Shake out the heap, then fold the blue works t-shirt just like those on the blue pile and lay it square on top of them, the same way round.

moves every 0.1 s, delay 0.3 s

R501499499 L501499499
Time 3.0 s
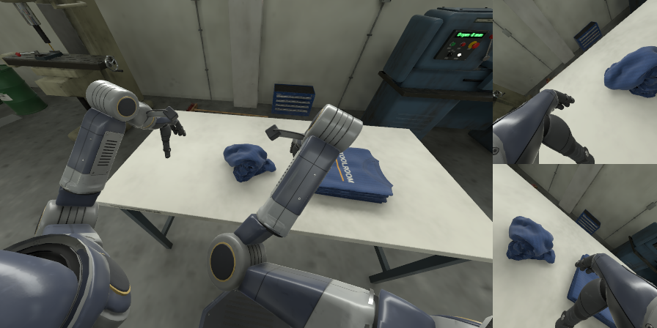C547 R540594339500600500516500599096t515488623i521606624m504606625r487607622l472604602e497591271 L440593362500600500484500401096t515512623i521394624m504394625r487393622l472396602e398593292 E508547

hold
R502497501502500501500
R504492504504500501500e505502506
R506486507506501501500e509504510
R508481510509501502500e512504514
R510476512511500502500e515504517
R511471514513500502500e519505519
R512467514514499501500e523505521
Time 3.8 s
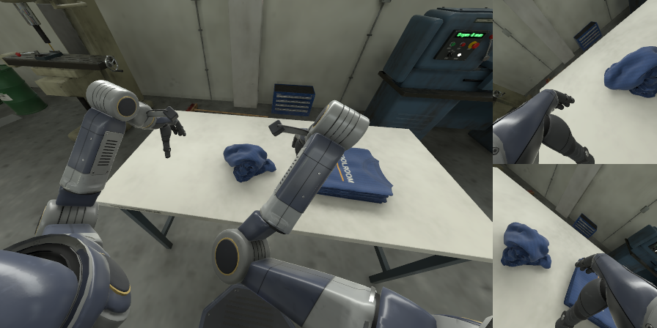C547 R541590342499600507516493598096t515488623i521606624m504606625r487607622l472604602e499591273 L440593362500600500484500401096t515512623i521394624m504394625r487393622l472396602e398593292 E508547

R512464513515498500500e526507522
R511462511516497500500e531508523
R510461509517496499500e535508522
R508461506516495498500e539508521
R504464503514494496500e543508519
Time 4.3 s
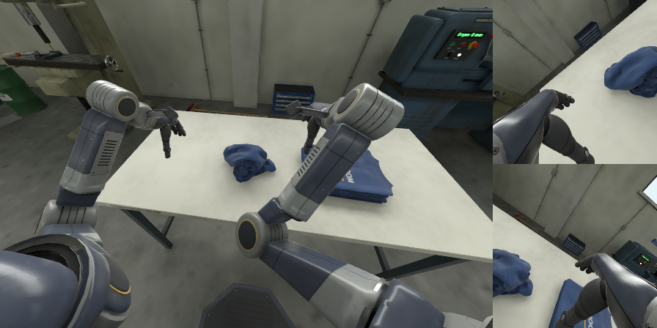C547 R547572351497595532515469594096t515488623i521606624m504606625r487607622l472604602e510594284 L440593362500600500484500401096t515512623i521394624m504394625r487393622l472396602e398593292 E508547

R501469501513493495500e545508516
R498475499511492495500e549507514
R495482498507493494500e552506511
R494490498504493494500e553503507
R493499498501494495500e552504502
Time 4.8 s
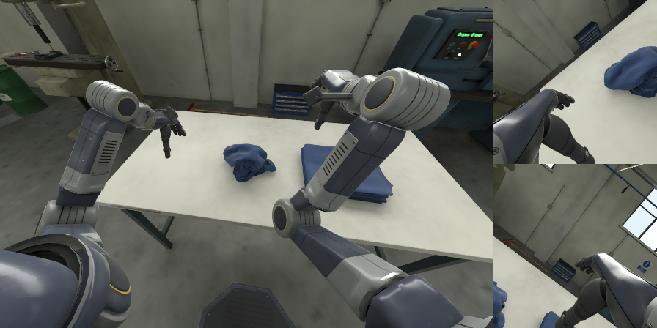C547 R549553355499583556501444583096t515488623i521606624m504606625r487607622l472604602e532598294 L440593362500600500484500401096t515512623i521394624m504394625r487393622l472396602e397593292 E508547

R493509498498495496500e551503498
R495518497495495496500e550503494
R497526496492496497500e549502490
R500533495490497498500e547501486
R503538494487498498500e543501484
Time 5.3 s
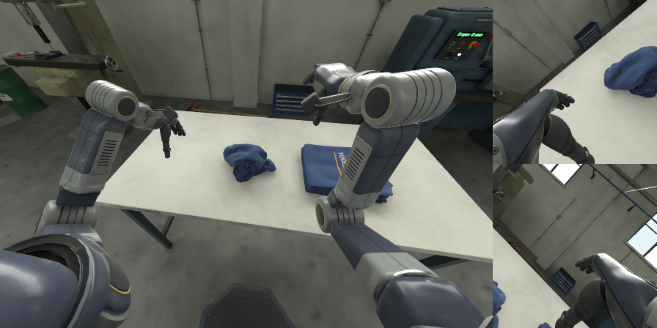C547 R545552354502582558486443581096t515488623i521606624m504606625r487607622l472604602e560599297 L439593362500600500484500401096t515512623i521394624m504394625r487393622l472396602e397593292 E508547

R505542492486499499500e540500482
R507543490485500500500e536500481
R509543488484501501500e531500481
R510541486484502501500e528499481
R511538485486503502500e524499481
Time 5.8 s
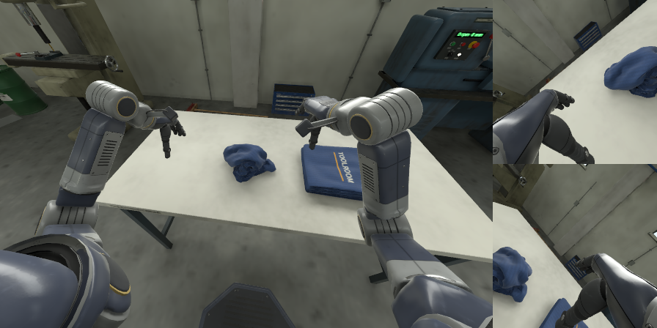C547 R545573351504593538481464591096t515488623i521606624m504606625r487607622l472604602e585600289 L439593362500600500484500401096t515512623i521394624m504394625r487393622l472396602e397593292 E508547

R510534485487503502500e521499483
R509529485488503502500e516499485
R508523487490503501500e513498488
R506518489492503501500e510499490
R504512492495502501500e507499493
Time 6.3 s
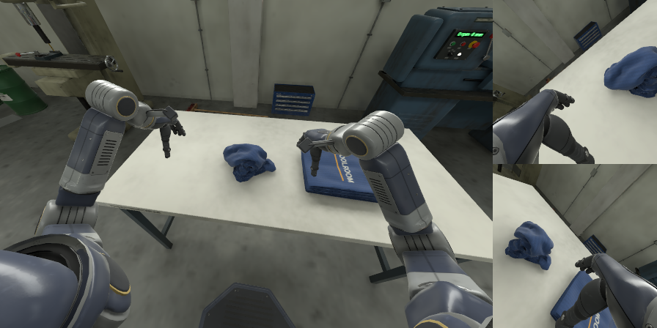C547 R550595342502599511486489598096t515488623i521606624m504606625r487607622l472604602e599600279 L439593362500600500484500401096t515512623i521394624m504394625r487393622l472396602e397593292 E508547

R503506495497501501500
R501502497
hold
hold
hold
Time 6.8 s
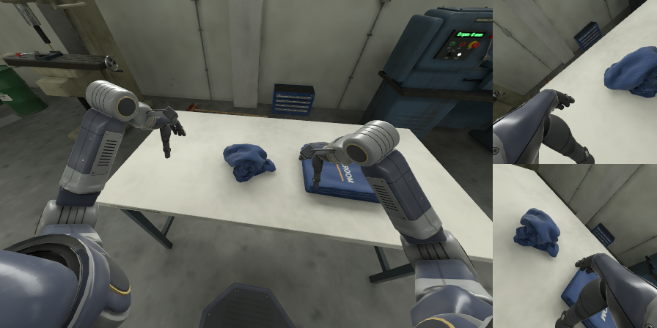C547 R553602338500600500490500599096t515488623i521606624m504606625r487607622l472604602e604600274 L439593362500600500484500401096t515512623i521394624m504394625r487393622l472396602e397593292 E508547

hold
R501499499
R501499498
hold
hold
R500499499
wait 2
B503506500
B508516500
B514527500
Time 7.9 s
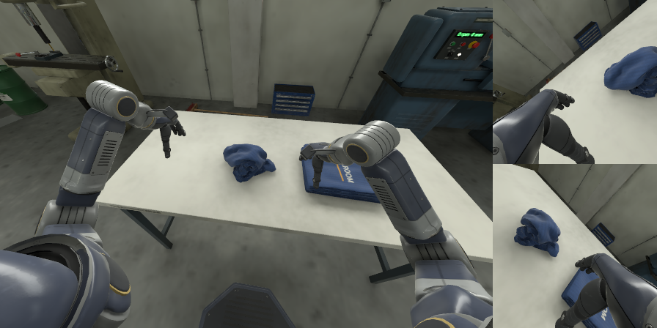C547 R553602337500600500490500599096t515488623i521606624m504606625r487607622l472604602e604600273 L439593362500600500484500401096t515512623i521394624m504394625r487393622l472396602e397593292 E508547

B519537501
B523546501
B526552500
B528555500
B528556501
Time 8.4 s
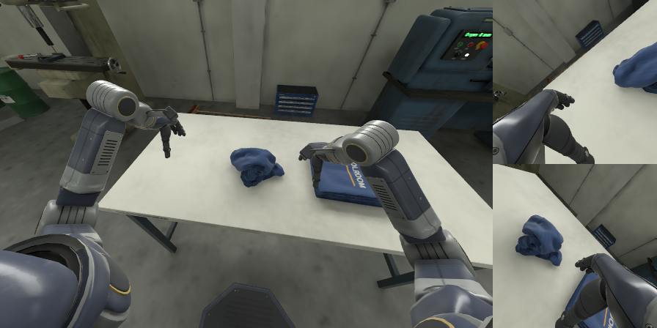C547 R552602338499600500490500599096t515488623i521606624m504606625r487607622l472604602e605600273 L439593362500600500484500401096t515512623i521394624m504394625r487393622l472396602e399593291 E508547

B527555501
B526551501
B523545500
B519538500
B514528500
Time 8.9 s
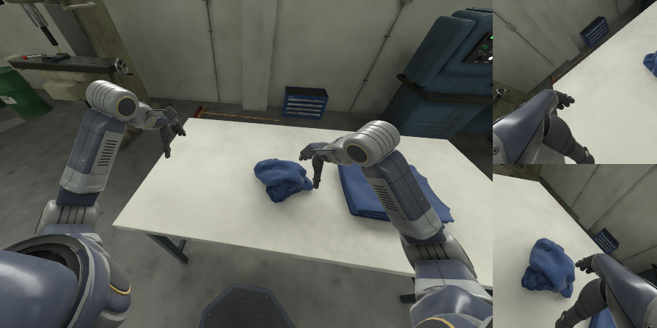C547 R553602337500600500490500599096t515488623i521606624m504606625r487607622l472604602e607600271 L440593362500600500484500401096t515512623i521394624m504394625r487393622l472396602e400593289 E508547

R503499497 B509517500
hold
hold
hold
hold
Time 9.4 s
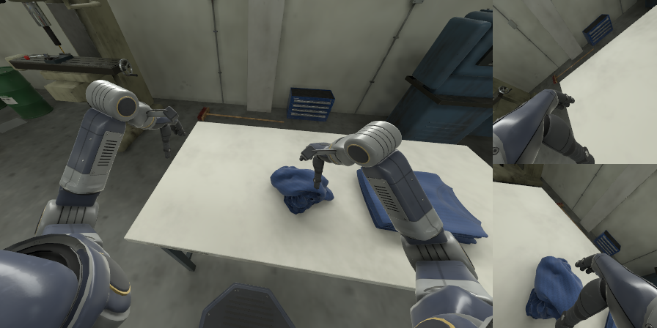C547 R554602337500600500490500599096t515488623i521606624m504606625r487607622l472604602e606600272 L440593361500600500484500401096t515512623i521394624m504394625r487393622l472396602e399593291 E508547

hold
hold
hold
hold
R501500498
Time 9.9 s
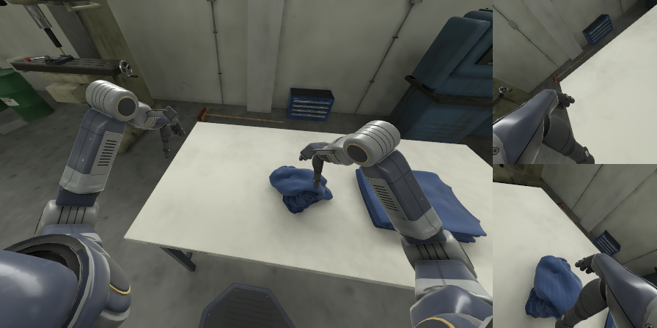C547 R553602337500600500490500599096t515488623i521606624m504606625r487607622l472604602e604600273 L439593362500600500484500401096t515512623i521394624m504394625r487393622l472396602e397593292 E508547

R500504499
R500509499500501500500
R500515499500503500500
R501520499500503500500
R501525498500504500500
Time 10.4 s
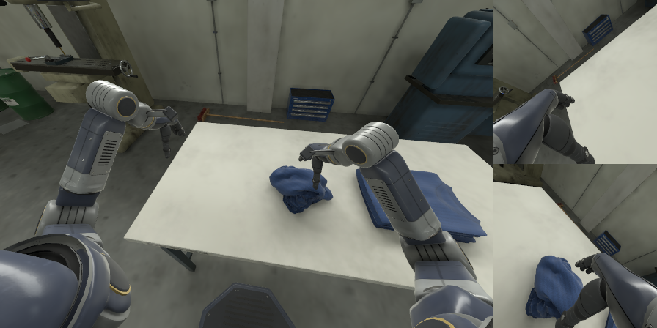C547 R553604338500600500490500599096t515488623i521606624m504606625r487607622l472604602e604601273 L439593362500600500484500401096t515512623i521394624m504394625r487393622l472396602e397593292 E508547

R500529498500504500500
R500531499501504500500
R501531499500505500500e495516483
R500531498500505500500e494514484
R500530499500504500500e492515483
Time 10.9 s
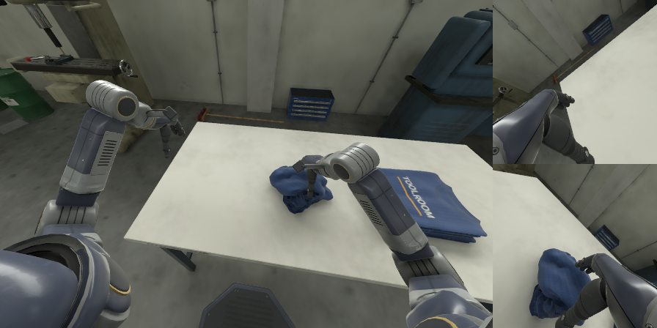C547 R553617337500600500497500600096t515488623i521606624m504606625r487607622l472604602e601609267 L439593362500600500484500401096t515512623i521394624m504394625r487393622l472396602e397593292 E508547

R500527499500504500500e492513485
R500522499500503500500e494510488
R500516499501502500500
R501511498500502499500
R501506498
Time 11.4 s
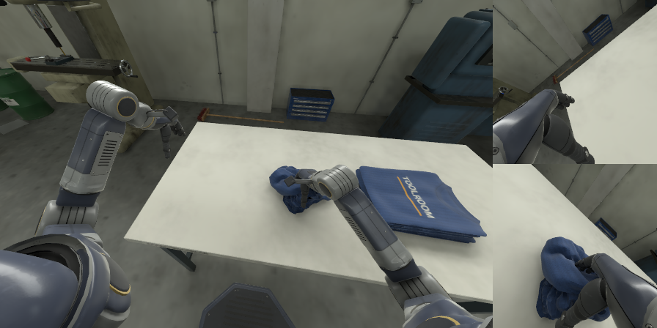C547 R553633337500600500505500600096t515488623i521606624m504606625r488607622l472604602e597617258 L439593362500600500484500401096t515512623i521394624m504394625r487393622l472396602e397593292 E508547

hold
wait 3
Rt500505501i500495501m500495500r500494500l500497502
R500501499
Ri500494501m500495500l500497502
R500500499500500501500t500506500i500494500m500494500r500494500l500496502
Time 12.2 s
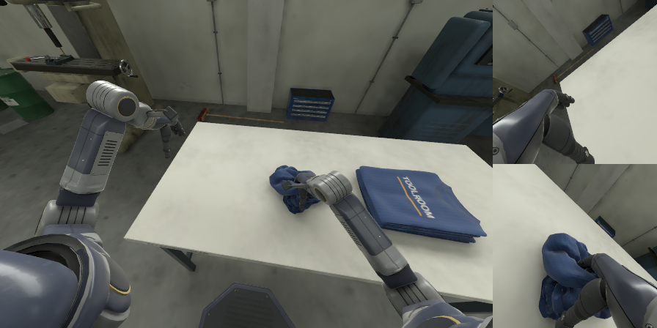C547 R553637337500600500507500600096t515488623i521606624m504607625r488607621l472604602e595619255 L439593362500600500484500401096t515512623i521394624m504394625r487393622l472396602e397593292 E508547

Rt500506500m500494500r500494500
Rt500506500i500495500m500494500r500494500
Rt500506500i500495500m500494500r500494500l500499501
Rt500506500i500494500m500494500r500494500
Rt500507500i500495500m500494500r500494501l500498501
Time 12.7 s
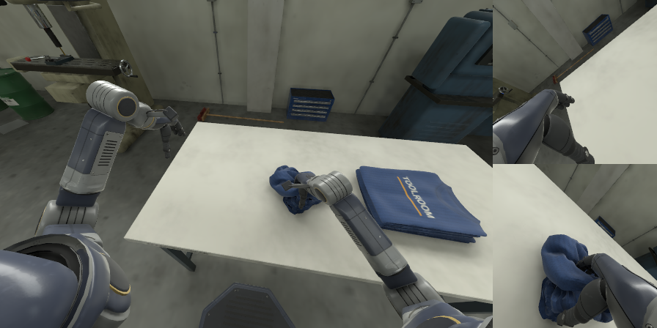C547 R553637337500600500507500600086t515497624i521596625m504598625r488599621l472599605e595620255 L439593362500600500484500401096t515512623i521394624m504394625r487393622l472396602e397593292 E508547

Rt500506500i500494500m500494500r500494501l500495502
Rt500506500i500494500m500495500r500494500l500495502
Rt500505500i500494500m500495500l500495502
Rt500505500i500494500m500495500r500495500l500494501
Rt500505500i500494500m500495500r500495500
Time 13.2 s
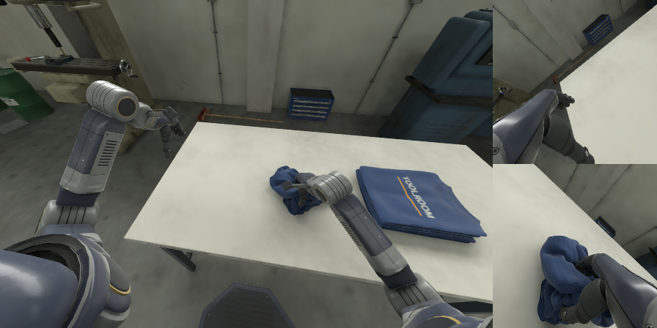C547 R553637337500600500507500600070t515505624i521589625m504591625r488592622l472595607e595620255 L439593362500600500484500401096t515512623i521394624m504394625r487393622l472396602e397593292 E508547

Rt500505500i500495500m500495500r500495500l500496500
Rt500504500i500495500m500495500r500495500l500496500
Rt500504500i500495500m500495500r500495500l500495500
Rt500504500i500495500r500495500l500495500
Rt500504500i500495500m500496500r500495500l500496500
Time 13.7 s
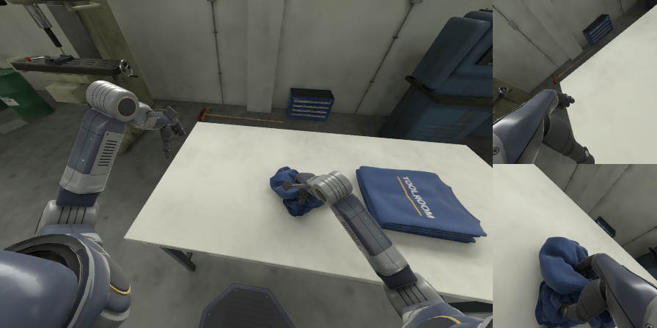C547 R553637337500600500507500600055t515512624i521580625m504584625r488585621l473586609e595620255 L439593362500600500484500401096t515512623i521394624m504394625r487393622l472396602e397593292 E508547

Rt500504500i500495500m500496500r500495500l500496500
Rt500504500i500495500m500496500r500495500l500495500
Ri500495500m500496500r500495500
Rt500504500i500495500m500496500r500495500l500495500
Rt500504500i500495500m500496501r500495500l500495500
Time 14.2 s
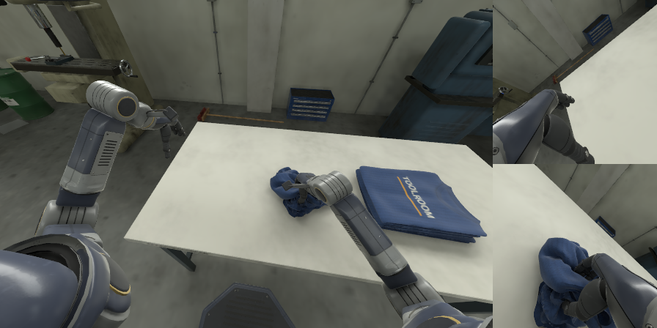C547 R553637337500600500507500600044t515517624i521574625m504578625r488579622l473579609e595620255 L439593362500600500484500401096t515512623i521394624m504394625r487393622l472396602e397593292 E508547

Rt500504500i500495500m500496501r500495500l500495500
Rt499504500i500495500m500496500r500495500l500495500
Rt499505500i500494500m500494500r500495500l500495500
Rt500505500i500494500m500494500r500495500l500495500
Rt500506500i500494500m500495500r500494500l500495500
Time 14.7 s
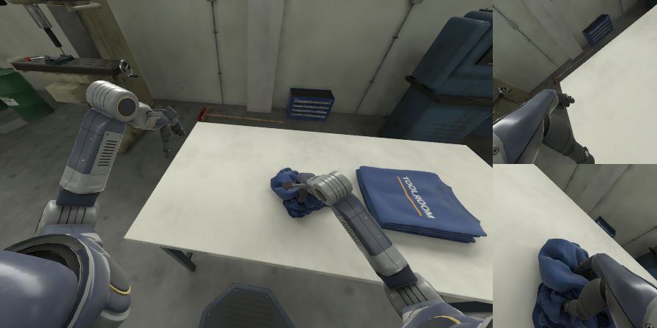C547 R553637337500600500507500600035t516520624i521567626m504573626r488573622l473572609e595620255 L439593362500600500484500401096t515512623i521394624m504394625r487393622l472396602e397593292 E508547

Rt500506500i500493500m500494500r500494500l500495500
Rt500506500i500493500m500494500r500494499l500495500
Rt500507499i500492499m500495500r500493499l500494500
Rt500508499i500491499m500494500r500494499l500494500
Rt500509499i500492498m500494499r500494500l500494500
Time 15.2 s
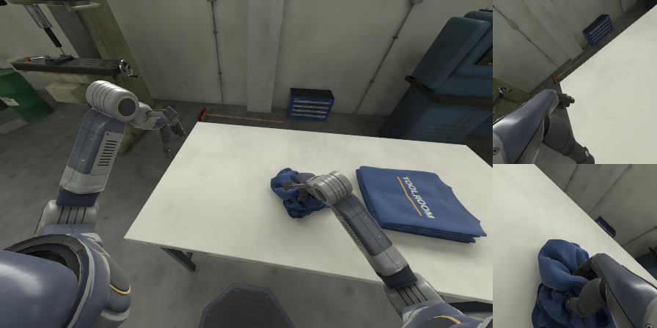C547 R553637337500600500507500600023t515525625i521560626m504565625r488567622l472565609e595620255 L439593362500600500484500401096t515512623i521394624m504394625r487393622l472396602e397593292 E508547

Rt500503499i500492498m500494500r500495500l500494500
Ri500496499m500494500r500495500l500494500
Rm500495500r500494500l500493499
Rm500494499r500494500l501494499
Rm500494499r500494499
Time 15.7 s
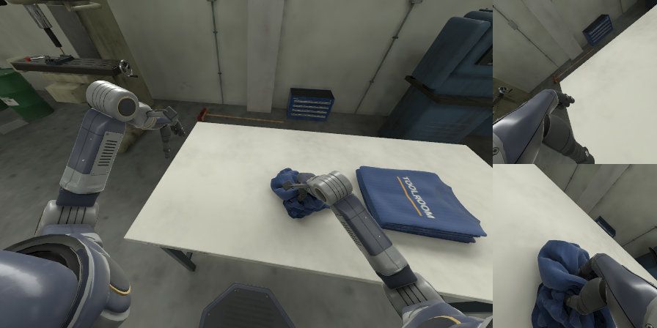C547 R553637337500600500507500600013t515527625i521553626m504556625r488559622l472557610e595620255 L439593362500600500484500401096t515512623i521394624m504394625r487393622l472396602e397593292 E508547

Rt500506499i500496499m500498499r500492499
Rt501521495i499489496m500496498l500499500
Rt503536488i498481492m501492496
Rt504545480i497477488m501489494
Ri497477488m501489494r502493497
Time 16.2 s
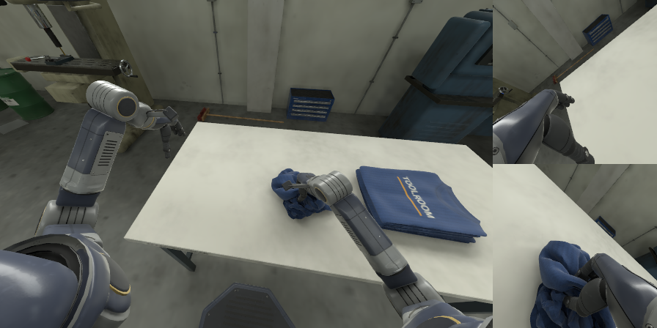C547 R553637337500600500507500600012t516524625i521551626m504551626r487552622l473550609e595620255 L439593362500600500484500401096t515512623i521394624m504394625r487393622l472396602e397593292 E508547

Rt505543480m501488494
Rt505543480i497476488
Rm502488494
Rt505544480m502487494
Rm501487493
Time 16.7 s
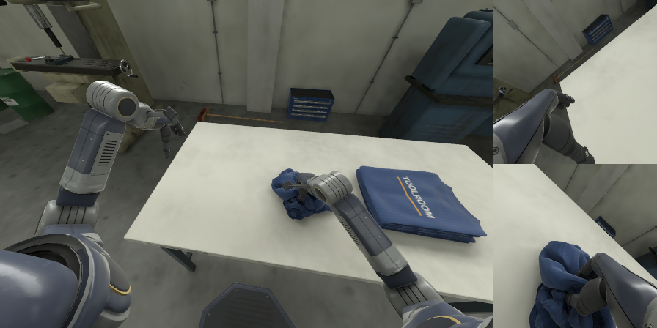C547 R553637337500600500507500600007t515528625i521550626m503550625r488549622l472549609e595620255 L439593362500600500484500401096t515512623i521394624m504394625r487393622l472396602e397593292 E508547

hold
hold
Rt505544479
hold
hold
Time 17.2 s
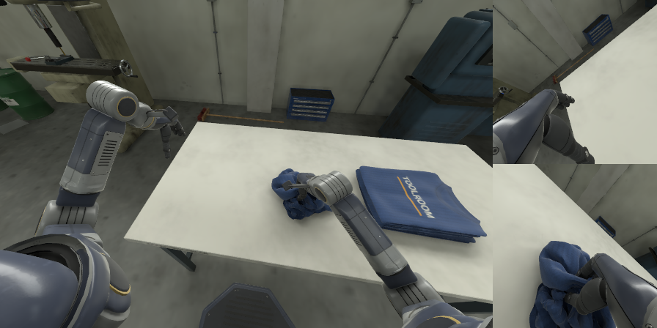C547 R553637337500600500507500600006t516528625i521550625m505549626r488548622l473549609e595620255 L439593362500600500484500401096t515512623i521394624m504394625r487393622l472396602e397593292 E508547

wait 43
R501499499 L500498499
R501495499e501495501 L500494499e500495501
R500490499e500489501 L501489499e501490501
R500486499e500485500 L501485499e501486500
R500483498e499482500 L500482498e500482500
R501478498e500480501 L500479498e500479501
R500474499e501478504 L500475499e500477503
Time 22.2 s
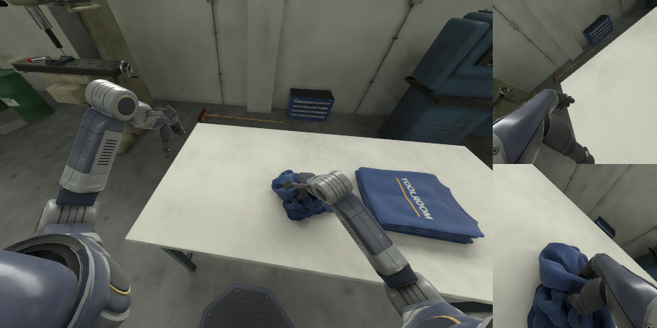C547 R553637337500600500507500600006t516528625i521550626m505549626r488548622l473549609e595620255 L439593362500600500484500401096t515512623i521394624m504394625r487393622l472396602e397594292 E508547

R500474500e501478505 L501474499e501477503
R500478499e500479502 L501478499e501479502
R500480499e500480501 L500480499e500480500
R500479499e500480501 L500480498e500480500
R500478499e500479502 L500479498e500479501
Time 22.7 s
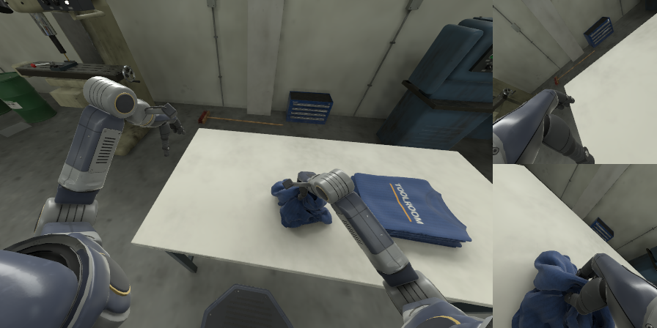C547 R553636337500600500507500600006t516528625i521550626m505549626r488548622l473549609e596620256 L439591362500600500484500401096t515512623i521394624m504394625r487393622l472396602e397593292 E508547

R500480499e500479501 L500480499e501480501
R501479499e500479501 L500479499e501480501
R501479499e500480500 L501479499e501480501
R500480499e500480500 L501480499e500480500
R500479498e500479501 L501479498e500480501
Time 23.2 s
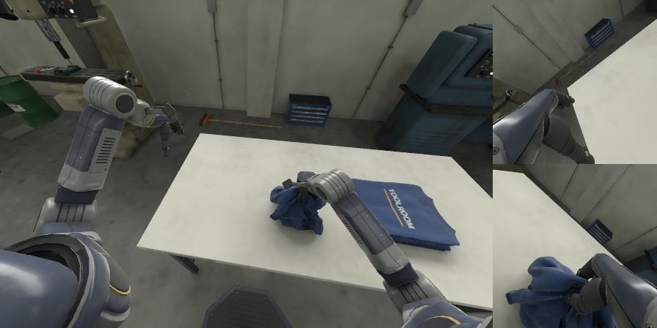C547 R553636337500600500507500600006t516528625i521550626m505549626r488548622l473549609e596620256 L439591362500600500484500401096t515512623i521394624m504394625r487393622l472396602e397593292 E508547

R500479498e500479501 L500479498e501480501
R501478499e500479502 L500478499e501479501
R501479499e500479501 L500479499e500479501
R500480499e500480501 L501480499e500480500
R500480499e500480501 L500480498e500480501
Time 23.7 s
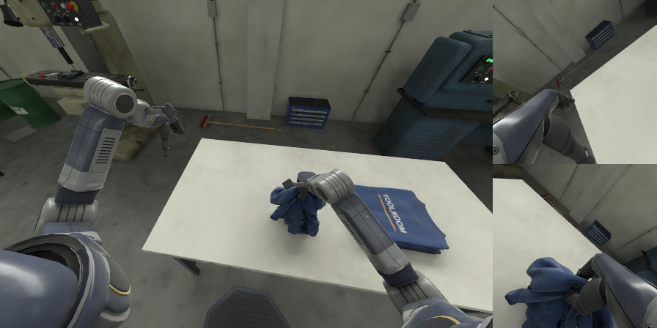C547 R553636337500600500507500600006t516528625i521550626m505549626r488548622l473549609e596620256 L439591362500600500484500401096t515512623i521394624m504394625r487393622l472396602e397593292 E508547

R500480499e500480501 L500480498e501481501
R500479499e500479501 L500479498e501480501
R500479498e500479501 L501479499e501479501
R501479498e500479501 L501480499e500479501
R501480499e500480501 L500480499e500480500
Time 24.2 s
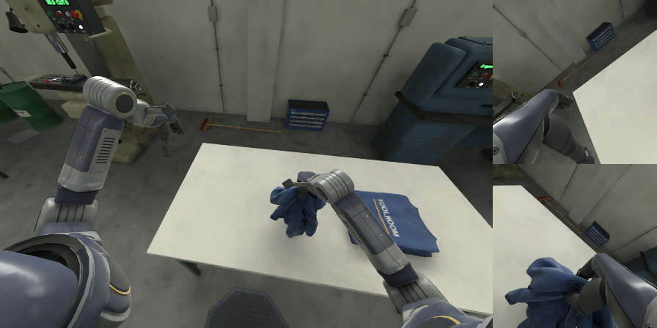C547 R553636337500600500507500600006t516528625i521550626m505549626r488548622l473549609e596620256 L439591362500600500484500401096t515512623i521394624m504394625r487393622l472396602e397593292 E508547

R501480499e500480501 L500479498e501480501
R500480499e500480501 L500480498e501481501
R500479498e500480502 L501480498e501480501
R500480498e500480501 L501481499e500481501
R500481499e500480501 L500481499e501481500
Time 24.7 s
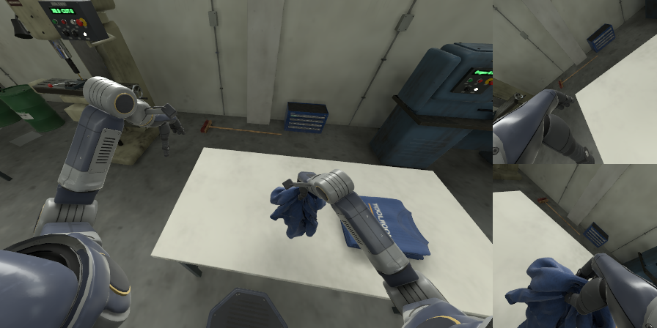C547 R553636337500600500507500600006t516528625i521550626m505549626r488548622l473549609e596620255 L439591362500600500484500401096t515512623i521394624m504394625r487393622l472396602e397593292 E508547

R501483499e499480500 L500482498e501482499
R501486499e499482498 L500486498e501484498
R500490498e499488499 L500491498e501489499
R500494498e499495501 L501495499
Re500499502 L501497499
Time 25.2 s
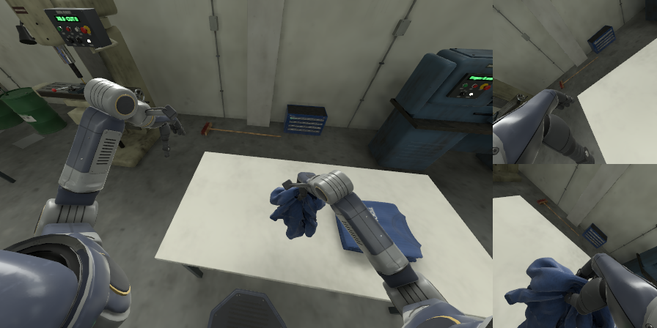C547 R553637337500600500507500600006t516528625i521550626m505549626r488548622l473549609e596620255 L439592362500600500484500401096t515512623i521394624m504394625r487393622l472396602e397594292 E508547

hold
hold
hold
hold
hold
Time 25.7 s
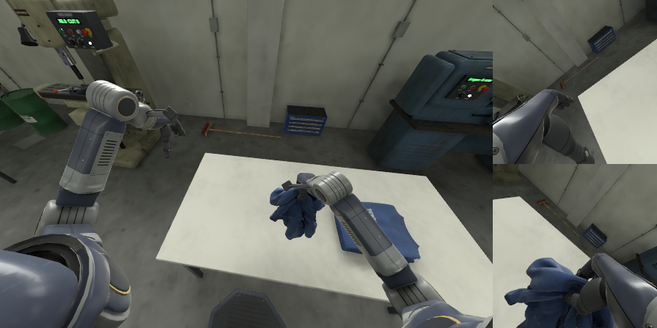C547 R553637337500600500507500600006t516528625i521550626m505549626r488548622l473549609e595620254 L439593362500600500484500401096t515512623i521394624m504394625r487393622l472396602e397593291 E508547

hold
R501499499
hold
hold
hold
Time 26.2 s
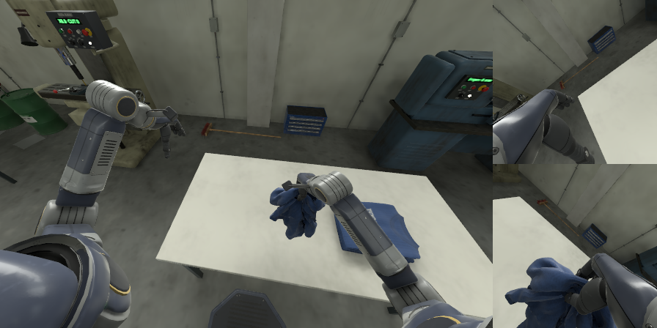C547 R553637337500600500507500600006t516528625i521550626m505549626r488548622l473549609e595620254 L439593362500600500484500401096t515512623i521394624m504394625r487393622l472396602e397593291 E508547

hold
hold
hold
hold
hold
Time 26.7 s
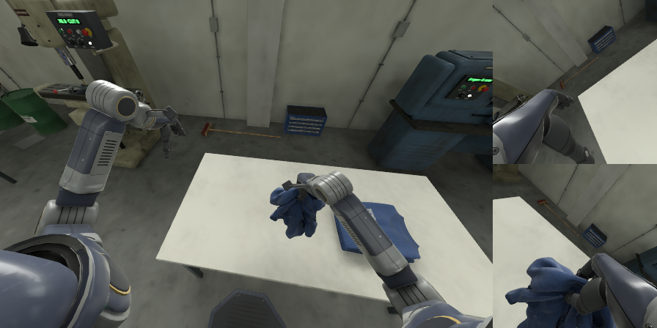C547 R553637337500600500507500600006t516528625i521550626m505549626r488548622l473549609e595620254 L439593362500600500484500401096t515512623i521394624m504394625r487393622l472396602e397593291 E508547

hold
hold
R498493500502500500500
R496485502504499500500
R493477503505498500500
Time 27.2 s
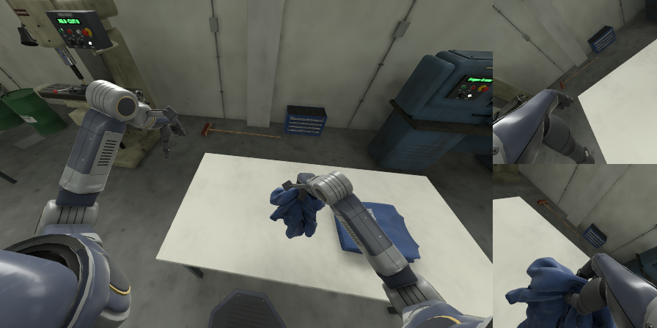C547 R553637337500600500507500600006t516528625i521550626m505549626r488548622l473549609e595620254 L439593362500600500484500401096t515512623i521394624m504394625r487393622l472396602e397593291 E508547

R491471505507498500500
R489463507510498501500e504488518
R486457508511497501500e505485521
R486455509511496501500e503484523
R486455509512496501500e502484523
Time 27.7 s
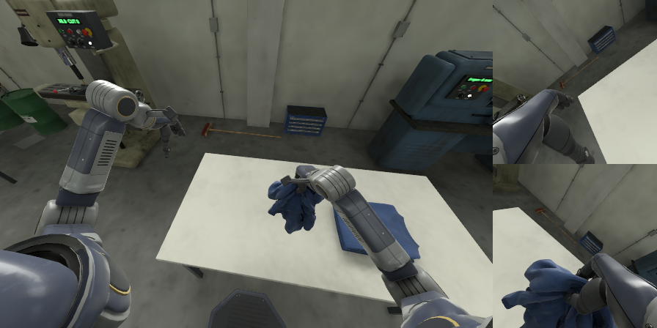C547 R549626340500600510504490599006t516528625i521550626m505549626r488548622l473549609e596617259 L439593362500600500484500401096t515512623i521394624m504394625r487393622l472396602e397593291 E508547

R486455509512496501500
R486455509512497501500
R486455509512497501500
R486455509512496501500e499480521
R486455508512496501500e499479520
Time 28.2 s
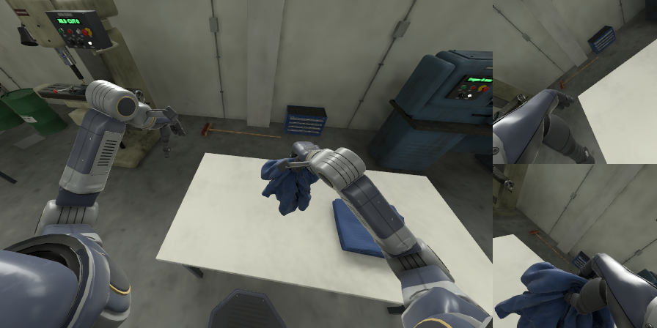C547 R541602347497595530498470595006t516529625i521551626m505550626r488548622l473549609e598609271 L439593362500600500484500401096t515512623i521394624m504394625r487393622l472396602e397593291 E508547

R487456509512497501500e497480520
R487456509512497501500e495480519
R486455509512496501500e495481517
R486455509512496501500e494480516
R487457509512497501500e493481515
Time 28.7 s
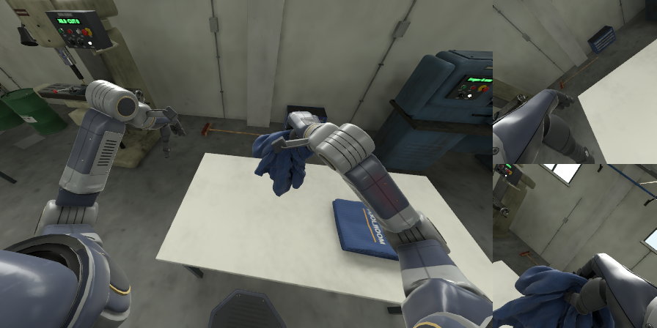C547 R533577353493586550492450586006t517530625i521551626m505550627r488548622l473549609e596598283 L439593362500600500484500401096t515512623i521394624m504394625r487393622l472396602e397593291 E508547

R489462507511497501500e494484512
R491468506509498501500
R493476504507498501500
R496483502505499500500
R499491500503499500500
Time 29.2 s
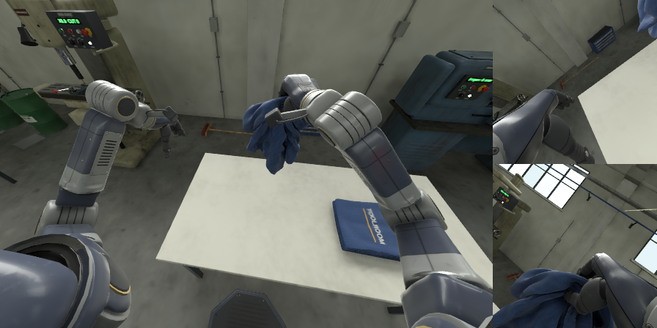C547 R526555359488575566488433574006t517530625i521552626m505550627r488548622l473549609e593587292 L439593362500600500484500401096t515512623i521394624m504394625r487393622l472396602e397593291 E508547

hold
hold
hold
hold
hold
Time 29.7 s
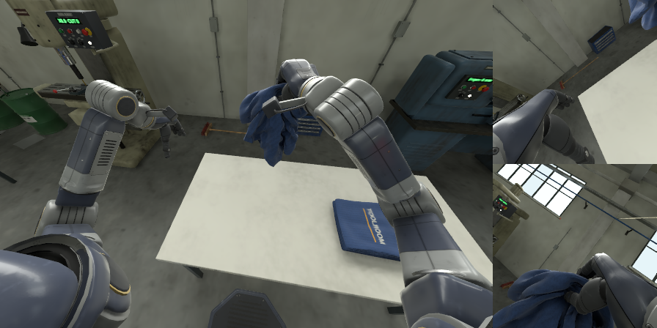C547 R524549361487571569487429569006t517530625i521552626m505550627r488548622l473549609e592584294 L439593362500600500484500401096t515512623i521394624m504394625r487393622l472396602e397593291 E508547

R500499497
hold
hold
hold
hold
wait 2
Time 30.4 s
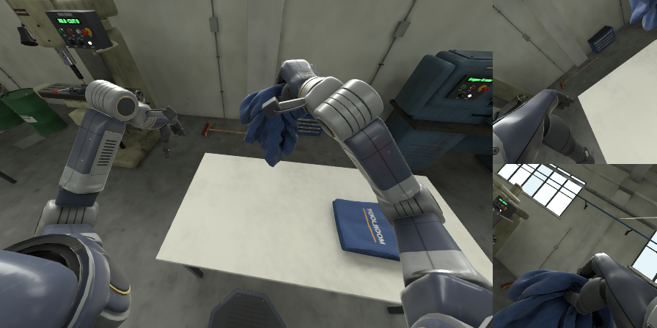C547 R524549361487571569487429569006t517530625i521552626m505550627r488548622l473549609e592584294 L439593362500600500484500401096t515512623i521394624m504394625r487393622l472396602e397593291 E508547

hold
hold
hold
hold
hold
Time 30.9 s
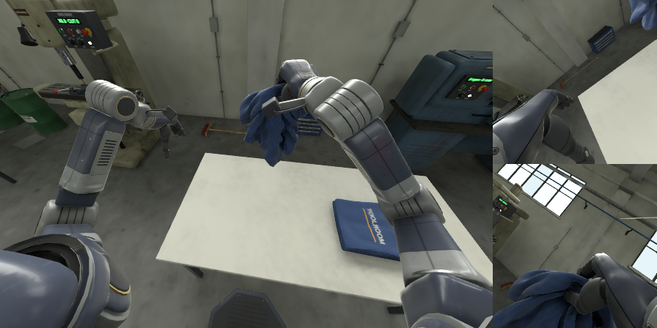C547 R524549361487571569487429569006t517530625i521552626m505550627r488548622l473549609e592584294 L439593362500600500484500401096t515512623i521394624m504394625r487393622l472396602e397593291 E508547

R502456499e495465513
R501427498e490441520
R499482496e499486504
R500547497
R502512499
R503452499
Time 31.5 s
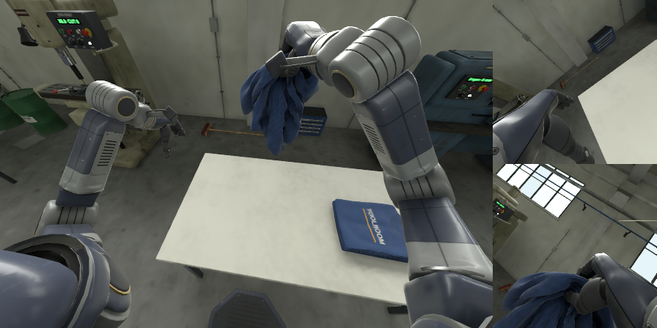C547 R524531361487570570487429569006t517531625i521552626m505550627r488548622l473549609e589571298 L439593362500600500484500401096t515512623i521394624m504394625r487393622l472396602e397593291 E508547

R501488497e498490503
R499547496e509537486
R500512498e504510496
R502452498e492464512
R501488497e498491503
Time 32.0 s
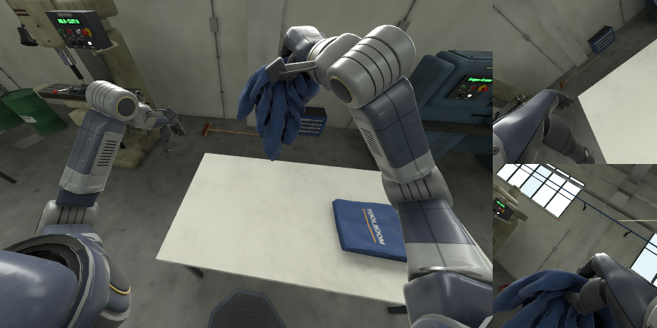C547 R524539361487571569487430570006t517530625i521552626m505550627r488548622l473549609e590572298 L439593362500600500484500401096t515512623i521394624m504394625r487393622l472396602e397593291 E508547

R500555497e508545484
R501555498e508546483
R501520497
hold
hold
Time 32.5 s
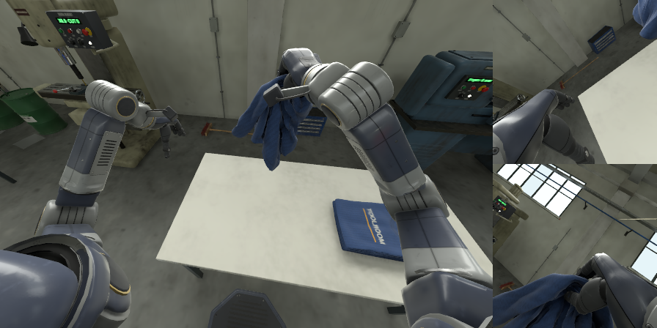C547 R524547361487571569487430570006t517530625i521552626m505550627r488547622l473549609e592579296 L439593362500600500484500401096t515512623i521394624m504394625r487393622l472396602e398593291 E508547

R500499498
hold
hold
hold
hold
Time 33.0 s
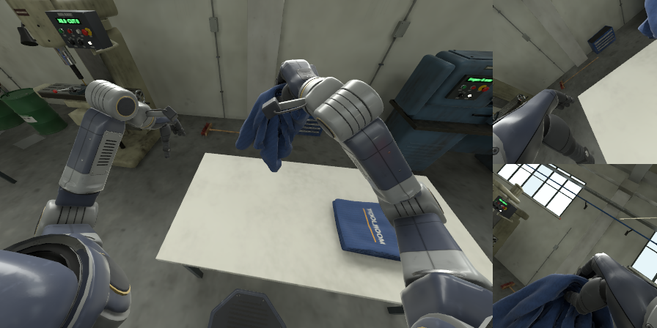C547 R524549361487571570487429569006t517530625i521552626m505550627r488547622l473549609e592583294 L439593362500600500484500401096t515512623i521394624m504394625r487393622l472396602e397593291 E508547

hold
hold
hold
hold
hold
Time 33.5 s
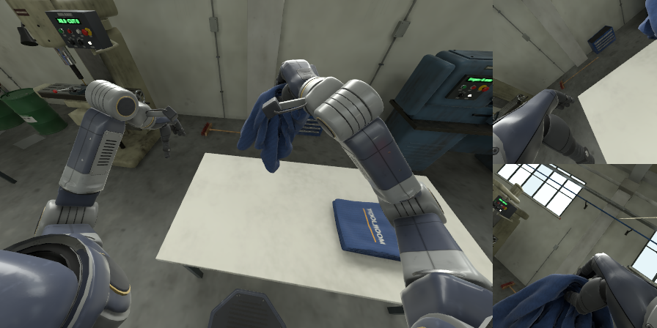C547 R524549361487571569487429569006t517530625i521552626m505550627r488547622l473549609e592583294 L439593362500600500484500401096t515512623i521394624m504394625r487393622l472396602e397593291 E508547

hold
hold
hold
hold
hold
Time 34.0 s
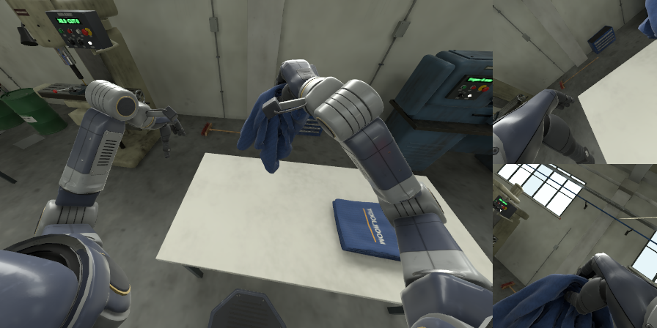C547 R524549361487571570487429569006t517530625i521552626m505550627r488547622l473549609e592584294 L439593362500600500484500401096t515512623i521394624m504394625r487393622l472396602e397593291 E508547

hold
hold
hold
hold
hold
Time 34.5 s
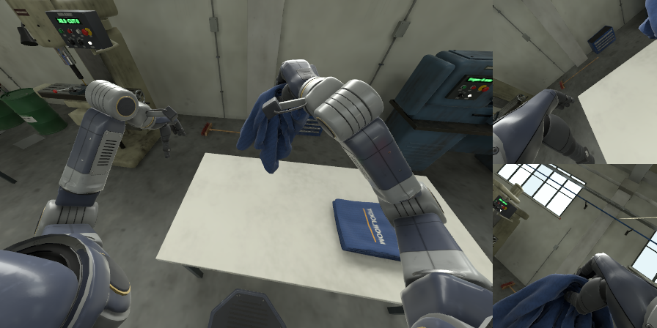C547 R524549361487571570487429569006t517530625i521552626m505550627r488547622l473549609e592584294 L439593362500600500484500401096t515512623i521394624m504394625r487393622l472396602e397593291 E508547

hold
hold
hold
hold
hold
L502501497500499498500
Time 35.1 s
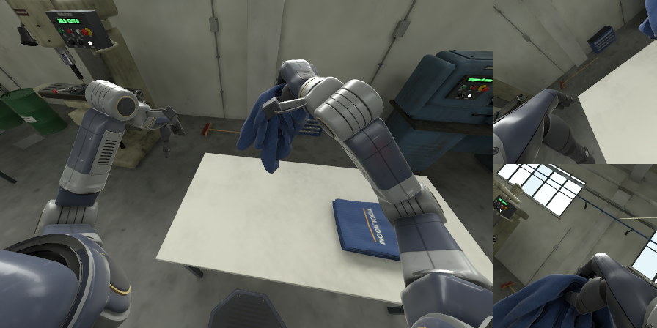C547 R524549361487571570487429569006t517530625i521552626m505550627r488547622l473549609e592584294 L439593362500600500484500401096t515512623i521394624m504394625r487393622l472396602e397593291 E508547

L503502496501498495500
L504503495501498493500
L505504495501497491500
L506505494502496488500
L506506492502496485500
L507507492502496485500
L508508492502495485500
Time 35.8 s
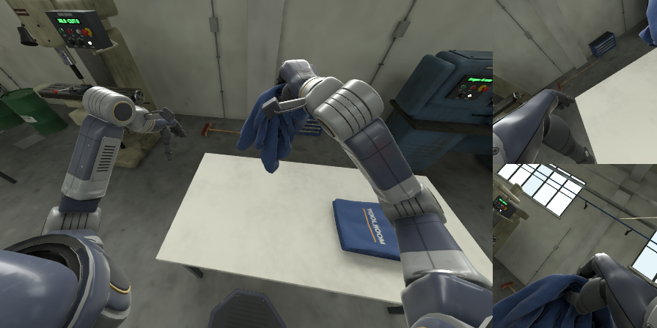C547 R524549361487571569487429569006t517530625i521552626m505550627r488547622l473549609e592584294 L441595361510599501488502401096t515512623i521394624m504394625r487393622l472396602e398598289 E508547

L508508492502495485500
L507508492501495485500
L507508492501495485500
L508508492502495485500
L508508492502496485500e519521478
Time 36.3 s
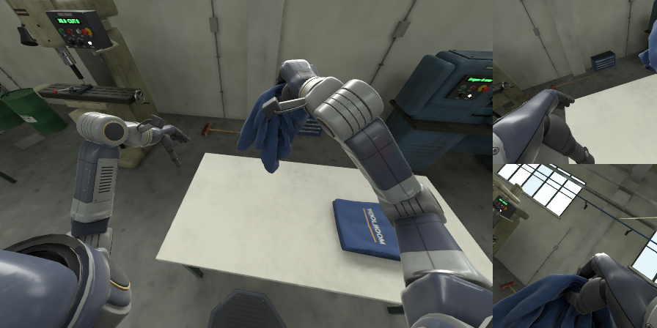C547 R524549361487571569487429569006t517530625i521552626m505550627r488547622l473549609e592583294 L446599357538592506498508400096t515512623i521394624m504394625r487393622l472396602e404611280 E508547

L508508491502496485500e521520477
L508509491502495485500e525520478
L508509492502495485500
L508509492502495485500
L508509492502496485500
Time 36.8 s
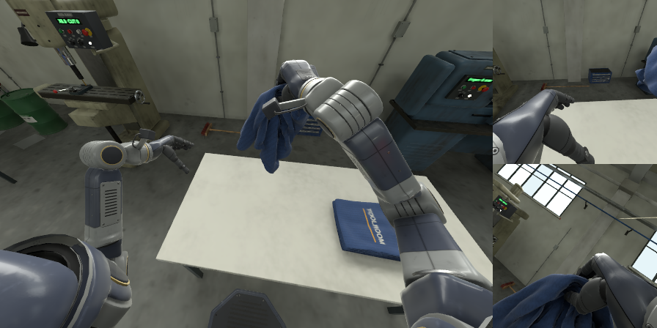C547 R524549361487571570487429569006t517530625i521552626m505550627r488547622l473549609e592584294 L450603354562578513510509401096t515512623i521394624m504394625r487393622l472396602e414624268 E508547

L508509492502496485500
L508509492501495485500
L508509492501495485500
L509509492502495485500
L509510492502495485500
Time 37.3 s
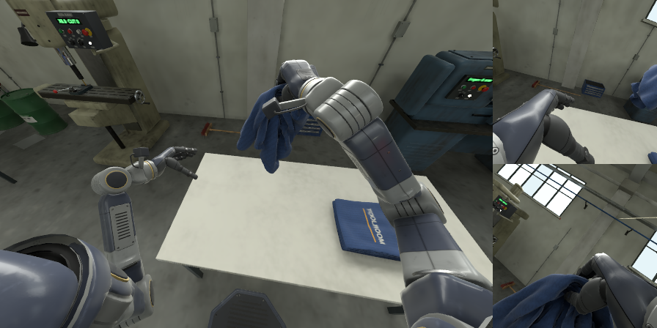C547 R524549361487571569487429569006t517530625i521552626m505550627r488547622l473549609e592584294 L455608351580556522521508403096t515512623i521394624m504394625r487393622l472396602e432633256 E508547

L508510492502496485500
L508508493502497487500
L506507494501497489500
L504505495500497492500
L503503496501498494500
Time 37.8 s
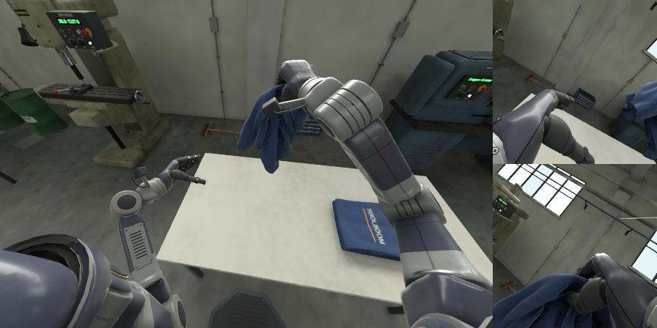C547 R524549361487571570487429569006t517530625i521552626m505550627r488547622l473549609e592584294 L460612347590531531532503405096t515512623i521394624m504394625r487393622l472396602e453635245 E508547

hold
L500500498
hold
hold
hold
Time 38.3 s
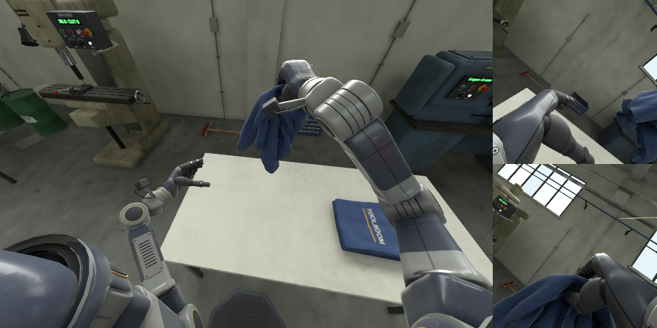C547 R524549361487571570487429569006t517530625i521552626m505550627r488547622l473549609e592584294 L462614346592517535536500407096t515512623i521394624m504394625r487393622l472396602e463634241 E508547

hold
L500499498
L500499497
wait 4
L505500497t500496501i500505501m500505500r500505500l500503502
L511501495500501499500
L517501494i500506501m500505500r500505500l500503502
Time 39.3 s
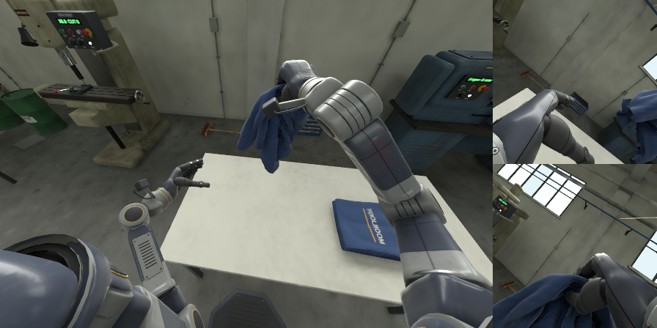C547 R524549361487571570487429569006t517530625i521552626m505550627r488547622l473549609e592584294 L462614345592518535536500407096t515512623i521394624m504394625r487393622l472396602e464634241 E508547

L522501493501502498500t500497501i500501500m500501500r500504500l500503502
L529502491501502498500t500490502i500504501m500502500e522492490
L533502491501502498500t500497500i500501500m500503500e524490488
L534501492501503498500t500493501i500504501m500502500e520490487
L535501492501503498500t500487501i500508501m500505500e516491486
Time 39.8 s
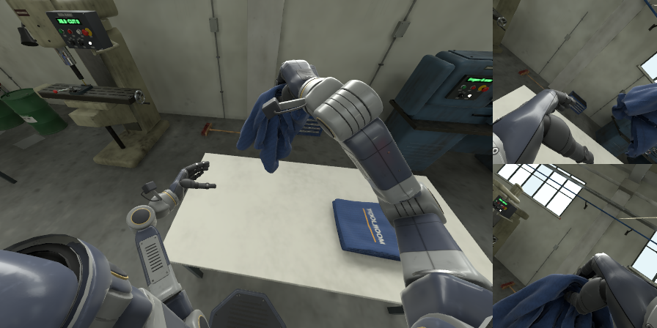C547 R524549361487571570487429569006t517530625i521552626m505550627r488547622l473549609e592584294 L469615343593516534534500406093t515508624i521401626m504399625r488399622l472399604e469632238 E508547

L533501493501502497500t500502499i500499499m500501500e514491486
L533500493501503497500i500497499e511491487
L532500494e509491488
L532500496500501499500m500499500e509492489
L533498499500501499500t500502500e506494493
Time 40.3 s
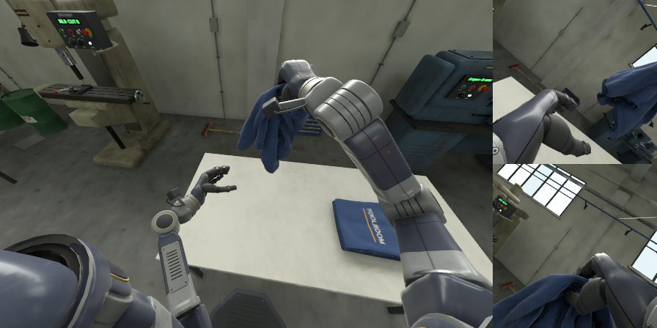C547 R524549361487571569487429569006t517530625i521552626m505550627r488547622l473549609e591584294 L488615339595511530530500405075t515495626i521407627m504403625r488401622l472401605e480626230 E508547

L533497503e504496497
L533495508e502499502
L531495511e503501506
L527495511
L522495510
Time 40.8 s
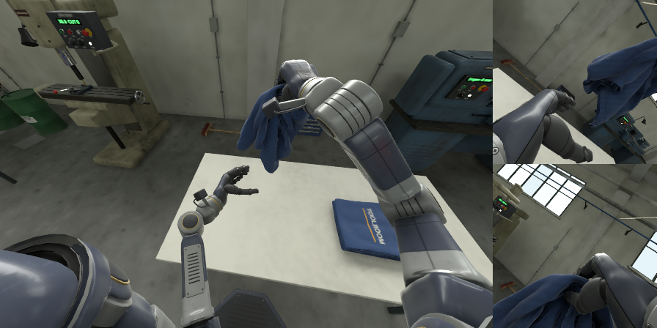C547 R524549361487571570487429569006t517530625i521552626m505550627r488547622l473549609e591584294 L506615339596509527527500404088t515505624i521402625m504402625r488401622l472401605e484622225 E508547

L516496507
L511497505
L505498502
hold
L499499498
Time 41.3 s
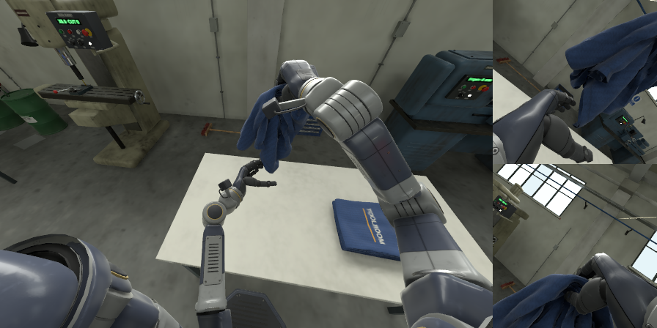C547 R524549361487571569487429569006t517530625i521552626m505550627r488547622l473549609e591584294 L521613345596509527527500404088t515505624i521402625m504402625r488401622l472401605e486623228 E508547

hold
hold
hold
L498500499
hold
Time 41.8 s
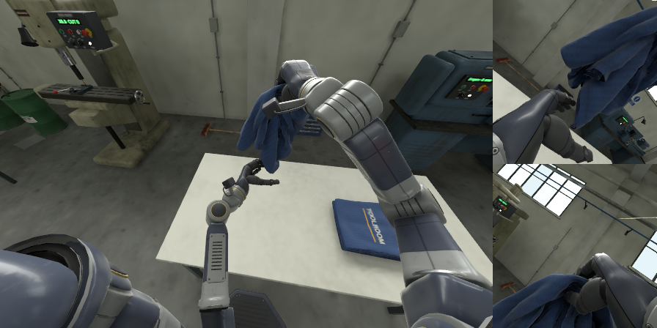C547 R524549361487571570487429569006t517530625i521552626m505550627r488547622l473549609e591584294 L522612345596509527528500404088t515505624i521402625m504402625r488401622l472401605e487623229 E508547

hold
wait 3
L501499499t500495500i500505500m500505500r500505500l500502501
L502498500
L502498500501500500500m500505500r500505500l500502501
L502499501t500496500i500504500m500505500r500505500l501503501
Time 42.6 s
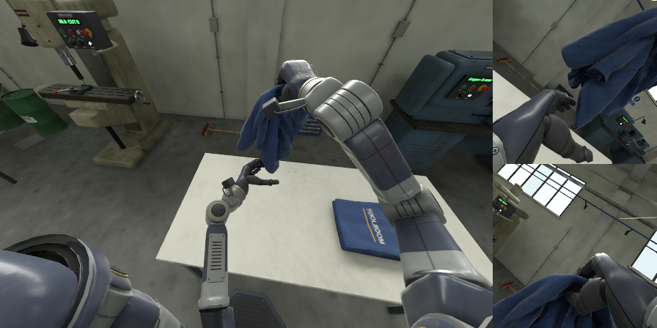C547 R524549361487571570487429569006t517530625i521552626m505550627r488547622l473549609e591584294 L522612346596509527528500404088t515505624i521402625m504402625r488401622l472401605e487623229 E508547

L503498500t500495500i500505500m500505500r500505500
L502498500m500505500r500505500l500502501
Lt500496500i500504500m500505500r500505500l500506502
Lt500496500i500505500m500505500r500505500l500511502
Lt500496500m500505500r500505500l500503501
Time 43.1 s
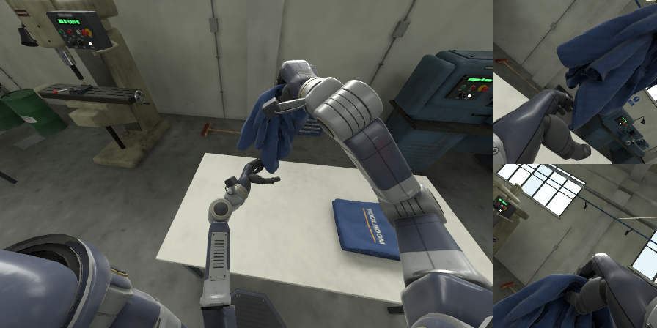C547 R524549361487571570487429569006t517530625i521552626m505550627r488547622l473549609e591584294 L524611346596509527527500404071t515497625i521411625m504411625r488410622l473405607e487623230 E508547

Lt500496500i500505500m500505500r500505500l500506500
Lt500496500i500505500m500505500r500505500l500506500
Lt500496500i500505500m500505500r500505500l500506500
Lt500496500i500505500m500505500r500505500l500505500
Lt500496500i500505500m500505500r500505500l500505500
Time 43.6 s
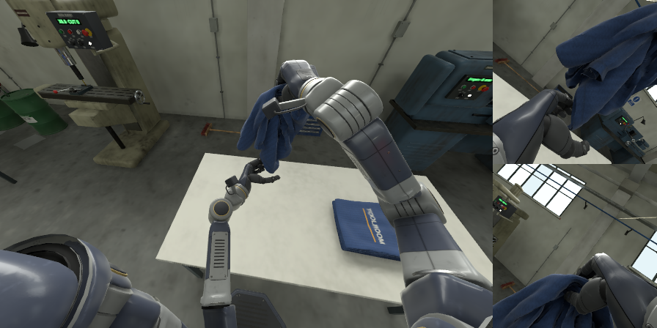C547 R524549361487571570487429569006t517530625i521552626m505550627r488547622l473549609e591584294 L524611347596509527527500404058t515491624i521417625m504418625r488417622l472415609e487623230 E508547

Lt500496500i500505500m500505500r500505500l500506500
Lt500496500i500505500m500505500r500505500l500505500
Lt500495500i500505500m500505500r500505500l500505500
Lt500495500i500505500m500505500r500505500l500505500
Lt500495500i500505500m500505500r500505500l500505500
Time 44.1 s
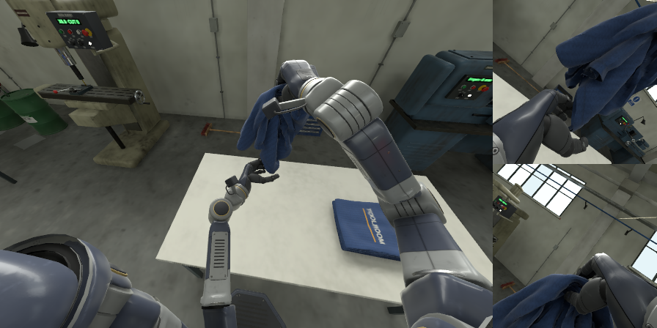C547 R524549361487571570487429569006t517530625i521552626m505550627r488547622l473549609e591584294 L524611347596509527527500404045t515485624i521425626m504426625r488425622l472424609e487623230 E508547

Lt500495500i500505500m500505500r500505500l500505500
Lt500495500i500506500m500505500r500505500l500505500
Lt500495500i500506500m500505500r500505500l500505500
Lt499495500i500506500m500505500r500505500l500505500
Lt499495500i500506500m500505500r500505500l500505500
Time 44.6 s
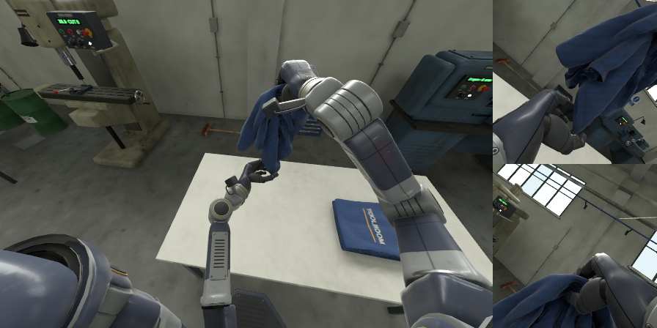C547 R524549361487571570487429569006t517530625i521552626m505550627r488547622l473549609e591584294 L524611347596509527527500404030t515478625i521433626m504434625r488433622l472432609e487623230 E508547

Lt500494500i500506500m500505500r500505500l500505500
Lt500494500i500506500m500505500r500505500l500505500
Lt500494500i500506500m500505500r500505500l500505500
Lt500494500i500506500m500505500r500505500l500505500
Lt500494500i500507499m500505500r500505500l501505500
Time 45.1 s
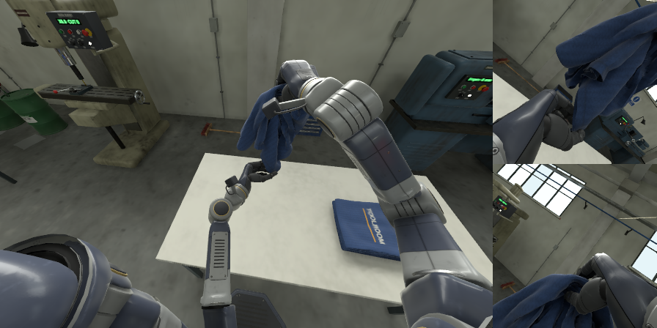C547 R524549361487571570487429569006t517530625i521552626m505550627r488547622l473549609e591584294 L524611347596509527527500404014t515470625i521442626m504441625r488441622l472440609e487623230 E508547

Lt500494500i500507499m500505500r500505500l501505500
Lt500494500m500506500r500505500l500505500
Lt500492499m500506499r500505500l500505500
Lt501486496i499507498m500505498r500504500
Lt503471488i498516493m500508495
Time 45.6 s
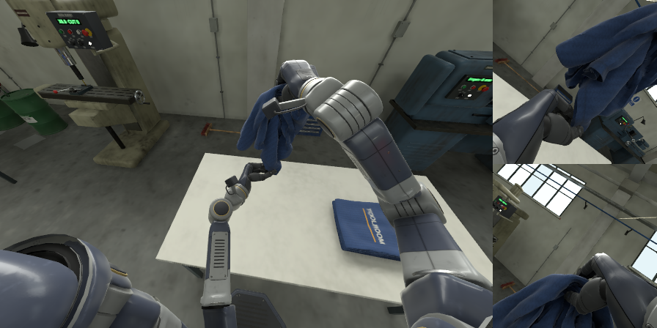C547 R524549361487571570487429569006t517530625i521552626m505550627r488547622l473549609e591584294 L524611347596509527527500404001t515464625i521449626m504448626r488448622l473447609e487623230 E508547

Lt505459478i497523488m501512492
Lt505458476i497525487m501513492
Lt505459477
hold
hold
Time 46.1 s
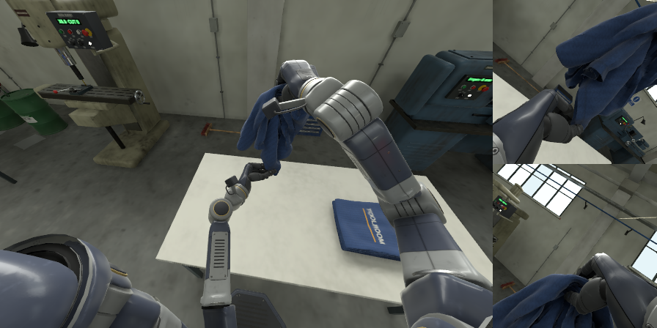C547 R524549361487571570487429569006t517530625i521552626m505550627r488547622l473549609e591584294 L524611347596509527527500404000t515462625i522450626m503449626r488453622l472451609e487623230 E508547

Lt504459477
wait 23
Le495504501
Le482511502
Le472515503
Le470515505
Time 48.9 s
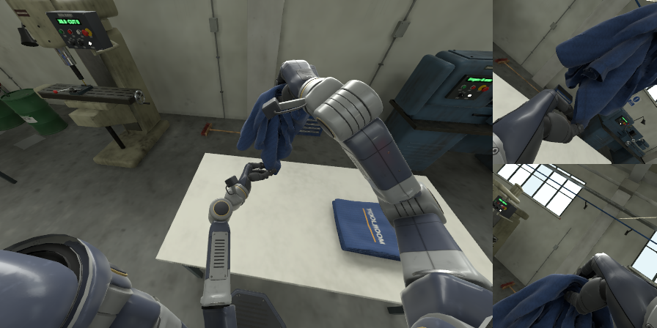C547 R524549361487571570487429569006t517530625i521552626m505550627r488547622l473549609e591584294 L524611347596509527528500404000t517462625i521449626m509448626r488453622l472451609e487623230 E508547

Le470514506
Le471512507
R501500498500500500500 L497499499e476509508
R506502498499500500500 L489498501500500501500e484506507
R512504499497501499500 L480497503499500502500
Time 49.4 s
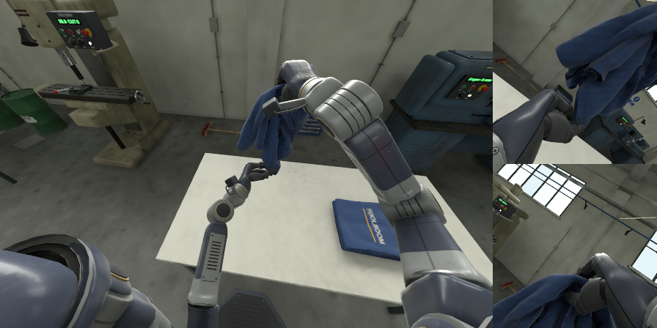C547 R524549361487571570487429569006t517530625i521552626m505550627r488547622l473549609e592584294 L524611347596509527527500404000t517461625i521449626m509448626r488453622l472451609e474629232 E508547

R518506499495501499500 L471496505499500503500
R522508499494501499500 L463494508499500504500
R526510499492501499500 L456491510499500505500
R526511499491501498500 L454488510498500506500
R523510499491501498500 L458485510498500506500
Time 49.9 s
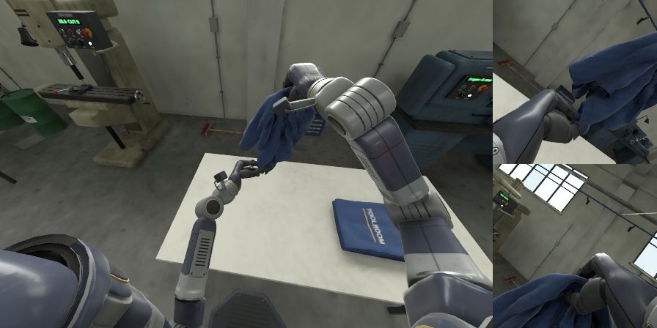C547 R530551361488575565487434573006t517530625i521552626m505550627r488547622l473549609e594584292 L514610349595513527527500404000t516461625i521450626m509449626r488453622l472451609e465633236 E508547

R517509499491501498500 L466484509499500506500
R510508500492502498500e505492499 L477482507500500506500
R505507499493502499500 L486480507501501507500
R503507499494501499500 L493477506504502509500
R501507499495501499500 L496473506506502510500
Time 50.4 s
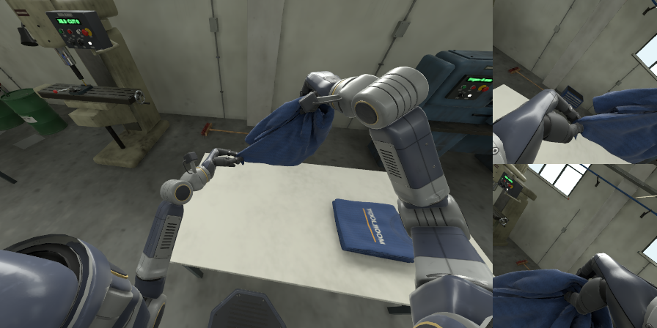C547 R543558361491585552486447584006t517530625i521552626m505550626r488547621l473549609e600585288 L493603355593524527527501404000t516461625i521450626m509449626r488453622l472451609e437634250 E508547

R500507499495501499500 L497470506506502510500e469479535
R499506499495501499500 L497467507507502510500e470475537
R499506499495501499500 L497464507507502510500e473471538
R500506499495501499500 L497460506506503510500
R500505499496501499500 L498456506506503510500
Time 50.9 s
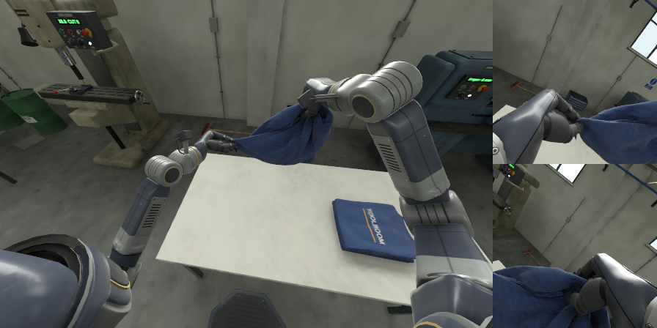C547 R543563361494590543488457589006t517530625i521551626m505550626r488547621l473549609e600582288 L490590360589538526523513403000t516461625i521450626m509449626r488453622l472451609e417626267 E508547

R500505498496501499500 L499453506507502510500
R500505498495501500500 L500451506507502510500e485452537
R500504499495501500500 L501448507506502510500e487447535
R500503499495501499500 L501445507506502510500e493445532
R501503499495501499500 L501446506506503509500e498448526
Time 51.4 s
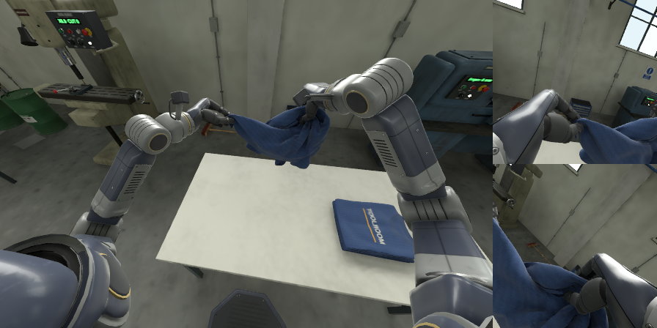C547 R543566361496594535489465593006t517530625i521551626m505550626r488547621l473549609e599581290 L488567364581552528514529405000t516461625i521450626m508449626r488453622l472451609e405606289 E508547

R501502499496500499500 L501452505506502508500e501455520
R500501498497500499500 L501460503505501506500e502464514
R501500498498501500500 L501470502503501504500
R501500498 L500480501502501503500
Rr500497498 L499490500
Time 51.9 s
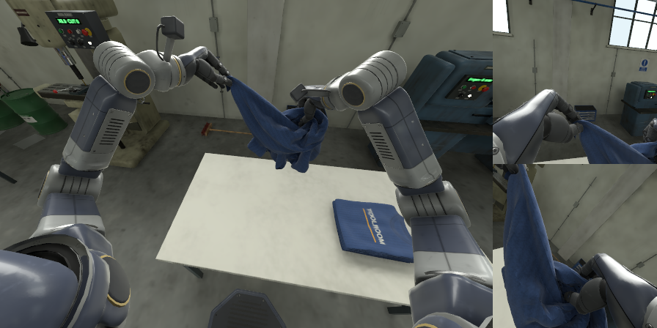C547 R543568361497596527489473596005t518530625i521551626m505550626r488546621l473549609e598579291 L489541368572562530504540408000t516461625i521450626m508449626r488453622l472451609e402578304 E508547

hold
L498499499
hold
hold
hold
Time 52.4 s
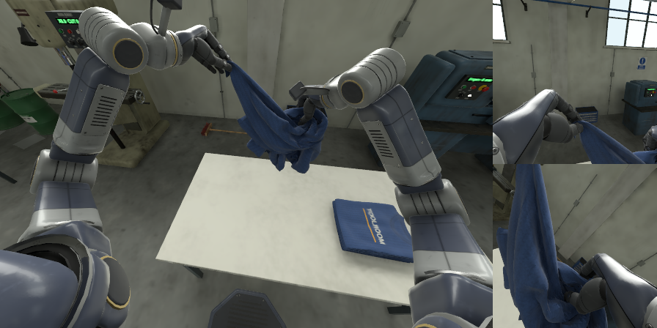C547 R543568360497597526490474596005t518530625i521551626m505549626r488546621l473549609e597578292 L489534369570564531501542409000t516461625i521450626m508449626r488453622l472451609e403569307 E508547

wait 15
Rt503542480
Rt500527492i499490496m499501499r499510503l496510503
Rt497492503i501524504m498531504r497537506l494532502
Rt497465500i500543501m499547501r497549503l499549495
Rt497452497i499547497m501549497r500543499l503539493
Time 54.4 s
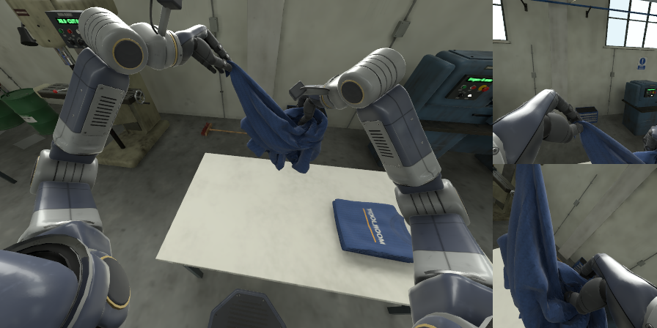C547 R543568360497597526490474596005t518530625i521551626m505549626r488546621l473549609e597578292 L489534369570564531501542409000t516461625i521450626m508449626r488453622l472451609e403569307 E508547

R501500499t498454492i498534495m501529496r503524497l503521493
Rt499480495i499518495m501513497r503514496l503510495
Rt500497499i500506498
Rt500505502
hold
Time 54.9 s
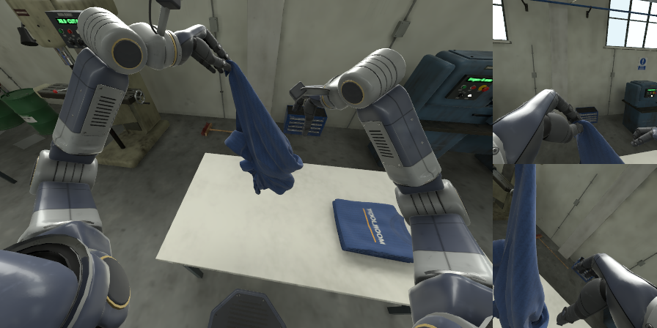C547 R543569361497597526490474596096t515490624i521600626m504603626r486599624l471598606e597578292 L489534369570564531501542409000t516461625i521450626m508449626r488453622l472451609e403569307 E508547

hold
hold
hold
hold
hold
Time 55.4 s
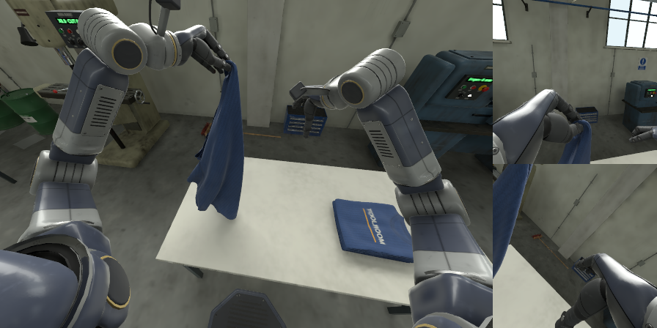C547 R543569361497597526490474596096t515487623i521605624m504606625r488606621l472604602e597578292 L489534369570564531502542409000t516461625i521450626m508449626r488453622l472451609e403569307 E508547

hold
hold
hold
hold
hold
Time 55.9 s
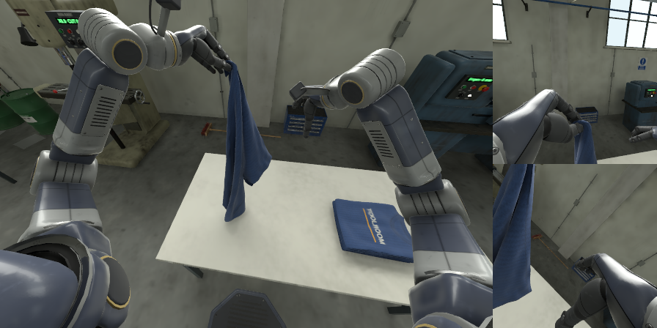C547 R543569361497597526490474596096t515488623i521605624m504606625r488606621l472604602e597578292 L489534369570564531501542409000t516461625i521450626m508449626r488453622l472451609e403569307 E508547

hold
hold
hold
hold
hold
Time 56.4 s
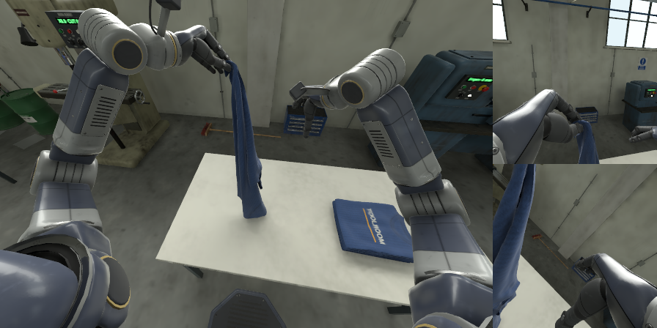C547 R543569361497597526490474596096t515488623i521605624m504606625r488606621l472604602e597578292 L489534369570564531501542409000t516461625i521450626m508449626r488453622l472451609e403569307 E508547

hold
hold
hold
hold
hold
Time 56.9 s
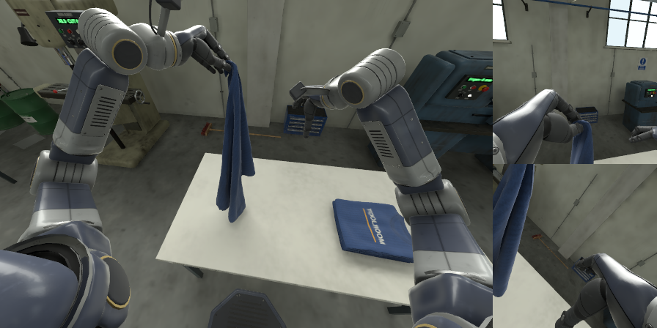C547 R543569361497597526490474596096t515488623i521605624m504606625r488606621l472604602e597578292 L489534369570564531501542409000t516461625i521450626m508449626r488453622l472451609e403569307 E508547

hold
hold
hold
hold
hold
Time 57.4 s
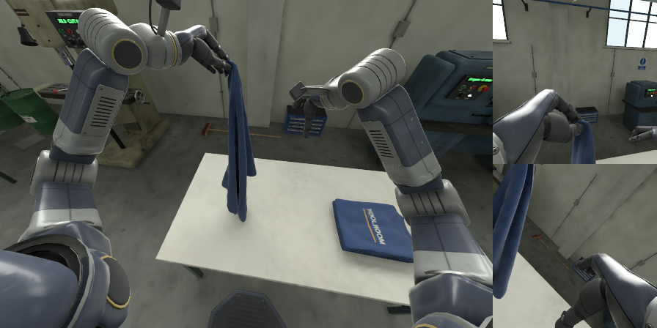C547 R543569361497597526490474596096t515488623i521605624m504606625r488606621l472604602e597578292 L489534369570564531501542409000t516461625i521450626m508449626r488453622l472451609e403569307 E508547

hold
hold
hold
hold
hold
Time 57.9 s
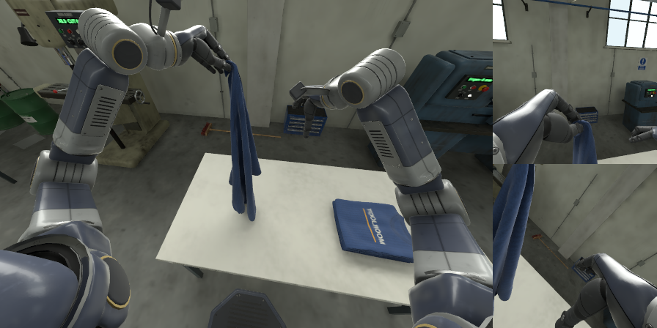C547 R543569361497597526490474596096t515488623i521605624m504606625r488606621l472604602e597578292 L489534369570564531501542409000t516461625i521450626m508449626r488453622l472451609e403569307 E508547

hold
hold
hold
hold
hold
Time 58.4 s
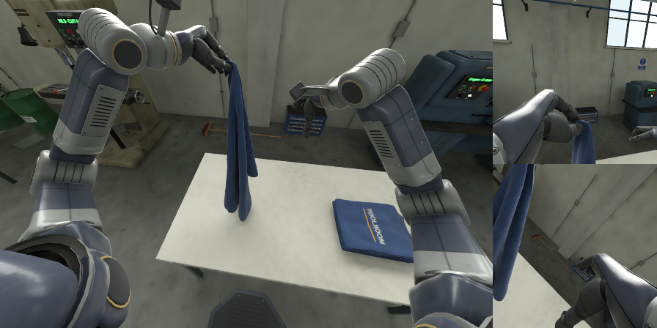C547 R543569361497597526490474596096t515488623i521605624m504606625r488606621l472604602e597578292 L489534369570564531501542409000t516461625i521450626m508449626r488453622l472451609e403569307 E508547

hold
hold
hold
hold
hold
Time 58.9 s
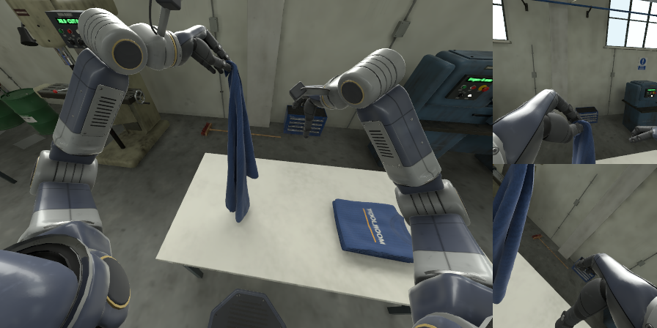C547 R543569361497597526490474596096t515488623i521605624m504606625r488606621l472604602e597578292 L489534369570564531501542409000t516461625i521450626m508449626r488453622l472451609e403569307 E508547

hold
hold
hold
hold
hold
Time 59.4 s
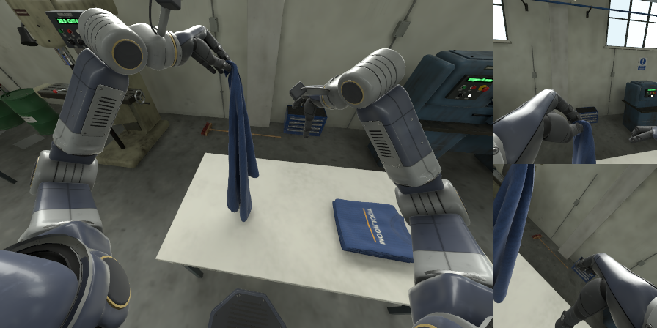C547 R543569361497597526490474596096t515488623i521605624m504606625r488606621l472604602e597578292 L489534369570564531501542409000t516461625i521450626m508449626r488453622l472451609e403569307 E508547

hold
hold
hold
hold
hold
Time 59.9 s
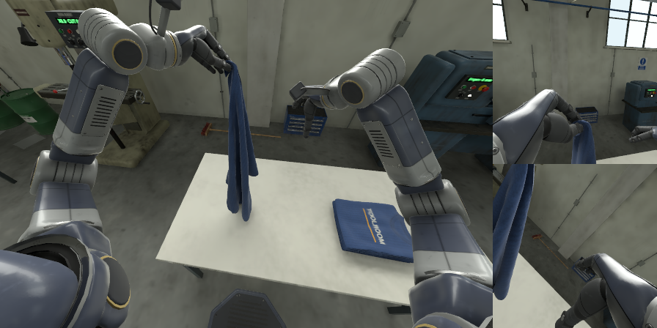C547 R543569361497597526490474596096t515488623i521605624m504606625r488606621l472604602e597578292 L489534369570564531501542409000t516461625i521450626m508449626r488453622l472451609e403569307 E508547

hold
hold
hold
hold
hold
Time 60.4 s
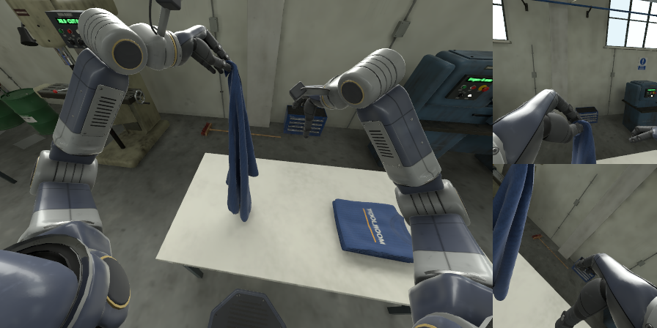C547 R543569361497597526490474596096t515488623i521605624m504606625r488606621l472604602e597578292 L489534369570564531501542409000t516461625i521450626m508449626r488453622l472451609e403569307 E508547

hold
hold
hold
hold
hold
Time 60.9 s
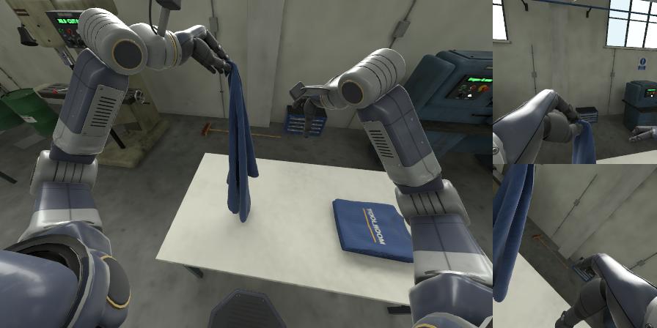C547 R543569361497597526490474596096t515488623i521605624m504606625r488606621l472604602e597578292 L489534369570564531501542409000t516461625i521450626m508449626r488453622l472451609e403569307 E508547

hold
hold
hold
hold
hold
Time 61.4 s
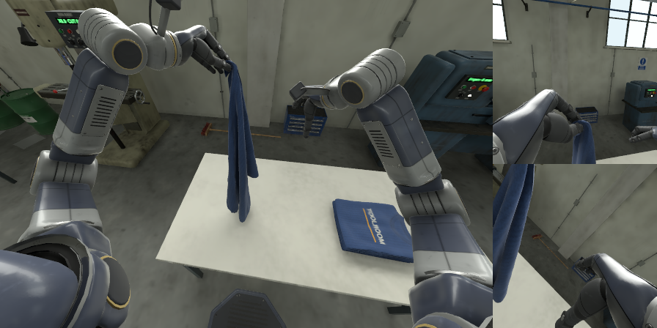C547 R543569361497597526490474596096t515488623i521605624m504606625r488606621l472604602e597578292 L489534369570564531501542409000t516461625i521450626m508449626r488453622l472451609e403569307 E508547

hold
hold
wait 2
Le503504502
Le513512508
Le521520512
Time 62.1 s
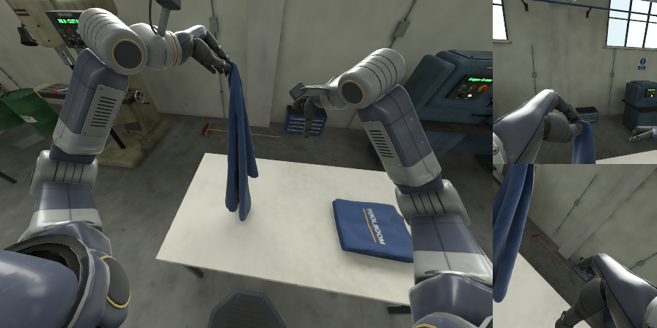C547 R543569361497597526490474596096t515488623i521605624m504606625r488606621l472604602e597578292 L489534369570564531501542409000t516461625i521450626m508449626r488453622l472451609e403569307 E508547

Le525521513
R502501498 L501498498e523516511
R504504495500500502500 L502493498501500500500e515505508
R508508492499501504500 L502486497502500500500
R512513489499502507500 L503479496502500500500
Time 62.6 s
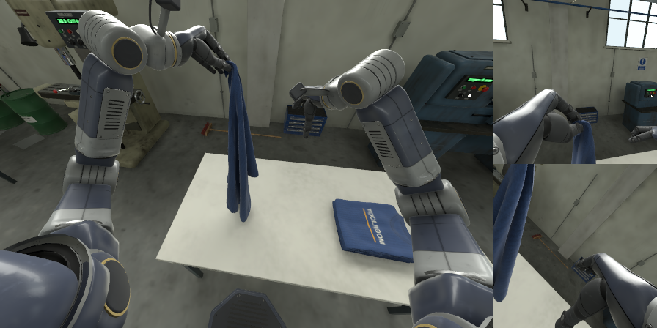C547 R543569361497597526490474596096t515488623i521605624m504606625r488606621l472604602e597578292 L489534369571564531501542409000t516461625i521450626m508449626r488453622l472451609e410577311 E508547

R516518487499502509500 L505472496503500500500
R521524485498503511500 L507465497504500500500
R525528483498503513500 L508460497505499500500
R526529481498503513500e507539463 L508458496505499500500
R525529481498504513500e503537461 L507459496505500500500e508467504
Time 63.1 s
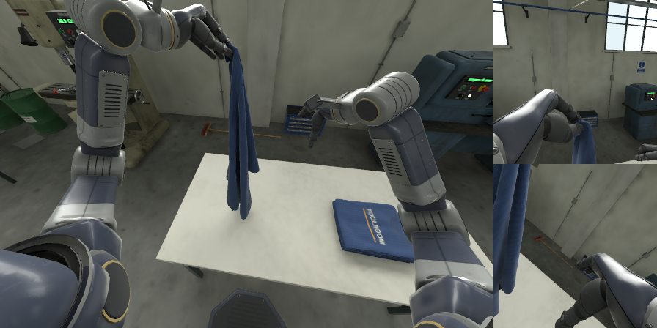C547 R549576356487596525496475597096t515488623i521605624m504606625r488606621l472604602e601587285 L490524369571563533501546411000t516461625i521450626m508449626r488453622l472451609e415573315 E508547

R524529481498504513500 L507459496505500500500e508469503
R523528482498503513500 L505460496505500500500e510469502
R520525484498503511500 L504465497504500500500
R516520487498503509500 L504471498503500500500
R512515491499502507500 L503478498503500499500
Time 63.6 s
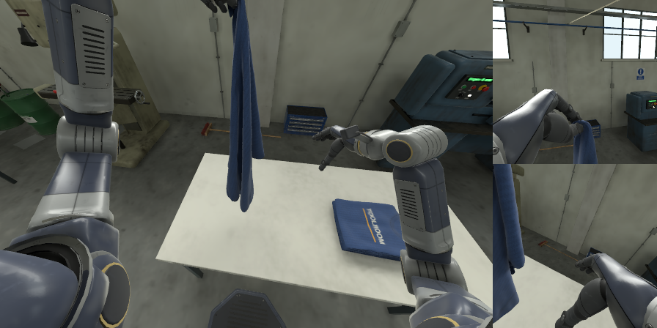C547 R562592347465591523509479597096t515488623i521605624m504606625r488606621l472604602e602609265 L494501368570560539501553415000t516461625i521450626m508450626r488453622l472451609e419555318 E508547

R508511493499501505500 L501486498
R504505496 L500493498
L499497498
hold
hold
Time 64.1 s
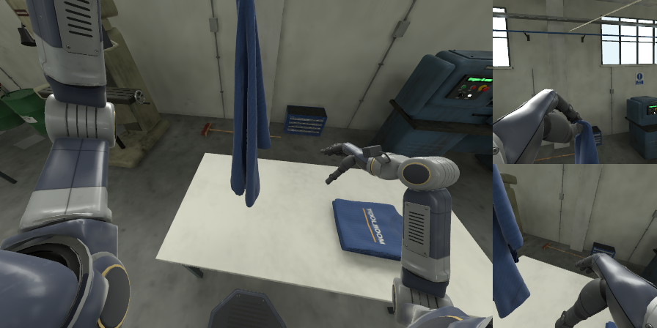C547 R569601342453585523515482597096t515488623i521605624m504606625r488606621l472604602e596620252 L496489368570558541501557418000t516461625i521450626m508450626r488453622l472451609e424545318 E508547

hold
hold
hold
Lm497512494
R499500499
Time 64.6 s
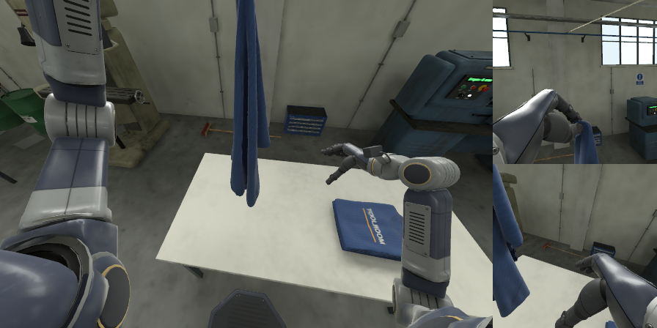C547 R569601342453585523515483597096t515488623i521605624m504606625r488606621l472604602e596620251 L496489368570558541501557418000t516461625i521450626m508450626r488453622l472451609e424544318 E508547

hold
hold
hold
hold
hold
Le504502502
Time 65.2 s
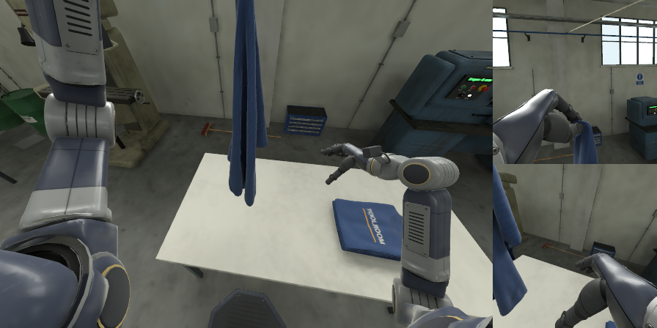C547 R569601342453585523515483597096t515488623i521605624m504606625r488606621l472604602e596620251 L496489368570558541501557418000t516461625i521450626m508450626r488453622l472451609e424544318 E508547

Le517508508
Le528513512
Le534513512
Le533510509
R500499498 L500489499e531498505
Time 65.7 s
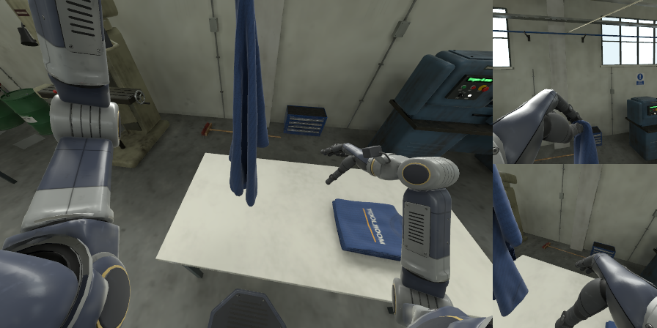C547 R569601342453585523515483597096t515488623i521605624m504606625r488606621l472604602e596620252 L496489368570558541501557418000t516461625i521450626m508450626r488453622l472451609e427546320 E508547

L499458498e525465496
L499448497e519453491
L499470495501499500500e510474494
L499492497
hold
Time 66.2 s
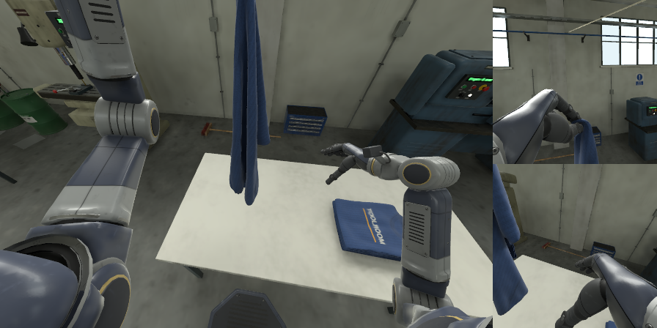C547 R568601341453585523515483597096t515488623i521605624m504606625r488606621l472604602e596620251 L496481368571558541501557418000t515461625i521450626m508450626r488453622l472451609e443543322 E508547

hold
hold
hold
hold
hold
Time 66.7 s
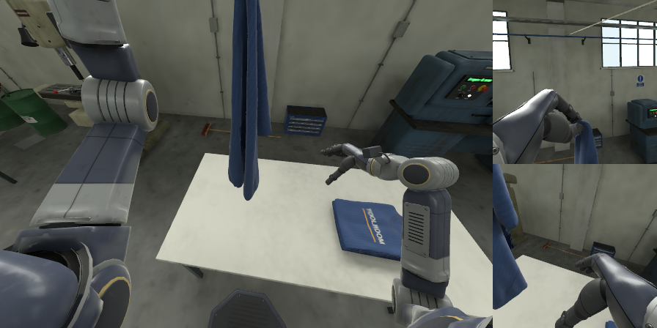C547 R569602342453585523515483597096t515488623i521605624m504606625r488606621l472604602e596620251 L496474368570558542502557418000t516461625i521450626m508450626r488453622l472451609e446537321 E508547

hold
hold
hold
hold
hold
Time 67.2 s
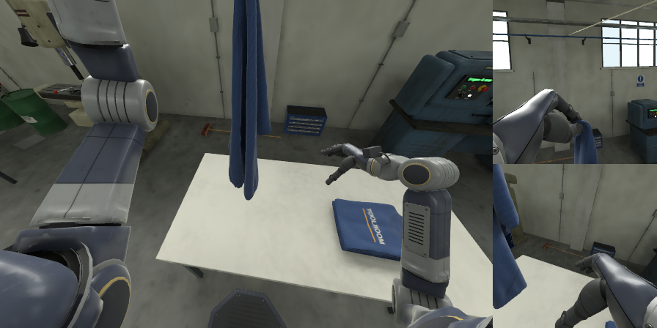C547 R569601341453585523515483597096t515488623i521605624m504606625r488606621l472604602e595620251 L496474368570558542502557418000t516461625i521450626m508450626r488453622l472451609e445537321 E508547

hold
hold
hold
hold
hold
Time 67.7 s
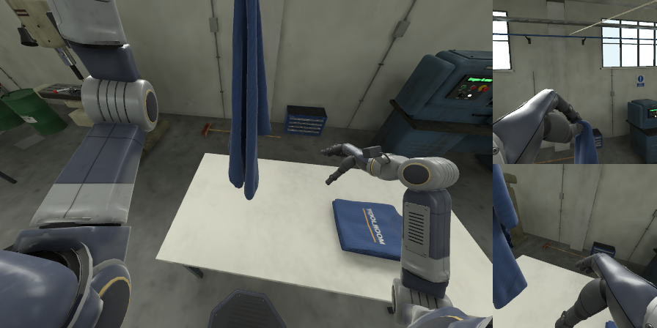C547 R569602341453585523515483597096t515488623i521605624m504606625r488606621l472604602e596620251 L496474368570558542502557418000t516461625i521450626m508450626r488453622l472451609e446537321 E508547

hold
hold
hold
hold
hold
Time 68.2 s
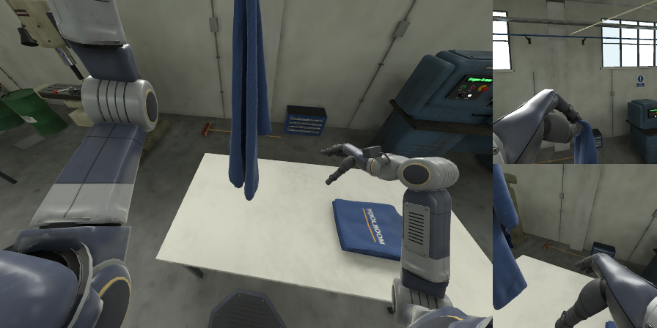C547 R569602341453585523515483597096t515488623i521605624m504606625r488606621l472604602e596620251 L496474368570558542502557418000t516461625i521450626m508450626r488453622l472451609e446537321 E508547

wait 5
R499500498500500501500 L499500497500502500500
R498501498500499503500 L499502496500503500500
R498503498499499504500 L498504495500505500500
R498504497499499505500 L498505494500507500500
R497505496499498507500 L498506494500508500500
R497506496499497509500 L498507493500510500500
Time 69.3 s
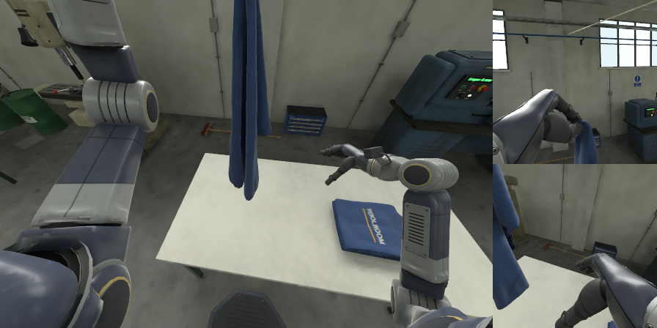C547 R568602341450584522515483597096t515488623i521605624m504606625r488606621l472604602e595621251 L496475367571558540499557418000t515461625i521450626m508450626r488453622l472451609e445537321 E508547

R497506496499498509500 L498508492500511500500
R497506496499498509500 L499508492500511500500
R496506496499497509500 L499508492500511500500
R496506496499498509500 L499508492500511500500
R497507496499498508500 L499507492500510500500
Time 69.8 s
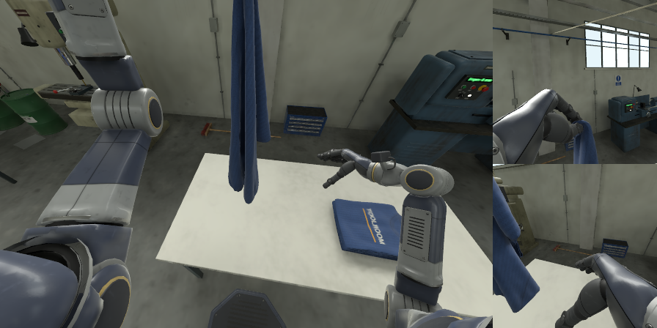C547 R566605340438576518514487598096t515488623i521605624m504606625r488606621l472604602e592624248 L496479364577558526484557420000t515461625i521450626m508450626r488453622l472451609e445542322 E508547

R497506496499498508500 L498507493500510500500
R497506496499498509500 L499508493500511500500
R496507496499497509500 L499508492500511500500
R496507497499497509500 L499508492500511500500
R497506497499498509500 L499508493500511500500
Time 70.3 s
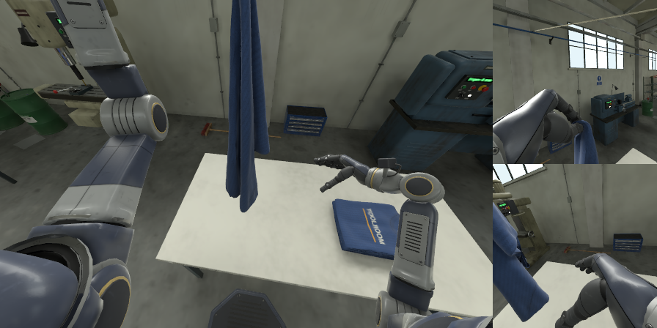C547 R564608338425565514511491599096t515488623i521605624m504606625r488606621l472604602e587627246 L496484360581558511469557424000t515461625i521450626m508449626r488453622l472451609e446546323 E508547

R497507496499498509500 L499508493500511500500
R496507496499498509500 L499508493500510500500
R496506496499497508500 L499508492500510500500
R496506496499497508500 L499508492500511500500
R496507496499498509500 L500508493500511500500
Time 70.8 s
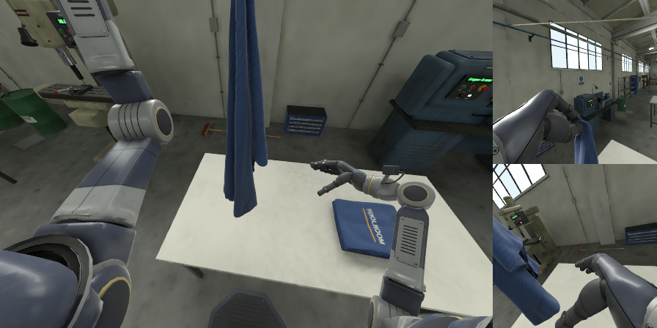C547 R562612337415551509507495600096t515488623i521605624m504606625r488606621l472604602e583629244 L496489357581558494454557432000t515461625i521450626m509449626r488453622l472451609e447549324 E508547

R496508496499498509500 L500508493500511500500
R496507496499498509500 L499508492500510500500
R496506496499497509500 L499508492500510500500
R496507496499497509500 L499507492500511500500
R497507496499498508500 L500507493500511500500
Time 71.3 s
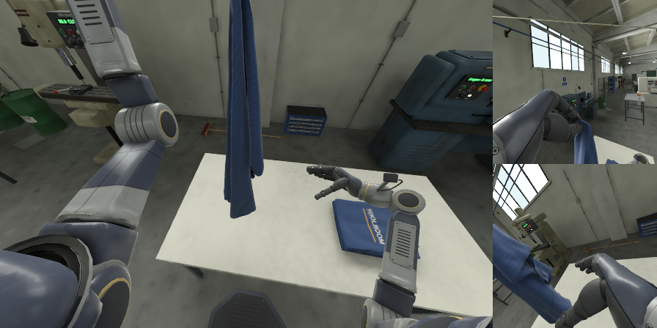C547 R560615335407536504504497600096t515488623i521605624m504606625r488606621l472604602e579631242 L496494353578558478441557443000t515461625i521450626m508449626r488453622l472451609e449551324 E508547

R497506496499498507500 L500507493500509500500
R497504497499498506500 L500505494500507500500
R497503498499499505500 L499504495500506500500
R498502498500499503500 L499502496500504500500
R499501498 L499501497
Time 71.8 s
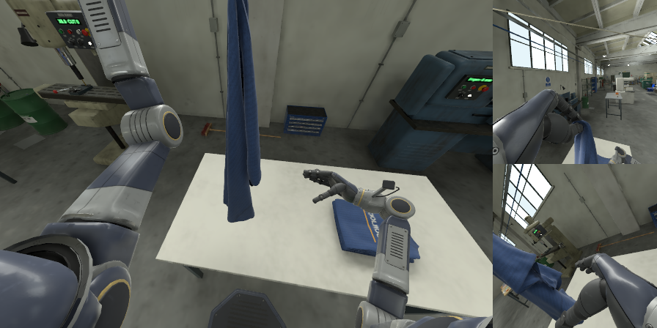C547 R558619334402521499499500600096t515488623i521605624m504606625r488606621l472604602e576632241 L495498349573558464432558455000t515461625i521450626m508449626r488453622l472451609e451553324 E508547

hold
hold
hold
hold
hold
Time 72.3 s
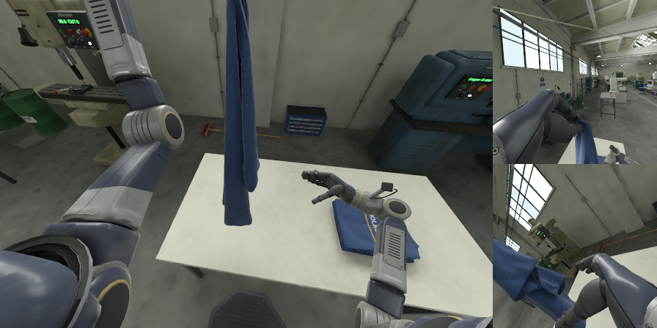C547 R557620333402518498498500600096t515488623i521605624m504606625r488606621l472604602e575632241 L495499348571558461430558458000t515461625i521449626m508449626r488453622l472451609e452553324 E508547

hold
hold
hold
hold
hold
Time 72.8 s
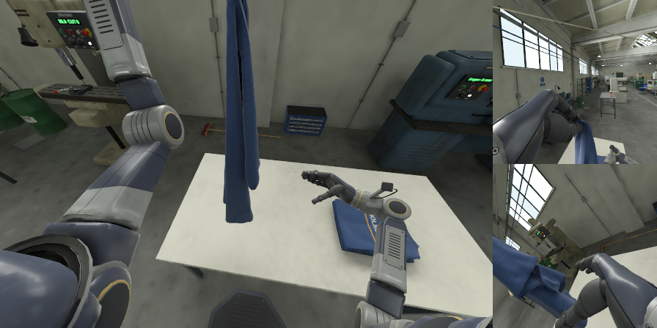C547 R557620333402518498498500600096t515488623i521605624m504606625r488606621l472604602e575632241 L495499348571558461430558458000t515461625i521449626m508449626r488453622l472451609e452553324 E508547

hold
hold
hold
hold
hold
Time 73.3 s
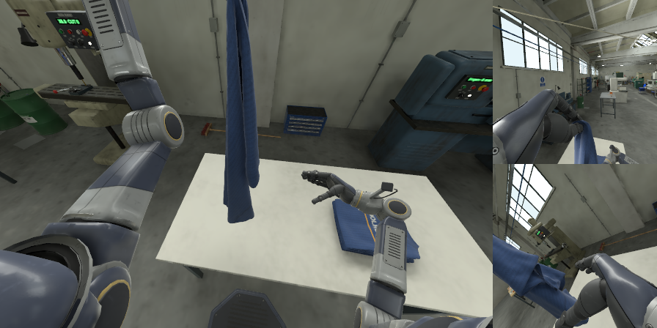C547 R557620333402518498498500600096t515488623i521605624m504606625r488606621l472604602e575632241 L495499348571558461430558458000t515461625i521449626m508449626r488453622l472451609e452553324 E508547

hold
hold
hold
hold
hold
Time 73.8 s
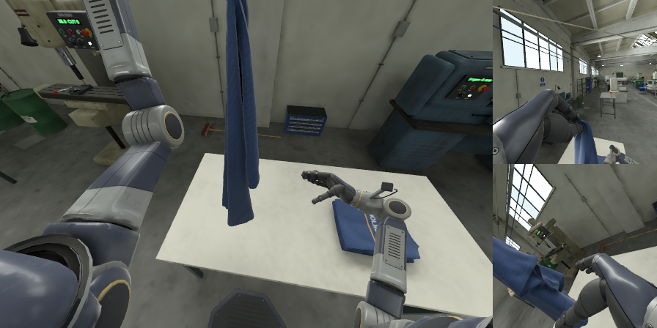C547 R557620333402518498498500600096t515488623i521605624m504606625r488606621l472604602e575632241 L495499348571558461430558458000t515461625i521449626m508449626r488453622l472451609e452553324 E508547

hold
hold
hold
hold
hold
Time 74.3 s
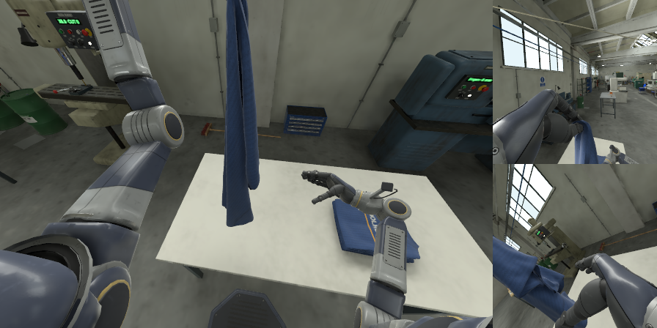C547 R557620333402518498498500600096t515488623i521605624m504606625r488606621l472604602e575632241 L495499348571558461430558458000t515461625i521449626m508449626r488453622l472451609e452553324 E508547

hold
hold
hold
hold
hold
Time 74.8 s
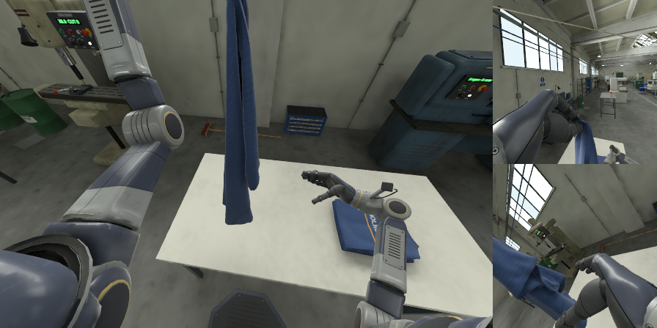C547 R557620333402518498498500600096t515488623i521605624m504606625r488606621l472604602e575632241 L495499348571558461430558458000t515461625i521449626m508449626r488453622l472451609e452553324 E508547

hold
hold
hold
hold
R499499499t500501501i500499501r500499500l500499500
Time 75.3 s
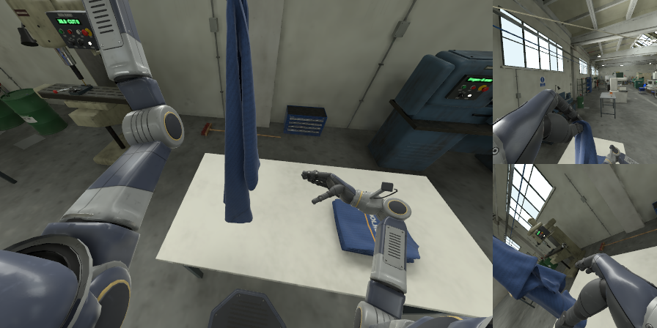C547 R557620333402518498498500600096t515488623i521605624m504606625r488606621l472604602e575632241 L495499348571558461430558458000t515461625i521449626m508449626r488453622l472451609e452553324 E508547

R497497502500499500500t500505501i500495501m500491500r500495500l500496502
R494495506500496500500t500505501i500496501m500490500r500495500l500496502
R491493510500494500500t500508501i500493501m500495500r500495500l499497502e518493514
R488491514500493500500t500503501i500499500m500501500r500494500
R485488519500491500500t500511502i500494501m500499500
R481486522500489500500t500502500i500499500
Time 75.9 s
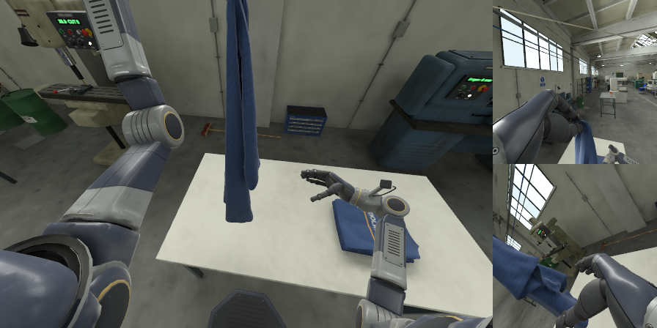C547 R556618335402518495495500600093t515492624i521601625m504599625r488602621l473598606e577631243 L495499348571558461430558458000t515461625i521449626m508449626r488453622l472451609e452553324 E508547

R480485523500488500500t500508501i500496501
R480485523500488500500t500518500i500491501m500495500 L499499498500501500500
R480485523500489500500t500497499i500500499m500499500
R481485523500489500500t500501500i500501500m500498500
R481485523500488500500t500487499i500506499m500502500
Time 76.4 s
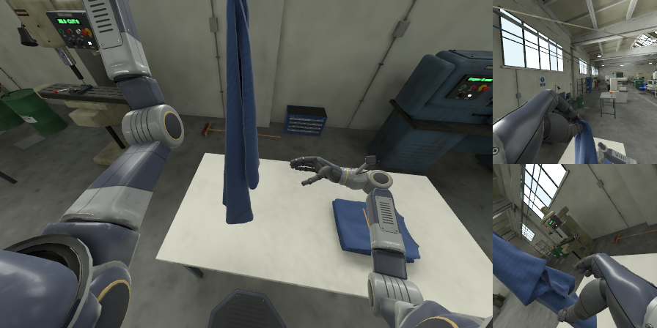C547 R548612345404518477476500597081t515500625i521596626m504597625r488596621l472598606e587623258 L495499348571558461430557458000t515461625i521450626m508449626r488453622l472451609e451553324 E508547

R481485522500489500500t500493499
R482487519500491500500i500501499
R485489515500492500500
R489491511500494500500
R493493507500496500500
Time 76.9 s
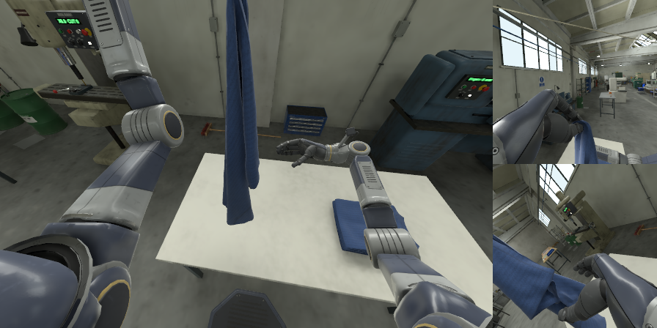C547 R538604358412517455455500589081t515500625i521596626m504596625r488596621l472598606e587607281 L495499348571558460430557458000t515461625i521450626m508449626r488453622l472451609e452552324 E508547

R497496502
hold
hold
hold
hold
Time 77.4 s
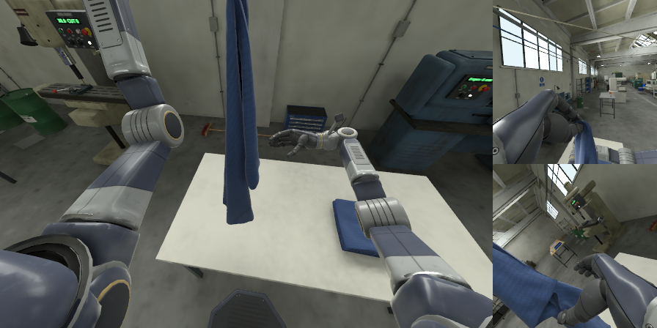C547 R533600364417517447446500584084t515497624i521596625m504596625r488596621l472598606e583596292 L495499348571558460430557458000t515461625i521450626m508449626r488453622l472451609e452552324 E508547

R499499497
hold
hold
hold
hold
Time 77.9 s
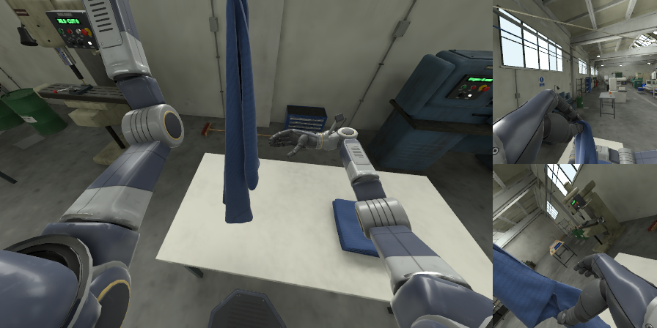C547 R533600364417517447446500584084t515497624i521596625m504596625r488596621l472598606e583597292 L495499348571558460430557458000t515461625i521450626m508449626r488453622l472451609e452552324 E508547

hold
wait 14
R497499497500499500500t500505500i500495500m500495500r500495500l500496502
R494499496l501492503
R490498494500498500500i500495500m500495500r500495500l500496502
R488498493500498500500t500504500i500495500m500495500r500495500l500497501
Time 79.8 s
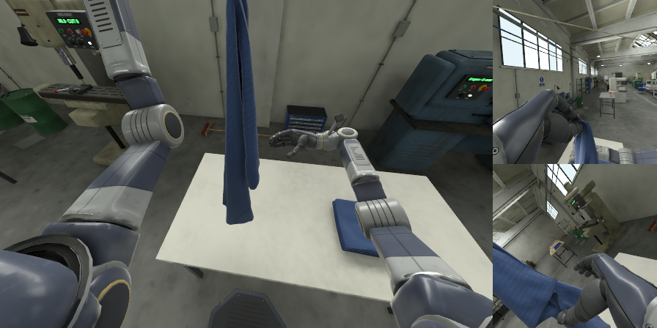C547 R533600364417517447446500584084t515497624i521596625m504596625r488596621l472598606e583597292 L495499348571558460430557458000t515461625i521450626m508449626r488453622l472451609e452552324 E508547

R484497492500498501500t500504500l500498501
R482497491500497501500t499500500i500499500m499500500
R481497491500497501500t500508500i500496500m500498500e496500502
R481497491500497500500t500502500i500499500m500499500
R481498491500497500500t500506500i500496500m500498500
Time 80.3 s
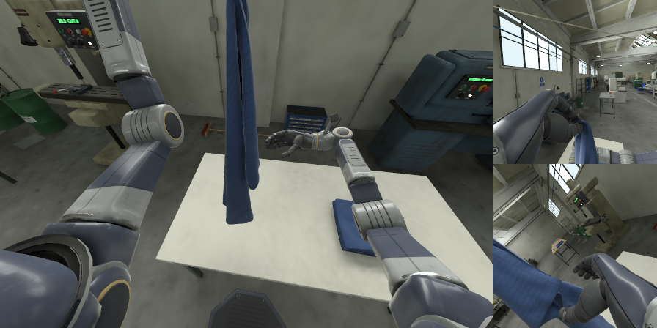C547 R527600362419516444443500582069t515504625i521588625m504588625r488589621l472591609e581599291 L495499348571558460430557458000t515461625i521450626m508449626r488453622l472451609e452552324 E508547

R481497491500497501500t500498500i500501500
R481497491499497501500
R482497491499497500500
R484497492500497500500
R487498493500498501500
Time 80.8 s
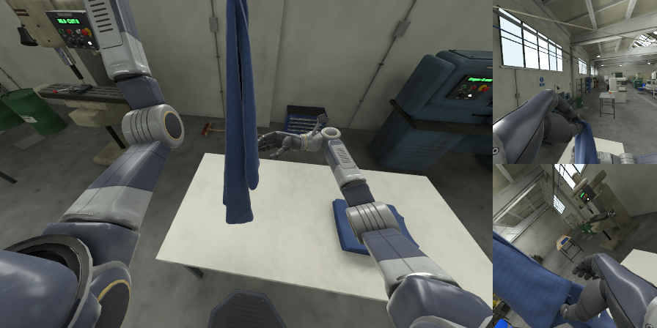C547 R517599358422515439438500579062t515509625i521585625m504587625r488588621l473589609e578601291 L495499348571558460430557458000t515461625i521450626m508449626r488453622l472451609e452552324 E508547

R490498494500498501500
R493498495
hold
hold
hold
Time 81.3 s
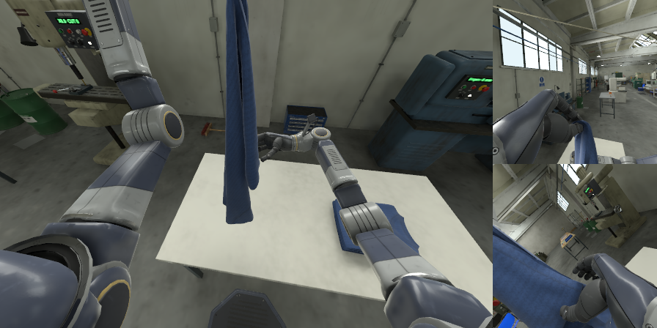C547 R509598354425514435434500576065t515507625i521586625m504587625r488588621l473589609e575602291 L495499348571558460430557458000t515461625i521450626m508449626r488453622l472451609e452552324 E508547

hold
Rt500503500i500496500m500496500r499496500l500497500
Rt500504500i500495500m500495500r499495500l500496500
Ri500495500m500495500r500495500l500496500
Rt500504500i500495500m500495500r500495500l500496500
Rt500504500i500495500m500495500r500495500l500495500
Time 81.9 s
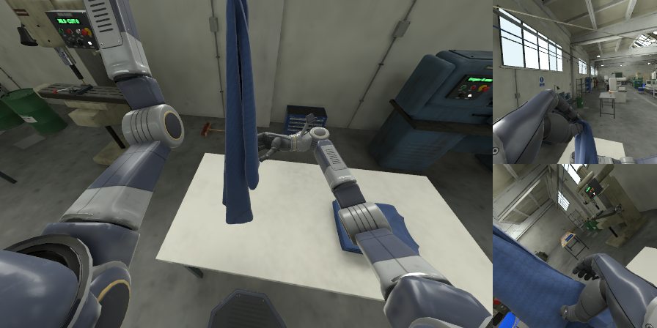C547 R508597354425514435434500575062t515508625i521585625m504585625r488586621l473587610e575602291 L495499348571558460430557458000t515461625i521450626m508449626r488453622l472451609e452552324 E508547

Rt500504500i500495500m500495500r500495500
Rt500504500i500495500m500495500r500495500l499496500
Rt500504500i500495500m500495500r500495500l499496500
Rt500504500i500495500m500495500r500495500l500496500
Rt500504500i500495500m500494500r500495500l500496500
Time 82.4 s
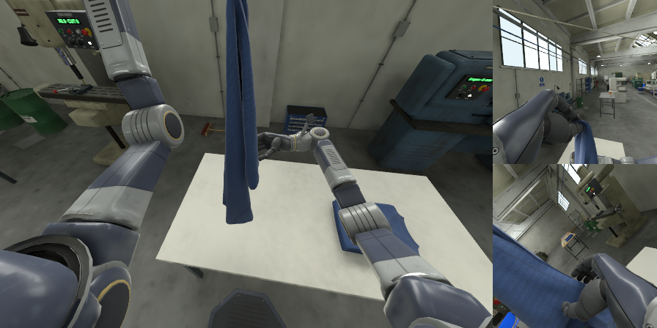C547 R508597354425514435434500575048t515514625i521577625m504577626r487578621l473580609e575602291 L495499348571558460430557458000t515461625i521450626m508449626r488453622l472451609e452552324 E508547

Rt500505500i500495500m500495500r500495500l500495500
Rt500505500i500495500m500494500r500495500l500495500
Rt500505500i500495500m500494500r500495500l500495500
Rt500505500i500495500m500494500r500495500l500495500
Rt500505500i500495500m500494500r500495500l500495500
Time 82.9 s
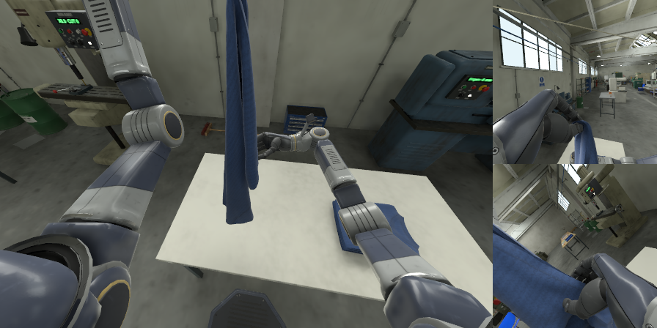C547 R508597354425514435434500575034t515520625i521569625m504569626r487570621l472574609e575602291 L495499348571558460430557458000t515461625i521450626m508449626r488453622l472451609e452552324 E508547

Rt500506500i500495500m500494500r500495500l500495500
Rt500506500i500495500m500494500r500495500l500495500
Rt500506500i500495500m500494500r500495500l500495500
Rt500506500i500495500m500494500r500495500l500494500
Rt499506500i500495500m500494500r500495500l500495500
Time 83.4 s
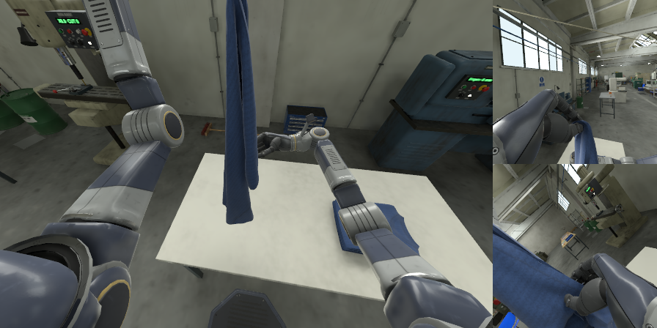C547 R508597354425514435434500575018t515528625i521561625m504560626r487563622l473566609e575602291 L495499348571558460430557458000t515461625i521450626m508449626r488453622l472451609e452552324 E508547

Rt499506500i500494500m500494500r500495500l500494500
Rt500506500i500494500m500494500r500495500l500494500
Rt500506499i500494499m500495499r500495500l500494500
Rt500507499i500494498r500495500l500494500
Rt500508499r500495500l500494500
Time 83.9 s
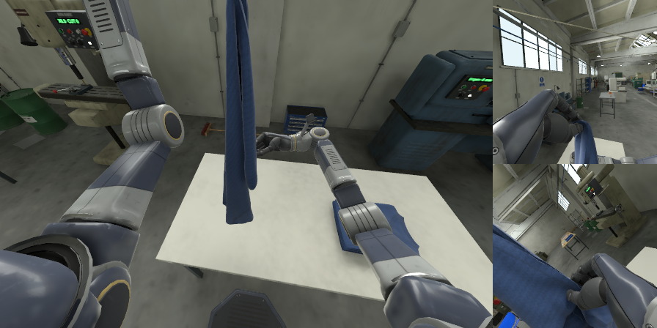C547 R508597354425514435434500575001t515536625i521554626m504551626r487555622l472557609e575602291 L495499348571558460430557458000t515461625i521450626m508449626r488453622l472451609e452552324 E508547

Rt501511497i500494498m500496498r500496500
Rt503526489i499486494m501492495
Rt505538479i497478490m502488493
Rt505540477i496477489m502487493
Ri495478489
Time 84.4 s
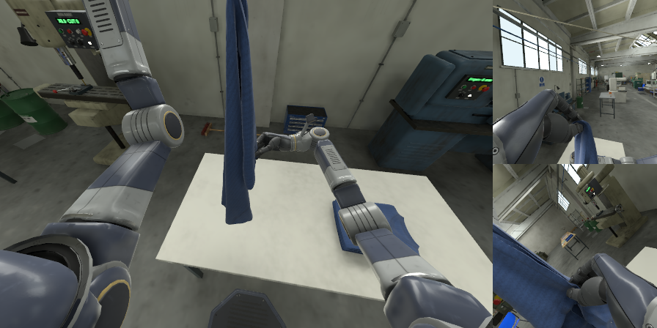C547 R508597354425514435434500575000t515538626i522551626m503549626r487548622l472549610e575602291 L495499348571558460430557458000t515461625i521450626m508449626r488453622l472451609e452552324 E508547

Rt505539478i496477489
hold
Ri497477488
hold
hold
hold
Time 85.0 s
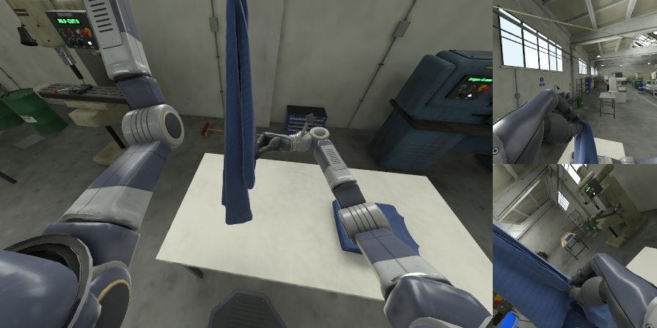C547 R508597354425514435434500575000t515541624i521550626m503548626r487547622l472549610e575602291 L495499348571558460430557458000t515461625i521450626m508449626r488453622l472451609e452552324 E508547

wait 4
R503497497501501499500 L499501498500498500500
R507494497503503498500 L497502499501497501500
R512491497505504498500 L496503499502496501500e492506500
R516489496506505497500 L495504499502494501500e487510500
R520486495507507496500 L493506500503492501500e485512500
R523483495508508495500 L491507501503491501500e486511500
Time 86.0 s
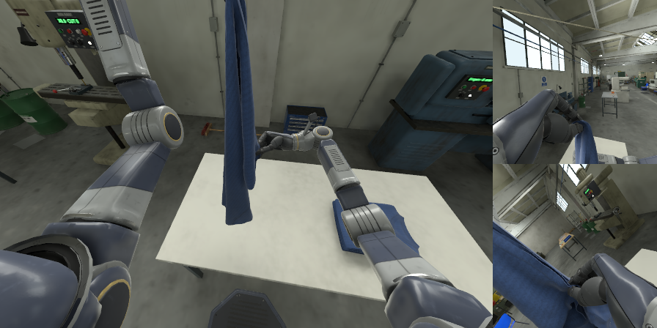C547 R510596354424517438436499577000t515541624i522551626m503548626r487547622l472549610e577603290 L494500348572559463431557457000t515461625i521450626m508449626r488453622l472451609e451553324 E508547

R524482495509508495500 L491508501503491501500
R524482495509508495500 L492507501504491501500
R523483495509508495500e516496490 L492507501504491501500
R522483495509508495500e516496491 L492507501503491502500
R521483495509508495500e514497492 L492507500503491502500
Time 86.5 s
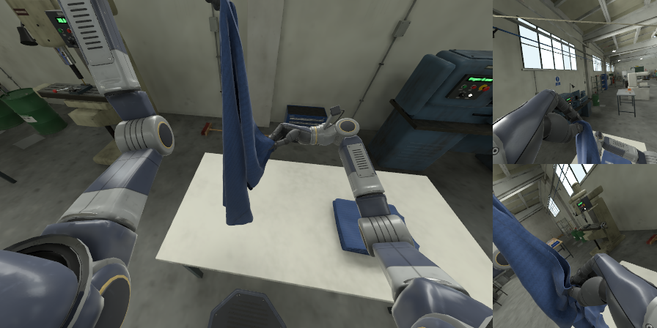C547 R522588353418532452447492585000t515541624i522550626m503548626r487547622l472549610e586605285 L490503350575562478437559449000t515461625i521450626m508449626r488453622l472451609e445559324 E508547

R520483495509508495500e512498492 L492508501503490501500
R519482495509508495500e511497493 L492507500503491501500
R518483495509508495500e511497493 L493507500503491501500
R517483495509508495500 L493507501504490501500
R516483495509508495500 L493507501504491502500
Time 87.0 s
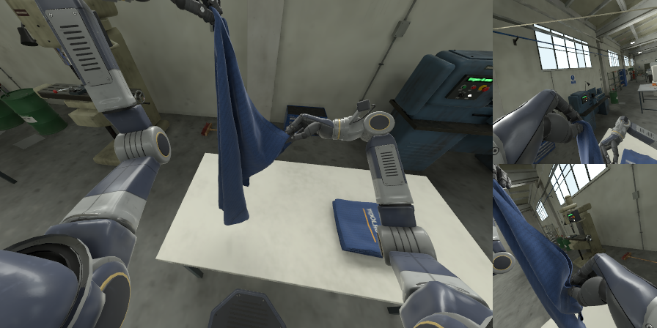C547 R534580352416547472460482590000t515541624i521550626m503548626r487547622l472549610e594605279 L486509353576564496445561442000t515461625i521450626m508449626r488453622l472451609e440566324 E508547

R515483495509508495500 L494507500503491502500
R514483495509508495500 L495507500503491501500
R513483494509508495500 L495507500503491501500
R512483494507508494500 L494507500503491502500
R512482495506509493500 L495506500503492503500
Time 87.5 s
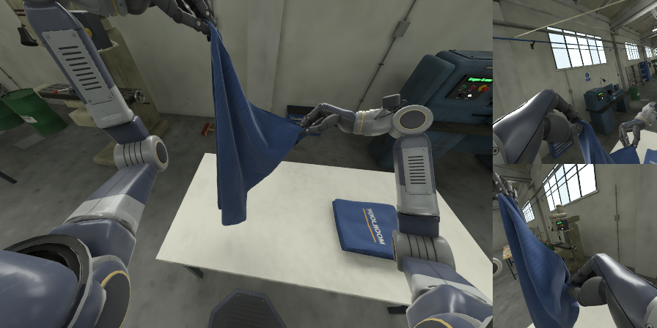C547 R543571351419558494471470591000t515541624i521550626m503548626r487547622l472549610e599604274 L482513355574566513454563437000t515461625i521450626m508449626r488453622l472451609e437571323 E508547

R512482495506510493500 L495507500502492503500
R511483495506510493500 L495507500502492502500
R511484495506510493500e511489496 L496506500502492502500
R510483495506509493500e511488497 L496506500502492503500
R510483495506509493500e510488498 L496507500502492503500
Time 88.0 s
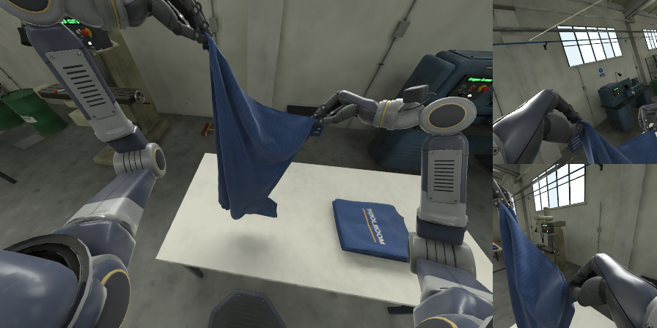C547 R550563349428567515483461590000t515541624i521550626m503548626r487547622l472549610e604601271 L479517356568568528462565434000t515461625i521450626m508449626r488453622l472451609e435576321 E508547

R509483495506510493500 L496507500502492503500
R509483495506510493500 L496507500502492503500
R508483495506509493500 L496507500502491502500
R508484496506509493500 L496506500502491502500
R508484496506510493500 L496506500502492503500
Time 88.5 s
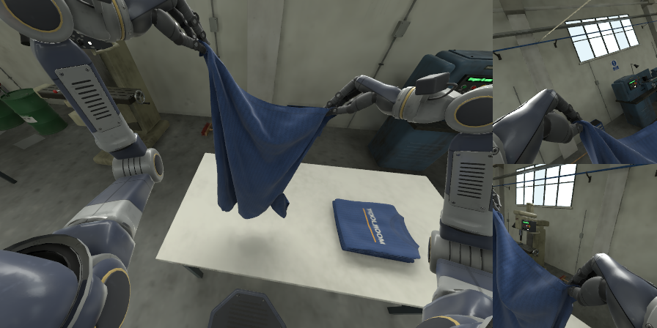C547 R556554348442574535493453588000t515541624i521551626m503548626r487547622l472549610e610594269 L477521358559570541469566431000t515461625i521450626m508449626r488453622l472451609e433579320 E508547

R507483496506510493500 L497507500502492503500
R506483496506510493500 L497507500502492503500
R506484496506510493500 L497506500502492503500
R505484496506509493500 L497506500502492502500
R504484496505509493500e506482501 L498506500503492502500
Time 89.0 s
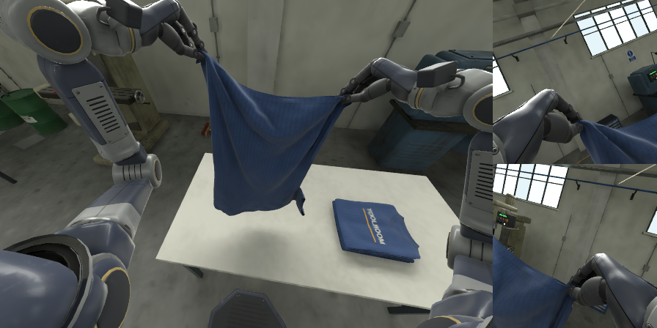C547 R561545348460575553502443582000t515541624i521551626m503547626r487547622l472549610e614587269 L475525359548571552477567429000t515461625i521450626m508449626r488453622l472451609e431582319 E508547

R504484496505510493500e505481502 L498507500503492503500
R504484496506510493500e503483503 L498506500502492503500
R502486497505508494500e502485503 L498505499502493502500
R501488498504507495500 L498504499502495502500
R500491498503505496500 L499503499501496501500
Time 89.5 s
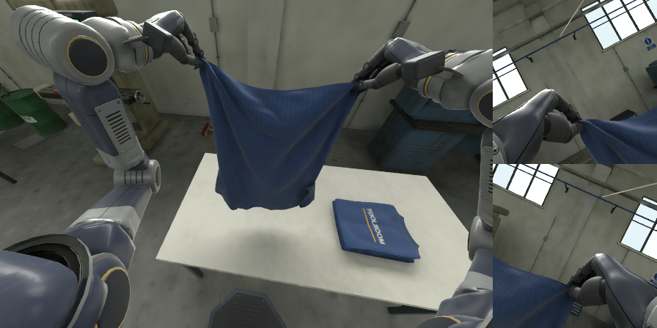C547 R565536347481573566509435575000t515541624i521551626m503547626r487547622l472549610e617578270 L474529361535570562485569430000t515461625i521450626m508449626r488453622l472451609e430586318 E508547

R499493498503503498500 L499502499500497501500
R500496498502502499500
L500499498501499500500
hold
L500499498500500500500
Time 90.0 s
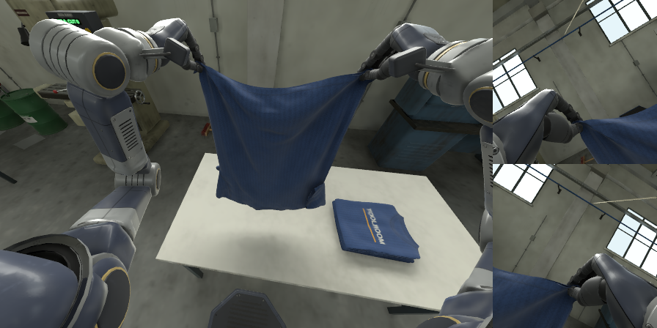C547 R566531347493569572511429570000t515541624i521551626m503547626r487547622l472549610e618572271 L473532361528570566489570430000t515461625i521450626m508449626r488453622l472451609e430587317 E508547

hold
hold
hold
hold
hold
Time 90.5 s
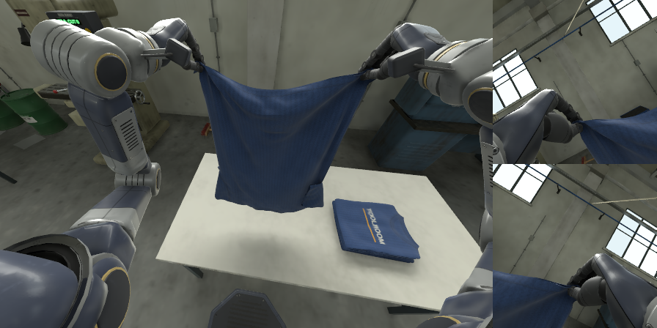C547 R567531347494569572511429570000t515541624i521551626m503547626r487547622l472549610e618571271 L473531361528570566489571430000t515461625i521450626m508449626r488453622l472451609e430587317 E508547

hold
R499499498
hold
hold
hold
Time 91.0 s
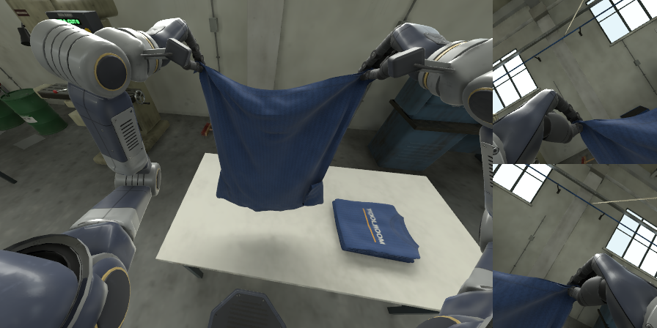C547 R567531347494569572511429570000t515541624i521551626m503547626r487547622l472549610e618572271 L473531361528570566489571430000t515461625i521450626m508449626r488453622l472451609e430587317 E508547

hold
R502499498 L496499499
R505499498 L493499499
R507499497 L492499499
R506499497 L492499500
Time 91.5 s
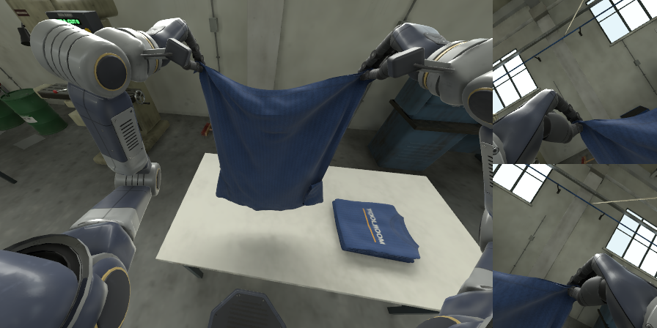C547 R567531346494569572511429570000t515541624i521551626m503547626r487547622l472549610e618571271 L473531361528570566489571430000t515461625i521450626m508449626r488453622l472451609e430587317 E508547

R503499498
hold
hold
R500499498
hold
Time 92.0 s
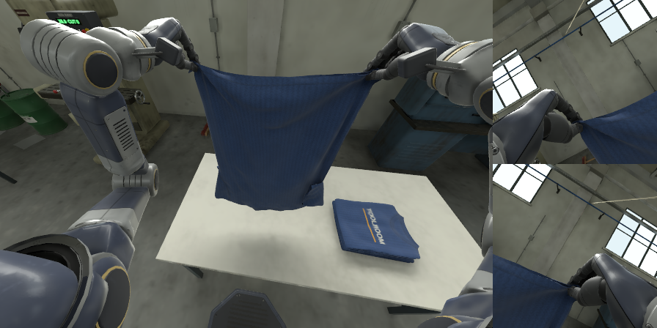C547 R569531346494569572511429570000t515541624i521551626m503547626r487547622l472549610e618573270 L470531362528570566489571430000t515461625i521450626m508449626r488453622l472451609e429588316 E508547

hold
hold
hold
hold
R502460515499500499500e496465515 L502461514
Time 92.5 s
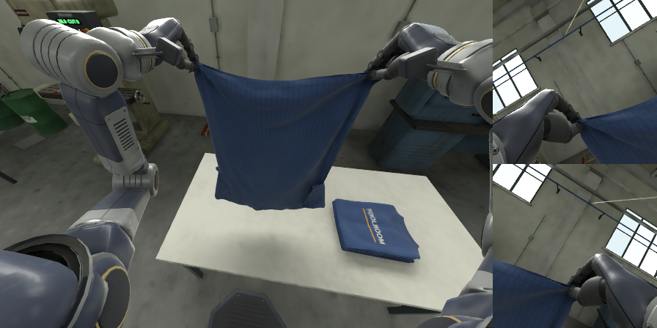C547 R570531346494569572511429570000t515541624i521551626m503547626r487547622l472549610e618573269 L470531362528570566489571430000t515461625i521450626m508449626r488453622l472451609e429588316 E508547

R504430527 L504430527
R499477507500500500500 L501477507
R496545480e508539484 L496545480
R499522488e507520489 L497522488
R502455513 L503455512
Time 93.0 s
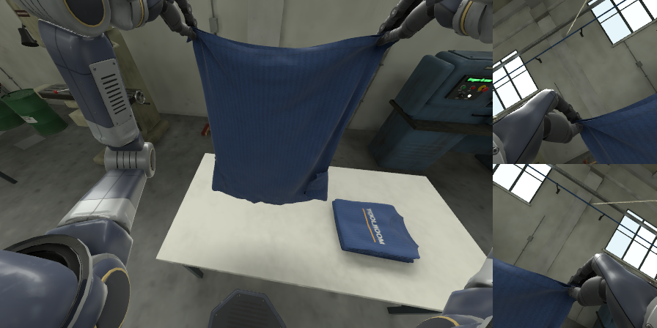C547 R571515353494570571511430570000t515541624i521551626m503547626r487547622l472549609e616560275 L471515369528570566489571430000t515461625i521450626m508449626r488453622l472451609e431573321 E508547

R500470508 L502470508e501472507
R496539484 L497540485e493538488
R498534487 L496535487
R501466511 L501467510
R502460512e493466513 L502461512
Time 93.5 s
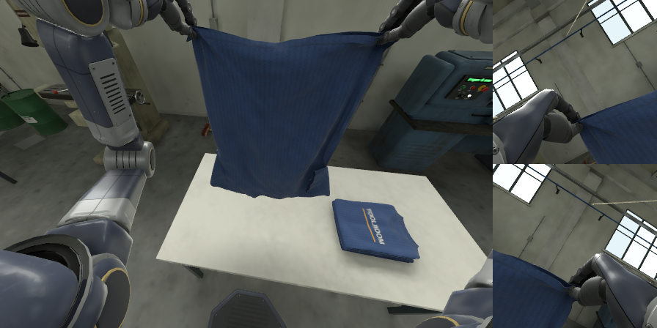C547 R570519351494570571511430570000t515541624i521551626m503547626r487547622l472549609e616559275 L471519367528570566489571430000t515461625i521450626m508449626r488453622l472452609e430573321 E508547

R497525488 L498525488
R496559475e510552479 L496559475
R497536481e505531485 L498536481
L499509492
R499500498
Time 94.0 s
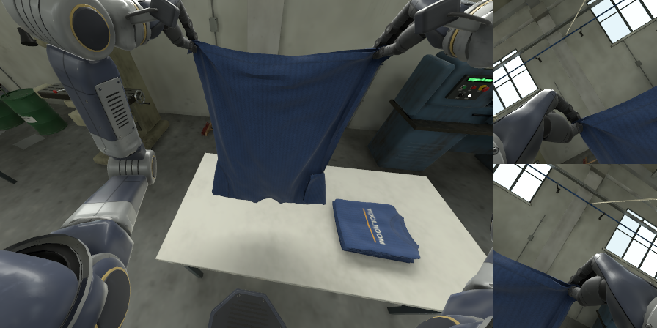C547 R570526348494570571511430570000t515541624i521551626m503547626r487547622l472549609e617564273 L470526364528570566489570430000t515461625i521450626m508449626r488453622l472452609e430578319 E508547

hold
L499500500499501500500
hold
hold
hold
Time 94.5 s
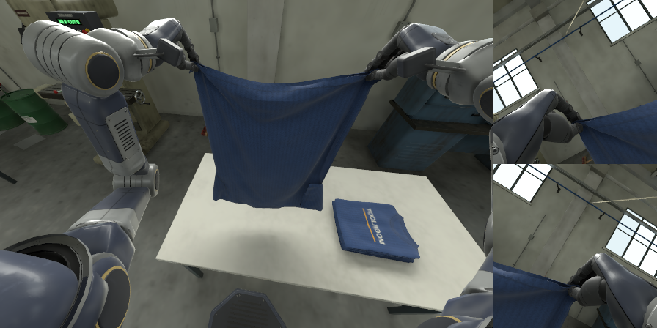C547 R570532346494570571511430570000t515541624i521551626m503547626r487547622l472549609e619572269 L470531362528570566489571430000t515461625i521450626m508449626r488453622l472452609e429588316 E508547

hold
hold
hold
hold
hold
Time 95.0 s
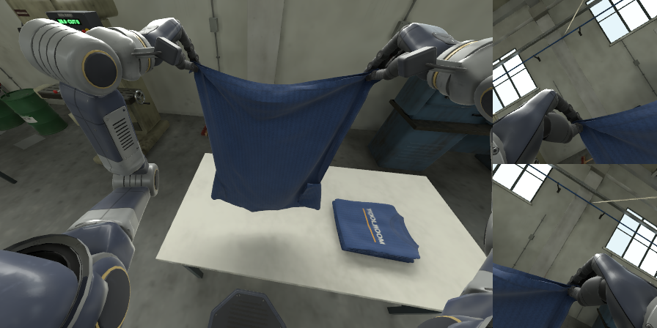C547 R569531346494570571511430570000t515541624i521551626m503547626r487547622l472549609e619572269 L470531362528570566488570430000t515461625i521450626m508449626r488453622l472452609e429588317 E508547

hold
hold
hold
hold
hold
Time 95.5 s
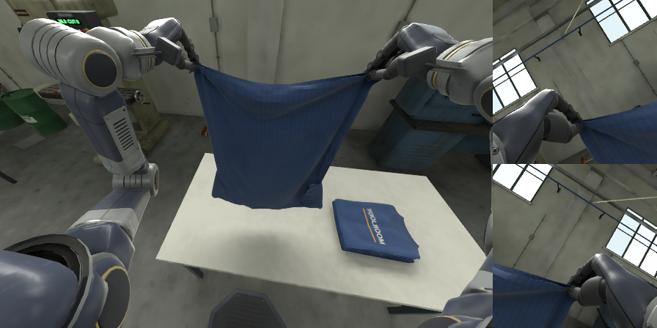C547 R569532346494570571511430570000t515541624i521551626m503547626r487547622l472549609e619572269 L470531362528570565488570430000t515461625i521450626m508449626r488453622l472452609e429588316 E508547

hold
hold
hold
hold
hold
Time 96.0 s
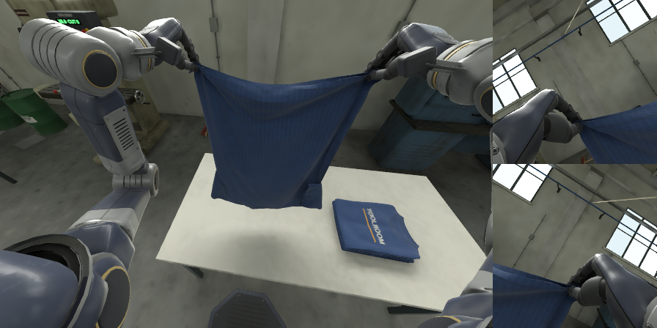C547 R569532346494570571511430570000t515541624i521551626m503547626r487547622l472549609e619572269 L470531362528570565488570430000t515461625i521450626m508449626r488453622l472452609e429588316 E508547

hold
hold
hold
hold
hold
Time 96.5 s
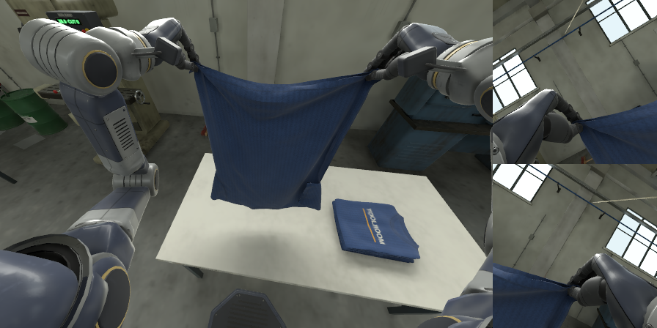C547 R569532346494570571511430570000t515541624i521551626m503547626r487547622l472549609e619572269 L470531362528570565488570430000t515461625i521450626m508449626r488453622l472452609e429588316 E508547

hold
hold
hold
hold
hold
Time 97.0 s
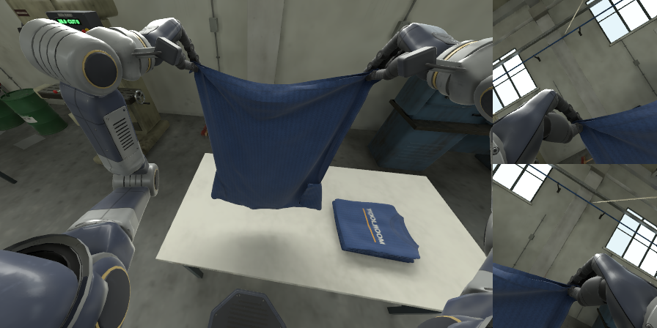C547 R569532346494570571511430570000t515541624i521551626m503547626r487547622l472549609e619572269 L470531362528570565488570430000t515461625i521450626m508449626r488453622l472452609e429588316 E508547

hold
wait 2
B498504496
B495511491
B492518484
B489525478
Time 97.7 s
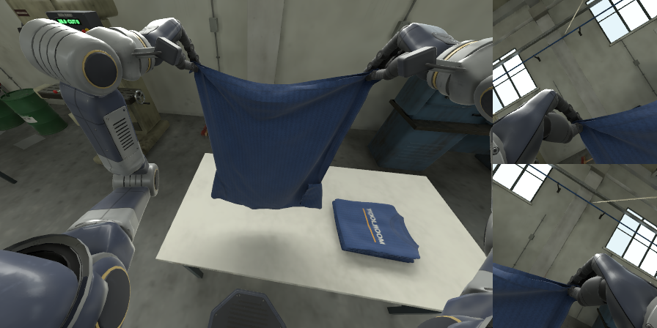C547 R569532346494570571511430570000t515541624i521551626m503547626r487547622l472549609e619572269 L470531362528570565488570430000t515461625i521450626m508449626r488453622l472452609e429588316 E508547

B486532472
B484538467
B482543462
B479548457
B478553453
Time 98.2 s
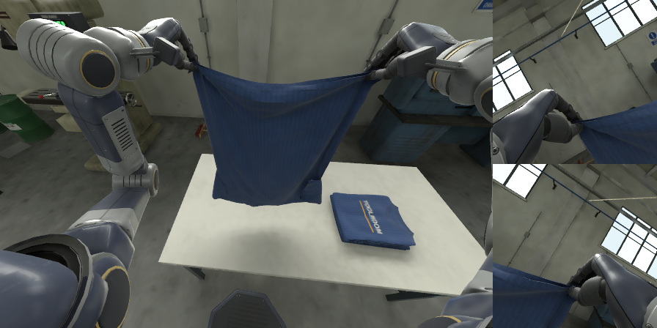C547 R569532346494570571511430570000t515541624i521551626m503547626r487547622l472549609e617572269 L469531362528570566488570430000t515461625i521450626m508449626r488453622l472452609e427588316 E508547

B477557449
B475561446
B474563445
B474565443
B474565442
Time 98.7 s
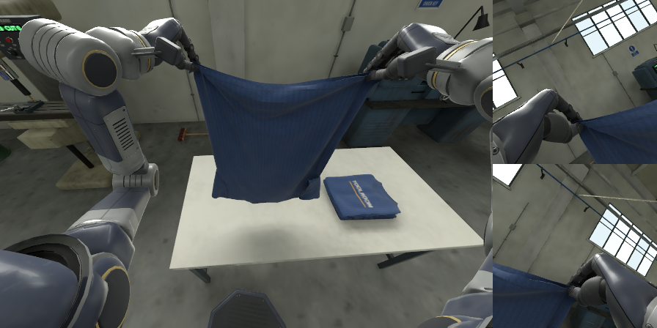C547 R569532346494570571511430570000t515541624i521551626m503547626r487547622l472549609e618572269 L470531362528570566488570430000t515461625i521450626m508450626r488453622l472452609e428588317 E508547

B473565442
B474565443
B475563445
B475560447
B476557449
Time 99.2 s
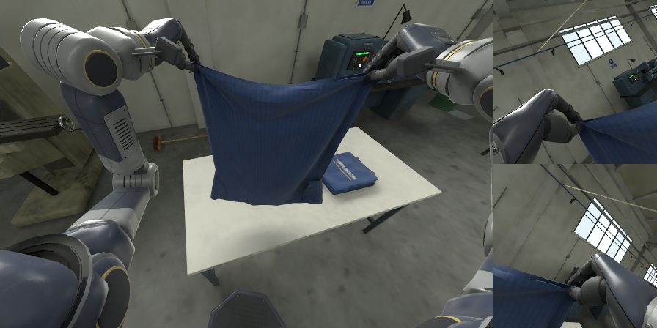C547 R570531346494570571511430570000t515541624i522551626m503547625r487547622l472549609e619572270 L470531362528570566489570430000t515461625i521450626m508450626r488453622l472452609e429588317 E508547

B478554452
B480549457
B481544462
B483538466
B486532471
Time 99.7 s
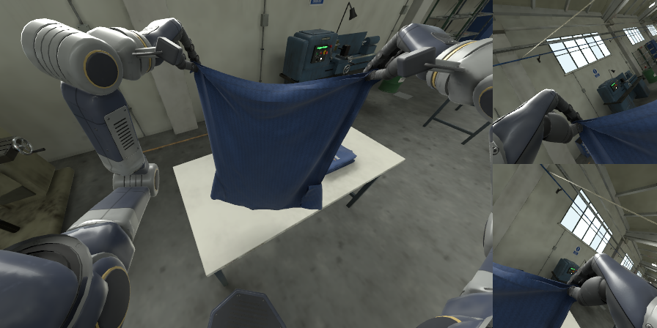C547 R570531346494570571511430570000t516541624i522551626m503547625r487547622l472549609e619572270 L470531362528570566489570430000t515461625i521450626m508450626r488453622l472452609e430588317 E508547

B489525477
B492518484
B495511490
hold
hold
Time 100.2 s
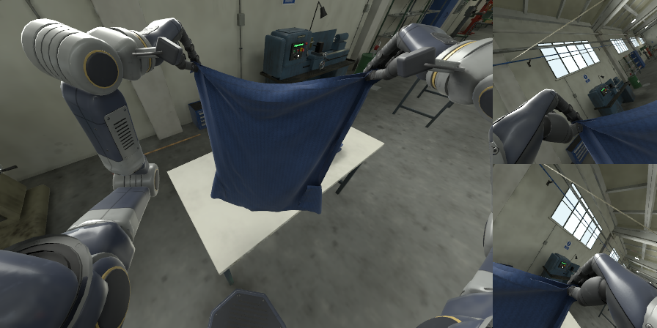C547 R570531346494570571511430570000t516541624i522551626m503547625r487547622l472549609e620572270 L470532362528570566489570430000t515460625i521450626m508450626r488453622l472452609e430588317 E508547

hold
hold
hold
hold
hold
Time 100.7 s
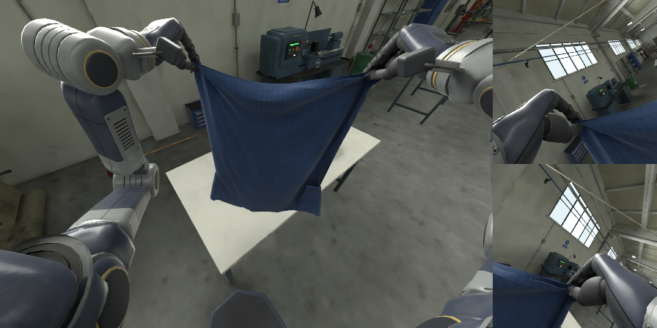C547 R570532346494570571511430570000t516541624i522551626m503547625r487547622l472549609e618572269 L470532362528570565488570430000t515460625i521450626m508450626r488453622l472452609e429588316 E508547

hold
hold
hold
hold
hold
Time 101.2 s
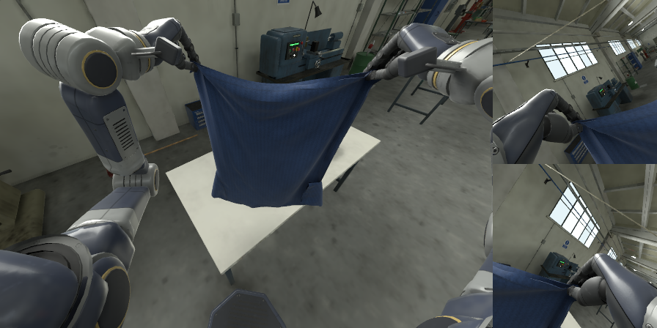C547 R569531346494570571511430570000t516541624i522551626m503547625r487547622l472549609e619572269 L470531362528570566489570430000t515460625i521450626m508450626r488453622l472452609e429588317 E508547

hold
hold
L499499498
hold
hold
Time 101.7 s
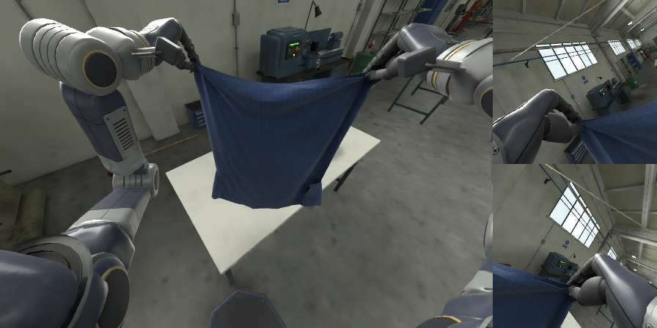C547 R569532346494570571511430570000t516541624i522551626m503547625r487547622l472549609e619572269 L470531362528570565489570430000t515460625i521450626m508450626r488453622l472452609e429588316 E508547

hold
hold
hold
hold
hold
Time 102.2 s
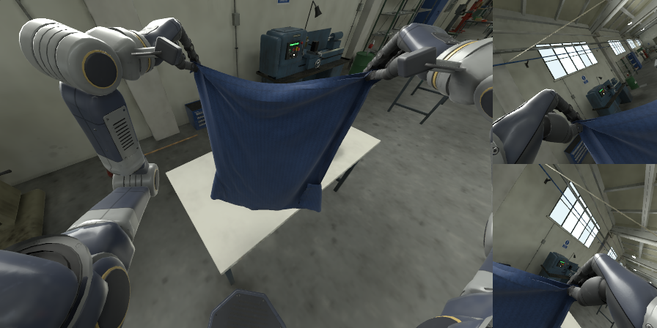C547 R569532346494570571511430570000t516541624i522551626m503547625r487547622l472549609e619572269 L470531362528570565489570430000t515460625i521450626m508450626r488453622l472452609e429588316 E508547

hold
hold
hold
hold
hold
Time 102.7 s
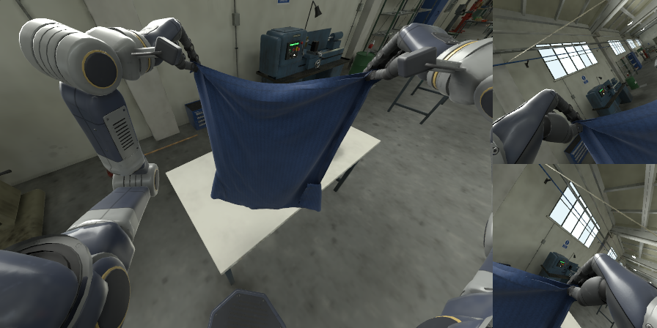C547 R569532346494570571511430570000t516541624i522551626m503547625r487547622l472549609e619572269 L470531362528570566489570430000t515460625i521450626m508450626r488453622l472452609e429588316 E508547

hold
hold
hold
hold
hold
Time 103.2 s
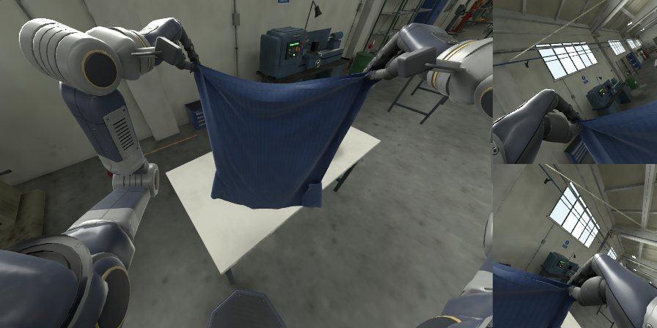C547 R569532346494570571511430570000t516541624i522551626m503547625r487547622l472549609e619572269 L470531362528570566489570430000t515461625i521450626m508449626r488453622l472452609e429588316 E508547

hold
hold
hold
hold
hold
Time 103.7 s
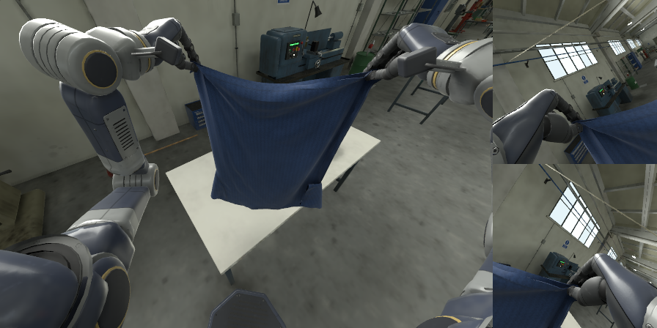C547 R569532346494570571511430570000t516541624i522551626m503547625r487547622l472549609e619572269 L470531362528570566489570430000t515461625i521450626m508449626r488453622l472452609e429588316 E508547

hold
hold
R499499498 L498499499
R494500497 L495499500
R488500495500499500500 L490500503500499501500
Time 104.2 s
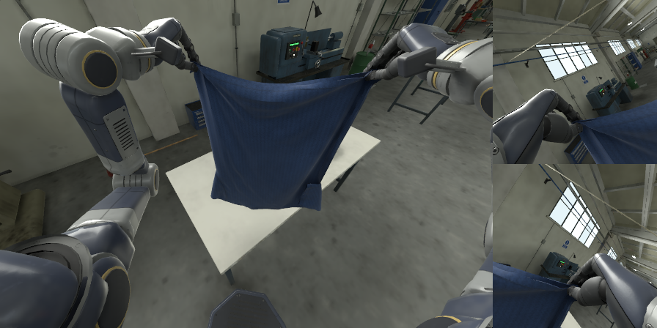C547 R569532346494570571511430570000t516541624i522551626m503547625r487547622l472549609e619572269 L470531362528570566489570430000t515461625i521450626m508449626r488453622l472452609e429588316 E508547

R482500494 L483501506500499502500
R477501493500499501500 L478501508501499502500
R470501492500498501500 L473501511501498503500
R465501491500497501500e490487516 L470502513500498503500
R463502490500497501500 L469502514500498503500
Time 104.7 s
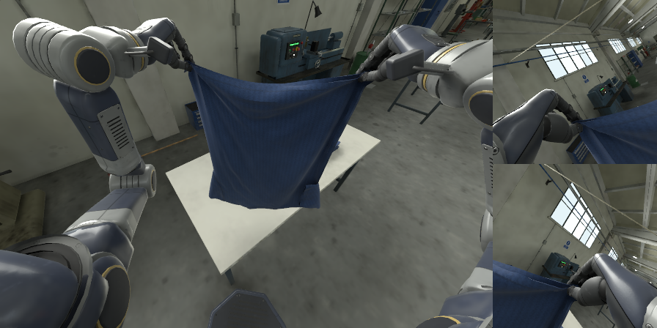C547 R564532345493570571511430570000t516541624i522551626m503547625r487547622l472549609e617571271 L465532364526571566488570430000t515461625i521450626m508449626r488453622l472452609e427588316 E508547

R463502489500497501500 L470502513501498504500
R464502489499497502500 L471502512501497504500
R465501490e484483520 L472501512500497504500
R465502490500498501500 L473501512500498504500
R464502489500497501500 L474501512501498503500
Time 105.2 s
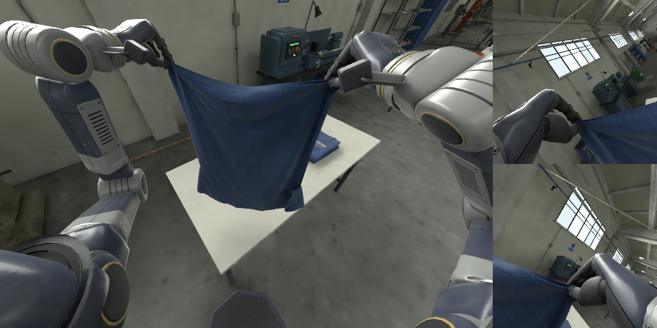C547 R545533340488570570508430571000t516541624i521551626m503547625r487547622l472549609e612565280 L449533373519571567486570430000t515460625i521450626m508449626r488453622l472452609e421590312 E508547

R464502489499497501500 L474502512501498503500
R465501489500497501500 L475502512501498504500
R465501489500497501500e475485516 L476501511501498504500
R465501488499498501500e472483516 L478501511501498503500
R465501488499498501500e471485515 L478501510501498503500
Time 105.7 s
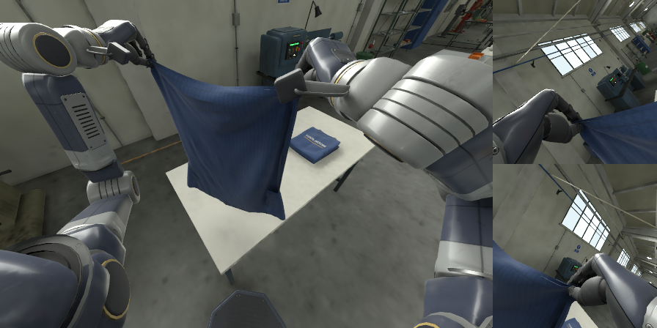C547 R525535336483570569507431572000t516541624i522551626m503547625r487547622l472549609e601556292 L434535380511572568484569429000t515460625i521450626m508449626r488453622l472452609e417590310 E508547

R465502489500497501500e470487512 L478501510500498504500
R465501489500497501500 L478501510500498504500
R466501489500498502500 L479501510501498504500
R466502489500498502500 L480502509501498503500
R466502489499497501500e468492506 L481501508501498503500
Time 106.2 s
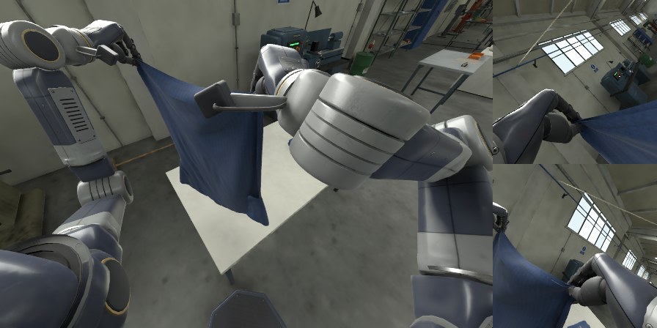C547 R505536331478570568504431573000t516541624i521551626m503547625r487547622l472549609e585548300 L421536388504572569482568429000t515460625i521450626m509449626r488453622l472452609e413589308 E508547

R466503490499497501500e470494505 L481502508501498504500
R466503490500497502500e470496504 L481502508501499504500
R466502489500497502500e469498503 L482502508501499504500
R466502489500497502500e469498501 L482502507501498504500
R466503490500497502500e470499500 L483502507501498504500
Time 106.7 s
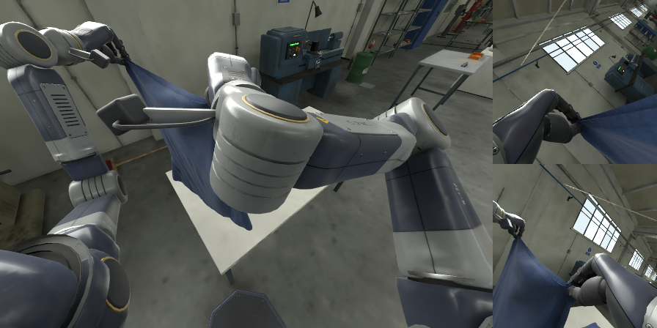C547 R485538326473571566503433574000t516541624i521551626m503547625r487547622l472549609e567543305 L409538394497572570480568429000t515460625i521450626m509449626r488453622l472452609e411587307 E508547

R467503491500497501500e472500499 L484502506501499504500
R471503492500497501500e476500498 L486502505501499503500
R476502492500498501500 L488502504500499502500
R483501493500498502500 L492500502500499502500
R489501495 L496500500501499502500
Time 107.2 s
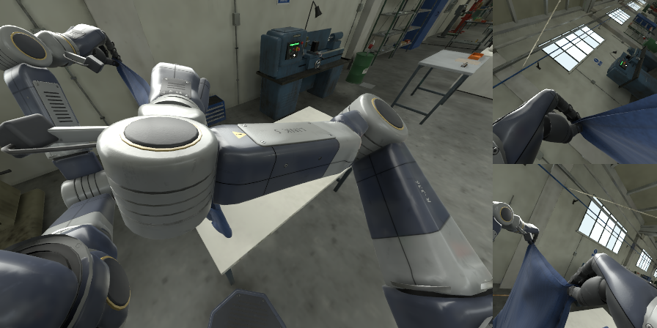C547 R465540322468570564500433574000t516541624i521551626m503547625r487547622l472549609e550541306 L399540399491570571477567430000t515460625i521450626m509449626r488453622l472452609e409585306 E508547

R496500497 L499499499
L501499499
hold
R501499498
hold
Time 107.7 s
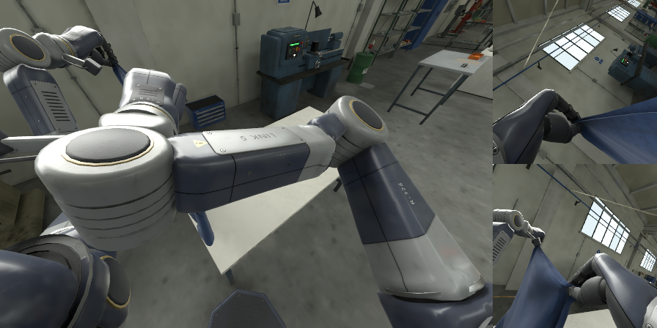C547 R458540320466570563500433574000t516541624i521551626m503547625r487547622l472549609e542542305 L395540400488570571476567430000t515460625i521450626m509449626r488453622l472452609e408585306 E508547

hold
R502499498 L502498498
L503498497
hold
hold
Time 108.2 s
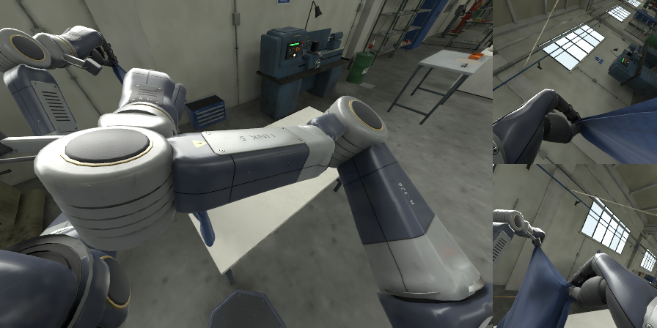C547 R458540320466570563500433574000t516541624i521551626m503547625r487547622l472549609e542542305 L395540401488570571476567430000t515460625i521450626m509449626r488453622l472452609e408585306 E508547

hold
hold
hold
hold
hold
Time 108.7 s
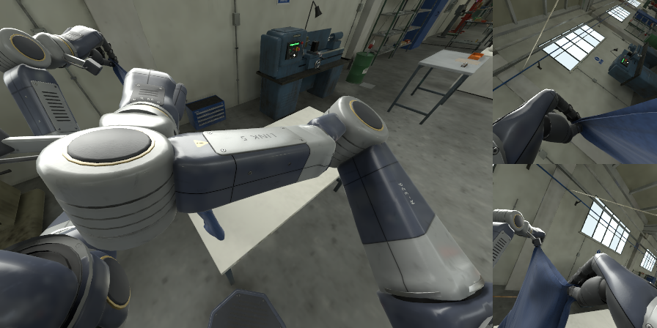C547 R458540320466570563500433574000t516541624i521551626m503547625r487547622l472549609e542542305 L395540400488570571476567430000t515460625i521450626m509449626r488453622l472452609e408585306 E508547

E512501
E538504
E569508
E589510
E588510
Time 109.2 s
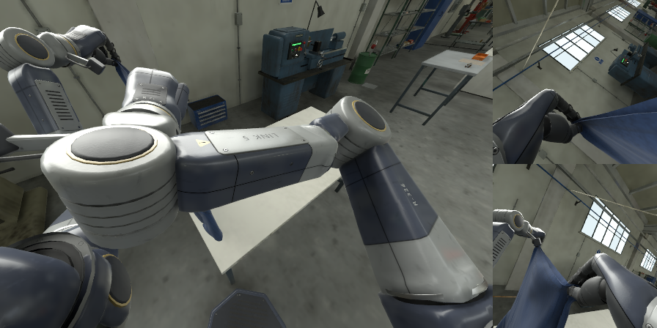C547 R460540321467570564502433574000t516541624i521551626m503547625r487547622l472549609e544542304 L399540403490570571474567431000t515460625i521450626m509449626r488453622l472452609e410585308 E510547

E566508
hold
hold
hold
hold
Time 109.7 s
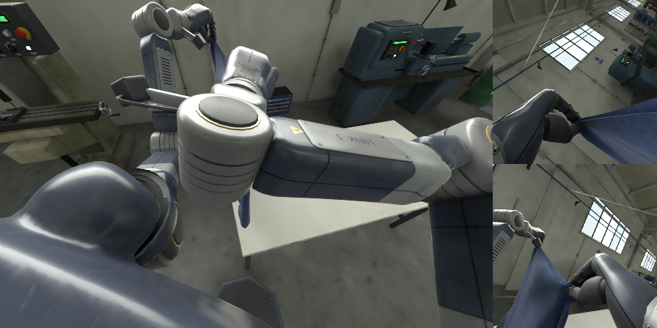C550 R500539330495570572531433567000t516541624i521551626m503547625r487547622l472549609e569541281 L476539429519570569449567447000t515460625i521450626m509449626r488453622l472452609e448584338 E533550

hold
hold
hold
hold
hold
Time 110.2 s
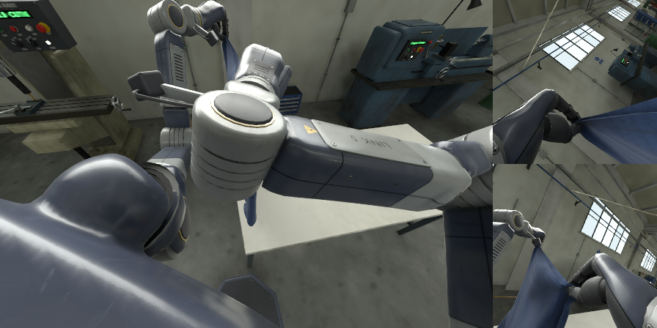C550 R503539330498570572533433566000t516541624i521551626m503547625r487547622l472549609e571541279 L483539430521570569447567448000t515460625i521450626m509449626r488453622l472452609e452584340 E535550

hold
hold
hold
hold
hold
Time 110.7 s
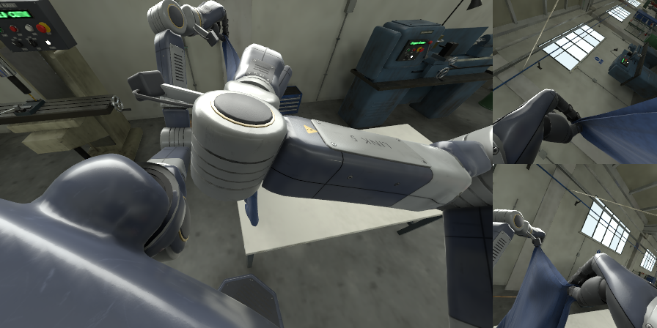C550 R503539330498570572533433566000t516541624i521551626m503547625r487547622l472549609e571541279 L483539430521570569447567448000t515460625i521450626m509449626r488453622l472452609e452584340 E535550

hold
hold
hold
hold
hold
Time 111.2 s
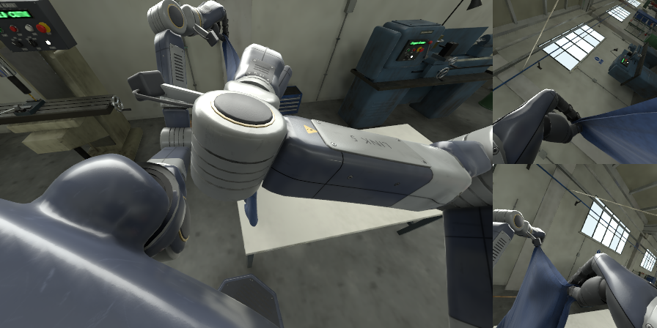C550 R503539330498570572533433566000t516541624i521551626m503547625r487547622l472549609e571541279 L483539430521570569447567448000t515460625i521450626m509449626r488453622l472452609e452584340 E535550

hold
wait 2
R501502495499499501500 L501502496499500501500
R502507493498499502500 L502507494499501501500
R504512491498499504500 L503512493499502502500
R506516490497498505500 L504515491498502502500
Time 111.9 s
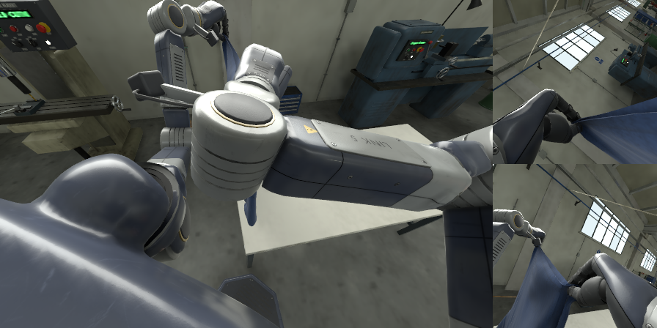C550 R503539330498570572533433566000t516541624i521551626m503547625r487547622l472549609e571541279 L483539430521570569447567448000t515460625i521450626m509449626r488453622l472452609e452584340 E535550

R507519489495497506500e515514498 L506519490497503503500
R509522489495497507500 L508522491497503503500
R511523490495499506500 L510523492498502503500
R513523492495502504500 L513523493498501503500
R516523494495504502500 L516522494499501503500
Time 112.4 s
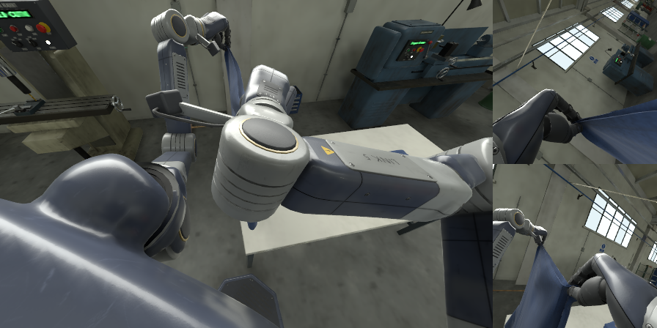C550 R505547327490573567536440571000t516542624i521551626m503547626r487547622l472549609e576546279 L484547427521573565443563448000t515460625i521450626m508449626r488453622l472452609e452589338 E535550

R519522496495503502500e516514494 L519522495499501503500e504512494
R521521497496503502500t505538478e520512491 L521521497499501503500
R522521497496503502500 L522520498499501503500
R521521498495504502500 L522520498499500503500
R520520499496504502500 L521519499500500503500
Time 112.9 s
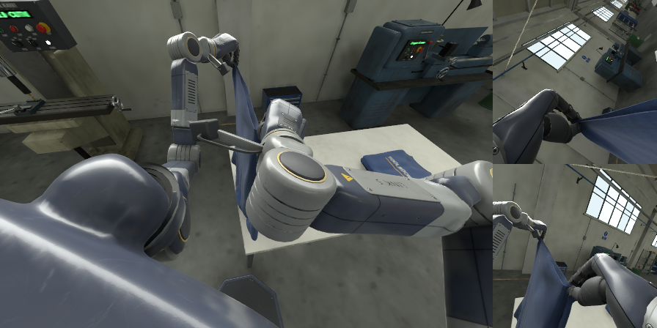C550 R512560324485578561542449575000t516542624i522552626m503547626r487547622l472549609e583556276 L492560424518576563438558447000t515460625i521450626m508449626r488453622l472452609e454597334 E535550

R519520500497503501500 L520520500
R519520500497503501500 L520520500499501502500
R520520501497504501500e517511487 L520520500499500503500
R521519501497504500500 L521519500500500503500
R521519500497503500500 L521519501500500503500
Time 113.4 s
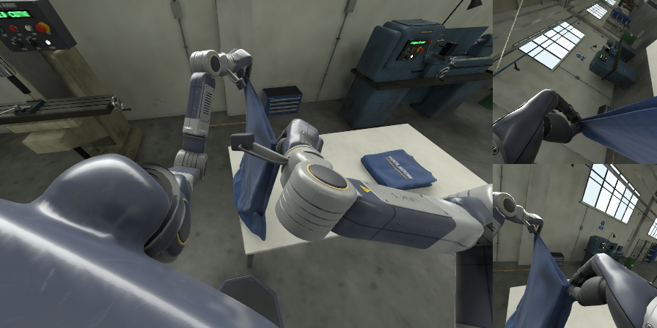C550 R523572324486582556549457576000t516542624i522552626m503547626r487547622l472549609e592564271 L503572425515577562435555447000t515460625i521450626m508449626r488453622l472452609e458602332 E535550

R521520501497503501500 L522519501499500503500
R522519502497504501500 L522518501499500502500
R522518502497503501500 L522518502499500502500
R519515501498503500500e513507486 L519515501500500502500
R516512501498503500500e510504489 L516512500500501502500
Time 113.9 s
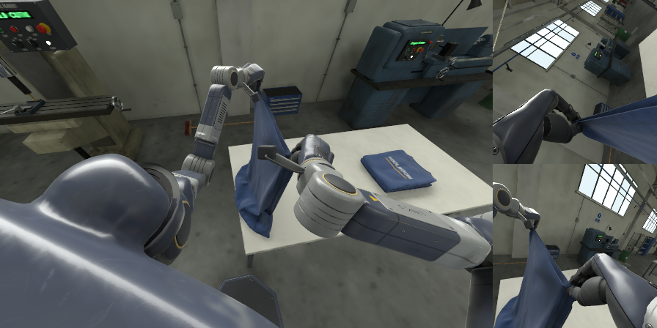C550 R535584325489585552554462575000t516542624i522552626m503547626r487547622l472549609e600571264 L514584426511579560432550446000t515460625i521450626m508449626r488453622l472452609e463605330 E535550

R511509500e507504491 L512509500
R508506500499501500500 L508504500500500501500
R504503499 L504502499
hold
R500499498
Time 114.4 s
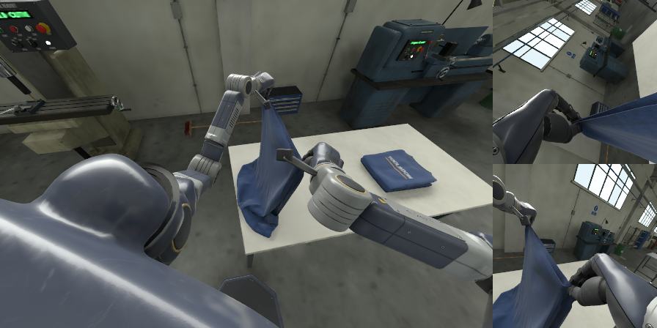C550 R544592327490587548558466574000t516542624i522552626m503547626r487547622l472549609e605575257 L524592428509580559430547446000t515460625i521450626m508449626r488453622l472452609e467606329 E535550

hold
hold
hold
hold
hold
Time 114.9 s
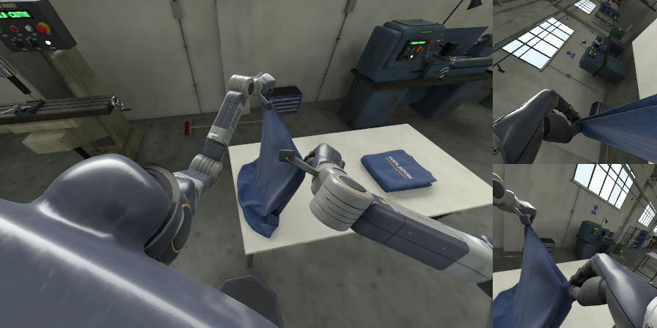C550 R545593327491587548558466574000t516542624i522552626m503547626r487547622l472549609e606575256 L525593428508580559430547446000t515460625i521450626m508449626r488453622l472452609e468606329 E535550

hold
hold
hold
hold
hold
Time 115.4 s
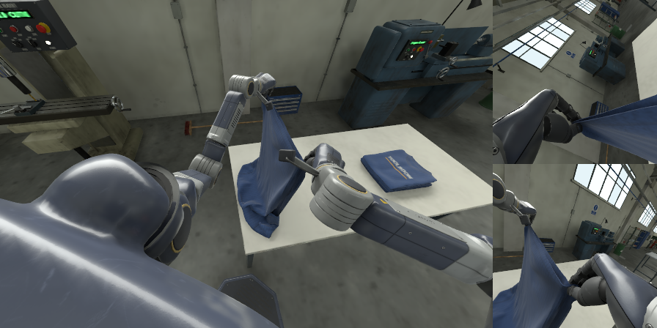C550 R545593327491587548558466574000t516542624i522552626m503547626r487547622l472549609e606575256 L525593428508580559430547446000t515460625i521450626m508449626r488453622l472452609e468606329 E535550

hold
hold
hold
B501499500
B505495500
B513488500
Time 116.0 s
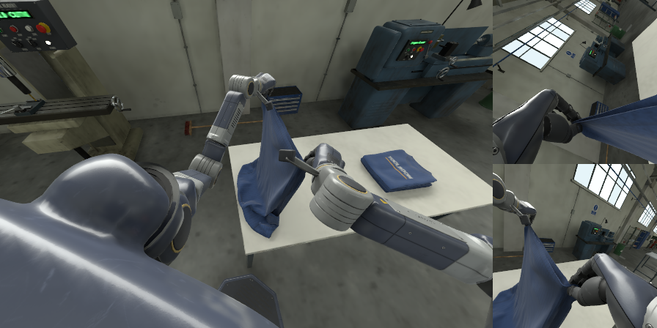C550 R545593327491587548558466574000t516542624i522552626m503547626r487547622l472549609e606575256 L525593428508580559430547446000t515460625i521450626m508449626r488453622l472452609e468606329 E535550

B522479501
B529471501
B536465500
R505500498500500501500 B541461500
B545457501
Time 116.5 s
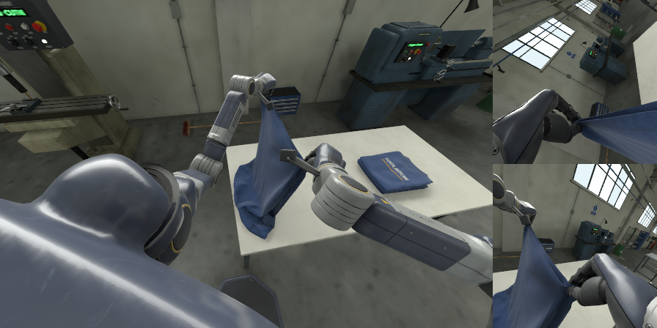C550 R547592327491587548558465574000t516542624i522552626m503547626r487547622l472549609e607575256 L526592428509580559430547446000t515460625i521450626m508449626r488453622l472452609e469605330 E535550

B546455501
B546456501
B544458501
B541461501
B536465500
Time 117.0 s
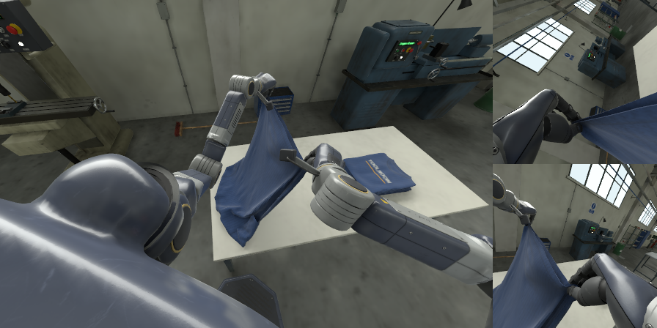C550 R545593327490587548559466574000t516542624i522552626m503547626r487547622l472549609e602575255 L525593428508580559430547446000t515460625i522450626m508449626r488453622l472452609e464605329 E535550

B530471500
B523478501
B514487501
B505495500
hold
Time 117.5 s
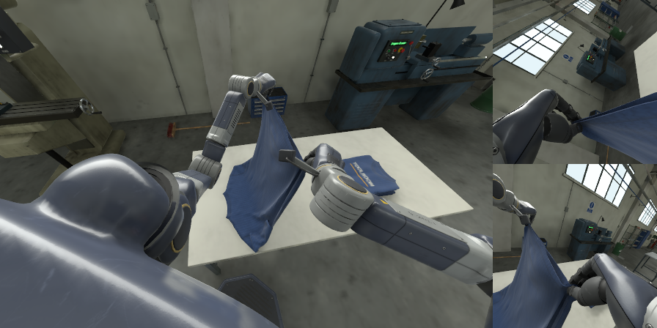C550 R545593327490587548559466574000t516542624i522552626m503547626r487547622l472549609e602575256 L524593428508580559430546446000t515460625i522450626m508449626r488453622l472452609e464606329 E535550

hold
hold
hold
hold
hold
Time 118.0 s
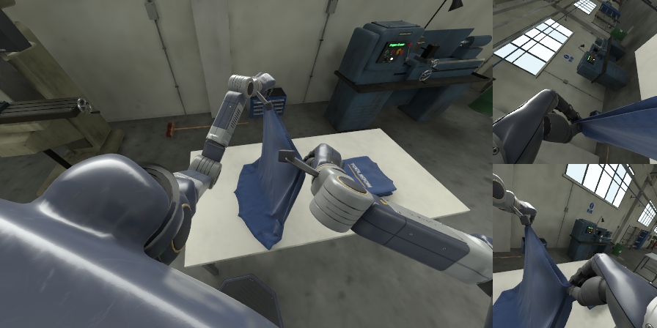C550 R545592327491587548558466574000t516542624i522552626m503547626r487547622l472549609e607575257 L525592428508580559430547446000t515460625i522450626m508449626r488453622l472452609e469606330 E535550

hold
hold
hold
R499499498
hold
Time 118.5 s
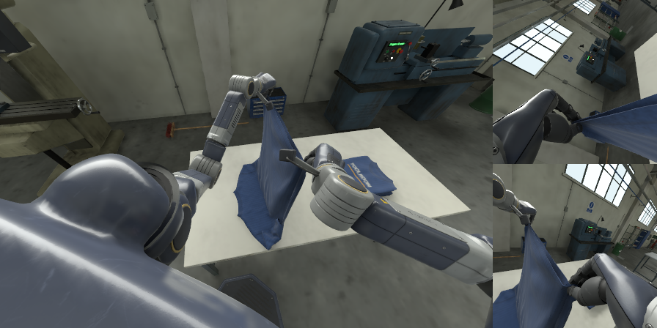C550 R545593327490587548559466574000t516542624i522552626m503547626r487547622l472549609e605575256 L525593428508580559430547446000t515460625i522450626m508449626r488453622l472452609e467606329 E535550

hold
hold
hold
hold
hold
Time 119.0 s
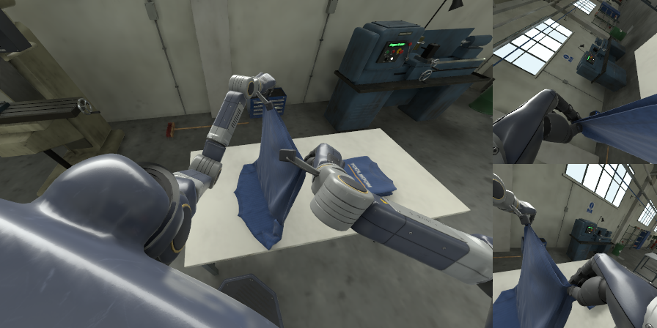C550 R545593327490587548559466574000t516542624i522552626m503547626r487547622l472549609e606575256 L525593428508580559430547446000t515460625i522450626m508449626r488453622l472452609e468606329 E535550

hold
hold
hold
hold
hold
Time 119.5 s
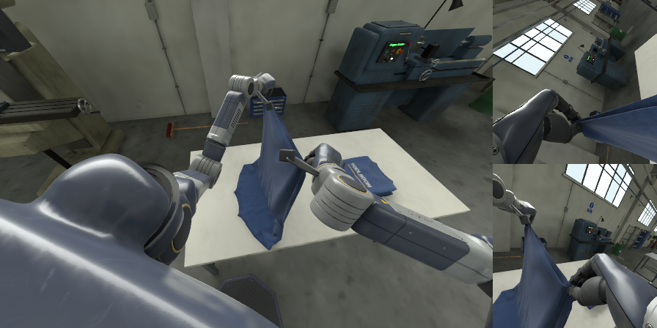C550 R545593327490587548559466574000t516542624i522552626m503547626r487547622l472549609e606575256 L525593428508580559430547446000t515460625i522450626m508449626r488453622l472452609e468606330 E535550

R500500498 L500499498
R500503498e501504499 L500502498e501502501
R500507498e501508499 L500506498e501506501
R500511498e501512499 L501510498e501511501
R500514498e501516499 L501514498e501514501
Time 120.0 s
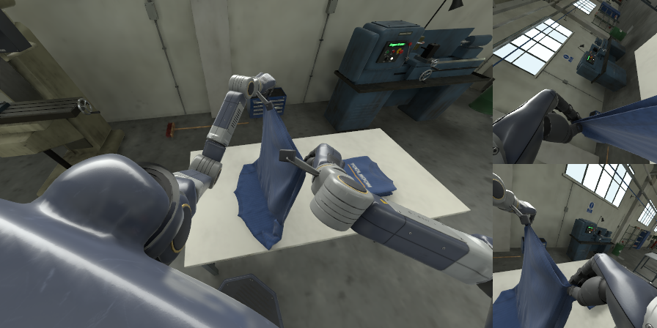C550 R545593327490587548559466574000t516542624i522552626m503547626r487547622l472549609e606575256 L525593428508580559430547446000t515460625i522450626m508449626r488453622l472452609e468605329 E535550

R500518498e500519499 L500518498e501517501
R500521498e501522499 L500521498e501520500
R500525498e501524498 L500524498e501522499
R500524498e501523498 L500523498e501521500
R500520498e501521499 L500519498e501519501
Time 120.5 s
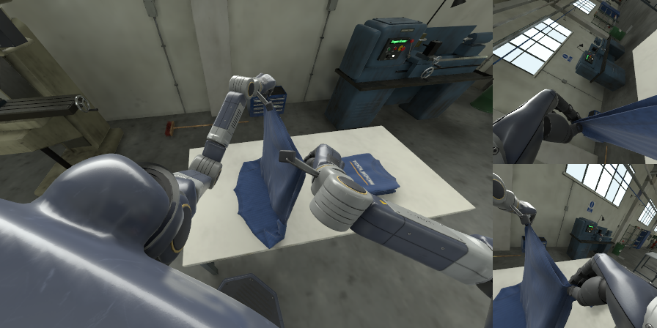C550 R545593327490587548559466574000t516542624i522552626m503547626r487547622l472549609e606575256 L525593428508580559430547446000t515460625i522450626m508449626r488453622l472452609e468605329 E535550

R500518498e500520499 L500518498e501518501
R500517498e500519499 L500517498e501517501
R500518498e501519499 L500518498e501518501
R500518499e501520499 L500518498e501518502
R501519499e501521499 L500519498e501519501
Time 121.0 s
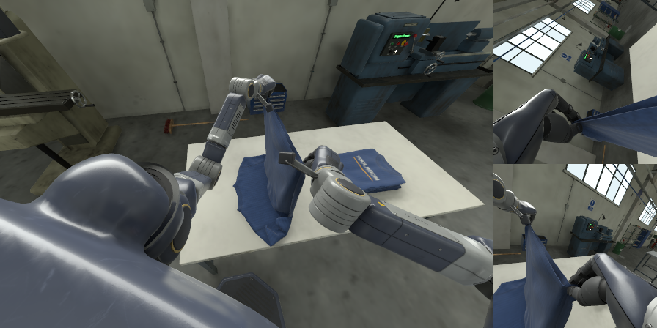C550 R545595327490587548559466574000t516542624i522552626m503547626r487547622l472549609e606576256 L525595428508580559430547446000t515460625i522450626m508449626r488453622l472452609e468605329 E535550

R500519498e501520499 L500518499e501519501
R500520498e501521499 L500519499e501519501
R500520498e500521499 L500519498e501519501
R500519498e501520499 L500518498e501519501
R500520498e501520499 L500519498e501519501
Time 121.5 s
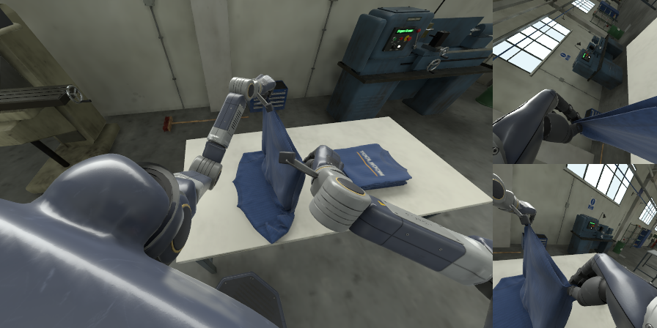C550 R545594327490587548559466574000t516542624i522552626m503547626r487547622l472549609e606575256 L525594428508580559430547446000t515460625i522450626m508449626r488453622l472452609e468605329 E535550

R500519498e500520499 L500519498e501519501
R500518499e500520499 L500518498e501519501
R500519499e500521499 L500519498e501519501
R500519498e501520499 L500519498e500519501
R500520498e501520499 L500519499e500519501
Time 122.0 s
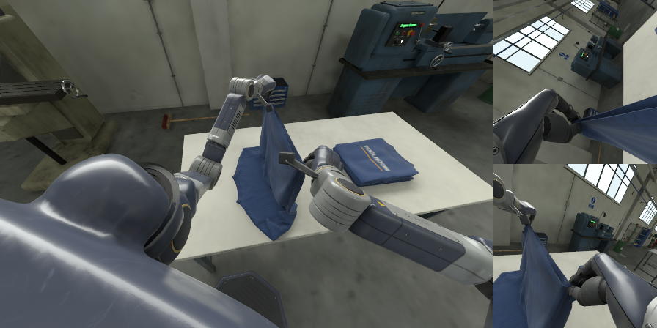C550 R545594327490587548559466574000t516542624i522552626m503547626r487547622l472549609e606575256 L525594428508580559430547446000t515460625i522450626m508449626r488453622l472452609e468605329 E535550

R500520498e501521499 L500519499e501519501
R500519498e500520499 L501518498e501519501
R500519499e501520499 L501519498e501519501
R500519499e500520499 L500518498e501519501
R500519498e500521499 L500519499e501519501
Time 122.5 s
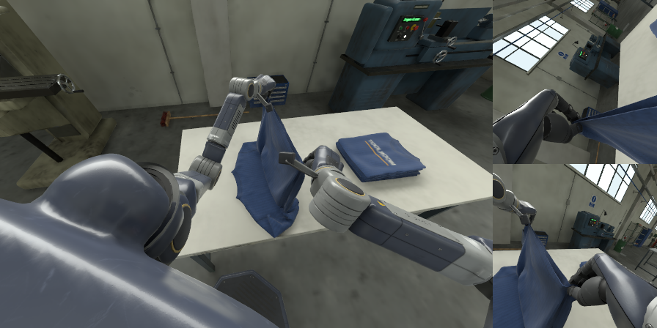C550 R545595327490587548559466574000t516542624i522552626m503547626r487547622l472549609e606575256 L525595428508580559430547446000t515460625i522450626m508449626r488453622l472452609e468605329 E535550

R500519498e501520499 L500518499e501519501
R500519498e501520499 L500518498e501519501
R501519499e501520499 L500518498e501519501
R500519499e500520500 L500519498e500519501
R500516499e500519500 L500516499e501518502
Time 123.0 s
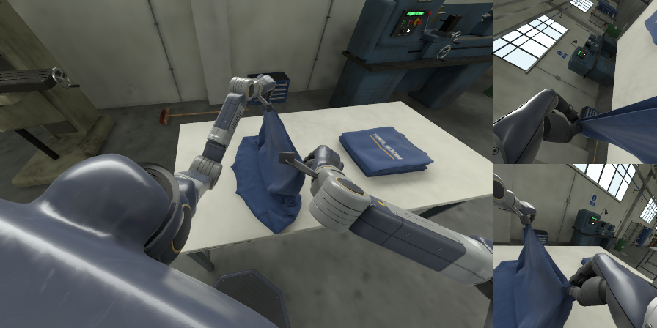C550 R545594327490587548559466574000t516542624i522552626m503547626r487547622l472549609e606575256 L525594428508580559430547446000t515460625i522450626m508449626r488453622l472452609e468605329 E535550

R500512498e500516501 L500512499e501515503
R500509498e501511500 L500508498e501510502
R500505498e500506499 L500504498e501505501
hold
hold
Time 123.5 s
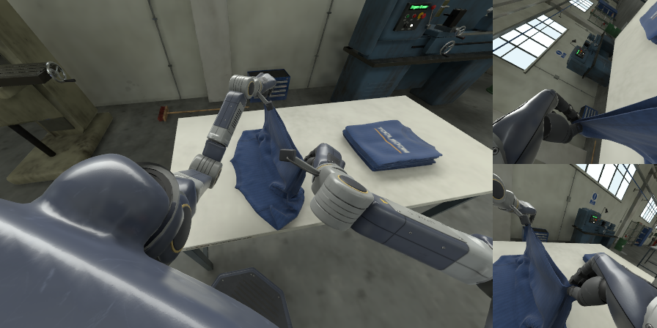C550 R545593327490587548559466574000t516542624i522552626m503547626r487547622l472549609e606575256 L525593428508580559430547446000t515460625i522450626m508449626r488453622l472452609e468605330 E535550

hold
hold
hold
hold
hold
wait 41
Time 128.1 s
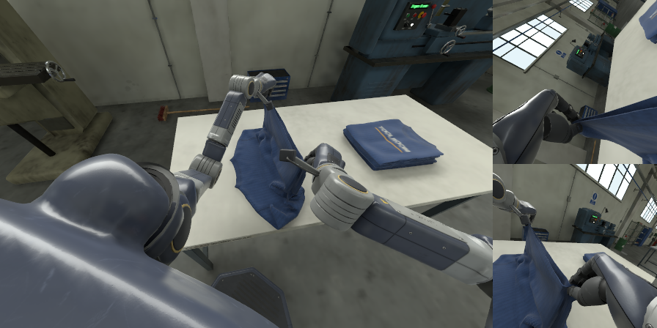C550 R545593327490587548559466574000t516542624i522552626m503547626r487547622l472549609e606576256 L525593428508580559430547446000t515460625i521450626m508449626r488453622l472452609e468605330 E535550

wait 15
B503497500
B511490500
B521481499
B530472499
B537465499
B541460499
B543459499
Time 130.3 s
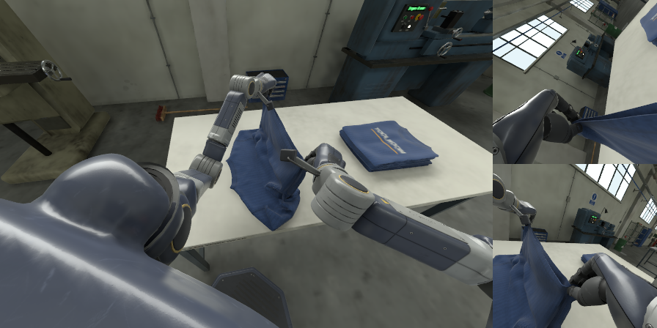C550 R547592327491587548558466574000t516542624i522552626m503547626r487547622l472549609e606576256 L526592428509580559430547446000t515460625i521450626m508449626r488453622l472452609e468605330 E535550

L497498498 B543459499
B540462499
B535468499
B527475499
B518483499
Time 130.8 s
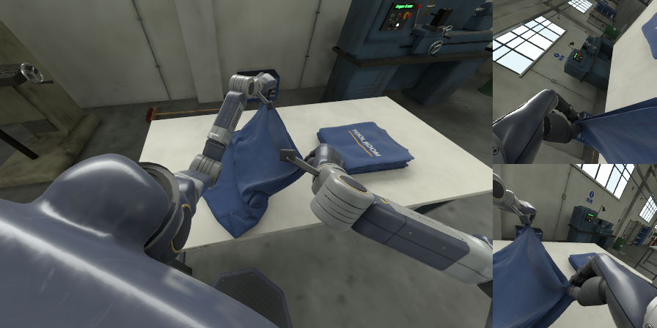C550 R545593327490587548559466574000t516542624i522552626m503547626r487547622l472549609e603576256 L525593428508580559430547446000t515460625i522450626m508449626r488453622l472452609e464605329 E535550

B508493500
hold
hold
hold
hold
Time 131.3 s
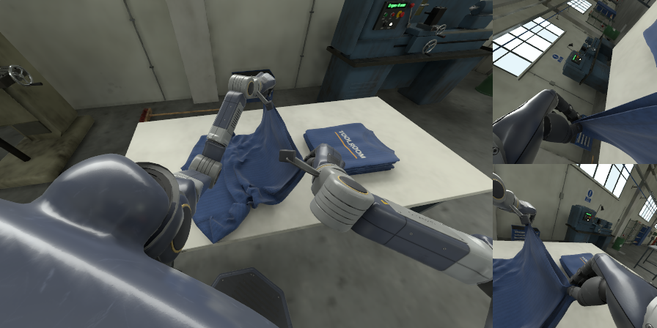C550 R545593327490587548559466574000t516542624i522552626m503547626r487547622l472549609e605575256 L524592428508580559430546446000t515460625i522450626m508449626r488453622l472452609e466606330 E535550

hold
hold
hold
hold
hold
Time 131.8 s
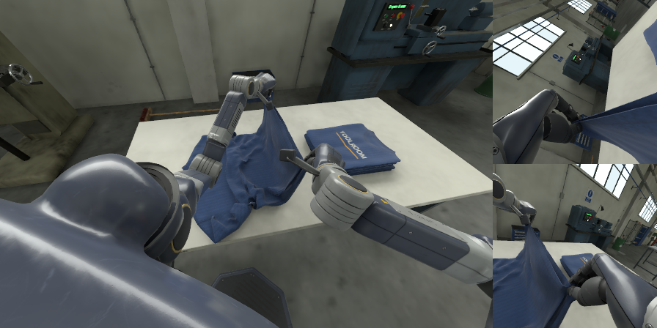C550 R545593327490587548559466574000t516542624i522552626m503547626r487547622l472549609e606576256 L525593428508580559430547446000t515460625i522450626m508449626r488453622l472452609e468605330 E535550

hold
hold
hold
hold
hold
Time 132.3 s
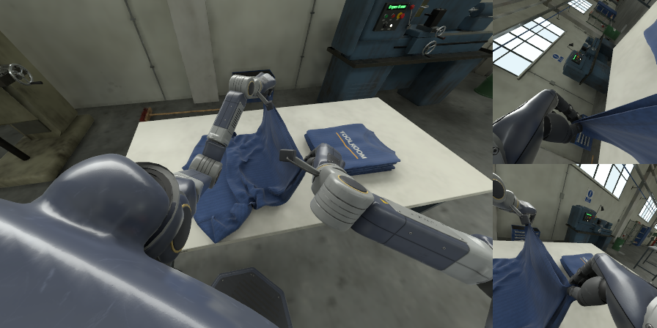C550 R545593327490587548559466574000t516542624i522552626m503547626r487547622l472549609e606576256 L525593428508580559430547446000t515460625i522450626m508449626r488453622l472452609e468605330 E535550

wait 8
R502503499499501500500 L502502498
R503507499 L504506498500500501500
R505511498498502501500 L506511498499501502500
R507514498497503502500 L507514498
R509519499496504502500 L509518498499501502500
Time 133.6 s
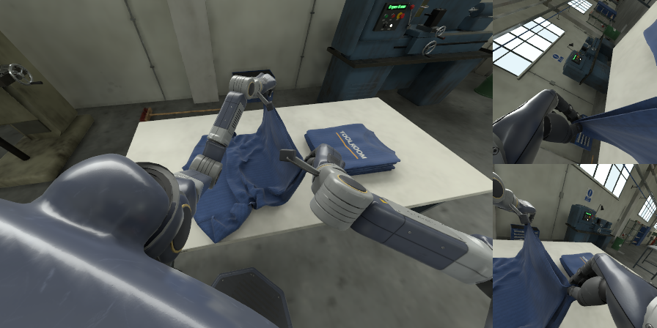C550 R546594327491588547559467573000t516542624i522552626m503547626r487547622l472549609e606576256 L526594428508580559430547446000t515460625i522450626m508449626r488453622l472452609e468606330 E535550

R510522499496504502500e502508493 L510522498498501502500
R511523499496505502500e503507493 L511523498498501502500
R511523499495505502500 L511524499499501502500
R510523499495504501500 L511523499499501503500
R511523499495504501500 L511523499498501503500
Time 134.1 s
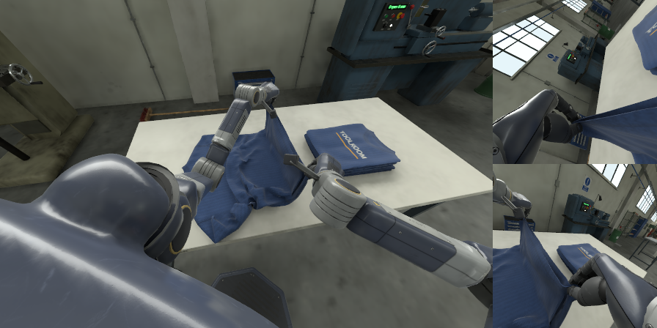C550 R550604327491590542565473571000t516542624i522552626m503547626r487547622l472549609e607580253 L530604428506582557427543446000t515460625i522450626m509449626r488453622l472452609e470607328 E535550

R511523499495505502500 L511523499498501502500
R511523500495505502500e501508494 L510523499499501502500
R510523500495504502500e501506495 L511523499498501503500
R510523500495504502500e500507495 L511523500498501503500
R511524500494504502500e500507495 L511523500498501503500
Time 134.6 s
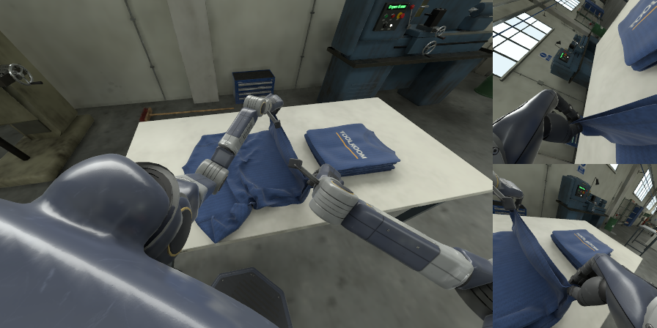C550 R556617327491594534572483568000t516542624i522552626m503547626r487547622l472549609e607586250 L536617428503584554425538446000t515460625i522450626m509449626r488453622l472452609e472609327 E535550

R511524500494504502500 L511523499498501503500
R510523500494504502500 L510522500499501503500
R510522500495504502500 L510522500499501503500
R509520500496503501500 L508520500498501503500
R507517500496503501500e499502500 L507516500498501502500
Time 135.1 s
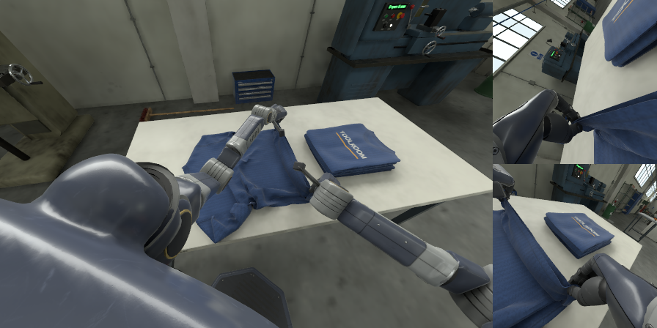C550 R562631327489596524577493563000t516542624i522552626m503547626r487547622l472549609e607590247 L542631428499586551421531446000t515460625i522450626m509449626r488453622l472452609e476608327 E535550

R506512500497502501500 L505511500
R504508499498501501500 L504507499500501501500
L502504498
R500501499 L500500498500500500500
hold
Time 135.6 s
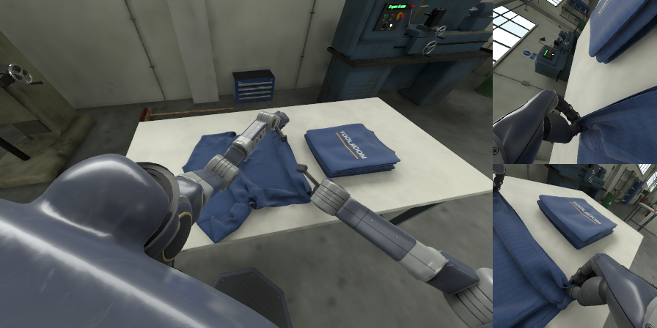C550 R566640327488598518580499560000t516542624i522552626m503547626r487547622l472549609e606593246 L546641429497587548420526447000t515460625i522450626m509449626r488453622l472452609e480605328 E535550

R500499499
L500499499
L500499499
R500499500
hold
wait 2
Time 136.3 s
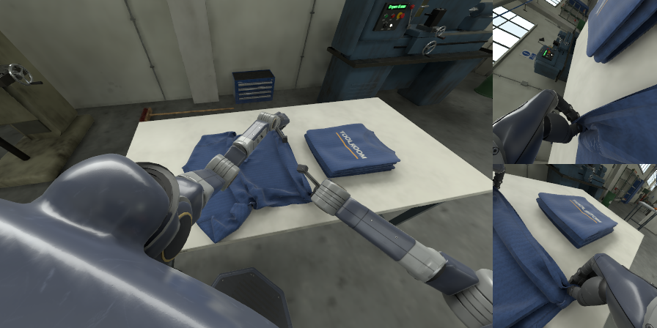C550 R566641327487598517580500559000t516542624i522552626m503547626r487547622l472549609e606593246 L546641429497587548419526447000t515460625i522450626m509449626r488453622l472452609e481605328 E535550

R501500499
hold
Rt504533482i497479490m501493495r500503500l499503500 Lt505466482i497520490m496511494r499497500l499497501
Rt501510495i499500499m500509500r499512501l497513502 Lt502488494i499501498m496497498r499490501l497487502
R499499499t499481501i499521501m500522501r498527501l498525501 Lt501515500i500479501m498482500r499473501l498473501
Rt499470501i499526499m500527501r499529500l500526500 Lt501528501i500476500m500473500r500473500l500473500
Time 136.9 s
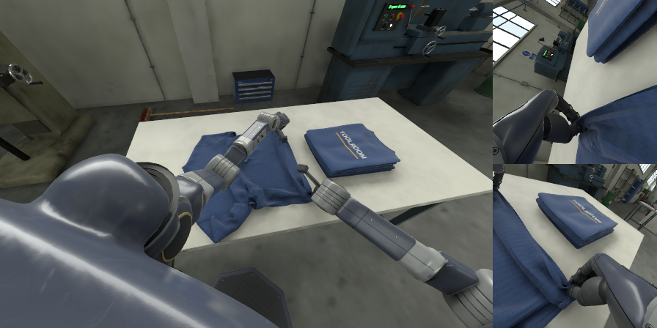C550 R567641328487598517580500559000t516542624i522552626m503547626r487547622l472549609e606593246 L546641429497587548419526447000t515460625i522450626m508449626r488453622l472451609e481605328 E535550

Rt499468501i499525498m501520500r501520499 Lt501532501i499472499m500475500
Rt499483499i500512498m501514499r502510499l501510499 Lt500518500i499485499m500486499r501490499l502491498
Rt500495499l501506499 Li499494499r501495499l502495499
Ri500499500l501504499
Rt500501500
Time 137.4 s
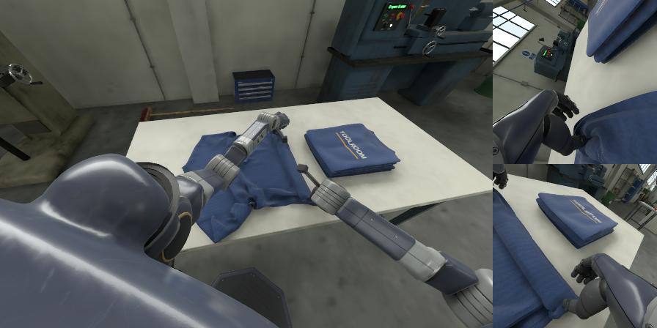C550 R567641328487598517580500559047t515515625i521579625m503574626r487578622l471577610e606593246 L546641429497587548419526447048t515485625i521422625m504422626r487424622l471422610e481605328 E535550

Lt500499500
hold
Lt500499500
Lt500499500
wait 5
L500499500
hold
L500499499
hold
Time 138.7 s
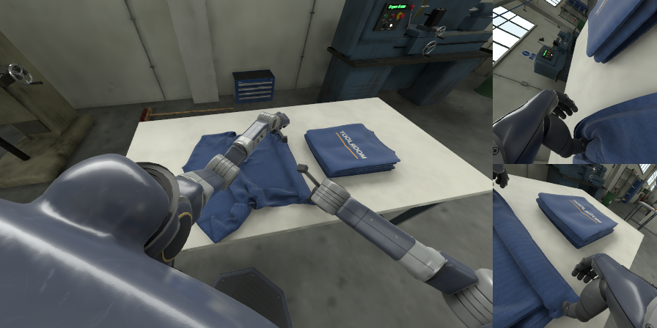C550 R567641328487598517580500559051t515514624i521579625m504580625r488580622l472582609e606593246 L546641429497587548419526447052t515486624i521420625m504420625r488420621l473417610e481605328 E535550

hold
R500494499 L500493498499500500500
R500487499499499499500 L500486498
R500479498 L500477498498499500500
R501473497499498499500e504486505 L500472496496499500500
R502469496499498499500e506483504 L500467494496500500500
R503468496498498499500e506483504 L500467493495499500500
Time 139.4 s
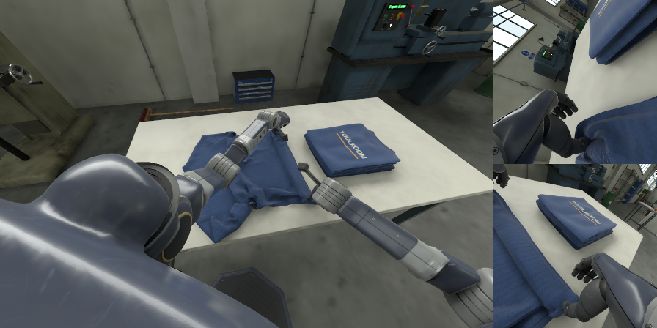C550 R567639328488598516580500560051t515514624i521579625m504580625r488580622l472582609e606592246 L546639429497588547419526447052t515486624i521420625m504420625r488420621l473417610e481604329 E535550

R503474495498497499500 L501473492495498499500
R504482494499497498500 L502482490495498499500
R506488492499497498500 L501488488495498499500
R508490491498497499500 L499489486495497499500
R510491489498497499500 L498490484495497499500
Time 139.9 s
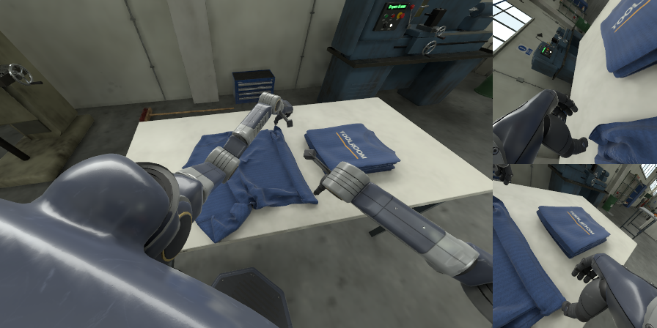C550 R568623326489598513578500563051t515514624i521579625m504580625r488580622l472582609e609584248 L547623426496592540421522443052t515486624i521420625m504420625r488420621l473417610e482600332 E535550

R512491488499497499500 L497491482496497499500
R513491486499497498500e510494485 L496491479496496499500
R515492485499497498500e511492483 L496491477495496499500
R516493483498497499500 L495492476495497499500
R518493482498497499500 L494493474496497499500
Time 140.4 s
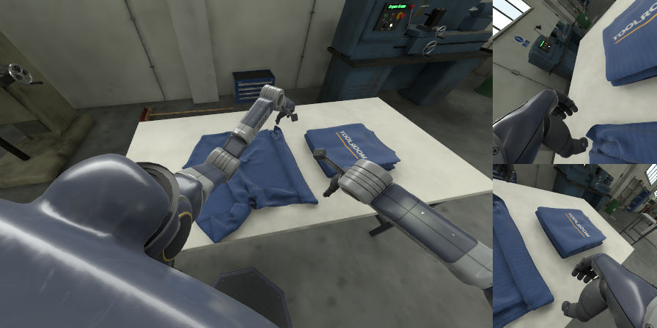C550 R573618321491599510574500567051t515514624i521579625m504580625r488580622l472582609e613582243 L546618418496595532424518437052t515486624i521420625m504420625r488420621l473417610e481601331 E535550

R520494481499497498500 L493494471495497499500
R522494480499497498500e510497471 L492494469495497499500
R524494478499497499500e510496466 L491494468495497499500
R526495477499497499500e508496464 L490494466495497499500e494510493
R527496475498497499500e506498462 L490495463495496499500e494511492
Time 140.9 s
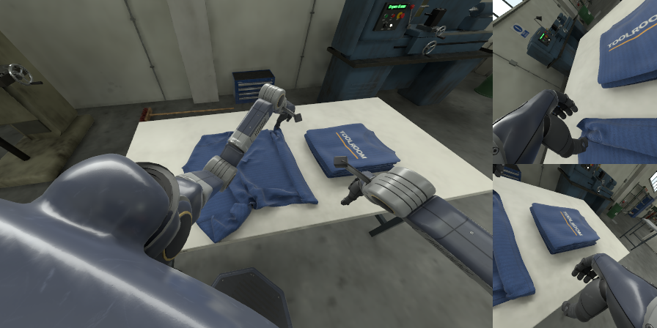C550 R582614312494600507570499571051t515514624i521579625m504580625r488580622l472582609e619579231 L543614404497597523429514431052t515486624i521420625m504420625r488420621l473417610e479607327 E535550

R528496474498497498500e504498460 L490496461495496500500
R530496473499497498500e501498457 L489496459495497500500
R531496472499497499500 L488496457495497499500
R533496470499497499500 L487497455495497499500
R535497469498497498500 L486498454495497499500
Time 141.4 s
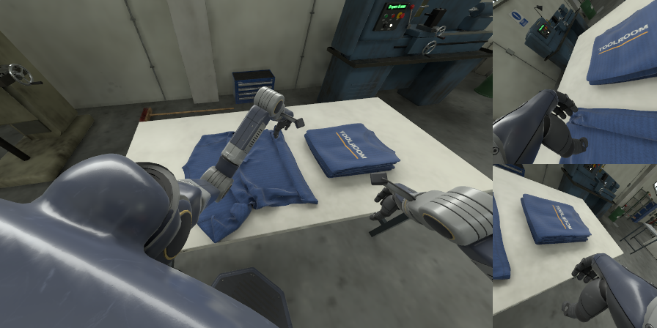C550 R597612299496600504566499575051t515514624i521579625m504580625r488580622l472582609e622578211 L538611385497599515434509426052t515486624i521420625m504420625r488420621l473417610e476613322 E535550

R536498468498497498500e489498457 L486499452495497499500
R536499468499497498500e486497458 L486499451495497500500
R533499471499498499500 L487499455495498500500
R528499475499498499500 L489499462496498500500
R521499481 L492500472497498500500
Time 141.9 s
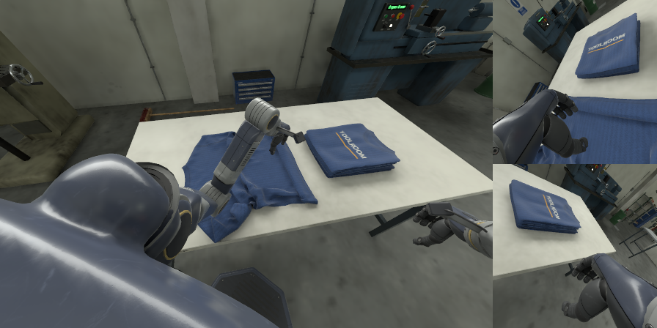C550 R616610283498600501561500579051t515514624i521579625m504580625r488580622l472582609e618578186 L530610361499600507439505421052t515486624i521420625m504420625r488420621l473417610e473621313 E535550

R514499487 L494500480
R507499493 L496500489498500500500
L498500496
hold
hold
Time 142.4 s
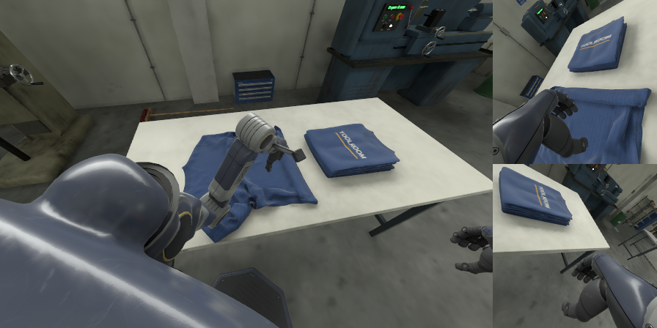C550 R630610270500600500559500581051t515514624i521579625m504580625r488580622l472582609e612579172 L525610342500600501442501418052t515486624i521420625m504420625r488420621l473417610e473625307 E535550

hold
hold
R498500500
R497500500 L498500501
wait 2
L499500499
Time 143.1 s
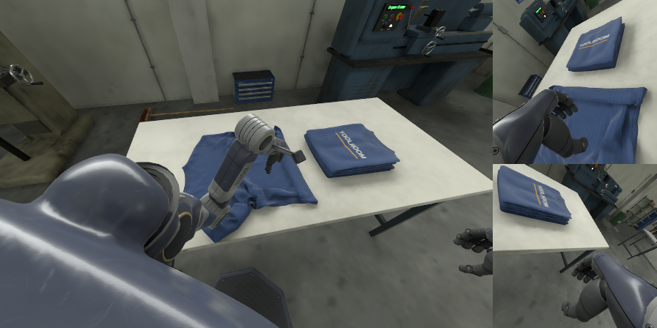C550 R631610270500600500559500581051t515514624i521579625m504580625r488580622l472582609e611579172 L525610341500600500442500419052t515486624i521420625m504420625r488420621l473417610e473625307 E535550

hold
B501500502
B502500510
B504501521
B506502532
B509502541
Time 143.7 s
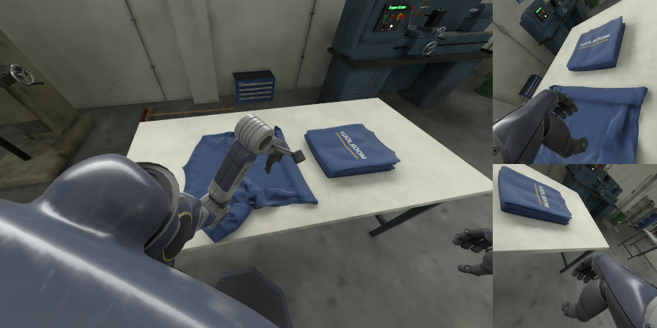C550 R630611270500600500559500581051t515514624i521579625m504580625r488580622l472582609e611579172 L525610341500600500442500419052t515486624i521420625m504420625r488420621l473417610e473625307 E535550

B510502550
B512503558
B513503566
B514503571
B515504575
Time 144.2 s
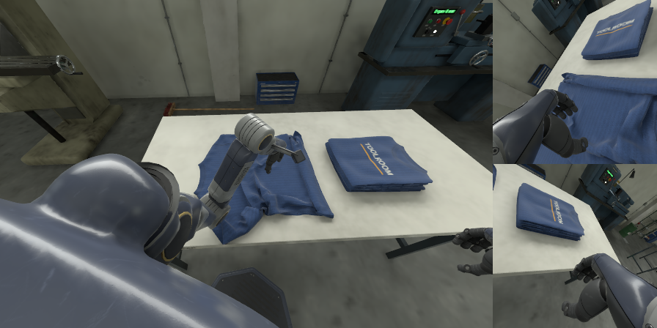C550 R630611270500600500559500581051t515514624i521579625m504580625r488580622l472582609e610579169 L525610341500600500442500419052t515486624i521420625m504420625r488420621l473417610e475625306 E535550

B516504577
B516504578
B516504578
B515504576
B514504572
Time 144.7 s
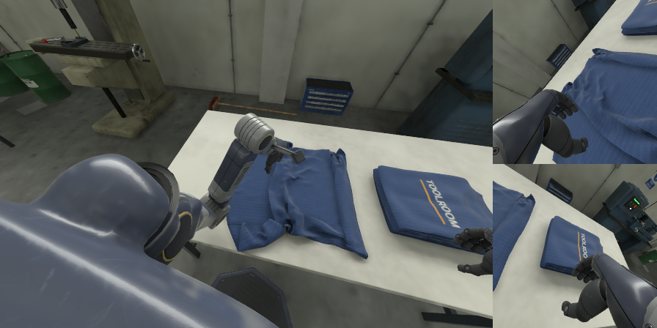C550 R630611270500600500559500581051t515514624i521579625m504580625r488580622l472582609e609579168 L525610341500600500442500419052t515486624i521420625m504420625r488420621l473417610e475625306 E535550

B513503566
B512503560
B511503552
B509502543
B506501533
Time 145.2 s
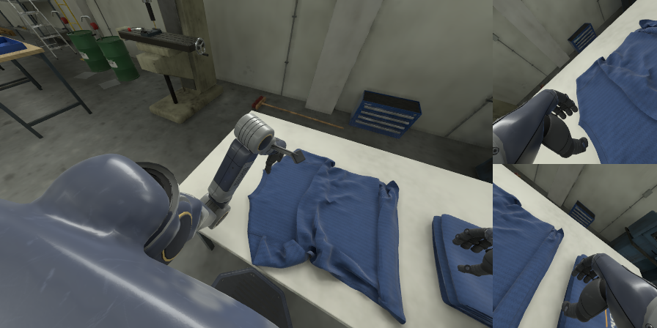C550 R630611270500600500559500581051t515514624i521579625m504580625r488580622l472582609e610579168 L525610341500600500442500419052t515486624i521420625m504420625r488420621l473417610e475625306 E535550

B504501523
B503501512
hold
hold
hold
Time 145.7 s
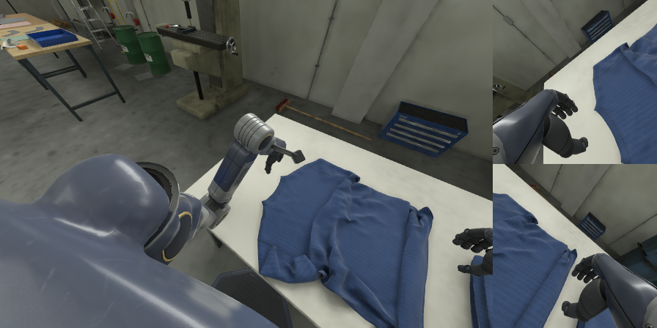C550 R630611270500600500559500581051t515514624i521579625m504580625r488580622l472582609e611579171 L525610341500600500442500419052t515486624i521420625m504420625r488420621l473417610e473625306 E535550

hold
R499499500
hold
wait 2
E491501
E467504
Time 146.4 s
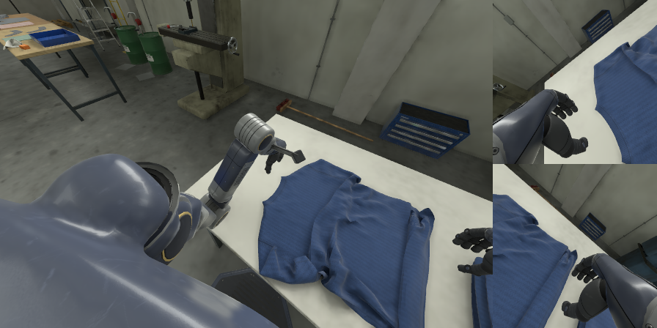C550 R630611270500600500559500581051t515514624i521579625m504580625r488580622l472582609e611579172 L525610341500600500442500419052t515486624i521420625m504420625r488420621l473417610e473625306 E535550

E435509
E407513
E393515
E399514
E424511
hold
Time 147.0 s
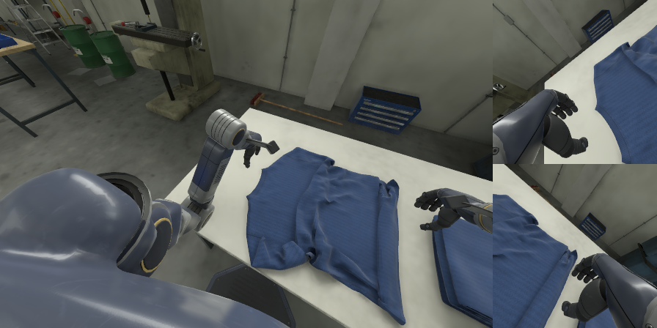C552 R618610298500600500539500592051t515514624i521579625m504580625r488580622l472582609e622578199 L500610344500600500462500408052t515486624i521420625m504420625r488420621l473417610e457625299 E522552

hold
hold
hold
hold
hold
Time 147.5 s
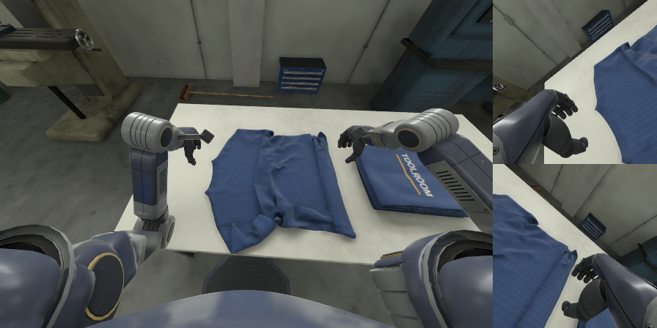C555 R585609338500600500502500600051t515514624i521579625m504580625r488580622l472582609e625577247 L458609337500600500499500400052t515486624i521420625m504420625r488420621l473417610e435624279 E500555

hold
Le495499501
Le483495501
Le474492502
Le471489502
Le469487502
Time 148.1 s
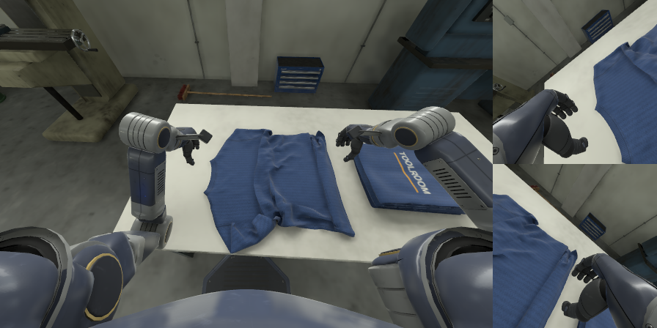C555 R584609339500600500501500600051t515514624i521579625m504580625r488580622l472582609e625577248 L457609337500600500499500400052t515486624i521420625m504420625r488420621l473417610e434623278 E500555

Le468484502
Le468482502
Le467479502
Le467476503
Le467472502
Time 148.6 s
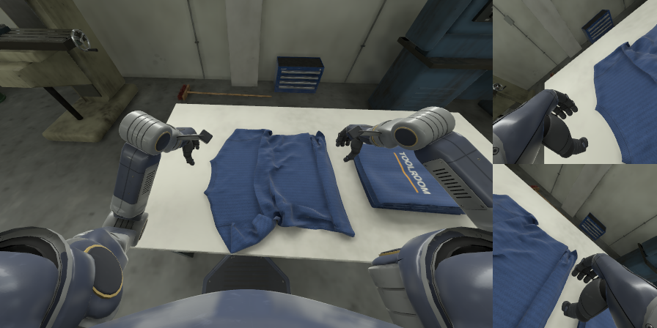C555 R584609339500600500501500600051t515514624i521579625m504580625r488580622l472582609e625577248 L457609337500600500499500400052t515486624i521420625m504420625r488420621l473417610e418617280 E500555

Le468469502
Le470465502
Le472463501
Le482473500
hold
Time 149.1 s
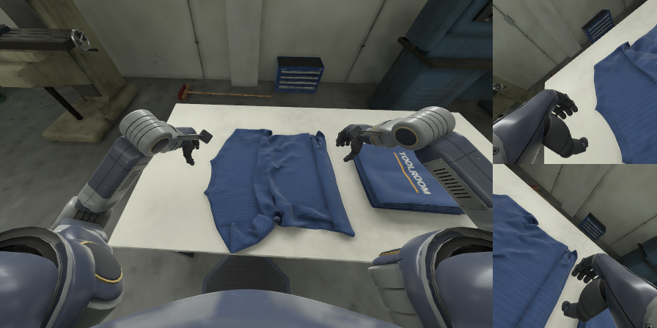C555 R584609339500600500501500600051t515514624i521579625m504580625r488580622l472582609e625577248 L457609337500600500499500400052t515486624i521420625m504420625r488420621l473417610e400603281 E500555

hold
hold
R501504499 L501504499t500502500i500498500m500499500r500498500l500498500
R502509498 L503509499
R503514498500501500500 L506514499500501500500
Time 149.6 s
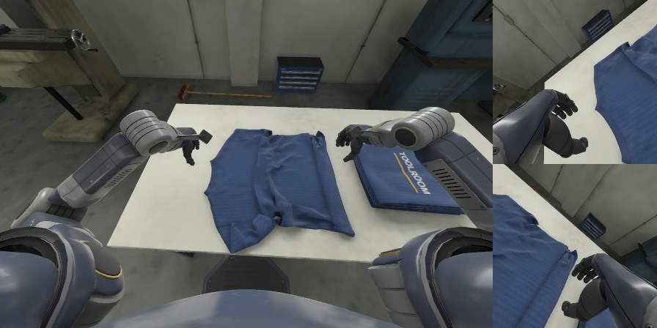C555 R584609339500600500501500600051t515514624i521579625m504580625r488580622l472582609e625577248 L457609337500600500499500400052t515486624i521420625m504420625r488420621l473417610e392592281 E500555

R504518498 L508518499m500499500
R505523497500501500500 L510524498500502500500e503510495
R506527496 L511528498e504511494
R507529497500502500500 L511529499501501500500e506513493
R507530497 L512529499501502500500e506514493
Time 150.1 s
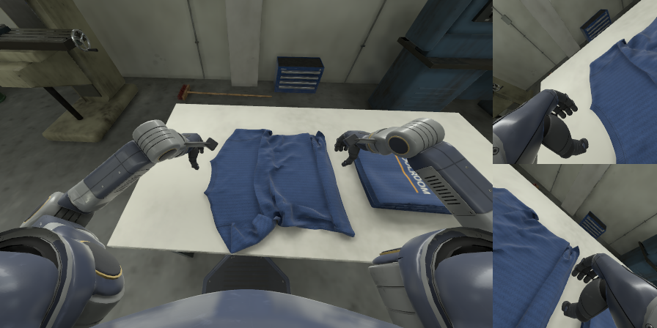C555 R586616338500600500502500600051t515514624i521579625m504580625r488580622l472582609e624581245 L460616336500600499498499400055t515488624i521418625m504418625r488418621l473415610e394596280 E500555

R507530497 L512530499e506513493
R507528497501501500500 L511529499500501500500e506512494
R506525497 L510525498500501499500e506510495
R504520497500501499500 L508521498500501499500
R503515498500501499500 L505515499500501500500
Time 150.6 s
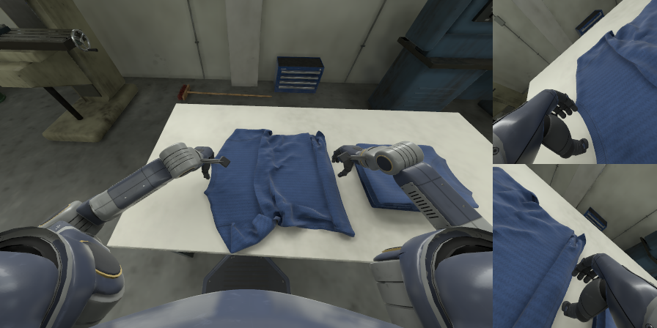C555 R590633337500600500505500600051t515514624i521579625m504580625r488580622l472582609e621590240 L467633336500600500495500400055t515488624i521418625m504418625r488418621l473415610e396603277 E500555

R502510498500501500500 L504510499
R501505498 L502505499
hold
L500500499
hold
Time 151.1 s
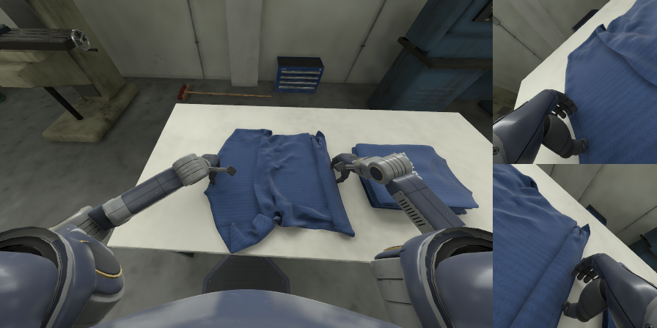C555 R592642336500600500506500600051t515514624i521579625m504580625r488580622l472582609e618595236 L470642336500600499493499400055t515488624i521418625m504418625r488418621l473415610e399606275 E500555

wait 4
R499500500 L499501499
R499502500 L499502499
R499503499 L499503499
R499502499 L500503499
R498502499
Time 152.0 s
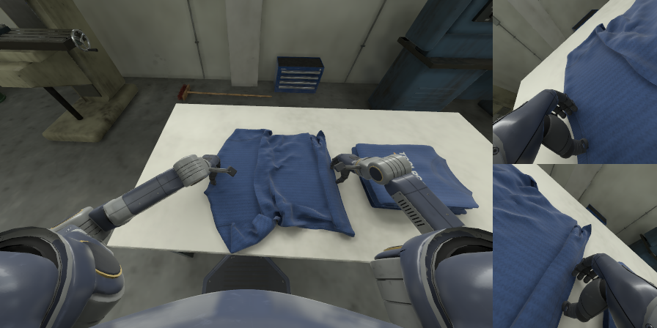C555 R592642336500600500507500600051t515514624i521579625m504580625r488580622l472582609e618595236 L470643336500600500493500400055t515488624i521418625m504418625r488418621l473415610e399607274 E500555

hold
R499502499i501501501 Li501500501
hold
Lt500496500i501504500m500504500r500504500l500503500
Lt500495500i500505500r500505500
Rt500499501 Lt500495500i500505500m500504500l500503500
Lt500495500i500505500m500504500r500505500l500503500
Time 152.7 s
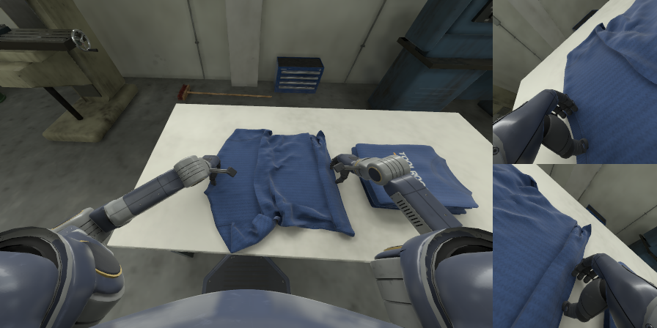C555 R592643337500600501507499600051t515514624i521579626m504580625r488580622l472582609e617595236 L470643336500600500494500400055t515488624i521418626m504418625r488418621l473416610e399607274 E500555

Lt500496500i500505500m500504500r500505500l500503500
Rt501500500i500502500 Lt500496500i500505500m500504501l500503500
Lt500496500i500505500m500504501r500505500l500503500
Lt500496500i500505500m500504500r500504500l500503500
Lt500496500i500505500m500505500r500504500l500503500
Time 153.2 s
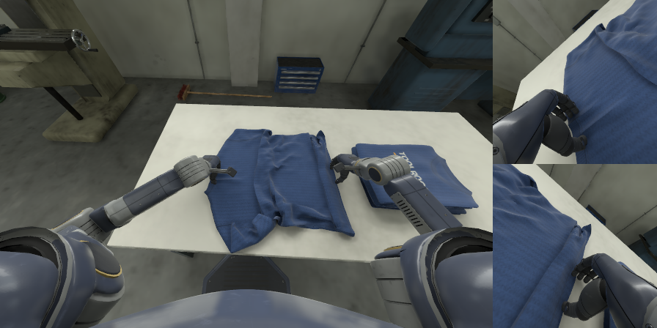C555 R592643337500600501507499600051t515514625i521579626m504580625r488580622l472582609e617596236 L471643336500600500494500400043t515482624i521425625m504425625r488426621l473421610e399607274 E500555

Ri501502500 Lt500496500i500505500m500505500r500504500l500503500
Lt500495500i500506500m500505500r500504500l500503500
Lt500495500i500506500m500505500r500504500l500504500
Lt500495500i500506500m500505500r500504500l500504500
Lt500495500i500506500m500505500r500504500l500504500
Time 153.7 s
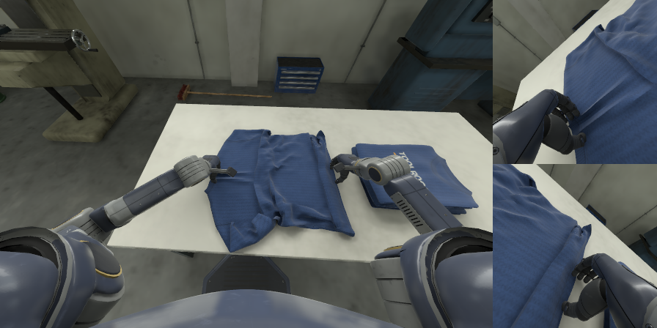C555 R592643337500600501507499600051t515514625i521580625m504580625r488580622l472582609e617595236 L471643336500600500493500400031t515478625i521432626m504431625r488433621l473426610e399607274 E500555

Rt500499499 Lt500495500i500506500m500505500r500504500l500505500
Lt500494500i500506500m500505500r500504500l500505500
Lt500494500i500506500m500505500r500504500l500506500
Ri500502500 Lt500494500i500507500m499505500r500504500l500506500
Lt500494500i500507500m499505500r500504500l500506500
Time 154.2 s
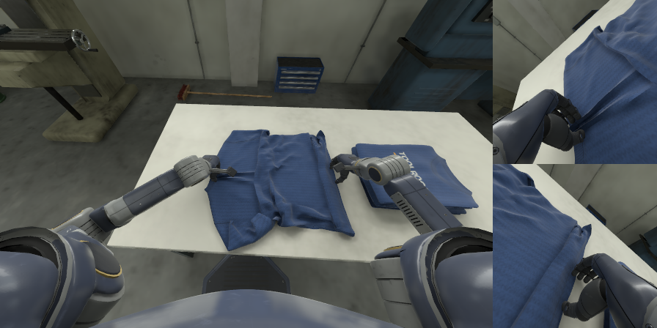C555 R592643337500600501507499600051t515514624i521580625m504580625r488580622l472582609e617595236 L471643336500600500493500400017t515471625i521440626m504439625r488439621l472432610e399607274 E500555

Lt500494500i500507499m500505500r500504500l500506500
Rt500500501 Lt500493499i500507498m500505500r500504500l500506500
Lt500492499m500506500r500504500l500506500
Lt500497499m500506500r500505500l500506500
Ri500501501 Lt501490497i499505498m500503499r500506500l501507499
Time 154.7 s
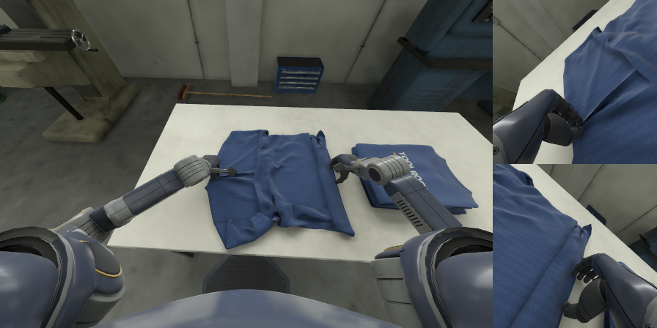C555 R592643337500600501507499600052t515513624i521580625m504580625r488580622l472582609e617596236 L471643336500600500494500400003t515465625i521448626m504446626r488445621l472441610e399607274 E500555

Lt502474490i498513494m501506496
Lt504461481i497520490m501508494r500503500
Lt505458478i497523489m501510494l500501500
hold
Li497524488
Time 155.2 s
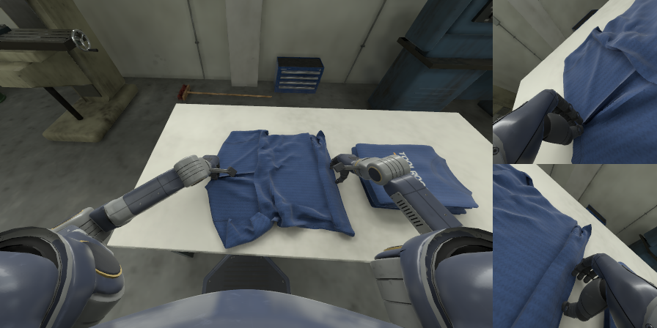C555 R592643337500600501507499600051t515514625i521580626m504580625r488580622l472582609e617595237 L471643336500600500493500400000t515463625i522450625m504451625r488452622l473451609e399607275 E500555

Lt506461478i497524488m503509495
Rt500501500i500502500 Lm503510495
hold
hold
L500503499500500500500
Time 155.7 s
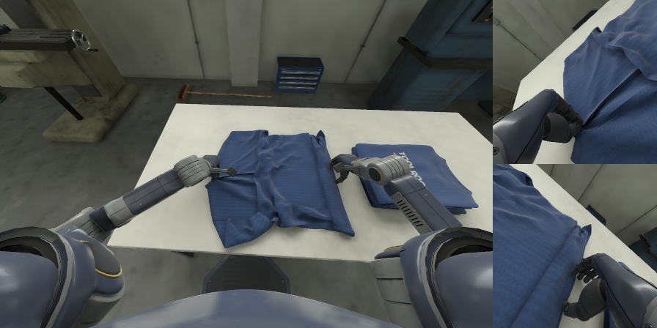C555 R592643337500600501507499600051t515514625i521580626m504580625r488580622l472582609e617595236 L470643336500600500493500400000t514459624i522451625m505450625r488453622l472451609e399607275 E500555

Rt500500499
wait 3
Rt500500501
Ri501501500
hold
hold
L498499500
L497496500
Ri500502500 L496492500
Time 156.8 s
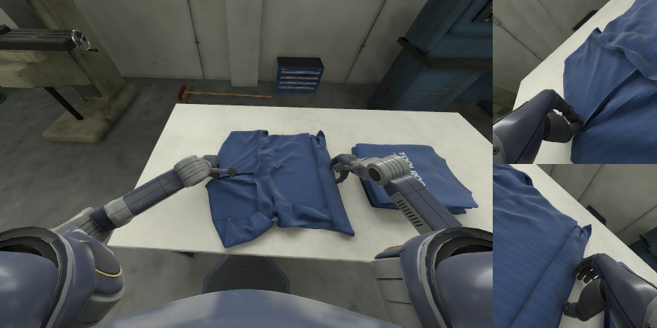C555 R592643337500600501507499600051t515514625i521580625m504580625r488580622l472582609e617596237 L471643336500600500493500400000t513458624i522454624m508449626r488453622l472451609e399607275 E500555

L495488500
Rt500500499 L493489500
L490492501
L487494502t510468481i497518490
L485496503t508472483e490493494
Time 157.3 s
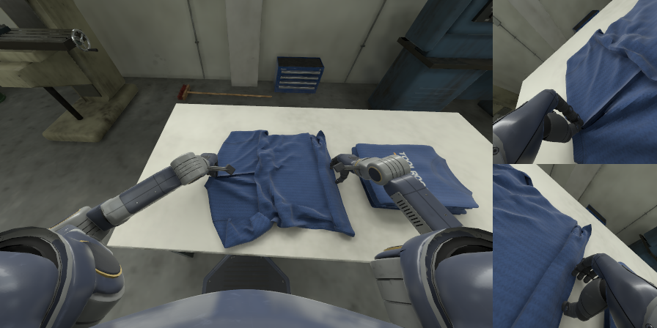C555 R592643337500600500507500600051t515514625i521580625m504580625r488580622l472582609e617595236 L469640336500600500493500400000t513458624i522454624m508448626r488453622l472451609e399606275 E500555

Re502497501 L484496503m496517491
L482497503
L479498503t506494498i500496501m497510495r500496500l500496500
Rt500499501 L478498504t506506503i501490504m503506497
L480499504t506493498i500498501m504509495
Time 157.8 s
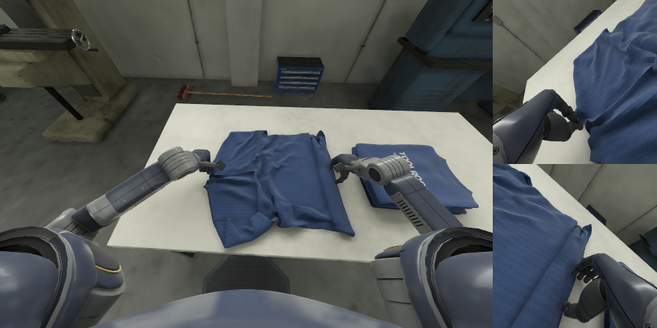C555 R592643337500600501507499600051t515514624i521580625m504580625r488580622l472582609e618595236 L462636338500600500493500400000t510450621i520461621m507444628r488453622l472451609e394603272 E500555

L482499503t507486494i500503499m502511494
L486499502t506490496i501501500m501509495
Ri501501501 L490499502t504499499i501497501m501507496
Rt501500500 L494500501t503507503i502493503m501505498
Lt503507502m500505498
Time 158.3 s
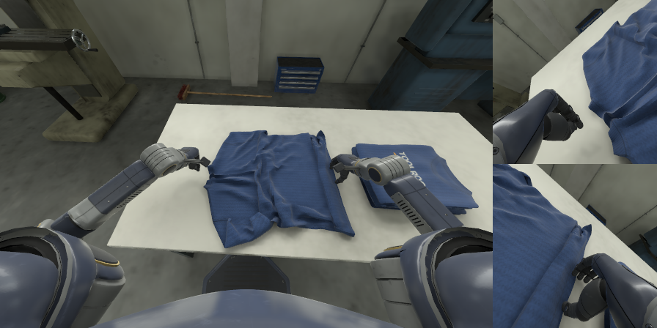C555 R592643337500600501507499600051t515514625i521580625m504580625r488580622l472582609e618595236 L451636340500600500493500400000t510449621i520458622m503445628r488449622l472447609e390601265 E500555

Lt503505502
Ri500501500 Lt502506502i502495502m500504498
Lt502505501
hold
Lt501503501
L501500499t501502501i501498501
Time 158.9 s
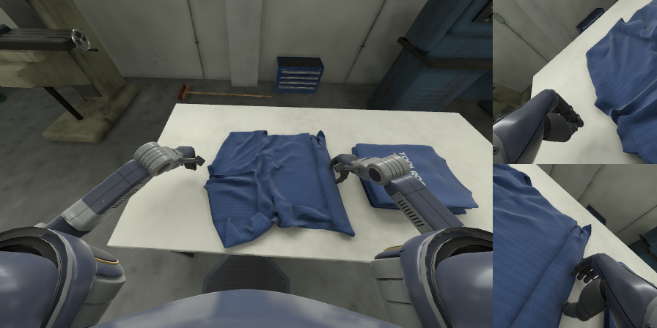C555 R592643337500600501507499600051t515514625i521580626m504580625r488580622l472582609e618595236 L448636341500600500493500400000t511451621i522455624m503446628r488449622l472447609e389600263 E500555

hold
hold
hold
L504499499t501503501i500497501l500499500
Rt500500499 L509499497t501506502i501495502m500500499r500497500l500497500e501499507
L513499496t501510502i501492502m500496500r500495500l500495500
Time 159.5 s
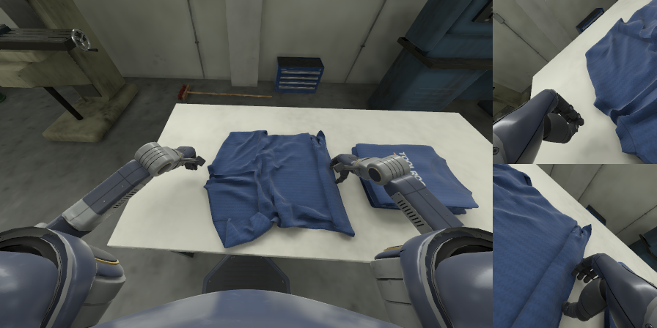C555 R592643337500600501507499600051t515514625i521580626m504580625r488580622l472582609e618595236 L449636341500600500493500400000t511452621i523453625m503446627r488449622l472447609e389600263 E500555

L516500495t501510502m500495500r500495500l500495500
Ri500501500 L521500494t501507501i500494501m500497499
Rt500500501 L523500494i500494501
L523499494t501501501i500494501
L522500495t501500501i500494500m501500500
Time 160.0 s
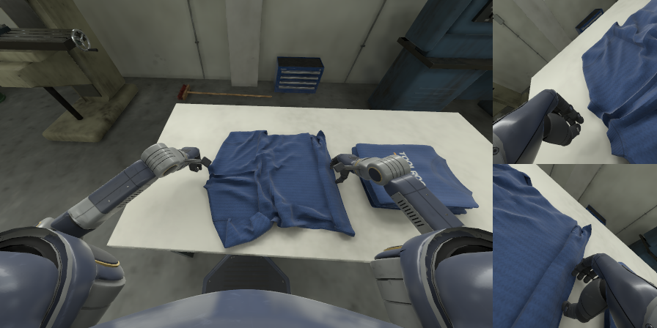C555 R592643337500600501507499600051t515514624i521580626m504580625r488580622l472582609e618595236 L454636340500600500493500400000t512461623i523449626m503443627r488445622l472443609e390601267 E500555

L521505495i499495500e511504513
L519510495t501499500m501501500e510504510
L511513497i499499499
L504514498t502500500m500501499
Ri501502500 L501512499
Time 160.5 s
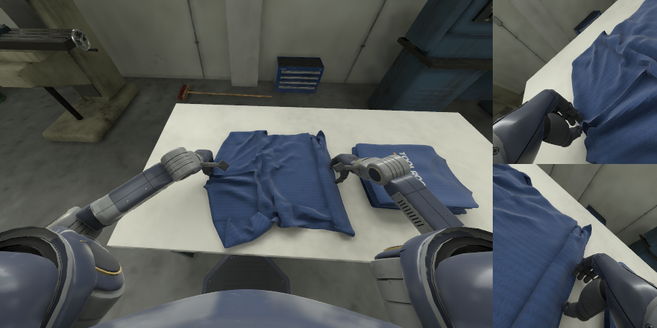C555 R592643337500600501507499600051t515514625i521580625m504580625r488580622l472582609e618595236 L466637337500600500493500400005t513463624i522445626m504443626r488444622l472441609e397604274 E500555

L500509499
hold
Rt499500499 L499502499
Ri500501500 Lm500499501
Lt500499500
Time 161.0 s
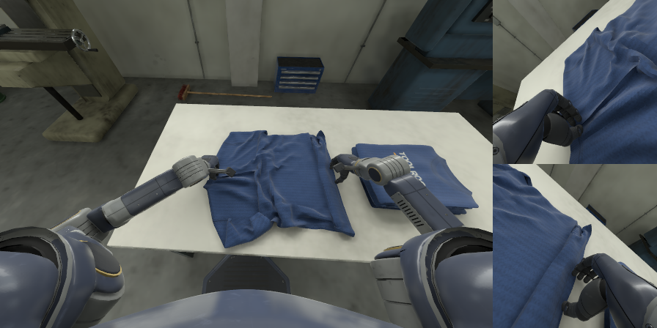C555 R592643337500600501507499600051t515514625i521580625m504580625r488580622l472582609e618595236 L470643336500600500493500400004t515463624i521444625m504444625r488444622l472441609e399607274 E500555

Rt500499500 Lt499505500i499494500m500493501r500494500l500495500
Lt499515500i499484500m500483501r500491499l500490500
Lt500527499i499475499m500474500r500480500l500481501
Ri500500501 Lt500534498i499468497m500467499r500477500l500482501
Lt501530497i499473497m500471498l500486500
Rt500500501 Lt500521497l501491499
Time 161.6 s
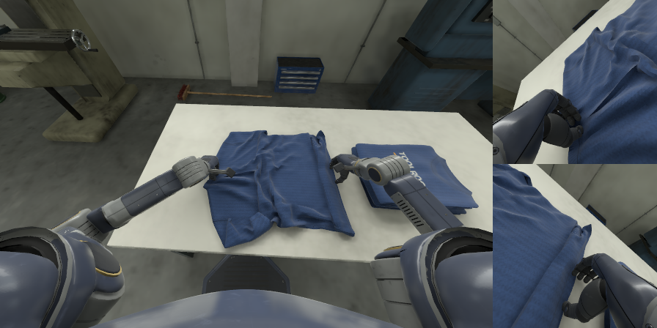C555 R592643337500600501507499600051t515514624i521580625m504580625r488580622l472582609e618595237 L469643336500600500493500400013t515467624i521439625m504439624r488439621l472437609e398607274 E500555

Lt500507500i501501502m500494501r500499500l500497499
Lt501481502i501517503m500509502r500503500l500501499
Lt502462499i501526501m500516501l500502500
Ri501501500 Lt503454493i500527498m500518500
Rt501500500 Lt502465492i500520497m500513499r500503500l500502500
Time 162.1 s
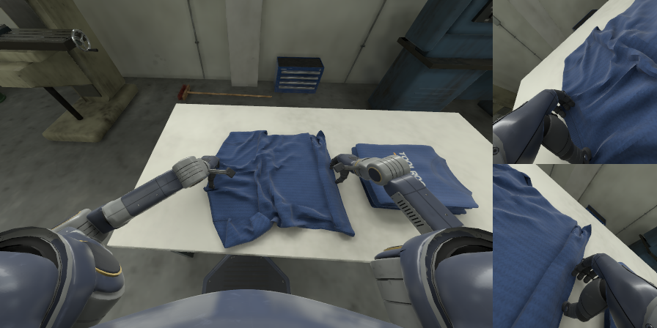C555 R592643337500600501507499600051t515514625i521580626m504580625r488580622l472582609e618595236 L469643336500600500493500400083t515503622i520405623m504405623r488416621l473416609e399607273 E500555

Lt501484495i500514497m500512499r500511500l500510500
L500501499t499501502i500507500m500509500r500514500l500514500
Rt500500499 Lt499510505i500502501m500506501r500513500l500513500
Lt498511505i500499502r500509500l500509500
Rt500499499 Lt499509503i500499501m500502501r500507500l500506500
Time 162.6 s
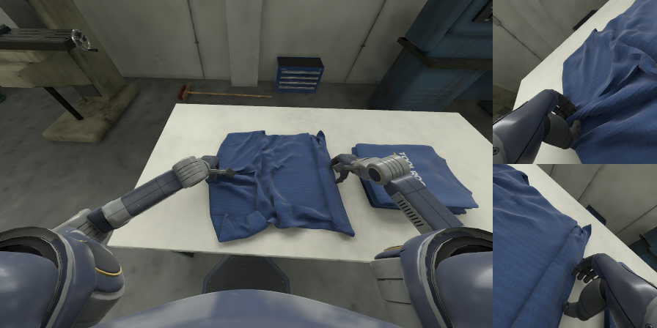C555 R592643337500600501507499600051t515514625i521580626m504580625r488580622l472582609e618595236 L469643336500600500493500400007t517454617i521438622m504427623r488423621l472421609e398607273 E500555

Lt499506502l500504500
Ri500500499 Lt500505501i500498501r500503500l500503500
Lt500504501m500501501
Rt500500501 Lr500501500
Lt500503501l500501500
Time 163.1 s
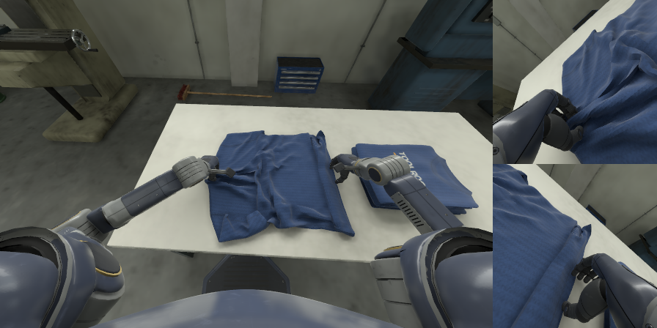C555 R592643337500600501507499600051t515514624i521580626m504580625r488580622l472582609e618595236 L469643336500600500493500400015t516467623i520440624m504434624r488439622l472436609e399607273 E500555

Ri500500501 Lr500501500
hold
L499501499l500501500
L494502500
L489502501
L486501502
Ri499500501 L486501502
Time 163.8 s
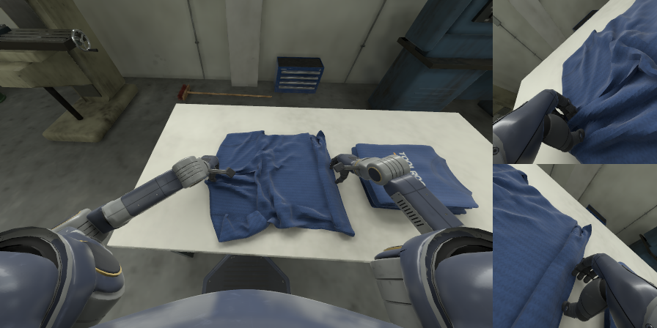C555 R592643337500600501507499600051t515514625i521580625m504580625r488580622l472582609e618595237 L469643336500600500493500400019t515471624i520440624m504435625r488441621l472439609e398607273 E500555

L486502502r500501500
L486502502
L485501502
L485501502
Ri501500500 L486502502e492493494
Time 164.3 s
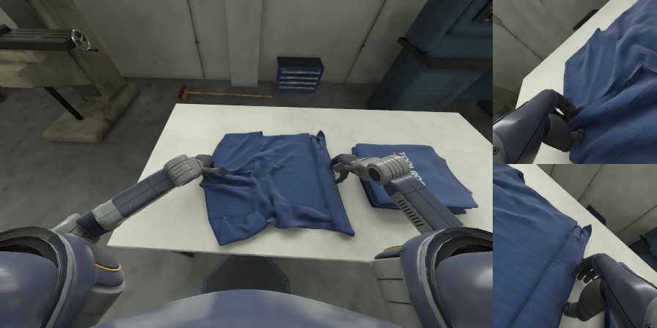C555 R592643337500600501507499600051t515514625i520580626m504580625r488580622l472582609e618595237 L464643337500600500493500400019t516472624i520439624m504436624r488441621l472440609e395605269 E500555

Ri501500499 L486502502
L486502502
L486501502
L485501502
L485502502
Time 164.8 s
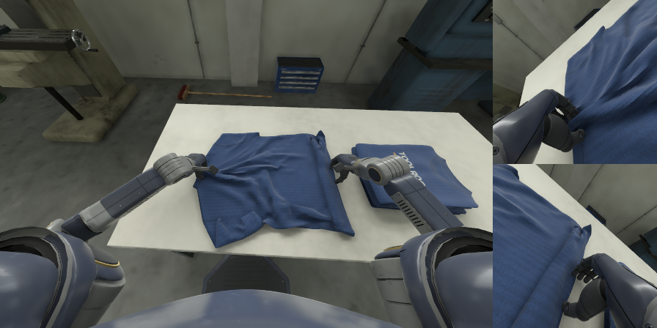C555 R592643337500600501507499600051t515514625i521580626m504580625r488580622l472582609e618595237 L456643339500600500493500400019t516472624i520439624m504436624r488442621l472440609e391603266 E500555

L485502502
L486501502
Rt500500499 L491501501
hold
Ri500500501
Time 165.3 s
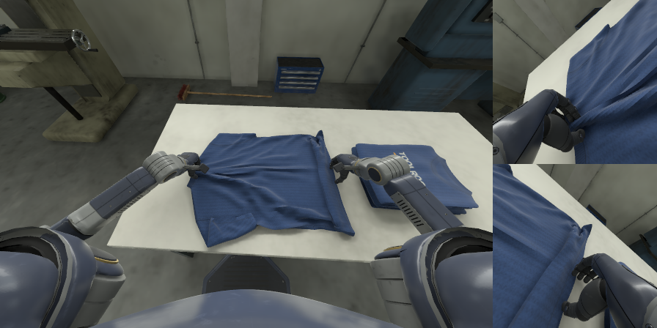C555 R592643337500600501507500600051t515514625i521580625m504580625r488580622l472582609e618595237 L450643340500600500493500400019t516472624i521439624m505436624r488442621l472440609e388601262 E500555

hold
hold
Rt500500501 L494502501
L490502502
L488501502i500499501
L488501502
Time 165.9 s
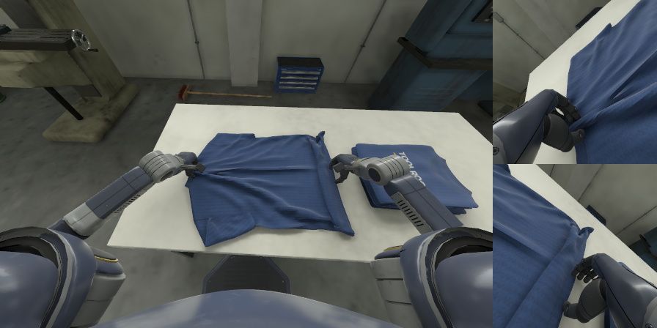C555 R592643337500600501507499600051t515514624i521580626m504580625r488580622l472582609e618595237 L448643341500600500493500400019t516472624i521439624m505436624r488442621l472440609e388600261 E500555

L488502502
L488502502
L488502502m499500501
Ri499500500 L488502502e496494498
Ri499500499 L488502502l500501500
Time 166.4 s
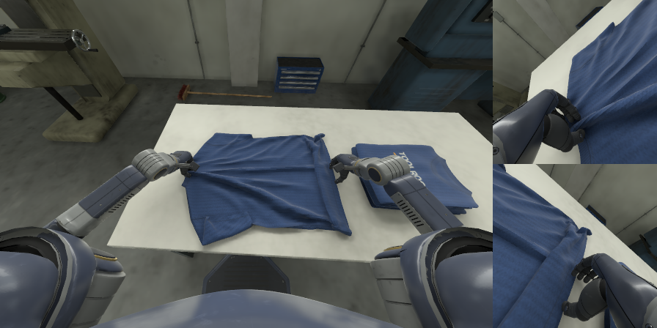C555 R592643337500600501507499600051t515514625i521580626m504580625r488580622l472582609e618595237 L442643342501600500493500400019t516472624i521440625m505436625r488442621l472440609e386599258 E500555

L488502502
L488502502t499499500r500501500
L488502502
L488502502
L489502502i500499500
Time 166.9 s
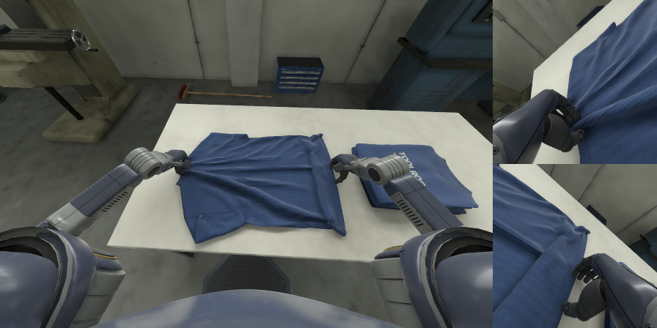C555 R592643337500600500506500600051t515514625i521580625m504580625r488580622l472582609e618595237 L437643343500600500493500400019t516472624i521440625m504437625r488442621l472440609e384596257 E500555

Ri500500501 L492502501m500500501
Rt500499499
Ri501499501 Li500499501
hold
Lm500499500
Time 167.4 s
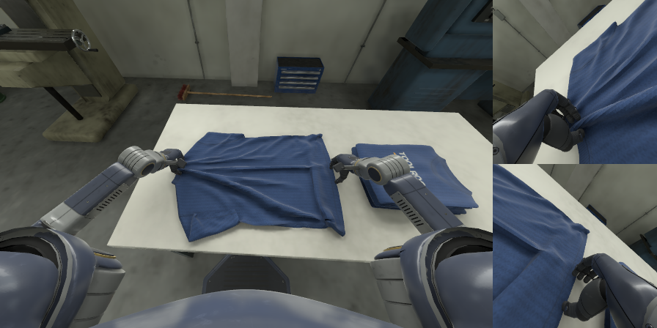C555 R592643337500600500506500600051t515514625i520580625m504580625r488580622l472582609e618595237 L433643345500600500493500400017t515471624i521440624m504437625r488443621l472441609e383595255 E500555

Rt500500501 Lt500499500r500501500l500501500
L495502500
L492502500
L491502500m500500501
L491502501
L490502501
L489502501i500499500
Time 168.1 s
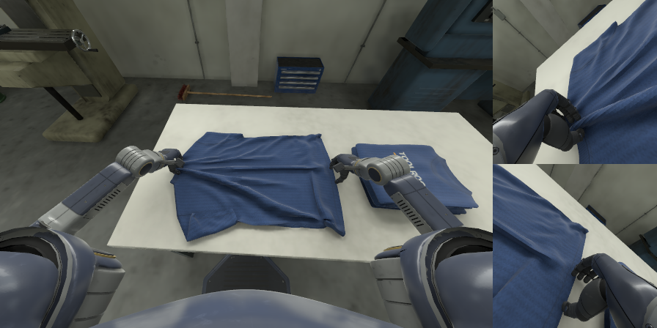C555 R592643337500600501507499600051t515514625i521580626m504580625r488580622l472582609e618595237 L431643345500600500493500400017t515470624i521441625m504437625r488444621l472441609e383594254 E500555

Ri500500499 L490502501
L491502500
L493502500
hold
hold
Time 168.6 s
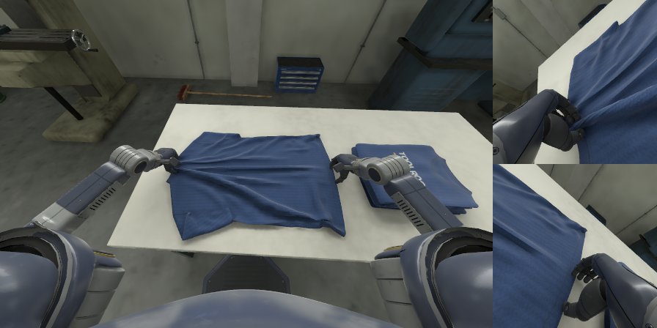C555 R592643337500600501507499600051t515514625i521580625m504580625r488580622l472582609e618595237 L427643346500600500493500400016t515470624i521441624m504438625r488444621l472442609e382593253 E500555

hold
Rt501500499
R500498499t501490499i499509500m500508500r500508500l500508500 L498499499t500503501i501495502m500495501r499496501l500497501
R500493499t501479499i499519500m500517500r500517500l500515497 L498493499499501500500t499519502i501478504m500480503r499483504l498484502e496492502
R499484500500499500500t500473498i499529497m500524500r500524500l500519493 L499484500500502500500t500533501i500464502m500468503r500462502l498466498e494487504
R499476499500498500500t500482499i500518499m500519500r500516500l500514494 L500476500500503500500t501534498i500463498m500467500r501459499l499462493
R498471499500497500500i501507499r500509499 L500471498500504500500t501525496i500475496m500478499r501470497l502472492
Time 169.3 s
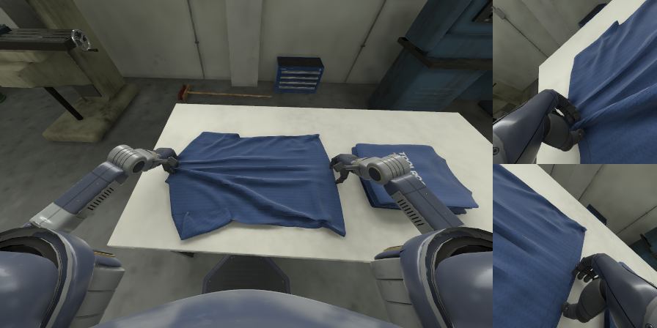C555 R592642336500600500507500600060t515509624i521585625m504584625r488585622l472588609e618594237 L426643345500600500493500400020t515472625i521438626m504436625r487442622l472440610e382593252 E500555

R498469500500497500500t500499500r500504499 L500469498500504501500t500513497i500487497m500485497r500483497l502486494
R497474502500496500500 L500474498500506501500l502494497
R496483502500494500500 L501483499500509500500
R495490503500493500500 L501489498500511499500
R493492504500492500500e504491508 L503492496500512500500
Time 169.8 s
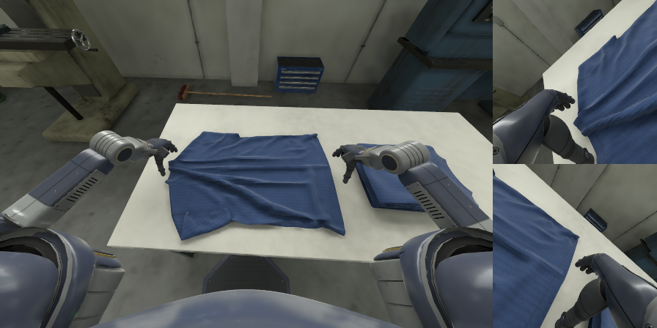C555 R591628337500600500502500600096t515487623i521606624m504606626r488606621l472604602e621588239 L426629345499600500486500401096t515512623i521395624m504396626r488395622l472397603e378585254 E500555

R490493504500492500500e503491510 L505493495500512500500e497491499
R488494505500492500500 L507493494500512500500
R486494507500492500500 L508494493500512500500
R484494508500492500500 L511495492500512500500
R481494509500492500500 L513494491500513500500
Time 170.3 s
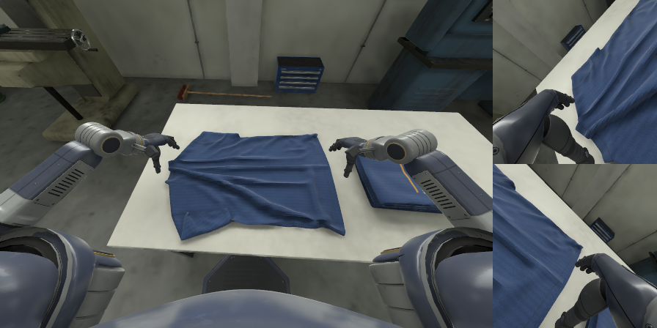C555 R587623339500600500488500599096t515487623i521606624m504606626r488607621l472604602e624583243 L427623344499600500465500406096t515512623i521394624m504394625r487393622l472395602e377580254 E500555

R479495509500492500500 L515494489500513499500
R477495510501491500500 L516495488500512499500
R475495512501491500500e498495524 L517496488500512500500
R473495513500492500500e496494528 L519496487500513500500e500497505
R471496514500492500500e494495529 L521496485500512500500e500496506
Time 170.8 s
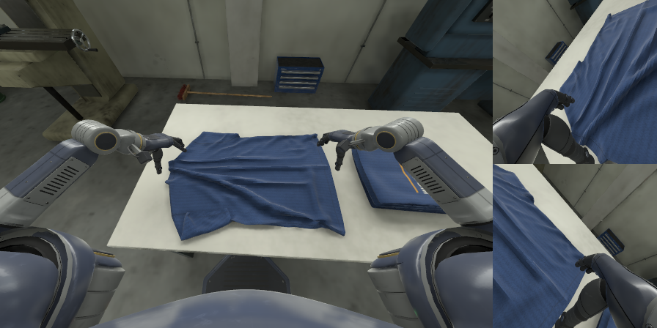C555 R577621344500600499472501596096t515487623i521606624m504606626r488607621l472604602e624581252 L434621339500600500444500417096t515512623i521394624m504394625r487393622l472395602e376578254 E500555

R469497515500492500500e491496532 L522496484500512500500
R467497516500492501500e489497532 L524497483500513500500
R464496516501492501500e486497533 L526497483500513500500
R463496517501492500500e484497534 L527497482499512500500
R461497519500492500500e481496536 L528498481499512500500
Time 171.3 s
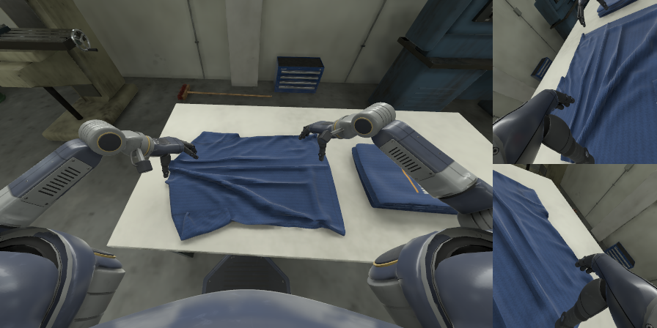C555 R561619353501600499457501590096t515487623i521606624m504606626r488607621l472604602e621579267 L445618331499600500426500433096t515512623i521394624m504394625r487393622l472395602e376577256 E500555

R459498520500491500500e477495537 L529498480500512499500
R457498520501491500500e473497536 L531498479500512499500
R455498521501492500500e470496535 L533498478500513500500
R454498522501492500500e466494535 L535498477500513500500
R453498523501492501500e462496533 L536499476500512500500
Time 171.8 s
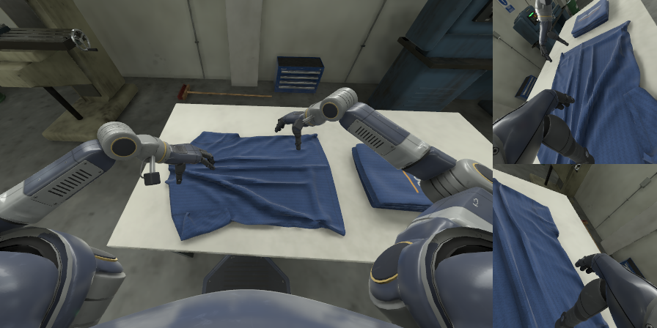C555 R540617364501600499443501582096t515487623i521606624m504606626r488607621l472604602e611576287 L461617321500600500412500452096t515512623i521394624m504394625r487393622l472395602e377577262 E500555

R455499522501493501500e461497529 L534499477500511500500
R460499519501494500500e463496524 L529499480500510499500
R468498514501495500500e469497518 L523499484500508499500
R477499510501496500500e476499512 L518499487500505500500
R486499506e485498507 L512499492500503500500
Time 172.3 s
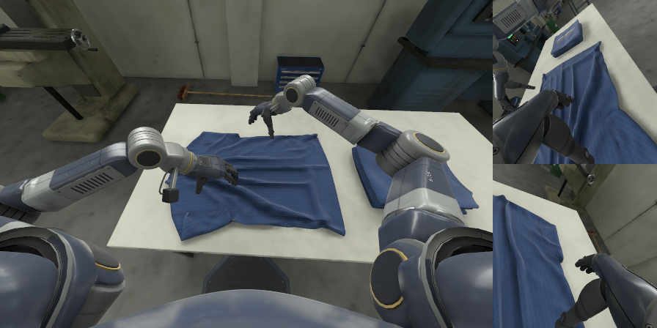C555 R515617376500600499432501573096t515487623i521606624m504606626r488607621l472604602e593574305 L479617309499600500404499473096t515512623i521394624m504394625r487393622l472395602e382577275 E500555

R494499502500499501500e493499503 L506500496
Re498500501
hold
hold
hold
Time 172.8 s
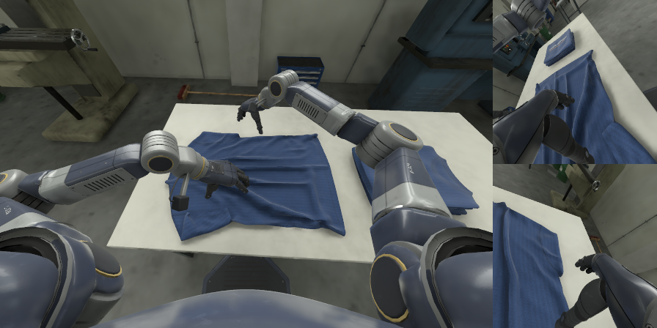C555 R505617381500600499428501569096t515487623i521606624m504606626r488607621l472604602e582572311 L486617305499600500402499480096t515512623i521394624m504394625r487393622l472395602e386577283 E500555

hold
R502500499
hold
hold
hold
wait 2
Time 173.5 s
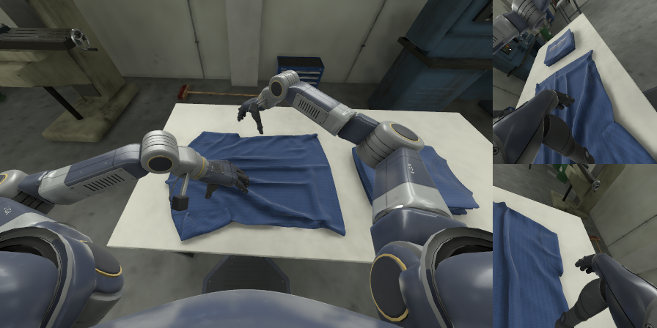C555 R506617381500600500428500569096t515487623i521606624m504606626r488607621l472604602e582572311 L486617305500600500402500480096t515512623i521394624m504394625r487393622l472395602e386577283 E500555

B500501501
B501508507
B502522518
R497499500 B503537530
B503548539
B503552544
B504551542
B503544536
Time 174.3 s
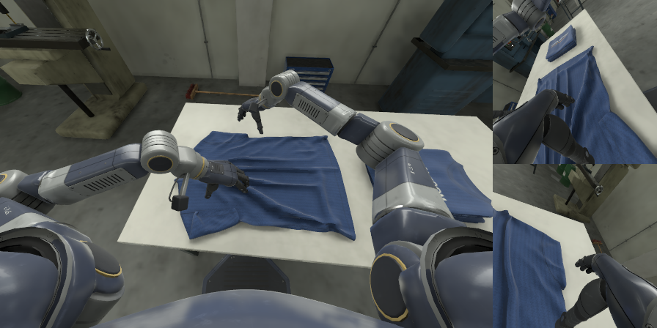C555 R505617381499600500428500569096t515487623i521606624m504606626r488607621l472604602e579572311 L485617305499600500402499480096t515512623i521394624m504394625r487393622l472395602e383577282 E500555

B502531527
B501516515
hold
hold
R502500499
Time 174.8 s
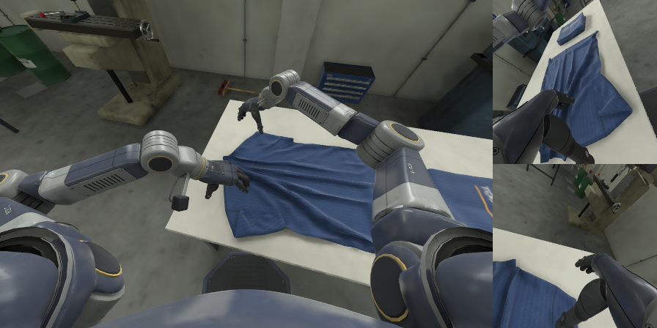C555 R507617381501600500428501569096t515487623i521606624m504606625r488607621l472604602e584572310 L487617304500600500402500480096t515512623i521394624m504394625r487393622l472395602e389577282 E500555

hold
hold
hold
hold
hold
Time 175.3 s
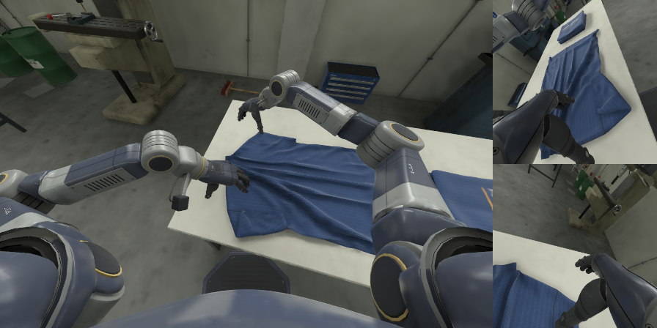C555 R506617381500600500428500569096t515487623i521606624m504606625r488607621l472604602e581572311 L486617305499600500402499480096t515512623i521394624m504394625r487393622l472395602e386577282 E500555

hold
hold
hold
hold
hold
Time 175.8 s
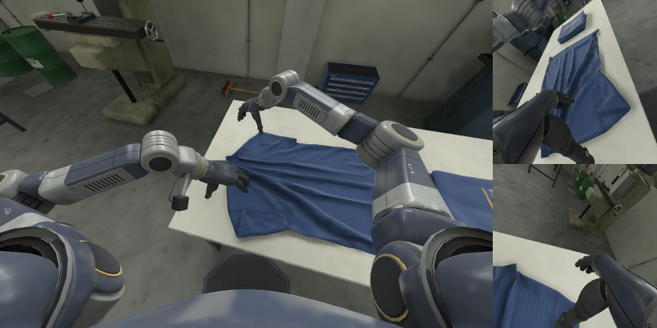C555 R506617381500600500428500569096t515487623i521606624m504606625r488607621l472604602e582572311 L486617305499600500402499480096t515512623i521394624m504394625r487393622l472395602e386577282 E500555

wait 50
R500500499
R500503499 L501503500
R500506499 L502507500500501500500
R500510500500499500500 L503511501
R500514500 L503514502500502500500
R500519499500498500500 L504518501500503500500
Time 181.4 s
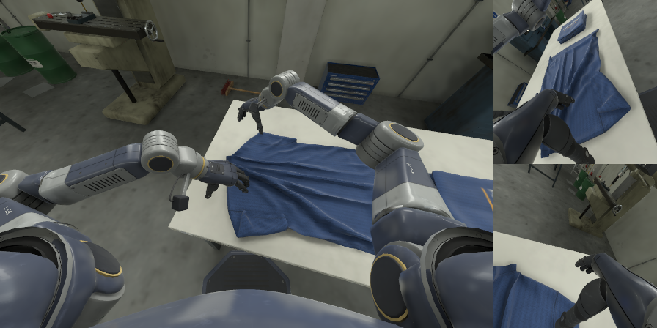C555 R506617381500600500428500569096t515487623i521606624m504606625r488607621l472604602e582572311 L486617305499600500402499480096t515512623i521394624m504394625r487393622l472395602e386577283 E500555

R500521500 L504521502501503500500
R500523500501498500500 L504523502501503500500
R500523499501498500500 L503523501500503500500
R500523499e496509498 L502522500500502500500e502508498
R500522499500499500500 L501522500500502499500e502507497
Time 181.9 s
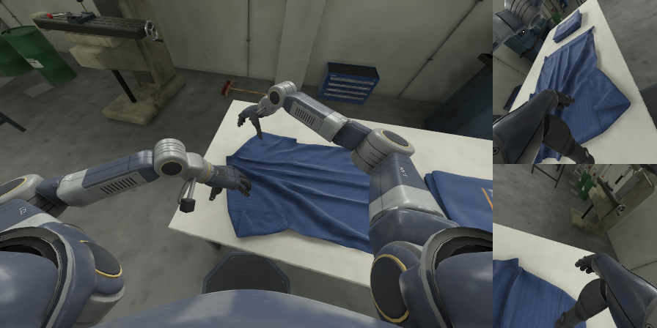C555 R506626382500600499426500568096t515487623i521606624m504606625r488607621l472604602e581577310 L488626306499600500401499485096t515512623i521394624m504394625r487393622l472395602e388582283 E500555

R500519499 L501520499
R501516499 L500516499
R501511499 L500511499
R500508499 L501508499
R500504499 L501504499
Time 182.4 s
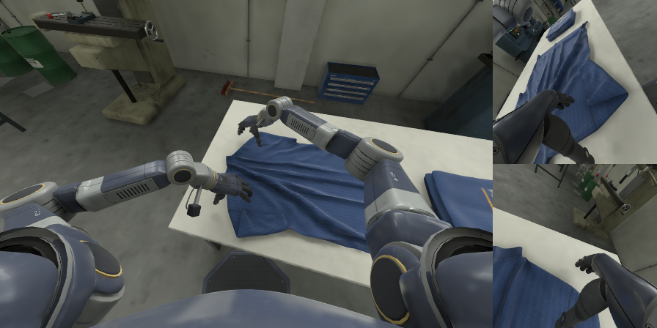C555 R505639382500600500425500566096t515487623i521606624m504606625r488607621l472604602e579583309 L489639307500600500401500489096t515512623i521394624m504394625r487393622l472395602e390587281 E500555

L500501499
hold
hold
hold
hold
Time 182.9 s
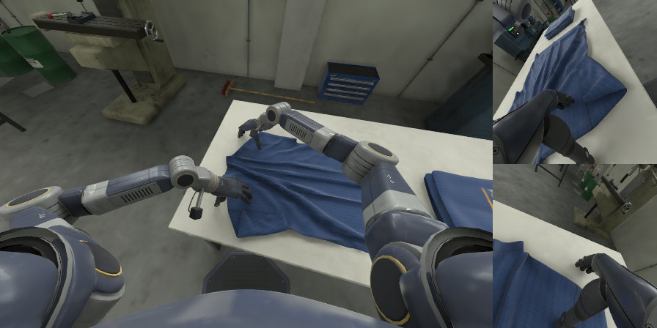C555 R506643382500600500425500566096t515487623i521606624m504606625r488607621l472604602e578585308 L489643307500600500401500489096t515512623i521394624m504394625r487393622l472395602e390589280 E500555

hold
R499498499
hold
R500499499
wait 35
R500501499t500512502i500487502m500492500r500492500l500495503 L500500499t500493501i500507501m500508500r500508500l500505503
R500502499t500517502i500483502m500488500r500487500l500491505 L500501499t500488501i500512501m500513500r500512500l500509505
Ri500485501m500489500r500487500 Lt500486501i500513500m500513500r500512500l500509505
Rt500509500i500496500m500488500r500489500l500492504 Lt500488500i500510500m500512500r500511500l500510504
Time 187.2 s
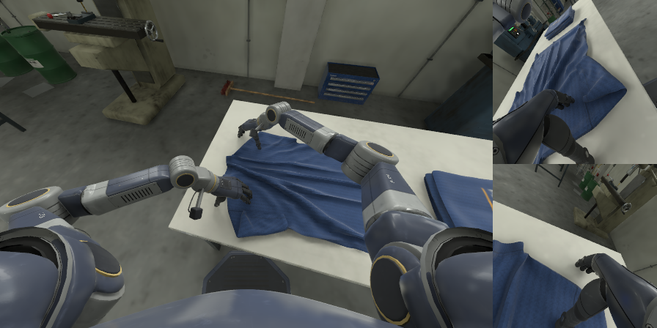C555 R505643382500600500425500566096t515488623i521605624m504606625r488607621l472604602e578585308 L489643307500600500401500489096t515512623i521395624m504394625r487393622l472395602e390589280 E500555

Rt500503500i500498500m500495500r500494500l500496502 Lt500489501i500505501m500504501l500506502
Rt500503500m500495500r500496500l500496502 Lt500497500i500503500m500503500r500502500
Rt500504500i500497500m500501500r500495500l500494501 L500501500t500492500i500505500m500502500r500506500l500502500
Rt500514500i500493500m500498500 Lt501483499i500510500m500505500r500505500
Rt501524499i499489500m500495500l500496500 Lt500497500i500502500m500502500l499500499
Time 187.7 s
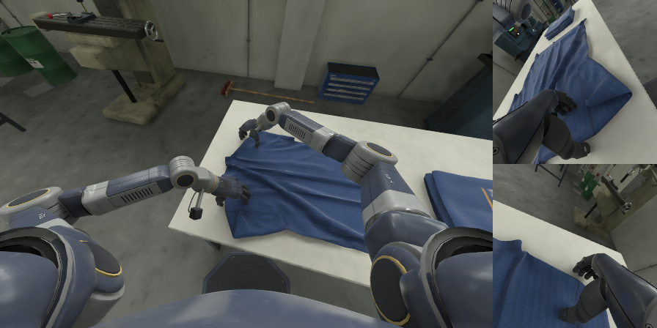C555 R505643382500600500425500566072t515503625i521589626m504590625r488590621l472593608e578585309 L489643307501600500401500489069t515493625i521410626m504409625r487411622l473412609e390589280 E500555

Rt501524498i499489499m500493499r500497500l500497500 Lt500507500i500498500m500502500r500497500l499494498
Rt500493500i500506500m500500499r500503500l500503500 Li500495500l499494498
Rt500482500m500503500
Rt500477500 Li500497500l499495499
Rt500484499
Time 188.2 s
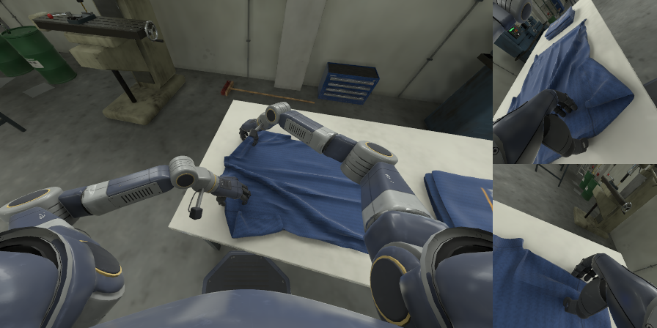C555 R505643382500600500425501566042t515523624i520577625m504584625r488584621l472586609e577585309 L489643307501600500401501489062t515490625i521414626m504412625r487413622l473415610e390589280 E500555

Rt500490499 Lt500501500
Li500499499m499501501
Rt501499500
Rt501502500
Rt500504500m500499500
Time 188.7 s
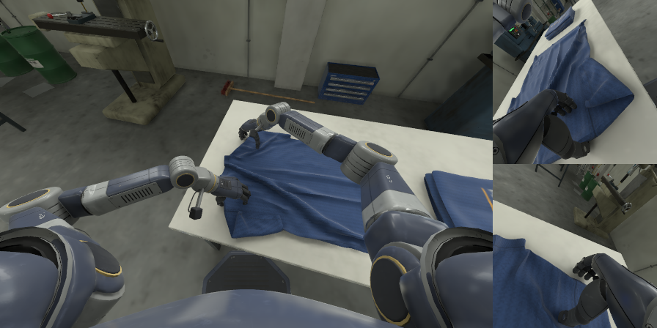C555 R505643382500600500425500566075t515498624i521588626m504588625r488588621l472590609e578585309 L489643307501600500401501489068t515494625i521411626m504412625r487411622l472410609e390589280 E500555

Rt500505500 Li500501501
Rt500505500 L500501499500500501500
Rt500505500
Li500501500m500499500
Rt500503501
Rt500503501
Rt500510501i500495500m500493500r500493500l500492500 Lt500494500i500506500m500507500r500506500l500507500
Rt500513500i500489500m500488500r500488500l500487500 Lt500489500i500512500m500512500r500512500l500512500
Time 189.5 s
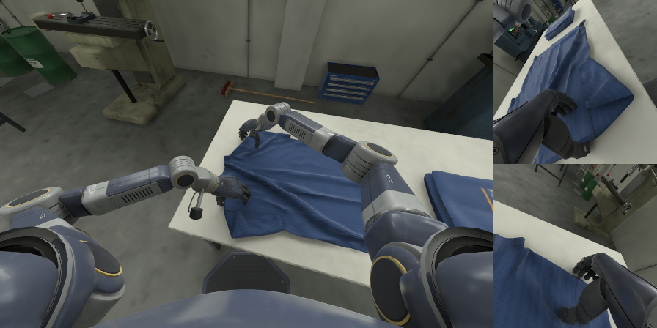C555 R505643382500600500425500566069t515504624i521588626m504588625r488588621l472590609e578585309 L489643307501600500401501489067t515494625i521412626m504412625r487411622l472410609e390589280 E500555

Rm500488500r500488500l500488500 Lt500489500i500512500m500512500r500512500l500512500
Rt500510500i500489500m500490500l500495500 Lt500490500i500512500m500511500r500511500l500504500
Rt500508500i500495500m500495500r500495500l500496500 Lt500496500i500505500m500505500r500505500l500505500
Rt500503500i500495500m500497500 Lt500497500i500505500m500504500r500504500
Rt500504500r500497500 Lt500497500
Ri500496499r500495500l500495500 Lt500490498i500507499m500503499r500506500l500506500
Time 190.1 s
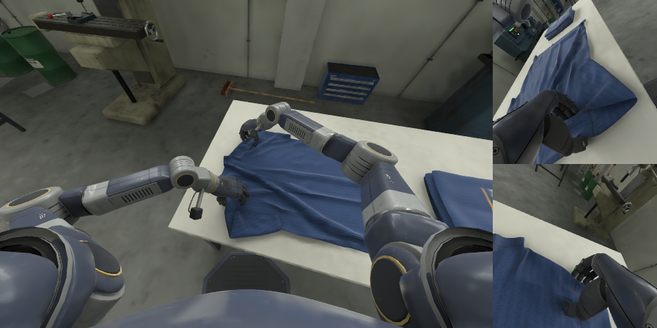C555 R505643382500600500425501566045t515515624i521577626m504575625r488576621l472577609e577585309 L489643307501600500401501489044t515483625i521424626m504424625r487424622l472422609e390589280 E500555

Rt501518497i500490498m500495499r500493500l500494500 Lt502477494i500514497m501507498r500506500l500506500
Rt502528492i500485496m500492498r500494500l500494500 Lt502474492i499516496m501509498r500506500l500506500
Rt502522494i500489497r500495500l500495500 Lt501487496i500509498m500506499r500505500l500504500
Rt501507498i500495499m500495499r500495500l500495500 Lt500501501i500502500m500503500r500505500l500505500
Rt500494503i500501502m500498501r500495500l500495500 Lt499508503i500499501m500501501r500505500l500505500
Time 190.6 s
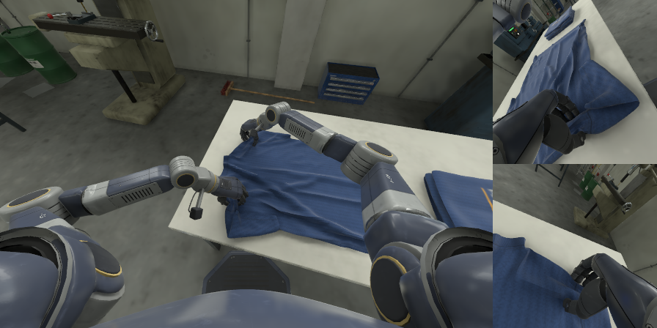C555 R505643382500600500425501566033t515522624i521569625m504571625r488569621l472571609e577585309 L489643307500600500401500489025t515471623i521432625m504430624r487432622l472430609e390589280 E500555

Rt499492503r500496500l500496500 Lt499508503i500498501
Ri500501501m500499501r500496500l500497500 Lt499507502i500498501m500500501r500503500l500503500
Rt499496502r500496500l500497500 Lt500505502i500498501
Rt500496501m500499500l500497500 Lt500504502i500498501
Rt500497501
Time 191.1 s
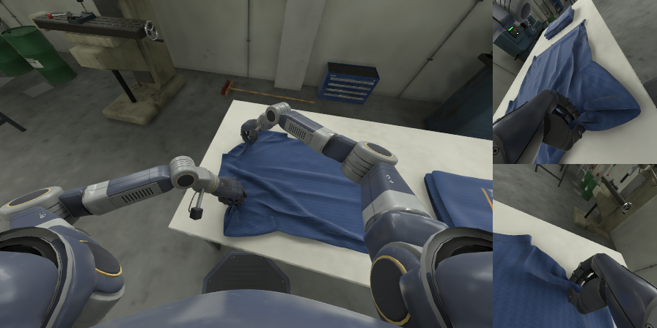C555 R505643382500600500425500566011t516536622i521560624m504564624r488561621l473563609e578585308 L489643307500600500401500489012t516465622i521440624m504436624r487439622l472437609e390589280 E500555

Ri500500501r500499500l500498500 Lm500500501r500501500l500501500
Rt500497501 Lm500501501
Rt500501500i500499500m500499500 Lt500498499i500501500m500502500r500502500l500501500
Rt501513497i499492498m500495499r500499500 Lt501486496i500507499m500505499l500501500
Rt503526490i499485494m500491497 Lt503473489i500514495m500508497
Rt504532484i499482492m500490496r500499500l500499500 Lt504467484i499518493m500510496l500501500
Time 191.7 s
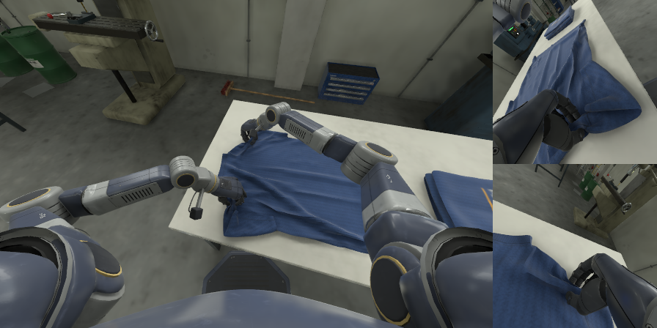C555 R505643382500600500425500566015t515532623i521561625m504562625r488557622l473559609e578585309 L489643307500600500401500489017t515470624i521438624m504437625r487441622l472439609e390589280 E500555

Rt504528485i499483493m500491497r500498500l500498500 Lt503474487i499516494m500508497r500502500l500502500
hold
Rt504528486i500482493m501491497r500497500l500497500 Lt504475487i500518493m500508498r500503500l501503500
Rt505529485i502481492m501491496r500497500l500497500 Lt504473486i499519492m501509497r500503500l501503500
Ri502480492m501490497r500497500l500497500 Li498520492m501509497r500504500l500503500
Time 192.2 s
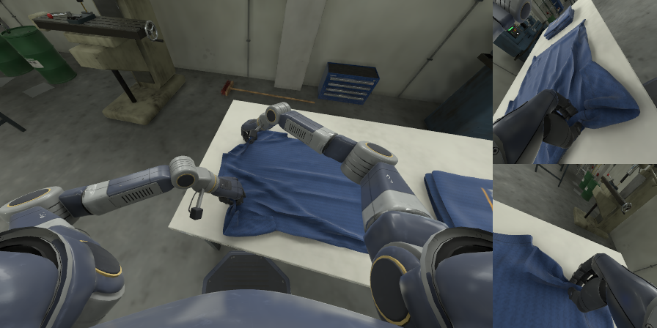C555 R505643382500600500425500566001t515541621i519557624m504557624r488556622l473557609e578585308 L489643307500600500401500489000t516458621i520443624m504443623r487443622l472441609e390589280 E500555

Rt504530484m501489496r500497500 Lt504472485m501509496l500503500
R500500498500499500500l500498500 L500500500i503521492m500509496
Rt505531484i502479491m501489495r500497500 Lm500509496r500502499l500502500
Lt504471484i500522491m500510496
Rl500499500 Li493520491r500502500l500502500
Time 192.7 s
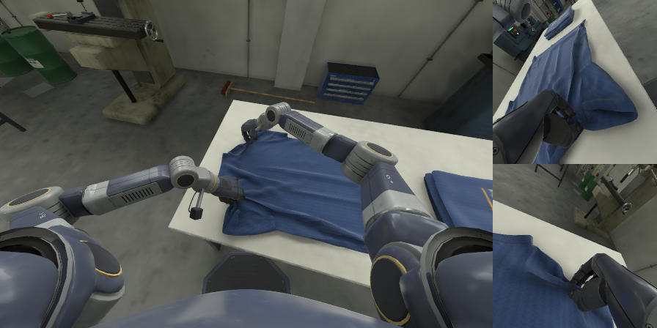C555 R505643382500600500424500566001t515540622i517556625m504556625r488552622l473554609e578585309 L489643307500600500401500489000t515458621i517443625m504445624r487448622l472446609e390589280 E500555

Rt505532483i501478490m500488495r500498499l500499500 Lt502471484m501510496r500502500
Li494521490l500502500
Rl500499500 Lt505471484i497522490
Lm501510495r500501500
Rt503533482l500499500
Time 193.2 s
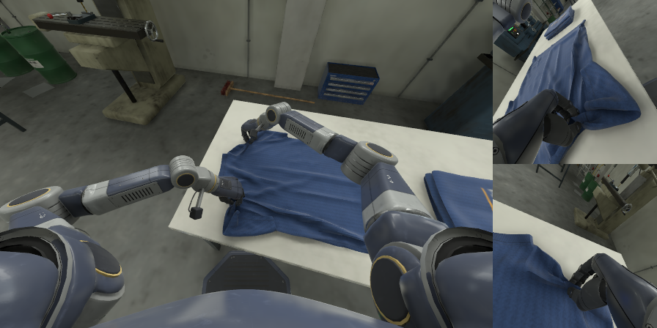C555 R505643382500600500424500565001t517540622i521556625m504556625r487551622l473552609e578586309 L489643307500600500401500489000t515456621i522444626m504446624r487450622l472448609e390589280 E500555

Ri496478490 Lt505471484
Li498523489
Rr500498499
Ri496478490
R501500499m501487494 Lm501511495
R502496500 L501496499
R504490501i497477489r501498500 L503490499
R504486501 L504486498r500501500
R504484500t503534482 L504486497
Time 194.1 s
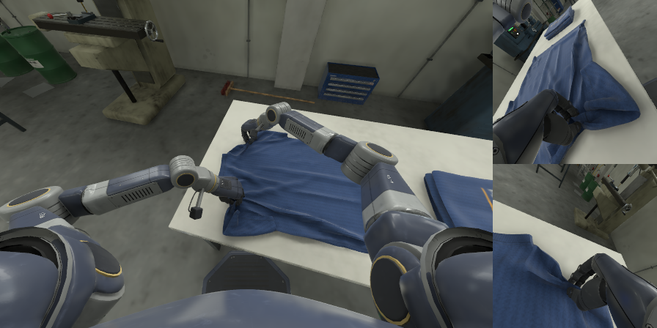C555 R505643382500600500424500565001t517540623i522556626m505555626r487550622l473551609e578586309 L489643307500600500401500489000t515456622i522443626m504446625r487451622l472449609e390589280 E500555

R504485500 L503486498i498524489
R504486500l500499500e503491502 L503486498
R502491500 L502491499
Rr500498499 Lt505470483l500501500
R500499499
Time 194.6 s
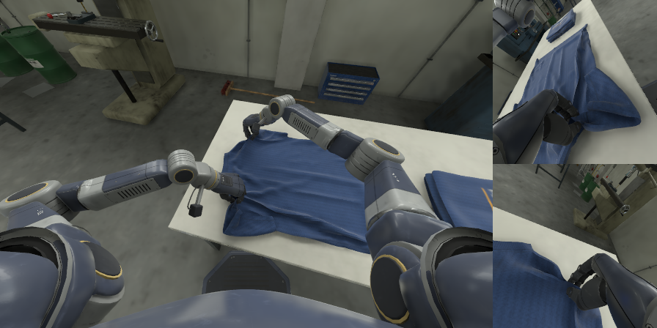C555 R507636383500600500424500565001t517540623i522556626m506556626r487549622l473551609e580583309 L490635306500600500401500489000t515456622i521443626m504446625r487452622l472449609e390587282 E500555

hold
hold
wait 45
R503496499501500501500 L503496499
R506492499 L505492499501501499500
R510488499501500501500 L507489498501501498500
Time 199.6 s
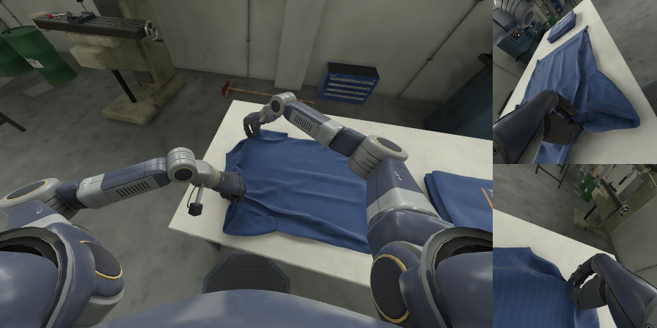C555 R508634383500600500424500565001t517540623i522556626m506556626r487549622l473550609e580581309 L491634306500600500401500489000t515456622i521443626m504446625r487452622l472450609e391586283 E500555

R512485500501499502500 L509486498500501498500
R515481500502499503500 L512481498500501498500
R518478500502499503500 L513478498500502497500
R518476499502499502500 L514477498501502496500e507491513
R518475499502499502500 L514476498501502496500e507491513
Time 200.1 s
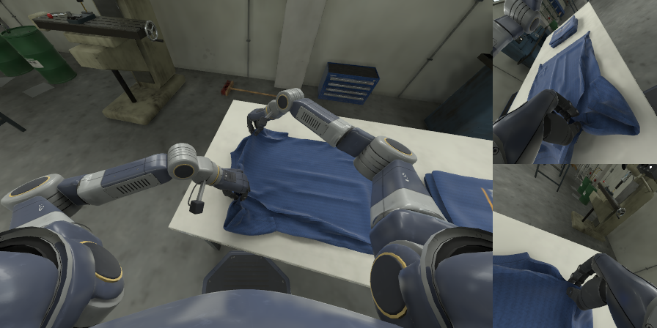C555 R512629383497600502424497564001t517540623i522556626m506556626r487549622l473550609e584581308 L494629306503600500400503490000t515456622i521443626m504446625r487452622l472450609e392586286 E500555

R517475499502498503500 L513476498500502497500
R517475499502498503500e512492495 L513476499500501497500
R516475499502499503500 L512476499500501496500
R515475499502499502500 L512476498500502496500
R515475498502499502500 L512476498501502497500
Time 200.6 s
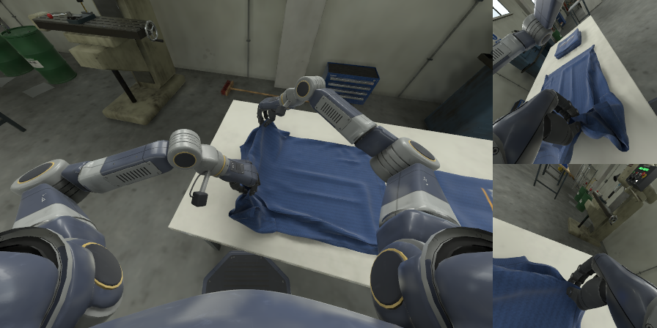C555 R521616383492599506422490562001t517540623i522556626m506556626r487549622l473550609e592578304 L502616305509600501401509494000t515456622i521443626m504446625r487452622l472450609e396582293 E500555

R514475498501499503500 L512475498501501497500
R514474498502500503500 L512474498500501497500
R514474498502500502500 L511474498500501497500e507489511
R514474498502500502500e507488497 L511474498500501497500e509487512
R513474498501500502500 L511474498500501497500e510488511
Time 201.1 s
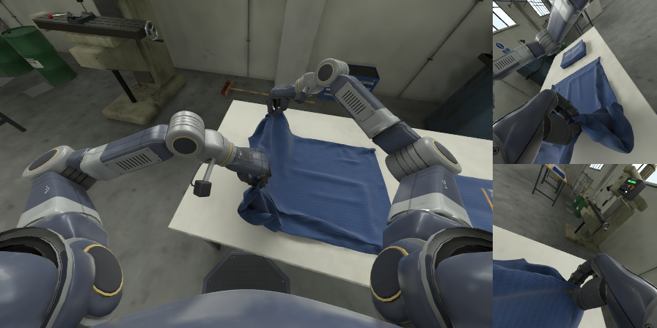C555 R530602383487599509422484560001t517540623i522556626m506556626r487549622l473550609e597575301 L509602305515599501401515497000t515456622i521443626m504446625r487452622l472450609e401578299 E500555

R513473498501500502500 L511474498500501497500e509489510
R512473498502500502500 L510474498500501497500e509489509
R512473498502500502500 L510473498500501497500e510489509
R511473497502500502500 L510474498500501497500e509488508
R509476498502500502500 L508477498500501497500
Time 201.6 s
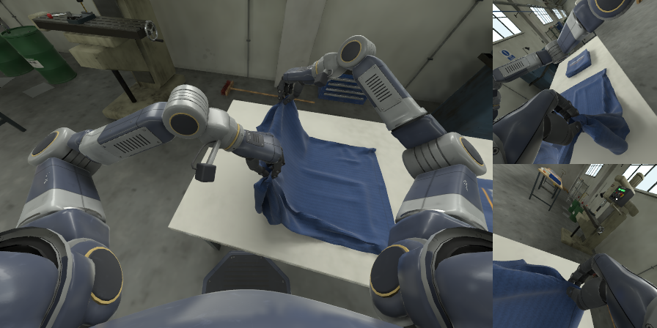C555 R537588383483598513423479560001t517540623i522556626m506556626r487549622l473550609e602569299 L515588304520598500402520499000t515456622i521443626m504446625r487452622l472450609e406571305 E500555

R507481498501500502500 L506480498500501497500
R505485498 L505485498
R503489498m499486493 L503490499500501499500
R501494498 L501494499
R500497499501500500500t503534481i497476489
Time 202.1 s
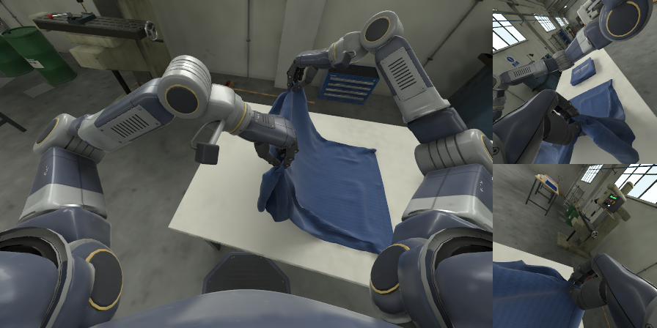C555 R542576382479597516424474559001t517540623i522556626m506556626r487548622l473550609e604565297 L520576304525597500403525501000t515456622i521443626m504446625r487452622l472450609e411565309 E500555

hold
hold
Rl500499500
hold
R498500499
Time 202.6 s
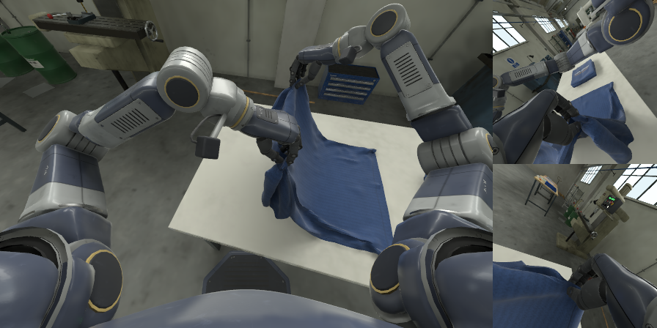C555 R543574382479596516424474559000t517540623i521556626m504555626r487548622l473550609e604564297 L521574304526597500403526502000t515456622i521443626m504446625r487452622l472450609e412564310 E500555

L498500498
hold
R499499498
hold
hold
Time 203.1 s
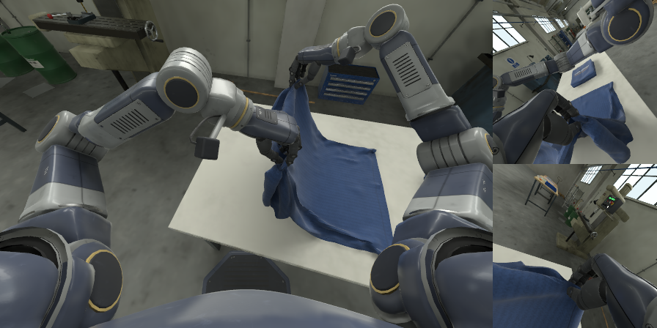C555 R543574382479596516424474559000t517540623i521556626m504555626r487548622l473549609e604564297 L520574304526597500403526502000t515456622i521443626m504446625r487452622l472450609e412564310 E500555

hold
hold
hold
hold
hold
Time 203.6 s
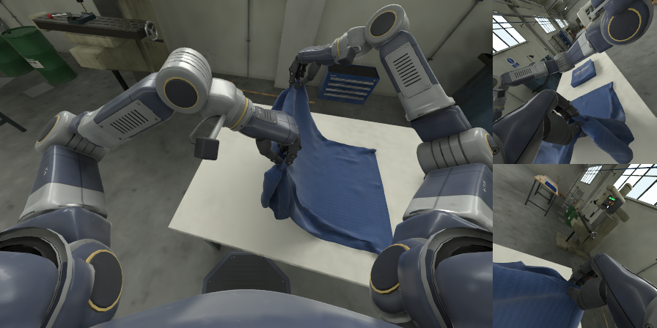C555 R543574382479596516424474559000t517540623i521556626m504555626r487548622l473549609e604564297 L520574304526597500403526502000t515456622i521443626m504446625r487452622l472450609e412564310 E500555

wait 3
R498501499 L498501500499500500500
R496503499501500498500 L496503500498500500500
R493505500503500497500 L494506501496501501500
R491507500504501496500 L492508501495501502500
R490510501504501494500 L491510503494501502500
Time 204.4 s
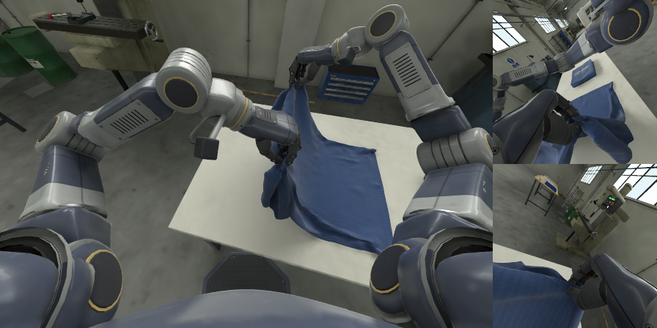C555 R542574382479596516424474559000t517540623i521556626m504555626r487548622l473549609e604565297 L520574304526597499403526501000t515456622i521443626m504446625r487452622l472450609e412564310 E500555

R488511501505501494500 L490511503493501502500
R487511501505501494500 L489512503492501502500
R488512500505501493500 L488512503492502502500
R488512500506501493500e498498503 L489512503492502502500e495509495
R487512501506501493500e497498503 L489513503492501503500
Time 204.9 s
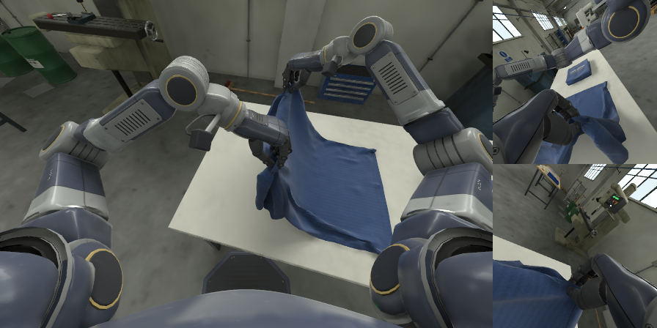C555 R538579383488597523422477558000t517540623i521556626m504555626r487548622l473549609e604565298 L516579305523597489403523501000t515456622i521443626m504446625r487452622l472450609e410570308 E500555

R488512501505501494500e496497504 L489513503492501503500
R488512501505501494500e494500505 L489512504492502502500
R488512501505501493500e494500505 L489512504492502502500
R488512501505501493500e493499506 L490512503493502502500
R489511501505501494500e494500505 L491511502494501502500
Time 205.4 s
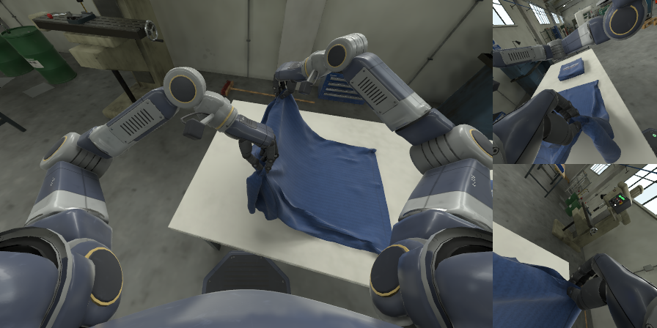C555 R532586385501595532421481558000t517540623i521556626m504555626r487548622l473549609e603564299 L510586307518595473402518500000t515456622i521443626m504446625r487452622l472450609e407575305 E500555

R491509500504501496500e495500504 L492509501494501502500
R493506499503500497500 L494507501496501502500
R495503499502500498500 L496504501497501501500
R498502499 L498502500
hold
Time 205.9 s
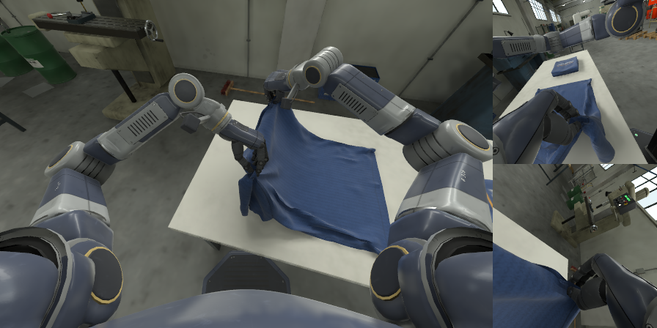C555 R527592386512591540420485558000t517540623i521556626m504555626r487548622l473549609e600564301 L505592308513591460401515501000t515456622i521443626m504446625r487452622l472450609e407579303 E500555

hold
hold
hold
R500499499500500499500
R501499500
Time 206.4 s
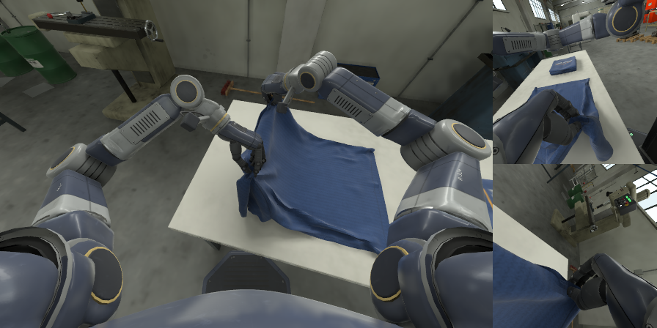C555 R526594386514590541420486558000t517540623i521556626m504555626r487548622l473549609e599564302 L504594309512590458401514501000t515456622i521443626m504446625r487452622l472450609e407580303 E500555

hold
hold
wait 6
R498502499500499500500 L498502499501500501500
R496505500499498500500 L497506499
R494509500498498500500 L495509500502500502500
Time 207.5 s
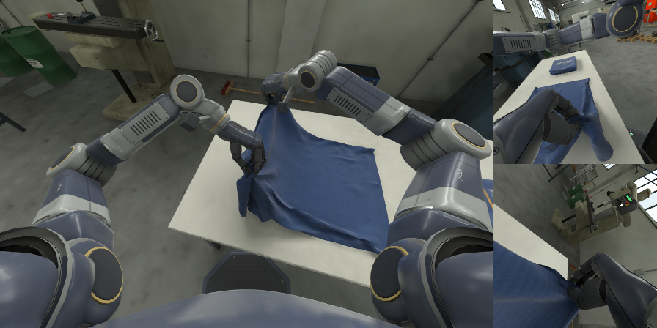C555 R526593386514590541420486558000t517540623i521556626m504555626r487548622l473549609e599564302 L504594309512590458401514501000t515456622i521443626m504446625r487452622l472450609e407580303 E500555

R492512500497497499500 L493512501502500503500
R490515500496495499500 L492515502503501503500
R489516499495494499500 L492517502504501503500
R490516497494494500500 L493517505506501503500
R490516494493493500500 L495516508507502503500e498498499
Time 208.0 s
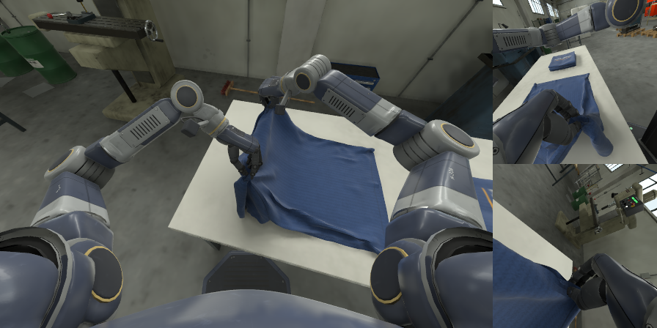C555 R523598387513591538417489555000t517540623i521556626m504555626r487548622l473549609e597566303 L501599310509591460401510502000t515456622i521443626m504446625r487452622l472450609e406581302 E500555

R490515490493493500500r500499500 L496515511508502503500
R490514487493493500500 L497515513508502503500
R490515486492492501500 L499515514507502502500
R490515486492492501500 L499515515507502502500
R490516488493493500500e491505504 L498515515508502502500
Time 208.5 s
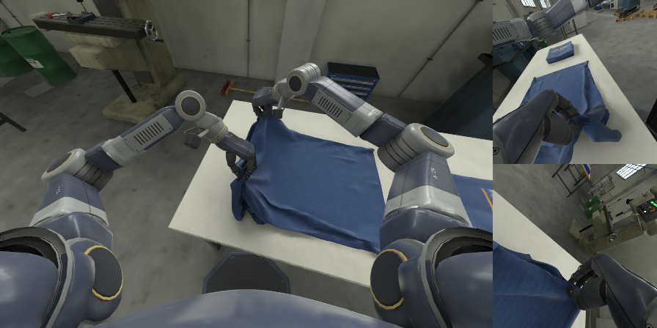C555 R517608384509596528411495545000t517540623i521556626m504555626r487548622l473549609e592570306 L498608315503596472400505506000t515456622i521443626m504446625r487452622l472450609e404582300 E500555

R490516489493494500500 L497516514508502502500
R491517490493494501500 L497517512507503501500
R491518491494494502500 L497518512506503500500e501505499
R491518491495495502500 L497518512506503499500e500505498
R491518491495495501500 L497519512506503499500
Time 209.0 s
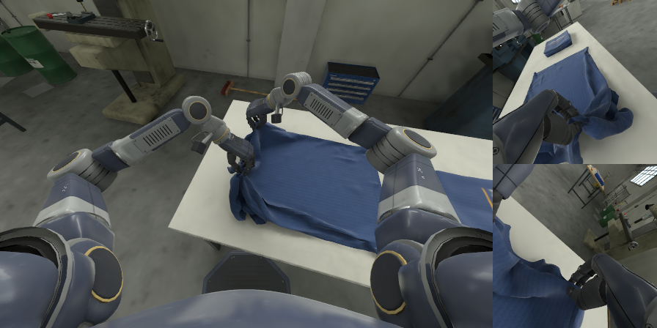C555 R512617377505599515405500532000t517540623i521556626m504554626r487548622l473549609e588573308 L497617324498599485401500510000t515456622i521443626m504446625r487452622l472450609e406583301 E500555

R492519492494495501500 L497519510506503499500
R492520494494495502500 L495520508506502499500
R492520497496496501500 L494520507505502499500
R492520498497497501500 L494520505504502500500
R494517498e489505503 L495518503
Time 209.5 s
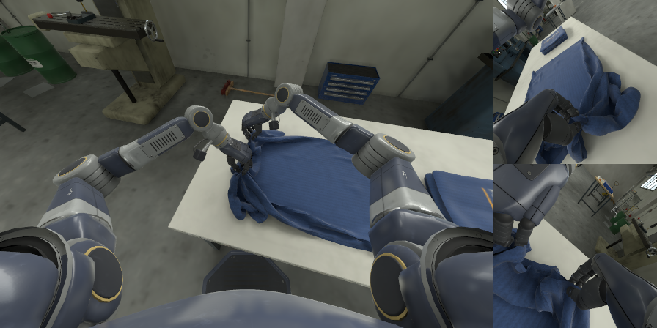C555 R507628373501600504403500523000t518540623i521556626m504554626r487548622l473549609e582580308 L495628331499600495401500516000t515456622i521443626m504446625r487452622l472450609e406587300 E500555

R495514499 L496515501501500500500
R497511500 L496511500
R497508499 L497507500
L499503500
R500501499 L500501499e500497502
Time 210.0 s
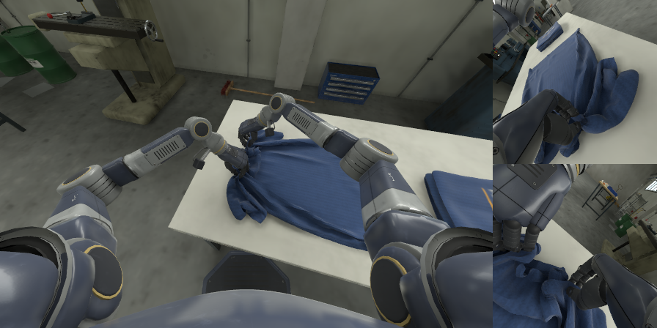C555 R503638372499600500402499519000t518540623i521556626m504554626r487547622l473549609e577584309 L492638334500600500402500518000t515456622i521443626m504446625r487452622l472450609e406592296 E500555

hold
L500499499
hold
hold
hold
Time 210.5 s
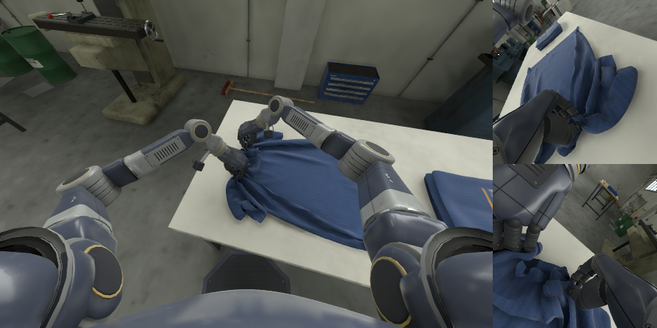C555 R502640372499600500402499519000t518540623i521556626m504554626r487547622l473549609e576585309 L492640334500600500402500518000t515456622i521443626m504446625r487452622l472450609e405592295 E500555

L501499499
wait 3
R500500500 L499501498
R500502502500501499500 L499502496
R500503504500503499500 L498504495500499500500
R501504506500504500500 L497504493
R501502508500505500500 L496502491500498500500
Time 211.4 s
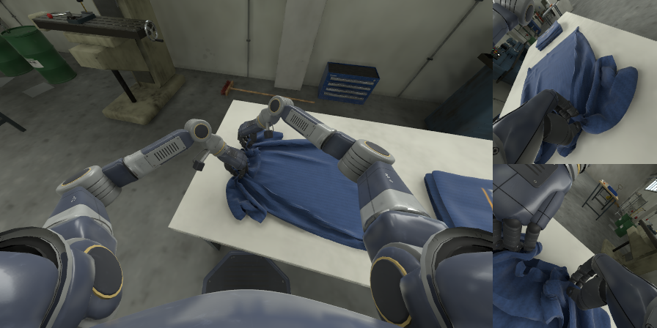C555 R502640373499600500402499519000t518540623i521556626m504554626r487547622l473549609e576585309 L492640334500600500402500518000t515456622i521443626m504446625r487452622l472450609e405593295 E500555

R501500509501506499500 L496501490500497500500
R501500510502507499500 L496500490499496500500
R501500511502508499500 L496499490500496500500
R502499511502508499500 L496500489500496500500
R502499512502507500500 L496500489500496500500
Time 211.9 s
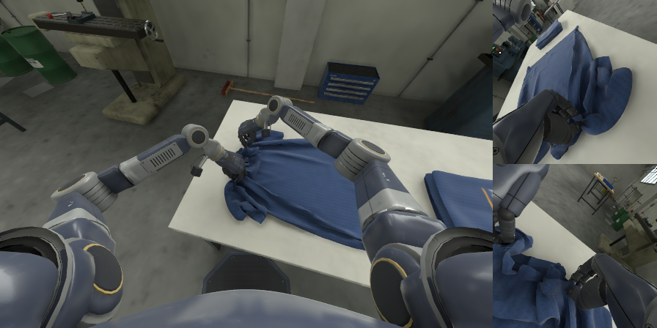C555 R503641377501600500404500527000t518540623i521556626m504554626r487547622l473549609e573585310 L490641330500600500401500515000t515456622i521443626m504446625r487452622l472450609e403595292 E500555

R501500512502507500500 L495499489500496500500
R501500512502507499500 L495499489500496500500
R502500511502507499500 L496500489500496500500e493499492
R502499512502507499500e494494503 L496500489500496500500
R502499513502507499500e492493504 L496499489500496500500
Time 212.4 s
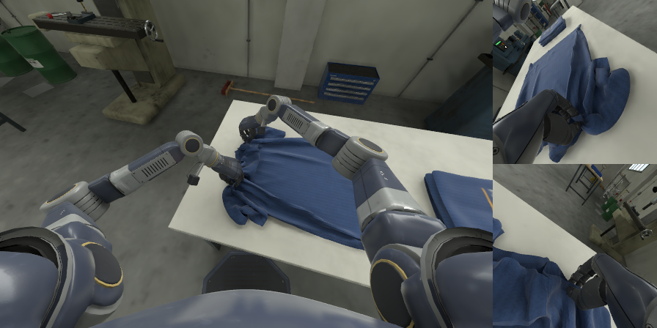C555 R503641384502600503409500540000t517540623i521556626m504554626r487547622l473549609e572584311 L487641325500600500400500507000t515456622i521443626m504446625r487452622l472450609e399596286 E500555

R501499513502507499500 L496499490500496500500
R501500511502507500500 L497500491500497500500
R502500509501506500500 L498500492500498500500
R502500506501504500500 L499499493500498500500
R501499504501502500500 L499499495500498501500
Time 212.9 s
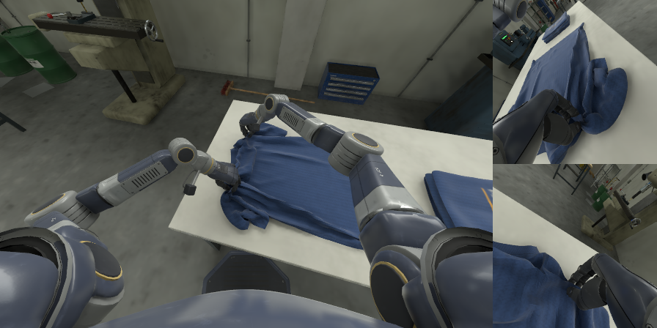C555 R504641391504600506415501552000t517540623i521556626m504554626r487547622l473549609e568581313 L485641319501600500400501499000t515456622i521443626m504446625r487452622l472450609e395597280 E500555

L499500497
R500499500
hold
hold
hold
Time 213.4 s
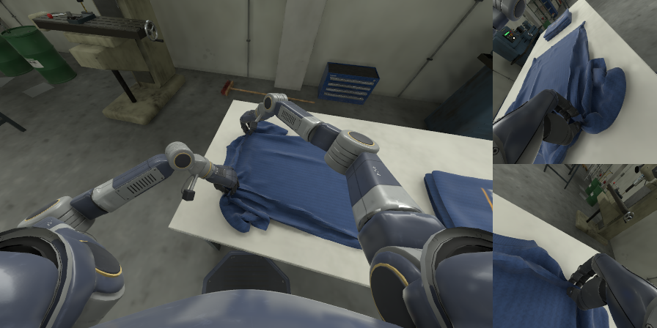C555 R505641395505600507418500558000t517540623i521556626m504555626r487547622l473549609e566581313 L484641317500600500400500496000t515456622i521443626m504446625r487452622l472450609e393597277 E500555

Ri498476489
hold
Rt503534482m501488494l499501500 Lt505471484i498524489
R501501499t501518492i499490495m501500498r499511502l496510503 L501501499t503486494i499511496m501499499r499489502l497490503
R501502499t498486502i500517501m500517501r498526503l496526503 L501502499t500518504i500484501m500483502r498474503l498477503
R500502498t498462502i500536500m501535500r498542500l499538499 L500502499t500542503i499465499m500463500r498460500l499463499
Rt498456501i500536499m500532500r501531499l503531497 Lt500547502i499465499m500465500r500465498l501469497
Rt499468499i500525498m500519499l502519496 Lt500532499i500475498m500479499r502479497
R501499499t500488498i500509498m500510498r502510498l503509497 Lt500512499i500491499m500491499r502491498l503489496
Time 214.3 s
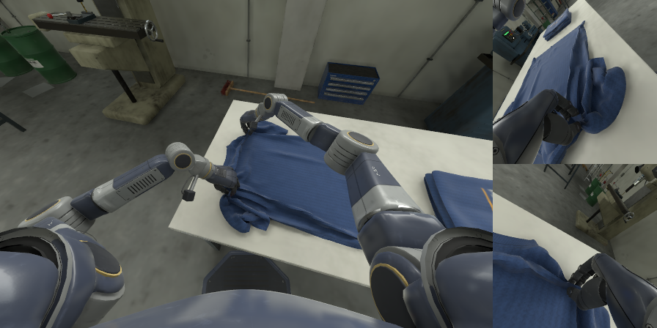C555 R505642395505600507418500558003t517540623i521558626m504559626r486558624l469559612e566581313 L484642317500600500400500496001t515457622i521441626m504441626r486441624l469440612e394598277 E500555

Rt500498500i500502500m500505499l501505498 L501499499t500502499
Rt500501500l501505498 Lt500499500i500501500
Li500501500
hold
hold
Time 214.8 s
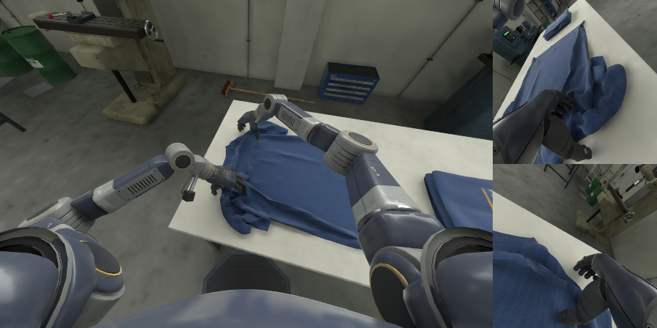C555 R505642395505600507418500558080t515498624i521595625m504593625r487593622l473592608e566581313 L484642317500600500400500496081t515501625i521405625m504406625r487406622l473408608e393598277 E500555

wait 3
R500495499500501500500 L500496499
R500492499 L500492499
R501488498500501500500 L500489499
R501487498500501500500 L500488499
R500487499500502500500 L500488499
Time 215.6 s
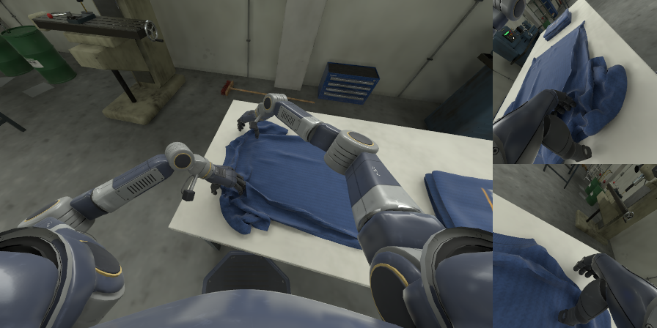C555 R505641395505600507419500558080t515499624i521594626m504594625r487595622l473596607e566581313 L484641317500600500400500496080t515500624i521406625m504405625r487406621l473408608e393598277 E500555

R499489499 L500489499
R499491499499501500500 L500491499
R499493499499502501500 L499493499500500499500
R498495498 L498496500
R497497498500502501500 L498498500
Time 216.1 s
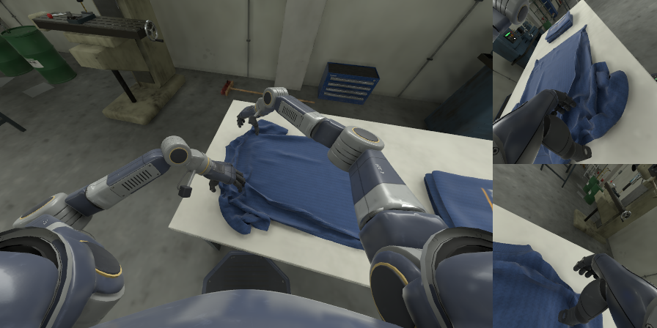C555 R504635395505600506420500560080t515499624i521594626m504594625r487595622l473596607e567578314 L483635317500600500400500496080t515500624i521406625m504405625r487406621l473408608e393595278 E500555

R494499498499502501500 L496500500
R492500498498502501500 L493500501
R493500499498502501500 L493501501
R494500499 L495501501
hold
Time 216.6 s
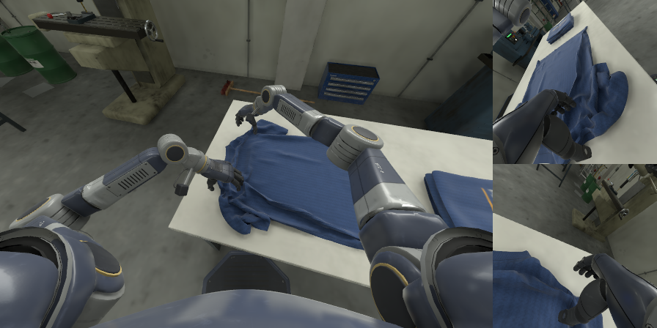C555 R502634395504600504422500563080t515499624i521594626m504594625r487595622l473596607e566577314 L482634317501600500400501496080t515500624i521406625m504405625r487406621l473408608e392595278 E500555

R500500499
hold
hold
R500499498t500505500i500497500m500496500r500496500l500496501 Lt500496500i500504500m500504500r500505500l499505501
Rt500512500i500489500m500488500r500488500l500489502 Lt500488500i500512500m500512500r500512500l499513501
Rt500512500m500488500r500488500l500491502 Lm500512500r500512500
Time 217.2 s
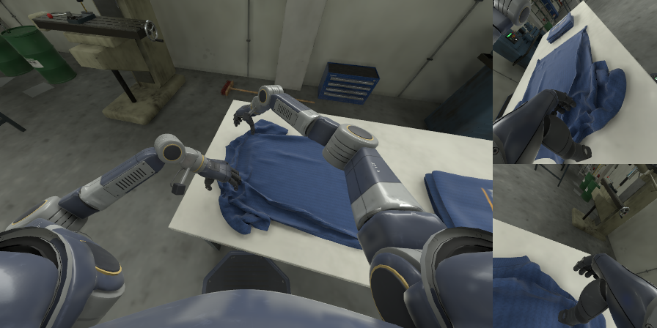C555 R500634395503600503423500564080t515499624i521594626m504594625r487595622l473596607e564577315 L480634318501600500400501496080t515500624i521406625m504405625r487406621l473408608e391595276 E500555

Rt500512500i500490500m500488500r500488500l500487501 Lt500489500i500511500m500512500r500512500
Rt500511500i500489500m500488500r500488500l500487500 Lt500490500i500512500m500512500r500512500l500508499
Rt500510500i500489500m500488500r500488500l500488500 Lt500490500i500512500m500512500r500512500l500511500
Rt500509500i500488500m500488500r500488500l500488500 Lt500490500i500512500m500512500r500512500l500512500
Rt500509500i500487500m500488500r500488500l500488500 Lt500490500i500513500m500512500r500512500l500512500
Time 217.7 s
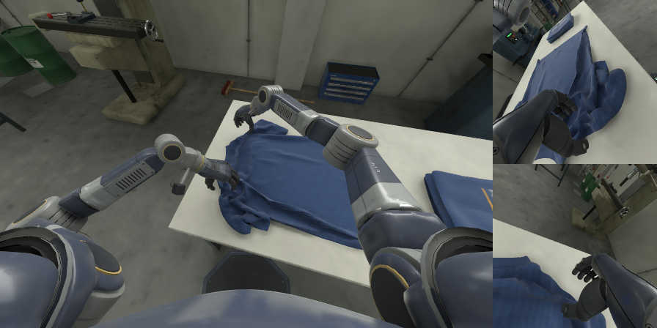C555 R500634395503600503423500564053t515513624i521582626m504580625r487581622l473581609e564577315 L480634318501600500400501496053t515487625i521420626m504420625r487420621l473421609e391595276 E500555

Rt500510500i500486500m500488500r500488500l500489500 Lt500490500i500512500m500512500r500511500l500505500
Rt500510500i500493500m500495500r500494500l500495500 Lt500489500i500506500m500506500r500505500l500505500
Rt500504500i500497499r500496500l500497500 Lt500495500m500501500r500504500l500502500
Rt501509498i500493498m500496499r500498500 Lt501491497i500507498m500504499
Rt500503500i500497500m500498500 Lt500497500i500502500m500502500
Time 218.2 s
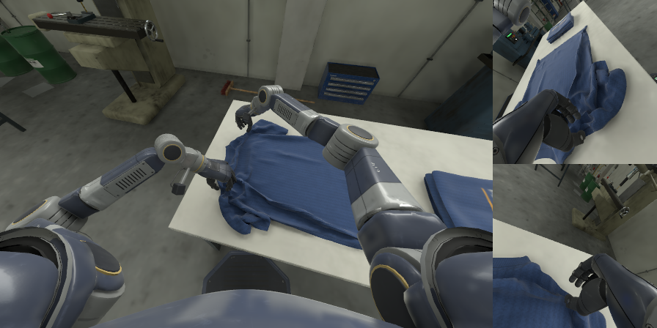C555 R500634395503600503423500564018t515528625i521562626m504561626r487562622l473562609e564577315 L480634318501600500400501496018t515472625i521439626m504439626r487439622l472437609e391595276 E500555

Rt501507498i500497499m500498499 Lt500492498i500504499m500503499
Rt501516494i499493497m500496498 Lt501486495i499506497m501503498
Rt500499500i500501500m500500501 Lt500501501i500498500m501500500
Rt499495502m500501501 Lm500499501
hold
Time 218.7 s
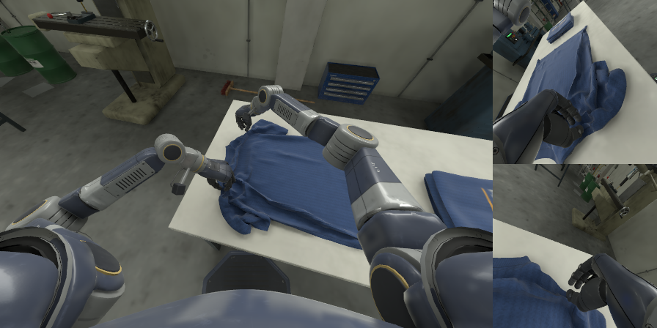C555 R500634395503600503423500564005t516537623i521557625m504558625r487559622l473561609e564577315 L480634318501600500400501496004t515462623i521444625m504442625r487441622l472439609e391595276 E500555

hold
Lt500501500
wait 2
R501502499 L500502499
R501505499 L500506499
R501509498 L501510499
R500512498500500501500e497504499 L501512499500500501500
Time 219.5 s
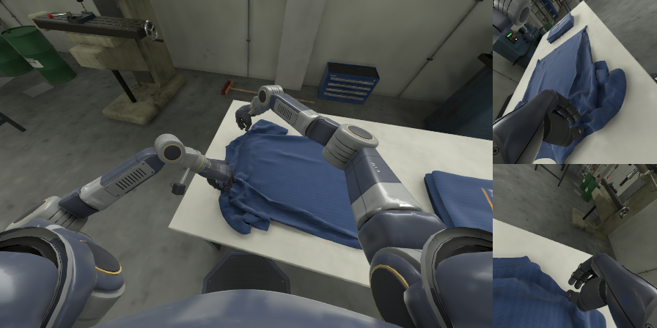C555 R500634395503600503423500564008t515535624i521558625m504558625r487559622l473561609e564577315 L480634318501600500400501496008t515465624i521442625m504442625r487441622l472439609e391595276 E500555

R500513499 L500513499
R501512499 L500513499e501502499
R501510498 L500510499
R501507498 L500507499
R501503499 L501503499
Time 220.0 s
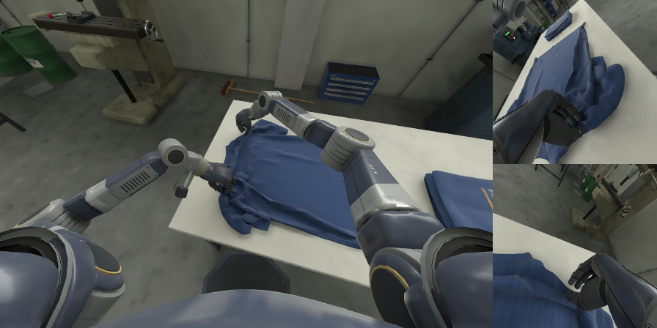C555 R500640395502600503423500564008t515535624i521558625m504558625r487559622l473561609e563579314 L480640318500600500400500496008t515465624i521442625m504442625r487441622l472439609e392597275 E500555

hold
hold
R497501501 L496501498
R494501503 L492501497i500500501
R493501503 L490501497m500499500
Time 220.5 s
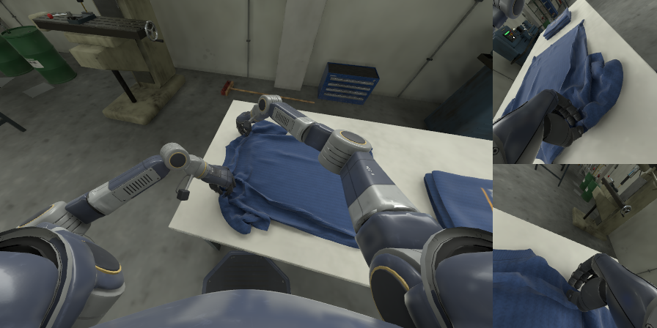C555 R500643395502600503423500564008t515535624i521558625m504559625r487559622l473561609e562581314 L480643318500600500400500496008t515465624i521442625m504442625r487441622l472439609e392598274 E500555

R493501503 L490501497
R493501504 L490502497
R493501504 L490502497
R493501504 L490502497
R493501503 L489502497
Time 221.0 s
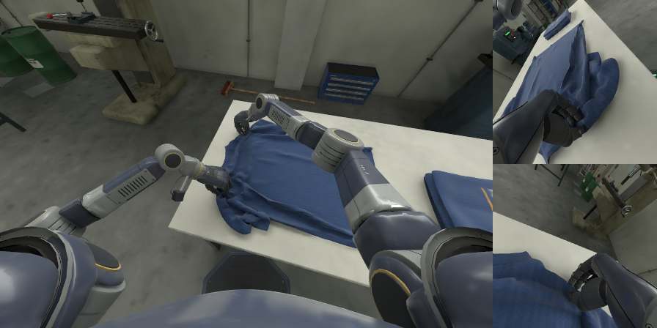C555 R497643397502600503423500564008t515535624i521558625m504559625r487559622l473561609e557580315 L476643317500600500400500496008t515465624i521442626m504441625r487441622l472439609e390598271 E500555

R493501503t501500501 L489502497
R493501503 L490502497i500500499
Lm500500501
R499502499t501502500 L497502499
L499501499
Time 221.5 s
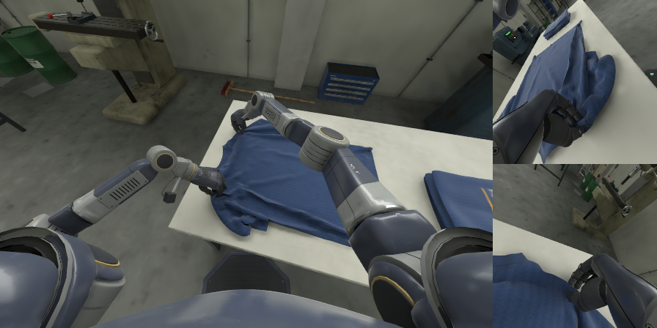C555 R493643400502600503423500564009t514534624i521558625m504559625r487559622l473561609e547578315 L471643316501600500400501496008t515465624i521442626m504441625r487441622l472439609e388598266 E500555

Rt502502499
hold
R500501498t502498499i500504500m500503500r500503500l500504500 L500500499t500504500i500496500m500495500r500495500l500495500
R500496498500501501500t501488499i500512500m500512500r500512500l500509500 L499495499500499501500t500513500i500486500m500485500r501491500l499488500
R501489498499502501500t501477499i500520500m500517500r500518500l500517500 L500488499500497501500t500521500i499475499m501479499r501485500l498481500
R503479498499502501500t500470499i500525500m500520500r500522500l498524500 L501480499500496500500t500526500i500473500m501478500r500480501l498476500e495490504
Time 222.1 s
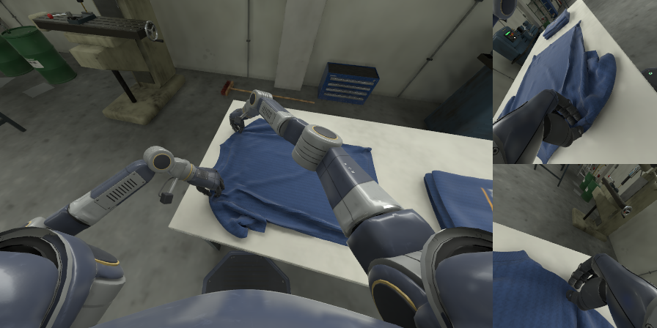C555 R492643401502600503423500564008t515535625i521558625m504559625r487559622l473561609e544577315 L470643316500600500400500496008t515465624i521441625m504441626r487441622l472439609e388597265 E500555

R503472496499503501500t499472500i500526500m500522501r500525500l498525498 L501474499500495500500t500527500i500475500m500480501r500475501l499477497
R505472496499504501500t499478501i500523501m500526501r501523501l500523494 L500472500500493501500t500524499i500478500m499475500r500474501l500479494
R506476495499505502500t499483500i500520499m500525500r500520499l501515494 L499475501500491501500t500519499m499478500r500476499l502486493
R508481495499506501500t500490498l501509496e518490502 L498481502500489500500t500512498r500484498
R509486495499507500500r500508499l500506497 L498487503500487500500i500497499l501494497
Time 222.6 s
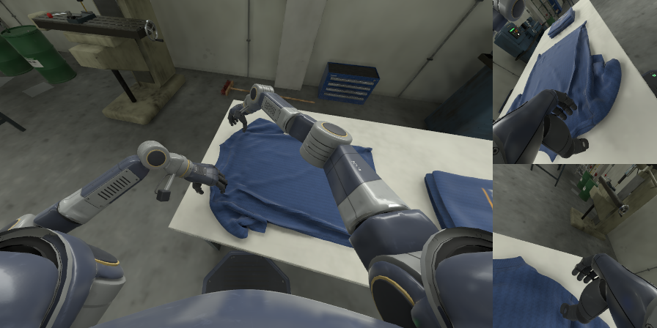C555 R492635400501600501426500567063t516505624i521586625m504582626r487584622l471588609e550575316 L469635315500600500400500490065t515492625i521410625m505415626r488418623l470410609e386594266 E500555

R511488495500507500500 L497489505500487500500
R514489494500507500500 L496490507500487500500
R517490493500507500500 L496490509500487500500
R518491493500507500500 L495491511500487500500
R521491492500507500500 L494491512501487500500
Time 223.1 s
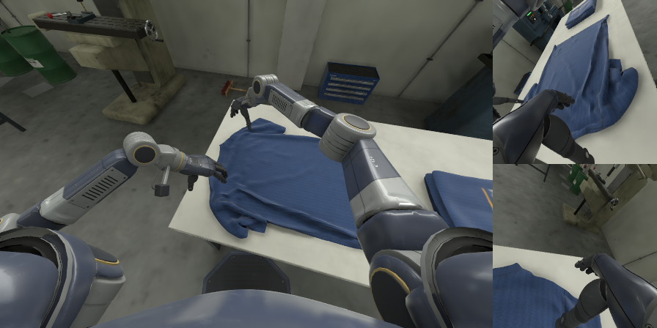C555 R496625398500600500434500575096t515489623i521604625m504606626r488606622l472603603e561571317 L468625317499600500405499469096t515512623i521395624m504393626r488393621l472397603e384590265 E500555

R523491491500506500500 L492491514501487500500
R525492491500506500500e524494494 L491492516500487501500e498492506
R527493491500507500500e525493493 L491493518500487501500e499492508
R530493490499507500500 L491494519500487500500e500495507
R532494489499507500500 L490494521500487500500e501496508
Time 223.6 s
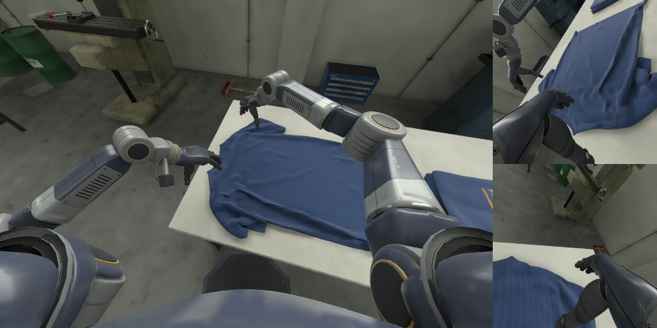C555 R507621394500600501444500583096t515488623i521604625m504607626r488607622l472604602e574568314 L464620324500600500416500446096t515512623i521394624m504393626r488393621l472395602e383589265 E500555

R535494489500507500500 L488494523500487500500e501495509
R537494488500507500500 L487495524501487500500e502494510
R539495488500506500500 L487495526501487500500
R540496487499506500500 L486495528500487500500
R542496487499507500500 L485496529500487500500
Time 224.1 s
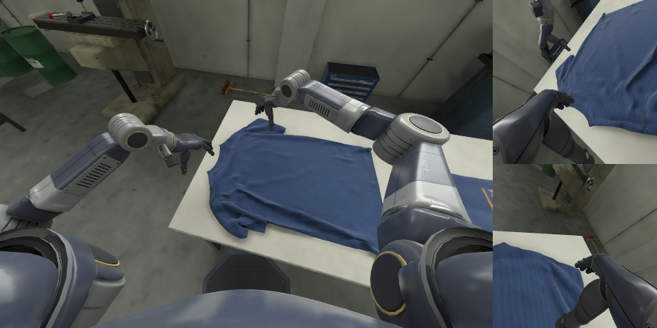C555 R523617389500600500456500590096t515488623i521604625m504607626r488607622l472604602e589565308 L458617336499600499432499427096t515512623i521394624m504393626r488393621l472395602e383586269 E500555

R544496486500507500500e527498477 L484496531501487501500
R547497485500507500500e526497476 L484497532501488501500
R549497485500507500500e526499472 L483497534500487500500
R551498485500507500500e523501472 L482498535500487500500
R551498485499506500500e521501471 L481498536501488500500
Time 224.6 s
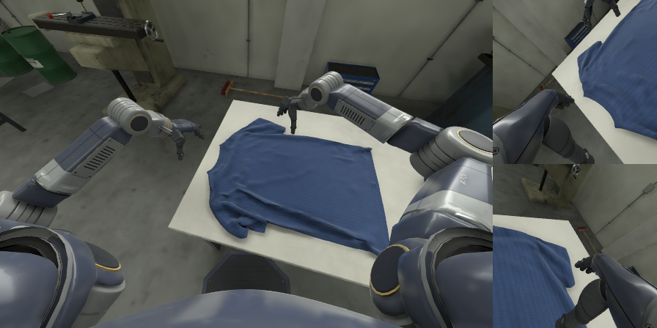C555 R546615382500600500468499595096t515488623i521604625m504607626r488607622l472604602e605565297 L450615352500600499452499412096t515512623i521394624m504393626r488393621l472395602e385583276 E500555

R546499486499505500500e517501474 L483498532501489500500
R539499488500505500500e513502478 L486499527501490501500
R530499490500504500500e509502483 L489500520501493501500
R521499493e505501490 L492499514501495500500
R511500496500501500500 L495499507
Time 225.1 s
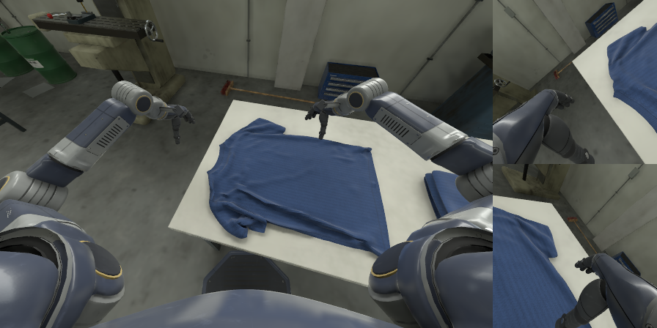C555 R572614374499600500480500598096t515488623i521604625m504607626r488607622l472604602e618565280 L441614372500600499473499404096t515512623i521394624m504393626r488393621l472395602e388579285 E500555

hold
hold
R499499499
hold
hold
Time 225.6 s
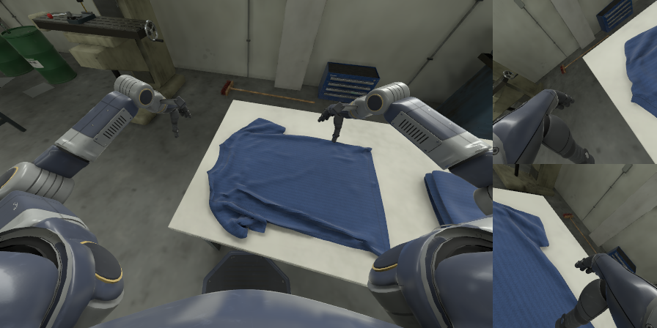C555 R582614372499600501484499599096t515488623i521604625m504607626r488607622l472604602e621566274 L437614379500600499481499402096t515512623i521394624m504393626r488393621l472395602e390578288 E500555

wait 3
B505494492
B513482476
B522469459
B527460449
B529456445
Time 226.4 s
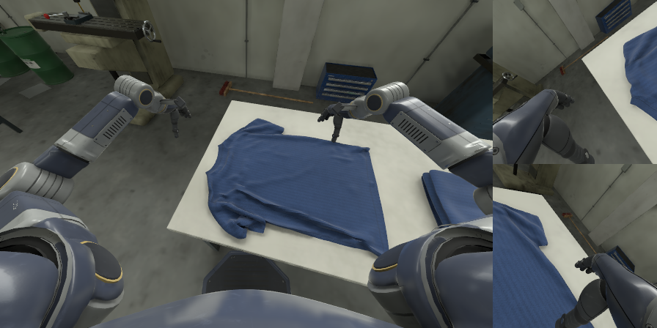C555 R583613372500600501484499599096t515488623i521604625m504607626r488607622l472604602e621566276 L438614379500600500481500402096t515512623i521394624m504393626r488393621l472395602e391578287 E500555

B528459448
B522468457
R495495495500500499500 B514480473
hold
hold
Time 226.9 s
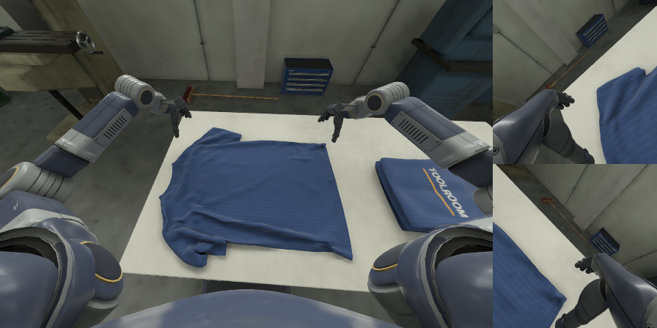C555 R582615371499600500484500599096t515488623i521604625m504607626r488607622l472604602e616565274 L437614378499600499481499402096t515512623i521394624m504393626r488393621l472395602e386578284 E500555

L496500499
hold
hold
hold
hold
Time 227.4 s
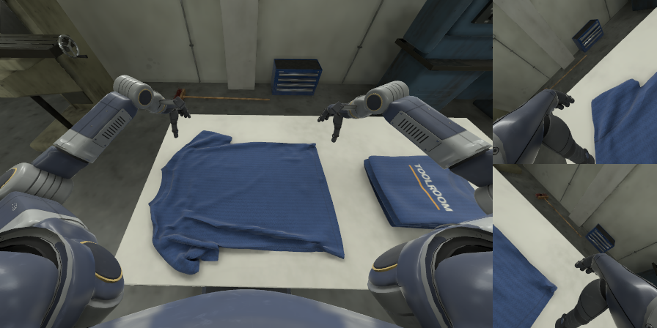C555 R582614372500600500484500599096t515488623i521604625m504607626r488607622l472604602e622565275 L437614379500600500481500402096t515512623i521394624m504393626r488393621l472395602e391578288 E500555

R499498498
hold
hold
hold
hold
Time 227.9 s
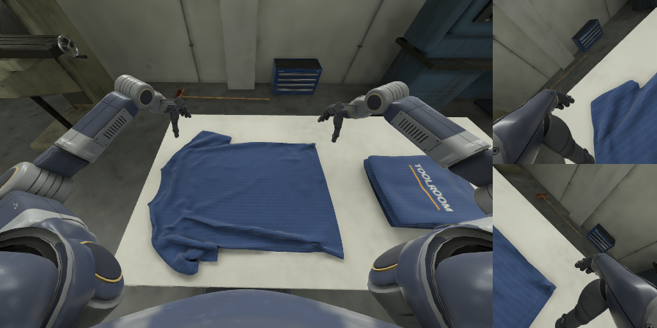C555 R582614371500600500484500599096t515488623i521604625m504607626r488607622l472604602e621565274 L437614379500600499481499402096t515512623i521394624m504393626r488393621l472395602e390578288 E500555

hold
hold
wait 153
B507499500
B518499500
B526498499
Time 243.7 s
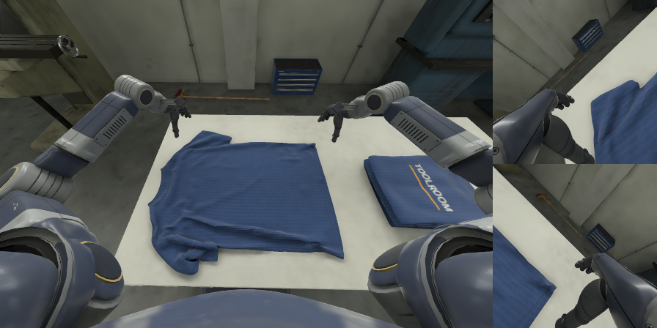C555 R582614371500600500484500599096t515488623i521604625m504607626r488607622l472604602e621565274 L437614379500600499481499402096t515512623i521394624m504393626r488393621l472395602e390578288 E500555

B525498499
B516499500
hold
hold
hold
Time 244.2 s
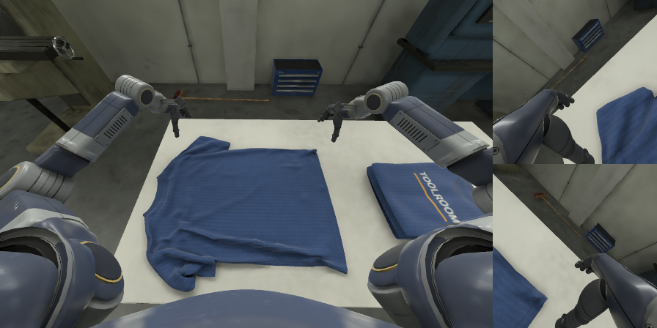C556 R582615371500600499484501599096t515488623i521604625m504607626r488607622l472604602e620565272 L437615379500600499481499402096t515512623i521394624m504393626r488393621l472395602e390578286 E500555

hold
hold
hold
hold
hold
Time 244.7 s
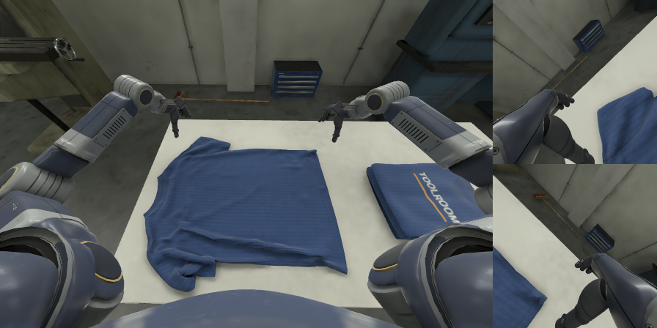C555 R582614372500600500484500599096t515488623i521604625m504607626r488607622l472604602e621565275 L437614379500600500481500402096t515512623i521394624m504393626r488393621l472395602e390578289 E500555

hold
hold
hold
hold
hold
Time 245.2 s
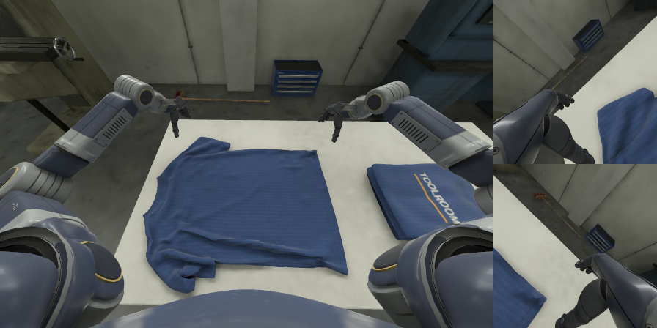C555 R582614372500600500484500599096t515488623i521604625m504607626r488607622l472604602e621565275 L437614379500600500481500402096t515512623i521394624m504393626r488393621l472395602e390578288 E500555

hold
R499499498500498500500t500506502i500498501m500497500r500498500l500498501 L500499499500502500500t500494501i500505501m500503499r500503500l500502501
R499500498500495500500t500518502i500489501m500489500r500489500l500492504 L500500500501505500500t500484501i500515501m500511499r500512500l500508504
R499500498500492500500i500488501m500488500r500488500l500492504 L501500501501508501500t500484501i500515501m500512500r500513500l500508504
R499500497500490500500t500513500i500489499m500489499r500489500 L501500501501510501500t500486500i500512500m500513500r500512500
R498500497500487500500t500503499i500491499m500489499r500488500l500494503 L502500502501513501500t500494500m500513500r500512500l501506503
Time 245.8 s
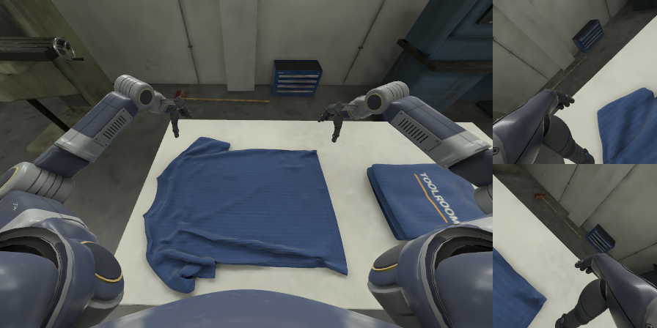C555 R582614371500600500483500599096t515489623i521604625m504606626r488606622l472604603e621565274 L437614379500600499480499402096t515511623i521395624m504394626r488394621l472396602e390578288 E500555

R497501497500485500500t499501500i500501500m500494500r500494500l500491503 L503501502501515501500t500495500i500505500m500510500r500506500l501510503
R497502496500484500500t500513499i500496500r500494500 L503502502501516501500i500504500m500505500r500505500
R498503496501484500500t500503500i500496500m500497500l500494501 L502503502502517501500t500495500i500502500m500499500r500503500
R498504496501484500500t500507500i500495500r500497500l500498500e497506504 L502504502502517501500t500490500i500504500m501500500
R498505496500484500500t501517498i500489500m500491499 L503505502501516501500t499500500i500501500m500501500r500501500
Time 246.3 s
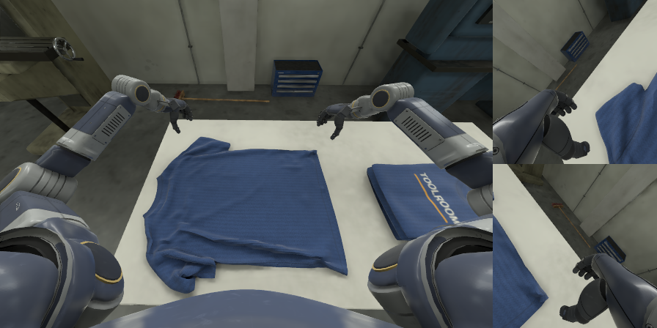C555 R581615370500600500462500593067t515506624i521588625m504588625r488588622l472592608e620569274 L438615380498600501460500409064t515493624i521413625m504414625r488413621l472408608e391579289 E500555

R498504497500484500500t500497500i500499500m500498500 L503506501501516501500t500502500
R498506497500484500500 L503506501502516501500t500505500e506500507
R498507496500484500500 L503506502502516501500
R498507496500484500500 L503507502501516501500
R498508497500484500500 L504508501501516501500
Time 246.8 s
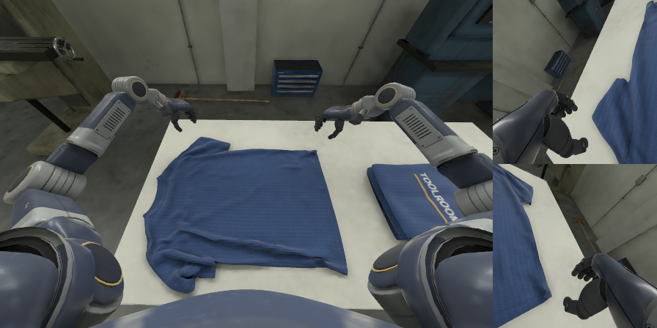C555 R580617369500600500436500577043t516522624i521579626m504582625r488585622l473586609e619573276 L440617382497600504433501426057t515488624i521417625m504415625r488416621l473413609e394581291 E500555

R499509497500484500500 L504509501502517501500
R498509496500484500500 L504510501502517501500
R498509496500485500500e492501514 L503510501501516501500
R498510497500485500500e491500515 L504510501501516501500
R499511497500484500500e490500514 L504511501501516501500
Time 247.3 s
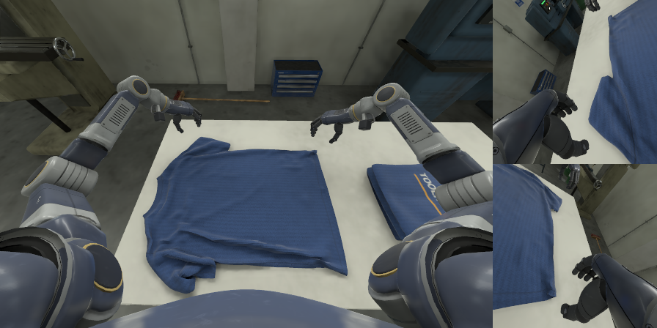C555 R579622368500600500416500554059t515510624i521583625m504584625r488585622l473586609e615577280 L442622383497600508413502450059t515490624i521417625m504416625r488415621l473413609e398582295 E500555

R499513496500484500500 L504513501501516501500
R499514496500485499500 L503514500502515501500
R498517497500488500500 L503516500501512501500
R498519498500491500500 L503519500500509501500
R499517498500494500500 L503517499500506500500
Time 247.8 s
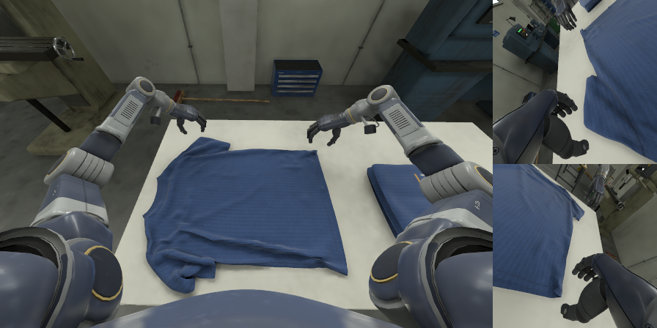C555 R579628366500600500403499526059t515510624i521583625m504584625r488585622l473586609e611577286 L444628385498599511402501479059t515490624i521417625m504416625r488415621l473413609e406582302 E500555

R500512498500496499500 L501513499500504500500
R500506498500498499500 L500507499
hold
hold
hold
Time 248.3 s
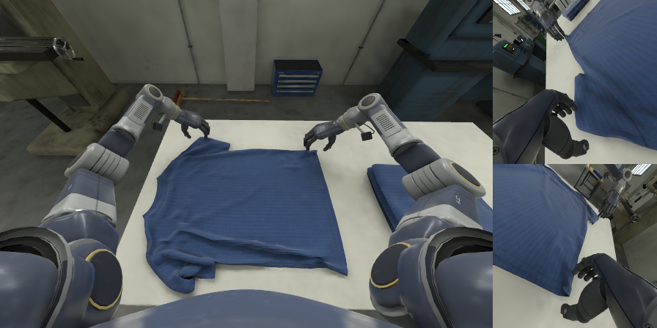C555 R578638365500600500401500510059t515510624i521583625m504584625r488585622l473586609e606581290 L445638385500599512400500495059t515490624i521417625m504416625r488415621l473413609e413583305 E500555

R499501499 L500501499
R498503499 L500502499
R497505499 L500504498
R497506498 L501506498501501500500
R497507498 L501507499
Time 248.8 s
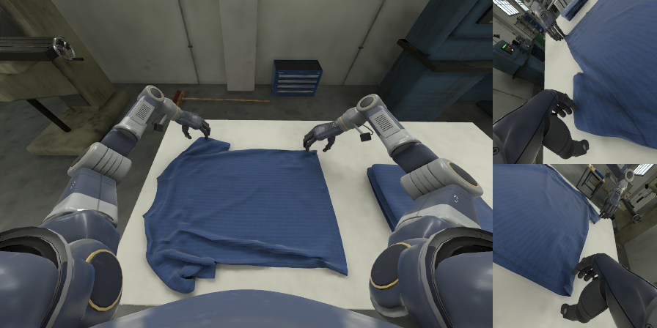C555 R578639365500600500400500510059t515510624i521583625m504584625r488585622l473586609e606581290 L446639385500599512400500495059t515490624i521417625m504416625r488415621l473413609e413583306 E500555

R496506498 L500506499
R497505498 L500505498
R498503498 L500504498
R499502499
Li501499500
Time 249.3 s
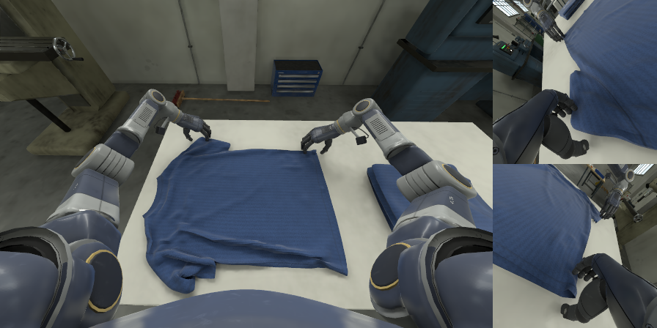C555 R576642365500600500400500510059t515510624i521583625m504584625r488585622l473586609e605583290 L446642385500599513400500496059t515490624i521416625m504416625r488415621l473413609e414584306 E500555

hold
Ri500501500
hold
Rt500505500i500496500m500496500r500496500l500496500 Lt500495500i500504500m500504500r500504500l500504500
R499500499t500512500i500488500m500488500r500488500l500488500 L501502498t500488500i500512500m500512500r500512500l500512500
R498500499t500512500i500488500r500488500l500488500 L502502498t500488500i500513500m500512500r500512500l500512500
R497501499t500511500i500488500m500488500r500488500l500489500 L502502498t500489500i500512500m500512500r500512500l500511500
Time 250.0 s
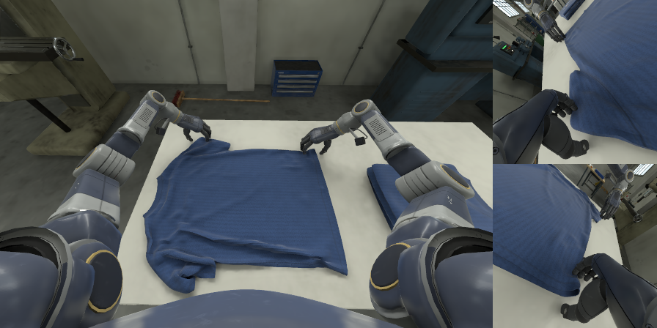C555 R576643365500600500400500510059t515510624i521583625m504584625r488585622l473586609e605584291 L446642386500599513400501496059t515490624i521417625m504416625r488416621l473414609e415585306 E500555

R497501499t500509500i500490500m500490500l500495500 L501502498t500490500i500511500m500507500r500510500l500505500
R498501499t500507500i500495500m500495500r500495500l500495500 L501502498i500504500m500505500r500505500l500505500
R498501499t500503500i500495500m500496500r500495500l500496500 L502502499t500497500i500504500m500504500r500504500l500505500
R497501499t500499500i500499500m500499500r500495500l500495500 L502502499t500496499i500503500m500502500r500504500l500507500
R497501499t501512497i500492498m500496499r500493500l500493500 L502502498t502482494i500510497m500505498r500505500l500506500
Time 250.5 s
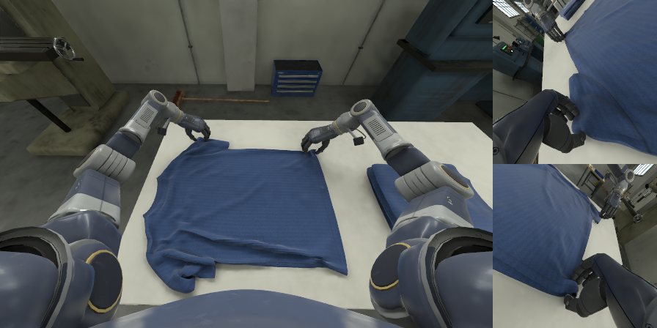C555 R575643365500600500400500510027t515525624i521569626m504567625r488569622l473571609e605584291 L447642386500599513400501496027t515474624i521432625m504432625r488433622l473429609e415585306 E500555

R498501499t502525492i500486496m500493498 L502502498t503471488i500516495m500508497r500504500e500497501
R497501499t502526491i499486496m500492498 L501502498t502478492i500512497r500503500l500502500
R497500499t501513495i499491498r500497500l500497500 L501501499t501491497i500506499m500503499r500502500l500502500
R497499498t501502499i500495499m500498500r500496500l500497500 L502501498t500496499i500504499m500501500r500502500l500502500
R497500499t500499501i500497500l500496500e500497502 L503501498t500499501i500503500m500501501r500503500l500503500
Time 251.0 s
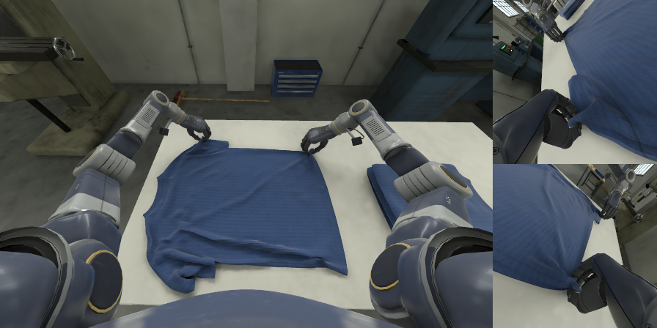C555 R573643365500600500400500510003t516542621i521559623m504561624r488561622l473563609e604584291 L449643385500599513400500496003t516457620i521441623m504439623r488439622l473437609e415585306 E500555

R498500499t500497502i500498500m500500501r500497500 Lt500502501i500501500
Rt500496502i500500501l500498500 L501501499t500503502i500500501r500502500l500502500
R499500499t500497502r500498500l500498500 Lt500503501r500502500l500502500
Rt500497501m500499500r500498500l500498500 Lt500503501
Rr500498500l500498500 Lt500502501r500502500l500502500
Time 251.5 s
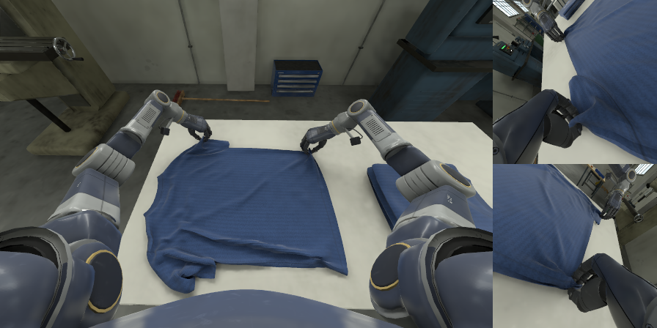C555 R572643365500600500400500510003t515540622i521557624m504558624r488556622l473558609e605583291 L450642385500599513400500496005t516460622i521442624m504440625r488442622l472440609e415584306 E500555

Rr500498500l500498500 Lt500502501i500498501m500500501
Rt500499501 Lt500502501
Rt500499501
Rt500499501i500502501 Lr500501500l500501500
Ri500501501 Lm500501500
Rm500499501r500499500l500499500
hold
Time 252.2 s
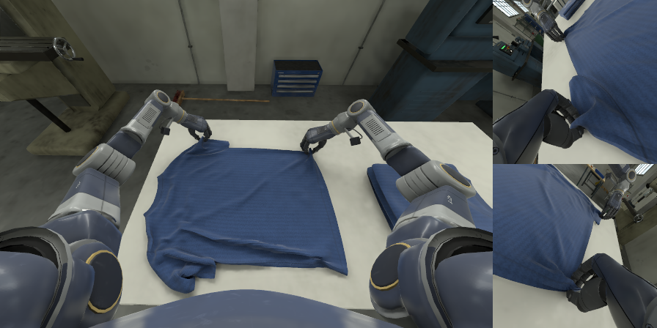C555 R572643365500600500400500510007t515535624i521556625m504558625r488553622l473555609e605583291 L450642386500599513400500496009t515466624i521443624m504441625r488445622l472443609e415584306 E500555

Rt501508497i500497499m500497499 Lt500492498i500502500m500502499
Rt503521492i500490496m500493497r500499500l500499500 Lt502480493i500508498m501505498
Rt504533485i499484493m501490496 Lt504468485i499515494m501509496r500501500l500501500
Rt505533482i499482492m501491496 Lt504467482i499518492m501510496
Lr500502500l500502500
Rt505532482i500481491m500490495r500499500l500499500 Lt504468482
Lt504467482i499519492m500510496
Rt505532482i501480491r500498500 Lr500501500l500501500
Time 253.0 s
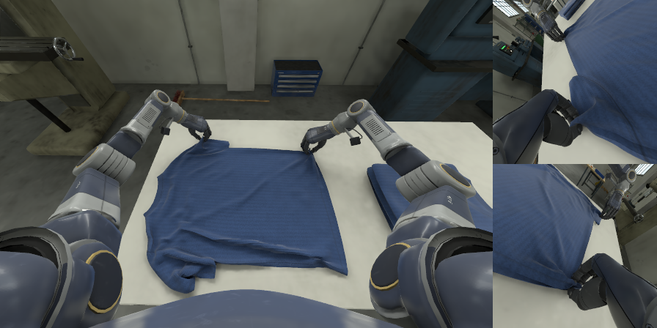C555 R572643365500600500400500510000t515541623i519555624m504555625r488551622l473553609e605583291 L450642386500599513400500496002t516460623i520444624m505444624r488446622l472444609e415584306 E500555

Rt505528484l500498500
Ri495479491 Lt504466481i497520491m500511495r500501500l500501500
Rm501495498 Lr500501500
Rr500499500
Rt506526485i496478490 Lr500501500l500501500
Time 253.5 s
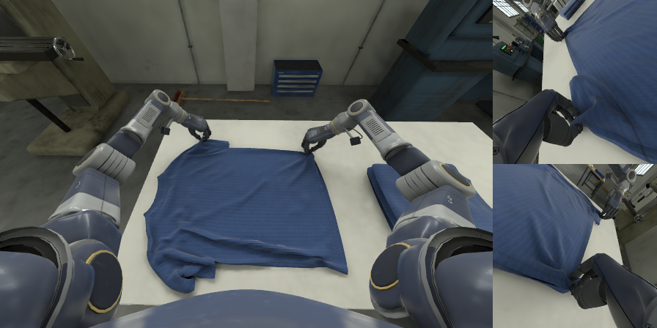C555 R572643365500600500400500510000t513547620i522556625m503549622r488550622l473552609e605583291 L450642386500599513400500496001t516460623i523444625m504444625r488448622l472446609e415584306 E500555

R500501499m501495498l500499500
R500499499r500499500 L499499497
R500497499501500500500i498477489m501494497 L499495497501500501500
R500494499503500500500t507526485 L499490496m501511495
R500490497504500500500m501493497 L500484495502500500500
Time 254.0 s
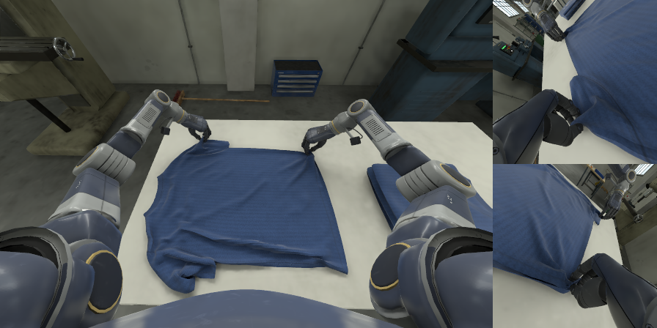C555 R572642365500600500400500510000t513548620i522556626m504549623r488549622l473551609e605583291 L450642386500599513400501496001t517460623i524445625m504444625r488449622l472447609e415584307 E500555

R499487496504500500500 L499479493503500500500t503465481
R499486495504500499500i498476489 L499476491504499500500
R500487495505500499500t507526484 L499477490504499500500
R500488494505500500500r500499500 L500478490504500500500i495520491r500501500
R500488493505500500500t506527484l500499500 L500479489504500501500m500512495e487496491
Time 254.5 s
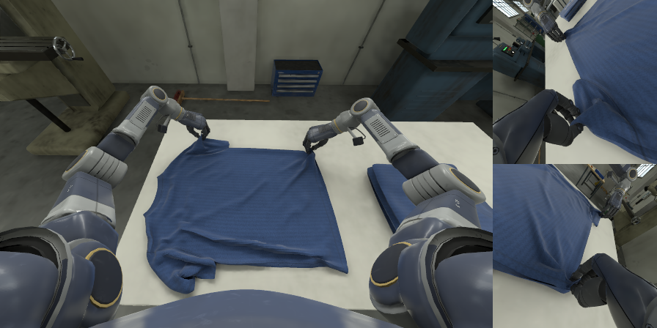C555 R572639365500600505400500510000t513548621i521557626m504549623r488548622l473550609e608583287 L450636384499599516400500496001t517460623i524445625m504444625r488450622l472448609e410584303 E500555

R500488493505500500500 L500480487504500501500e486495490
R499488491505500500500 L500480485503500500500l501501500
R499489490504500500500 L500480483503500500500t504464480i497521490
R500490489504500500500 L499482481504500500500
R500491488505500500500e508499486 L499484479504500500500
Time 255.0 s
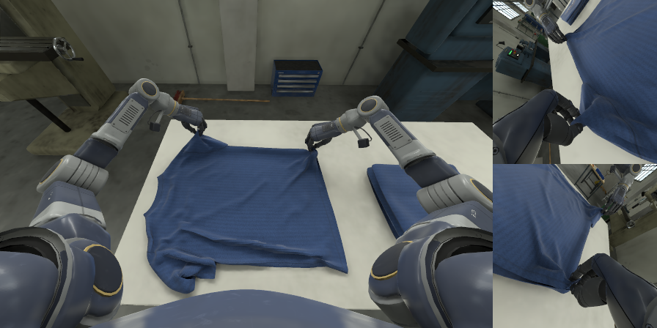C555 R572633362501599514400500510000t514548621i522557626m504549623r488547622l473549609e613583281 L450624379498597524400499495001t516460623i523444625m503445625r488450622l472448609e401584297 E500555

R499491488505500499500 L499485479504500500500i499522490
R499492487505500499500 L500488479504500500500
R500494487504500500500 L500490478503500500500
R500495487504500500500 L500490477503500500500r500501500e489502483
R499495487505500500500 L500491477504500500500m502511495e489502482
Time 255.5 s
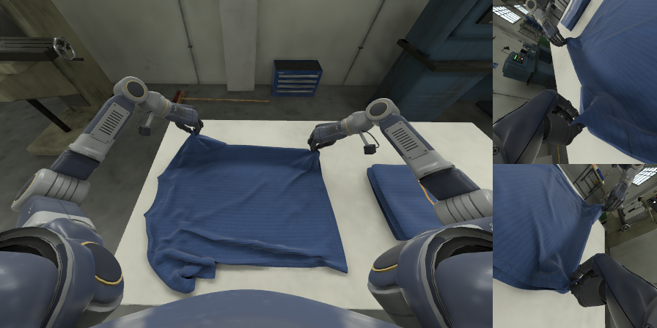C555 R572627357502597523400500510000t514549621i522557626m504549623r488547622l473549609e617583273 L449615369498595531400499495000t515460623i520444625m503445625r488450622l473449609e393585288 E500555

R499496486505500500500 L499493476504500500500
R500496487504500499500 L499495477503501500500
R500497489503500499500 L500496481502501500500
R499498492502500500500 L500497486502500500500
R500499494502500500500 L500499489
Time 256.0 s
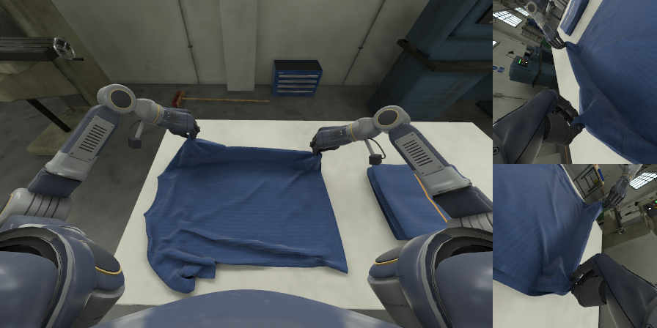C555 R572624351503595532400500510000t514549621i522557626m504549623r488547622l473549609e620586263 L449610357498592538400500495000t515460623i519444625m504445625r488451622l473449609e387587278 E500555

hold
L499499497
hold
hold
hold
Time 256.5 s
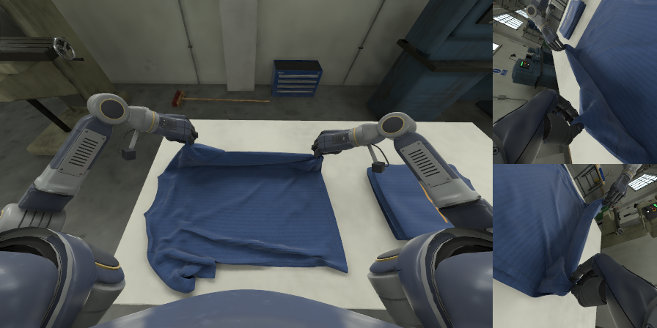C555 R572623347504593536401500510000t514549621i522557626m504549623r488547622l473549609e620587258 L449609351498591541400500495000t515460623i519444625m504445625r488451622l473449609e386590272 E500555

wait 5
R499500497501500500500 L500500495501500500500
R499500494502500500500 L500500491502500500500
R500500491503500500500e502500490 L500500487502500500500
R500500489503500500500e501502488 L500501483503500500500
R500501487504500500500e499506486 L500503479504500500500
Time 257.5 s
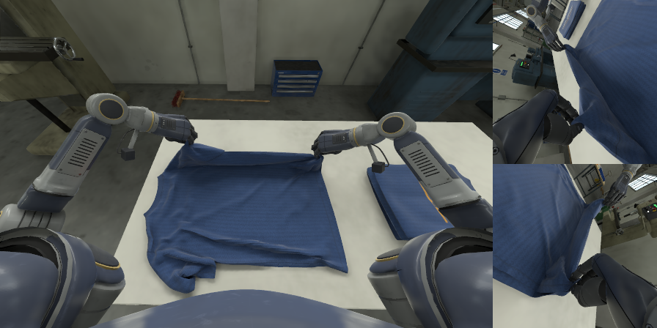C555 R572624347504593536400500510000t514549621i522557626m504549623r488547622l473549609e620587258 L449608350498591541400500495000t515460623i519444625m504445625r488451622l473449609e386590271 E500555

R499502486505500500500 L500505476504500501500
R499503486505500499500 L500506476504500501500e499510474
R499503487505499499500 L499506477504500500500
R500504488505499500500 L499508478504500500500
R500505488505500500500 L500510478504500500500
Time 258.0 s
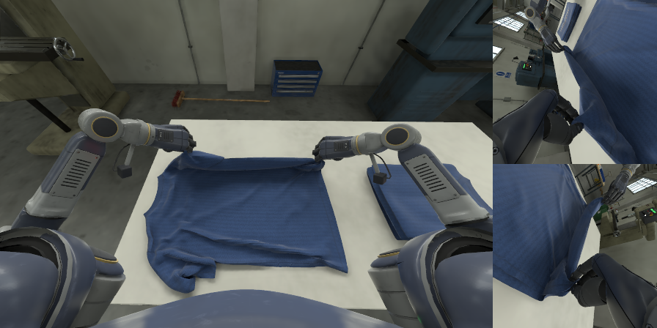C555 R572624342504591542401500510000t514549621i522557626m504549623r488547622l473549609e620590249 L449610341497588547400500495000t515460623i519444625m504445625r488451622l473449609e385596261 E500555

R500506488505500499500 L500513478504500500500
R499507488505500499500 L499515479504501500500
R499509490505500500500 L499517482504501501500
R499510492506500500500 L500519485504500501500
R500510494506500500500 L500520488504500500500
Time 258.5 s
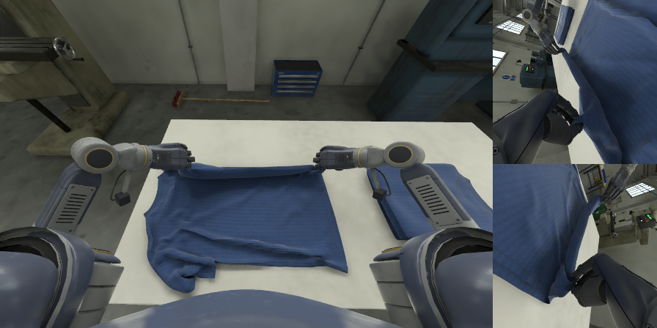C555 R571627336505586551400500509000t514549621i522557626m504549623r488547622l473549609e618596239 L448615329497584554400500495000t515460623i519444625m504445625r488451622l473449609e389604244 E500555

R500510496505500499500 L500519492505500500500e511503473
R500510497504500499500 L501518495504500500500e480471479
R500509498504500500500 L500517496503500500500e465454487
R499509498504500500500 L498518495503500500500e474461490
R499509498504500499500 L499517496503500500500e484474493
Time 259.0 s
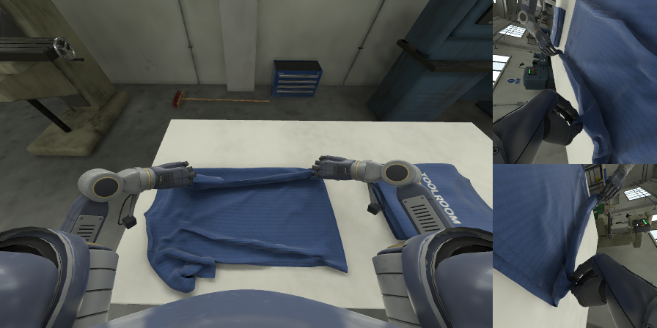C555 R571632332506580559400500509000t514549621i522557626m504549623r488547622l473549609e612602230 L448625323497579561400500496000t515460623i519444625m504445625r488451622l473449609e398611227 E500555

R500507498504500499500 L500515497503500500500e490482497
R500506499503500500500 L500512498503500500500e494489498
R501504499502500500500 L500508499e497494499
R500502499 L500503499
hold
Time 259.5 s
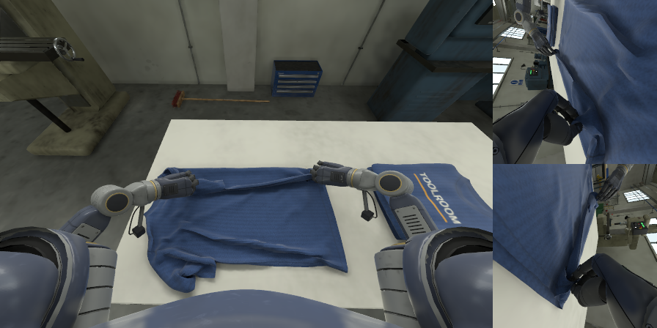C555 R571637332506575565400500509000t514549621i522557626m504549623r488547622l473549609e607606225 L448635321497575566400500496000t515460623i519444625m504445625r488451622l473449609e385593223 E500555

hold
hold
R500499498 L500499497e498496499
R500498497501501500500e501498496 L500498496501499500500e495490498
R501498496e506491494 L499498494501498500500e493485498
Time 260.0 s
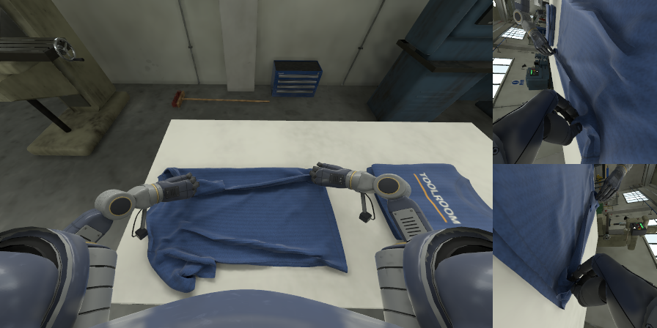C555 R571638332506574567400500509000t514549621i522557626m504549623r488547622l473549609e606607224 L448637321497574567400500496000t515460623i519444625m504445625r488451622l473449609e385592222 E500555

R501498495501502500500e513483494 L499498492502497500500e492480498
R501498494502502500500e519473494 L499499490502496500500e491476498
R501498494502502500500e521466494 L499499489502496500500e490475498
R501499493502502500500e518468495 L499500488502497501500e493475499
R501501493502503500500e513473496 L499500488502497501500e494478499
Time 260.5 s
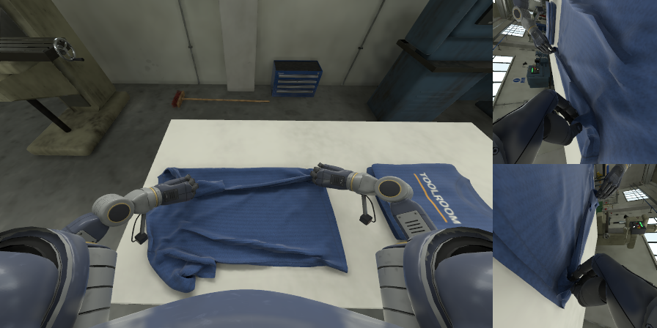C555 R571637331508573568401500511000t514549621i523557626m504549623r488547622l473549609e609603222 L448636319494573568400500492000t515460623i519444625m504445625r488451622l473449609e382585222 E500555

R501502494502504500500e511477496 L498502489502496500500e496481500
R500502494502503500500e509479498 L499504490502496500500e496485501
R500502494502502500500e506484498 L500505491501497500500e498490501
R501503495501502500500e503489498 L501504492501498500500e498494501
R501503496501502500500e502493499 L500503493e499495500
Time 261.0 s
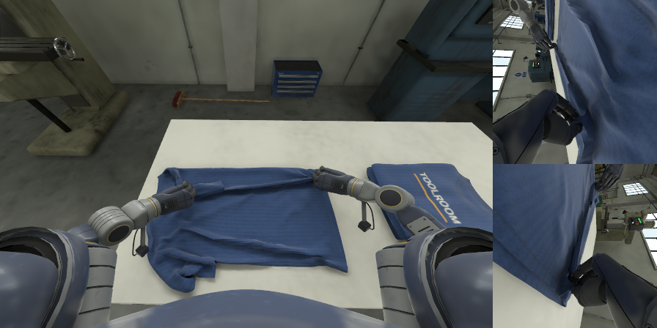C555 R572638328512571570401500517000t514549621i523557626m504549623r488547622l473549609e618587219 L447637313489570570401500485000t515459623i519444625m504445625r488451622l473449609e378573221 E500555

R500502497 L500503495e499497499
L500502497500499500500e499498501
hold
hold
hold
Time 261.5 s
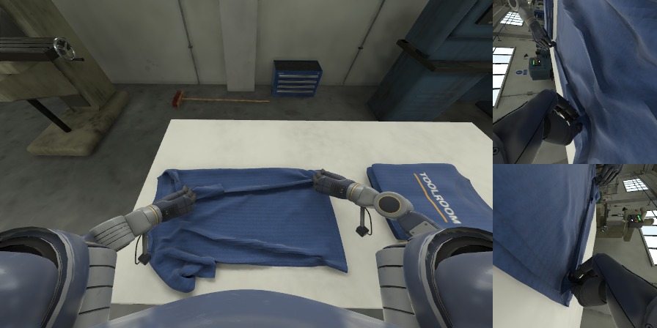C555 R572639326514569571402500520000t514549621i523557626m504549623r488547622l473549609e620582218 L447639310487569571402500482000t515459623i519444626m504445625r488451622l473449609e377569221 E500555

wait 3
R500498501e504493506 L499497503
R500496503499500500500e507489511 L499494507499501500500
R500495506e509486514 L499490511498502500500
R500494508498499500500e509486516 L500488514498502500500
R499493510497498500500e508489518 L500485518498502499500
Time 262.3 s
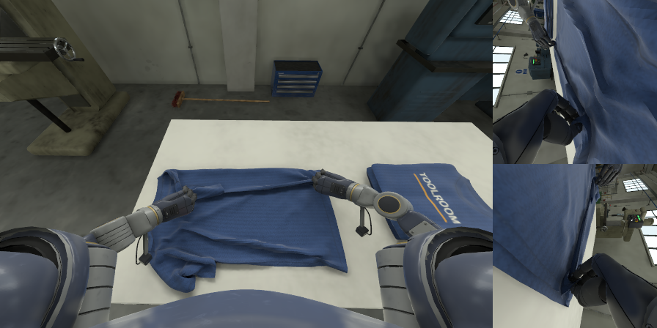C555 R572639326514570570402499520000t514549621i523557626m504549623r488547622l473549609e620581219 L447638310487569571402500482000t515459623i519444626m504445625r488451622l473449609e377569223 E500555

R499491511497498500500e506492519 L499483522498503499500
R500491512498498500500e505494517 L499482524497503500500
R500492512498498500500 L500483525497503500500
R500493513497498501500 L500485525498503499500
R500493512497498501500 L500487520498503499500
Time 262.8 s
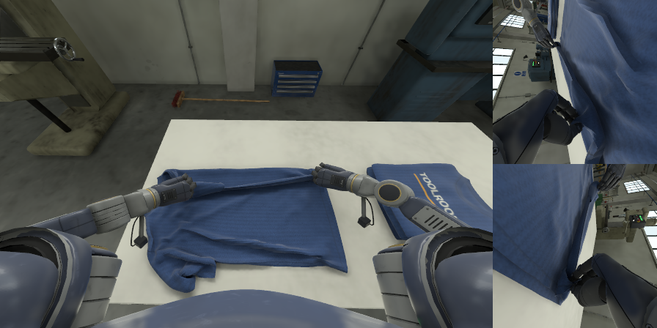C555 R572636331512573567402500517000t514549621i523557626m504549623r488547622l473549609e625574228 L447632319491573568401500486000t515459623i519444626m504445625r488451622l473449609e373555240 E500555

R499495506 L499492511
hold
hold
hold
L500500499
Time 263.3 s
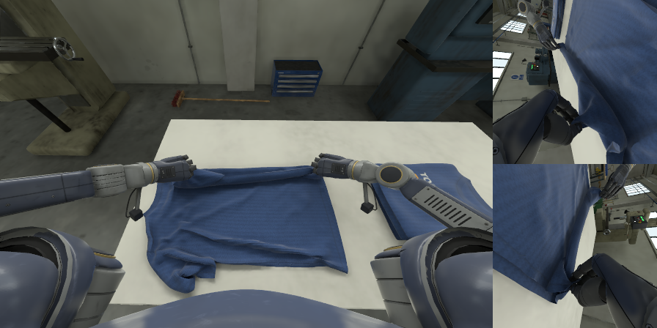C555 R572632337509576564401500514000t514549621i523557626m504549623r488547622l473549609e626572236 L447624330494576564400500491000t515459623i519443626m504445625r488451622l473449609e377537257 E500555

R500500500
hold
hold
hold
hold
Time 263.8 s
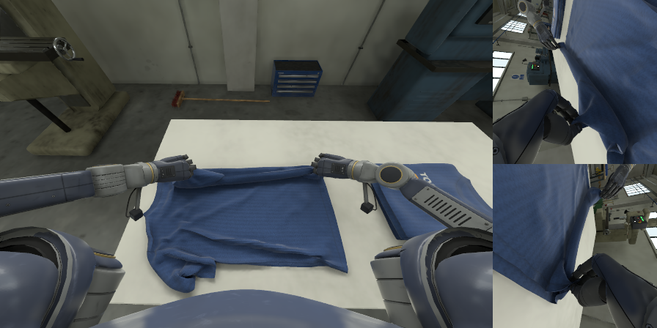C555 R572632337509576564401500514000t514549621i523557626m504549623r488547622l473549609e626572236 L447624330494576565400500491000t515459623i519443626m504445625r488451622l473449609e377537257 E500555

Le499503499
Le499503499
Le499503499
Le499503499
R500499502499500500500 L500497504499501500500e499503501
R500496508496499500500 L500492515497501500500e500503507
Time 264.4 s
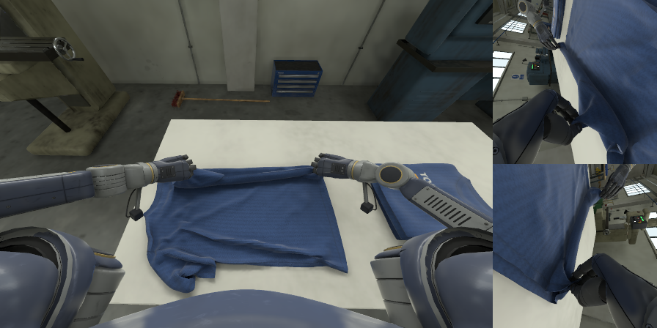C555 R572632337509576564401500514000t514549621i523557626m504549623r488547622l473549609e626572236 L447624330494576565400500491000t515459623i519443626m504445625r488451622l473449609e376538257 E500555

R500495512495499500500e501498520 L499489526494502500500e501504514
R500495514494499501500e500499521 L497488535491501501500e502507519
R500495514494499501500 L493489540490500503500
R500495515494499500500 L492488542490499503500l500501500
R500496514495499500500 L497490531493500500500
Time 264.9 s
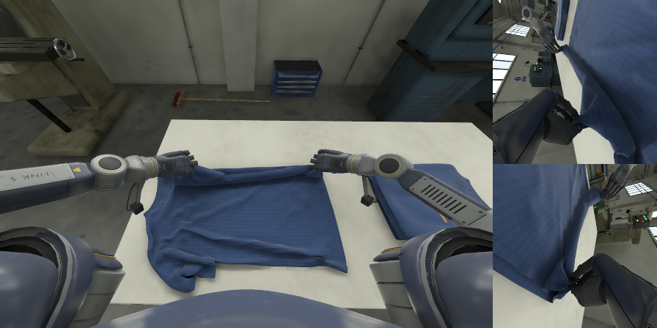C555 R572631341508580560401501513000t514549621i523557626m504549623r488547622l473549609e627572241 L449622335499577564400503495000t515459623i519443626m504445625r488451622l473449609e377538258 E500555

R500496511496499501500 L500492521495501499500
R500496508497499501500 L500494517497500500500
R500498506497499500500 L500496512498500500500
R500499504 L500497508
hold
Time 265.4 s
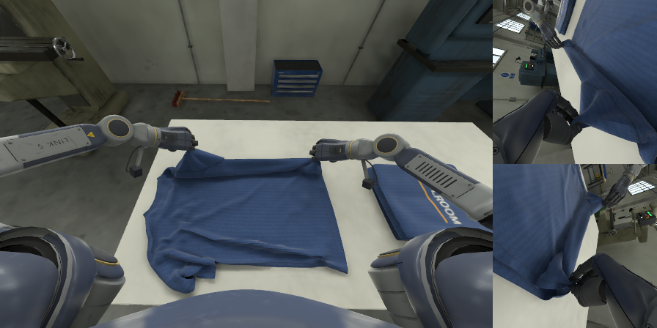C555 R572629348506585552401500511000t514549621i522557626m504549623r488547622l473549609e627570252 L447617352497585552400500495000t516459623i519443626m504445625r488451622l473450609e379541269 E500555

L500499500500500500500
hold
R500499499
hold
hold
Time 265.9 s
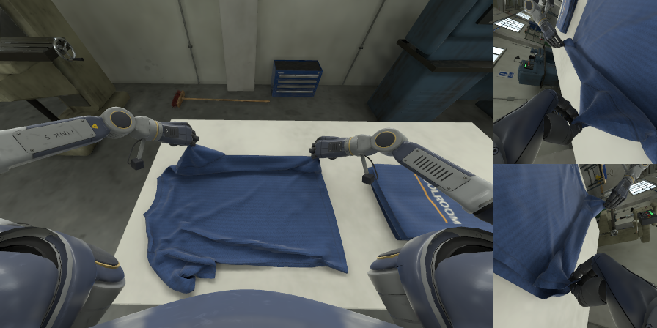C555 R572629349506586550401501510000t514549621i522557626m504549623r488547622l473549609e626569255 L447616355498586551400500495000t516459623i519443626m504445625r488451622l473450609e380541273 E500555

R500500497 L499500496
R500500495502500500500 L499501492501500500500
R500501492503500500500e501501492 L499501488503500500500
R500501490503500500500 L499501485504500500500
R500501489504500500500 L499503481504500500500
R500502489505500500500 L500505479504501501500
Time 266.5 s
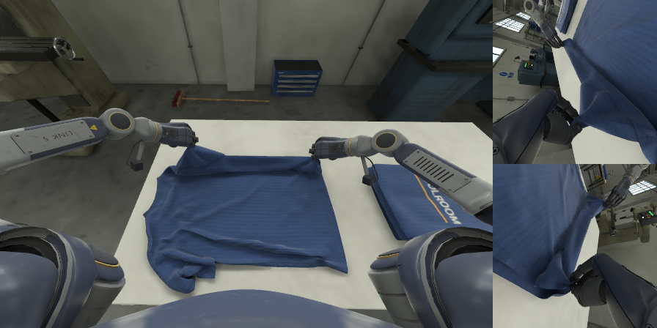C555 R572629349506586551401501510000t514549621i522557626m504549623r488547622l473549609e626570254 L447617353498586551400500495000t516459623i519443626m504445625r488451622l473450609e380541271 E500555

R499503489505500500500 L500506479504500501500
R499503489504500500500 L499506480504499500500
R500504489504500500500 L499507481504500500500
R500504490504501500500 L500509481504500500500
R499504490503501500500e499503489 L500510481503499500500
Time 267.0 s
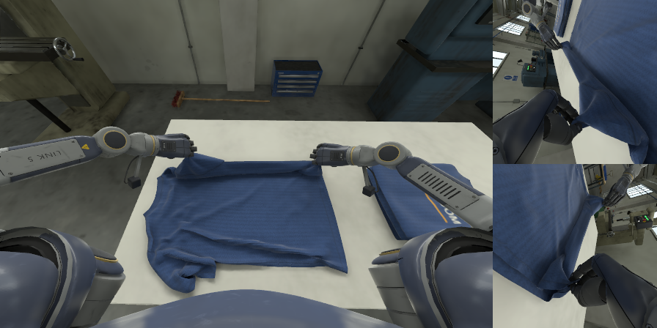C555 R572630344506582558401500510000t514549621i522557626m504549623r488547622l473549609e627572246 L447619344497582558400500496000t516459623i519443626m504445625r488451622l473450609e377541264 E500555

R499505490503500499500e499502490 L499511481503499500500
R500505491504500499500e498505488 L499512482503500500500
R500505491504501500500 L500513482504500501500
R499506491503501500500 L500514482504499501500
R500506492503501499500 L500514483503499500500
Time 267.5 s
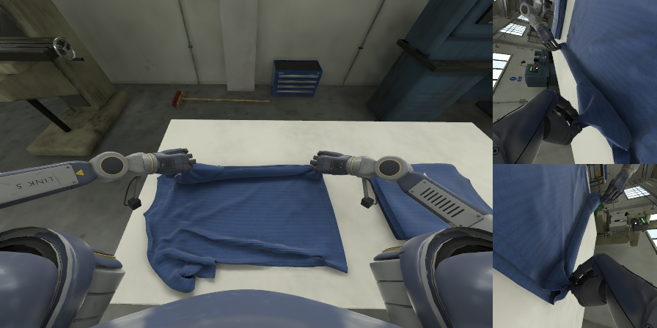C555 R571633339507577563401500511000t514549621i522557626m504549623r488547622l473549609e626575238 L446624335496577563400500494000t516459623i519443626m504445625r488451622l473450609e375543256 E500555

R500507492504501500500 L500515484503499500500
R499507493504500500500 L499516484503500500500
R499506494503500499500 L500515485503500500500
R500505495502500499500 L500513488503499500500
R500504497502500500500 L500510492
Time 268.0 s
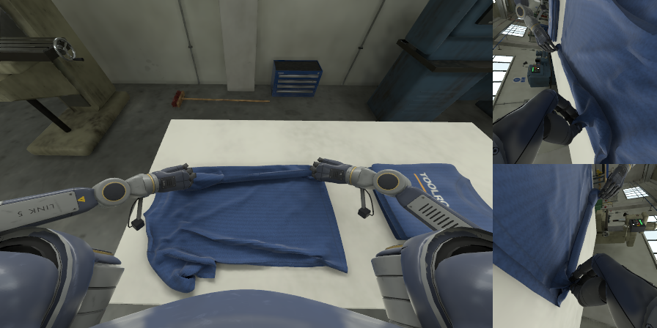C555 R571636335509573568401500513000t514549621i523557626m504549623r488547622l473549609e624580231 L446631326495573568400500493000t516459623i519443626m504445625r488451622l473450609e374548250 E500555

R501503498 L500507495501500501500
L500504497
R500500498500501500500 L500501498500500500500
hold
hold
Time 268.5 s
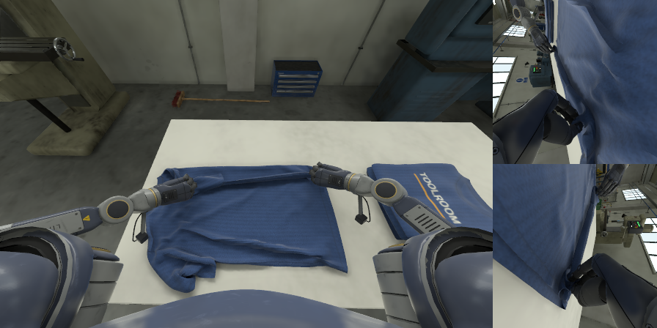C555 R571639333509570571401500513000t514549621i522557626m504549623r488547622l473549609e621584227 L446638321494570571400500492000t516459623i519443626m504445625r488451622l473450609e373556245 E500555

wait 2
Rt506525485l499500500 Lt505466481r500499500l500499500
Rt504513493i498485493m500501499r499507501l498506501 Lt503478490i501513495m500503497r499493501l498493501
Rt502487502i498504498m500515501r499520502l497517501 Lt500503499i502495499m500490499r499482502l498485501
Rt501471504i498515499m499526503r499525500l499525501 Lt499522502i501483500m500486500r500479501l499476500
Rt501466504i498519499m500522502r501518499l501519500 Lt499525501i500481499m500481500r500479500l501480499
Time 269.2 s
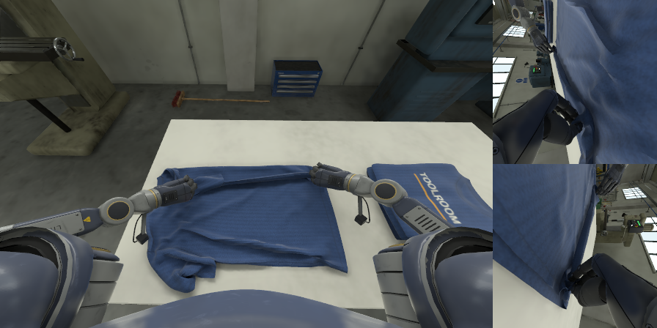C555 R571639333510570571401500514000t514549621i522557626m504549623r488547622l473549609e622583227 L446638320494570571400500492000t516459623i519443626m504445625r488451622l473449609e373557244 E500555

Rt500475502m501514501r501508498l501511499 Lt499522501i500484500r501488498
Rt500491500i500507500r501506499l502507498 Lt500508500i500494500l501495499
Rt500499500i500501500 Lt500501500m500498500r500498499
Rr500504500
Rl500501500 Li500501500
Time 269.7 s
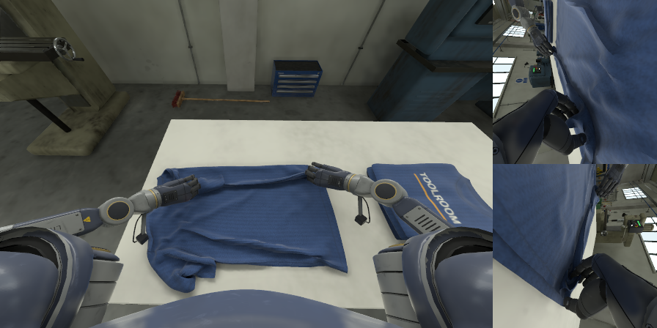C555 R571639333510570571401500514041t515519624i521575625m503574625r488572622l472574610e622583227 L446638320494570571400500492041t515481624i521425625m504426625r487425622l472424609e373557244 E500555

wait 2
R500499498t500492500i500508500m500509500r500509500l500508500 L500499498t500508500i500492500m500492500r500491500l500491500
R500499497t500488500i500512500m500513500r500512500l500511500 L500500496499500500500t500512500i500488500m500488500r500488500l500488500
R500500495499500500500 L500500494
R500500493498500500500 L500499493498500499500
R499499491497500501500l500501500 L499499492497500499500
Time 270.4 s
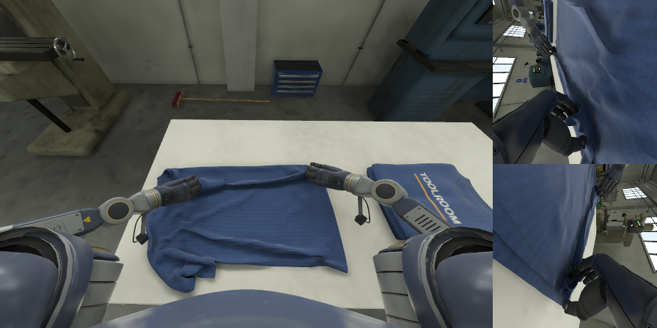C555 R571639333510570571401500514046t515516624i521577625m504577626r488578622l473580609e621583226 L446638320494570571400500492046t515483624i521423625m504422625r487422621l472420609e373557244 E500555

R499499490497500501500 L499500490497500500500
R500500490497499500500e502492498 L500500489497500500500
R500500490497499500500 L500500490497500500500
R500499491497500500500 L500500491497500500500
R500499492497500500500 L500500492498500499500
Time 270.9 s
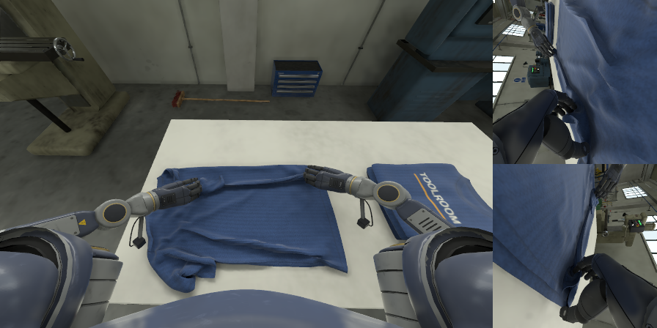C555 R571639329509573568401499514067t515506624i521588625m504588626r488588622l473590609e622581224 L446638316495573568400500492067t515494624i521413625m504412625r487412621l472410609e373555242 E500555

R500500494 L499500494
R500500495499500500500 L499499496499500500500
hold
hold
hold
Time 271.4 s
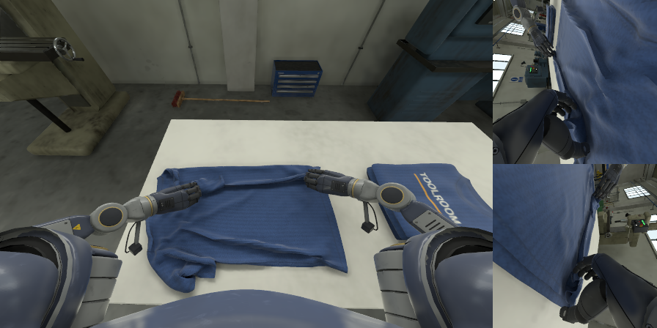C555 R571639325508576564401500513068t515505624i521588625m504588626r488588622l473590609e622578223 L446639312495576565400501492067t515494624i521412625m504412625r487412621l472410609e373554238 E500555

L500500499
hold
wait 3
R501495498498501501500 L499495498498500500500
R502490496496501501500 L497491498496499499500e501489498
R503485495493501501500 L496486497493499499500e502489492
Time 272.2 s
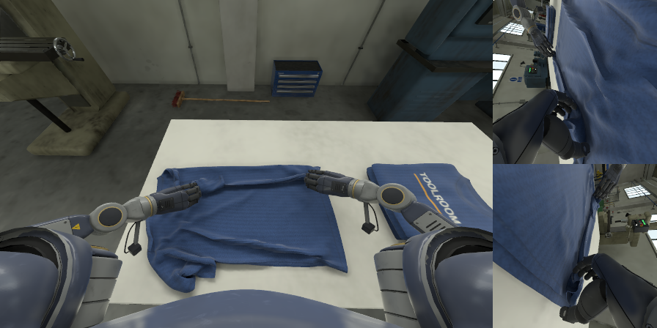C555 R571639324508576564401500513068t515505624i521588625m504588626r488588622l473590609e622578223 L446639312495576564400500492067t515494624i521412625m504412625r487412621l472410609e373553239 E500555

R504481494491501501500 L494482496491499499500e503486489
R506477492489502502500 L491478496489498499500e504481489
R507473491487503503500 L491474495487497498500e506479490
R508471491486502503500 L491472495486497498500e506478491
R507472491486502502500 L491472495486498498500e505484491
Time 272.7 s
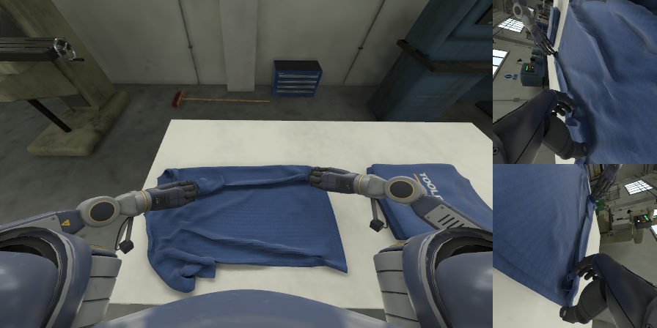C555 R572634322508582556401500514068t515505624i521588625m504588626r488588622l473590609e625570225 L444634311495582556400500491067t515494624i521412625m504412625r487412621l472410609e374548237 E500555

R506475492488502502500 L492476496488499499500e503494493
R505480494490502502500 L493481496490498499500e501500494
R504485495492501501500 L495485497492498499500e500502497
R503489496495501500500 L496489498495499499500e501502500
R502494498498501500500 L498495499497500500500e499501499
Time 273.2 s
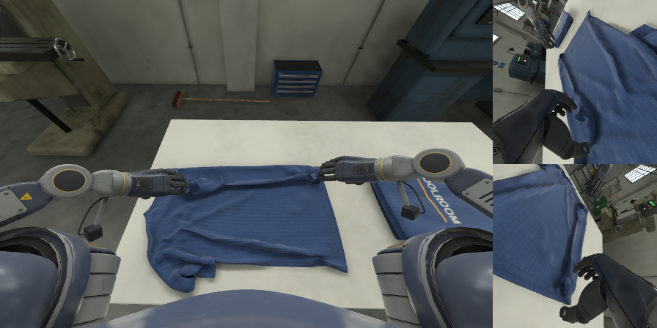C555 R576619317506594534402499519068t515505624i521588625m504588626r488588622l473590609e626555228 L439619308496594534401500487067t515494624i521412625m504412625r487412621l472410609e376539231 E500555

hold
L500500499500500500500
hold
hold
hold
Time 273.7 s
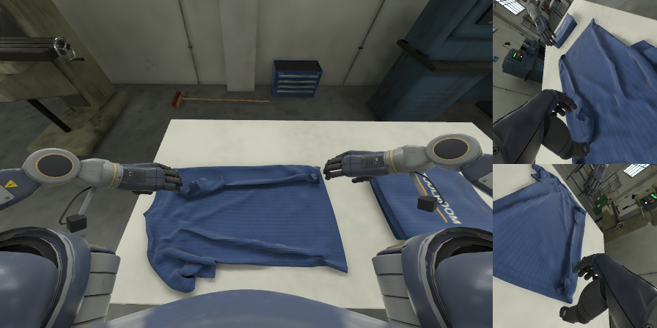C555 R577614315505597526402500521068t515505624i521588625m504588626r488588622l473590609e626550229 L437615307496597525401500486067t515494624i521412625m504412625r487412621l472410609e376539230 E500555

R500500499
R500501499
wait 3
R498499502499500500500t500509500i500491500m500492500r500492500l500492500 L503499503t500496500i500502500m500501500r500502500l500501500
R496500506t500513500i500487500m500488500r500488500l500489500 L507499508t500492500i500504500m500502500
R494501512499500500500t500512500i500487500m500488500r500488500l500489500 L510501514499501500500t500497500i500502500m500501500
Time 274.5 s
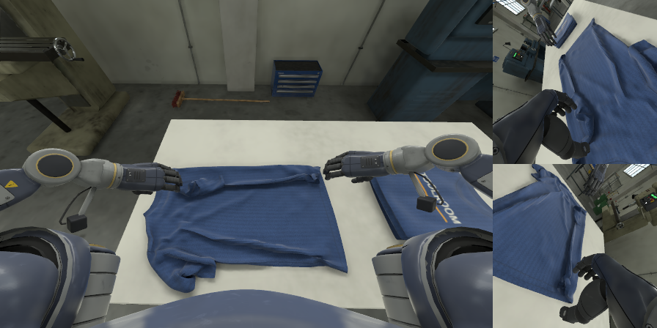C555 R577615315505597526402500521068t515505624i521588625m504588626r488588622l473590609e626551229 L437615307496597525401500485067t515494624i521412625m504412625r487412621l472410609e376539230 E500555

R493501515499500501500t500504500i500498500m500499499r500495500l500496500e502497521 L512502519498501500500t500501500m500501500
R491502518498500501500t501516497i500493499m500496499r500497500l500497500 L515503523498501500500i500499500e497505539
R490504520498500500500t500499500i500500501m500499500 L517504524498501499500e497512539
R489506520498500500500t501511498i500492499m500494499 L517505524498501499500e500511539
R490507519498500501500t499495501i500501500m500498500 L516507522498502500500t500501500
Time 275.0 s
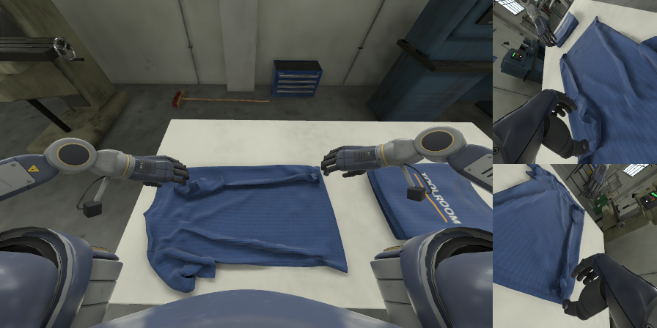C555 R575615321504597523402500520044t515518624i521576625m504578625r488576622l473578609e627550236 L442615314496597523401499486061t515490624i521415625m504413625r487414621l472411609e375538241 E500555

R491508517498500501500i500501500 L515508520
R492509515498500500500 L514509519499501500500
R492510513498500500500 L513510517498501499500
R492511512498500500500 L512511515498501499500
R493512511498500501500 L510512512498502500500
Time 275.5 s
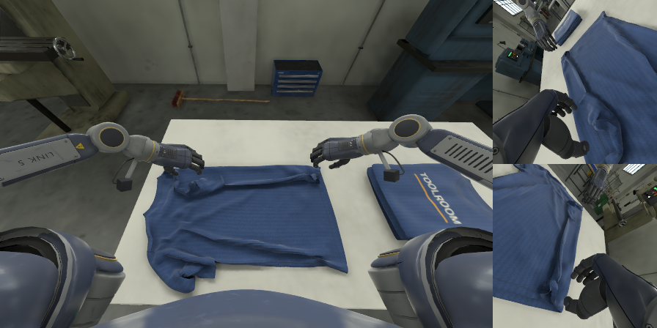C555 R569620332504598519402500521037t515521624i521573625m504574625r488575622l473576609e627551252 L451620326497598519401500489063t515492624i521415625m504414625r487414621l472411609e376542262 E500555

R494512509498499501500 L509512510498502500500
R495514507498499500500e496507516 L508514508498501499500
R496516506498500500500e496506515 L507517506498500500500
R496522504497500501500 L506523504498500500500
R496527503497500501500 L506527504498500499500
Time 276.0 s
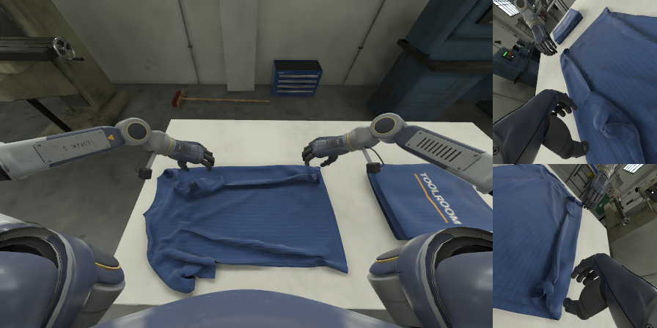C555 R566627338502599514402500520039t515520624i521574625m504574625r488575622l473576609e625556262 L458626334499599515400500492063t515492624i521415625m504414625r487414621l472411609e380547276 E500555

R497525503498500500500 L505525503498500499500
R498518501498500500500e496509509 L503519500498500500500
R501510495e499503502 L501510492
R502503490e502502494 L500503484
R504500486e504500489 L499500479500500500500
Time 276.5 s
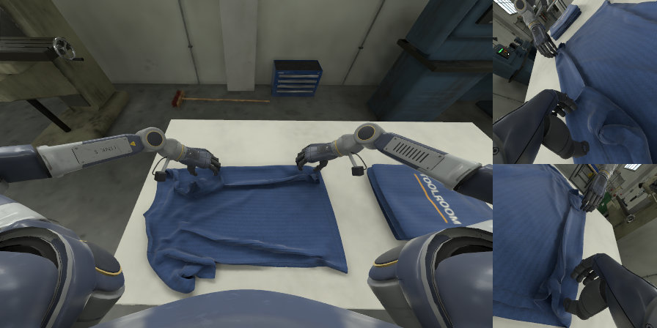C555 R564639341502600509402500520039t515520624i521574625m504574625r488575622l473576609e623563269 L461640336500600510400500492063t515492624i521415625m504414625r487414621l472411609e383556283 E500555

R505500485e504498489 L499499478
R504500487 L499499481
R502500490 L500500485
R501500495 L500500492
hold
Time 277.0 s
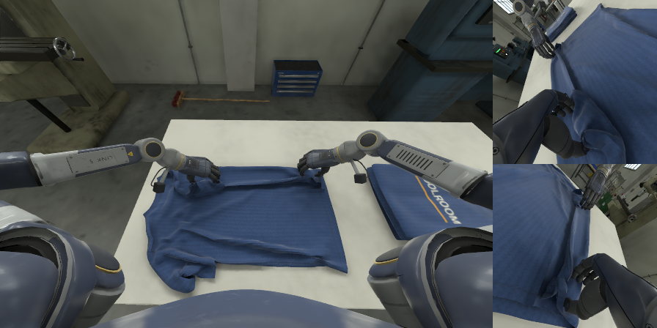C555 R566641335502600508402500520039t515520624i521574625m504574625r488575622l473576609e624564266 L461641327499600509400500492063t515492624i521415625m504414625r487414621l472411609e382555280 E500555

R500499499
hold
hold
hold
R500499500 L500500497
R500499502 L500500496
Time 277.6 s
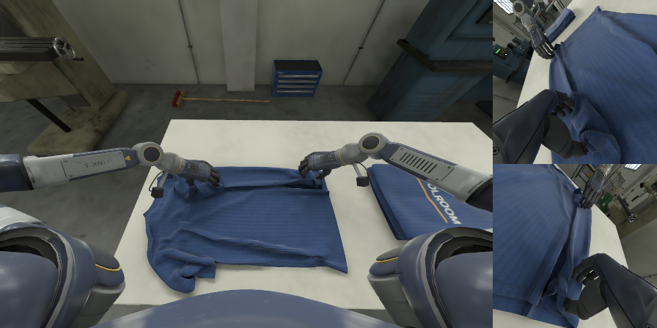C555 R566641333502600508402500520039t515520624i521574625m504574625r488575622l473576609e625563263 L461641324499600509400500492063t515492624i521414625m504414625r487414621l472411609e381554279 E500555

R499500503 L500499494
R498500504 L500499493e497502495
R498499505 L499499491e498502495
R498499506 L499499490
R499500507 L500499489
R499500506 L500499490
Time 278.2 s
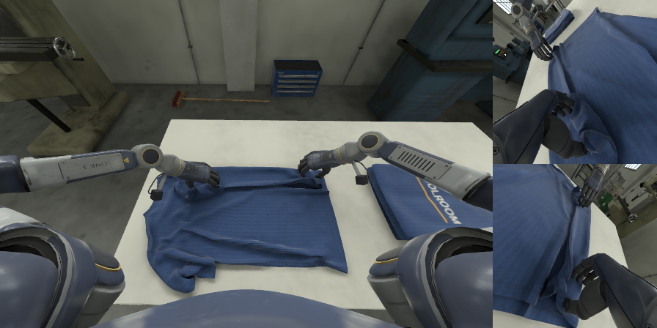C555 R566641335502600508402500520039t515520624i521574625m504574625r488575622l473576609e625564265 L461641322499600509400500492063t515492624i521414625m504414625r487414621l472411609e380554277 E500555

R499499505 L500499491
R498499505 L500499492
R498499504 L500500493
L499500495500501500500
R500500500501501500500
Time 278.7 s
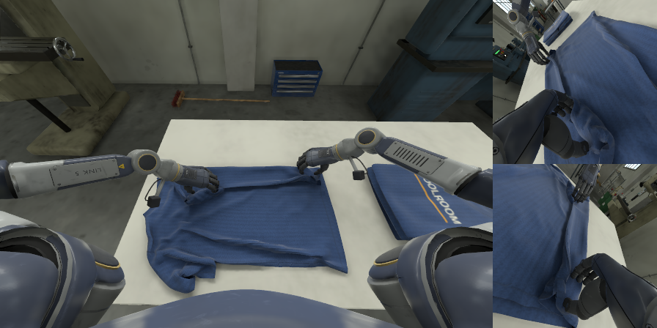C555 R565641338502600508402500520039t515520624i521574625m504574625r488575622l473576609e624565268 L461641318499600509400500492063t515492624i521414625m504414625r487414621l472411609e379552275 E500555

hold
R500499499500500500500
hold
hold
R500499499 L500499498
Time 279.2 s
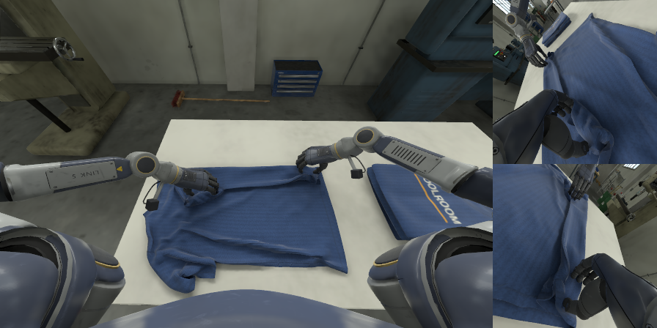C555 R565641340502600509402500520039t515520624i521574625m504574625r488575622l473576609e623565269 L460641316499600509400500493063t515492624i521414625m504414625r487414621l472411609e379552274 E500555

R500497499 L500499496
R500495499 L500500494
R500494498e500495501 L500500493499499500500
R500496497e500495501 L500499492
R500498497 L500499491
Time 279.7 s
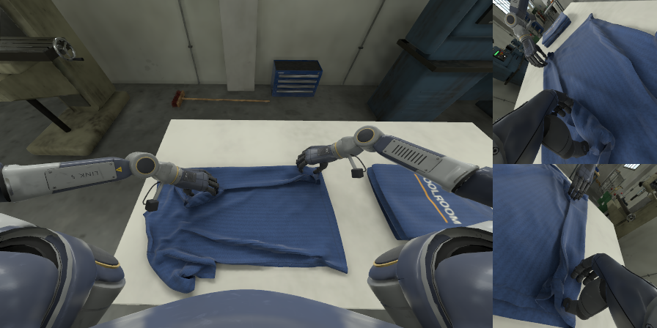C555 R565640340502600508402500520039t515520624i521574625m504574625r488575622l473576609e623565269 L460641315499600509400500493063t515492624i521414625m504414625r487414621l472411609e379552274 E500555

R500499495 L500500490
R500499493 L500500489
R501499492 L499500490
R501499491 L499499490
R501500489 L500499490
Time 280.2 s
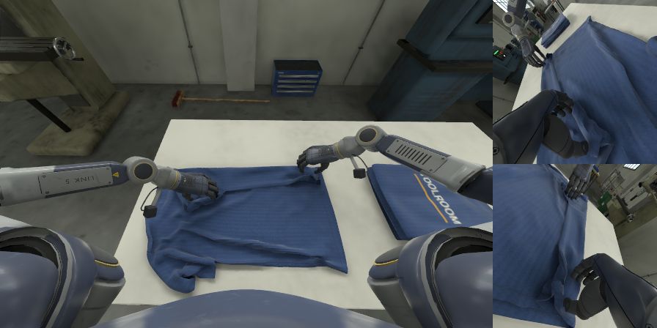C555 R565639338502600508402500520039t515520624i521574625m504574625r488575622l473576609e624563268 L461641310499600508400500492063t515492624i521414625m504414625r487414621l472411609e379550272 E500555

R501500488 L500500490
R502500488 L500500492
R502500489e502497493 L500500493
R501500491e501497496 L500500495
R501500494e501498497 L500500496
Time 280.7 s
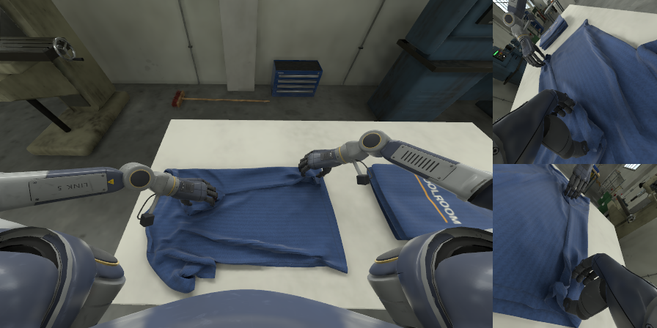C555 R565639333502600509402500520039t515520624i521574625m504574625r488575622l473576609e625563263 L460641306499600508400500492063t515492624i521414625m504414625r487414621l472411609e378548270 E500555

hold
R500499498
hold
hold
hold
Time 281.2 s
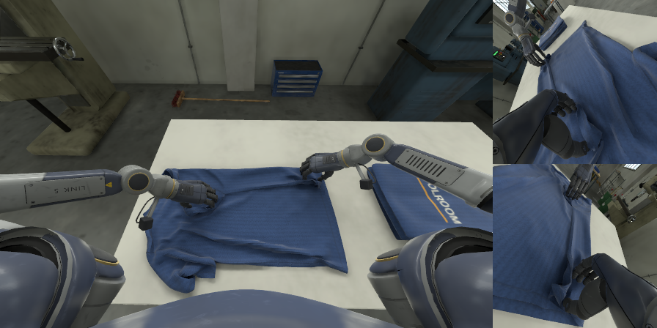C555 R566639330502600508402500520039t515520624i521574625m504574625r488575622l473576609e626561260 L460641304499600508400500492063t515492624i521414625m504414625r487414621l472411609e378547270 E500555

R500499497 L499499496
R500499495 L499497493
R501498492 L498496490501500500500
R502497489 L498495488
R502495485501500499500 L498492486501501500500
R503493483 L497489485
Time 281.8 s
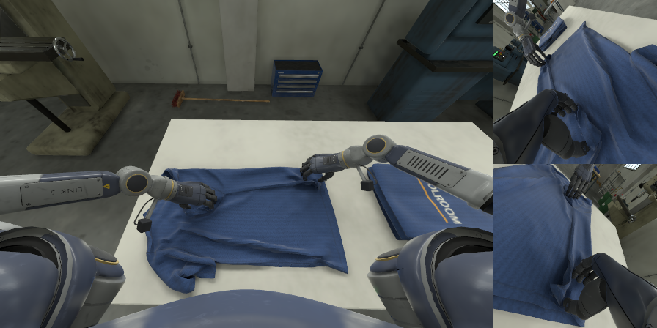C555 R566639329502600508402500520039t515520624i521574625m504574625r488575622l473576609e626561259 L460640302499600508400500492063t515492624i521414625m504414625r487414621l472411609e378546268 E500555

R505490484501500500500e503491483 L497487487501500500500
R506488485501500500500 L497486490e498492483
R506487487501500500500 L496485495501499500500e498494481
R506486489501500500500 L495485498501498500500
R506485490501501500500 L493485499501498500500
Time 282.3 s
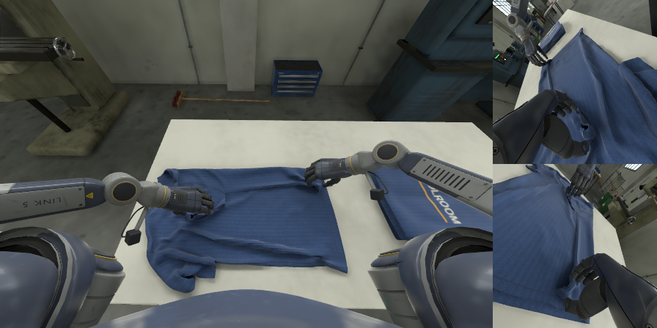C555 R568636321502599510402500520039t515520624i521574625m504574625r488575622l473576609e628558252 L459635296499599510400500492063t515492624i521414625m504414625r487414621l472411609e376541261 E500555

R507485491 L492485500501499500500e498498478
R507484491501501500500 L491485500501499500500e498501476
R507484492 L490484500501498500500e499500475
R508483493 L488484500501498501500e499502473
R509482494501501499500 L488484500501498501500e501502475
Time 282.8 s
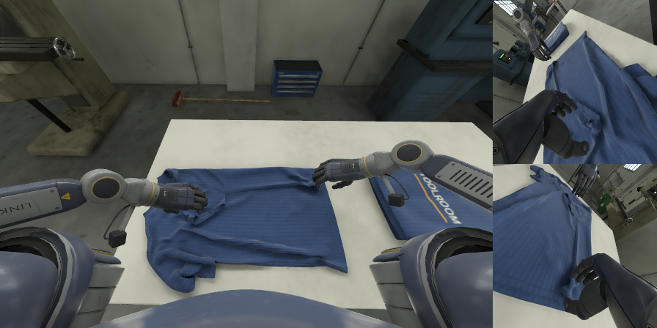C555 R572628316503599512402500521039t515520624i521574625m504574625r488575622l473576609e628554242 L455626295499599512401500490063t515492624i521414625m504414625r487414621l472411609e375538250 E500555

R508484496 L489486501e501500479
R506486497 L490488501500499500500
R504489498 L492492501500499500500
R504492499500501500500 L494494500e499505489
L496496500501499500500
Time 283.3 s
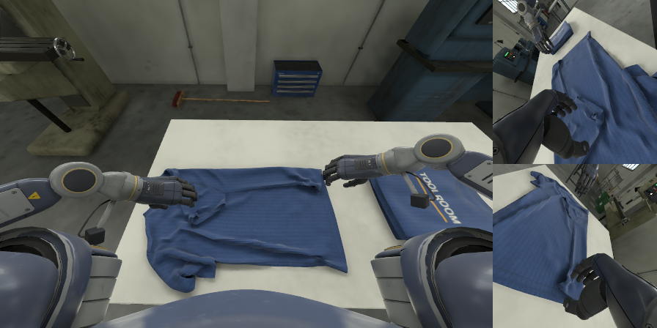C555 R576619313504599514403500523039t515520624i521574625m504574625r488575622l473576609e627549235 L449618296498599514401500487063t515492624i521414625m504414625r487414621l472411609e376539237 E500555

hold
L500500499500500500500
hold
hold
Le498510497
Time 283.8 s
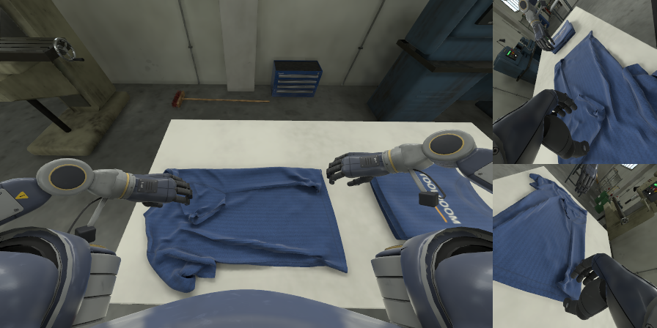C555 R577616313504599513403500524039t515520624i521574625m504574625r488575622l473576609e627548233 L447616297498599514401500485063t515492624i521414625m504414625r487414621l472411609e376540232 E500555

Le497520495
Le497521495
hold
hold
hold
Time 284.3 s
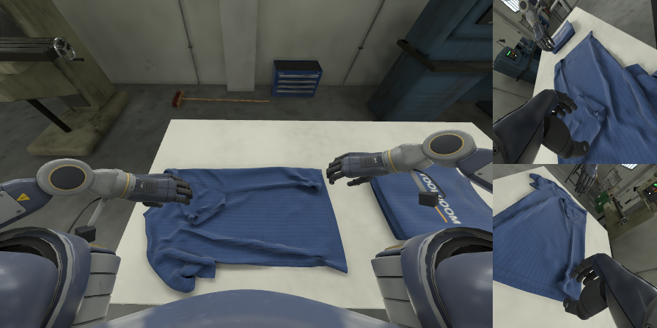C555 R577616313504599513403500524039t515520624i521574625m504574625r488575622l473576609e627548233 L447616296498599514401500486063t515492624i521414625m504414625r487414621l472411609e375544231 E500555

B498500500
B490499499
B476497498
B461495498
B450494497
B445493497
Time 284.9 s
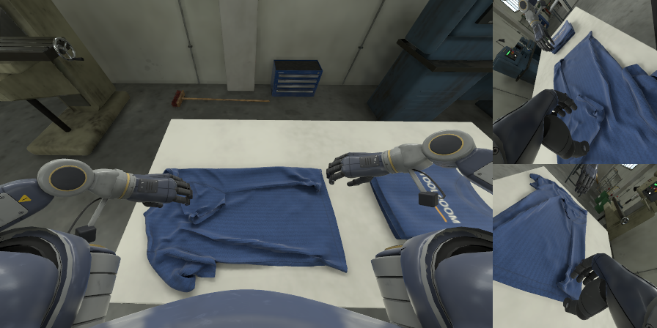C555 R577617312504599513403500524039t515520624i521574625m504574625r488575622l473576609e627548231 L447616296498599514401500486063t515492624i521414625m504414625r487414621l472411609e375547229 E500555

B444493497
B448493497
B457495497
B470496498
B485498499
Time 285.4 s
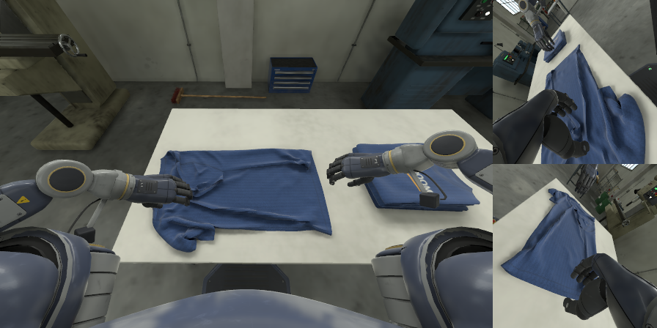C555 R577616313504599514403500524039t515520624i521574625m504574625r488575622l473576609e626548233 L447616297498599514401500486063t515492624i521414625m504414625r487414621l472411609e375547231 E500555

hold
hold
hold
hold
hold
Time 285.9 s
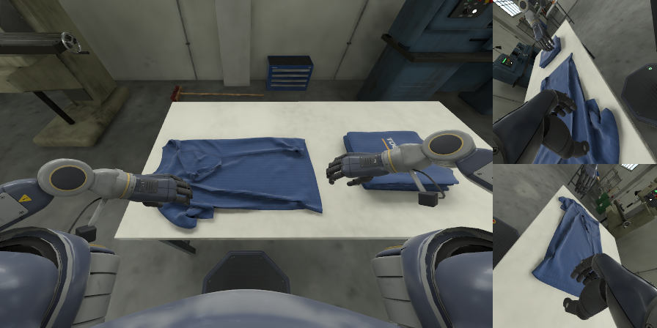C555 R577616314504599514403500524039t515520624i521574625m504574625r488575622l473576609e626548234 L447616297498599515401500486063t515492624i521414625m504414625r487414621l472411609e375547232 E500555

hold
hold
hold
R495502496500499500500t500494500i500505500m500505500r500505500l500505500 L502502497500501500500t500503500i500497500m500497500r500497500l501500500
R491504492500498500500t500486500i500514500m500514500r500513500l500514500 L504505493500503500500
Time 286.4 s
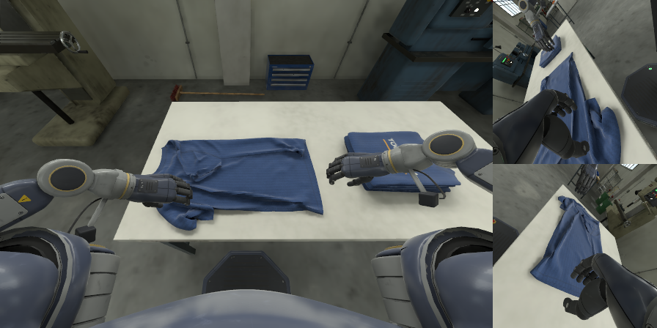C555 R577616313504599513403500524039t515520624i521574625m504574625r488575622l473576609e626548233 L447616297498599514401500486063t515492624i521414625m504414625r487414621l472411609e375547231 E500555

R486507488499497500500t500485500i500515500m500515500r500515500 L506508490499504500500
R483510487499497500500m500511500 L506511488499505500500
R481515486499495501500l500503499e501504504 L507516488499507500500
R481520486499494501500 L508520489498507500500
R483523489498495500500 L506522491498507500500
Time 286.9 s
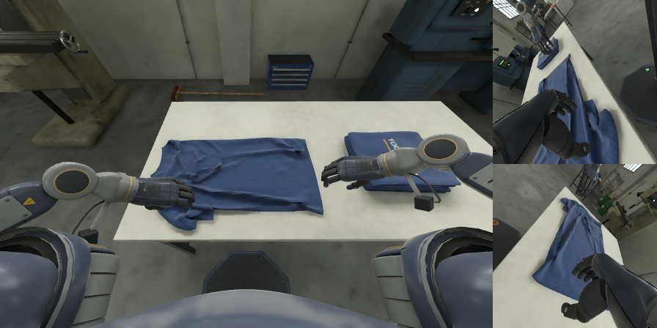C555 R574618310503599513402501521062t515509624i521586626m504585625r488586622l473589609e627549233 L448618294498599513401500489068t515495624i521412625m504411625r487411621l473411609e375548231 E500555

R487524492498495500500 L504523493498507500500
R492523494499496501500 L503521495498505500500
R496521496499497500500e501509510 L502519498499503500500
R498517497499498500500 L501515498499502500500
R499512498 L500510499
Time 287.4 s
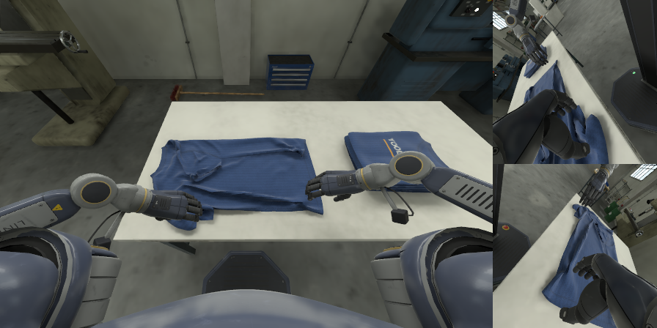C555 R564629304501599510401500511071t515504624i521589625m504590625r488590622l473592608e628553237 L452629289500599510400500502069t515495624i521412625m504411625r487411621l473411609e373553238 E500555

R499506499500499500500 L500505499500501500500
hold
hold
hold
hold
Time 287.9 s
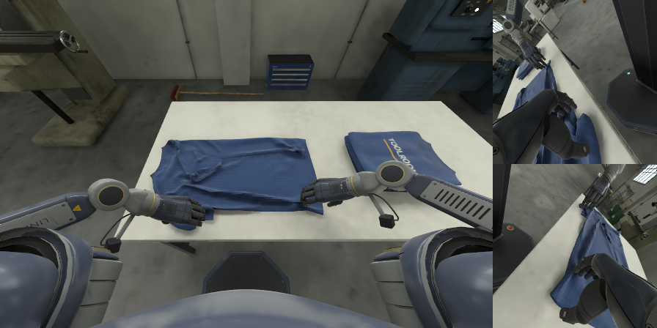C555 R563638303501600508400500508071t515504624i521589625m504590625r488590622l473592608e628558240 L453637288500600508400500506069t515495624i521412625m504411625r487411621l473411609e373557242 E500555

hold
R500499500
hold
R500499500
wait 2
R500501499 L499501499
R500502499 L499503499
R500504499 L500505499499500500500
R500505499499500500500 L500506499
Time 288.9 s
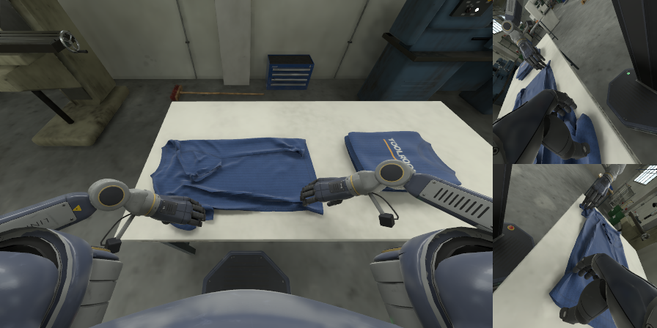C555 R563637303501600509400500508071t515504624i521589625m504590625r488590622l473592608e628558241 L453637288500600509400500506069t515495624i521412625m504411625r487411621l473411609e373557242 E500555

R500507499 L500507499499500500500
R500508499499500500500 L500508498499500500500
R500507498499500500500 L500508498499500500500
R500505498499500500500 L500507499
R500504499499500500500 L500505499499500500500e500506501
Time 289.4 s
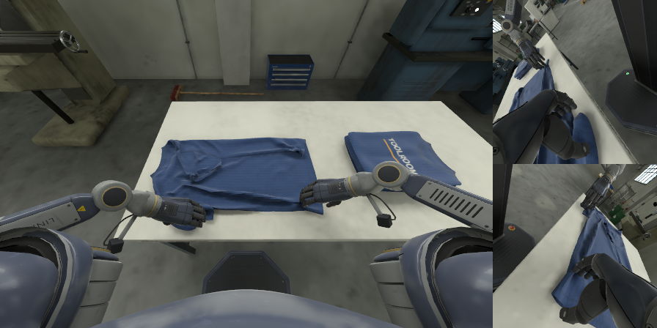C555 R563640303501600507400500508071t515504624i521589625m504590625r488590622l473592608e628559242 L452640288500600507400500506069t515495624i521412625m504411625r487411621l473411609e373559243 E500555

R500503499 L500503499
hold
Ri500501500
hold
Ri501501500 Lt501501500
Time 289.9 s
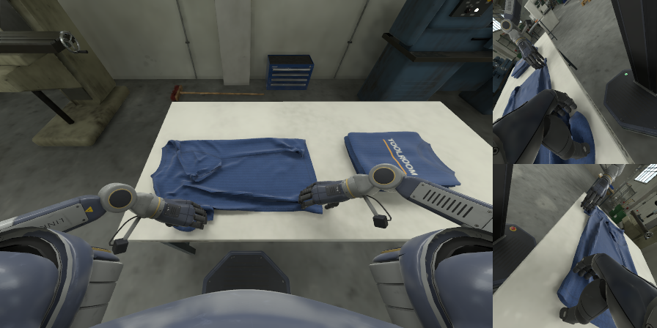C555 R563643303500600506400500508070t515504624i521589625m504590625r488590622l473592608e628562243 L452643288500600505400500506069t514495624i521412625m504411625r487411621l473411609e373562244 E500555

Rt500505500i501496500m500496500r500496500l500496501 Lt501496500i500505500m500504500r500505500l499504500
Rt500513500i500488500m500488500r500488500l500488501 L499501499t501488500i500512500m500512500r500512500l499513500
R499501499t500513500i500488500m500488500l500487501 Li500512500m500512500r500512500
R498501499t500512500i500488500m500488500r500488500l500489500 L498501499t500488500i500512500m500512500r500512500l500512500
R498502500t500510500i500488500m500488500r500489500l500490500 Lt500489500i500511500m500511500r500510500l500506500
R499502500t500498500i500498500m500499500r500496500l500497500 L498501500t501490500i500505500m500505500r500505500
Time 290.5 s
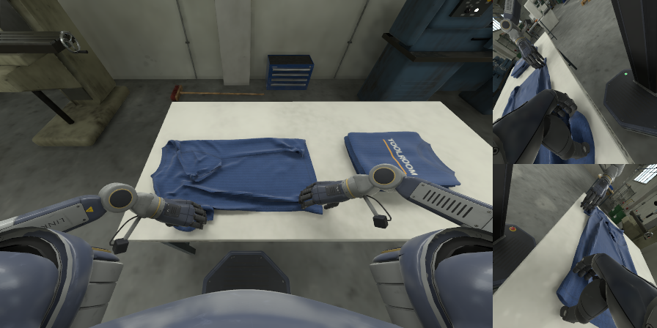C555 R563643303500600506400499508063t515509624i521587625m504586625r488586622l473587609e628562243 L452643288500600505400500506062t515493624i521416625m504415625r487416621l472417609e373562244 E500555

R499502499t501513498i500492499m500497499r500496500l500497500 Lt501496500i500505500m500505500r500504500
R499502499t503528492i500484497m500493498r500497500l500497500 L499501499t501496500
Rt504539486i500479495m500488497 L499501499t501494499i500504500m500502500r500505500l500505500
R499501499t503529487i500481495m500489497r500495500l500495500 L498501499t502480495i500511498m500505499r500505500
R498500499500501500500t501511496m500492499r500493500l500493500 L498501499t503469490i500516495m500508497r500505500l501506500
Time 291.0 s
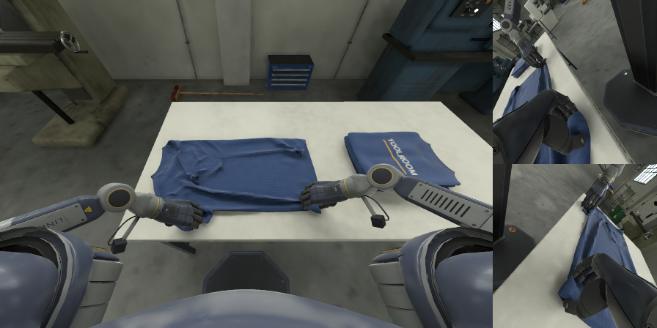C555 R562643303500600506400499508039t515520624i521575625m504574625r488572622l473574609e628562244 L452643288500600505400500506035t514479624i521429625m504429625r487429621l472428609e373562244 E500555

R498500499t500500501i499493499m500496500 L498501499t502480494i500512497m500507498r500505500l501504500
R498500499500500500500t499495504i499496500m500498501r500495500l500495500 Lt500496499i500504499r500505500l500505500
Rt499492504i500497500r500496500l500496500 Lt500504502i500501501m500501501r500505500l500504500
Rt499492504i500499501m500499501r500496500 Lt499505502i500500501r500504500l500504500
Rt500493503l500497500 Lt499506502r500503500
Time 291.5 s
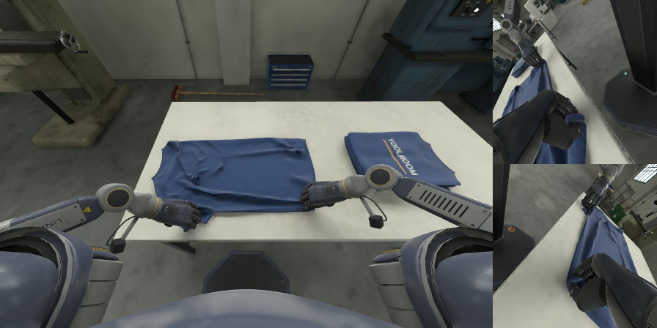C555 R561644303500600505400500508000t517548617i521562623m504563624r488564622l473566610e628562244 L451644288500600505400500506003t516457619i521441623m504437623r487436622l473434609e373562242 E500555

Rt500494502i500501501r500498500 Lt499505502i500499501r500503500l500502500
Rr500498500l500498500 Lt500505502i500498501m500500501l500502500
Rt500497501l500498500
Rt500498501i500502501
Rt500498501 Lt500502501m500501500r500502500l500501500
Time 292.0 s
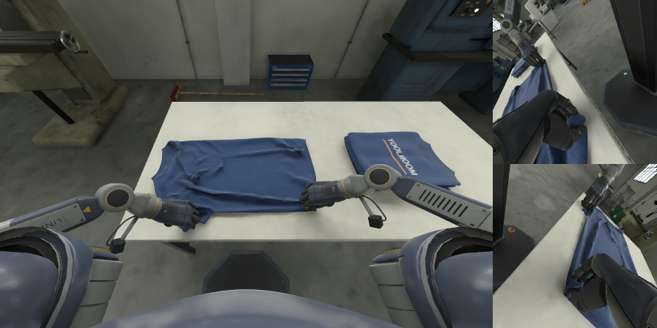C555 R560643303500600505400500508009t516537623i521560624m504561625r488559622l473561610e628562245 L451644288500600505400500506009t515464622i521441624m504438624r487441622l472440609e373562243 E500555

Li500499500
Rt501510497i500496499m500497499r500499500 Lt501491498i500505499m500504499l500501500
Rt502523491i500489496m500493498 Lt502478492i500512496m500507498l500501500
Rt504534483i499483493m501490496 Lt504466483i499519492m500510496
Ri499484493m501491497r500499500l499499500 L500500499i499517493m501509496r500502499l500502500
Rr500499500 Lt504471485m501509497r500503499l500502500
Ri500483493r500498500l500498500 Lm501509497l500502500
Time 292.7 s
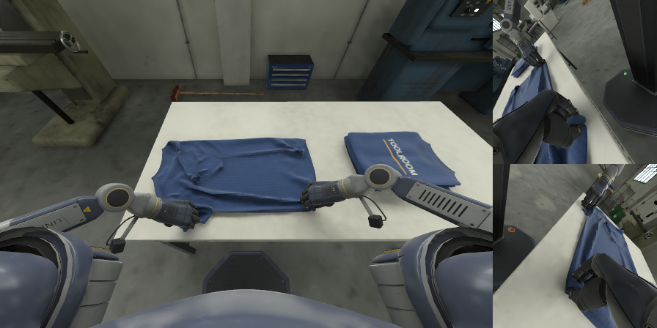C555 R560643303500600505400500508001t516542621i521557624m504558624r488557622l473559610e628562245 L451644288500600505400500506002t516460622i521444624m504442624r487444622l472442609e373562243 E500555

Rt504527485m500490496 Lt504471484i498519492r500503500l500502500
Ri499482493l500498500 Lt504470484i498520492m500510496r500503500l500503500
Rr500499500 Lt504469483
R500501499t503527485m501490496r500499500 Li502521491m500510496r501503500
Rt504528485i500481492r500498500l500499500 Lm501510496l501502500
Lt505468483
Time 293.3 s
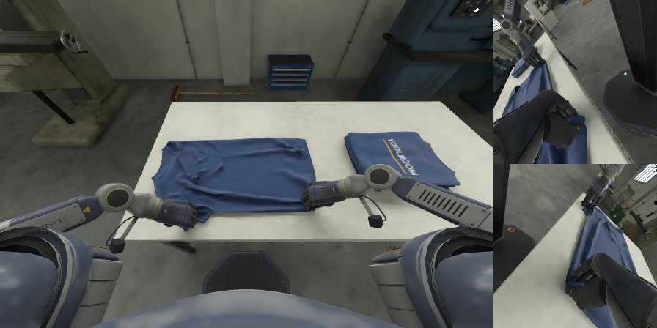C555 R560643303500600505400500508000t517544621i521558624m504557624r488555622l473557610e628562245 L451644288500600505400500506000t515459622i517443625m504444624r487446622l472445609e373562242 E500555

Rm500490496l500499500 Lm501511495r500502499
Rt504528484i500480492 L499500498i498521491l500501500
R500500499 L499498498t504467482
R500499499t504529484l500499500 L499496497r500502500
R501497499m501490496r500499500 L499493497501500500500i500522490m500511495l500501500
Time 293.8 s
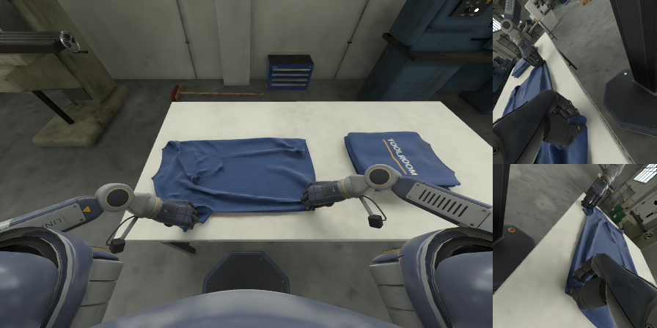C555 R560643303500600505400500508000t516544621i520558624m504557625r488553622l472555610e628562245 L451643288500600505400500506000t516459623i522444625m505444625r488448622l473448609e373562242 E500555

R501496499e500493502 L498491495
R500495498i502479491m501489495l500499500e500494501 L498490493502500500500m500512495
R500495498t505530483 L497491492
R500496498r500499500 L497492491r500502499
R501496498 L497493490501501500500t505466481l500501500
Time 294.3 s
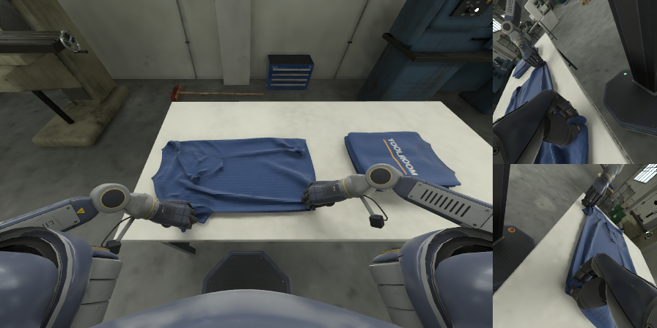C555 R560642303500600505400500508000t515544622i518558625m503556625r488552622l472554610e628560245 L450641287500600506400500506000t515459623i520444626m504445625r487450622l472449610e373559239 E500555

R501496498 L497494489i499523489
R501497498 L496495488500501500500
R501498498 L496496489500502500500e502491489
R501498498 L497497491i497522490e502489494
L498498493e502490498
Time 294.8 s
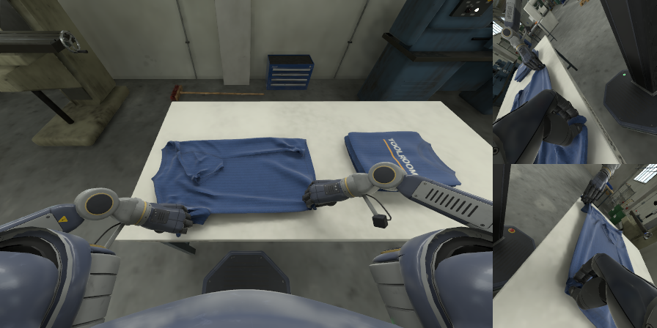C555 R560640302500600505400500508000t514544622i516558625m502556625r488552622l472553610e628559243 L448636282500600508400500507000t515459623i520444626m503446625r487451622l472450610e374555231 E500555

L499499495e501492498
Lt504465481e500495499
hold
Lm502512494
Li496523489r501503500l500501500
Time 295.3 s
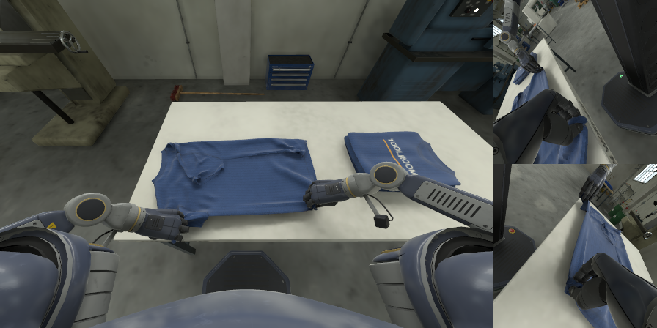C555 R561639302500600505400500508000t514544622i516558625m502556625r488551622l472553610e628559243 L447635278501600508400500509000t517459623i523445626m503446625r487450622l472450610e375551228 E500555

hold
hold
hold
hold
hold
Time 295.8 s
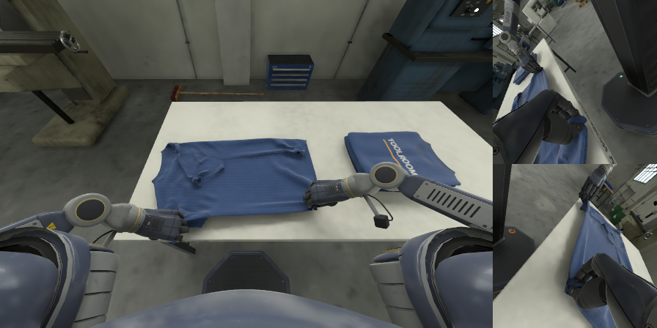C555 R561639302500600505400500508000t514544622i516558625m502556625r488551622l472553610e628559243 L447635278501600508400500509000t516459623i521444626m502446625r487451623l472450610e375550228 E500555

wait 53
R500499500499500500500 L499498503
R500499502498500500500 L500496507
R500499504496500500500 L500495512499499500500
R501498506495500500500 L499493516498498500500
R500497508494500500500 L499491520498498500500
R500496509494500500500 L500489522497498500500
R500496509493500500500 L500486522496498500500
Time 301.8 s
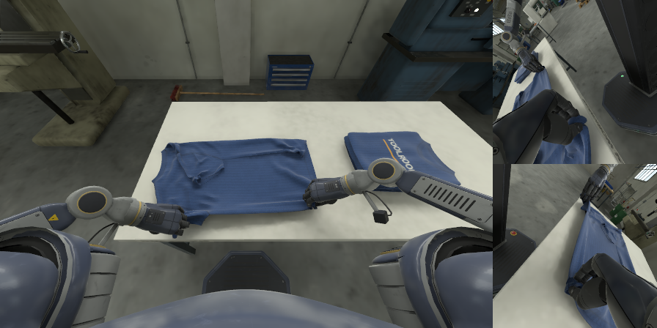C555 R561639303500600501400500508000t514544622i516558625m502556625r488551622l472553610e628559246 L447633282501600507400500508000t516459623i521444626m502446625r488451623l472450610e374550232 E500555

R501495509493500500500 L499484522495498500500
R500495509493500500500 L499483521494498500500
R500494509493500500500e497497520 L500482521493498500500
R500494509493500500500e496496519 L500482521493498500500
R500494509493500501500e496498518 L499482521493498500500
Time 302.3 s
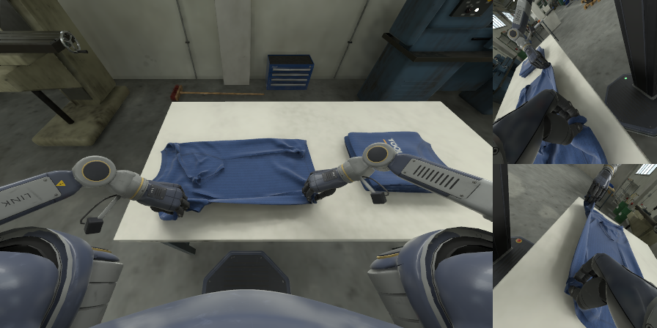C555 R561637308499599488400500508000t514544622i516558625m502556625r488551622l472553610e627559255 L447626294500600499400500505000t516459623i521444626m502446625r488451623l472450610e373548244 E500555

R499494509493500501500 L499483521493497500500
R500494510492500500500 L499483522492497500500
R500494512491500500500 L499484524491497500500
R499494513490500501500 L500486525490497500500
R499496512490500501500 L500490525490497500500
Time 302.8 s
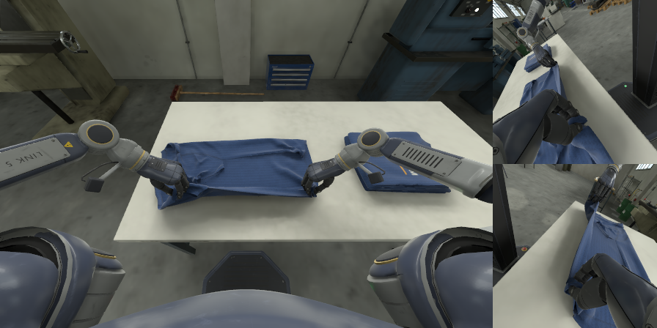C555 R560634313498597474400500508000t514544622i516559625m502556625r488551622l472553610e625558265 L447617306501599485400501501000t516459623i521444626m502446625r488451623l472450610e375545258 E500555

R500499510491500500500 L499495524491497500500
R500501508493499500500 L498504522492497500500
R500503506494500500500e491503516 L498513521492497500500
R500504505494500500500 L499519520492497500500e510520525
R500505505494500500500 L499521520493498500500
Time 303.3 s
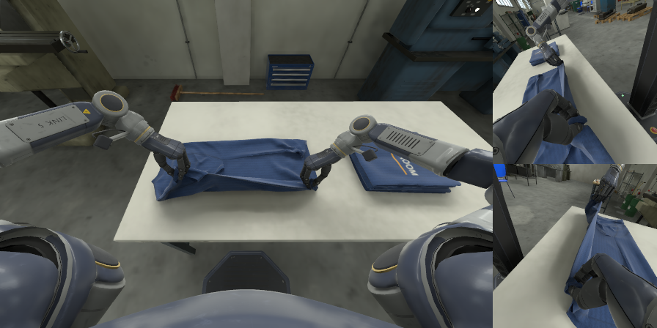C555 R560632319497590457400500508000t514544622i516559625m502556625r488551622l472553610e620560276 L447611319502594467400501495000t516459623i521444626m502446625r488451623l472450610e380544273 E500555

R500506505494500501500 L498521520493498499500
R500505505494500500500 L498520520493498499500
R500505505494500500500 L499520519494498500500
R500505505495500500500 L499520519494498500500
R500505504495500500500 L499520519494498500500
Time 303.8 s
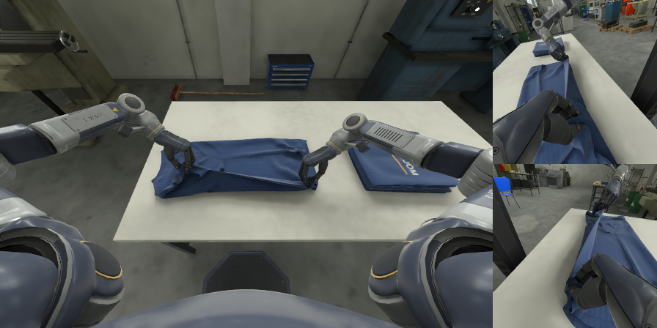C555 R560634322496585447400500508000t514544622i516559625m502556625r488551622l472553610e616563284 L446622330505588453400501491000t516459623i521444626m502446625r488451623l472450610e386553287 E500555

R500504504495500500500 L499519518495499500500
R500504504496500500500 L499517515495499500500
R500503503497499500500e490503511 L499514512496499500500
R500502501497499500500 L499511509497499500500
R500501501498500500500 L499507506
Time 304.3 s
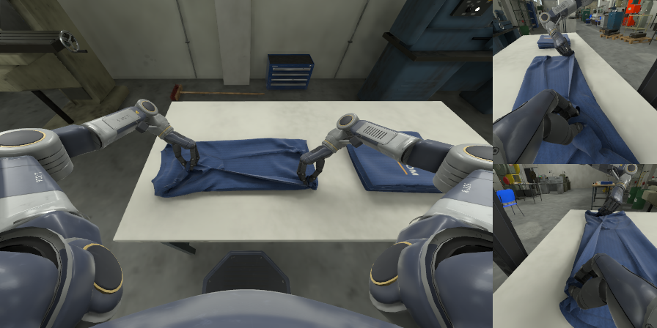C555 R560636325495579439400500508000t515544622i516559625m502556625r488551622l472553610e611567290 L446632340507582443401500488000t516459623i521444626m502446625r488451623l472450610e397564299 E500555

L500503502
hold
hold
R500500499 L499500499
hold
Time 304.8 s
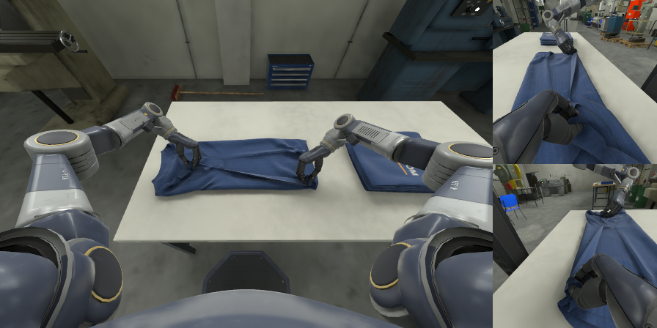C555 R560638326495576436400500507000t515544622i516559625m502556625r488551622l472553610e608569293 L446637344508580440401500487000t516459623i521444626m502446625r488451623l472450610e404570304 E500555

Rt505529484 L499500499499500500500t504466481r500502499
Rt503516492i504486495m502498498r499507501l499506501 L500499500t502479490i499512494m502502497r499494500l498493501
Rt501490501i503505499m501513500r499517501l498515501 L500499500t500507500i500491500m501487500r499481501l498480502
R501499500501500500500t500471503i503519500m501518500r500527500l500522501 L500499500501499500500t499527501i500477500m501475500r499474499l499472501
Rt499468502i502522500m501517500r501520499l500519500 L500499500t499532501i500479500m501478500r501474498l502474499
R500499500502500500500t499476501m500514500r501510499l501511499 L500499501501500500500i500481499m501483500r502481497
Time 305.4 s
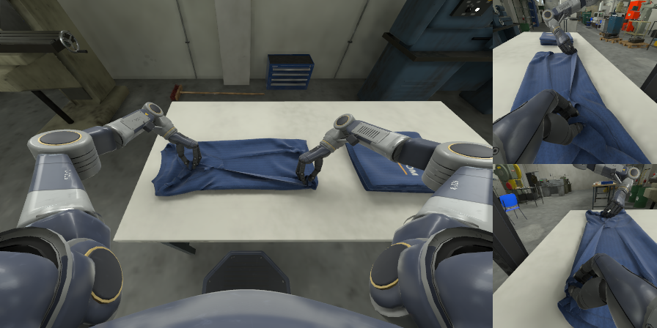C555 R560638326495577436400500507000t516544622i519559625m503557625r487554622l472556610e608569293 L446637344508579439401500487000t516459623i521443626m503444625r487447623l471447610e405570305 E500555

R499499501t500491500i501506500r500505499l501508498 L500499502t500510500i500492499m500493500r501490498l502492498
R500499501501500500500 L500499501501500500500t500502500m500497500r500498500
R500499500501501500500t500501500i500499500 L500499500
R500499500t500501500 L500499500t500499500
R500499500501500500500 Lr500501500
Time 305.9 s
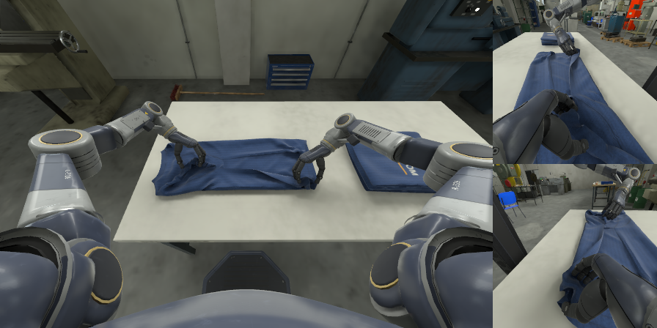C555 R560638327496578438400500507052t515513624i521581625m504579625r488578622l472580610e608569292 L446637345508580440401500487056t515489624i521418625m504418625r488416621l472417610e405570305 E500555

hold
L500499499
hold
hold
hold
R499495499502500500500 L500495499502500501500
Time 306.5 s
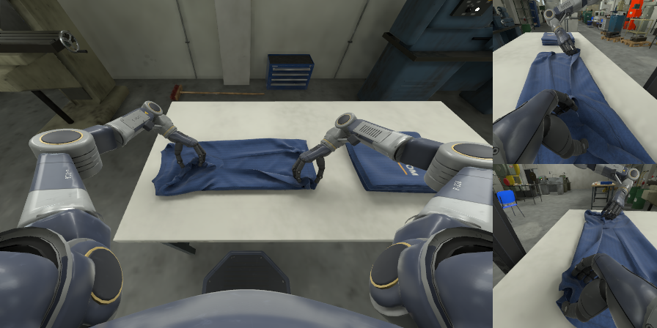C555 R560638327495579439400500508051t515514624i521580625m504580625r488580621l473582609e609568292 L446637346508580441401500487055t515488624i521418625m504418625r487418622l472416609e406570305 E500555

R499490499504500500500 L500491499504500501500
R500486499506500499500 L499487499505500501500
R500483499508500499500e509484491 L500484498507500501500
R499482498510500500500e511483488 L500482497509500501500
R498484496512500500500e513482483 L500482496511501501500
R498486493514500499500 L500483492513501502500
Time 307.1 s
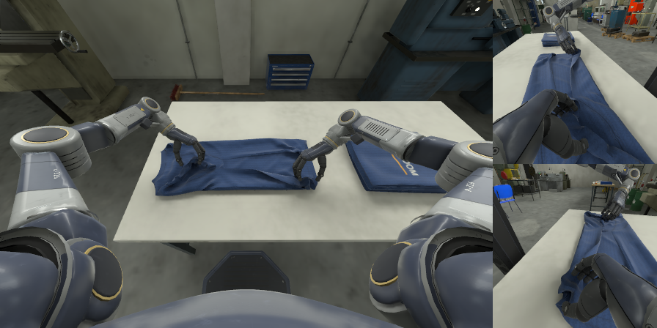C555 R560633327496583444400500508051t515514624i521580625m504580625r488580621l473582609e611566290 L446633346507584446401500487055t515488624i521418625m504418625r487418622l472416609e403567303 E500555

R498487489514500499500 L500484488514501502500
R498489485514500499500 L500486484514501501500
R498491483514500499500 L500488481514501501500
R497494483512500500500 L500492480512501501500
R497496484510500500500e508491478 L500495482510501501500
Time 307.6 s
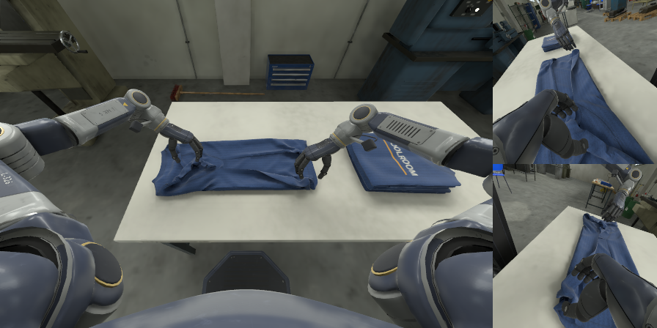C555 R559626325498594466400500508051t515514624i521580625m504580625r488580621l473582609e618557280 L446625343503594466401499489055t515488624i521418625m504418625r487418622l472416609e392556294 E500555

R498498487508500500500e506494482 L501496486508501501500
R499499490505500500500e504497487 L500498490505501500500
R499499494502500500500e502499494 L500499494502500500500
hold
hold
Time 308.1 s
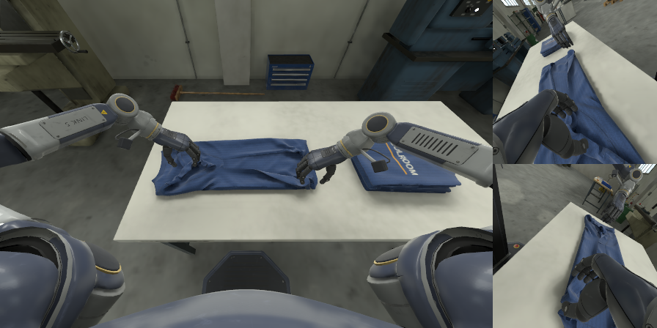C555 R558624318499599485400500508051t515514624i521580625m504580625r488580621l473582609e624551266 L446621335501599486400500490055t515488624i521418625m504418625r487418622l472416609e382549280 E500555

hold
R499501496501500500500 L502502498
R497503493502500500500 L503505498501501500500
R495505490502500500500 L505508497502501500500
R494507489503500500500 L506511497503501500500
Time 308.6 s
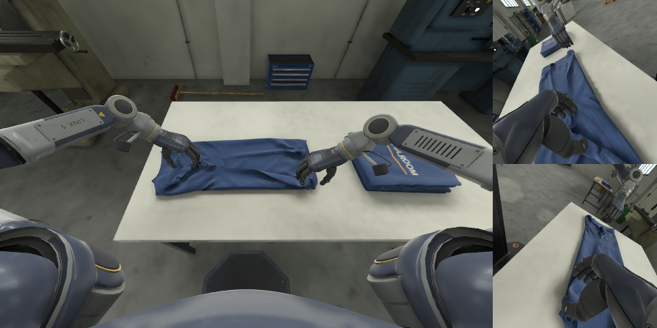C555 R558624317499599486400500508051t515514624i521580625m504580625r488580621l473582609e625551264 L446621335501599487400500490055t515488624i521418625m504418625r487418622l472416609e382549279 E500555

R493509488504500500500 L507514497503501500500
R493511488504500500500 L508516497503501500500
R493514490504500500500e501503497 L508517497503502500500
R494515493504500499500 L507517498503502500500
R495517497504500499500 L506517501503501500500
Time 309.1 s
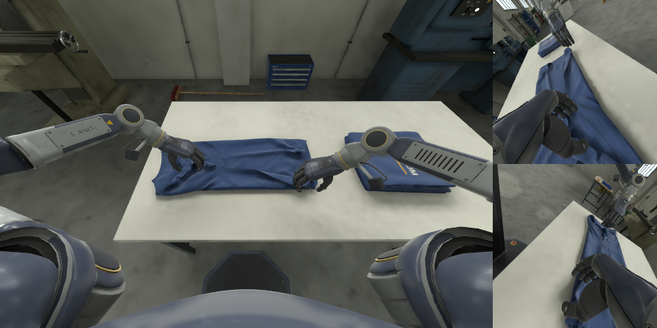C555 R555628312499600492400500508051t515514624i521580625m504580625r488580621l473582609e626552260 L449628334501600490400500492055t515488624i521418625m504418625r487418622l472416609e382551279 E500555

R495518500504500500500 L505517504503500500500
R497514503503500500500 L503513507502500500500
R498509506502500500500 L501507509
R499504509 L500503511501500500500
R500501513501500500500 L500500513
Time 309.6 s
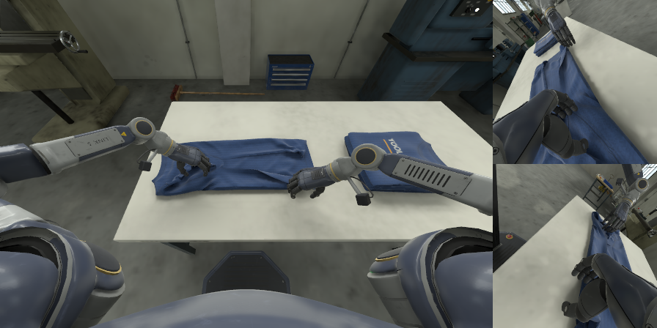C555 R552637311500600499400500508051t515514624i521580625m504580625r488580621l473582609e626556260 L452637335501600495400500494055t515488624i521418625m504418625r487418622l472416609e383557282 E500555

R500500517e496501514 L500499514
R500500519 L500499515
R501499519 L499499515
R501499517 L499499513
R501499513 L499499509
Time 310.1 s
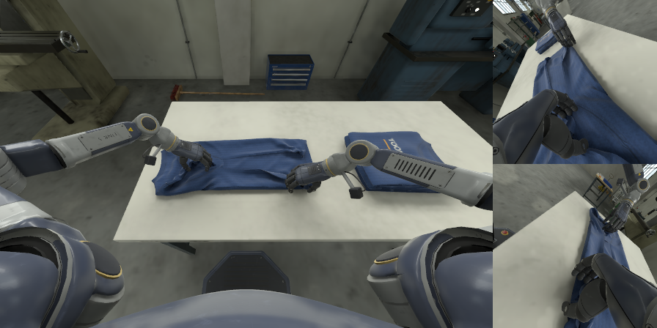C555 R551639318500600500400500508051t515514624i521580625m504580625r488580621l473582609e625559265 L452638342501600496400500494055t515488624i521418625m504418625r487418622l472416609e385559286 E500555

R500500509 L499499506
R500500505
L500500500
R500499499
hold
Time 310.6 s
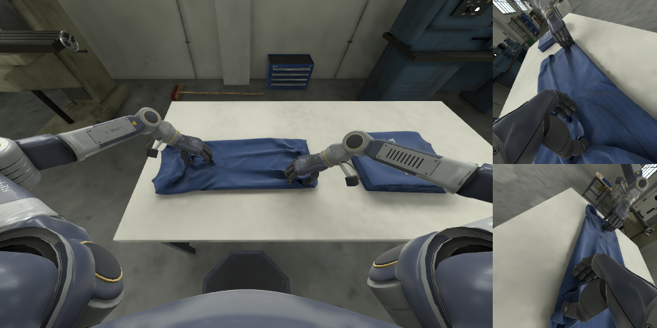C555 R552639326500600500400500508051t515514624i521580625m504580625r488580621l473582609e623561270 L452638348500600496400500494055t515488624i521418625m504418625r487418622l472416609e388561290 E500555

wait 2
R500499500 L500499501
R501499502 L500499503
R501499504 L500499504
R501499505 L500499506
R501499507e497499507 L500499508
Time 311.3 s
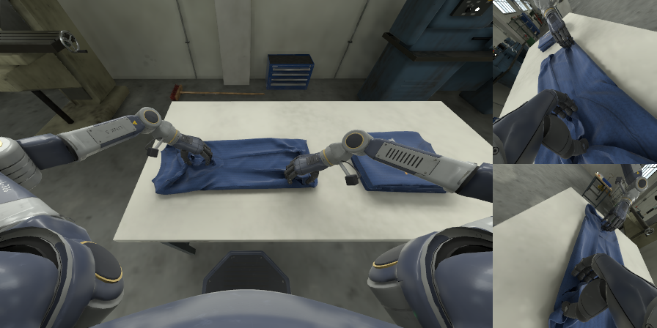C555 R552639326500600500400500508051t515514624i521580625m504580625r488580621l473582609e623561270 L452638349500600496400500494055t515488624i521418625m504418625r487418622l472416609e388561290 E500555

R501499509e496499509 L499499509
R501499509 L499499509
R502499509 L499498509
R502499507 L499498508
R501499505 L500499506
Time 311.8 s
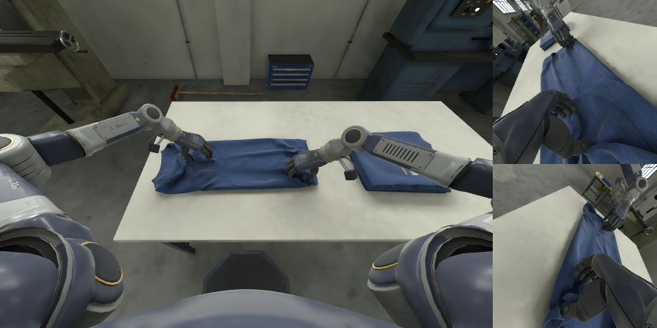C555 R553638331500600500400500508051t515514624i521580625m504580625r488580621l473582609e622561273 L452638353501600496400500494055t515488624i521418625m504418625r487418622l472416609e390562293 E500555

R501499504 L500499505
R501499503 L500499503
R500499501
L500500499
hold
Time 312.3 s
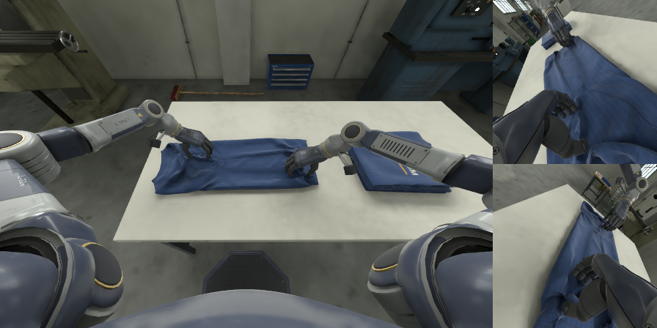C555 R554638334500600500400500508051t515514624i521580625m504580625r488580621l473582609e621562275 L452638357500600496400500494055t515488624i521418625m504418625r487418622l472416609e393562295 E500555

hold
R500499500 L499499502
R501498501 L498499505501500501500
R502496502 L496498508
R503494504 L494498511
R504492506 L493496513502499500500
R505490507 L491494514
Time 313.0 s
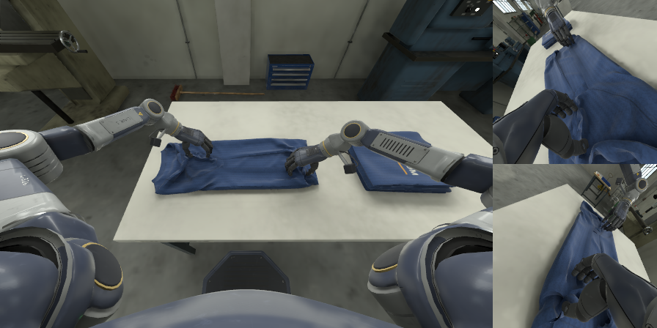C555 R554638335500600500400500508051t515514624i521580625m504580625r488580621l473582609e621562275 L451638359500600497400500494055t515488624i521418625m504418625r487418622l472416609e394562296 E500555

R506488507e499493503 L489491513502499500500
R507487506e499491503 L488489509502498500500
R508487504501501500500 L487487504502498501500
R509486503501502500500 L487486501503498501500
R509486502501502500500 L488486499503498500500
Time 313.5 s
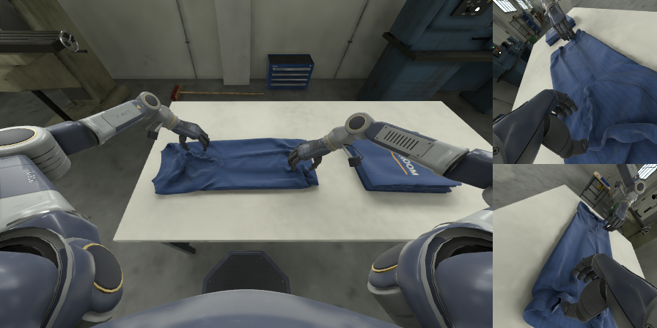C555 R556633339500600500400500508051t515514624i521580625m504580625r488580621l473582609e620560276 L447635366500600499400500493055t515488624i521418625m504418625r487418622l472416609e396562299 E500555

R510486502501502500500 L488486500502498500500
R511486502501502500500 L487485500502497500500
R512486502502502499500 L487484499502497500500
R512486501502502499500e502492495 L487483499502498501500
R512486500e502492495 L487483499502498501500
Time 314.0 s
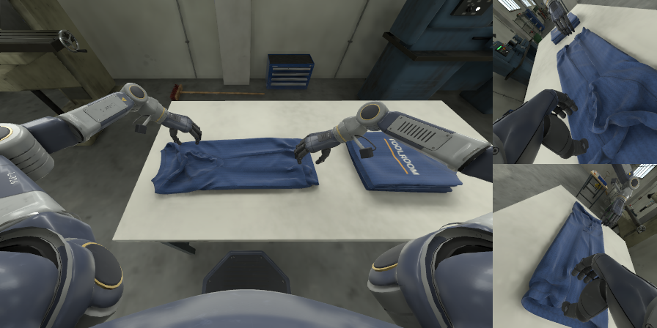C555 R561625341500600502401500511051t515514624i521580625m504580625r488580621l473582609e621556274 L440627368499600504401499489055t515488624i521418625m504418625r487418622l472416609e393558295 E500555

R512487500501501500500e502492494 L488484499502498500500
R510489500501501500500 L491487499
R508492500501501500500 L493489499501499500500
R506494499 L495492499
L497496498
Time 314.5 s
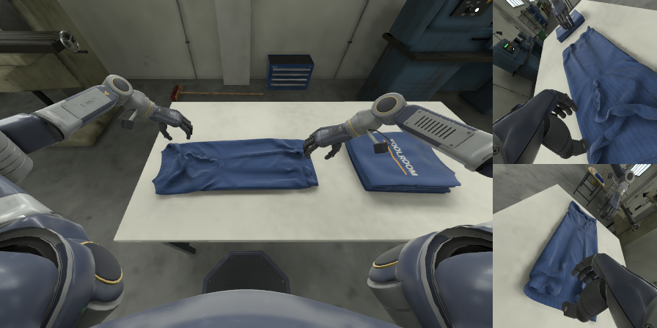C555 R568619342501600505401500514051t515514624i521580625m504580625r488580621l473582609e623553270 L433620368498600508401499484055t515488624i521418625m504418625r487418622l472416609e389554291 E500555

hold
L500499499
hold
hold
R500499499
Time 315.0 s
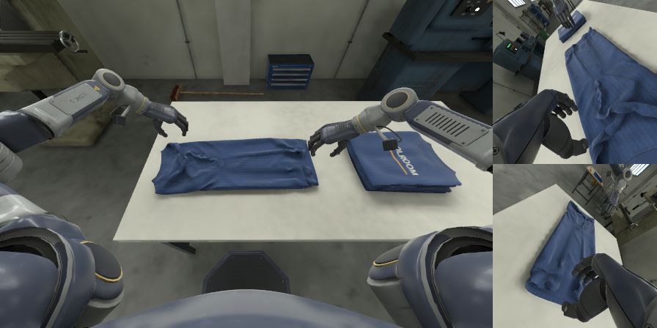C555 R571616342501600505401500515051t515514624i521580625m504580625r488580621l473582609e623552268 L431616368498600508401499483055t515488624i521418625m504418625r487418622l472416609e388552289 E500555

B502503500
B506514500
B512528500
B518539500
B522547500
B523550501
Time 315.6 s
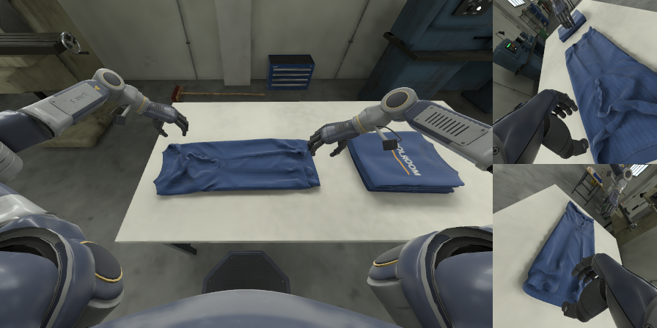C555 R570616342500600506401499515051t515514624i521580625m504580625r488580621l473582609e623552268 L430615369497600509401499483055t515488624i521418625m504418625r487418622l472416609e387552290 E500555

B521548500
B518540500
B513529500
B507515500
hold
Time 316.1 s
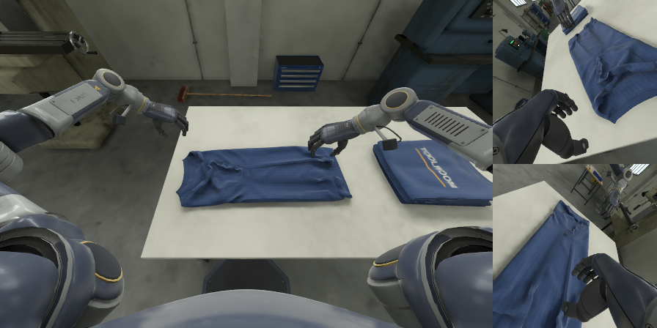C555 R571616342501600505401500515051t515514624i521580625m504580625r488580621l473582609e627551266 L431617368498600508401500483055t515488624i521418625m504418625r487418622l472416609e392552288 E500555

hold
hold
hold
hold
hold
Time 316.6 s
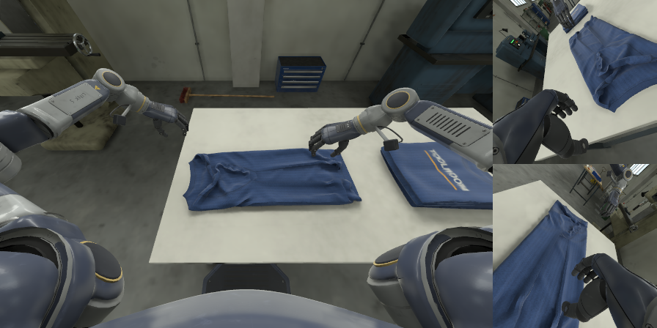C555 R571616342501600505401500515051t515514624i521580625m504580625r488580621l473582609e623552268 L431616368498600508401499484055t515488624i521418625m504418625r487418622l472416609e387552289 E500555

hold
hold
hold
hold
hold
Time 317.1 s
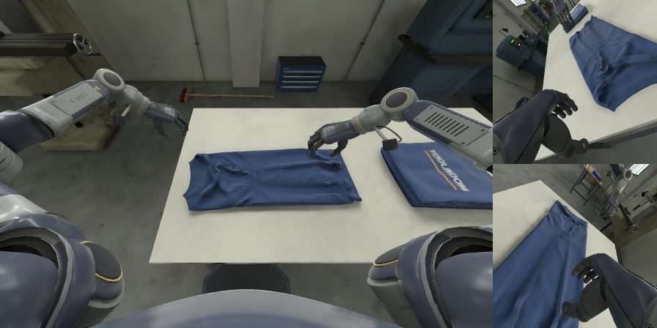C555 R571616342501600505401500515051t515514624i521580625m504580625r488580621l473582609e624552268 L431616368498600508401500483055t515488624i521418625m504418625r487418622l472416609e388552289 E500555

L502498500501500499500
L506496501503501497500
L509493503506502495500e499499498
L511490504508502493500e499496499
L513486506510502492500e498497497
L516483507512502490500e497500496
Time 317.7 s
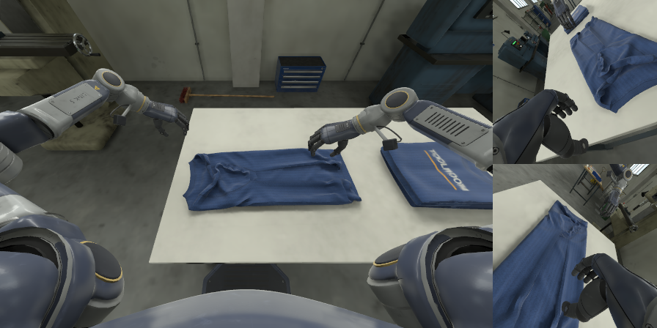C555 R571616342501600505401500515051t515514624i521580625m504580625r488580621l473582609e623552268 L432615369500599510401502484055t515488624i521418625m504418625r487418622l472416609e388552289 E500555

L517479509514501489500e496500494
L517476510516500488500e495500492
L516472511517499488500e495500492
L513469511518497488500e495498492
L510467512519495487500e494498489
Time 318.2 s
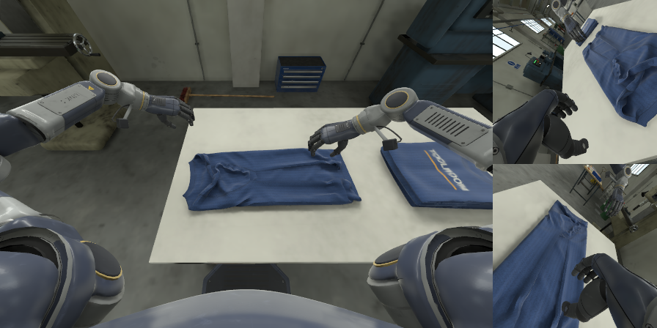C555 R571616342501600505401500515051t515514624i521580625m504580625r488580621l473582609e623552268 L441607374517594529403521490055t515488624i521418625m504418625r487418622l472416609e386551286 E500555

L506466512518492488500e494498489
L501466512517489489500e494497488
L495469510516487491500e494498488
L489473509513485492500e493499485
L483478507510483494500e494498486
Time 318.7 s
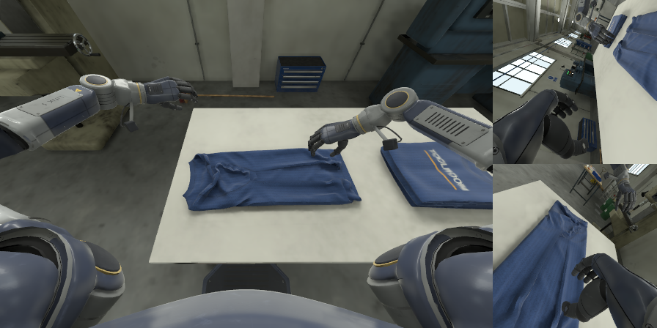C555 R571616342501600505401500515051t515514624i521580625m504580625r488580621l473582609e623552268 L448589382533573560411545493055t515488624i521418625m504418625r487418622l472416609e383549280 E500555

L479486504507482496500e494497485
L477495500503481499500e495497486
L476504495498481501500e495497485
L477512489493483503500e495497484
L479520482489485504500e495497484
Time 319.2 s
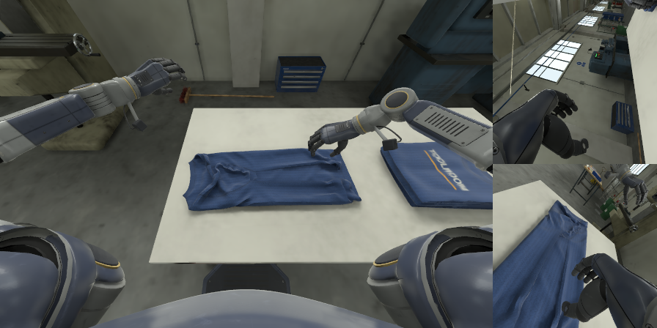C555 R571616342501600505401500515051t515514624i521580625m504580625r488580621l473582609e623552268 L440576388519554582422559480055t515488624i521418625m504418625r487418622l472416609e379547272 E500555

L483526476486488505500e496495483
L488532469483492506500e497494484
L494535463481496507500e498495486
L500535456479500506500e498495485
L506534451478503505500e499492486
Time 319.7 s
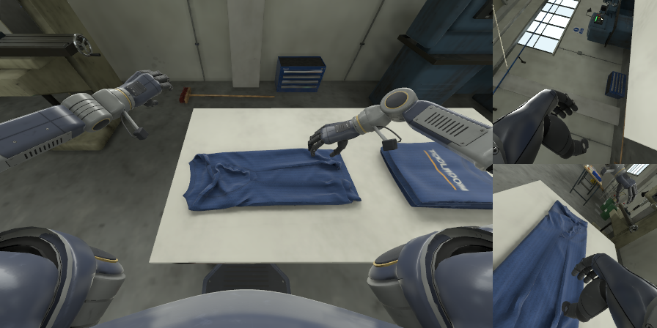C555 R571616342501600505401500515051t515514624i521580625m504580625r488580621l473582609e623552268 L427585381491566574429548449055t515488624i521418625m504418625r487418622l472416609e376545263 E500555

L511531448478506504500e500494489
L515527446479509503500e500495489
L518522445480512501500e500497489
L520517446481513500500e500497491
L520512448483513499500e500498492
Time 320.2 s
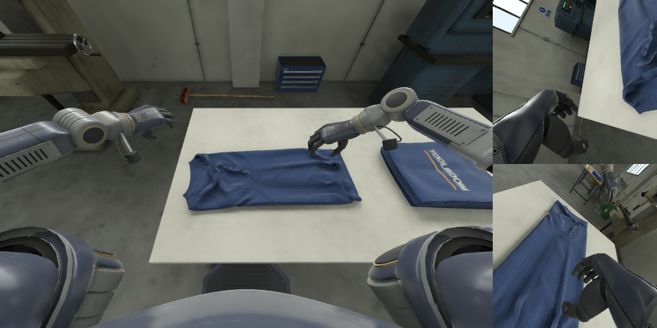C555 R571616342501600505401500515051t515514624i521580625m504580625r488580621l473582609e623552268 L427605355483588544424517437055t515488624i521418625m504418625r487418622l472416609e375542254 E500555

L519508451485513497500e500499492
L519504455487513496500e500499493
L517501461489512496500e500499495
L514499467491511496500e501499497
L512498473493509496500e500498496
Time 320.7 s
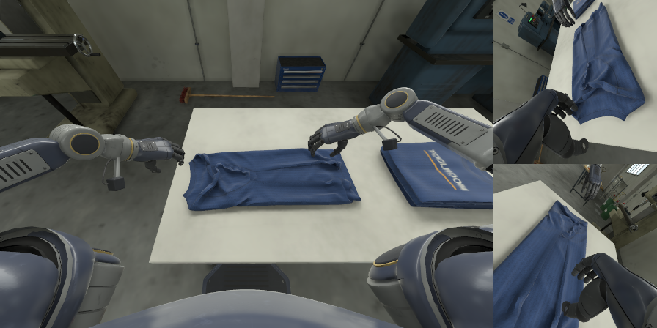C555 R571616342501600505401500515051t515514624i521580625m504580625r488580621l473582609e623552269 L438614325490598516411499455055t515488624i521418625m504418625r487418622l472416609e375541247 E500555

L509498479495507497500e499500496
L506498485496505498500e500500500
L504499491
L501500496499501499500
L500500499
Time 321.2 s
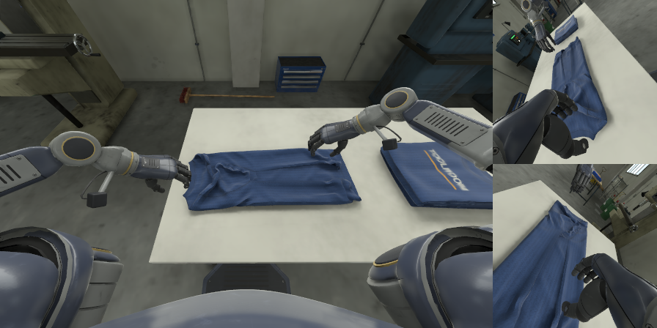C555 R570616342501600505401500515051t515514624i521580625m504580625r488580621l473582609e623552269 L445614307498600502404499473055t515488624i521418625m504418625r487418622l472416609e375540244 E500555

hold
hold
R492500500t500496500i500504500m500504500r500505500l500502500 Lt500502500i500498500m500498500r500498500l500498500
R484500501
R475499503500501500500l500502500
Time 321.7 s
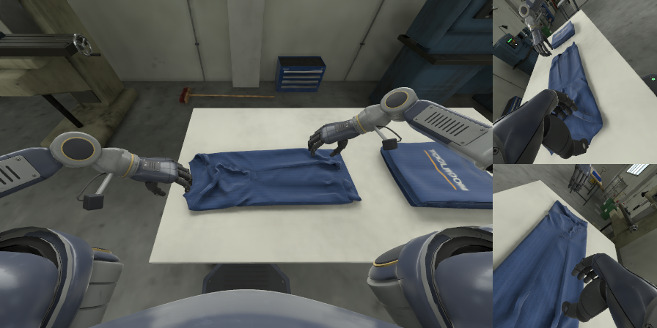C555 R571616342501600505401500515051t515514624i521580625m504580625r488580621l473582609e623552269 L447614305500600500403500476055t515488624i521418625m504418625r487418622l472416609e375540244 E500555

R467499504r500501500l500502500e491494519
R458499505499501500500l500502500e487490525 L500500499500499499500
R452499506l500502500
R451500506500501499500 L500501499501500499500
R452500506500502499500e479494530
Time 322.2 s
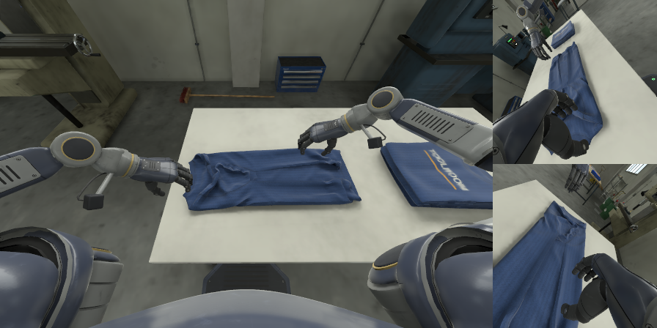C555 R560616344501600505401500516059t515510624i521584625m504584625r487585621l473585609e621551274 L447614305500600500403500475059t515490624i521416625m504416625r487416622l472414609e375540244 E500555

R452500506e476492530 L501501499
R453500506500501501500e474493529 L501502499
R455500506500501500500 L501502499500500499500
R456500505500502500500 L502502499
R456501504499502500500e469496525 L502503499
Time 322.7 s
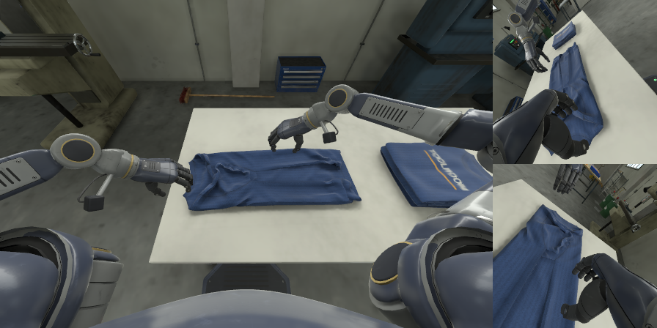C555 R534616348502600503402502518059t515510624i521584625m504584625r487585621l473587609e611546290 L447614305501600501403502475059t515490624i521416625m504416625r487416622l472414609e375541243 E500555

R457501505e467497524 L502503499
R458500505500501500500e468500521 L502504499501500499500
R459501504500502500500e466499519 L502504499
R459502504e465499517 L503504499
R460501505500501500500e465502515 L503504499
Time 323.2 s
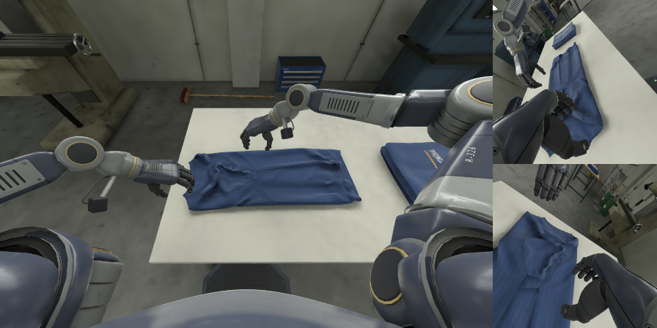C555 R509617352503600501402502520059t515510624i521584625m504584625r487585621l473587609e594544305 L448616305502600500403502475059t515490624i521416625m504416625r487416622l472414609e375542244 E500555

R461502504500501500500e465504513 L503505499500500499500
R462502504500501500500e465505511 L503505499
R462502504500502500500e465505509 L503505499
R463502503e464507508 L503506499
R464503503500501500500e464509506 L503507499501500499500
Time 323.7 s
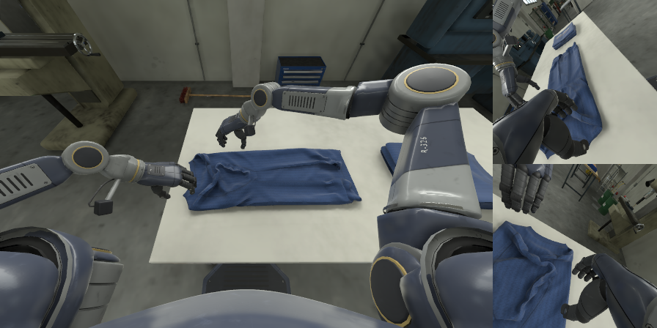C555 R487618355503600500403503523059t515510624i521584625m504584625r487585621l473587609e575544314 L449619305504600501403504475059t515490624i521416625m504416625r487416622l472414609e374544245 E500555

R465505503500501500500e464511504 L503508499
R465513503500501500500e462514502 L504514499500499498500
R467521503500501500500e462519500 L505520500501499497500
R473524502500501500500e466522499 L505523499501499497500
R479524501500501500500e473521497 L505522499
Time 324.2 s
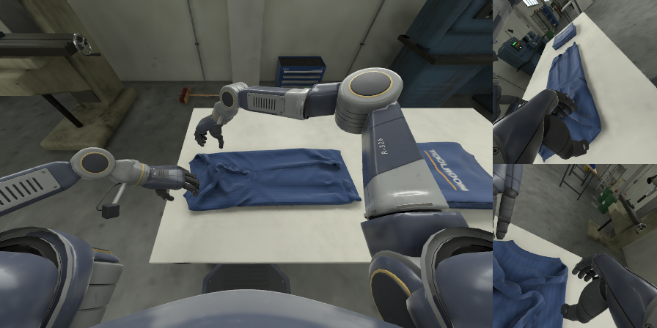C555 R466620357504600499403504525059t515510624i521584625m504584625r487585621l473587609e555548318 L450623305505600502403505475059t515490624i521416625m504416625r487416622l472414609e374547246 E500555

R485518501501501500500 L504517499501499499500
R490512500 L504511499
R495506499 L502505499
hold
R501499500
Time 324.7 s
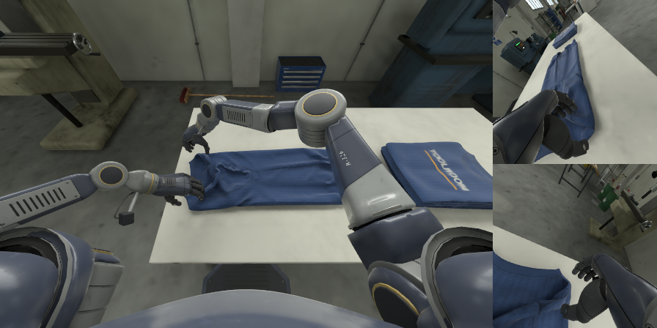C555 R452632359505600498404506527059t515510624i521584625m504584625r487585621l473587609e539558317 L453634305510600503404510473059t515490624i521416625m504416625r487416622l472414609e374556248 E500555

R501499500500500500500
hold
hold
hold
hold
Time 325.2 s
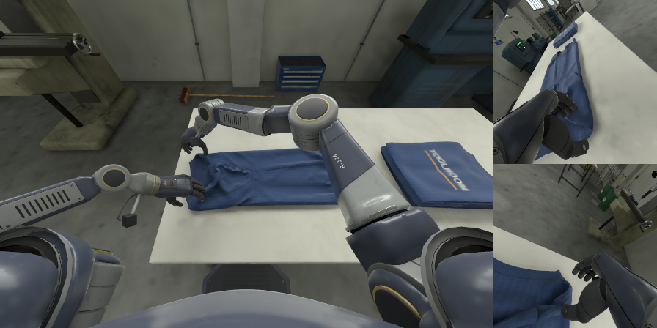C555 R450634359505600499404505527059t515510624i521584625m504584625r487585621l473587609e537559316 L453635305510599503404510473059t515490624i521416625m504416625r487416622l472414609e373557248 E500555

R502498498 L502499499
hold
hold
hold
R501501499 L501501500
R501502499 L501502500e500501503
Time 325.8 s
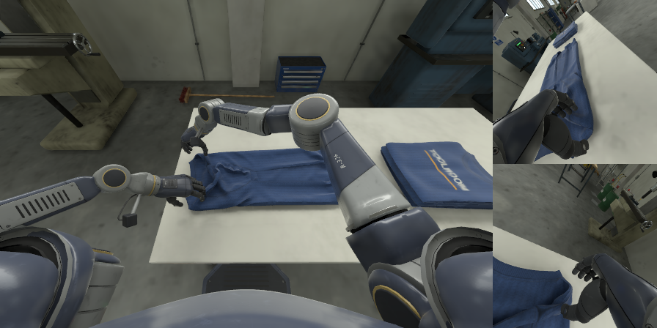C555 R450634359505600499404505527059t515510624i521584625m504584625r487585621l473587609e537559316 L453635305510599503404510473059t515490624i521416625m504416625r487416622l472414609e373557248 E500555

R501504499 L502504499e499501503
R500505499 L502505499e500503504
R500507499e497504498 L503506499e500506503
R500509499500500499500e494507498 L503507499500501499500e501506503
R500509499e494509498 L502508499e501506503
R500509499e494508498 L502508499e500506503
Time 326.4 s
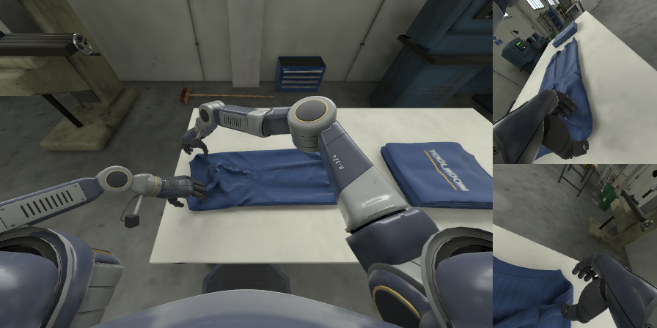C555 R450636359505600499404505527059t515510624i521584625m504584625r487585621l473587609e536561316 L453637306510599503404510473059t515490624i521416625m504416625r487416622l472414609e373558250 E500555

R501508500 L503507499e500506503
R501506499 L502505499
R501504499 L501503499
R500503499 L501503499
hold
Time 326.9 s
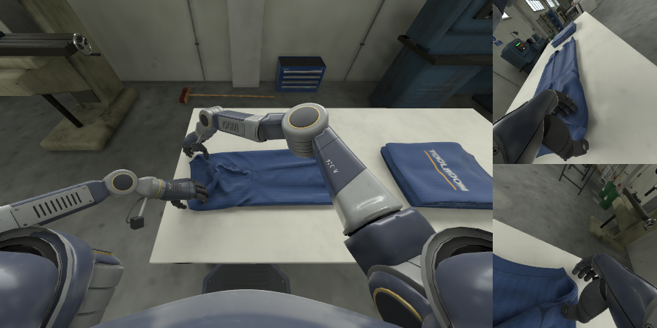C555 R450641360506600498404507527059t515510624i521584625m504584625r487585621l473587609e534564316 L454642306511599503404511474059t515490624i521416625m504416625r487416622l472414609e374561251 E500555

hold
hold
R502501498t500509500i500491500m500492500r500492500l500491500 L502503499t500490500i500509500m500508500r500508500l500508500
R503501498t500513500i500488500m500489500r500488500l500487500 L503503500t500487500i500512500m500512500r500512500l500512500
R504501498t500512500i500488500m500488500r500488500l500488500 L504503500i500512500m500512500r500512500l500511500
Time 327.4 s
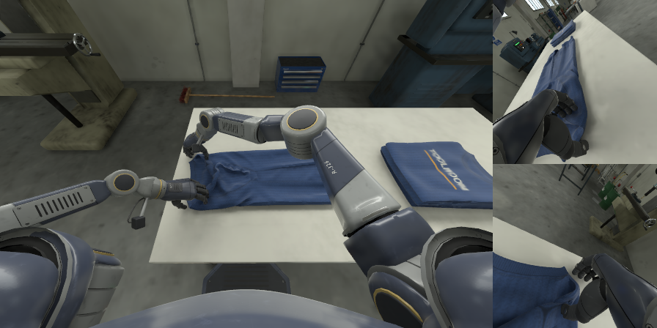C555 R449642360506600499404506527059t515510624i521583625m504584625r487585621l473587609e534565316 L454642306510599503404510474059t515490624i521416625m504416625r487416622l472414609e374561252 E500555

R505500499t500510500i500490500m500490500l500495500 L504503500t501488500r500505500
R505500499t501512498i500494499m500498500r500495500l500496500 L504502500t501490500i500504500m500505500r500505500l500505500
R504500499t503527492i499487496m501494498r500495500l500495500 L505502500t501496500m500502500r500506500l500506500
R504500498t504537485i499481494m501491497r500494500l500494500 L505502500t502481495i499511497m500507498r500507500l500507500
R503500498500500500500t503528489i499485496r500495500l500495500 L504502500t503468489i499519495m500511497r500506500l500506500
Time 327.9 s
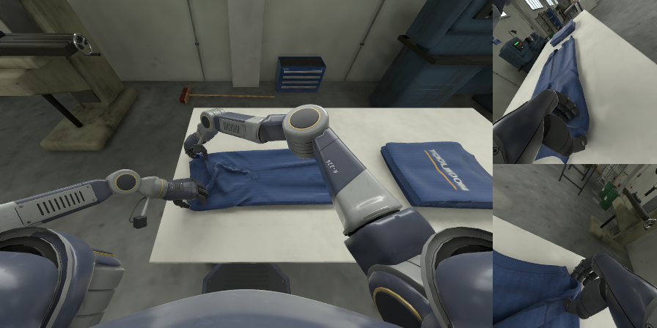C555 R451642359506600498404506527035t515521624i521571625m504571625r487572622l473574609e535565316 L455642306510600503404510474039t515482624i521429625m504428625r487428622l472426609e374560254 E500555

R503499499t501511496i500491498m500494499r500495500l500495500 L504502500t503467488i499519495m500511497r500505500
R504499499t500504500i500493499m500497501r500495500l500495500 L504500500t502483494i500511497m500508498r500505500l500505500
R504499498t500499501i500495499m500498501r500495500l500495500 Lt501494499i500507499m500505500r500506500l500506500
R504499498t499496502i500496500r500496500l500496500 L503500500t500500501i500505500m500503501r500506500l501506500
Rt499495502i500497500m500499500r500496500l500496500 Lt500503502i500504500m500502501r500505500l501505500
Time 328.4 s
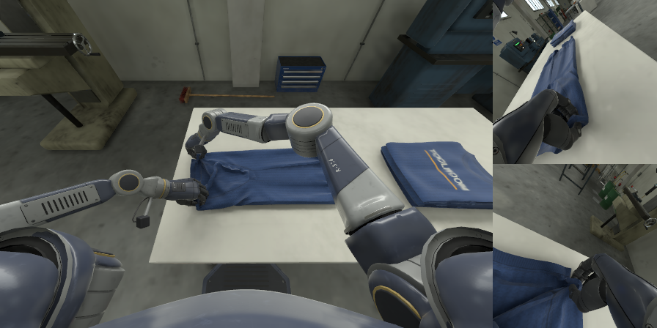C555 R452643359506600498404507527002t517545619i520561623m505563623r487564622l473566609e537564316 L457643306511599503404511474002t516457619i520442623m504439623r487436622l472434609e374561255 E500555

Rt499494503i500499501 L502500499t499504502i500503500r500505500l500504500
Rt499494503m500500501 Lt499504502i500502500m500501501l500504500
Rr500499500 Lt499504502i500501501r500503500
Rm500499501r500498500l500499500 Lt500504502i500500501
Rl500498500 Lr500502500l500502500
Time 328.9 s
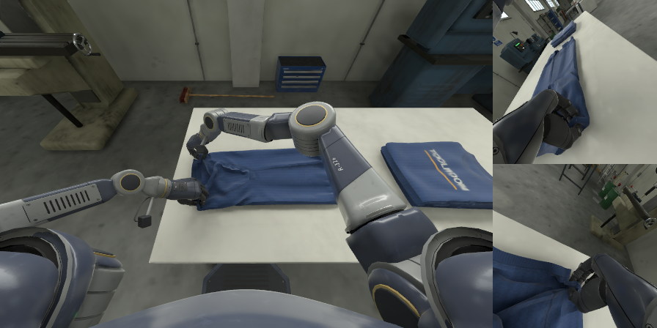C555 R453642359506600498404507527006t516539622i521559624m505561624r487558622l473560609e538564317 L458642307511599503404511474003t516461621i521444624m504443624r487444622l473442609e374561256 E500555

Rt500498501r500498500 Lm500501500r500503499l500502500
Rl500498500 Ll500502500
hold
Rm499499500r500499500 Lr500501500
Ri500499500 Lm500500501
Rt500504499i500496499m500497499 Lt500495499i500503499m500502500
Rt502517494i500489497m501494498l500499500 Lt502483494i500509497m500505499
Rt504529486i499483493m501491496r500499500 Lt504471486i499516493m500509496r500501500l500501500
Rt505532482i499482492m500490495 Lt505467482i499519491m501510495
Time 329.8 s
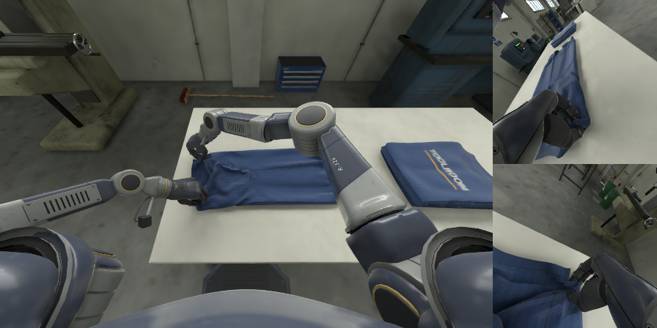C555 R453642359506600498404507527009t515536624i521559625m504560625r487554622l473556609e538564317 L458642307511599503404511474006t515465624i520445625m504444625r487449622l472447609e374561256 E500555

Rt504532483i499482492r500498500l500499500 Ll500502500
Ri500481492 Lt505468483i500520491m501510496r500501500
Rt505532483m501490496l500498500 Lt505468483r500502500
Rt506532482i502480491r500499500 Lt505467483l500501500
Rm501490496r500498500 Li498521490m501511495r500502500l500502500
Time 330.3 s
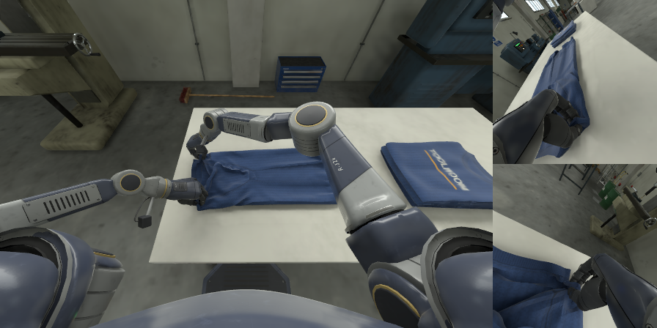C555 R453642359506600498404507527001t515540623i519556624m504557624r487553622l473555609e538564317 L458642307511599503404511474000t515461623i520446625m505447624r487450622l472448610e374561256 E500555

Ri503479491m501490496 Lt504466482r500502500
hold
Rt506533482l499499500 Li498521490
Rm500489495
Ri500479491 Lm499512495
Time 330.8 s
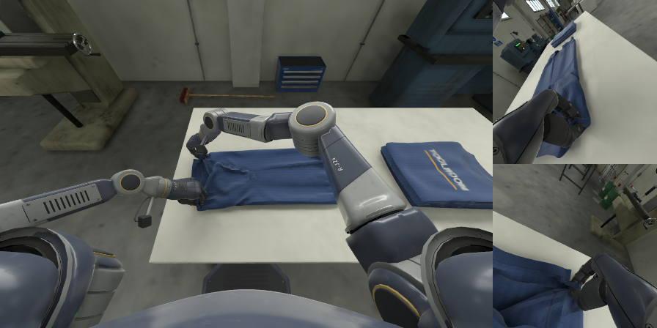C555 R453642359506600498404507527001t514540623i518556625m504556625r487551622l473553609e538564317 L458642307511599503404511474000t516461623i521447625m506447625r487452622l472451610e374561256 E500555

Rl500499500 Le500505498
Rr500499500 Le500516491
Rt505534481i498479490 Lt505465481i499522490e501524487
Le502526486
Rr500499499 L500501499i499522490e504526487
R502497499m501488494 L501498499t505464481m500512494e504517493
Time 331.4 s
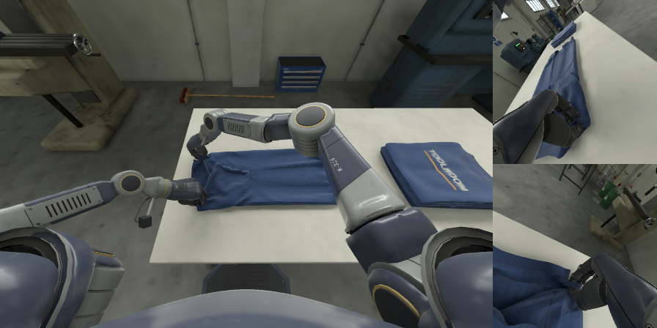C555 R453643359506600498404506527001t515540623i522555625m503556625r487551622l472552609e538564317 L458643307511599503404512474000t516462623i521447625m505448625r487453622l472451610e374564254 E500555

R504494499 L503495499499500502500e502506502
R507489500 L506490499499500504500i499522489e500496510
R510485500500500501500 L509486499499500504500i499523489e498489514
R513482501501500502500 L512483499499500503500t505463480m502512494
R515481501501500502500 L514482499500500503500
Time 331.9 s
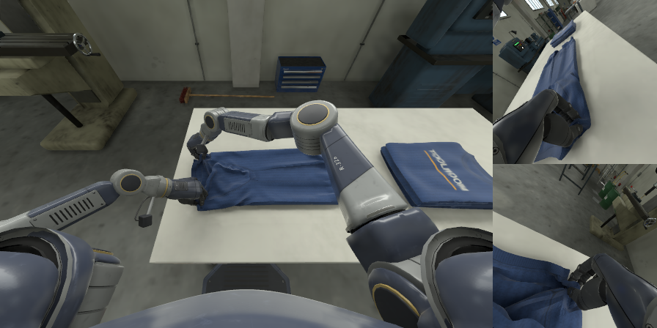C555 R454641358506600498404507527001t516540623i523555625m503556625r487550621l472552609e539563317 L459641306509600502404509474000t515462623i520447626m503448625r487453622l472451610e375574249 E500555

R516481500500500502500 L515482499500500503500
R517482500500500502500e518486501 L516483499
R519482500e521488500 L518484499499500502500
R520483500500500501500e520491500 L519485499
R519487501500500502500e519492499 L518488500500500502500
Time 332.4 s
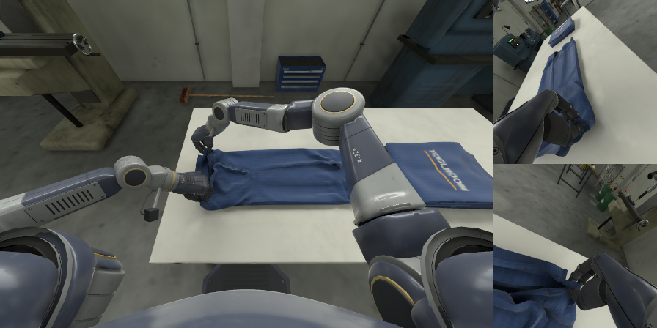C555 R461632359503600499404503527000t516540623i523555625m503557625r487550621l472552609e548557318 L465632306503600501404503474000t516462624i521447626m506448626r487453622l472451610e375567258 E500555

R516490500e515495499 L516491500
R512492499 L513493500500500501500
R509494499r500499500 L509496500
hold
R502499499 L502499499
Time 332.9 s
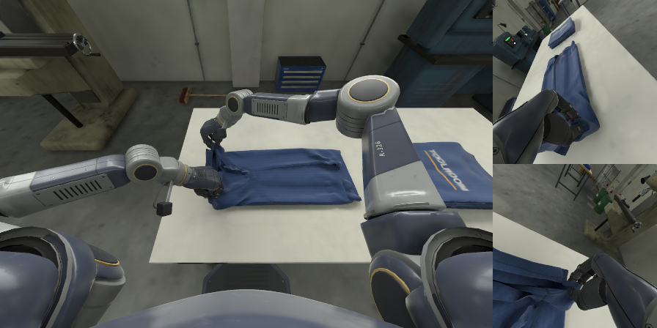C555 R470625360501600500404501527000t516540623i523555625m503557625r487550621l472552609e559551318 L474626306500600500404500474000t516462624i521447626m506448626r487453622l472451610e378562270 E500555

hold
hold
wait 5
R505496499501500501500 L504497499
R509492499 L508493499
R514488500500499501500 L512489500
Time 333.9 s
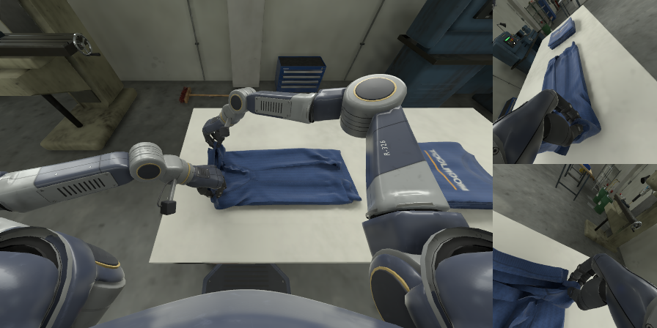C555 R472624360501600499404501527000t516540623i523555625m503557625r487549621l472552609e561550317 L476625307500600500404500474000t516462624i521448626m506448626r487453622l472451610e379561273 E500555

R518485499500499501500 L516485500e509489519
R522481500 L520482500500501500500
R525478500500499501500 L523479500
R527478500500499502500e524491492 L524477501500501500500
R527478500501499502500 L524477501
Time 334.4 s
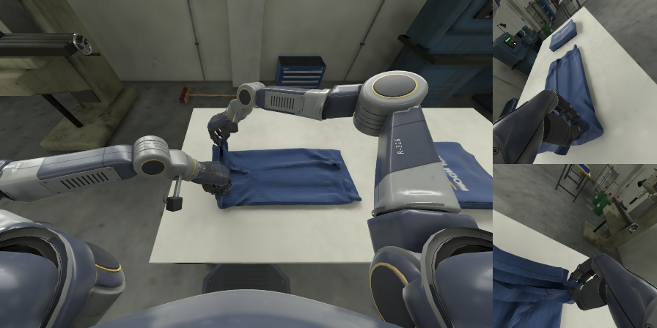C555 R478618360499600500404499526000t516540623i523555625m503557625r487549621l472552609e567548316 L481619307500600500403500474000t516462624i520448626m506448626r487453622l472451610e381558279 E500555

R527477500501499501500 L524478500500501500500
R527476500500499501500 L525477500500501500500e520484523
R527477500500498502500 L524477500500501500500
R526478500 L524477501
R526478501500499502500e517495490 L524478501500501500500
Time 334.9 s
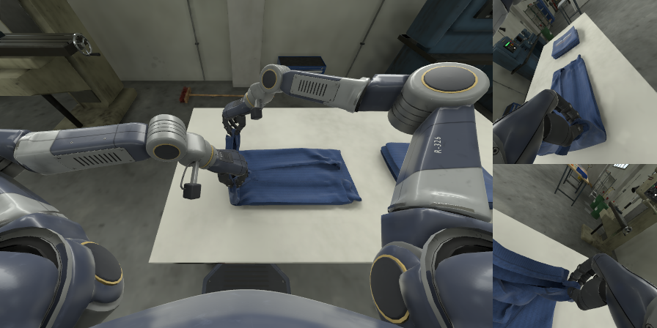C555 R492606360496600502403496525000t516540623i523555625m503557625r487549621l472552609e581543311 L494607308500600500403500476000t516462624i520448626m506448626r487453622l472451610e390552292 E500555

R526477501 L524477500
R526477500500500502500 L524477500500501500500
R526477500501500502500 L524477500e524485513
R526477500501499502500 L524477501500501500500
R526477500500499502500e513497489 L525476501
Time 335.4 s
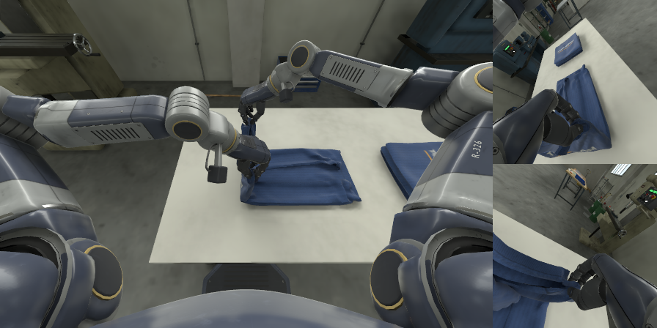C555 R506594361493600502403493523000t516540623i523555625m503557625r487549621l472552609e592540305 L507595308500600500403500477000t516462624i520448626m506448626r487453622l472451610e402544302 E500555

R526478501500500502500e512499490 L524476500500501499500
R525478501500500502500e511507493 L523477500
R522480500500499502500 L520480500500501500500
R518484500 L517483500e520499508
R513488500500500501500 L512487500e515505508
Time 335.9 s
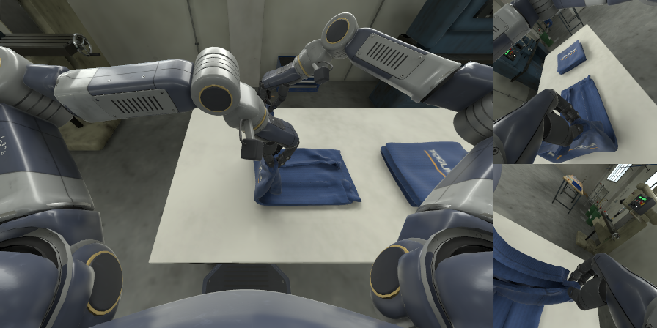C555 R521581362488599503403488522000t516541623i523555625m503557625r487549621l472552609e600538298 L520582309500600499402500479000t516462624i520448626m506448626r487453622l472451610e415536308 E500555

R509491500e503505499 L508491500e511506506
Le506504503
R500498499
L499499499
hold
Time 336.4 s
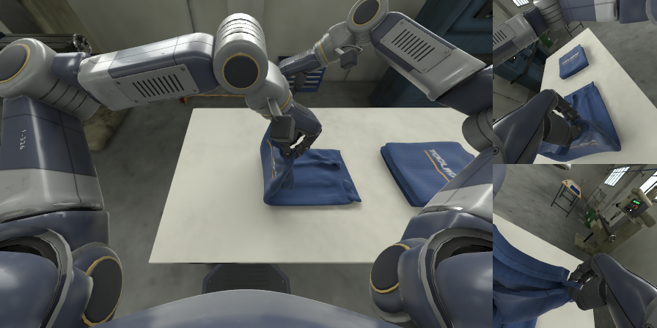C555 R529574362486599503404485522000t516541623i523555625m503557626r487549621l472552609e604541295 L528575310499600499402499480000t516462624i520448626m506448626r487453622l472451610e425535312 E500555

hold
hold
R498500499 L499500498
L498500498
hold
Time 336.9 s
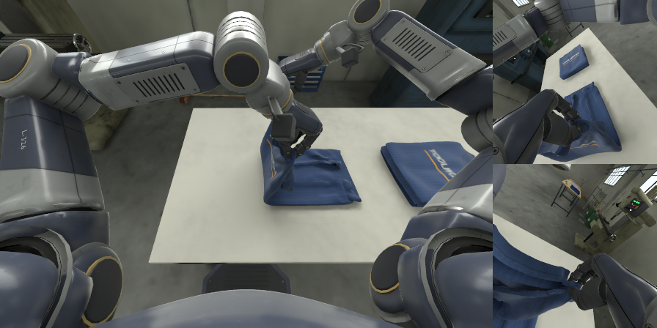C555 R529574362486599503403486522000t516541623i523555625m503557626r487549621l472552609e604541295 L528575310500600499402500480000t516462624i520448626m506448626r487453622l472451610e425535312 E500555

hold
hold
hold
hold
hold
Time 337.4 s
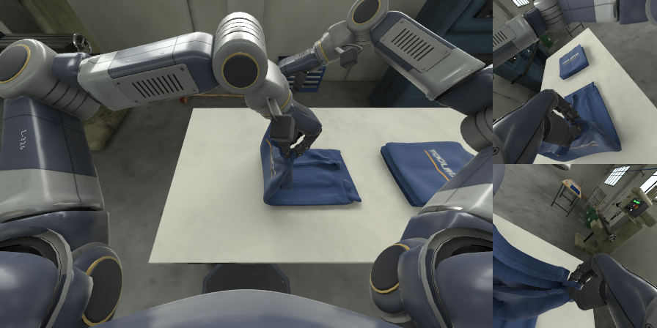C555 R528574362486599503403486522000t516541623i523555625m503557626r487549621l472552609e604541295 L528575309500600499402500480000t516462624i520448626m506448626r487453622l472451610e425535312 E500555

hold
hold
hold
hold
hold
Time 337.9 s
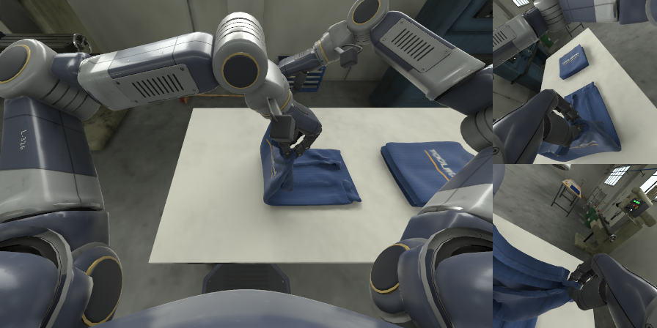C555 R528574362486599503403486522000t516541623i523555625m503557626r487549621l472552609e604541295 L528575309500600499402500480000t516462624i520448626m506448626r487453622l472451610e425535312 E500555

hold
hold
hold
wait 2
R498499499 L498499499 B500499500
R497499499 L497499499 B500498500
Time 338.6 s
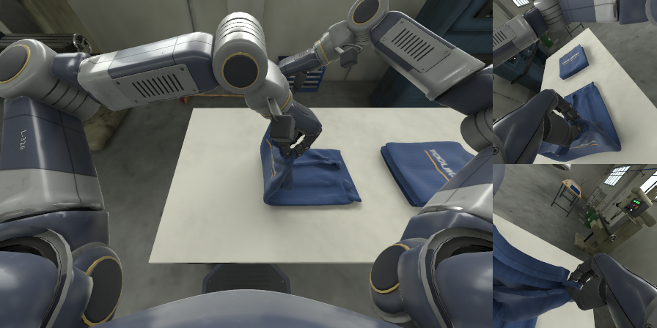C555 R528574362486599503403486522000t516541623i523555625m503557626r487549621l472552609e604541295 L528575309500600499402500480000t516462624i520448626m506448626r487453622l472451610e425535312 E500555

R496499499 L496500499 B500497500
R496499498 L496500499 B500496500
R495500498 L495500499 B500495500
R494499499 L494499498 B500494500
R493499499 L493499498 B500494500
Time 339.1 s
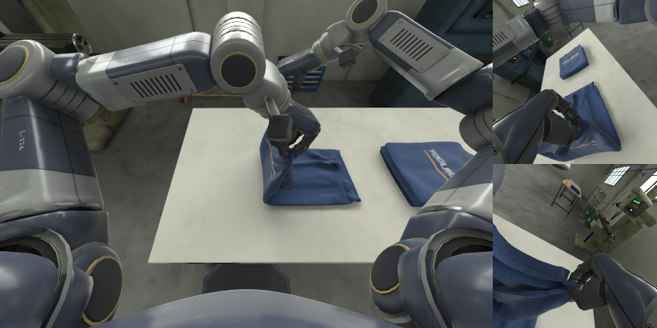C555 R527574362486599503403486522000t516541623i523555625m503557626r487549621l472552609e604541296 L527575310500600499402500480000t516462624i520448626m506448626r487453622l472451610e424536312 E500555

R492499498 L492500499 B500493500
R490500498 L491500499 B501492500
R490499498 L490499498 B501491500
R490500499 L490499499 B500490500
R489499499 L489500499 B500489500
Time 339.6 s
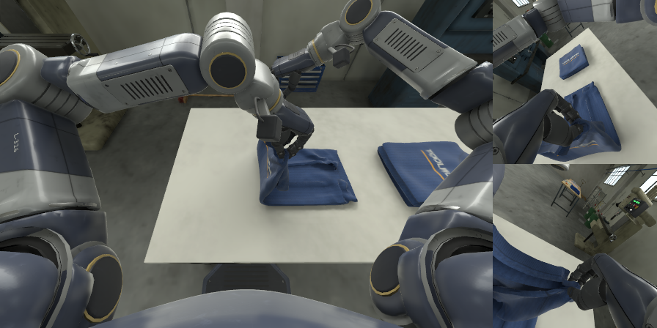C555 R524574362486599503404486522000t516541623i523555625m503557626r487549621l472552609e602541297 L523575310500600499402500480000t516462624i520448626m506448626r487453622l472451610e421537311 E500555

R489499498e494497504 L488499497 B500489500
R488499498e494497504 L488499497 B500488500
R487499498e493498505 L487500499 B501487500
R486499498e492499506 L486500499 B501487500
R486500499e492500506 L486500499 B500487500
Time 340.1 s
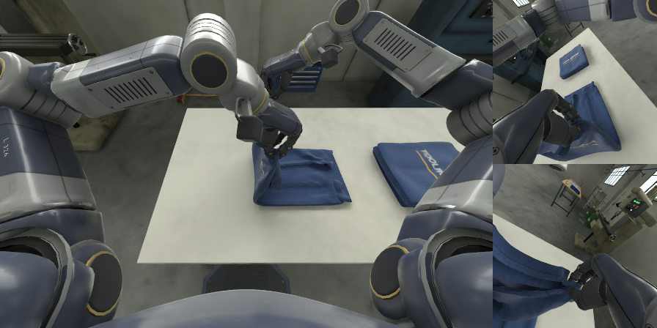C555 R518574362486599503403486522000t516541623i523555625m503557626r487549621l472552609e600540299 L518575309500600500402500480000t516462624i520448626m506448626r487453622l472451610e415538309 E500555

R485500499e492499505 L485499498 B500486500
R484499497 L485499497 B501485500
R485498498 L485499498e485503491 B501484500
R485499499 L484500500 B500484500
R484500499 L484500499 B500484500
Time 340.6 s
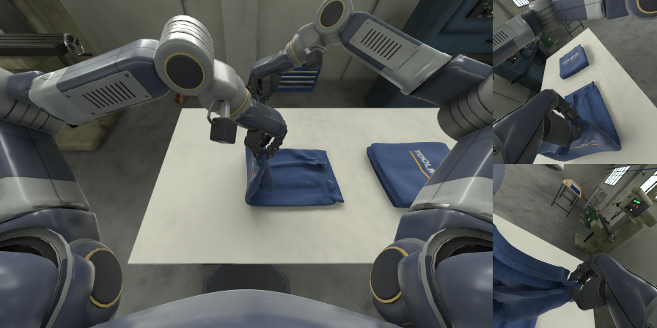C555 R511575362486599503403486522000t516541623i523555625m503557626r487549621l472552609e596539301 L510575309500600500402500480000t516462624i520448626m506448626r487453622l472451610e409541306 E500555

R483499498 L484499497 B501484500
R483499498 L483499498 B501484500
R483499499e489497505 L483500499 B500483500
R483499498e489498505 L483500499 B500483500
R484499497e488499506 L483499498 B501483500
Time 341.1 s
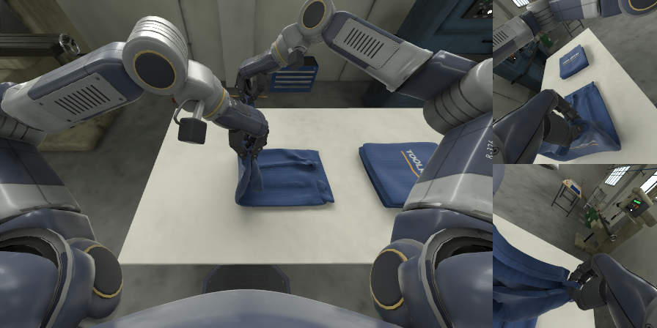C555 R502575362486599503403486522000t516541623i523555625m503557626r487549621l472552609e591538305 L501575309500600500402500480000t516462624i520448626m506448626r487453622l472451610e401543301 E500555

R484499498e487498506 L483499498 B501483500
R483500499 L483500498500501501500 B500483500
R483500498 L483500498 B500483500
R483499498 L483499498e488506487 B501483500
R483499498 L484499498 B501483500
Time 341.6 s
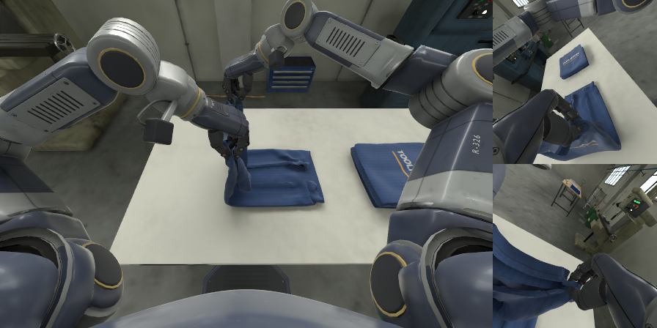C555 R493575362486599503403486522000t516541623i523555625m503557626r487549621l472552609e585537308 L492575309500600500402500480000t516462624i520448626m506448626r487453622l472451610e393548295 E500555

R484499499 L484500499 B501483500
R485499499 L484500499 B500484500
R485499498e487498504 L485499498 B500484500
R484499497e487497503 L485499497 B500484500
R485499498501500501500 L485499498 B501485500
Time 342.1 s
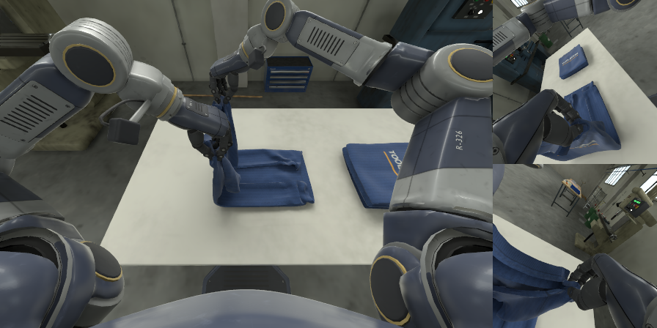C555 R483574362486599503403486522000t516541623i523555625m503557626r487549621l472552609e578536311 L482575309499600500402499481000t516462624i520448626m506448626r487453622l472451610e387552288 E500555

R486500499 L486500499 B501485500
R486499499 L486500500 B501485500
R487499498 L487499499e494504489 B500486500
R488499498 L488499498e494503489 B500487499
R488499498 L488499497 B500488500
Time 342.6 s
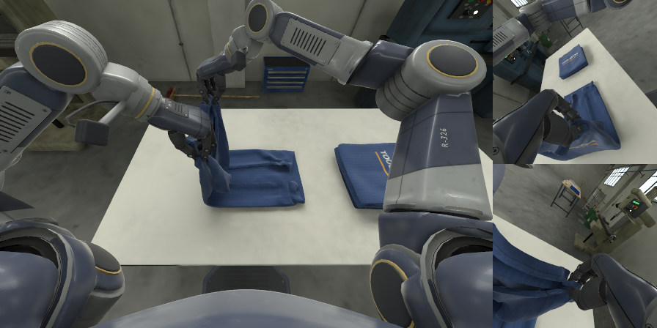C555 R475575361486599504404485522000t516541623i523555625m503557626r487549621l472552609e571536313 L474575308499600500402499481000t516462624i520448626m506448626r487453622l472451610e383556282 E500555

R489499498 L489499498 B500488500
R490500498 L490500499 B501489500
R491499499 L491500499 B501490500
R491499499 L491500499 B500490500
R491499498 L491499499 B500491500
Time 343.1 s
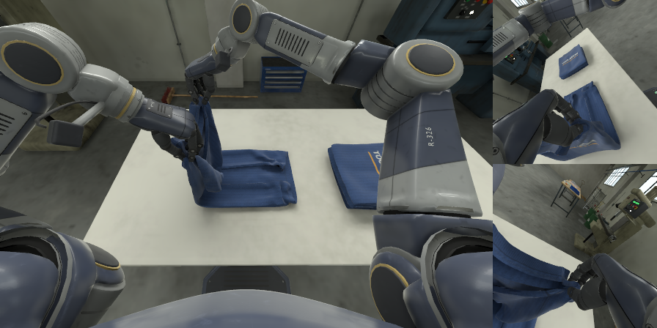C555 R468575361486599504404485522000t516541623i523555625m503557626r487549621l472552609e565536314 L467575308499600500402499481000t516462624i520448626m506448626r487453622l472451610e380559276 E500555

R494499498e491499501 L493498498 B500492500
R494499498e492498500 L494499498 B500493500
R494499499 L494500499 B500493500
R496499499500500500500 L496499499 B501494500
R497499499 L497499499 B500495500
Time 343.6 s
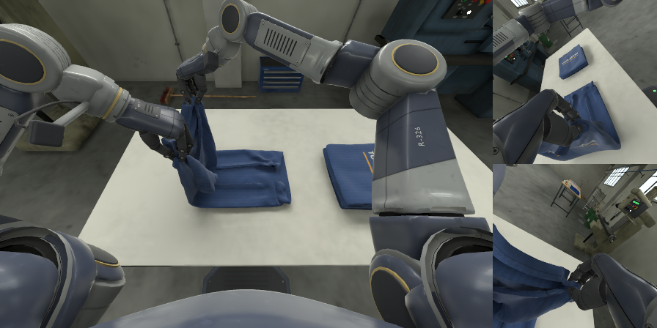C555 R462575361486599503404485522000t516541623i523555625m503557626r487549621l472552609e560536315 L461575308499600500402499481000t516462624i520448626m506448626r487453622l472451610e378561272 E500555

R498499499 L498500499 B500497500
R498499498 L498500498 B500497500
L498499498
R500499499
R501499499
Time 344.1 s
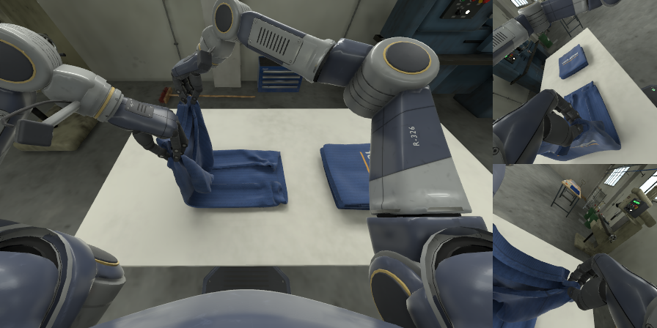C555 R460574361486599503403485522000t516541623i523555625m503557626r487549621l472552609e557536315 L459575308499600500402499481000t516462624i520448626m506448626r487453622l472451610e378563270 E500555

hold
hold
hold
hold
hold
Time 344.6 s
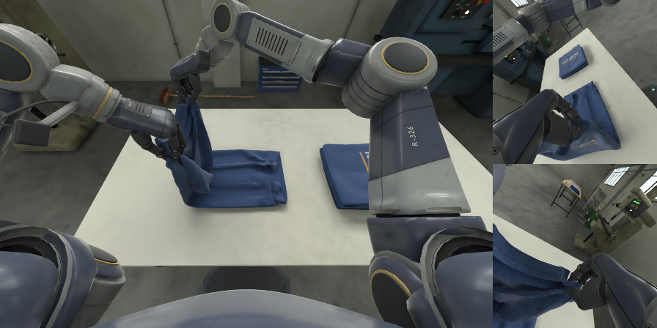C555 R459574361486599503403486522000t516541623i523555625m503557626r487549621l472552609e557536315 L458575308499600500402499481000t516462624i520448626m506448626r487453622l472451610e378563270 E500555

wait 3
R505501499 L505501499
R510502499 L510502499500501501500
R515504499500499501500 L515504499500501502500
R519506499500499502500 L519506499500501502500
R523509499500499502500 L524508500500502503500
R525511499501498502500l500499500e524509498 L526511500500502503500e510490522
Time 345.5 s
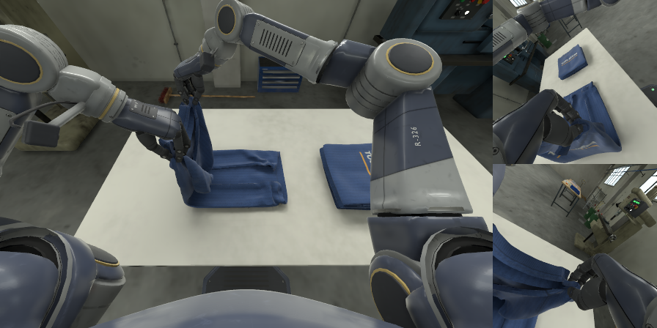C555 R462575361486599504403485522000t516541623i523555625m503557626r487549621l472552609e559536315 L461576308498600499402498482000t516462624i520448626m506448626r487453622l472451610e379562272 E500555

R526513499501498502500e525510497 L526514499500501503500e511491521
R525516499500498503500e523515498 L525515499500501503500e512493523
R523517500500498503500e522517497 L524517500500502503500e514495522
R523519500500499502500 L523519500500502503500e514497521
R523520500500499502500 L523520499500501503500e516497521
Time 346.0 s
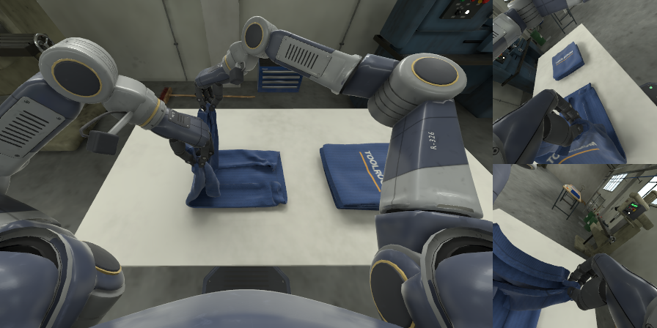C555 R474581361482598504404481519000t516541623i523555625m503557626r487549621l472551609e572541314 L473582308493600499402492484000t516462624i520448626m506448626r487453622l472451610e383558282 E500555

R523521499500498502500 L522520499500501503500
R522521499501498503500 L522520500500502504500
R522521500501498503500 L522521500500502504500
R522521500500498502500 L522521500500501503500
R522520500500498502500e513518493 L522520499500501503500
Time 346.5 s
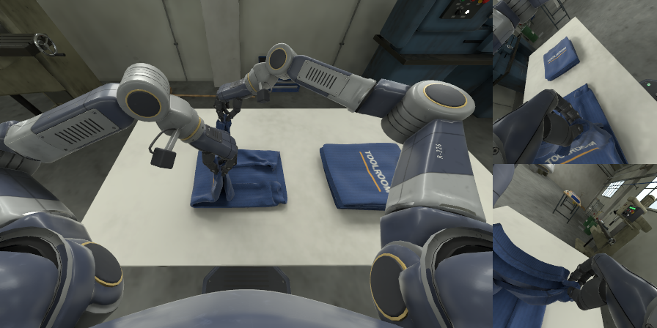C555 R486592361477597504404477516000t516541623i523556625m503557626r487549621l472551609e583550311 L485593309486599498402486487000t516462624i520448626m506448626r487453622l472451610e391556293 E500555

R521520499500498502500e514517491 L522519499500502503500
R521520499500498502500e511520492 L522520500500502504500
R521520500500498502500e511519491 L521520500500501504500
R522520500500498502500 L521520500500501503500
R521520500500498502500 L521520499500501503500e527503515
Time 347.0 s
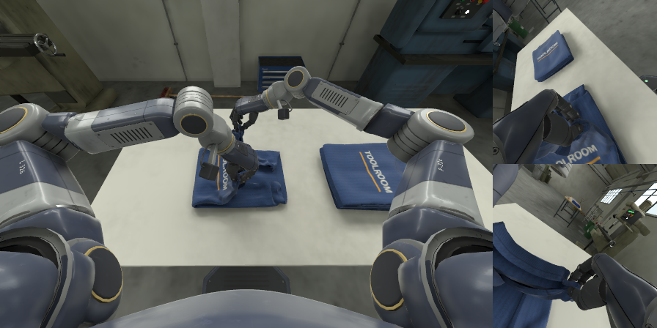C555 R497604362472596503405472512000t516541623i523556626m503557626r487549621l472551609e592561307 L497605309479598498403479491000t516462624i520448626m506448626r487453622l472451610e404556305 E500555

R520519500501498503500 L521519499500502504500e528501514
R518518499 L518517499500502503500e524503511
R515515500500499501500i496478490 L514515500500501502500
R510510499500499501500 L510510500500500501500
R506507499500499501500 L507507499500500501500
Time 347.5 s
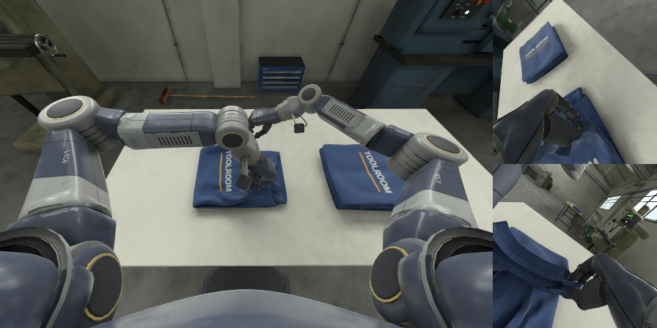C555 R508616362467594503406467509000t516541623i523556626m503557626r487549621l472551609e597572302 L508616309471596498404471494000t516462624i520448626m506448626r487453622l472451610e419557313 E500555

R503503499 L504503499
R501500499 L501501499
hold
hold
hold
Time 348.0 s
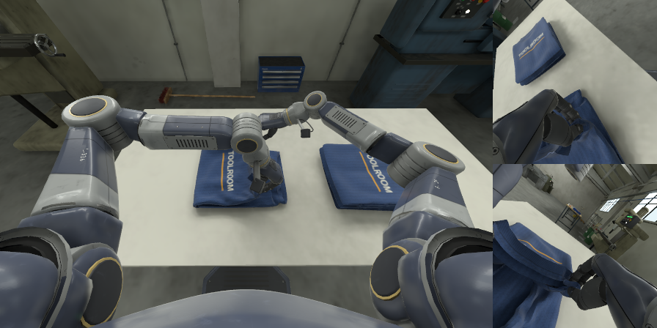C555 R513620362466594503406466507000t515541623i522556626m503556625r487549621l472551609e599577299 L512620309469595498405469494000t516462624i520448626m506448626r487453622l472451610e426559316 E500555

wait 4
R501498499 L501498499
R503497499 L504497499500501501500
R506496499500500501500 L506496499
R508495499501499502500 L508495499500501501500
R511496499 L510495499500501502500
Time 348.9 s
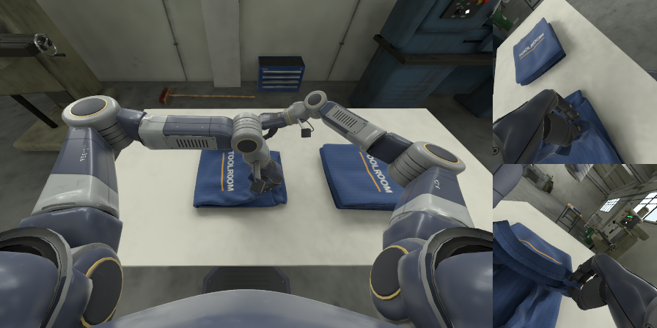C555 R513620362466594503406466507000t515541623i522556626m503556625r487549621l472551609e599577299 L513620309469595498405469494000t516462624i520448626m506448626r487453622l472451610e426559316 E500555

R512496499500499501500 L512496499
R513497499500499502500 L513497499500501501500
R513499499500499502500e503501497 L512499499500501502500
R513501500500499502500e503500497 L512500498500501502500
R512501500 L512501499
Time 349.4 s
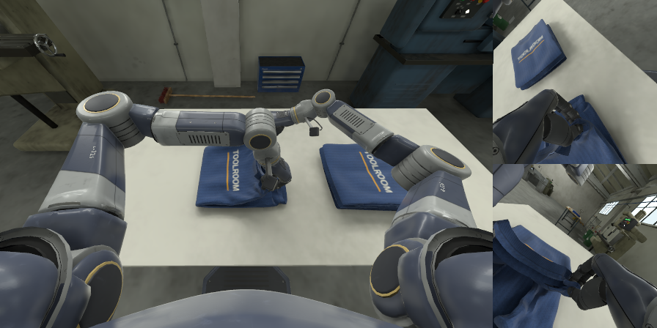C555 R518617362463593503407463506000t515541623i522556626m503556625r487549621l472551609e601577297 L518618310466594498406466496000t516462624i520448626m506448626r487453622l472451610e433558318 E500555

R511502499500499501500 L510502500500501501500
R509502499 L508503499
R506502499 L506503499501500501500e509499501
R504502499500500501500 L503502500501500501500e507498501
L501501499e503498500
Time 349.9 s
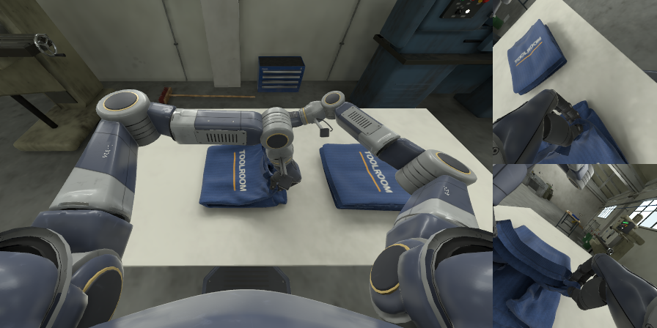C555 R525618362460592502408460504000t515541623i522556626m503556625r487549621l472551609e603578295 L525618310464593499407464498000t516462624i520448626m506448626r487453622l472451610e441558319 E500555

hold
hold
hold
hold
hold
hold
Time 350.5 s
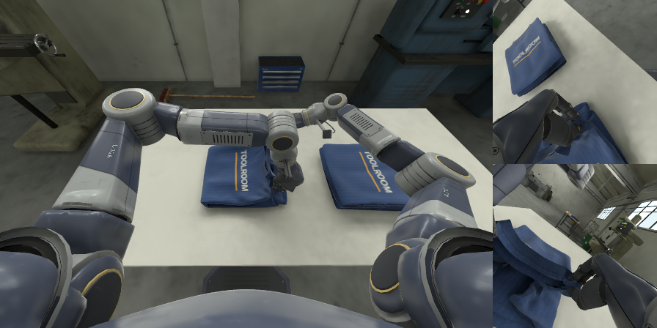C555 R527619362459591502409459504000t516541623i522556626m503556625r487549621l472551609e603580294 L526620310462593499407462498000t516462624i520448626m506448626r487453622l472451610e444557319 E500555

R501500499 L501500499500500501500
R503502499500500502500 L503502499500500502500
R504505499500500504500 L504504499500500503500
R506506499500500504500 L505506499500500505500
R507508499500499505500 L506508499499500506500
R508510499501499506500 L508510499499500506500
R507511499500500506500 L508510499500500506500
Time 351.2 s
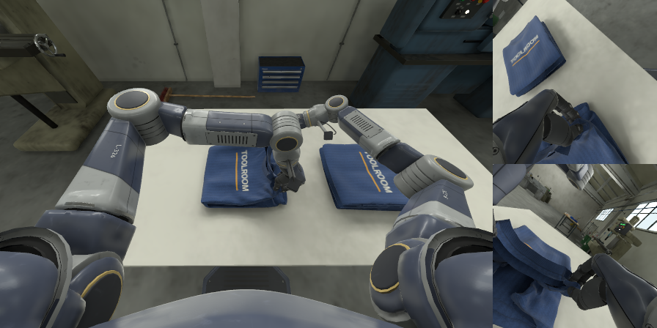C555 R528621362456590502410456504000t516541623i522556626m503556625r487549621l472551609e603582293 L527621310460592499408460498000t516462624i520448626m506448626r487453622l472451610e447557319 E500555

R506510499500500506500 L507510499500500506500
R505511499501500506500 L506511499500500506500
R504512498500500506500 L505512499500500506500
R504510499500500505500t505533482 L504510499500500505500
R503508499500500503500 L503508499501500504500
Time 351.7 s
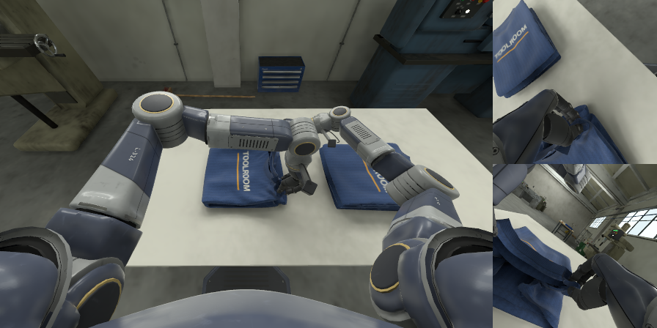C555 R532626362447585502416447503000t516541623i522557626m503557625r487549621l472551609e601589291 L531626310449586498414449498000t516462624i520448626m506448626r487453622l472451610e458559318 E500555

R501506499500500502500i498476489m502487494e497501502 L502506499501500502500
R500504499500500502500 L501504499500500501500
L500502500
R499500499t505533482r500499500 L500501499
hold
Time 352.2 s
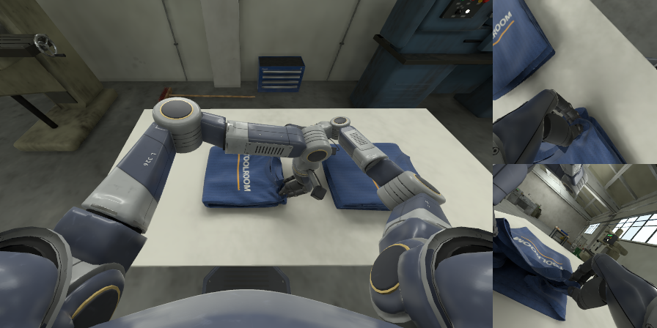C555 R534631362440580502420440503000t516542623i521557626m503557626r487549621l472551609e599593290 L533631309442581498419442498000t516462624i520447626m506448626r487453622l472451610e465561317 E500555

Rl500499500
hold
Rt505533481 L499499499
Rt505533482 Lt504464481
R499499499501500499500t503521489i500485493m501494496r500506501l499506501 Lt502476489i499513494m498505496r500494501l499494501
Rt501497499i501502498m501507498r500515501l498516501 L499499499500500499500t500500498i500494499m498490499r499484501l498485501
R499499498500500498500t500480501i501516499m501515499r500525501l500523500 L499499499500500498500t499517501i501482500m498483500r500476500l499478500e496496501
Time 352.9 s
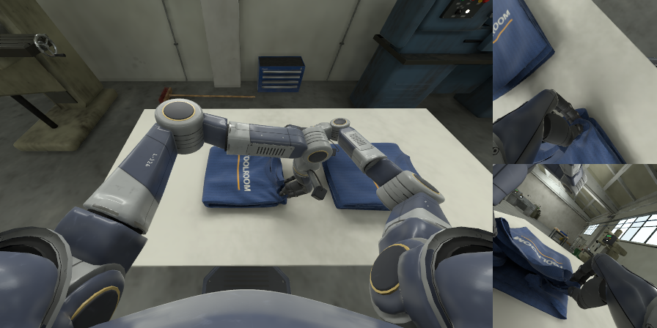C555 R534632362439579502421439503000t515542623i520557626m503557626r487548621l472550609e599593290 L534632310442581498419442498000t516462624i520447626m506448626r487453622l472451610e466562317 E500555

R499499498500500497500t500476502i501517500m500515500r501518500 L499499499500500497500t500521501i501479499m500485499r500483499l501479499e497498501
R499499499500500496500t500478502i500515501m500512501r501509499 L499499499500500497500t500520501i501482499m500486500r501492499
R499499499500500496500t500491501i500505500m500505500r500504499l501505499 L499500499501500496500t500508500i500493500m500493500r501494499l501493499
R499499498500500496500t500499500m500501500l500503500 L498500499501500496500t500501500
R499499499500500497500i500499500l500502500 L498499499500500497500r500496500
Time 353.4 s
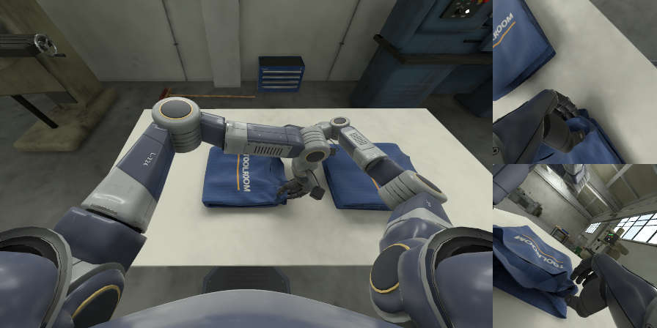C555 R534632362442581503419442503033t515524624i521572625m504571625r488571622l472573610e599593290 L534632310444583498417444498031t515477624i521429625m504432625r487431622l472428610e465561317 E500555

R499499499500500497500i500499500r500501500 L499500499500500497500i500501500
Li500501500
hold
hold
hold
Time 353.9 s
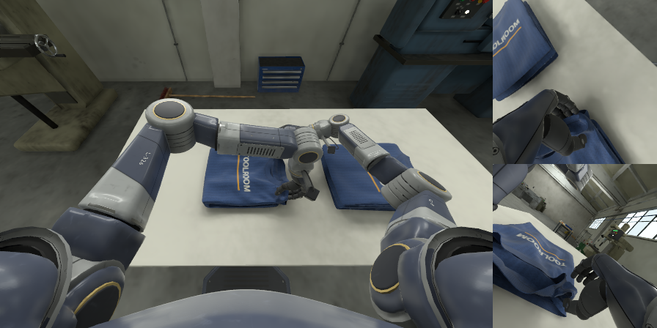C555 R534633362447585502415447503039t515520624i521574626m504574625r487574621l472576609e600591290 L534633310449586499414449498039t515480624i521426626m504426625r487426622l472424609e461562318 E500555

L499499499
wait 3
R499499498500500497500 L499499499500500497500
R499499497500500495500 L499499500500500495500
R500500496500500492500 L500500501500500493500
R501500495500500489500 L501501502501500491500
R502500495500501486500 L502501503501500488500
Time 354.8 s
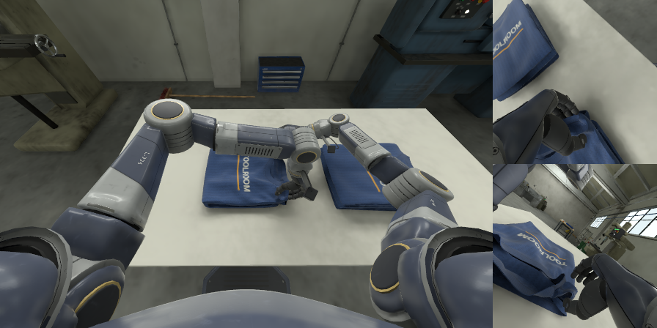C555 R534633362449586502414449503039t515520624i521574625m504574625r487574621l472576609e601590290 L534633310452588499412452498039t515480624i521426626m504426625r487426622l472423609e460562318 E500555

R503500494499501485500e508479504 L503500503500500486500e477509501
R505500495499500486500 L505500502500500486500
R507500495500500488500 L506500502501500488500
R508500495500500491500 L508501502501500491500
R511500495500500492500 L511501502500500493500
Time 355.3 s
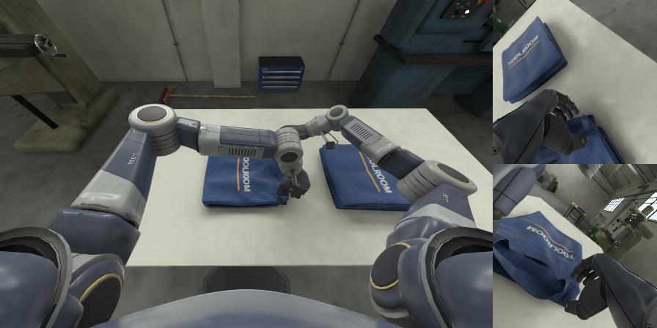C555 R537633360470596501405470505039t515520624i521574625m504574625r487574621l472576609e605583291 L536633311471596499404471498039t515480624i521426626m504426625r487426622l472423609e451565319 E500555

R513500496500500493500 L513501502500500494500
R514500497500500494500 L514501502501500494500
R513500497499499495500 L513500501501500494500
R511500497499500495500 L511500500500500495500e503504499
R508499498500500496500 L508500500500500496500e503501500
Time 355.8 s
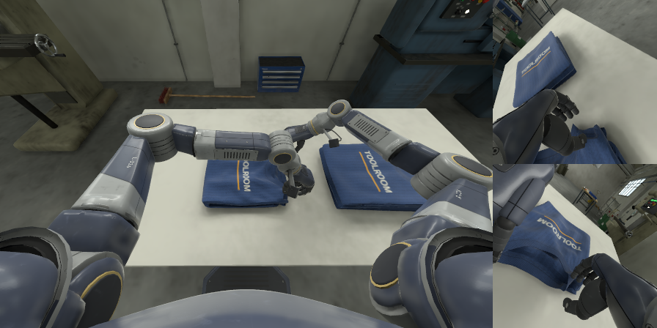C555 R544634358486599501401486505039t515520624i521574625m504574625r487574621l472576609e608576291 L543634313486599500401486498039t515480624i521426626m504426625r487426622l472423609e447571318 E500555

R506499498e501494501 L506500500500500497500
R503500498500500499500e500495502 L503499499
Re499498502
R499499499
hold
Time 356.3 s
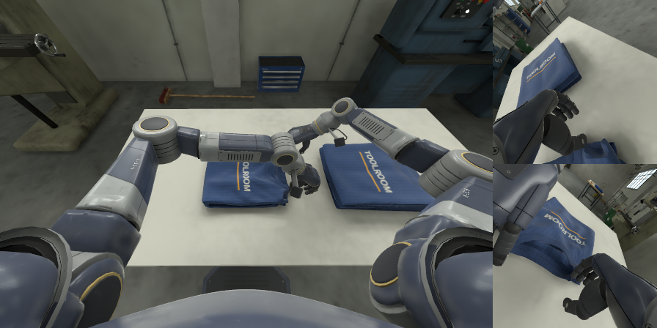C555 R549634357493600500400493504039t515520624i521574625m504574625r487574621l472576609e609573290 L549634314493600500400493498039t515480624i521426626m504426625r487426622l472423609e449572318 E500555

Rt500496500i500504500m500504500r500505500l500504500 Lt500504500i500496500m500495500r500496500l500496500
R500495500500500499500t500487500i500513500m500513500r500513500l500513500 L499496499t500513500i500487500m500487500r500487500l500487500
R500491500t500479500i500520500m500519500r500517501l500519497 L500491498500500499500t500521500i500479500m500480500r500483501l500482498
R499486501500499498500t500482500i500518500m500518500r500517500l500515496 L500487498500501498500t500518500i500482500m500483500r500482500l501485497
R499483502500498498500 L499484497501501498500
R497482503 L496483496501501498500m500496500l500497499
R494484505500499499500r500502500 L494484495500502499500
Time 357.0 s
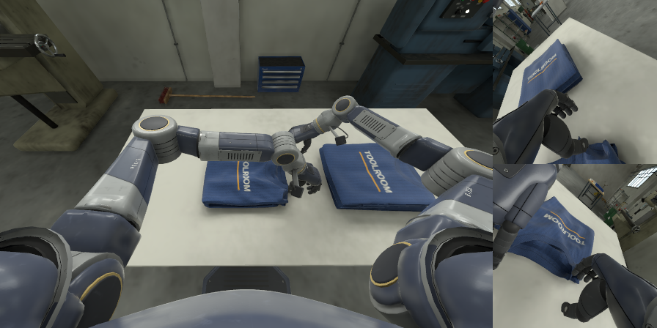C555 R550632357494600500400494504062t515508625i521586626m504586626r487586622l472590609e609571290 L549632313494600500400494498062t515491624i521414626m504414625r487414622l472411609e449572318 E500555

R489485507r500501500 L488486494500503500500
R483487508500499500500 L481487493500503501500
R480490508500499501500e487495515 L478490493500502501500e482494499
R480493508e486496514 L479494494e482494499
R484496506e489498510 L482497494499501501500
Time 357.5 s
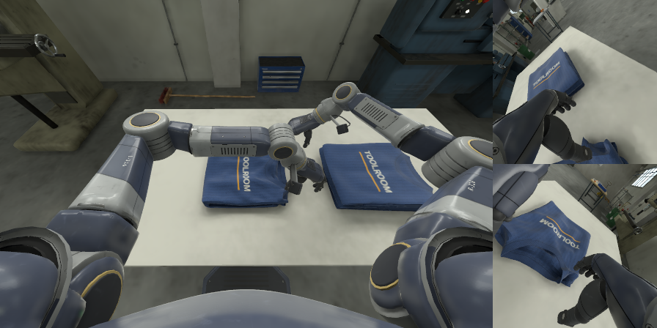C555 R547624360496600500400496502084t515498624i521596626m504596626r487597622l473593608e607566294 L547624312496600501400496501083t515502624i521404626m504404625r487403622l472403606e445569318 E500555

R488498503 L486498495
R493499501 L493499497500501500500
hold
hold
hold
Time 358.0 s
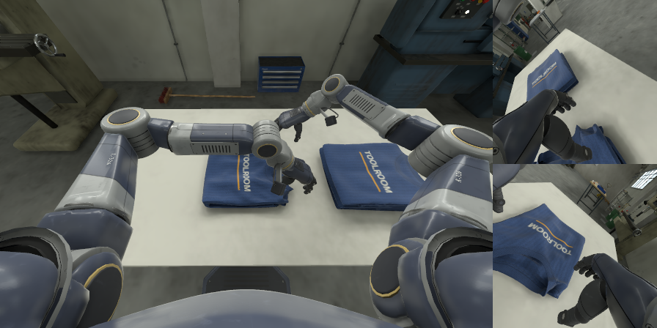C555 R539621364495600500400495501084t515498624i521596626m504596626r487597622l473593608e602565299 L537621309495600500400495504083t515502624i521404626m504404625r487403622l472403606e436567318 E500555

R498501499500499501500 L498501499
R495503498 L496503500
R492505498501500501500 L494505500500501501500
R491506497501500501500 L494506500500502501500
R490509496500500502500 L493509501
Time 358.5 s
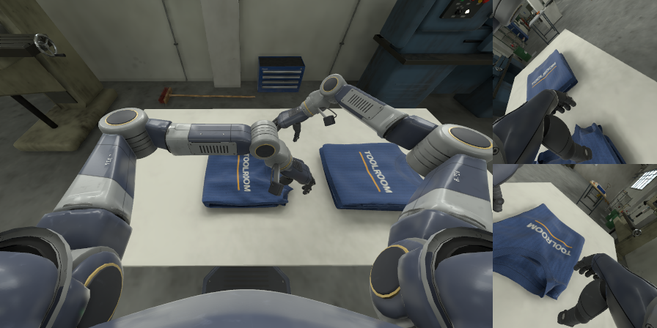C555 R538621365495600500400495501084t515498624i521596626m504596626r487597622l473593608e601565300 L536621309495600500400495504083t515502624i521404626m504404625r487403622l472403606e435567318 E500555

R489511496500500502500 L492511501500502500500
R490512497500500502500 L493512501500502501500
R493512498 L495512501500502501500
R496513498500500501500e496506502 L497513500
R498514498501500501500 L498513499500501500500
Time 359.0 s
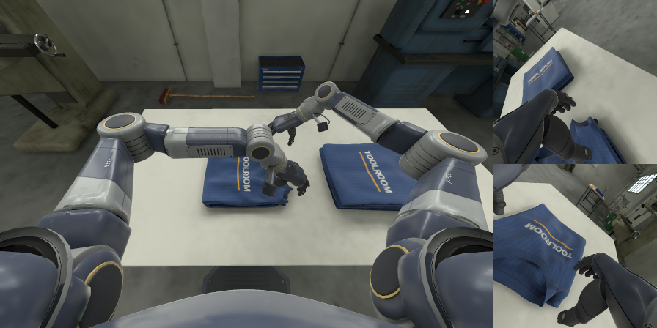C555 R533626364492600500400492501084t515498624i521596626m504596626r487597622l473593608e600569300 L533626310494600500400494507083t515502624i521404626m504404625r487403622l472403606e433570317 E500555

R498514498 L498514499501501500500
R499514498500500501500 L499515499e501505499
R499515499 L499515500500501500500
R499515499 L499514500
R499513499 L499513499
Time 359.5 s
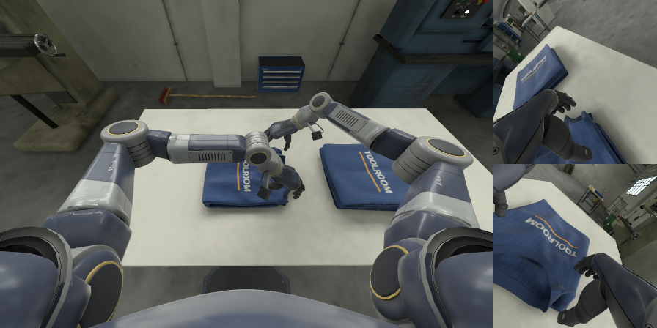C555 R531633363490599501401490500084t515498624i521596626m504596626r487597622l473593608e599574300 L532633310493600501401493510083t515502624i521404626m504404625r487403622l472403606e432574316 E500555

R499510498 L499511499
R499507498 L499508499
R500506499 L499506499
hold
R500504499 L499502499
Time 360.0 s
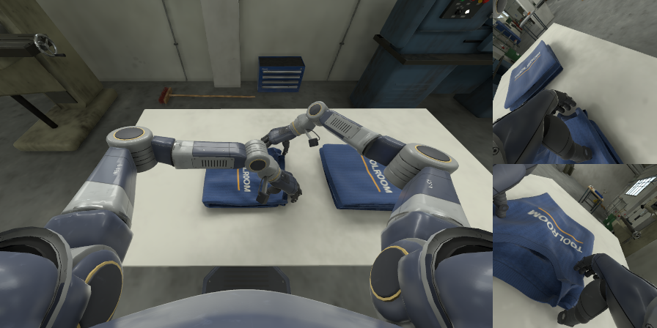C555 R531641363489599500401489500084t515498624i521596626m504596625r487597622l473593608e598578299 L531641310493600501401493511083t515502624i521404626m504404625r487403622l472403606e433578315 E500555

hold
hold
Ri500499500m500499500
hold
Rt499501500
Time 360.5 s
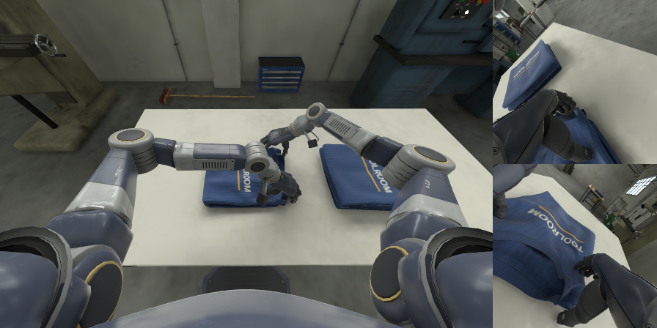C555 R531642363489599501401489501084t515497624i521596626m504596625r487597622l473593608e597579300 L532642311493600501401493511083t515502624i521404626m504404625r487403622l472403606e433579315 E500555

Lm501499500
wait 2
Rt499501501
Rm501500500
Rt499502501 Lt500500501
Ri500500499
Lm500499501
Rt499501500 Lm500500501r500503500l500502501
L499502499500501500500t500496500i500502500m500502500r500506500l500504502
Rt499506500i500489501m500492500r500493500l499491502 Lt501485501i500507501m500505500r500505500
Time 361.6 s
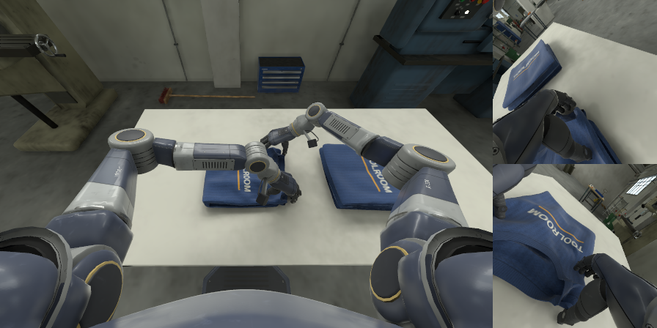C555 R531642363489599501401489501084t515497625i521596625m504596625r487597622l473593608e597579300 L532642311493600501401493511084t515503625i521404626m504404625r487403622l472403606e433579315 E500555

R500503499t500510500i500484501m500488500r500489500l499487502 L499502499500500501500t501470500i500515502m500509500
Rm500488500r500488500l500488501 L498502500t502458495i499520500m500512499r500502500l500502501
R498503499500500502500t500511500i500488500m500488500r500488500l500494499 L498502500500500501500t502463494i499519499m500511499r500503500l501503501
R497504499500500503500t500511500i500495500m500490500r500490500l500500499 L497503499500501502500t503468490i500520495m500514498r500507500l501507501
R497504499t500511500i500495500m500495500r500495500l500499500 L497503499500501502500t503479491i500520495m500520498r500515500l500514501
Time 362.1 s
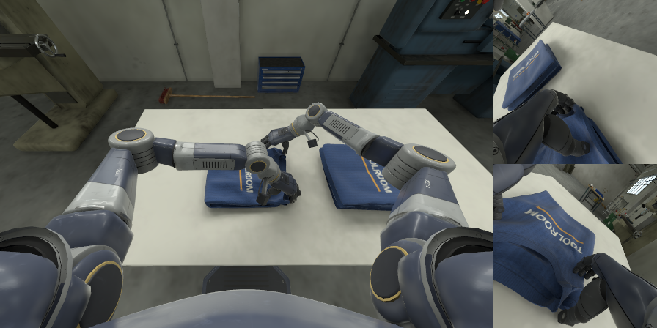C555 R531642363490599501401490501071t515500625i521585625m504588625r487588622l473582611e597579300 L532642311492600501401492511062t515488626i521413627m504410625r487409622l472407608e433579315 E500555

R497504499500500503500t500512500m500496500r500497500 L497502499500500502500t501493497i500512497m500516499r500521500l500520500
R496504498t500513500 L497501499500500502500t500505502i500504500m500509500r500519500l500518500
R496505498499500503500t501514499i500493499m500496499r500494500l500495500 L496501499500500502500t499508504i500501501m500503501r500513500l500513500
R495505498499500504500t502528496i499484497m500491498r500493500l499493500e497504501 L495502499500500502500t499508503i500500501m500502501r500508499l500507500
R495505498t503538490i499478495m500487497r500492500l499493500e498504500 L495502499500500502500t499507503l500505500
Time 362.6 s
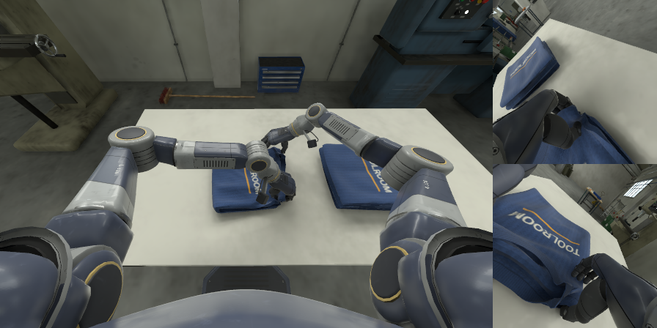C555 R530642364486599501401486501055t515508624i521577626m504577625r487578622l473579610e597580300 L530642311489599502401489511009t516458619i520436624m504433624r487427622l472425609e433578316 E500555

R496504499500500502500t502528493m500488498r500492500l500493500 L496502499500500502500m500502500r500504500l500504500
R498502499500500502500t501510498i500489498m500492500r500491500l500492500 L496502499500500502500t500506502
Rt499498502i500493500r500492500l500492500 Lm500501500r500503500
R500502500t499496501r500493500l500492500 Ll501502500
Rt499496501i500495500m500495500r500494500l500494500 Lt500504501
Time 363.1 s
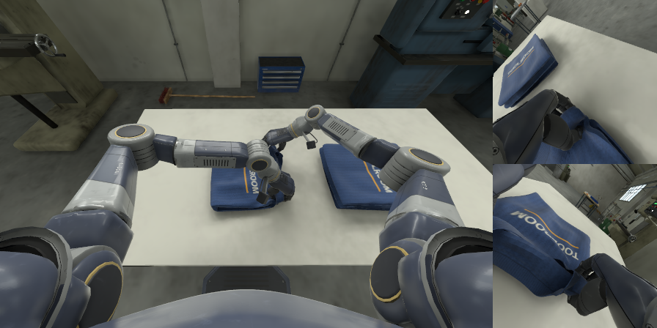C555 R527642363482598500402482501013t517537620i520563623m504566623r487567622l472569610e597581300 L529642311486599502402485511015t515465623i520435625m504436625r487437622l472436610e434576316 E500555

Rt499497501i500497500 Lt500504501i501500500
Rt499497501l500498500
Rm500498500r500498500l500498500 L498502499t500504501
Rt500498501m500498500
R501504499i500499500
Rt500498501
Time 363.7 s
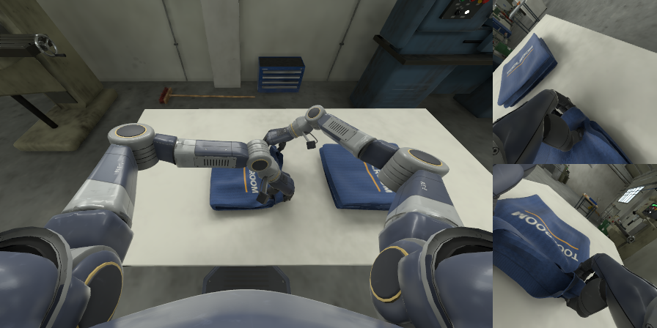C555 R527642363481598500402481501018t515528623i521560625m504562625r487557622l472559610e596582300 L528642311485599502402485511018t515468623i521435625m504436625r487439622l472438610e434576316 E500555

Rr500499500l500499500 Li500499500r500501500
Rm500497500r500498500
Rt500499500i500498500 Lt500501500i499500500
R501504499500500500500t501510497i500492498m500494498l500499500 L498502499499500501500t501491498i499506499m500503500
Rt502524492i500485495m500490497 Lt503478492i499513496m500507498
R501504500500500500500t504535485i499479492m500487495 L498502499500500501500t505467485i500519493m500510496
R501504500500500501500r500499500l500499500 L499501499500500501500t504470485i500516494m500509496r500502500l500501500
Rt503531485i499479491m501488495r500498500l500498500 L500501499500500502500l500502500e504495502
R501504500500501501500i500478491m501488495r500497500l500497500 L499502499500500503500t504472486i499515494m500509497r500504499
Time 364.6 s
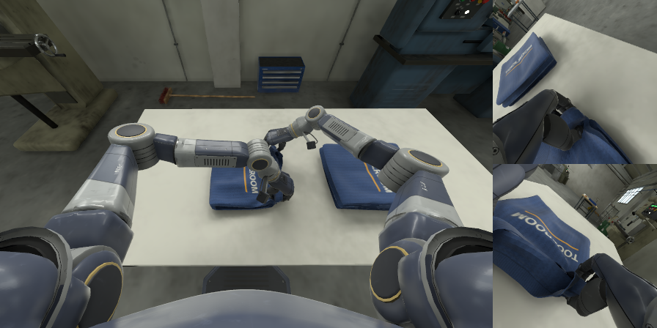C555 R527642363480598500402480500010t516533622i521558625m504560625r487554622l472556610e597582300 L528642311484599502402484511007t515462622i520441623m504440624r487440622l472438610e435576316 E500555

R500504500500501501500t504531485m501487495l500497500 Li499516494l501503499
R500504500500500501500t504532485i501477490r500497499l500497499 L498501499500500502500t504472486i499517494m501510497r501504499l501503499
Ri497477490m501487495r500497499l500497499 Lt504471485r501504499
R499505499500500500500t503533484i497476490m501487495 Li498518493m501510496l501503500
Rt503533484r500498500 Lt504470485m500511496r500505499
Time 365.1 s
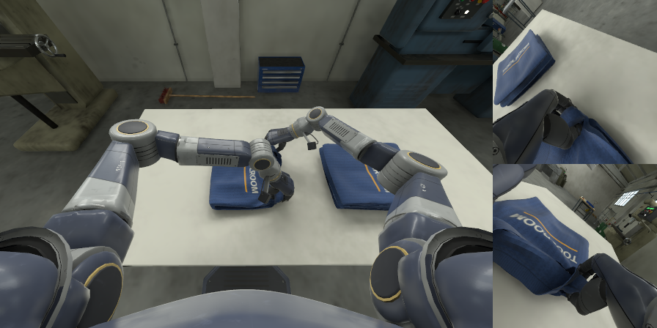C555 R527642363477597500403477501007t517535622i523557625m504557625r487551622l472553610e596583299 L527642311480598502403480512005t515460621i522441624m503441624r487441622l472440609e436574317 E500555

Rt502534483i497476489m500486494r500498500l500498500 Li498518493
R500505498t502535483i497475489 Lt504469484
Ri497475489m500486494 Li499520492m501511495l500502500
Lt504468483r501504499
Rt503536482i498474488m500485493 Lr501505499l501502500
Rt503537482i498474488 Lm500512495
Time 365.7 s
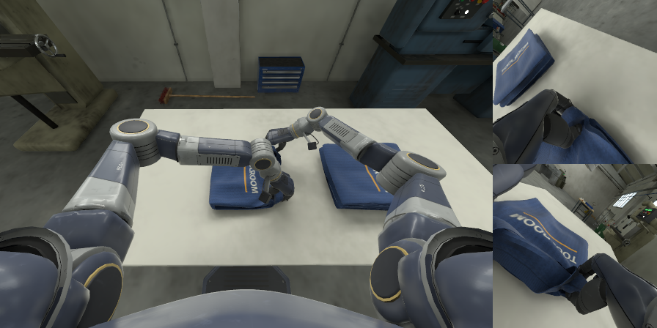C555 R526641363475597500403475501006t517535623i521556626m505555626r487547621l472549609e596584299 L527642311479598502403479512004t516461622i522441625m504442625r487443622l472443609e436573317 E500555

Lt503467483i494518492r501508497
hold
Li495519492r501508497l501502500
Rm497485493 Li498520491
Rt503538481 Li498521491m501512495
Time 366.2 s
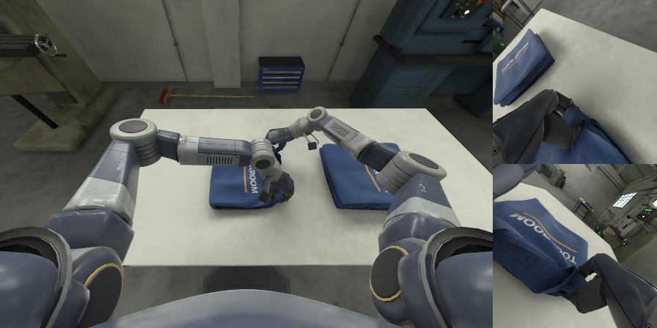C555 R526641364475597500403475501006t518534624i522555627m508554626r487547621l473549609e596584299 L527642311479598502403479512004t516461623i523442625m504443625r487444623l472444610e436573317 E500555

Ri497474488 Lt504467482
Rt503539481i497473488 Lt503466482
hold
Rt503540480i497473487m504486493
Ri496473487m504485493 Ll500501499
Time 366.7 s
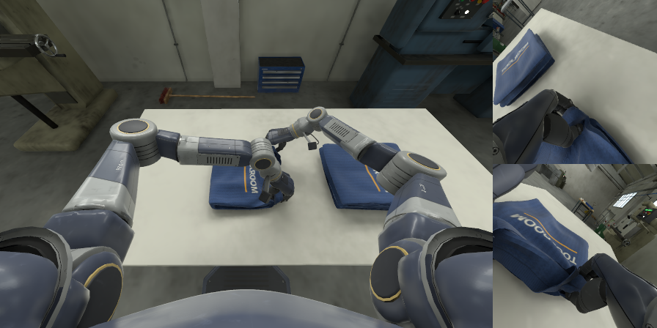C555 R526641363475597500403475501005t517534624i522555627m501553626r487547621l473549609e596584299 L527642311479598502403479512004t517461623i523442625m504443625r488446622l472446610e436573317 E500555

R499505499500500498500 L498501499
R498503499500500497500i497473487 L497499500500499499500
R496500499500500496500t503541479 L496496500500499497500
R495496499500500495500 L494493499499498496500i497522491
R493492499500500494500 L492490498499498496500
R491489499500500494500 L492488498500498495500t504466482
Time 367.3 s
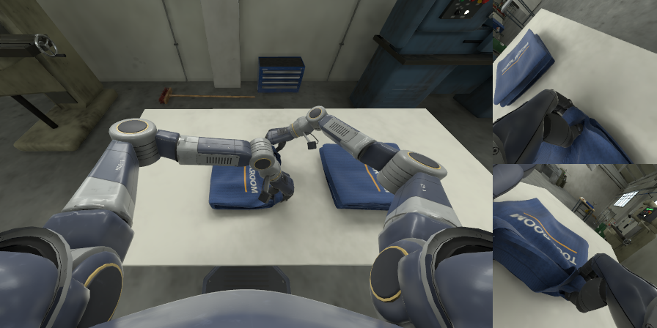C555 R526641363477597500403477501005t517533624i522554627m502552626r487547621l473549609e596583299 L527642311480598502403480511004t516461623i523441625m504443625r488446622l472447609e436573317 E500555

R490488499500500495500e496483508 L491487499500498495500i498522490m501512494l501501500
R489487499501500495500e495484508 L490488499500499496500
R489488500501501495500e494487508 L489489499500499496500t504465481
R489489499500500496500 L489489499500498496500
R490490499500500496500 L489490498500498497500
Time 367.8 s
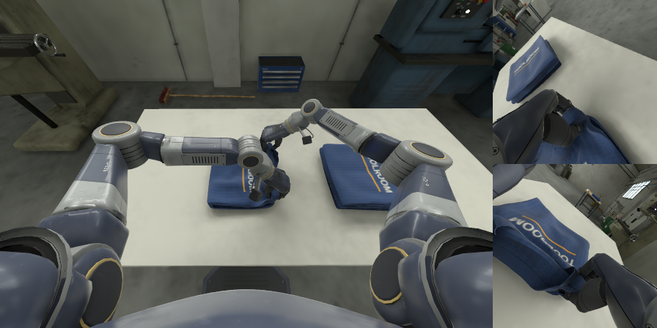C555 R523637363486599500401486501004t517533624i522554627m502551626r487547621l473549609e595576302 L524637311488599501401488508004t516461623i522442626m504443625r488447622l472447609e427574315 E500555

R491491499500500497500m503486493 L490492498500499498500
R493494499500500498500 L492495499499500498500
R495496499500500498500 L494496499
L497498499500499499500
R499499499
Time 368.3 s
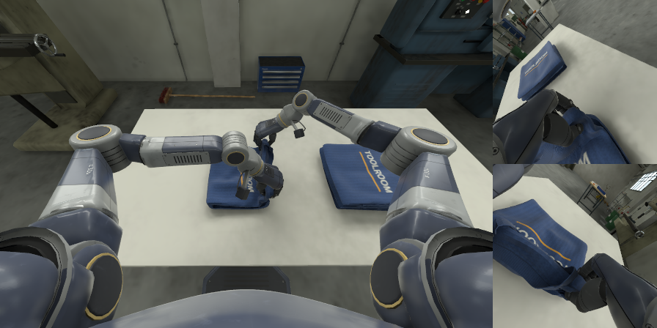C555 R518631363494600500400494501004t517533624i522554627m502551626r487547621l473549609e593570305 L518631311494600500400494506004t517461623i525442626m505443626r488447622l472447609e418573311 E500555

Lm500513494
hold
hold
hold
hold
hold
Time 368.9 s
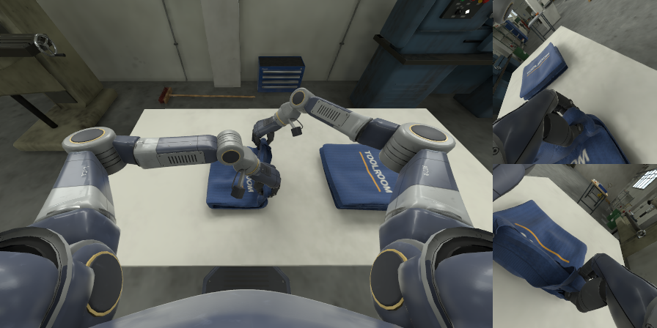C555 R517630363495600500400495501004t518533624i522554627m503551627r487547621l473549609e592569306 L517630311496600500400496506004t517461623i525442626m504443626r488447622l472447609e416574310 E500555

Li495522490
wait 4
Ll500501500
hold
hold
hold
R497497499 L497497499e498495500
R495494499 L495494499
R492491499500500499500 L492491499500499500500
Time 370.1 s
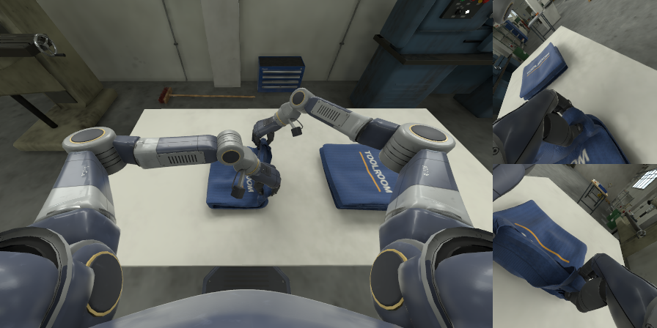C555 R517630363495600500400495501004t518533624i522554627m503551627r487547621l473549609e592569306 L517630311496600500400496506003t517461623i521442626m504444626r488447622l471448609e416574310 E500555

R490489499500501499500 L489489499
R487486499500501499500 L487487499501498499500
R485483499500501499500e491488506 L485485498
R484482499e490486507 L484483498500498499500
R485483499501501499500 L485483499500498499500
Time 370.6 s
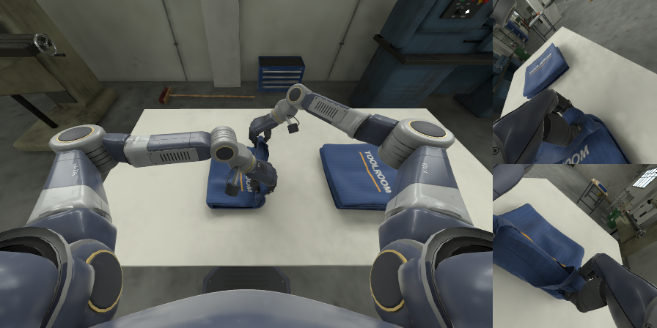C555 R513626363496600500400496502004t518533624i522554627m503551627r487547621l473549609e590567307 L513626311496600500400496505003t517461623i521442626m504444626r488447622l471448609e413571309 E500555

R485483499500501498500 L485483499500498500500
R485482500 L485482499500498500500e484490490
R485483499 L485483498500498499500e485491489
R485483499501501499500 L485484498500498499500e487494489
R487485499 L487486499e489496491
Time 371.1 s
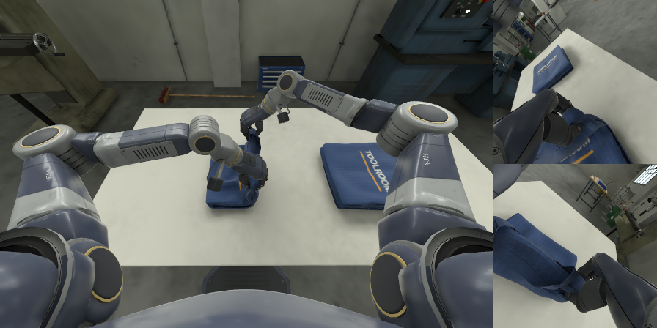C555 R505616363499600500400499503004t518533624i522554627m503551627r487547621l473549609e586560310 L505616311498600500400498501003t517461623i521442626m504444626r488447622l471448609e404568304 E500555

R490488499500501499500 L489488499500499500500e490495492
R492491499 L492491499500499500500
R495493499 L495493499
R498496499 L498497499500499500500
L500499499
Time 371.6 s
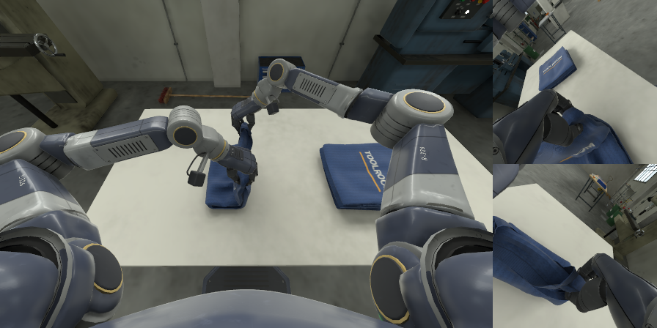C555 R498610363500600500400500504004t518533624i522554627m503551627r487547621l473549609e581555313 L498610311499600500400499498003t517461623i521442626m504444626r488447622l471448609e397564299 E500555

R500499499
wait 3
R501499499
R502499499 L501499499
hold
hold
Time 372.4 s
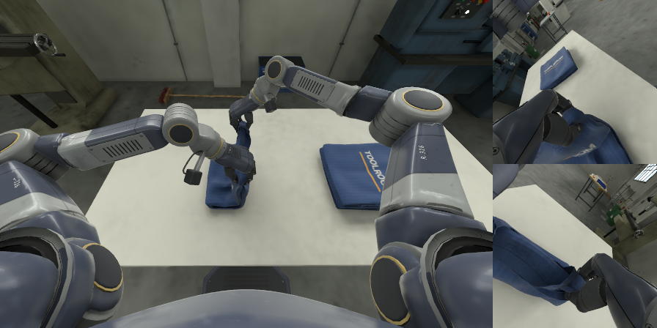C555 R497608364500600500400500504004t518533624i522554627m503551627r487547621l473549609e580554313 L497609311500600500400500498003t517461623i521442626m504444626r488447622l471448609e395564297 E500555

hold
R497497499 L497497498
R493495499 L493495498
R489492499500501500500 L490492499500499500500
R487489499 L487489499
R485485499500501500500 L484486498500499500500
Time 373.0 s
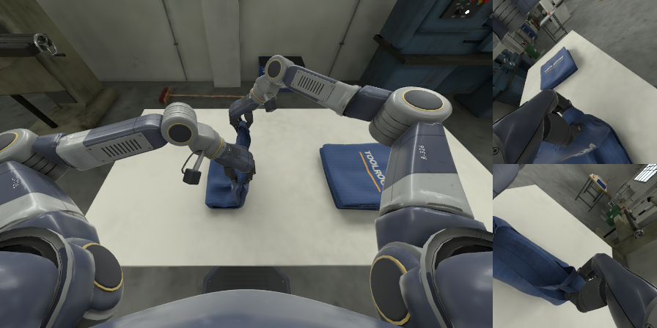C555 R496608364500600500400500504004t518533624i522554627m503551627r487547621l473549609e579554313 L496608311500600500400500497003t517461623i521442626m504444626r488447622l471448609e395564297 E500555

R483483499500501500500 L482484498500498500500
R482481499500502500500 L482482499e487493485
R483481499 L483481499500499500500
R485480499500501500500e484487502 L485480499500498500500
R487479499500502500500 L487479498500498500500
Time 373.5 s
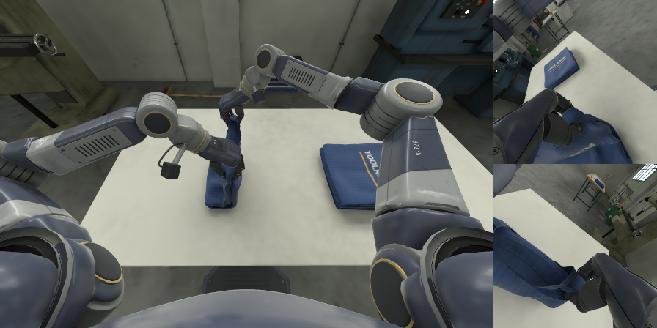C555 R488601364500600500400500506004t517533624i522554627m503551627r487547621l473549609e574551315 L488601310500600500400500495003t517461623i521442626m504444626r488447622l471448609e389563291 E500555

R489479499 L488479498
R490479499501501500500 L489479499500498501500
R491478499501502500500e493496499 L490478499e496489494
R491477499e487488499 L491477499500498500500e496489495
R492476499500501500500 L493476499500498500500e498489496
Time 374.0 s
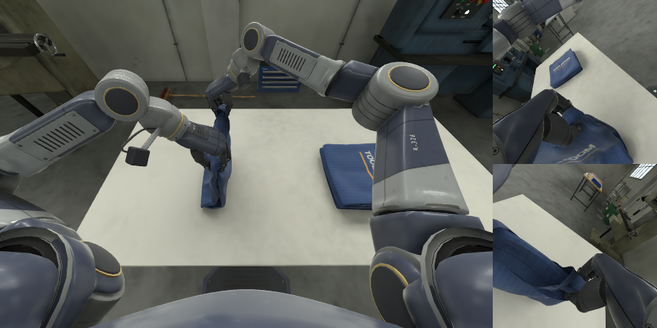C555 R480590364500600500400500509004t517533624i522554627m503551627r487547621l473549609e567545316 L480590311500600500400500493003t516461623i521442626m504444626r488447622l471448609e385559284 E500555

R493474498500502500500 L493475499e500487498
R496474498 L496475499500498500500
R499475499500501500500 L499475498
R501475500500501500500 L501475499
R502475499500501500500 L502475499500499500500e507492509
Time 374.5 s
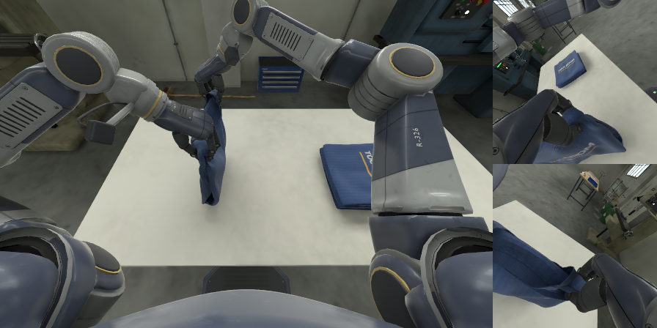C555 R475577364500600500401500512004t517533624i522554627m503551627r487547621l473549609e561538315 L475577311500600501401500490003t516461623i521442626m504444626r488447622l471448609e383553281 E500555

R503478498500501500500 L503478499500498501500e506497511
R504481499 L503482498e506497510
R503486499500501500500t503542479 L503486499e506498509
R503490499 L503490499e504500507
L503495499500499500500e503501505
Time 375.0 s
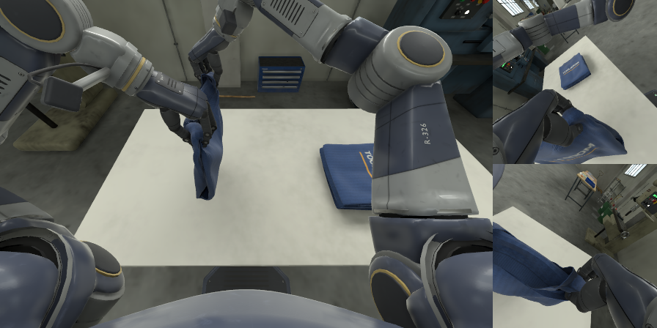C555 R475564364500600500401500514004t517533624i522554627m503551627r487547621l473549609e558532314 L475564311500600501401500487003t516461623i521442626m504444626r488447622l471448609e385548284 E500555

Ri496472487 L502498498e501501502
Rm502485492 L501499498500500500500e500502501
hold
hold
Rt504543478
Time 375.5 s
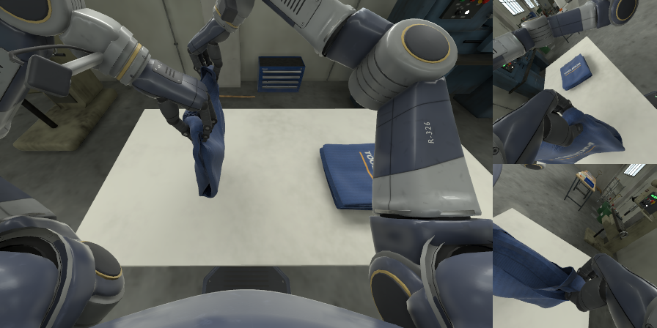C555 R476561364500600500401500514004t517533625i522553626m503551627r487547621l473549609e557530313 L476561311500600500401500487003t516461623i521442626m504444626r488447622l471448609e387548287 E500555

R502499498
hold
R502499499
R502499499
hold
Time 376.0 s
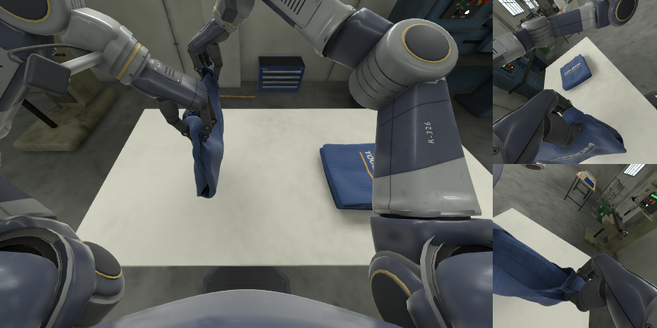C555 R476561364500600500401500514004t517533625i522553626m503551627r487547621l473549609e557530313 L476561311500600500401500487003t516461623i521442626m504444626r488447622l471448609e387548287 E500555

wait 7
Le502505504
Le504513509
Le507518513
hold
Le503507505
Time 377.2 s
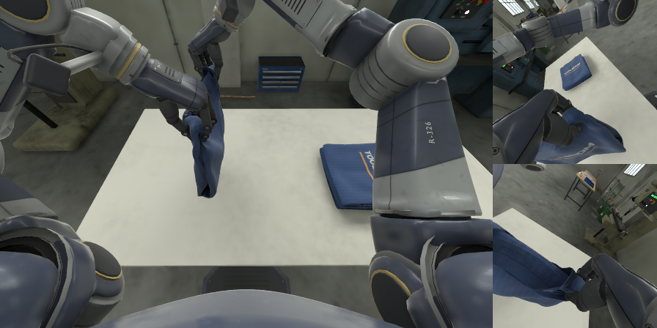C555 R476561364500600500401500514004t517533625i522553626m503551627r487547621l473549609e557530313 L476561311500600500401500487003t516461623i521442626m504444626r488447622l471448609e388549288 E500555

hold
hold
hold
hold
B500498500
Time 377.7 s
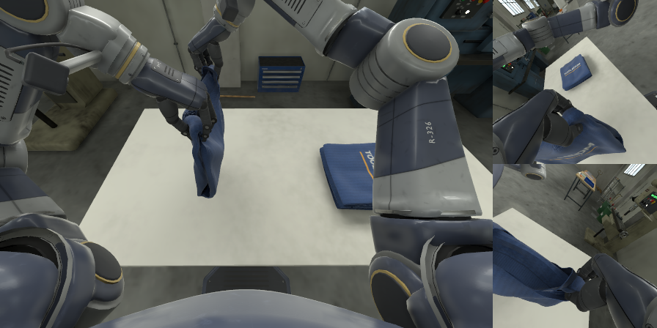C555 R476561364500600500401500514004t517533625i522553626m503551627r487547621l473549609e557530313 L476561311500600500401500487003t516461623i521442626m504444626r488447622l471448609e390554291 E500555

B500491500
B500481500
B500471500
B499463500
B499455500
B499448500
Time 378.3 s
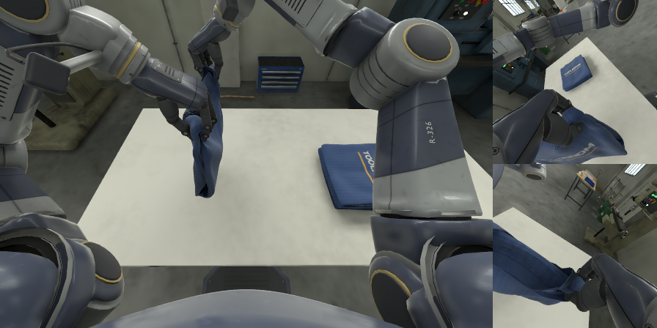C555 R477561364500600500401500514004t517533625i522553626m503551627r487547621l473549609e559530313 L476561311501600500401501487003t516461623i521442626m504444626r488447622l471448609e392554292 E500555

B500442500
B499438500
B499434500
B499432499
B499432499
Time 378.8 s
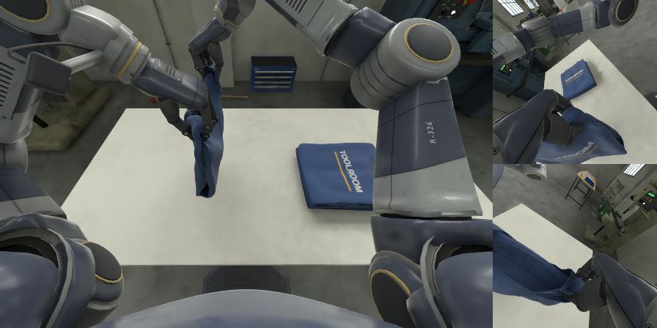C555 R477561364500600500401500514004t517533625i522553626m503551627r487547621l473549609e558530313 L476561311500600500401500487003t516461623i521442626m504444626r488447622l471448609e391554292 E500555

B499434500
B500437500
B500441500
B499446500
B499452500
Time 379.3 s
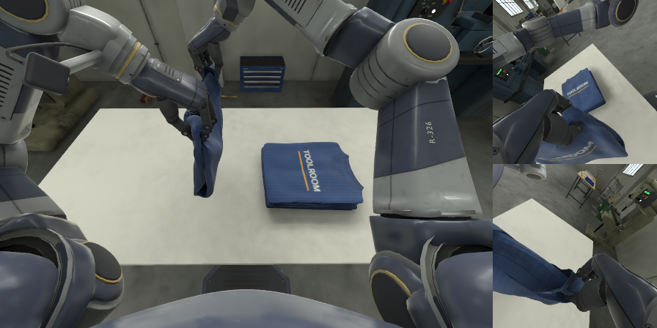C555 R476561364500600500401500514004t517533625i522553626m503551627r487547621l473549609e557530313 L476561311500600500401500487003t516461623i521442626m504444626r488447622l471448609e389554291 E500555

B500459500
B500468500
B499478500
B500488500
hold
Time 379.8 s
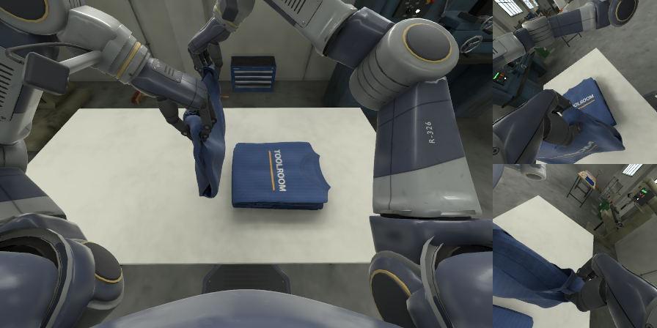C555 R476561364500600500401500514004t517533625i522553626m503551627r487547621l473549609e556530313 L475560311500600500401500487003t516461623i521442626m504444626r488447622l471448609e389554292 E500555

hold
hold
hold
hold
hold
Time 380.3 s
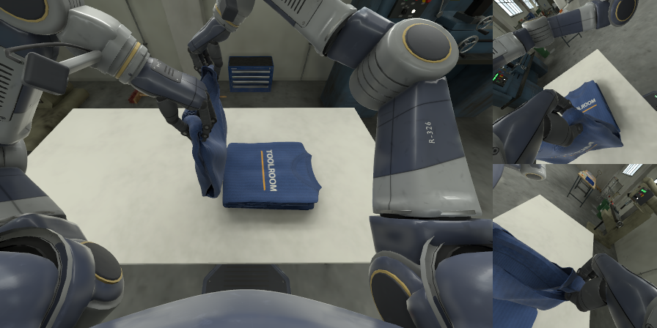C555 R476561364500600500401500514004t517533625i522553626m503551627r487547621l473549609e557530313 L476561311500600500401500487003t516461623i521442626m504444626r488447622l471448609e390554291 E500555

hold
hold
hold
hold
hold
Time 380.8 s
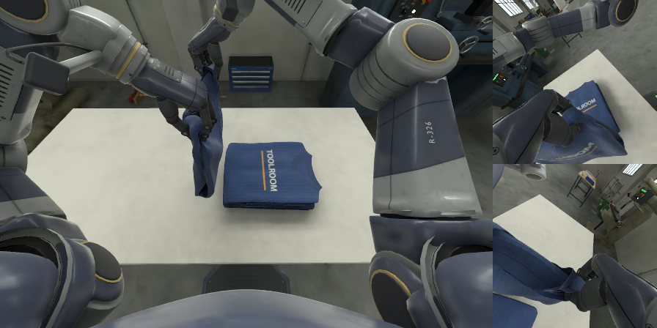C555 R476561364500600500401500514004t517533625i522553626m503551627r487547621l473549609e557530313 L476561311500600500401500487003t516461623i521442626m504444626r488447622l471448609e390554291 E500555

hold
hold
hold
hold
hold
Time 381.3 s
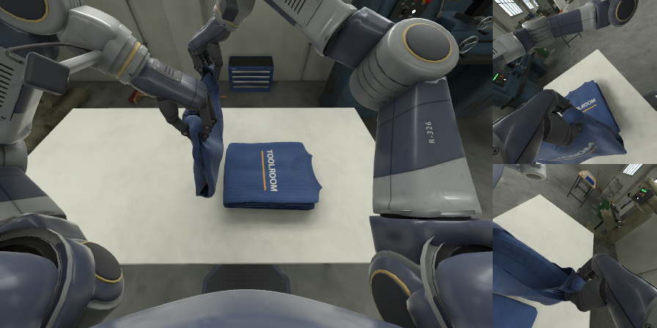C555 R476561364500600500401500514004t517533625i522553626m503551627r487547621l473549609e557530313 L476561311500600500401500487003t516461623i521442626m504444626r488447622l471448609e390554291 E500555

hold
hold
hold
hold
hold
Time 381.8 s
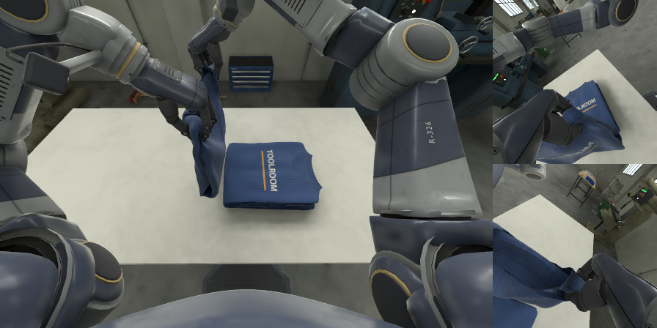C555 R476561364500600500401500514004t517533625i522553626m503551627r487547621l473549609e557530313 L476561311500600500401500487003t516461623i521442626m504444626r488447622l471448609e390554291 E500555

hold
hold
hold
hold
hold
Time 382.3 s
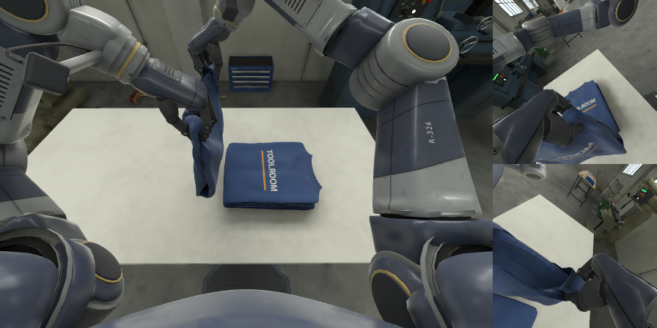C555 R476561364500600500401500514004t517533625i522553626m503551627r487547621l473549609e557530313 L476561311500600500401500487003t516461623i521442626m504444626r488447622l471448609e390554291 E500555

hold
hold
hold
hold
R503501498 L503501499
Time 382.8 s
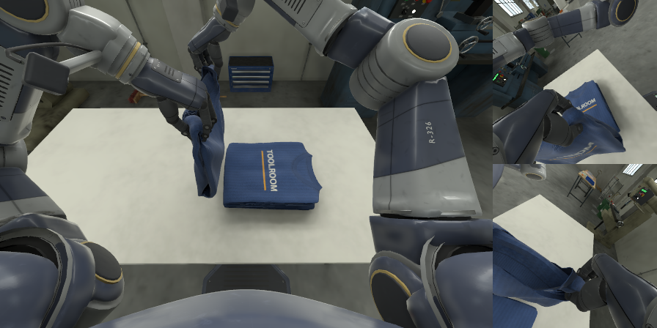C555 R476561364500600500401500514004t517533625i522553626m503551627r487547621l473549609e557530313 L476561311500600500401500487003t516461623i521442626m504444626r488447622l471448609e390554291 E500555

R505503498 L505503498
R508505498 L508505497
R510506498 L510506497
R512507497500499500500 L512507498500501500500
R515508497 L514509498
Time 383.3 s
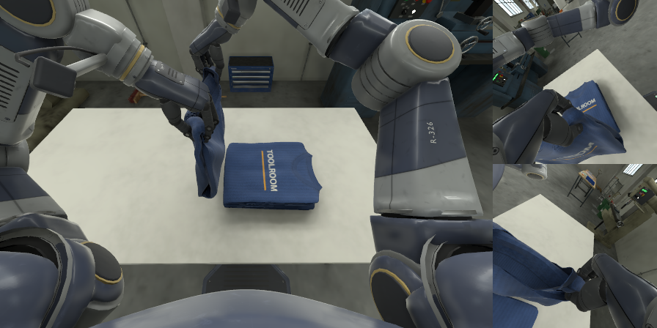C555 R477562364500600500401500514004t517533625i522553626m503551627r487547621l473549609e559531313 L477562311500600500401500487003t516461623i521442626m504444626r488447622l471448609e390554292 E500555

R516509498500499500500 L515510497
R516509498 L516509497500501501500
R516509498500499500500 L516508498
R516508498e513503498 L516508498e507498507
R516508498e513502498 L516508498e506499506
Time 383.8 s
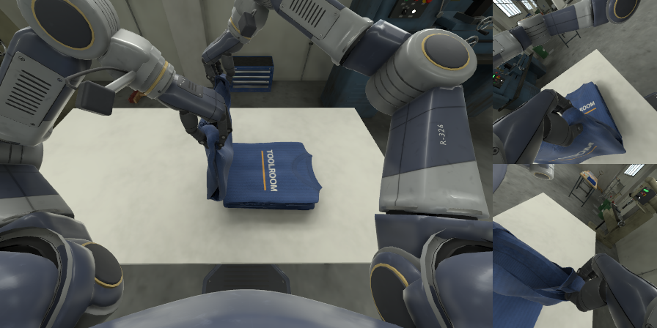C555 R484567363500600500401500513004t517533625i522553626m503551627r487547621l473549609e566533313 L484567310500600500401500488003t516461623i521442626m504444626r488447622l471448609e393555295 E500555

R515508498500499500500e512504498 L515508498500501500500e508500507
R515508499 L515508498
R515509499500499500500 L515509499
R515509499 L515510499501500500500
R515510499 L515510498
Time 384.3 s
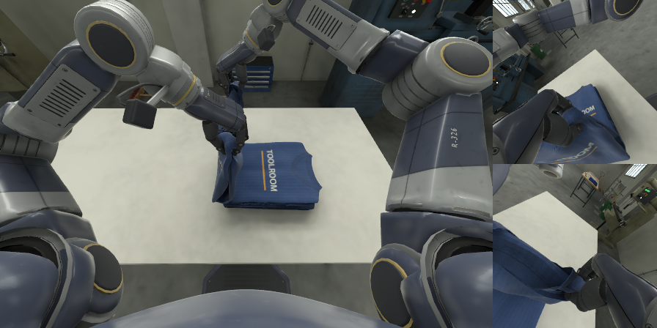C555 R492572362500600500401500512004t517533625i522553626m503551627r487547621l473549609e574535312 L492572310499600499400499490003t516461623i521442626m504444626r488447622l471448609e397554300 E500555

R514510498500499500500 L514510498500501499500
R514510498 L513510499
R512509499 L511509499
R509507499 L509507498501500500500
R507505499 L507505498
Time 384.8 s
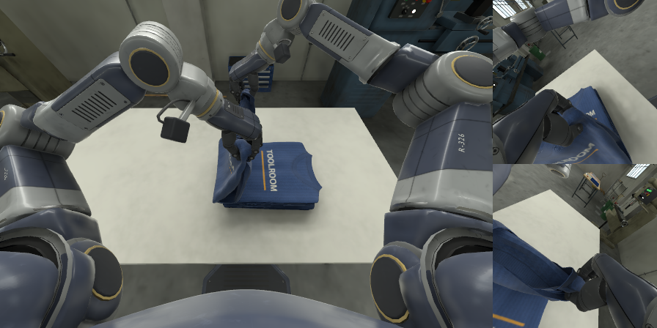C555 R500577362500600500401500510004t517533625i522553626m503551627r487547621l473549609e581539310 L500577309500600500400500492003t516461623i521442626m504444626r488447622l471448609e402556304 E500555

R505503499e502500499 L505504499
R503502499 L502502499500500500500
L501500499
hold
hold
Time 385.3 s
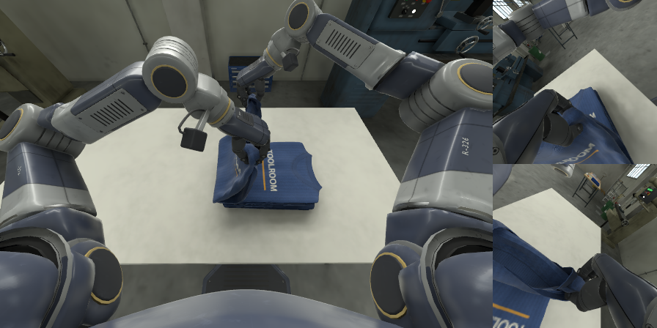C555 R504581362500600500401500510004t517533625i522553626m503551627r487547621l473549609e584541309 L504581309500600500400500492003t516461623i521442626m504444626r488447622l471448609e406557306 E500555

hold
hold
R499499499
R498499499
hold
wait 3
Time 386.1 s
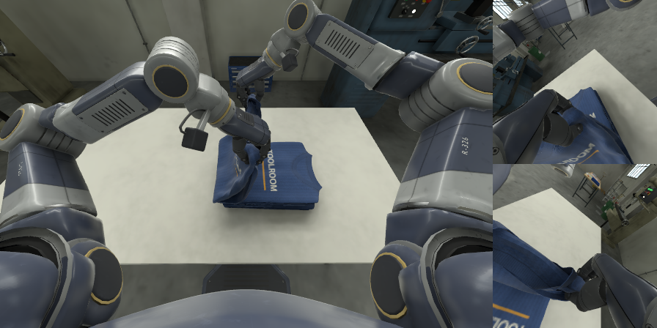C555 R504581362500600500401500510004t517533625i522553626m503551627r487547621l473549609e584541309 L504581309500600500400500492003t516461623i521442626m504444626r488447622l471448609e406557306 E500555

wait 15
R502499499500499500500 L501499498
R504499499 L503500498e501498501
R506500498t503543478 L506500499e502496502
R508501498 L507500499
R510501499 L509501498
R511500499500499500500 L511501498
R512501499 L511501498500501500500
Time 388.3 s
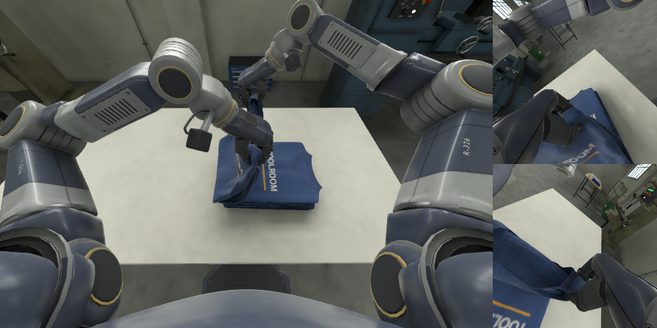C555 R506581362500600500400500509004t517533625i522553626m503551627r487547621l473549609e585541309 L506581309500600500400500492003t516461623i521442626m504444626r488447622l471448609e407556307 E500555

R512501498 L510501499
R510501498 L509501499
R508500499500499500500e503499498 L508500499501500499500
R506500499 L506500498
R505500499 L503500498500500500500
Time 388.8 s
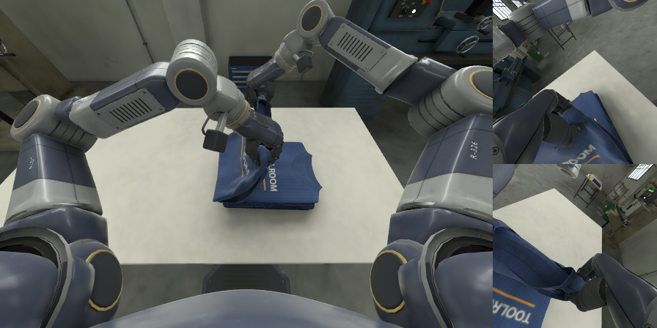C555 R512582362500600500400500508004t517533625i522553626m503551627r487547621l473549609e589542307 L511582309499600500400499493003t516461623i521442626m504444626r488447622l471448609e411555310 E500555

L502500499
hold
hold
hold
L499499498
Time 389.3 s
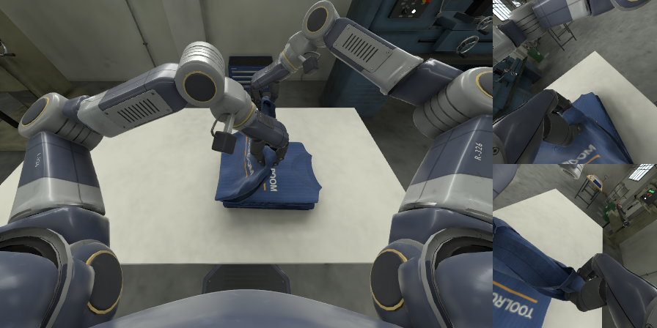C555 R514583362500600500400500507004t518533625i522553626m503551627r487547621l473549609e591542306 L514583309500600500400500494003t516461623i521442626m504444626r488447622l471448609e414555311 E500555

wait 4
R502499499 L502500499
R504500499 L504500499
R507501499 L507501499
R508501499 L509501498500501500500
R510502499500499500500 L510502498500501501500
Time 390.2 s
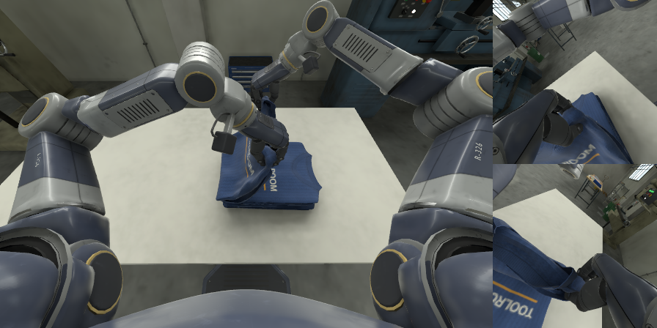C555 R515583362500600500400500508004t518533625i522553626m503551627r487547621l473549609e591542306 L514583309500600500400500494003t516461623i521442626m504444626r488447622l471448609e414555311 E500555

R512503499501499501500 L511503498
R512504499 L511504499
R510504499500499501500 L511504499500501501500e509497504
R509505499500499501500 L510505498
R509506499500499501500 L509506499501500501500
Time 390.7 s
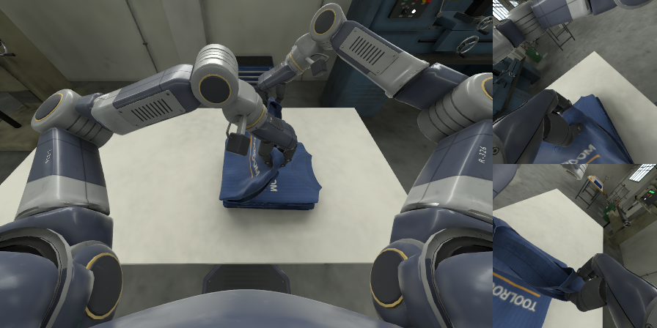C555 R520584362499600500400499507004t518533625i522553626m503551627r487547621l473549609e594544304 L519584309499600500400499495003t516461623i521442626m504444626r488447622l471448609e419554313 E500555

R509507498500499502500 L509507499500500501500
R509507498500500502500e506504496 L508508498500500501500
R508508499 L508509498500500501500
R508509499500500501500 L507510499500500501500
R507511499500499502500 L507510499500501501500
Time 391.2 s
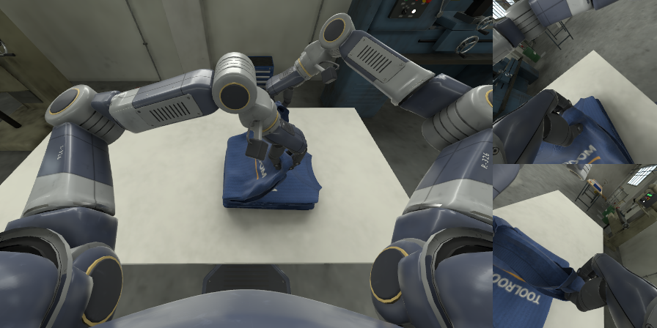C555 R525587362496600500400496505004t518533625i522553626m503551627r487547621l473549609e598548302 L524587309497600500400497496003t516461623i521442626m504444626r488447622l471448609e425554315 E500555

R506512499500499502500 L506511499501501501500
R505510499 L505510499501500501500
R504508499500500501500 L504508498500500501500
R502506499 L502507499
R501505499 L501505499e500499500
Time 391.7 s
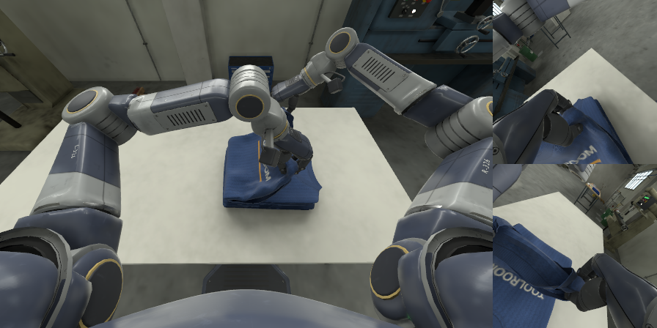C555 R529593362493600500400493504004t518533625i522553627m503551627r487547621l473549609e601552300 L528593309494600500400494497003t516461623i521442626m504444626r488447622l471448609e429555317 E500555

Le499499500
R500500499
hold
hold
hold
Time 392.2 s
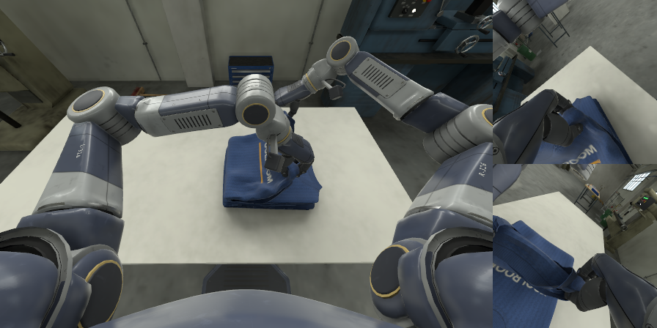C555 R531596362492600500400492505004t518533625i522553627m503551627r487547621l473549609e602554300 L530596309493600500400493497003t516461623i521442626m504444626r488447622l471448609e431556317 E500555

hold
hold
R498499499 L498499499
hold
hold
L499500498
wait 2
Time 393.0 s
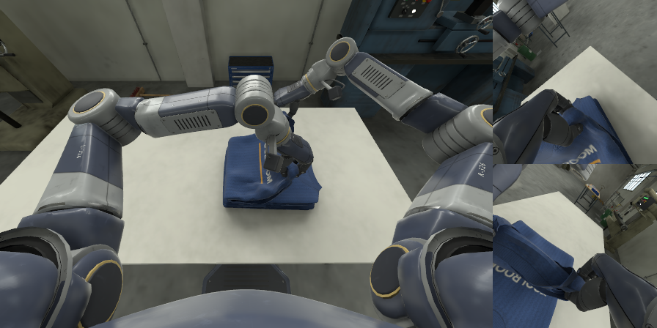C555 R531597362492600500400492505004t518533625i522553627m503551627r487547621l473549609e602554300 L530597309494600500400494498003t516461623i521442626m504444626r488447622l471448609e431556317 E500555

L499499499
R500500499 L500500499
R501501499 L501502499
R503504499500500499500 L502504499500500499500
R504506499500499498500 L503506499500500498500
R504508499500499497500 L504509499500500497500
R505510498500500496500 L506511498501500496500
R506511498500500495500e498498502 L506511498501501496500
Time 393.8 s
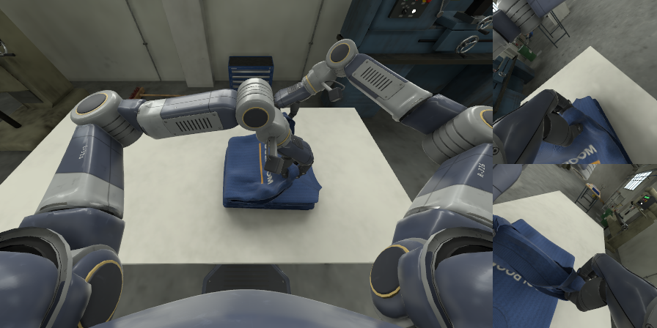C555 R532598362493600500400493504004t518533625i522553627m503551627r487547621l473549609e602555300 L530598309495600500400495498003t516461623i521442626m504444626r488447622l471448609e431557317 E500555

R506512499500499496500e499498500 L506512499500501496500
R505512499501499496500 L506512499500500496500
R506512499500499495500 L505512499500500496500e499511498
R505512499500499495500 L505513499500500496500e497511498
R504512499500500495500 L504513499500500495500e496514497
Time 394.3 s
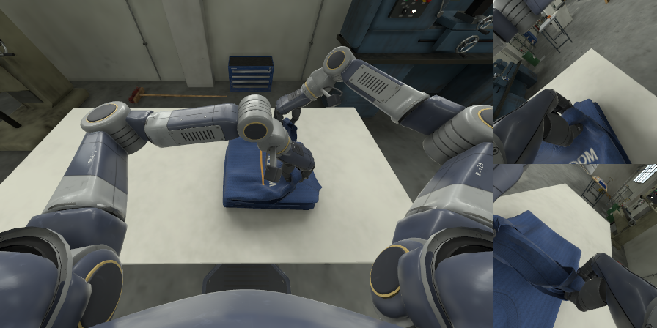C555 R535604362500600500400500503004t518533625i522553627m503551627r487547621l473549609e602554300 L534604309501600500400501499003t517461623i521442626m504444626r488447622l471448609e431563317 E500555

R504513499500500494500 L504513499501501494500e494518496
R504512499500499493500 L504512499501501493500e493518495
R503513499500499493500 L504513498500500493500e493519494
R503513499500500494500 L503514498500500493500e494517494
R503512499500500494500 L503513499500500494500e494516494
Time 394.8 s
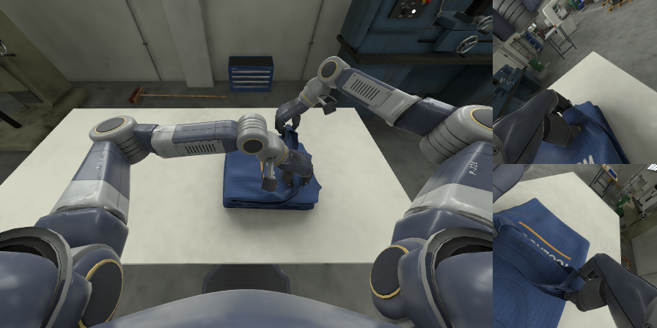C555 R539612362511599500401511502004t518533625i522553626m503550627r487547621l473549609e601555300 L538612309511599500401511500003t517460623i521441626m504444626r488447622l471448609e429571316 E500555

R502510499500499495500 L503510499501500495500
R502508499501499496500 L502508499500500496500
R501506498501500497500 L501506499500500497500
R501503499500500498500 L500504499500500498500
hold
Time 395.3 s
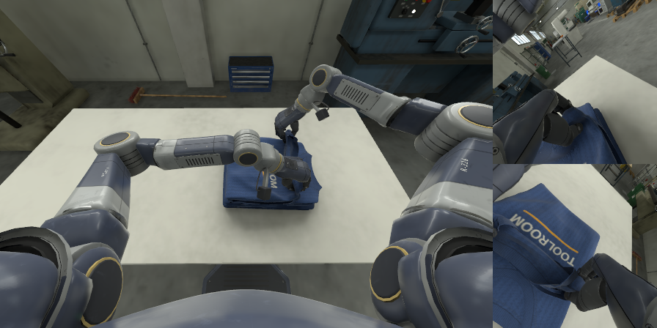C555 R541619362521598500402521501004t518532625i522553626m503550627r487547621l473549609e599555302 L540619309522598500402522501003t517460623i521441626m504444626r488447622l471448609e426579313 E500555

R499500499500500499500
hold
hold
R500499499
hold
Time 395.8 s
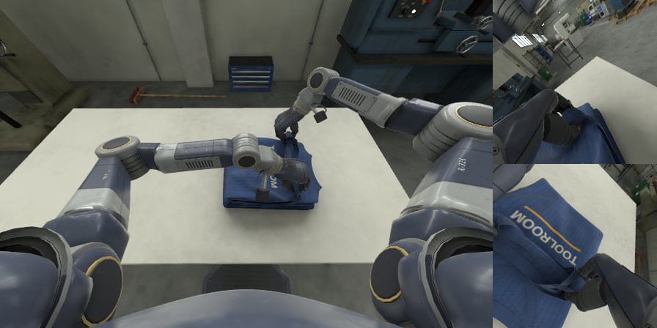C555 R541620362524597500403524501004t518532625i522553626m503550627r487547621l473549609e598555303 L541620309524597500403524501003t517460623i521441626m504444626r488447622l471448609e426582312 E500555

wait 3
Rt502542479i496474487l500501501 Lt503466482m501512494l501500500
R499499499500500499500t500527489i498489495m500500497r499511503l496509503 L499500499500500499500t501481492i500510496m501501498r499494501l498491502
R499499499500500498500t497494500i500521502m500527502r497532503l496530503 L499500499500500498500t499514502i500485501m500479501r499479502l498474503
R500499499500500497500t497469500i500538499m500541499r498543500l499540499 L500499499500500497500t498538502i500469500m500467500r500461500l500463499
R500499499500500497500t498462499i498535498m501537498r501530499 L500499499500500497500t498543501i499470500m500471500r501466498l503469496
R500499499500500497500i498524497m501520497r503514498l503516496 L500499499500500497500i500476498m500482499r501479498l503483495
Rt500489498i499510498m501508498r502508498l503508497 L500499499501500498500t500512498i500490498m500491498r500493498l502492497
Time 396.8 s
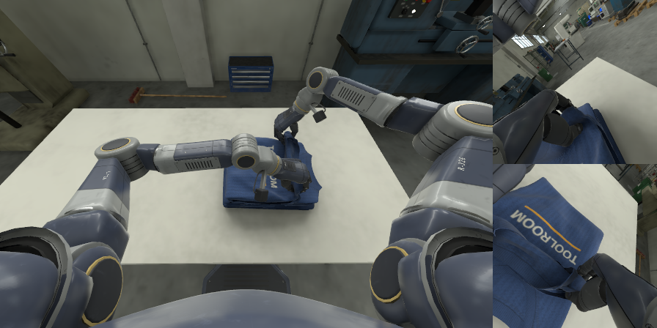C555 R541620362525597500403525501015t516533624i522563628m503564628r485567625l468568613e598554303 L541620309525597500403526501015t516464624i521435626m504432627r487433624l469430613e425583311 E500555

R500499499500500498500i500503500m500503500l501507497 L501499499501500498500t500502499i500497499m500496499
R501499499500500497500t500501500 L501499499500500497500t500499500
R501499499500500497500 L501499499500500497500
R501499499500500498500 L501499499500500498500
R501499499500500498500 L501499499500500498500
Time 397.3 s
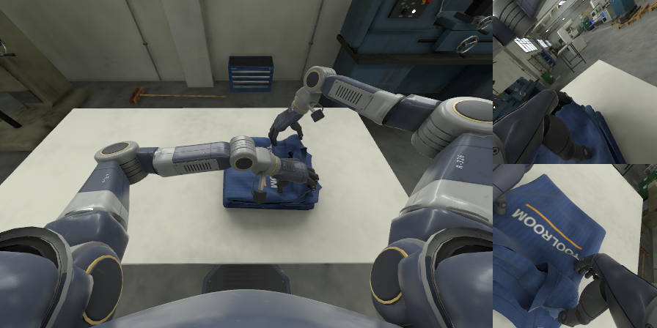C555 R542620362530595500405530500080t515499624i521594625m504594625r487594622l473593608e597553304 L541620309530595500405530501080t515501624i521406625m504406625r487405621l472405607e424585310 E500555

R502499499500500497500 L502499499500500497500
R502499498501500497500 L502499499500500497500
R502499498501500497500 L502499499500500498500
R502499499 L502499499500500498500
R502499499500500498500 L503499499
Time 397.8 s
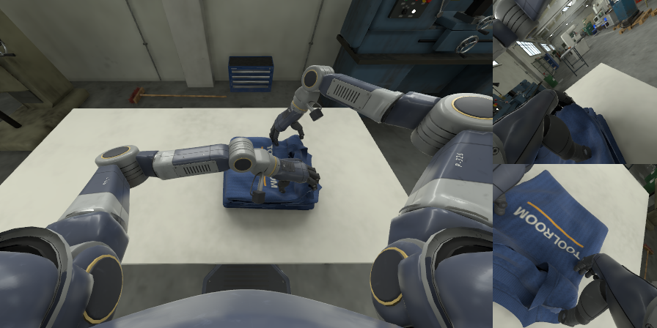C555 R543620362535594500406535501080t515499624i521594626m504595625r487594621l473593608e596552304 L543620309535594500406535501080t515501624i521406625m504406625r487405621l472405607e423587309 E500555

R503498499 L503499499500500499500
R504498499 L504498499
R505498499 L505498499
R506498499 L507498499
R507498499 L507498499
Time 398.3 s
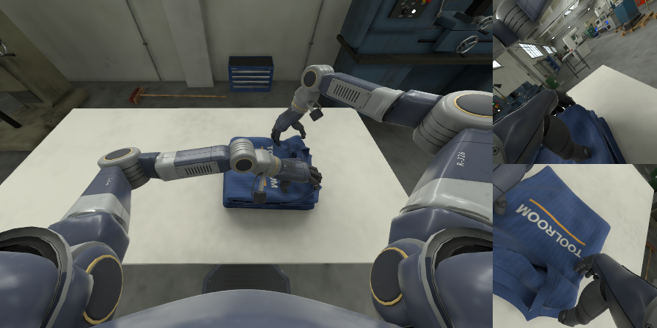C555 R545619362538593500407538501080t515499624i521594626m504595625r487594621l473593608e596550304 L544619309537593499407537501080t515501624i521406625m504406625r487405621l472405607e424589308 E500555

R506498499 L505498498
R504498499 L503498498
L502499499
hold
hold
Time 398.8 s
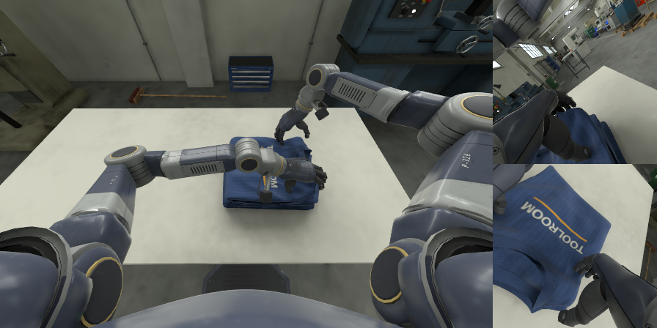C555 R548619362538593500407538501080t515499624i521594626m504595625r487594621l473593608e597550303 L548619309537593499407537501080t515501624i521406625m504406625r487405621l472405607e427588309 E500555

L499499499
R499498499 L499498499
R500493499500501501500e499495500 L499493499501500501500
R500487498500501503500 L500486498501499502500e503486507
R501480498500501504500 L500480497500498504500
R502476498500502505500 L499476497500498505500
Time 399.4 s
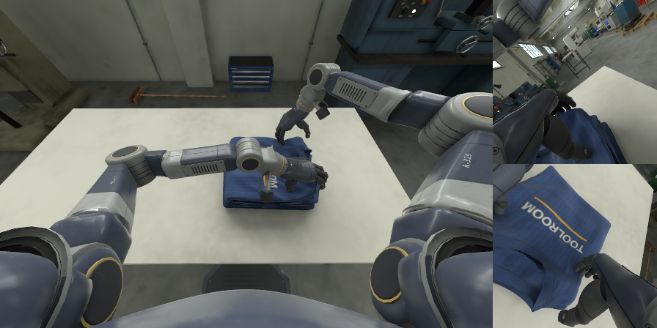C555 R549618362537593500407537501080t515499624i521594626m504595625r487594621l473593608e597550303 L548618309537593499407537501080t515501624i521406625m504406625r487405621l472405607e428588310 E500555

R506476496500502506500 L494475498500497505500
R510478494500502506500 L487476497500496506500
R515480492500503506500 L476478496499495506500e486477502
R519481491500503506500 L466479496499495506500
R522483489500503506500e517496481 L458482496500495506500
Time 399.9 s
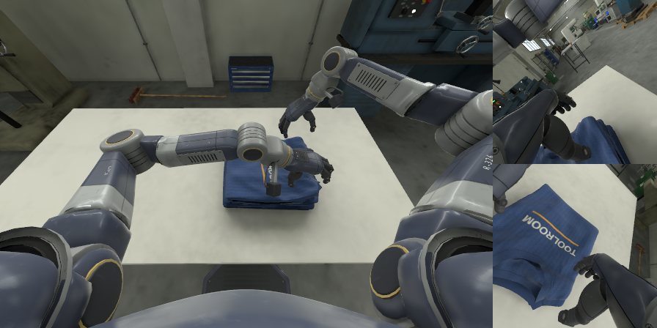C555 R551607361529596499404529504080t515499624i521594626m504595625r487594621l473593608e601547299 L546607308529596501404529497080t515501624i521406625m504406625r487405621l472405607e430579314 E500555

R523486487500503506500 L455485495499495506500
R522489487500503505500 L456489495499495506500
R521492488500503505500 L458491496499495506500e467488484
R519494488500503504500 L459494496499495505500e468491481
R517495487500503503500 L461496496499496504500e470498479
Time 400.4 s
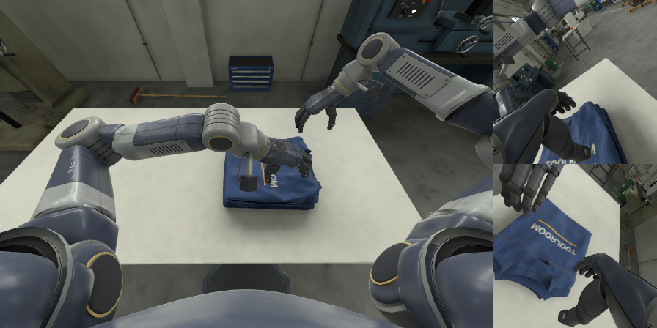C555 R562598356517598498402517510080t515499624i521594626m504595625r487594621l473593608e611545289 L526597307518598503403519487080t515501624i521406625m504406625r487405621l472405607e417569312 E500555

R515495486500503503500 L462497496499497503500e470500476
R516495487501504503500 L462497497499497503500
R516496486501504503500 L462497497499496503500
R515496485500503503500 L462497496499496503500
R514496485500503503500e508500482 L461498496499497504500e475502468
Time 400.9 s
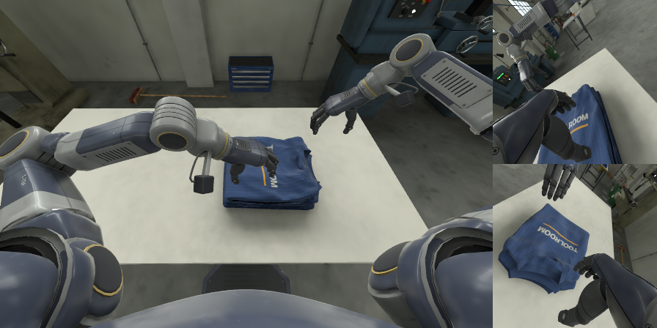C555 R572595349510599498402510515080t515499624i521594626m504595625r487594621l473593608e618547278 L504594305511599503403511479080t515501624i521406625m504406625r487405621l472405607e399566301 E500555

R515497485500504503500 L460499497499497504500e477502465
R515497484501504502500 L460498497499496503500e479505462
R513497484501503503500 L461498496499496503500e482507462
R511499486500502503500 L466499496499497503500e486507467
R509500488500502502500 L472500497499498503500e491504474
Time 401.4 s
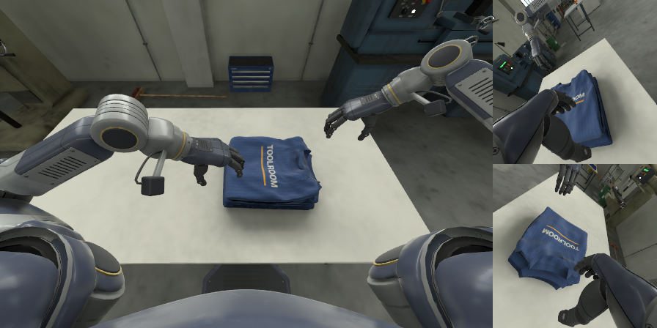C555 R580594341504600499403504523080t515499624i521594626m504595625r487594621l473593608e623548267 L482593304505600502404505472080t515501624i521406625m504406625r487405621l472405607e384568283 E500555

R507499491500502501500 L479500499
R505499493 L485500499500499501500
L491500499500499501500
L497499499
hold
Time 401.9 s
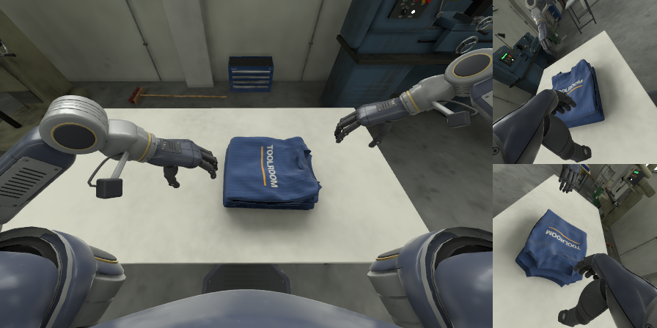C555 R585593335500600500404501527080t515499624i521594626m504595625r487594621l473593608e626550258 L467593303501600501405501468080t515501624i521406625m504406625r487405621l472405607e377571266 E500555

hold
R500499499
hold
R499499500t500510501i500493500m500492500r500491500l500491501 L502500499t500491500i500509500m500508500r500509500l500507502
R497500501t500514501i500489500m500488500r500487500l500487501 L507500499t500487500i500513500m500512500r500513500l500511502
R494500503500499501500t500513500i500490500m500488500r500487500l500488501 L514500500500501500500t500488500i500513500m500512500r500513500
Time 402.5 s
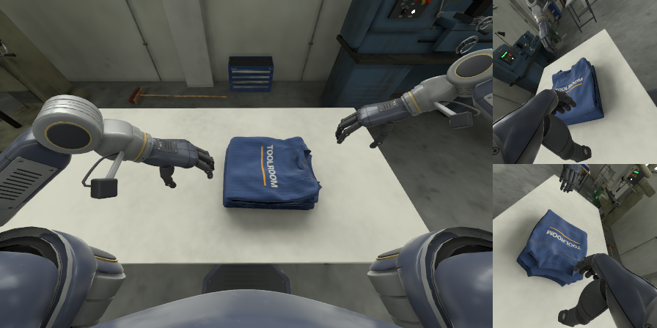C555 R586593335501600499404501527080t515499624i521594626m504595625r487594621l473593608e626550257 L465593303500600501406500467080t515501624i521406625m504406625r487405621l472405607e376572264 E500555

R491500505t500510500i500490500m500488500r500488500l500489500 L521500501500502500500t500489500i500512500m500512500r500512500l500513500
R489500508500498500500t500509500i500489500m500488500r500488500l500488500 L526500501500503500500t500489500i500512500m500512500r500512500l500513500e510487531
R487501510501498500500t500509500i500489500m500488500r500488500l500489500 L532501501500503500500t500490500i500512500m500512500r500512500l500513500e513484536
R485501510501498500500t500510500i500487500m500487500r500488500l500488500 L535501501500503500500t500491500i500512500m500512500r500512500l500513500
R485502509500497500500t500511500i500486500m500487500r500489500l500495500 L536501501500503500500t500490500i500511500m500512500r500511500l500511500
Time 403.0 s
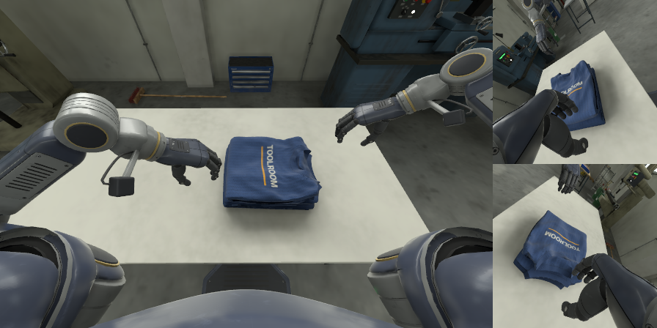C555 R583593337500600499403500525050t515515625i521580626m504579626r487578621l473576609e626550259 L473593304500600501405500469048t515485624i521423625m504422625r487422621l472420609e378570271 E500555

R485502509500497500500t500511500i500493500m500494500r500495500l500495500 L535502502500503499500t500490500i500505500m500505500r500505500l500505500
R485502509500497500500t500505499i500493499m500495499r500496500 L535502502500504499500t500491500i500504500m500505500r500504500l500503500
R485503509t500505500e494499515 L534502502501504500500t501492498i500506499m500504499r500502500e530491532
R485504508500498500500t500503499i500496499e494497514 L534503502501503500500t500498500i500502500m500503500e528491529
R486503508501497500500t501510497i500494498m500497499e494501514 L534503502500503499500t501492498i500504499m500503499e530493526
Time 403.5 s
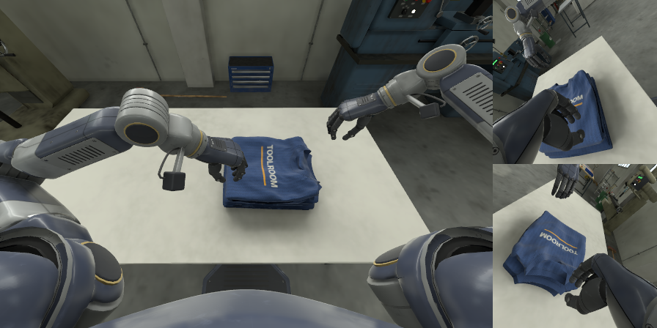C555 R575594343500600500402500520018t515530625i521563626m504562626r487562621l473564609e623551267 L492594305500600500403500475018t515470625i521438625m504437626r487437621l472436609e390562292 E500555

R485503509501497500500t500503499i500499500m500499500e493504516 L533503502500503499500t502484494i500507497m500504498
R485504509500497500500t500507498i500497499m500498499e492504517 L533504502500503500500t500501500i500498500m500499500
R485505508500498500500t499497501i500502501m500501501e492503516 L533504502500503500500t499507502
R485505507501498500500t500504499i500498500m500499500e493503513 L533504502501504499500
R485505507501497500500t500495502i500503501m500501501e492502514 L532504502501504499500
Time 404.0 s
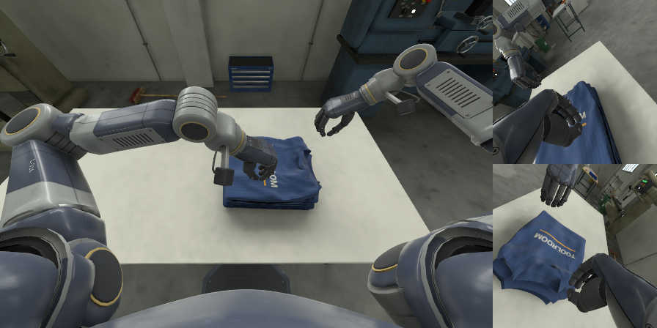C555 R567597348500600500401500515006t516537623i521557624m504559625r487561622l473562609e620551275 L511596307499600500402499481000t516457621i521445624m504443624r487439621l472438609e407558307 E500555

R484506508500497500500 L533506503500503499500
R482507509500498500500 L536508504500503499500
R481508510500498500500 L538510504500504500500
R482510509500497500500 L538512504501504500500
R484513507501497500500 L534515503501504499500e532508504
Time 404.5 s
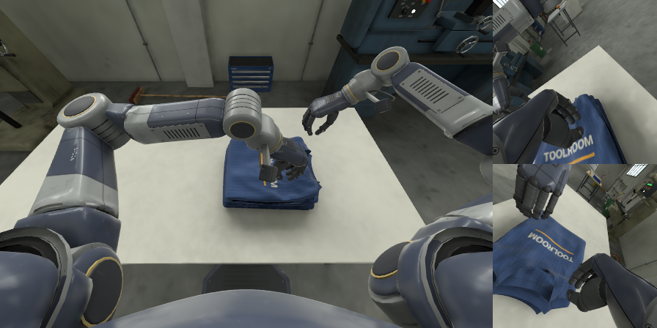C555 R559600353500600500401500511009t515535624i521559625m504559625r487561622l473562609e616552283 L530599308500600500401500488011t515466624i521440625m504440625r487439621l472438609e425558316 E500555

R486515506501497500500 L527517502500504499500e524507502
R490516503500497500500 L518518501500504499500e518511500
R495516501500497500500 L509518500500503499500e510514499
R498516500501498500500 L503517500501503499500e504512499
R499514499501498500500 L500515499e502510499
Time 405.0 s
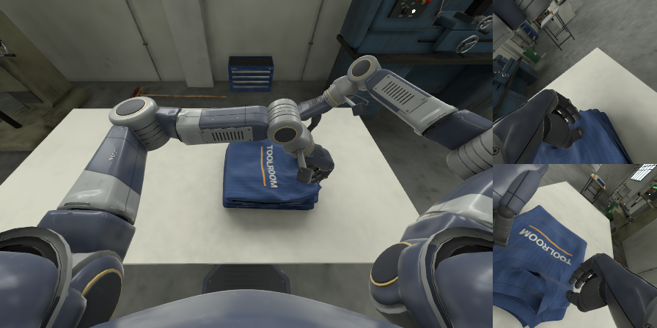C555 R550608358499600500400499505010t515534624i521560625m504559625r487561622l473562609e610557291 L548608310499600499400499496011t515466624i521440625m504440625r487439621l472438609e444561319 E500555

R499509498500498500500 L499509499500501500500e500507499
R499504498 L499503499500501500500e499502500
hold
hold
hold
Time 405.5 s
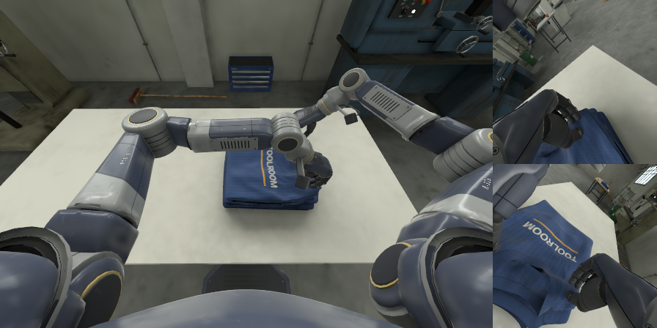C555 R550616358499600500400499501010t515534624i521560625m504559625r487561622l473562609e609561292 L550616311500600500400500500011t515466624i521440625m504440625r487439621l472438609e447567319 E500555

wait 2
R500500499 L499501499
R500502499 L500502499
R500503499 L500503499
R500504499 L501505498
R501506499 L501506499
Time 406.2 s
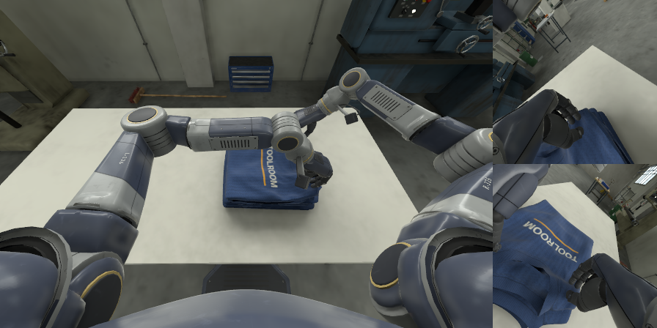C555 R550615358499600500400499501010t515534624i521560625m504559625r487561622l473562609e609561292 L550615311500600500400500500011t515466624i521440625m504440625r487439621l472438609e447567319 E500555

R501507499 L501507499
R501507500 L501507499
R501507500e499502500 L501508499
R501507499500500499500e499501500 L501508499
R501507499e499503500 L501507499500501499500
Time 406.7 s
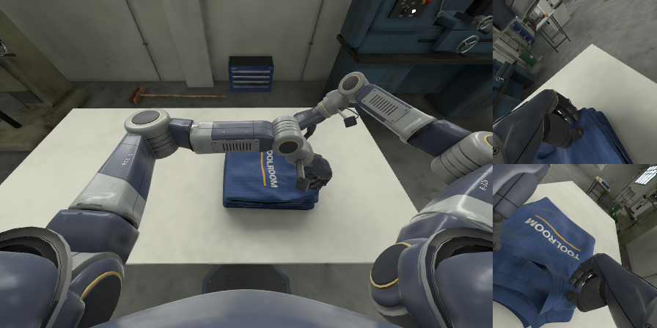C555 R551618358499600500400499501010t515534624i521560625m504559625r487561622l473562609e609563292 L551618311500600500400500500011t515466624i521440625m504440625r487439621l472438609e448568318 E500555

R501507499e499504500 L501506499
R501506499e499504500 L501505499
R500504499e499503500 L500504499
R500502499e499500501 L500503499
R500501499i501500500e499500501
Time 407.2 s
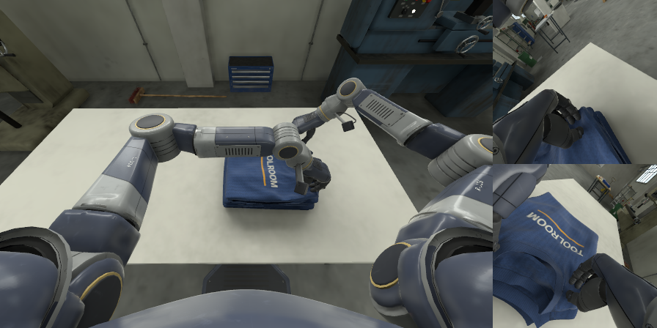C555 R552623359500600500400500501010t515534624i521560625m504559625r487561622l473562609e609565292 L552623311500600500400500501011t515466624i521440625m504440625r487439621l472438609e448571318 E500555

R499500499
hold
Rt499499500 Li500500501
Ri500501501
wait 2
Li501500500
Rt500499500 Lt500500501
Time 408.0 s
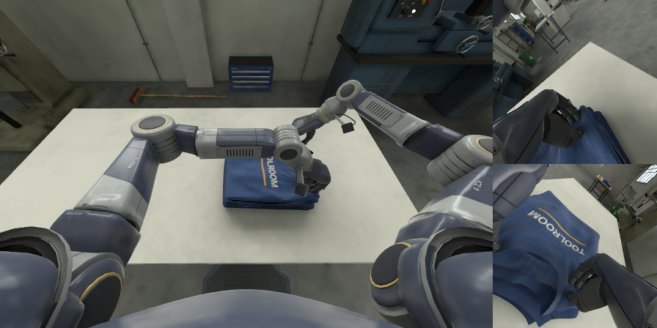C555 R552624359500600500400500501011t515534624i521560626m504559625r487561622l473562609e609565292 L553624311500600500400500501011t515466624i521440626m504440625r487439621l472438609e449572318 E500555

R499497499i500501500 L499497499
R499493499 L499493499t501500501
R499488499501500500500i499501499 L499488499
R499484499i500500499 L499483499t500500499
R499481498t501501500 L499481499
R499480498 L498481499e500487502
R499484499e500490503 L499484499i499500500e502489501
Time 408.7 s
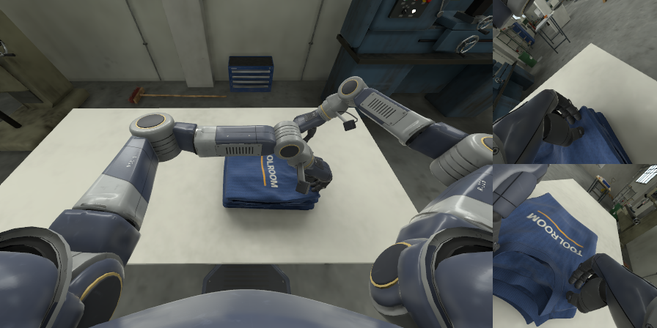C555 R552620359500600500400500501012t514533624i521560625m504559625r487561622l473562609e609564292 L553620311500600500400500501011t515466625i522440626m504440625r487439621l472438609e449570318 E500555

R499488499 L499488499500499501500
R499493499 L499493499
L499497499500500500500
hold
hold
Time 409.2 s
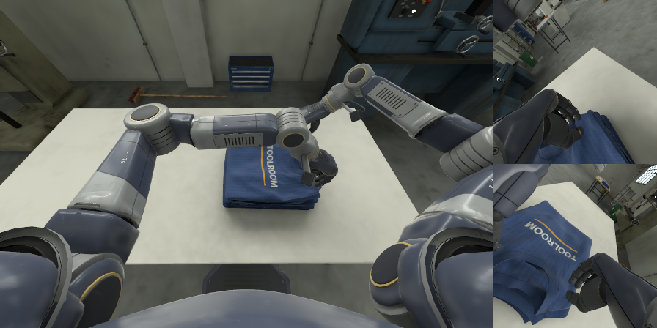C555 R552612359500600500400500501011t515534624i521560625m504559625r487561622l473562609e610559292 L553612311499600500400499500011t515466624i521440626m504440625r487439621l472438609e449565319 E500555

R501496498t500497500i500502500m500503500r500502500l500502500 L494496498500499500500t500502500i500498499m500498500r500498500l501498500
R503492497500501500500t500489500i500510500m500511500r500510500l500509500 L489492497500498500500t500510500i500490499m500490500r500490500l500490500
R506487496500502500500t500481500i500518501m500514500r500517500l500513501 L484487497501497500500t500518500i500481500m500486500r500486500l500484501
R509485495500502500500t500475500i500524500m500524500r501522500l498524500 L479483496500497499500t500525500i500475500m500480500r500481501l498477500
R512482493500503500500t500473500i500526500m500527500r501525500l498525497 L473480495500496499500t500527500i500474500m500477501r500477501l499476498
R514480492500504500500t500473499i500525500m500524501r500524501l499524493 L468479494500494500500t500526500i500477501m500473501r501476502l500478494e471486497
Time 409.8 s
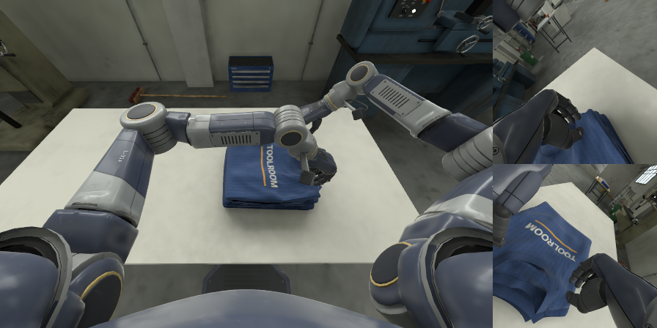C555 R553611358500600500400500502017t515531624i521563625m504563625r487563622l473565609e610558291 L550610310499600500400499499016t515469624i521438625m504437625r487437621l472435609e447564319 E500555

R515481491500504500500t500480498i500517499m500521499r500519500l501516493 L466480494500494500500t500520499i500480499m500476500r500479499l501484494e469484496
R515484491500503500500m500513499l501510495e507489489 L465484494500494501500t500512498m500484499r500486499l501490495
R514488490500503499500i500504499r500507499 L464488494500495501500r500491498
R514491489500503499500t500498500 L464491494500496500500
R515491489500503500500i500506498 L464493494500496500500
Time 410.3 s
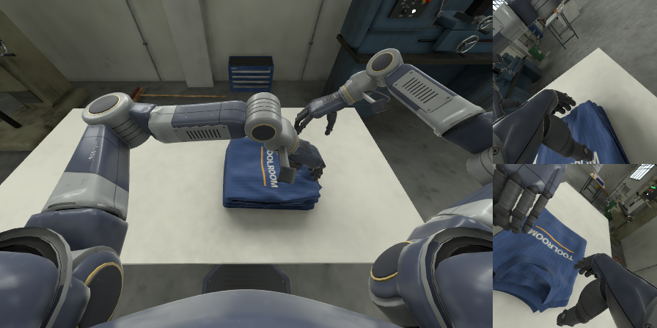C555 R560601355500600501400500508093t515492624i521602626m504599626r488600623l471600605e615554285 L536600308501600500400501490092t515507624i521399626m504401626r488403623l471400605e432558318 E500555

R515491489499503500500 L464493493499496500500r500499500
R515492488499503500500 L463493493499496501500e465501482
R514493487500503500500 L462494494500496501500e464500479
R515493487500503500500 L462495493500496500500e464501475
R515493486500503500500 L461495493500496500500
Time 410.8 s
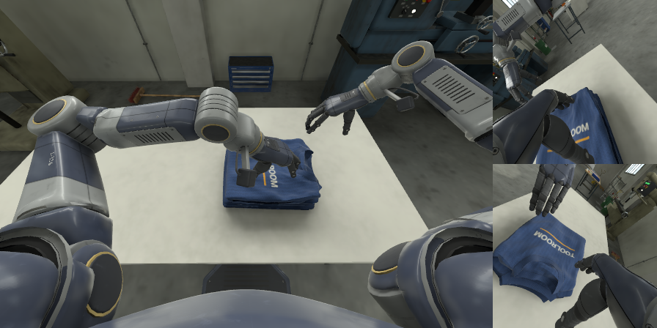C555 R569596350500600500401500514096t515487623i521604625m504606625r488606622l472604602e619551277 L516595306501600500402501481096t515512623i521394624m504394625r488394621l472397603e414557311 E500555

R515494486500504500500 L461495494500497501500
R515495485500504500500 L461496493500497501500
R515495485500503500500e505495482 L461496493499496500500
R515495484500503500500e504496482 L460496493499496500500e471512456
R515496483500503500500e504499482 L459497493500496501500e476512455
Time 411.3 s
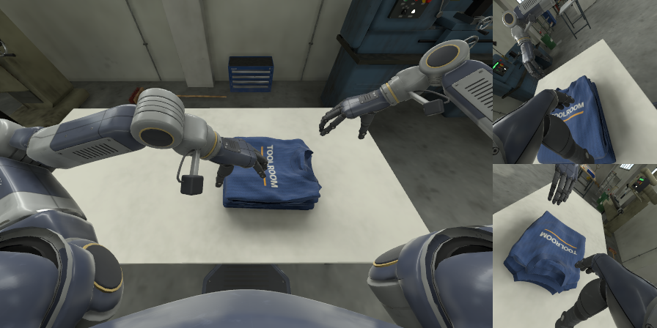C555 R578593343500600500402500520096t515488623i521604625m504606625r488606622l472604602e623550267 L495593303501600501403501474096t515512623i521394624m504394625r488393621l472397603e394559297 E500555

R515497483500503500500 L460498494500496501500e479515454
R513498485 L465499494500497500500e486514457
R511499487500502500500 L470499495500497500500
R508500490500502500500 L477500497499498501500
R505500493 L484500498499499501500
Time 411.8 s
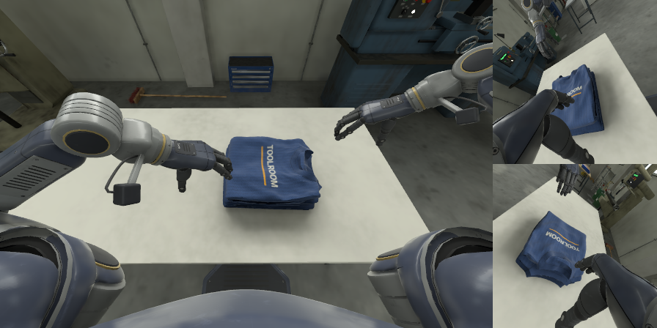C555 R586591334500600501403500526096t515488623i521604625m504606625r488606622l472604602e626549256 L474591300501600501406501466096t515512623i521394624m504394625r488393622l472397603e379567272 E500555

L492499498
R501499499
R500499499
L500500499
hold
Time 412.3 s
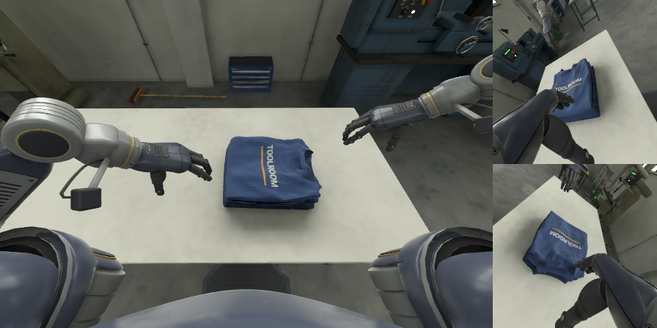C555 R590591330500600501404500528096t515488623i521604625m504606625r488606622l472604602e627549251 L463590299500600500407500463096t515512623i521394624m504394625r488393622l472397603e375572259 E500555

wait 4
R500499499500501500500
hold
hold
hold
R499500499
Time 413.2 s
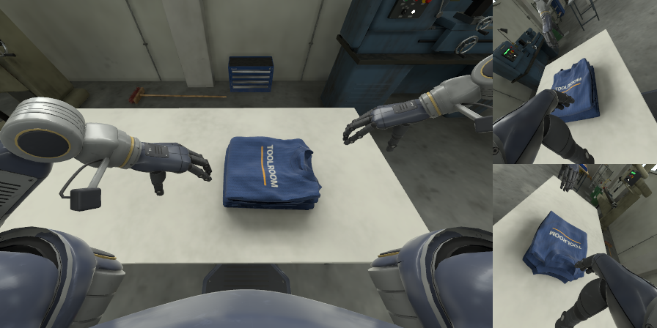C555 R590590330500600500404500529096t515488623i521604625m504606625r488606622l472604602e627549251 L463591299500600500407500464096t515512623i521394624m504394625r488393622l472397603e375572259 E500555

hold
hold
hold
hold
hold
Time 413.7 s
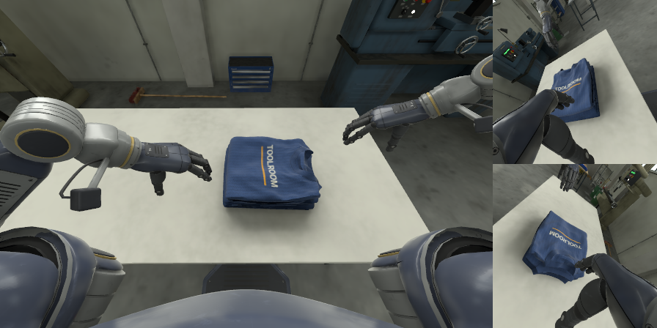C555 R590591330500600500404500529096t515488623i521604625m504606625r488606622l472604602e627549251 L463591299500600500407500464096t515512623i521394624m504394625r488393622l472397603e375572259 E500555

hold
hold
hold
hold
hold
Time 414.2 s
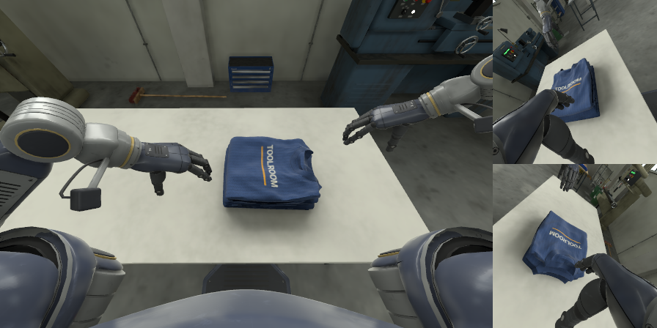C555 R590591330500600500404500529096t515488623i521604625m504606625r488606622l472604602e627549251 L463591299500600500407500464096t515512623i521394624m504394625r488393622l472397603e375572259 E500555

done
